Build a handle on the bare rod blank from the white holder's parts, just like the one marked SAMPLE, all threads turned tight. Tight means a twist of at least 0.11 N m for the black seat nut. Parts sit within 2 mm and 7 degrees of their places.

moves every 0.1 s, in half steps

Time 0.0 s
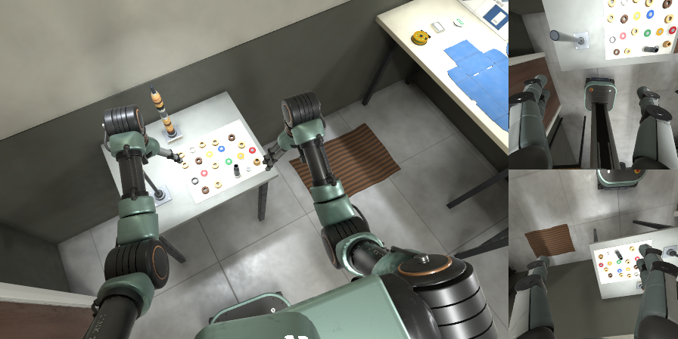C564 R525709362500600500406500466126t500425646i512574647m488574647e551677291 L426709353500600500594500534126t500575645i512426647m488426647e443659275

R501498497 L501498497
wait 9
B500498503
B501492512
B503485525
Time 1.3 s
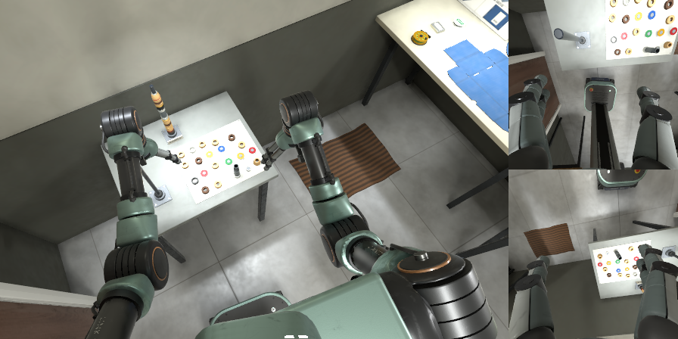C564 R523708363500600500407500464126t500425646i512574647m488574647e551677292 L424709351500600500593500536126t500575645i512426647m488426647e443659275

B505477537
B507470549
B509463558
B511459567
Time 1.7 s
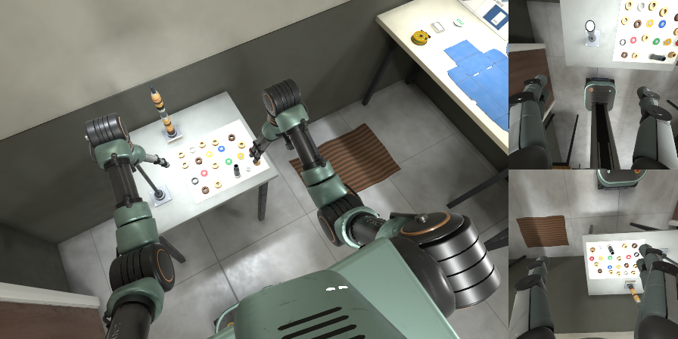C564 R513709372500600500413500451126t500425646i512574647m488574647e550677305 L417709346500600500587500550126t500575645i512426647m488426647e446659273

B511456572
B512452578
B513451580
B513452580
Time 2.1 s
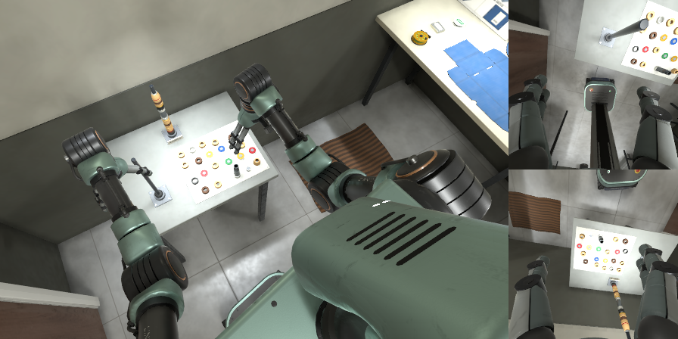C564 R495709382500600500426500432126t500425646i512574647m488574647e547677324 L407708335500600500573500568126t500575645i512426647m488426647e452659270

B512453577
B512454575
B511458568
B509463561
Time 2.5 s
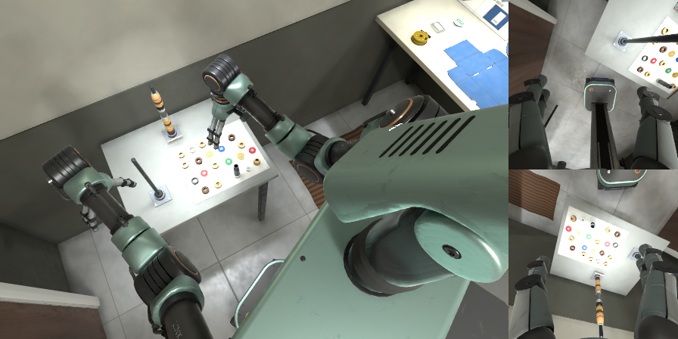C564 R477709388500600500442500418126t500425646i512574647m488574647e539677343 L401709324500600500557500582126t500575645i512426647m488426647e458659269

B507469552
B506476540
B504483528
L500498493 B502490516
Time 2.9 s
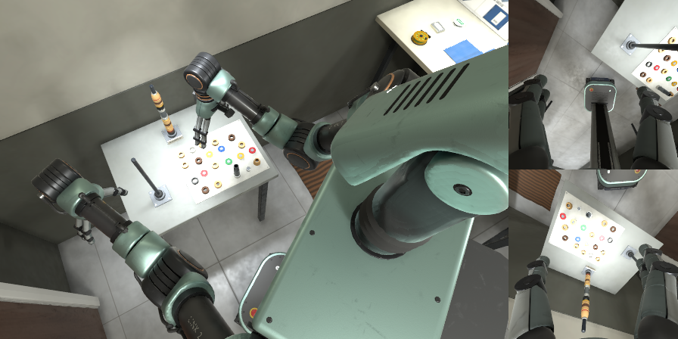C564 R467709389500600500452500413126t500425646i512574647m488574647e532677352 L398709317500600500548500588126t500575645i512426647m488426647e462659269

hold
hold
hold
hold
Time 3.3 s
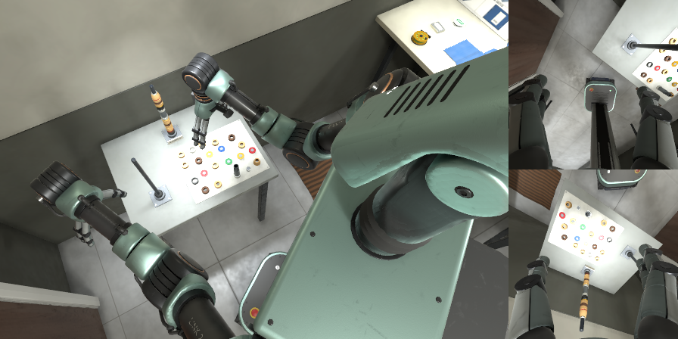C564 R466709389500600500452500412126t500425646i512574647m488574647e532677353 L398709316500600500548500588126t500575645i512426647m488426647e462659269

hold
hold
R492504503500498504500t500507500i500493500m500493500 L497488495502502503500t500492500i500508500m500508500
R483512506501496509500t500512500i500488500m500488500 L490478488504506507500t500488500i500512500m500512500
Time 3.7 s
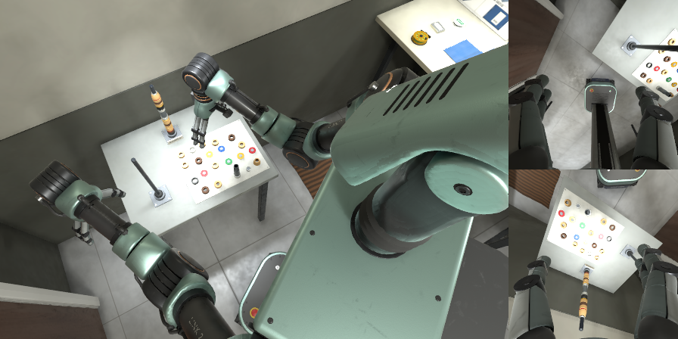C564 R465709389499600500452500412126t500427646i512572647m488572647e532677353 L398708316499600500548500588126t500573646i512428647m488428647e462660269

R471520511505492518500t500511500i500489500m500489500 L478470481508514512500t500489500i500511500m500511500
R462526515506490527500t500509499i500490499m500490499 L472464478512518519500t500491500i500511500m500511500
R449536521504486533500t500507500i500489500m500489500 L472460478515520524500t500493500i500511500m500511500
R442542528505486537500t500506500i500489500m500489500 L480458480518522524500t500494500i500511500m500511500
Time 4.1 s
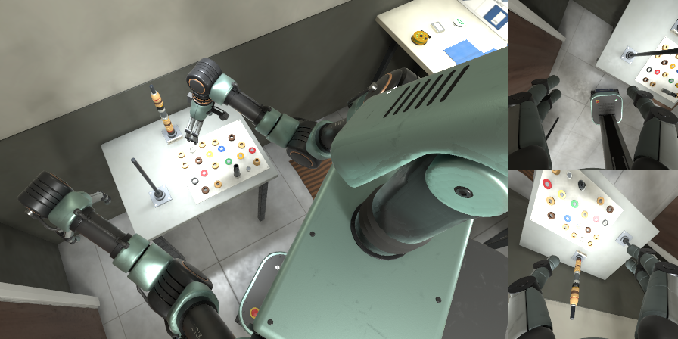C564 R457715393482598502459494409099t500440646i512557647m488557647e535678354 L392701313488599509558500581099t500559646i512444647m488444647e464664265

R438546533503486538500t500506500i500488500m500488500 L486456483520524523500t500494500i500511500m500511500
R439546532503484538500t500507500i500489497m500489497 L494456487520522523500t500494500i500511500m500511500
R449538528502484537500t500507499i500489492m500489492 L504456491521522522500t500493500i500511500m500511500
R457530522501486535500t500508500i500487486m500487486 L511456491524522523500t500492500i500511500m500511500
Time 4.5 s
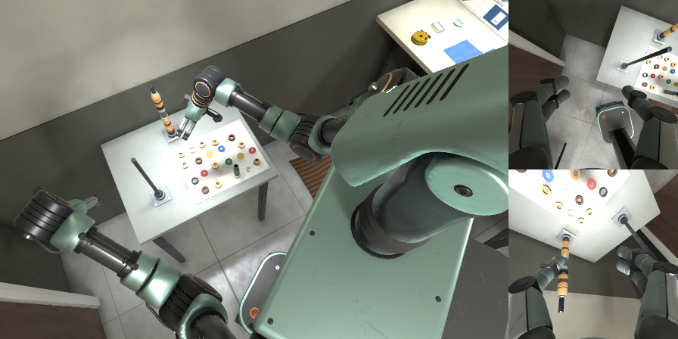C564 R443725399457590500472487405076t500448646i512542644m488542644e537677358 L390692310474593526571500570078t500552646i512457647m488457647e468670259

R469520518500492526500t500509497i500488487m500488487 L517454494526522522500t500491500i500512500m500512500
R479512511501496516500t500509494i500489492m500489492 L524454497525520520500t500491500i500511500m500511500
R489506505503498508500t500509490i500497496m500497496 L525456498525520520500t500491500i500505500m500505500
Rt500513487i500497499m500497499 L529456501526522519500t500491500i500504500m500504500
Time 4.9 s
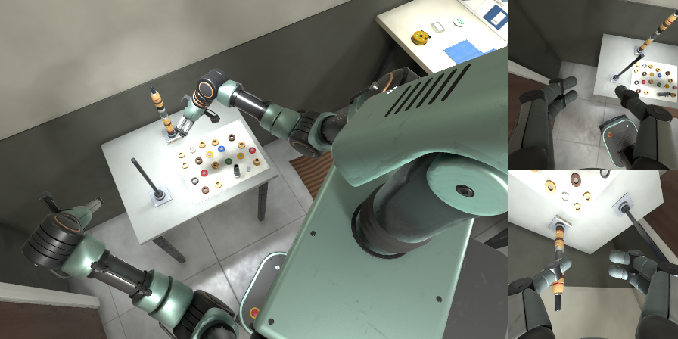C564 R438728402446584498479484404051t500460640i512528631m488528631e536676360 L394682310466582547581501559056t500541646i512469647m488469647e474676252

Rt500511490i500498500m500498500 L533456503527522516500t500489500
Rt500508494 L533456503529522515500t500493498i500508498m500508498
Rt500501502i500498499m500498499 L534460505530522514500t500497500i500501500m500501500
Rt500502502i500492497m500492497 L534462505529522512500t500493498i500505499m500505499
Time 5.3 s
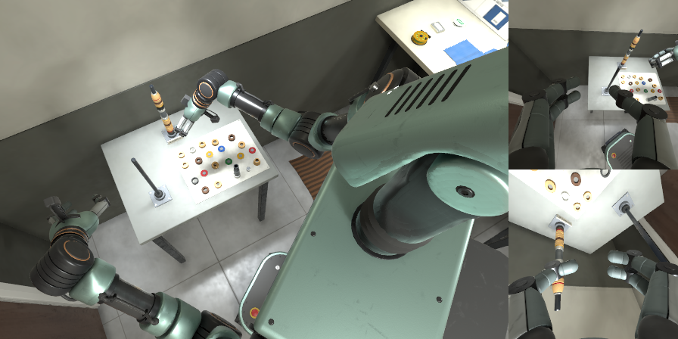C564 R438728402446584498479484404039t500470631i512526630m488526630e536676360 L401672312467564569590500543042t500532645i512473646m488473646e478680242

Rt500499499i500499500m500499500 L534462505529522512500t500498500i500498500m500498500
Rt500502498i500501501m500501501 L534462505529522512500i500498500m500498500
L529464505530524509500
L527466504530524507500
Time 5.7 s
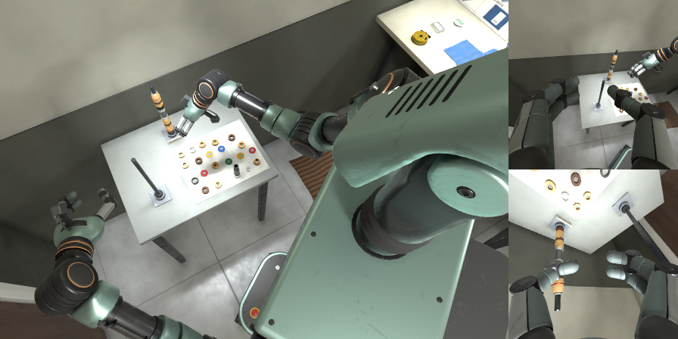C564 R438728402446584498479484404036t500472630i512525631m488525631e536676360 L408664314475545586596500528041t500530645i512472646m488472646e479682231

Ri500501500m500501500 L521468503528524506500
L515470502525522505500
L510474501519518504500
L506478498513512501500
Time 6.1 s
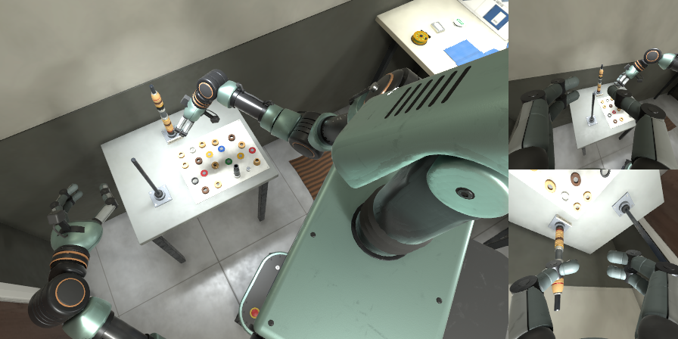C564 R438728402446584498479484404036t500472630i512526631m488526631e536676360 L411659315486532594599500515041t500530645i512472646m488472646e476681222

L504486500
hold
hold
hold
hold
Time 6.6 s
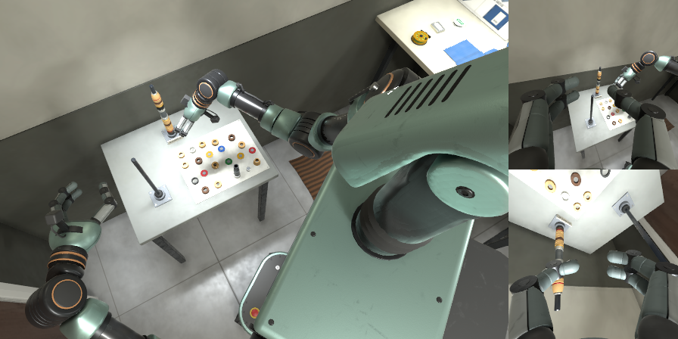C564 R438728402446584498479484404036t500472630i512526631m488526631e536676360 L411657315488529595599500513041t500530645i512472646m488472646e475681222

hold
R503496498 L502498496
hold
R503496498
L503496498
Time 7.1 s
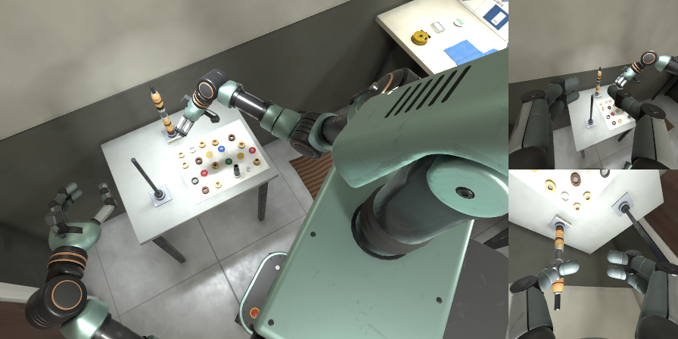C564 R438728402446584498479484404036t500472630i512526631m488526631e537676360 L411657315488529595599500513041t500530645i512472646m488472646e475680221

hold
hold
R502500499 L502500499
R502506499e497506502 L502508499e499508503
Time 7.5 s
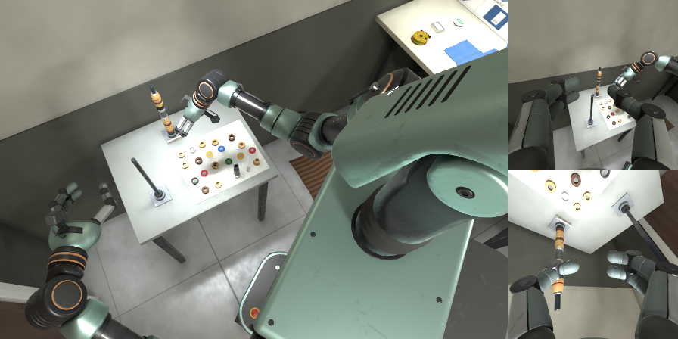C564 R438728402446584498479484404036t500472630i512526631m488526631e537676360 L411657315488529595599500513041t500530645i512472646m488472646e475680221

R501516497e497518502 L502518499e499518503
R501526497e497528502 L503526498e497530502
R502534499e497536502 L502534499e497538502
R502542499e497540502 L502542499e498542501
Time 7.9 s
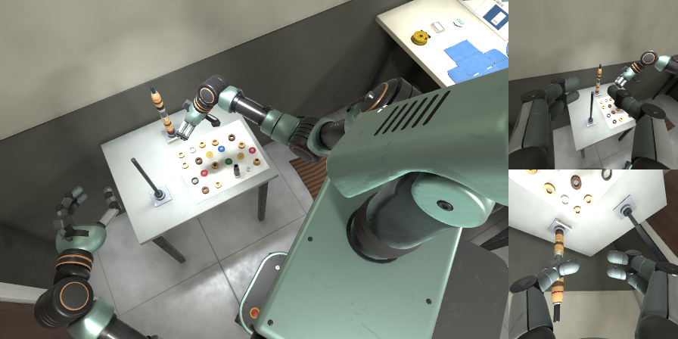C564 R438735402446584498479484404036t500472630i512526631m488526631e537682360 L411664315488530595599500513041t500530645i512472646m488472646e475686221

R502550499e497542502 L502550499e503544501
R502548499e497542502 L503548498e503544501
R502544499e497542502 L503546498e501544502
R502540499e498540501 L502540499e498542501
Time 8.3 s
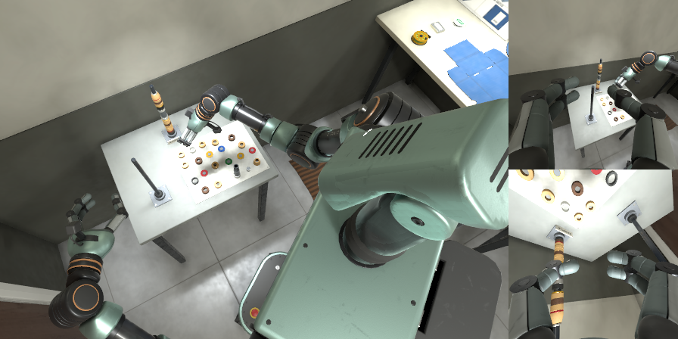C564 R438744402446584498479484404036t500472630i512526631m488526631e536691360 L411673315488529595599500513041t500530645i512472646m488472646e476695221

R502542499e498542501 L502542499e499542503
R502542499e498542501 L502542499e498542501
R502538499e498540501 L502540499e498542501
R502540499e498542501 L503542498e498542501
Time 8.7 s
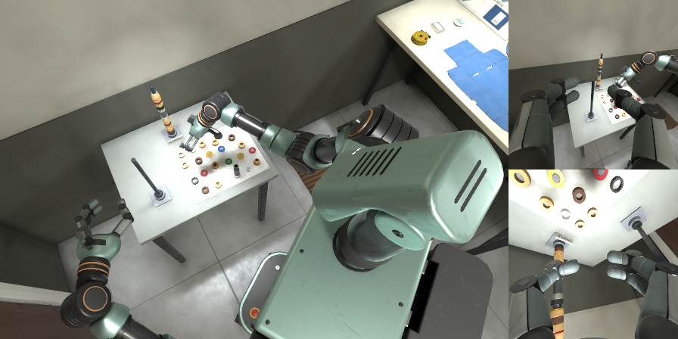C564 R438755402446584498479484404036t500472630i512526631m488526631e536700360 L411684315488529595599500513041t500530645i512472646m488472646e476705221

R502538499e498540501 L503538498e497542502
R502540499e498542501 L502540499e498542501
R502538499e498542501 L502538499e497542502
R502542499e498542501 L502542499e498542501
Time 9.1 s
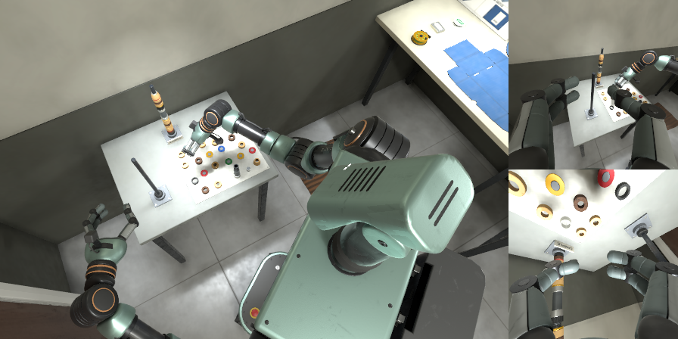C564 R438764402446584498479484404036t500472630i512526631m488526631e536709360 L411693315488529595599500513041t500530645i512472646m488472646e476714221

R502538499e498540501 L502538499e497540502
R502540499e498540501 L502540499e498542501
R502540499e498540501 L502540499e498542501
R502540499e497540502 L502540499e498542501
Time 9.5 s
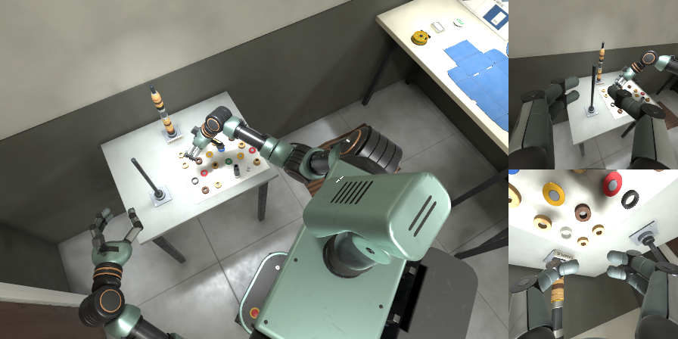C564 R438773402446584498479484404036t500472630i512526631m488526631e536718360 L411702315488529595599500513041t500530645i512472646m488472646e476722221

R502538499e498540501 L502540499e498542501
R502540499e498540501 L503540498e498542501
R502542499e498542501 L503540498e498542501
R502538499e498542501 L502538499e497542502
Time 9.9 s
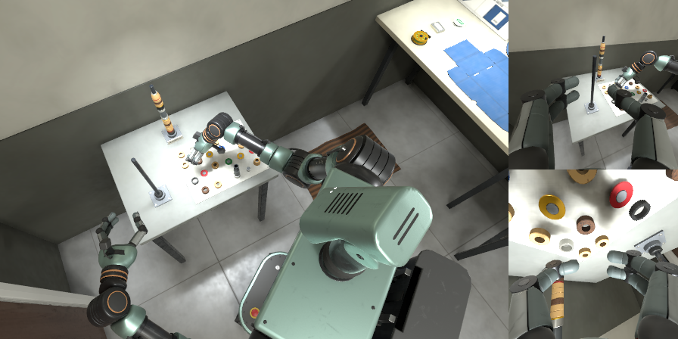C564 R438780402446584498479484404036t500472630i512526631m488526631e536726360 L411709315488529595599500513041t500530645i512472646m488472646e476731221

R501538497e498542501 L502540499e497542502
R502538499e498540501 L502538499e497542502
R502534499e499542503 L502534499e495540503
R502526499e499538503 L502526499e492538503
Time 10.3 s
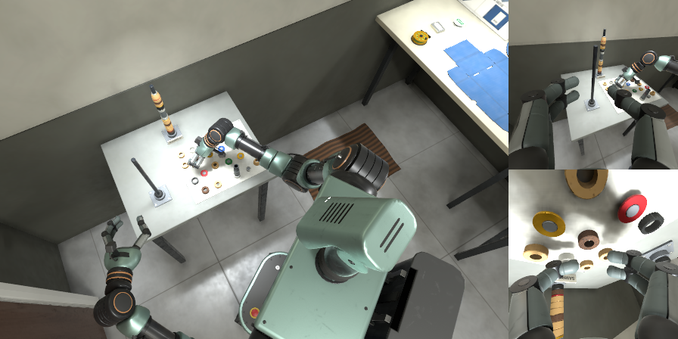C564 R438789402446584498479484404036t500472630i512526631m488526631e537736360 L411718315488529595599500513041t500530645i512472646m488472646e476740221

R502516499e499524503 L502516499e494524502
hold
hold
hold
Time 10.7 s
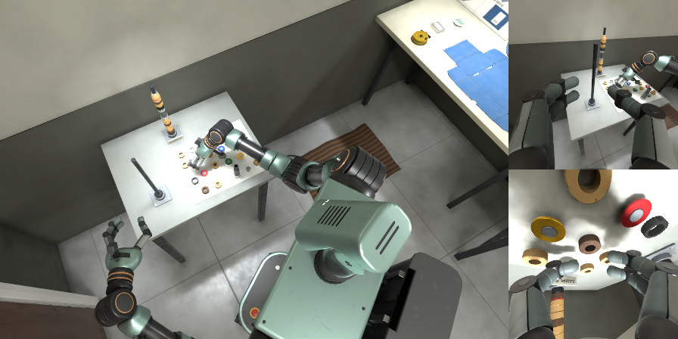C564 R438791402446584498479484404036t500472630i512526631m488526631e537739360 L411720315488529595599500513041t500530645i512472646m488472646e475743221

hold
hold
R505506497498500501500
R510514496t500505499i500496500m500496500
R510522496t500506499i500495500m500495500
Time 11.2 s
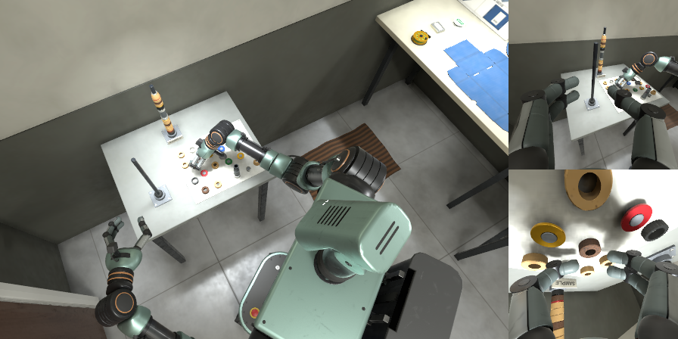C564 R439793402446584497479483404035t500473630i512525631m488525631e537739360 L411720315488529595599500513041t500530645i512472646m488472646e475743221

R504522500i500495500m500495500
R502514499t500503500i500495500m500495500
Ri500495500m500495500
Rt500497500i500499500m500500499
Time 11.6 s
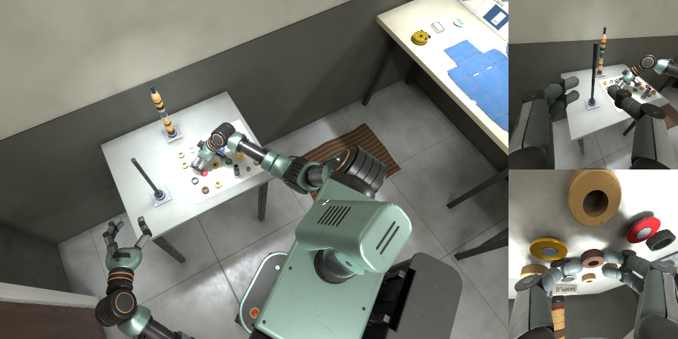C564 R439796402445584497479483404024t500478630i512520631m488518631e537739359 L411720315488529595599500513041t500530645i512472646m488472646e475743221

Rt500499499i500499499m500500499
Rt500500499
R500496500t500502499i500498499m500498500
R500486500t500502500
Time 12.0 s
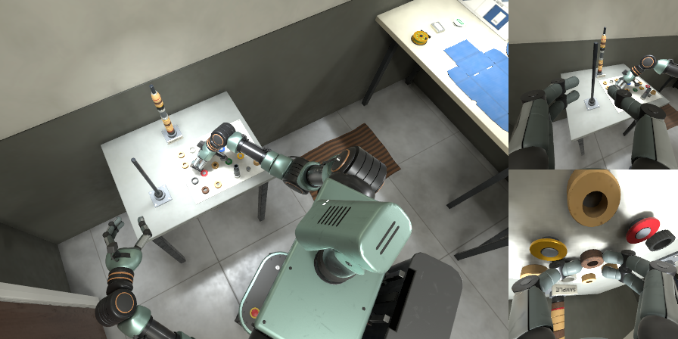C564 R439796402446584497479483404025t500477629i512520630m488518630e537739359 L411720315488529595599500513041t500530645i512472646m488472646e475743222

R499472498
R495458489t500502500
R486444478i500498500
R476428466500498500500i500497500
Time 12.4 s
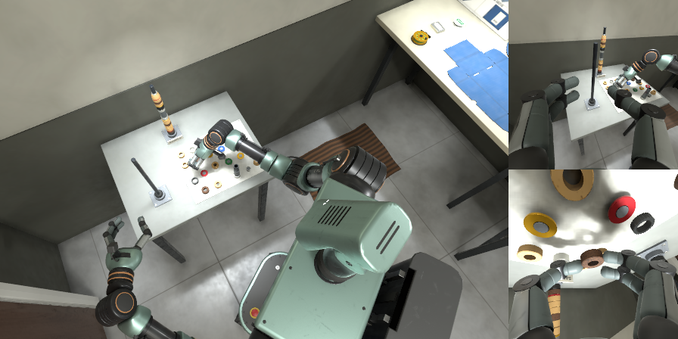C564 R437786399446584498479483404024t500478629i512520631m488517630e537739359 L411720315488529595599500513041t500530645i512472646m488472646e475743222

R469414458m500499500
R469406456500496500500
R469400456500492500500
R472398461500490500500
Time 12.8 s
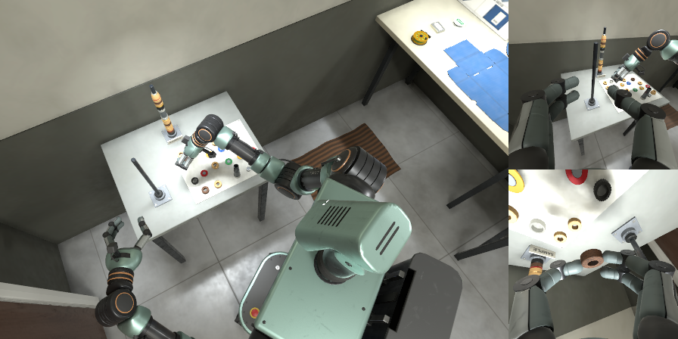C564 R430766390446584496483484403023t500478629i512519631m488516630e530738355 L411720315488529595599500513041t500530645i512472646m488472646e475743222

R476398466500488500500
R476396466500488500500
R477396467500486500500
R475394468498484501500
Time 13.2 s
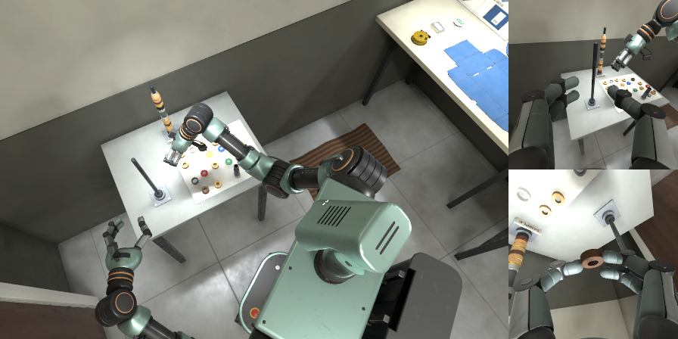C564 R426748384446584492490484402023t500478629i512519631m488516630e520734354 L411720315488529595599500513041t500530645i512472646m488472646e475743221

R472396468498482501500
R471400466499482498500
R465402463500482500500
R457410459500484500500
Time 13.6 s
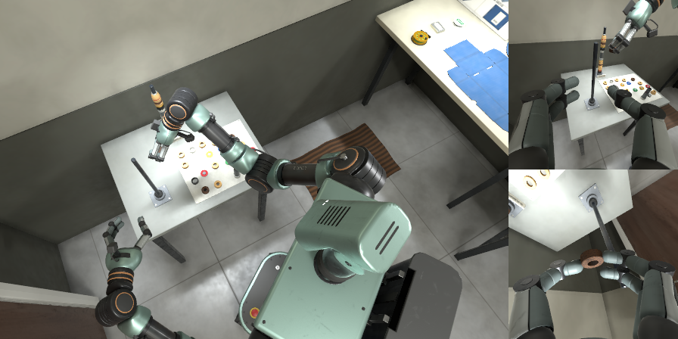C564 R418724375448584484504483401023t500478629i512519631m488516630e507724355 L411720315488529595599500513041t500530645i512472646m488472646e475743221

R448416452500484500500
R443434448500488500500
R442454447500492500500
R457480459t500502500i500496498
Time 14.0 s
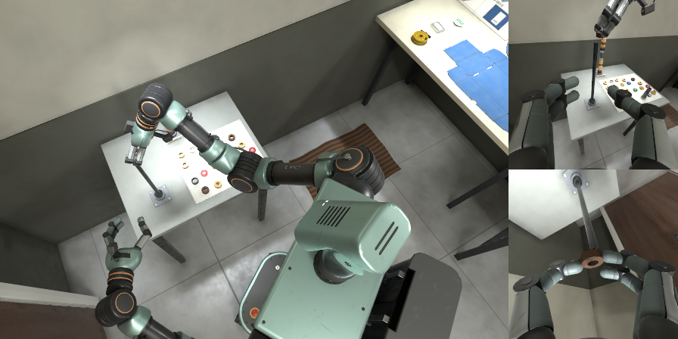C564 R406712364450584480512483402023t500478629i512519631m488516630e494711350 L411720315488529595599500513041t500530645i512472646m488472646e475743221

R475498476
R491504489
R499500498
R503498501
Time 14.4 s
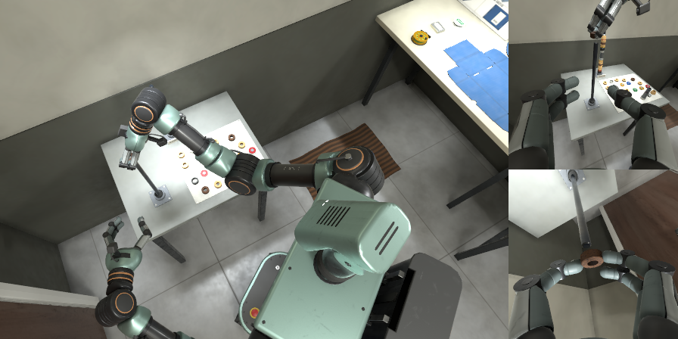C564 R403713362450584480512483402023t500478630i512519631m488516630e493709347 L411720315488529595599500513041t500530645i512472646m488472646e475743221

L502498499
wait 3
R504498502
hold
hold
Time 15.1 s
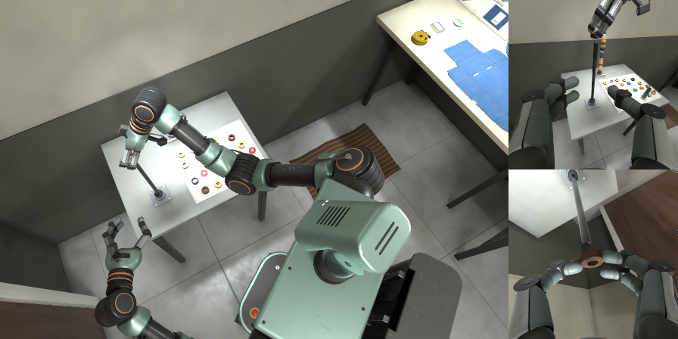C564 R404713363449584480512483402023t500478630i512519631m488516630e493709348 L411720315488529595599500513041t500530645i512472646m488472646e475743221

hold
R503502501
R504506502
R507508503
R507508503
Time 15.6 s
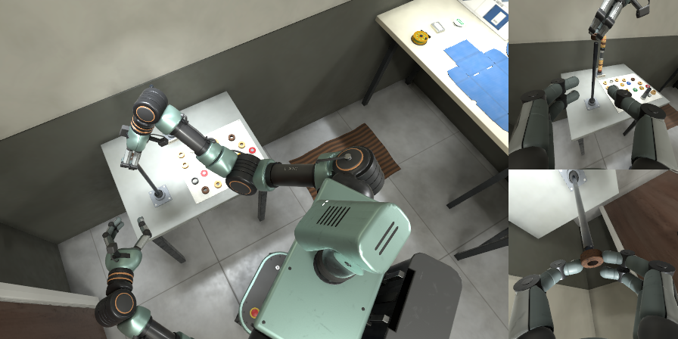C564 R404714363449584480512483402023t500478630i512519631m488516630e493710348 L411720315488529595599500513041t500530645i512472646m488472646e475743221

R506508501
R504510502
R503510501
R503510501
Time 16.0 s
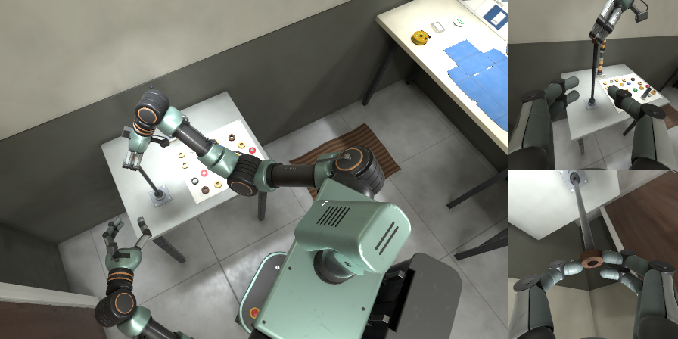C564 R404717364449584480512483402023t500478630i512519631m488516630e494712348 L411720315488529595599500513041t500530645i512472646m488472646e475743221

R502508499
hold
hold
hold
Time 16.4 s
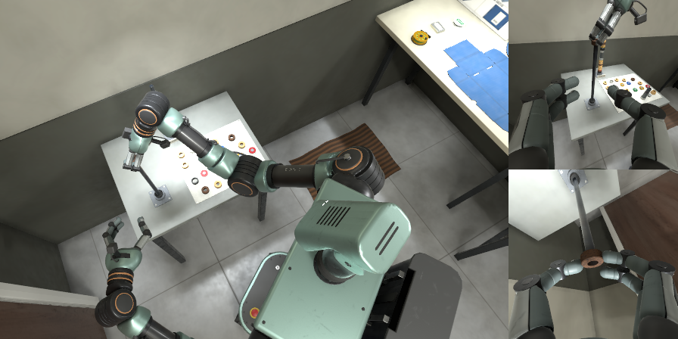C564 R404718364449584480512483402023t500478630i512519631m488516630e495712347 L411720315488529595599500513041t500530645i512472646m488472646e475743221

R503512501
R503530501
R503556501
R503578501
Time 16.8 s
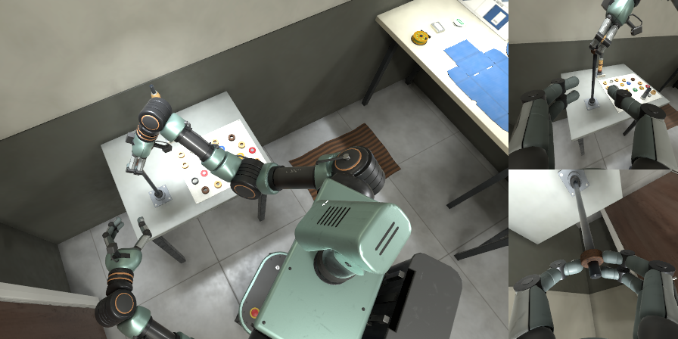C564 R404724363450584480512483402023t500478630i512519631m488516630e496715346 L411720315488529595599500513041t500530645i512472646m488472646e475743221

R503596501
R503606501
R503608501
R503612501
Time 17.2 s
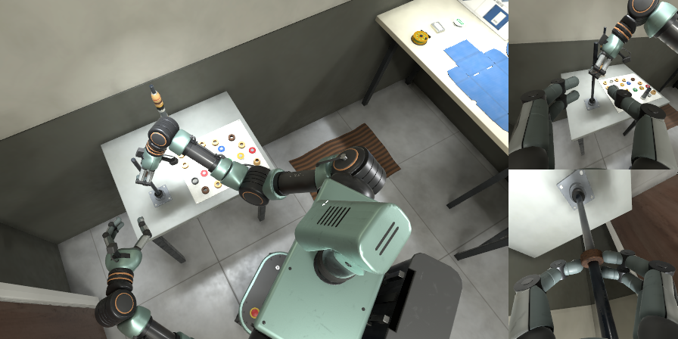C564 R404749364450584480512483402023t500478630i512519631m488516630e502723344 L411720315488529595599500513041t500530645i512472646m488472646e475743221

R503610501
R503610501
R503612501
R503606501
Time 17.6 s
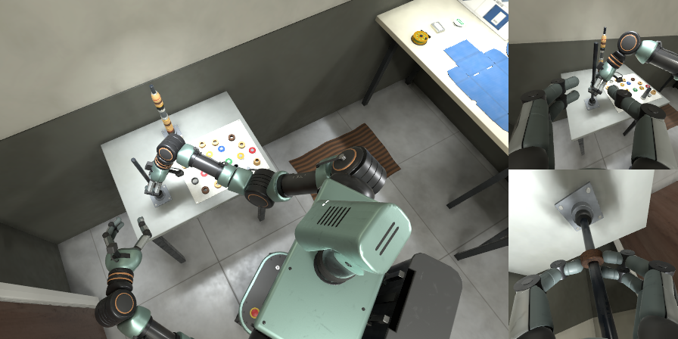C564 R404770364450584479512483402023t500478630i512519631m488516630e506727344 L411720315488529595599500513041t500530645i512472646m488472646e475743221

R504592500
R503572501t500503498m500499500
R503548501t500504498
R503528501t500503499i500497499
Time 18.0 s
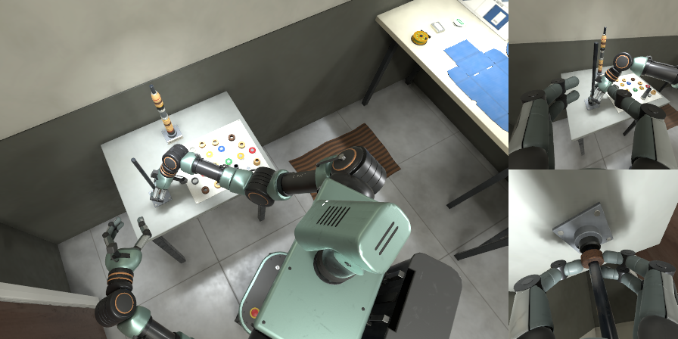C564 R404787364450584479512483402022t500479629i512519631m488516630e507727345 L411720315488529595599500513041t500530645i512472646m488472646e475743221

R504512500t500501500i500499500
R502504499t500499500i500501500m500502500
Rt500497500i500502500m500503500
Rt500496500i500503499m500505500
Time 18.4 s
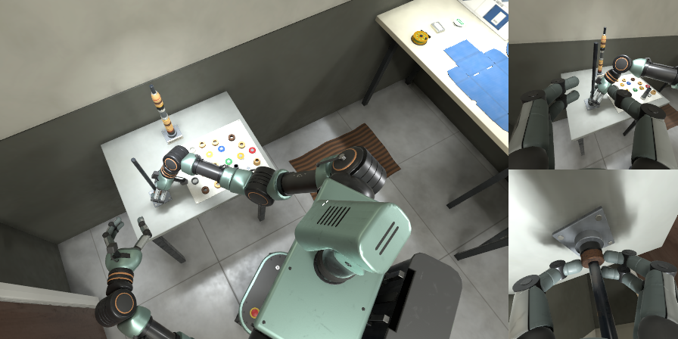C564 R404788364450584480512483402026t500477630i512521631m488517630e507727345 L411720315488529595599500513041t500530645i512472646m488472646e475743221

Rt500496500i500503500
Rt500498500m500505500
Ri500501500m500504501
Rt500501500
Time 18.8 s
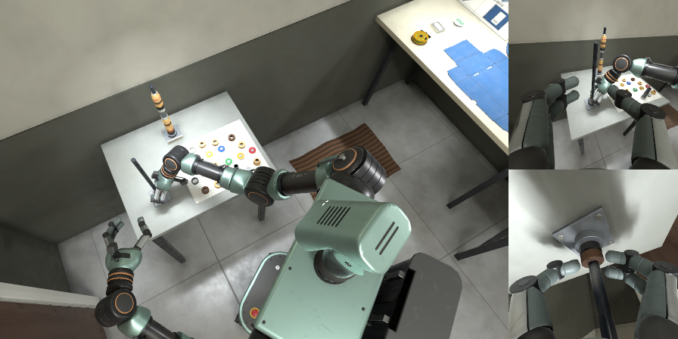C564 R404788364449584480512483402032t500474629i512524631m488523630e507727345 L411720315488529595599500513041t500530645i512472646m488472646e475743221

hold
R502496499
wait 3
R517496504t500498500i500502500m500503500
R533494507
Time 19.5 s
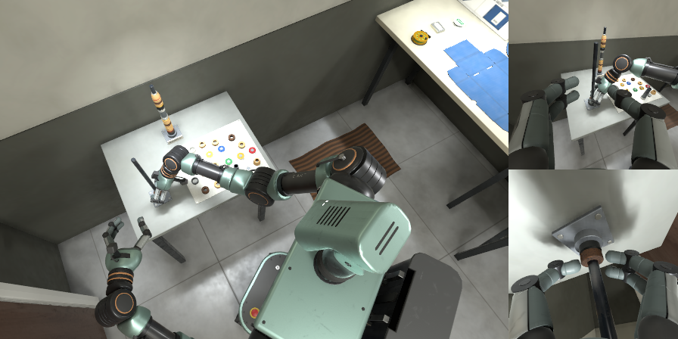C564 R404788363449584480512483402031t500475629i512524631m488523631e508727345 L411720315488529595599500513041t500530645i512472646m488472646e475743221

R559492514i500502500
R583486523
R599482532
R603480539498504501500
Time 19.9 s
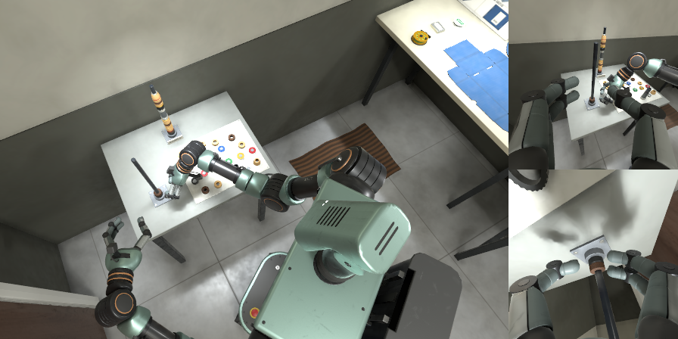C564 R418786367449584480512484402036t500473629i512526631m488526631e521737344 L411720315488529595599500513041t500530645i512472646m488472646e475743221

R600478545498510501500
R597476552500514500500
R591476561500518500500
R587478566499524498500
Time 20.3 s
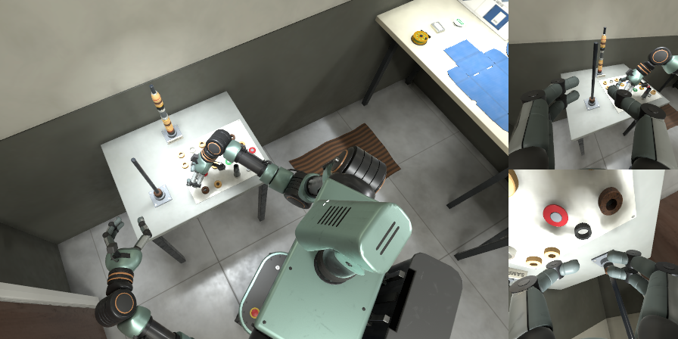C564 R438781378448584484504484401036t500473629i512526631m488526631e541743350 L411720315488529595599500513041t500530645i512472646m488472646e475743221

R583480570499528498500
R582482573500532500500
R584490572498534501500
R586496571498536501500
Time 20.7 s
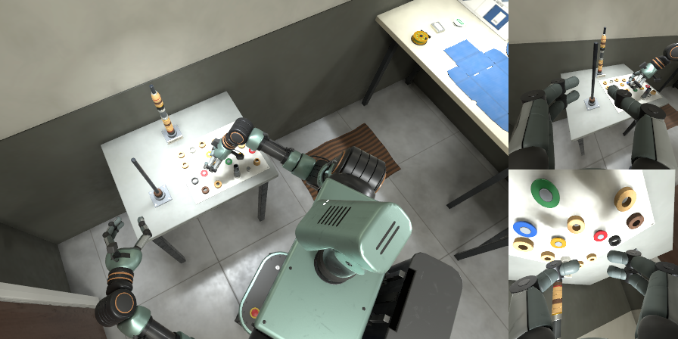C564 R456778393446584495483483403036t500473629i512526631m488526631e560742361 L411720315488529595599500513041t500530645i512472646m488472646e475743221

R588502567500534500500
R589510562500532500500
R595520556500530500500
R595528544500526500500
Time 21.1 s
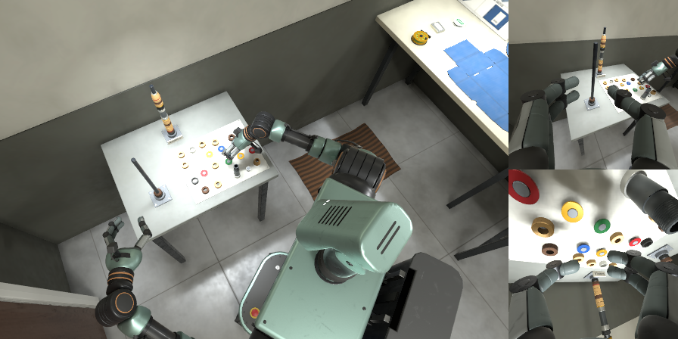C564 R477780409446584509457483411036t500473629i512526631m488526631e581733372 L411720315488529595599500513041t500530645i512472646m488472646e475743221

R591534535500520500500
R580536525501514502500
R557534516502510499500
R532526506
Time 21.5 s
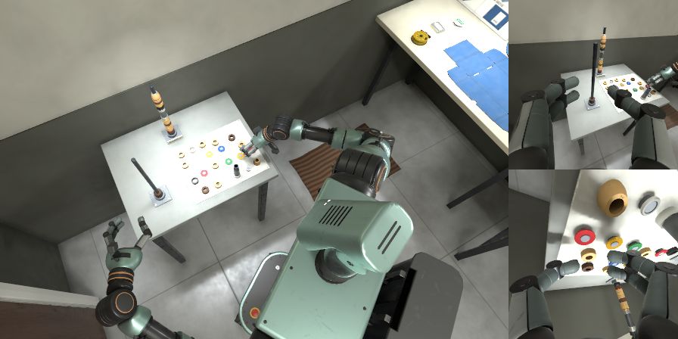C564 R493788415448584516447483417036t500473629i512526631m488526631e596722376 L411720315488529595599500513041t500530645i512472646m488472646e475743221

R513514501500502500500
hold
R501498497
hold
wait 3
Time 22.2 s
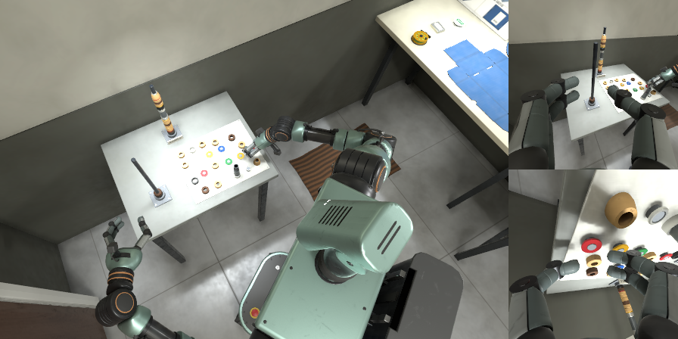C564 R495790415448584516447483417036t500473629i512526631m488526631e596722376 L411720315488530595599500513041t500530645i512472646m488472646e475743222

R499498498
hold
hold
hold
R501508494
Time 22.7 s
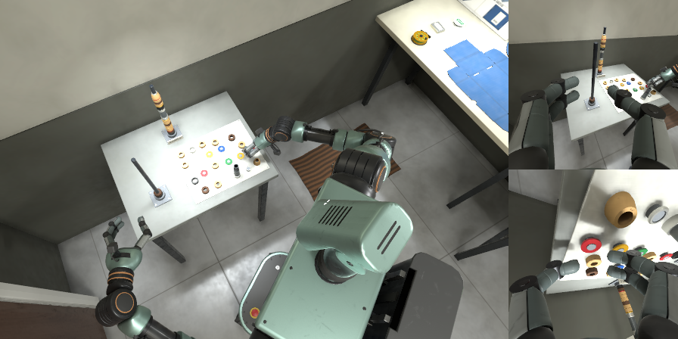C564 R494790415448584516447483417036t500473629i512526631m488526631e596722375 L411720315488530595599500513041t500530645i512472646m488472646e475743221

R500520493
R500526493
R501522497t500505500i500495500m500496500
R501514497t500506500m500495500
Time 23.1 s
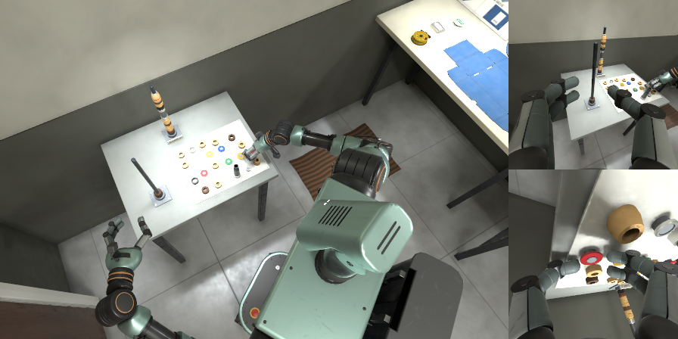C564 R494795414448584516447483417034t500474629i512525631m488526631e595726372 L411720315488530595599500513041t500530645i512472646m488472646e475743221

R502506499i500495500m500495500
Ri500495500m500495500
Rt500498500i500499500m500500499
Ri500499499
Rt500501500i500498499m500499500
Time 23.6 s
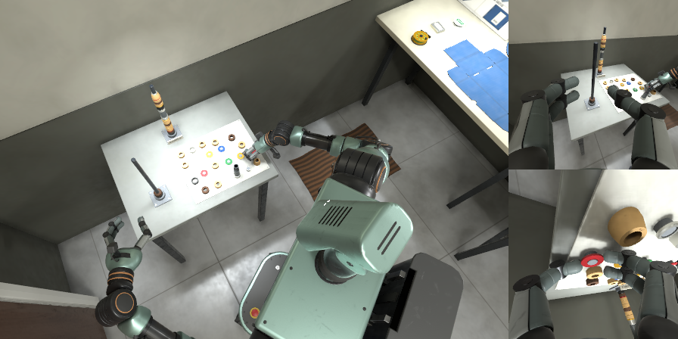C564 R494796414448584516447483417027t500477629i512520631m488521630e594727371 L411720315488529595599500513041t500530645i512472646m488472646e475743221

hold
Rt500501500
Rt500501500
Ri500497500m500499500
R501496497
R501490497
R502484499t500502499i500497499m500499500
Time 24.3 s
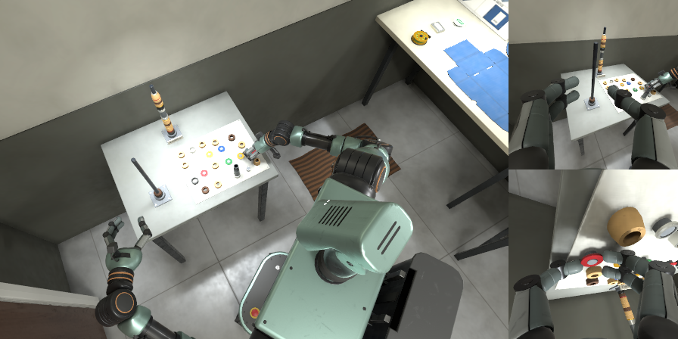C564 R494796414448584516447483417024t500478629i512520631m488519630e595726372 L411720315488530595599500513041t500530645i512472646m488472646e475743221

R499480498
R492474495
R480466491500498500500
R458454482500496500500
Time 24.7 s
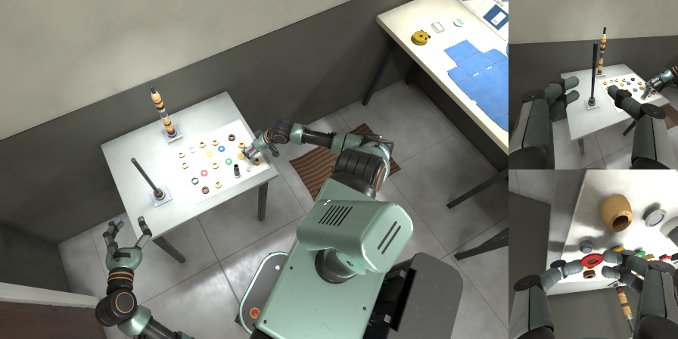C564 R493790414448584516447483417024t500478629i512520631m488518630e595725374 L411720315488529595599500513041t500530645i512472646m488472646e475743221

R436446470500494500500
R422438464500492500500
R420432463500492500500
R420428463500492500500
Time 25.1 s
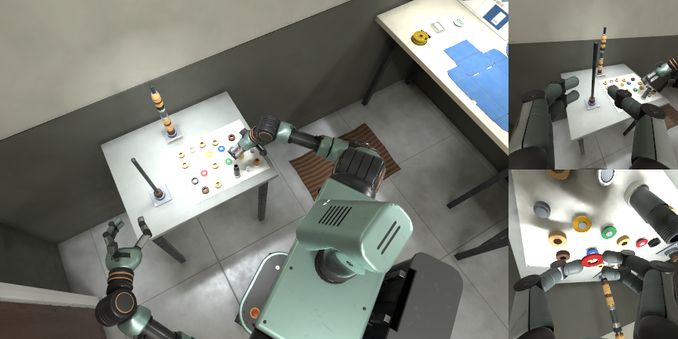C564 R480780408447584514451483415023t500478629i512520631m488518630e583733371 L411720315488530595599500513041t500530645i512472646m488472646e475743222

R422424464500494500500
R428422465500494500500
R431420466500492500500
R432416465500490500500
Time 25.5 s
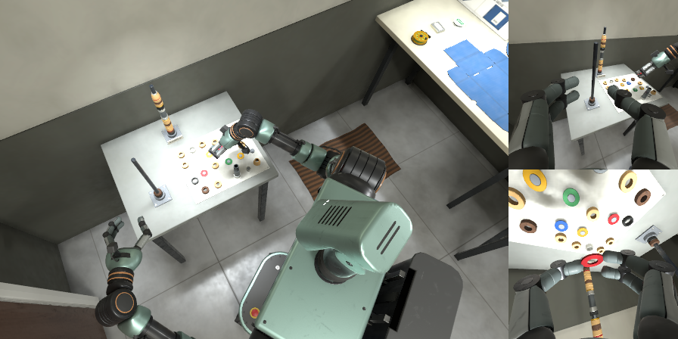C564 R462762400447584510456483412023t500478629i512520631m488518630e563739366 L411720315488530595599500513041t500530645i512472646m488472646e475743221

R434416464500490500500
R437416464501490502500
R436412463501488502500
R438416462500486500500
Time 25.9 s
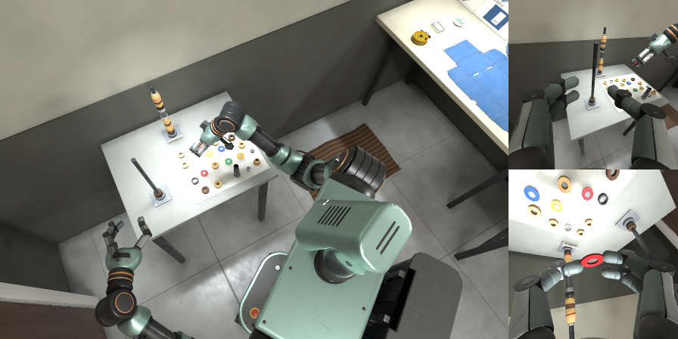C564 R450747393446584507462483409023t500478629i512520631m488518630e540739361 L411720315488530595599500513041t500530645i512472646m488472646e475743221

R436418460500486500500
R434422457500484500500
R432426453500480500500
R428432451500478500500
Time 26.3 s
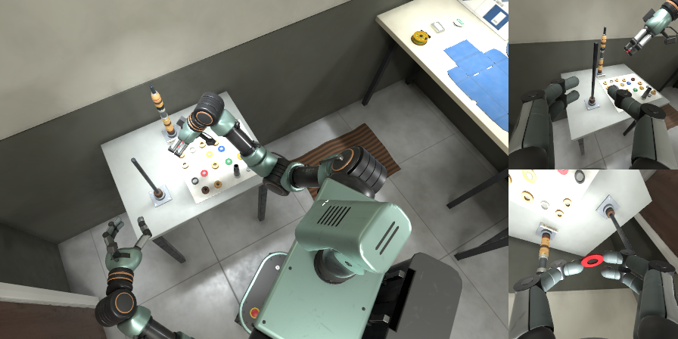C564 R434729383445584500474483405023t500478629i512520631m488518630e518732355 L411720315488529595599500513041t500530645i512472646m488472646e475743221

R424438449500476500500
R421448446500474500500
R418454446501472502500
R418466446501472502500
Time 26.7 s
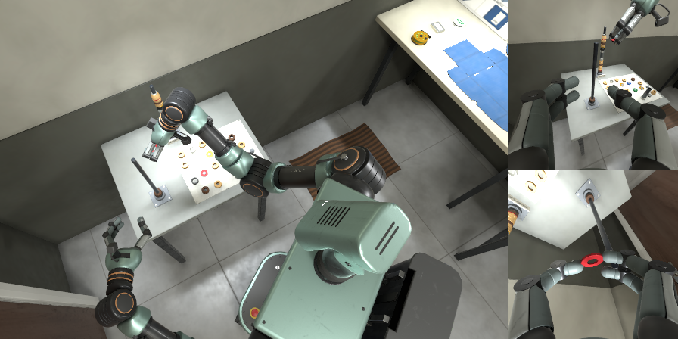C564 R417718372447584490492483402023t500478629i512520631m488518630e501720349 L411720315488529595599500513041t500530645i512472646m488472646e475743221

R426478450500474500500
R446492463498482501500
R467502478499490503500
R487504491
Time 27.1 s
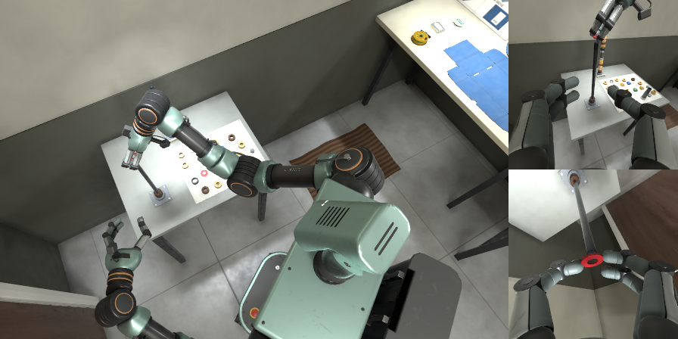C564 R404716364449584482506483402023t500478629i512520631m488518630e494711347 L411720315488529595599500513041t500530645i512472646m488472646e475743221

R499500498
hold
hold
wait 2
R506498501
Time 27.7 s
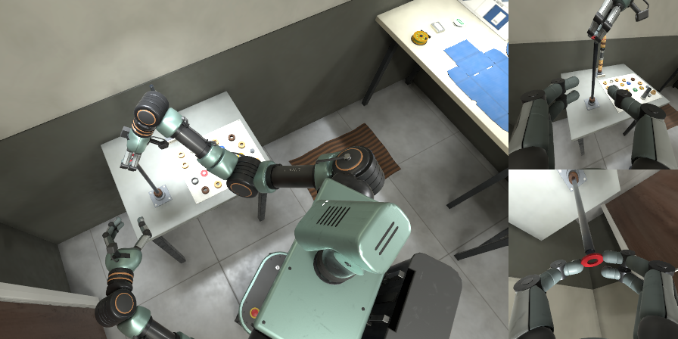C564 R404716363448584482507483402023t500478629i512520631m488518630e494712346 L411720315488529595599500513041t500530645i512472646m488472646e475743221

hold
R506498501500498500500
R503498501
hold
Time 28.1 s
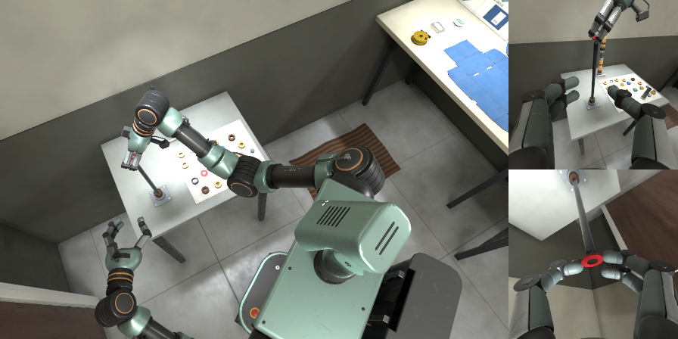C564 R404716364449584482507483402023t500478629i512520631m488518630e494712347 L411720315488529595599500513041t500530645i512472646m488472646e475743221

hold
R503500501
R502504499
R502510499
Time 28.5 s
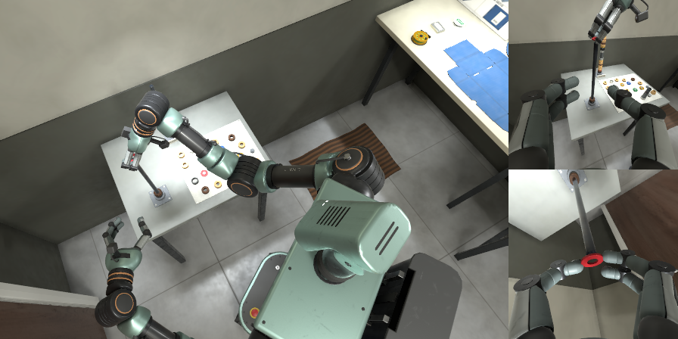C564 R404717364449584481507483402023t500478629i512520631m488518630e494712347 L411720315488529595599500513041t500530645i512472646m488472646e475743221

R502510499
R502510499
R503508501
R503504501
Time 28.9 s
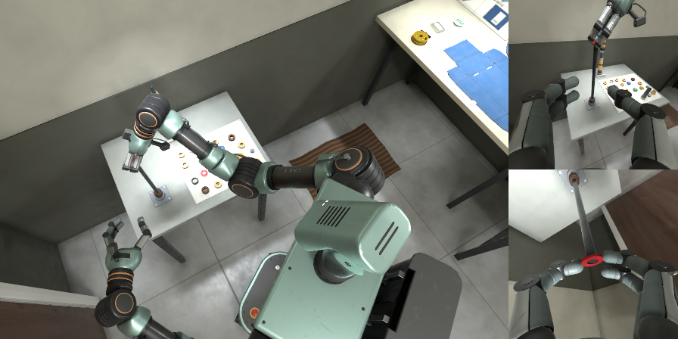C564 R404719364449584481507483402023t500478629i512520631m488518630e495713346 L411720315488529595599500513041t500530645i512472646m488472646e475743221

R503500501
hold
hold
hold
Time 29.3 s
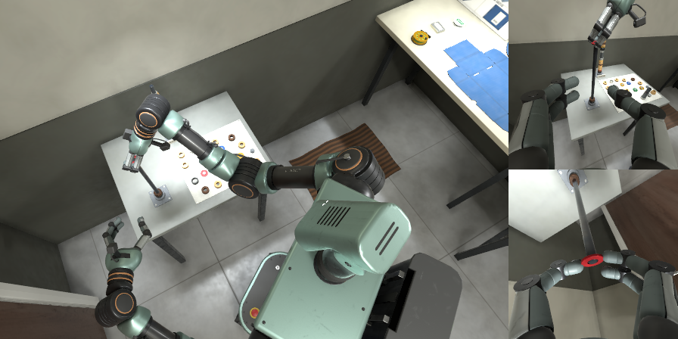C564 R404719364449584481507483402023t500478629i512520631m488518630e495713346 L411720315488529595599500513041t500530645i512472646m488472646e475743221

R504498500
hold
R503500501
R503502501
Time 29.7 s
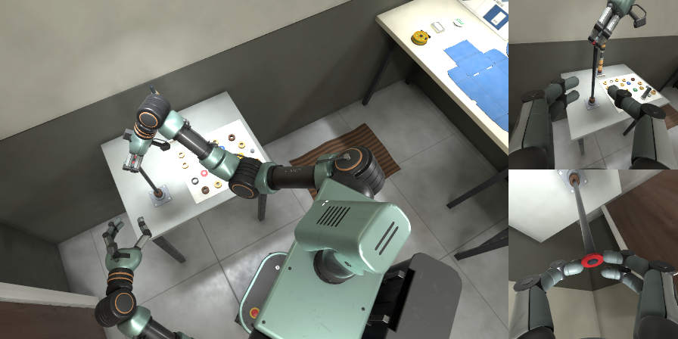C564 R404719364449584481507483402023t500478629i512520631m488518630e495713346 L411720315488529595599500513041t500530645i512472646m488472646e475743221

hold
hold
hold
R503510501501500497500
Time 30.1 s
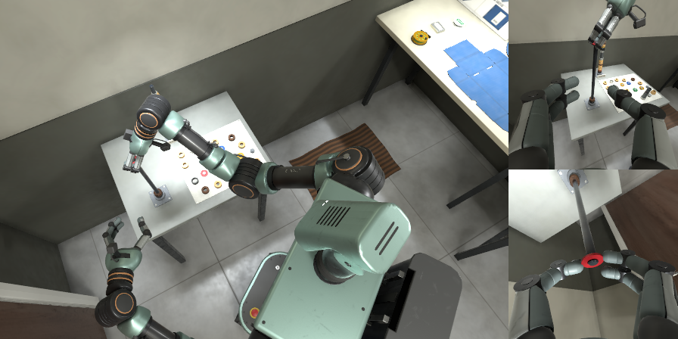C564 R404720364449584482507483402023t500478629i512520631m488518630e495714346 L411720315488529595599500513041t500530645i512472646m488472646e475743221

R502526499498500494500
R502552499
R503574501
R503594501
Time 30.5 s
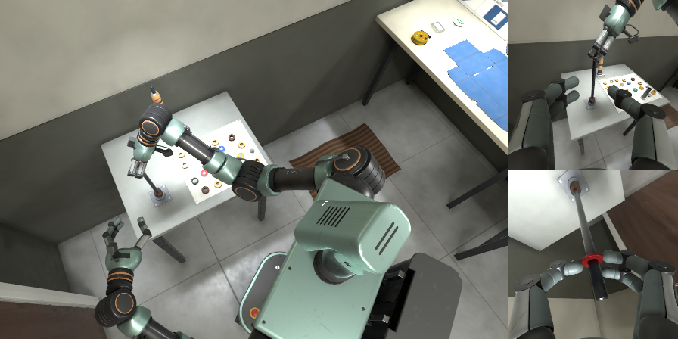C564 R404730364451585481507482402023t500478629i512520631m488518630e497717345 L411720315488529595599500513041t500530645i512472646m488472646e475743221

R503602501
R503608501
R502604499
R503608501
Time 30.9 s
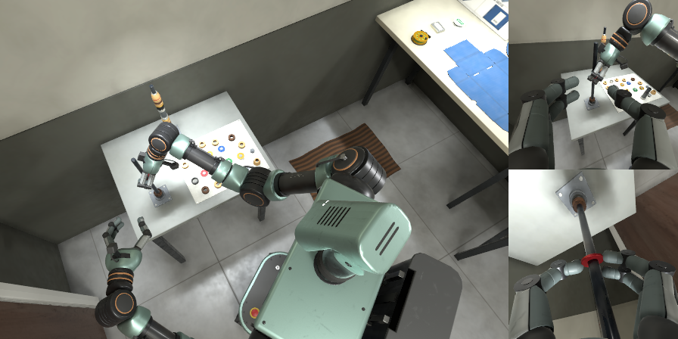C564 R404756364451585481507482402023t500479629i512520631m488518630e503723343 L411720315488529595599500513041t500530645i512472646m488472646e475743221

R503604501
R503606501
R503602501
R503584501
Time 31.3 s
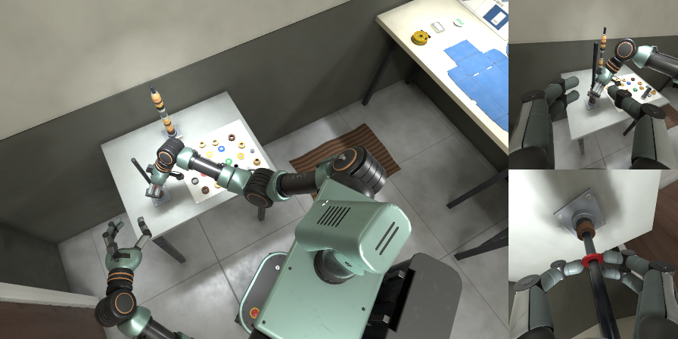C564 R404778364451585481507482402023t500479629i512520631m488518630e506726344 L411720315488529595599500513041t500530645i512472646m488472646e475743221

R503564501
R502544499
R502528499t500501500
R503512501i500499499
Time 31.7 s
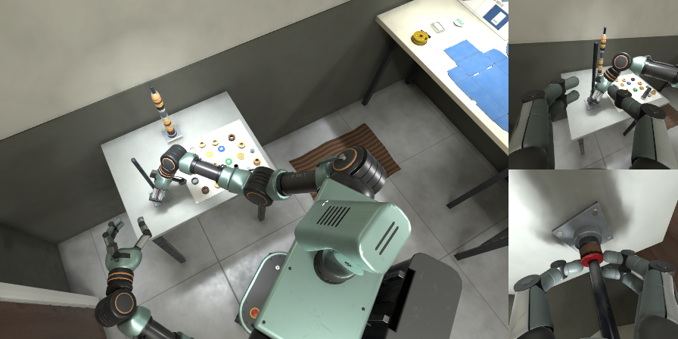C564 R404787364451585481507482402023t500479629i512520631m488518630e506726345 L411720315488529595599500513041t500530645i512472646m488472646e475743221

R503504501t500499500i500501500m500501500
Rt500498500i500502500m500503500
Rt500496500i500503500m500504500
Ri500503500
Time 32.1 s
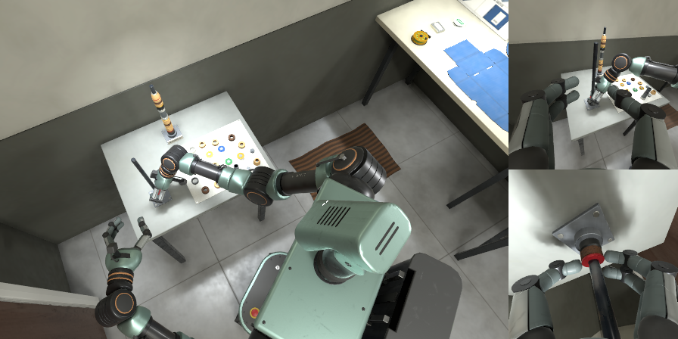C564 R404787364451585481507482402029t500476629i512523632m488521630e506726345 L411720315488529595599500513041t500530645i512472646m488472646e475743221

Rt500499500i500503500m500503500
Ri500501499
Rm500502500
hold
R501496497
hold
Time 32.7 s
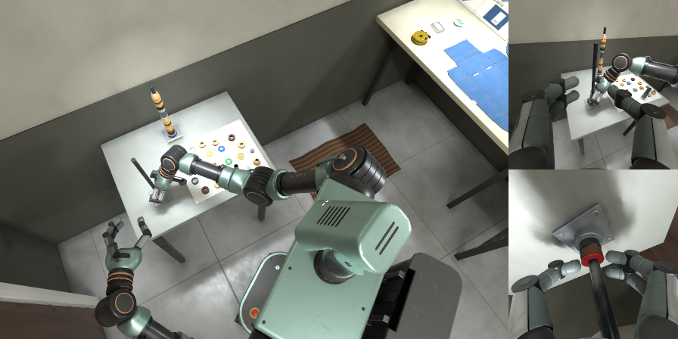C564 R404787364451585481507482402031t500475629i512524631m488524630e506726345 L411720315488529595599500513041t500530645i512472646m488472646e475743221

hold
hold
R515496502t500497500i500502500m500502500
R532496506
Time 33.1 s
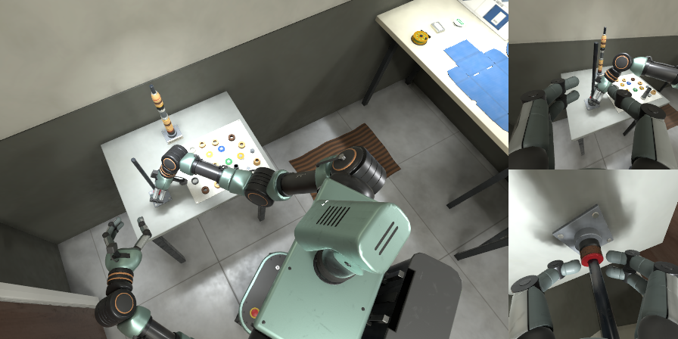C564 R405787364451585481507482402034t500474629i512525631m488525630e506727345 L411720315488529595599500513041t500530645i512472646m488472646e475743221

R560496512500498500500
R578496519
R587498539501502502500
R581498560499506503500
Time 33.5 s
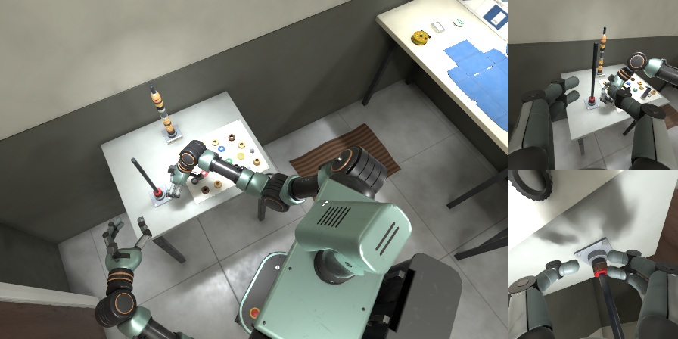C564 R419787369450585482507483402036t500473629i512526631m488526630e519736344 L411720315488529595599500513041t500530645i512472646m488472646e475743221

R571500578498510501500
R564500589500514500500
R558498594501518502500
R554496592501518502500
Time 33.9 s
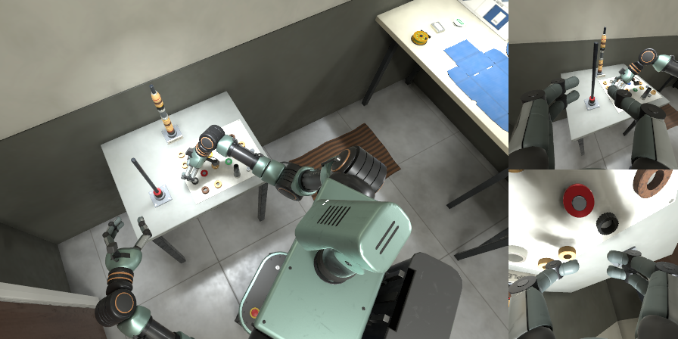C564 R432787387448584486498483402036t500473629i512526631m488526630e531739354 L411720315488529595599500513041t500530645i512472646m488472646e475743221

R554498592501518502500
R553496594500516500500
R552498593500516500500
R553498590501514502500
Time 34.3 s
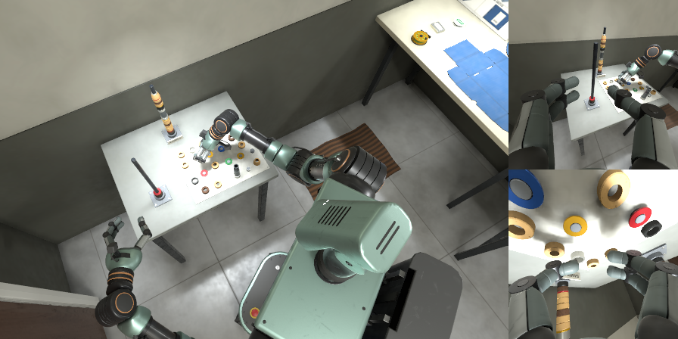C564 R444786409446584494484483403036t500473629i512526631m488526630e540737366 L411720315488529595599500513041t500530645i512472646m488472646e475743221

R557504585501512502500
R555506572501510502500
R540510548
R525512524
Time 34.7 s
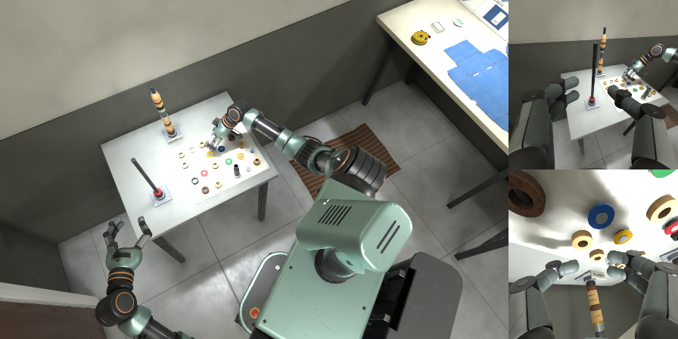C564 R453788422445584497479483404036t500473629i512526631m488526630e548734374 L411720315488530595599500513041t500530645i512472646m488472646e475743221

R510508508
hold
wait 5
R501498497
hold
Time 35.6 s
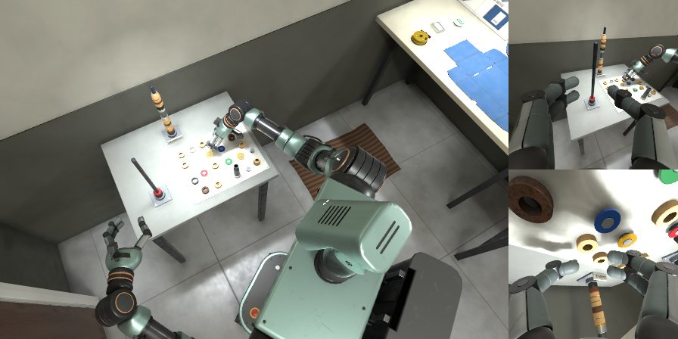C564 R455789423445584497479483404036t500473629i512526631m488526630e548734374 L411720315488529595599500513041t500530645i512472646m488472646e475743221

hold
hold
R503510501
R504522502t500506500i500496500m500496500
R501528502t500507500i500495500m500495500
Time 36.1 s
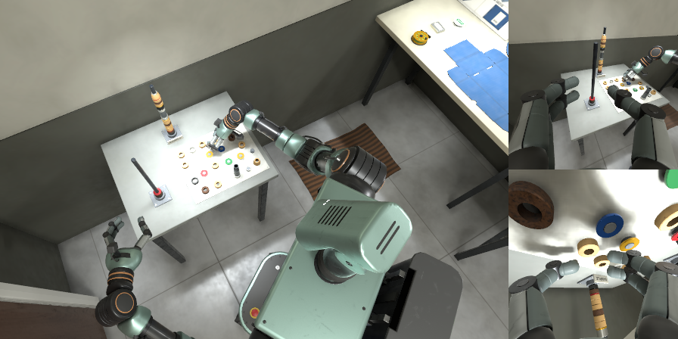C564 R455791423445584497479483404036t500473629i512526631m488526630e547734374 L411720315488529595599500513041t500530645i512472646m488472646e475743221

R500526500i500495500m500495500
R502514499i500495500m500495500
Rt500496500i500499500m500498500
Rt500498499i500499499
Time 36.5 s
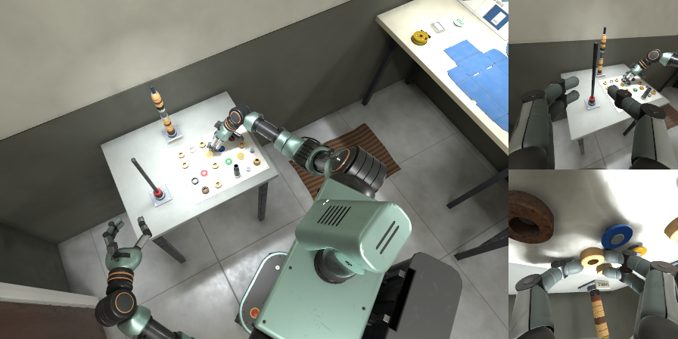C564 R455796423445584497479483404025t500478629i512521631m488519630e546734374 L411720315488529595599500513041t500530645i512472646m488472646e475743221

Rt500501498i500498498m500499499
Rt500504499i500496499m500497499
R502496499i500496499
R502486499t500503500
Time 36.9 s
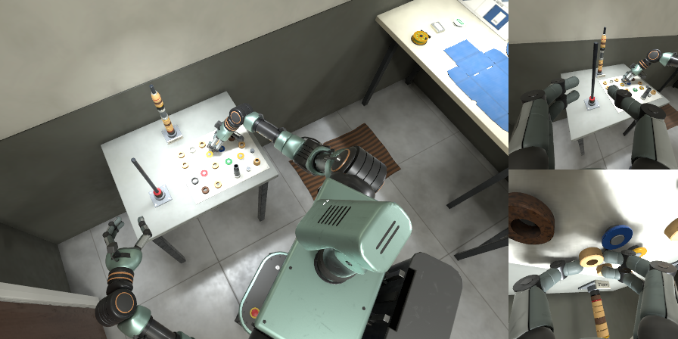C564 R455796423445584497479483404023t500478628i512520630m488517630e546734374 L411720315488530595599500513041t500530645i512472646m488472646e475743221

R501472497i500496499
R492460488500498500500
R484448475500494500500t500501500i500497500m500500501
R470434457500490500500
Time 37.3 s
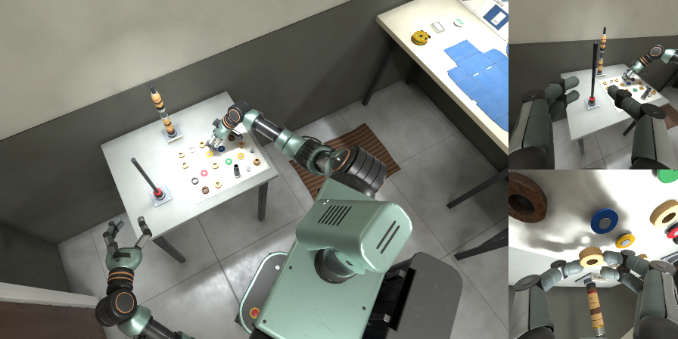C564 R453788421445584496481483403022t500479629i512519631m488517630e547734374 L411720315488530595599500513041t500530645i512472646m488472646e475743221

R461420447500486500500
R455412441500486500500t500502500i500497499m500499500
R456410438500486500500
R455410441500486500500
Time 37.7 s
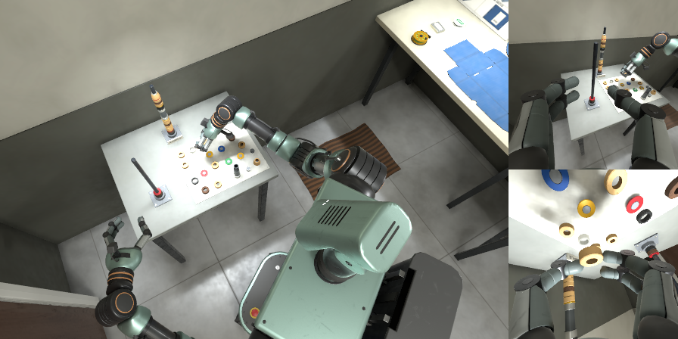C564 R444771409446584491490483402022t500479630i512519631m488516630e542734371 L411720315488529595599500513041t500530645i512472646m488472646e475743221

R456410443500486500500
R457410444500488500500
R457408444500488500500
R457408447500488500500
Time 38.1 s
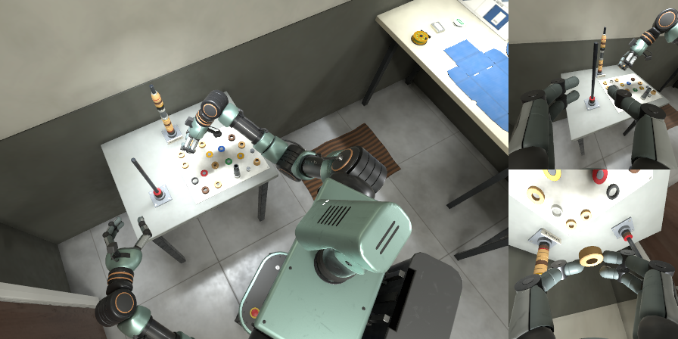C564 R435753398447584487499484401022t500479630i512519631m488516630e530732368 L411720315488529595599500513041t500530645i512472646m488472646e475743221

R455404448498490501500
R456408450500492500500
R455410448500494500500
R454412446500494500500
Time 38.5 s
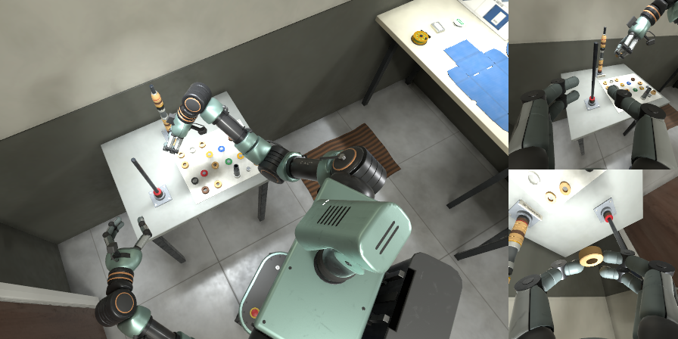C564 R426734387448584484505484401022t500479630i512519631m488516630e515726363 L411720315488529595599500513041t500530645i512472646m488472646e475743221

R450414444
R444420438
R439428434500498500500
R441448433
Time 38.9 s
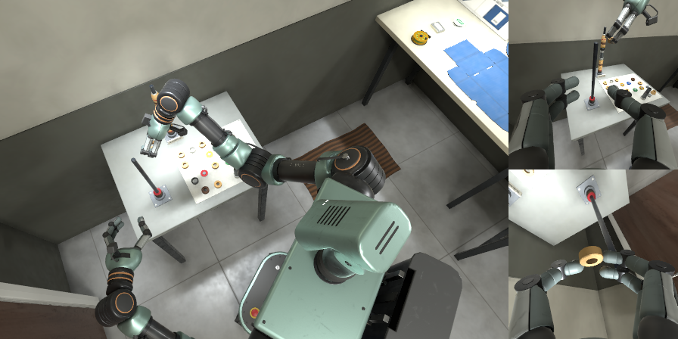C564 R414717374448584482507484402022t500479630i512519631m488516630e500716355 L411720315488529595599500513041t500530645i512472646m488472646e475743221

R445464436
R456484450
R474498471500498500500
R491504487
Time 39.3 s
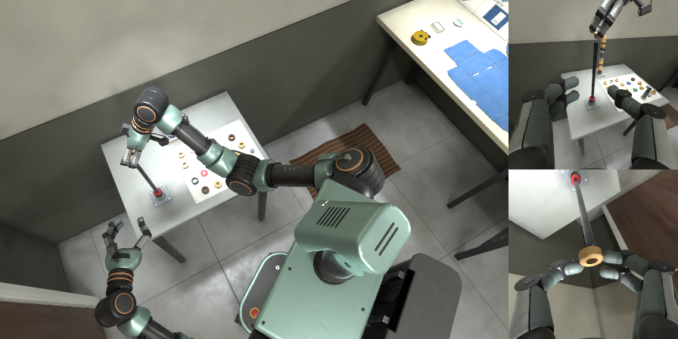C564 R404713364449584482508484402022t500479630i512519631m488516630e493710347 L411720314488529595599500513041t500530645i512472646m488472646e475743221

hold
hold
hold
hold
hold
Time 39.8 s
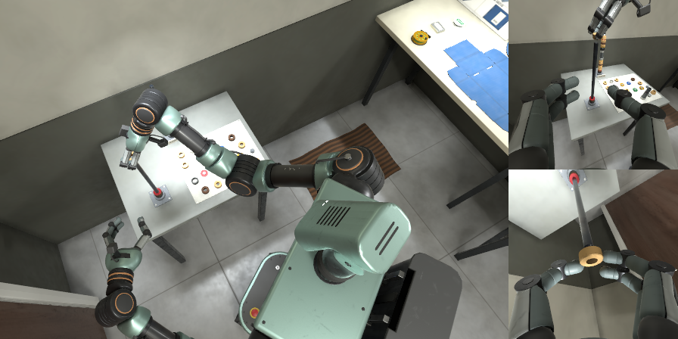C564 R404714363449584482508484402022t500479630i512519631m488516630e493710347 L411720315488529595599500513041t500530645i512472646m488472646e475743221

R504498502
hold
R504498502
hold
hold
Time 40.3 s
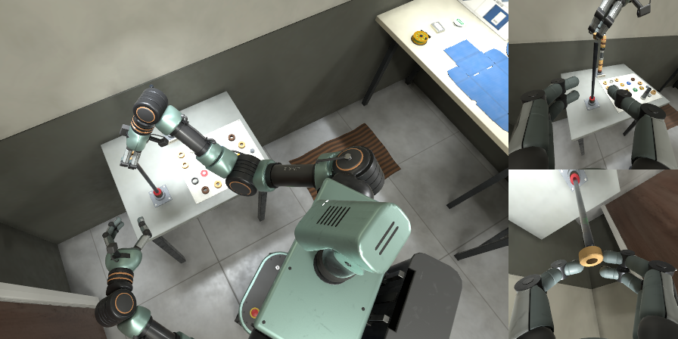C564 R404714364449584482508484402022t500479630i512519631m488516630e493710347 L411720315488529595599500513041t500530645i512472646m488472646e475743221

hold
R498504497t500503499
R495512496
R498518497
R502520499
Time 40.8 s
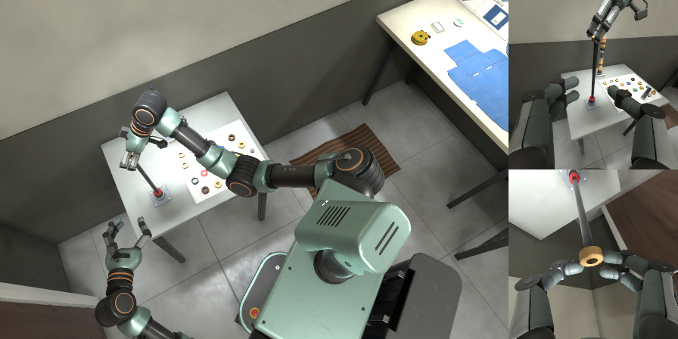C564 R403716363449584482508484402021t500479630i512519631m488516630e493711347 L411720315488529595599500513041t500530645i512472646m488472646e475743221

R502530499
R502542499
R503564501
R503582501
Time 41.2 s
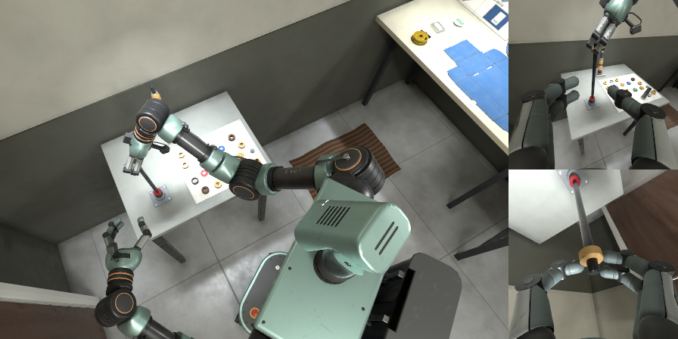C564 R403726363449584482508483402021t500480630i512519631m488516630e496715345 L411720315488529595599500513041t500530645i512472646m488472646e475743221

R504596500
R504600500
R504600500
R504602500t500502498i500496499
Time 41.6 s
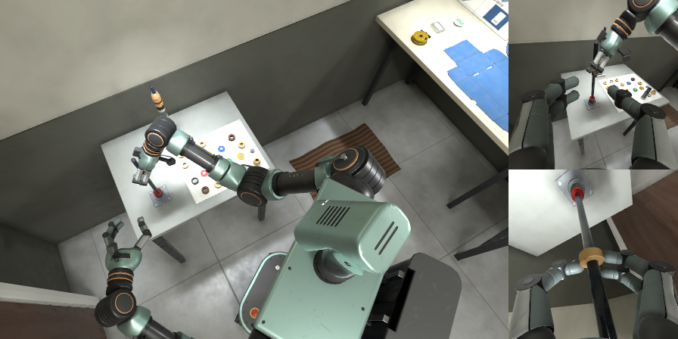C564 R403747363449584482508483402021t500480630i512519631m488516630e502722343 L411720315488529595599500513041t500530645i512472646m488472646e475743221

R504602500t500503498m500499499
R504602500
R504600500t500504498i500495498
R504596500
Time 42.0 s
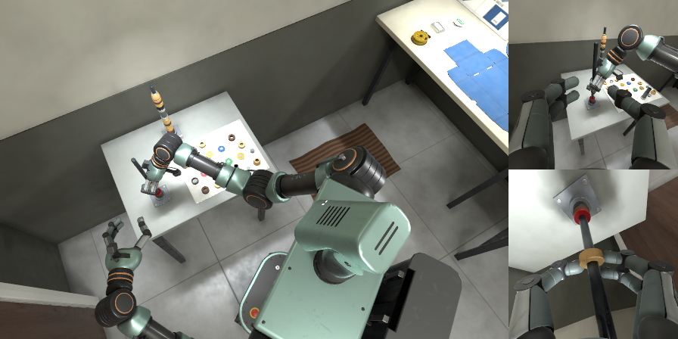C564 R403768363449584482508483402020t500480629i512519631m488515629e506726343 L411720315488529595599500513041t500530645i512472646m488472646e475743221

R504580500m500499500
R504562500
R504542500
R504526500t500502499i500496499
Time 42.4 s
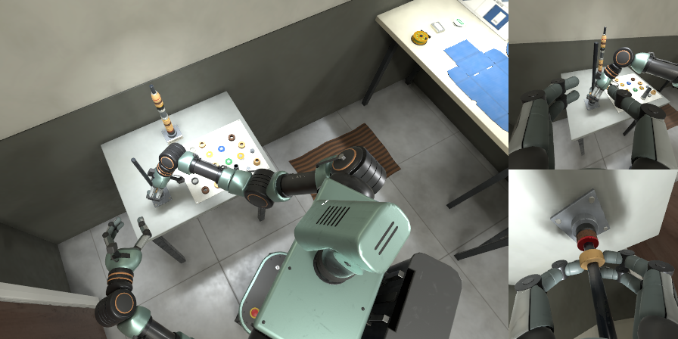C564 R403781363449584482508484402020t500480629i512519631m488515629e506727344 L411720315488529595599500513041t500530645i512472646m488472646e475743221

R504512500t500501500i500499500
R504504500t500499500i500501500m500501500
Rt500498500i500502500m500503500
Rt500496500i500503499m500504500
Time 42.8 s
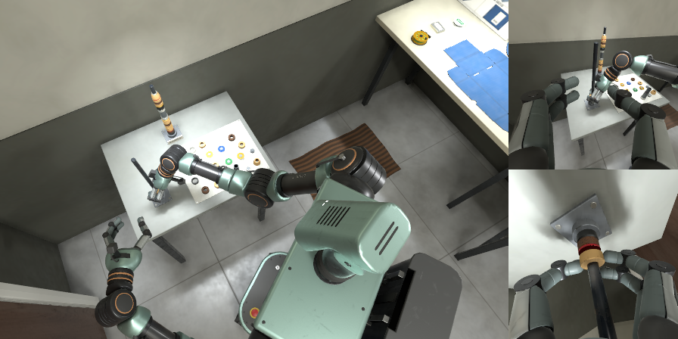C564 R403784363449584482508484402022t500479629i512520632m488515629e506727344 L411720315488529595599500513041t500530645i512472646m488472646e475743221

Rt500496499i500504499m500505500
Rt500496500m500506500
Rt500499501m500505501
Rt500500501m500504501
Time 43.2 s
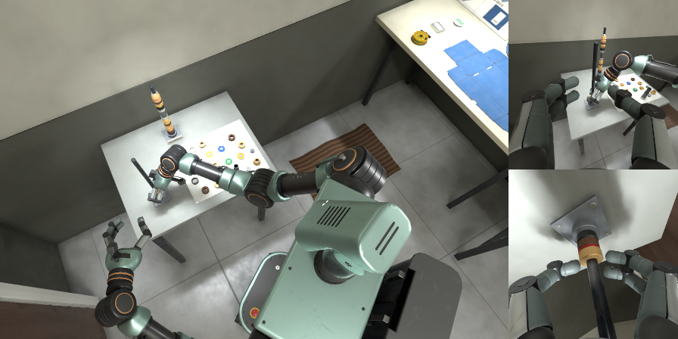C564 R403784363449584482508484402031t500474629i512524631m488521630e506727344 L411720315488529595599500513041t500530645i512472646m488472646e475743221

hold
R500496500
hold
R502496499
hold
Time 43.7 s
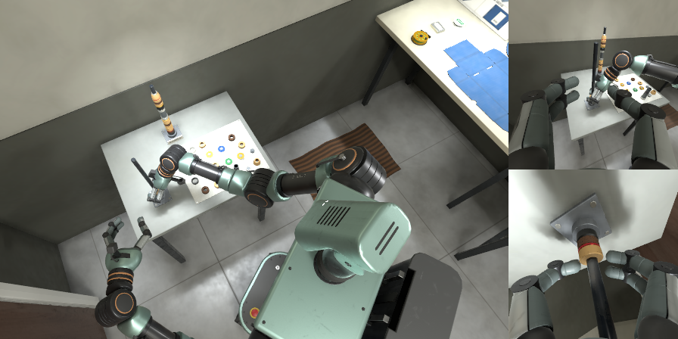C564 R403784363449584482508484402032t500475629i512524631m488523630e506726344 L411720315488529595599500513041t500530645i512472646m488472646e475743221

hold
R514496503t500498500i500502500m500503500
R530496507
R556494509m500502500
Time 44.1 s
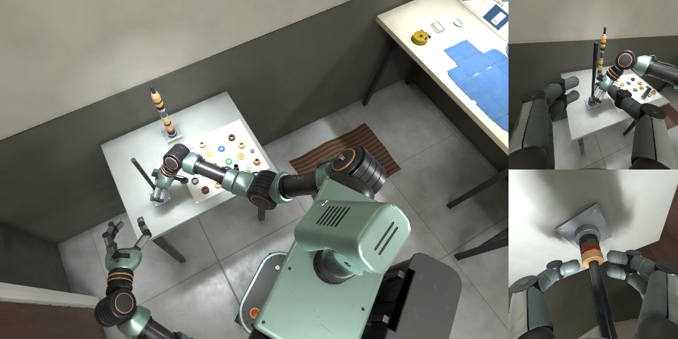C564 R405784364449584482508484402035t500474629i512525631m488525630e509729343 L411720315488529595599500513041t500530645i512472646m488472646e475743221

R575492509
R580492513498502501500
R569494522498506501500
R542496544500516500500
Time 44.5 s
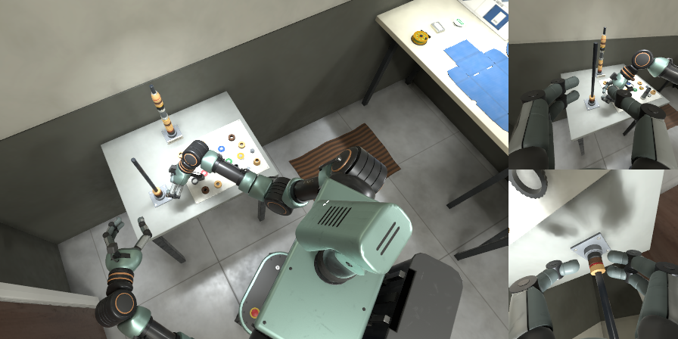C564 R421782368448584483505483402036t500473629i512526631m488526630e522738341 L411720315488529595599500513041t500530645i512472646m488472646e475743221

R519498571500524500500
R500498590500532500500
R494500601500536500500
R492504602500536500500
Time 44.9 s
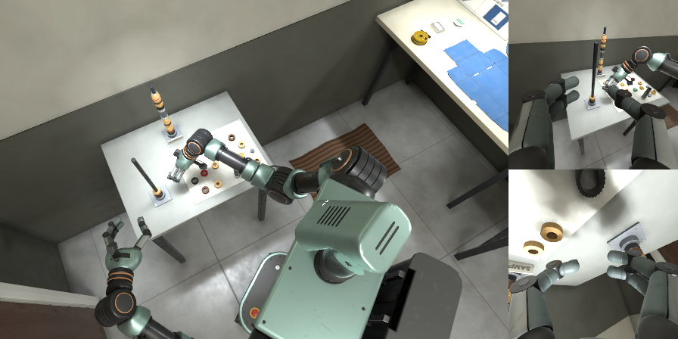C564 R421783388446584495482483403036t500473629i512526631m488526630e523737350 L411720315488529595599500513041t500530645i512472646m488472646e475743221

R494508601500534500500
R496514595500532500500
R501520583502528499500
R505524552503518501500
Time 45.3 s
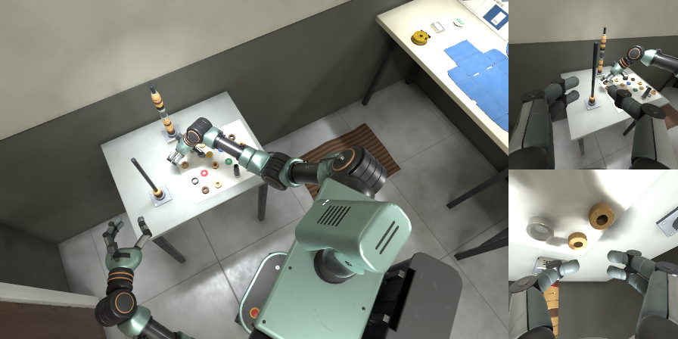C564 R420787407446584507462483409036t500473629i512526631m488526630e519731360 L411720315488529595599500513041t500530645i512472646m488472646e475743221

R506522525501510502500
R504512507
hold
hold
R502498499
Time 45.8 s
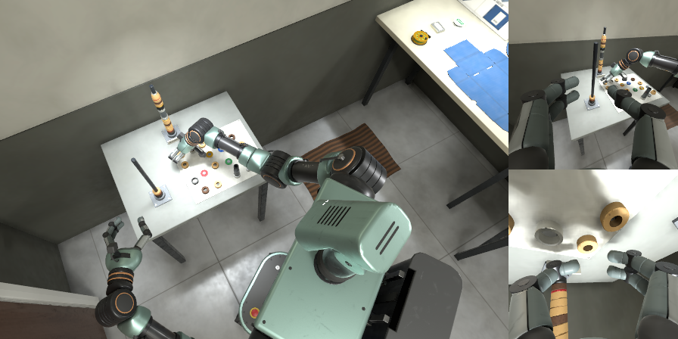C564 R421789409446584509459483410036t500473629i512526631m488526630e519730361 L411720315488529595599500513041t500530645i512472646m488472646e475743221

hold
hold
R502498499
hold
R502498499
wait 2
R501510502
R502522503t500505500i500495500m500496500
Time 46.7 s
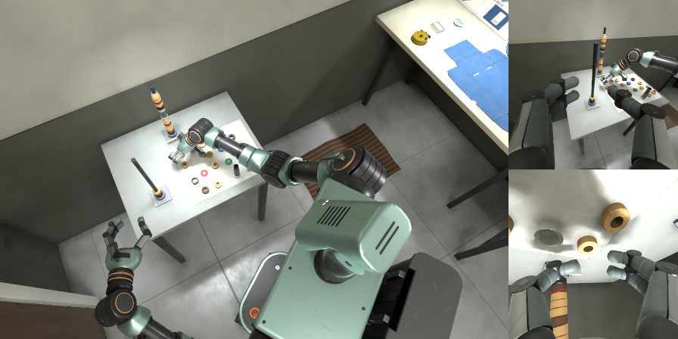C564 R421790409446584509459483410036t500473629i512526631m488526630e519730361 L411720315488529595599500513041t500530645i512472646m488472646e475743221

R501526502t500506500m500495500
R503524501i500495500
R503514498i500495500m500495500
R503504498i500495500m500495500
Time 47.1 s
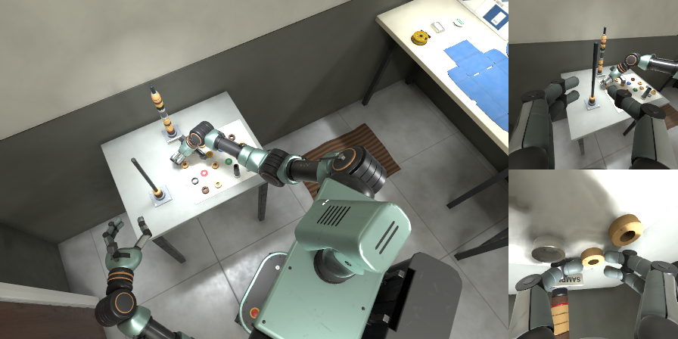C564 R421795409446584508459483410026t500478630i512521631m488521630e518729362 L411720315488529595599500513041t500530645i512472646m488472646e475743221

Rt500498499i500499499m500500499
Rt500500498i500498498m500500499
Rt500501498m500500499
R500496500t500504499i500497499m500497500
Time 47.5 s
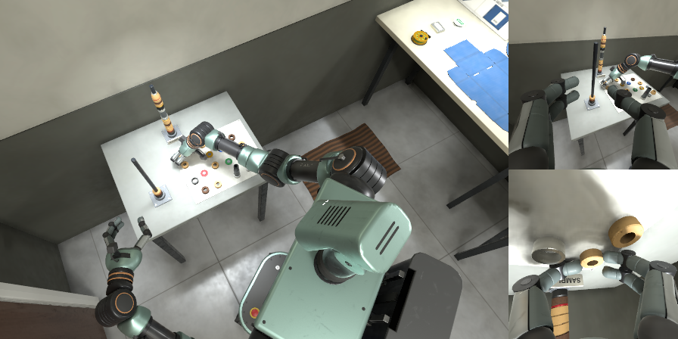C564 R421796409446584509459483410025t500478628i512520630m488519629e518729362 L411720315488529595599500513041t500530645i512472646m488472646e475743221

R500482500
R501464497i500496500
R497438488500494500500i500495499
R491416475500488500500t500503499
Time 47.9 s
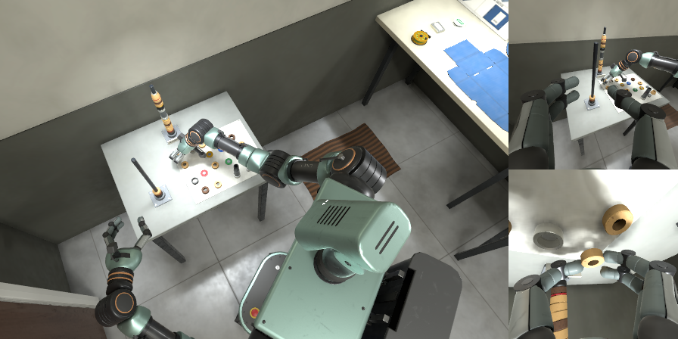C564 R420789408446584508461483410022t500479629i512520631m488517630e519730361 L411720315488529595599500513041t500530645i512472646m488472646e475743221

R484402460500482500500t500504499m500499500
R482396452500478500500i500495498
R483394451500474500500
R485394455500474500500
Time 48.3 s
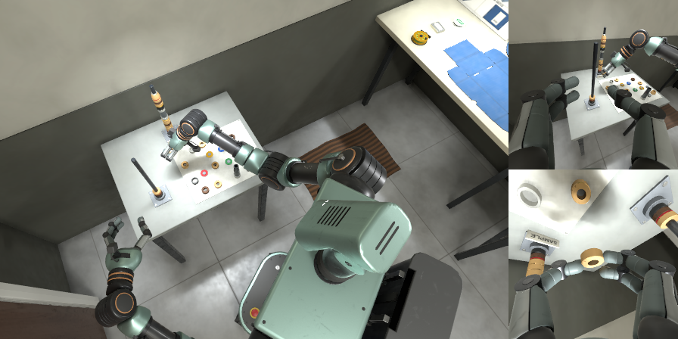C564 R417771401445584501472483405022t500479629i512520631m488516630e517729359 L411720315488529595599500513041t500530645i512472646m488472646e475743221

R486390456500476500500
R490390459500478500500
R492388462500478500500
R494392464499480498500
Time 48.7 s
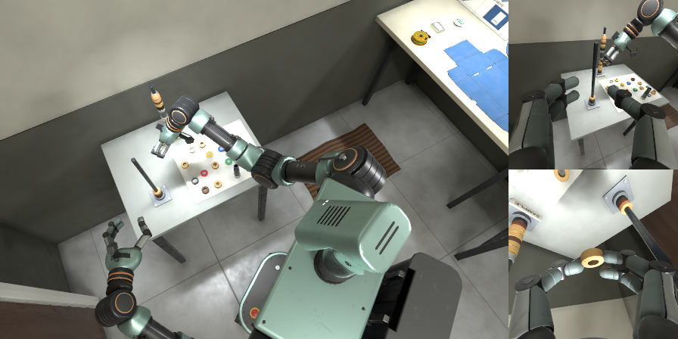C564 R414746391446584492491484402022t500479629i512520631m488516630e511725359 L411720315488529595599500513041t500530645i512472646m488472646e475743221

R490388459497482499500
R488392451498484501500
R484400441500486500500
R478410431500486500500
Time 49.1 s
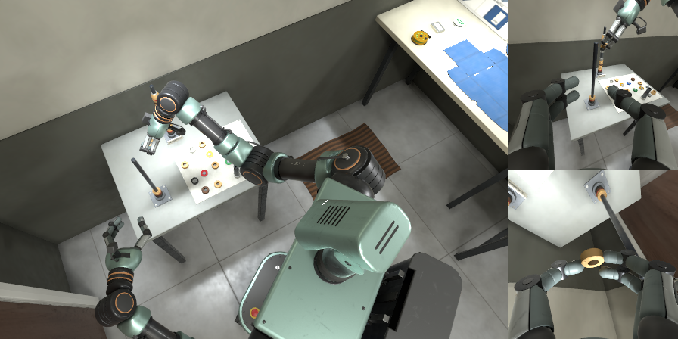C564 R412726382447583485501483401022t500479629i512520631m488516630e502717358 L411720315488529595599500513041t500530645i512472646m488472646e475743221

R469430422500486500500
R467454422500486500500
R474478441500490500500
R485498465
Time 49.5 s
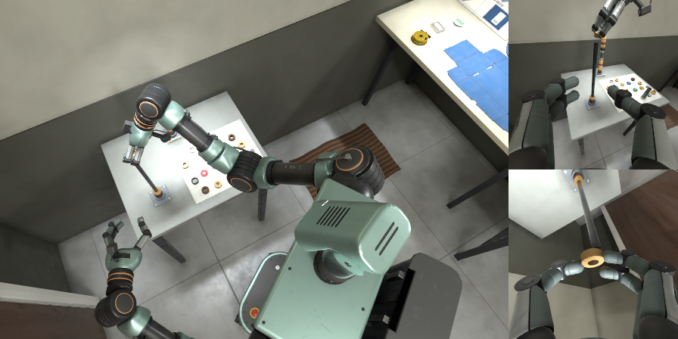C564 R405713365449584480511484402022t500479629i512520631m488516630e494710349 L411720315488529595599500513041t500530645i512472646m488472646e475743221

R495504484500498500500
hold
hold
hold
hold
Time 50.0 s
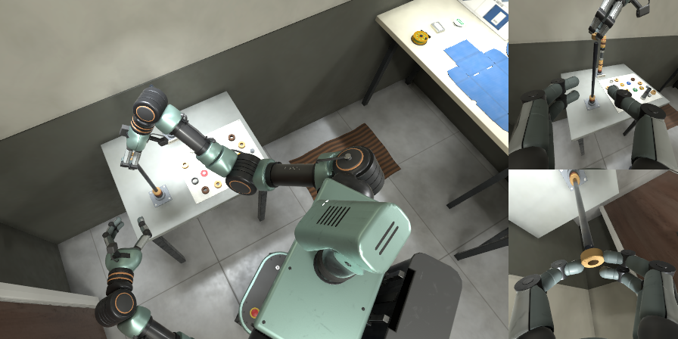C564 R404714363449584480512484402022t500479629i512520631m488516630e493710348 L411720315488529595599500513041t500530645i512472646m488472646e475743221

R503504501
R501512502
R501516502
R503520501
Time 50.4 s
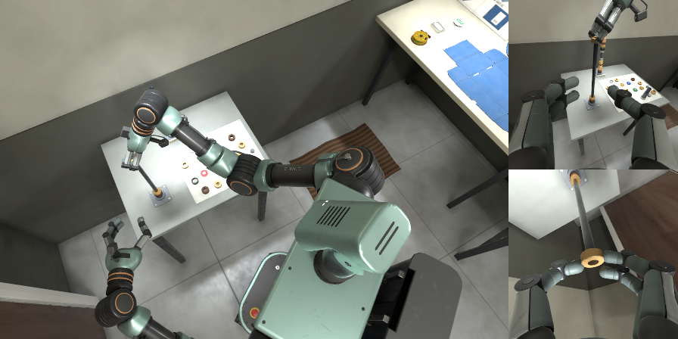C564 R404717363449584480512484402022t500479629i512520631m488516630e494711348 L411720315488529595599500513041t500530645i512472646m488472646e475743221

R504532500
R504550500
R503576501
R502598499
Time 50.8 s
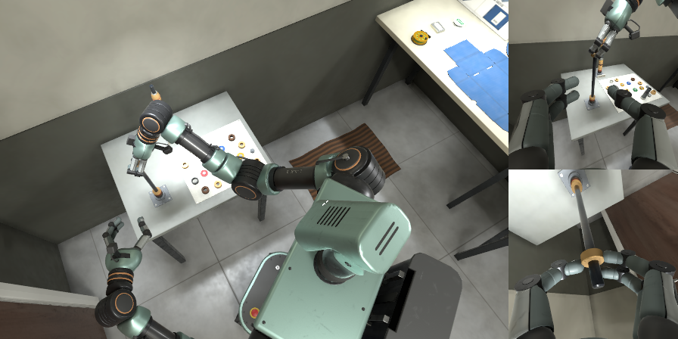C564 R404730364450584480512484402022t500479629i512520631m488516630e497716346 L411720315488529595599500513041t500530645i512472646m488472646e475743221

R502606499
R503612501
R503610501
R502610499
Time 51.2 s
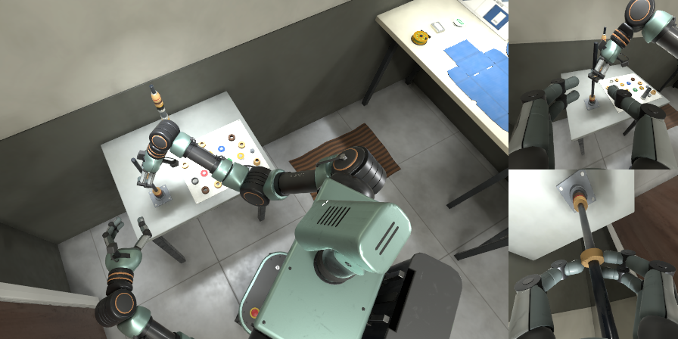C564 R404754363450584479512483402021t500479629i512520631m488516630e503724344 L411720315488529595599500513041t500530645i512472646m488472646e475743221

R502610499
R503604501
R503594501
R503572501
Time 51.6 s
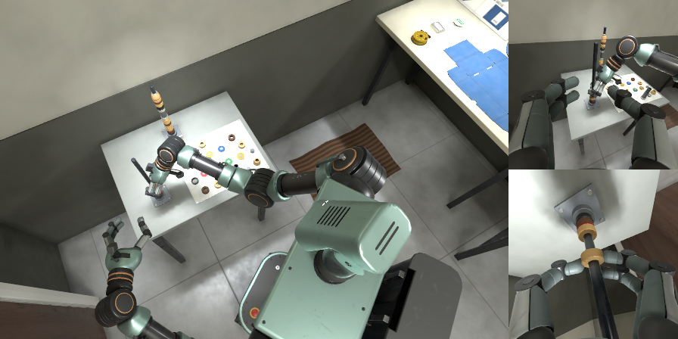C564 R404775364450584479513483402021t500479629i512520631m488516630e506727344 L411720315488529595599500513041t500530645i512472646m488472646e475743221

R503548498
R503530498t500503499m500499500
R502514499t500501500i500498500m500499500
Rt500499500i500501500m500501500
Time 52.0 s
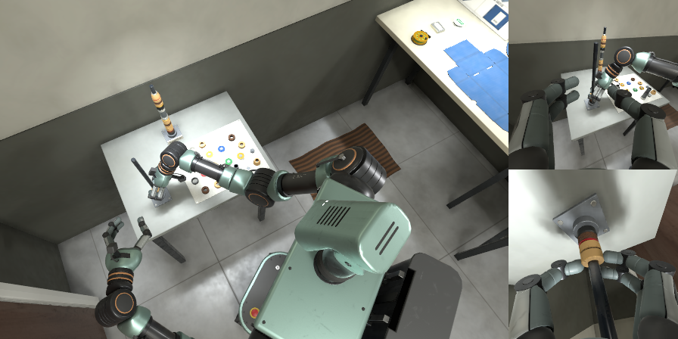C564 R404781363449584480512484402022t500479630i512520631m488515629e507727344 L411720315488529595599500513041t500530645i512472646m488472646e475743221

Rt500498500i500502500m500503500
Rt500496499i500503499m500505500
R502498499t500496500i500504500m500505500
Rt500498500i500503500m500505500
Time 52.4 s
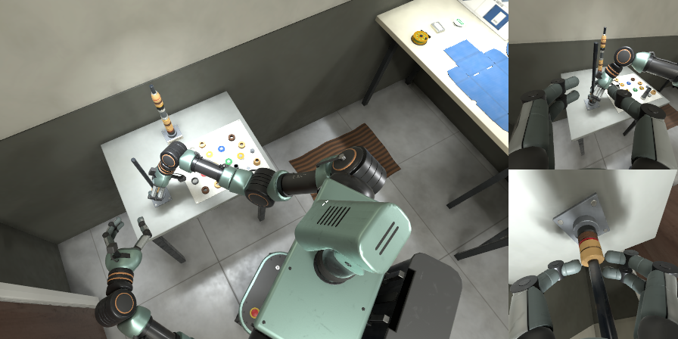C564 R404781363449584480512484402029t500475629i512523631m488519630e507727344 L411720315488529595599500513041t500530645i512472646m488472646e475743221

Ri500501500m500504501
R504498500t500498500i500502500m500505501
R515496502
R530496507
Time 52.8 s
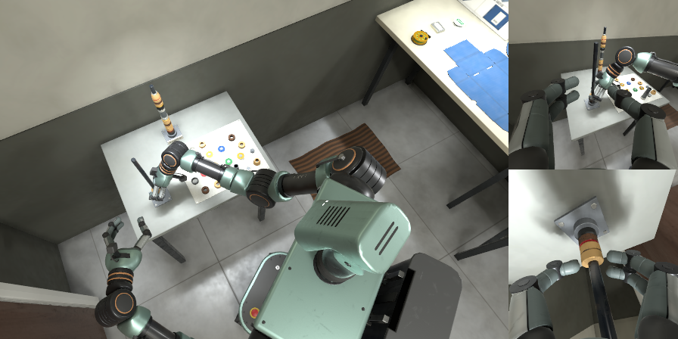C564 R405781364449584480512484402034t500474629i512525631m488524630e508728344 L411720315488529595599500513041t500530645i512472646m488472646e475743221

R552496519
R571500533m500501500
R574506557500502500500
R564510578498506501500
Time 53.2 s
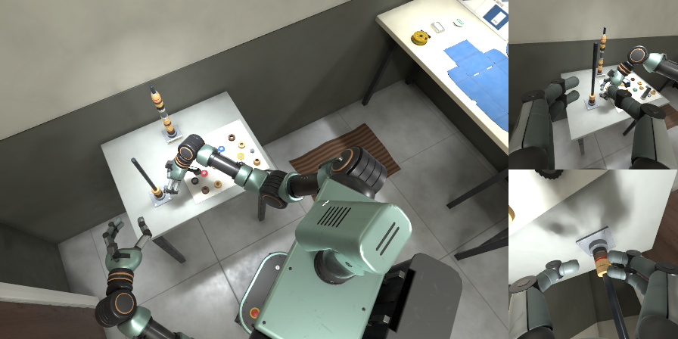C564 R419782373449584480511484402036t500473629i512526631m488526630e518735346 L411720315488529595599500513041t500530645i512472646m488472646e475743221

R549516595498508501500
R534518597500508500500
R523518588
R515518571500504500500
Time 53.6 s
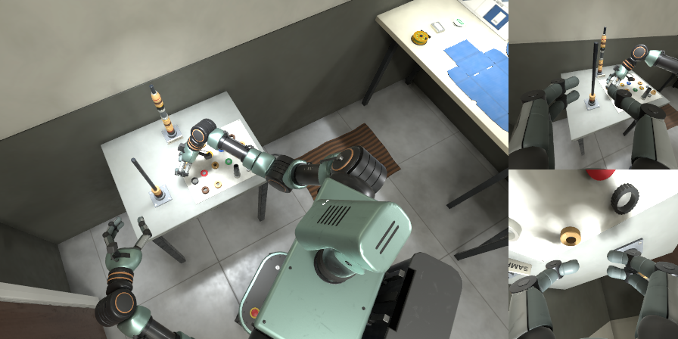C564 R425786392448584482507483402036t500473629i512526631m488526630e523733359 L411720315488530595599500513041t500530645i512472646m488472646e475743221

R508520542
R505520518
R502514503
hold
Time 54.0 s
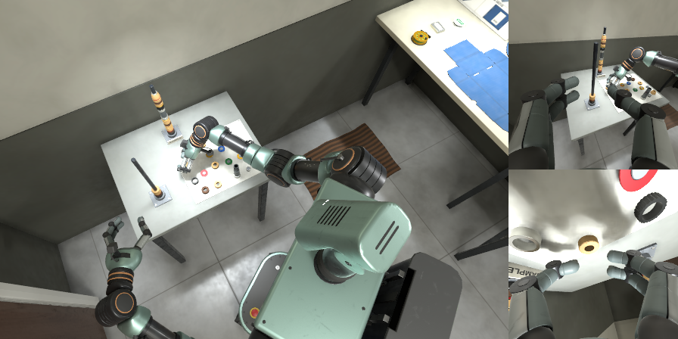C564 R426790396448584482506483402036t500473629i512526631m488526630e522731363 L411720315488529595599500513041t500530645i512472646m488472646e475743221

hold
hold
R500510500
R500522500t500505500i500495499m500496500
R500526500t500506500m500495500
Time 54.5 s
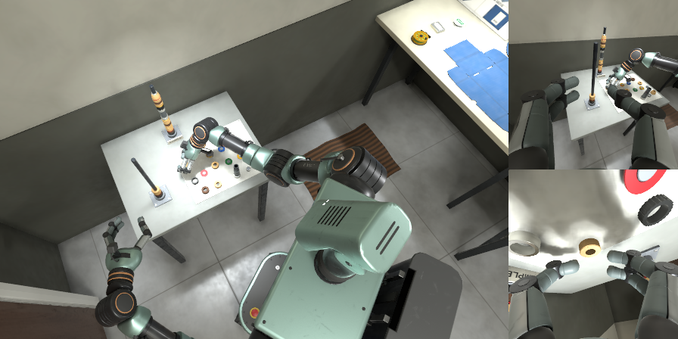C564 R426792396448584483506483402035t500474629i512525631m488525630e521731363 L411720315488529595599500513041t500530645i512472646m488472646e475743221

R502524499i500495500m500495500
R503514498i500495500m500495500
R503504498t500502500i500495500m500495500
Rt500498500i500499500m500500499
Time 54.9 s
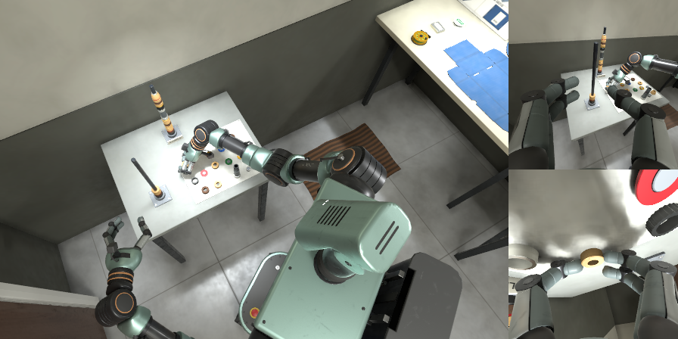C564 R426796396448584483506483402024t500478630i512520631m488519630e521730363 L411720315488529595599500513041t500530645i512472646m488472646e475743221

Rt500500498i500499498m500500499
Rt500501498i500498498m500500499
R502496499t500504499i500496499m500497500
R502484499
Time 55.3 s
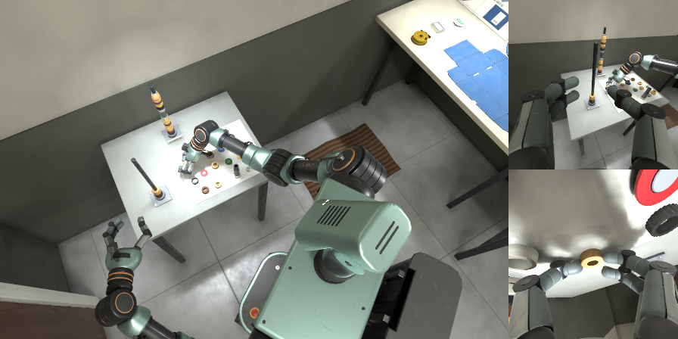C564 R426795396448584483506483402023t500478629i512520630m488518630e521730363 L411720315488529595599500513041t500530645i512472646m488472646e475743221

R499466498500498500500
R493440493t500504499i500496499m500498500
R486414485i500495499
R482398479500498500500
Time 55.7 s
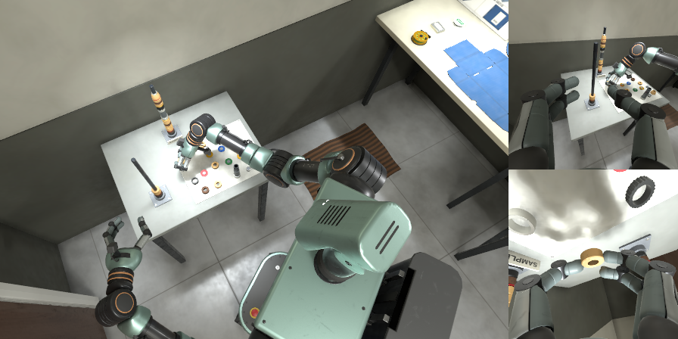C564 R424782394448584482507483402022t500479630i512520631m488515630e521731362 L411720315488529595599500513041t500530645i512472646m488472646e475743221

R479394475500496500500t500504498i500494498m500499499
R479390475
R483390477500498500500
R486388478500496500500
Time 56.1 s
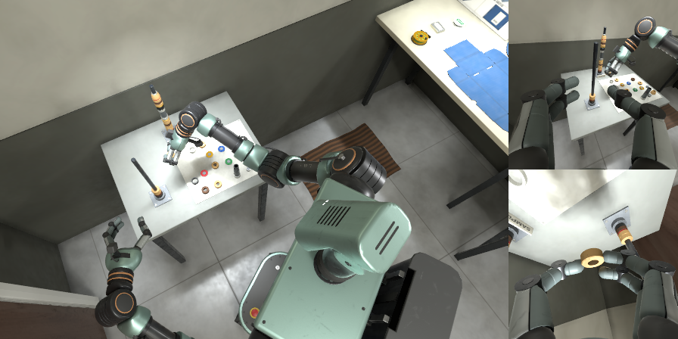C564 R419759389448584482509484402021t500479629i512520631m488515629e517729361 L411720315488529595599500513041t500530645i512472646m488472646e475743221

R489388479
R489390479500496500500
R488388474
R487390468
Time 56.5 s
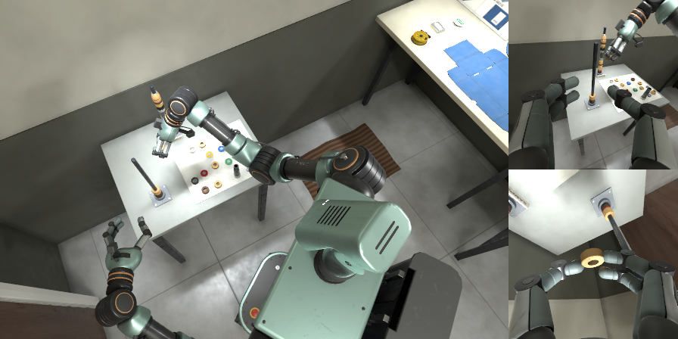C564 R417736385449584481511484402021t500479629i512520631m488515629e510723361 L411720315488529595599500513041t500530645i512472646m488472646e475743221

R482396461499498498500
R475402450
R467412441500498500500
R460434430
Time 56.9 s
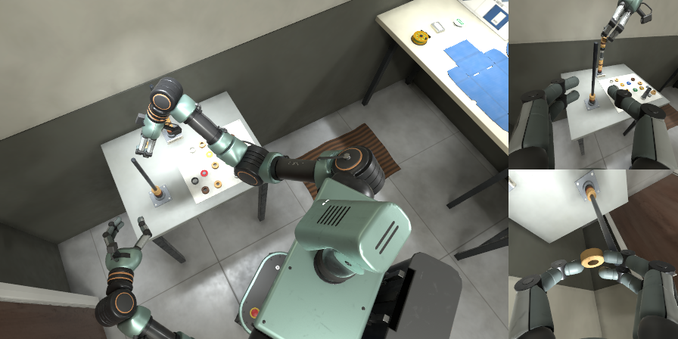C564 R410717374449584480511484402021t500479629i512520631m488515629e499714357 L411720315488529595599500513041t500530645i512472646m488472646e475743221

R459458429500498500500
R466480443
R478498466
R491504487
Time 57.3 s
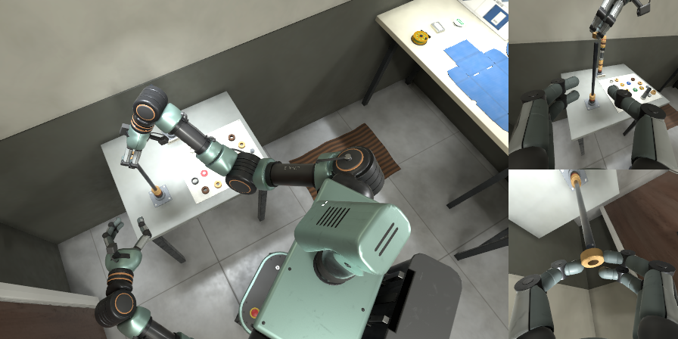C564 R404714363450584480512484402021t500479629i512520631m488515629e493710349 L411720315488529595599500513041t500530645i512472646m488472646e475743221

hold
hold
hold
R503506501
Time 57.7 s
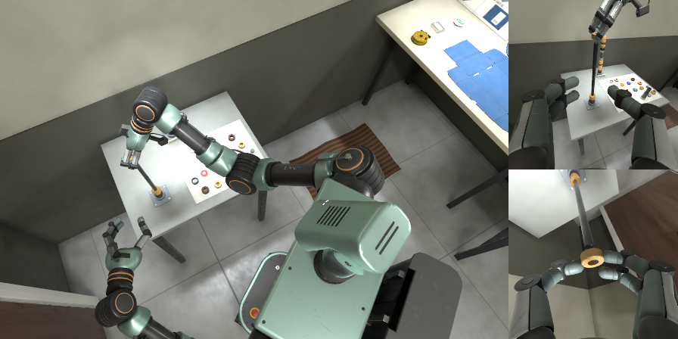C564 R404714363449584480512484402021t500479629i512520631m488515629e493710348 L411720315488529595599500513041t500530645i512472646m488472646e475743221

R503514501
R503518501
R503520501
R504530500
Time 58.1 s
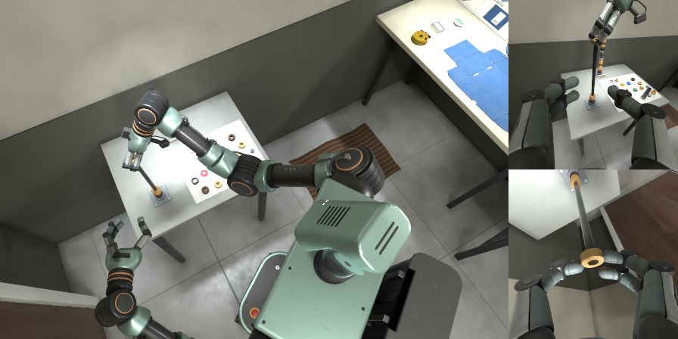C564 R404718364449584480512484402021t500479629i512520631m488515629e494712348 L411720315488529595599500513041t500530645i512472646m488472646e475743221

R504546500
R502570499
R502594499
R503604501
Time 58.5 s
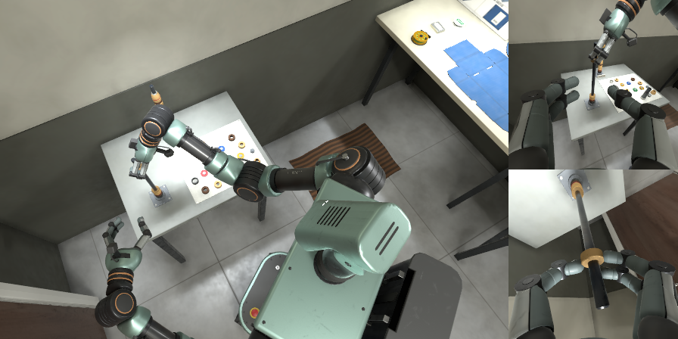C564 R404732363450584480512483402021t500479629i512520631m488515629e498718345 L411720315488529595599500513041t500530645i512472646m488472646e475743221

R503606501
R502606499
R503608498
R503606501
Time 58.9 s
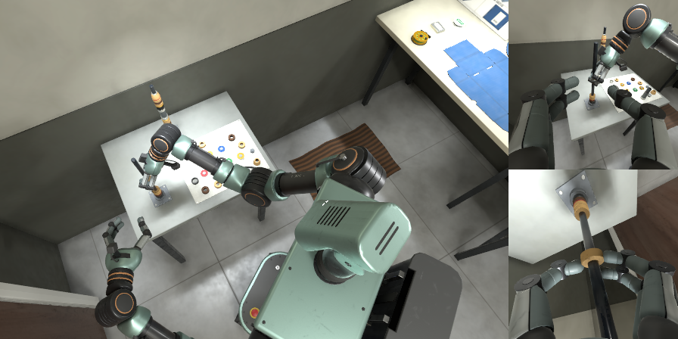C564 R404758363450584479512483402021t500479629i512520631m488515629e504725344 L411720315488529595599500513041t500530645i512472646m488472646e475743221

R503600501
R504586500
R503566501
R503544501
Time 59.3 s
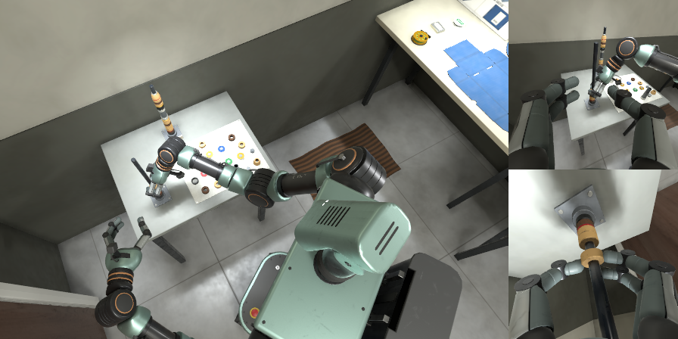C564 R404774364450584479512483402021t500479629i512520631m488515629e507727344 L411720315488529595599500513041t500530645i512472646m488472646e475743221

R502528499t500503499i500495498
R503512498t500501500i500498499
R502504499t500499500i500501500m500501500
Rt500498500i500502500m500502500
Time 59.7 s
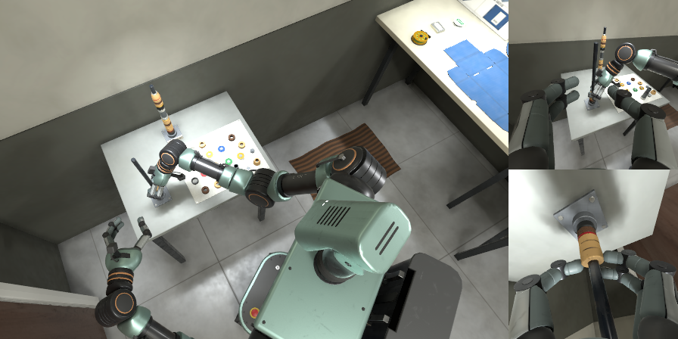C564 R404778363450584480512484402023t500478630i512521631m488515629e507727344 L411720315488529595599500513041t500530645i512472646m488472646e475743221

Rt500496500i500503500m500504500
Rt500496500i500504500m500505500
Rt500498500i500503500m500506501
Rm500505501
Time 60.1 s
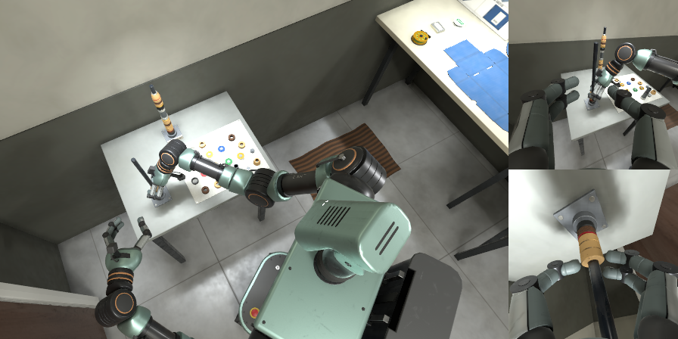C564 R404778363450584480512484402031t500475630i512524631m488521629e507727344 L411720315488529595599500513041t500530645i512472646m488472646e475743221

R506496501t500499499i500502499m500505501
R517496504t500498500m500504501
R533496507m500503501
R559494514
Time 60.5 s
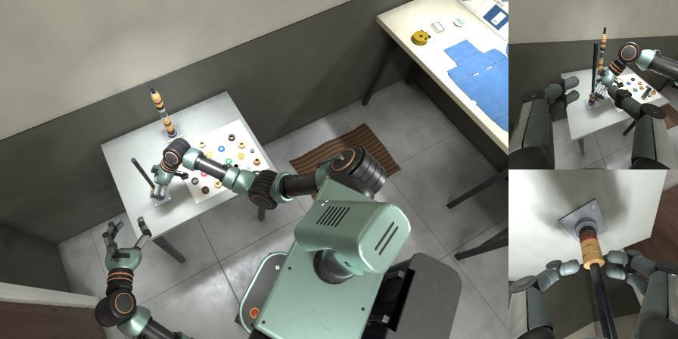C564 R408777365450584480512484402035t500473630i512526630m488525630e509729344 L411720315488529595599500513041t500530645i512472646m488472646e475743221

R583496526500498500500
R593500542m500501500
R588504560
R578510578
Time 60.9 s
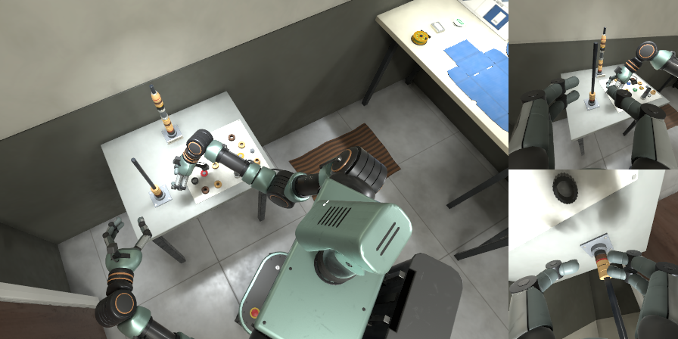C564 R425778373450584480513484402036t500473630i512526630m488526631e524738347 L411720315488529595599500513041t500530645i512472646m488472646e475743221

R568512587498502501500
R562514593498504501500
R563514595500504500500
R562512593500504500500
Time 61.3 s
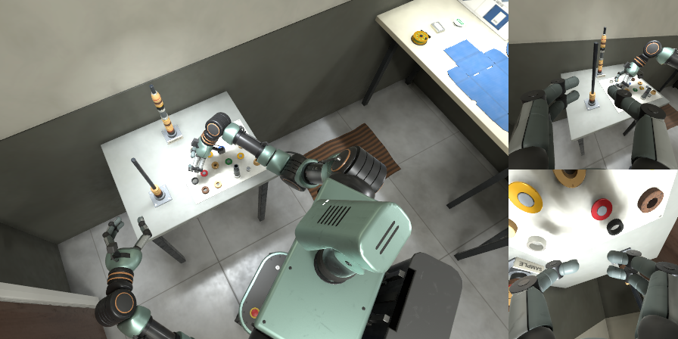C564 R440781395449584480511483402036t500472630i512526630m488526631e535738361 L411720315488529595599500513041t500530645i512472646m488472646e475743221

R563512591500504500500
R567514590
R571512585500504500500
R577512584
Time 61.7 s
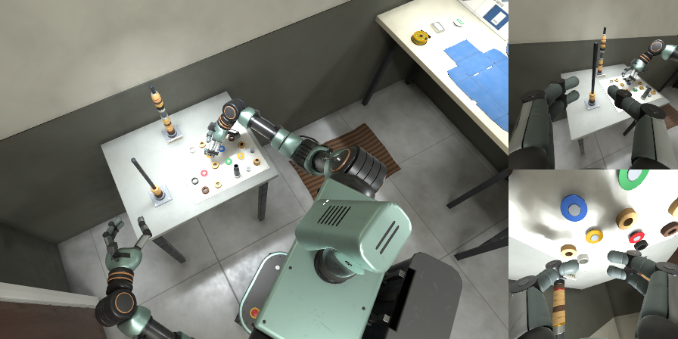C564 R454784414449584481508483402036t500472630i512526630m488526631e545733374 L411720315488529595599500513041t500530645i512472646m488472646e475743221

R579512580500504500500
R577514569
R574516557
R558516539502502499500
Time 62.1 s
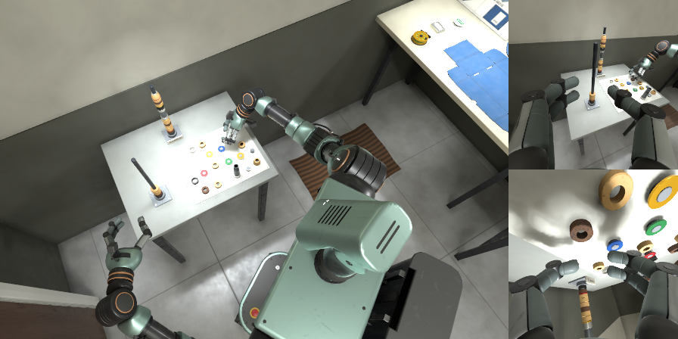C564 R470788428448584482507483402036t500472630i512526630m488526631e554729382 L411720315488530595599500513041t500530645i512472646m488472646e475743221

R535514521
R513508506
R504502500
hold
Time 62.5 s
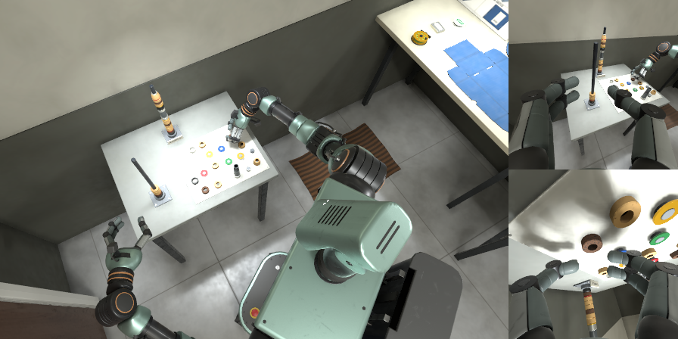C564 R472790430448584482506483402036t500472630i512526630m488526631e557728383 L411720315488530595599500513041t500530645i512472646m488472646e475743221

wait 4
R500496496
hold
hold
hold
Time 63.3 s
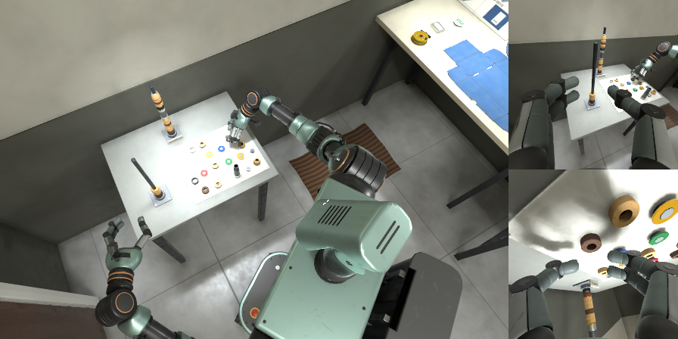C564 R472789429449584482506483402036t500472630i512526630m488526631e557728383 L411720315488530595599500513041t500530645i512472646m488472646e475743221

R502510496
R505520492t500505500i500496500m500496500
R502526492t500506500i500495500m500495500
R501524494i500495500m500495500
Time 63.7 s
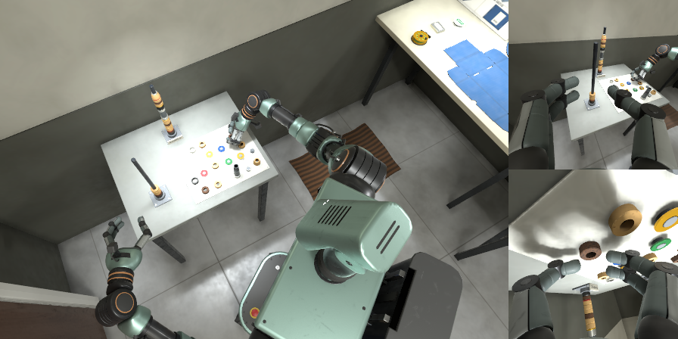C564 R472793429449584482506483402032t500475630i512524630m488524630e556729382 L411720315488530595599500513041t500530645i512472646m488472646e475743221

R501516497t500503500i500495500m500495500
Ri500495500m500495500
Rt500498499i500499500m500500499
Rt500500498i500499499m500500499
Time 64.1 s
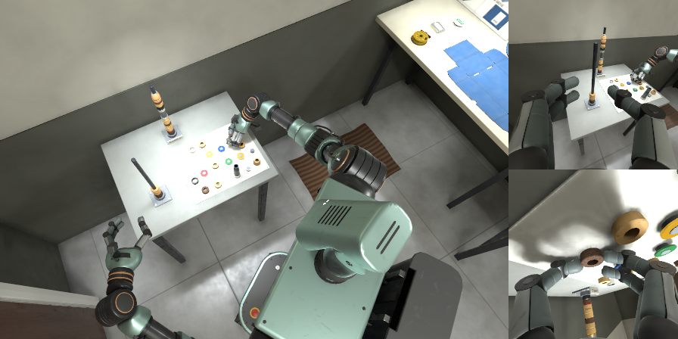C564 R472796428448584482506483402025t500478630i512520631m488518630e555729381 L411720315488530595599500513041t500530645i512472646m488472646e475743221

hold
R502496499t500502499i500498499m500499500
R500484500t500501500
R499472498
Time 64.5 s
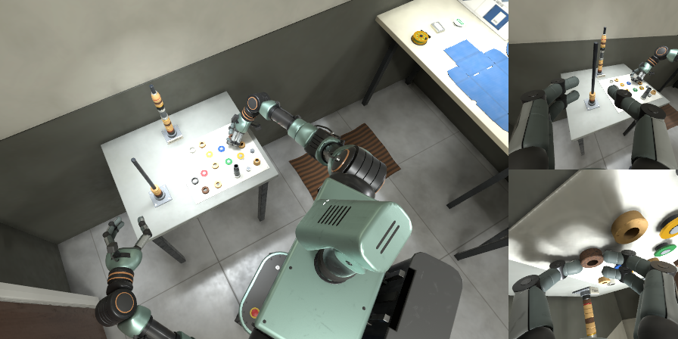C564 R472795428449584482506483402025t500478628i512520630m488519630e556729381 L411720315488530595599500513041t500530645i512472646m488472646e475743221

R490462488m500499500
R477454475t500502500
R460442459500498500500
R447430446500496500500i500498499
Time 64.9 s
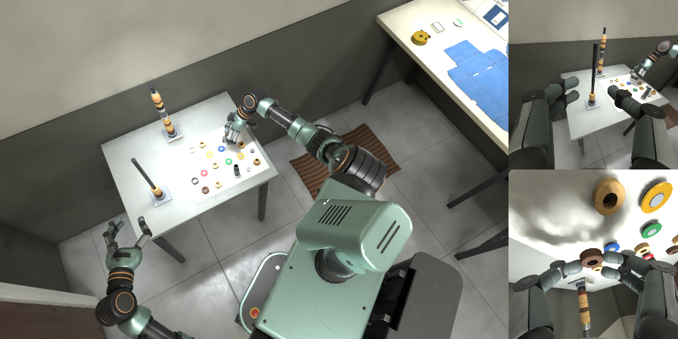C564 R468786424449584482507483402024t500478629i512520630m488518630e557730381 L411720315488530595599500513041t500530645i512472646m488472646e475743221

R442420442i500497499
R443416441498496501500
R448416445m500499500
R449414447500496500500
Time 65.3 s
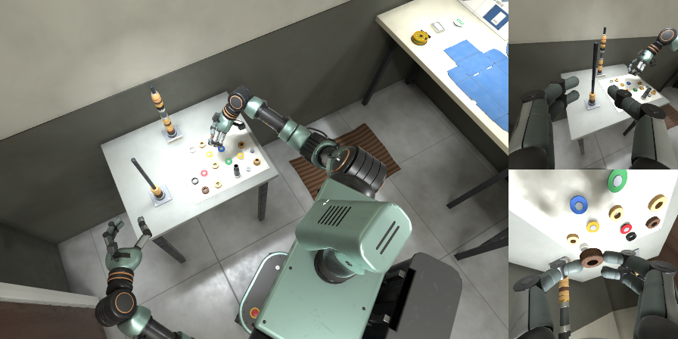C564 R457771413449584481509483402024t500478629i512520630m488518630e551731378 L411720315488529595599500513041t500530645i512472646m488472646e475743221

R448410448
R448410448
R449408447498498501500
R449410447
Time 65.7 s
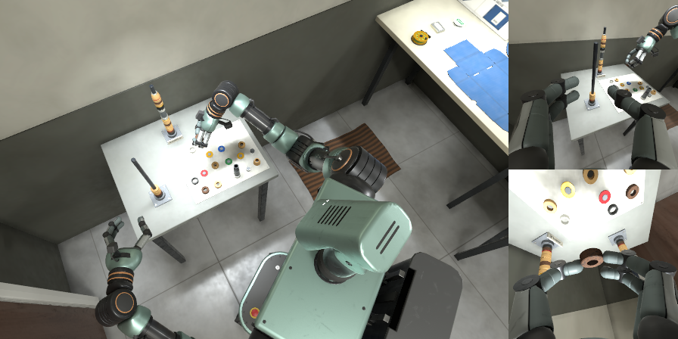C564 R445750401449584480510483402023t500478629i512520630m488517630e538731375 L411720315488530595599500513041t500530645i512472646m488472646e475743221

R449414447500498500500
R447414446500498500500
R443414444
R442420442500498500500
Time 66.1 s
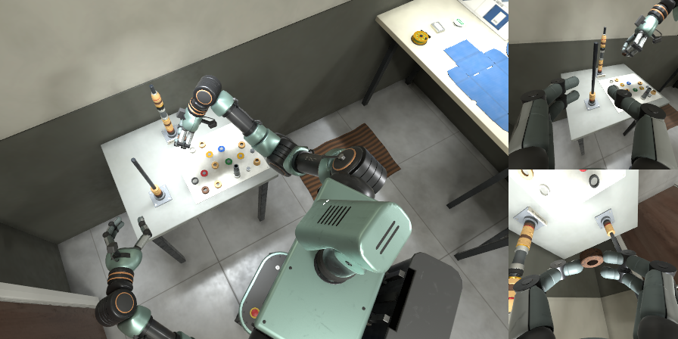C564 R433733390449584480511483402023t500478629i512520630m488517630e522727369 L411720315488530595599500513041t500530645i512472646m488472646e475743221

R437426438
R436432437500498500500
R432438434
R428446432
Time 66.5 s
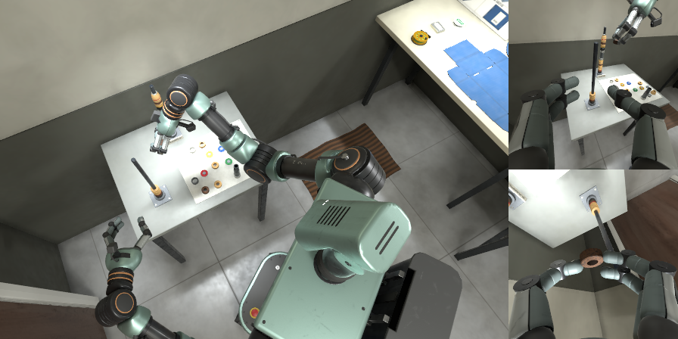C564 R419719377449584479512483402023t500478629i512520630m488517630e504718359 L411720315488529595599500513041t500530645i512472646m488472646e475743221

R429460434
R434472438
R452490455
R470500472
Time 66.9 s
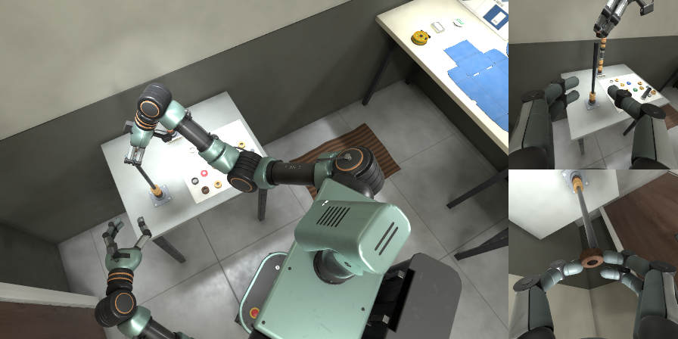C564 R406713365450584479512483402023t500478629i512520630m488517630e494710349 L411720315488529595599500513041t500530645i512472646m488472646e475743221

R488502489
R501500497
hold
hold
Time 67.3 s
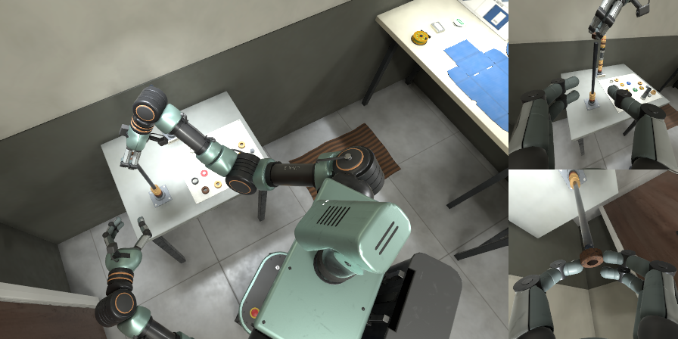C564 R404714363449584479512483402023t500478629i512520630m488517630e493710348 L411720315488529595599500513041t500530645i512472646m488472646e475743221

hold
hold
hold
R504498502
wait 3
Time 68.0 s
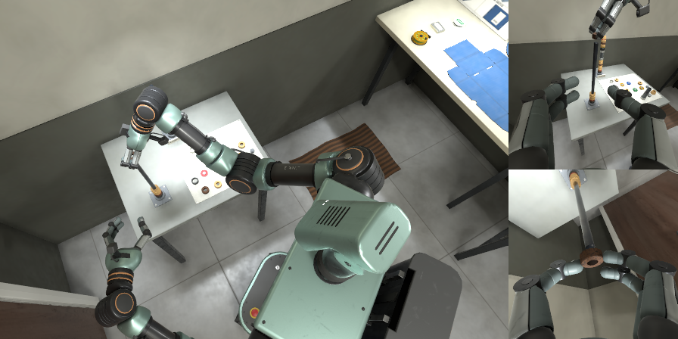C564 R404714364449584479512483402023t500478629i512520630m488517630e493710348 L411720315488529595599500513041t500530645i512472646m488472646e475743221

R502506499
R501514497
R502518496
R502518499
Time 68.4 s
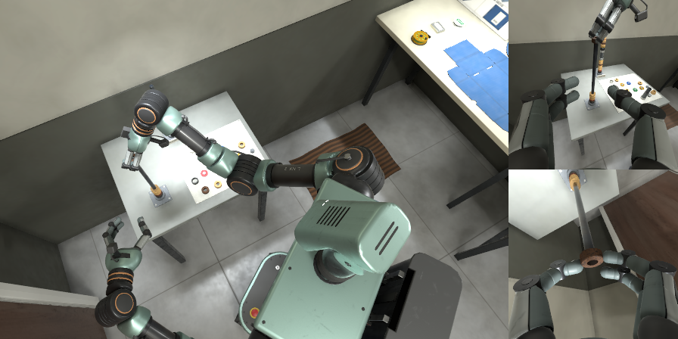C564 R404717363449584479512483402023t500478629i512520630m488517630e494711348 L411720315488529595599500513041t500530645i512472646m488472646e475743221

R503530501
R503544501
R503566501
R503586501
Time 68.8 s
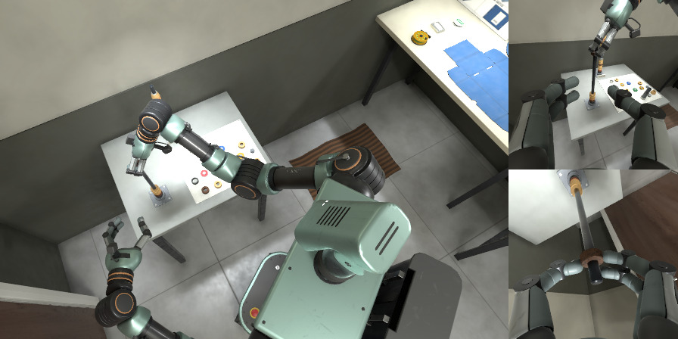C564 R404728363450584479512483402023t500478629i512520630m488517630e497716346 L411720315488529595599500513041t500530645i512472646m488472646e475743221

R504598500
R503604498
R502600499
R503602501
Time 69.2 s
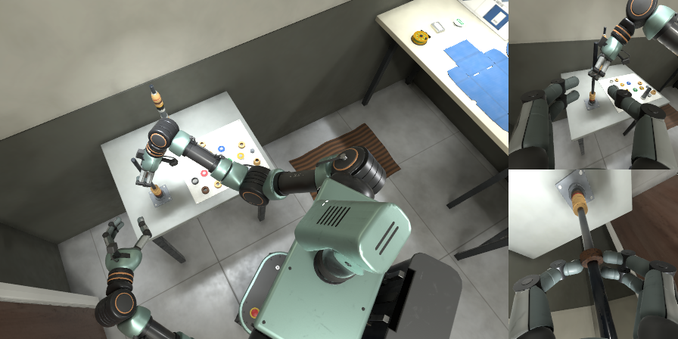C564 R404748363450584479512483402023t500478629i512520630m488517630e503723344 L411720315488529595599500513041t500530645i512472646m488472646e475743221

R503600501
R504598500
R503582501
R503560501
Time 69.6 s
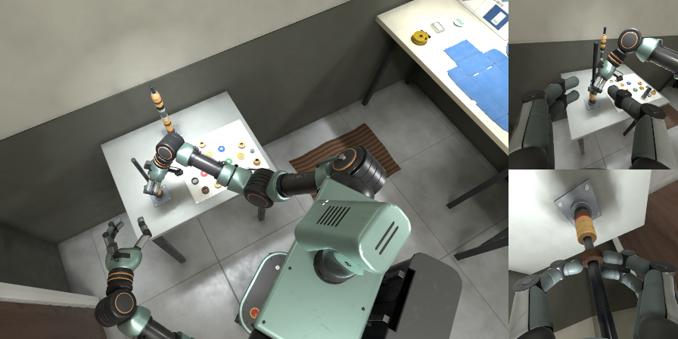C564 R404770363450584479513483402023t500478629i512520630m488517630e506726344 L411720315488529595599500513041t500530645i512472646m488472646e475743221

R502540499t500502500i500497499
R502524499t500501500
R502512499i500499500
Rt500499500i500501500m500501500
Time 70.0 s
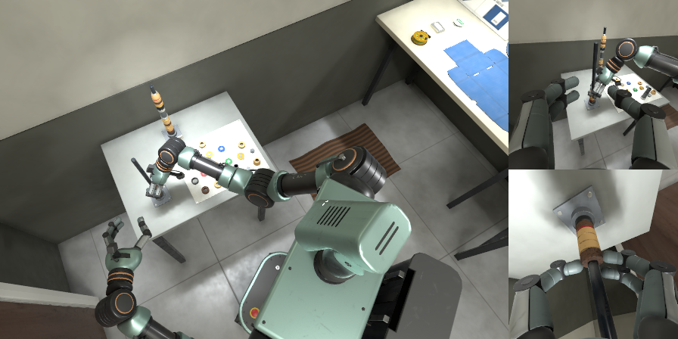C564 R404775363449584479512483402023t500478629i512520631m488517630e507727344 L411720315488529595599500513041t500530645i512472646m488472646e475743221

Rt500498500i500502500m500502500
Rt500496500i500504500m500504500
hold
Rt500499500i500502500m500504501
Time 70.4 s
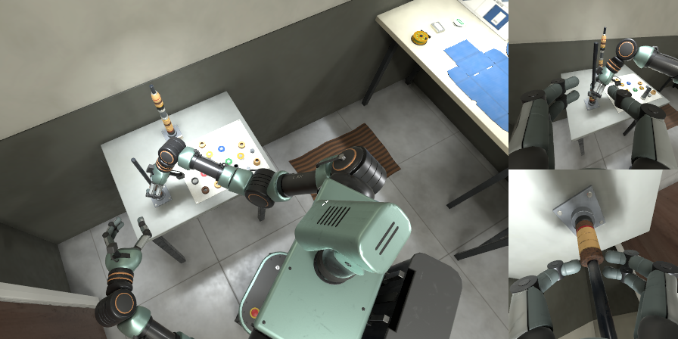C564 R404775363449584479512483402030t500474629i512523631m488520630e507727344 L411720315488529595599500513041t500530645i512472646m488472646e475743221

R506498501t500498500i500502500m500505501
R517496504i500502500m500505501
R534496509i500502500
R561494513500496500500
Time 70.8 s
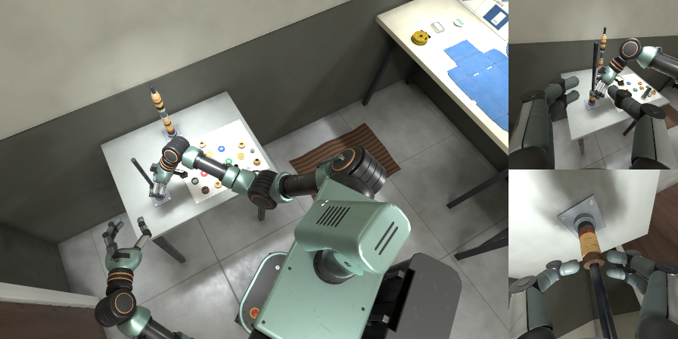C564 R408774364450584479513483402035t500473629i512525631m488525631e509729343 L411720315488529595599500513041t500530645i512472646m488472646e475743221

R587496521500492500500
R595506534500490500500
R598520549500492500500
R591528565
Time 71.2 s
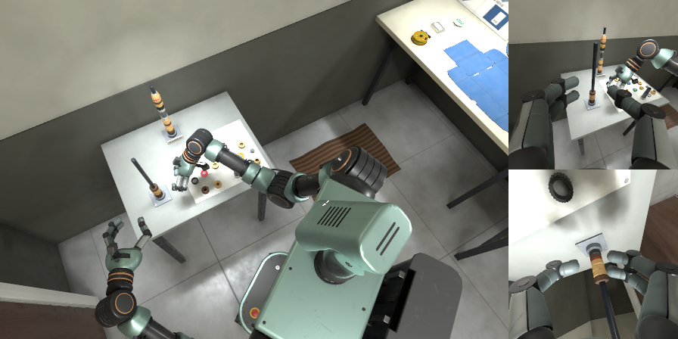C564 R428777373451584477518484403036t500473629i512526631m488525631e524738347 L411720315488529595599500513041t500530645i512472646m488472646e475743221

R583530575
R580526581
R580522581
R582518580
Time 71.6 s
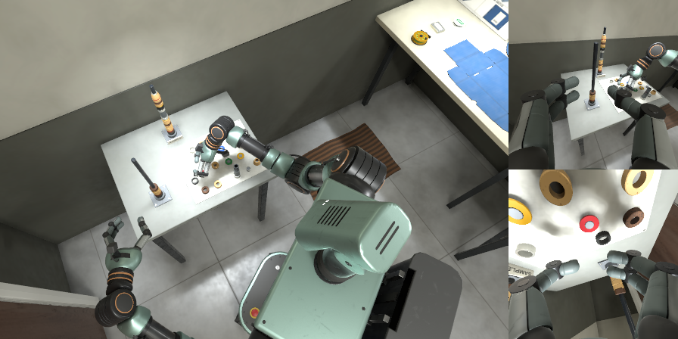C564 R444783390451584476518483403036t500473629i512526631m488525631e539739360 L411720315488529595599500513041t500530645i512472646m488472646e475743221

R583516578500498500500
R588514574
R588512572500496500500
R592510570500494500500
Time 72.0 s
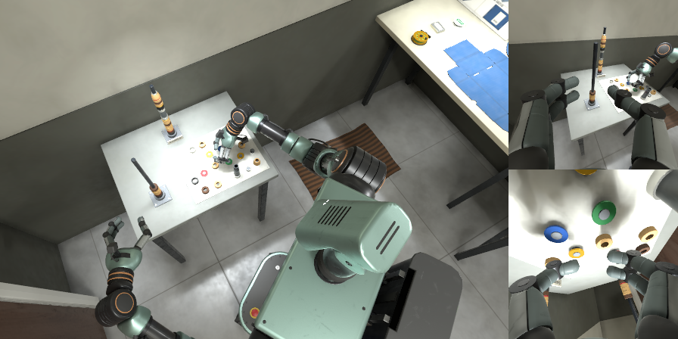C564 R462786405452584475521483404036t500473629i512526631m488525631e554736372 L411720315488529595599500513041t500530645i512472646m488472646e475743221

R591510565500494500500
R592510562500494500500
R586510552500492500500
R562510534
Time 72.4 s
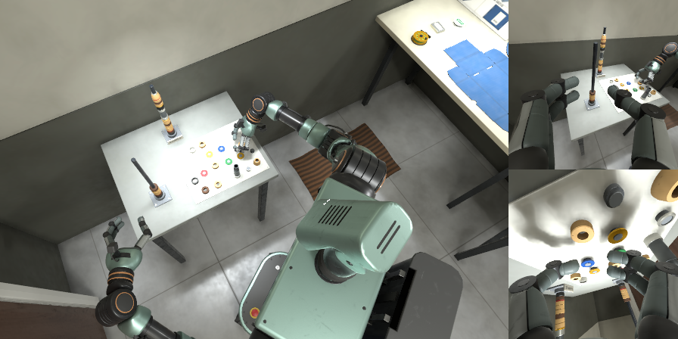C564 R481788418453584472526483405036t500473629i512526631m488525631e567729381 L411720315488530595599500513041t500530645i512472646m488472646e475743221

R535508518501496502500
R518506505
hold
hold
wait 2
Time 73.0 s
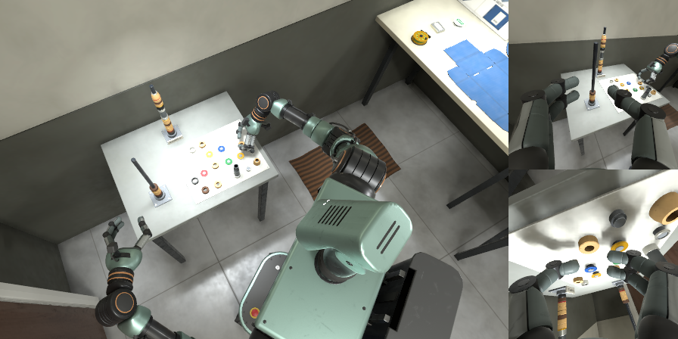C564 R484789419453584472527483405036t500473629i512526631m488525631e569728382 L411720315488530595599500513041t500530645i512472646m488472646e475743221

hold
R498498497
hold
hold
R502496499
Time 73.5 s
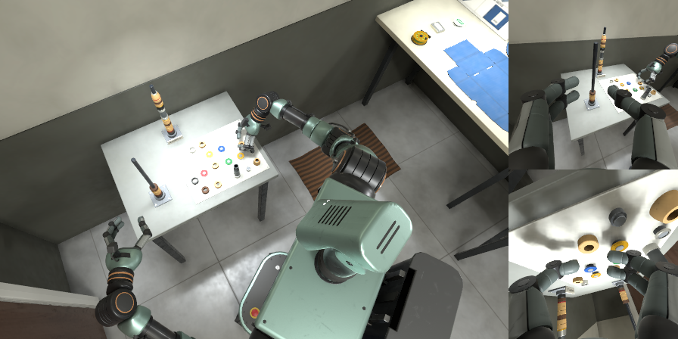C564 R483790419453584472527483405036t500473629i512526631m488525631e569728382 L411720315488530595599500513041t500530645i512472646m488472646e475743221

hold
R502500499
R501510497
R499520498t500506500i500496500m500496500
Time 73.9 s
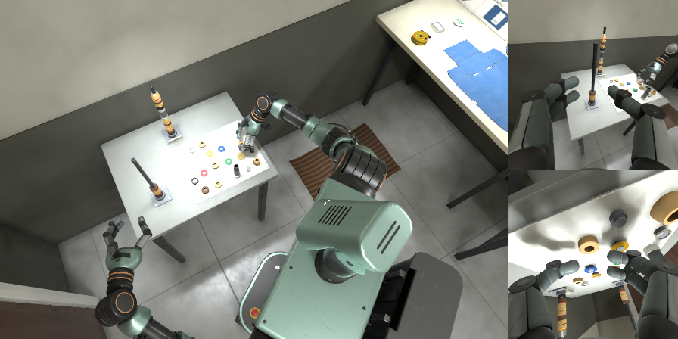C564 R483790419453584472527483405036t500473629i512526631m488525631e569728382 L411720315488530595599500513041t500530645i512472646m488472646e475743221

R499526498t500507500i500495500m500495500
R499526498i500495500m500495500
R501516497i500495500m500495500
Rt500497500i500499500m500499500
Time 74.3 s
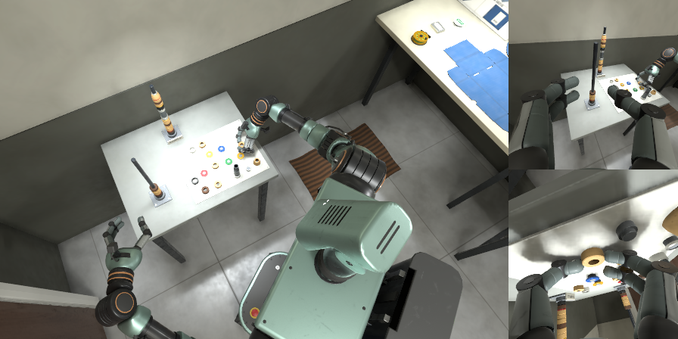C564 R483796419453583472527483405025t500479630i512521631m488520631e566730380 L411720315488530595599500513041t500530645i512472646m488472646e475743221

Rt500499499i500498499m500499499
Rt500501498i500497498m500499499
hold
R502496499t500503499i500496499m500497499
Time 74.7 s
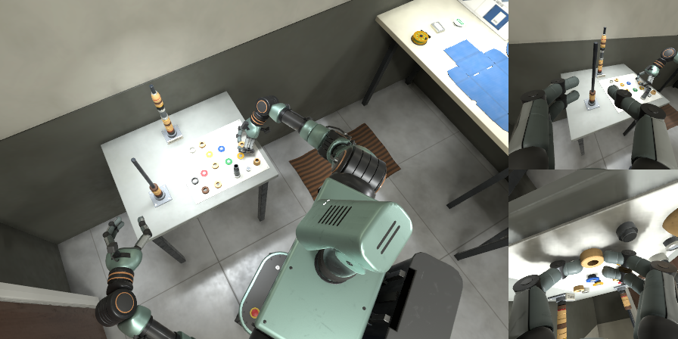C564 R483796419453584472527483405024t500478628i512520630m488519630e566730380 L411720315488530595599500513041t500530645i512472646m488472646e475743221

R502484499
R500472496t500503500
R487462487i500496499
R472456475500502500500t500504499m500499500
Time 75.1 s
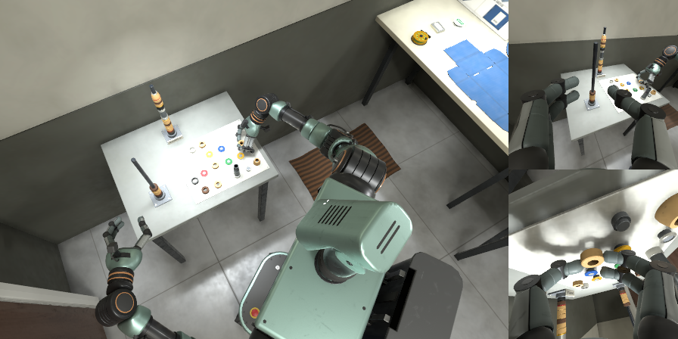C564 R483792419453584472527483405023t500479629i512520630m488517629e568729381 L411720315488530595599500513041t500530645i512472646m488472646e475743221

R453442464500504500500i500495499
R439430456500504500500m500499500
R429418453500504500500
R433418455
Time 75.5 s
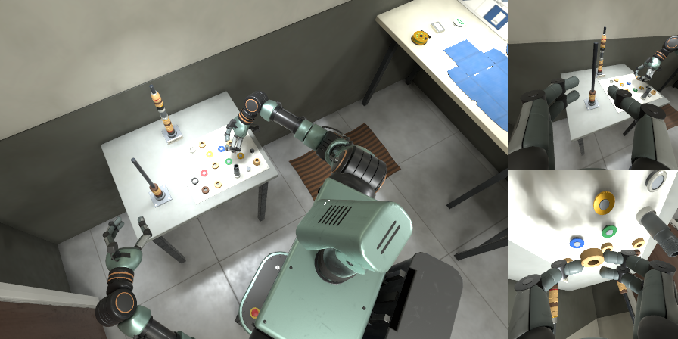C564 R470777410452584474524484404022t500479629i512520631m488516629e563731379 L411720315488530595599500513041t500530645i512472646m488472646e475743221

R437414457500502500500
R439412461
R439410461498502501500
R439410461498502501500
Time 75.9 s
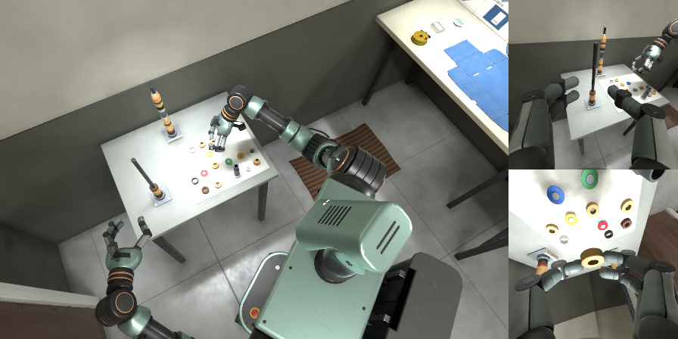C564 R457760402452584474522483404022t500479629i512520631m488515629e551732378 L411720315488530595599500513041t500530645i512472646m488472646e475743221

R438408459500502500500
R438412459500502500500
R437414457500502500500
R434416457500502500500
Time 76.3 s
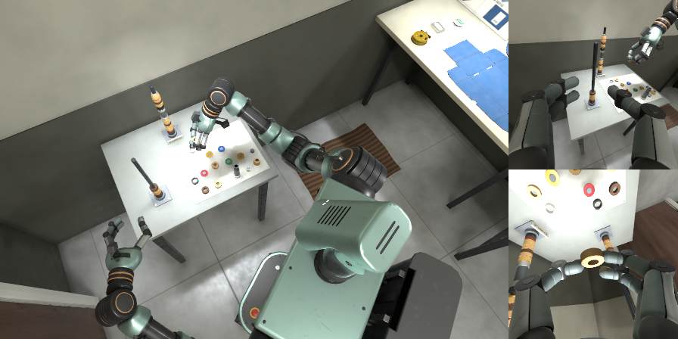C564 R443741393451584475520483404022t500479629i512520631m488515629e533730374 L411720315488530595599500513041t500530645i512472646m488472646e475743221

R432420453500502500500
R430422450500504500500
R428426444500504500500
R426432440500504500500
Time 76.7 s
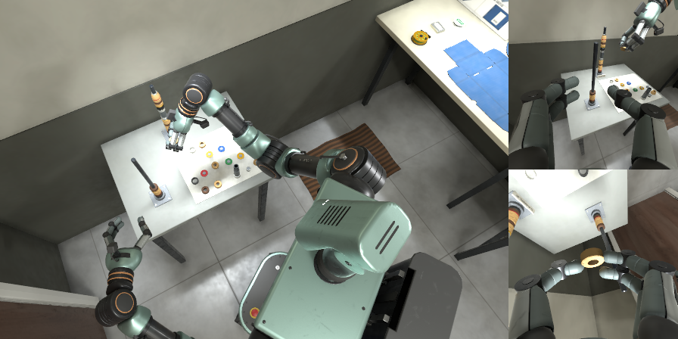C564 R428725383451584476518483403022t500479629i512520631m488515629e513723365 L411720315488530595599500513041t500530645i512472646m488472646e475743221

R424440440500504500500
R422446438501506502500
R424458437501506502500
R430472438500506500500
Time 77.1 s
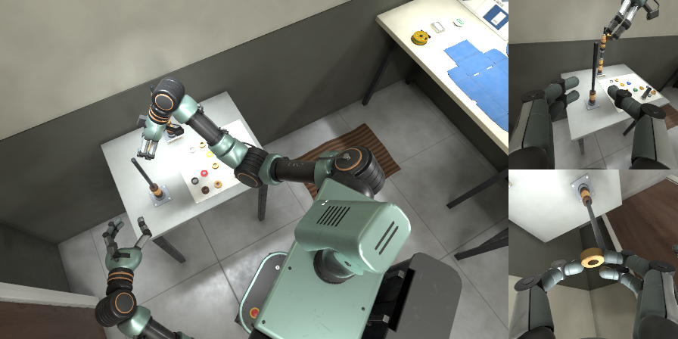C564 R412715370450584478515483403022t500479629i512520631m488515629e498714354 L411720315488529595599500513041t500530645i512472646m488472646e475743221

R448488452500504500500
R470500472
R488502489501502502500
hold
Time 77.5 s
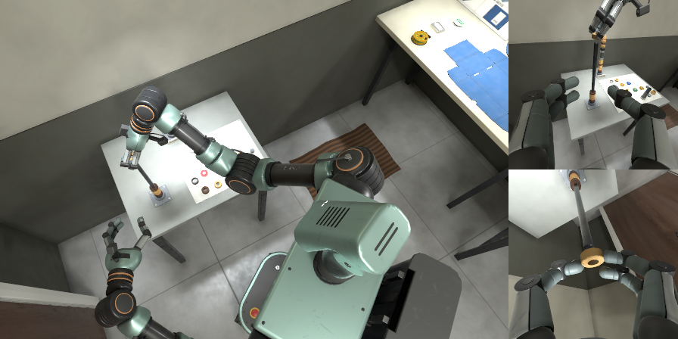C564 R404714363450584479512483402022t500479629i512520631m488515629e493710348 L411720315488529595599500513041t500530645i512472646m488472646e475743221

hold
hold
hold
hold
R504500502
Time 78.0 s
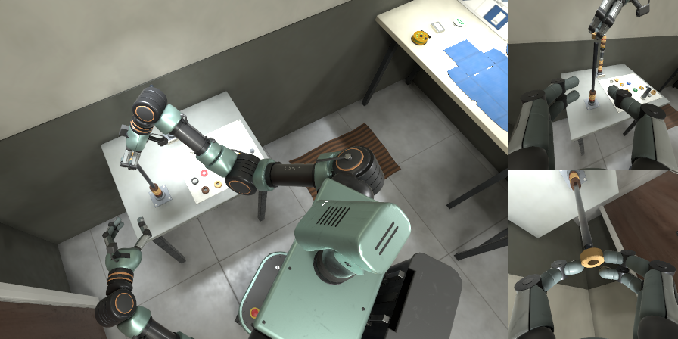C564 R404714363449584480512484402022t500479629i512520631m488515629e493710348 L411720315488529595599500513041t500530645i512472646m488472646e475743221

R507500503
R506498501
hold
hold
R500504500
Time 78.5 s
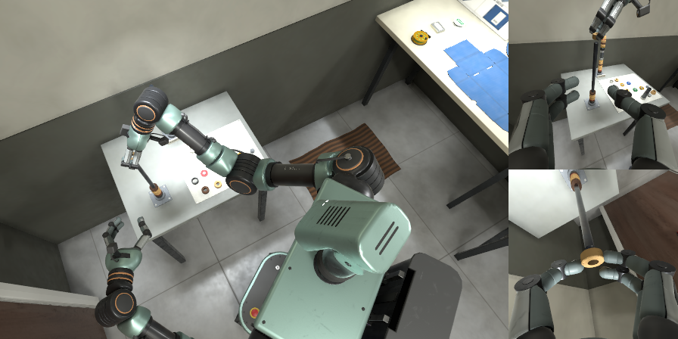C564 R404714363449584480512484402022t500479629i512520631m488515629e493710348 L411720315488529595599500513041t500530645i512472646m488472646e475743221

R500512500
R500518500
R502520499
R503528501
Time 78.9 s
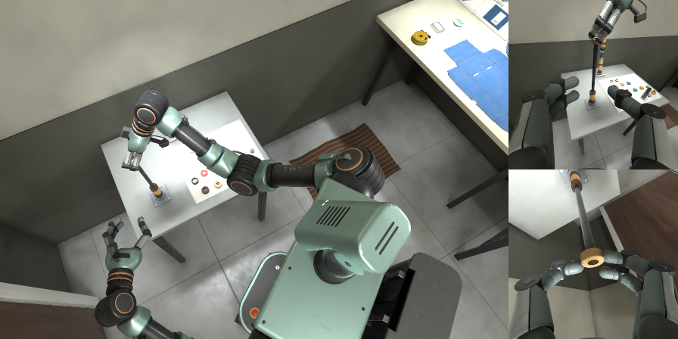C564 R404717363450584480512484402022t500479629i512520631m488515629e494712348 L411720315488529595599500513041t500530645i512472646m488472646e475743221

R504540500
R503562501
R502582499
R503594501
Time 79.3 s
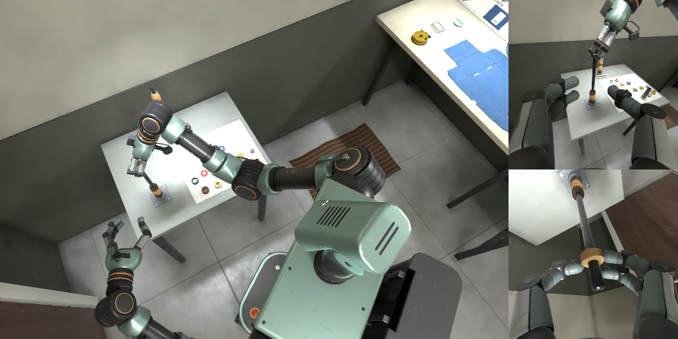C564 R404730363450584479512483402022t500479629i512520631m488515629e498717346 L411720315488529595599500513041t500530645i512472646m488472646e475743221

R504598500
R503596501
R503598501
R503596501
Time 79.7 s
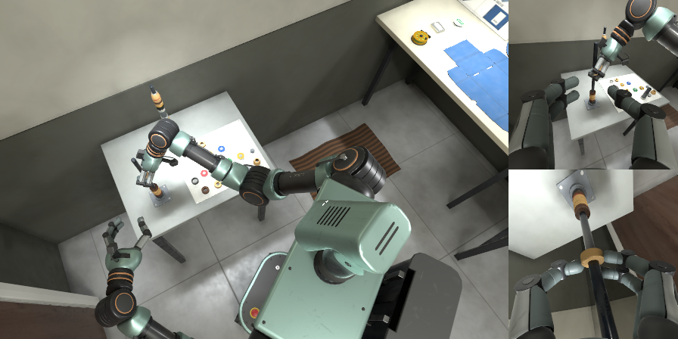C564 R404751364450584479513483402022t500479629i512520631m488515629e503724344 L411720315488529595599500513041t500530645i512472646m488472646e475743221

R504590500
R503574501
R503556501
R503536501
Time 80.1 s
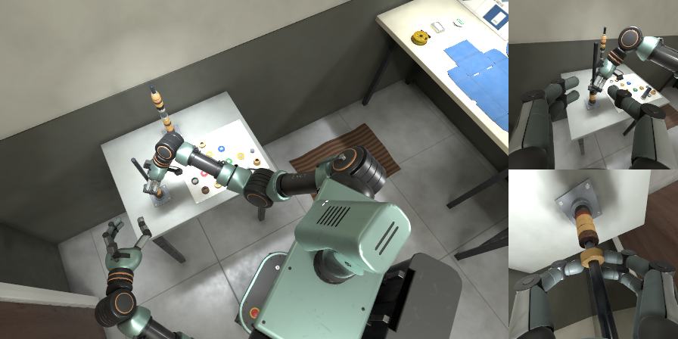C564 R404768364450584479513483402022t500479629i512520631m488515629e506726344 L411720315488529595599500513041t500530645i512472646m488472646e475743221

R503520498t500503499m500499500
R503512498t500501500i500498500
Rt500499500i500501500m500501500
Rt500498500i500502500m500503500
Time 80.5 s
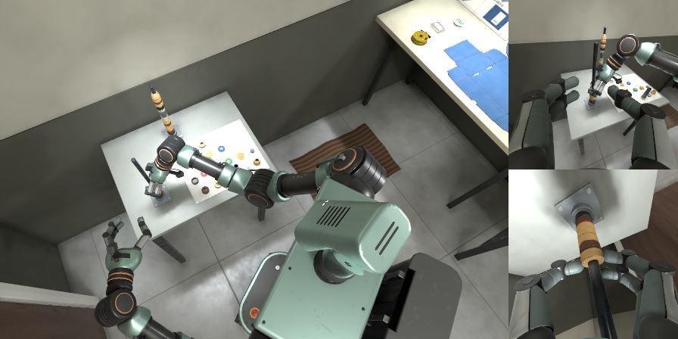C564 R404772363450584480512484402022t500479630i512520632m488515629e507727344 L411720315488529595599500513041t500530645i512472646m488472646e475743221

Rt500496499i500504499m500505500
Rt500496500i500504500m500505500
Rt500498500i500503500m500505501
Ri500501500m500504501
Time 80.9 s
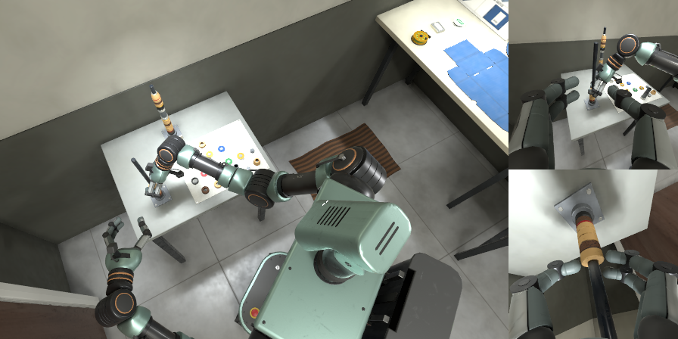C564 R404772363450584480512484402030t500475629i512524631m488520629e507727343 L411720315488529595599500513041t500530645i512472646m488472646e475743221

Rm500503501
Rm500502501
R500496500
hold
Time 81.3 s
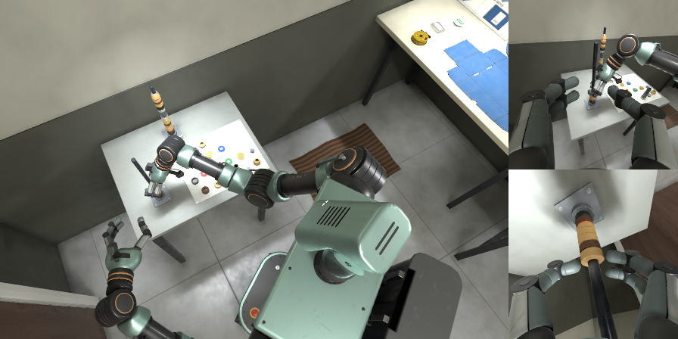C564 R404771363449584480512484402032t500475630i512524631m488523630e506727344 L411720315488529595599500513041t500530645i512472646m488472646e475743221

Rm500501500
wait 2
R517498504t500498500i500502499m500502500
R533496507m500502500
R560496516
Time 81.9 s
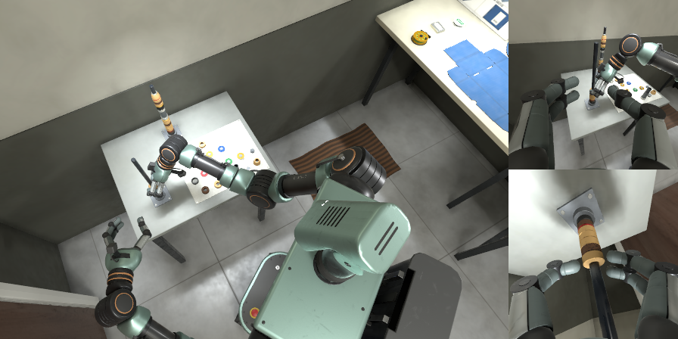C564 R407771364450584480512484402035t500473630i512526630m488525631e509729343 L411720315488529595599500513041t500530645i512472646m488472646e475743221

R579498528500502500500
R585508555500504500500
R573514577498504501500
R560520594498506501500
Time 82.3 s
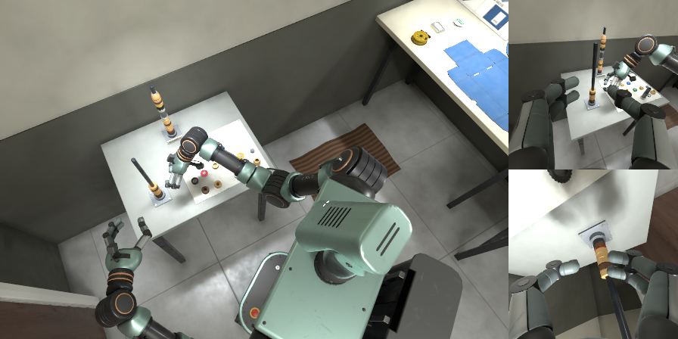C564 R423773375449584481510484402036t500473630i512526630m488526631e522736349 L411720314488529595599500513041t500530645i512472646m488472646e475743221

R547522600500508500500
R542526603500508500500
R538524604500508500500
R539526606500508500500
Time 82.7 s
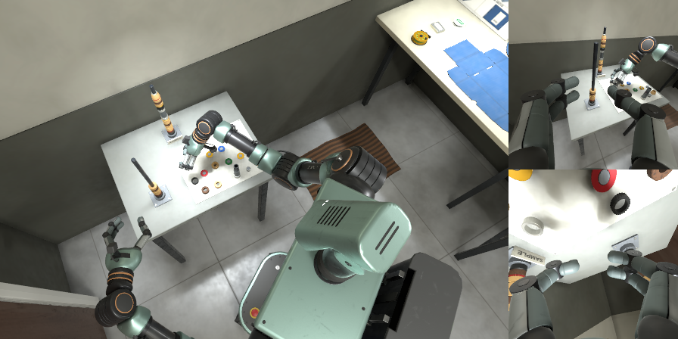C564 R431778396448584483505483402036t500473630i512526630m488526631e529734363 L411720315488529595599500513041t500530645i512472646m488472646e475743221

R537528599500508500500
R539534594
R537536581502504499500
R529532553502504499500
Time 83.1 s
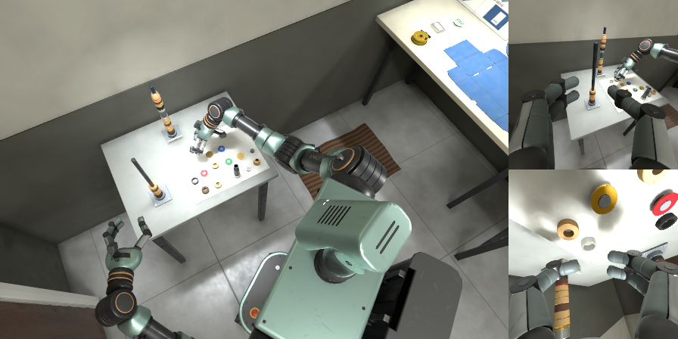C564 R439785416448584485501483401036t500473630i512526630m488526631e530728374 L411720315488530595599500513041t500530645i512472646m488472646e475743221

R519526526
R509514506
hold
R501498497
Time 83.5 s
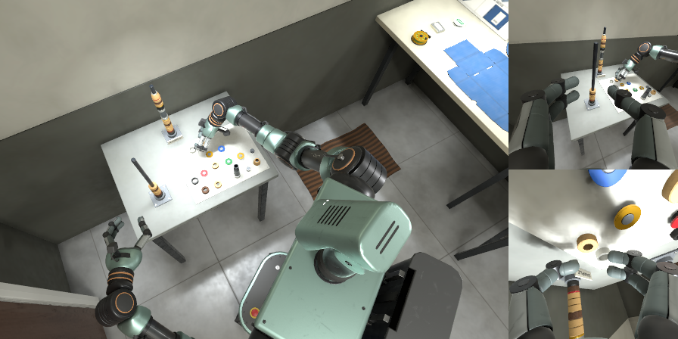C564 R441789420448584486500483401036t500473630i512526630m488526631e530727376 L411720315488529595599500513041t500530645i512472646m488472646e475743221

hold
hold
hold
R503510501
R504522502t500506500i500496500m500496500
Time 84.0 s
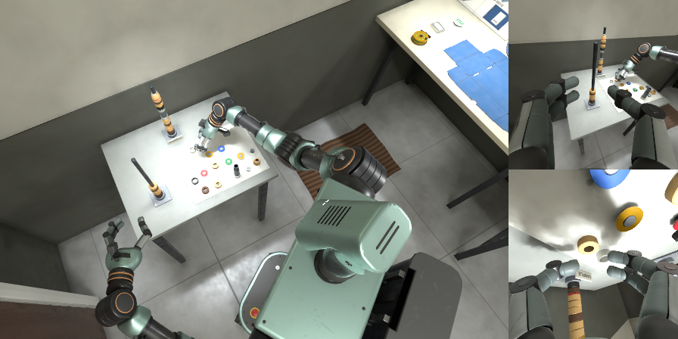C564 R441791420448584486500483401036t500473630i512526630m488526631e530727376 L411720315488529595599500513041t500530645i512472646m488472646e475743221

R504526502i500495500m500495500
R503524501m500495500
R502514499t500503500i500495500m500495500
Ri500495500m500495500
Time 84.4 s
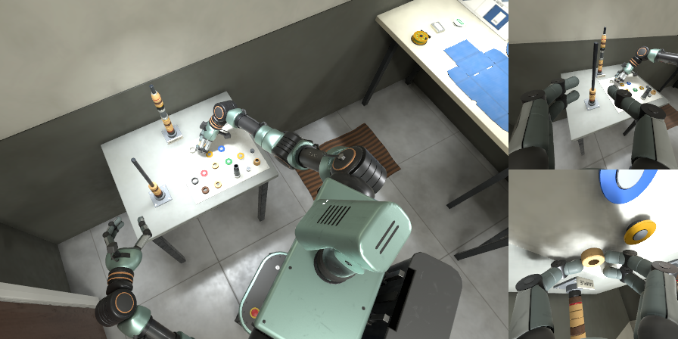C564 R441795421447584486500483401025t500479630i512521630m488520631e528726376 L411720315488530595599500513041t500530645i512472646m488472646e475743221

Rt500497500i500500501m500500499
Rt500499498i500499499m500500499
Rt500502498m500499499
Rt500504498i500496498m500497499
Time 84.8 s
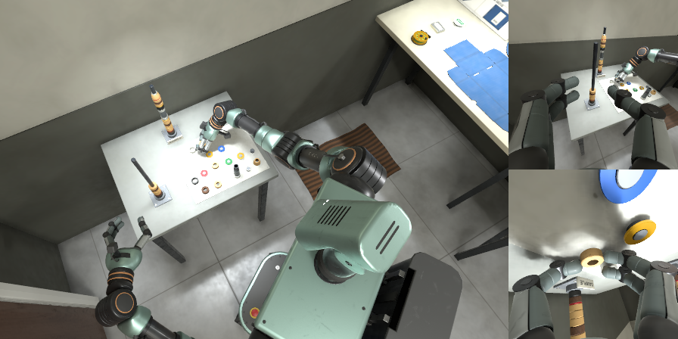C564 R441795421448584486500483401024t500478628i512520630m488518630e528726376 L411720315488529595599500513041t500530645i512472646m488472646e475743221

R502486499
R502474496
R497460488i500496499m500498500
R489448476
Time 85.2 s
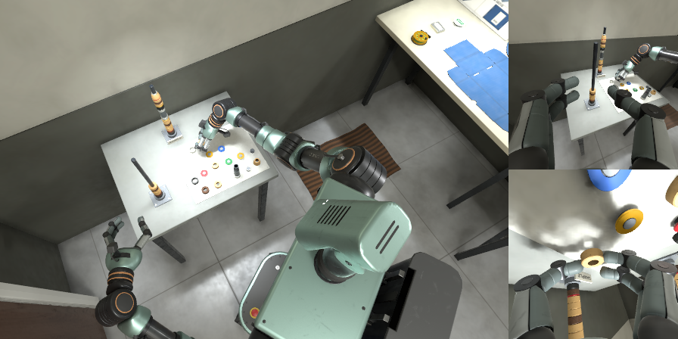C564 R441791420448584486500483401022t500479628i512520630m488516629e530727375 L411720315488529595599500513041t500530645i512472646m488472646e475743221

R479432464501498502500t500503499
R474420452500496500500t500504499i500496499
R470410446498496501500
R471410447498496501500
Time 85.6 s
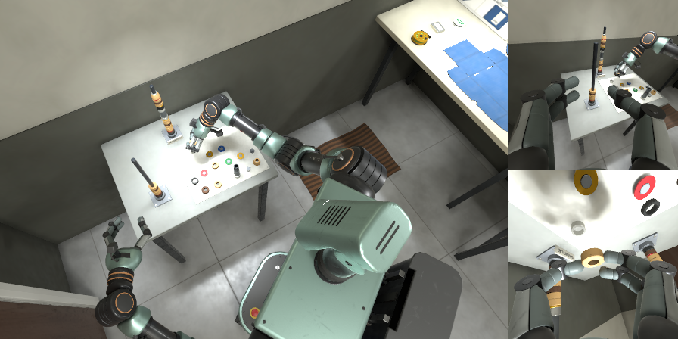C564 R436775411448584485501484401021t500479629i512520630m488515629e531730372 L411720315488529595599500513041t500530645i512472646m488472646e475743221

R472408449
R470406450500496500500i500494499m500499500
R472404452
R472404452500496500500
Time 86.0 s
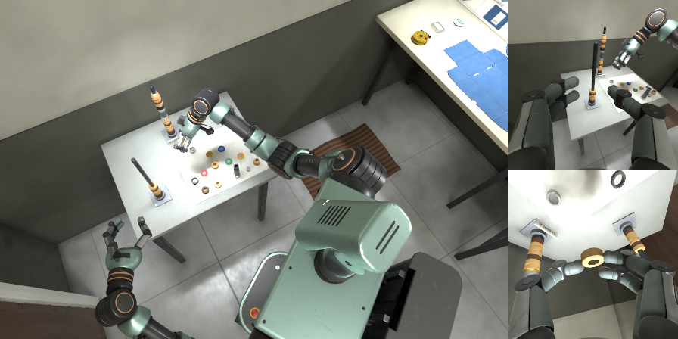C564 R429754399448584484503484401021t500479629i512520631m488514629e525729368 L411720315488529595599500513041t500530645i512472646m488472646e475743221

R473406453
R470406453500496500500
R469408451
R468410449498496501500
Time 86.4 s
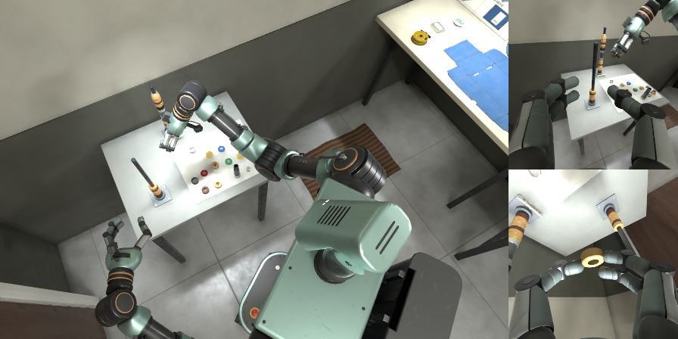C564 R422734389448584483506484401021t500479629i512520631m488514629e515725365 L411720315488529595599500513041t500530645i512472646m488472646e475743221

R466414446
R461418442500496500500
R455426434500494500500
R452436429499494498500
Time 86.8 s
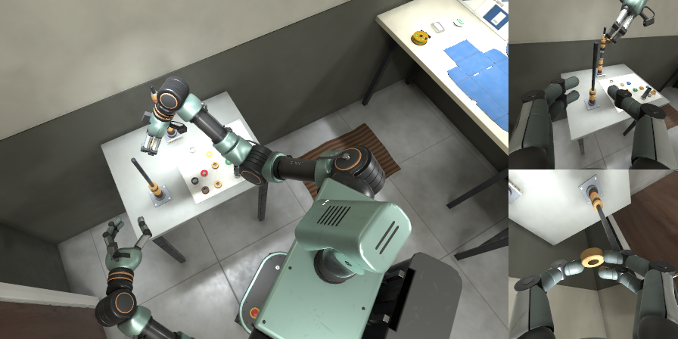C564 R413718376449584481509483402021t500479629i512520631m488514629e502717358 L411720315488529595599500513041t500530645i512472646m488472646e475743221

R452452429500494500500
R454468435
R466486451500496500500
R481500470
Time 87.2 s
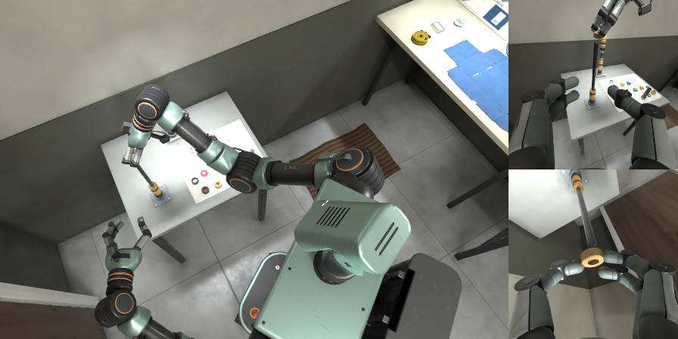C564 R405713364450584480512483402021t500479629i512520631m488514629e494710349 L411720315488529595599500513041t500530645i512472646m488472646e475743221

R494504487
hold
hold
hold
hold
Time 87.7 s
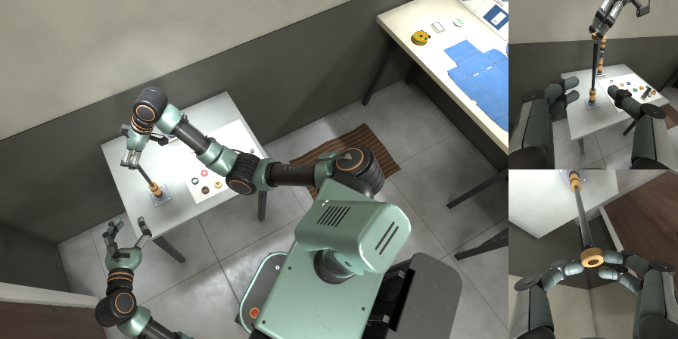C564 R404714363450584479512483402021t500479629i512520631m488514629e493710348 L411720315488529595599500513041t500530645i512472646m488472646e475743221

R503504501
R501510502
R501516502
R503520501
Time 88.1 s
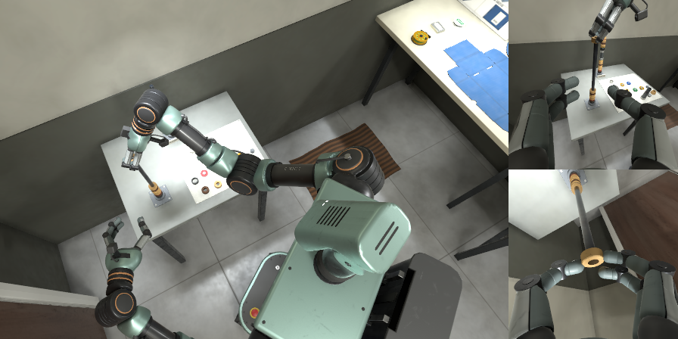C564 R404717364450584479512483402021t500479629i512520631m488514629e494711348 L411720315488529595599500513041t500530645i512472646m488472646e475743221

R503532501
R502548499
R502574499
R503594498
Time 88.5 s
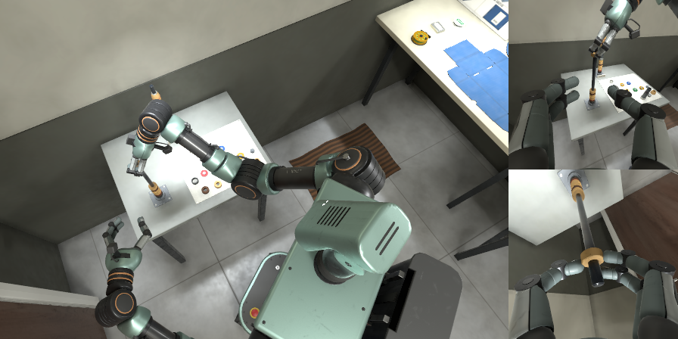C564 R404729363450584479512483402021t500479629i512520631m488514629e497716346 L411720315488529595599500513041t500530645i512472646m488472646e475743221

R503606501
R503610501
R503610501
R503604498
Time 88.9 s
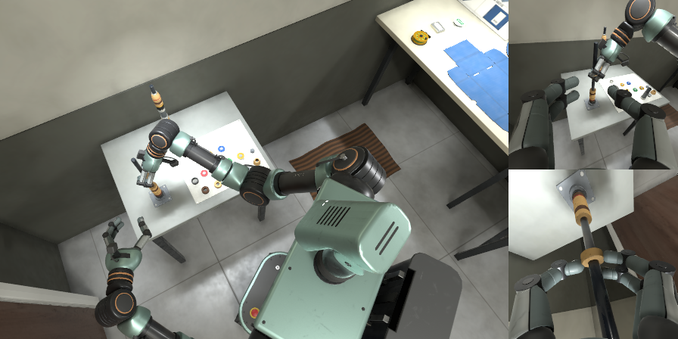C564 R404750364450584479512483402021t500479629i512520631m488514629e503723344 L411720315488529595599500513041t500530645i512472646m488472646e475743221

R504590500
R503568501
R503548501
R502530499t500503499i500496498
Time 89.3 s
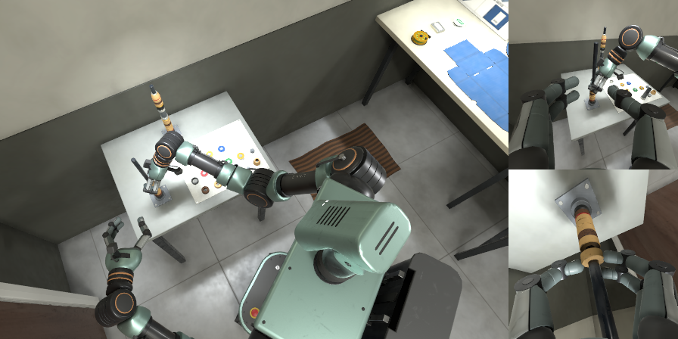C564 R404767364450584479512483402021t500479629i512520631m488514629e506726344 L411720315488529595599500513041t500530645i512472646m488472646e475743221

R502514499t500501499i500498499
Rt500499500i500501500m500501500
Rt500498500i500502500m500502500
Rt500496500i500503500m500504500
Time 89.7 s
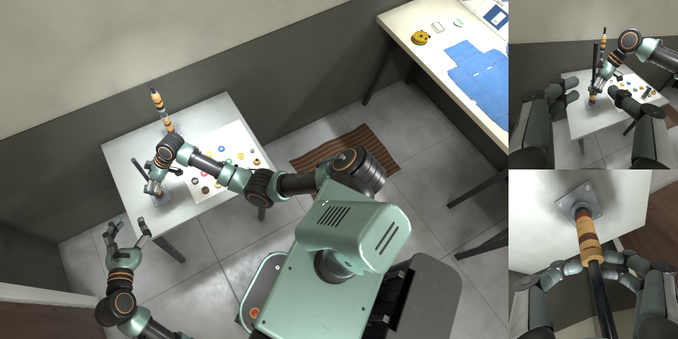C564 R404768363450584479512483402024t500477629i512521631m488515629e506727344 L411720315488529595599500513041t500530645i512472646m488472646e475743221

Rt500495500i500504500m500505500
Rt500497500i500503500m500506501
Rt500499500m500506501
R504498500t500499500i500502499m500506501
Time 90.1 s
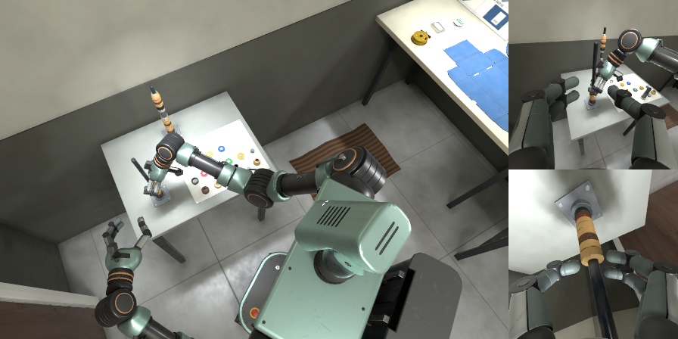C564 R404768363450584479512483402032t500474629i512525631m488522630e506727344 L411720315488529595599500513041t500530645i512472646m488472646e475743221

R515496502m500505501
R535494506
R562494512
R585494522
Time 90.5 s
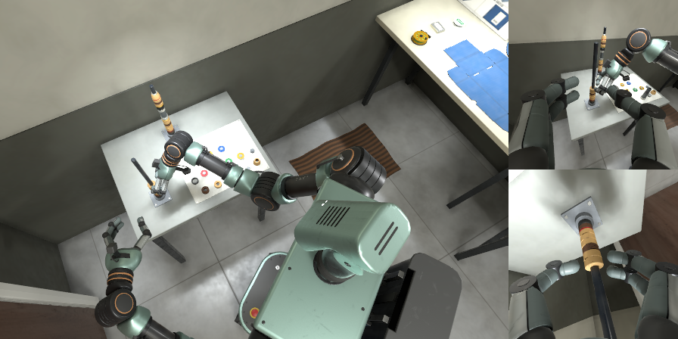C564 R410767365450584479512483402036t500473629i512526631m488525631e511731343 L411720315488529595599500513041t500530645i512472646m488472646e475743221

R601496535500502500500
R603500546
R602504556500504500500
R596506565500504500500
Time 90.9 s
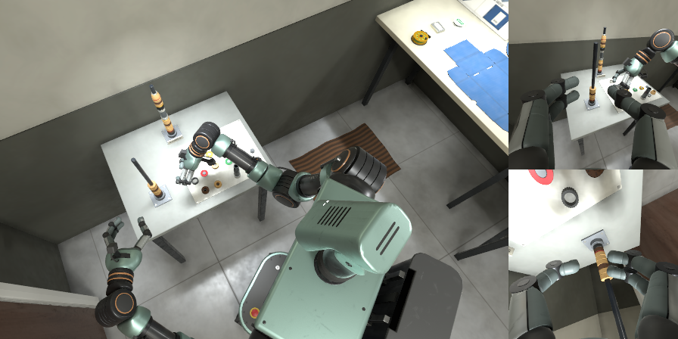C564 R434768376449584481510484402036t500473629i512526631m488526631e529740348 L411720315488529595599500513041t500530645i512472646m488472646e475743221

R594508568497504499500
R590510571497504499500
R589512569500506500500
R593514571
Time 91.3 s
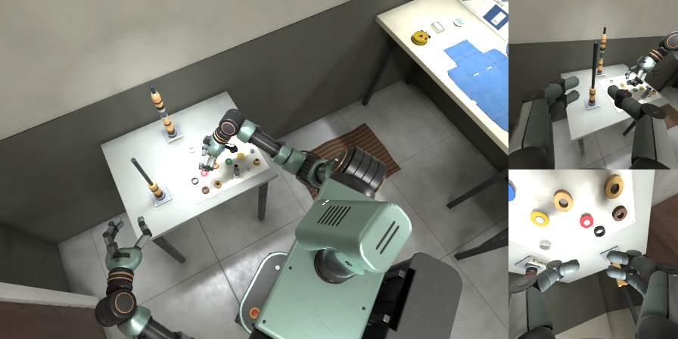C564 R453770391448584482506483402036t500473629i512526631m488526631e548740363 L411720315488529595599500513041t500530645i512472646m488472646e475743221

R594514568500504500500
R594518566
R595526556
R592538543
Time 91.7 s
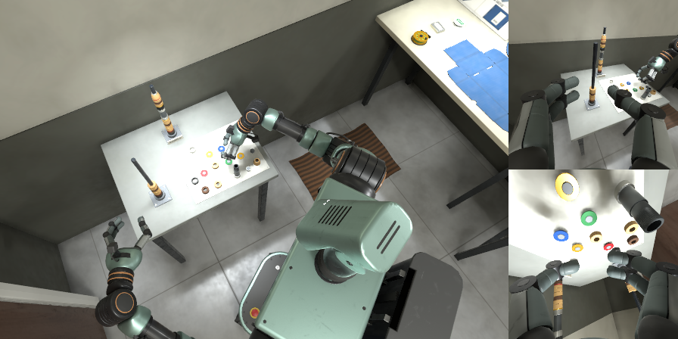C564 R470774403448584483505483402036t500473629i512526631m488526631e570733376 L411720315488529595599500513041t500530645i512472646m488472646e475743221

R578556529
R556568514500498500500
R534560505
R514540500
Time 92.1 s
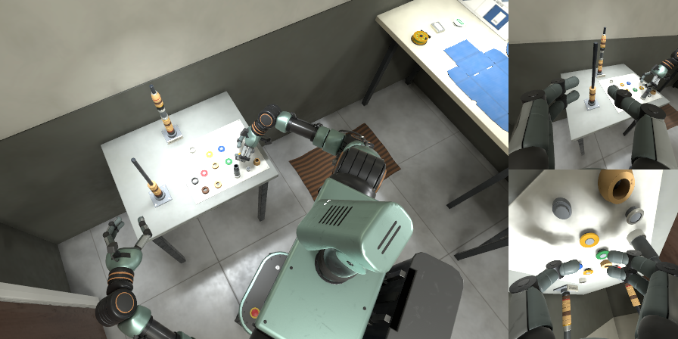C564 R483788407448584482506483402036t500473629i512526631m488526631e580729377 L411720315488530595599500513041t500530645i512472646m488472646e475743221

R503520498
hold
hold
hold
R500508496
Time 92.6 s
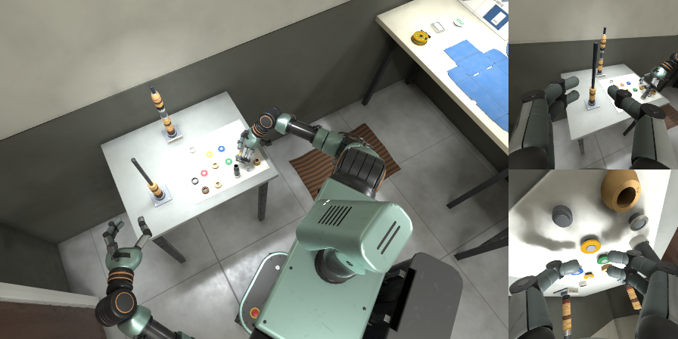C564 R483790407448584482506483402036t500473629i512526631m488526631e580730376 L411720315488529595599500513041t500530645i512472646m488472646e475743221

R500520496
R500526496
R501524497t500506500i500496500m500496500
R499516498i500495500m500495500
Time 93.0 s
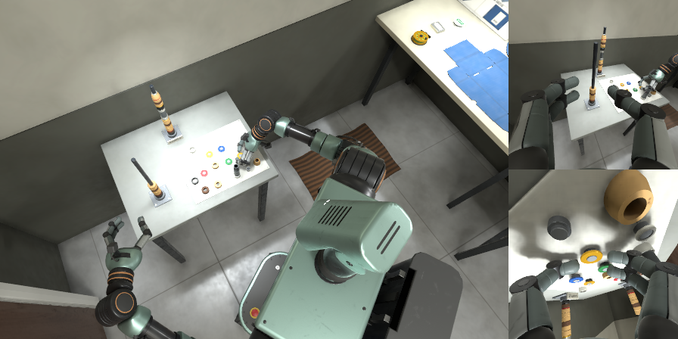C564 R482795406448584482506483402034t500474629i512525631m488525631e578733373 L411720315488530595599500513041t500530645i512472646m488472646e475743221

Ri500495500m500495500
Rt500502500i500495500m500495500
Rt500499500
Ri500499499m500500499
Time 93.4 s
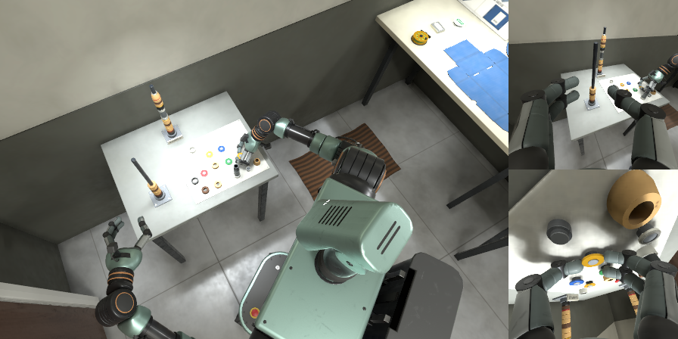C564 R482796407448584482506483402024t500478629i512521631m488519631e577733373 L411720315488529595599500513041t500530645i512472646m488472646e475743221

hold
Rt500501499i500498499m500499499
Ri500498500m500498500
R502498499
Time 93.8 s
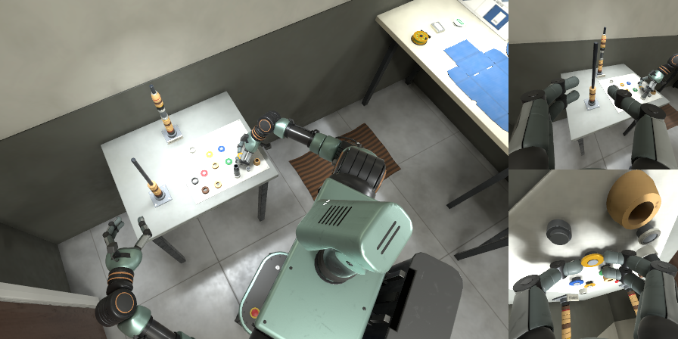C564 R482796407449584482506483402024t500478629i512520630m488519630e577733373 L411720315488530595599500513041t500530645i512472646m488472646e475743221

Rt500501500
R502494499
R502490499t500502500
R502484499i500498499
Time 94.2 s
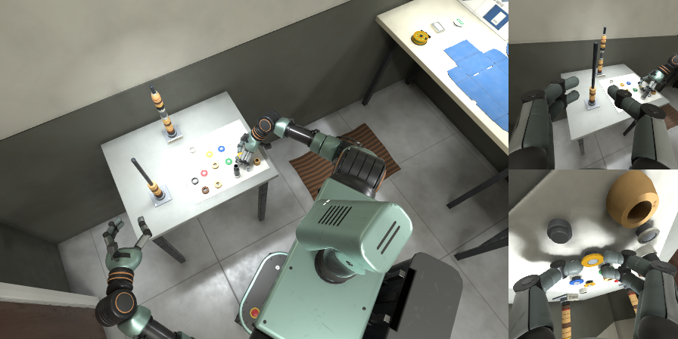C564 R482795407448584482506483402024t500478629i512520631m488518630e578733373 L411720315488530595599500513041t500530645i512472646m488472646e475743221

R501478497i500497499
R498464497m500499500
R490446495
R471430488500502500500
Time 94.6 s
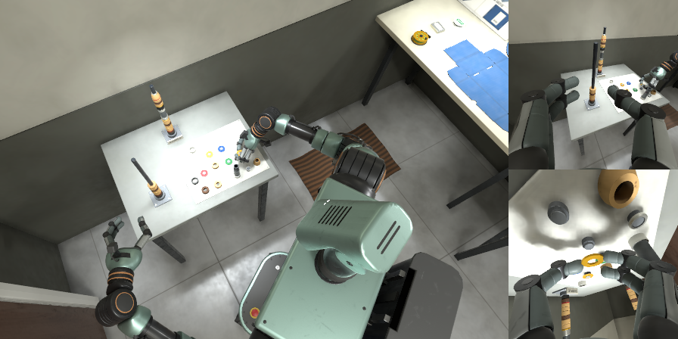C564 R481788406448584482506483402023t500479629i512520631m488517630e579731376 L411720315488529595599500513041t500530645i512472646m488472646e475743221

R450418482
R433416474500502500500
R426422469
R425426467
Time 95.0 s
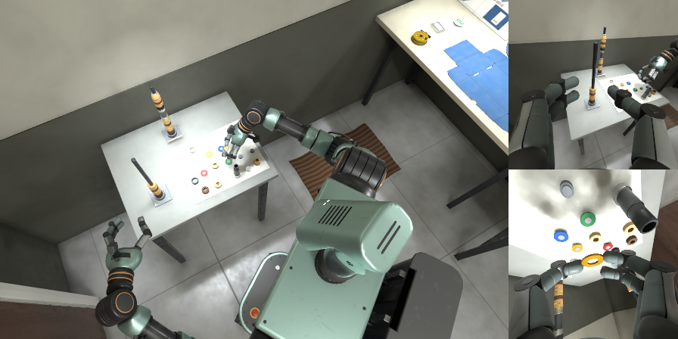C564 R469772401448584483504483402023t500479629i512520631m488517630e569733376 L411720315488530595599500513041t500530645i512472646m488472646e475743221

R425424467
R428424465
R427422464
R429420463500498500500
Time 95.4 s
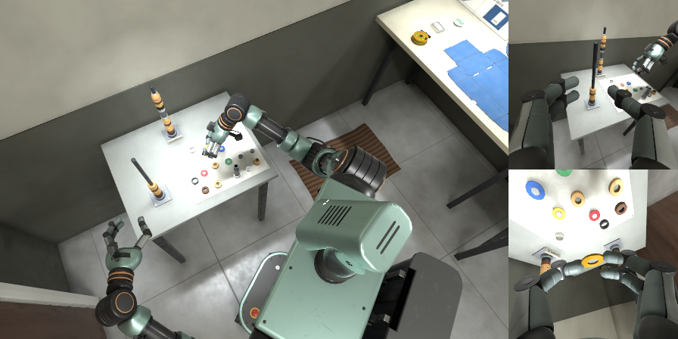C564 R455758396448584483504483402023t500479629i512520631m488517630e550736371 L411720315488530595599500513041t500530645i512472646m488472646e475743221

R429420463500496500500
R433422462500496500500
R435418461500496500500
R435416458501496502500
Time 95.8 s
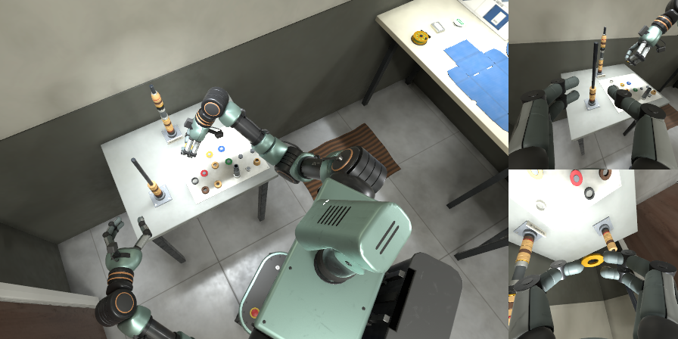C564 R438739387449584482507483402023t500479629i512520631m488517630e528732366 L411720315488530595599500513041t500530645i512472646m488472646e475743221

R435422458501496502500
R433424455500496500500
R431426451500494500500
R429432448
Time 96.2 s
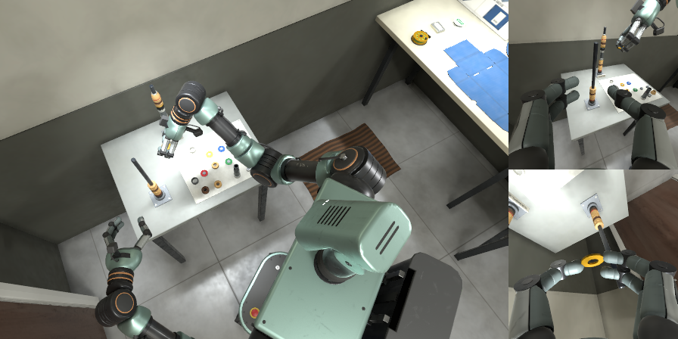C564 R424724377449584480510483402023t500479629i512520631m488517630e509723359 L411720315488529595599500513041t500530645i512472646m488472646e475743221

R425440446
R427456445500498500500
R432474449
R450492463
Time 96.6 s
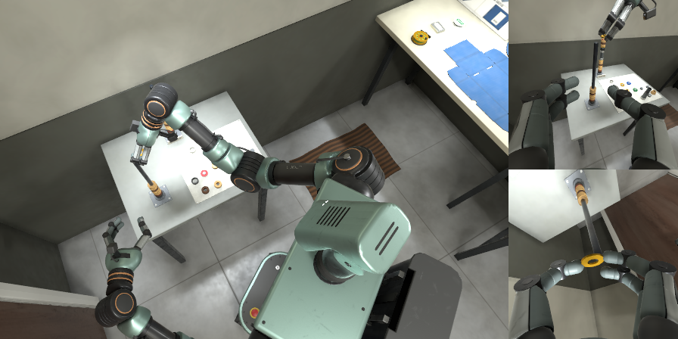C564 R408715366450584479512483402023t500479629i512520631m488517630e495712350 L411720315488529595599500513041t500530645i512472646m488472646e475743221

R472504478
R490504492
R499500498
hold
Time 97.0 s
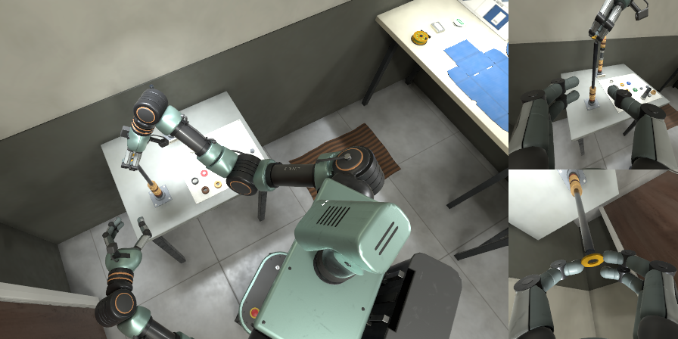C564 R404716363450584479512483402023t500479629i512520631m488517630e494711348 L411720315488529595599500513041t500530645i512472646m488472646e475743221

hold
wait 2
R503500501
R503504501
R502508499
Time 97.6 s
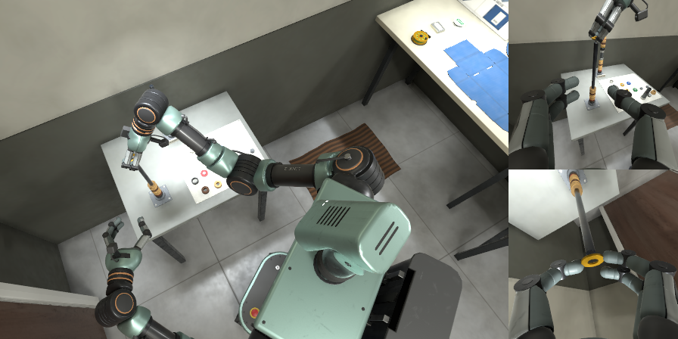C564 R404716363450584479512483402023t500479629i512520631m488517630e494711348 L411720315488529595599500513041t500530645i512472646m488472646e475743221

R502510499
R502510499
R503510501
R503506501
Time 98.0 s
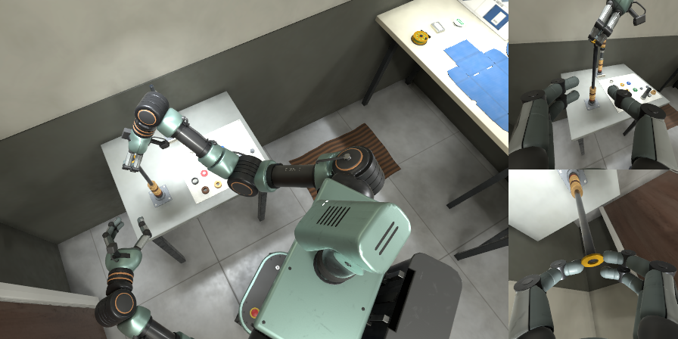C564 R404719363450584479512483402023t500479629i512520631m488517630e494712347 L411720315488529595599500513041t500530645i512472646m488472646e475743221

hold
hold
R503512501499500503500
R503530501497500507500
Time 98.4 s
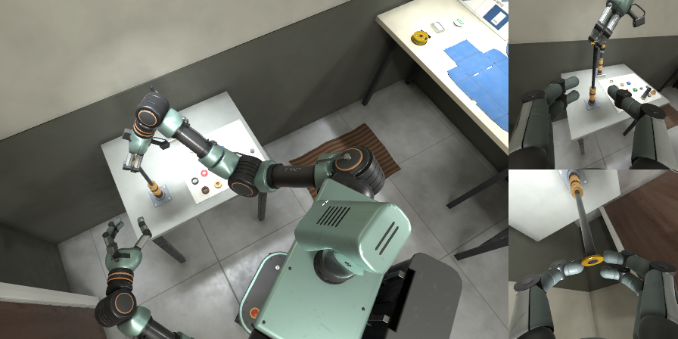C564 R404720363449584479512483402023t500479629i512520631m488517630e495713347 L411720315488529595599500513041t500530645i512472646m488472646e475743221

R503560501
R502582499i500498500
R503600498t500501501i500500501m500501501
R504604500
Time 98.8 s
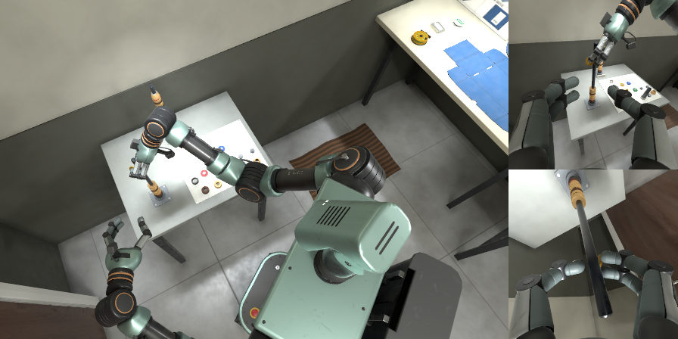C564 R404734363447582478512482402020t500480629i512517630m488517630e500720345 L411720315488529595599500513041t500530645i512472646m488472646e475743221

R504568500
R503522501
hold
hold
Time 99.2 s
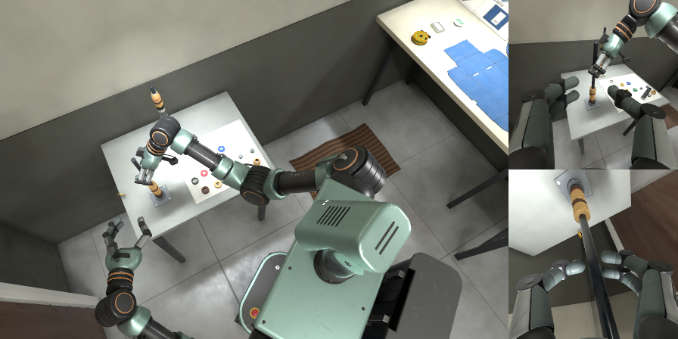C564 R404745363447582478512482402020t500481630i512518631m488517631e503723344 L411720315488529595599500513041t500530645i512472646m488472646e475743221

hold
hold
hold
hold
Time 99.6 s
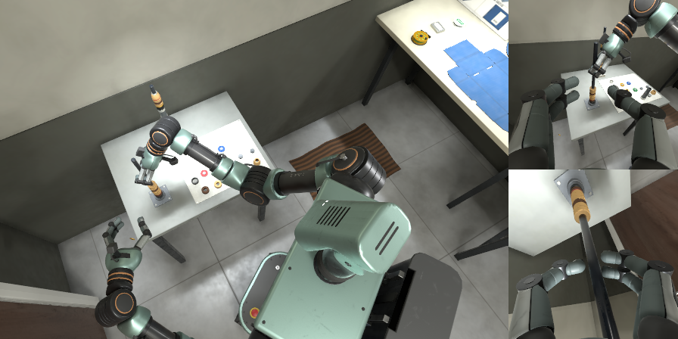C564 R404745363447582478512482402020t500481630i512518631m488517631e503723344 L411720315488529595599500513041t500530645i512472646m488472646e475743221

hold
hold
hold
hold
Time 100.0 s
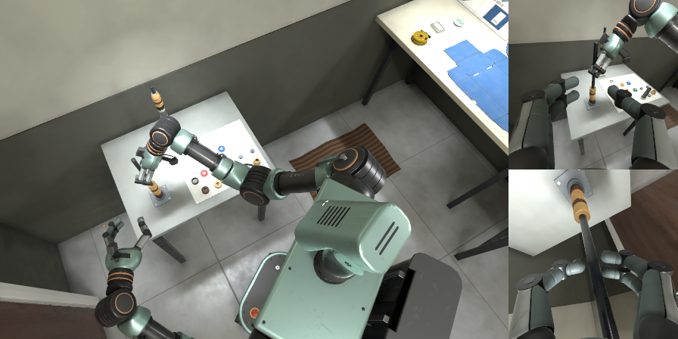C564 R404745363447582478512482402020t500481630i512518631m488517631e503723344 L411720315488529595599500513041t500530645i512472646m488472646e475743221

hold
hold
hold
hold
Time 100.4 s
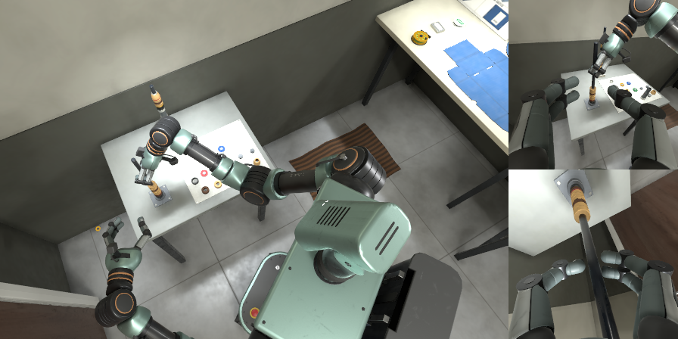C564 R404745363447582478512482402020t500481630i512518631m488517631e503723344 L411720315488529595599500513041t500530645i512472646m488472646e475743221

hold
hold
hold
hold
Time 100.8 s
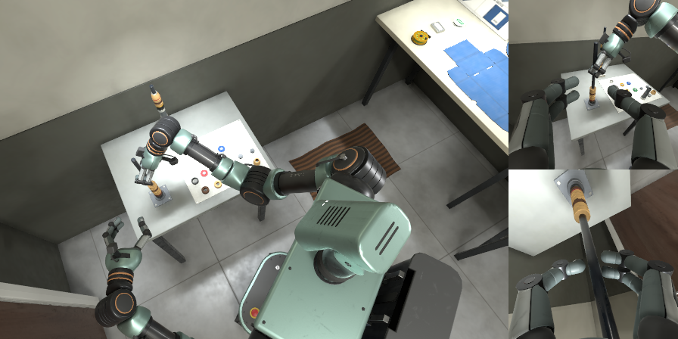C564 R404745363447582478512482402020t500481630i512518631m488517631e503723344 L411720315488529595599500513041t500530645i512472646m488472646e475743221

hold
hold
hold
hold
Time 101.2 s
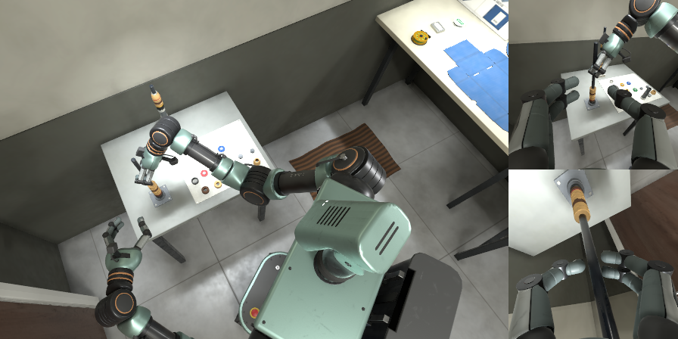C564 R404745363447582478512482402020t500481630i512518631m488517631e503723344 L411720315488529595599500513041t500530645i512472646m488472646e475743221

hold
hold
L492498491497498499500
L478500483494496499500
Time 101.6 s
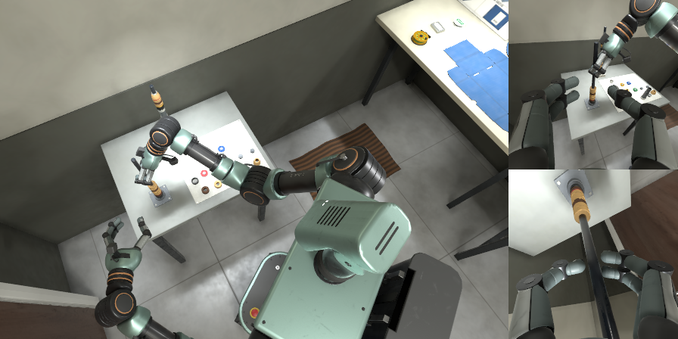C564 R404745363447582478512482402020t500481630i512518631m488517631e503723344 L411720315488530595599500513041t500530645i512472646m488472646e474743221

R502498499 L453504468490492499500
L435508454487490499500
L421508444485486498500
L416510440482486497500
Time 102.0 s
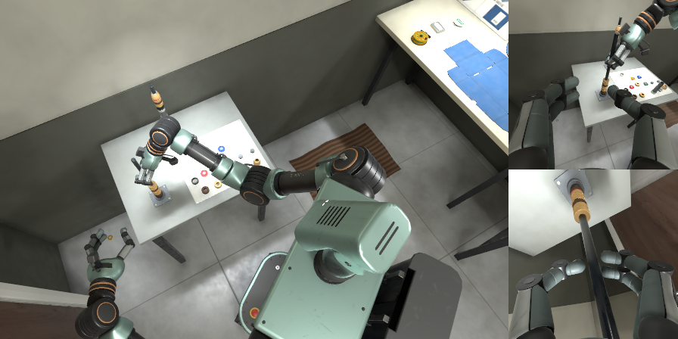C564 R404745363447582478512482402020t500481630i512518631m488517631e503723344 L397722305482538591598500520041t500530645i512472646m488472646e465738212

L411508438481484496500
L411508438481484496500
L415510441482486495500
L414510439482484495500
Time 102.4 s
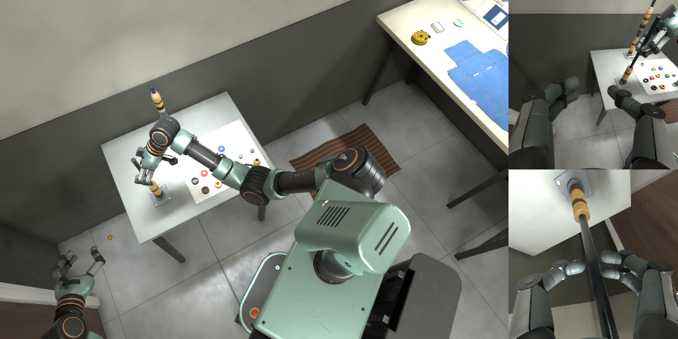C564 R404745363447582478512482402020t500481630i512518631m488517631e503723344 L378725292475551582595499530041t500530645i512471646m488471646e454729206

L418508443483486496500
L424506449483486496500
L445504462486490497500
L469502477492494498500
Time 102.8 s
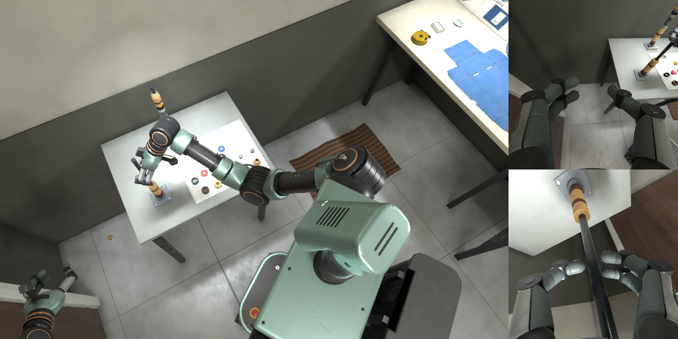C564 R404745363447582478512482402020t500481630i512518631m488517631e503723344 L362727281470560574592500538041t500530645i512471646m488471646e447723207

L488500489
hold
hold
L504498502500498500500
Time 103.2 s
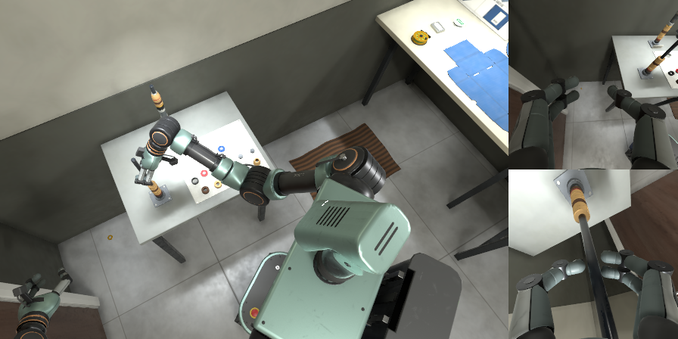C564 R404745363447582478512482402020t500481630i512518631m488517631e503723344 L360727279469562572592500539041t500530645i512471646m488471646e446722207

hold
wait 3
L503496501
L504496502
hold
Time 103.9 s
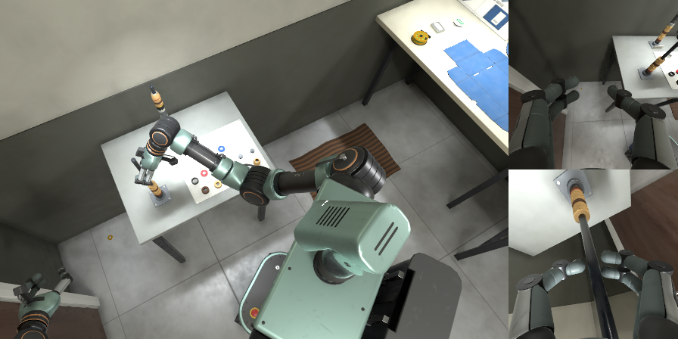C564 R404745363447582478512482402020t500481630i512518631m488517631e503723344 L360727280469562572592500540041t500530645i512471646m488471646e446722208

L504496502
L503496501
hold
Lt500503501i500497501m500497501
Lt500514504i500487503m500487503
Lt500527504i500473503m500473503
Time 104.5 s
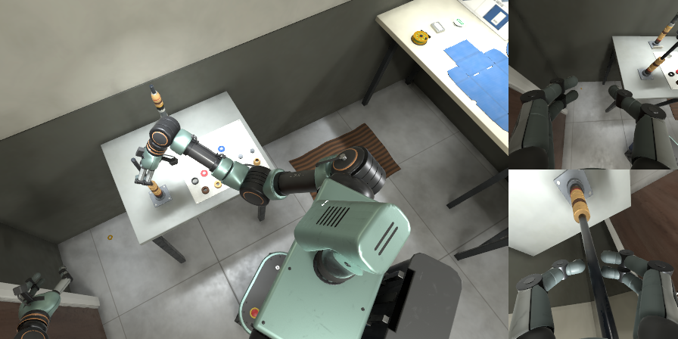C564 R404745363447582478512482402020t500481630i512518631m488517631e503723344 L360727280469562572592500540049t500534647i512467648m488467648e446722208

Lt500537500i500462500m500462500
Lt500529498i500471498m500471498
Lt500517497i500480497m500480497
Lt500510497i500491498m500491498
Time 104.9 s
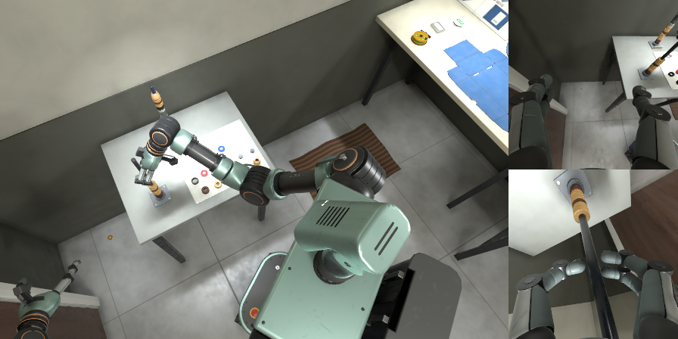C564 R404745363447582478512482402020t500481630i512518631m488517631e503723344 L360727280469562572592500540119t500569648i512433648m488433648e446722208

hold
Lt500503499
R510498501501498502500t500492500i500508500m500509500 L506502498497500499500t500491500i500508500m500508500
R524496501 L512510492493500497500t500488500i500512500m500512500
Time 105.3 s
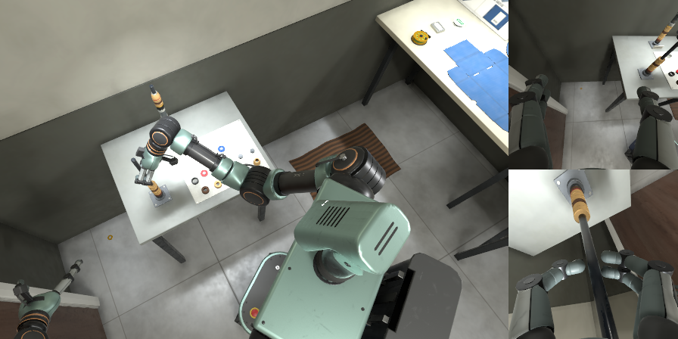C564 R404745363447582478513482402023t500479630i512519631m488519631e503724344 L360727280469562572592500540126t500573646i512428647m488428647e446722208

R548494500506494506500m500507500 L522526486487500491500t500489499i500510499m500510499
R577494498512488511500 L533544477480500484500t500492499i500509499m500509499
R600496500516486514500 L541558471474498481500t500493499i500510499m500510499
R610496506520488516500 L545566466468496480500t500494500i500511500m500511500
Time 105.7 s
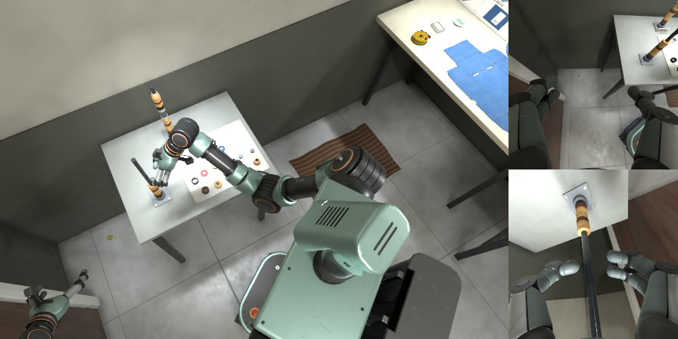C564 R418745363443580481520491402036t500473630i512526631m488526631e515734341 L366737275475574563591496541099t500560645i512443647m488443647e448724207

R612498512522490517500 L547570465465496479500t500494500i500512500m500512500
R614502519525492517500 L547572465465496479500t500493500i500512496m500512496
R614506527530496517500 L548574464464496480500t500492500i500512492m500512492
R610508532530500514500 L547570465465496482500t500492500i500513485m500513485
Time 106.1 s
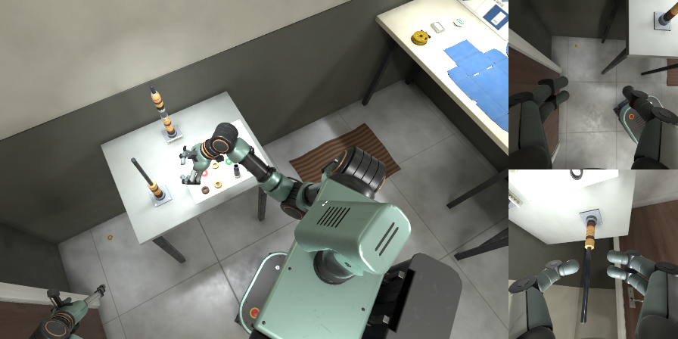C564 R442745368434575492525512404036t500473630i512526631m488526631e539745340 L376753267485590542589494545075t500551645i512459643m488459643e452728210

R609510537533502510500 L547572465463496483500t500492498i500512488m500512488
R608510543534504509500 L546574464461494484500t500491494i500510492m500510492
R601512547536508508500 L547572465463494486500t500491490i500504497m500504497
R599516551537510505500 L543568468465494489500t500487486i500503499m500503499
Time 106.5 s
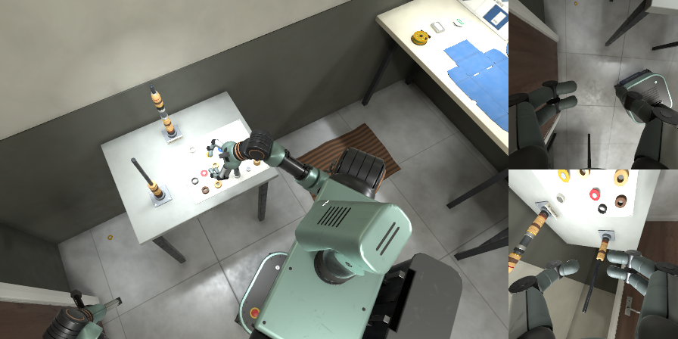C564 R464747377429570513520537409036t500473630i512526631m488526631e572745348 L386769259496599516587496550051t500540640i512472631m488472631e457733215

R594516551536512501500 L537556472471496492500t500489490
R587516551537514498500 L526538481480498494500t500492497
R583518552537516495500 L512520490488498496500t500497504i500507498m500507498
R582520554535518492500 L506508494t500504502i500501500m500501500
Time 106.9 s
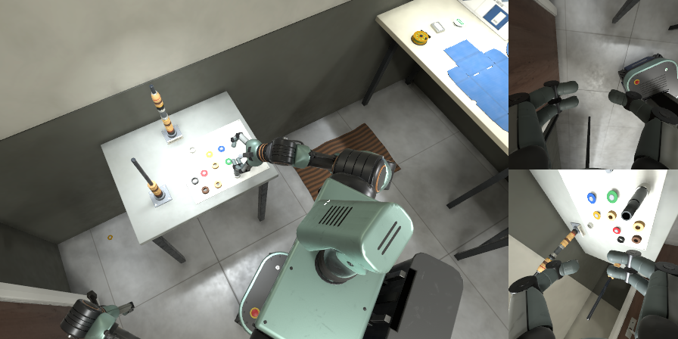C564 R482751388432564537513559421036t500473630i512526631m488526631e599730360 L391778254500600501585499552038t500529632i512474630m488474630e461736220

R579520554533518488500 L502500499t500501497i500499500
R574520553532518487500 Li500497501m500497501
R573522555532520484500
R570522555529520482500 Lt500498499
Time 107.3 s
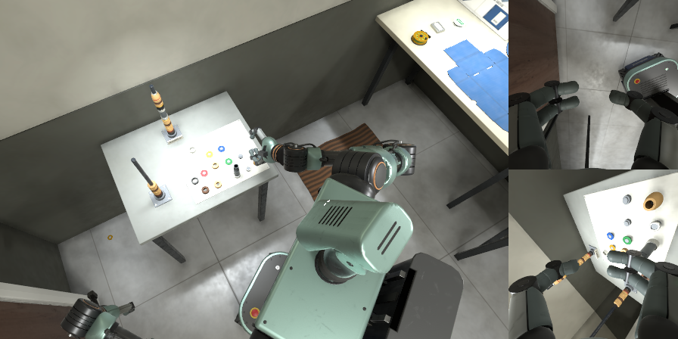C564 R498755400444558559510575435036t500473630i512526631m488526631e610719365 L391778254500600500585500553039t500530629i512473630m488474630e461736220

R569522553528522480500
R568524554527522478500
R564524552523522476500
R564524552522522474500
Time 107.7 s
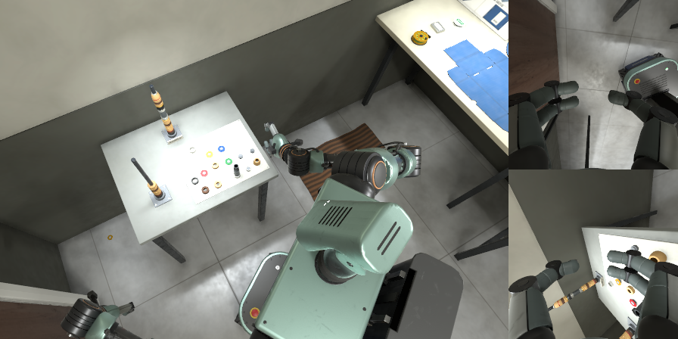C564 R510760411460553575513584447036t500473630i512526631m488526631e613718362 L391778254500600500585500553038t500528629i512473630m488473630e461736220

R561526551521522473500
R562528553517522470500
R561528551515524471500
R560526549514522470500
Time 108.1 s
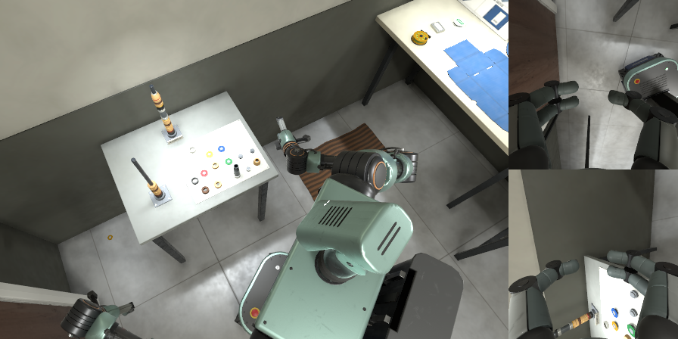C564 R526766424486547587524587457036t500473630i512526631m488526631e610722359 L391778254500600500585500553038t500528629i512473630m488473630e461736220

R561528547511522469500
R562528548508522469500
R563530547506524468500
R563532547503522467500
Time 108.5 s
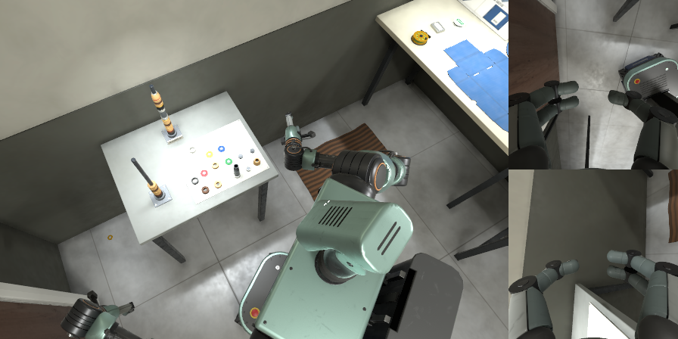C564 R537772433507543590535584458036t500473630i512526631m488526631e606726359 L391778254500600500585500553038t500528629i512473630m488473630e461736220

R562532546501522468500
R560530542501520471500
R553524535498516475500
R539516525499508484500
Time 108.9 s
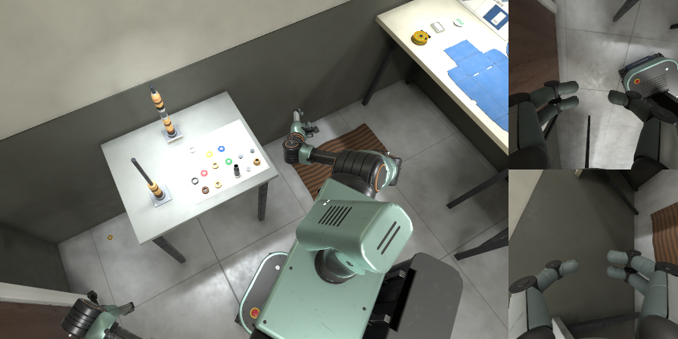C564 R552779444531537587547574452036t500473630i512526631m488526631e601729361 L391778254500600500585500553038t500528629i512473630m488473630e461736220

R525508513499504491500
R512502504
hold
hold
hold
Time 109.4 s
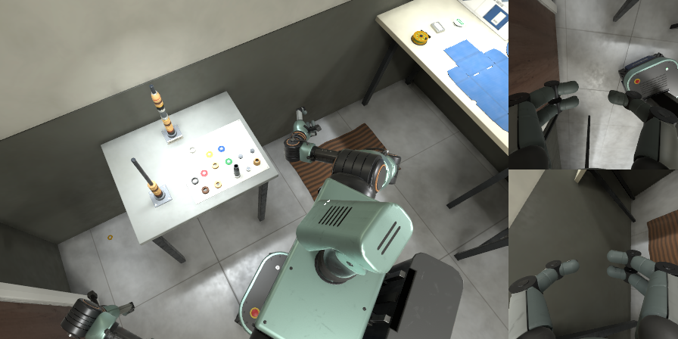C564 R555780446534536587549572450036t500473630i512526631m488526631e600729362 L391778254500600500585500553038t500528629i512473630m488473630e461736220

hold
hold
L501500497
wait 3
B501502498
B503506493
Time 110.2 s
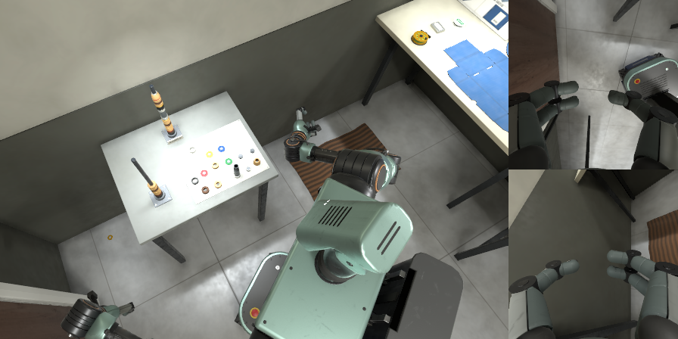C564 R555781446535536586549572450036t500473630i512526631m488526631e600729362 L391778254500600500585500552038t500528629i512473630m488473630e461736220

B507513485
L498500497 B512521477
L495502496500500500500 B516528469
L495502496 B520534463
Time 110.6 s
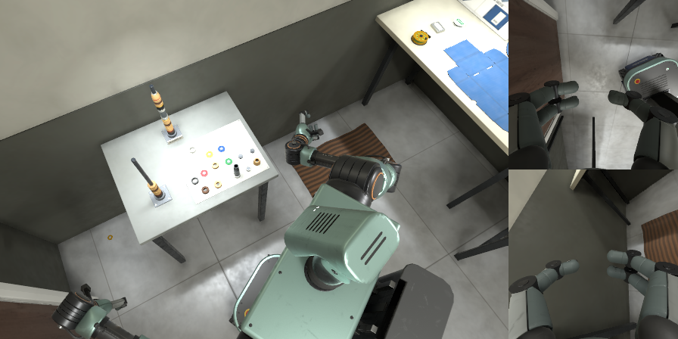C564 R558781440540537584546572447036t500473630i512526631m488526631e598729354 L383778259500600500588500547038t500528629i512473630m488473630e450736221

B524540455
B527545449
B530549443
R499496498 B532553439
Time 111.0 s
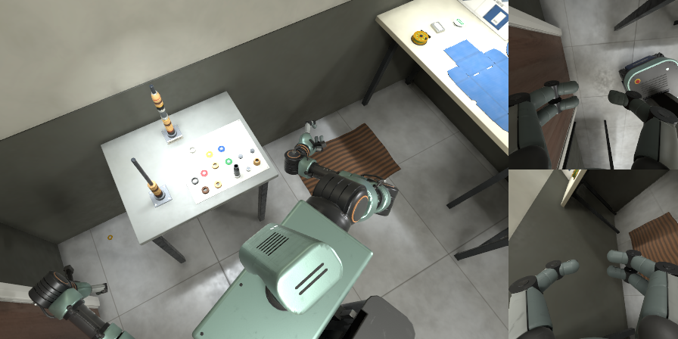C564 R564781426552537578538572441036t500473630i512526631m488526631e591729335 L364778273500600500594500534038t500528629i512473630m488473630e425736225

B535557434
B537560431
B538560430
B539562427
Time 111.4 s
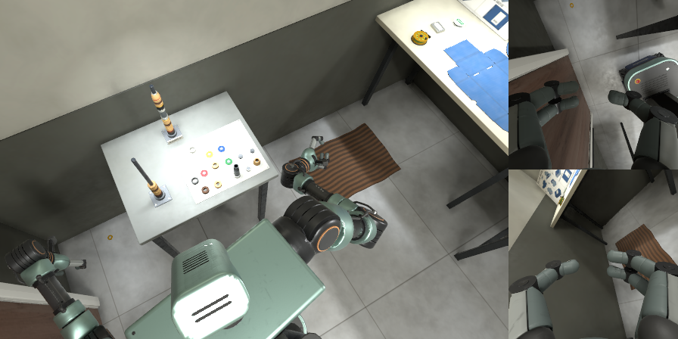C564 R568780409564536568527572436036t500473630i512526631m488526631e577729311 L345778292500600500599500517038t500528629i512473630m488473630e393736236

B539562428
B539562429
B539562428
B536558433
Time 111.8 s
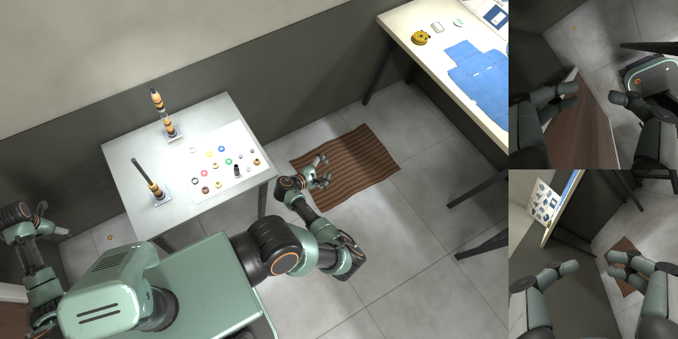C564 R570780387577537552513572431036t500473630i512526631m488526631e558729290 L327778320500600500600500496038t500528629i512473630m488473630e362736255

B534555436
B532552439
B530549443
B526543451
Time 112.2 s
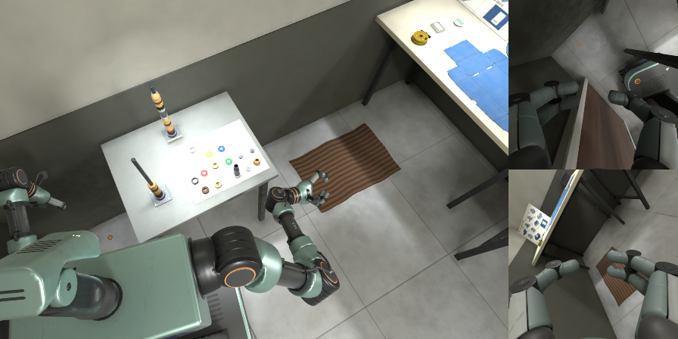C564 R567780366586536535499572430036t500473630i512526631m488526631e539729275 L315778350500600500597500475038t500528629i512473630m488473630e339736276

B522538457
B519532463
B515526471
B511519478
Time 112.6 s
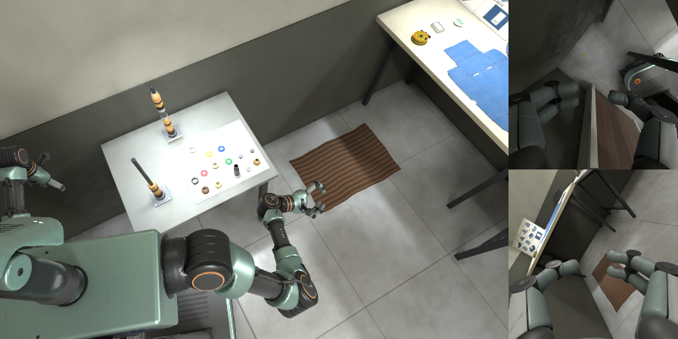C564 R563780355590536526491572431036t500473630i512526631m488526631e525728268 L311778367500600500594500465038t500528629i512473630m488473630e327736291

B506512487
B502505494
hold
hold
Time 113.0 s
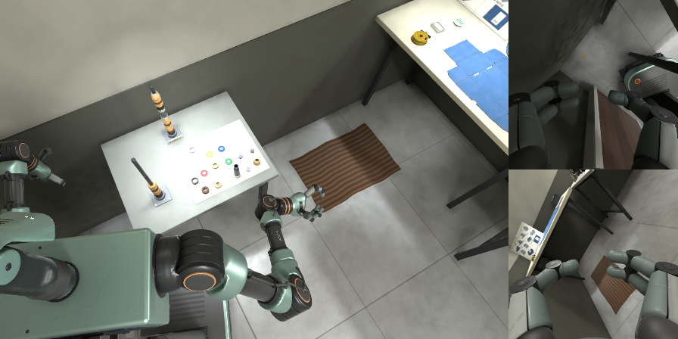C564 R562780352590536523489572431036t500473630i512526631m488526631e522728266 L311778371500600500593500462038t500528629i512473630m488473630e325736294

hold
hold
hold
hold
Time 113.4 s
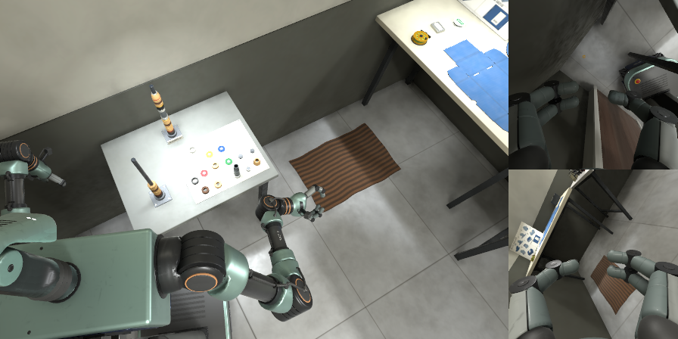C564 R562780352590536523489572431036t500473630i512526631m488526631e522729266 L311778371500600500593500462038t500528629i512473630m488473630e325736294

hold
hold
R499502498 L499502498
R499508498e498510501 L499508498e501508502
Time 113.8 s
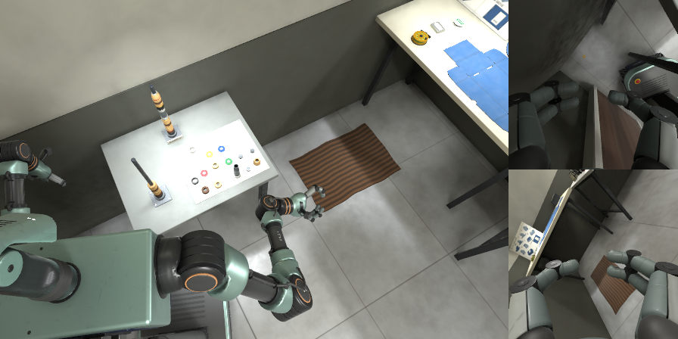C564 R562781352590536523489572431036t500473630i512526631m488526631e522729266 L311778371500600500593500462038t500528629i512473630m488473630e325736294

R499514498e501518502 L499516498e501518502
R502520499e503524501 L501522497e501526502
R502526499e501530502 L499526498e501530502
R499532498e500536500 L499532498e501536502
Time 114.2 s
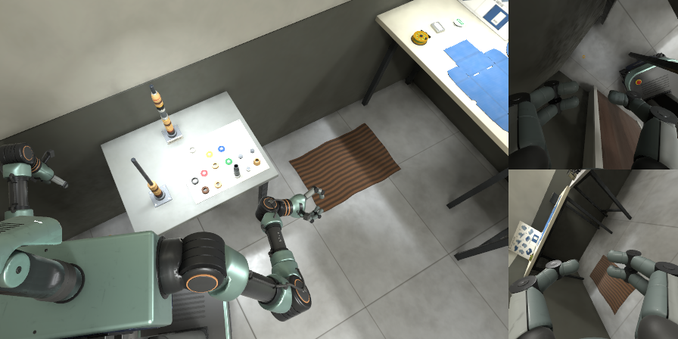C564 R562785352590536523489572431036t500473630i512526631m488526631e522733266 L311783371500600500593500462038t500528629i512473630m488473630e325741294

R499540498e498544501 L499540498e501542502
R499546498e496548500 L499546498e503544501
R499550498e491550501 L502552499e503544501
R499550498e494548502 L501550497e503544501
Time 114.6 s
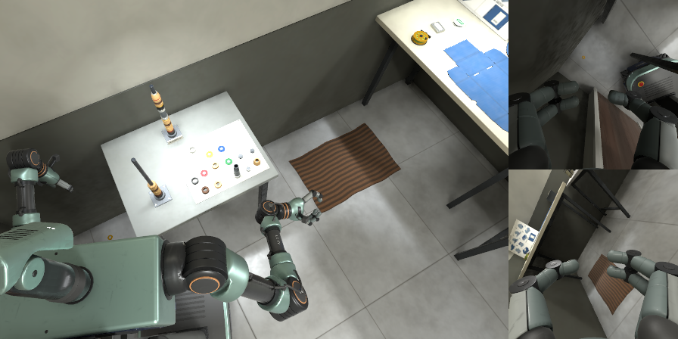C564 R562795352590536523489572431036t500473630i512526631m488526631e521743266 L311793371500600500593500462038t500528629i512473630m488473630e325750294

R499544498e498544501 L499544498e500542500
R499540498e500542500 L499538498e500542500
R499542498e498544501 L499542498e501542502
R500538500e501542502 L499540498e501542502
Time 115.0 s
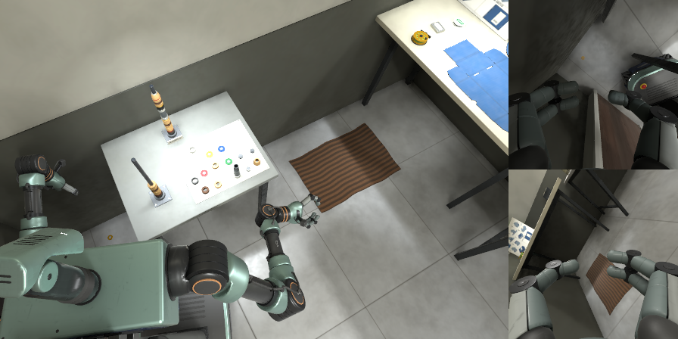C564 R562805352590536523489572431036t500473630i512526631m488526631e521752266 L311803371500600500593500462038t500528629i512473630m488473630e325759294

R500540500e501542502 L499540498e501542502
R499542498e500544500 L500542500e501544502
R499544498e498544501 L500542500e501544502
R501540497e500542500 L501540497e500542500
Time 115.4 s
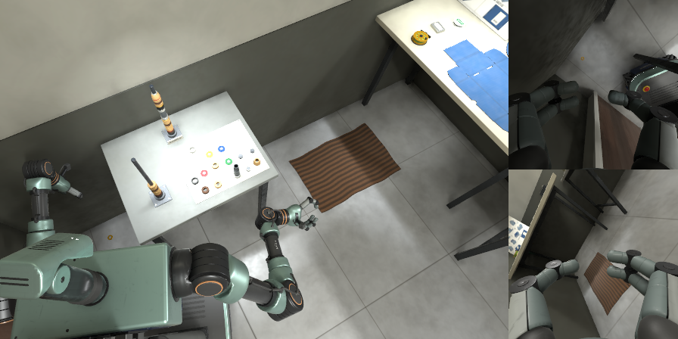C564 R562814352590536523489572431036t500473630i512526631m488526631e521762266 L311812371500600500593500462038t500528629i512473630m488473630e325769294

R501536497e501540502 L501538497e500540500
R499536498e500540500 L499538498e500540500
R499538498e500542500 L499538498e499540503
R500542500e498544501 L499542498e501542502
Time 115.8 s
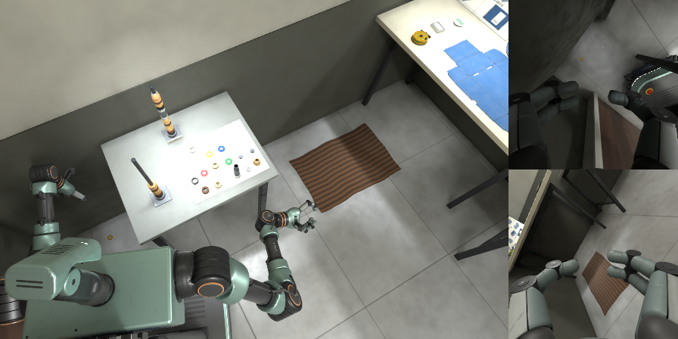C564 R562822352590536523489572431036t500473630i512526631m488526631e521770266 L311820371500600500593500462038t500528629i512473630m488473630e325777294

R500542500e498544501 L499542498e501542502
R499540498e500542500 L500540500e501542502
R499538498e500542500 L500538500e501542502
R501538497e500542500 L501540497e500542500
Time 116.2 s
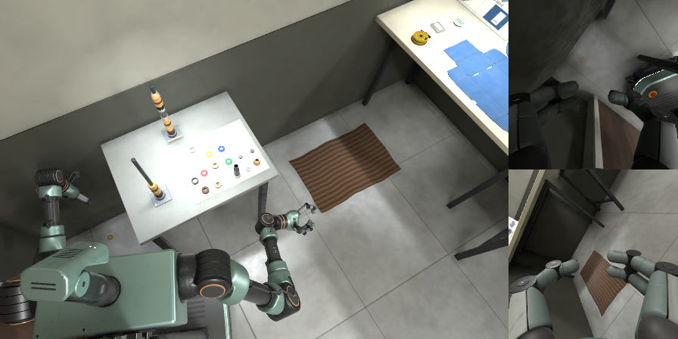C564 R562832352590536523489572431036t500473630i512526631m488526631e521779266 L311829371500600500593500462038t500528629i512473630m488473630e325786294

R500538500e501540502 L501538497e500540500
R499540498e500542500 L499540498e500542500
R499542498e498544501 L500542500e501542502
R501542497e500544500 L499542498e501542502
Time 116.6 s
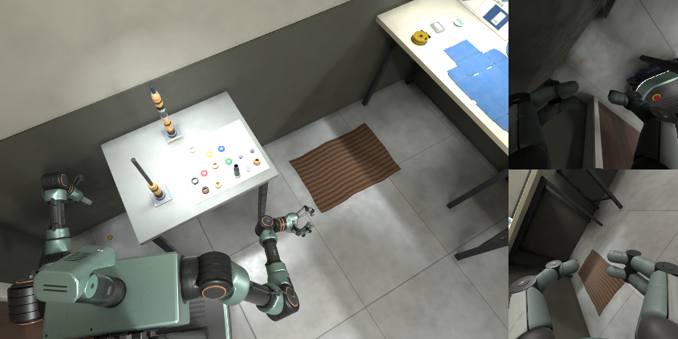C564 R562840352590536523489572431036t500473630i512526631m488526631e521788266 L311838371500600500593500462038t500528629i512473630m488473630e325795294

R500540500e501542502 L499540498e500542500
R500540500e500544500 L499540498e500542500
R500540500e500542500 L500540500e501542502
R499540498e500542500 L500540500e501542502
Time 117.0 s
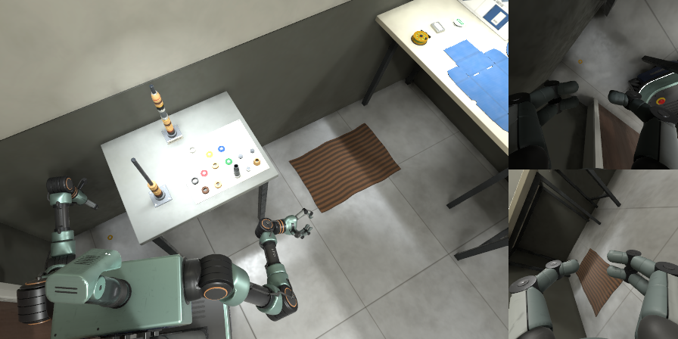C564 R562849352590536523489572431036t500473630i512526631m488526631e521797266 L311847371500600500593500462038t500528629i512473630m488473630e325804294

R499540498e500542500 L500540500e500542500
R499540498e500544500 L501542497e500544500
R500542500e500544500 L501542497e500544500
R502544499e498546501 L499544498e500544500
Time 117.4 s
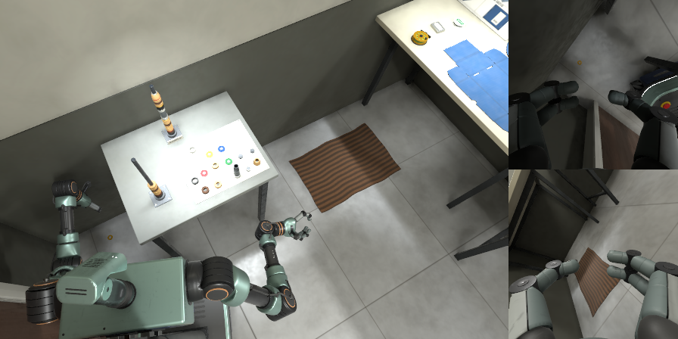C564 R562858352590536523489572431036t500473630i512526631m488526631e521806266 L311856371500600500593500462038t500528629i512473630m488473630e325813294

R499540498e500542500 L500540500e501542502
R499538498e500542500 L500540500e501542502
R500540500e500542500 L500540500e500542500
R502542499e500544500 L499542498e500544500
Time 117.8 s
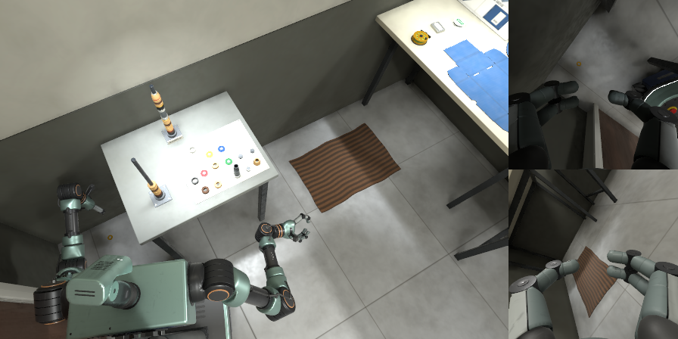C564 R562867352590536523489572431036t500473630i512526631m488526631e521815266 L311865371500600500593500462038t500528629i512473630m488473630e325822294

R500540500e500544500 L499542498e500544500
R499538498e502542499 L499538498e500542500
R499536498e503540501 L499536498e498542501
R499530498e507536500 L500528500e499540503
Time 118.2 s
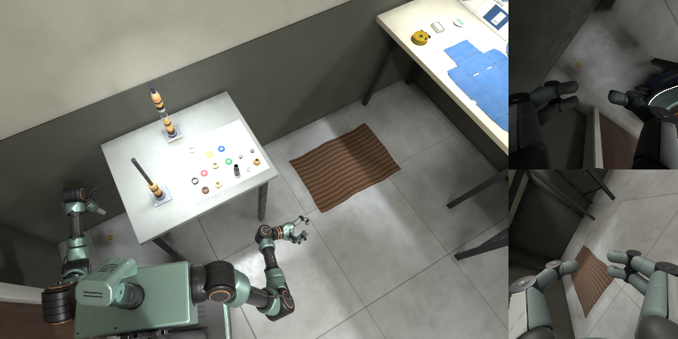C564 R562876352590536523489572431036t500473630i512526631m488526631e521824266 L311874371500600500593500462038t500528629i512473630m488473630e325831294

R500522500e507528500 L502522499e499532503
R502516499e503518501 L502516499e500520500
R502506499e498510501 L499508498e500508500
L499504498
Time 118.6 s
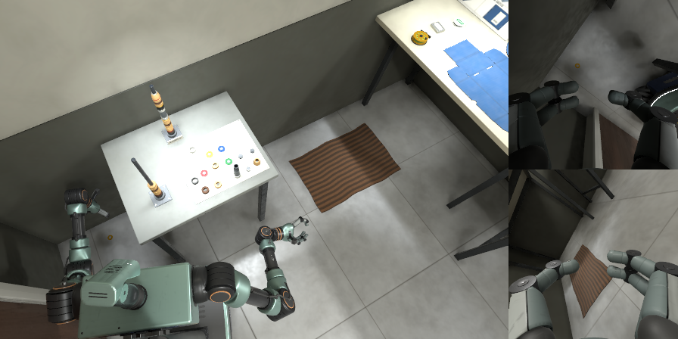C564 R562880352590536523489572431036t500473630i512526631m488526631e522828266 L311877371500600500593500462038t500528629i512473630m488473630e325836295

hold
hold
R499502498
R499506498e498508501 L500506500e501506502
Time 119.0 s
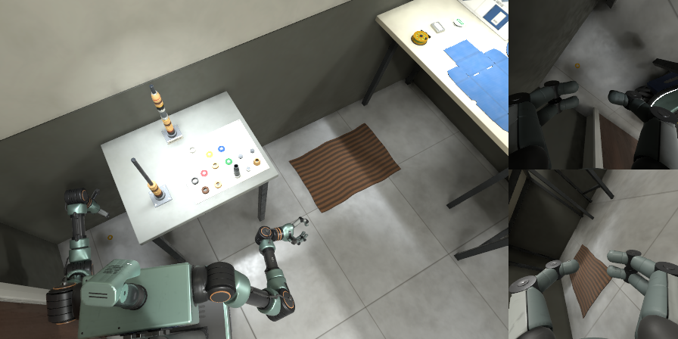C564 R562880352590536523489572431036t500473630i512526631m488526631e522828266 L311878371500600500593500462038t500528629i512473630m488473630e325836294

R500512500e500516500 L500514500e501516502
R500522500e501524502 L500522500e501524502
R500530500e500532500 L500530500e500532500
R500538500e498540501 L499538498e500540500
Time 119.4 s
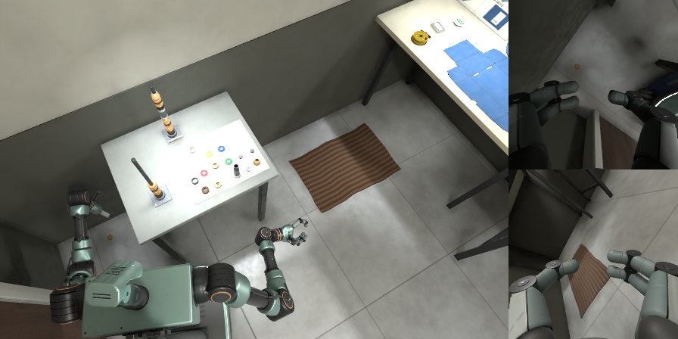C564 R562885352590537523489572431036t500473630i512526631m488526631e522833266 L311883371500600500593500462038t500528629i512473630m488473630e325840295

R500544500e496546500 L499546498e502544499
R499552498e491550501 L499552498e502544499
R499550498e493548500 L502550499e502544499
R500546500e497544499 L502544499e502544499
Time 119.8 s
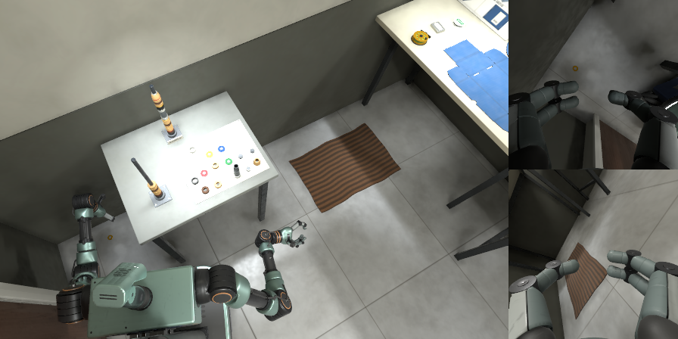C564 R562895352590536523489571431036t500473630i512526631m488526631e521843266 L311893371500600500593500462038t500528629i512473630m488473630e325850294

R500540500e500542500 L500540500e500542500
R499542498e500542500 L499542498e500542500
R499540498e502542499 L499540498e500542500
R500540500e500542500 L500540500e500542500
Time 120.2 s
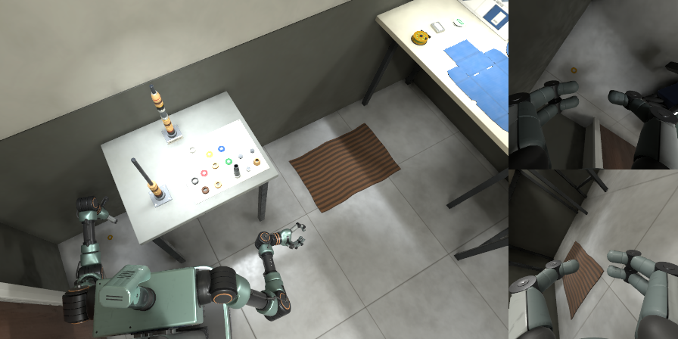C564 R562904352590536523489572431036t500473630i512526631m488526631e521852266 L311902371500600500593500462038t500528629i512473630m488473630e325859294

R500538500e501542502 L500538500e501542502
R500542500e500544500 L500544500e501544502
R500538500e502542499 L500540500e500542500
R499542498e500544500 L499542498e500542500
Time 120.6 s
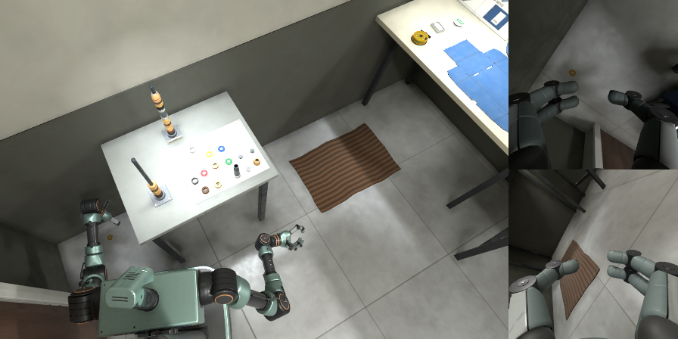C564 R562914352590536523489572431036t500473630i512526631m488526631e521861266 L311912371500600500593500462038t500528629i512473630m488473630e325868294

R499540498e500542500 L499540498e500542500
R500544500e498544501 L499544498e500544500
R500540500e500542500 L500540500e501544502
R500540500e500542500 L500540500e501542502
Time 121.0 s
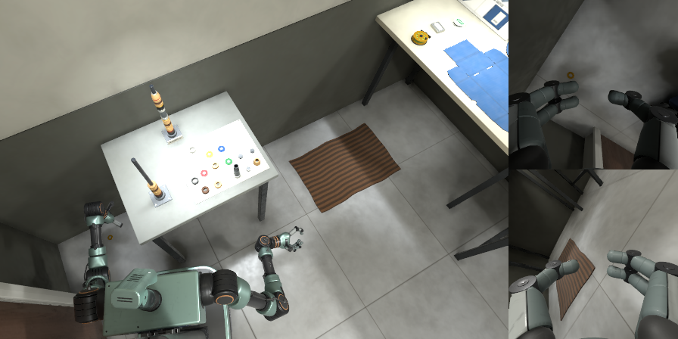C564 R562923352590536523489572431036t500473630i512526631m488526631e521870266 L311921371500600500593500462038t500528629i512473630m488473630e325877294

R502542499e500544500 L500542500e501542502
R500538500e500542500 L500540500e500542500
R500538500e502542499 L500538500e500542500
R499540498e500542500 L500540500e500542500
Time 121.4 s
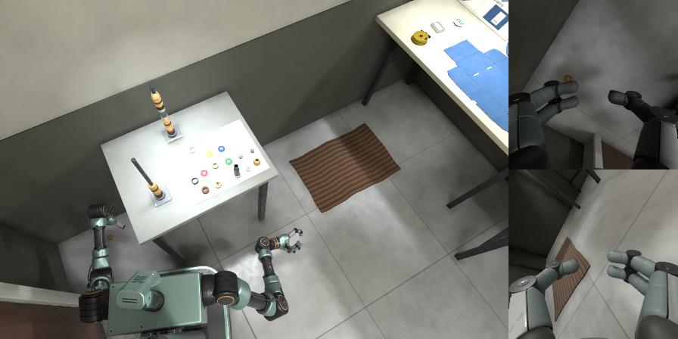C564 R562931352590536523489572431036t500473630i512526631m488526631e521879266 L311929371500600500593500462038t500528629i512473630m488473630e325886294

R499540498e500542500 L500540500e500542500
R500542500e500544500 L499542498e500544500
R500542500e500544500 L500542500e500544500
R500542500e500544500 L500542500e500544500
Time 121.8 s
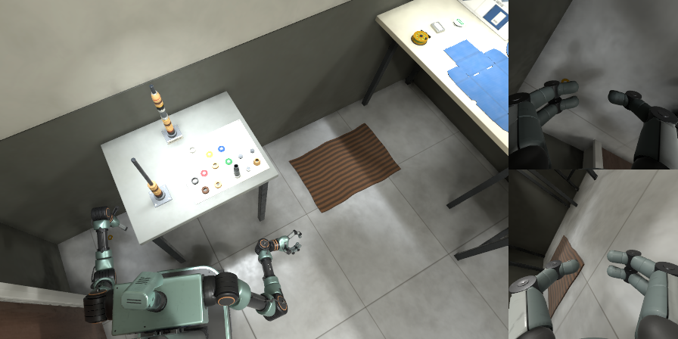C564 R562941352590536523489572431036t500473630i512526631m488526631e521888266 L311939371500600500593500462038t500528629i512473630m488473630e325895294

R500538500e500542500 L500540500e500542500
R500536500e504540500 L499536498e500542500
R500528500e509534499 L499528498e498540501
R500518500e507524500 L500518500e498528501
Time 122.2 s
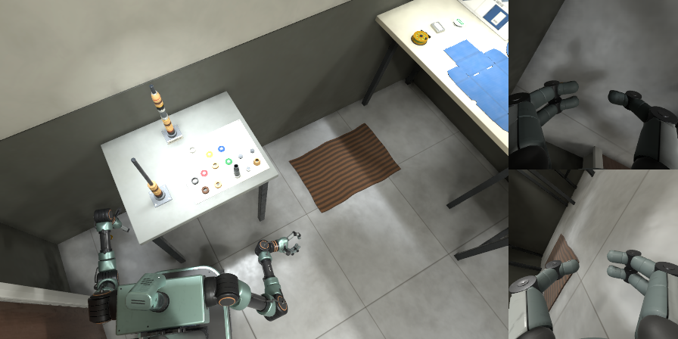C564 R562948352590537524489572431036t500473630i512526631m488526631e522896266 L311946371500600500593500462038t500528629i512473630m488473630e325904294

hold
hold
L500502500
L493508497
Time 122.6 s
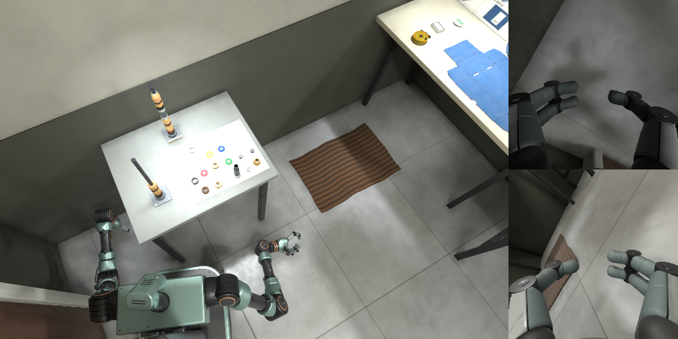C564 R562949352590536523489572431036t500473630i512526631m488526631e522897266 L311947371500600500593500462038t500528629i512473630m488473630e325905295

L482514495
L461526491
L445538488
L427546485
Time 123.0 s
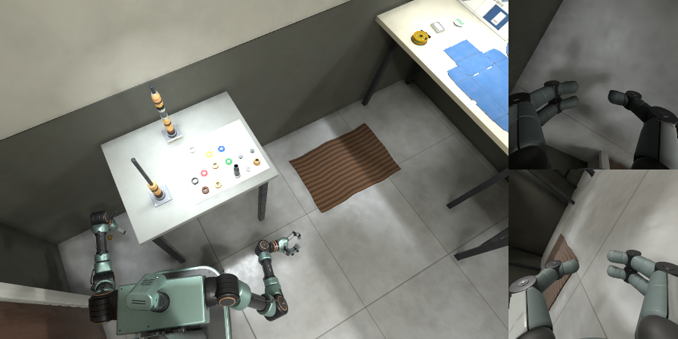C564 R562949352590536523489572431036t500473630i512526631m488526631e522897266 L304952369500600499593500462038t500528629i512473630m488473630e321904293

L419550485
L420554490
L425562491500498500500
L442568492
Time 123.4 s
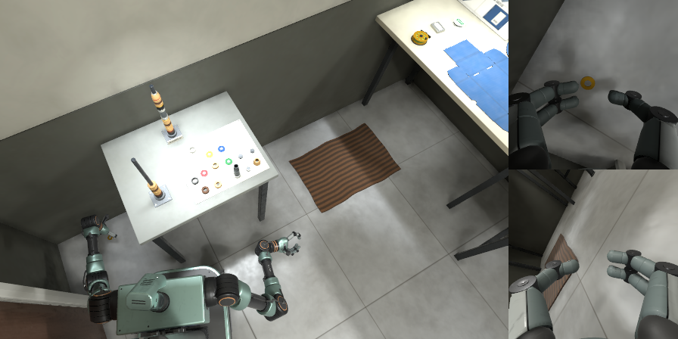C564 R562949352590536523489572431036t500473630i512526631m488526631e522897266 L286966366501600499593499463038t500528629i512473630m488473630e314900293

L462566493
L481552496
L492532498
L499514498
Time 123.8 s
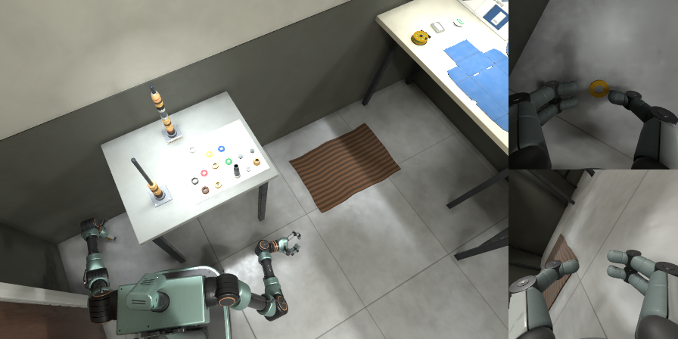C564 R562949352590536523489572431036t500473630i512526631m488526631e522897266 L282975366501600499593499463038t500528629i512473630m488473630e314899296

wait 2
L500498500
hold
L507500496
L513500494
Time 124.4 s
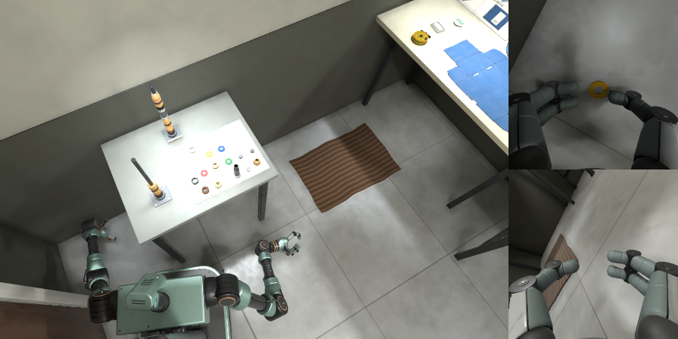C564 R562949352590536523489572431036t500473630i512526631m488526631e522897266 L283976365500600499593500463038t500528629i512473630m488473630e314899295

L511508495
L506512498
L502512499
L500506500
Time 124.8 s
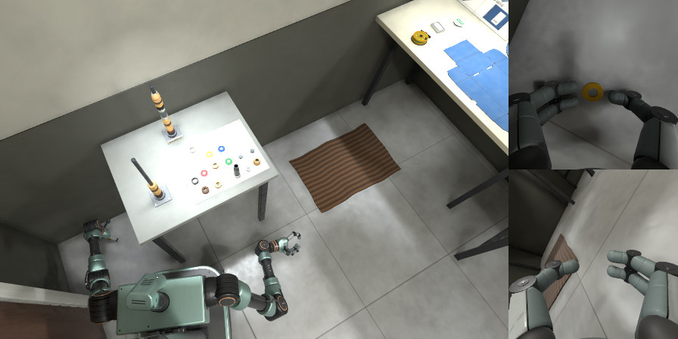C564 R562949352590536523489572431036t500473630i512526631m488526631e522897266 L284978364500600499593499463038t500528629i512473630m488473630e315900295

hold
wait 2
Li500499501
L500502500t500492501i500508501m500508501
Lt500488500i500511500m500511500
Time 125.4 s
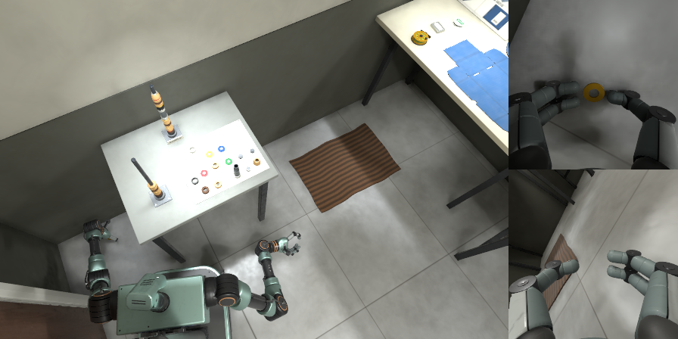C564 R562949352590536523489572431036t500473630i512526631m488526631e522897266 L284979365500600500593500463031t500524630i512476631m488476631e315900295

Lt500489500i500511500m500511500
L502502499500500500500t500501499i500500499m500500499
Lt500500499i500501499m500501499
L502502499t500500498
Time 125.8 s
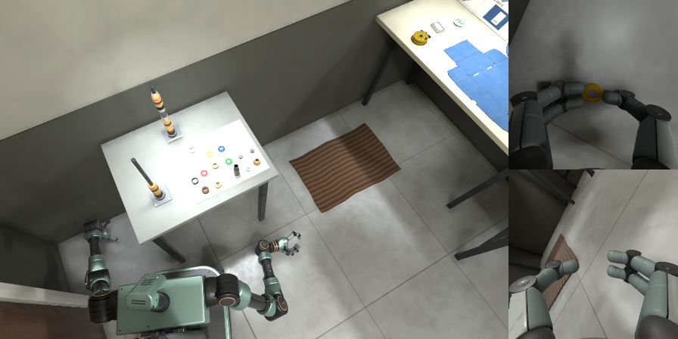C564 R562949352590536523489572431036t500473630i512526631m488526631e522897266 L284979365500600500593500463022t500520629i512481630m488481630e315900295

Lt500498499i500502499m500502499
Li500503500m500503500
L502502499
Lt500498500
Lm500503499
Lt500497499i500503499
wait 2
L500496500
L502494499
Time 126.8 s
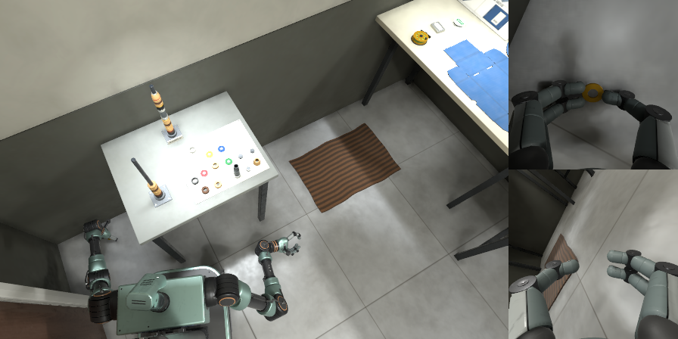C564 R562949352590536523489572431036t500473630i512526631m488526631e522897266 L284979365500600500593500463021t500520629i512482630m488482630e315900295

L500488500
L499482498
L499474498
L502470499
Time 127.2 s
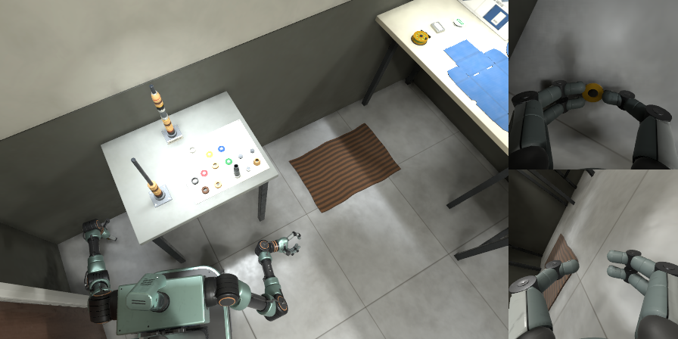C564 R562949352590536523489572431036t500473630i512526631m488526631e522897266 L284976365500600500593500463021t500520629i512482630m488482630e315900293

L506456501
L515442498
L541434493
L569438489
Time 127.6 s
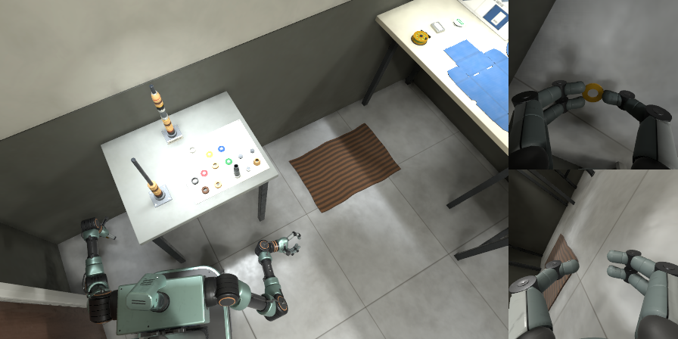C564 R562949352590536523489572431036t500473630i512526631m488526631e522897266 L286966364499600500593500463021t500520629i512482630m488482630e313901289

L588442486
L597448485
L593454486
L587458487
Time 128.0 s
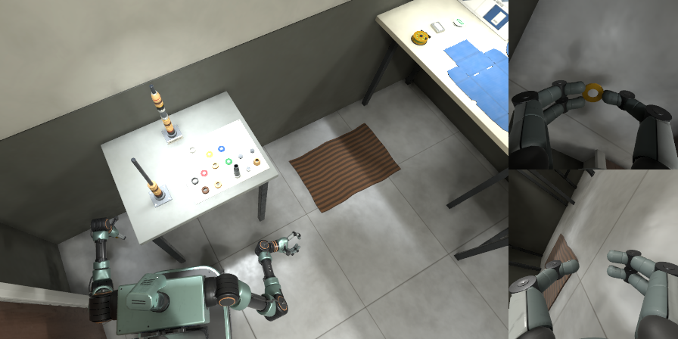C564 R562949352590536523489572431036t500473630i512526631m488526631e522897266 L307953361499600500593501463021t500520629i512482630m488482630e320907284

L562468489
L539480494
L518492498
hold
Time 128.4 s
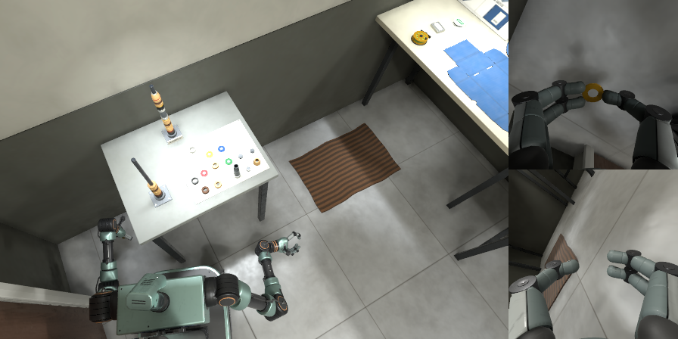C564 R562949352590536523489572431036t500473630i512526631m488526631e522897266 L317949360500600500593500463021t500520629i512482630m488482630e326909283

L500498500
hold
hold
R500496500 L500496500
R500490500e500490500 L500490500e500490500
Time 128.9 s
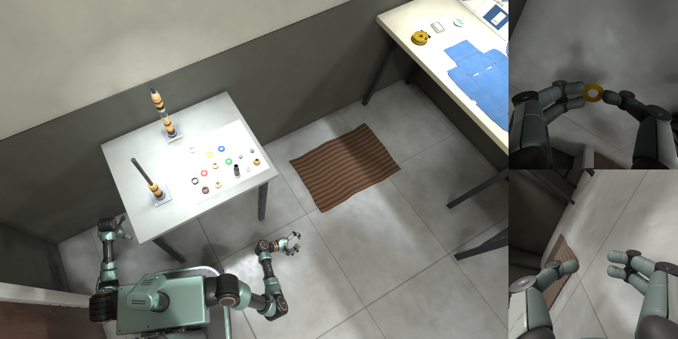C564 R562949352590536523489572431036t500473630i512526631m488526631e522897266 L317948360500600499593500463021t500520629i512482630m488482630e326909284

R501482497e499482498 L500482500e499482498
R499474498e497476499 L500474500e499474498
R500470500e498472501 L500470500e499470498
R500462500e498464501 L500462500e500464500
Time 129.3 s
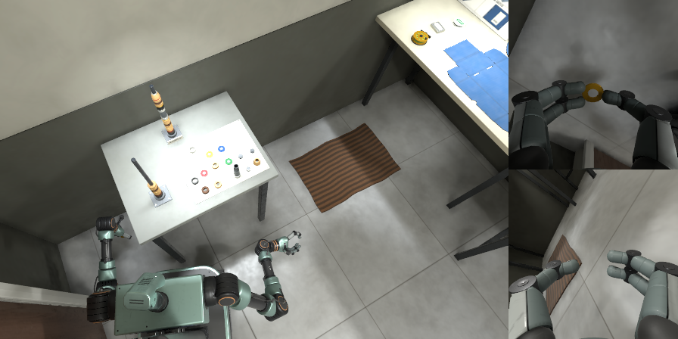C564 R562943352590536523489572431036t500473630i512526631m488526631e522893266 L317943360500600500593500463021t500520629i512482630m488482630e326904284

R500456500e500458500 L500458500e500460500
R500450500e503454501 L500452500e498456501
R500446500e507450500 L500446500e498454501
R500448500e507452500 L500446500e497456502
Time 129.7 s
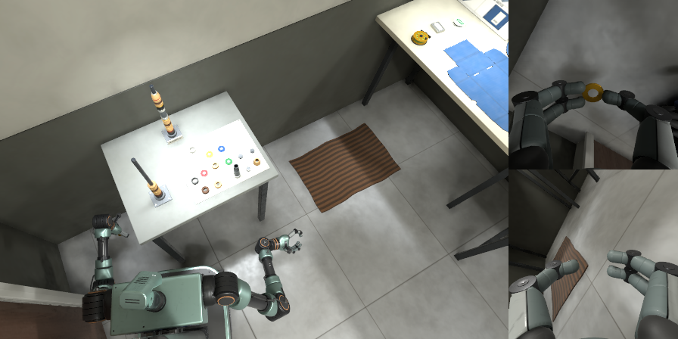C564 R562933352590536523489572431036t500473630i512526631m488526631e523883266 L317932360500600500593500463021t500520629i512482630m488482630e326895284

R500454500e503456501 L500454500e498458501
R500458500e498460501 L499458498e499458498
R500458500e497458499 L499458498e499458498
R500458500e500460500 L500458500e500458500
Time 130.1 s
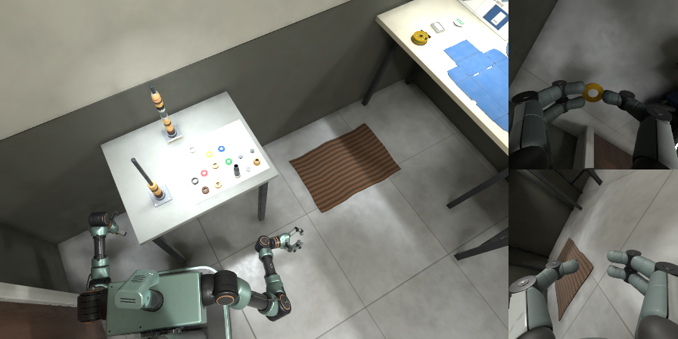C564 R562925352590536523489572431036t500473630i512526631m488526631e523874266 L317925360500600500593500463021t500520629i512482630m488482630e325886284

R500454500e500458500 L500456500e500458500
R499454498e500456500 L500454500e500458500
R499456498e500458500 L500456500e500458500
R500460500e498460501 L500460500e500460500
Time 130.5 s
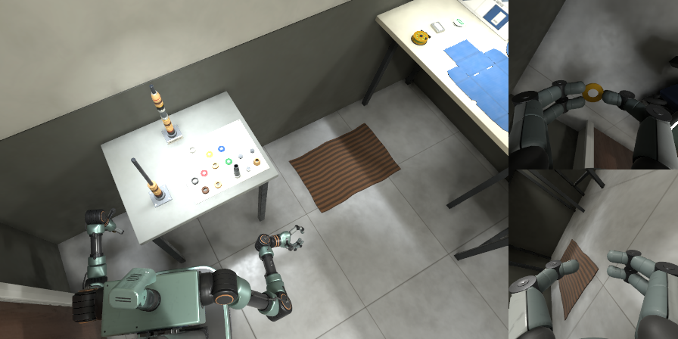C564 R562915352590537523489572431036t500473630i512526631m488526631e523865266 L317914360500600500593500463021t500520629i512482630m488482630e325877284

R500456500e500460500 L500458500e500460500
R500454500e500458500 L499456498e499458498
R500456500e500458500 L499456498e499458498
R500458500e498460501 L502458499e500458500
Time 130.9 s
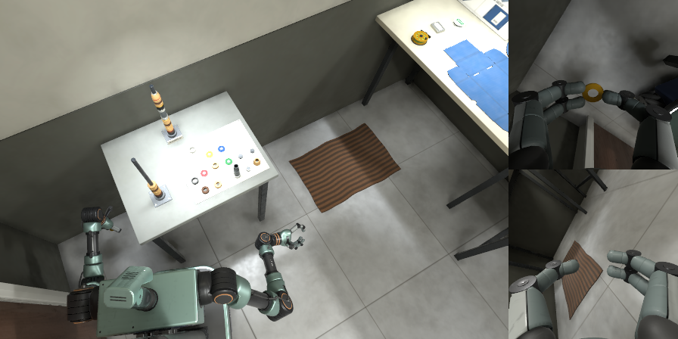C564 R562906352590536523489572431036t500473630i512526631m488526631e523856266 L317906360500600500593500463021t500520629i512482630m488482630e325869284

R500458500e497460499 L500458500e500458500
R499454498e500456500 L500454500e500456500
R501454497e500456500 L500454500e500456500
R502458499e500458500 L500458500e500458500
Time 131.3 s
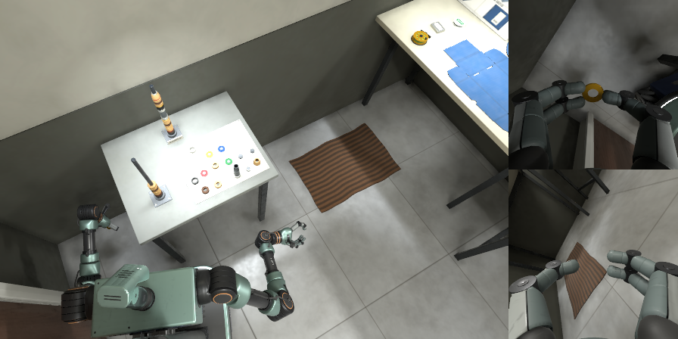C564 R562897352590536523489572431036t500473630i512526631m488526631e523847266 L317896360500600500593500463021t500520629i512482630m488482630e325860284

R500458500e498458501 L499458498e500458500
R500458500e497460499 L499460498e499458498
R499452498e500456500 L500454500e500456500
R499454498e500458500 L500456500e500458500
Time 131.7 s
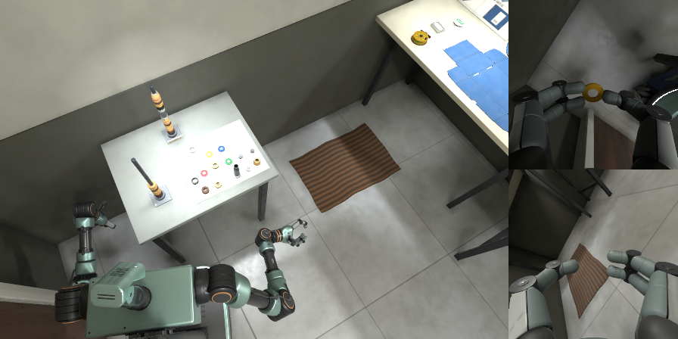C564 R562888352590536523489572431036t500473630i512526631m488526631e523838266 L317888360500600500593500463021t500520629i512482630m488482630e325851284

R500456500e500458500 L500454500e500458500
R500456500e498458501 L501456497e499456498
R500456500e498458501 L499456498e500456500
R499454498e500458500 L500456500e500458500
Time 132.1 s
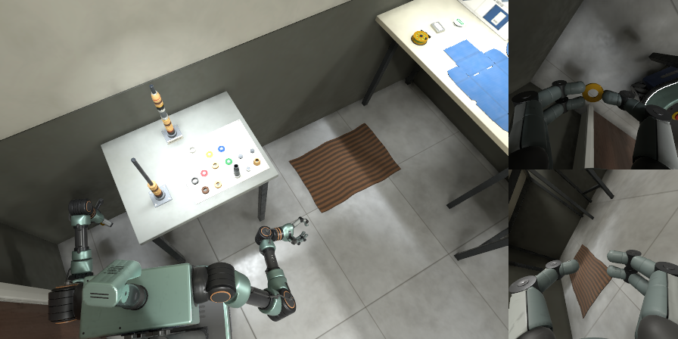C564 R562879352590536523489572431036t500473630i512526631m488526631e523829266 L317879360500600500593500463021t500520629i512482630m488482630e325842284

R499454498e500458500 L500454500e500458500
R500454500e500456500 L500454500e500456500
R500454500e500456500 L499454498e500456500
R500456500e498458501 L499456498e500456500
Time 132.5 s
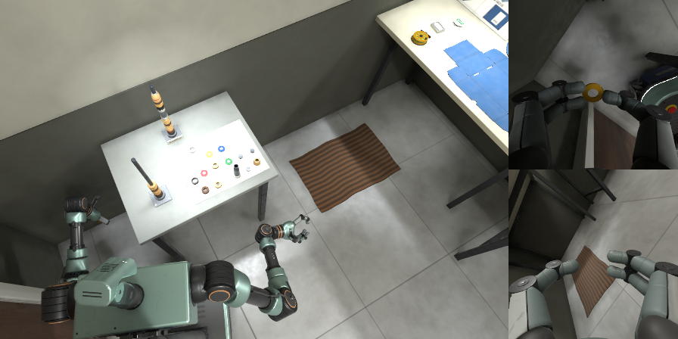C564 R562870352590536523489572431036t500473630i512526631m488526631e523820266 L317869360500600500593500463021t500520629i512482630m488482630e325833284

R501456497e500458500 L500456500e500458500
R501458497e500458500 L500458500e500458500
R499456498e500458500 L502456499e500458500
R500458500e498460501 L501458497e500460500
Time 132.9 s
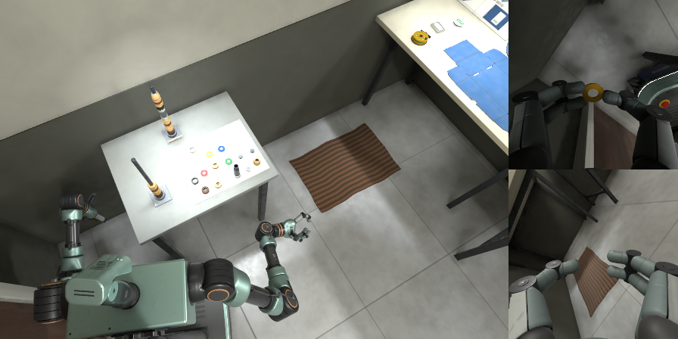C564 R562861352590536523489572431036t500473630i512526631m488526631e523811266 L317861360500600500593500463021t500520629i512482630m488482630e325824284

R500456500e498460501 L499458498e500458500
R500456500e498458501 L499458498e500456500
R499460498e494460502 L500462500e502456499
R499468498e491466501 L500470500e503460498
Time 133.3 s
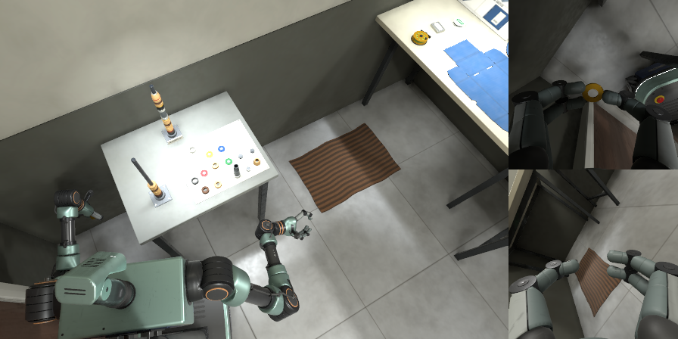C564 R562854352590536523489572431036t500473630i512526631m488526631e523802266 L317853360500600500593500463021t500520629i512482630m488482630e326815284

R499476498e493474500 L500476500e502470499
R500480500e498482501 L499480498e499480498
R502488499e500490500 L501488497e499492498
hold
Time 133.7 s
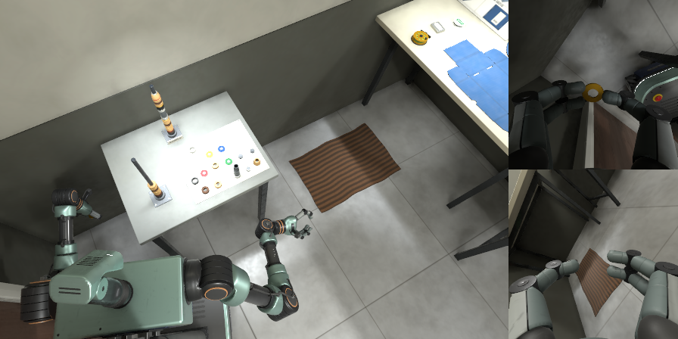C564 R562850352590536523489572431036t500473630i512526631m488526631e522798266 L317850360500600500593500463021t500520629i512482630m488482630e326810283

R499496498
R499496498 L500496500
hold
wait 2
R500490500 L499492498
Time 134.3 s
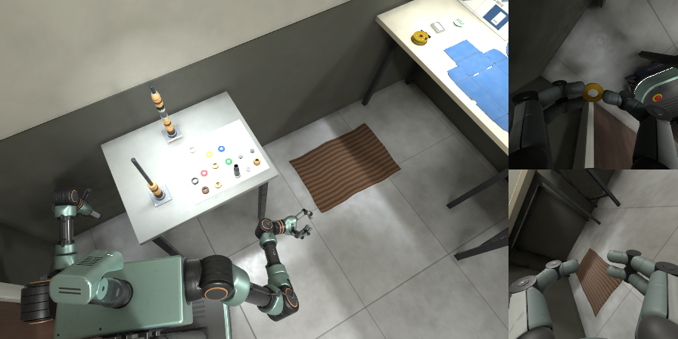C564 R562850352590536523489572431036t500473630i512526631m488526631e522798266 L317849360500600499593500463021t500520629i512482630m488482630e326810284

R500482500e500486500 L499484498e499486498
R499474498e497474499 L499474498e500474500
R499466498e496466500 L499466498e502464499
R499458498e500460500 L499458498e500460500
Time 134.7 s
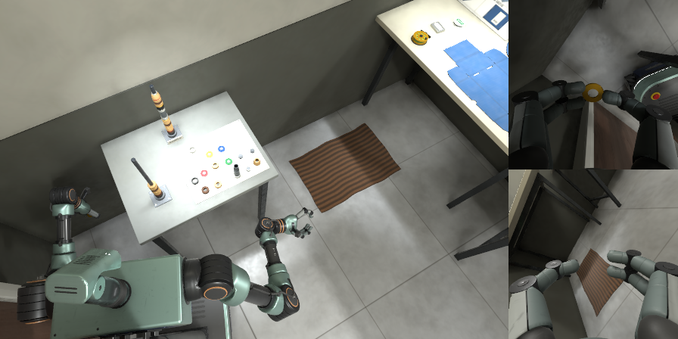C564 R562845352590536523489572431036t500473630i512526631m488526631e522793266 L317845360500600500593500463021t500520629i512482630m488482630e326805283

R500450500e503454501 L500450500e498456501
R501444497e507450500 L500444500e497456502
R501446497e507450500 L500446500e498456501
R499452498e503456501 L499452498e498456501
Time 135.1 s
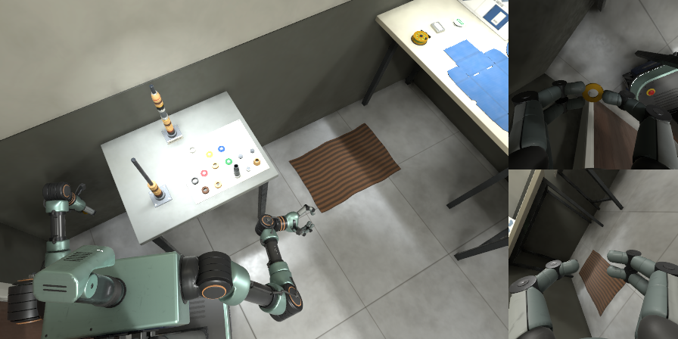C564 R562834352590536523489572431036t500473630i512526631m488526631e523783266 L317834360500600500593500463021t500520629i512482630m488482630e325796284

R500458500e498460501 L501458497e500458500
R500454500e498458501 L499456498e500456500
R500454500e498456501 L500454500e500456500
R499456498e498458501 L500456500e500456500
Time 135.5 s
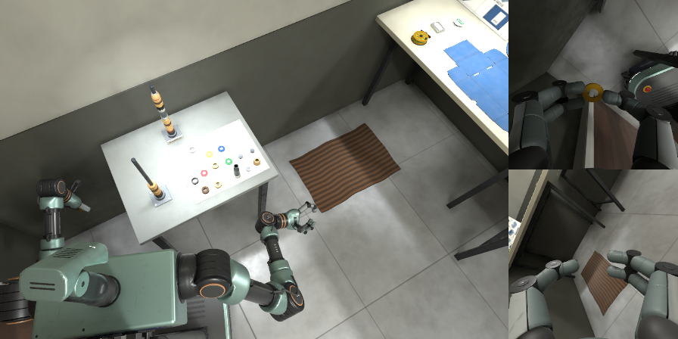C564 R562825352590536523489572431036t500473630i512526631m488526631e523774266 L317825360500600500593500463021t500520629i512482630m488482630e325787284

R499456498e498458501 L501456497e500456500
R499454498e500456500 L499454498e500456500
R500454500e500456500 L499454498e500456500
R500454500e500456500 L499454498e500456500
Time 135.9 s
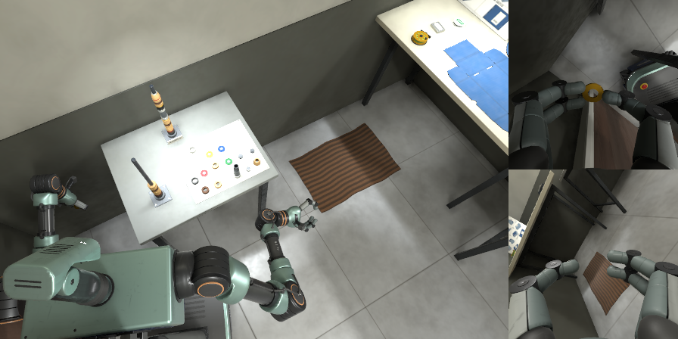C564 R562816352590536523489572431036t500473630i512526631m488526631e523765266 L317815360500600500593500463021t500520629i512482630m488482630e325778284

R499456498e498458501 L499458498e500458500
R499454498e500458500 L500456500e500458500
R501456497e500458500 L500456500e500458500
R501454497e500456500 L501454497e500458500
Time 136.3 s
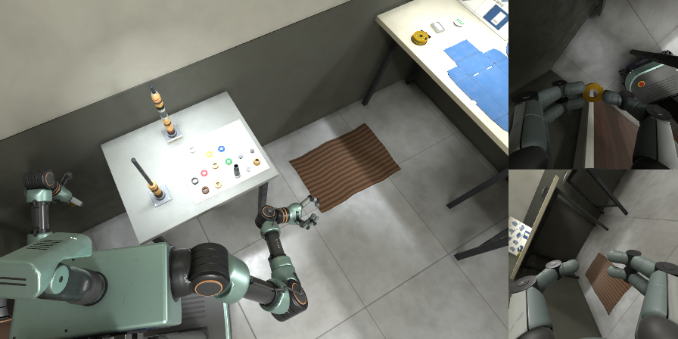C564 R562807352590536523489572431036t500473630i512526631m488526631e523756266 L317807360500600500593500463021t500520629i512482630m488482630e325769284

R499458498e498458501 L501458497e500458500
R500456500e498460501 L499458498e500458500
R500458500e498460501 L499458498e500458500
R499452498e500456500 L500452500e498456501
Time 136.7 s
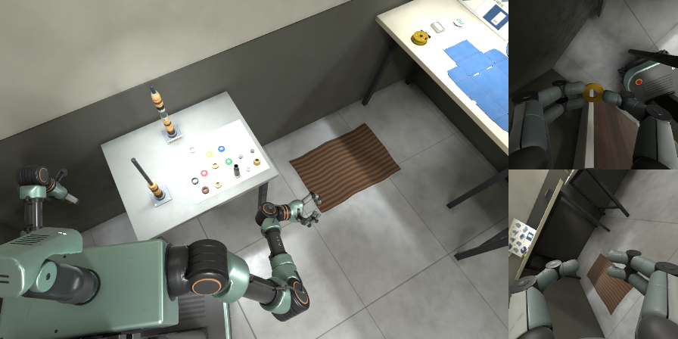C564 R562798352590536523489572431036t500473630i512526631m488526631e523747266 L317798360500600500593500463021t500520629i512482630m488482630e325760284

R499456498e497458499 L499456498e500458500
R501454497e500456500 L499456498e500456500
R501456497e498458501 L499458498e500458500
R499456498e498458501 L500456500e500456500
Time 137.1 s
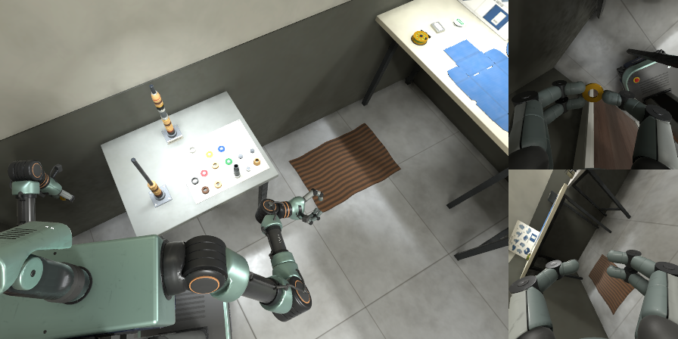C564 R562789352590536523489572431036t500473630i512526631m488526631e523738266 L317789360500600500593500463021t500520629i512482630m488482630e325751284

R499458498e496460500 L502456499e500456500
R499464498e494464502 L501462497e502458499
R499468498e491468501 L499470498e503462498
R499478498e494478502 L499482498e502476499
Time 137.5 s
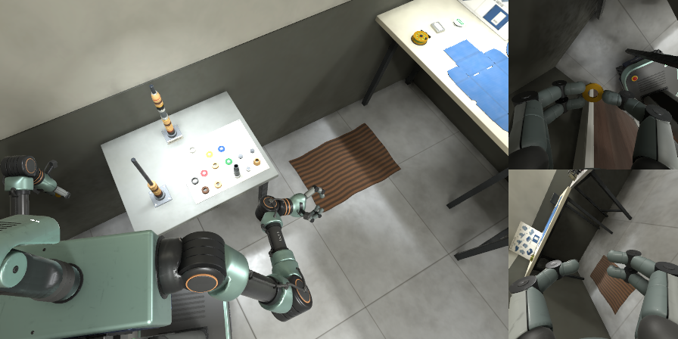C564 R562782352590537523489572431036t500473630i512526631m488526631e522730266 L317781360500600500593500463021t500520629i512482630m488482630e326742284

L499490498
hold
hold
hold
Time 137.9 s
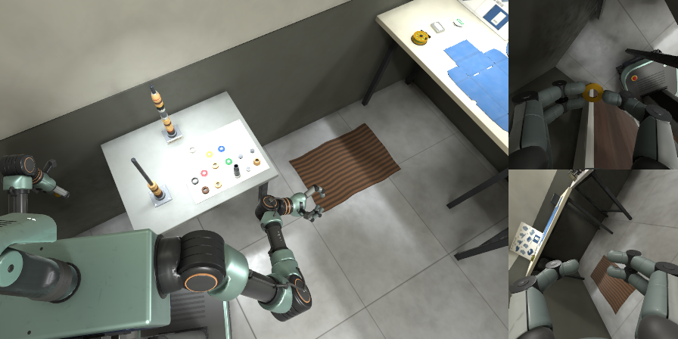C564 R562781352590536523489572431036t500473630i512526631m488526631e522729266 L317780360500600499593500463021t500520629i512482630m488482630e326741283

hold
B499499501
B496494505
B491485512
R503498498 B485475520
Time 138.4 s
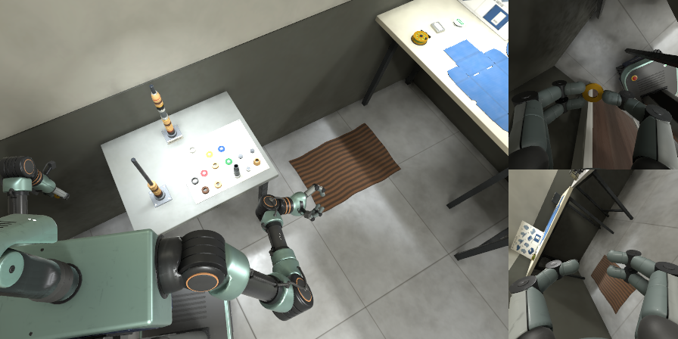C564 R563780354590536525490572431036t500473630i512526631m488526631e525729266 L317781357500600499594500465021t500520629i512482630m488482630e328741281

B479466526
B474458532
B470450538
B468445542
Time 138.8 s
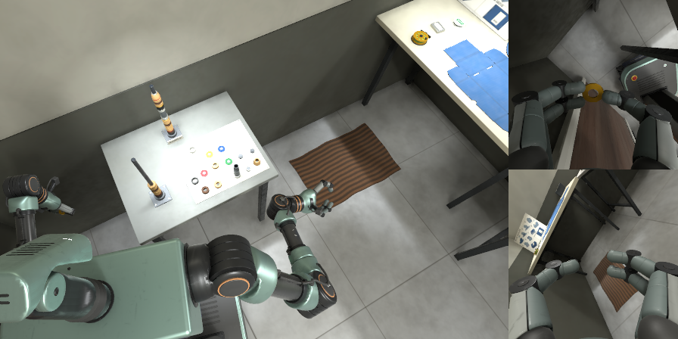C564 R572780359587536533497572430036t500473630i512526631m488526631e541729269 L327780340500600500596500473021t500520629i512482630m488482630e344741265

B466442545
L503498501 B465441546
B465441546
B466443545
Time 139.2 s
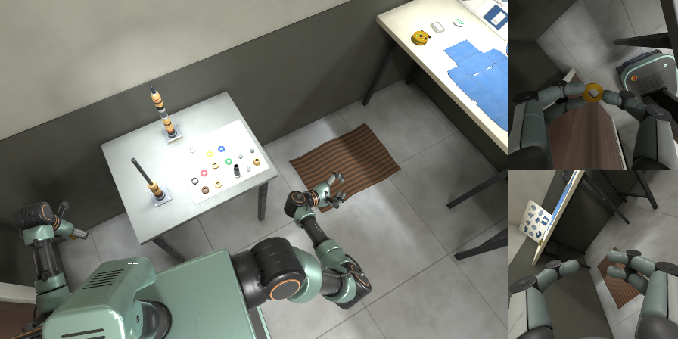C564 R584780368582536544506572430036t500473630i512526631m488526631e565729275 L343780317500600500599500487021t500520629i512482630m488482630e371741245

B469448541
B472452538
B476459532
B480467526
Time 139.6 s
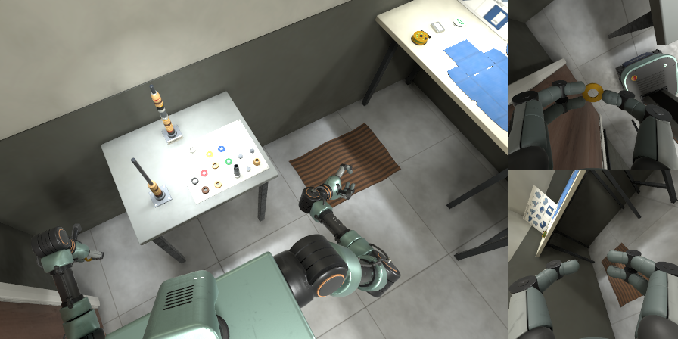C564 R592781377577537552513572431036t500473630i512526631m488526631e584729283 L358780301500600500600500497021t500520629i512482630m488482630e394741231

B485477518
B491486511
hold
hold
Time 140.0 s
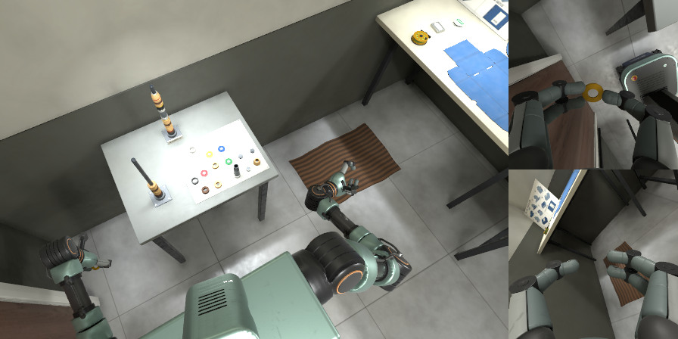C564 R595781381574537556516572432036t500473630i512526631m488526631e590729286 L365780294500600500600500501021t500520629i512482630m488482630e402741227

hold
hold
hold
hold
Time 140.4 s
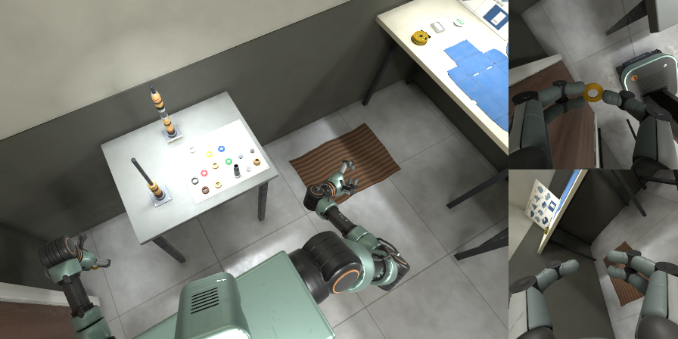C564 R594781381575536556516572432036t500473630i512526631m488526631e590729286 L365780295500600500600500501021t500520629i512482630m488482630e402741227

hold
hold
hold
B500497500
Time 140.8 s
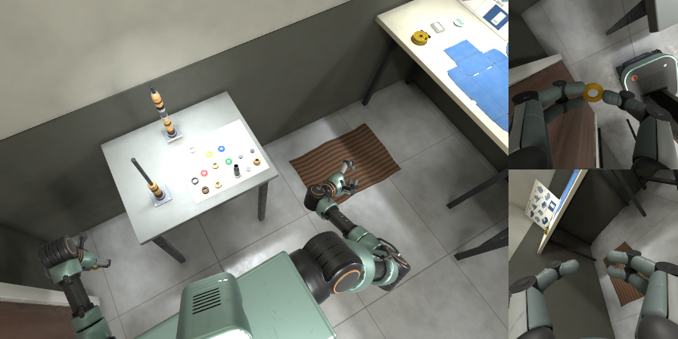C564 R595780381575536556516572432036t500473630i512526631m488526631e590729286 L365780295500600499600500501021t500520629i512482630m488482630e402741227

B500490500
B500481500
B500471500
B500462500
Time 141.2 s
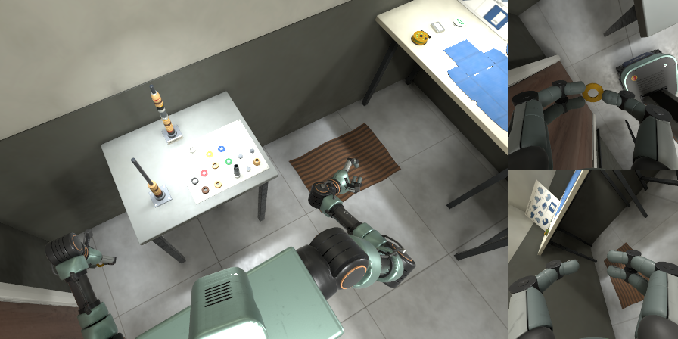C564 R599780383575536556516572432036t500473630i512526631m488526631e596729289 L369780297500600500600500501021t500520629i512482630m488482630e408741231

B500454500
B500447500
B500441500
B500437500
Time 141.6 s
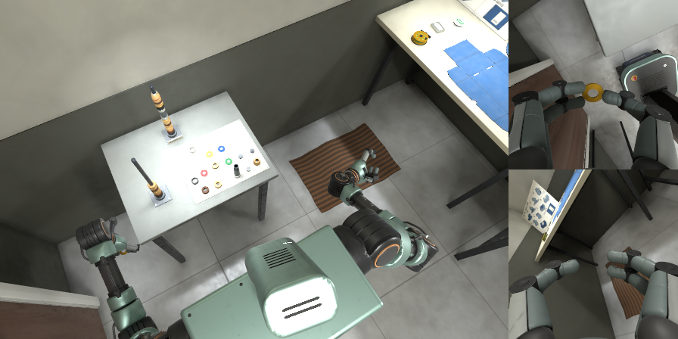C564 R619780395575536556516572432036t500473630i512526631m488526631e615729300 L389780309500600500600500501021t500520629i512482630m488482630e427741242

B500432500
B500429500
B500428500
B500429499
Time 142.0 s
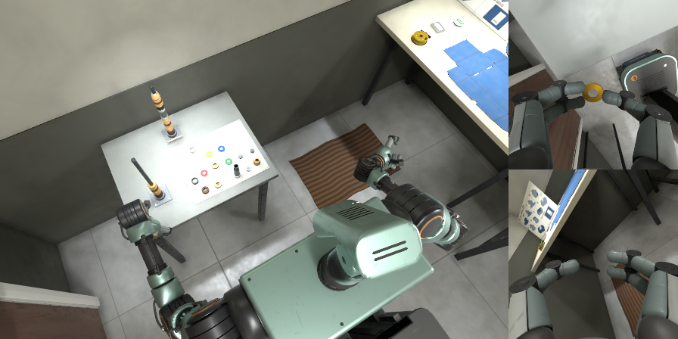C564 R645781410574537556516572432036t500473630i512526631m488526631e640729314 L415780323500600499600500501021t500520629i512482630m488482630e452741256

B500428499
B500430500
B500434500
B500439500
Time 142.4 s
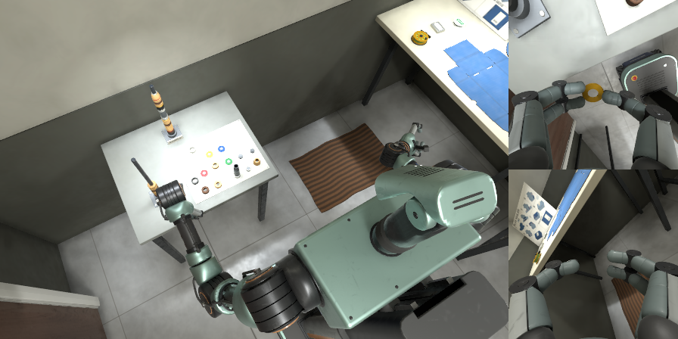C564 R670781424575537556516572432036t500473630i512526631m488526631e665729329 L440780338500600499600500501021t500520629i512482630m488482630e477741271

B500445500
B500453500
B500461500
B500468500
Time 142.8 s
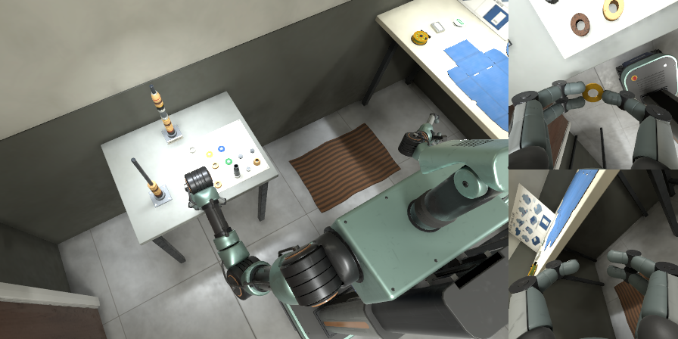C564 R689781434575537556516572432036t500473630i512526631m488526631e683729339 L458780349500600499600500501021t500520629i512482630m488482630e495741281

B500477500
B500487500
hold
hold
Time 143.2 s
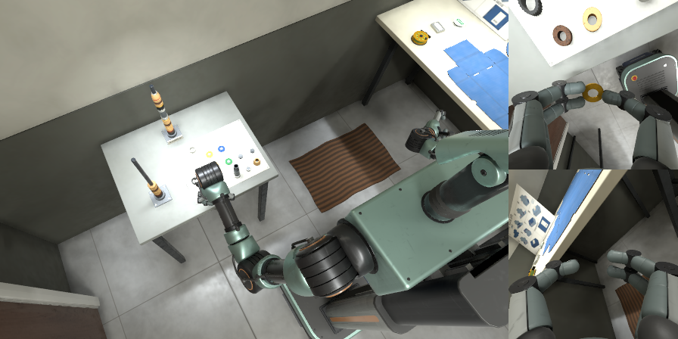C564 R694781438575537556516571432036t500473630i512526631m488526631e689729342 L464780352500600499600500501021t500520629i512482630m488482630e501741284

hold
hold
hold
hold
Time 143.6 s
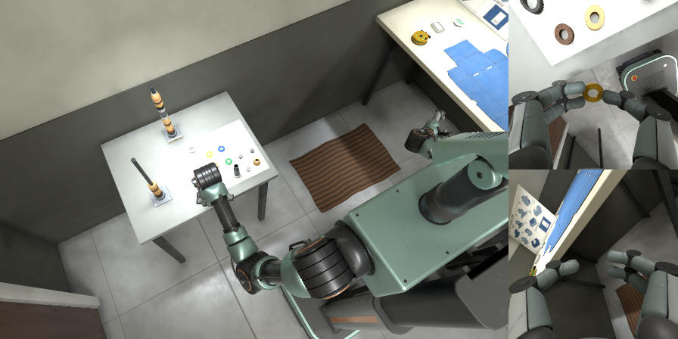C564 R694780437575536556516572432036t500473630i512526631m488526631e689729342 L464780351500600499600500501021t500520629i512482630m488482630e501741284

hold
hold
L496494509
L495492525
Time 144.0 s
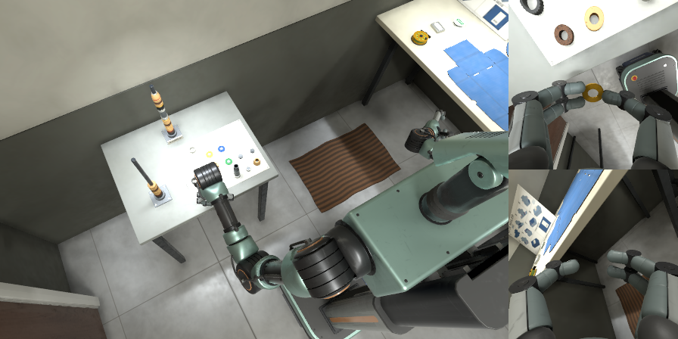C564 R694780437575536556516572432036t500473630i512526631m488526631e689729342 L463780352500600499600500501021t500520629i512482630m488482630e501741285

L489496554
L484504579
L484506598
L488506605
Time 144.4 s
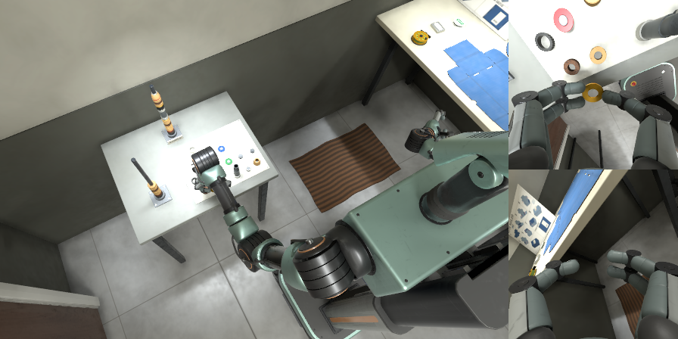C564 R694781437575536556516572432036t500473630i512526631m488526631e689729342 L461781368501600499600499501021t500520629i512482630m488482630e502737302

L498498608501498502500
L511490607
L534486602501498502500
L555488590
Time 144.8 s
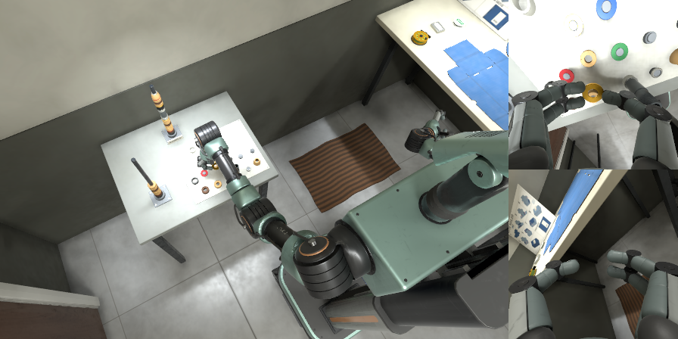C564 R694781437575536556516572432036t500473630i512526631m488526631e689729342 L463780390500600499600500502021t500520629i512482630m488482630e504727323

L574504571
L584522558
L580544544
L566554533502502499500
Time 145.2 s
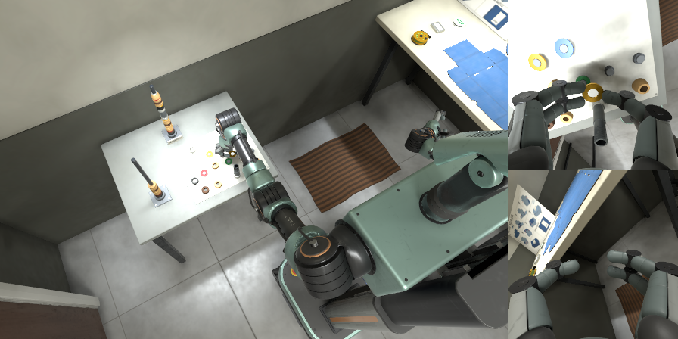C564 R694781437575537556516572432036t500473630i512526631m488526631e689729342 L477783403500600499600500502021t500520629i512482630m488482630e513722332

L541548519
L521536508
L506516501
hold
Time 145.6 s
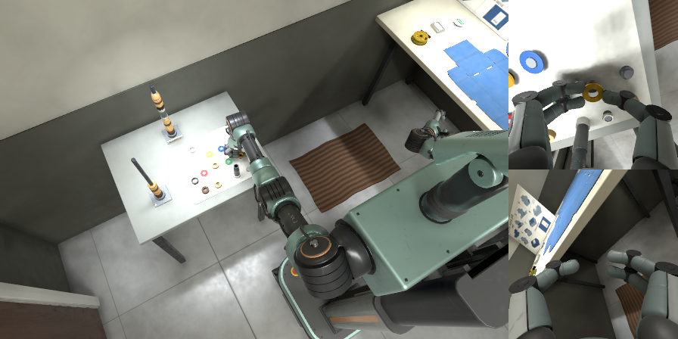C564 R694781437575536556516572432036t500473630i512526631m488526631e689729342 L485792407500600499600500502021t500520629i512482630m488482630e515721335

hold
hold
hold
L498502497
L498506497
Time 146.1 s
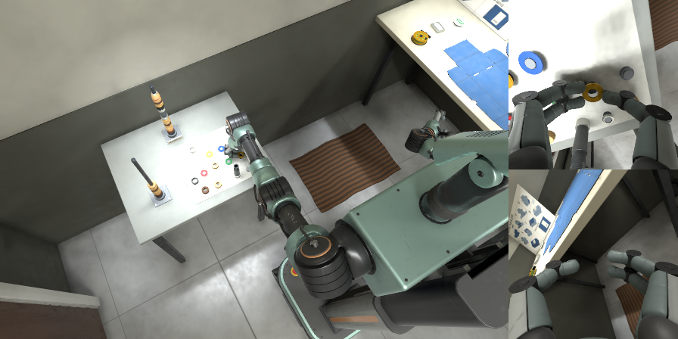C564 R694781437575536556516572432036t500473630i512526631m488526631e689729342 L485793407500600499600500502021t500520629i512482630m488482630e515721335

L497510495
L498510497
L498510497
hold
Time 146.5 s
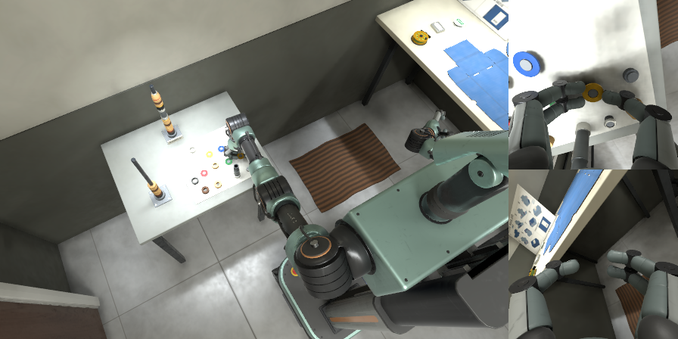C564 R694781437575537556516572432036t500473630i512526631m488526631e689729342 L485795407500600499600500502021t500520629i512482630m488482630e514720335

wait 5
L500500496
hold
hold
Lt500499500i500502499m500502499
Lt500499500i500501500m500501500
Lt500501500i500499500m500499500
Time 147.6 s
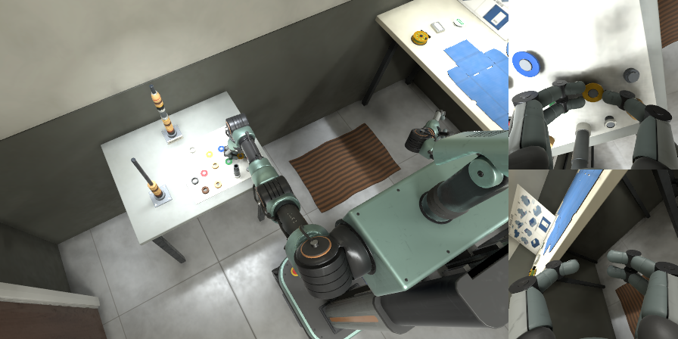C564 R694781437575536556516572432036t500473630i512526631m488526631e689729342 L484795407500600499600500502021t500520629i512482630m488482630e514720335

Lt500503500i500497500m500497500
Lt500505500i500495500m500495500
Lt500506500i500493500m500493500
hold
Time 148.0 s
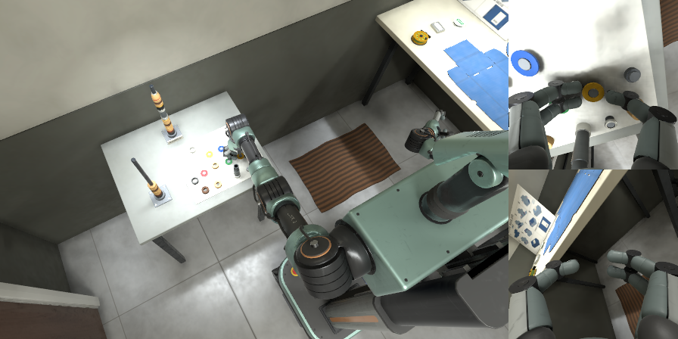C564 R694781437575536556516572432036t500473630i512526631m488526631e689729342 L484796406500600499600500502030t500525629i512477630m488478630e514720335

hold
hold
hold
L501494497
L501490497
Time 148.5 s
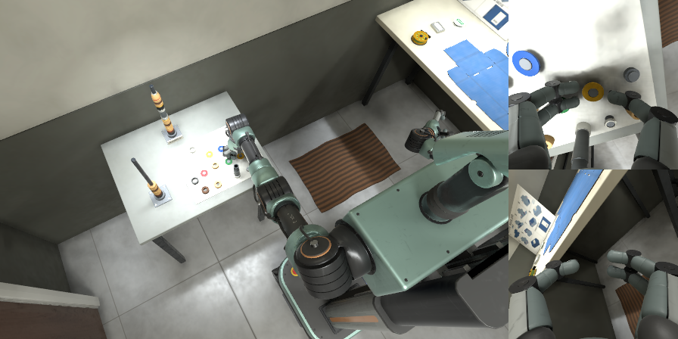C564 R694781437575536556516572432036t500473630i512526631m488526631e689729342 L485795406500600499600500502036t500527629i512474630m488474630e514720335

L501486497
L499484498
L498480497
L492474495
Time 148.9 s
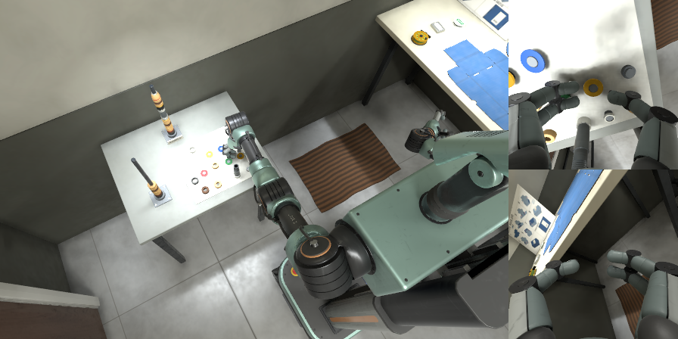C564 R694781437575536556516572432036t500473630i512526631m488526631e689729342 L484792406500600499600500502036t500527629i512474630m488474630e515721334

L481464493
L464446485
L447432472
L434430457
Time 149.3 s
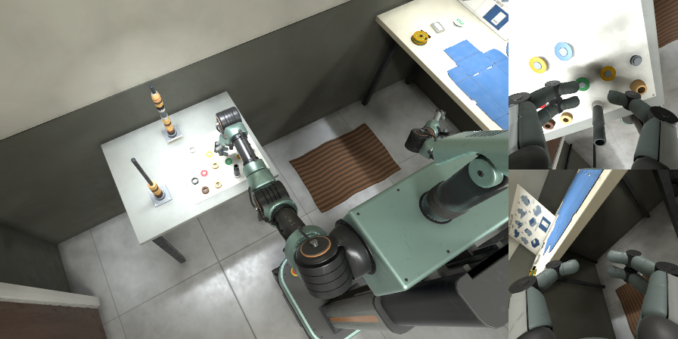C564 R694781437575536556516572432036t500473630i512526631m488526631e689729342 L476780403500600500600500502036t500527629i512474630m488474630e512722332

L430440438500498500500
L436458422
L447476406
L462496396
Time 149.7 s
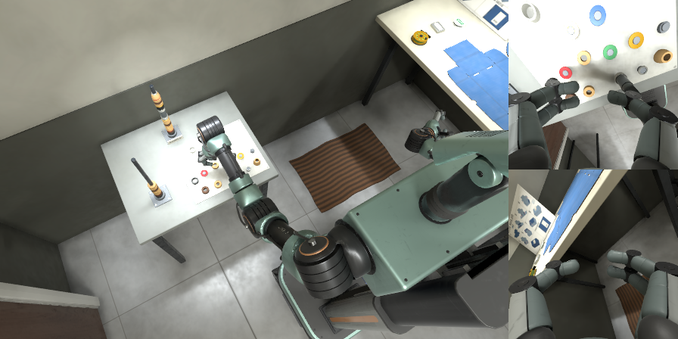C564 R694781437575536556516572432036t500473630i512526631m488526631e689729342 L463773386500600500600500502036t500527629i512474630m488474630e504729321

L478510391
L496522389
L507528391
L511528398500502500500
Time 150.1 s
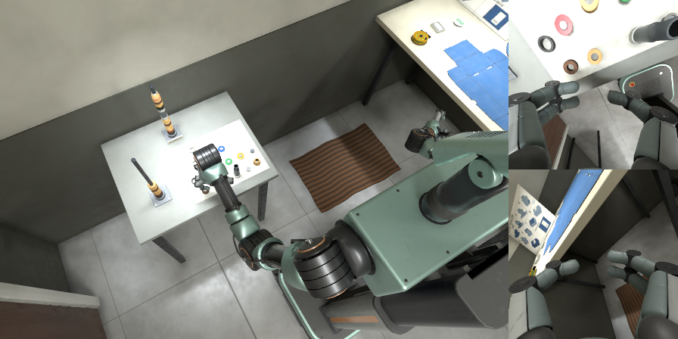C564 R694781437575536556516572432036t500473630i512526631m488526631e689729342 L463777363500600500600500502036t500527629i512474630m488474630e502738300

L509520414
L502510440499502498500
L496504464
L496502483
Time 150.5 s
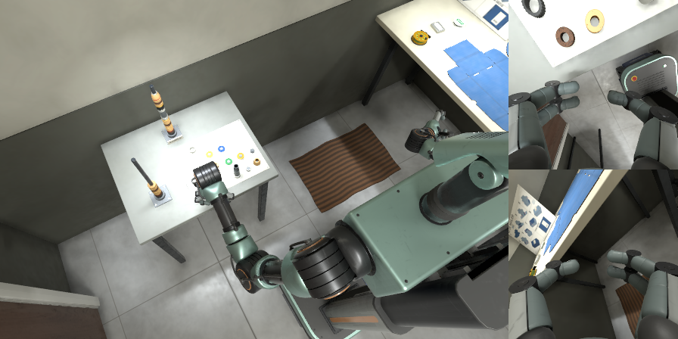C564 R694780437575536556516572432036t500473630i512526631m488526631e689729342 L463780352500600500600500501036t500527629i512474630m488474630e501741285

hold
hold
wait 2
L500498500
hold
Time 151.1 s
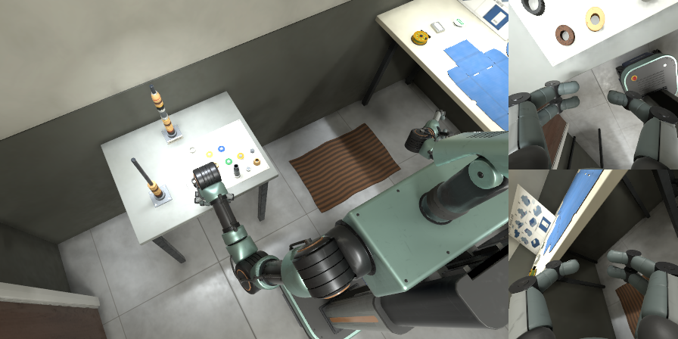C564 R694781437575536556516572432036t500473630i512526631m488526631e689729342 L463780352500600500600500501036t500527629i512474630m488474630e500740284

L500498500
hold
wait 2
B501503505
B504510517
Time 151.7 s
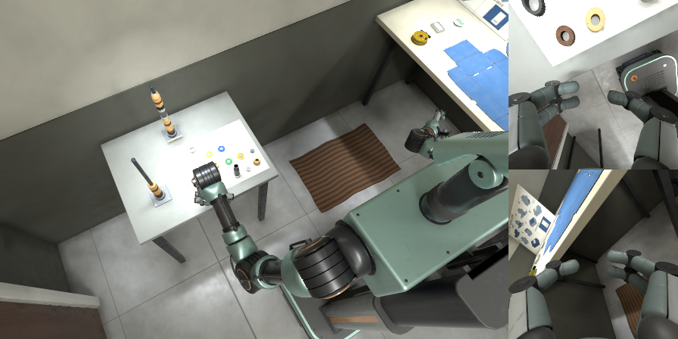C564 R693781438574537556516572432036t500473630i512526631m488526631e688729343 L463780351500600500600500501036t500527629i512474630m488474630e500740284

B507519531
L493502497500500500500 B510527544
B512534556
B513540566
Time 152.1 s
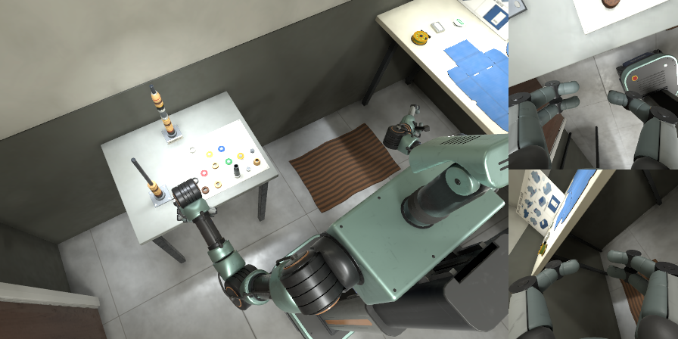C564 R664781446567537564524572434036t500473630i512526631m488526631e671729351 L446780334500600499599500513036t500527629i512474630m488474630e491740271

B514544573
B515545575
B515546577
B514545574
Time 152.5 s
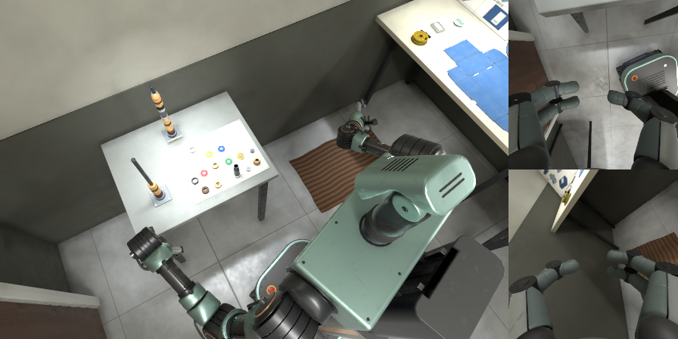C564 R609781453552536577538572441036t500473630i512526631m488526631e637729362 L421780295500600500594500534036t500527629i512474630m488474630e479741244

B514542571
L503498498 B513537563
B511532555
B508526543
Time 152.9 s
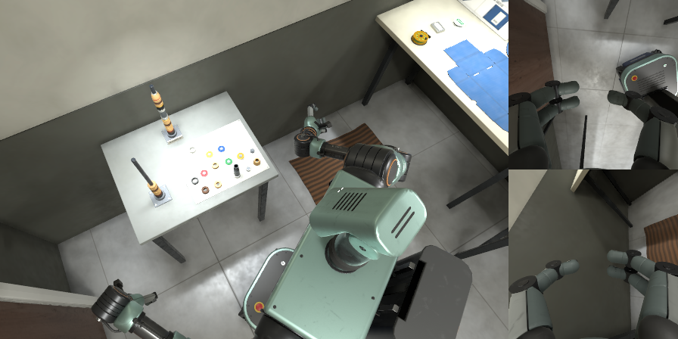C564 R562780449536536586548572449036t500473630i512526631m488526631e606729365 L406780258500600500586500552036t500527629i512474630m488474630e473741219

B506517528
B503508514
hold
hold
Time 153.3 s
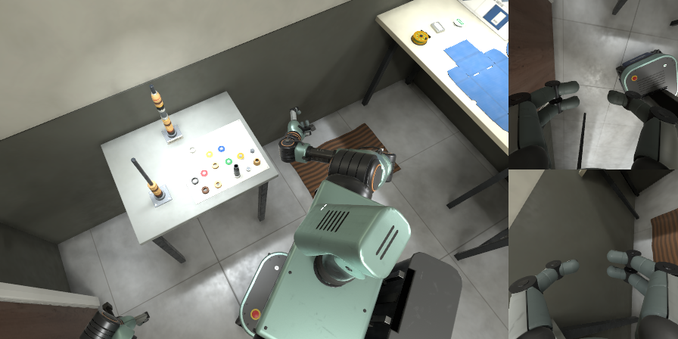C564 R549780446532536588551572452036t500473630i512526631m488526631e598729364 L404780247500600500583500556036t500527629i512474630m488474630e472741212

hold
hold
hold
hold
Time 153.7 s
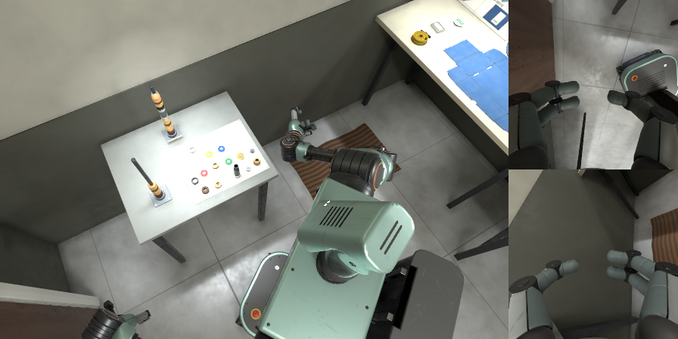C564 R549780446531536588551572452036t500473630i512526631m488526631e598729365 L404780248500600500583500556036t500527629i512474630m488474630e472741213

hold
hold
Lt500500501i500499501m500499501
Lt500507509i500492508m500492508
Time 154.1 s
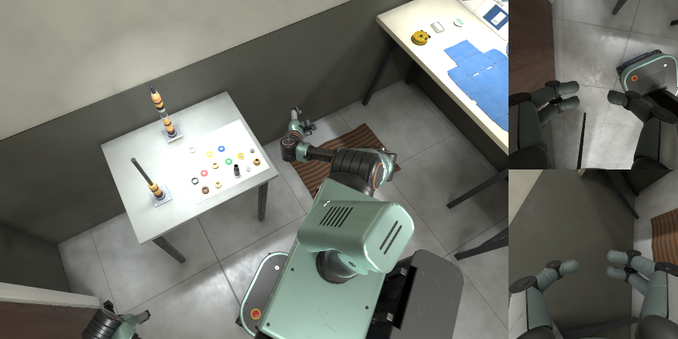C564 R549781446531536588551572452036t500473630i512526631m488526631e598729364 L404780248500600500583500556036t500527629i512474631m488474630e472741213

Lt500522516i500476516m500476516
Lt500536516i500464515m500464515
Lt500539507i500463507m500463507
Li500476501m500476501
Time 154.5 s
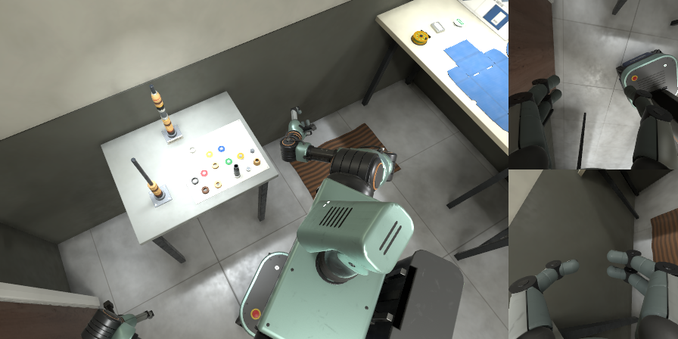C564 R549781446531536588551572452036t500473630i512526631m488526631e598729364 L404780248500600500583500556107t500562647i512438648m488438648e472741213

Li500488499m500488499
Lt500504499
hold
R498498497 L501496502t500493500i500506500m500506500
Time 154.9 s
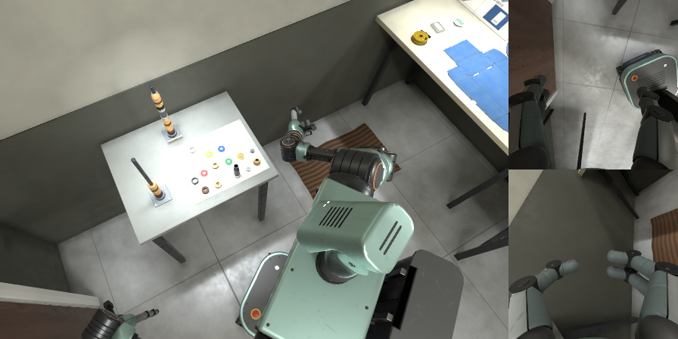C564 R549781446531536588551572452036t500473630i512526631m488526631e598729364 L404780248500600500583500556126t500575645i512426647m488426647e472741213

R487498491496502500500 L501490509504502502500t500487500i500512500m500512500
R474496486489506502500 L503480519509504506500i500511500m500511500
R460492478482510502500 L504468533519506511500t500491499i500511499m500511499
R448492471474512504500 L506458543527508516500t500494500i500511500m500511500
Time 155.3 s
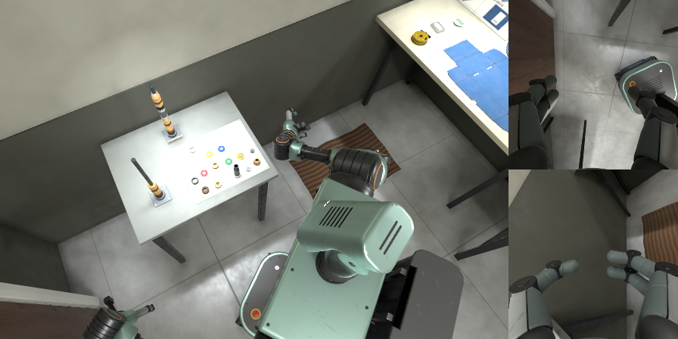C564 R543780443535545582547567443036t500473630i512526631m488526631e594731364 L404775254494599509585500553102t500560645i512441647m488441647e473741212

R439492468468514506500 L508450554531510518500t500494500i500511500m500511500
R436492467467514507500 L508444561532512517500t500495500i500512500m500512500
R435494465465512508500 L508436568534514516500t500494500i500511500m500512500
R435498465464512511500 L509432570535512518500t500493500i500512500m500512500
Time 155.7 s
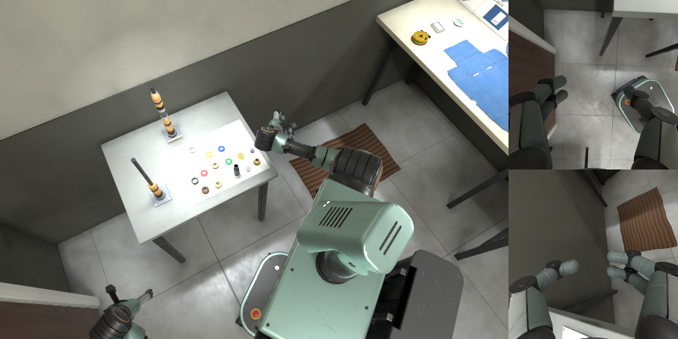C564 R531780436539563567539555426036t500473630i512526631m488526631e581736366 L405765266485594529589500546084t500554646i512453647m488454647e476741210

R437498464464510514500 L510430572535512518500t500492500i500512500m500512500
R440498465465510515500 L513432572536512515500t500491500i500512500m500512500
R440500465466508517500 L512428575535514513500t500491500i500511500m500510500
R439502468467508519500 L512428575535514513500t500491500i500505500m500505500
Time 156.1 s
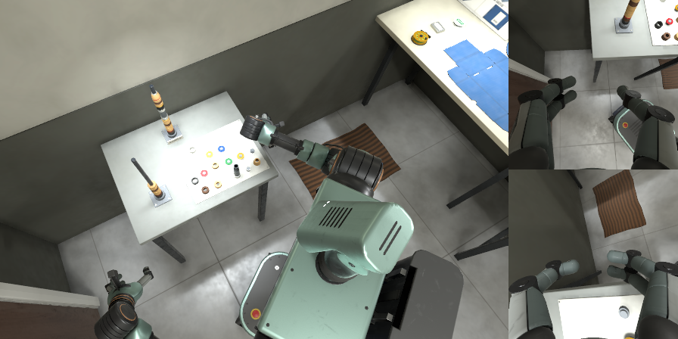C564 R518780429536581546529538412036t500473630i512526631m488526631e569738369 L407750282478582553592500538060t500544646i512467647m488467647e477742212

R441502467468506520500 L511428573536514512500t500490500i500504500m500504500
R442502466468506520500 L512432571536514512500t500488500m500502500
R444504464469506522500 L511432569538514511500t500495499i500506499m500506499
R446504468471506526500 L511436566538514511500t500499500i500501500m500501500
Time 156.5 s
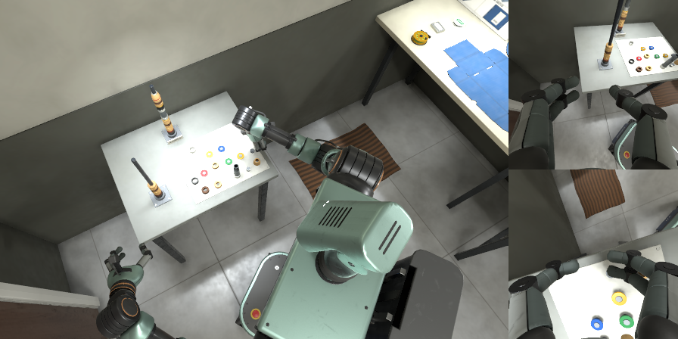C564 R503782420523595522519518403036t500473630i512526631m488526631e561737372 L409733300478560577596500528043t500533645i512473646m488473646e477743219

R449506468471504528500 L511440562537512510500t500498500
R450506470473504529500 L512444556536512508500t500497500
R454506472473504529500 L512452549536512508500
R457504473474506531500 L509462540532512506500m500499500
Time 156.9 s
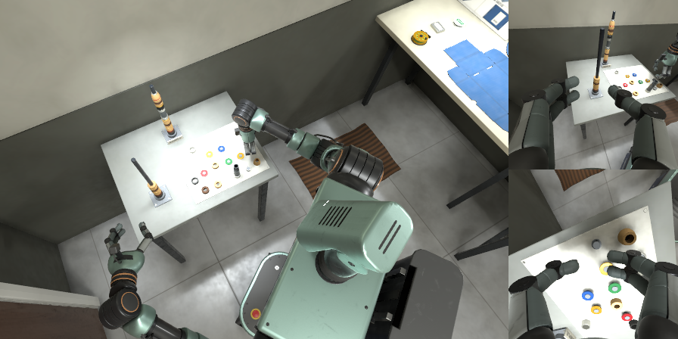C564 R494784414506600504515503401036t500473630i512526631m488526631e560735375 L411723311482540590598500520042t500531645i512472647m488472647e479744225

R461504473478506533500 L506472527522508505500
R467506474481506533500 L504480517514504503500
R471508476482506535500 L504488507
R474508481482506535500
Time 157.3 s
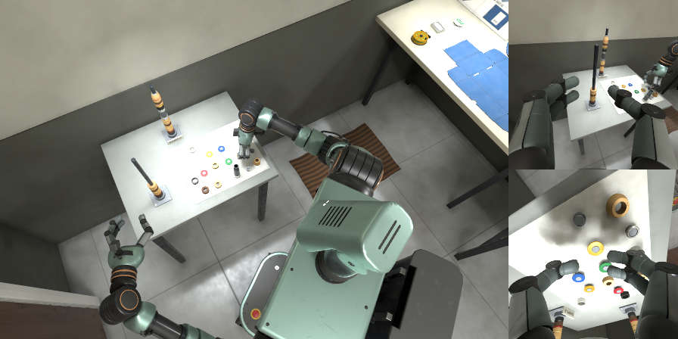C564 R484786408479597488511490401036t500473630i512526631m488526631e566733377 L412718316485530594599500516042t500530645i512472647m488471647e479744228

R479508482485508536500
R484508486489508535500
R492510488491508534500
R497512492492508529500
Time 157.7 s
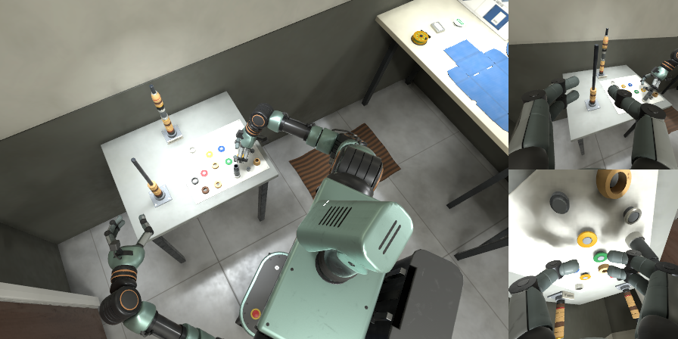C564 R481788406456588482508484402036t500473630i512526631m488526631e576730378 L412718316485530594599500516042t500530645i512472647m488471647e479744228

R502512496496508519500
R503512498499506513500
hold
hold
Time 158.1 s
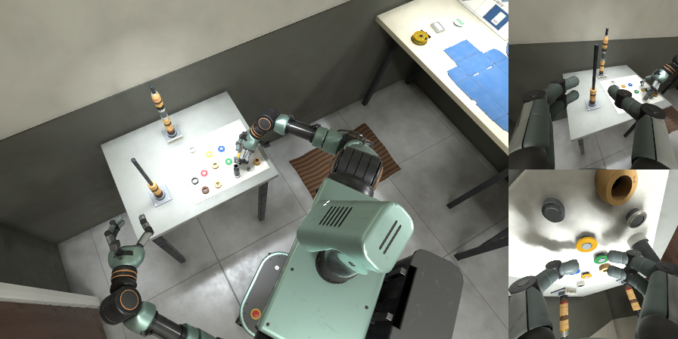C564 R481790405448584483506483402036t500473630i512526631m488526631e580729378 L412719316485530594599500516042t500530645i512472647m488471647e479744228

hold
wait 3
R498498497
hold
hold
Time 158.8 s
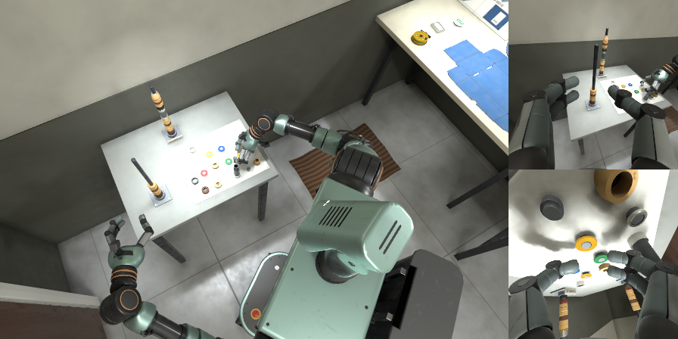C564 R481790405449584483506484402036t500473630i512526631m488526631e580729377 L412719316485530594599500516042t500530645i512472647m488471647e479744228

hold
R506502501
R509508504
R509518504
R506524501
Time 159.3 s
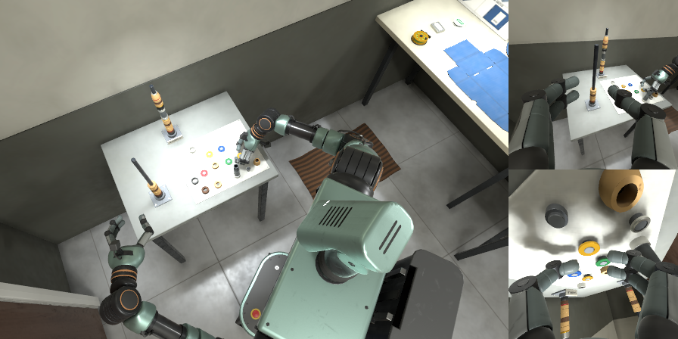C564 R482792406449584483506483402036t500473630i512526631m488526631e580729377 L412718316485530594599500516042t500530645i512472647m488471647e479744228

R503520498
R502514499t500506500i500495500m500496500
R502508499t500507500m500495500
Ri500495500m500495500
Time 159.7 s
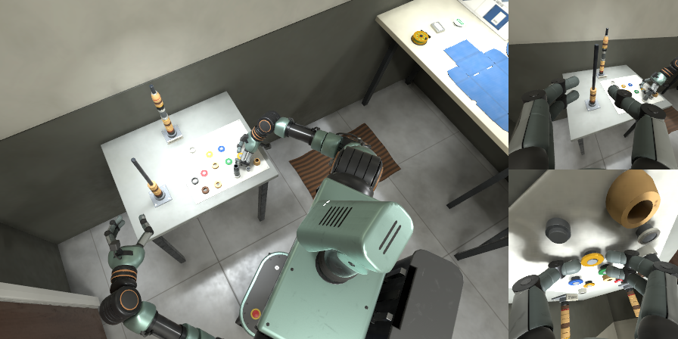C564 R482796406448584483506483402029t500477629i512523631m488523631e579731376 L412719316485530594599500516042t500530645i512472647m488471647e479744228

Rt500500501i500495500m500495500
Rt500498499i500499499m500500499
Rm500501499
Rt500502499i500498499m500499500
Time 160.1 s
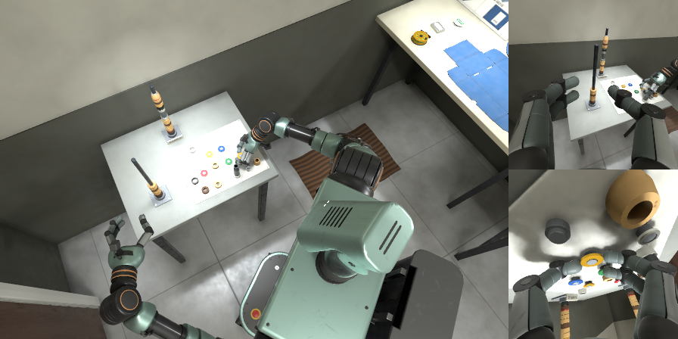C564 R482796406449584483506484402027t500477629i512521631m488521630e579731376 L412719316485530594599500516042t500530645i512472647m488471647e479744228

Rt500502500
hold
Ri500498500
Rt500502500
R501496497
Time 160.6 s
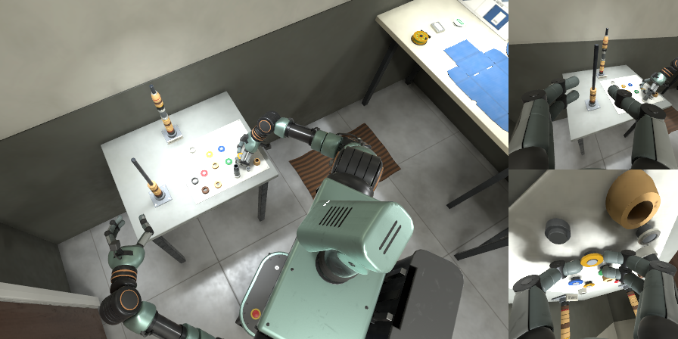C564 R482796406449584483506484402025t500478629i512520631m488519630e579731376 L412719316485530594599500516042t500530645i512472647m488471647e479744228

R501490497i500497499
R502484499
R501476497
R498462497t500502499
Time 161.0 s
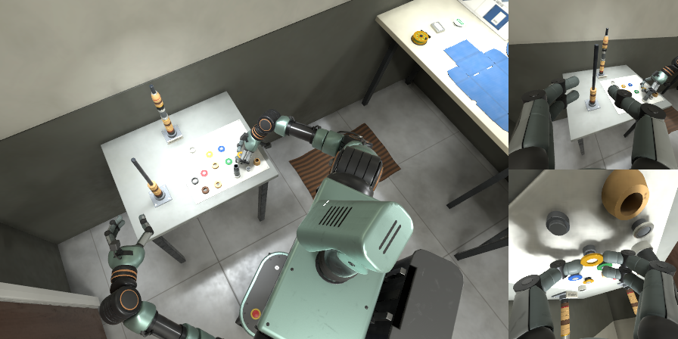C564 R482792406449584483506483402025t500478630i512520631m488519630e580730377 L412718316485530594599500516042t500530645i512472647m488471647e479744228

R490446495
R471430492
R450416485
R437416479
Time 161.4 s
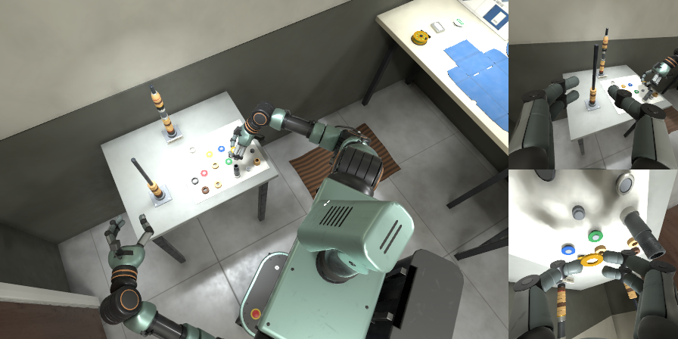C564 R476780405449584483506484402025t500478629i512520631m488519630e578728380 L412718316485530594599500516042t500530645i512472647m488471647e479744228

R431420473
R426422469
R425422467
R425422465
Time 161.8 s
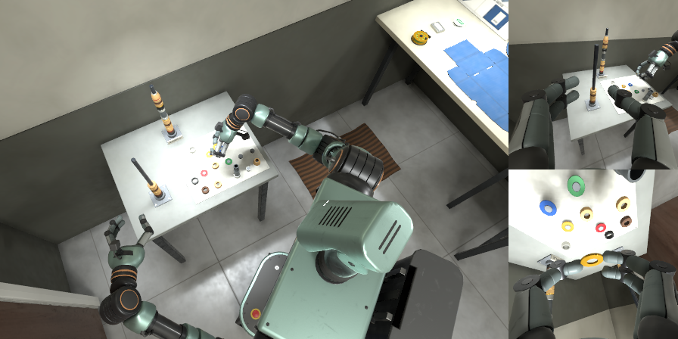C564 R459762398448584483506484402025t500478629i512520631m488519630e562733378 L412719316485530594599500516042t500530645i512472647m488471647e479744228

R427422464
R428420461
R431420459
R433420458500498500500
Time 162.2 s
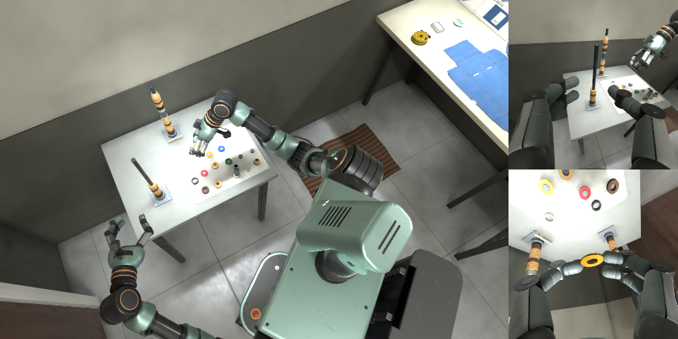C564 R444745390448584483506484402025t500478629i512520631m488519630e541734372 L412719316484530594599500516042t500530645i512472647m488471647e479744228

R434420457
R434422457
R433422455500498500500 L502498499
R434428452
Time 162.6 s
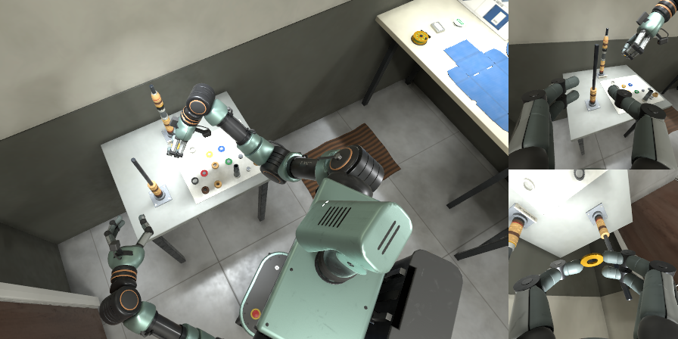C564 R430730381449584482508483402025t500478629i512520631m488519630e519729365 L412719316485530594599500516042t500530645i512472647m488471647e479744228

R430428450
R424434449
R426444450
R424456451
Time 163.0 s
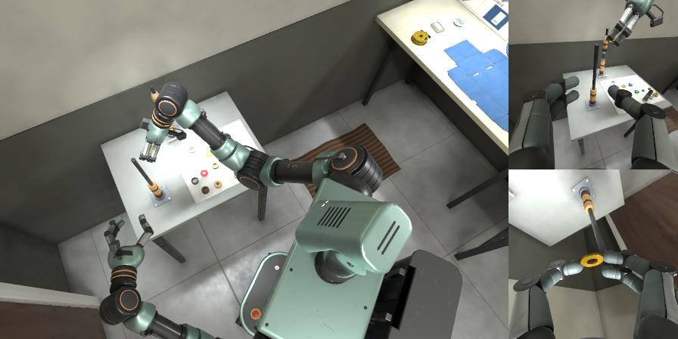C564 R415718372449584482508483402025t500478629i512520631m488519630e501719355 L412719316484530594599500516042t500530645i512472647m488471647e479744228

R428472458
R444488467
R468502480
R490506492
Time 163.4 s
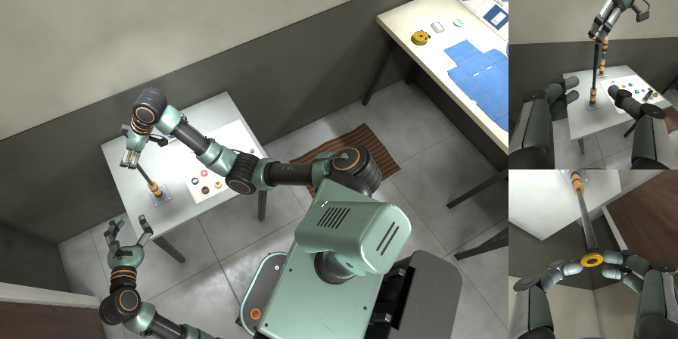C564 R403715365450584482508483402025t500478629i512520631m488519630e493712349 L412719315485530594599500516042t500530645i512472647m488471647e479744228

hold
hold
R503498501
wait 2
R503498501
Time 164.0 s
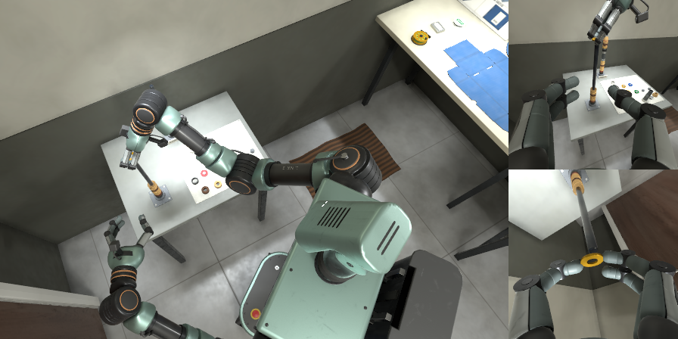C564 R403716364449584482508483402025t500478629i512520631m488519630e493712349 L412719316485530594599500516042t500530645i512472647m488471647e479744228

R504498502
hold
R503498501
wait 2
R503500498
R504504495
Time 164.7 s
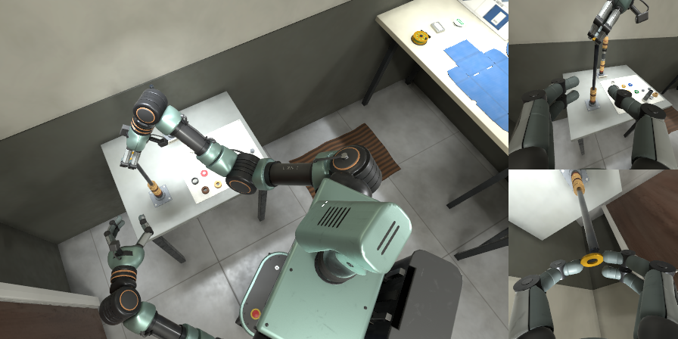C564 R403716365449584482508483402025t500478629i512520631m488519630e493712349 L412719316485530594599500516042t500530645i512472647m488471647e479744228

R505506492
R505506492
R504508495
R503510498
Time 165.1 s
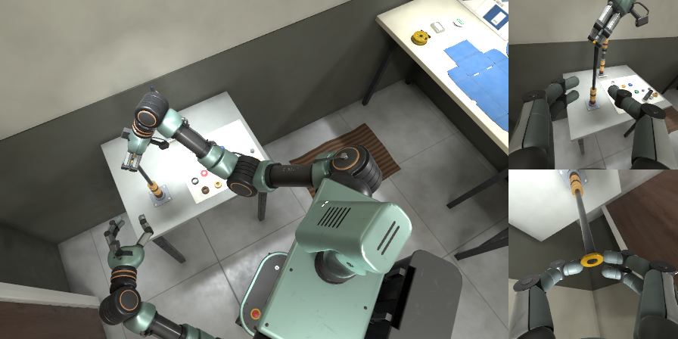C564 R404718363449584482508483402025t500478629i512520631m488519630e494713348 L412719316485530594599500516042t500530645i512472647m488471647e479744228

R502508499
R502504499
hold
hold
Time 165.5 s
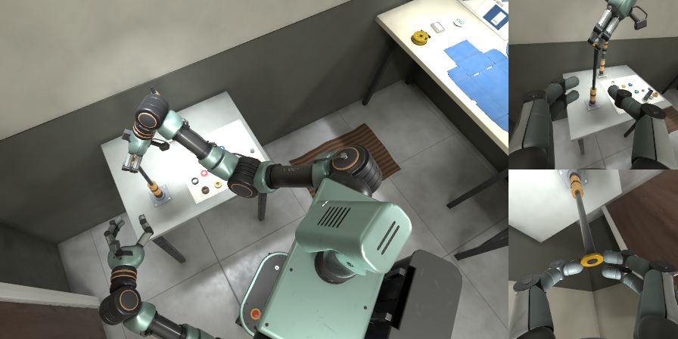C564 R403719363449584482508483402025t500478629i512520631m488519630e494714347 L412719316485530594599500516042t500530645i512472647m488471647e479744228

R503498501
hold
hold
hold
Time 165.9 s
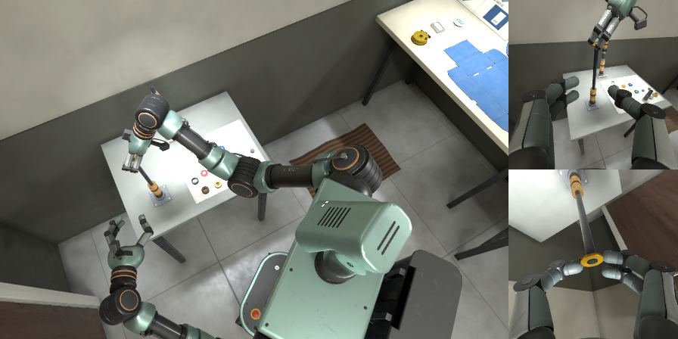C564 R404719363449584482508483402025t500478629i512520631m488519630e494714347 L412719316485530594599500516042t500530645i512472647m488471647e479744228

R504500500
R504502500
hold
hold
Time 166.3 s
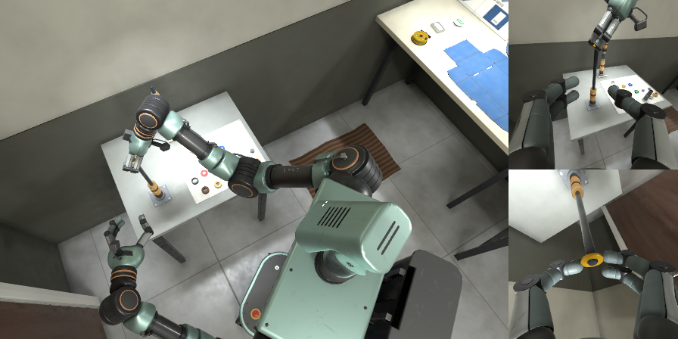C564 R404720363449584482508483402025t500478629i512520631m488519630e494715347 L412719316485530594599500516042t500530645i512472647m488471647e479744228

hold
R502506499501498497500
R502514499503498493500
R502526499503500493500
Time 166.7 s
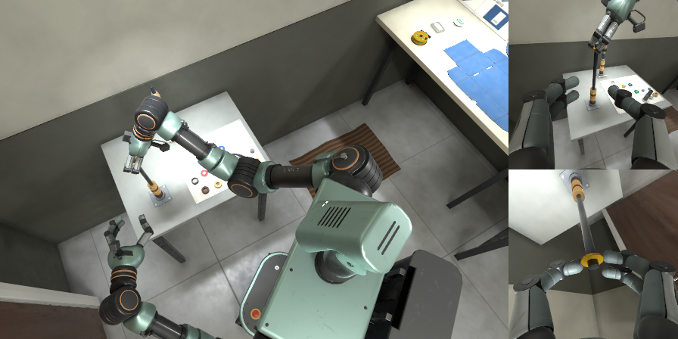C564 R404722363452586482508484402025t500478629i512520631m488519630e494714347 L412719316485530594599500516042t500530645i512472647m488471647e479744228

R502538499501502494500
R503562501
R503582501
R503598501
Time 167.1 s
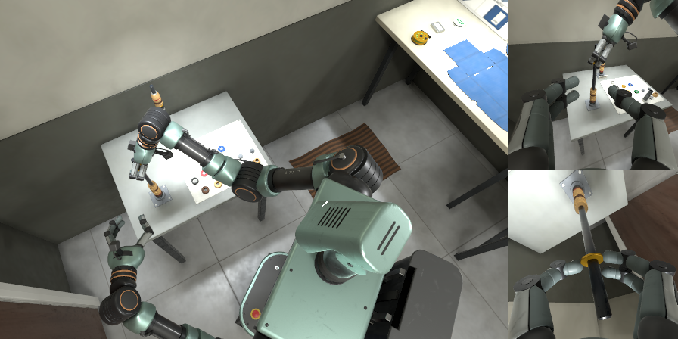C564 R404737363453587483507484402025t500478629i512520631m488519630e497718345 L412719316485530594599500516042t500530645i512472647m488471647e479744228

R503604501
R503604501
R503602501
R502584499
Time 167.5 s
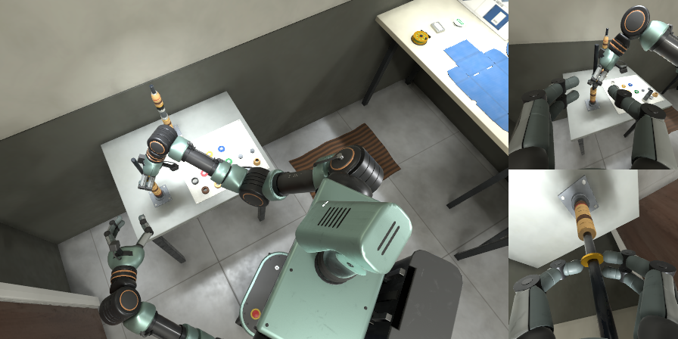C564 R404759364453587483507484402025t500478629i512520631m488519630e502725344 L412719316485530594599500516042t500530645i512472647m488471647e479744228

R503566498
R502540499
R503526501i500498500
R503510501t500501500i500499500
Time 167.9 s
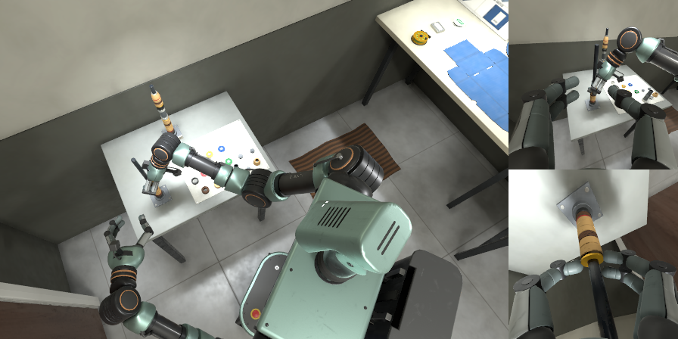C564 R404767364453587483507484401025t500478629i512520631m488519630e504726344 L412719316485530594599500516042t500530645i512472647m488471647e479744228

R502504499t500499500i500501500m500501500
Rt500497500i500502499m500503500
R502498499t500496500i500503499m500504500
hold
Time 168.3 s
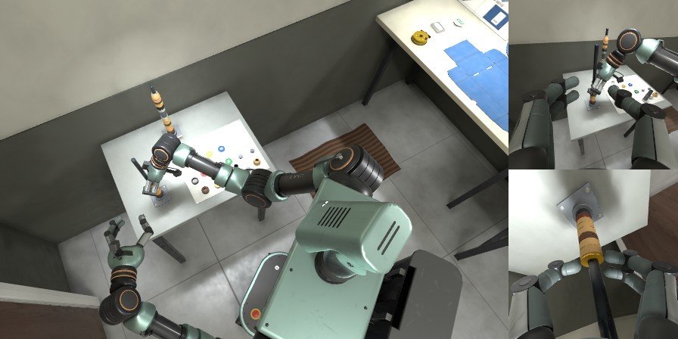C564 R404768364453587483507484401030t500475629i512522631m488522630e504727343 L412719316485530594599500516042t500530645i512472647m488471647e479744228

Rt500499500i500502500m500502500
R504498500
R514496503t500501500m500501500
R528496506
R553494509
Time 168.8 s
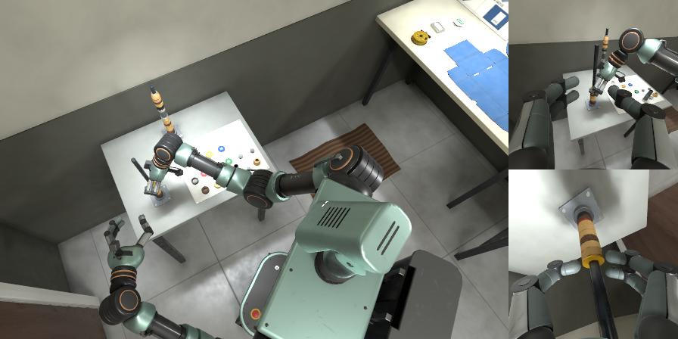C564 R406767364453587483507484401032t500475629i512524631m488523631e506728343 L412719316485530594599500516042t500530645i512472647m488471647e479744228

R577492513
R594492514499498503500
R602494511498498504500
R606496513497500502500
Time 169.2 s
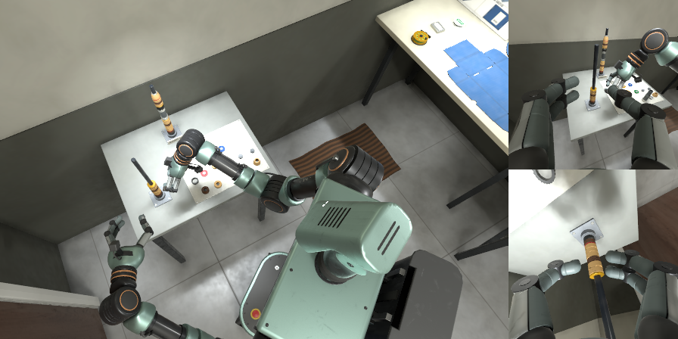C564 R424766367452586482508484402032t500475629i512524631m488524631e521738343 L412719316485530594599500516042t500530645i512472647m488471647e479744228

R605498516495502503500
R602500525494504506500
R602502537494506509500
R596504546494506509500
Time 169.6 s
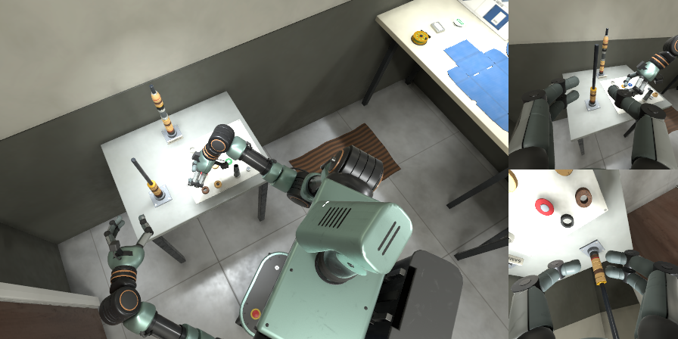C564 R445766372448583481505481402032t500475629i512524631m488524631e544744351 L412719316485530594599500516042t500530645i512472647m488471647e479744228

R595508548494506509500
R597508545494504506500
R599508539496502505500
R593510531498502504500
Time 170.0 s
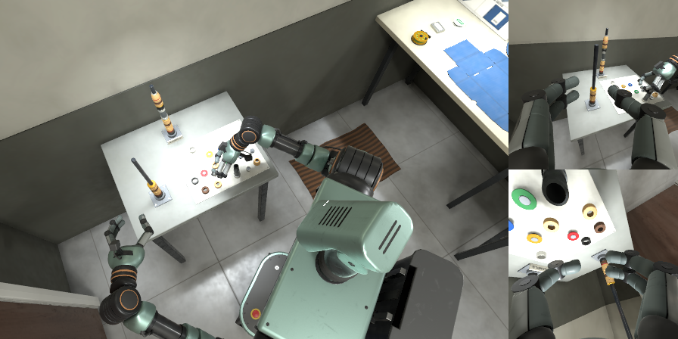C564 R465768382443580480503478402032t500475629i512524631m488524631e573737369 L412719316485530594599500516042t500530645i512472647m488471647e479744228

R584512524498502504500
R559512514
R533512507
R514508503
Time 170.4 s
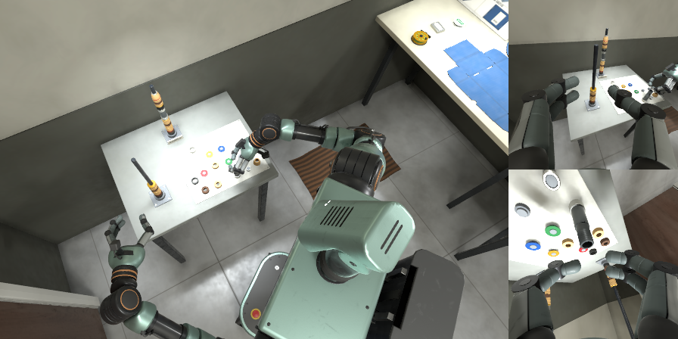C564 R478771385442579480503477403032t500475629i512524631m488524631e590723379 L412718316485530594599500516042t500530645i512472647m488471647e479744228

hold
hold
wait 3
R501498497
R500498496
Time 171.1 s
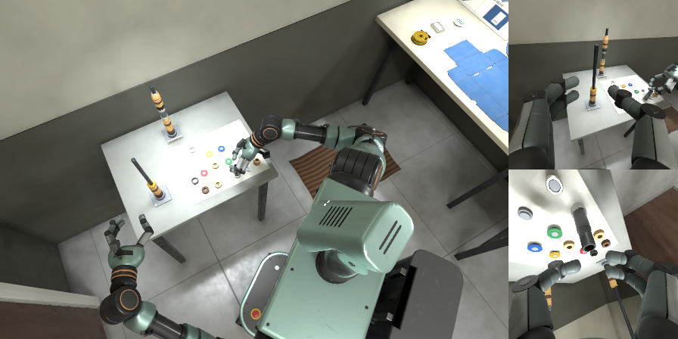C564 R479771386442579480503477403032t500475629i512524631m488524631e590723379 L412719316485530594599500516042t500530645i512472647m488471647e479744228

hold
hold
hold
R503510498
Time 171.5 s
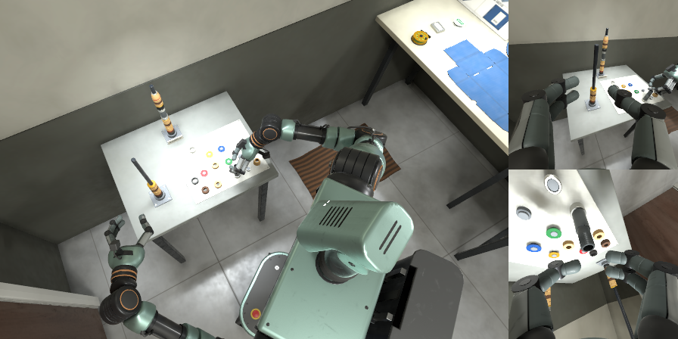C564 R478771385442579480503477403032t500475629i512524631m488524631e590723379 L412719316485530594599500516042t500530645i512472647m488471647e479744228

R504522500t500504500i500496500m500496500
R504528500t500512500i500488500m500488500
R502526499i500488500m500488500
R501516497t500499500i500500499m500500499
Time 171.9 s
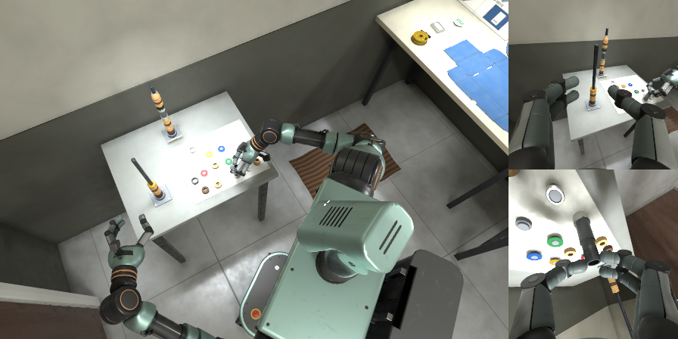C564 R479777386442579480503477403014t500484630i512515631m488514631e589726376 L412719316485530594599500516042t500530645i512472647m488471647e479744228

Rt500499499i500500499m500501499
Rt500500498i500499498m500500499
Rt500503498i500497499m500497499
Rt500503499i500497499
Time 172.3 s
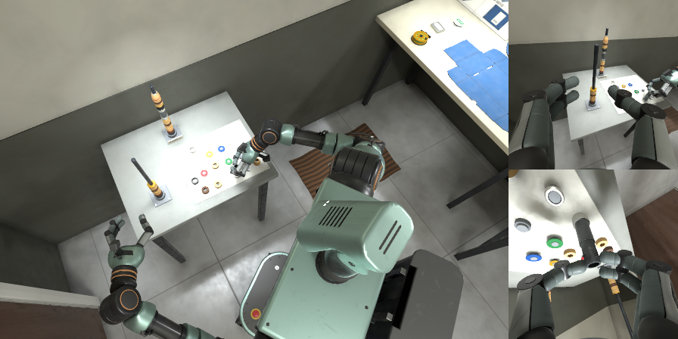C564 R479778385442579480503477403015t500483628i512516630m488514629e589727375 L412719316485530594599500516042t500530645i512472647m488471647e479744228

Rt500501500i500498500m500499500
hold
R502496499
R502494499
R502490499
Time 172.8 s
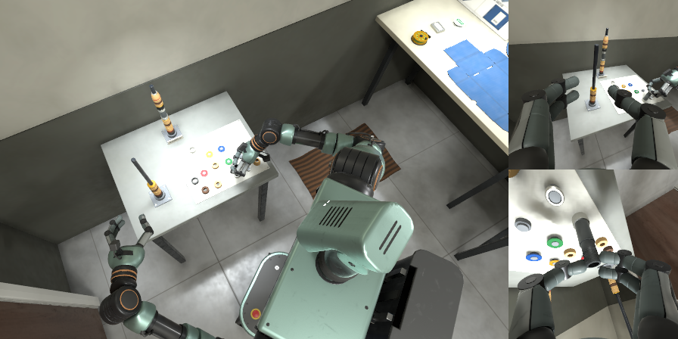C564 R479777385442579480503477403014t500483629i512515630m488514630e589727375 L412719316485530594599500516042t500530645i512472647m488471647e479744228

R502484499t500501500
R501478497
R494470494
R485460491
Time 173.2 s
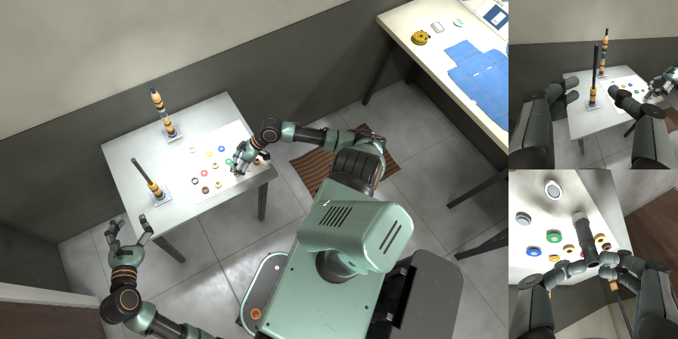C564 R479774385442579480503477403014t500483629i512515630m488514630e590725377 L412719316485530594599500516042t500530645i512472647m488471647e479744228

R467444481
R449434476m500499500
R436424477
R430418480500498500500
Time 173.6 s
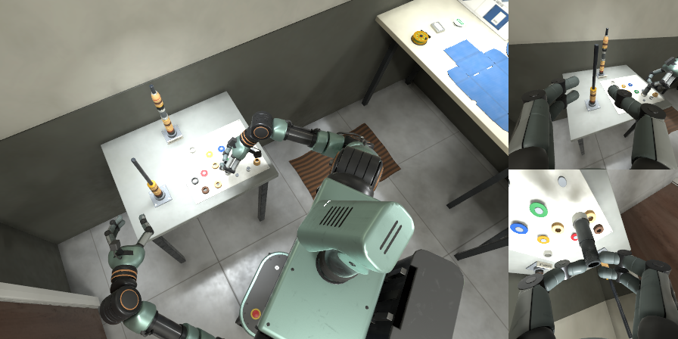C564 R469760381442579480503477403014t500483629i512515630m488514630e578731376 L412719316485530594599500516042t500530645i512472647m488471647e479744228

R429418486i500498500
R428418491
R429418496
R428416499t500502499
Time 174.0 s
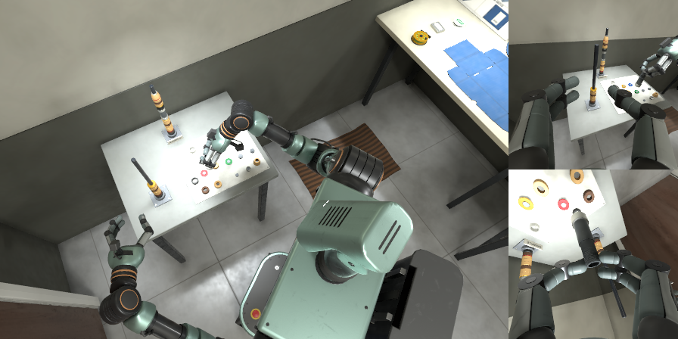C564 R453744380442579479503477403014t500483629i512515631m488513630e554737372 L412719316484530594599500516042t500530645i512472647m488471647e479744228

R427418501
R428418503500502500500
R429418505i500497499
R429418505
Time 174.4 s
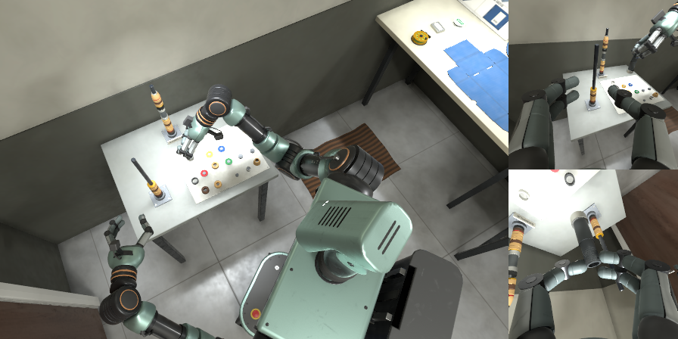C564 R438727380442579479503476403014t500484629i512515631m488513630e528732369 L412719316484530594599500516042t500530645i512472647m488471647e479744228

R430418502
R428416499
R428420491
R430422483
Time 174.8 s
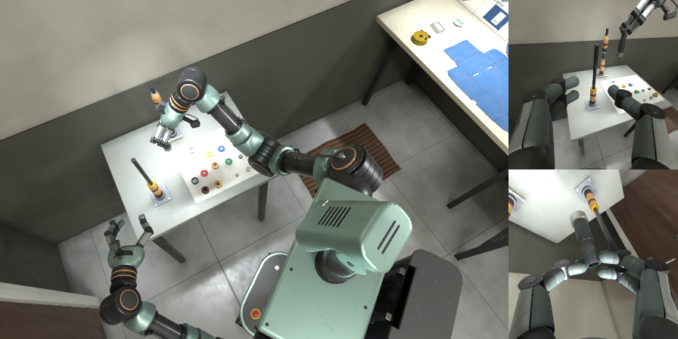C564 R422710380442579479503476403014t500483629i512515631m488513630e507719367 L412719316484530594599500516042t500530645i512472647m488471647e479744228

R432426468
R435430454
R443448441
R454464435501498502500
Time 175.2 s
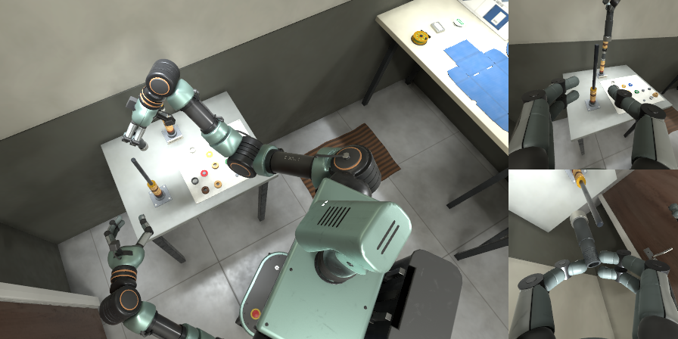C564 R408697372442579479503476403014t500484629i512515631m488513630e493706359 L412719316485530594599500516042t500530645i512472647m488471647e480744228

R470486446
R487500465
R498504485
hold
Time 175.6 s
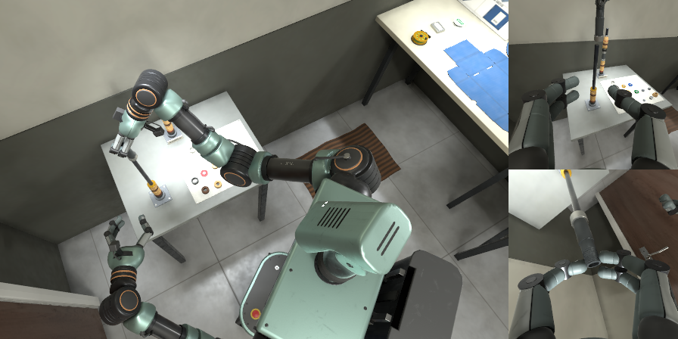C564 R404696363442579479504477403014t500484629i512515631m488513630e490705352 L412719315485530594599500516042t500530645i512472647m488471647e480744228

hold
hold
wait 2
R506498501
hold
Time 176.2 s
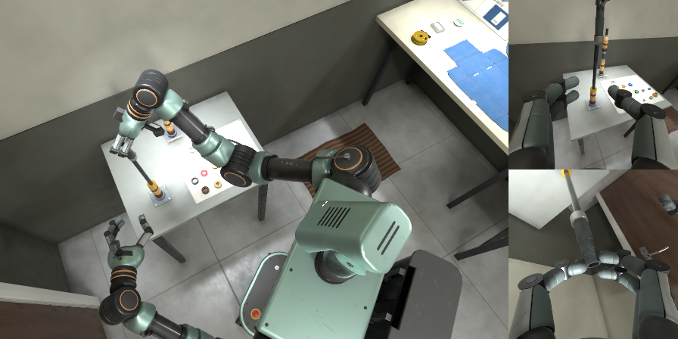C564 R404696364442579479504477403014t500484629i512515631m488513630e490705352 L412719316485530594599500516042t500530645i512472647m488471647e479744228

hold
hold
R502500499
R500504500497500502500
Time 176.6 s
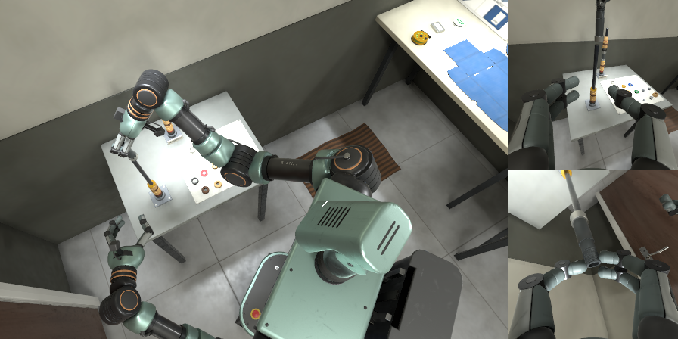C564 R404696364442579479504477403014t500484629i512515631m488513630e490705352 L412719316485530594599500516042t500530645i512472647m488471647e479744228

R500508500493500504500
R500510500493500504500
R502510499
R502510499
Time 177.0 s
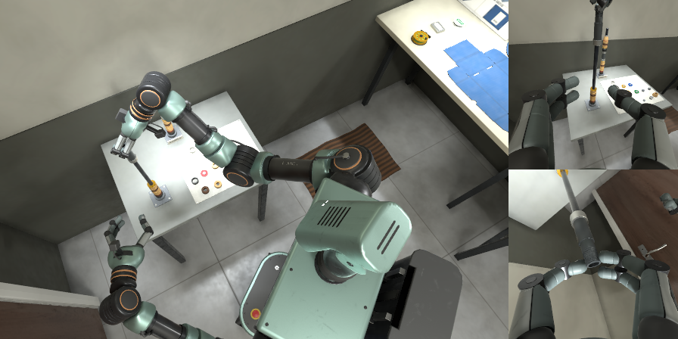C564 R404698364440577476504473404014t500484629i512515631m488513630e491707353 L412719316485530594599500516042t500530645i512472647m488471647e479744228

R502508499
R502504499
hold
hold
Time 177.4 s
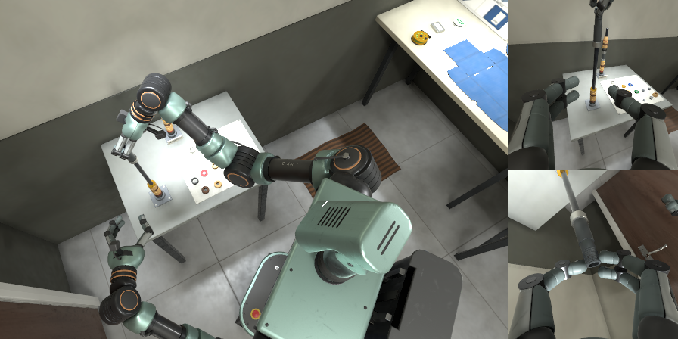C564 R403700364440577476504473404014t500484629i512515631m488513630e492708353 L412719316485530594599500516042t500530645i512472647m488471647e479744228

R503512498
R503530498
R502556499
R503578501
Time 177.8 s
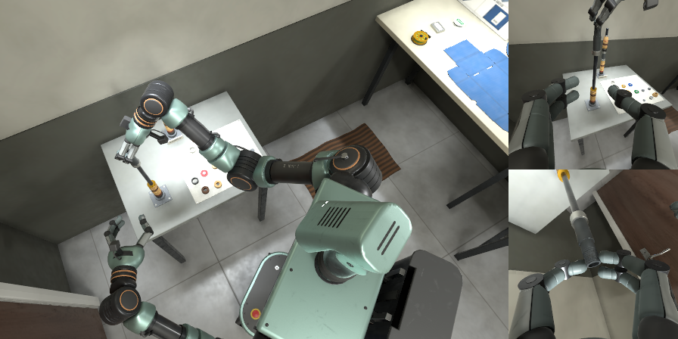C564 R403708363440577476504473404014t500484629i512515631m488513630e494712352 L412719316485530594599500516042t500530645i512472647m488471647e479744228

R503598501
R503606501
R502610499t500501500i500497498
R502606499
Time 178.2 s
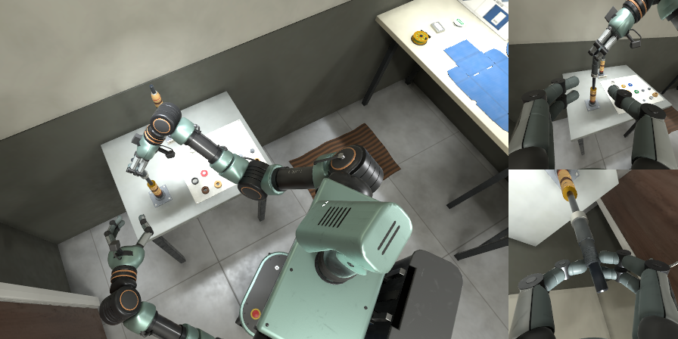C564 R403731363440577476504473404013t500483629i512515630m488513630e501722348 L412719316485530594599500516042t500530645i512472647m488471647e479744228

R503590501
R503574501
R503548501
R503528501i500498499
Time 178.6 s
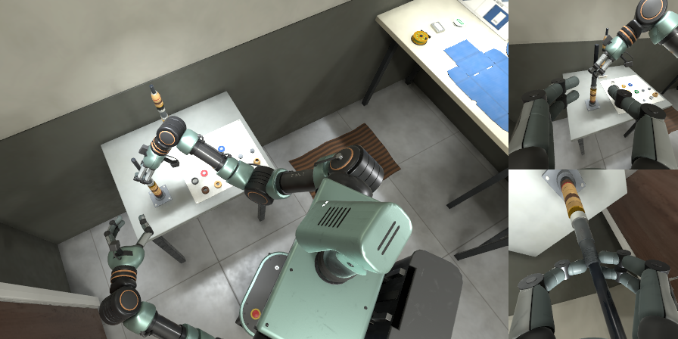C564 R404745364440576476505473404014t500483629i512515630m488513630e506728346 L412719316485530594599500516042t500530645i512472647m488471647e479744228

R502512499t500501500i500499500
R502504499t500499500i500501500m500501500
Rt500498500i500502500m500502500
Rt500496500i500503500m500504500
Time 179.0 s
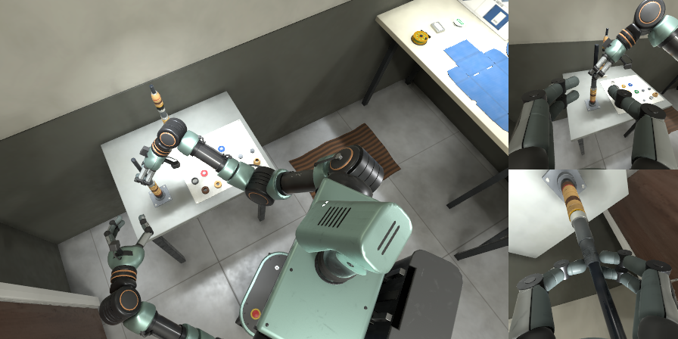C564 R404746364440577476504473404016t500482629i512516630m488514630e507728346 L412719316485530594599500516042t500530645i512472647m488471647e479744228

Rt500496500i500504500m500504500
Rm500504500
Rt500499500m500503501
R504498500t500498500i500503500m500504501
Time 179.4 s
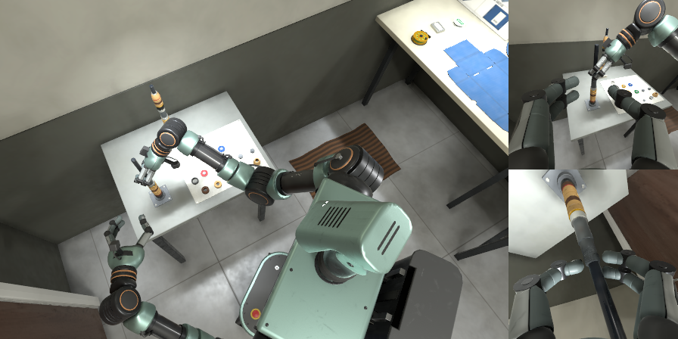C564 R404746364440577476504473404024t500479629i512520631m488519630e507728346 L412719316485530594599500516042t500530645i512472647m488471647e479744228

R515498502t500494500i500507500m500508501
R533498503500498500500i500506500
R560502502502496499500
R583510504503494498500
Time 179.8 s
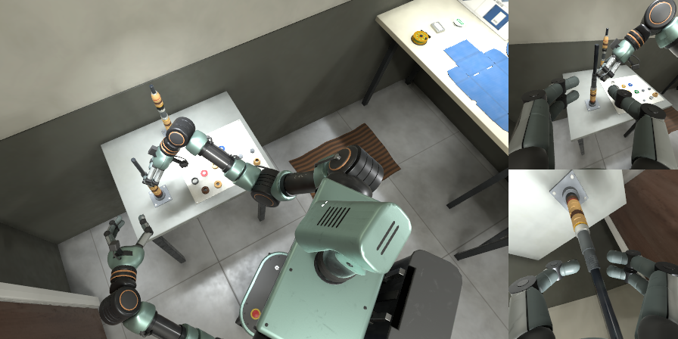C564 R412747364441577476506474404036t500473629i512526631m488526631e511732346 L412719316485530594599500516042t500530645i512472647m488471647e479744228

R586526519505496497500
R577542539505498497500
R559556562504500495500
R537560581504502495500
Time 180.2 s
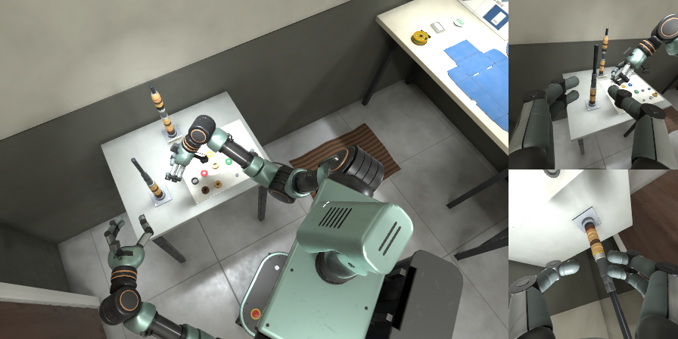C564 R426756374443579478506477403036t500473629i512526631m488526631e525738351 L412718316485530594599500516042t500530645i512472647m488471647e479744228

R519560590506504494500
R510558593505506497500
R505554594505506497500
R505554597505506497500
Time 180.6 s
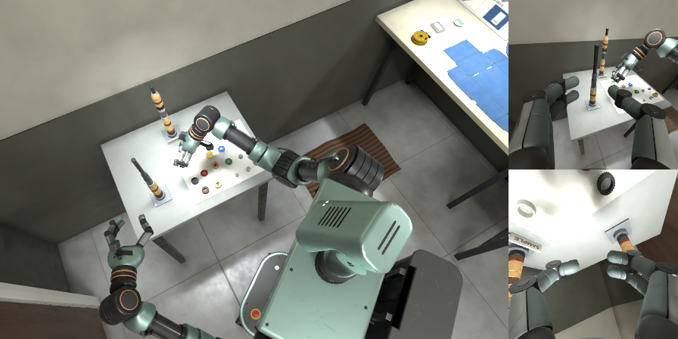C564 R428769394445582482502480402036t500473629i512526631m488526631e528735363 L412719316485530594599500516042t500530645i512472647m488471647e479744228

R507554593505504497500
R511556588505502497500
R516562573505502497500
R518566555
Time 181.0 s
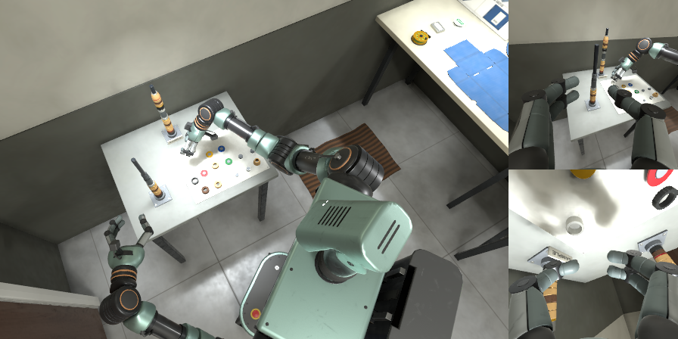C564 R430782411447584485500483401036t500473629i512526631m488526631e526729372 L412719316485530594599500516042t500530645i512472647m488471647e479744228

R514554529502500499500
R509538511
R503516501
hold
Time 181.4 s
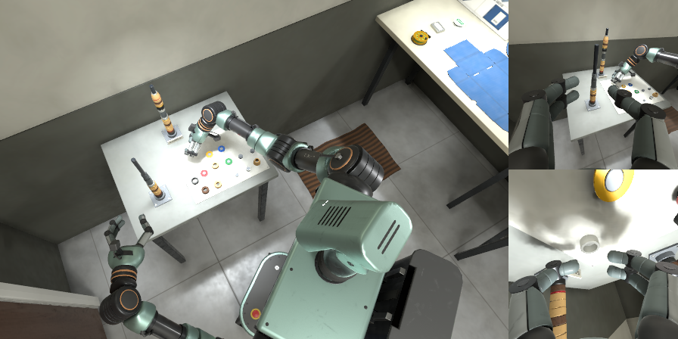C564 R432790414447584485501483401036t500473629i512526631m488526631e524727374 L412719316485530594599500516042t500530645i512472647m488471647e479744228

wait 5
R501498497
hold
R501496497
hold
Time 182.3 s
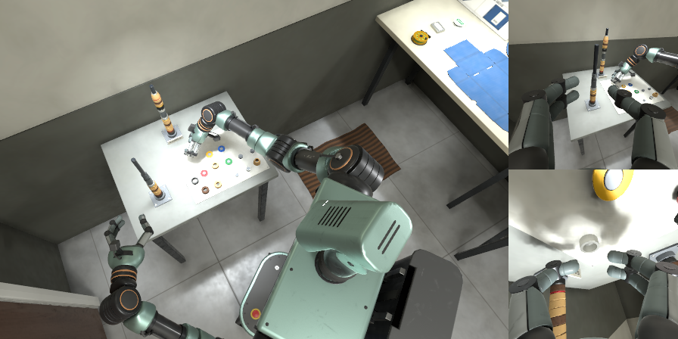C564 R431789414447584486500483401036t500473629i512526631m488526631e524727373 L412719316485530594599500516042t500530645i512472647m488471647e479744228

hold
R503510498
R503522498t500506500i500496500m500496500
R501526497i500495500m500495500
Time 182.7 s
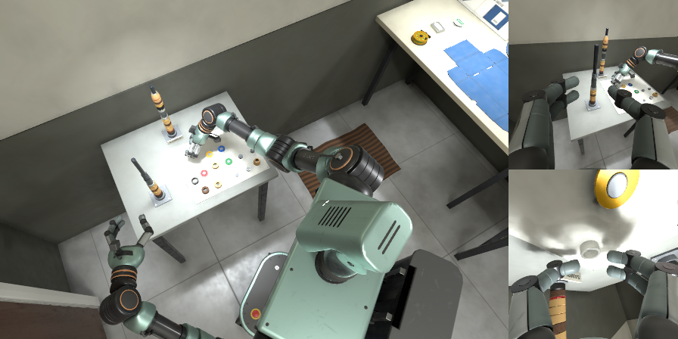C564 R432793414448584485500483401032t500475629i512524631m488525631e523727373 L412719316485530594599500516042t500530645i512472647m488471647e479744228

R501522497t500505500i500495500m500495500
R501512497i500495500m500495500
R502504499t500501500i500495500m500495500
Rt500502500i500495500m500495500
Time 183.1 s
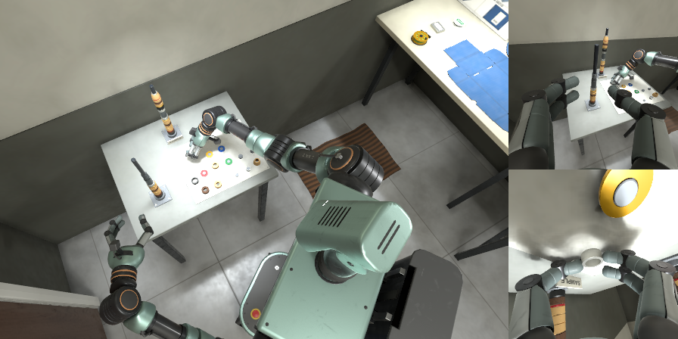C564 R432796414447584485501483401023t500479630i512519631m488519631e522726373 L412719316485530594599500516042t500530645i512472647m488471647e479744228

Rt500499499i500499499m500500499
Rt500501499i500499499m500499499
R502496499m500500499
R502484499t500503499i500497499m500498499
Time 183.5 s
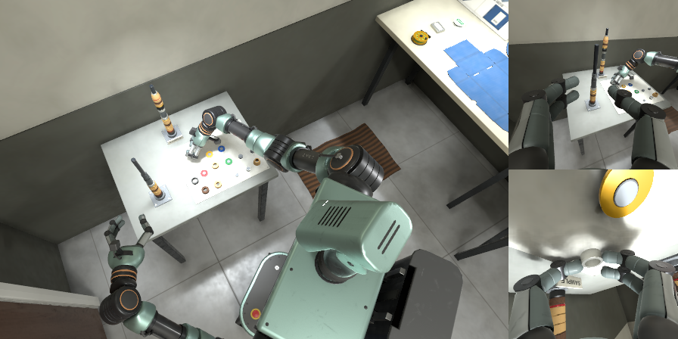C564 R432795414448584485500483401023t500478629i512519631m488517630e522726373 L412719316485530594599500516042t500530645i512472647m488471647e479744228

R501468497t500503499i500496499m500498500
R495442489m500498500
R490422478500498500500t500503499
R483410466m500499500
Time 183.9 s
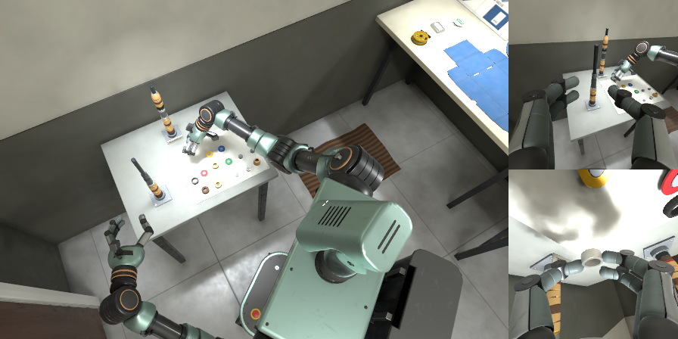C564 R430783411448584485501484401021t500479629i512518631m488515630e525728372 L412719316485530594599500516042t500530645i512472647m488471647e479744228

R476404456500496500500i500496499m500499500
R475404450500496500500t500504499m500499500
R475404450500496500500
R475402450
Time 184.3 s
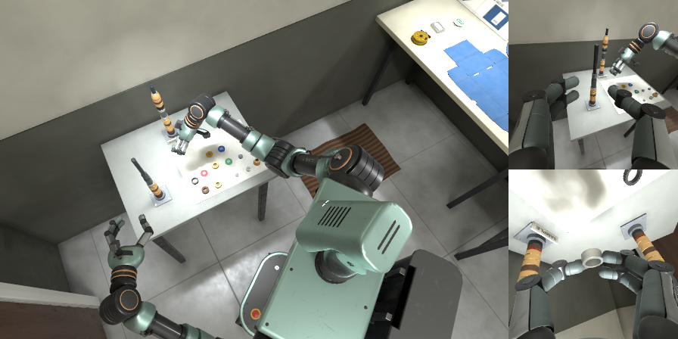C564 R425763401448584485503484401020t500480630i512519631m488515630e522729369 L412719316485530594599500516042t500530645i512472647m488471647e479744228

R478402450500496500500
R479402452
R479400452500496500500
R479400452
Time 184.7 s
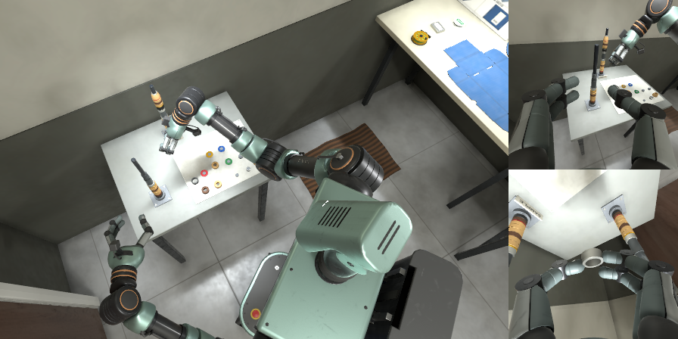C564 R420743391448584484505484401020t500480630i512519631m488514630e515726366 L412719316485530594599500516042t500530645i512472647m488471647e479744228

R479400449
R478406447500498500500
R474410445
R468416439498496501500
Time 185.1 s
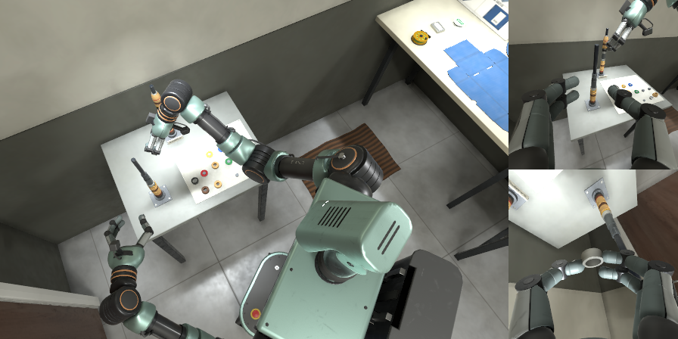C564 R415723380448584483506484401020t500480630i512519631m488514630e505720361 L412719316485530594599500516042t500530645i512472647m488471647e479744228

R462424434
R458442430499496498500
R458462430
R467484445500498500500
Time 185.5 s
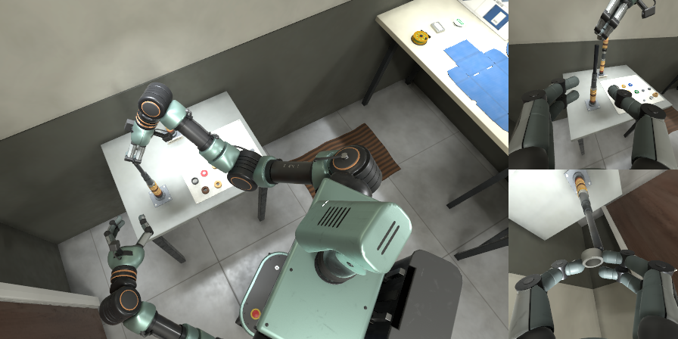C564 R406713366449584481509483402020t500480630i512519631m488514630e494712352 L412719316485530594599500516042t500530645i512472647m488471647e479744228

R482500469
R494504490
hold
R503498501
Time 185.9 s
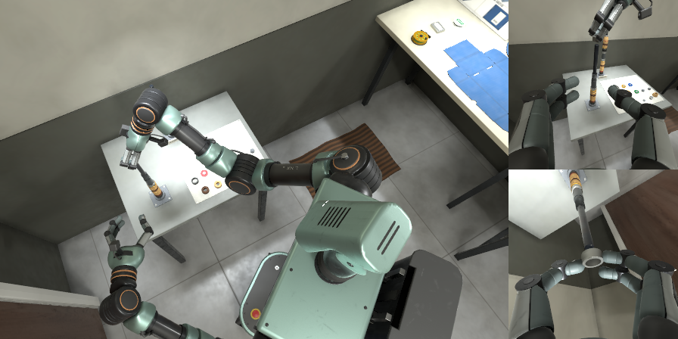C564 R404714363449584481509483402020t500480630i512519631m488514630e493711348 L412719316485530594599500516042t500530645i512472647m488471647e479744228

hold
R502500499i500495498m500499500
R503508501
R503520501
R503540501
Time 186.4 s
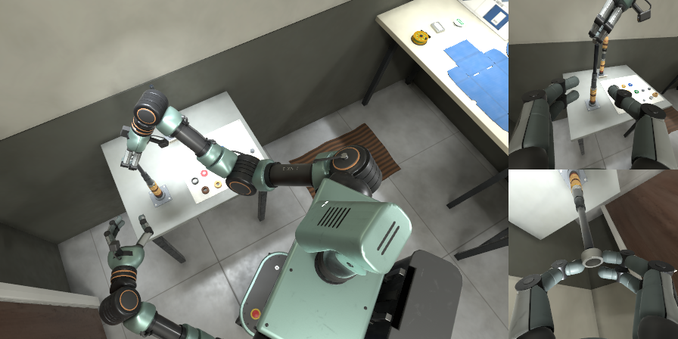C564 R404716363449584481509483402019t500480630i512519631m488514629e493713348 L412719316485530594599500516042t500530645i512472647m488471647e479744228

R503560501
R503576501
R503584501
R502576499
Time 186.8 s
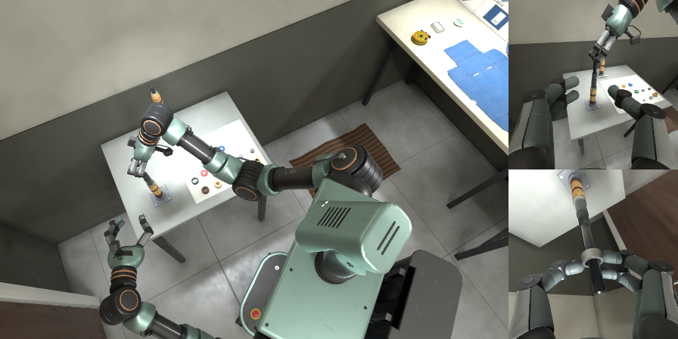C564 R404731364449584481509483402019t500480630i512519631m488514629e498719346 L412719316485530594599500516042t500530645i512472647m488471647e479744228

R502558499
R502536499
R504524500
R503512501
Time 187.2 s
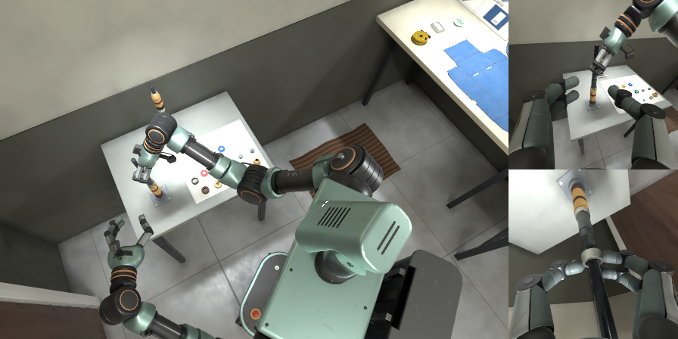C564 R404741364449584481509483402019t500480630i512519631m488514629e501723345 L412719316485530594599500516042t500530645i512472647m488471647e479744228

hold
R502498499
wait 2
R503500498
R502502499
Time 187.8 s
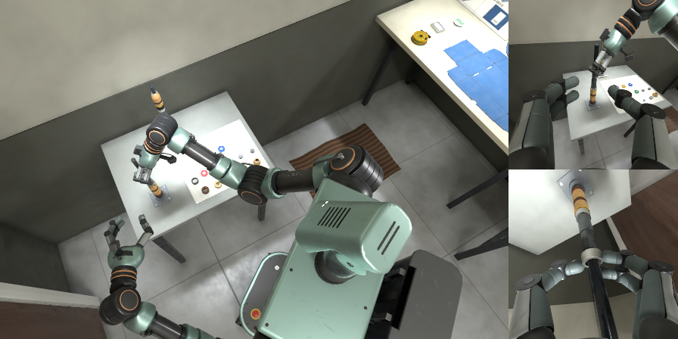C564 R404742364449584481509483402019t500480630i512519631m488514629e501723345 L412719316485530594599500516042t500530645i512472647m488471647e479744228

R502506499
R502508499
R504510500
R503506501
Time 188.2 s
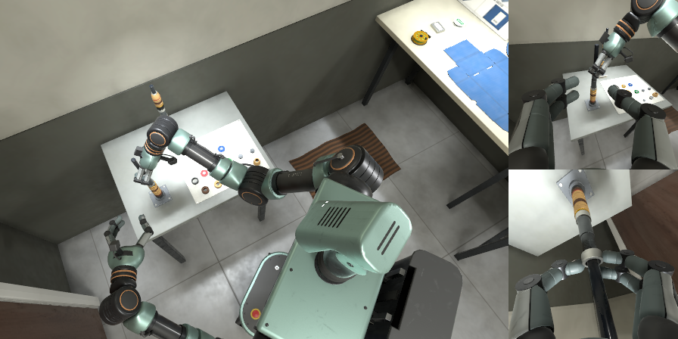C564 R404744363449584481509483402019t500480630i512519631m488514629e502724344 L412719316485530594599500516042t500530645i512472647m488471647e479744228

R503502501
hold
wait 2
R502500499
R502512499
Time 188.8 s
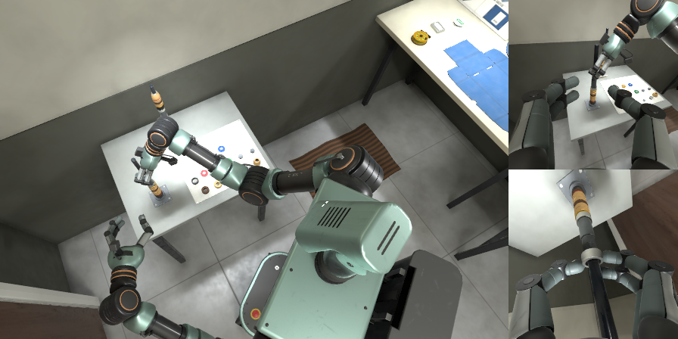C564 R404745364449584481509484402019t500480630i512519631m488514629e502724345 L412719316485530594599500516042t500530645i512472647m488471647e479744228

R502524499
R503528501
R503522501t500502499i500496498
R502514499t500501500i500499500
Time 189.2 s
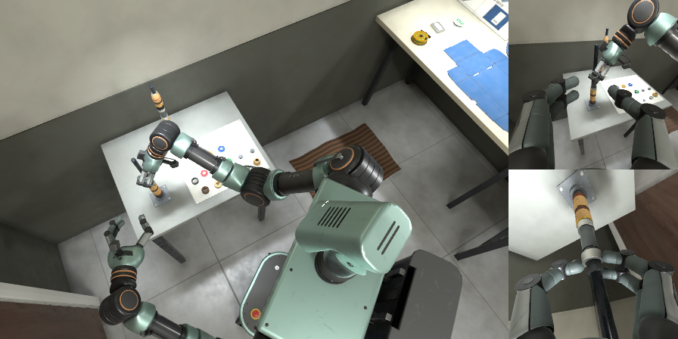C564 R404750364449584481509483402019t500480630i512519631m488514629e503725344 L412719316485530594599500516042t500530645i512472647m488471647e479744228

R502506499t500499500i500501500m500501500
Rt500498500i500502500m500502500
Rt500496500i500503500m500504500
Rt500495500i500504500m500505500
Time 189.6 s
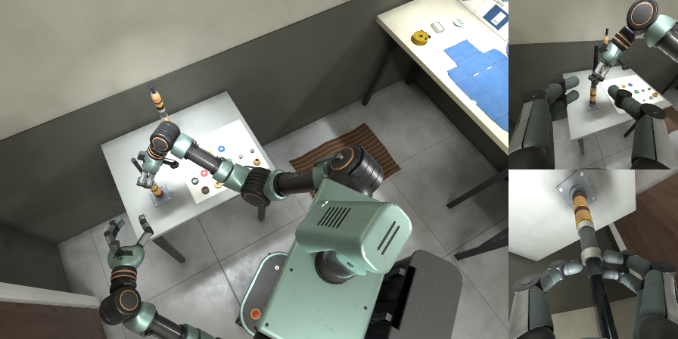C564 R404751364449584481509483402024t500477630i512521631m488515630e504726344 L412719316485530594599500516042t500530645i512472647m488471647e479744228

Rt500498500i500503500m500507501
hold
hold
R516498499t500498499i500503499m500505500
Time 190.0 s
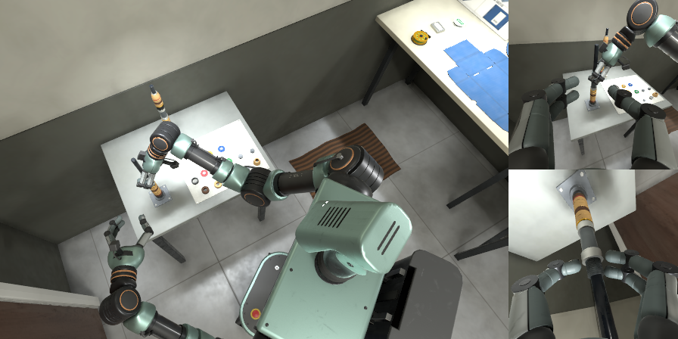C564 R404751364449584481509483402031t500475630i512524631m488522630e504726344 L412719316485530594599500516042t500530645i512472647m488471647e479744228

R529502498
R554512496500498500500t500498500
R572524497
R582542509
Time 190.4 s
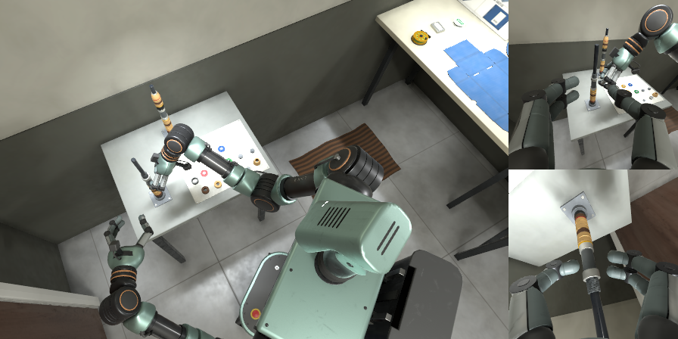C564 R416755363449584481509484402036t500473630i512526631m488526630e511732342 L412719316485530594599500516042t500530645i512472647m488471647e479744228

R578556526500502500500
R566564543500504500500
R557572552500504500500
R545578552
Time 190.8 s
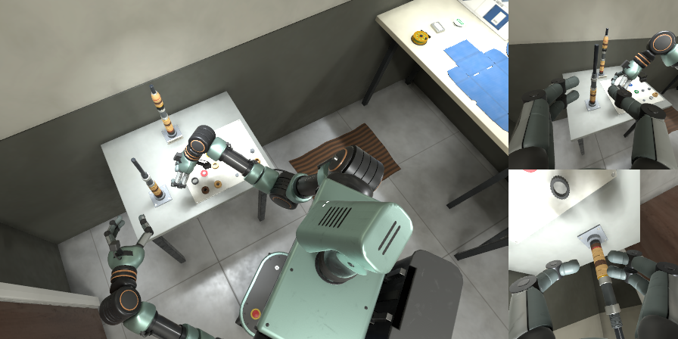C564 R428767371448584482507484402036t500473630i512526631m488526630e526740347 L412719316485530594599500516042t500530645i512472647m488471647e479744228

R542584547500502500500
R538584533
R534574516
R524556504
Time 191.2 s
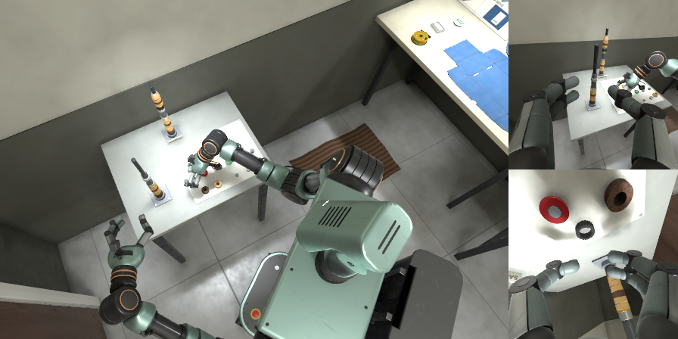C564 R436786378449584482507483402036t500473630i512526631m488526630e536742351 L412719316485530594599500516042t500530645i512472647m488471647e479744228

R514536500
R506514498500498500500
hold
hold
hold
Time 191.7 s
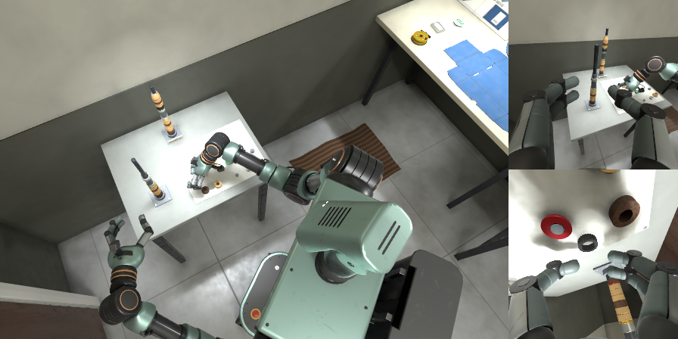C564 R437789378449584482508483402036t500473630i512526631m488526630e537743351 L412719316485530594599500516042t500530645i512472647m488471647e479744228

R502510499
R503522501t500506500i500496500m500496500
R503528501t500507500i500490500m500490500
R503526501i500493500m500495500
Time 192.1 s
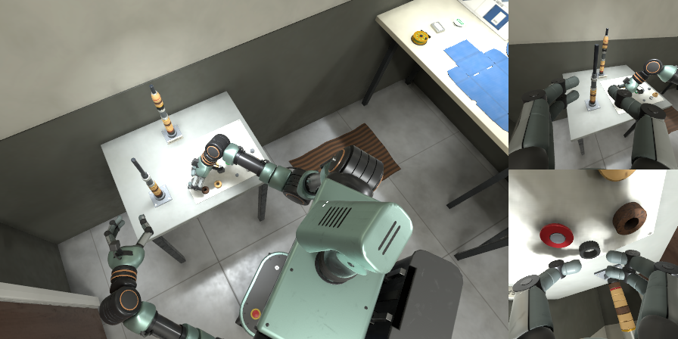C564 R437792379449584482508483402032t500476630i512525631m488524630e537743351 L412719316485530594599500516042t500530645i512472647m488471647e479744228

R502516499i500495500m500495500
Rt500496500i500499500m500499500
Rt500498499i500498499
Rt500501498i500497499m500498499
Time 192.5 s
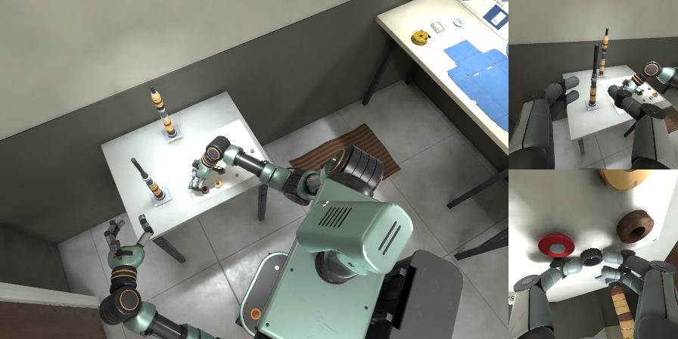C564 R437796379449584482508483402025t500477630i512519631m488518630e537743351 L412719316485530594599500516042t500530645i512472647m488471647e479744228

Ri500497499
R501496502t500502500m500498500
R500484500
R499468498
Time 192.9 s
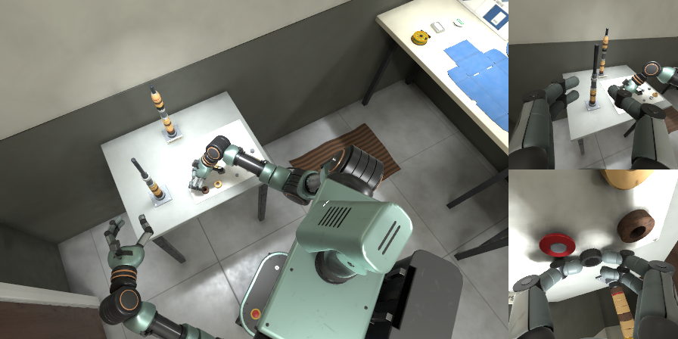C564 R437795379449584482508483402023t500478629i512518630m488516630e537743351 L412719316485530594599500516042t500530645i512472647m488471647e479744228

R492446491500502500500t500502500i500497500m500499500
R480426484
R473408479500502500500
R467394478
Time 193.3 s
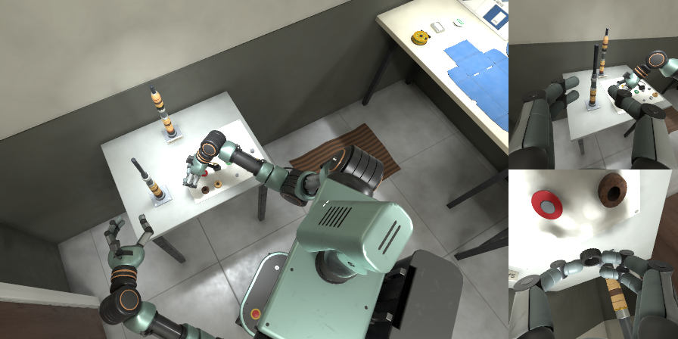C564 R434783377449584483507483402022t500478630i512518631m488516630e534742350 L412719316485530594599500516042t500530645i512472647m488471647e479744228

R469394482500502500500
R471390485
R477390491
R477388493
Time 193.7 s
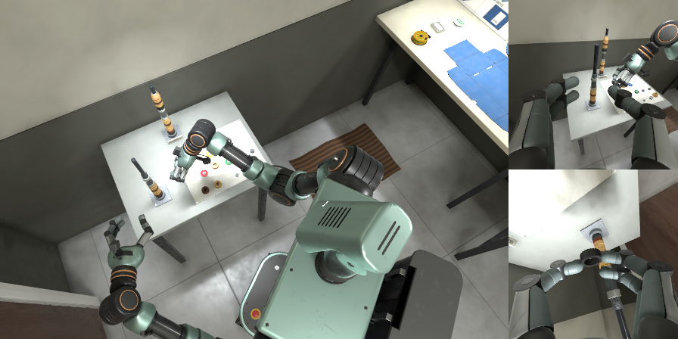C564 R427758373448584483505484401022t500478630i512518631m488515630e524738350 L412719316485530594599500516042t500530645i512472647m488471647e479744228

R478390495
R476392496500498500500
R473388496
R469392492500498500500
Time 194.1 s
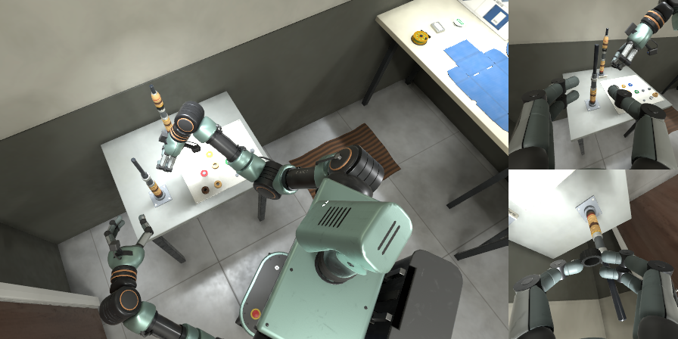C564 R422735372448584483506484402022t500478630i512518631m488515630e511730352 L412719316485530594599500516042t500530645i512472647m488471647e479744228

R461398487500496500500
R451402479
R443426470500498500500
R439448463500498500500
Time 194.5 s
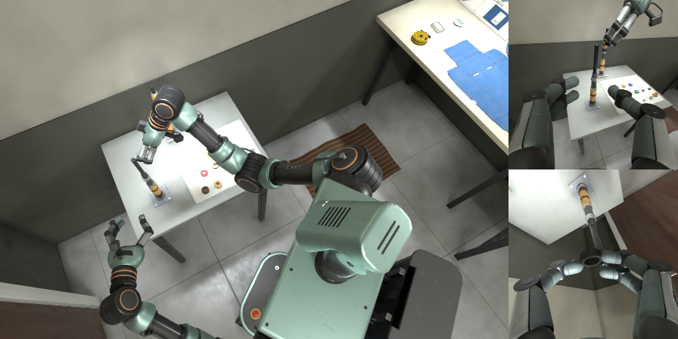C564 R412716368449584482508484402022t500478630i512518631m488515630e498717352 L412719316485530594599500516042t500530645i512472647m488471647e479744228

R451476467
R470498479
R489506490
hold
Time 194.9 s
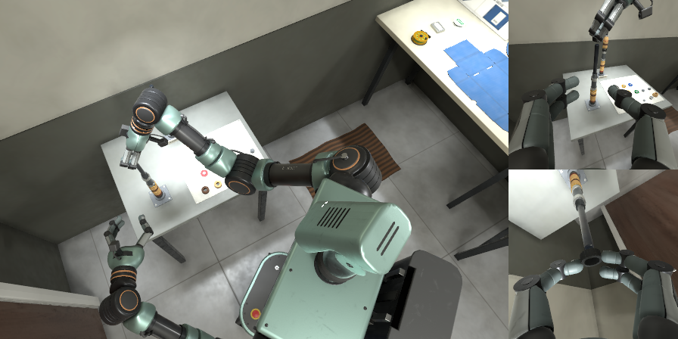C564 R404714363449584482509484402022t500478630i512518631m488515630e493711348 L412719316485530594599500516042t500530645i512472647m488471647e479744228

hold
hold
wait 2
R504498502
hold
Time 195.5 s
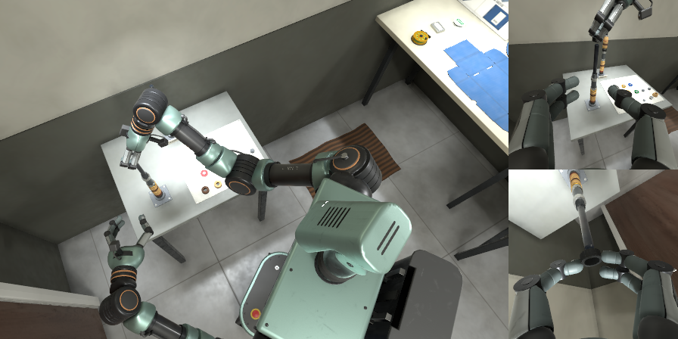C564 R404714363449584482509484402022t500478630i512518631m488515630e493712348 L412719316485530594599500516042t500530645i512472647m488471647e479744228

hold
hold
R503508498 L500510507500502500500
R503520498 L497524518500506500500
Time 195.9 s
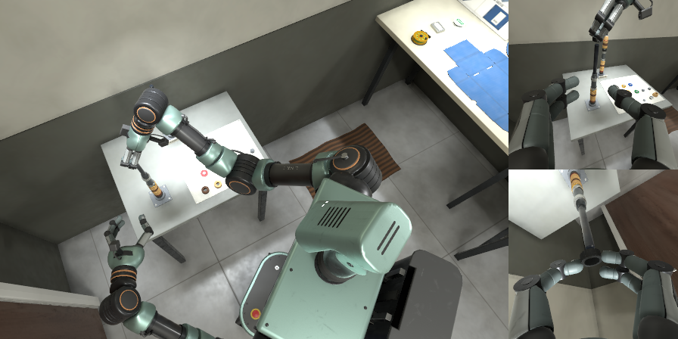C564 R404714364449584482509484402022t500478630i512518631m488515630e493712348 L412719316485530594599500516042t500530645i512472647m488471647e480744228

R503542498 L491546534500510500500
R503560501 L488564548500514500500
R503578501t500502499i500496498m500499500 L486578559500516500500
R503584501 L485584562500516500500
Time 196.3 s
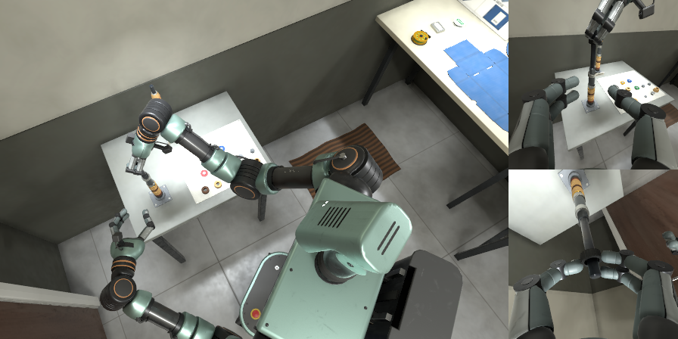C564 R404726364449584482509484402022t500478630i512518631m488515630e497718346 L409732325494530595600500506042t500530645i512472647m488471647e479743236

R502576499 L483590563500516500500
R502556499 L483586563501516502500
R502538499 L484584560500516500500
R502524499 L486574552500514500500
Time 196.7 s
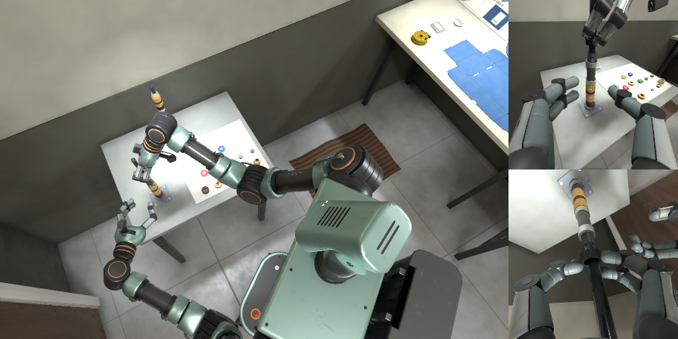C564 R404740364449584482509484402021t500478630i512518631m488515630e501723345 L406751339506529596600500494042t500530645i512472647m488471647e473739246

R503510498 L491554539498510501500
R503502498 L496534524498506501500
L499514510
hold
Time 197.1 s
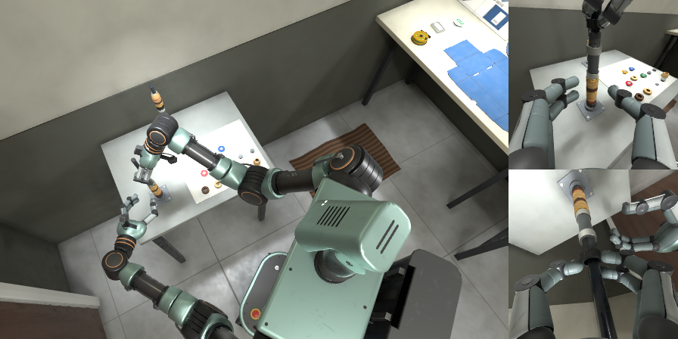C564 R404742364449584482509484402021t500478630i512518631m488515630e501724344 L404760345511529595599500488042t500530645i512472647m488471647e467734250

hold
R502498499 L501500497500500500500
L502500499
L502498499
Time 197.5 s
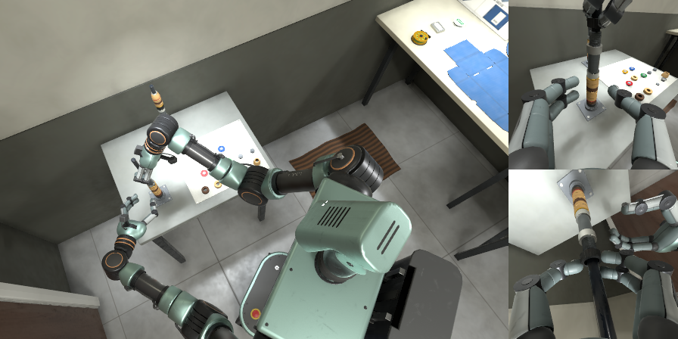C564 R404742363449584482509484402021t500478630i512518631m488515630e501724344 L404760345511529595599500488042t500530645i512472647m488471647e467734250

hold
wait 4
R502500499
R501502497
R501506497
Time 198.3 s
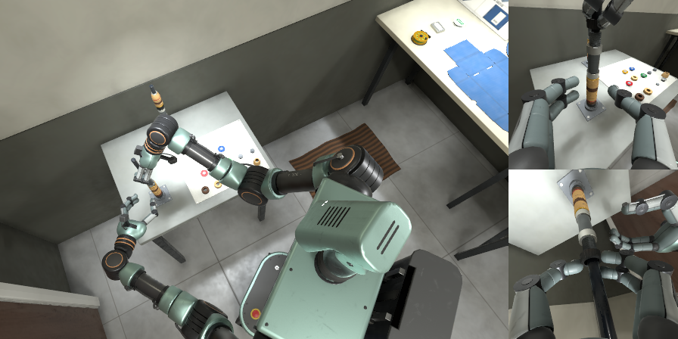C564 R404742363449584482509484402021t500478630i512518631m488515630e501724344 L404760345511529595599500488042t500530645i512472647m488471647e467734250

R502508499
R503510498
R503510498
R502510499
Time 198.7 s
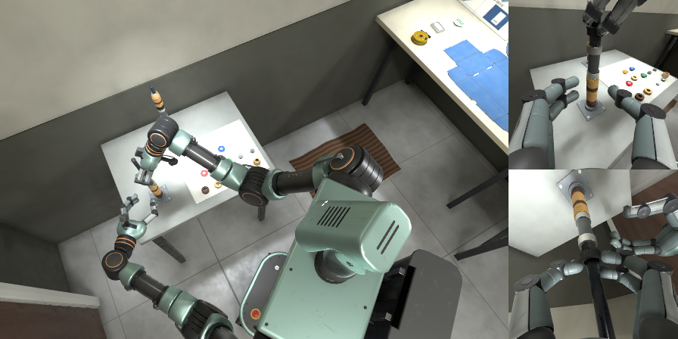C564 R404744363449584481509484402021t500478630i512518631m488515630e502724344 L404760345511529595599500488042t500530645i512472647m488471647e467734250

R503508501
R503508501
R502504499
hold
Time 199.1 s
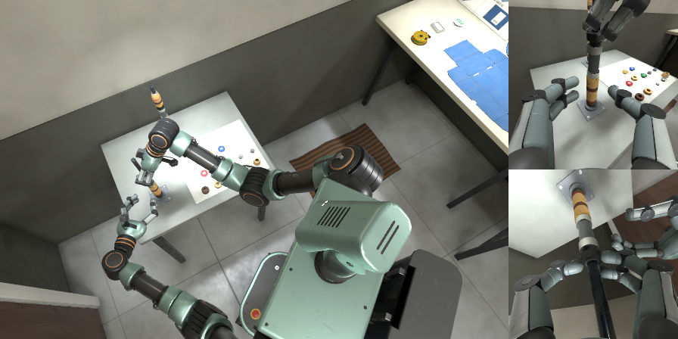C564 R404746363449584482509484402021t500478630i512518630m488515630e503725344 L404760345511529595599500488042t500530645i512472647m488471647e467734250

hold
Rt500501500i500498500 L503496512
Rt500501500i500500501 L506496527
Rt500498500i500502500m500502500 L509498540
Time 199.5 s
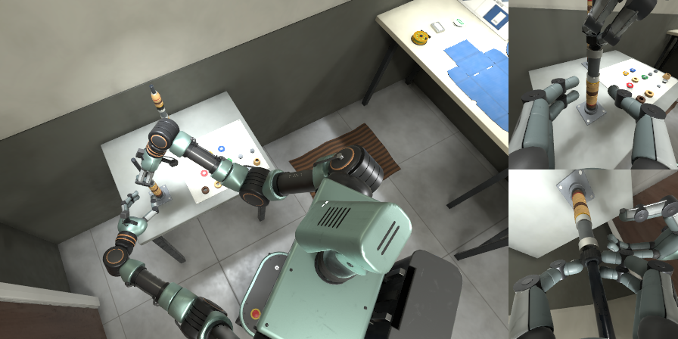C564 R404746363449584482509484402022t500478630i512518631m488515630e503725344 L405759349511529595599500488042t500530645i512472647m488471647e466733252

Rt500497500i500503500m500503500 L510498546
R502498499499496503500t500495500i500504499m500505500 L508496550
R502498499499490506500t500493500i500508500m500511501 L509496547t500496500i500505500m500504500
R502498499496480509500t500493501i500509500m500512501 L507498541t500495500m500505500
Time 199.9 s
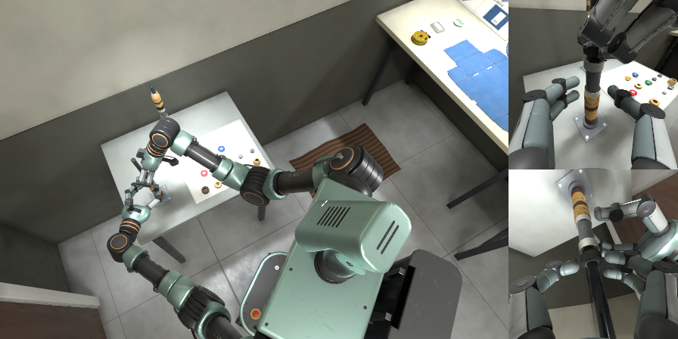C564 R404747363448583478514483402035t500472630i512524631m488522630e503725345 L406759359511529595599500488038t500528645i512474647m488473647e465729259

R503498498494472513500m500510500 L507498533t500495500i500505500m500505500
R502498499494468516500t500498500i500504500 L505498518t500495500i500505500m500505500
R500498496494466516500 Lt500495500i500505500m500505500
R498498494494466516500m500501500 Lt500495500i500505500m500505500
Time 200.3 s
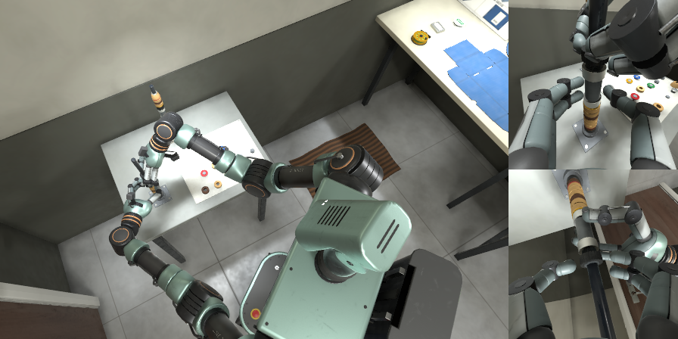C564 R404747362447576462538482409044t500468630i512529631m488530630e505725351 L406760363511529595599500488026t500522645i512480647m488478647e464726262

R497498492493470514500 Lt500495500i500505500m500505500
R497498488494478509500 Lt500495500i500505500m500501500
R495498484496486505500 Lt500495500i500506500
R492498479 Lt500498499i500502499m500504499
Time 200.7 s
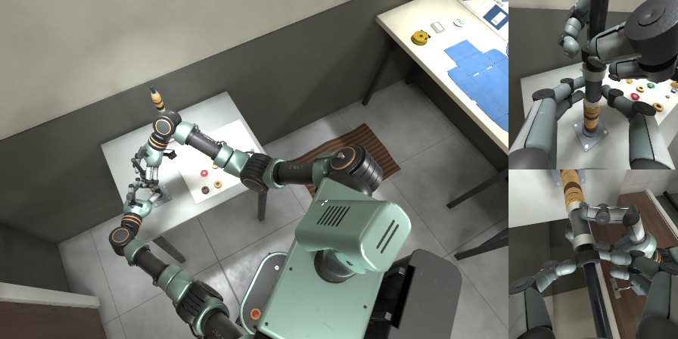C564 R403747360449571452552481417044t500468630i512530631m488530630e503722354 L406760362511529595599500488021t500519646i512483648m488479647e464726262

R493498474 Lt500494497i500505497m500508497
R508496471 Lt500490495i500509496m500512496
R526498474 Lt500489496
R525498491 Li500509497
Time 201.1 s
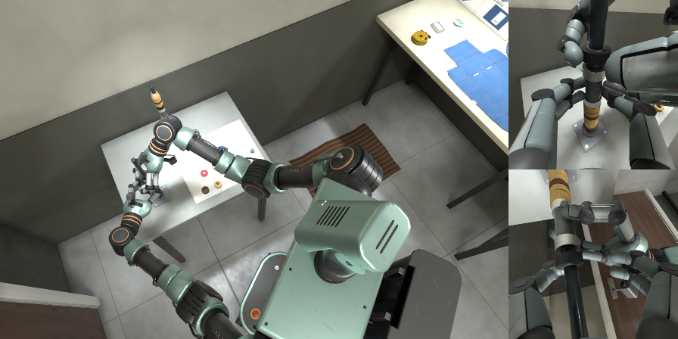C564 R404747355448571452552481417044t500468630i512530631m488530630e504725350 L406760363511529595599500488019t500518645i512483646m488481646e464726262

R514498510
R511500524500500500500t500502499
R518500531t500503498 Lm500510497
R529500527
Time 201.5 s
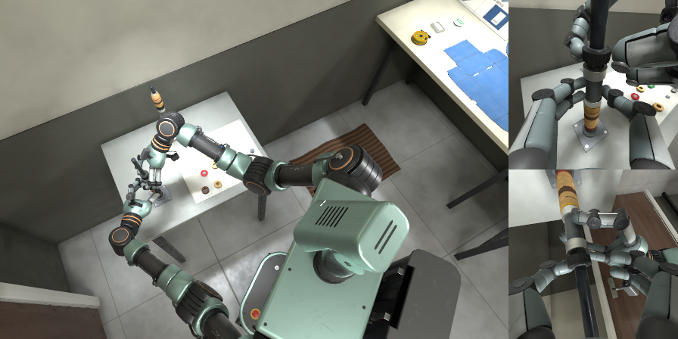C564 R406747359448571452552481417047t500466631i512530631m488530630e506725353 L406760363511529595599500488019t500518645i512484646m488481646e464726262

R536500515t500505497
R531498508t500506497
R516498506
R487498509t500507498
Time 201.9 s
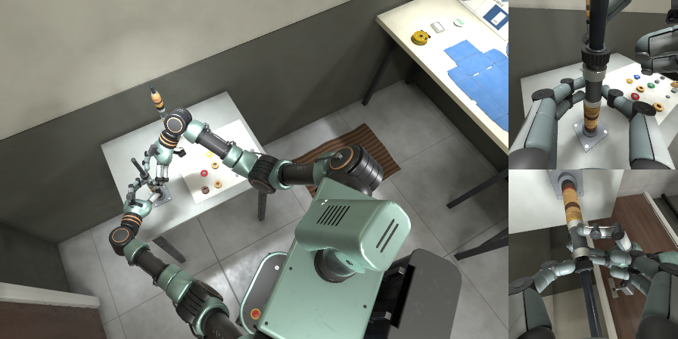C564 R410747362448571452552481417045t500468629i512530631m488530630e509727355 L406760363511529595599500488019t500518645i512484646m488481647e464727262

R461496506
R452496481t500502500
R464498454t500498501
R496498453
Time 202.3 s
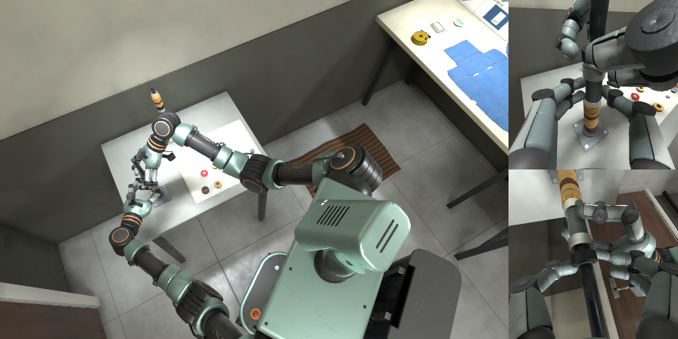C564 R402747357449571451552481417042t500471629i512530631m488530630e503722353 L406760363511529595599500488019t500518645i512483646m488481647e464726262

R523496466t500497501
R525498491
R512498511
R510500527
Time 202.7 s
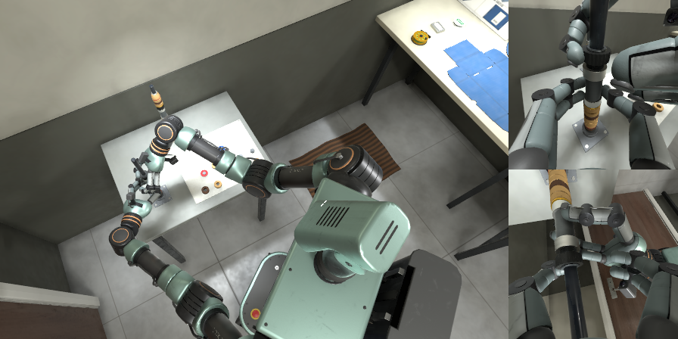C564 R404747355448571452552481417045t500467630i512530631m488530630e505725351 L406760363511529595599500488019t500518645i512484646m488481647e464726262

R518500531t500502499
R529500527
R537500517t500504498
R531498508t500505498
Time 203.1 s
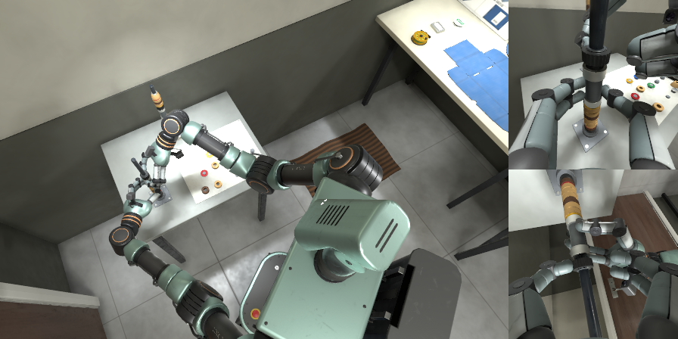C564 R409747361448571452552482417048t500465630i512530631m488530630e508726354 L406760363511529595599500488019t500518645i512484646m488481647e464727262

R519498507t500506498
R488498510t500507498
R462498508
R452496481
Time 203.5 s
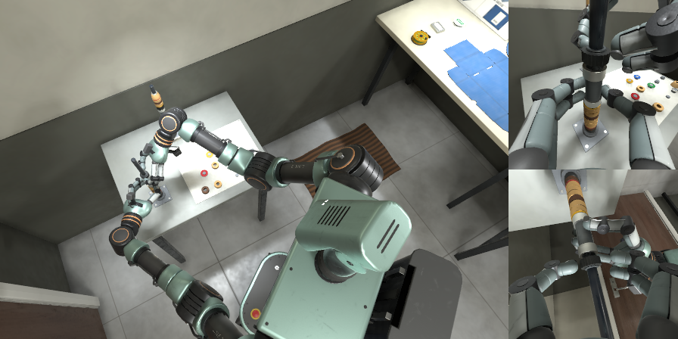C564 R405747363448571452552481417041t500472628i512530631m488530630e506724356 L406760363511529595599500488019t500518645i512483646m488481647e464726262

R464498454t500499501
R495498451t500497501
R522496467
R525498491
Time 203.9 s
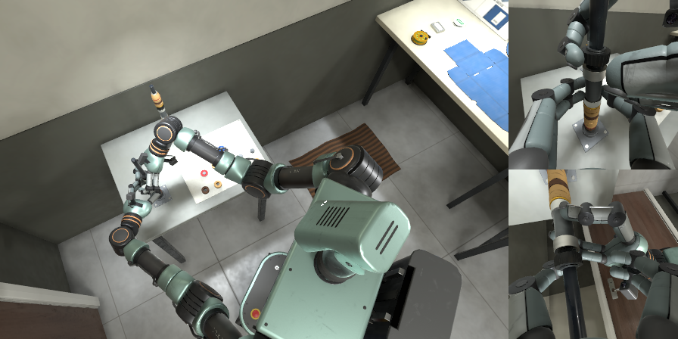C564 R404747354448571452552481417045t500468630i512530631m488530630e505725350 L406760363511529595599500488019t500518645i512483646m488481647e464726262

R512498511
R512500526
R518500531t500502499
R529500527
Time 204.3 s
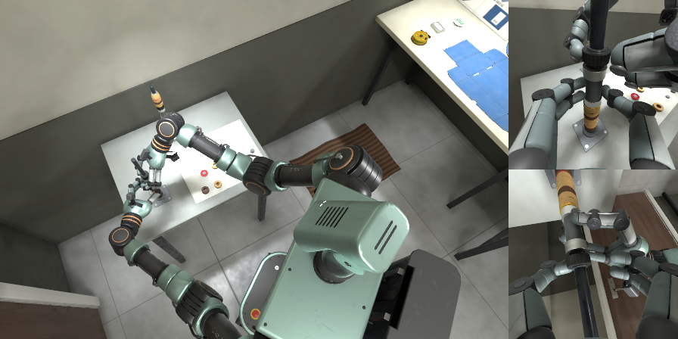C564 R406747359448571452552481417047t500466631i512530631m488530630e506725353 L406760363511529595599500488019t500518645i512484646m488481647e464726262

R537498517t500504498
R533498510t500506498
R517498508t500506497
R487498509t500507497
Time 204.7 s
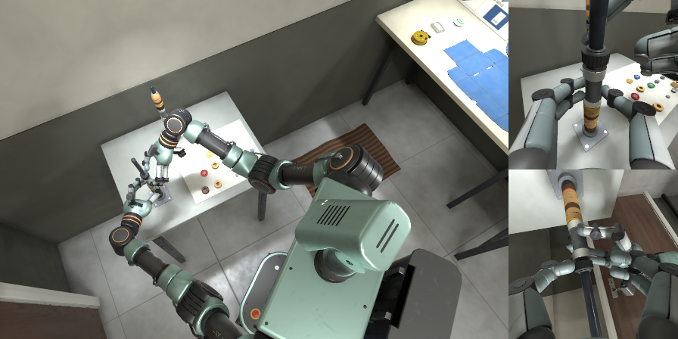C564 R411747362448571452552481417046t500467630i512530631m488530630e509727355 L406760363511529595599500488019t500518645i512483646m488481647e464727262

R461498506t500506498
R455498481t500501500
R460496456t500498501
R478496462
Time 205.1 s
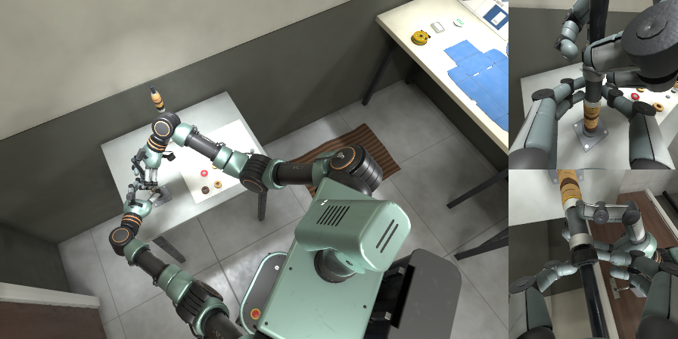C564 R401747357449571451552481417042t500471629i512530631m488530630e503722353 L406760363511529595599500488019t500518645i512483646m488481647e464726262

Rt500498501
hold
hold
R520498487
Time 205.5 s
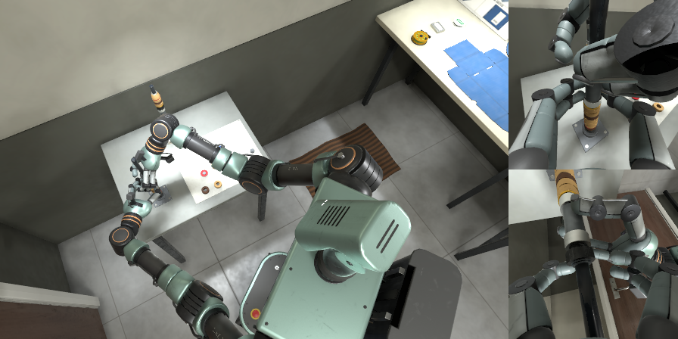C564 R401747357448571452552481417044t500469629i512530631m488530630e502722352 L406760363511529595599500488019t500518645i512484646m488481647e464726262

R532498480
R527498490
R511498510
R511500524
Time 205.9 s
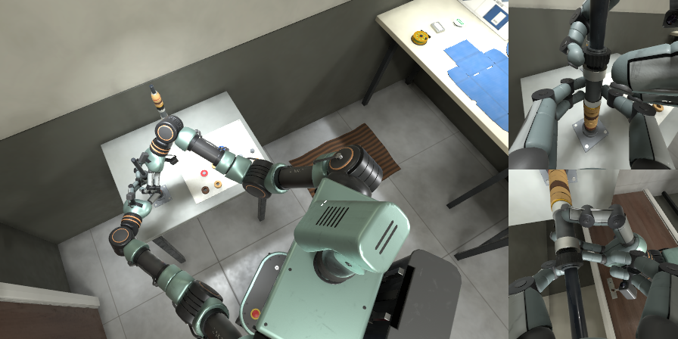C564 R404747356448571452552481417046t500467630i512530631m488530630e505725351 L406760363511529595599500488019t500518645i512484646m488481647e464726262

R518498531t500502499
R529500527t500503498
R537500517t500505498
R531498508t500506498
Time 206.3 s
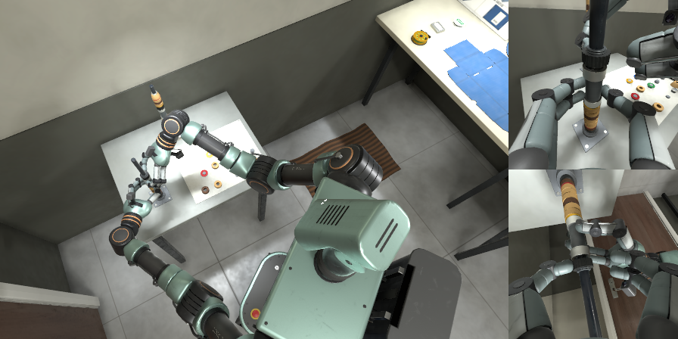C564 R409747361448571452552482417047t500465630i512530631m488530630e508726354 L406760363511529595599500488019t500518645i512484646m488481647e464727262

R516498506t500506498
R487498509t500507497
R461498506
R452496481t500502500
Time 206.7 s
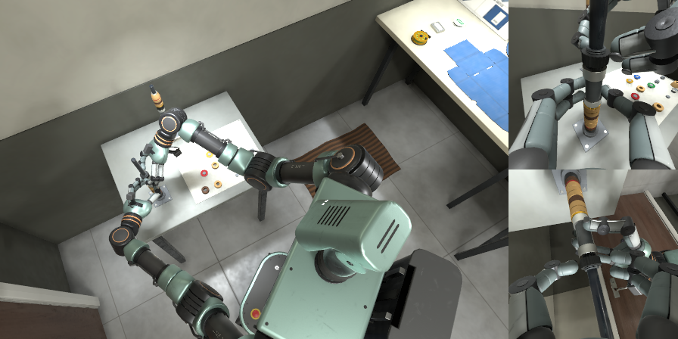C564 R405747363448571452552481417041t500472628i512530631m488530630e506724356 L406760363511529595599500488019t500518645i512484646m488481647e464726262

R464498454t500498501
R495496451
R522498464
R523498492t500499501
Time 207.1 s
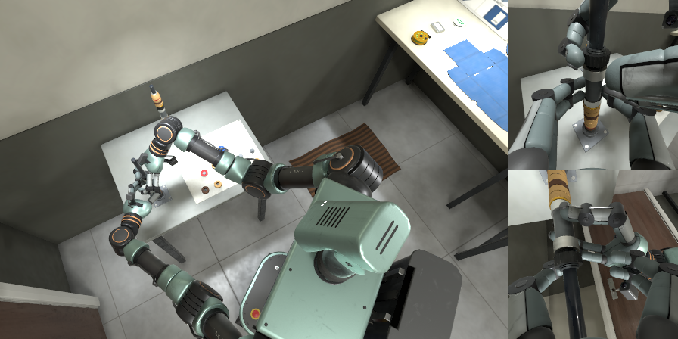C564 R404747354448571452552481417044t500469629i512530631m488530630e505725350 L406760363511529595599500488019t500518645i512483646m488481647e464726262

R512498511t500499501
R512500526
R518500531t500501499
R530500528
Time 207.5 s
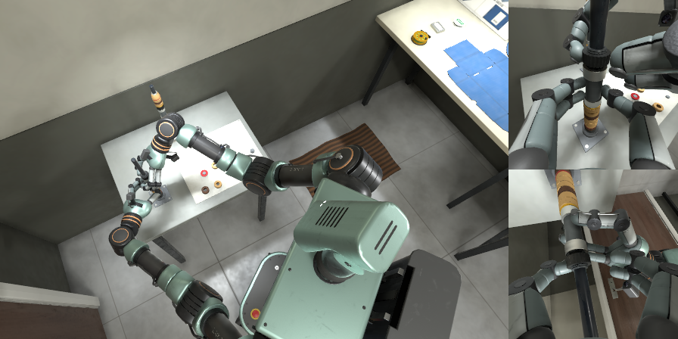C564 R405747358448571452552481417047t500466631i512530631m488530630e506725353 L406760363511529595599500488019t500518645i512484646m488481647e464726262

R538500519t500504498
R531498508t500505497
R516498506t500506497
R487498509t500507497
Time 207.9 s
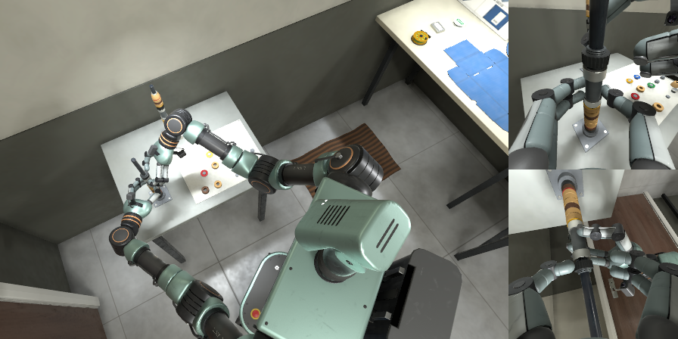C564 R410748362448571452552481417045t500468629i512530631m488530630e510727355 L406760363511529595599500488019t500518645i512483646m488481647e464727262

R462498508
R455496481t500502500
R464498454t500498501
R495498451
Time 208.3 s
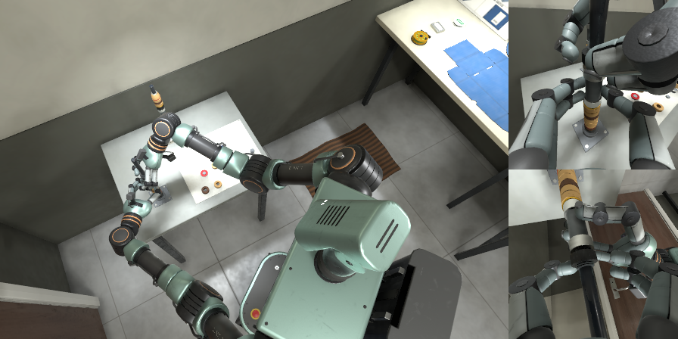C564 R402747357448571451552481417042t500471628i512530631m488530630e503722353 L406760363511529595599500488019t500518645i512483646m488481647e464726262

R522496467t500498501
R525498491
R512498511
R512500526
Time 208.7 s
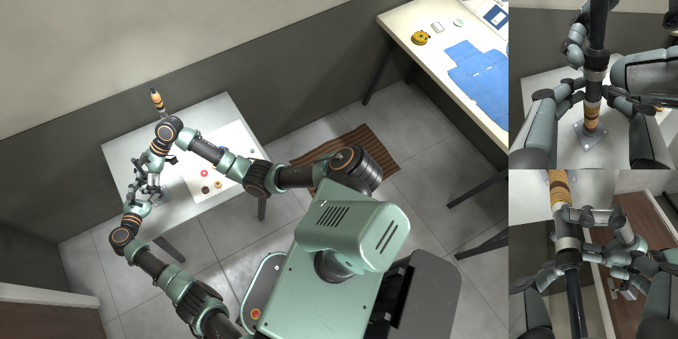C564 R404747356448571452552481417045t500468630i512530631m488530630e505725351 L406760363511529595599500488019t500518645i512484646m488481647e464726262

R518500531 Lt500489495m500509497
R529500527
R537500517t500504498
R531498508t500505498
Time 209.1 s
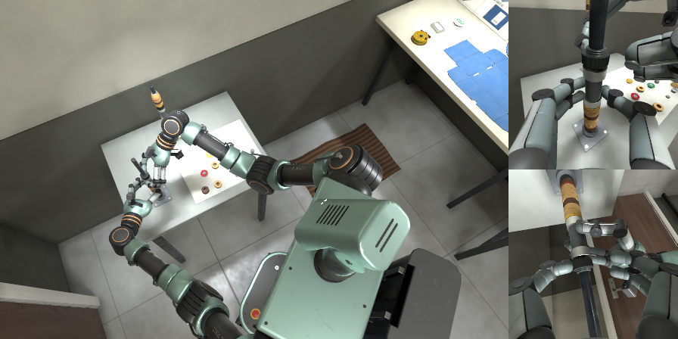C564 R409748361448571452552482417048t500465630i512530631m488530630e508726354 L406760363511529595599500488018t500518644i512483646m488480647e464727262

R519498507t500506498
R489498509t500507498
R461498506
R452496481t500502500
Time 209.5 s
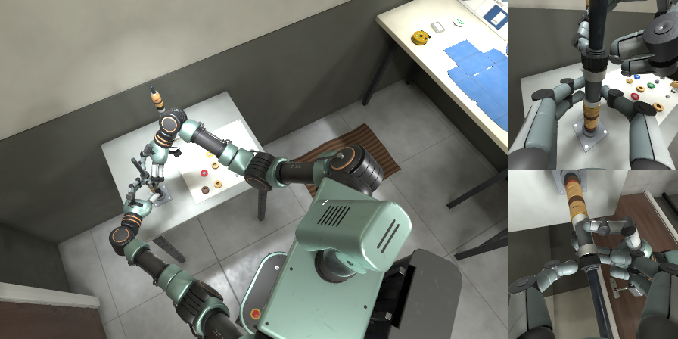C564 R405748362448571452552481417041t500472629i512530631m488530630e506724356 L406760363511529595599500488018t500517644i512483646m488480647e464726262

R464496454t500498501
R495498451
R522498467
R525498491
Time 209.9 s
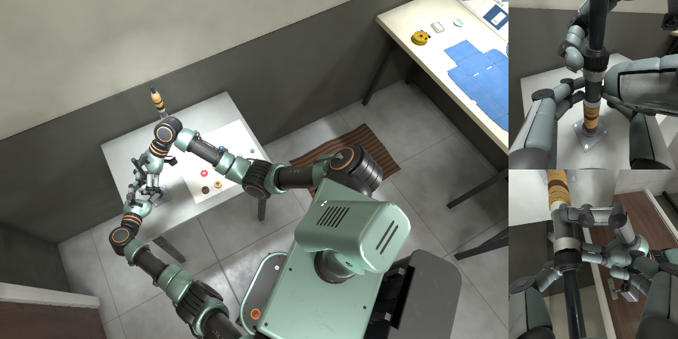C564 R404748354448571452552481417044t500469630i512530631m488530630e505725350 L406760363511529595599500488018t500517644i512483646m488480646e464726262

R513498513
R510500527
R516498532
R529498527t500502498
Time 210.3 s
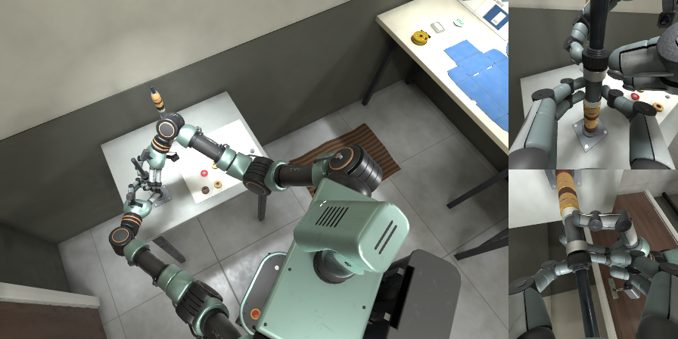C564 R405748358448571452552481417047t500466631i512530631m488530630e506725353 L406760363511529595599500488019t500518644i512483646m488480646e464726262

R537498517
R531498508t500505497
R517498508
R489498509t500506498
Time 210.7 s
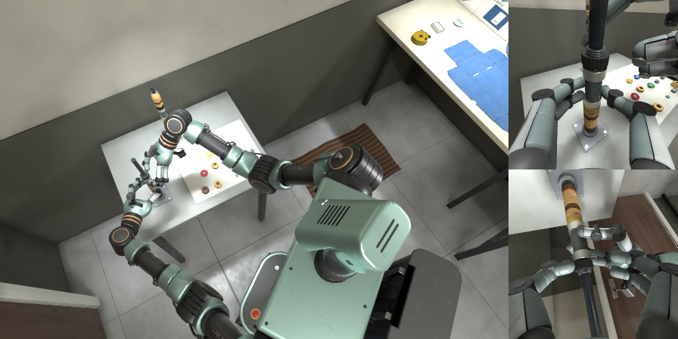C564 R410748362448571452552481417045t500468629i512530631m488530630e510727355 L406760363511529595599500488018t500517644i512483646m488480646e464727262

R461498506t500505498
R452498481t500501500
R460498456t500499501
R481496462t500498502
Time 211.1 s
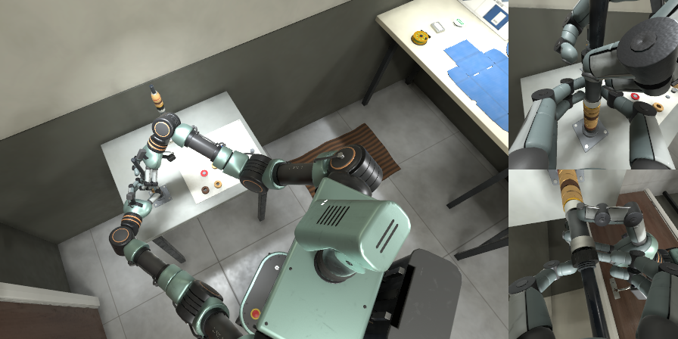C564 R401748357449571451552481417043t500470629i512530631m488530630e503722353 L406760363511529595599500488018t500517644i512483646m488480646e464726262

R495496484
hold
hold
R519496488
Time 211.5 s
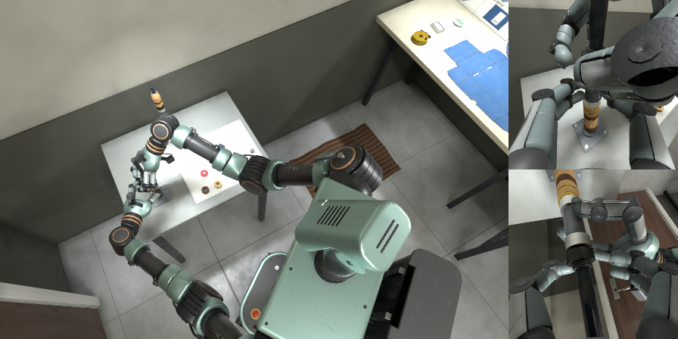C564 R401748357448571452552481417044t500469630i512530631m488530630e502722352 L406760363511529595599500488018t500517644i512483646m488480646e464726262

R532496480
R526498488
R511496510
R511498524t500502499
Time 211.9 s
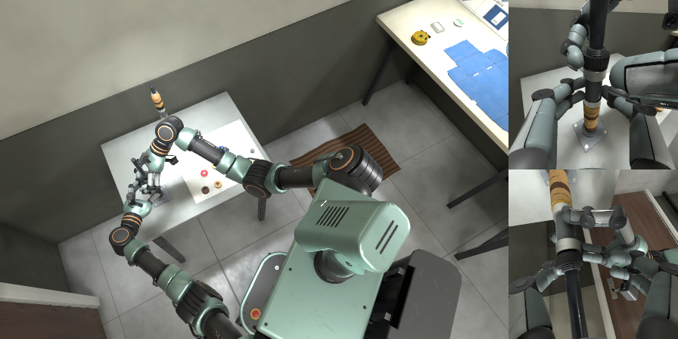C564 R405747356448571452552481417046t500467631i512530631m488530630e505725351 L406760363511529595599500488018t500518644i512483646m488480646e464726262

R518498531t500502498
R528500525
R536500515t500504497
R531498508t500505497
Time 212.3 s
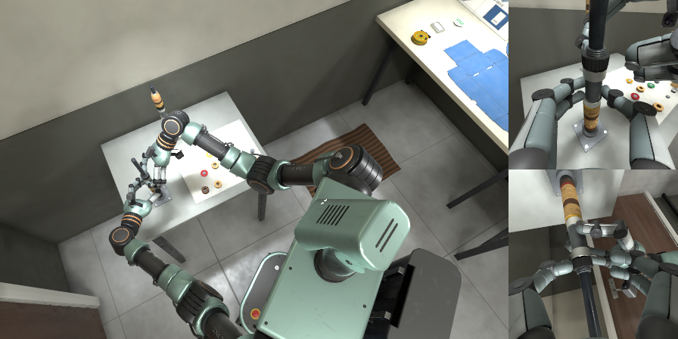C564 R409748361448571452552481417048t500465630i512530631m488530630e508727354 L406760363511529595599500488018t500518644i512483646m488480646e464727262

R516498506t500507498
R487498509t500507498
R461498506
R452496481t500502500
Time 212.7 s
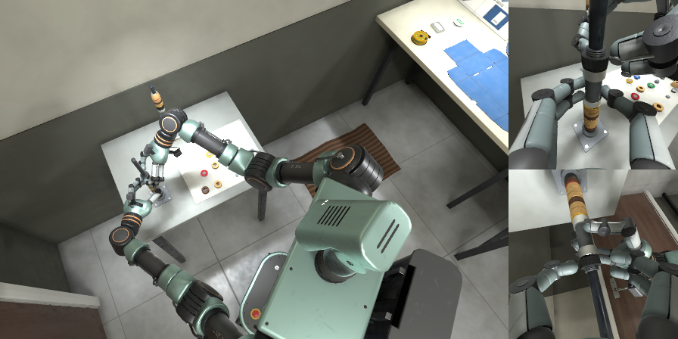C564 R405748363448571452552481417041t500472628i512530631m488530630e506724356 L406760363511529595599500488018t500518644i512483646m488480646e464726262

R464496454t500498501
R495496451
R522498467
R523498492
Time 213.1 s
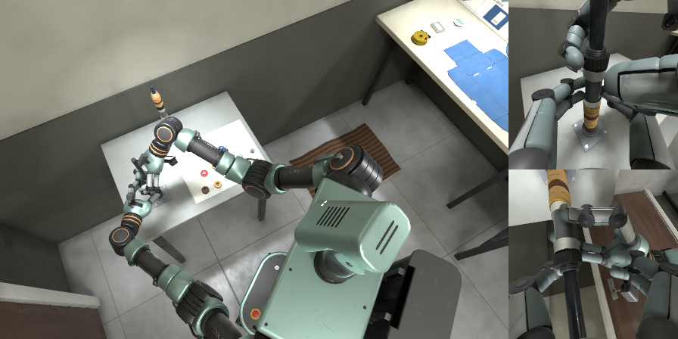C564 R404748354448571452552481417044t500469629i512530631m488530630e505725350 L406760363511529595599500488018t500518644i512483646m488480646e464726262

R512498511
R512500526t500501500
R518500531
R529500527t500502499
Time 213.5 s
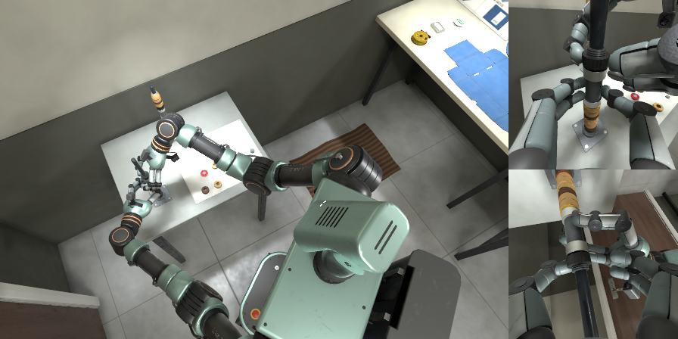C564 R405748358448571452552481417047t500466631i512530631m488530630e506725353 L406760363511529595599500488018t500518644i512483646m488480646e464726262

R537500517t500503498
R531498508t500505497
R519498507t500506497
R487498509
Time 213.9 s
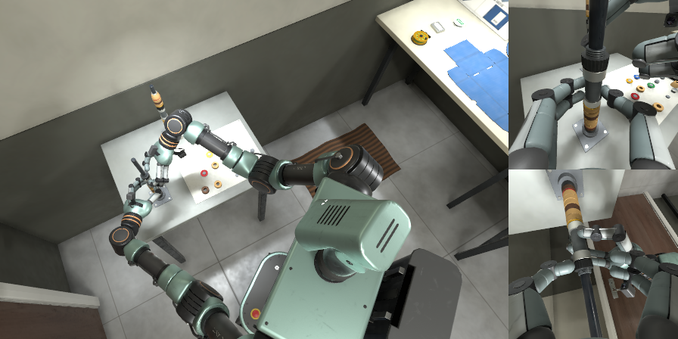C564 R410748362448571452552481417045t500468629i512530631m488530630e510727355 L406760363511529595599500488018t500517644i512483646m488480646e464727262

R461498506t500506498
R453496482t500502500
R464498454t500499501
R495498451t500498501
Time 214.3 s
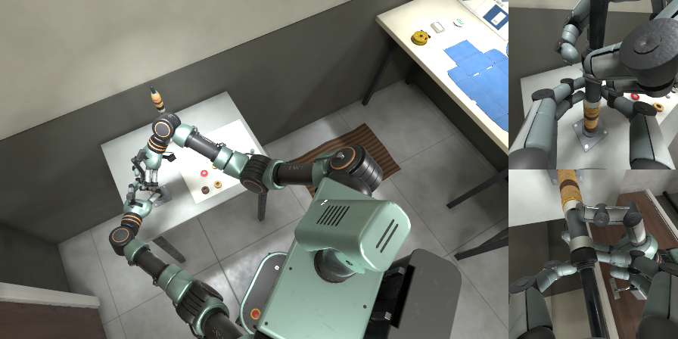C564 R402748357448571451552481417042t500471629i512530631m488530630e503722353 L406760363511529595599500488018t500518644i512483646m488480646e464726262

R523496466t500498501
R525498491
R510498512 Lt500490497i500510496
R510500527
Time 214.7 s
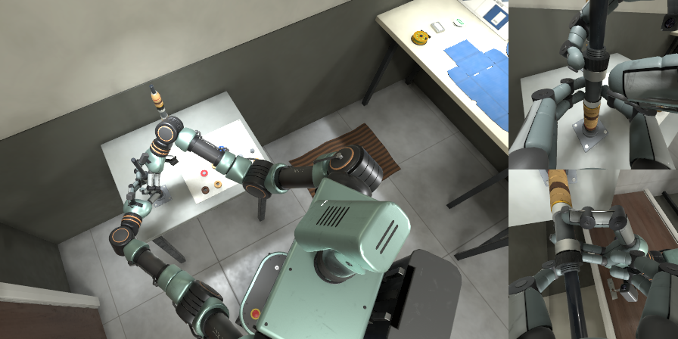C564 R404748355448571452552481417045t500468630i512530631m488530630e505725350 L406760363511529595599500488019t500518644i512483646m488480646e464726262

R518498531
R529500527
R537500517t500504498
R533498510
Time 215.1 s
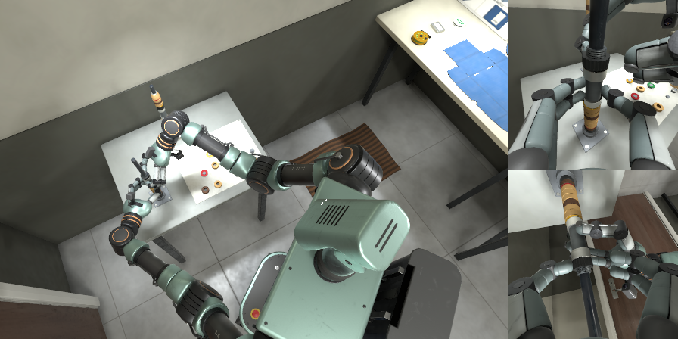C564 R408748361448571452552481417048t500465631i512530631m488530630e508727354 L406760363511529595599500488018t500518645i512484646m488481646e464727262

R519498507t500506498
R487498509t500506498
R461498506t500506498
R452496481t500502499
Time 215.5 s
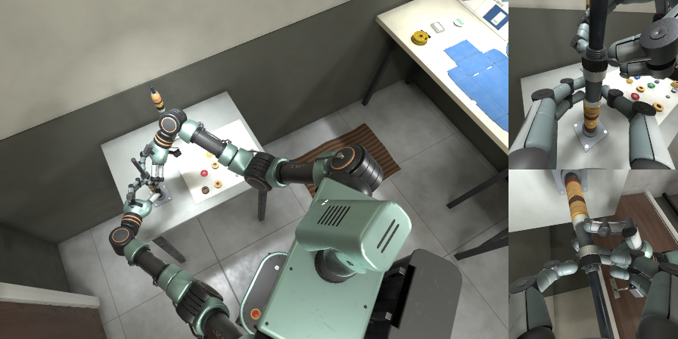C564 R405748363448571452552481417042t500471628i512530631m488530630e506724356 L406760363511529595599500488018t500518645i512484646m488481646e464726262

R462496455t500499501
R478496462t500498501
Rt500498501
hold
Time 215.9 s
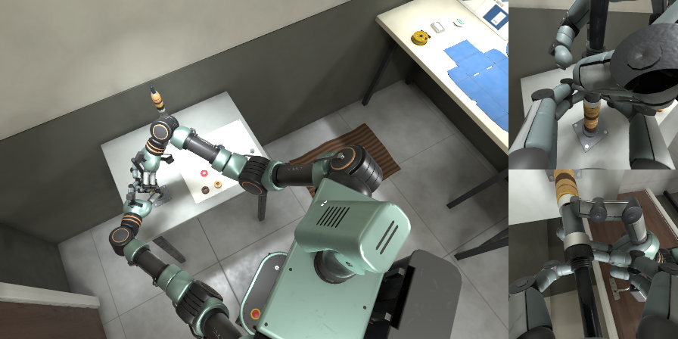C564 R401748357448571452552481417043t500470629i512530631m488530630e502722352 L406760363511529595599500488018t500518645i512484646m488481646e464726262

hold
R519496488
R532496480
R527496490
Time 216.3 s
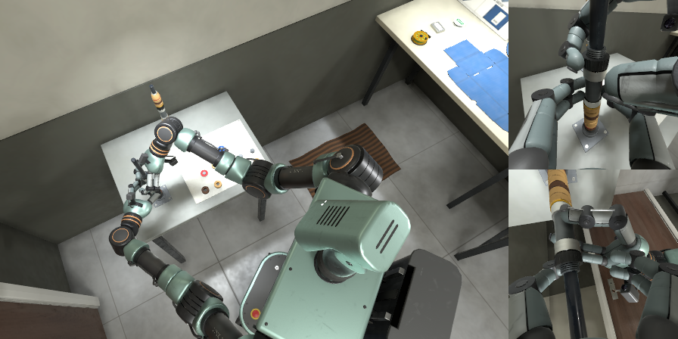C564 R404748354448571452552481417045t500468630i512530631m488530630e505725350 L406760363511529595599500488018t500518645i512484646m488481646e464726262

R511496510
R511500524
R518498531
R529498527t500503498
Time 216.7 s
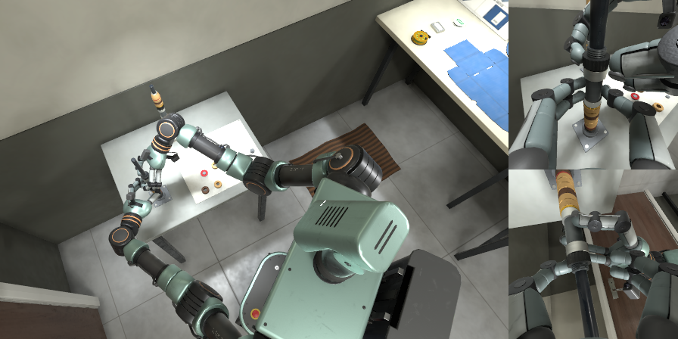C564 R406748359448571452552481417047t500466631i512530631m488530630e506725353 L406760363511529595599500488019t500518645i512484646m488481646e464726262

R537500517
R531498508t500505497
R518498505t500506497
R487498509t500507498
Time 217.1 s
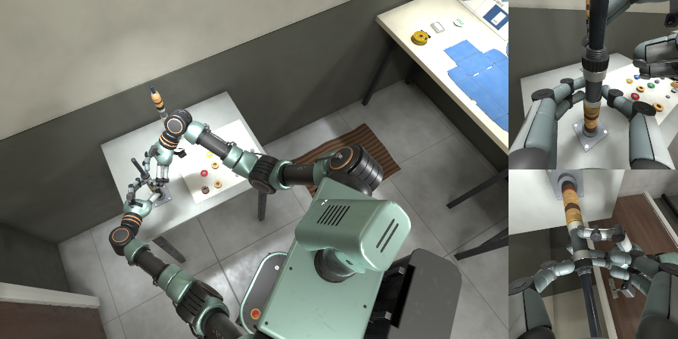C564 R410748362448571452552481417045t500468629i512530631m488530630e510727355 L406760363511529595599500488018t500518645i512484646m488481646e464727262

R461498506t500506498
R452496481t500502500
R464498454t500498501
R495498451
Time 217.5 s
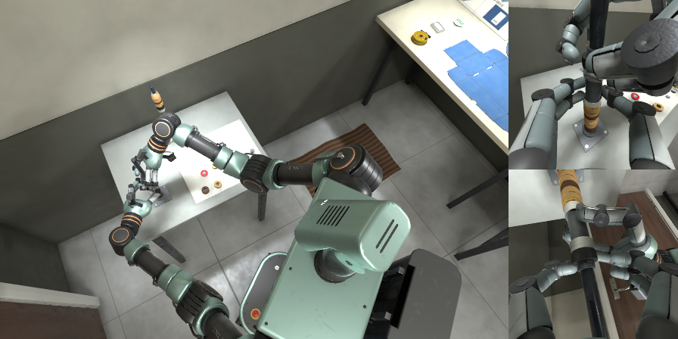C564 R402748357448571451552481417042t500471629i512530631m488530630e503722353 L406760363511529595599500488018t500518645i512484646m488481646e464726262

R522496464
R525498491
R511498514
R510500527
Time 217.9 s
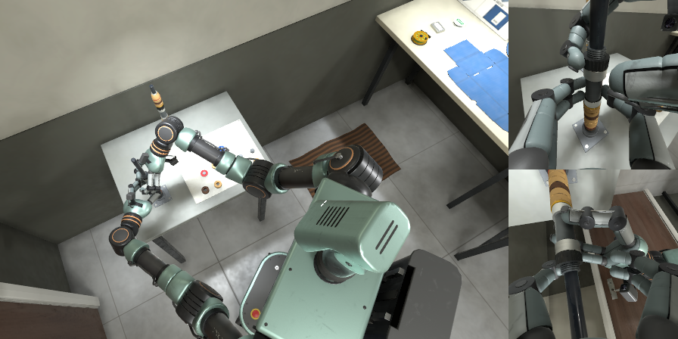C564 R404748356448571451552481417045t500468630i512530631m488530630e505725351 L406760363511529595599500488019t500518645i512484646m488481646e464726262

R518500531
R529500527
R537498517
R533498510t500505498
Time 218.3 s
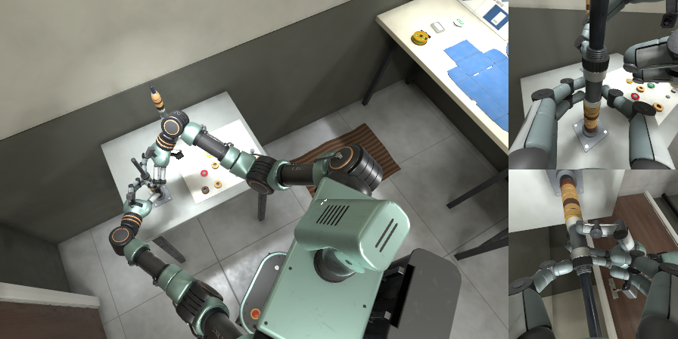C564 R409748361448571452552481417048t500465631i512530631m488530630e508726354 L406760363511529595599500488018t500518645i512484646m488481646e464727262

R519498507t500506498
R488498508t500506498
R461498506t500506498
R453496482t500502499
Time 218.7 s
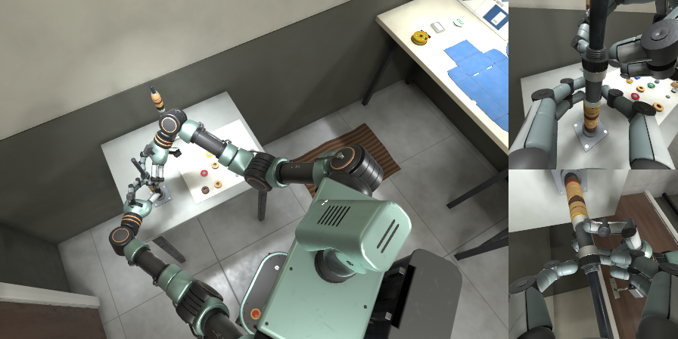C564 R406748363448571452552481417042t500471629i512530631m488530630e506724356 L406760363511529595599500488018t500518645i512484646m488481646e464726262

R465496456t500499501
R496496453t500498501 Lt500489495i500509497m500508498
R522496464t500498501
R524498489
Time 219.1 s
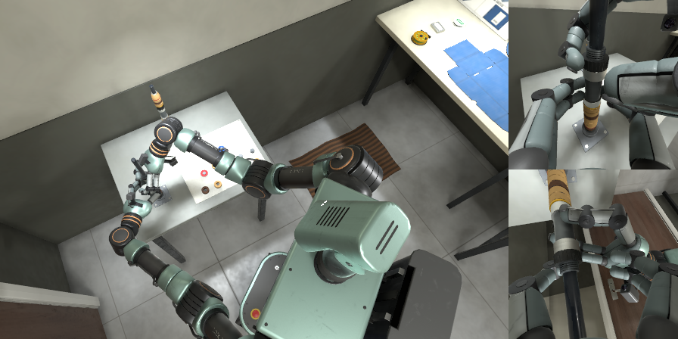C564 R404748354448571452552481417044t500469630i512530631m488530630e505725350 L406760363511529595599500488018t500517645i512483646m488480647e464726262

R512498511
R510500527
R516500532
R528500529
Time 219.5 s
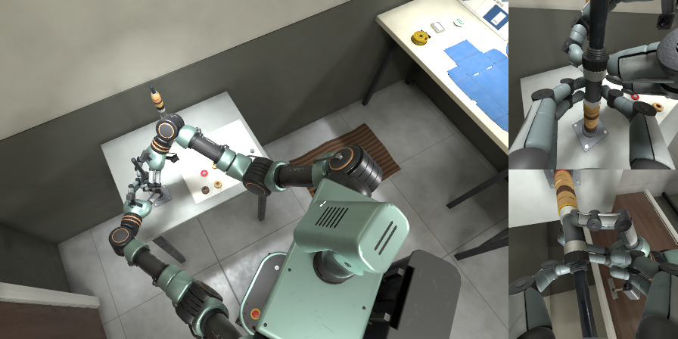C564 R405748357448570451553481417046t500467631i512530631m488530630e506725353 L406760363511529595599500488019t500518645i512483646m488480647e464726262

R540500522t500503498
R536498512t500505497
R519498507t500506497
R487498509t500506497
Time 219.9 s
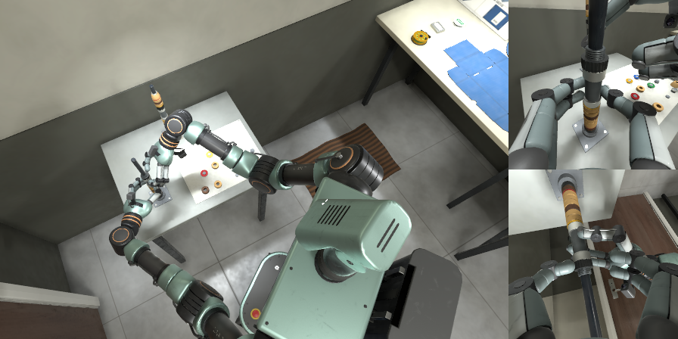C564 R411748362448571452552481417046t500467630i512530631m488530630e510727355 L406760363511529595599500488018t500517644i512483646m488480647e464727262

R462498510t500501500i500497500m500497500
R464496504t500502500i500496499
R485500495t500503500i500494499m500495499
R497498495t500503501i500499500m500499501
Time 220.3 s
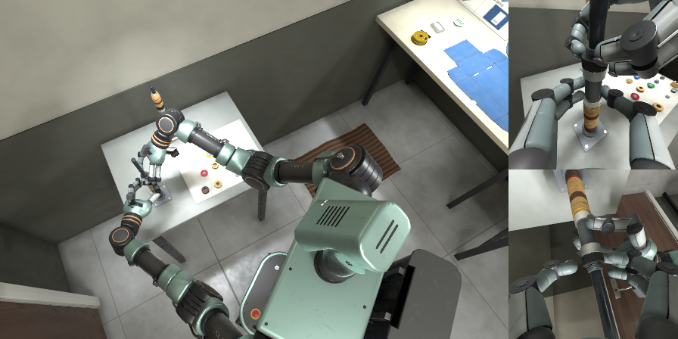C564 R404748363449571452552481417038t500471629i512525630m488526630e505723356 L406760363511529595599500488018t500517644i512483646m488480647e464726262

R501498497t500503500i500499500m500498500
Rt500500501i500502501m500501501
Rm500501500
Ri500501500
hold
Rt500509500i500491500m500491500 Lt500483493i500516494m500516495
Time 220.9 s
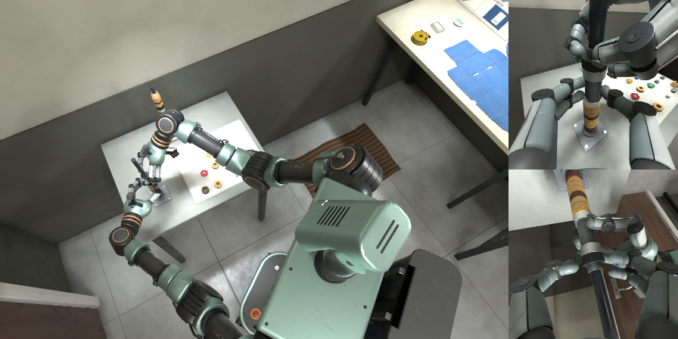C564 R404748363448571452552481417037t500472630i512526631m488527631e505723356 L406760363511529595599500488018t500517644i512483646m488480647e464726262

Rt500513500i500488500m500488500 Lt500473486i500524489m500524490
Rt500509500i500492500m500491500 Lt500472485i500525488m500525490
Rt500501498i500498498m500499498
Rt500507494i500492495m500496496
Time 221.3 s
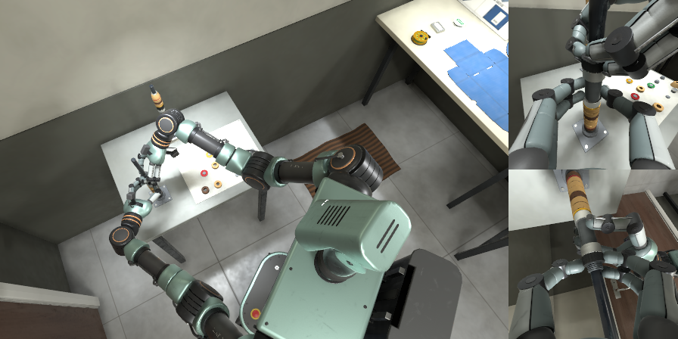C564 R404748363448571452552481417022t500480630i512520631m488518630e505723356 L406760363511529595599500488017t500516644i512484646m488481647e464726262

Rt500514490i500487492m500491494
Rt500514491i500487493m500490495
Rt500517490i500483492m500490496
R504496500500506500500
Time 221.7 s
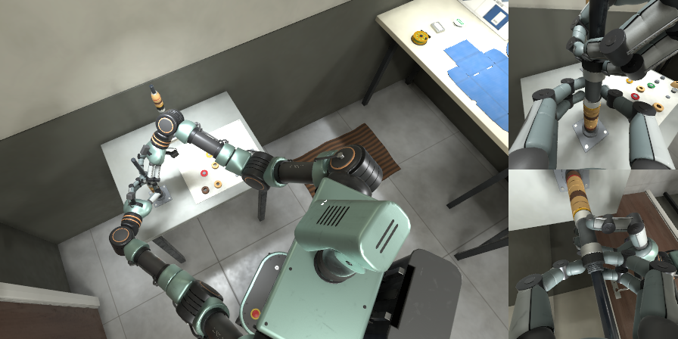C564 R404749363448571452552481417018t500482628i512519630m488513627e505723356 L406760363511529595599500488017t500517644i512484646m488481646e464726262

R504496500500520500500t500517490i500483493m500491497
R504496500500530500500
R504496500500534500500t500517489m500491496
R504496500500534500500
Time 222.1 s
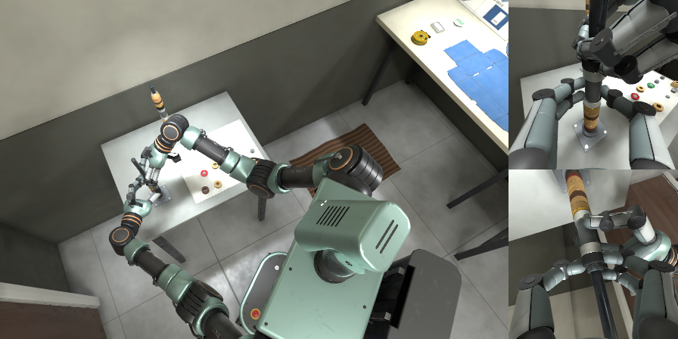C564 R404749363439571464533481408016t500482629i512519630m488512628e508728351 L406760363511529595599500488017t500516644i512484646m488481647e464726262

R504496500500534500500
R504496500500532500500t500514492i500487495m500496498
R504498500500530500500
R504498500500522500500t500512492i500488496m500498499
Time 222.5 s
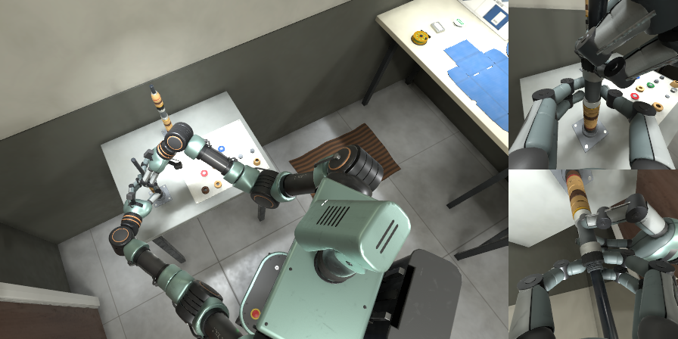C564 R403748363433571476515481403016t500482630i512519630m488512628e511732345 L406760363512529595599500488017t500516644i512484646m488480647e464726262

hold
Ri500489496 Lm500526489
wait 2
Rt500506496i500494498m500498499 Lt500486494i500513495m500514495
Rt500500501i500499500m500499500 Lt500499500i500501500m500501500
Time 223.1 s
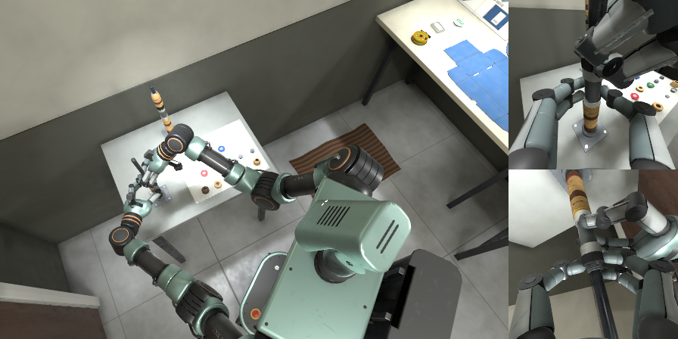C564 R403748364433571479511481402017t500482630i512519630m488512628e511732343 L406760363512529595599500488017t500516644i512484647m488480647e464726262

Rt500498500i500501500m500501500 Lt500501500i500499500m500499500
Rt500498499i500503500m500503500 Lt500502500i500498500m500497500
Rt500497499i500504500m500504500 Lt500503499i500497499m500497499
Rt500493499i500508500m500510501 Lt500508500i500490499m500493499
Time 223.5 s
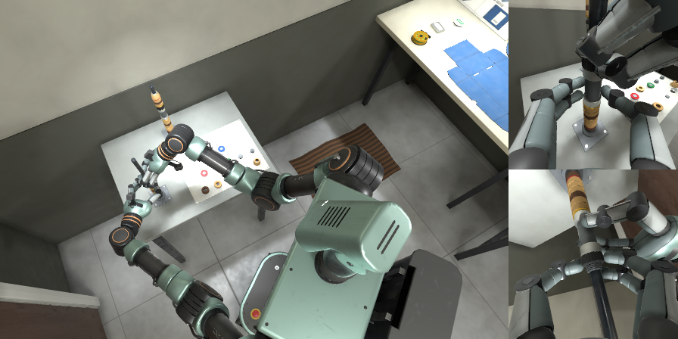C564 R404748364433571479511481402023t500478630i512522630m488515628e512732343 L406760362511529595599500488023t500519644i512481647m488477647e464726262

Rt500492499i500506500m500512501 Lt500512501i500490500
Rt500496499i500502500m500509501 Lt500508501
Rt500499500m500504501 Lt500504501
Rt500501500
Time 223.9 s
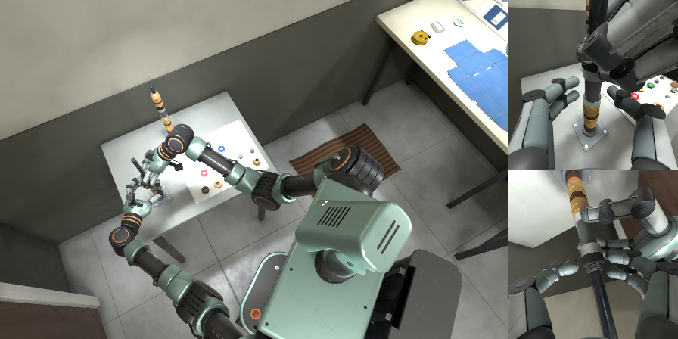C564 R404748364433571479510481402037t500472629i512526630m488525630e512732343 L406760362511529595599500488041t500529645i512472647m488471647e464726262

R507494500500502500500 L502496492
R519486500500504500500 L499496477t500501500
R540480507501508497500 L498494452
R563474517501514494500 L497486424500498500500
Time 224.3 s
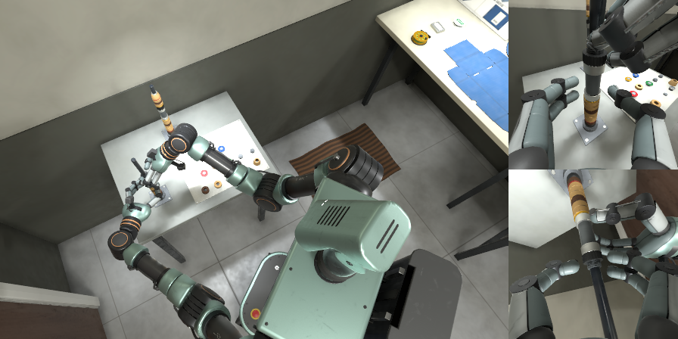C564 R408746364432571481507481402036t500473629i512526630m488526630e514734343 L406759358511529595599500488042t500530645i512471647m488471647e465729259

R576486530500516493500 L498470408500494500500
R580508544501514490500 L506448409500490500500
R577532558501512490500 L513430420500488500500
R572548565500510493500 L518418427500486500500
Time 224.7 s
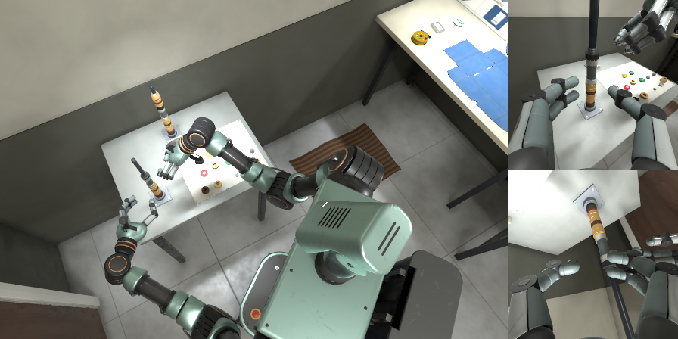C564 R423748373435576489496482402036t500473629i512526630m488526630e525739348 L406750339505530595600500495042t500530645i512471647m488471647e474739246

R567560568500510493500 L520408430502484499500
R562564567500510493500 L521404432503482501500
R557568568500508493500 L520406430503482501500
R553572568500510493500 L519410433500484500500
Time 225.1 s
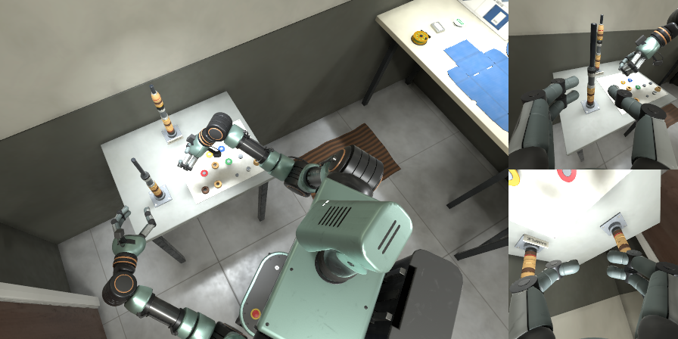C564 R437762388439579493488482402036t500473629i512526630m488526630e540741359 L410731325492529595600500508042t500530645i512471647m488471647e480744236

R550572568500512493500 L517422444500486500500
R546574565500514493500 L511446462502490499500
R544576565500518493500 L508466476
R537574557500520493500 L504484491501498502500
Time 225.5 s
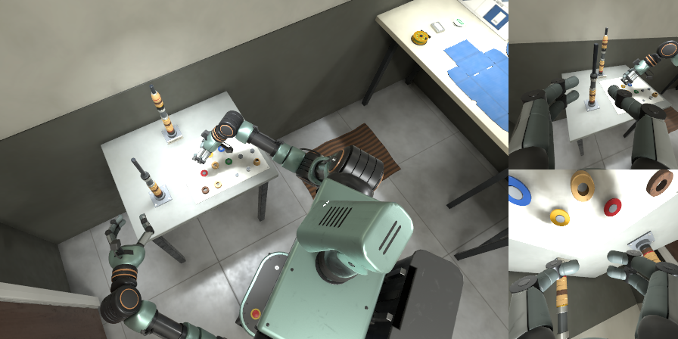C564 R446778402443582499477482404036t500473629i512526630m488526630e549740365 L412719316485529594599499516042t500530645i512471647m488471647e480744228

R529568546500520493500
R517550527500516496500 L502500499
R509532511
R503512501502504499500
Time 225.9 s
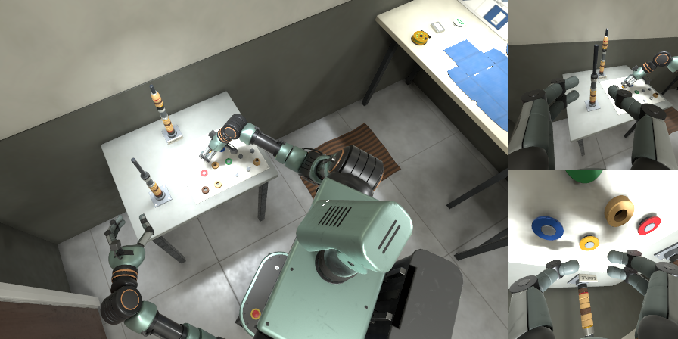C564 R450789409446584504467483407036t500473629i512526630m488526630e550740366 L412719316484529594599500516042t500530645i512471647m488471647e480744228

hold
hold
hold
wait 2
R499496498
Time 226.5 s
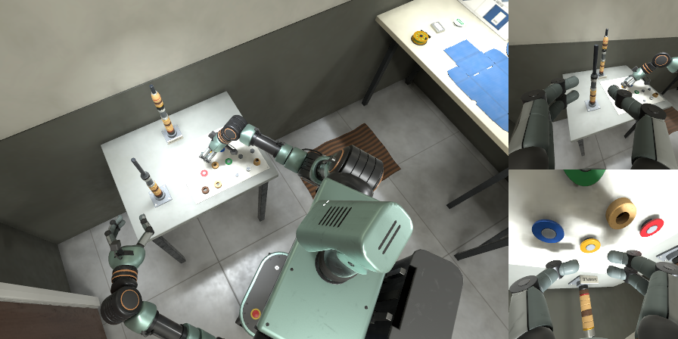C564 R450790409446584505466484407036t500473629i512526630m488526630e550740365 L412719316484529594599500516042t500530645i512471647m488471647e480744228

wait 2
R501498497
hold
R501502497
R501514497
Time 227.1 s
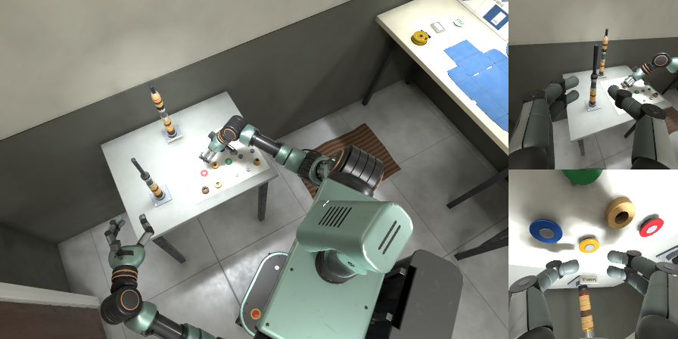C564 R450790409446584505466484407036t500473629i512526630m488526630e550740365 L412719316484529594599500516042t500530645i512471647m488471647e480744228

R501524497
R502526496
R502520499t500505500i500495500m500495500
hold
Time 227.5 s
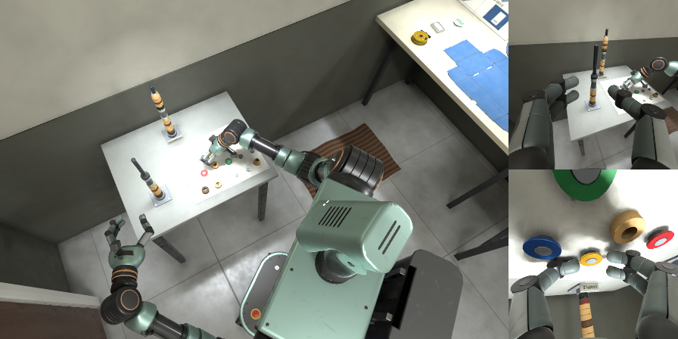C564 R450795409446584505466483407034t500474629i512525630m488525630e549740364 L412719316484529594599500516042t500530645i512471647m488471647e480744228

R502502499i500495500
Rt500503500i500495500m500496500
Rt500498500i500499500m500500501
Rt500499500m500500499
Rt500499499m500500499
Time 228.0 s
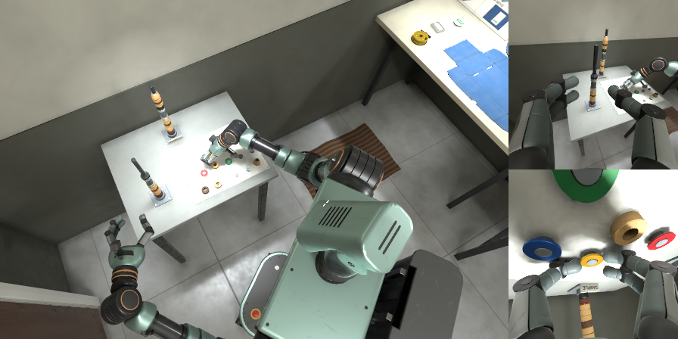C564 R450796409446584505466484407027t500476629i512520630m488520630e549740364 L412719316484529594599500516042t500530645i512471647m488471647e480744228

Rt500502499i500498499m500498499
Rm500498500
hold
R500496500
R500492500i500498500
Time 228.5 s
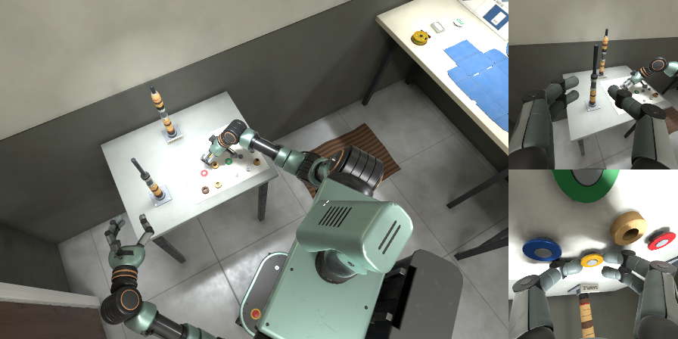C564 R450796409446584505466483407025t500477629i512520630m488519630e549740364 L412719316484529594599500516042t500530645i512471647m488471647e480744228

R502486499
R502482499
R500476496t500502500m500499500
R495468492500496500500
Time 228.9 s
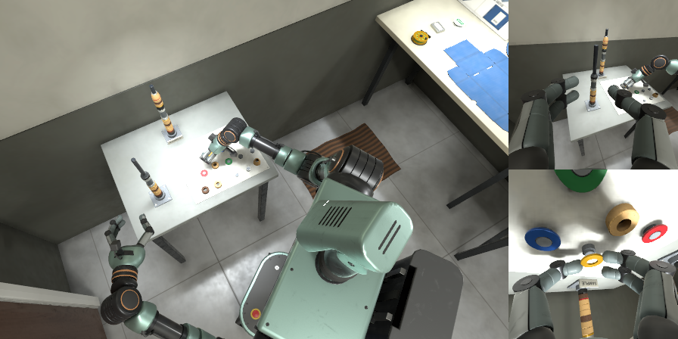C564 R450793409446584505466483407024t500478629i512520631m488518630e549740364 L412719316484529594599500516042t500530645i512471647m488471647e480744228

R489454483500494500500
R476436470500488500500i500497499
R466422458500484500500
R462416451500482500500 L501498497
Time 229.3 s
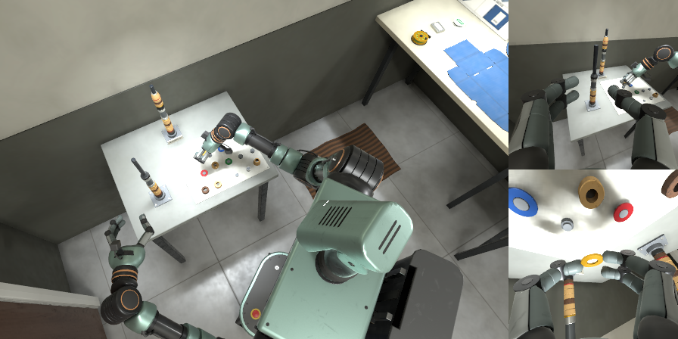C564 R444779402446584500475484405024t500478629i512519631m488518630e546740364 L412719316484529594599500516042t500530645i512471647m488471647e480744228

R461412449498480501500
R463410453498480501500
R464408454500480500500
R465408456500482500500
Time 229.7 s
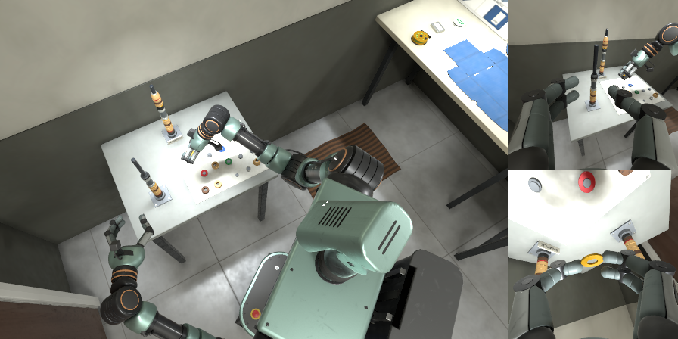C564 R436760392446584492488483402024t500478629i512519631m488518630e536738363 L412719316484529594599500516042t500530645i512471647m488471647e480744228

R463408457500482500500
R463406457500482500500
R465408460500484500500
R462404463500486500500
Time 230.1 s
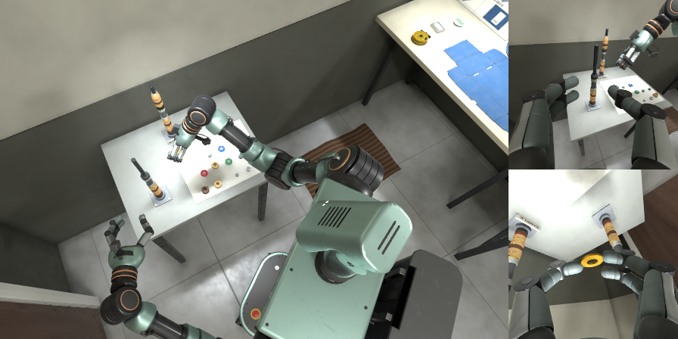C564 R428741383447584486500484401024t500478629i512519631m488518630e522733361 L412719316484529594599500516042t500530645i512471647m488471647e480744228

R459406462500488500500
R455408460500488500500
R451416457500490500500
R444422453500494500500
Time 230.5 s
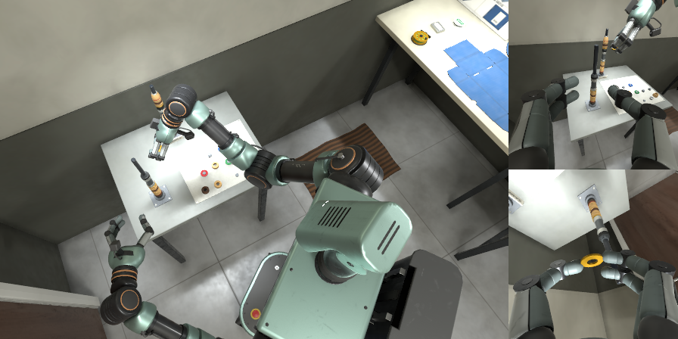C564 R418722375449584482508484402024t500478629i512519631m488518630e506723358 L412719316484529594599500516042t500530645i512471647m488471647e480744228

R440436451500496500500
R436454448
R444476453
R461494465
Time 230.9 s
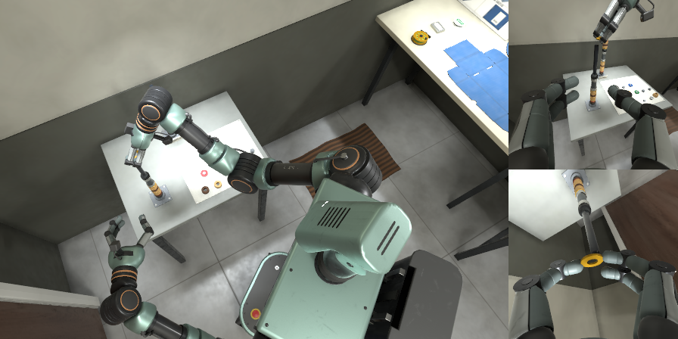C564 R405715365449584481509483402024t500478629i512519631m488518630e494713350 L412719316484529594599500516042t500530645i512471647m488471647e480744228

R481504481500502500500
R493504493
hold
hold
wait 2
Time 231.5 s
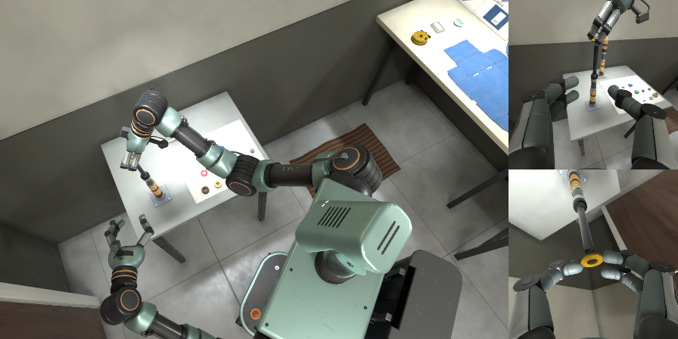C564 R404716363449584482508483402024t500478629i512519631m488518630e493712348 L412719316484529594599500516042t500530645i512471647m488471647e480744228

hold
R506498501
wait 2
R503498501
hold
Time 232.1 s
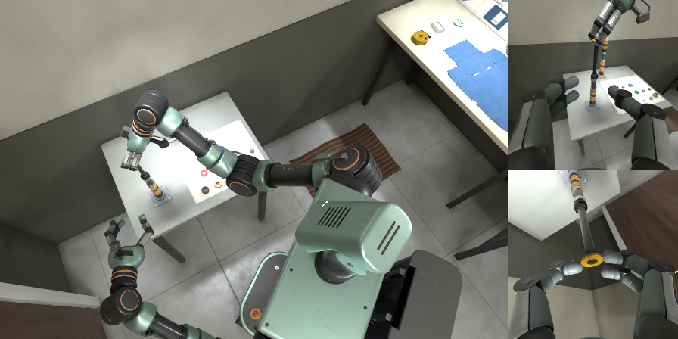C564 R404716363449584482508483402024t500478629i512519631m488518630e493712348 L412719316484529594599500516042t500530645i512471647m488471647e480744228

R502500499
R502504499
R502508499
R502510499
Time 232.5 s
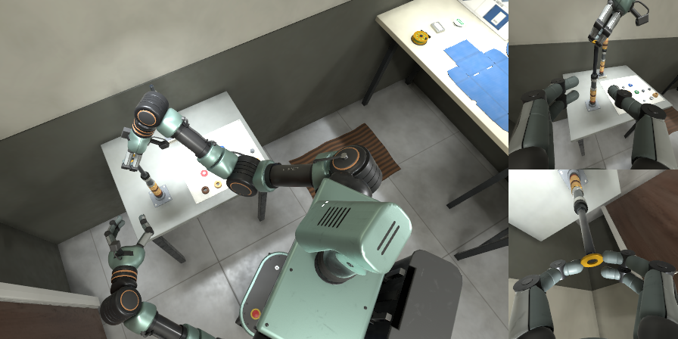C564 R404717363449584482508483402024t500478629i512519631m488518630e494713348 L412719316484529594599500516042t500530645i512471647m488471647e480744228

R502510499
R502510499
hold
R503502501
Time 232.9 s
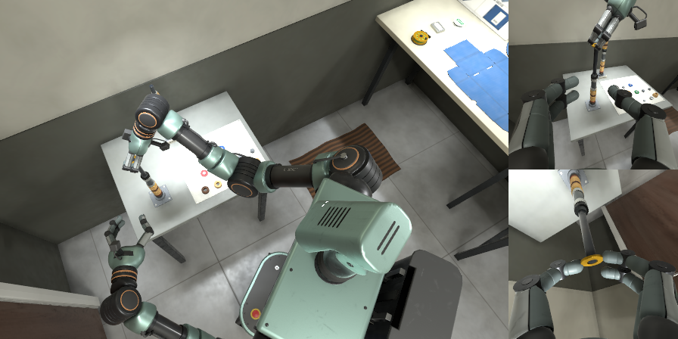C564 R404719363449584482508483402024t500478629i512519631m488518630e494714347 L412719316484529594599500516042t500530645i512471647m488471647e480744228

hold
hold
hold
hold
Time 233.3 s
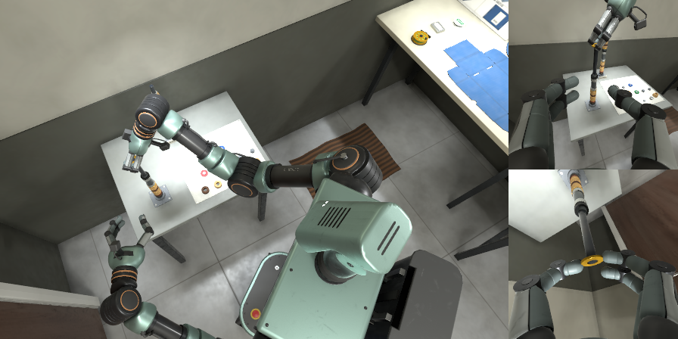C564 R404719363449584482508483402024t500478629i512519631m488518630e494714347 L412719316484529594599500516042t500530645i512471647m488471647e480744228

R504498500
R504500500
R504502500
hold
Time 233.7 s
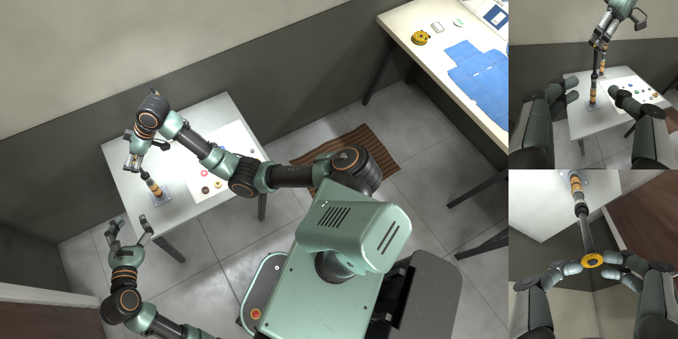C564 R404720363449584482508483402024t500478629i512519631m488518630e494715347 L412719316484529594599500516042t500530645i512471647m488471647e480744228

hold
R502500499
R502506499501500497500
R502516499501500494500
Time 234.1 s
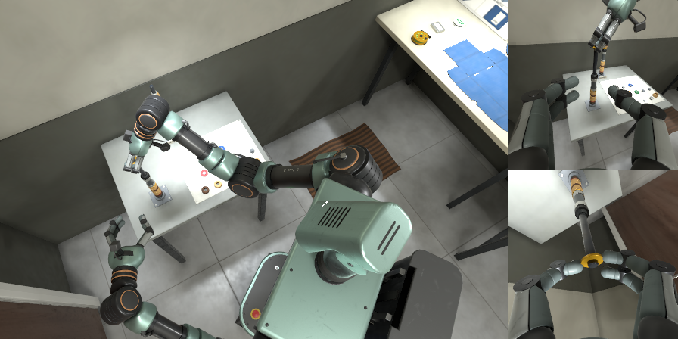C564 R404721363450585482508484402024t500478629i512519631m488518630e494715347 L412718316484529594599500516042t500530645i512471647m488471647e480744228

R502530499501500494500
R502544499
R503562501501500497500
R503578501
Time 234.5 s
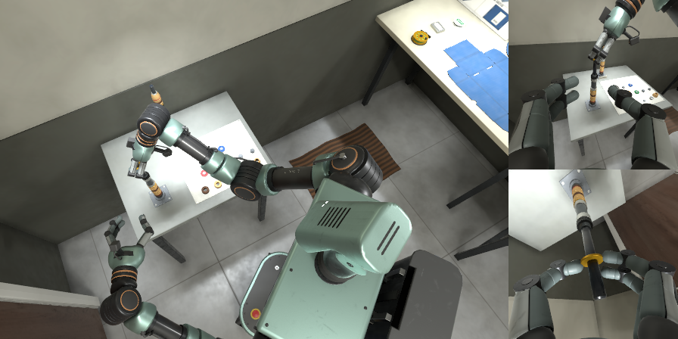C564 R404730363453586482507484402024t500478629i512519631m488518630e496717346 L412719316484529594599500516042t500530645i512471647m488471647e480744228

R503574501
R502560499
R502538499
R502522499i500498499
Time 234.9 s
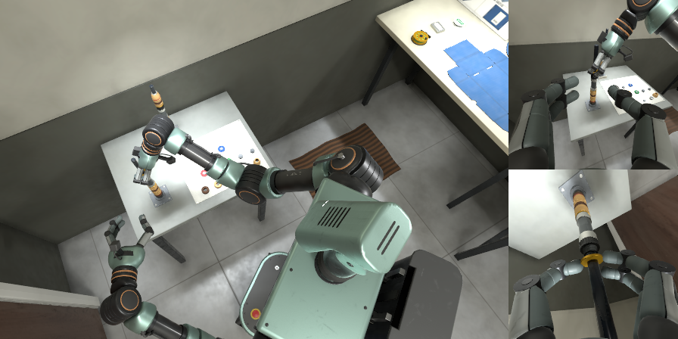C564 R404744363453587482508484402024t500478629i512519631m488518630e500722345 L412719316484529594599500516042t500530645i512471647m488471647e480744228

R504512500t500501500i500499500
Rt500499500i500501500m500501500
Rt500498500i500502500m500502500
Rt500496500i500504500m500504500
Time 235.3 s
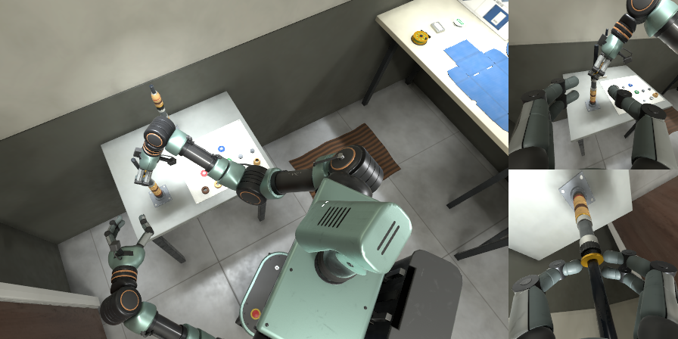C564 R404745363453587482508484402026t500477629i512521631m488518630e500722344 L412719316484529594599500516042t500530645i512471647m488471647e480744228

R502498499
Rt500499500m500504500
Rm500503501
hold
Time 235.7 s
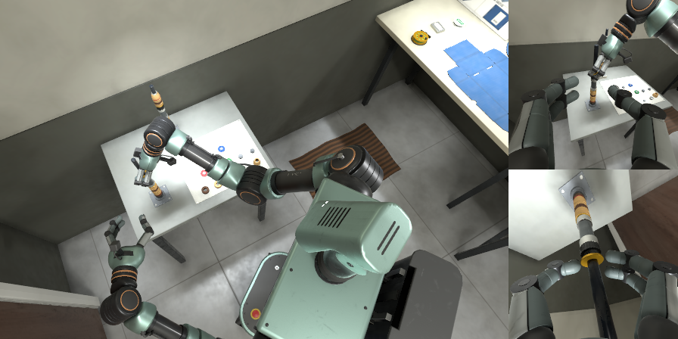C564 R404745363453587482507484402032t500475629i512524631m488522630e500722344 L412719316484529594599500516042t500530645i512471647m488471647e480744228

R508496502t500498500i500502500m500503501
R519496504t500498500m500503500
R540498507501504502500
R566500510499506503500
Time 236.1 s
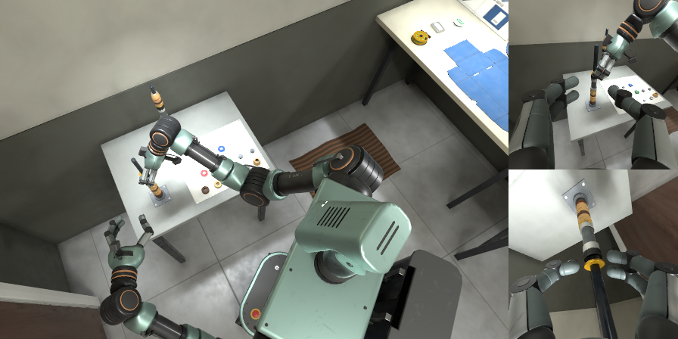C564 R410745365452586484506484401036t500473629i512525631m488526630e503725344 L412719316485529594599500516042t500530645i512471647m488471647e480744228

R583512518498508501500
R587532532498510501500
R580552544499510503500
R570560550499506503500
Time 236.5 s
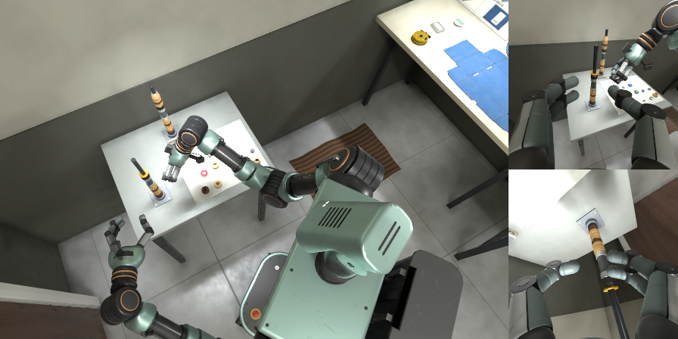C564 R425751371450585486500484401036t500473629i512526631m488526630e518736347 L412718316485529594599500516042t500530645i512471647m488471647e480744228

R563564555501504502500
R563564557501504502500
R564566556499504503500
R564566556
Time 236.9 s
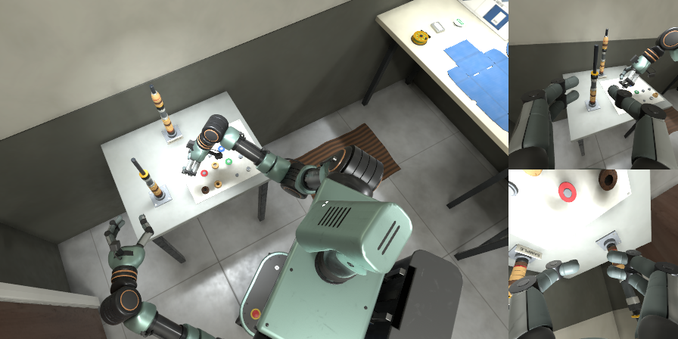C564 R439767384448584487497484401036t500473629i512526631m488526630e536741356 L412719316485529594599500516042t500530645i512471647m488471647e480744228

R564566552501504502500
R564566549501504502500
R562568541498504501500
R558568534498504501500
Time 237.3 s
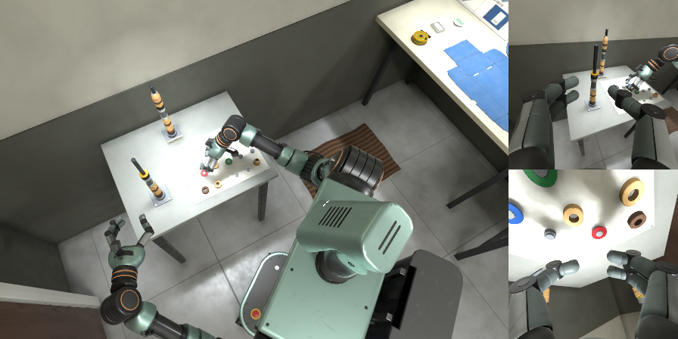C564 R452781394447584488495483402036t500473629i512526631m488526630e552741363 L412718316484529594599500516042t500530645i512471647m488471647e480744228

R543558522501504502500
R525542510
R508522502
R502508499
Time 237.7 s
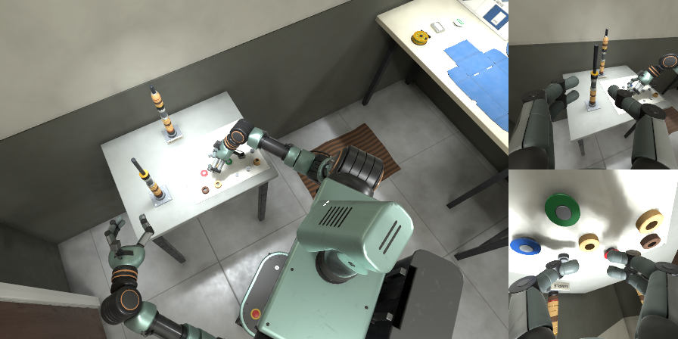C564 R456789396446584489494484402036t500473629i512526631m488526630e558741364 L412719316484529594599500516042t500530645i512471647m488471647e480744228

hold
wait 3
R501498497
R500498496
hold
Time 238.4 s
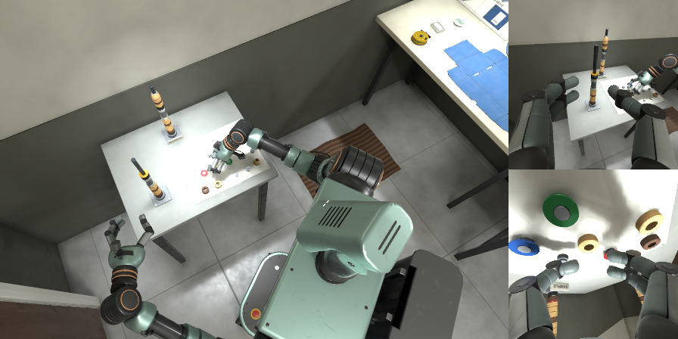C564 R456789396446584489494484402036t500473629i512526631m488526630e557741364 L412719316484529594599500516042t500530645i512471647m488471647e480744228

hold
hold
R502510499
R502522499t500506500i500495499m500496500
R502528499t500507500i500494499m500495500
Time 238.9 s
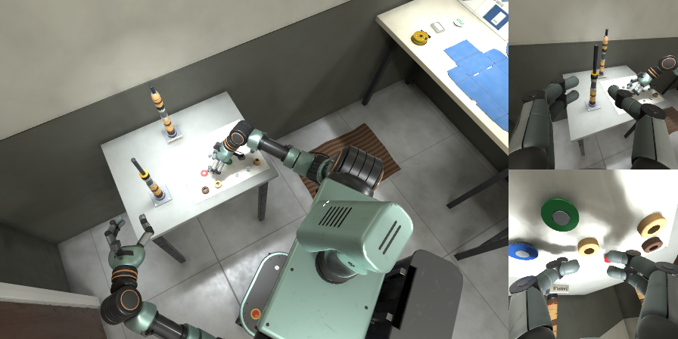C564 R456791396447584489494484402036t500473629i512526631m488526630e557741363 L412718316484529594599500516042t500530645i512471647m488471647e480744228

R500524500
R502514499i500495500m500495500
R502504499t500497500i500500501m500495500
Rt500498499i500499499m500500499
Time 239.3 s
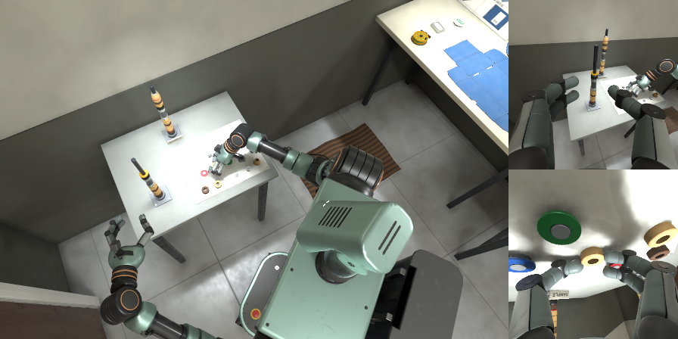C564 R456795396446584489494484402025t500478630i512521631m488519630e556742362 L412718316484529594599500516042t500530645i512471647m488471647e480744228

Rt500501498i500497498m500500499
Rt500504498i500495498m500498499
R502496499t500504499
R500484500
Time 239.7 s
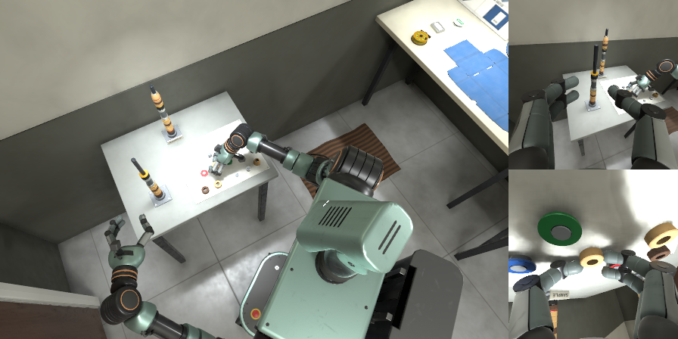C564 R456795396447584489494484402023t500479628i512520630m488518629e556742362 L412719316484529594599500516042t500530645i512471647m488471647e480744228

R499468498i500496499
R489444490500498500500m500499500
R479422482t500503499
R464410473500496500500i500495498
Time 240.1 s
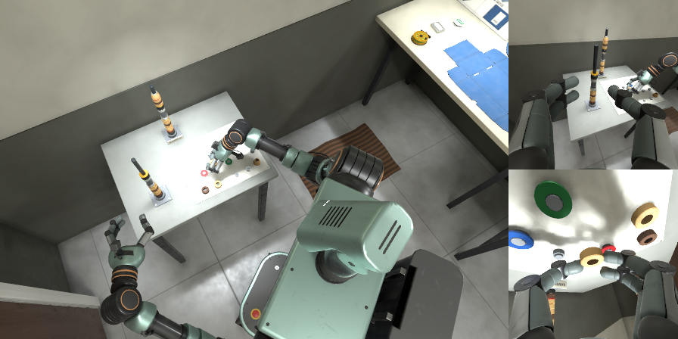C564 R454785394447584489494484401022t500479629i512520631m488516629e555741363 L412718316484529594599500516042t500530645i512471647m488471647e480744228

R453404468500494500500
R450406466500494500500
R450406466500494500500
R451404467
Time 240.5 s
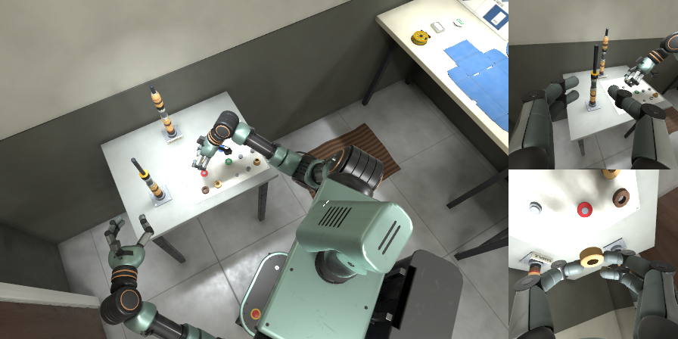C564 R444766388447584487498484401022t500479629i512520631m488516629e543740362 L412719316484529594599500516042t500530645i512471647m488471647e480744228

R452402469500496500500
R453400471500494500500
R453402471
R451402472500496500500
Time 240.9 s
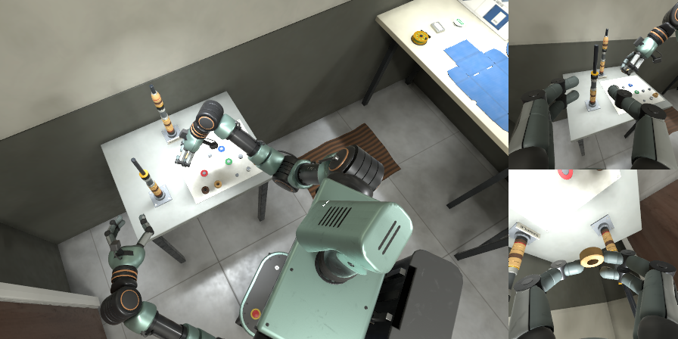C564 R434745382447584486501484401022t500479629i512520631m488516629e526736360 L412719316484529594599500516042t500530645i512471647m488471647e480744228

R451404472500496500500
R450404470500496500500
R446408468500496500500
R439414463500496500500
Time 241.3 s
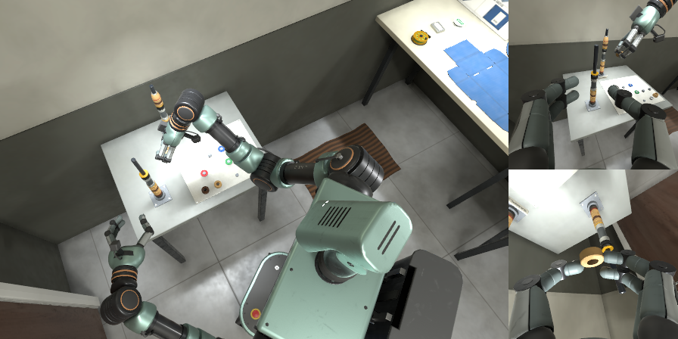C564 R422726375448584484504484401022t500479629i512520631m488516629e509726357 L412719316484529594599500516042t500530645i512471647m488471647e480744228

R435424458500496500500
R432440453500494500500
R435460454500494500500
R450484463
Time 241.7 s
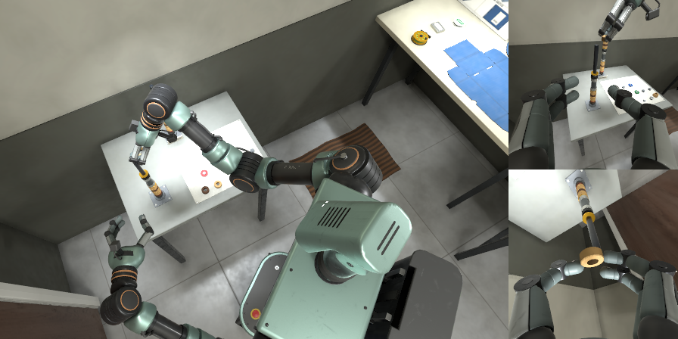C564 R408713366449584482508484402022t500479629i512520631m488516629e494713351 L412719316484529594599500516042t500530645i512471647m488471647e480744228

R472500478501498502500
R489504490
hold
hold
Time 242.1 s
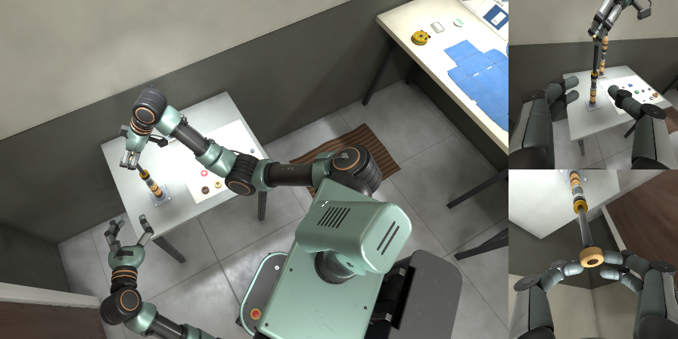C564 R404714363449584482509484402022t500479629i512520631m488516629e492711348 L412719316484529594599500516042t500530645i512471647m488471647e480744228

hold
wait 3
R504498502
hold
hold
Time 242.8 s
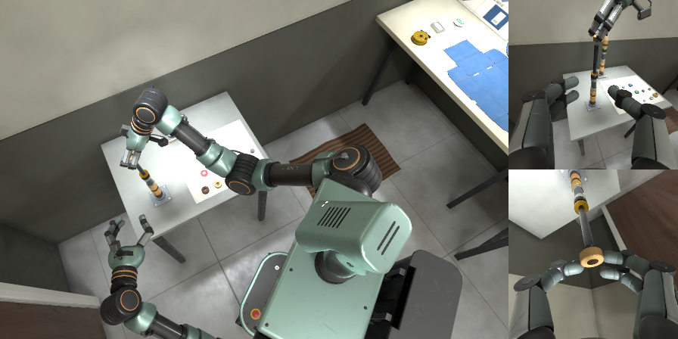C564 R404714364449584482509484402022t500479629i512520631m488516629e493712348 L412719316484529594599500516042t500530645i512471647m488471647e480744228

hold
R499506498
R496514498
R499518498
R502522499
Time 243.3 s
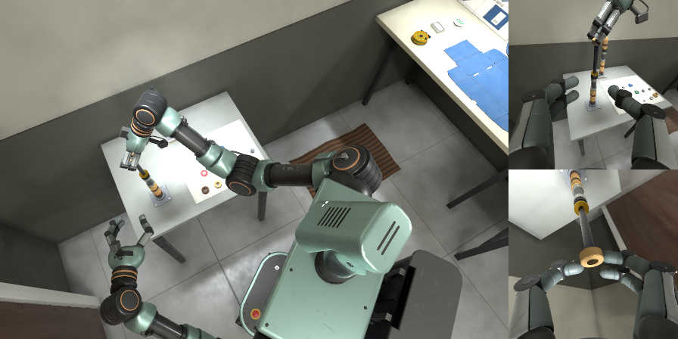C564 R403716363449584482509484402022t500479629i512520631m488516629e493712348 L412719316484529594599500516042t500530645i512471647m488471647e480744228

R502530499
R502544499
R503566501
R504584500
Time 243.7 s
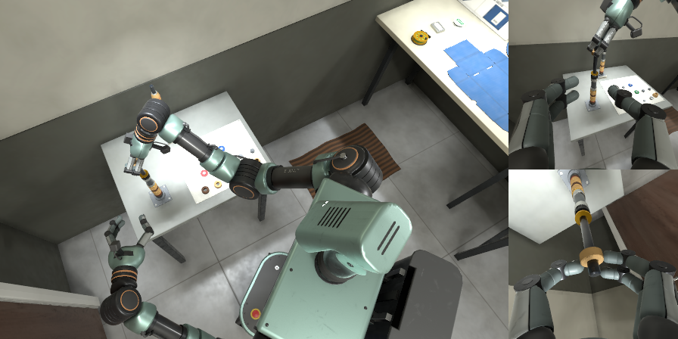C564 R403726363449584482509484402022t500479629i512520630m488516629e496717346 L412719316484529594599500516042t500530645i512471647m488471647e480744228

R504576500
R503564498
R503544501
R503526501t500502500
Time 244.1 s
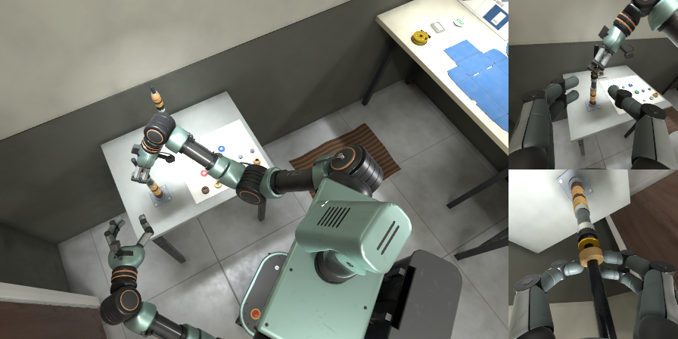C564 R403740363449584482509484402022t500479629i512519630m488516629e500722345 L412719316484529594599500516042t500530645i512471647m488471647e480744228

R503512501t500501500i500499500
Rt500499500i500501500m500501500
Rt500498500i500502500m500502500
Rt500496500i500503500m500504500
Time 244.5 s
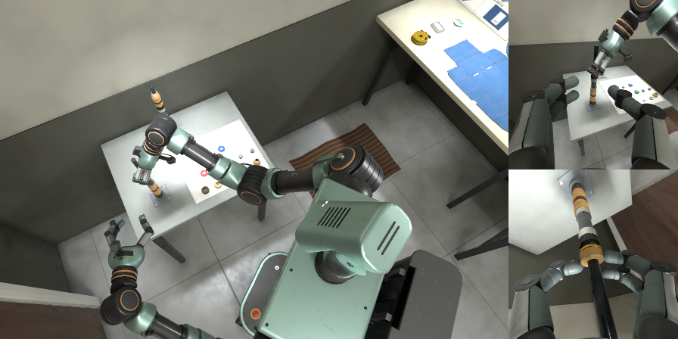C564 R403742363449584482509484402024t500478629i512521631m488517629e501723345 L412719316484529594599500516042t500530645i512471647m488471647e480744228

Ri500503500m500504500
Rm500504501
Rm500504501
hold
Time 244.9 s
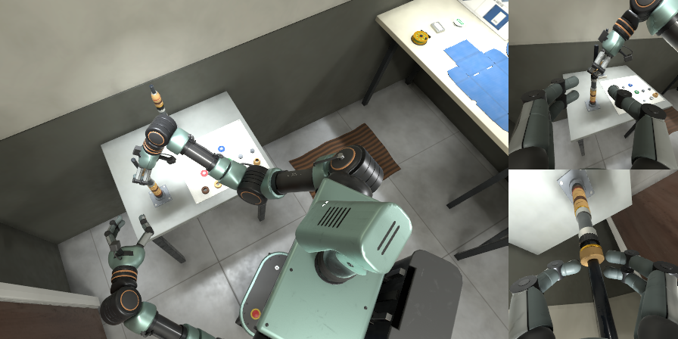C564 R403742363449584482509484402030t500475629i512524631m488521630e501723345 L412719316484529594599500516042t500530645i512471647m488471647e480744228

R509498499t500498501i500502500m500504501
R521496503
R546494506t500499500
R574494505498498501500
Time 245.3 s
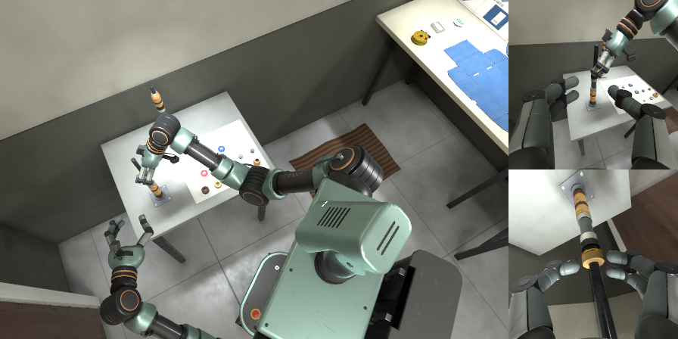C564 R407742364449584482509484402035t500473630i512525631m488525631e503725345 L412719316485529594599500516042t500530645i512471647m488471647e480744228

R594506499m500501500
R600526493500500500500
R596550494499504498500
R579572502499508498500
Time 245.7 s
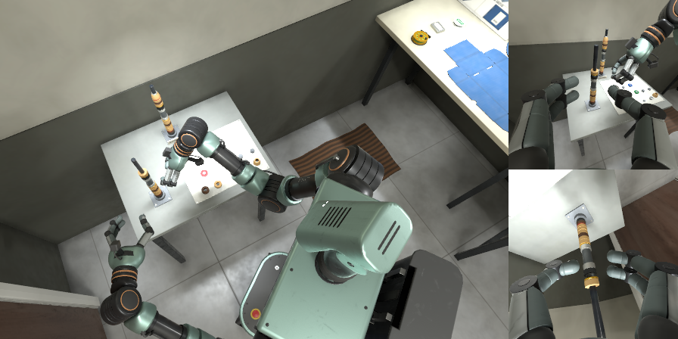C564 R427747364448584482508484402036t500473629i512526631m488526631e519737343 L412718316485529594599500516042t500530645i512471647m488471647e480744228

R565588513499514498500
R556594521500516500500
R552598522500518500500
R547600522500522500500
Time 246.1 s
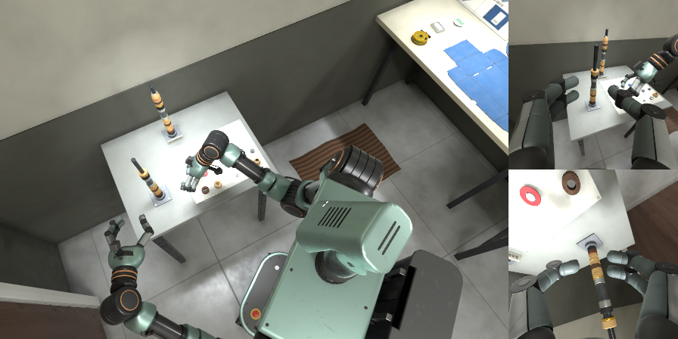C564 R438764367447584486499483401036t500473629i512526631m488526631e537745341 L412719316485529594599500516042t500530645i512471647m488471647e480744228

R544596517500524500500
R542590506500522500500
R534576497500518500500
R519550493503510501500
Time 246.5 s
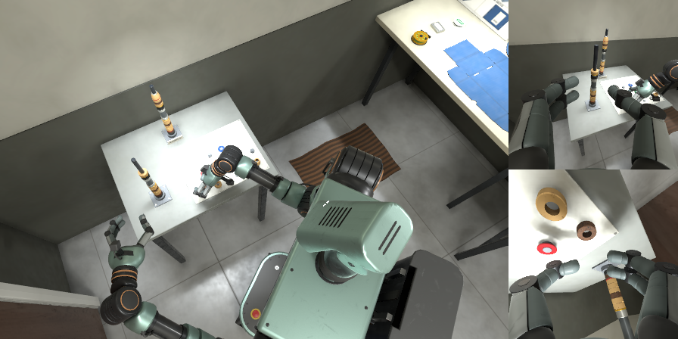C564 R447784370446584494484483403036t500473629i512526631m488526631e550747337 L412719316484529594599500516042t500530645i512471647m488471647e480744228

R508528495503506501500
R503510498500502500500
hold
hold
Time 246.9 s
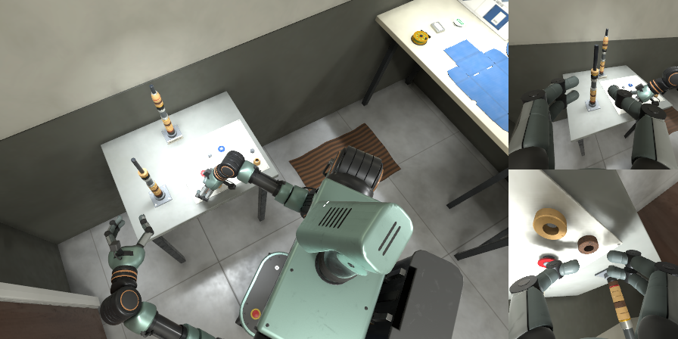C564 R448790369446584497480484403036t500473629i512526631m488526631e551748335 L412719316484529594599500516042t500530645i512471647m488471647e480744228

hold
R500510500
R501522502t500504500i500495499m500496500
R501528502t500505500m500495500
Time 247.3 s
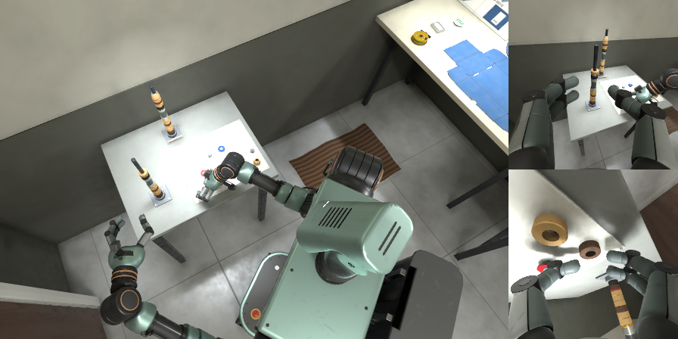C564 R448793369446584497480484403032t500475629i512524631m488524631e551748335 L412719316484529594599500516042t500530645i512471647m488471647e480744228

R503524501i500495500m500495500
R502514499t500503500i500495500m500495500
R502504499i500496500m500495500
Rt500498500i500499500m500500499
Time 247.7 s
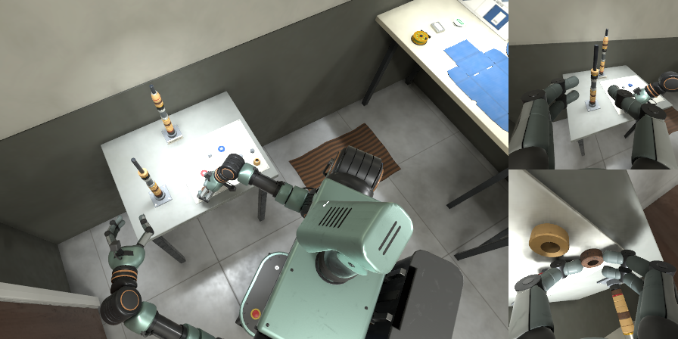C564 R448796369446584497480484403025t500477629i512520631m488519630e551748335 L412718316484529594599500516042t500530645i512471647m488471647e480744228

Rt500500499i500499499m500500499
Rt500502499i500498499m500499499
R502496499t500503499
R502484499t500504499i500496499m500497500
R499468498m500497500
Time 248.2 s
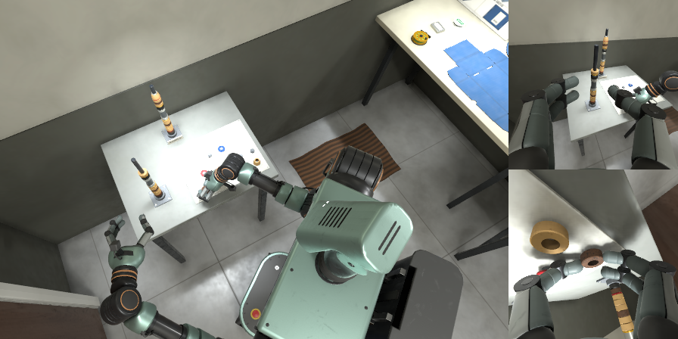C564 R448794369446584497480484403023t500478629i512520631m488517630e551748335 L412719316484529594599500516042t500530645i512471647m488471647e480744228

R492440495i500495499
R482414490500498500500t500504499
R469396489500496500500m500498500
R459394488500496500500i500494498
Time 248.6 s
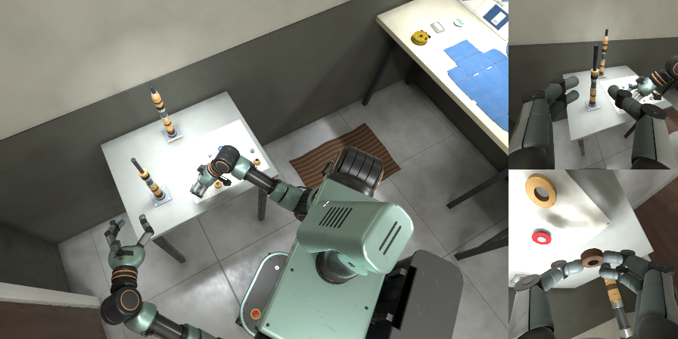C564 R445779368446584496481484403021t500479629i512519631m488515630e546747335 L412718316484529594599500516042t500530645i512471647m488471647e480744228

R454394491500494500500t500504498
R455392493500492500500
R458390498500492500500
R462390503500490500500
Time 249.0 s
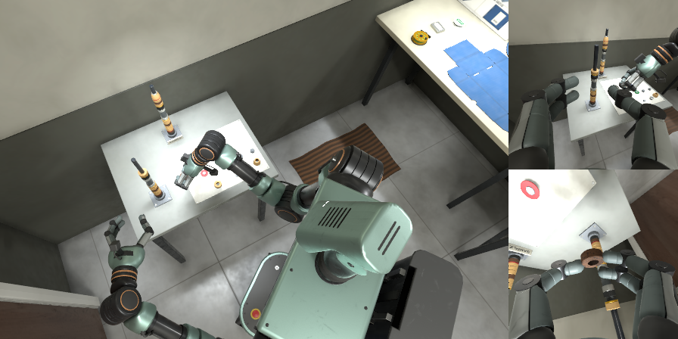C564 R434754367446584494486484402021t500479629i512519631m488514630e530743337 L412719316484529594599500516042t500530645i512471647m488471647e480744228

R461392506500490500500
R459392507500488500500
R457392506500488500500
R454396506500488500500
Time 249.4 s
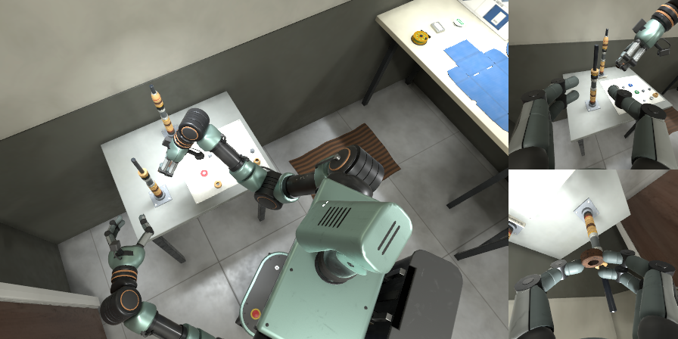C564 R425732368447584489495484401021t500479629i512519631m488514630e514734345 L412719316484529594599500516042t500530645i512471647m488471647e480744228

R446396501500486500500
R437406495500484500500
R428428484498486501500
R424448477499486503500
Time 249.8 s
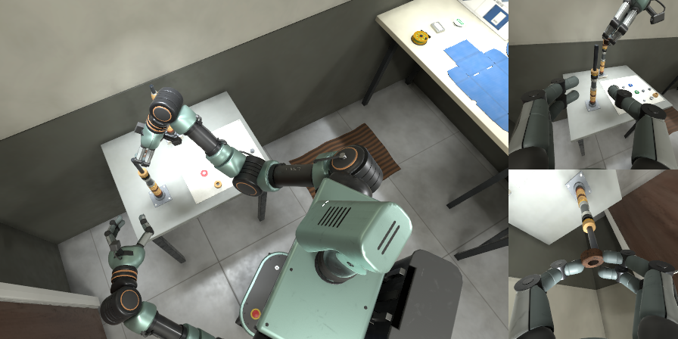C564 R411714366449584483505483402021t500479629i512519631m488514630e498718350 L412719316484529594599500516042t500530645i512471647m488471647e480744228

R444478479501490502500
R467500485
R487506491
hold
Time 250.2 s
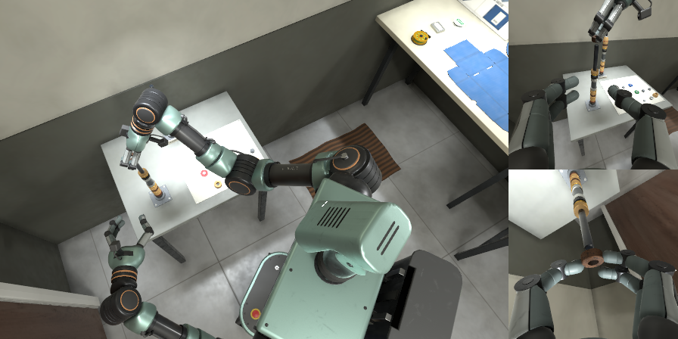C564 R404714363449584482509484402021t500479629i512519631m488514630e493712348 L412719316484529594599500516042t500530645i512471647m488471647e480744228

hold
hold
R504506502
R504512502
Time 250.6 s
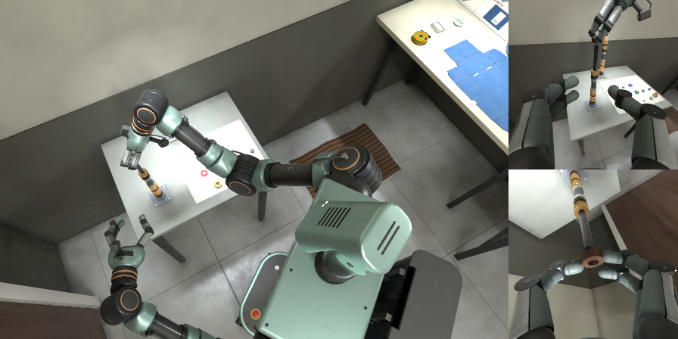C564 R404715364449584482508484402021t500479629i512519631m488514630e493712348 L412719316484529594599500516042t500530645i512471647m488471647e480744228

R504518502
R503520501
R503528501
R503540498
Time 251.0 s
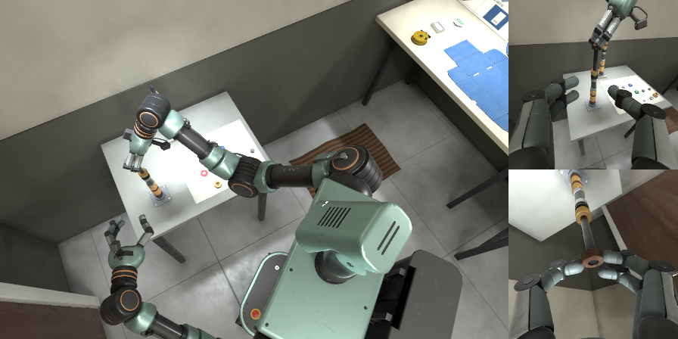C564 R404720364449584482509484402021t500479629i512519631m488514630e495714348 L412719316484529594599500516042t500530645i512471647m488471647e480744228

R504560500
R503570501
R503568501
R502552499
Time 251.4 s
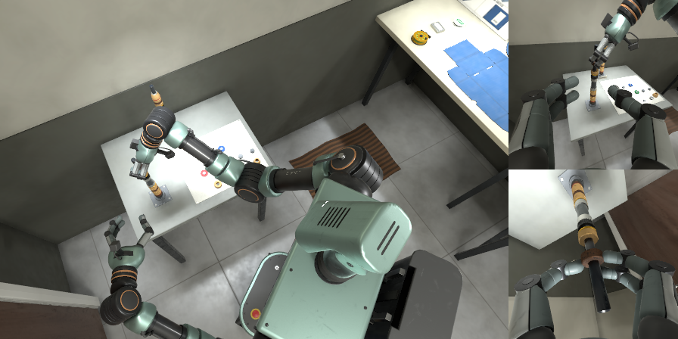C564 R404734364449584482509484402021t500479629i512519631m488514630e499720346 L412719316484529594599500516042t500530645i512471647m488471647e480744228

R502536499
R503524501t500503499i500495498
R503510501t500501500i500498500
Rt500499500i500501500m500501500
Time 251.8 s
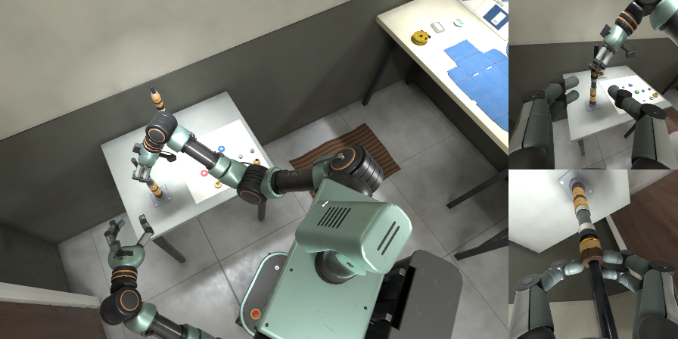C564 R404739364449584482509484402021t500479630i512520632m488514630e501723345 L412719316484529594599500516042t500530645i512471647m488471647e480744228

R502500499t500498500i500502500m500502500
Rt500496500i500503500m500504500
Rt500495500i500504500m500505500
Rt500497499i500503499m500508500
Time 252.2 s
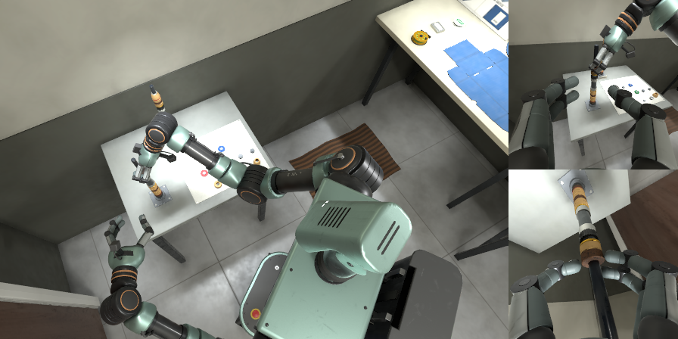C564 R404739364449584482508484402028t500475630i512523632m488517630e501723345 L412719316484529594599500516042t500530645i512471647m488471647e480744228

Rt500499500m500506501
Rt500501500i500500499m500505501
R503496498
hold
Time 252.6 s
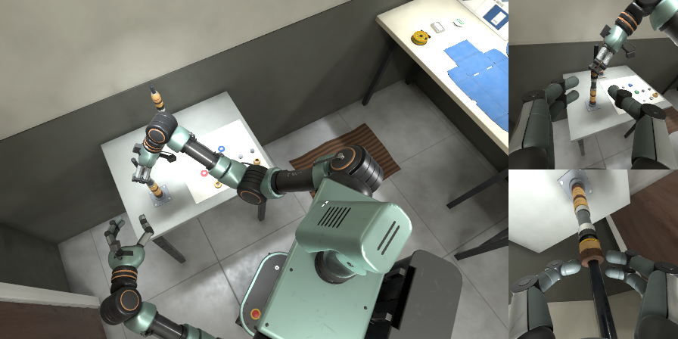C564 R404739364449584482509484402032t500475629i512524631m488523630e501723345 L412719316484529594599500516042t500530645i512471647m488471647e480744228

hold
hold
R514496503t500498500i500502500m500502500
R529496505500498500500
R554504506
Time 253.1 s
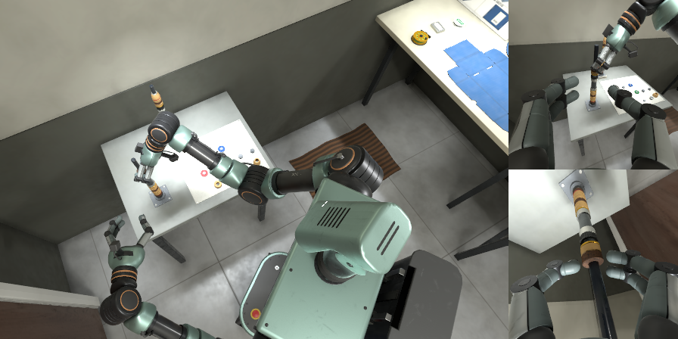C564 R407738364449584482509484402035t500474629i512525631m488525631e502724345 L412719316484529594599500516042t500530645i512471647m488471647e480744228

R574518505500496500500
R587536506
R587550511
R586560516
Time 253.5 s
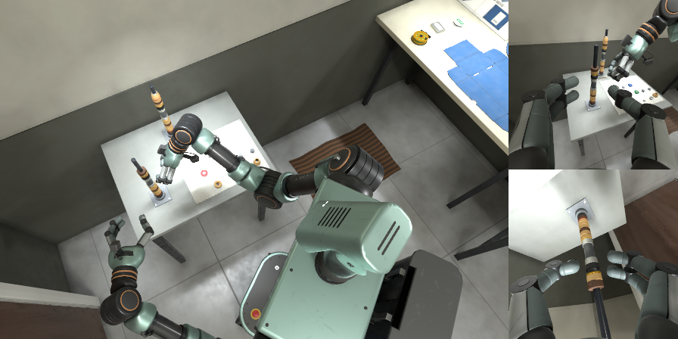C564 R423746366449584481510484402036t500473629i512526631m488526631e516735345 L412718316485529594599500516042t500530645i512471647m488471647e480744228

R581564519499502498500
R579570520
R578570522500502500500
R576572523500502500500
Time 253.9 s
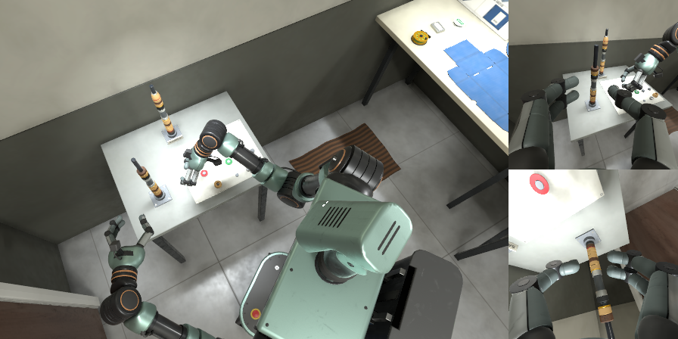C564 R440760370449584481509484402036t500473629i512526631m488526631e535743349 L412719316485529594599500516042t500530645i512471647m488471647e480744228

R575572521500504500500
R571576519
R566578515
R556580509
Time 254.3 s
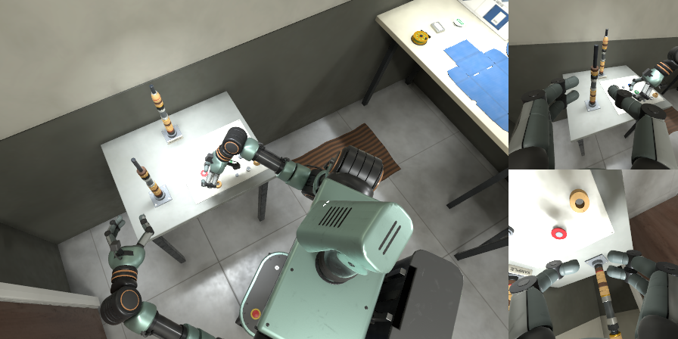C564 R453774374449584482508484402036t500473629i512526631m488526631e555745353 L412718316485529594599500516042t500530645i512471647m488471647e480744228

R543574504
R524558501
R512536500
R503516498
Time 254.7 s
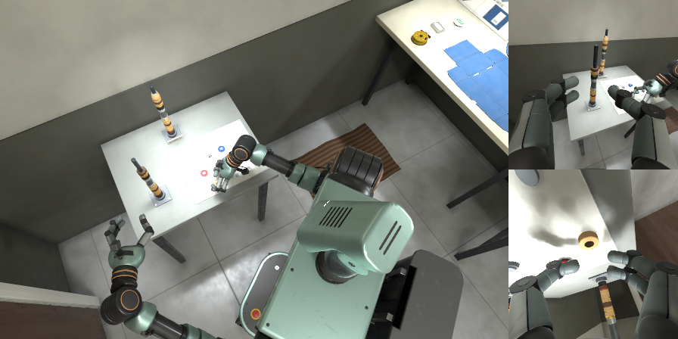C564 R460789375449584482508484402036t500473629i512526631m488526631e562745352 L412718316484529594599500516042t500530645i512471647m488471647e480744228

hold
hold
hold
R502510499
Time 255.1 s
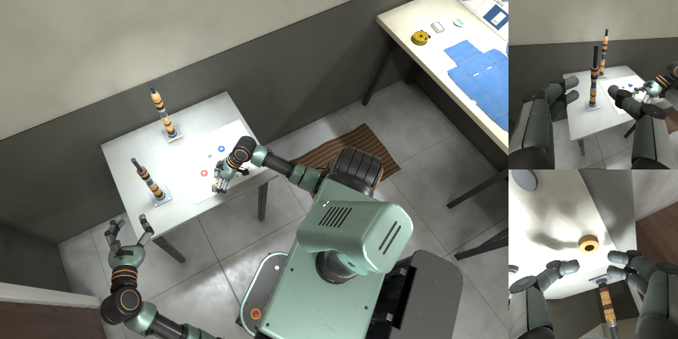C564 R460789375449584482508484402036t500473629i512526631m488526631e562745351 L412718316484529594599500516042t500530645i512471647m488471647e480744228

R500522500t500506500i500496500m500496500
R499528498i500495500m500495500
R501526497i500495500m500495500
R503514498i500495500m500495500
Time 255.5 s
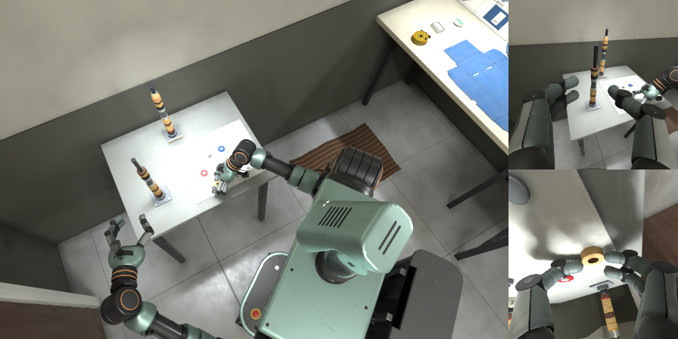C564 R460795375449584482508484402026t500478629i512522631m488521631e562746350 L412719316484529594599500516042t500530645i512471647m488471647e480744228

R503504501t500501500i500495500m500495500
Rt500498499i500499499m500500499
Rt500500499i500499499m500500499
Rt500502498i500499498m500500499
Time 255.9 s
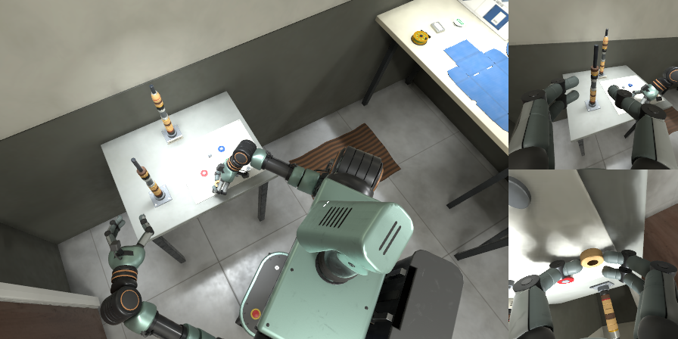C564 R460796375449584482508484402025t500478629i512520630m488519630e562746350 L412719316484529594599500516042t500530645i512471647m488471647e480744228

R502496499t500504499i500497499m500497499
R502486499
R499470498i500496500
R488444493
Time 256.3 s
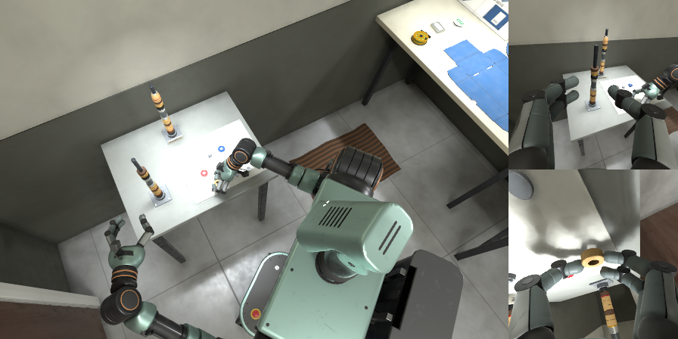C564 R460793375449584482508484402022t500479629i512520630m488516629e562746350 L412719316484529594599500516042t500530645i512471647m488471647e480744228

R476422489t500503499i500495499m500499500
R464408488
R456402487500498500500i500495498m500499500
R452402488t500504499m500499500
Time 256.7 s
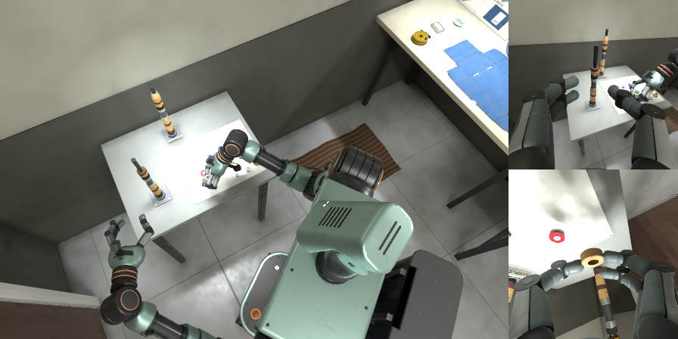C564 R452773372449584482508484402022t500479629i512520631m488515629e554745351 L412719316484529594599500516042t500530645i512471647m488471647e480744228

R450400489
R450400492500498500500
R451404493
R447402496500498500500
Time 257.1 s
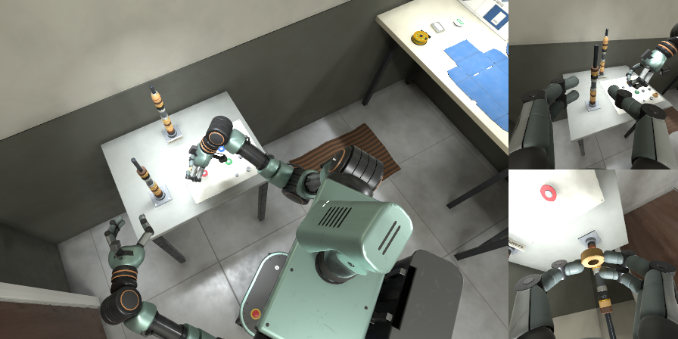C564 R441753371449584482509484402021t500480629i512520631m488515629e536742352 L412719316484529594599500516042t500530645i512471647m488471647e480744228

R447404496
R444402498500498500500
R444408498
R440408495
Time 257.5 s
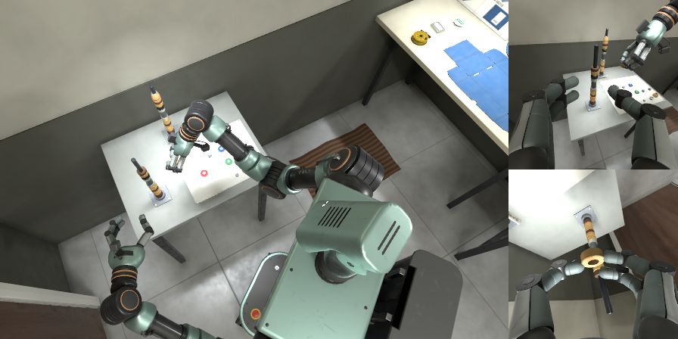C564 R429733370449584481510484402021t500480629i512520631m488515629e517734353 L412719316484529594599500516042t500530645i512471647m488471647e480744228

R438412492
R433414488
R428422484
R427440478
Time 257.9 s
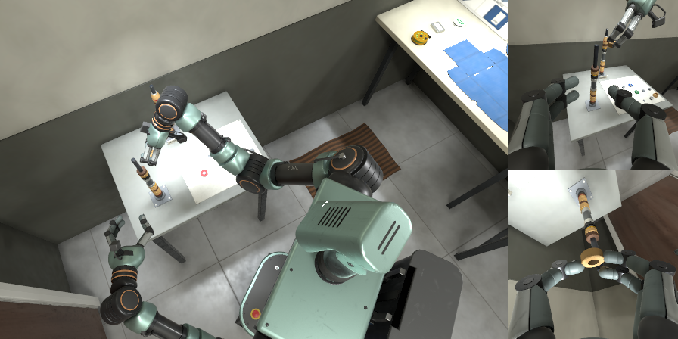C564 R416718368450584481510484402021t500480629i512520631m488515629e500720352 L412719316484529594599500516042t500530645i512471647m488471647e480744228

R429458474501502502500
R447482477
R472502482
R490506492
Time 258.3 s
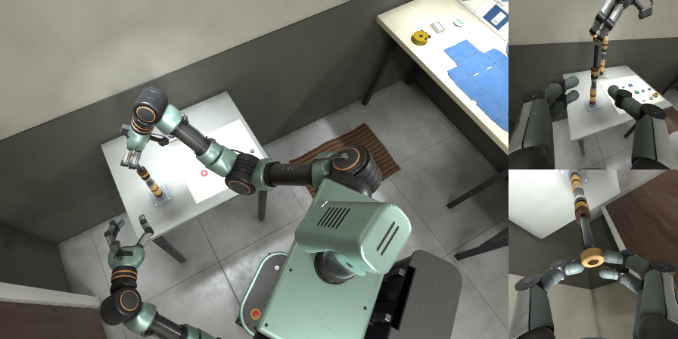C564 R404713364449584482509484402021t500480629i512520631m488515629e493711349 L412719316484529594599500516042t500530645i512471647m488471647e480744228

hold
R503498501
hold
hold
R503504501
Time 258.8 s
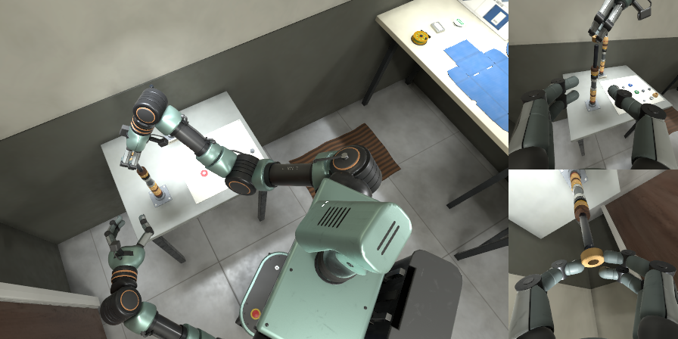C564 R404714363449584482509484402021t500480630i512520631m488515629e493712348 L412719316484529594599500516042t500530645i512471647m488471647e480744228

R501512502
R502518503
R503520501
R502526499
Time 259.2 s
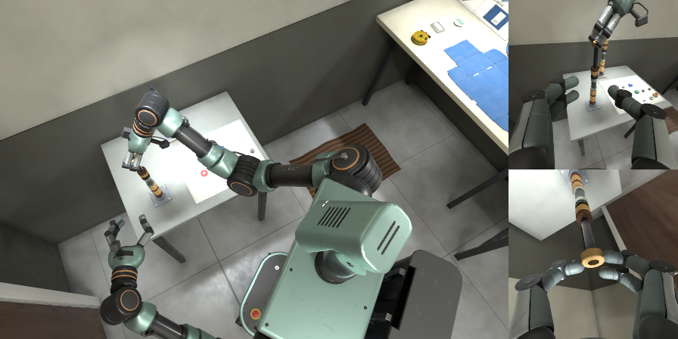C564 R404718364449584482509484402021t500480630i512520631m488515629e494713348 L412719316484529594599500516042t500530645i512471647m488471647e480744228

R502534499
R504550500
R503560501
R503556501
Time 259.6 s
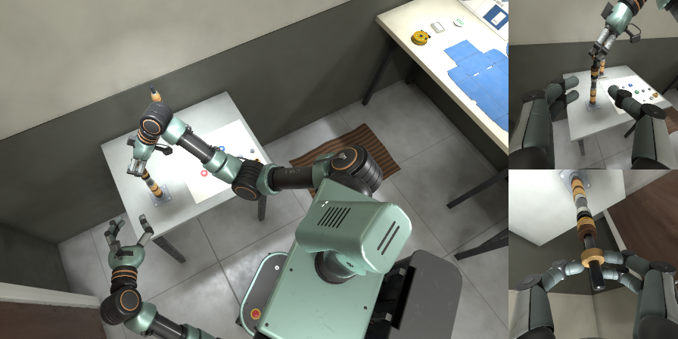C564 R404729364449584482509484402021t500480630i512520631m488515629e497718346 L412719316484529594599500516042t500530645i512471647m488471647e480744228

R502542499
R502528499498502501500
R502520499t500502499
R503510501500500500500t500501500i500498500
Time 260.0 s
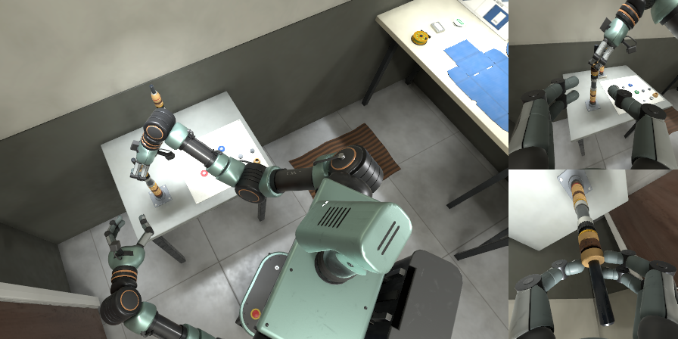C564 R404735364449584481509483402021t500480630i512520631m488515629e499721346 L412719316484529594599500516042t500530645i512471647m488471647e480744228

Rt500499500i500501500m500501500
Rt500498500i500502500m500502500
Rt500496500i500503500m500504500
R502498499t500496500i500504500m500505500
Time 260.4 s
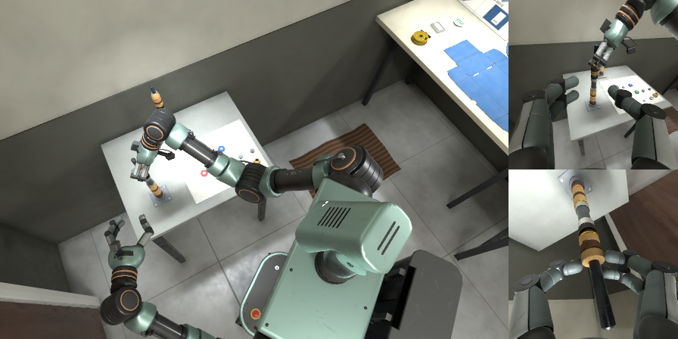C564 R404736364449584481509484402027t500477630i512523631m488517629e499721346 L412719316484529594599500516042t500530645i512471647m488471647e480744228

hold
Ri500501500m500505501
R506498498t500498500i500501499m500505501
R517498501i500501499m500505501
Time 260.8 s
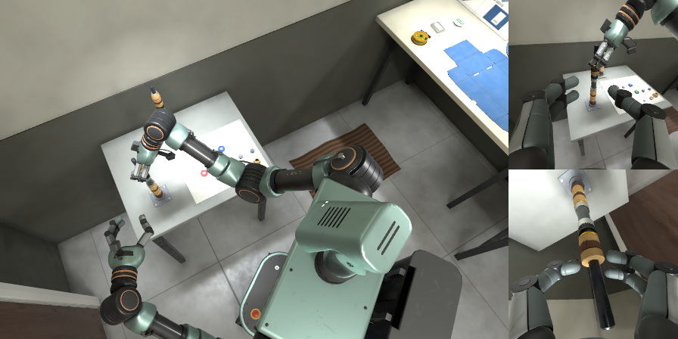C564 R404736364449584481509484402033t500474630i512525631m488523630e500721345 L412719316484529594599500516042t500530645i512471647m488471647e480744228

R534500502
R562512503
R583528504
R589552512
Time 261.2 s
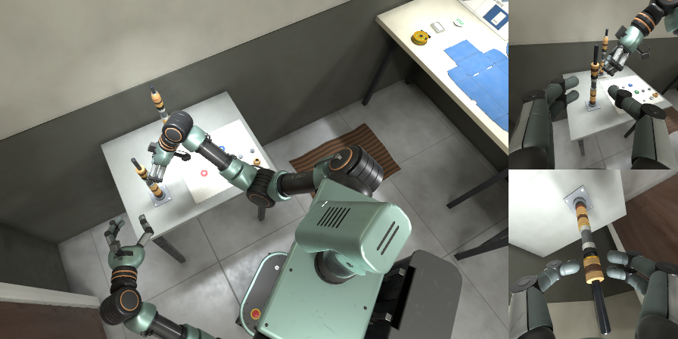C564 R418740365449584482509484402035t500473630i512526631m488525630e508729345 L412719316485529594599500516042t500530645i512471647m488471647e480744228

R581570522
R570582536
R564586545
R557588549
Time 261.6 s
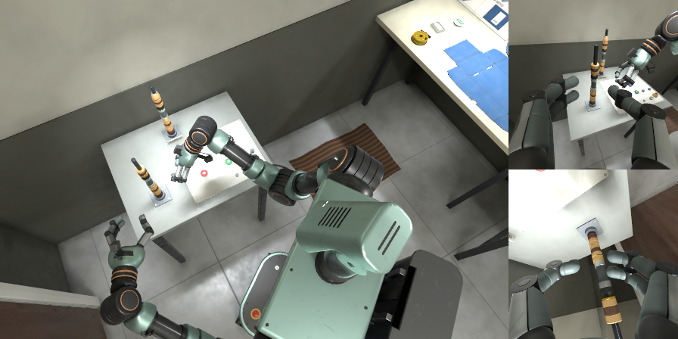C564 R432757373449584481509484402035t500473630i512526631m488525630e525739349 L412719316485529594599500516042t500530645i512471647m488471647e480744228

R552590552500502500500
R549592551
R547594551500502500500
R544592543
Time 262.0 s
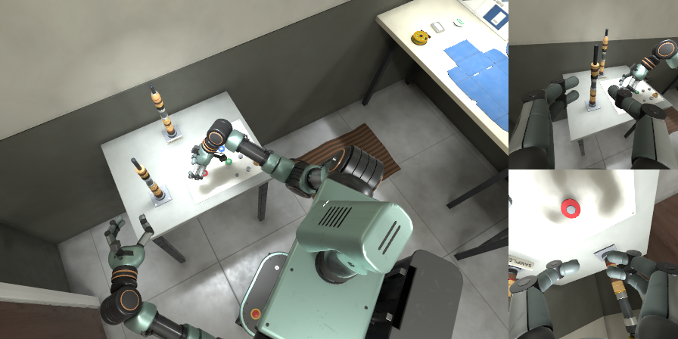C564 R442777383449584482508483402035t500473630i512526631m488525630e540742357 L412718316484529594599500516042t500530645i512471647m488471647e480744228

R538586533500502500500
R525562517
R514542507500502500500
R504520500
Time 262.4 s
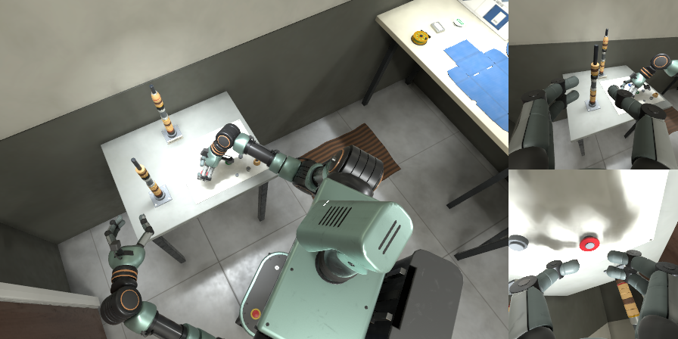C564 R446790387449584482507483402035t500473630i512526631m488525630e545742359 L412718316484529594599500516042t500530645i512471647m488471647e480744228

hold
R502498499
hold
R502498499
R502508499
R501520497
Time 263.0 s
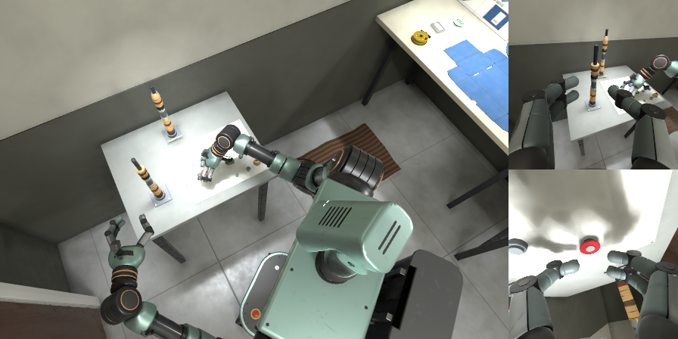C564 R446791387449584482507483402035t500473630i512526631m488525630e546742358 L412718316484529594599500516042t500530645i512471647m488471647e480744228

R501526497
R502522499t500506500i500496500m500496501
R502514499t500507500i500495500
R502504499i500495500m500495500
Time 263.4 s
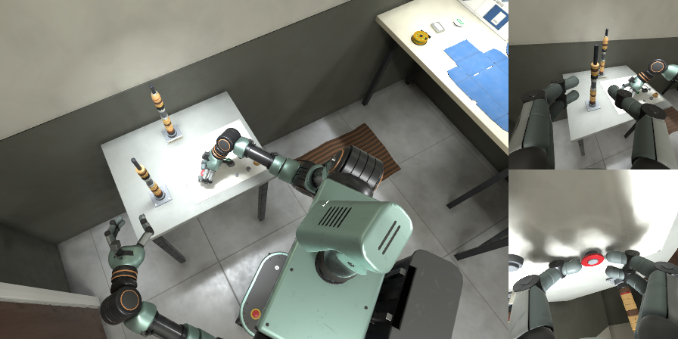C564 R446796387449584482507483402029t500478630i512523631m488523631e545743357 L412719316484529594599500516042t500530645i512471647m488471647e480744228

R502500499i500495500m500495500
Rt500498499i500500499m500499499
Ri500500499
Rt500500499i500498499m500499499
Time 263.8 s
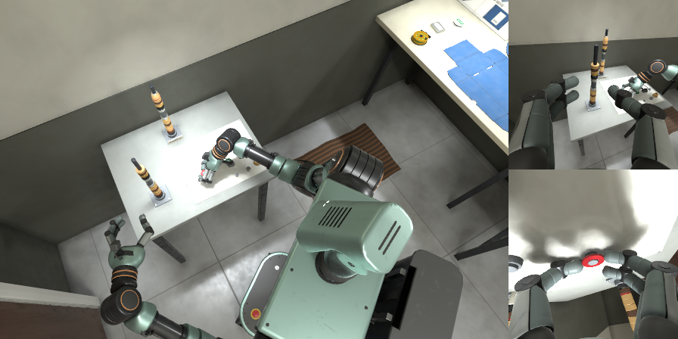C564 R446796387449584482507483402026t500478629i512521630m488520630e545743357 L412719316484529594599500516042t500530645i512471647m488471647e480744228

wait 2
Rm500499500
Rt500502500
R502494499
R502490499
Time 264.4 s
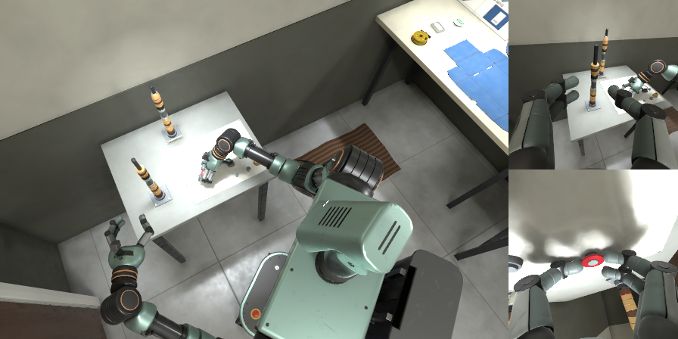C564 R446796387449584482507483402024t500478629i512520630m488519630e545743357 L412719316484529594599500516042t500530645i512471647m488471647e480744228

R502484499i500498500
R501478497
R497464495
R489450490m500499500
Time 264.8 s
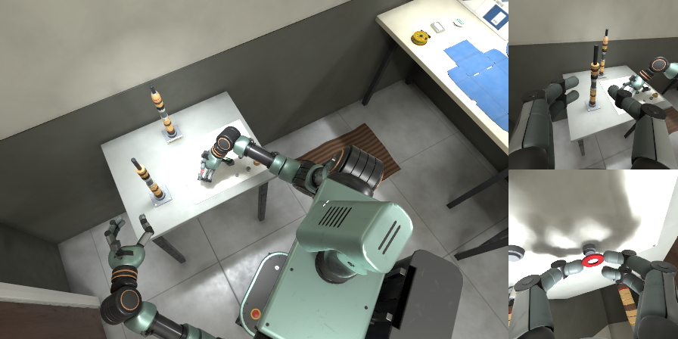C564 R446791386449584482507483402024t500479629i512521631m488518630e545742358 L412718316484529594599500516042t500530645i512471647m488471647e480744228

R475430480500502500500
R465416470
R462406470
R461400473
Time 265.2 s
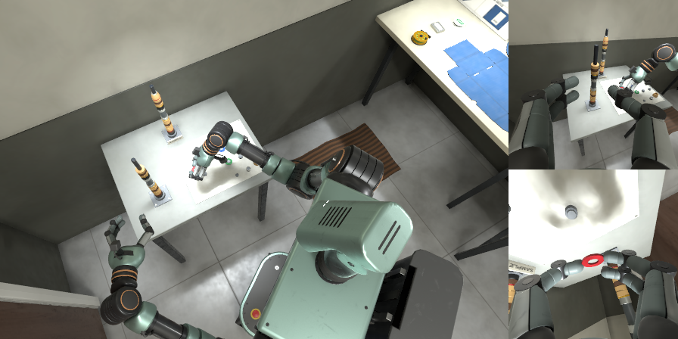C564 R439775382448584483506483402023t500479629i512521631m488518630e539742356 L412719316484529594599500516042t500530645i512471647m488471647e480744228

R465398475
R467398478
R468396480
R469400482500498500500
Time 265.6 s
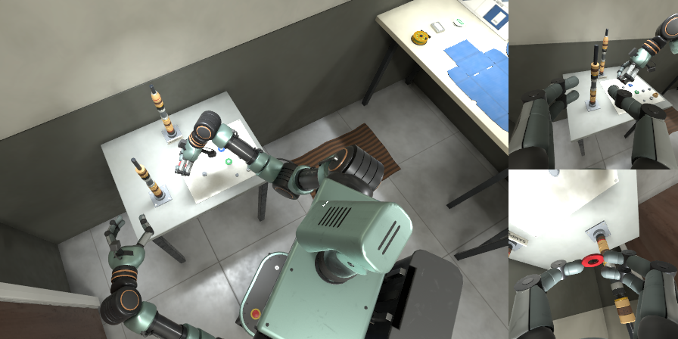C564 R432754377449584483505483402023t500479629i512521631m488518630e527738355 L412719316484529594599500516042t500530645i512471647m488471647e480744228

R468396483
R466400484500498500500
R462402481
R457402480500498500500
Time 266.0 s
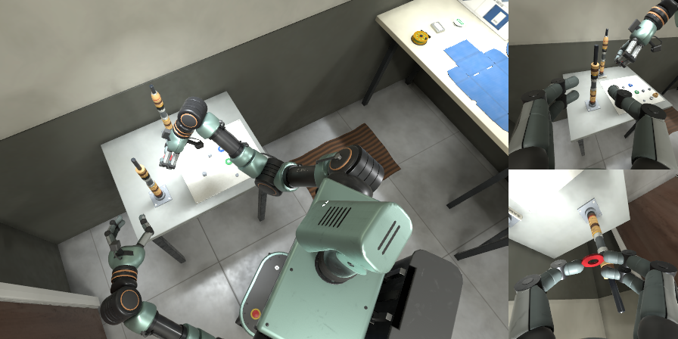C564 R424733374449584482507483402023t500479629i512521631m488518630e512730355 L412719316484529594599500516042t500530645i512471647m488471647e480744228

R449410476
R438418470500498500500
R434440467
R434462464
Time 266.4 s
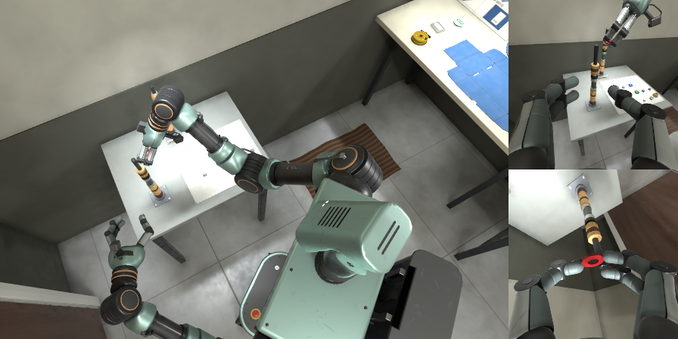C564 R412717368449584481508483402023t500479629i512521631m488518630e497717352 L412719316484529594599500516042t500530645i512471647m488471647e480744228

R451486472
R472502482
R490506492
hold
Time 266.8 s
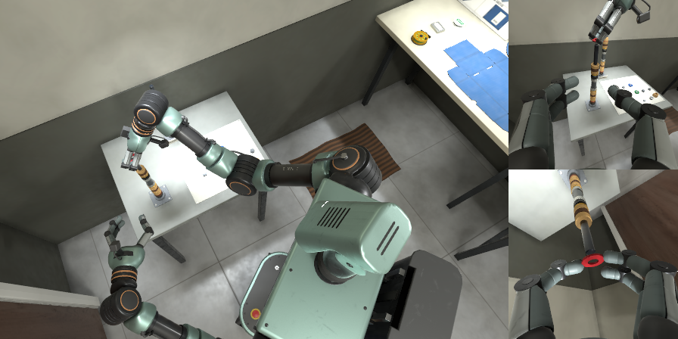C564 R404716363449584481508483402023t500479629i512521631m488518630e493712348 L412719316484529594599500516042t500530645i512471647m488471647e480744228

R503498501
hold
hold
R503504501
R503508501
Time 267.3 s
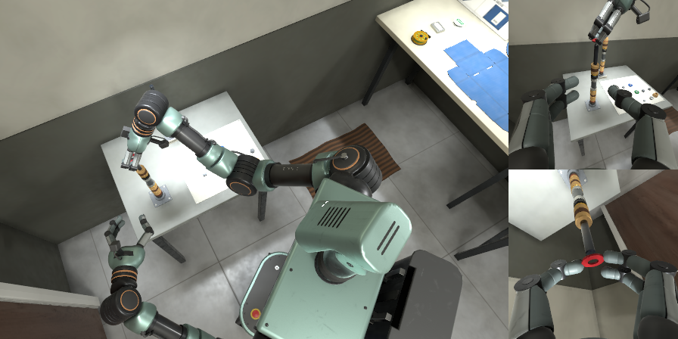C564 R404716363449584481508483402023t500479629i512521631m488518630e493713348 L412719316484529594599500516042t500530645i512471647m488471647e480744228

R503510501
R503510501
R503510501
R503508501
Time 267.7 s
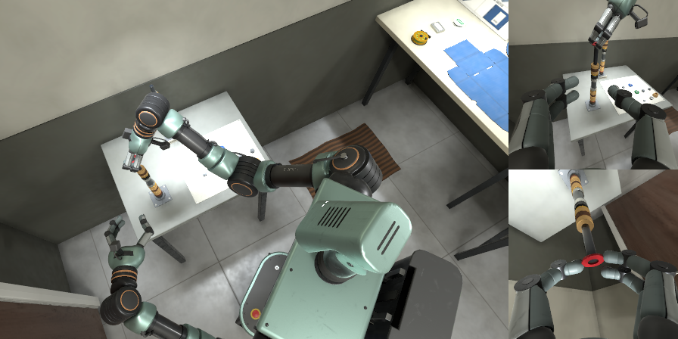C564 R404719364449584481508483402023t500479629i512521631m488518630e494714348 L412719316484529594599500516042t500530645i512471647m488471647e480744228

hold
hold
hold
R502498499
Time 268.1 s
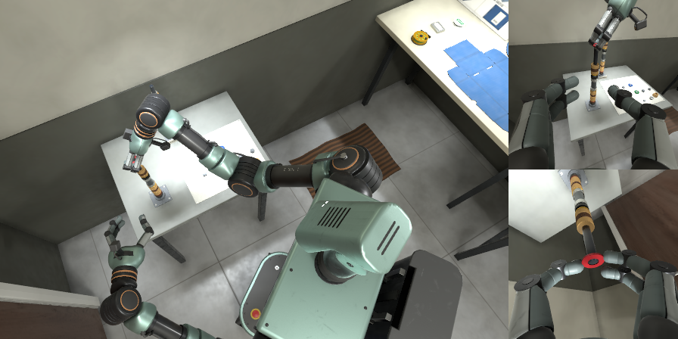C564 R404719364449584481508483402023t500479629i512521631m488518630e494714348 L412719316484529594599500516042t500530645i512471647m488471647e480744228

hold
hold
R502500499
hold
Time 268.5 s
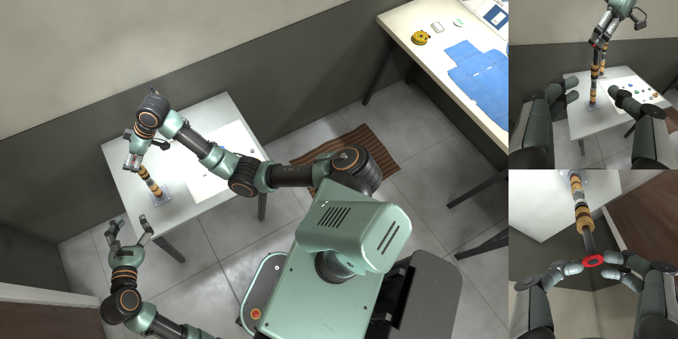C564 R404719364449584482508483402023t500479629i512521631m488518630e494714348 L412719316484529594599500516042t500530645i512471647m488471647e480744228

R502500499
hold
hold
R502508499499500503500
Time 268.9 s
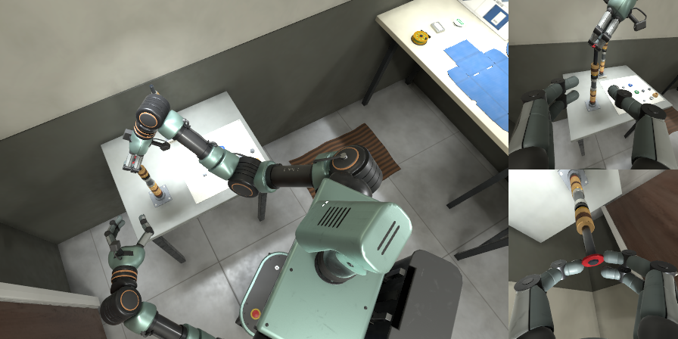C564 R404720364449584481508483402023t500479629i512521631m488518630e494714348 L412719316484529594599500516042t500530645i512471647m488471647e480744228

R502520499
R503536501498500501500
R503546501498500501500
R503548501
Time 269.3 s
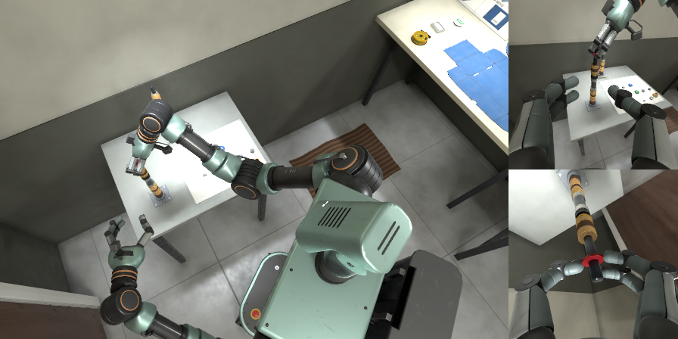C564 R404727364448583481508482402023t500479629i512521631m488518630e497718347 L412719316484529594599500516042t500530645i512471647m488471647e480744228

R502542499i500497499
R502528499
R502520499t500501500i500498499
R502510499i500499500
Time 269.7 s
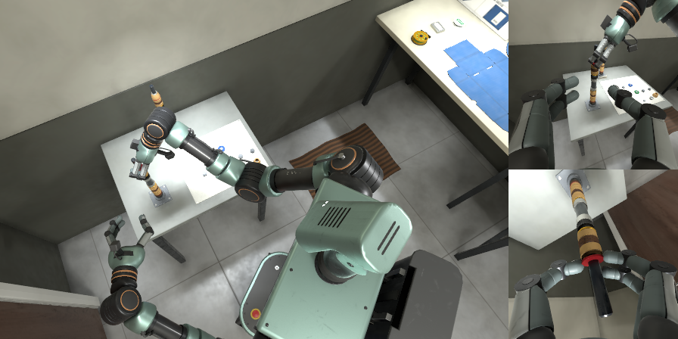C564 R404734364448583481508482402023t500479629i512520631m488518630e499721346 L412719316484529594599500516042t500530645i512471647m488471647e480744228

Rt500499500i500501500m500501500
Rt500498500i500503500m500502500
Rt500496500i500504500m500504500
Ri500503500
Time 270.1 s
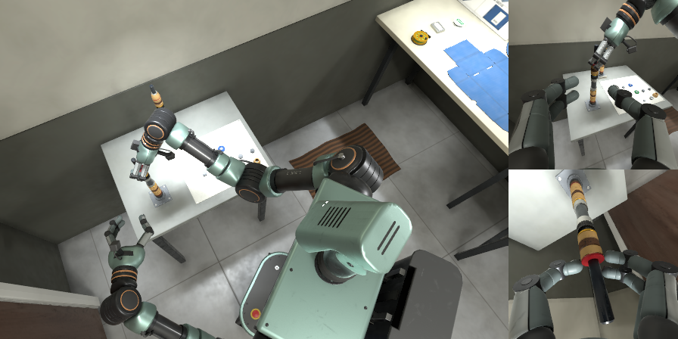C564 R404735364448583481508482402027t500477629i512523631m488519630e500721346 L412719316484529594599500516042t500530645i512471647m488471647e480744228

R503498501t500498500i500501500m500504500
Rm500503501
hold
hold
hold
R503498501
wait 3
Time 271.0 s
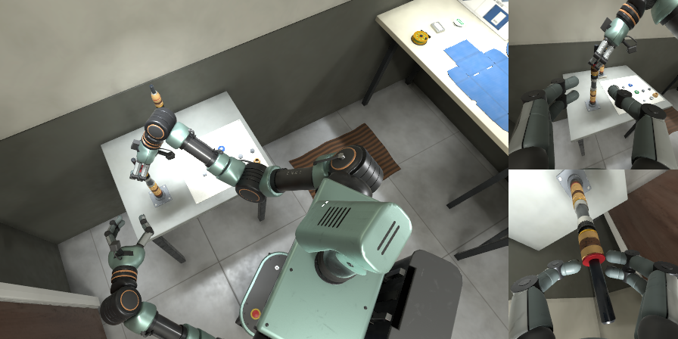C564 R404735364448583481508482402032t500475629i512524631m488523631e500721346 L412719316484529594599500516042t500530645i512471647m488471647e480744228

R514498500t500498500i500502500m500503500
R533498503500502500500
R559504507500506500500m500502500
R579512516500512500500
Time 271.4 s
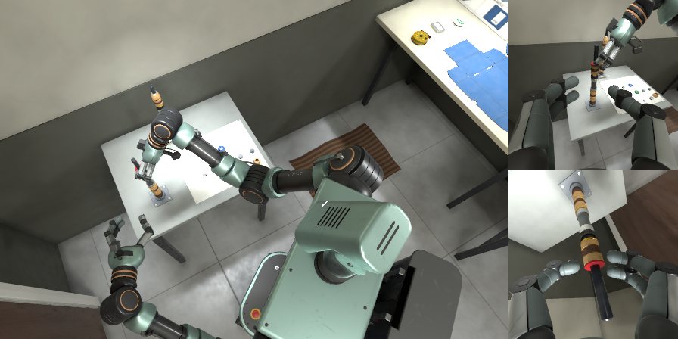C564 R410735365447583482506482402036t500473629i512526631m488526631e504725346 L412719316485529594599500516042t500530645i512471647m488471647e480744228

R591528527500516500500
R590540537500516500500
R588550546499516498500
R585552548499516498500
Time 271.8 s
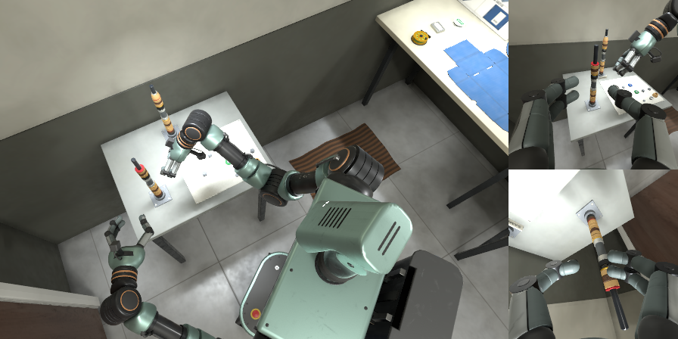C564 R426741371446583487496483402036t500473629i512526631m488526631e521737349 L412718316485529594599500516042t500530645i512471647m488471647e480744228

R581554548502516499500
R582556547502516499500
R584556546500516500500
R583556544500516500500
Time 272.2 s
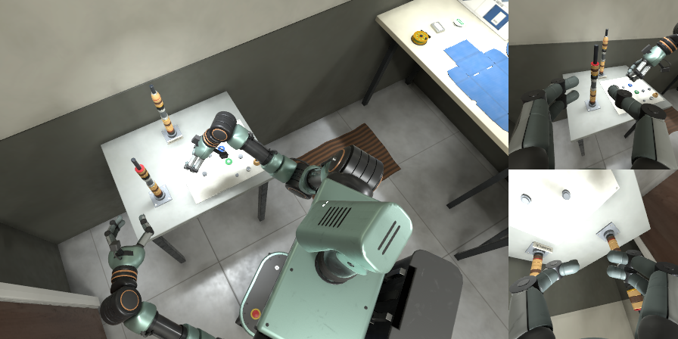C564 R443753381445583494484483403036t500473629i512526631m488526631e543742357 L412719316485529594599500516042t500530645i512471647m488471647e480744228

R585558543500516500500
R584554539500514500500
R589554538499516498500
R588552534500516500500
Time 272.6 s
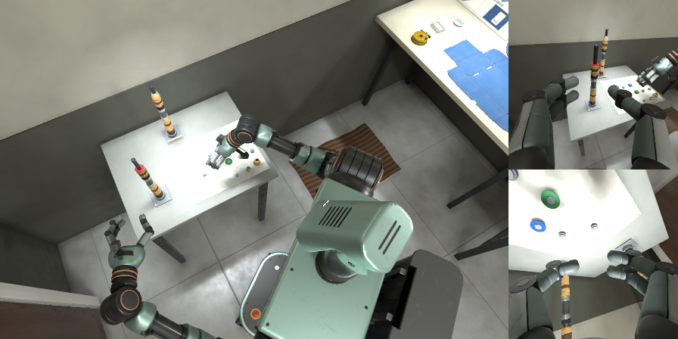C564 R463767392445584501472483406036t500473629i512526631m488526631e568739367 L412718316485529594599500516042t500530645i512471647m488471647e480744228

R590554530500514500500
R592554529500514500500
R593552526502516499500
R595552522502516499500
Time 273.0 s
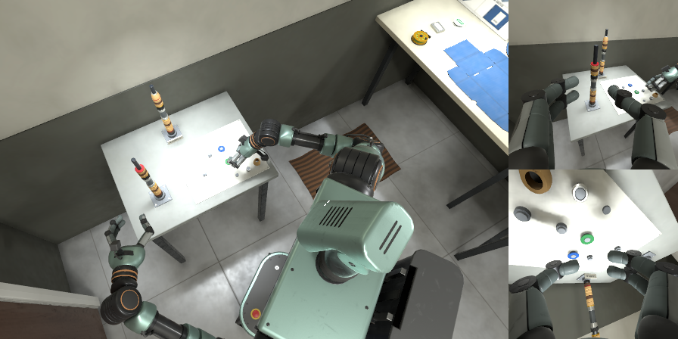C564 R480777398446584506463483409036t500473629i512526631m488526631e591726375 L412718316485529594599500516042t500530645i512471647m488471647e480744228

R588548515500514500500
R579546512500512500500
R555536508
R534524505500504500500
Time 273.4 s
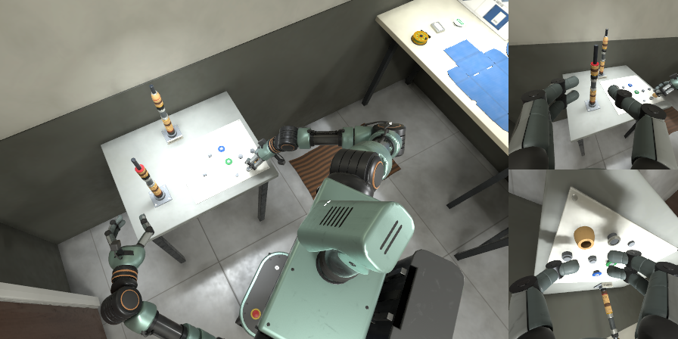C564 R498788401447584512454483413036t500473629i512526631m488526631e603714379 L412718316484529594599500516042t500530645i512471647m488471647e480744228

R516512499
hold
hold
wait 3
R498496497
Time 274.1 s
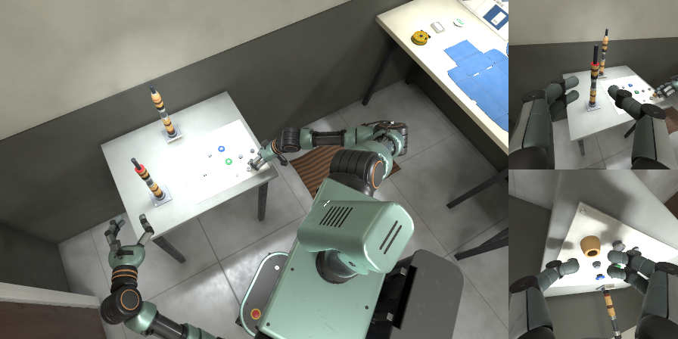C564 R500790402447584512454483413036t500473629i512526631m488526631e604713379 L412718316484529594599500516042t500530645i512471647m488471647e480744228

hold
hold
hold
R499510498
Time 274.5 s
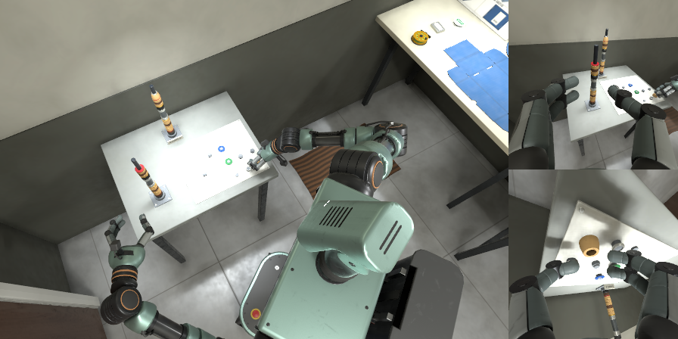C564 R499790401447584512454483413036t500473629i512526631m488526631e604713379 L412718316484529594599500516042t500530645i512471647m488471647e480744228

R499522498
R500526496
R501522497t500505500i500495500m500496500
R501514497t500506500m500495500
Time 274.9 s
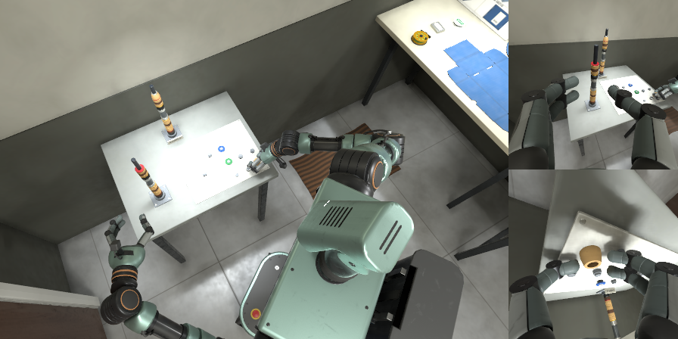C564 R499795401447584512454483413035t500474629i512525631m488525631e602719373 L412719316484529594599500516042t500530645i512471647m488471647e480744228

Ri500495500m500495500
R502500499i500495500m500495500
Rm500496500
Rt500498500i500499499m500500499
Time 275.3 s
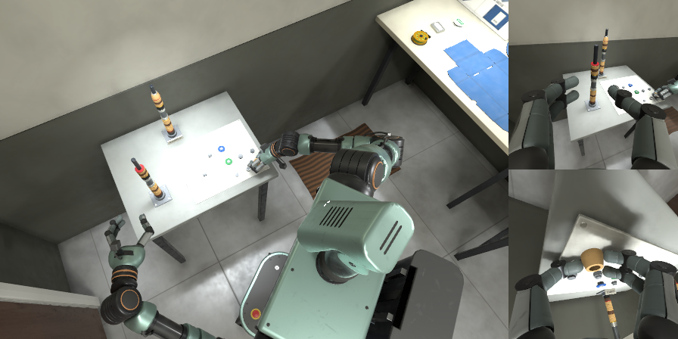C564 R499796401447584512454483413025t500479629i512521631m488520631e602720373 L412718316484529594599500516042t500530645i512471647m488471647e480744228

Rm500500499
Rt500501500i500497499m500499500
Rt500502500m500498500
hold
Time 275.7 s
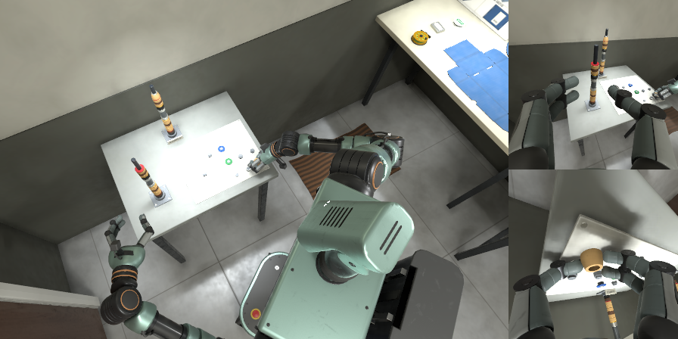C564 R499796401447584512454483413024t500478629i512520631m488518630e602720373 L412719316484529594599500516042t500530645i512471647m488471647e480744228

R501496497
R499486498m500499500
R496470498i500497499
R481454489t500502499
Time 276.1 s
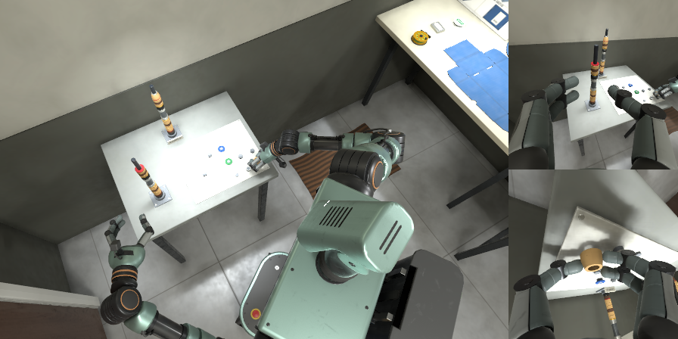C564 R498792401447584512454483413023t500478630i512519631m488517630e603718375 L412719316484529594599500516042t500530645i512471647m488471647e480744228

R461444475500498500500
R440438465500496500500
R423432457500494500500
R416430458500492500500
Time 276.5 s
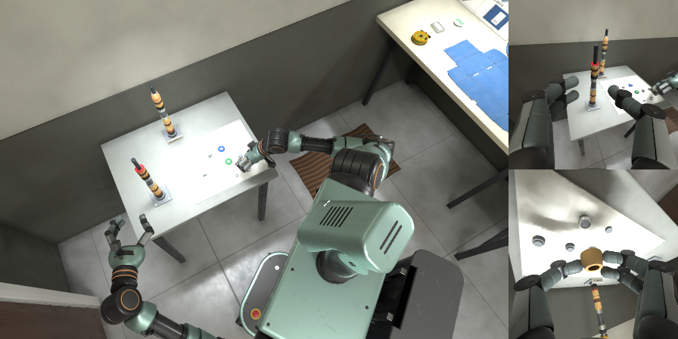C564 R485779394447584510456483412023t500478629i512519631m488517630e596725373 L412719316484529594599500516042t500530645i512471647m488471647e480744228

R413428461500492500500
R415426467500490500500
R417424470500488500500
R419422473500486500500
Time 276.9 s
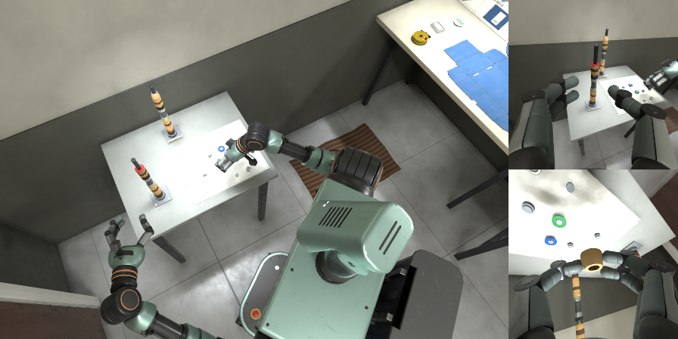C564 R467764387446584506463483409023t500478629i512519631m488517630e575739364 L412719316484529594599500516042t500530645i512471647m488471647e480744228

R417418474500484500500
R419418478500484500500
R421414480500482500500
R423414483500482500500
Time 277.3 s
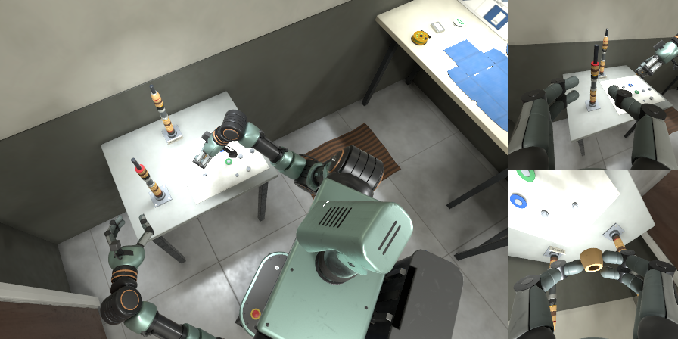C564 R450747382446584499475483405023t500478629i512519631m488517630e547742360 L412719316484529594599500516042t500530645i512471647m488471647e480744228

R424414485500480500500
R423414483501480502500
R423416480501480502500
R421420477500480500500
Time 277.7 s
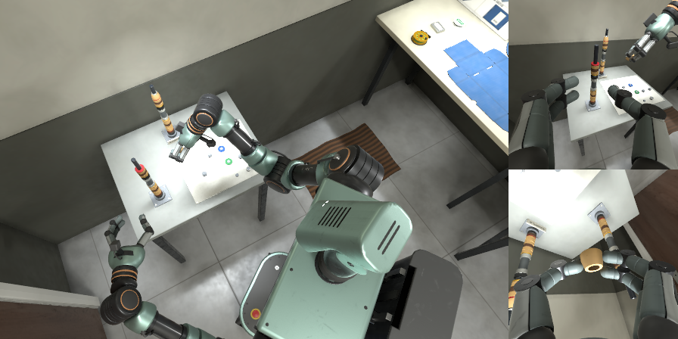C564 R433729379446584491489483402023t500478629i512519631m488517630e522734358 L412719316484529594599500516042t500530645i512471647m488471647e480744228

R418422472500480500500
R416430466501480502500
R414438458501482502500
R415452452501486502500
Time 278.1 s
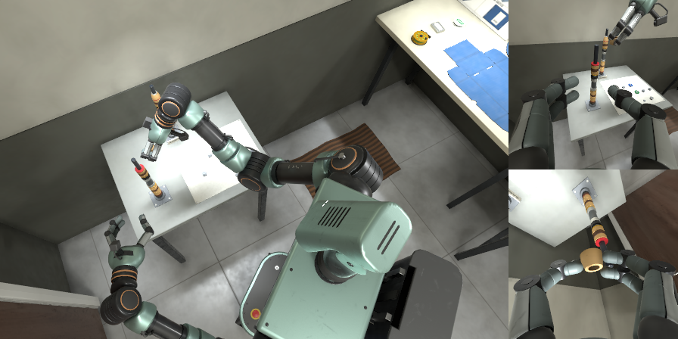C564 R415716371448584484503483402023t500478629i512519631m488517630e501720354 L412719316484529594599500516042t500530645i512471647m488471647e480744228

R423468450500488500500
R446488461500492500500
R467500474
R488504489
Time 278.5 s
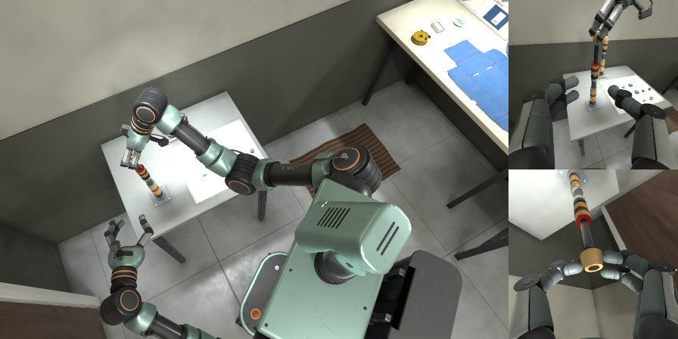C564 R404714363449584481508483402023t500478629i512519631m488517630e493711349 L412719316484529594599500516042t500530645i512471647m488471647e480744228

hold
R504498502501500502500
hold
hold
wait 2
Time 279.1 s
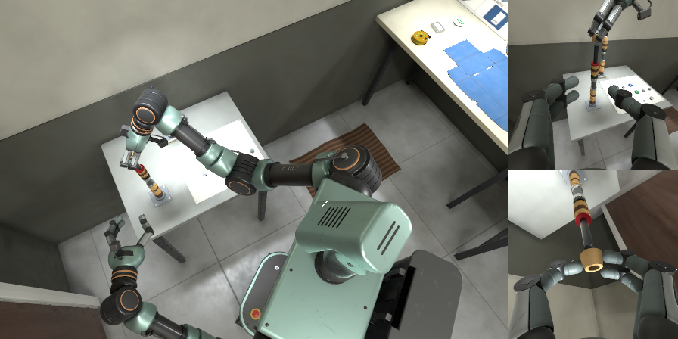C564 R404714363449584482508483402023t500478629i512519631m488517630e493712348 L412719316484529594599500516042t500530645i512471647m488471647e480744228

hold
hold
R504498502
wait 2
R503498498
R503500498
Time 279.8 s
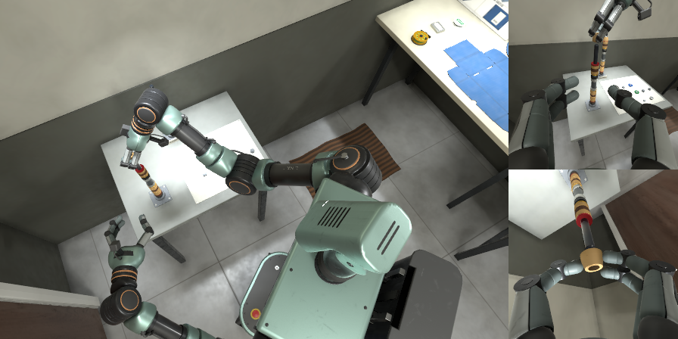C564 R404714364449584482508483402023t500478629i512519631m488517630e493712348 L412719316484529594599500516042t500530645i512471647m488471647e480744228

R502506499
R502510499
R502510499
R502508499
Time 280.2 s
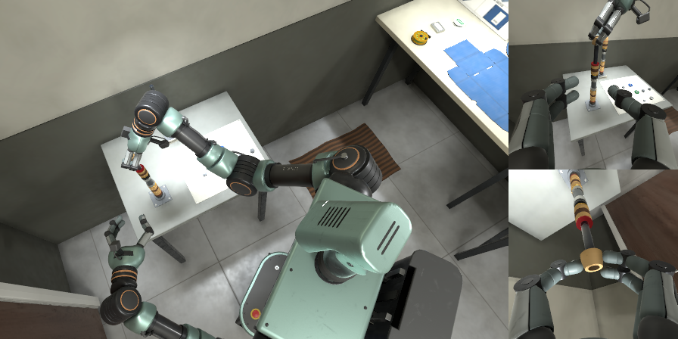C564 R404716364449584482508483402023t500478629i512519631m488517630e493713348 L412719316484529594599500516042t500530645i512471647m488471647e480744228

R502510499
R503510498
hold
hold
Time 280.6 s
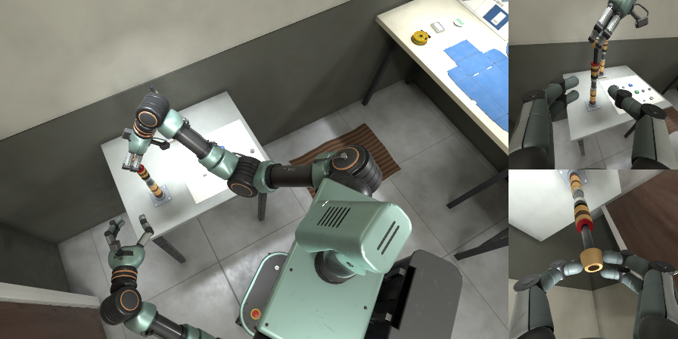C564 R404718363449584482508484402023t500478629i512519631m488517630e494714347 L412719316484529594599500516042t500530645i512471647m488471647e480744228

R503500501
R503506501501500497500
R502516499
R502532499501500497500t500502499i500497500m500499500
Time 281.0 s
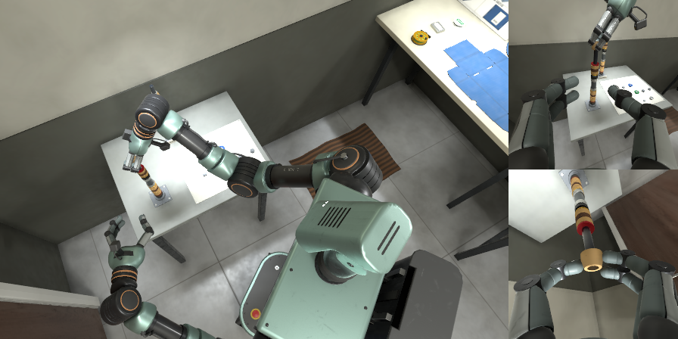C564 R404720363450585482508484402022t500479629i512519631m488517630e494714347 L412718316484529594599500516042t500530645i512471647m488471647e480744228

R502548499501500497500
R502546499
R502538499t500503499
R502526499
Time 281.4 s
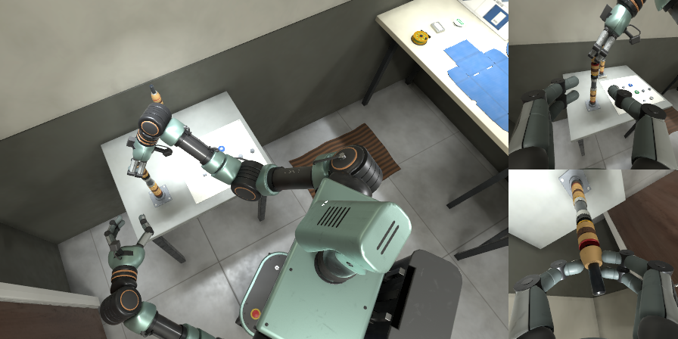C564 R404730363451585482508484402021t500479629i512518631m488516630e497718346 L412719316484529594599500516042t500530645i512471647m488471647e480744228

R504518500t500502499
R504510500t500501500i500499500
R502504499t500499500i500501500m500501500
Rt500497500i500503500m500503500
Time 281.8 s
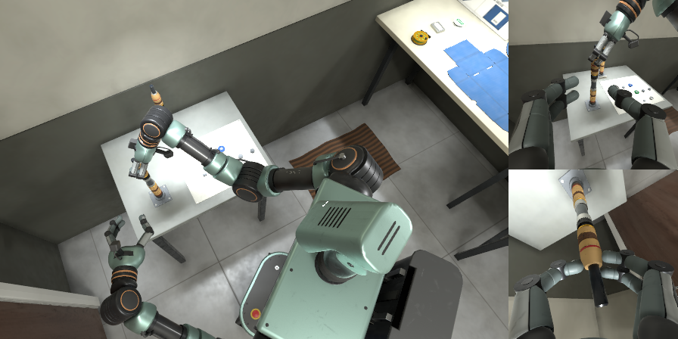C564 R404732363451585482508484402022t500479629i512519631m488516630e498719346 L412718316484529594599500516042t500530645i512471647m488471647e480744228

Rt500496500i500504500m500504500
Rt500495500i500504500m500505500
Rt500498500i500504500m500505500
hold
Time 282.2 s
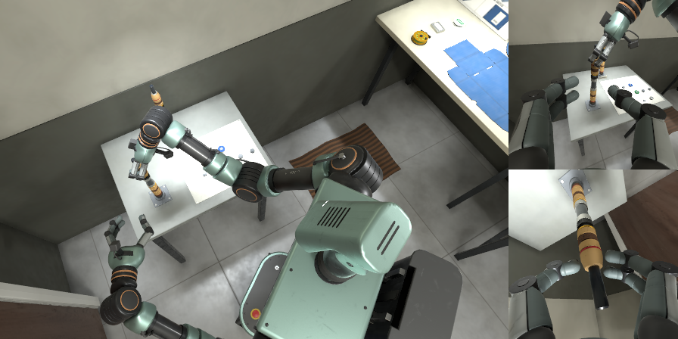C564 R404732363451585482508484402032t500474629i512524631m488522630e498719345 L412719316484529594599500516042t500530645i512471647m488471647e480744228

Rt500501500
R510494501t500502500i500499499
R521488503
R543488511500498500500
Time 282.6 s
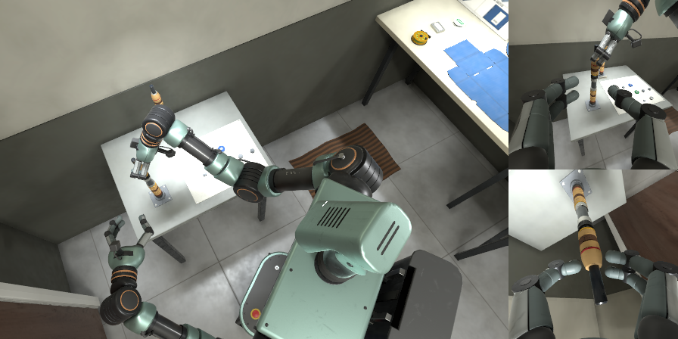C564 R406731364451585482508484402031t500476629i512524631m488523630e498720346 L412719316484529594599500516042t500530645i512471647m488471647e480744228

R572492520
R591506527498496501500
R601528533
R601546535497498499500
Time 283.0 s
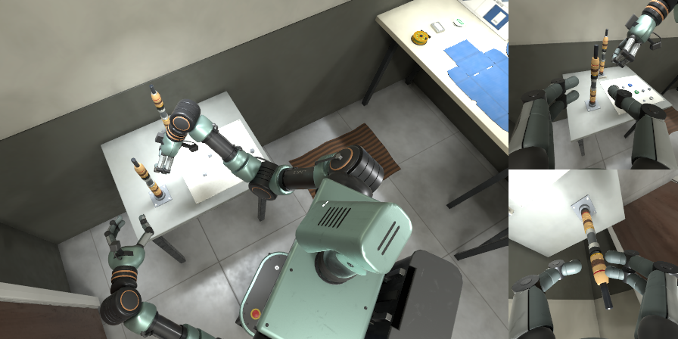C564 R422733369450585481510484402030t500476629i512523630m488523630e510729351 L412718316485529594599500516042t500530645i512471647m488471647e480744228

R596556536497500499500
R592562536
R589566536
R585564533498502501500
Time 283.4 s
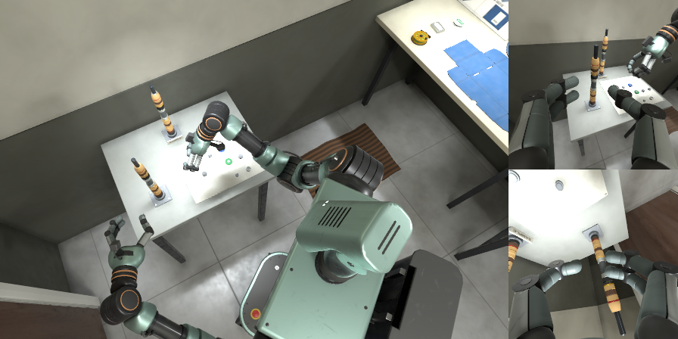C564 R442746377451585480509483402030t500476629i512523630m488523630e532738360 L412718316485529594599500516042t500530645i512471647m488471647e480744228

R585568533
R584570532497502499500
R584570532
R586572531500504500500
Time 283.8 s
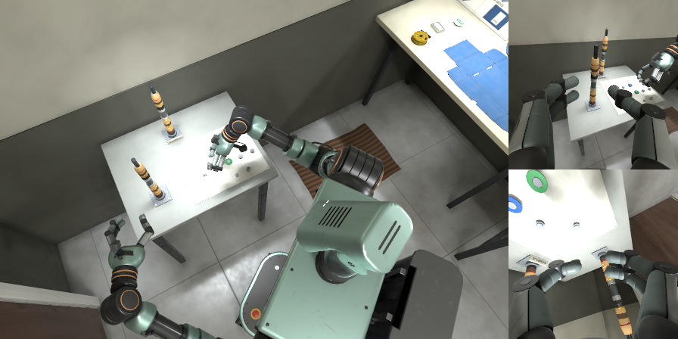C564 R462763385450584480508481402030t500476629i512523630m488523630e559738370 L412719316485529594599500516042t500530645i512471647m488471647e480744228

R585570529500504500500
R585570526498504501500
R584570524498504501500
R584568520498506501500
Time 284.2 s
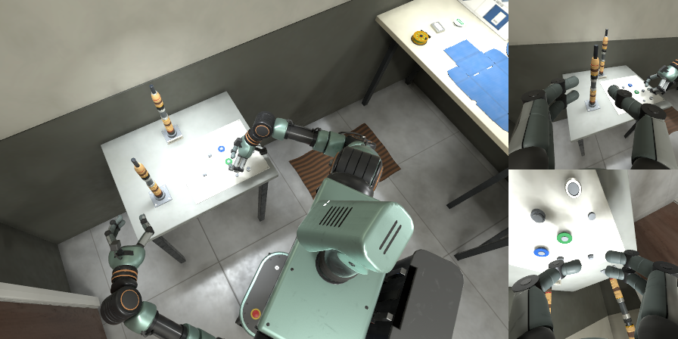C564 R479778391449584481505480402030t500476629i512523630m488523630e582729376 L412718316485529594599500516042t500530645i512471647m488471647e480744228

R580564513500506500500
R563556505500504500500
R538544500500504500500
R517526496
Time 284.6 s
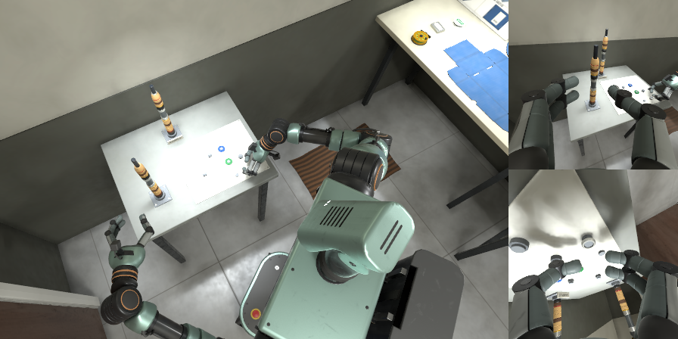C564 R490789392448584482501480402030t500476629i512523630m488523630e594723377 L412718316484529594599500516042t500530645i512471647m488471647e480744228

hold
hold
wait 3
R499498498
R498498497
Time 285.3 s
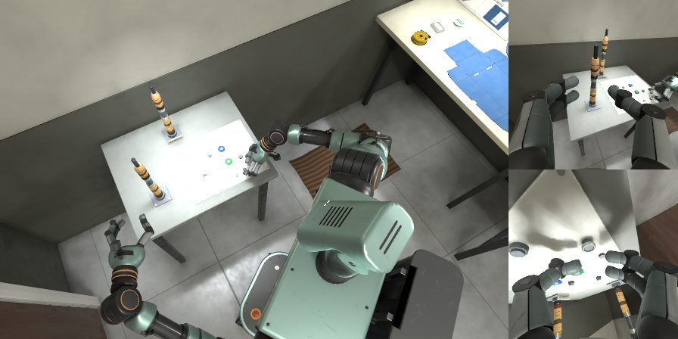C564 R490790392449584482501480402030t500476629i512523630m488523630e594724376 L412718316484529594599500516042t500530645i512471647m488471647e480744228

hold
hold
hold
R502510499
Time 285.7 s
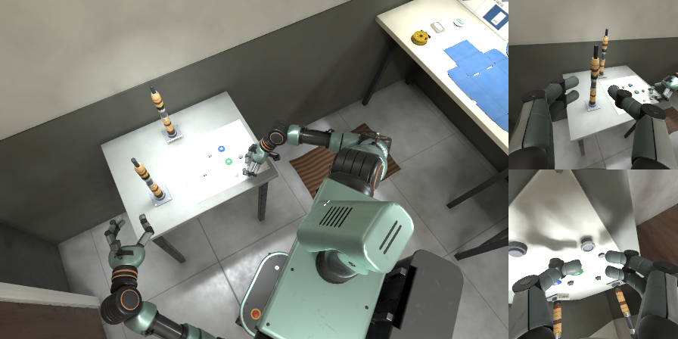C564 R490790392449584482501480402030t500476629i512523630m488523630e594724376 L412718316484529594599500516042t500530645i512471647m488471647e480744228

R502522499
R502526499
R502522499t500504500i500496500m500496500
R502514499t500509500i500495500m500490500
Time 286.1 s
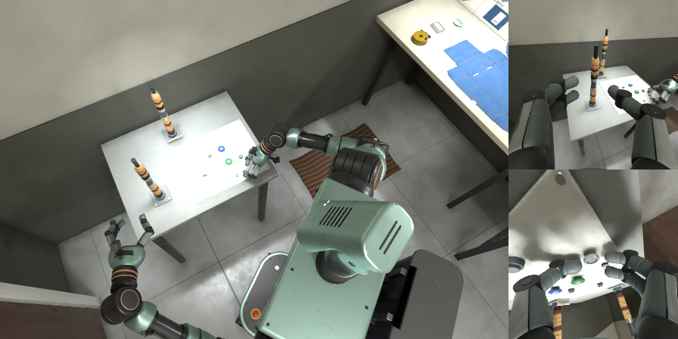C564 R490795392449584482501480402027t500478629i512521630m488521630e592727372 L412719316484529594599500516042t500530645i512471647m488471647e480744228

R501506497t500504500i500495500m500496500
Rt500502500i500495500m500496500
Rt500496500i500495500m500497500
Rt500497500i500500499m500500501
Rt500501500i500499500m500499500
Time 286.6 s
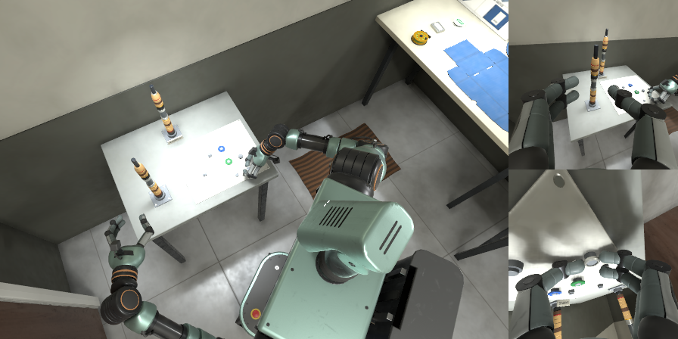C564 R490796391449584482501480402019t500480629i512516630m488515630e592728372 L412718316484529594599500516042t500530645i512471647m488471647e480744228

Rm500499500
Ri500499500
Ri500499500m500498500
Rt500502500i500498500
R500494500
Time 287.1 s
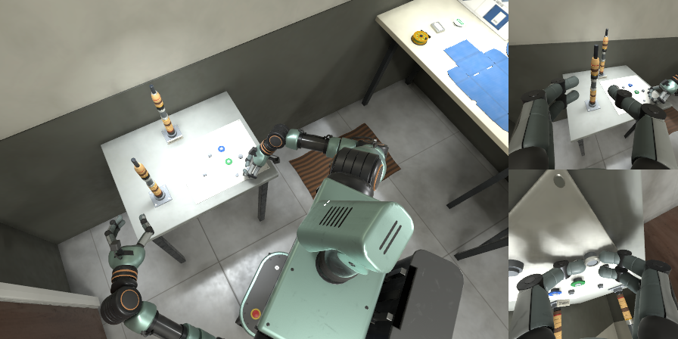C564 R490796392449584482501480402016t500482629i512515631m488514630e592728372 L412719316484529594599500516042t500530645i512471647m488471647e480744228

R500490500m500499500
R501484497i500498499
R500480496t500502499m500499499
R491470494i500497499
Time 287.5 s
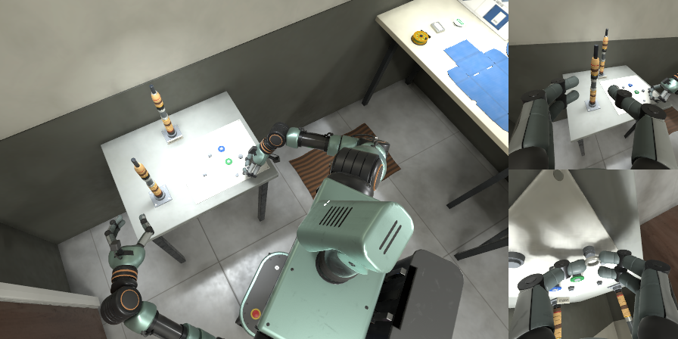C564 R490793391449584482501480402014t500483629i512515631m488513630e593726373 L412718316484529594599500516042t500530645i512471647m488471647e480744228

R479460490m500499500
R455450481
R432442472500502500500
R420436468
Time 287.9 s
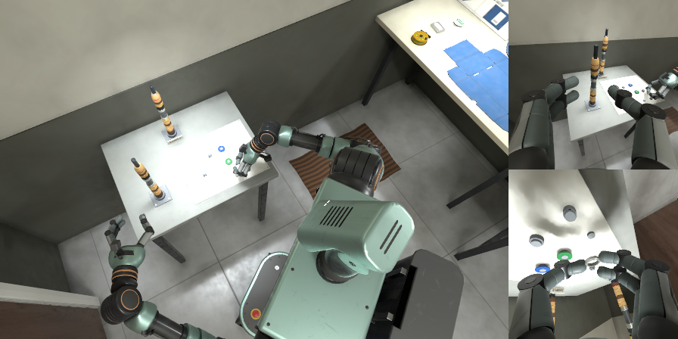C564 R479782387448584483500480402014t500483629i512515631m488512630e587730372 L412719316484529594599500516042t500530645i512471647m488471647e480744228

R419432469
R420426471
R422422474
R427420478
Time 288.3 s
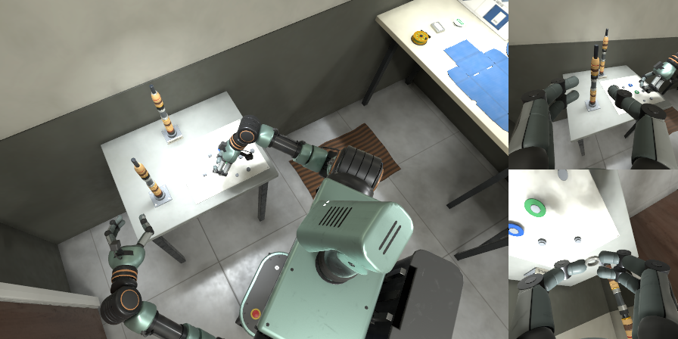C564 R462767382448584483500480402014t500483629i512515631m488512630e567739366 L412719316484529594599500516042t500530645i512471647m488471647e480744228

R430418480
R430414480500498500500
R432412482
R433412484500498500500
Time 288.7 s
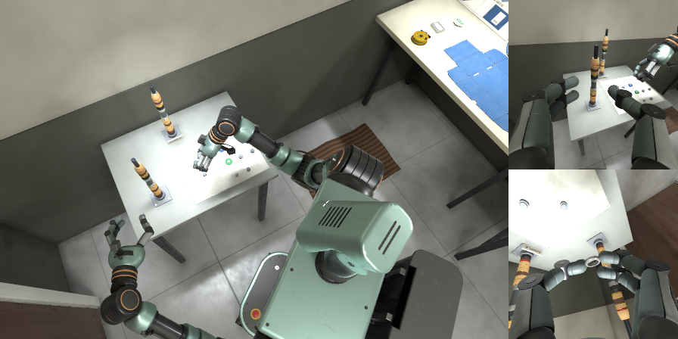C564 R448749378449584482501480402014t500483629i512515631m488512630e544740362 L412719316484529594599500516042t500530645i512471647m488471647e480744228

R433410484500498500500
R432412482500496500500
R429414479
R428422477
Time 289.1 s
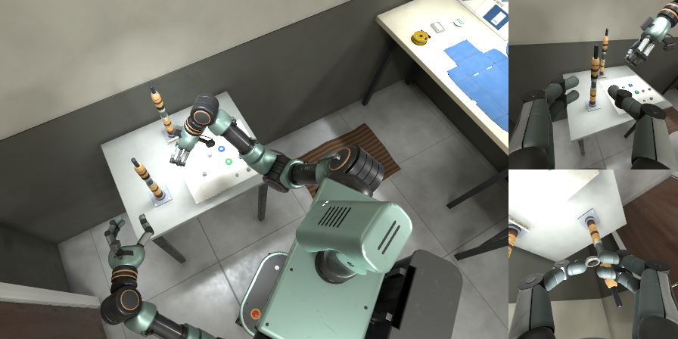C564 R435734375449584481503480402014t500483629i512515631m488512630e521733359 L412719316484529594599500516042t500530645i512471647m488471647e480744228

R424426475
R418432472
R417440470501500502500
R417452467
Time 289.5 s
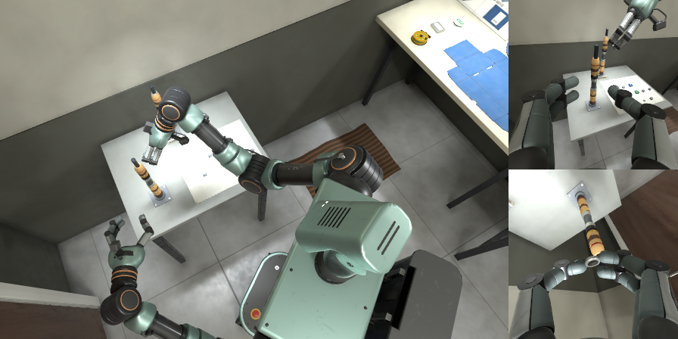C564 R415718368449584481503480402014t500483629i512515631m488512630e502721353 L412719316484529594599500516042t500530645i512471647m488471647e480744228

R422464467
R445484473
R466496484
R486502493
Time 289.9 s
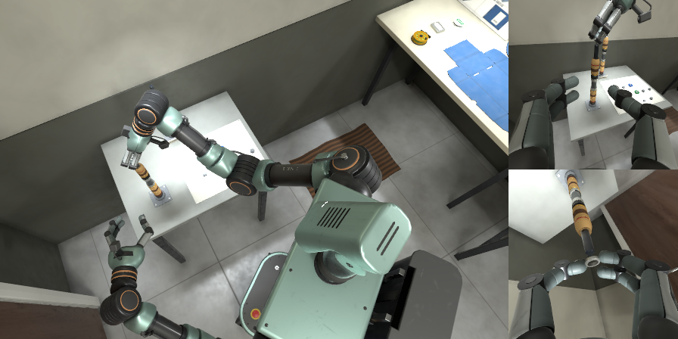C564 R404716363449584481503480402014t500483629i512515631m488512630e493713348 L412719316484529594599500516042t500530645i512471647m488471647e480744228

hold
hold
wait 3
R504498502
hold
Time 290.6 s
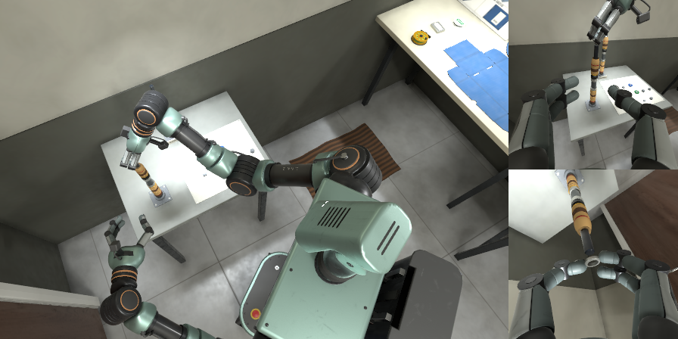C564 R404716363449584482503480402014t500483629i512515631m488512630e493713348 L412719316484529594599500516042t500530645i512471647m488471647e480744228

hold
hold
R504500500497500499500
R504506500496500498500
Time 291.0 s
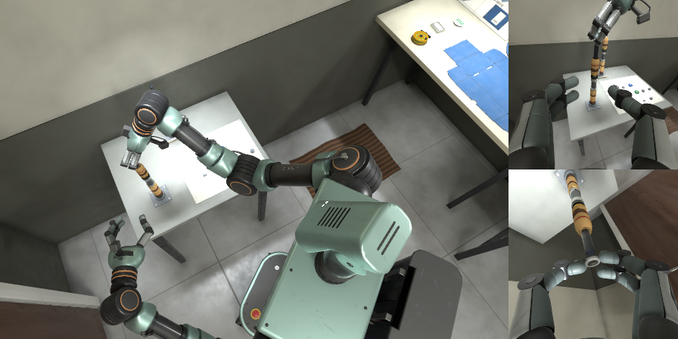C564 R404716364449584481503479402014t500483629i512515631m488512630e493713348 L412719316484529594599500516042t500530645i512471647m488471647e480744228

R504510500495500496500
R503510498496500498500
R502508499
R502508499
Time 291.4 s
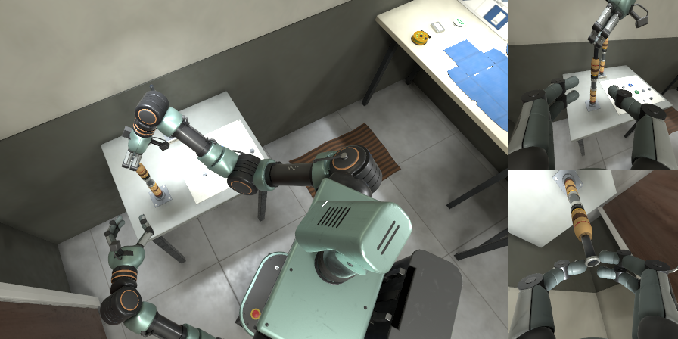C564 R404718364450584479503477403014t500483629i512515631m488512630e494713349 L412719316484529594599500516042t500530645i512471647m488471647e480744228

R502504499
hold
hold
hold
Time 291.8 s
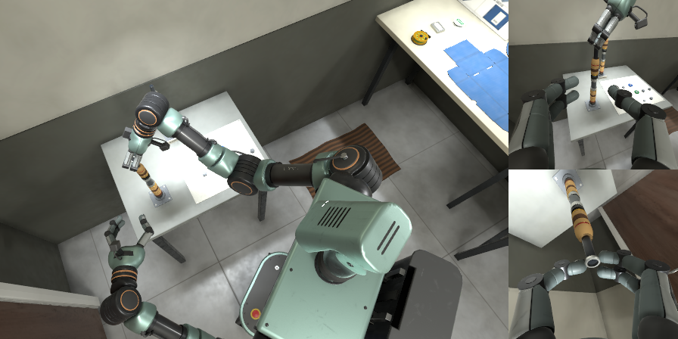C564 R404719364450584479503477403014t500483629i512515631m488512630e494713349 L412719316484529594599500516042t500530645i512471647m488471647e480744228

R502498499
R502500499
R502502499
R502502499
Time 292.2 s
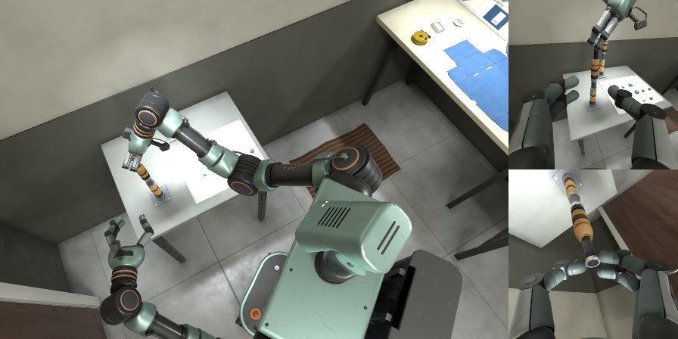C564 R404720363450584479503477403014t500483629i512515631m488512630e494714349 L412719316484529594599500516042t500530645i512471647m488471647e480744228

hold
hold
R503508501
R503518501
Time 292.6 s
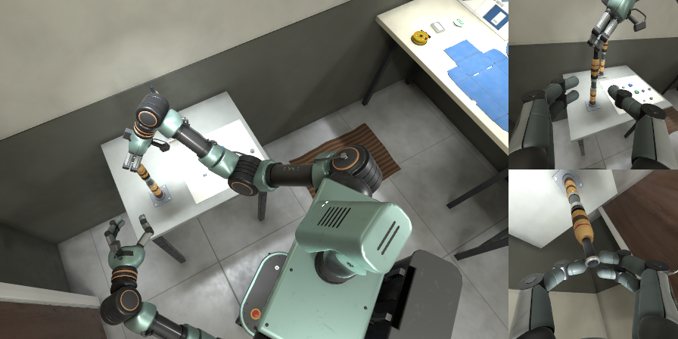C564 R404721363450584479503477403014t500483629i512515631m488512630e494714349 L412719316484529594599500516042t500530645i512471647m488471647e480744228

R503530501
R502534499
R503530498
R503520498t500501500
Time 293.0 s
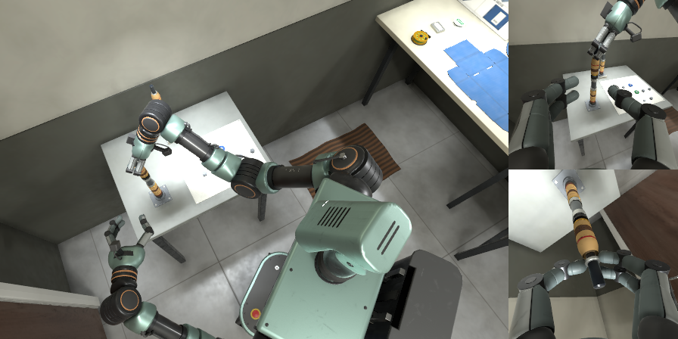C564 R404728363450584479503477403014t500483629i512515631m488512630e496717348 L412719316484529594599500516042t500530645i512471647m488471647e480744228

R503510501t500501500i500499500
R503508501t500499501i500501500m500501500
Rt500497501i500502500m500503500
R503506498t500495501i500503499m500504500
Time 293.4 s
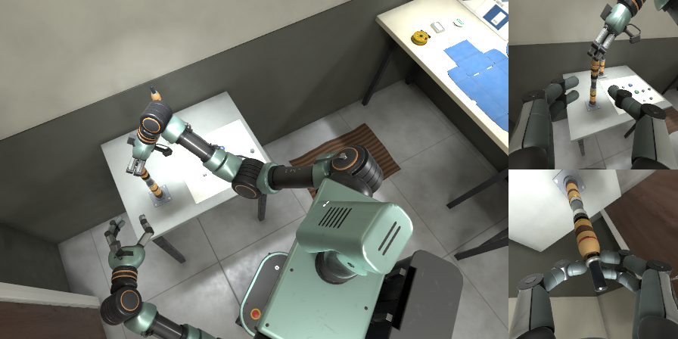C564 R404728364450584479503478403014t500484628i512517631m488513630e497717348 L412718316484529594599500516042t500530645i512471647m488471647e480744228

Rm500504500
Rt500495502i500502500
Rt500495503m500501500
Rt500495503
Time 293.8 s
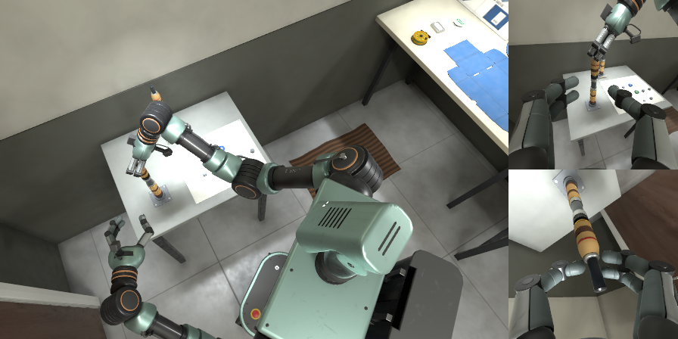C564 R404728363450584479503478403020t500481627i512519631m488517630e497718347 L412718316484529594599500516042t500530645i512471647m488471647e480744228

Rt500494503
R506504501t500491504i500504500m500505500
R515506505t500486504i500507500m500509500
R529504512t500490502
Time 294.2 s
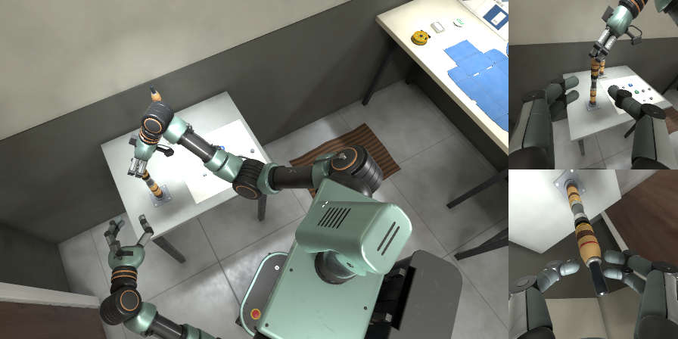C564 R406729364451584479503477403035t500470631i512524631m488522630e498718348 L412719316484529594599500516042t500530645i512471647m488471647e480744228

R557496523t500499499
R581496534t500503499
R593498538t500504499
R586498535t500502500
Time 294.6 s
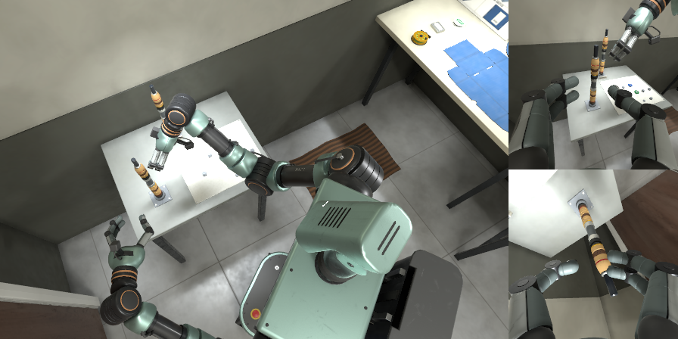C564 R422729371450584479502478403037t500472629i512526631m488526630e507726353 L412718316485529594599500516042t500530645i512471647m488471647e480744228

R567498526
R544498517
R519498507
hold
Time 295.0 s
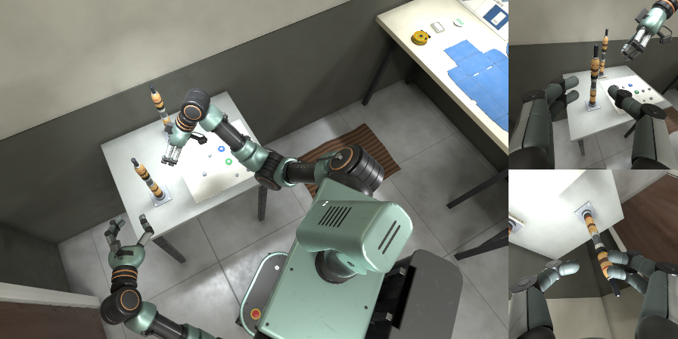C564 R429729374450584479503477403036t500473630i512526631m488526630e514729359 L412719316484529594599500516042t500530645i512471647m488471647e480744228

hold
R502498499
hold
hold
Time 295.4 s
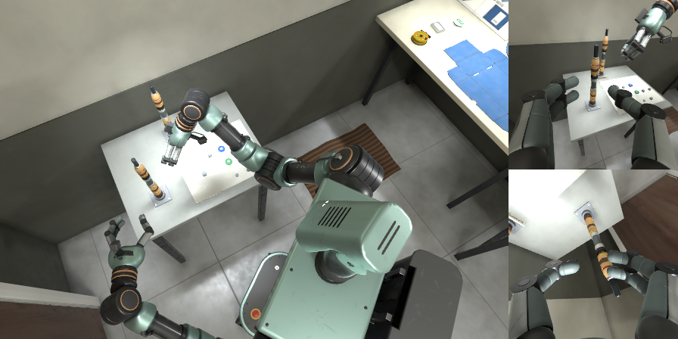C564 R429729374450584479503477403036t500473630i512526631m488526630e514729359 L412719316484529594599500516042t500530645i512471647m488471647e480744228

hold
hold
hold
hold
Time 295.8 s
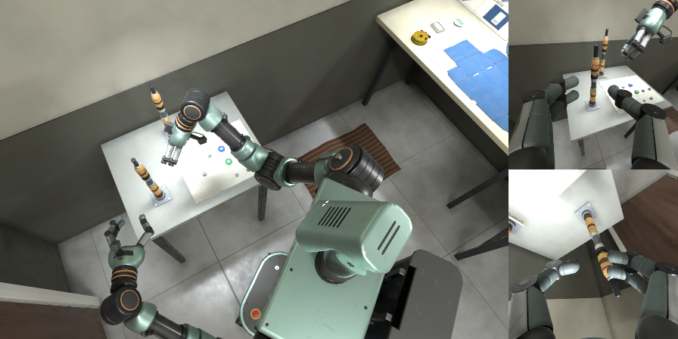C564 R429729374450584479503477403036t500473630i512526631m488526630e514729359 L412719316484529594599500516042t500530645i512471647m488471647e480744228

done
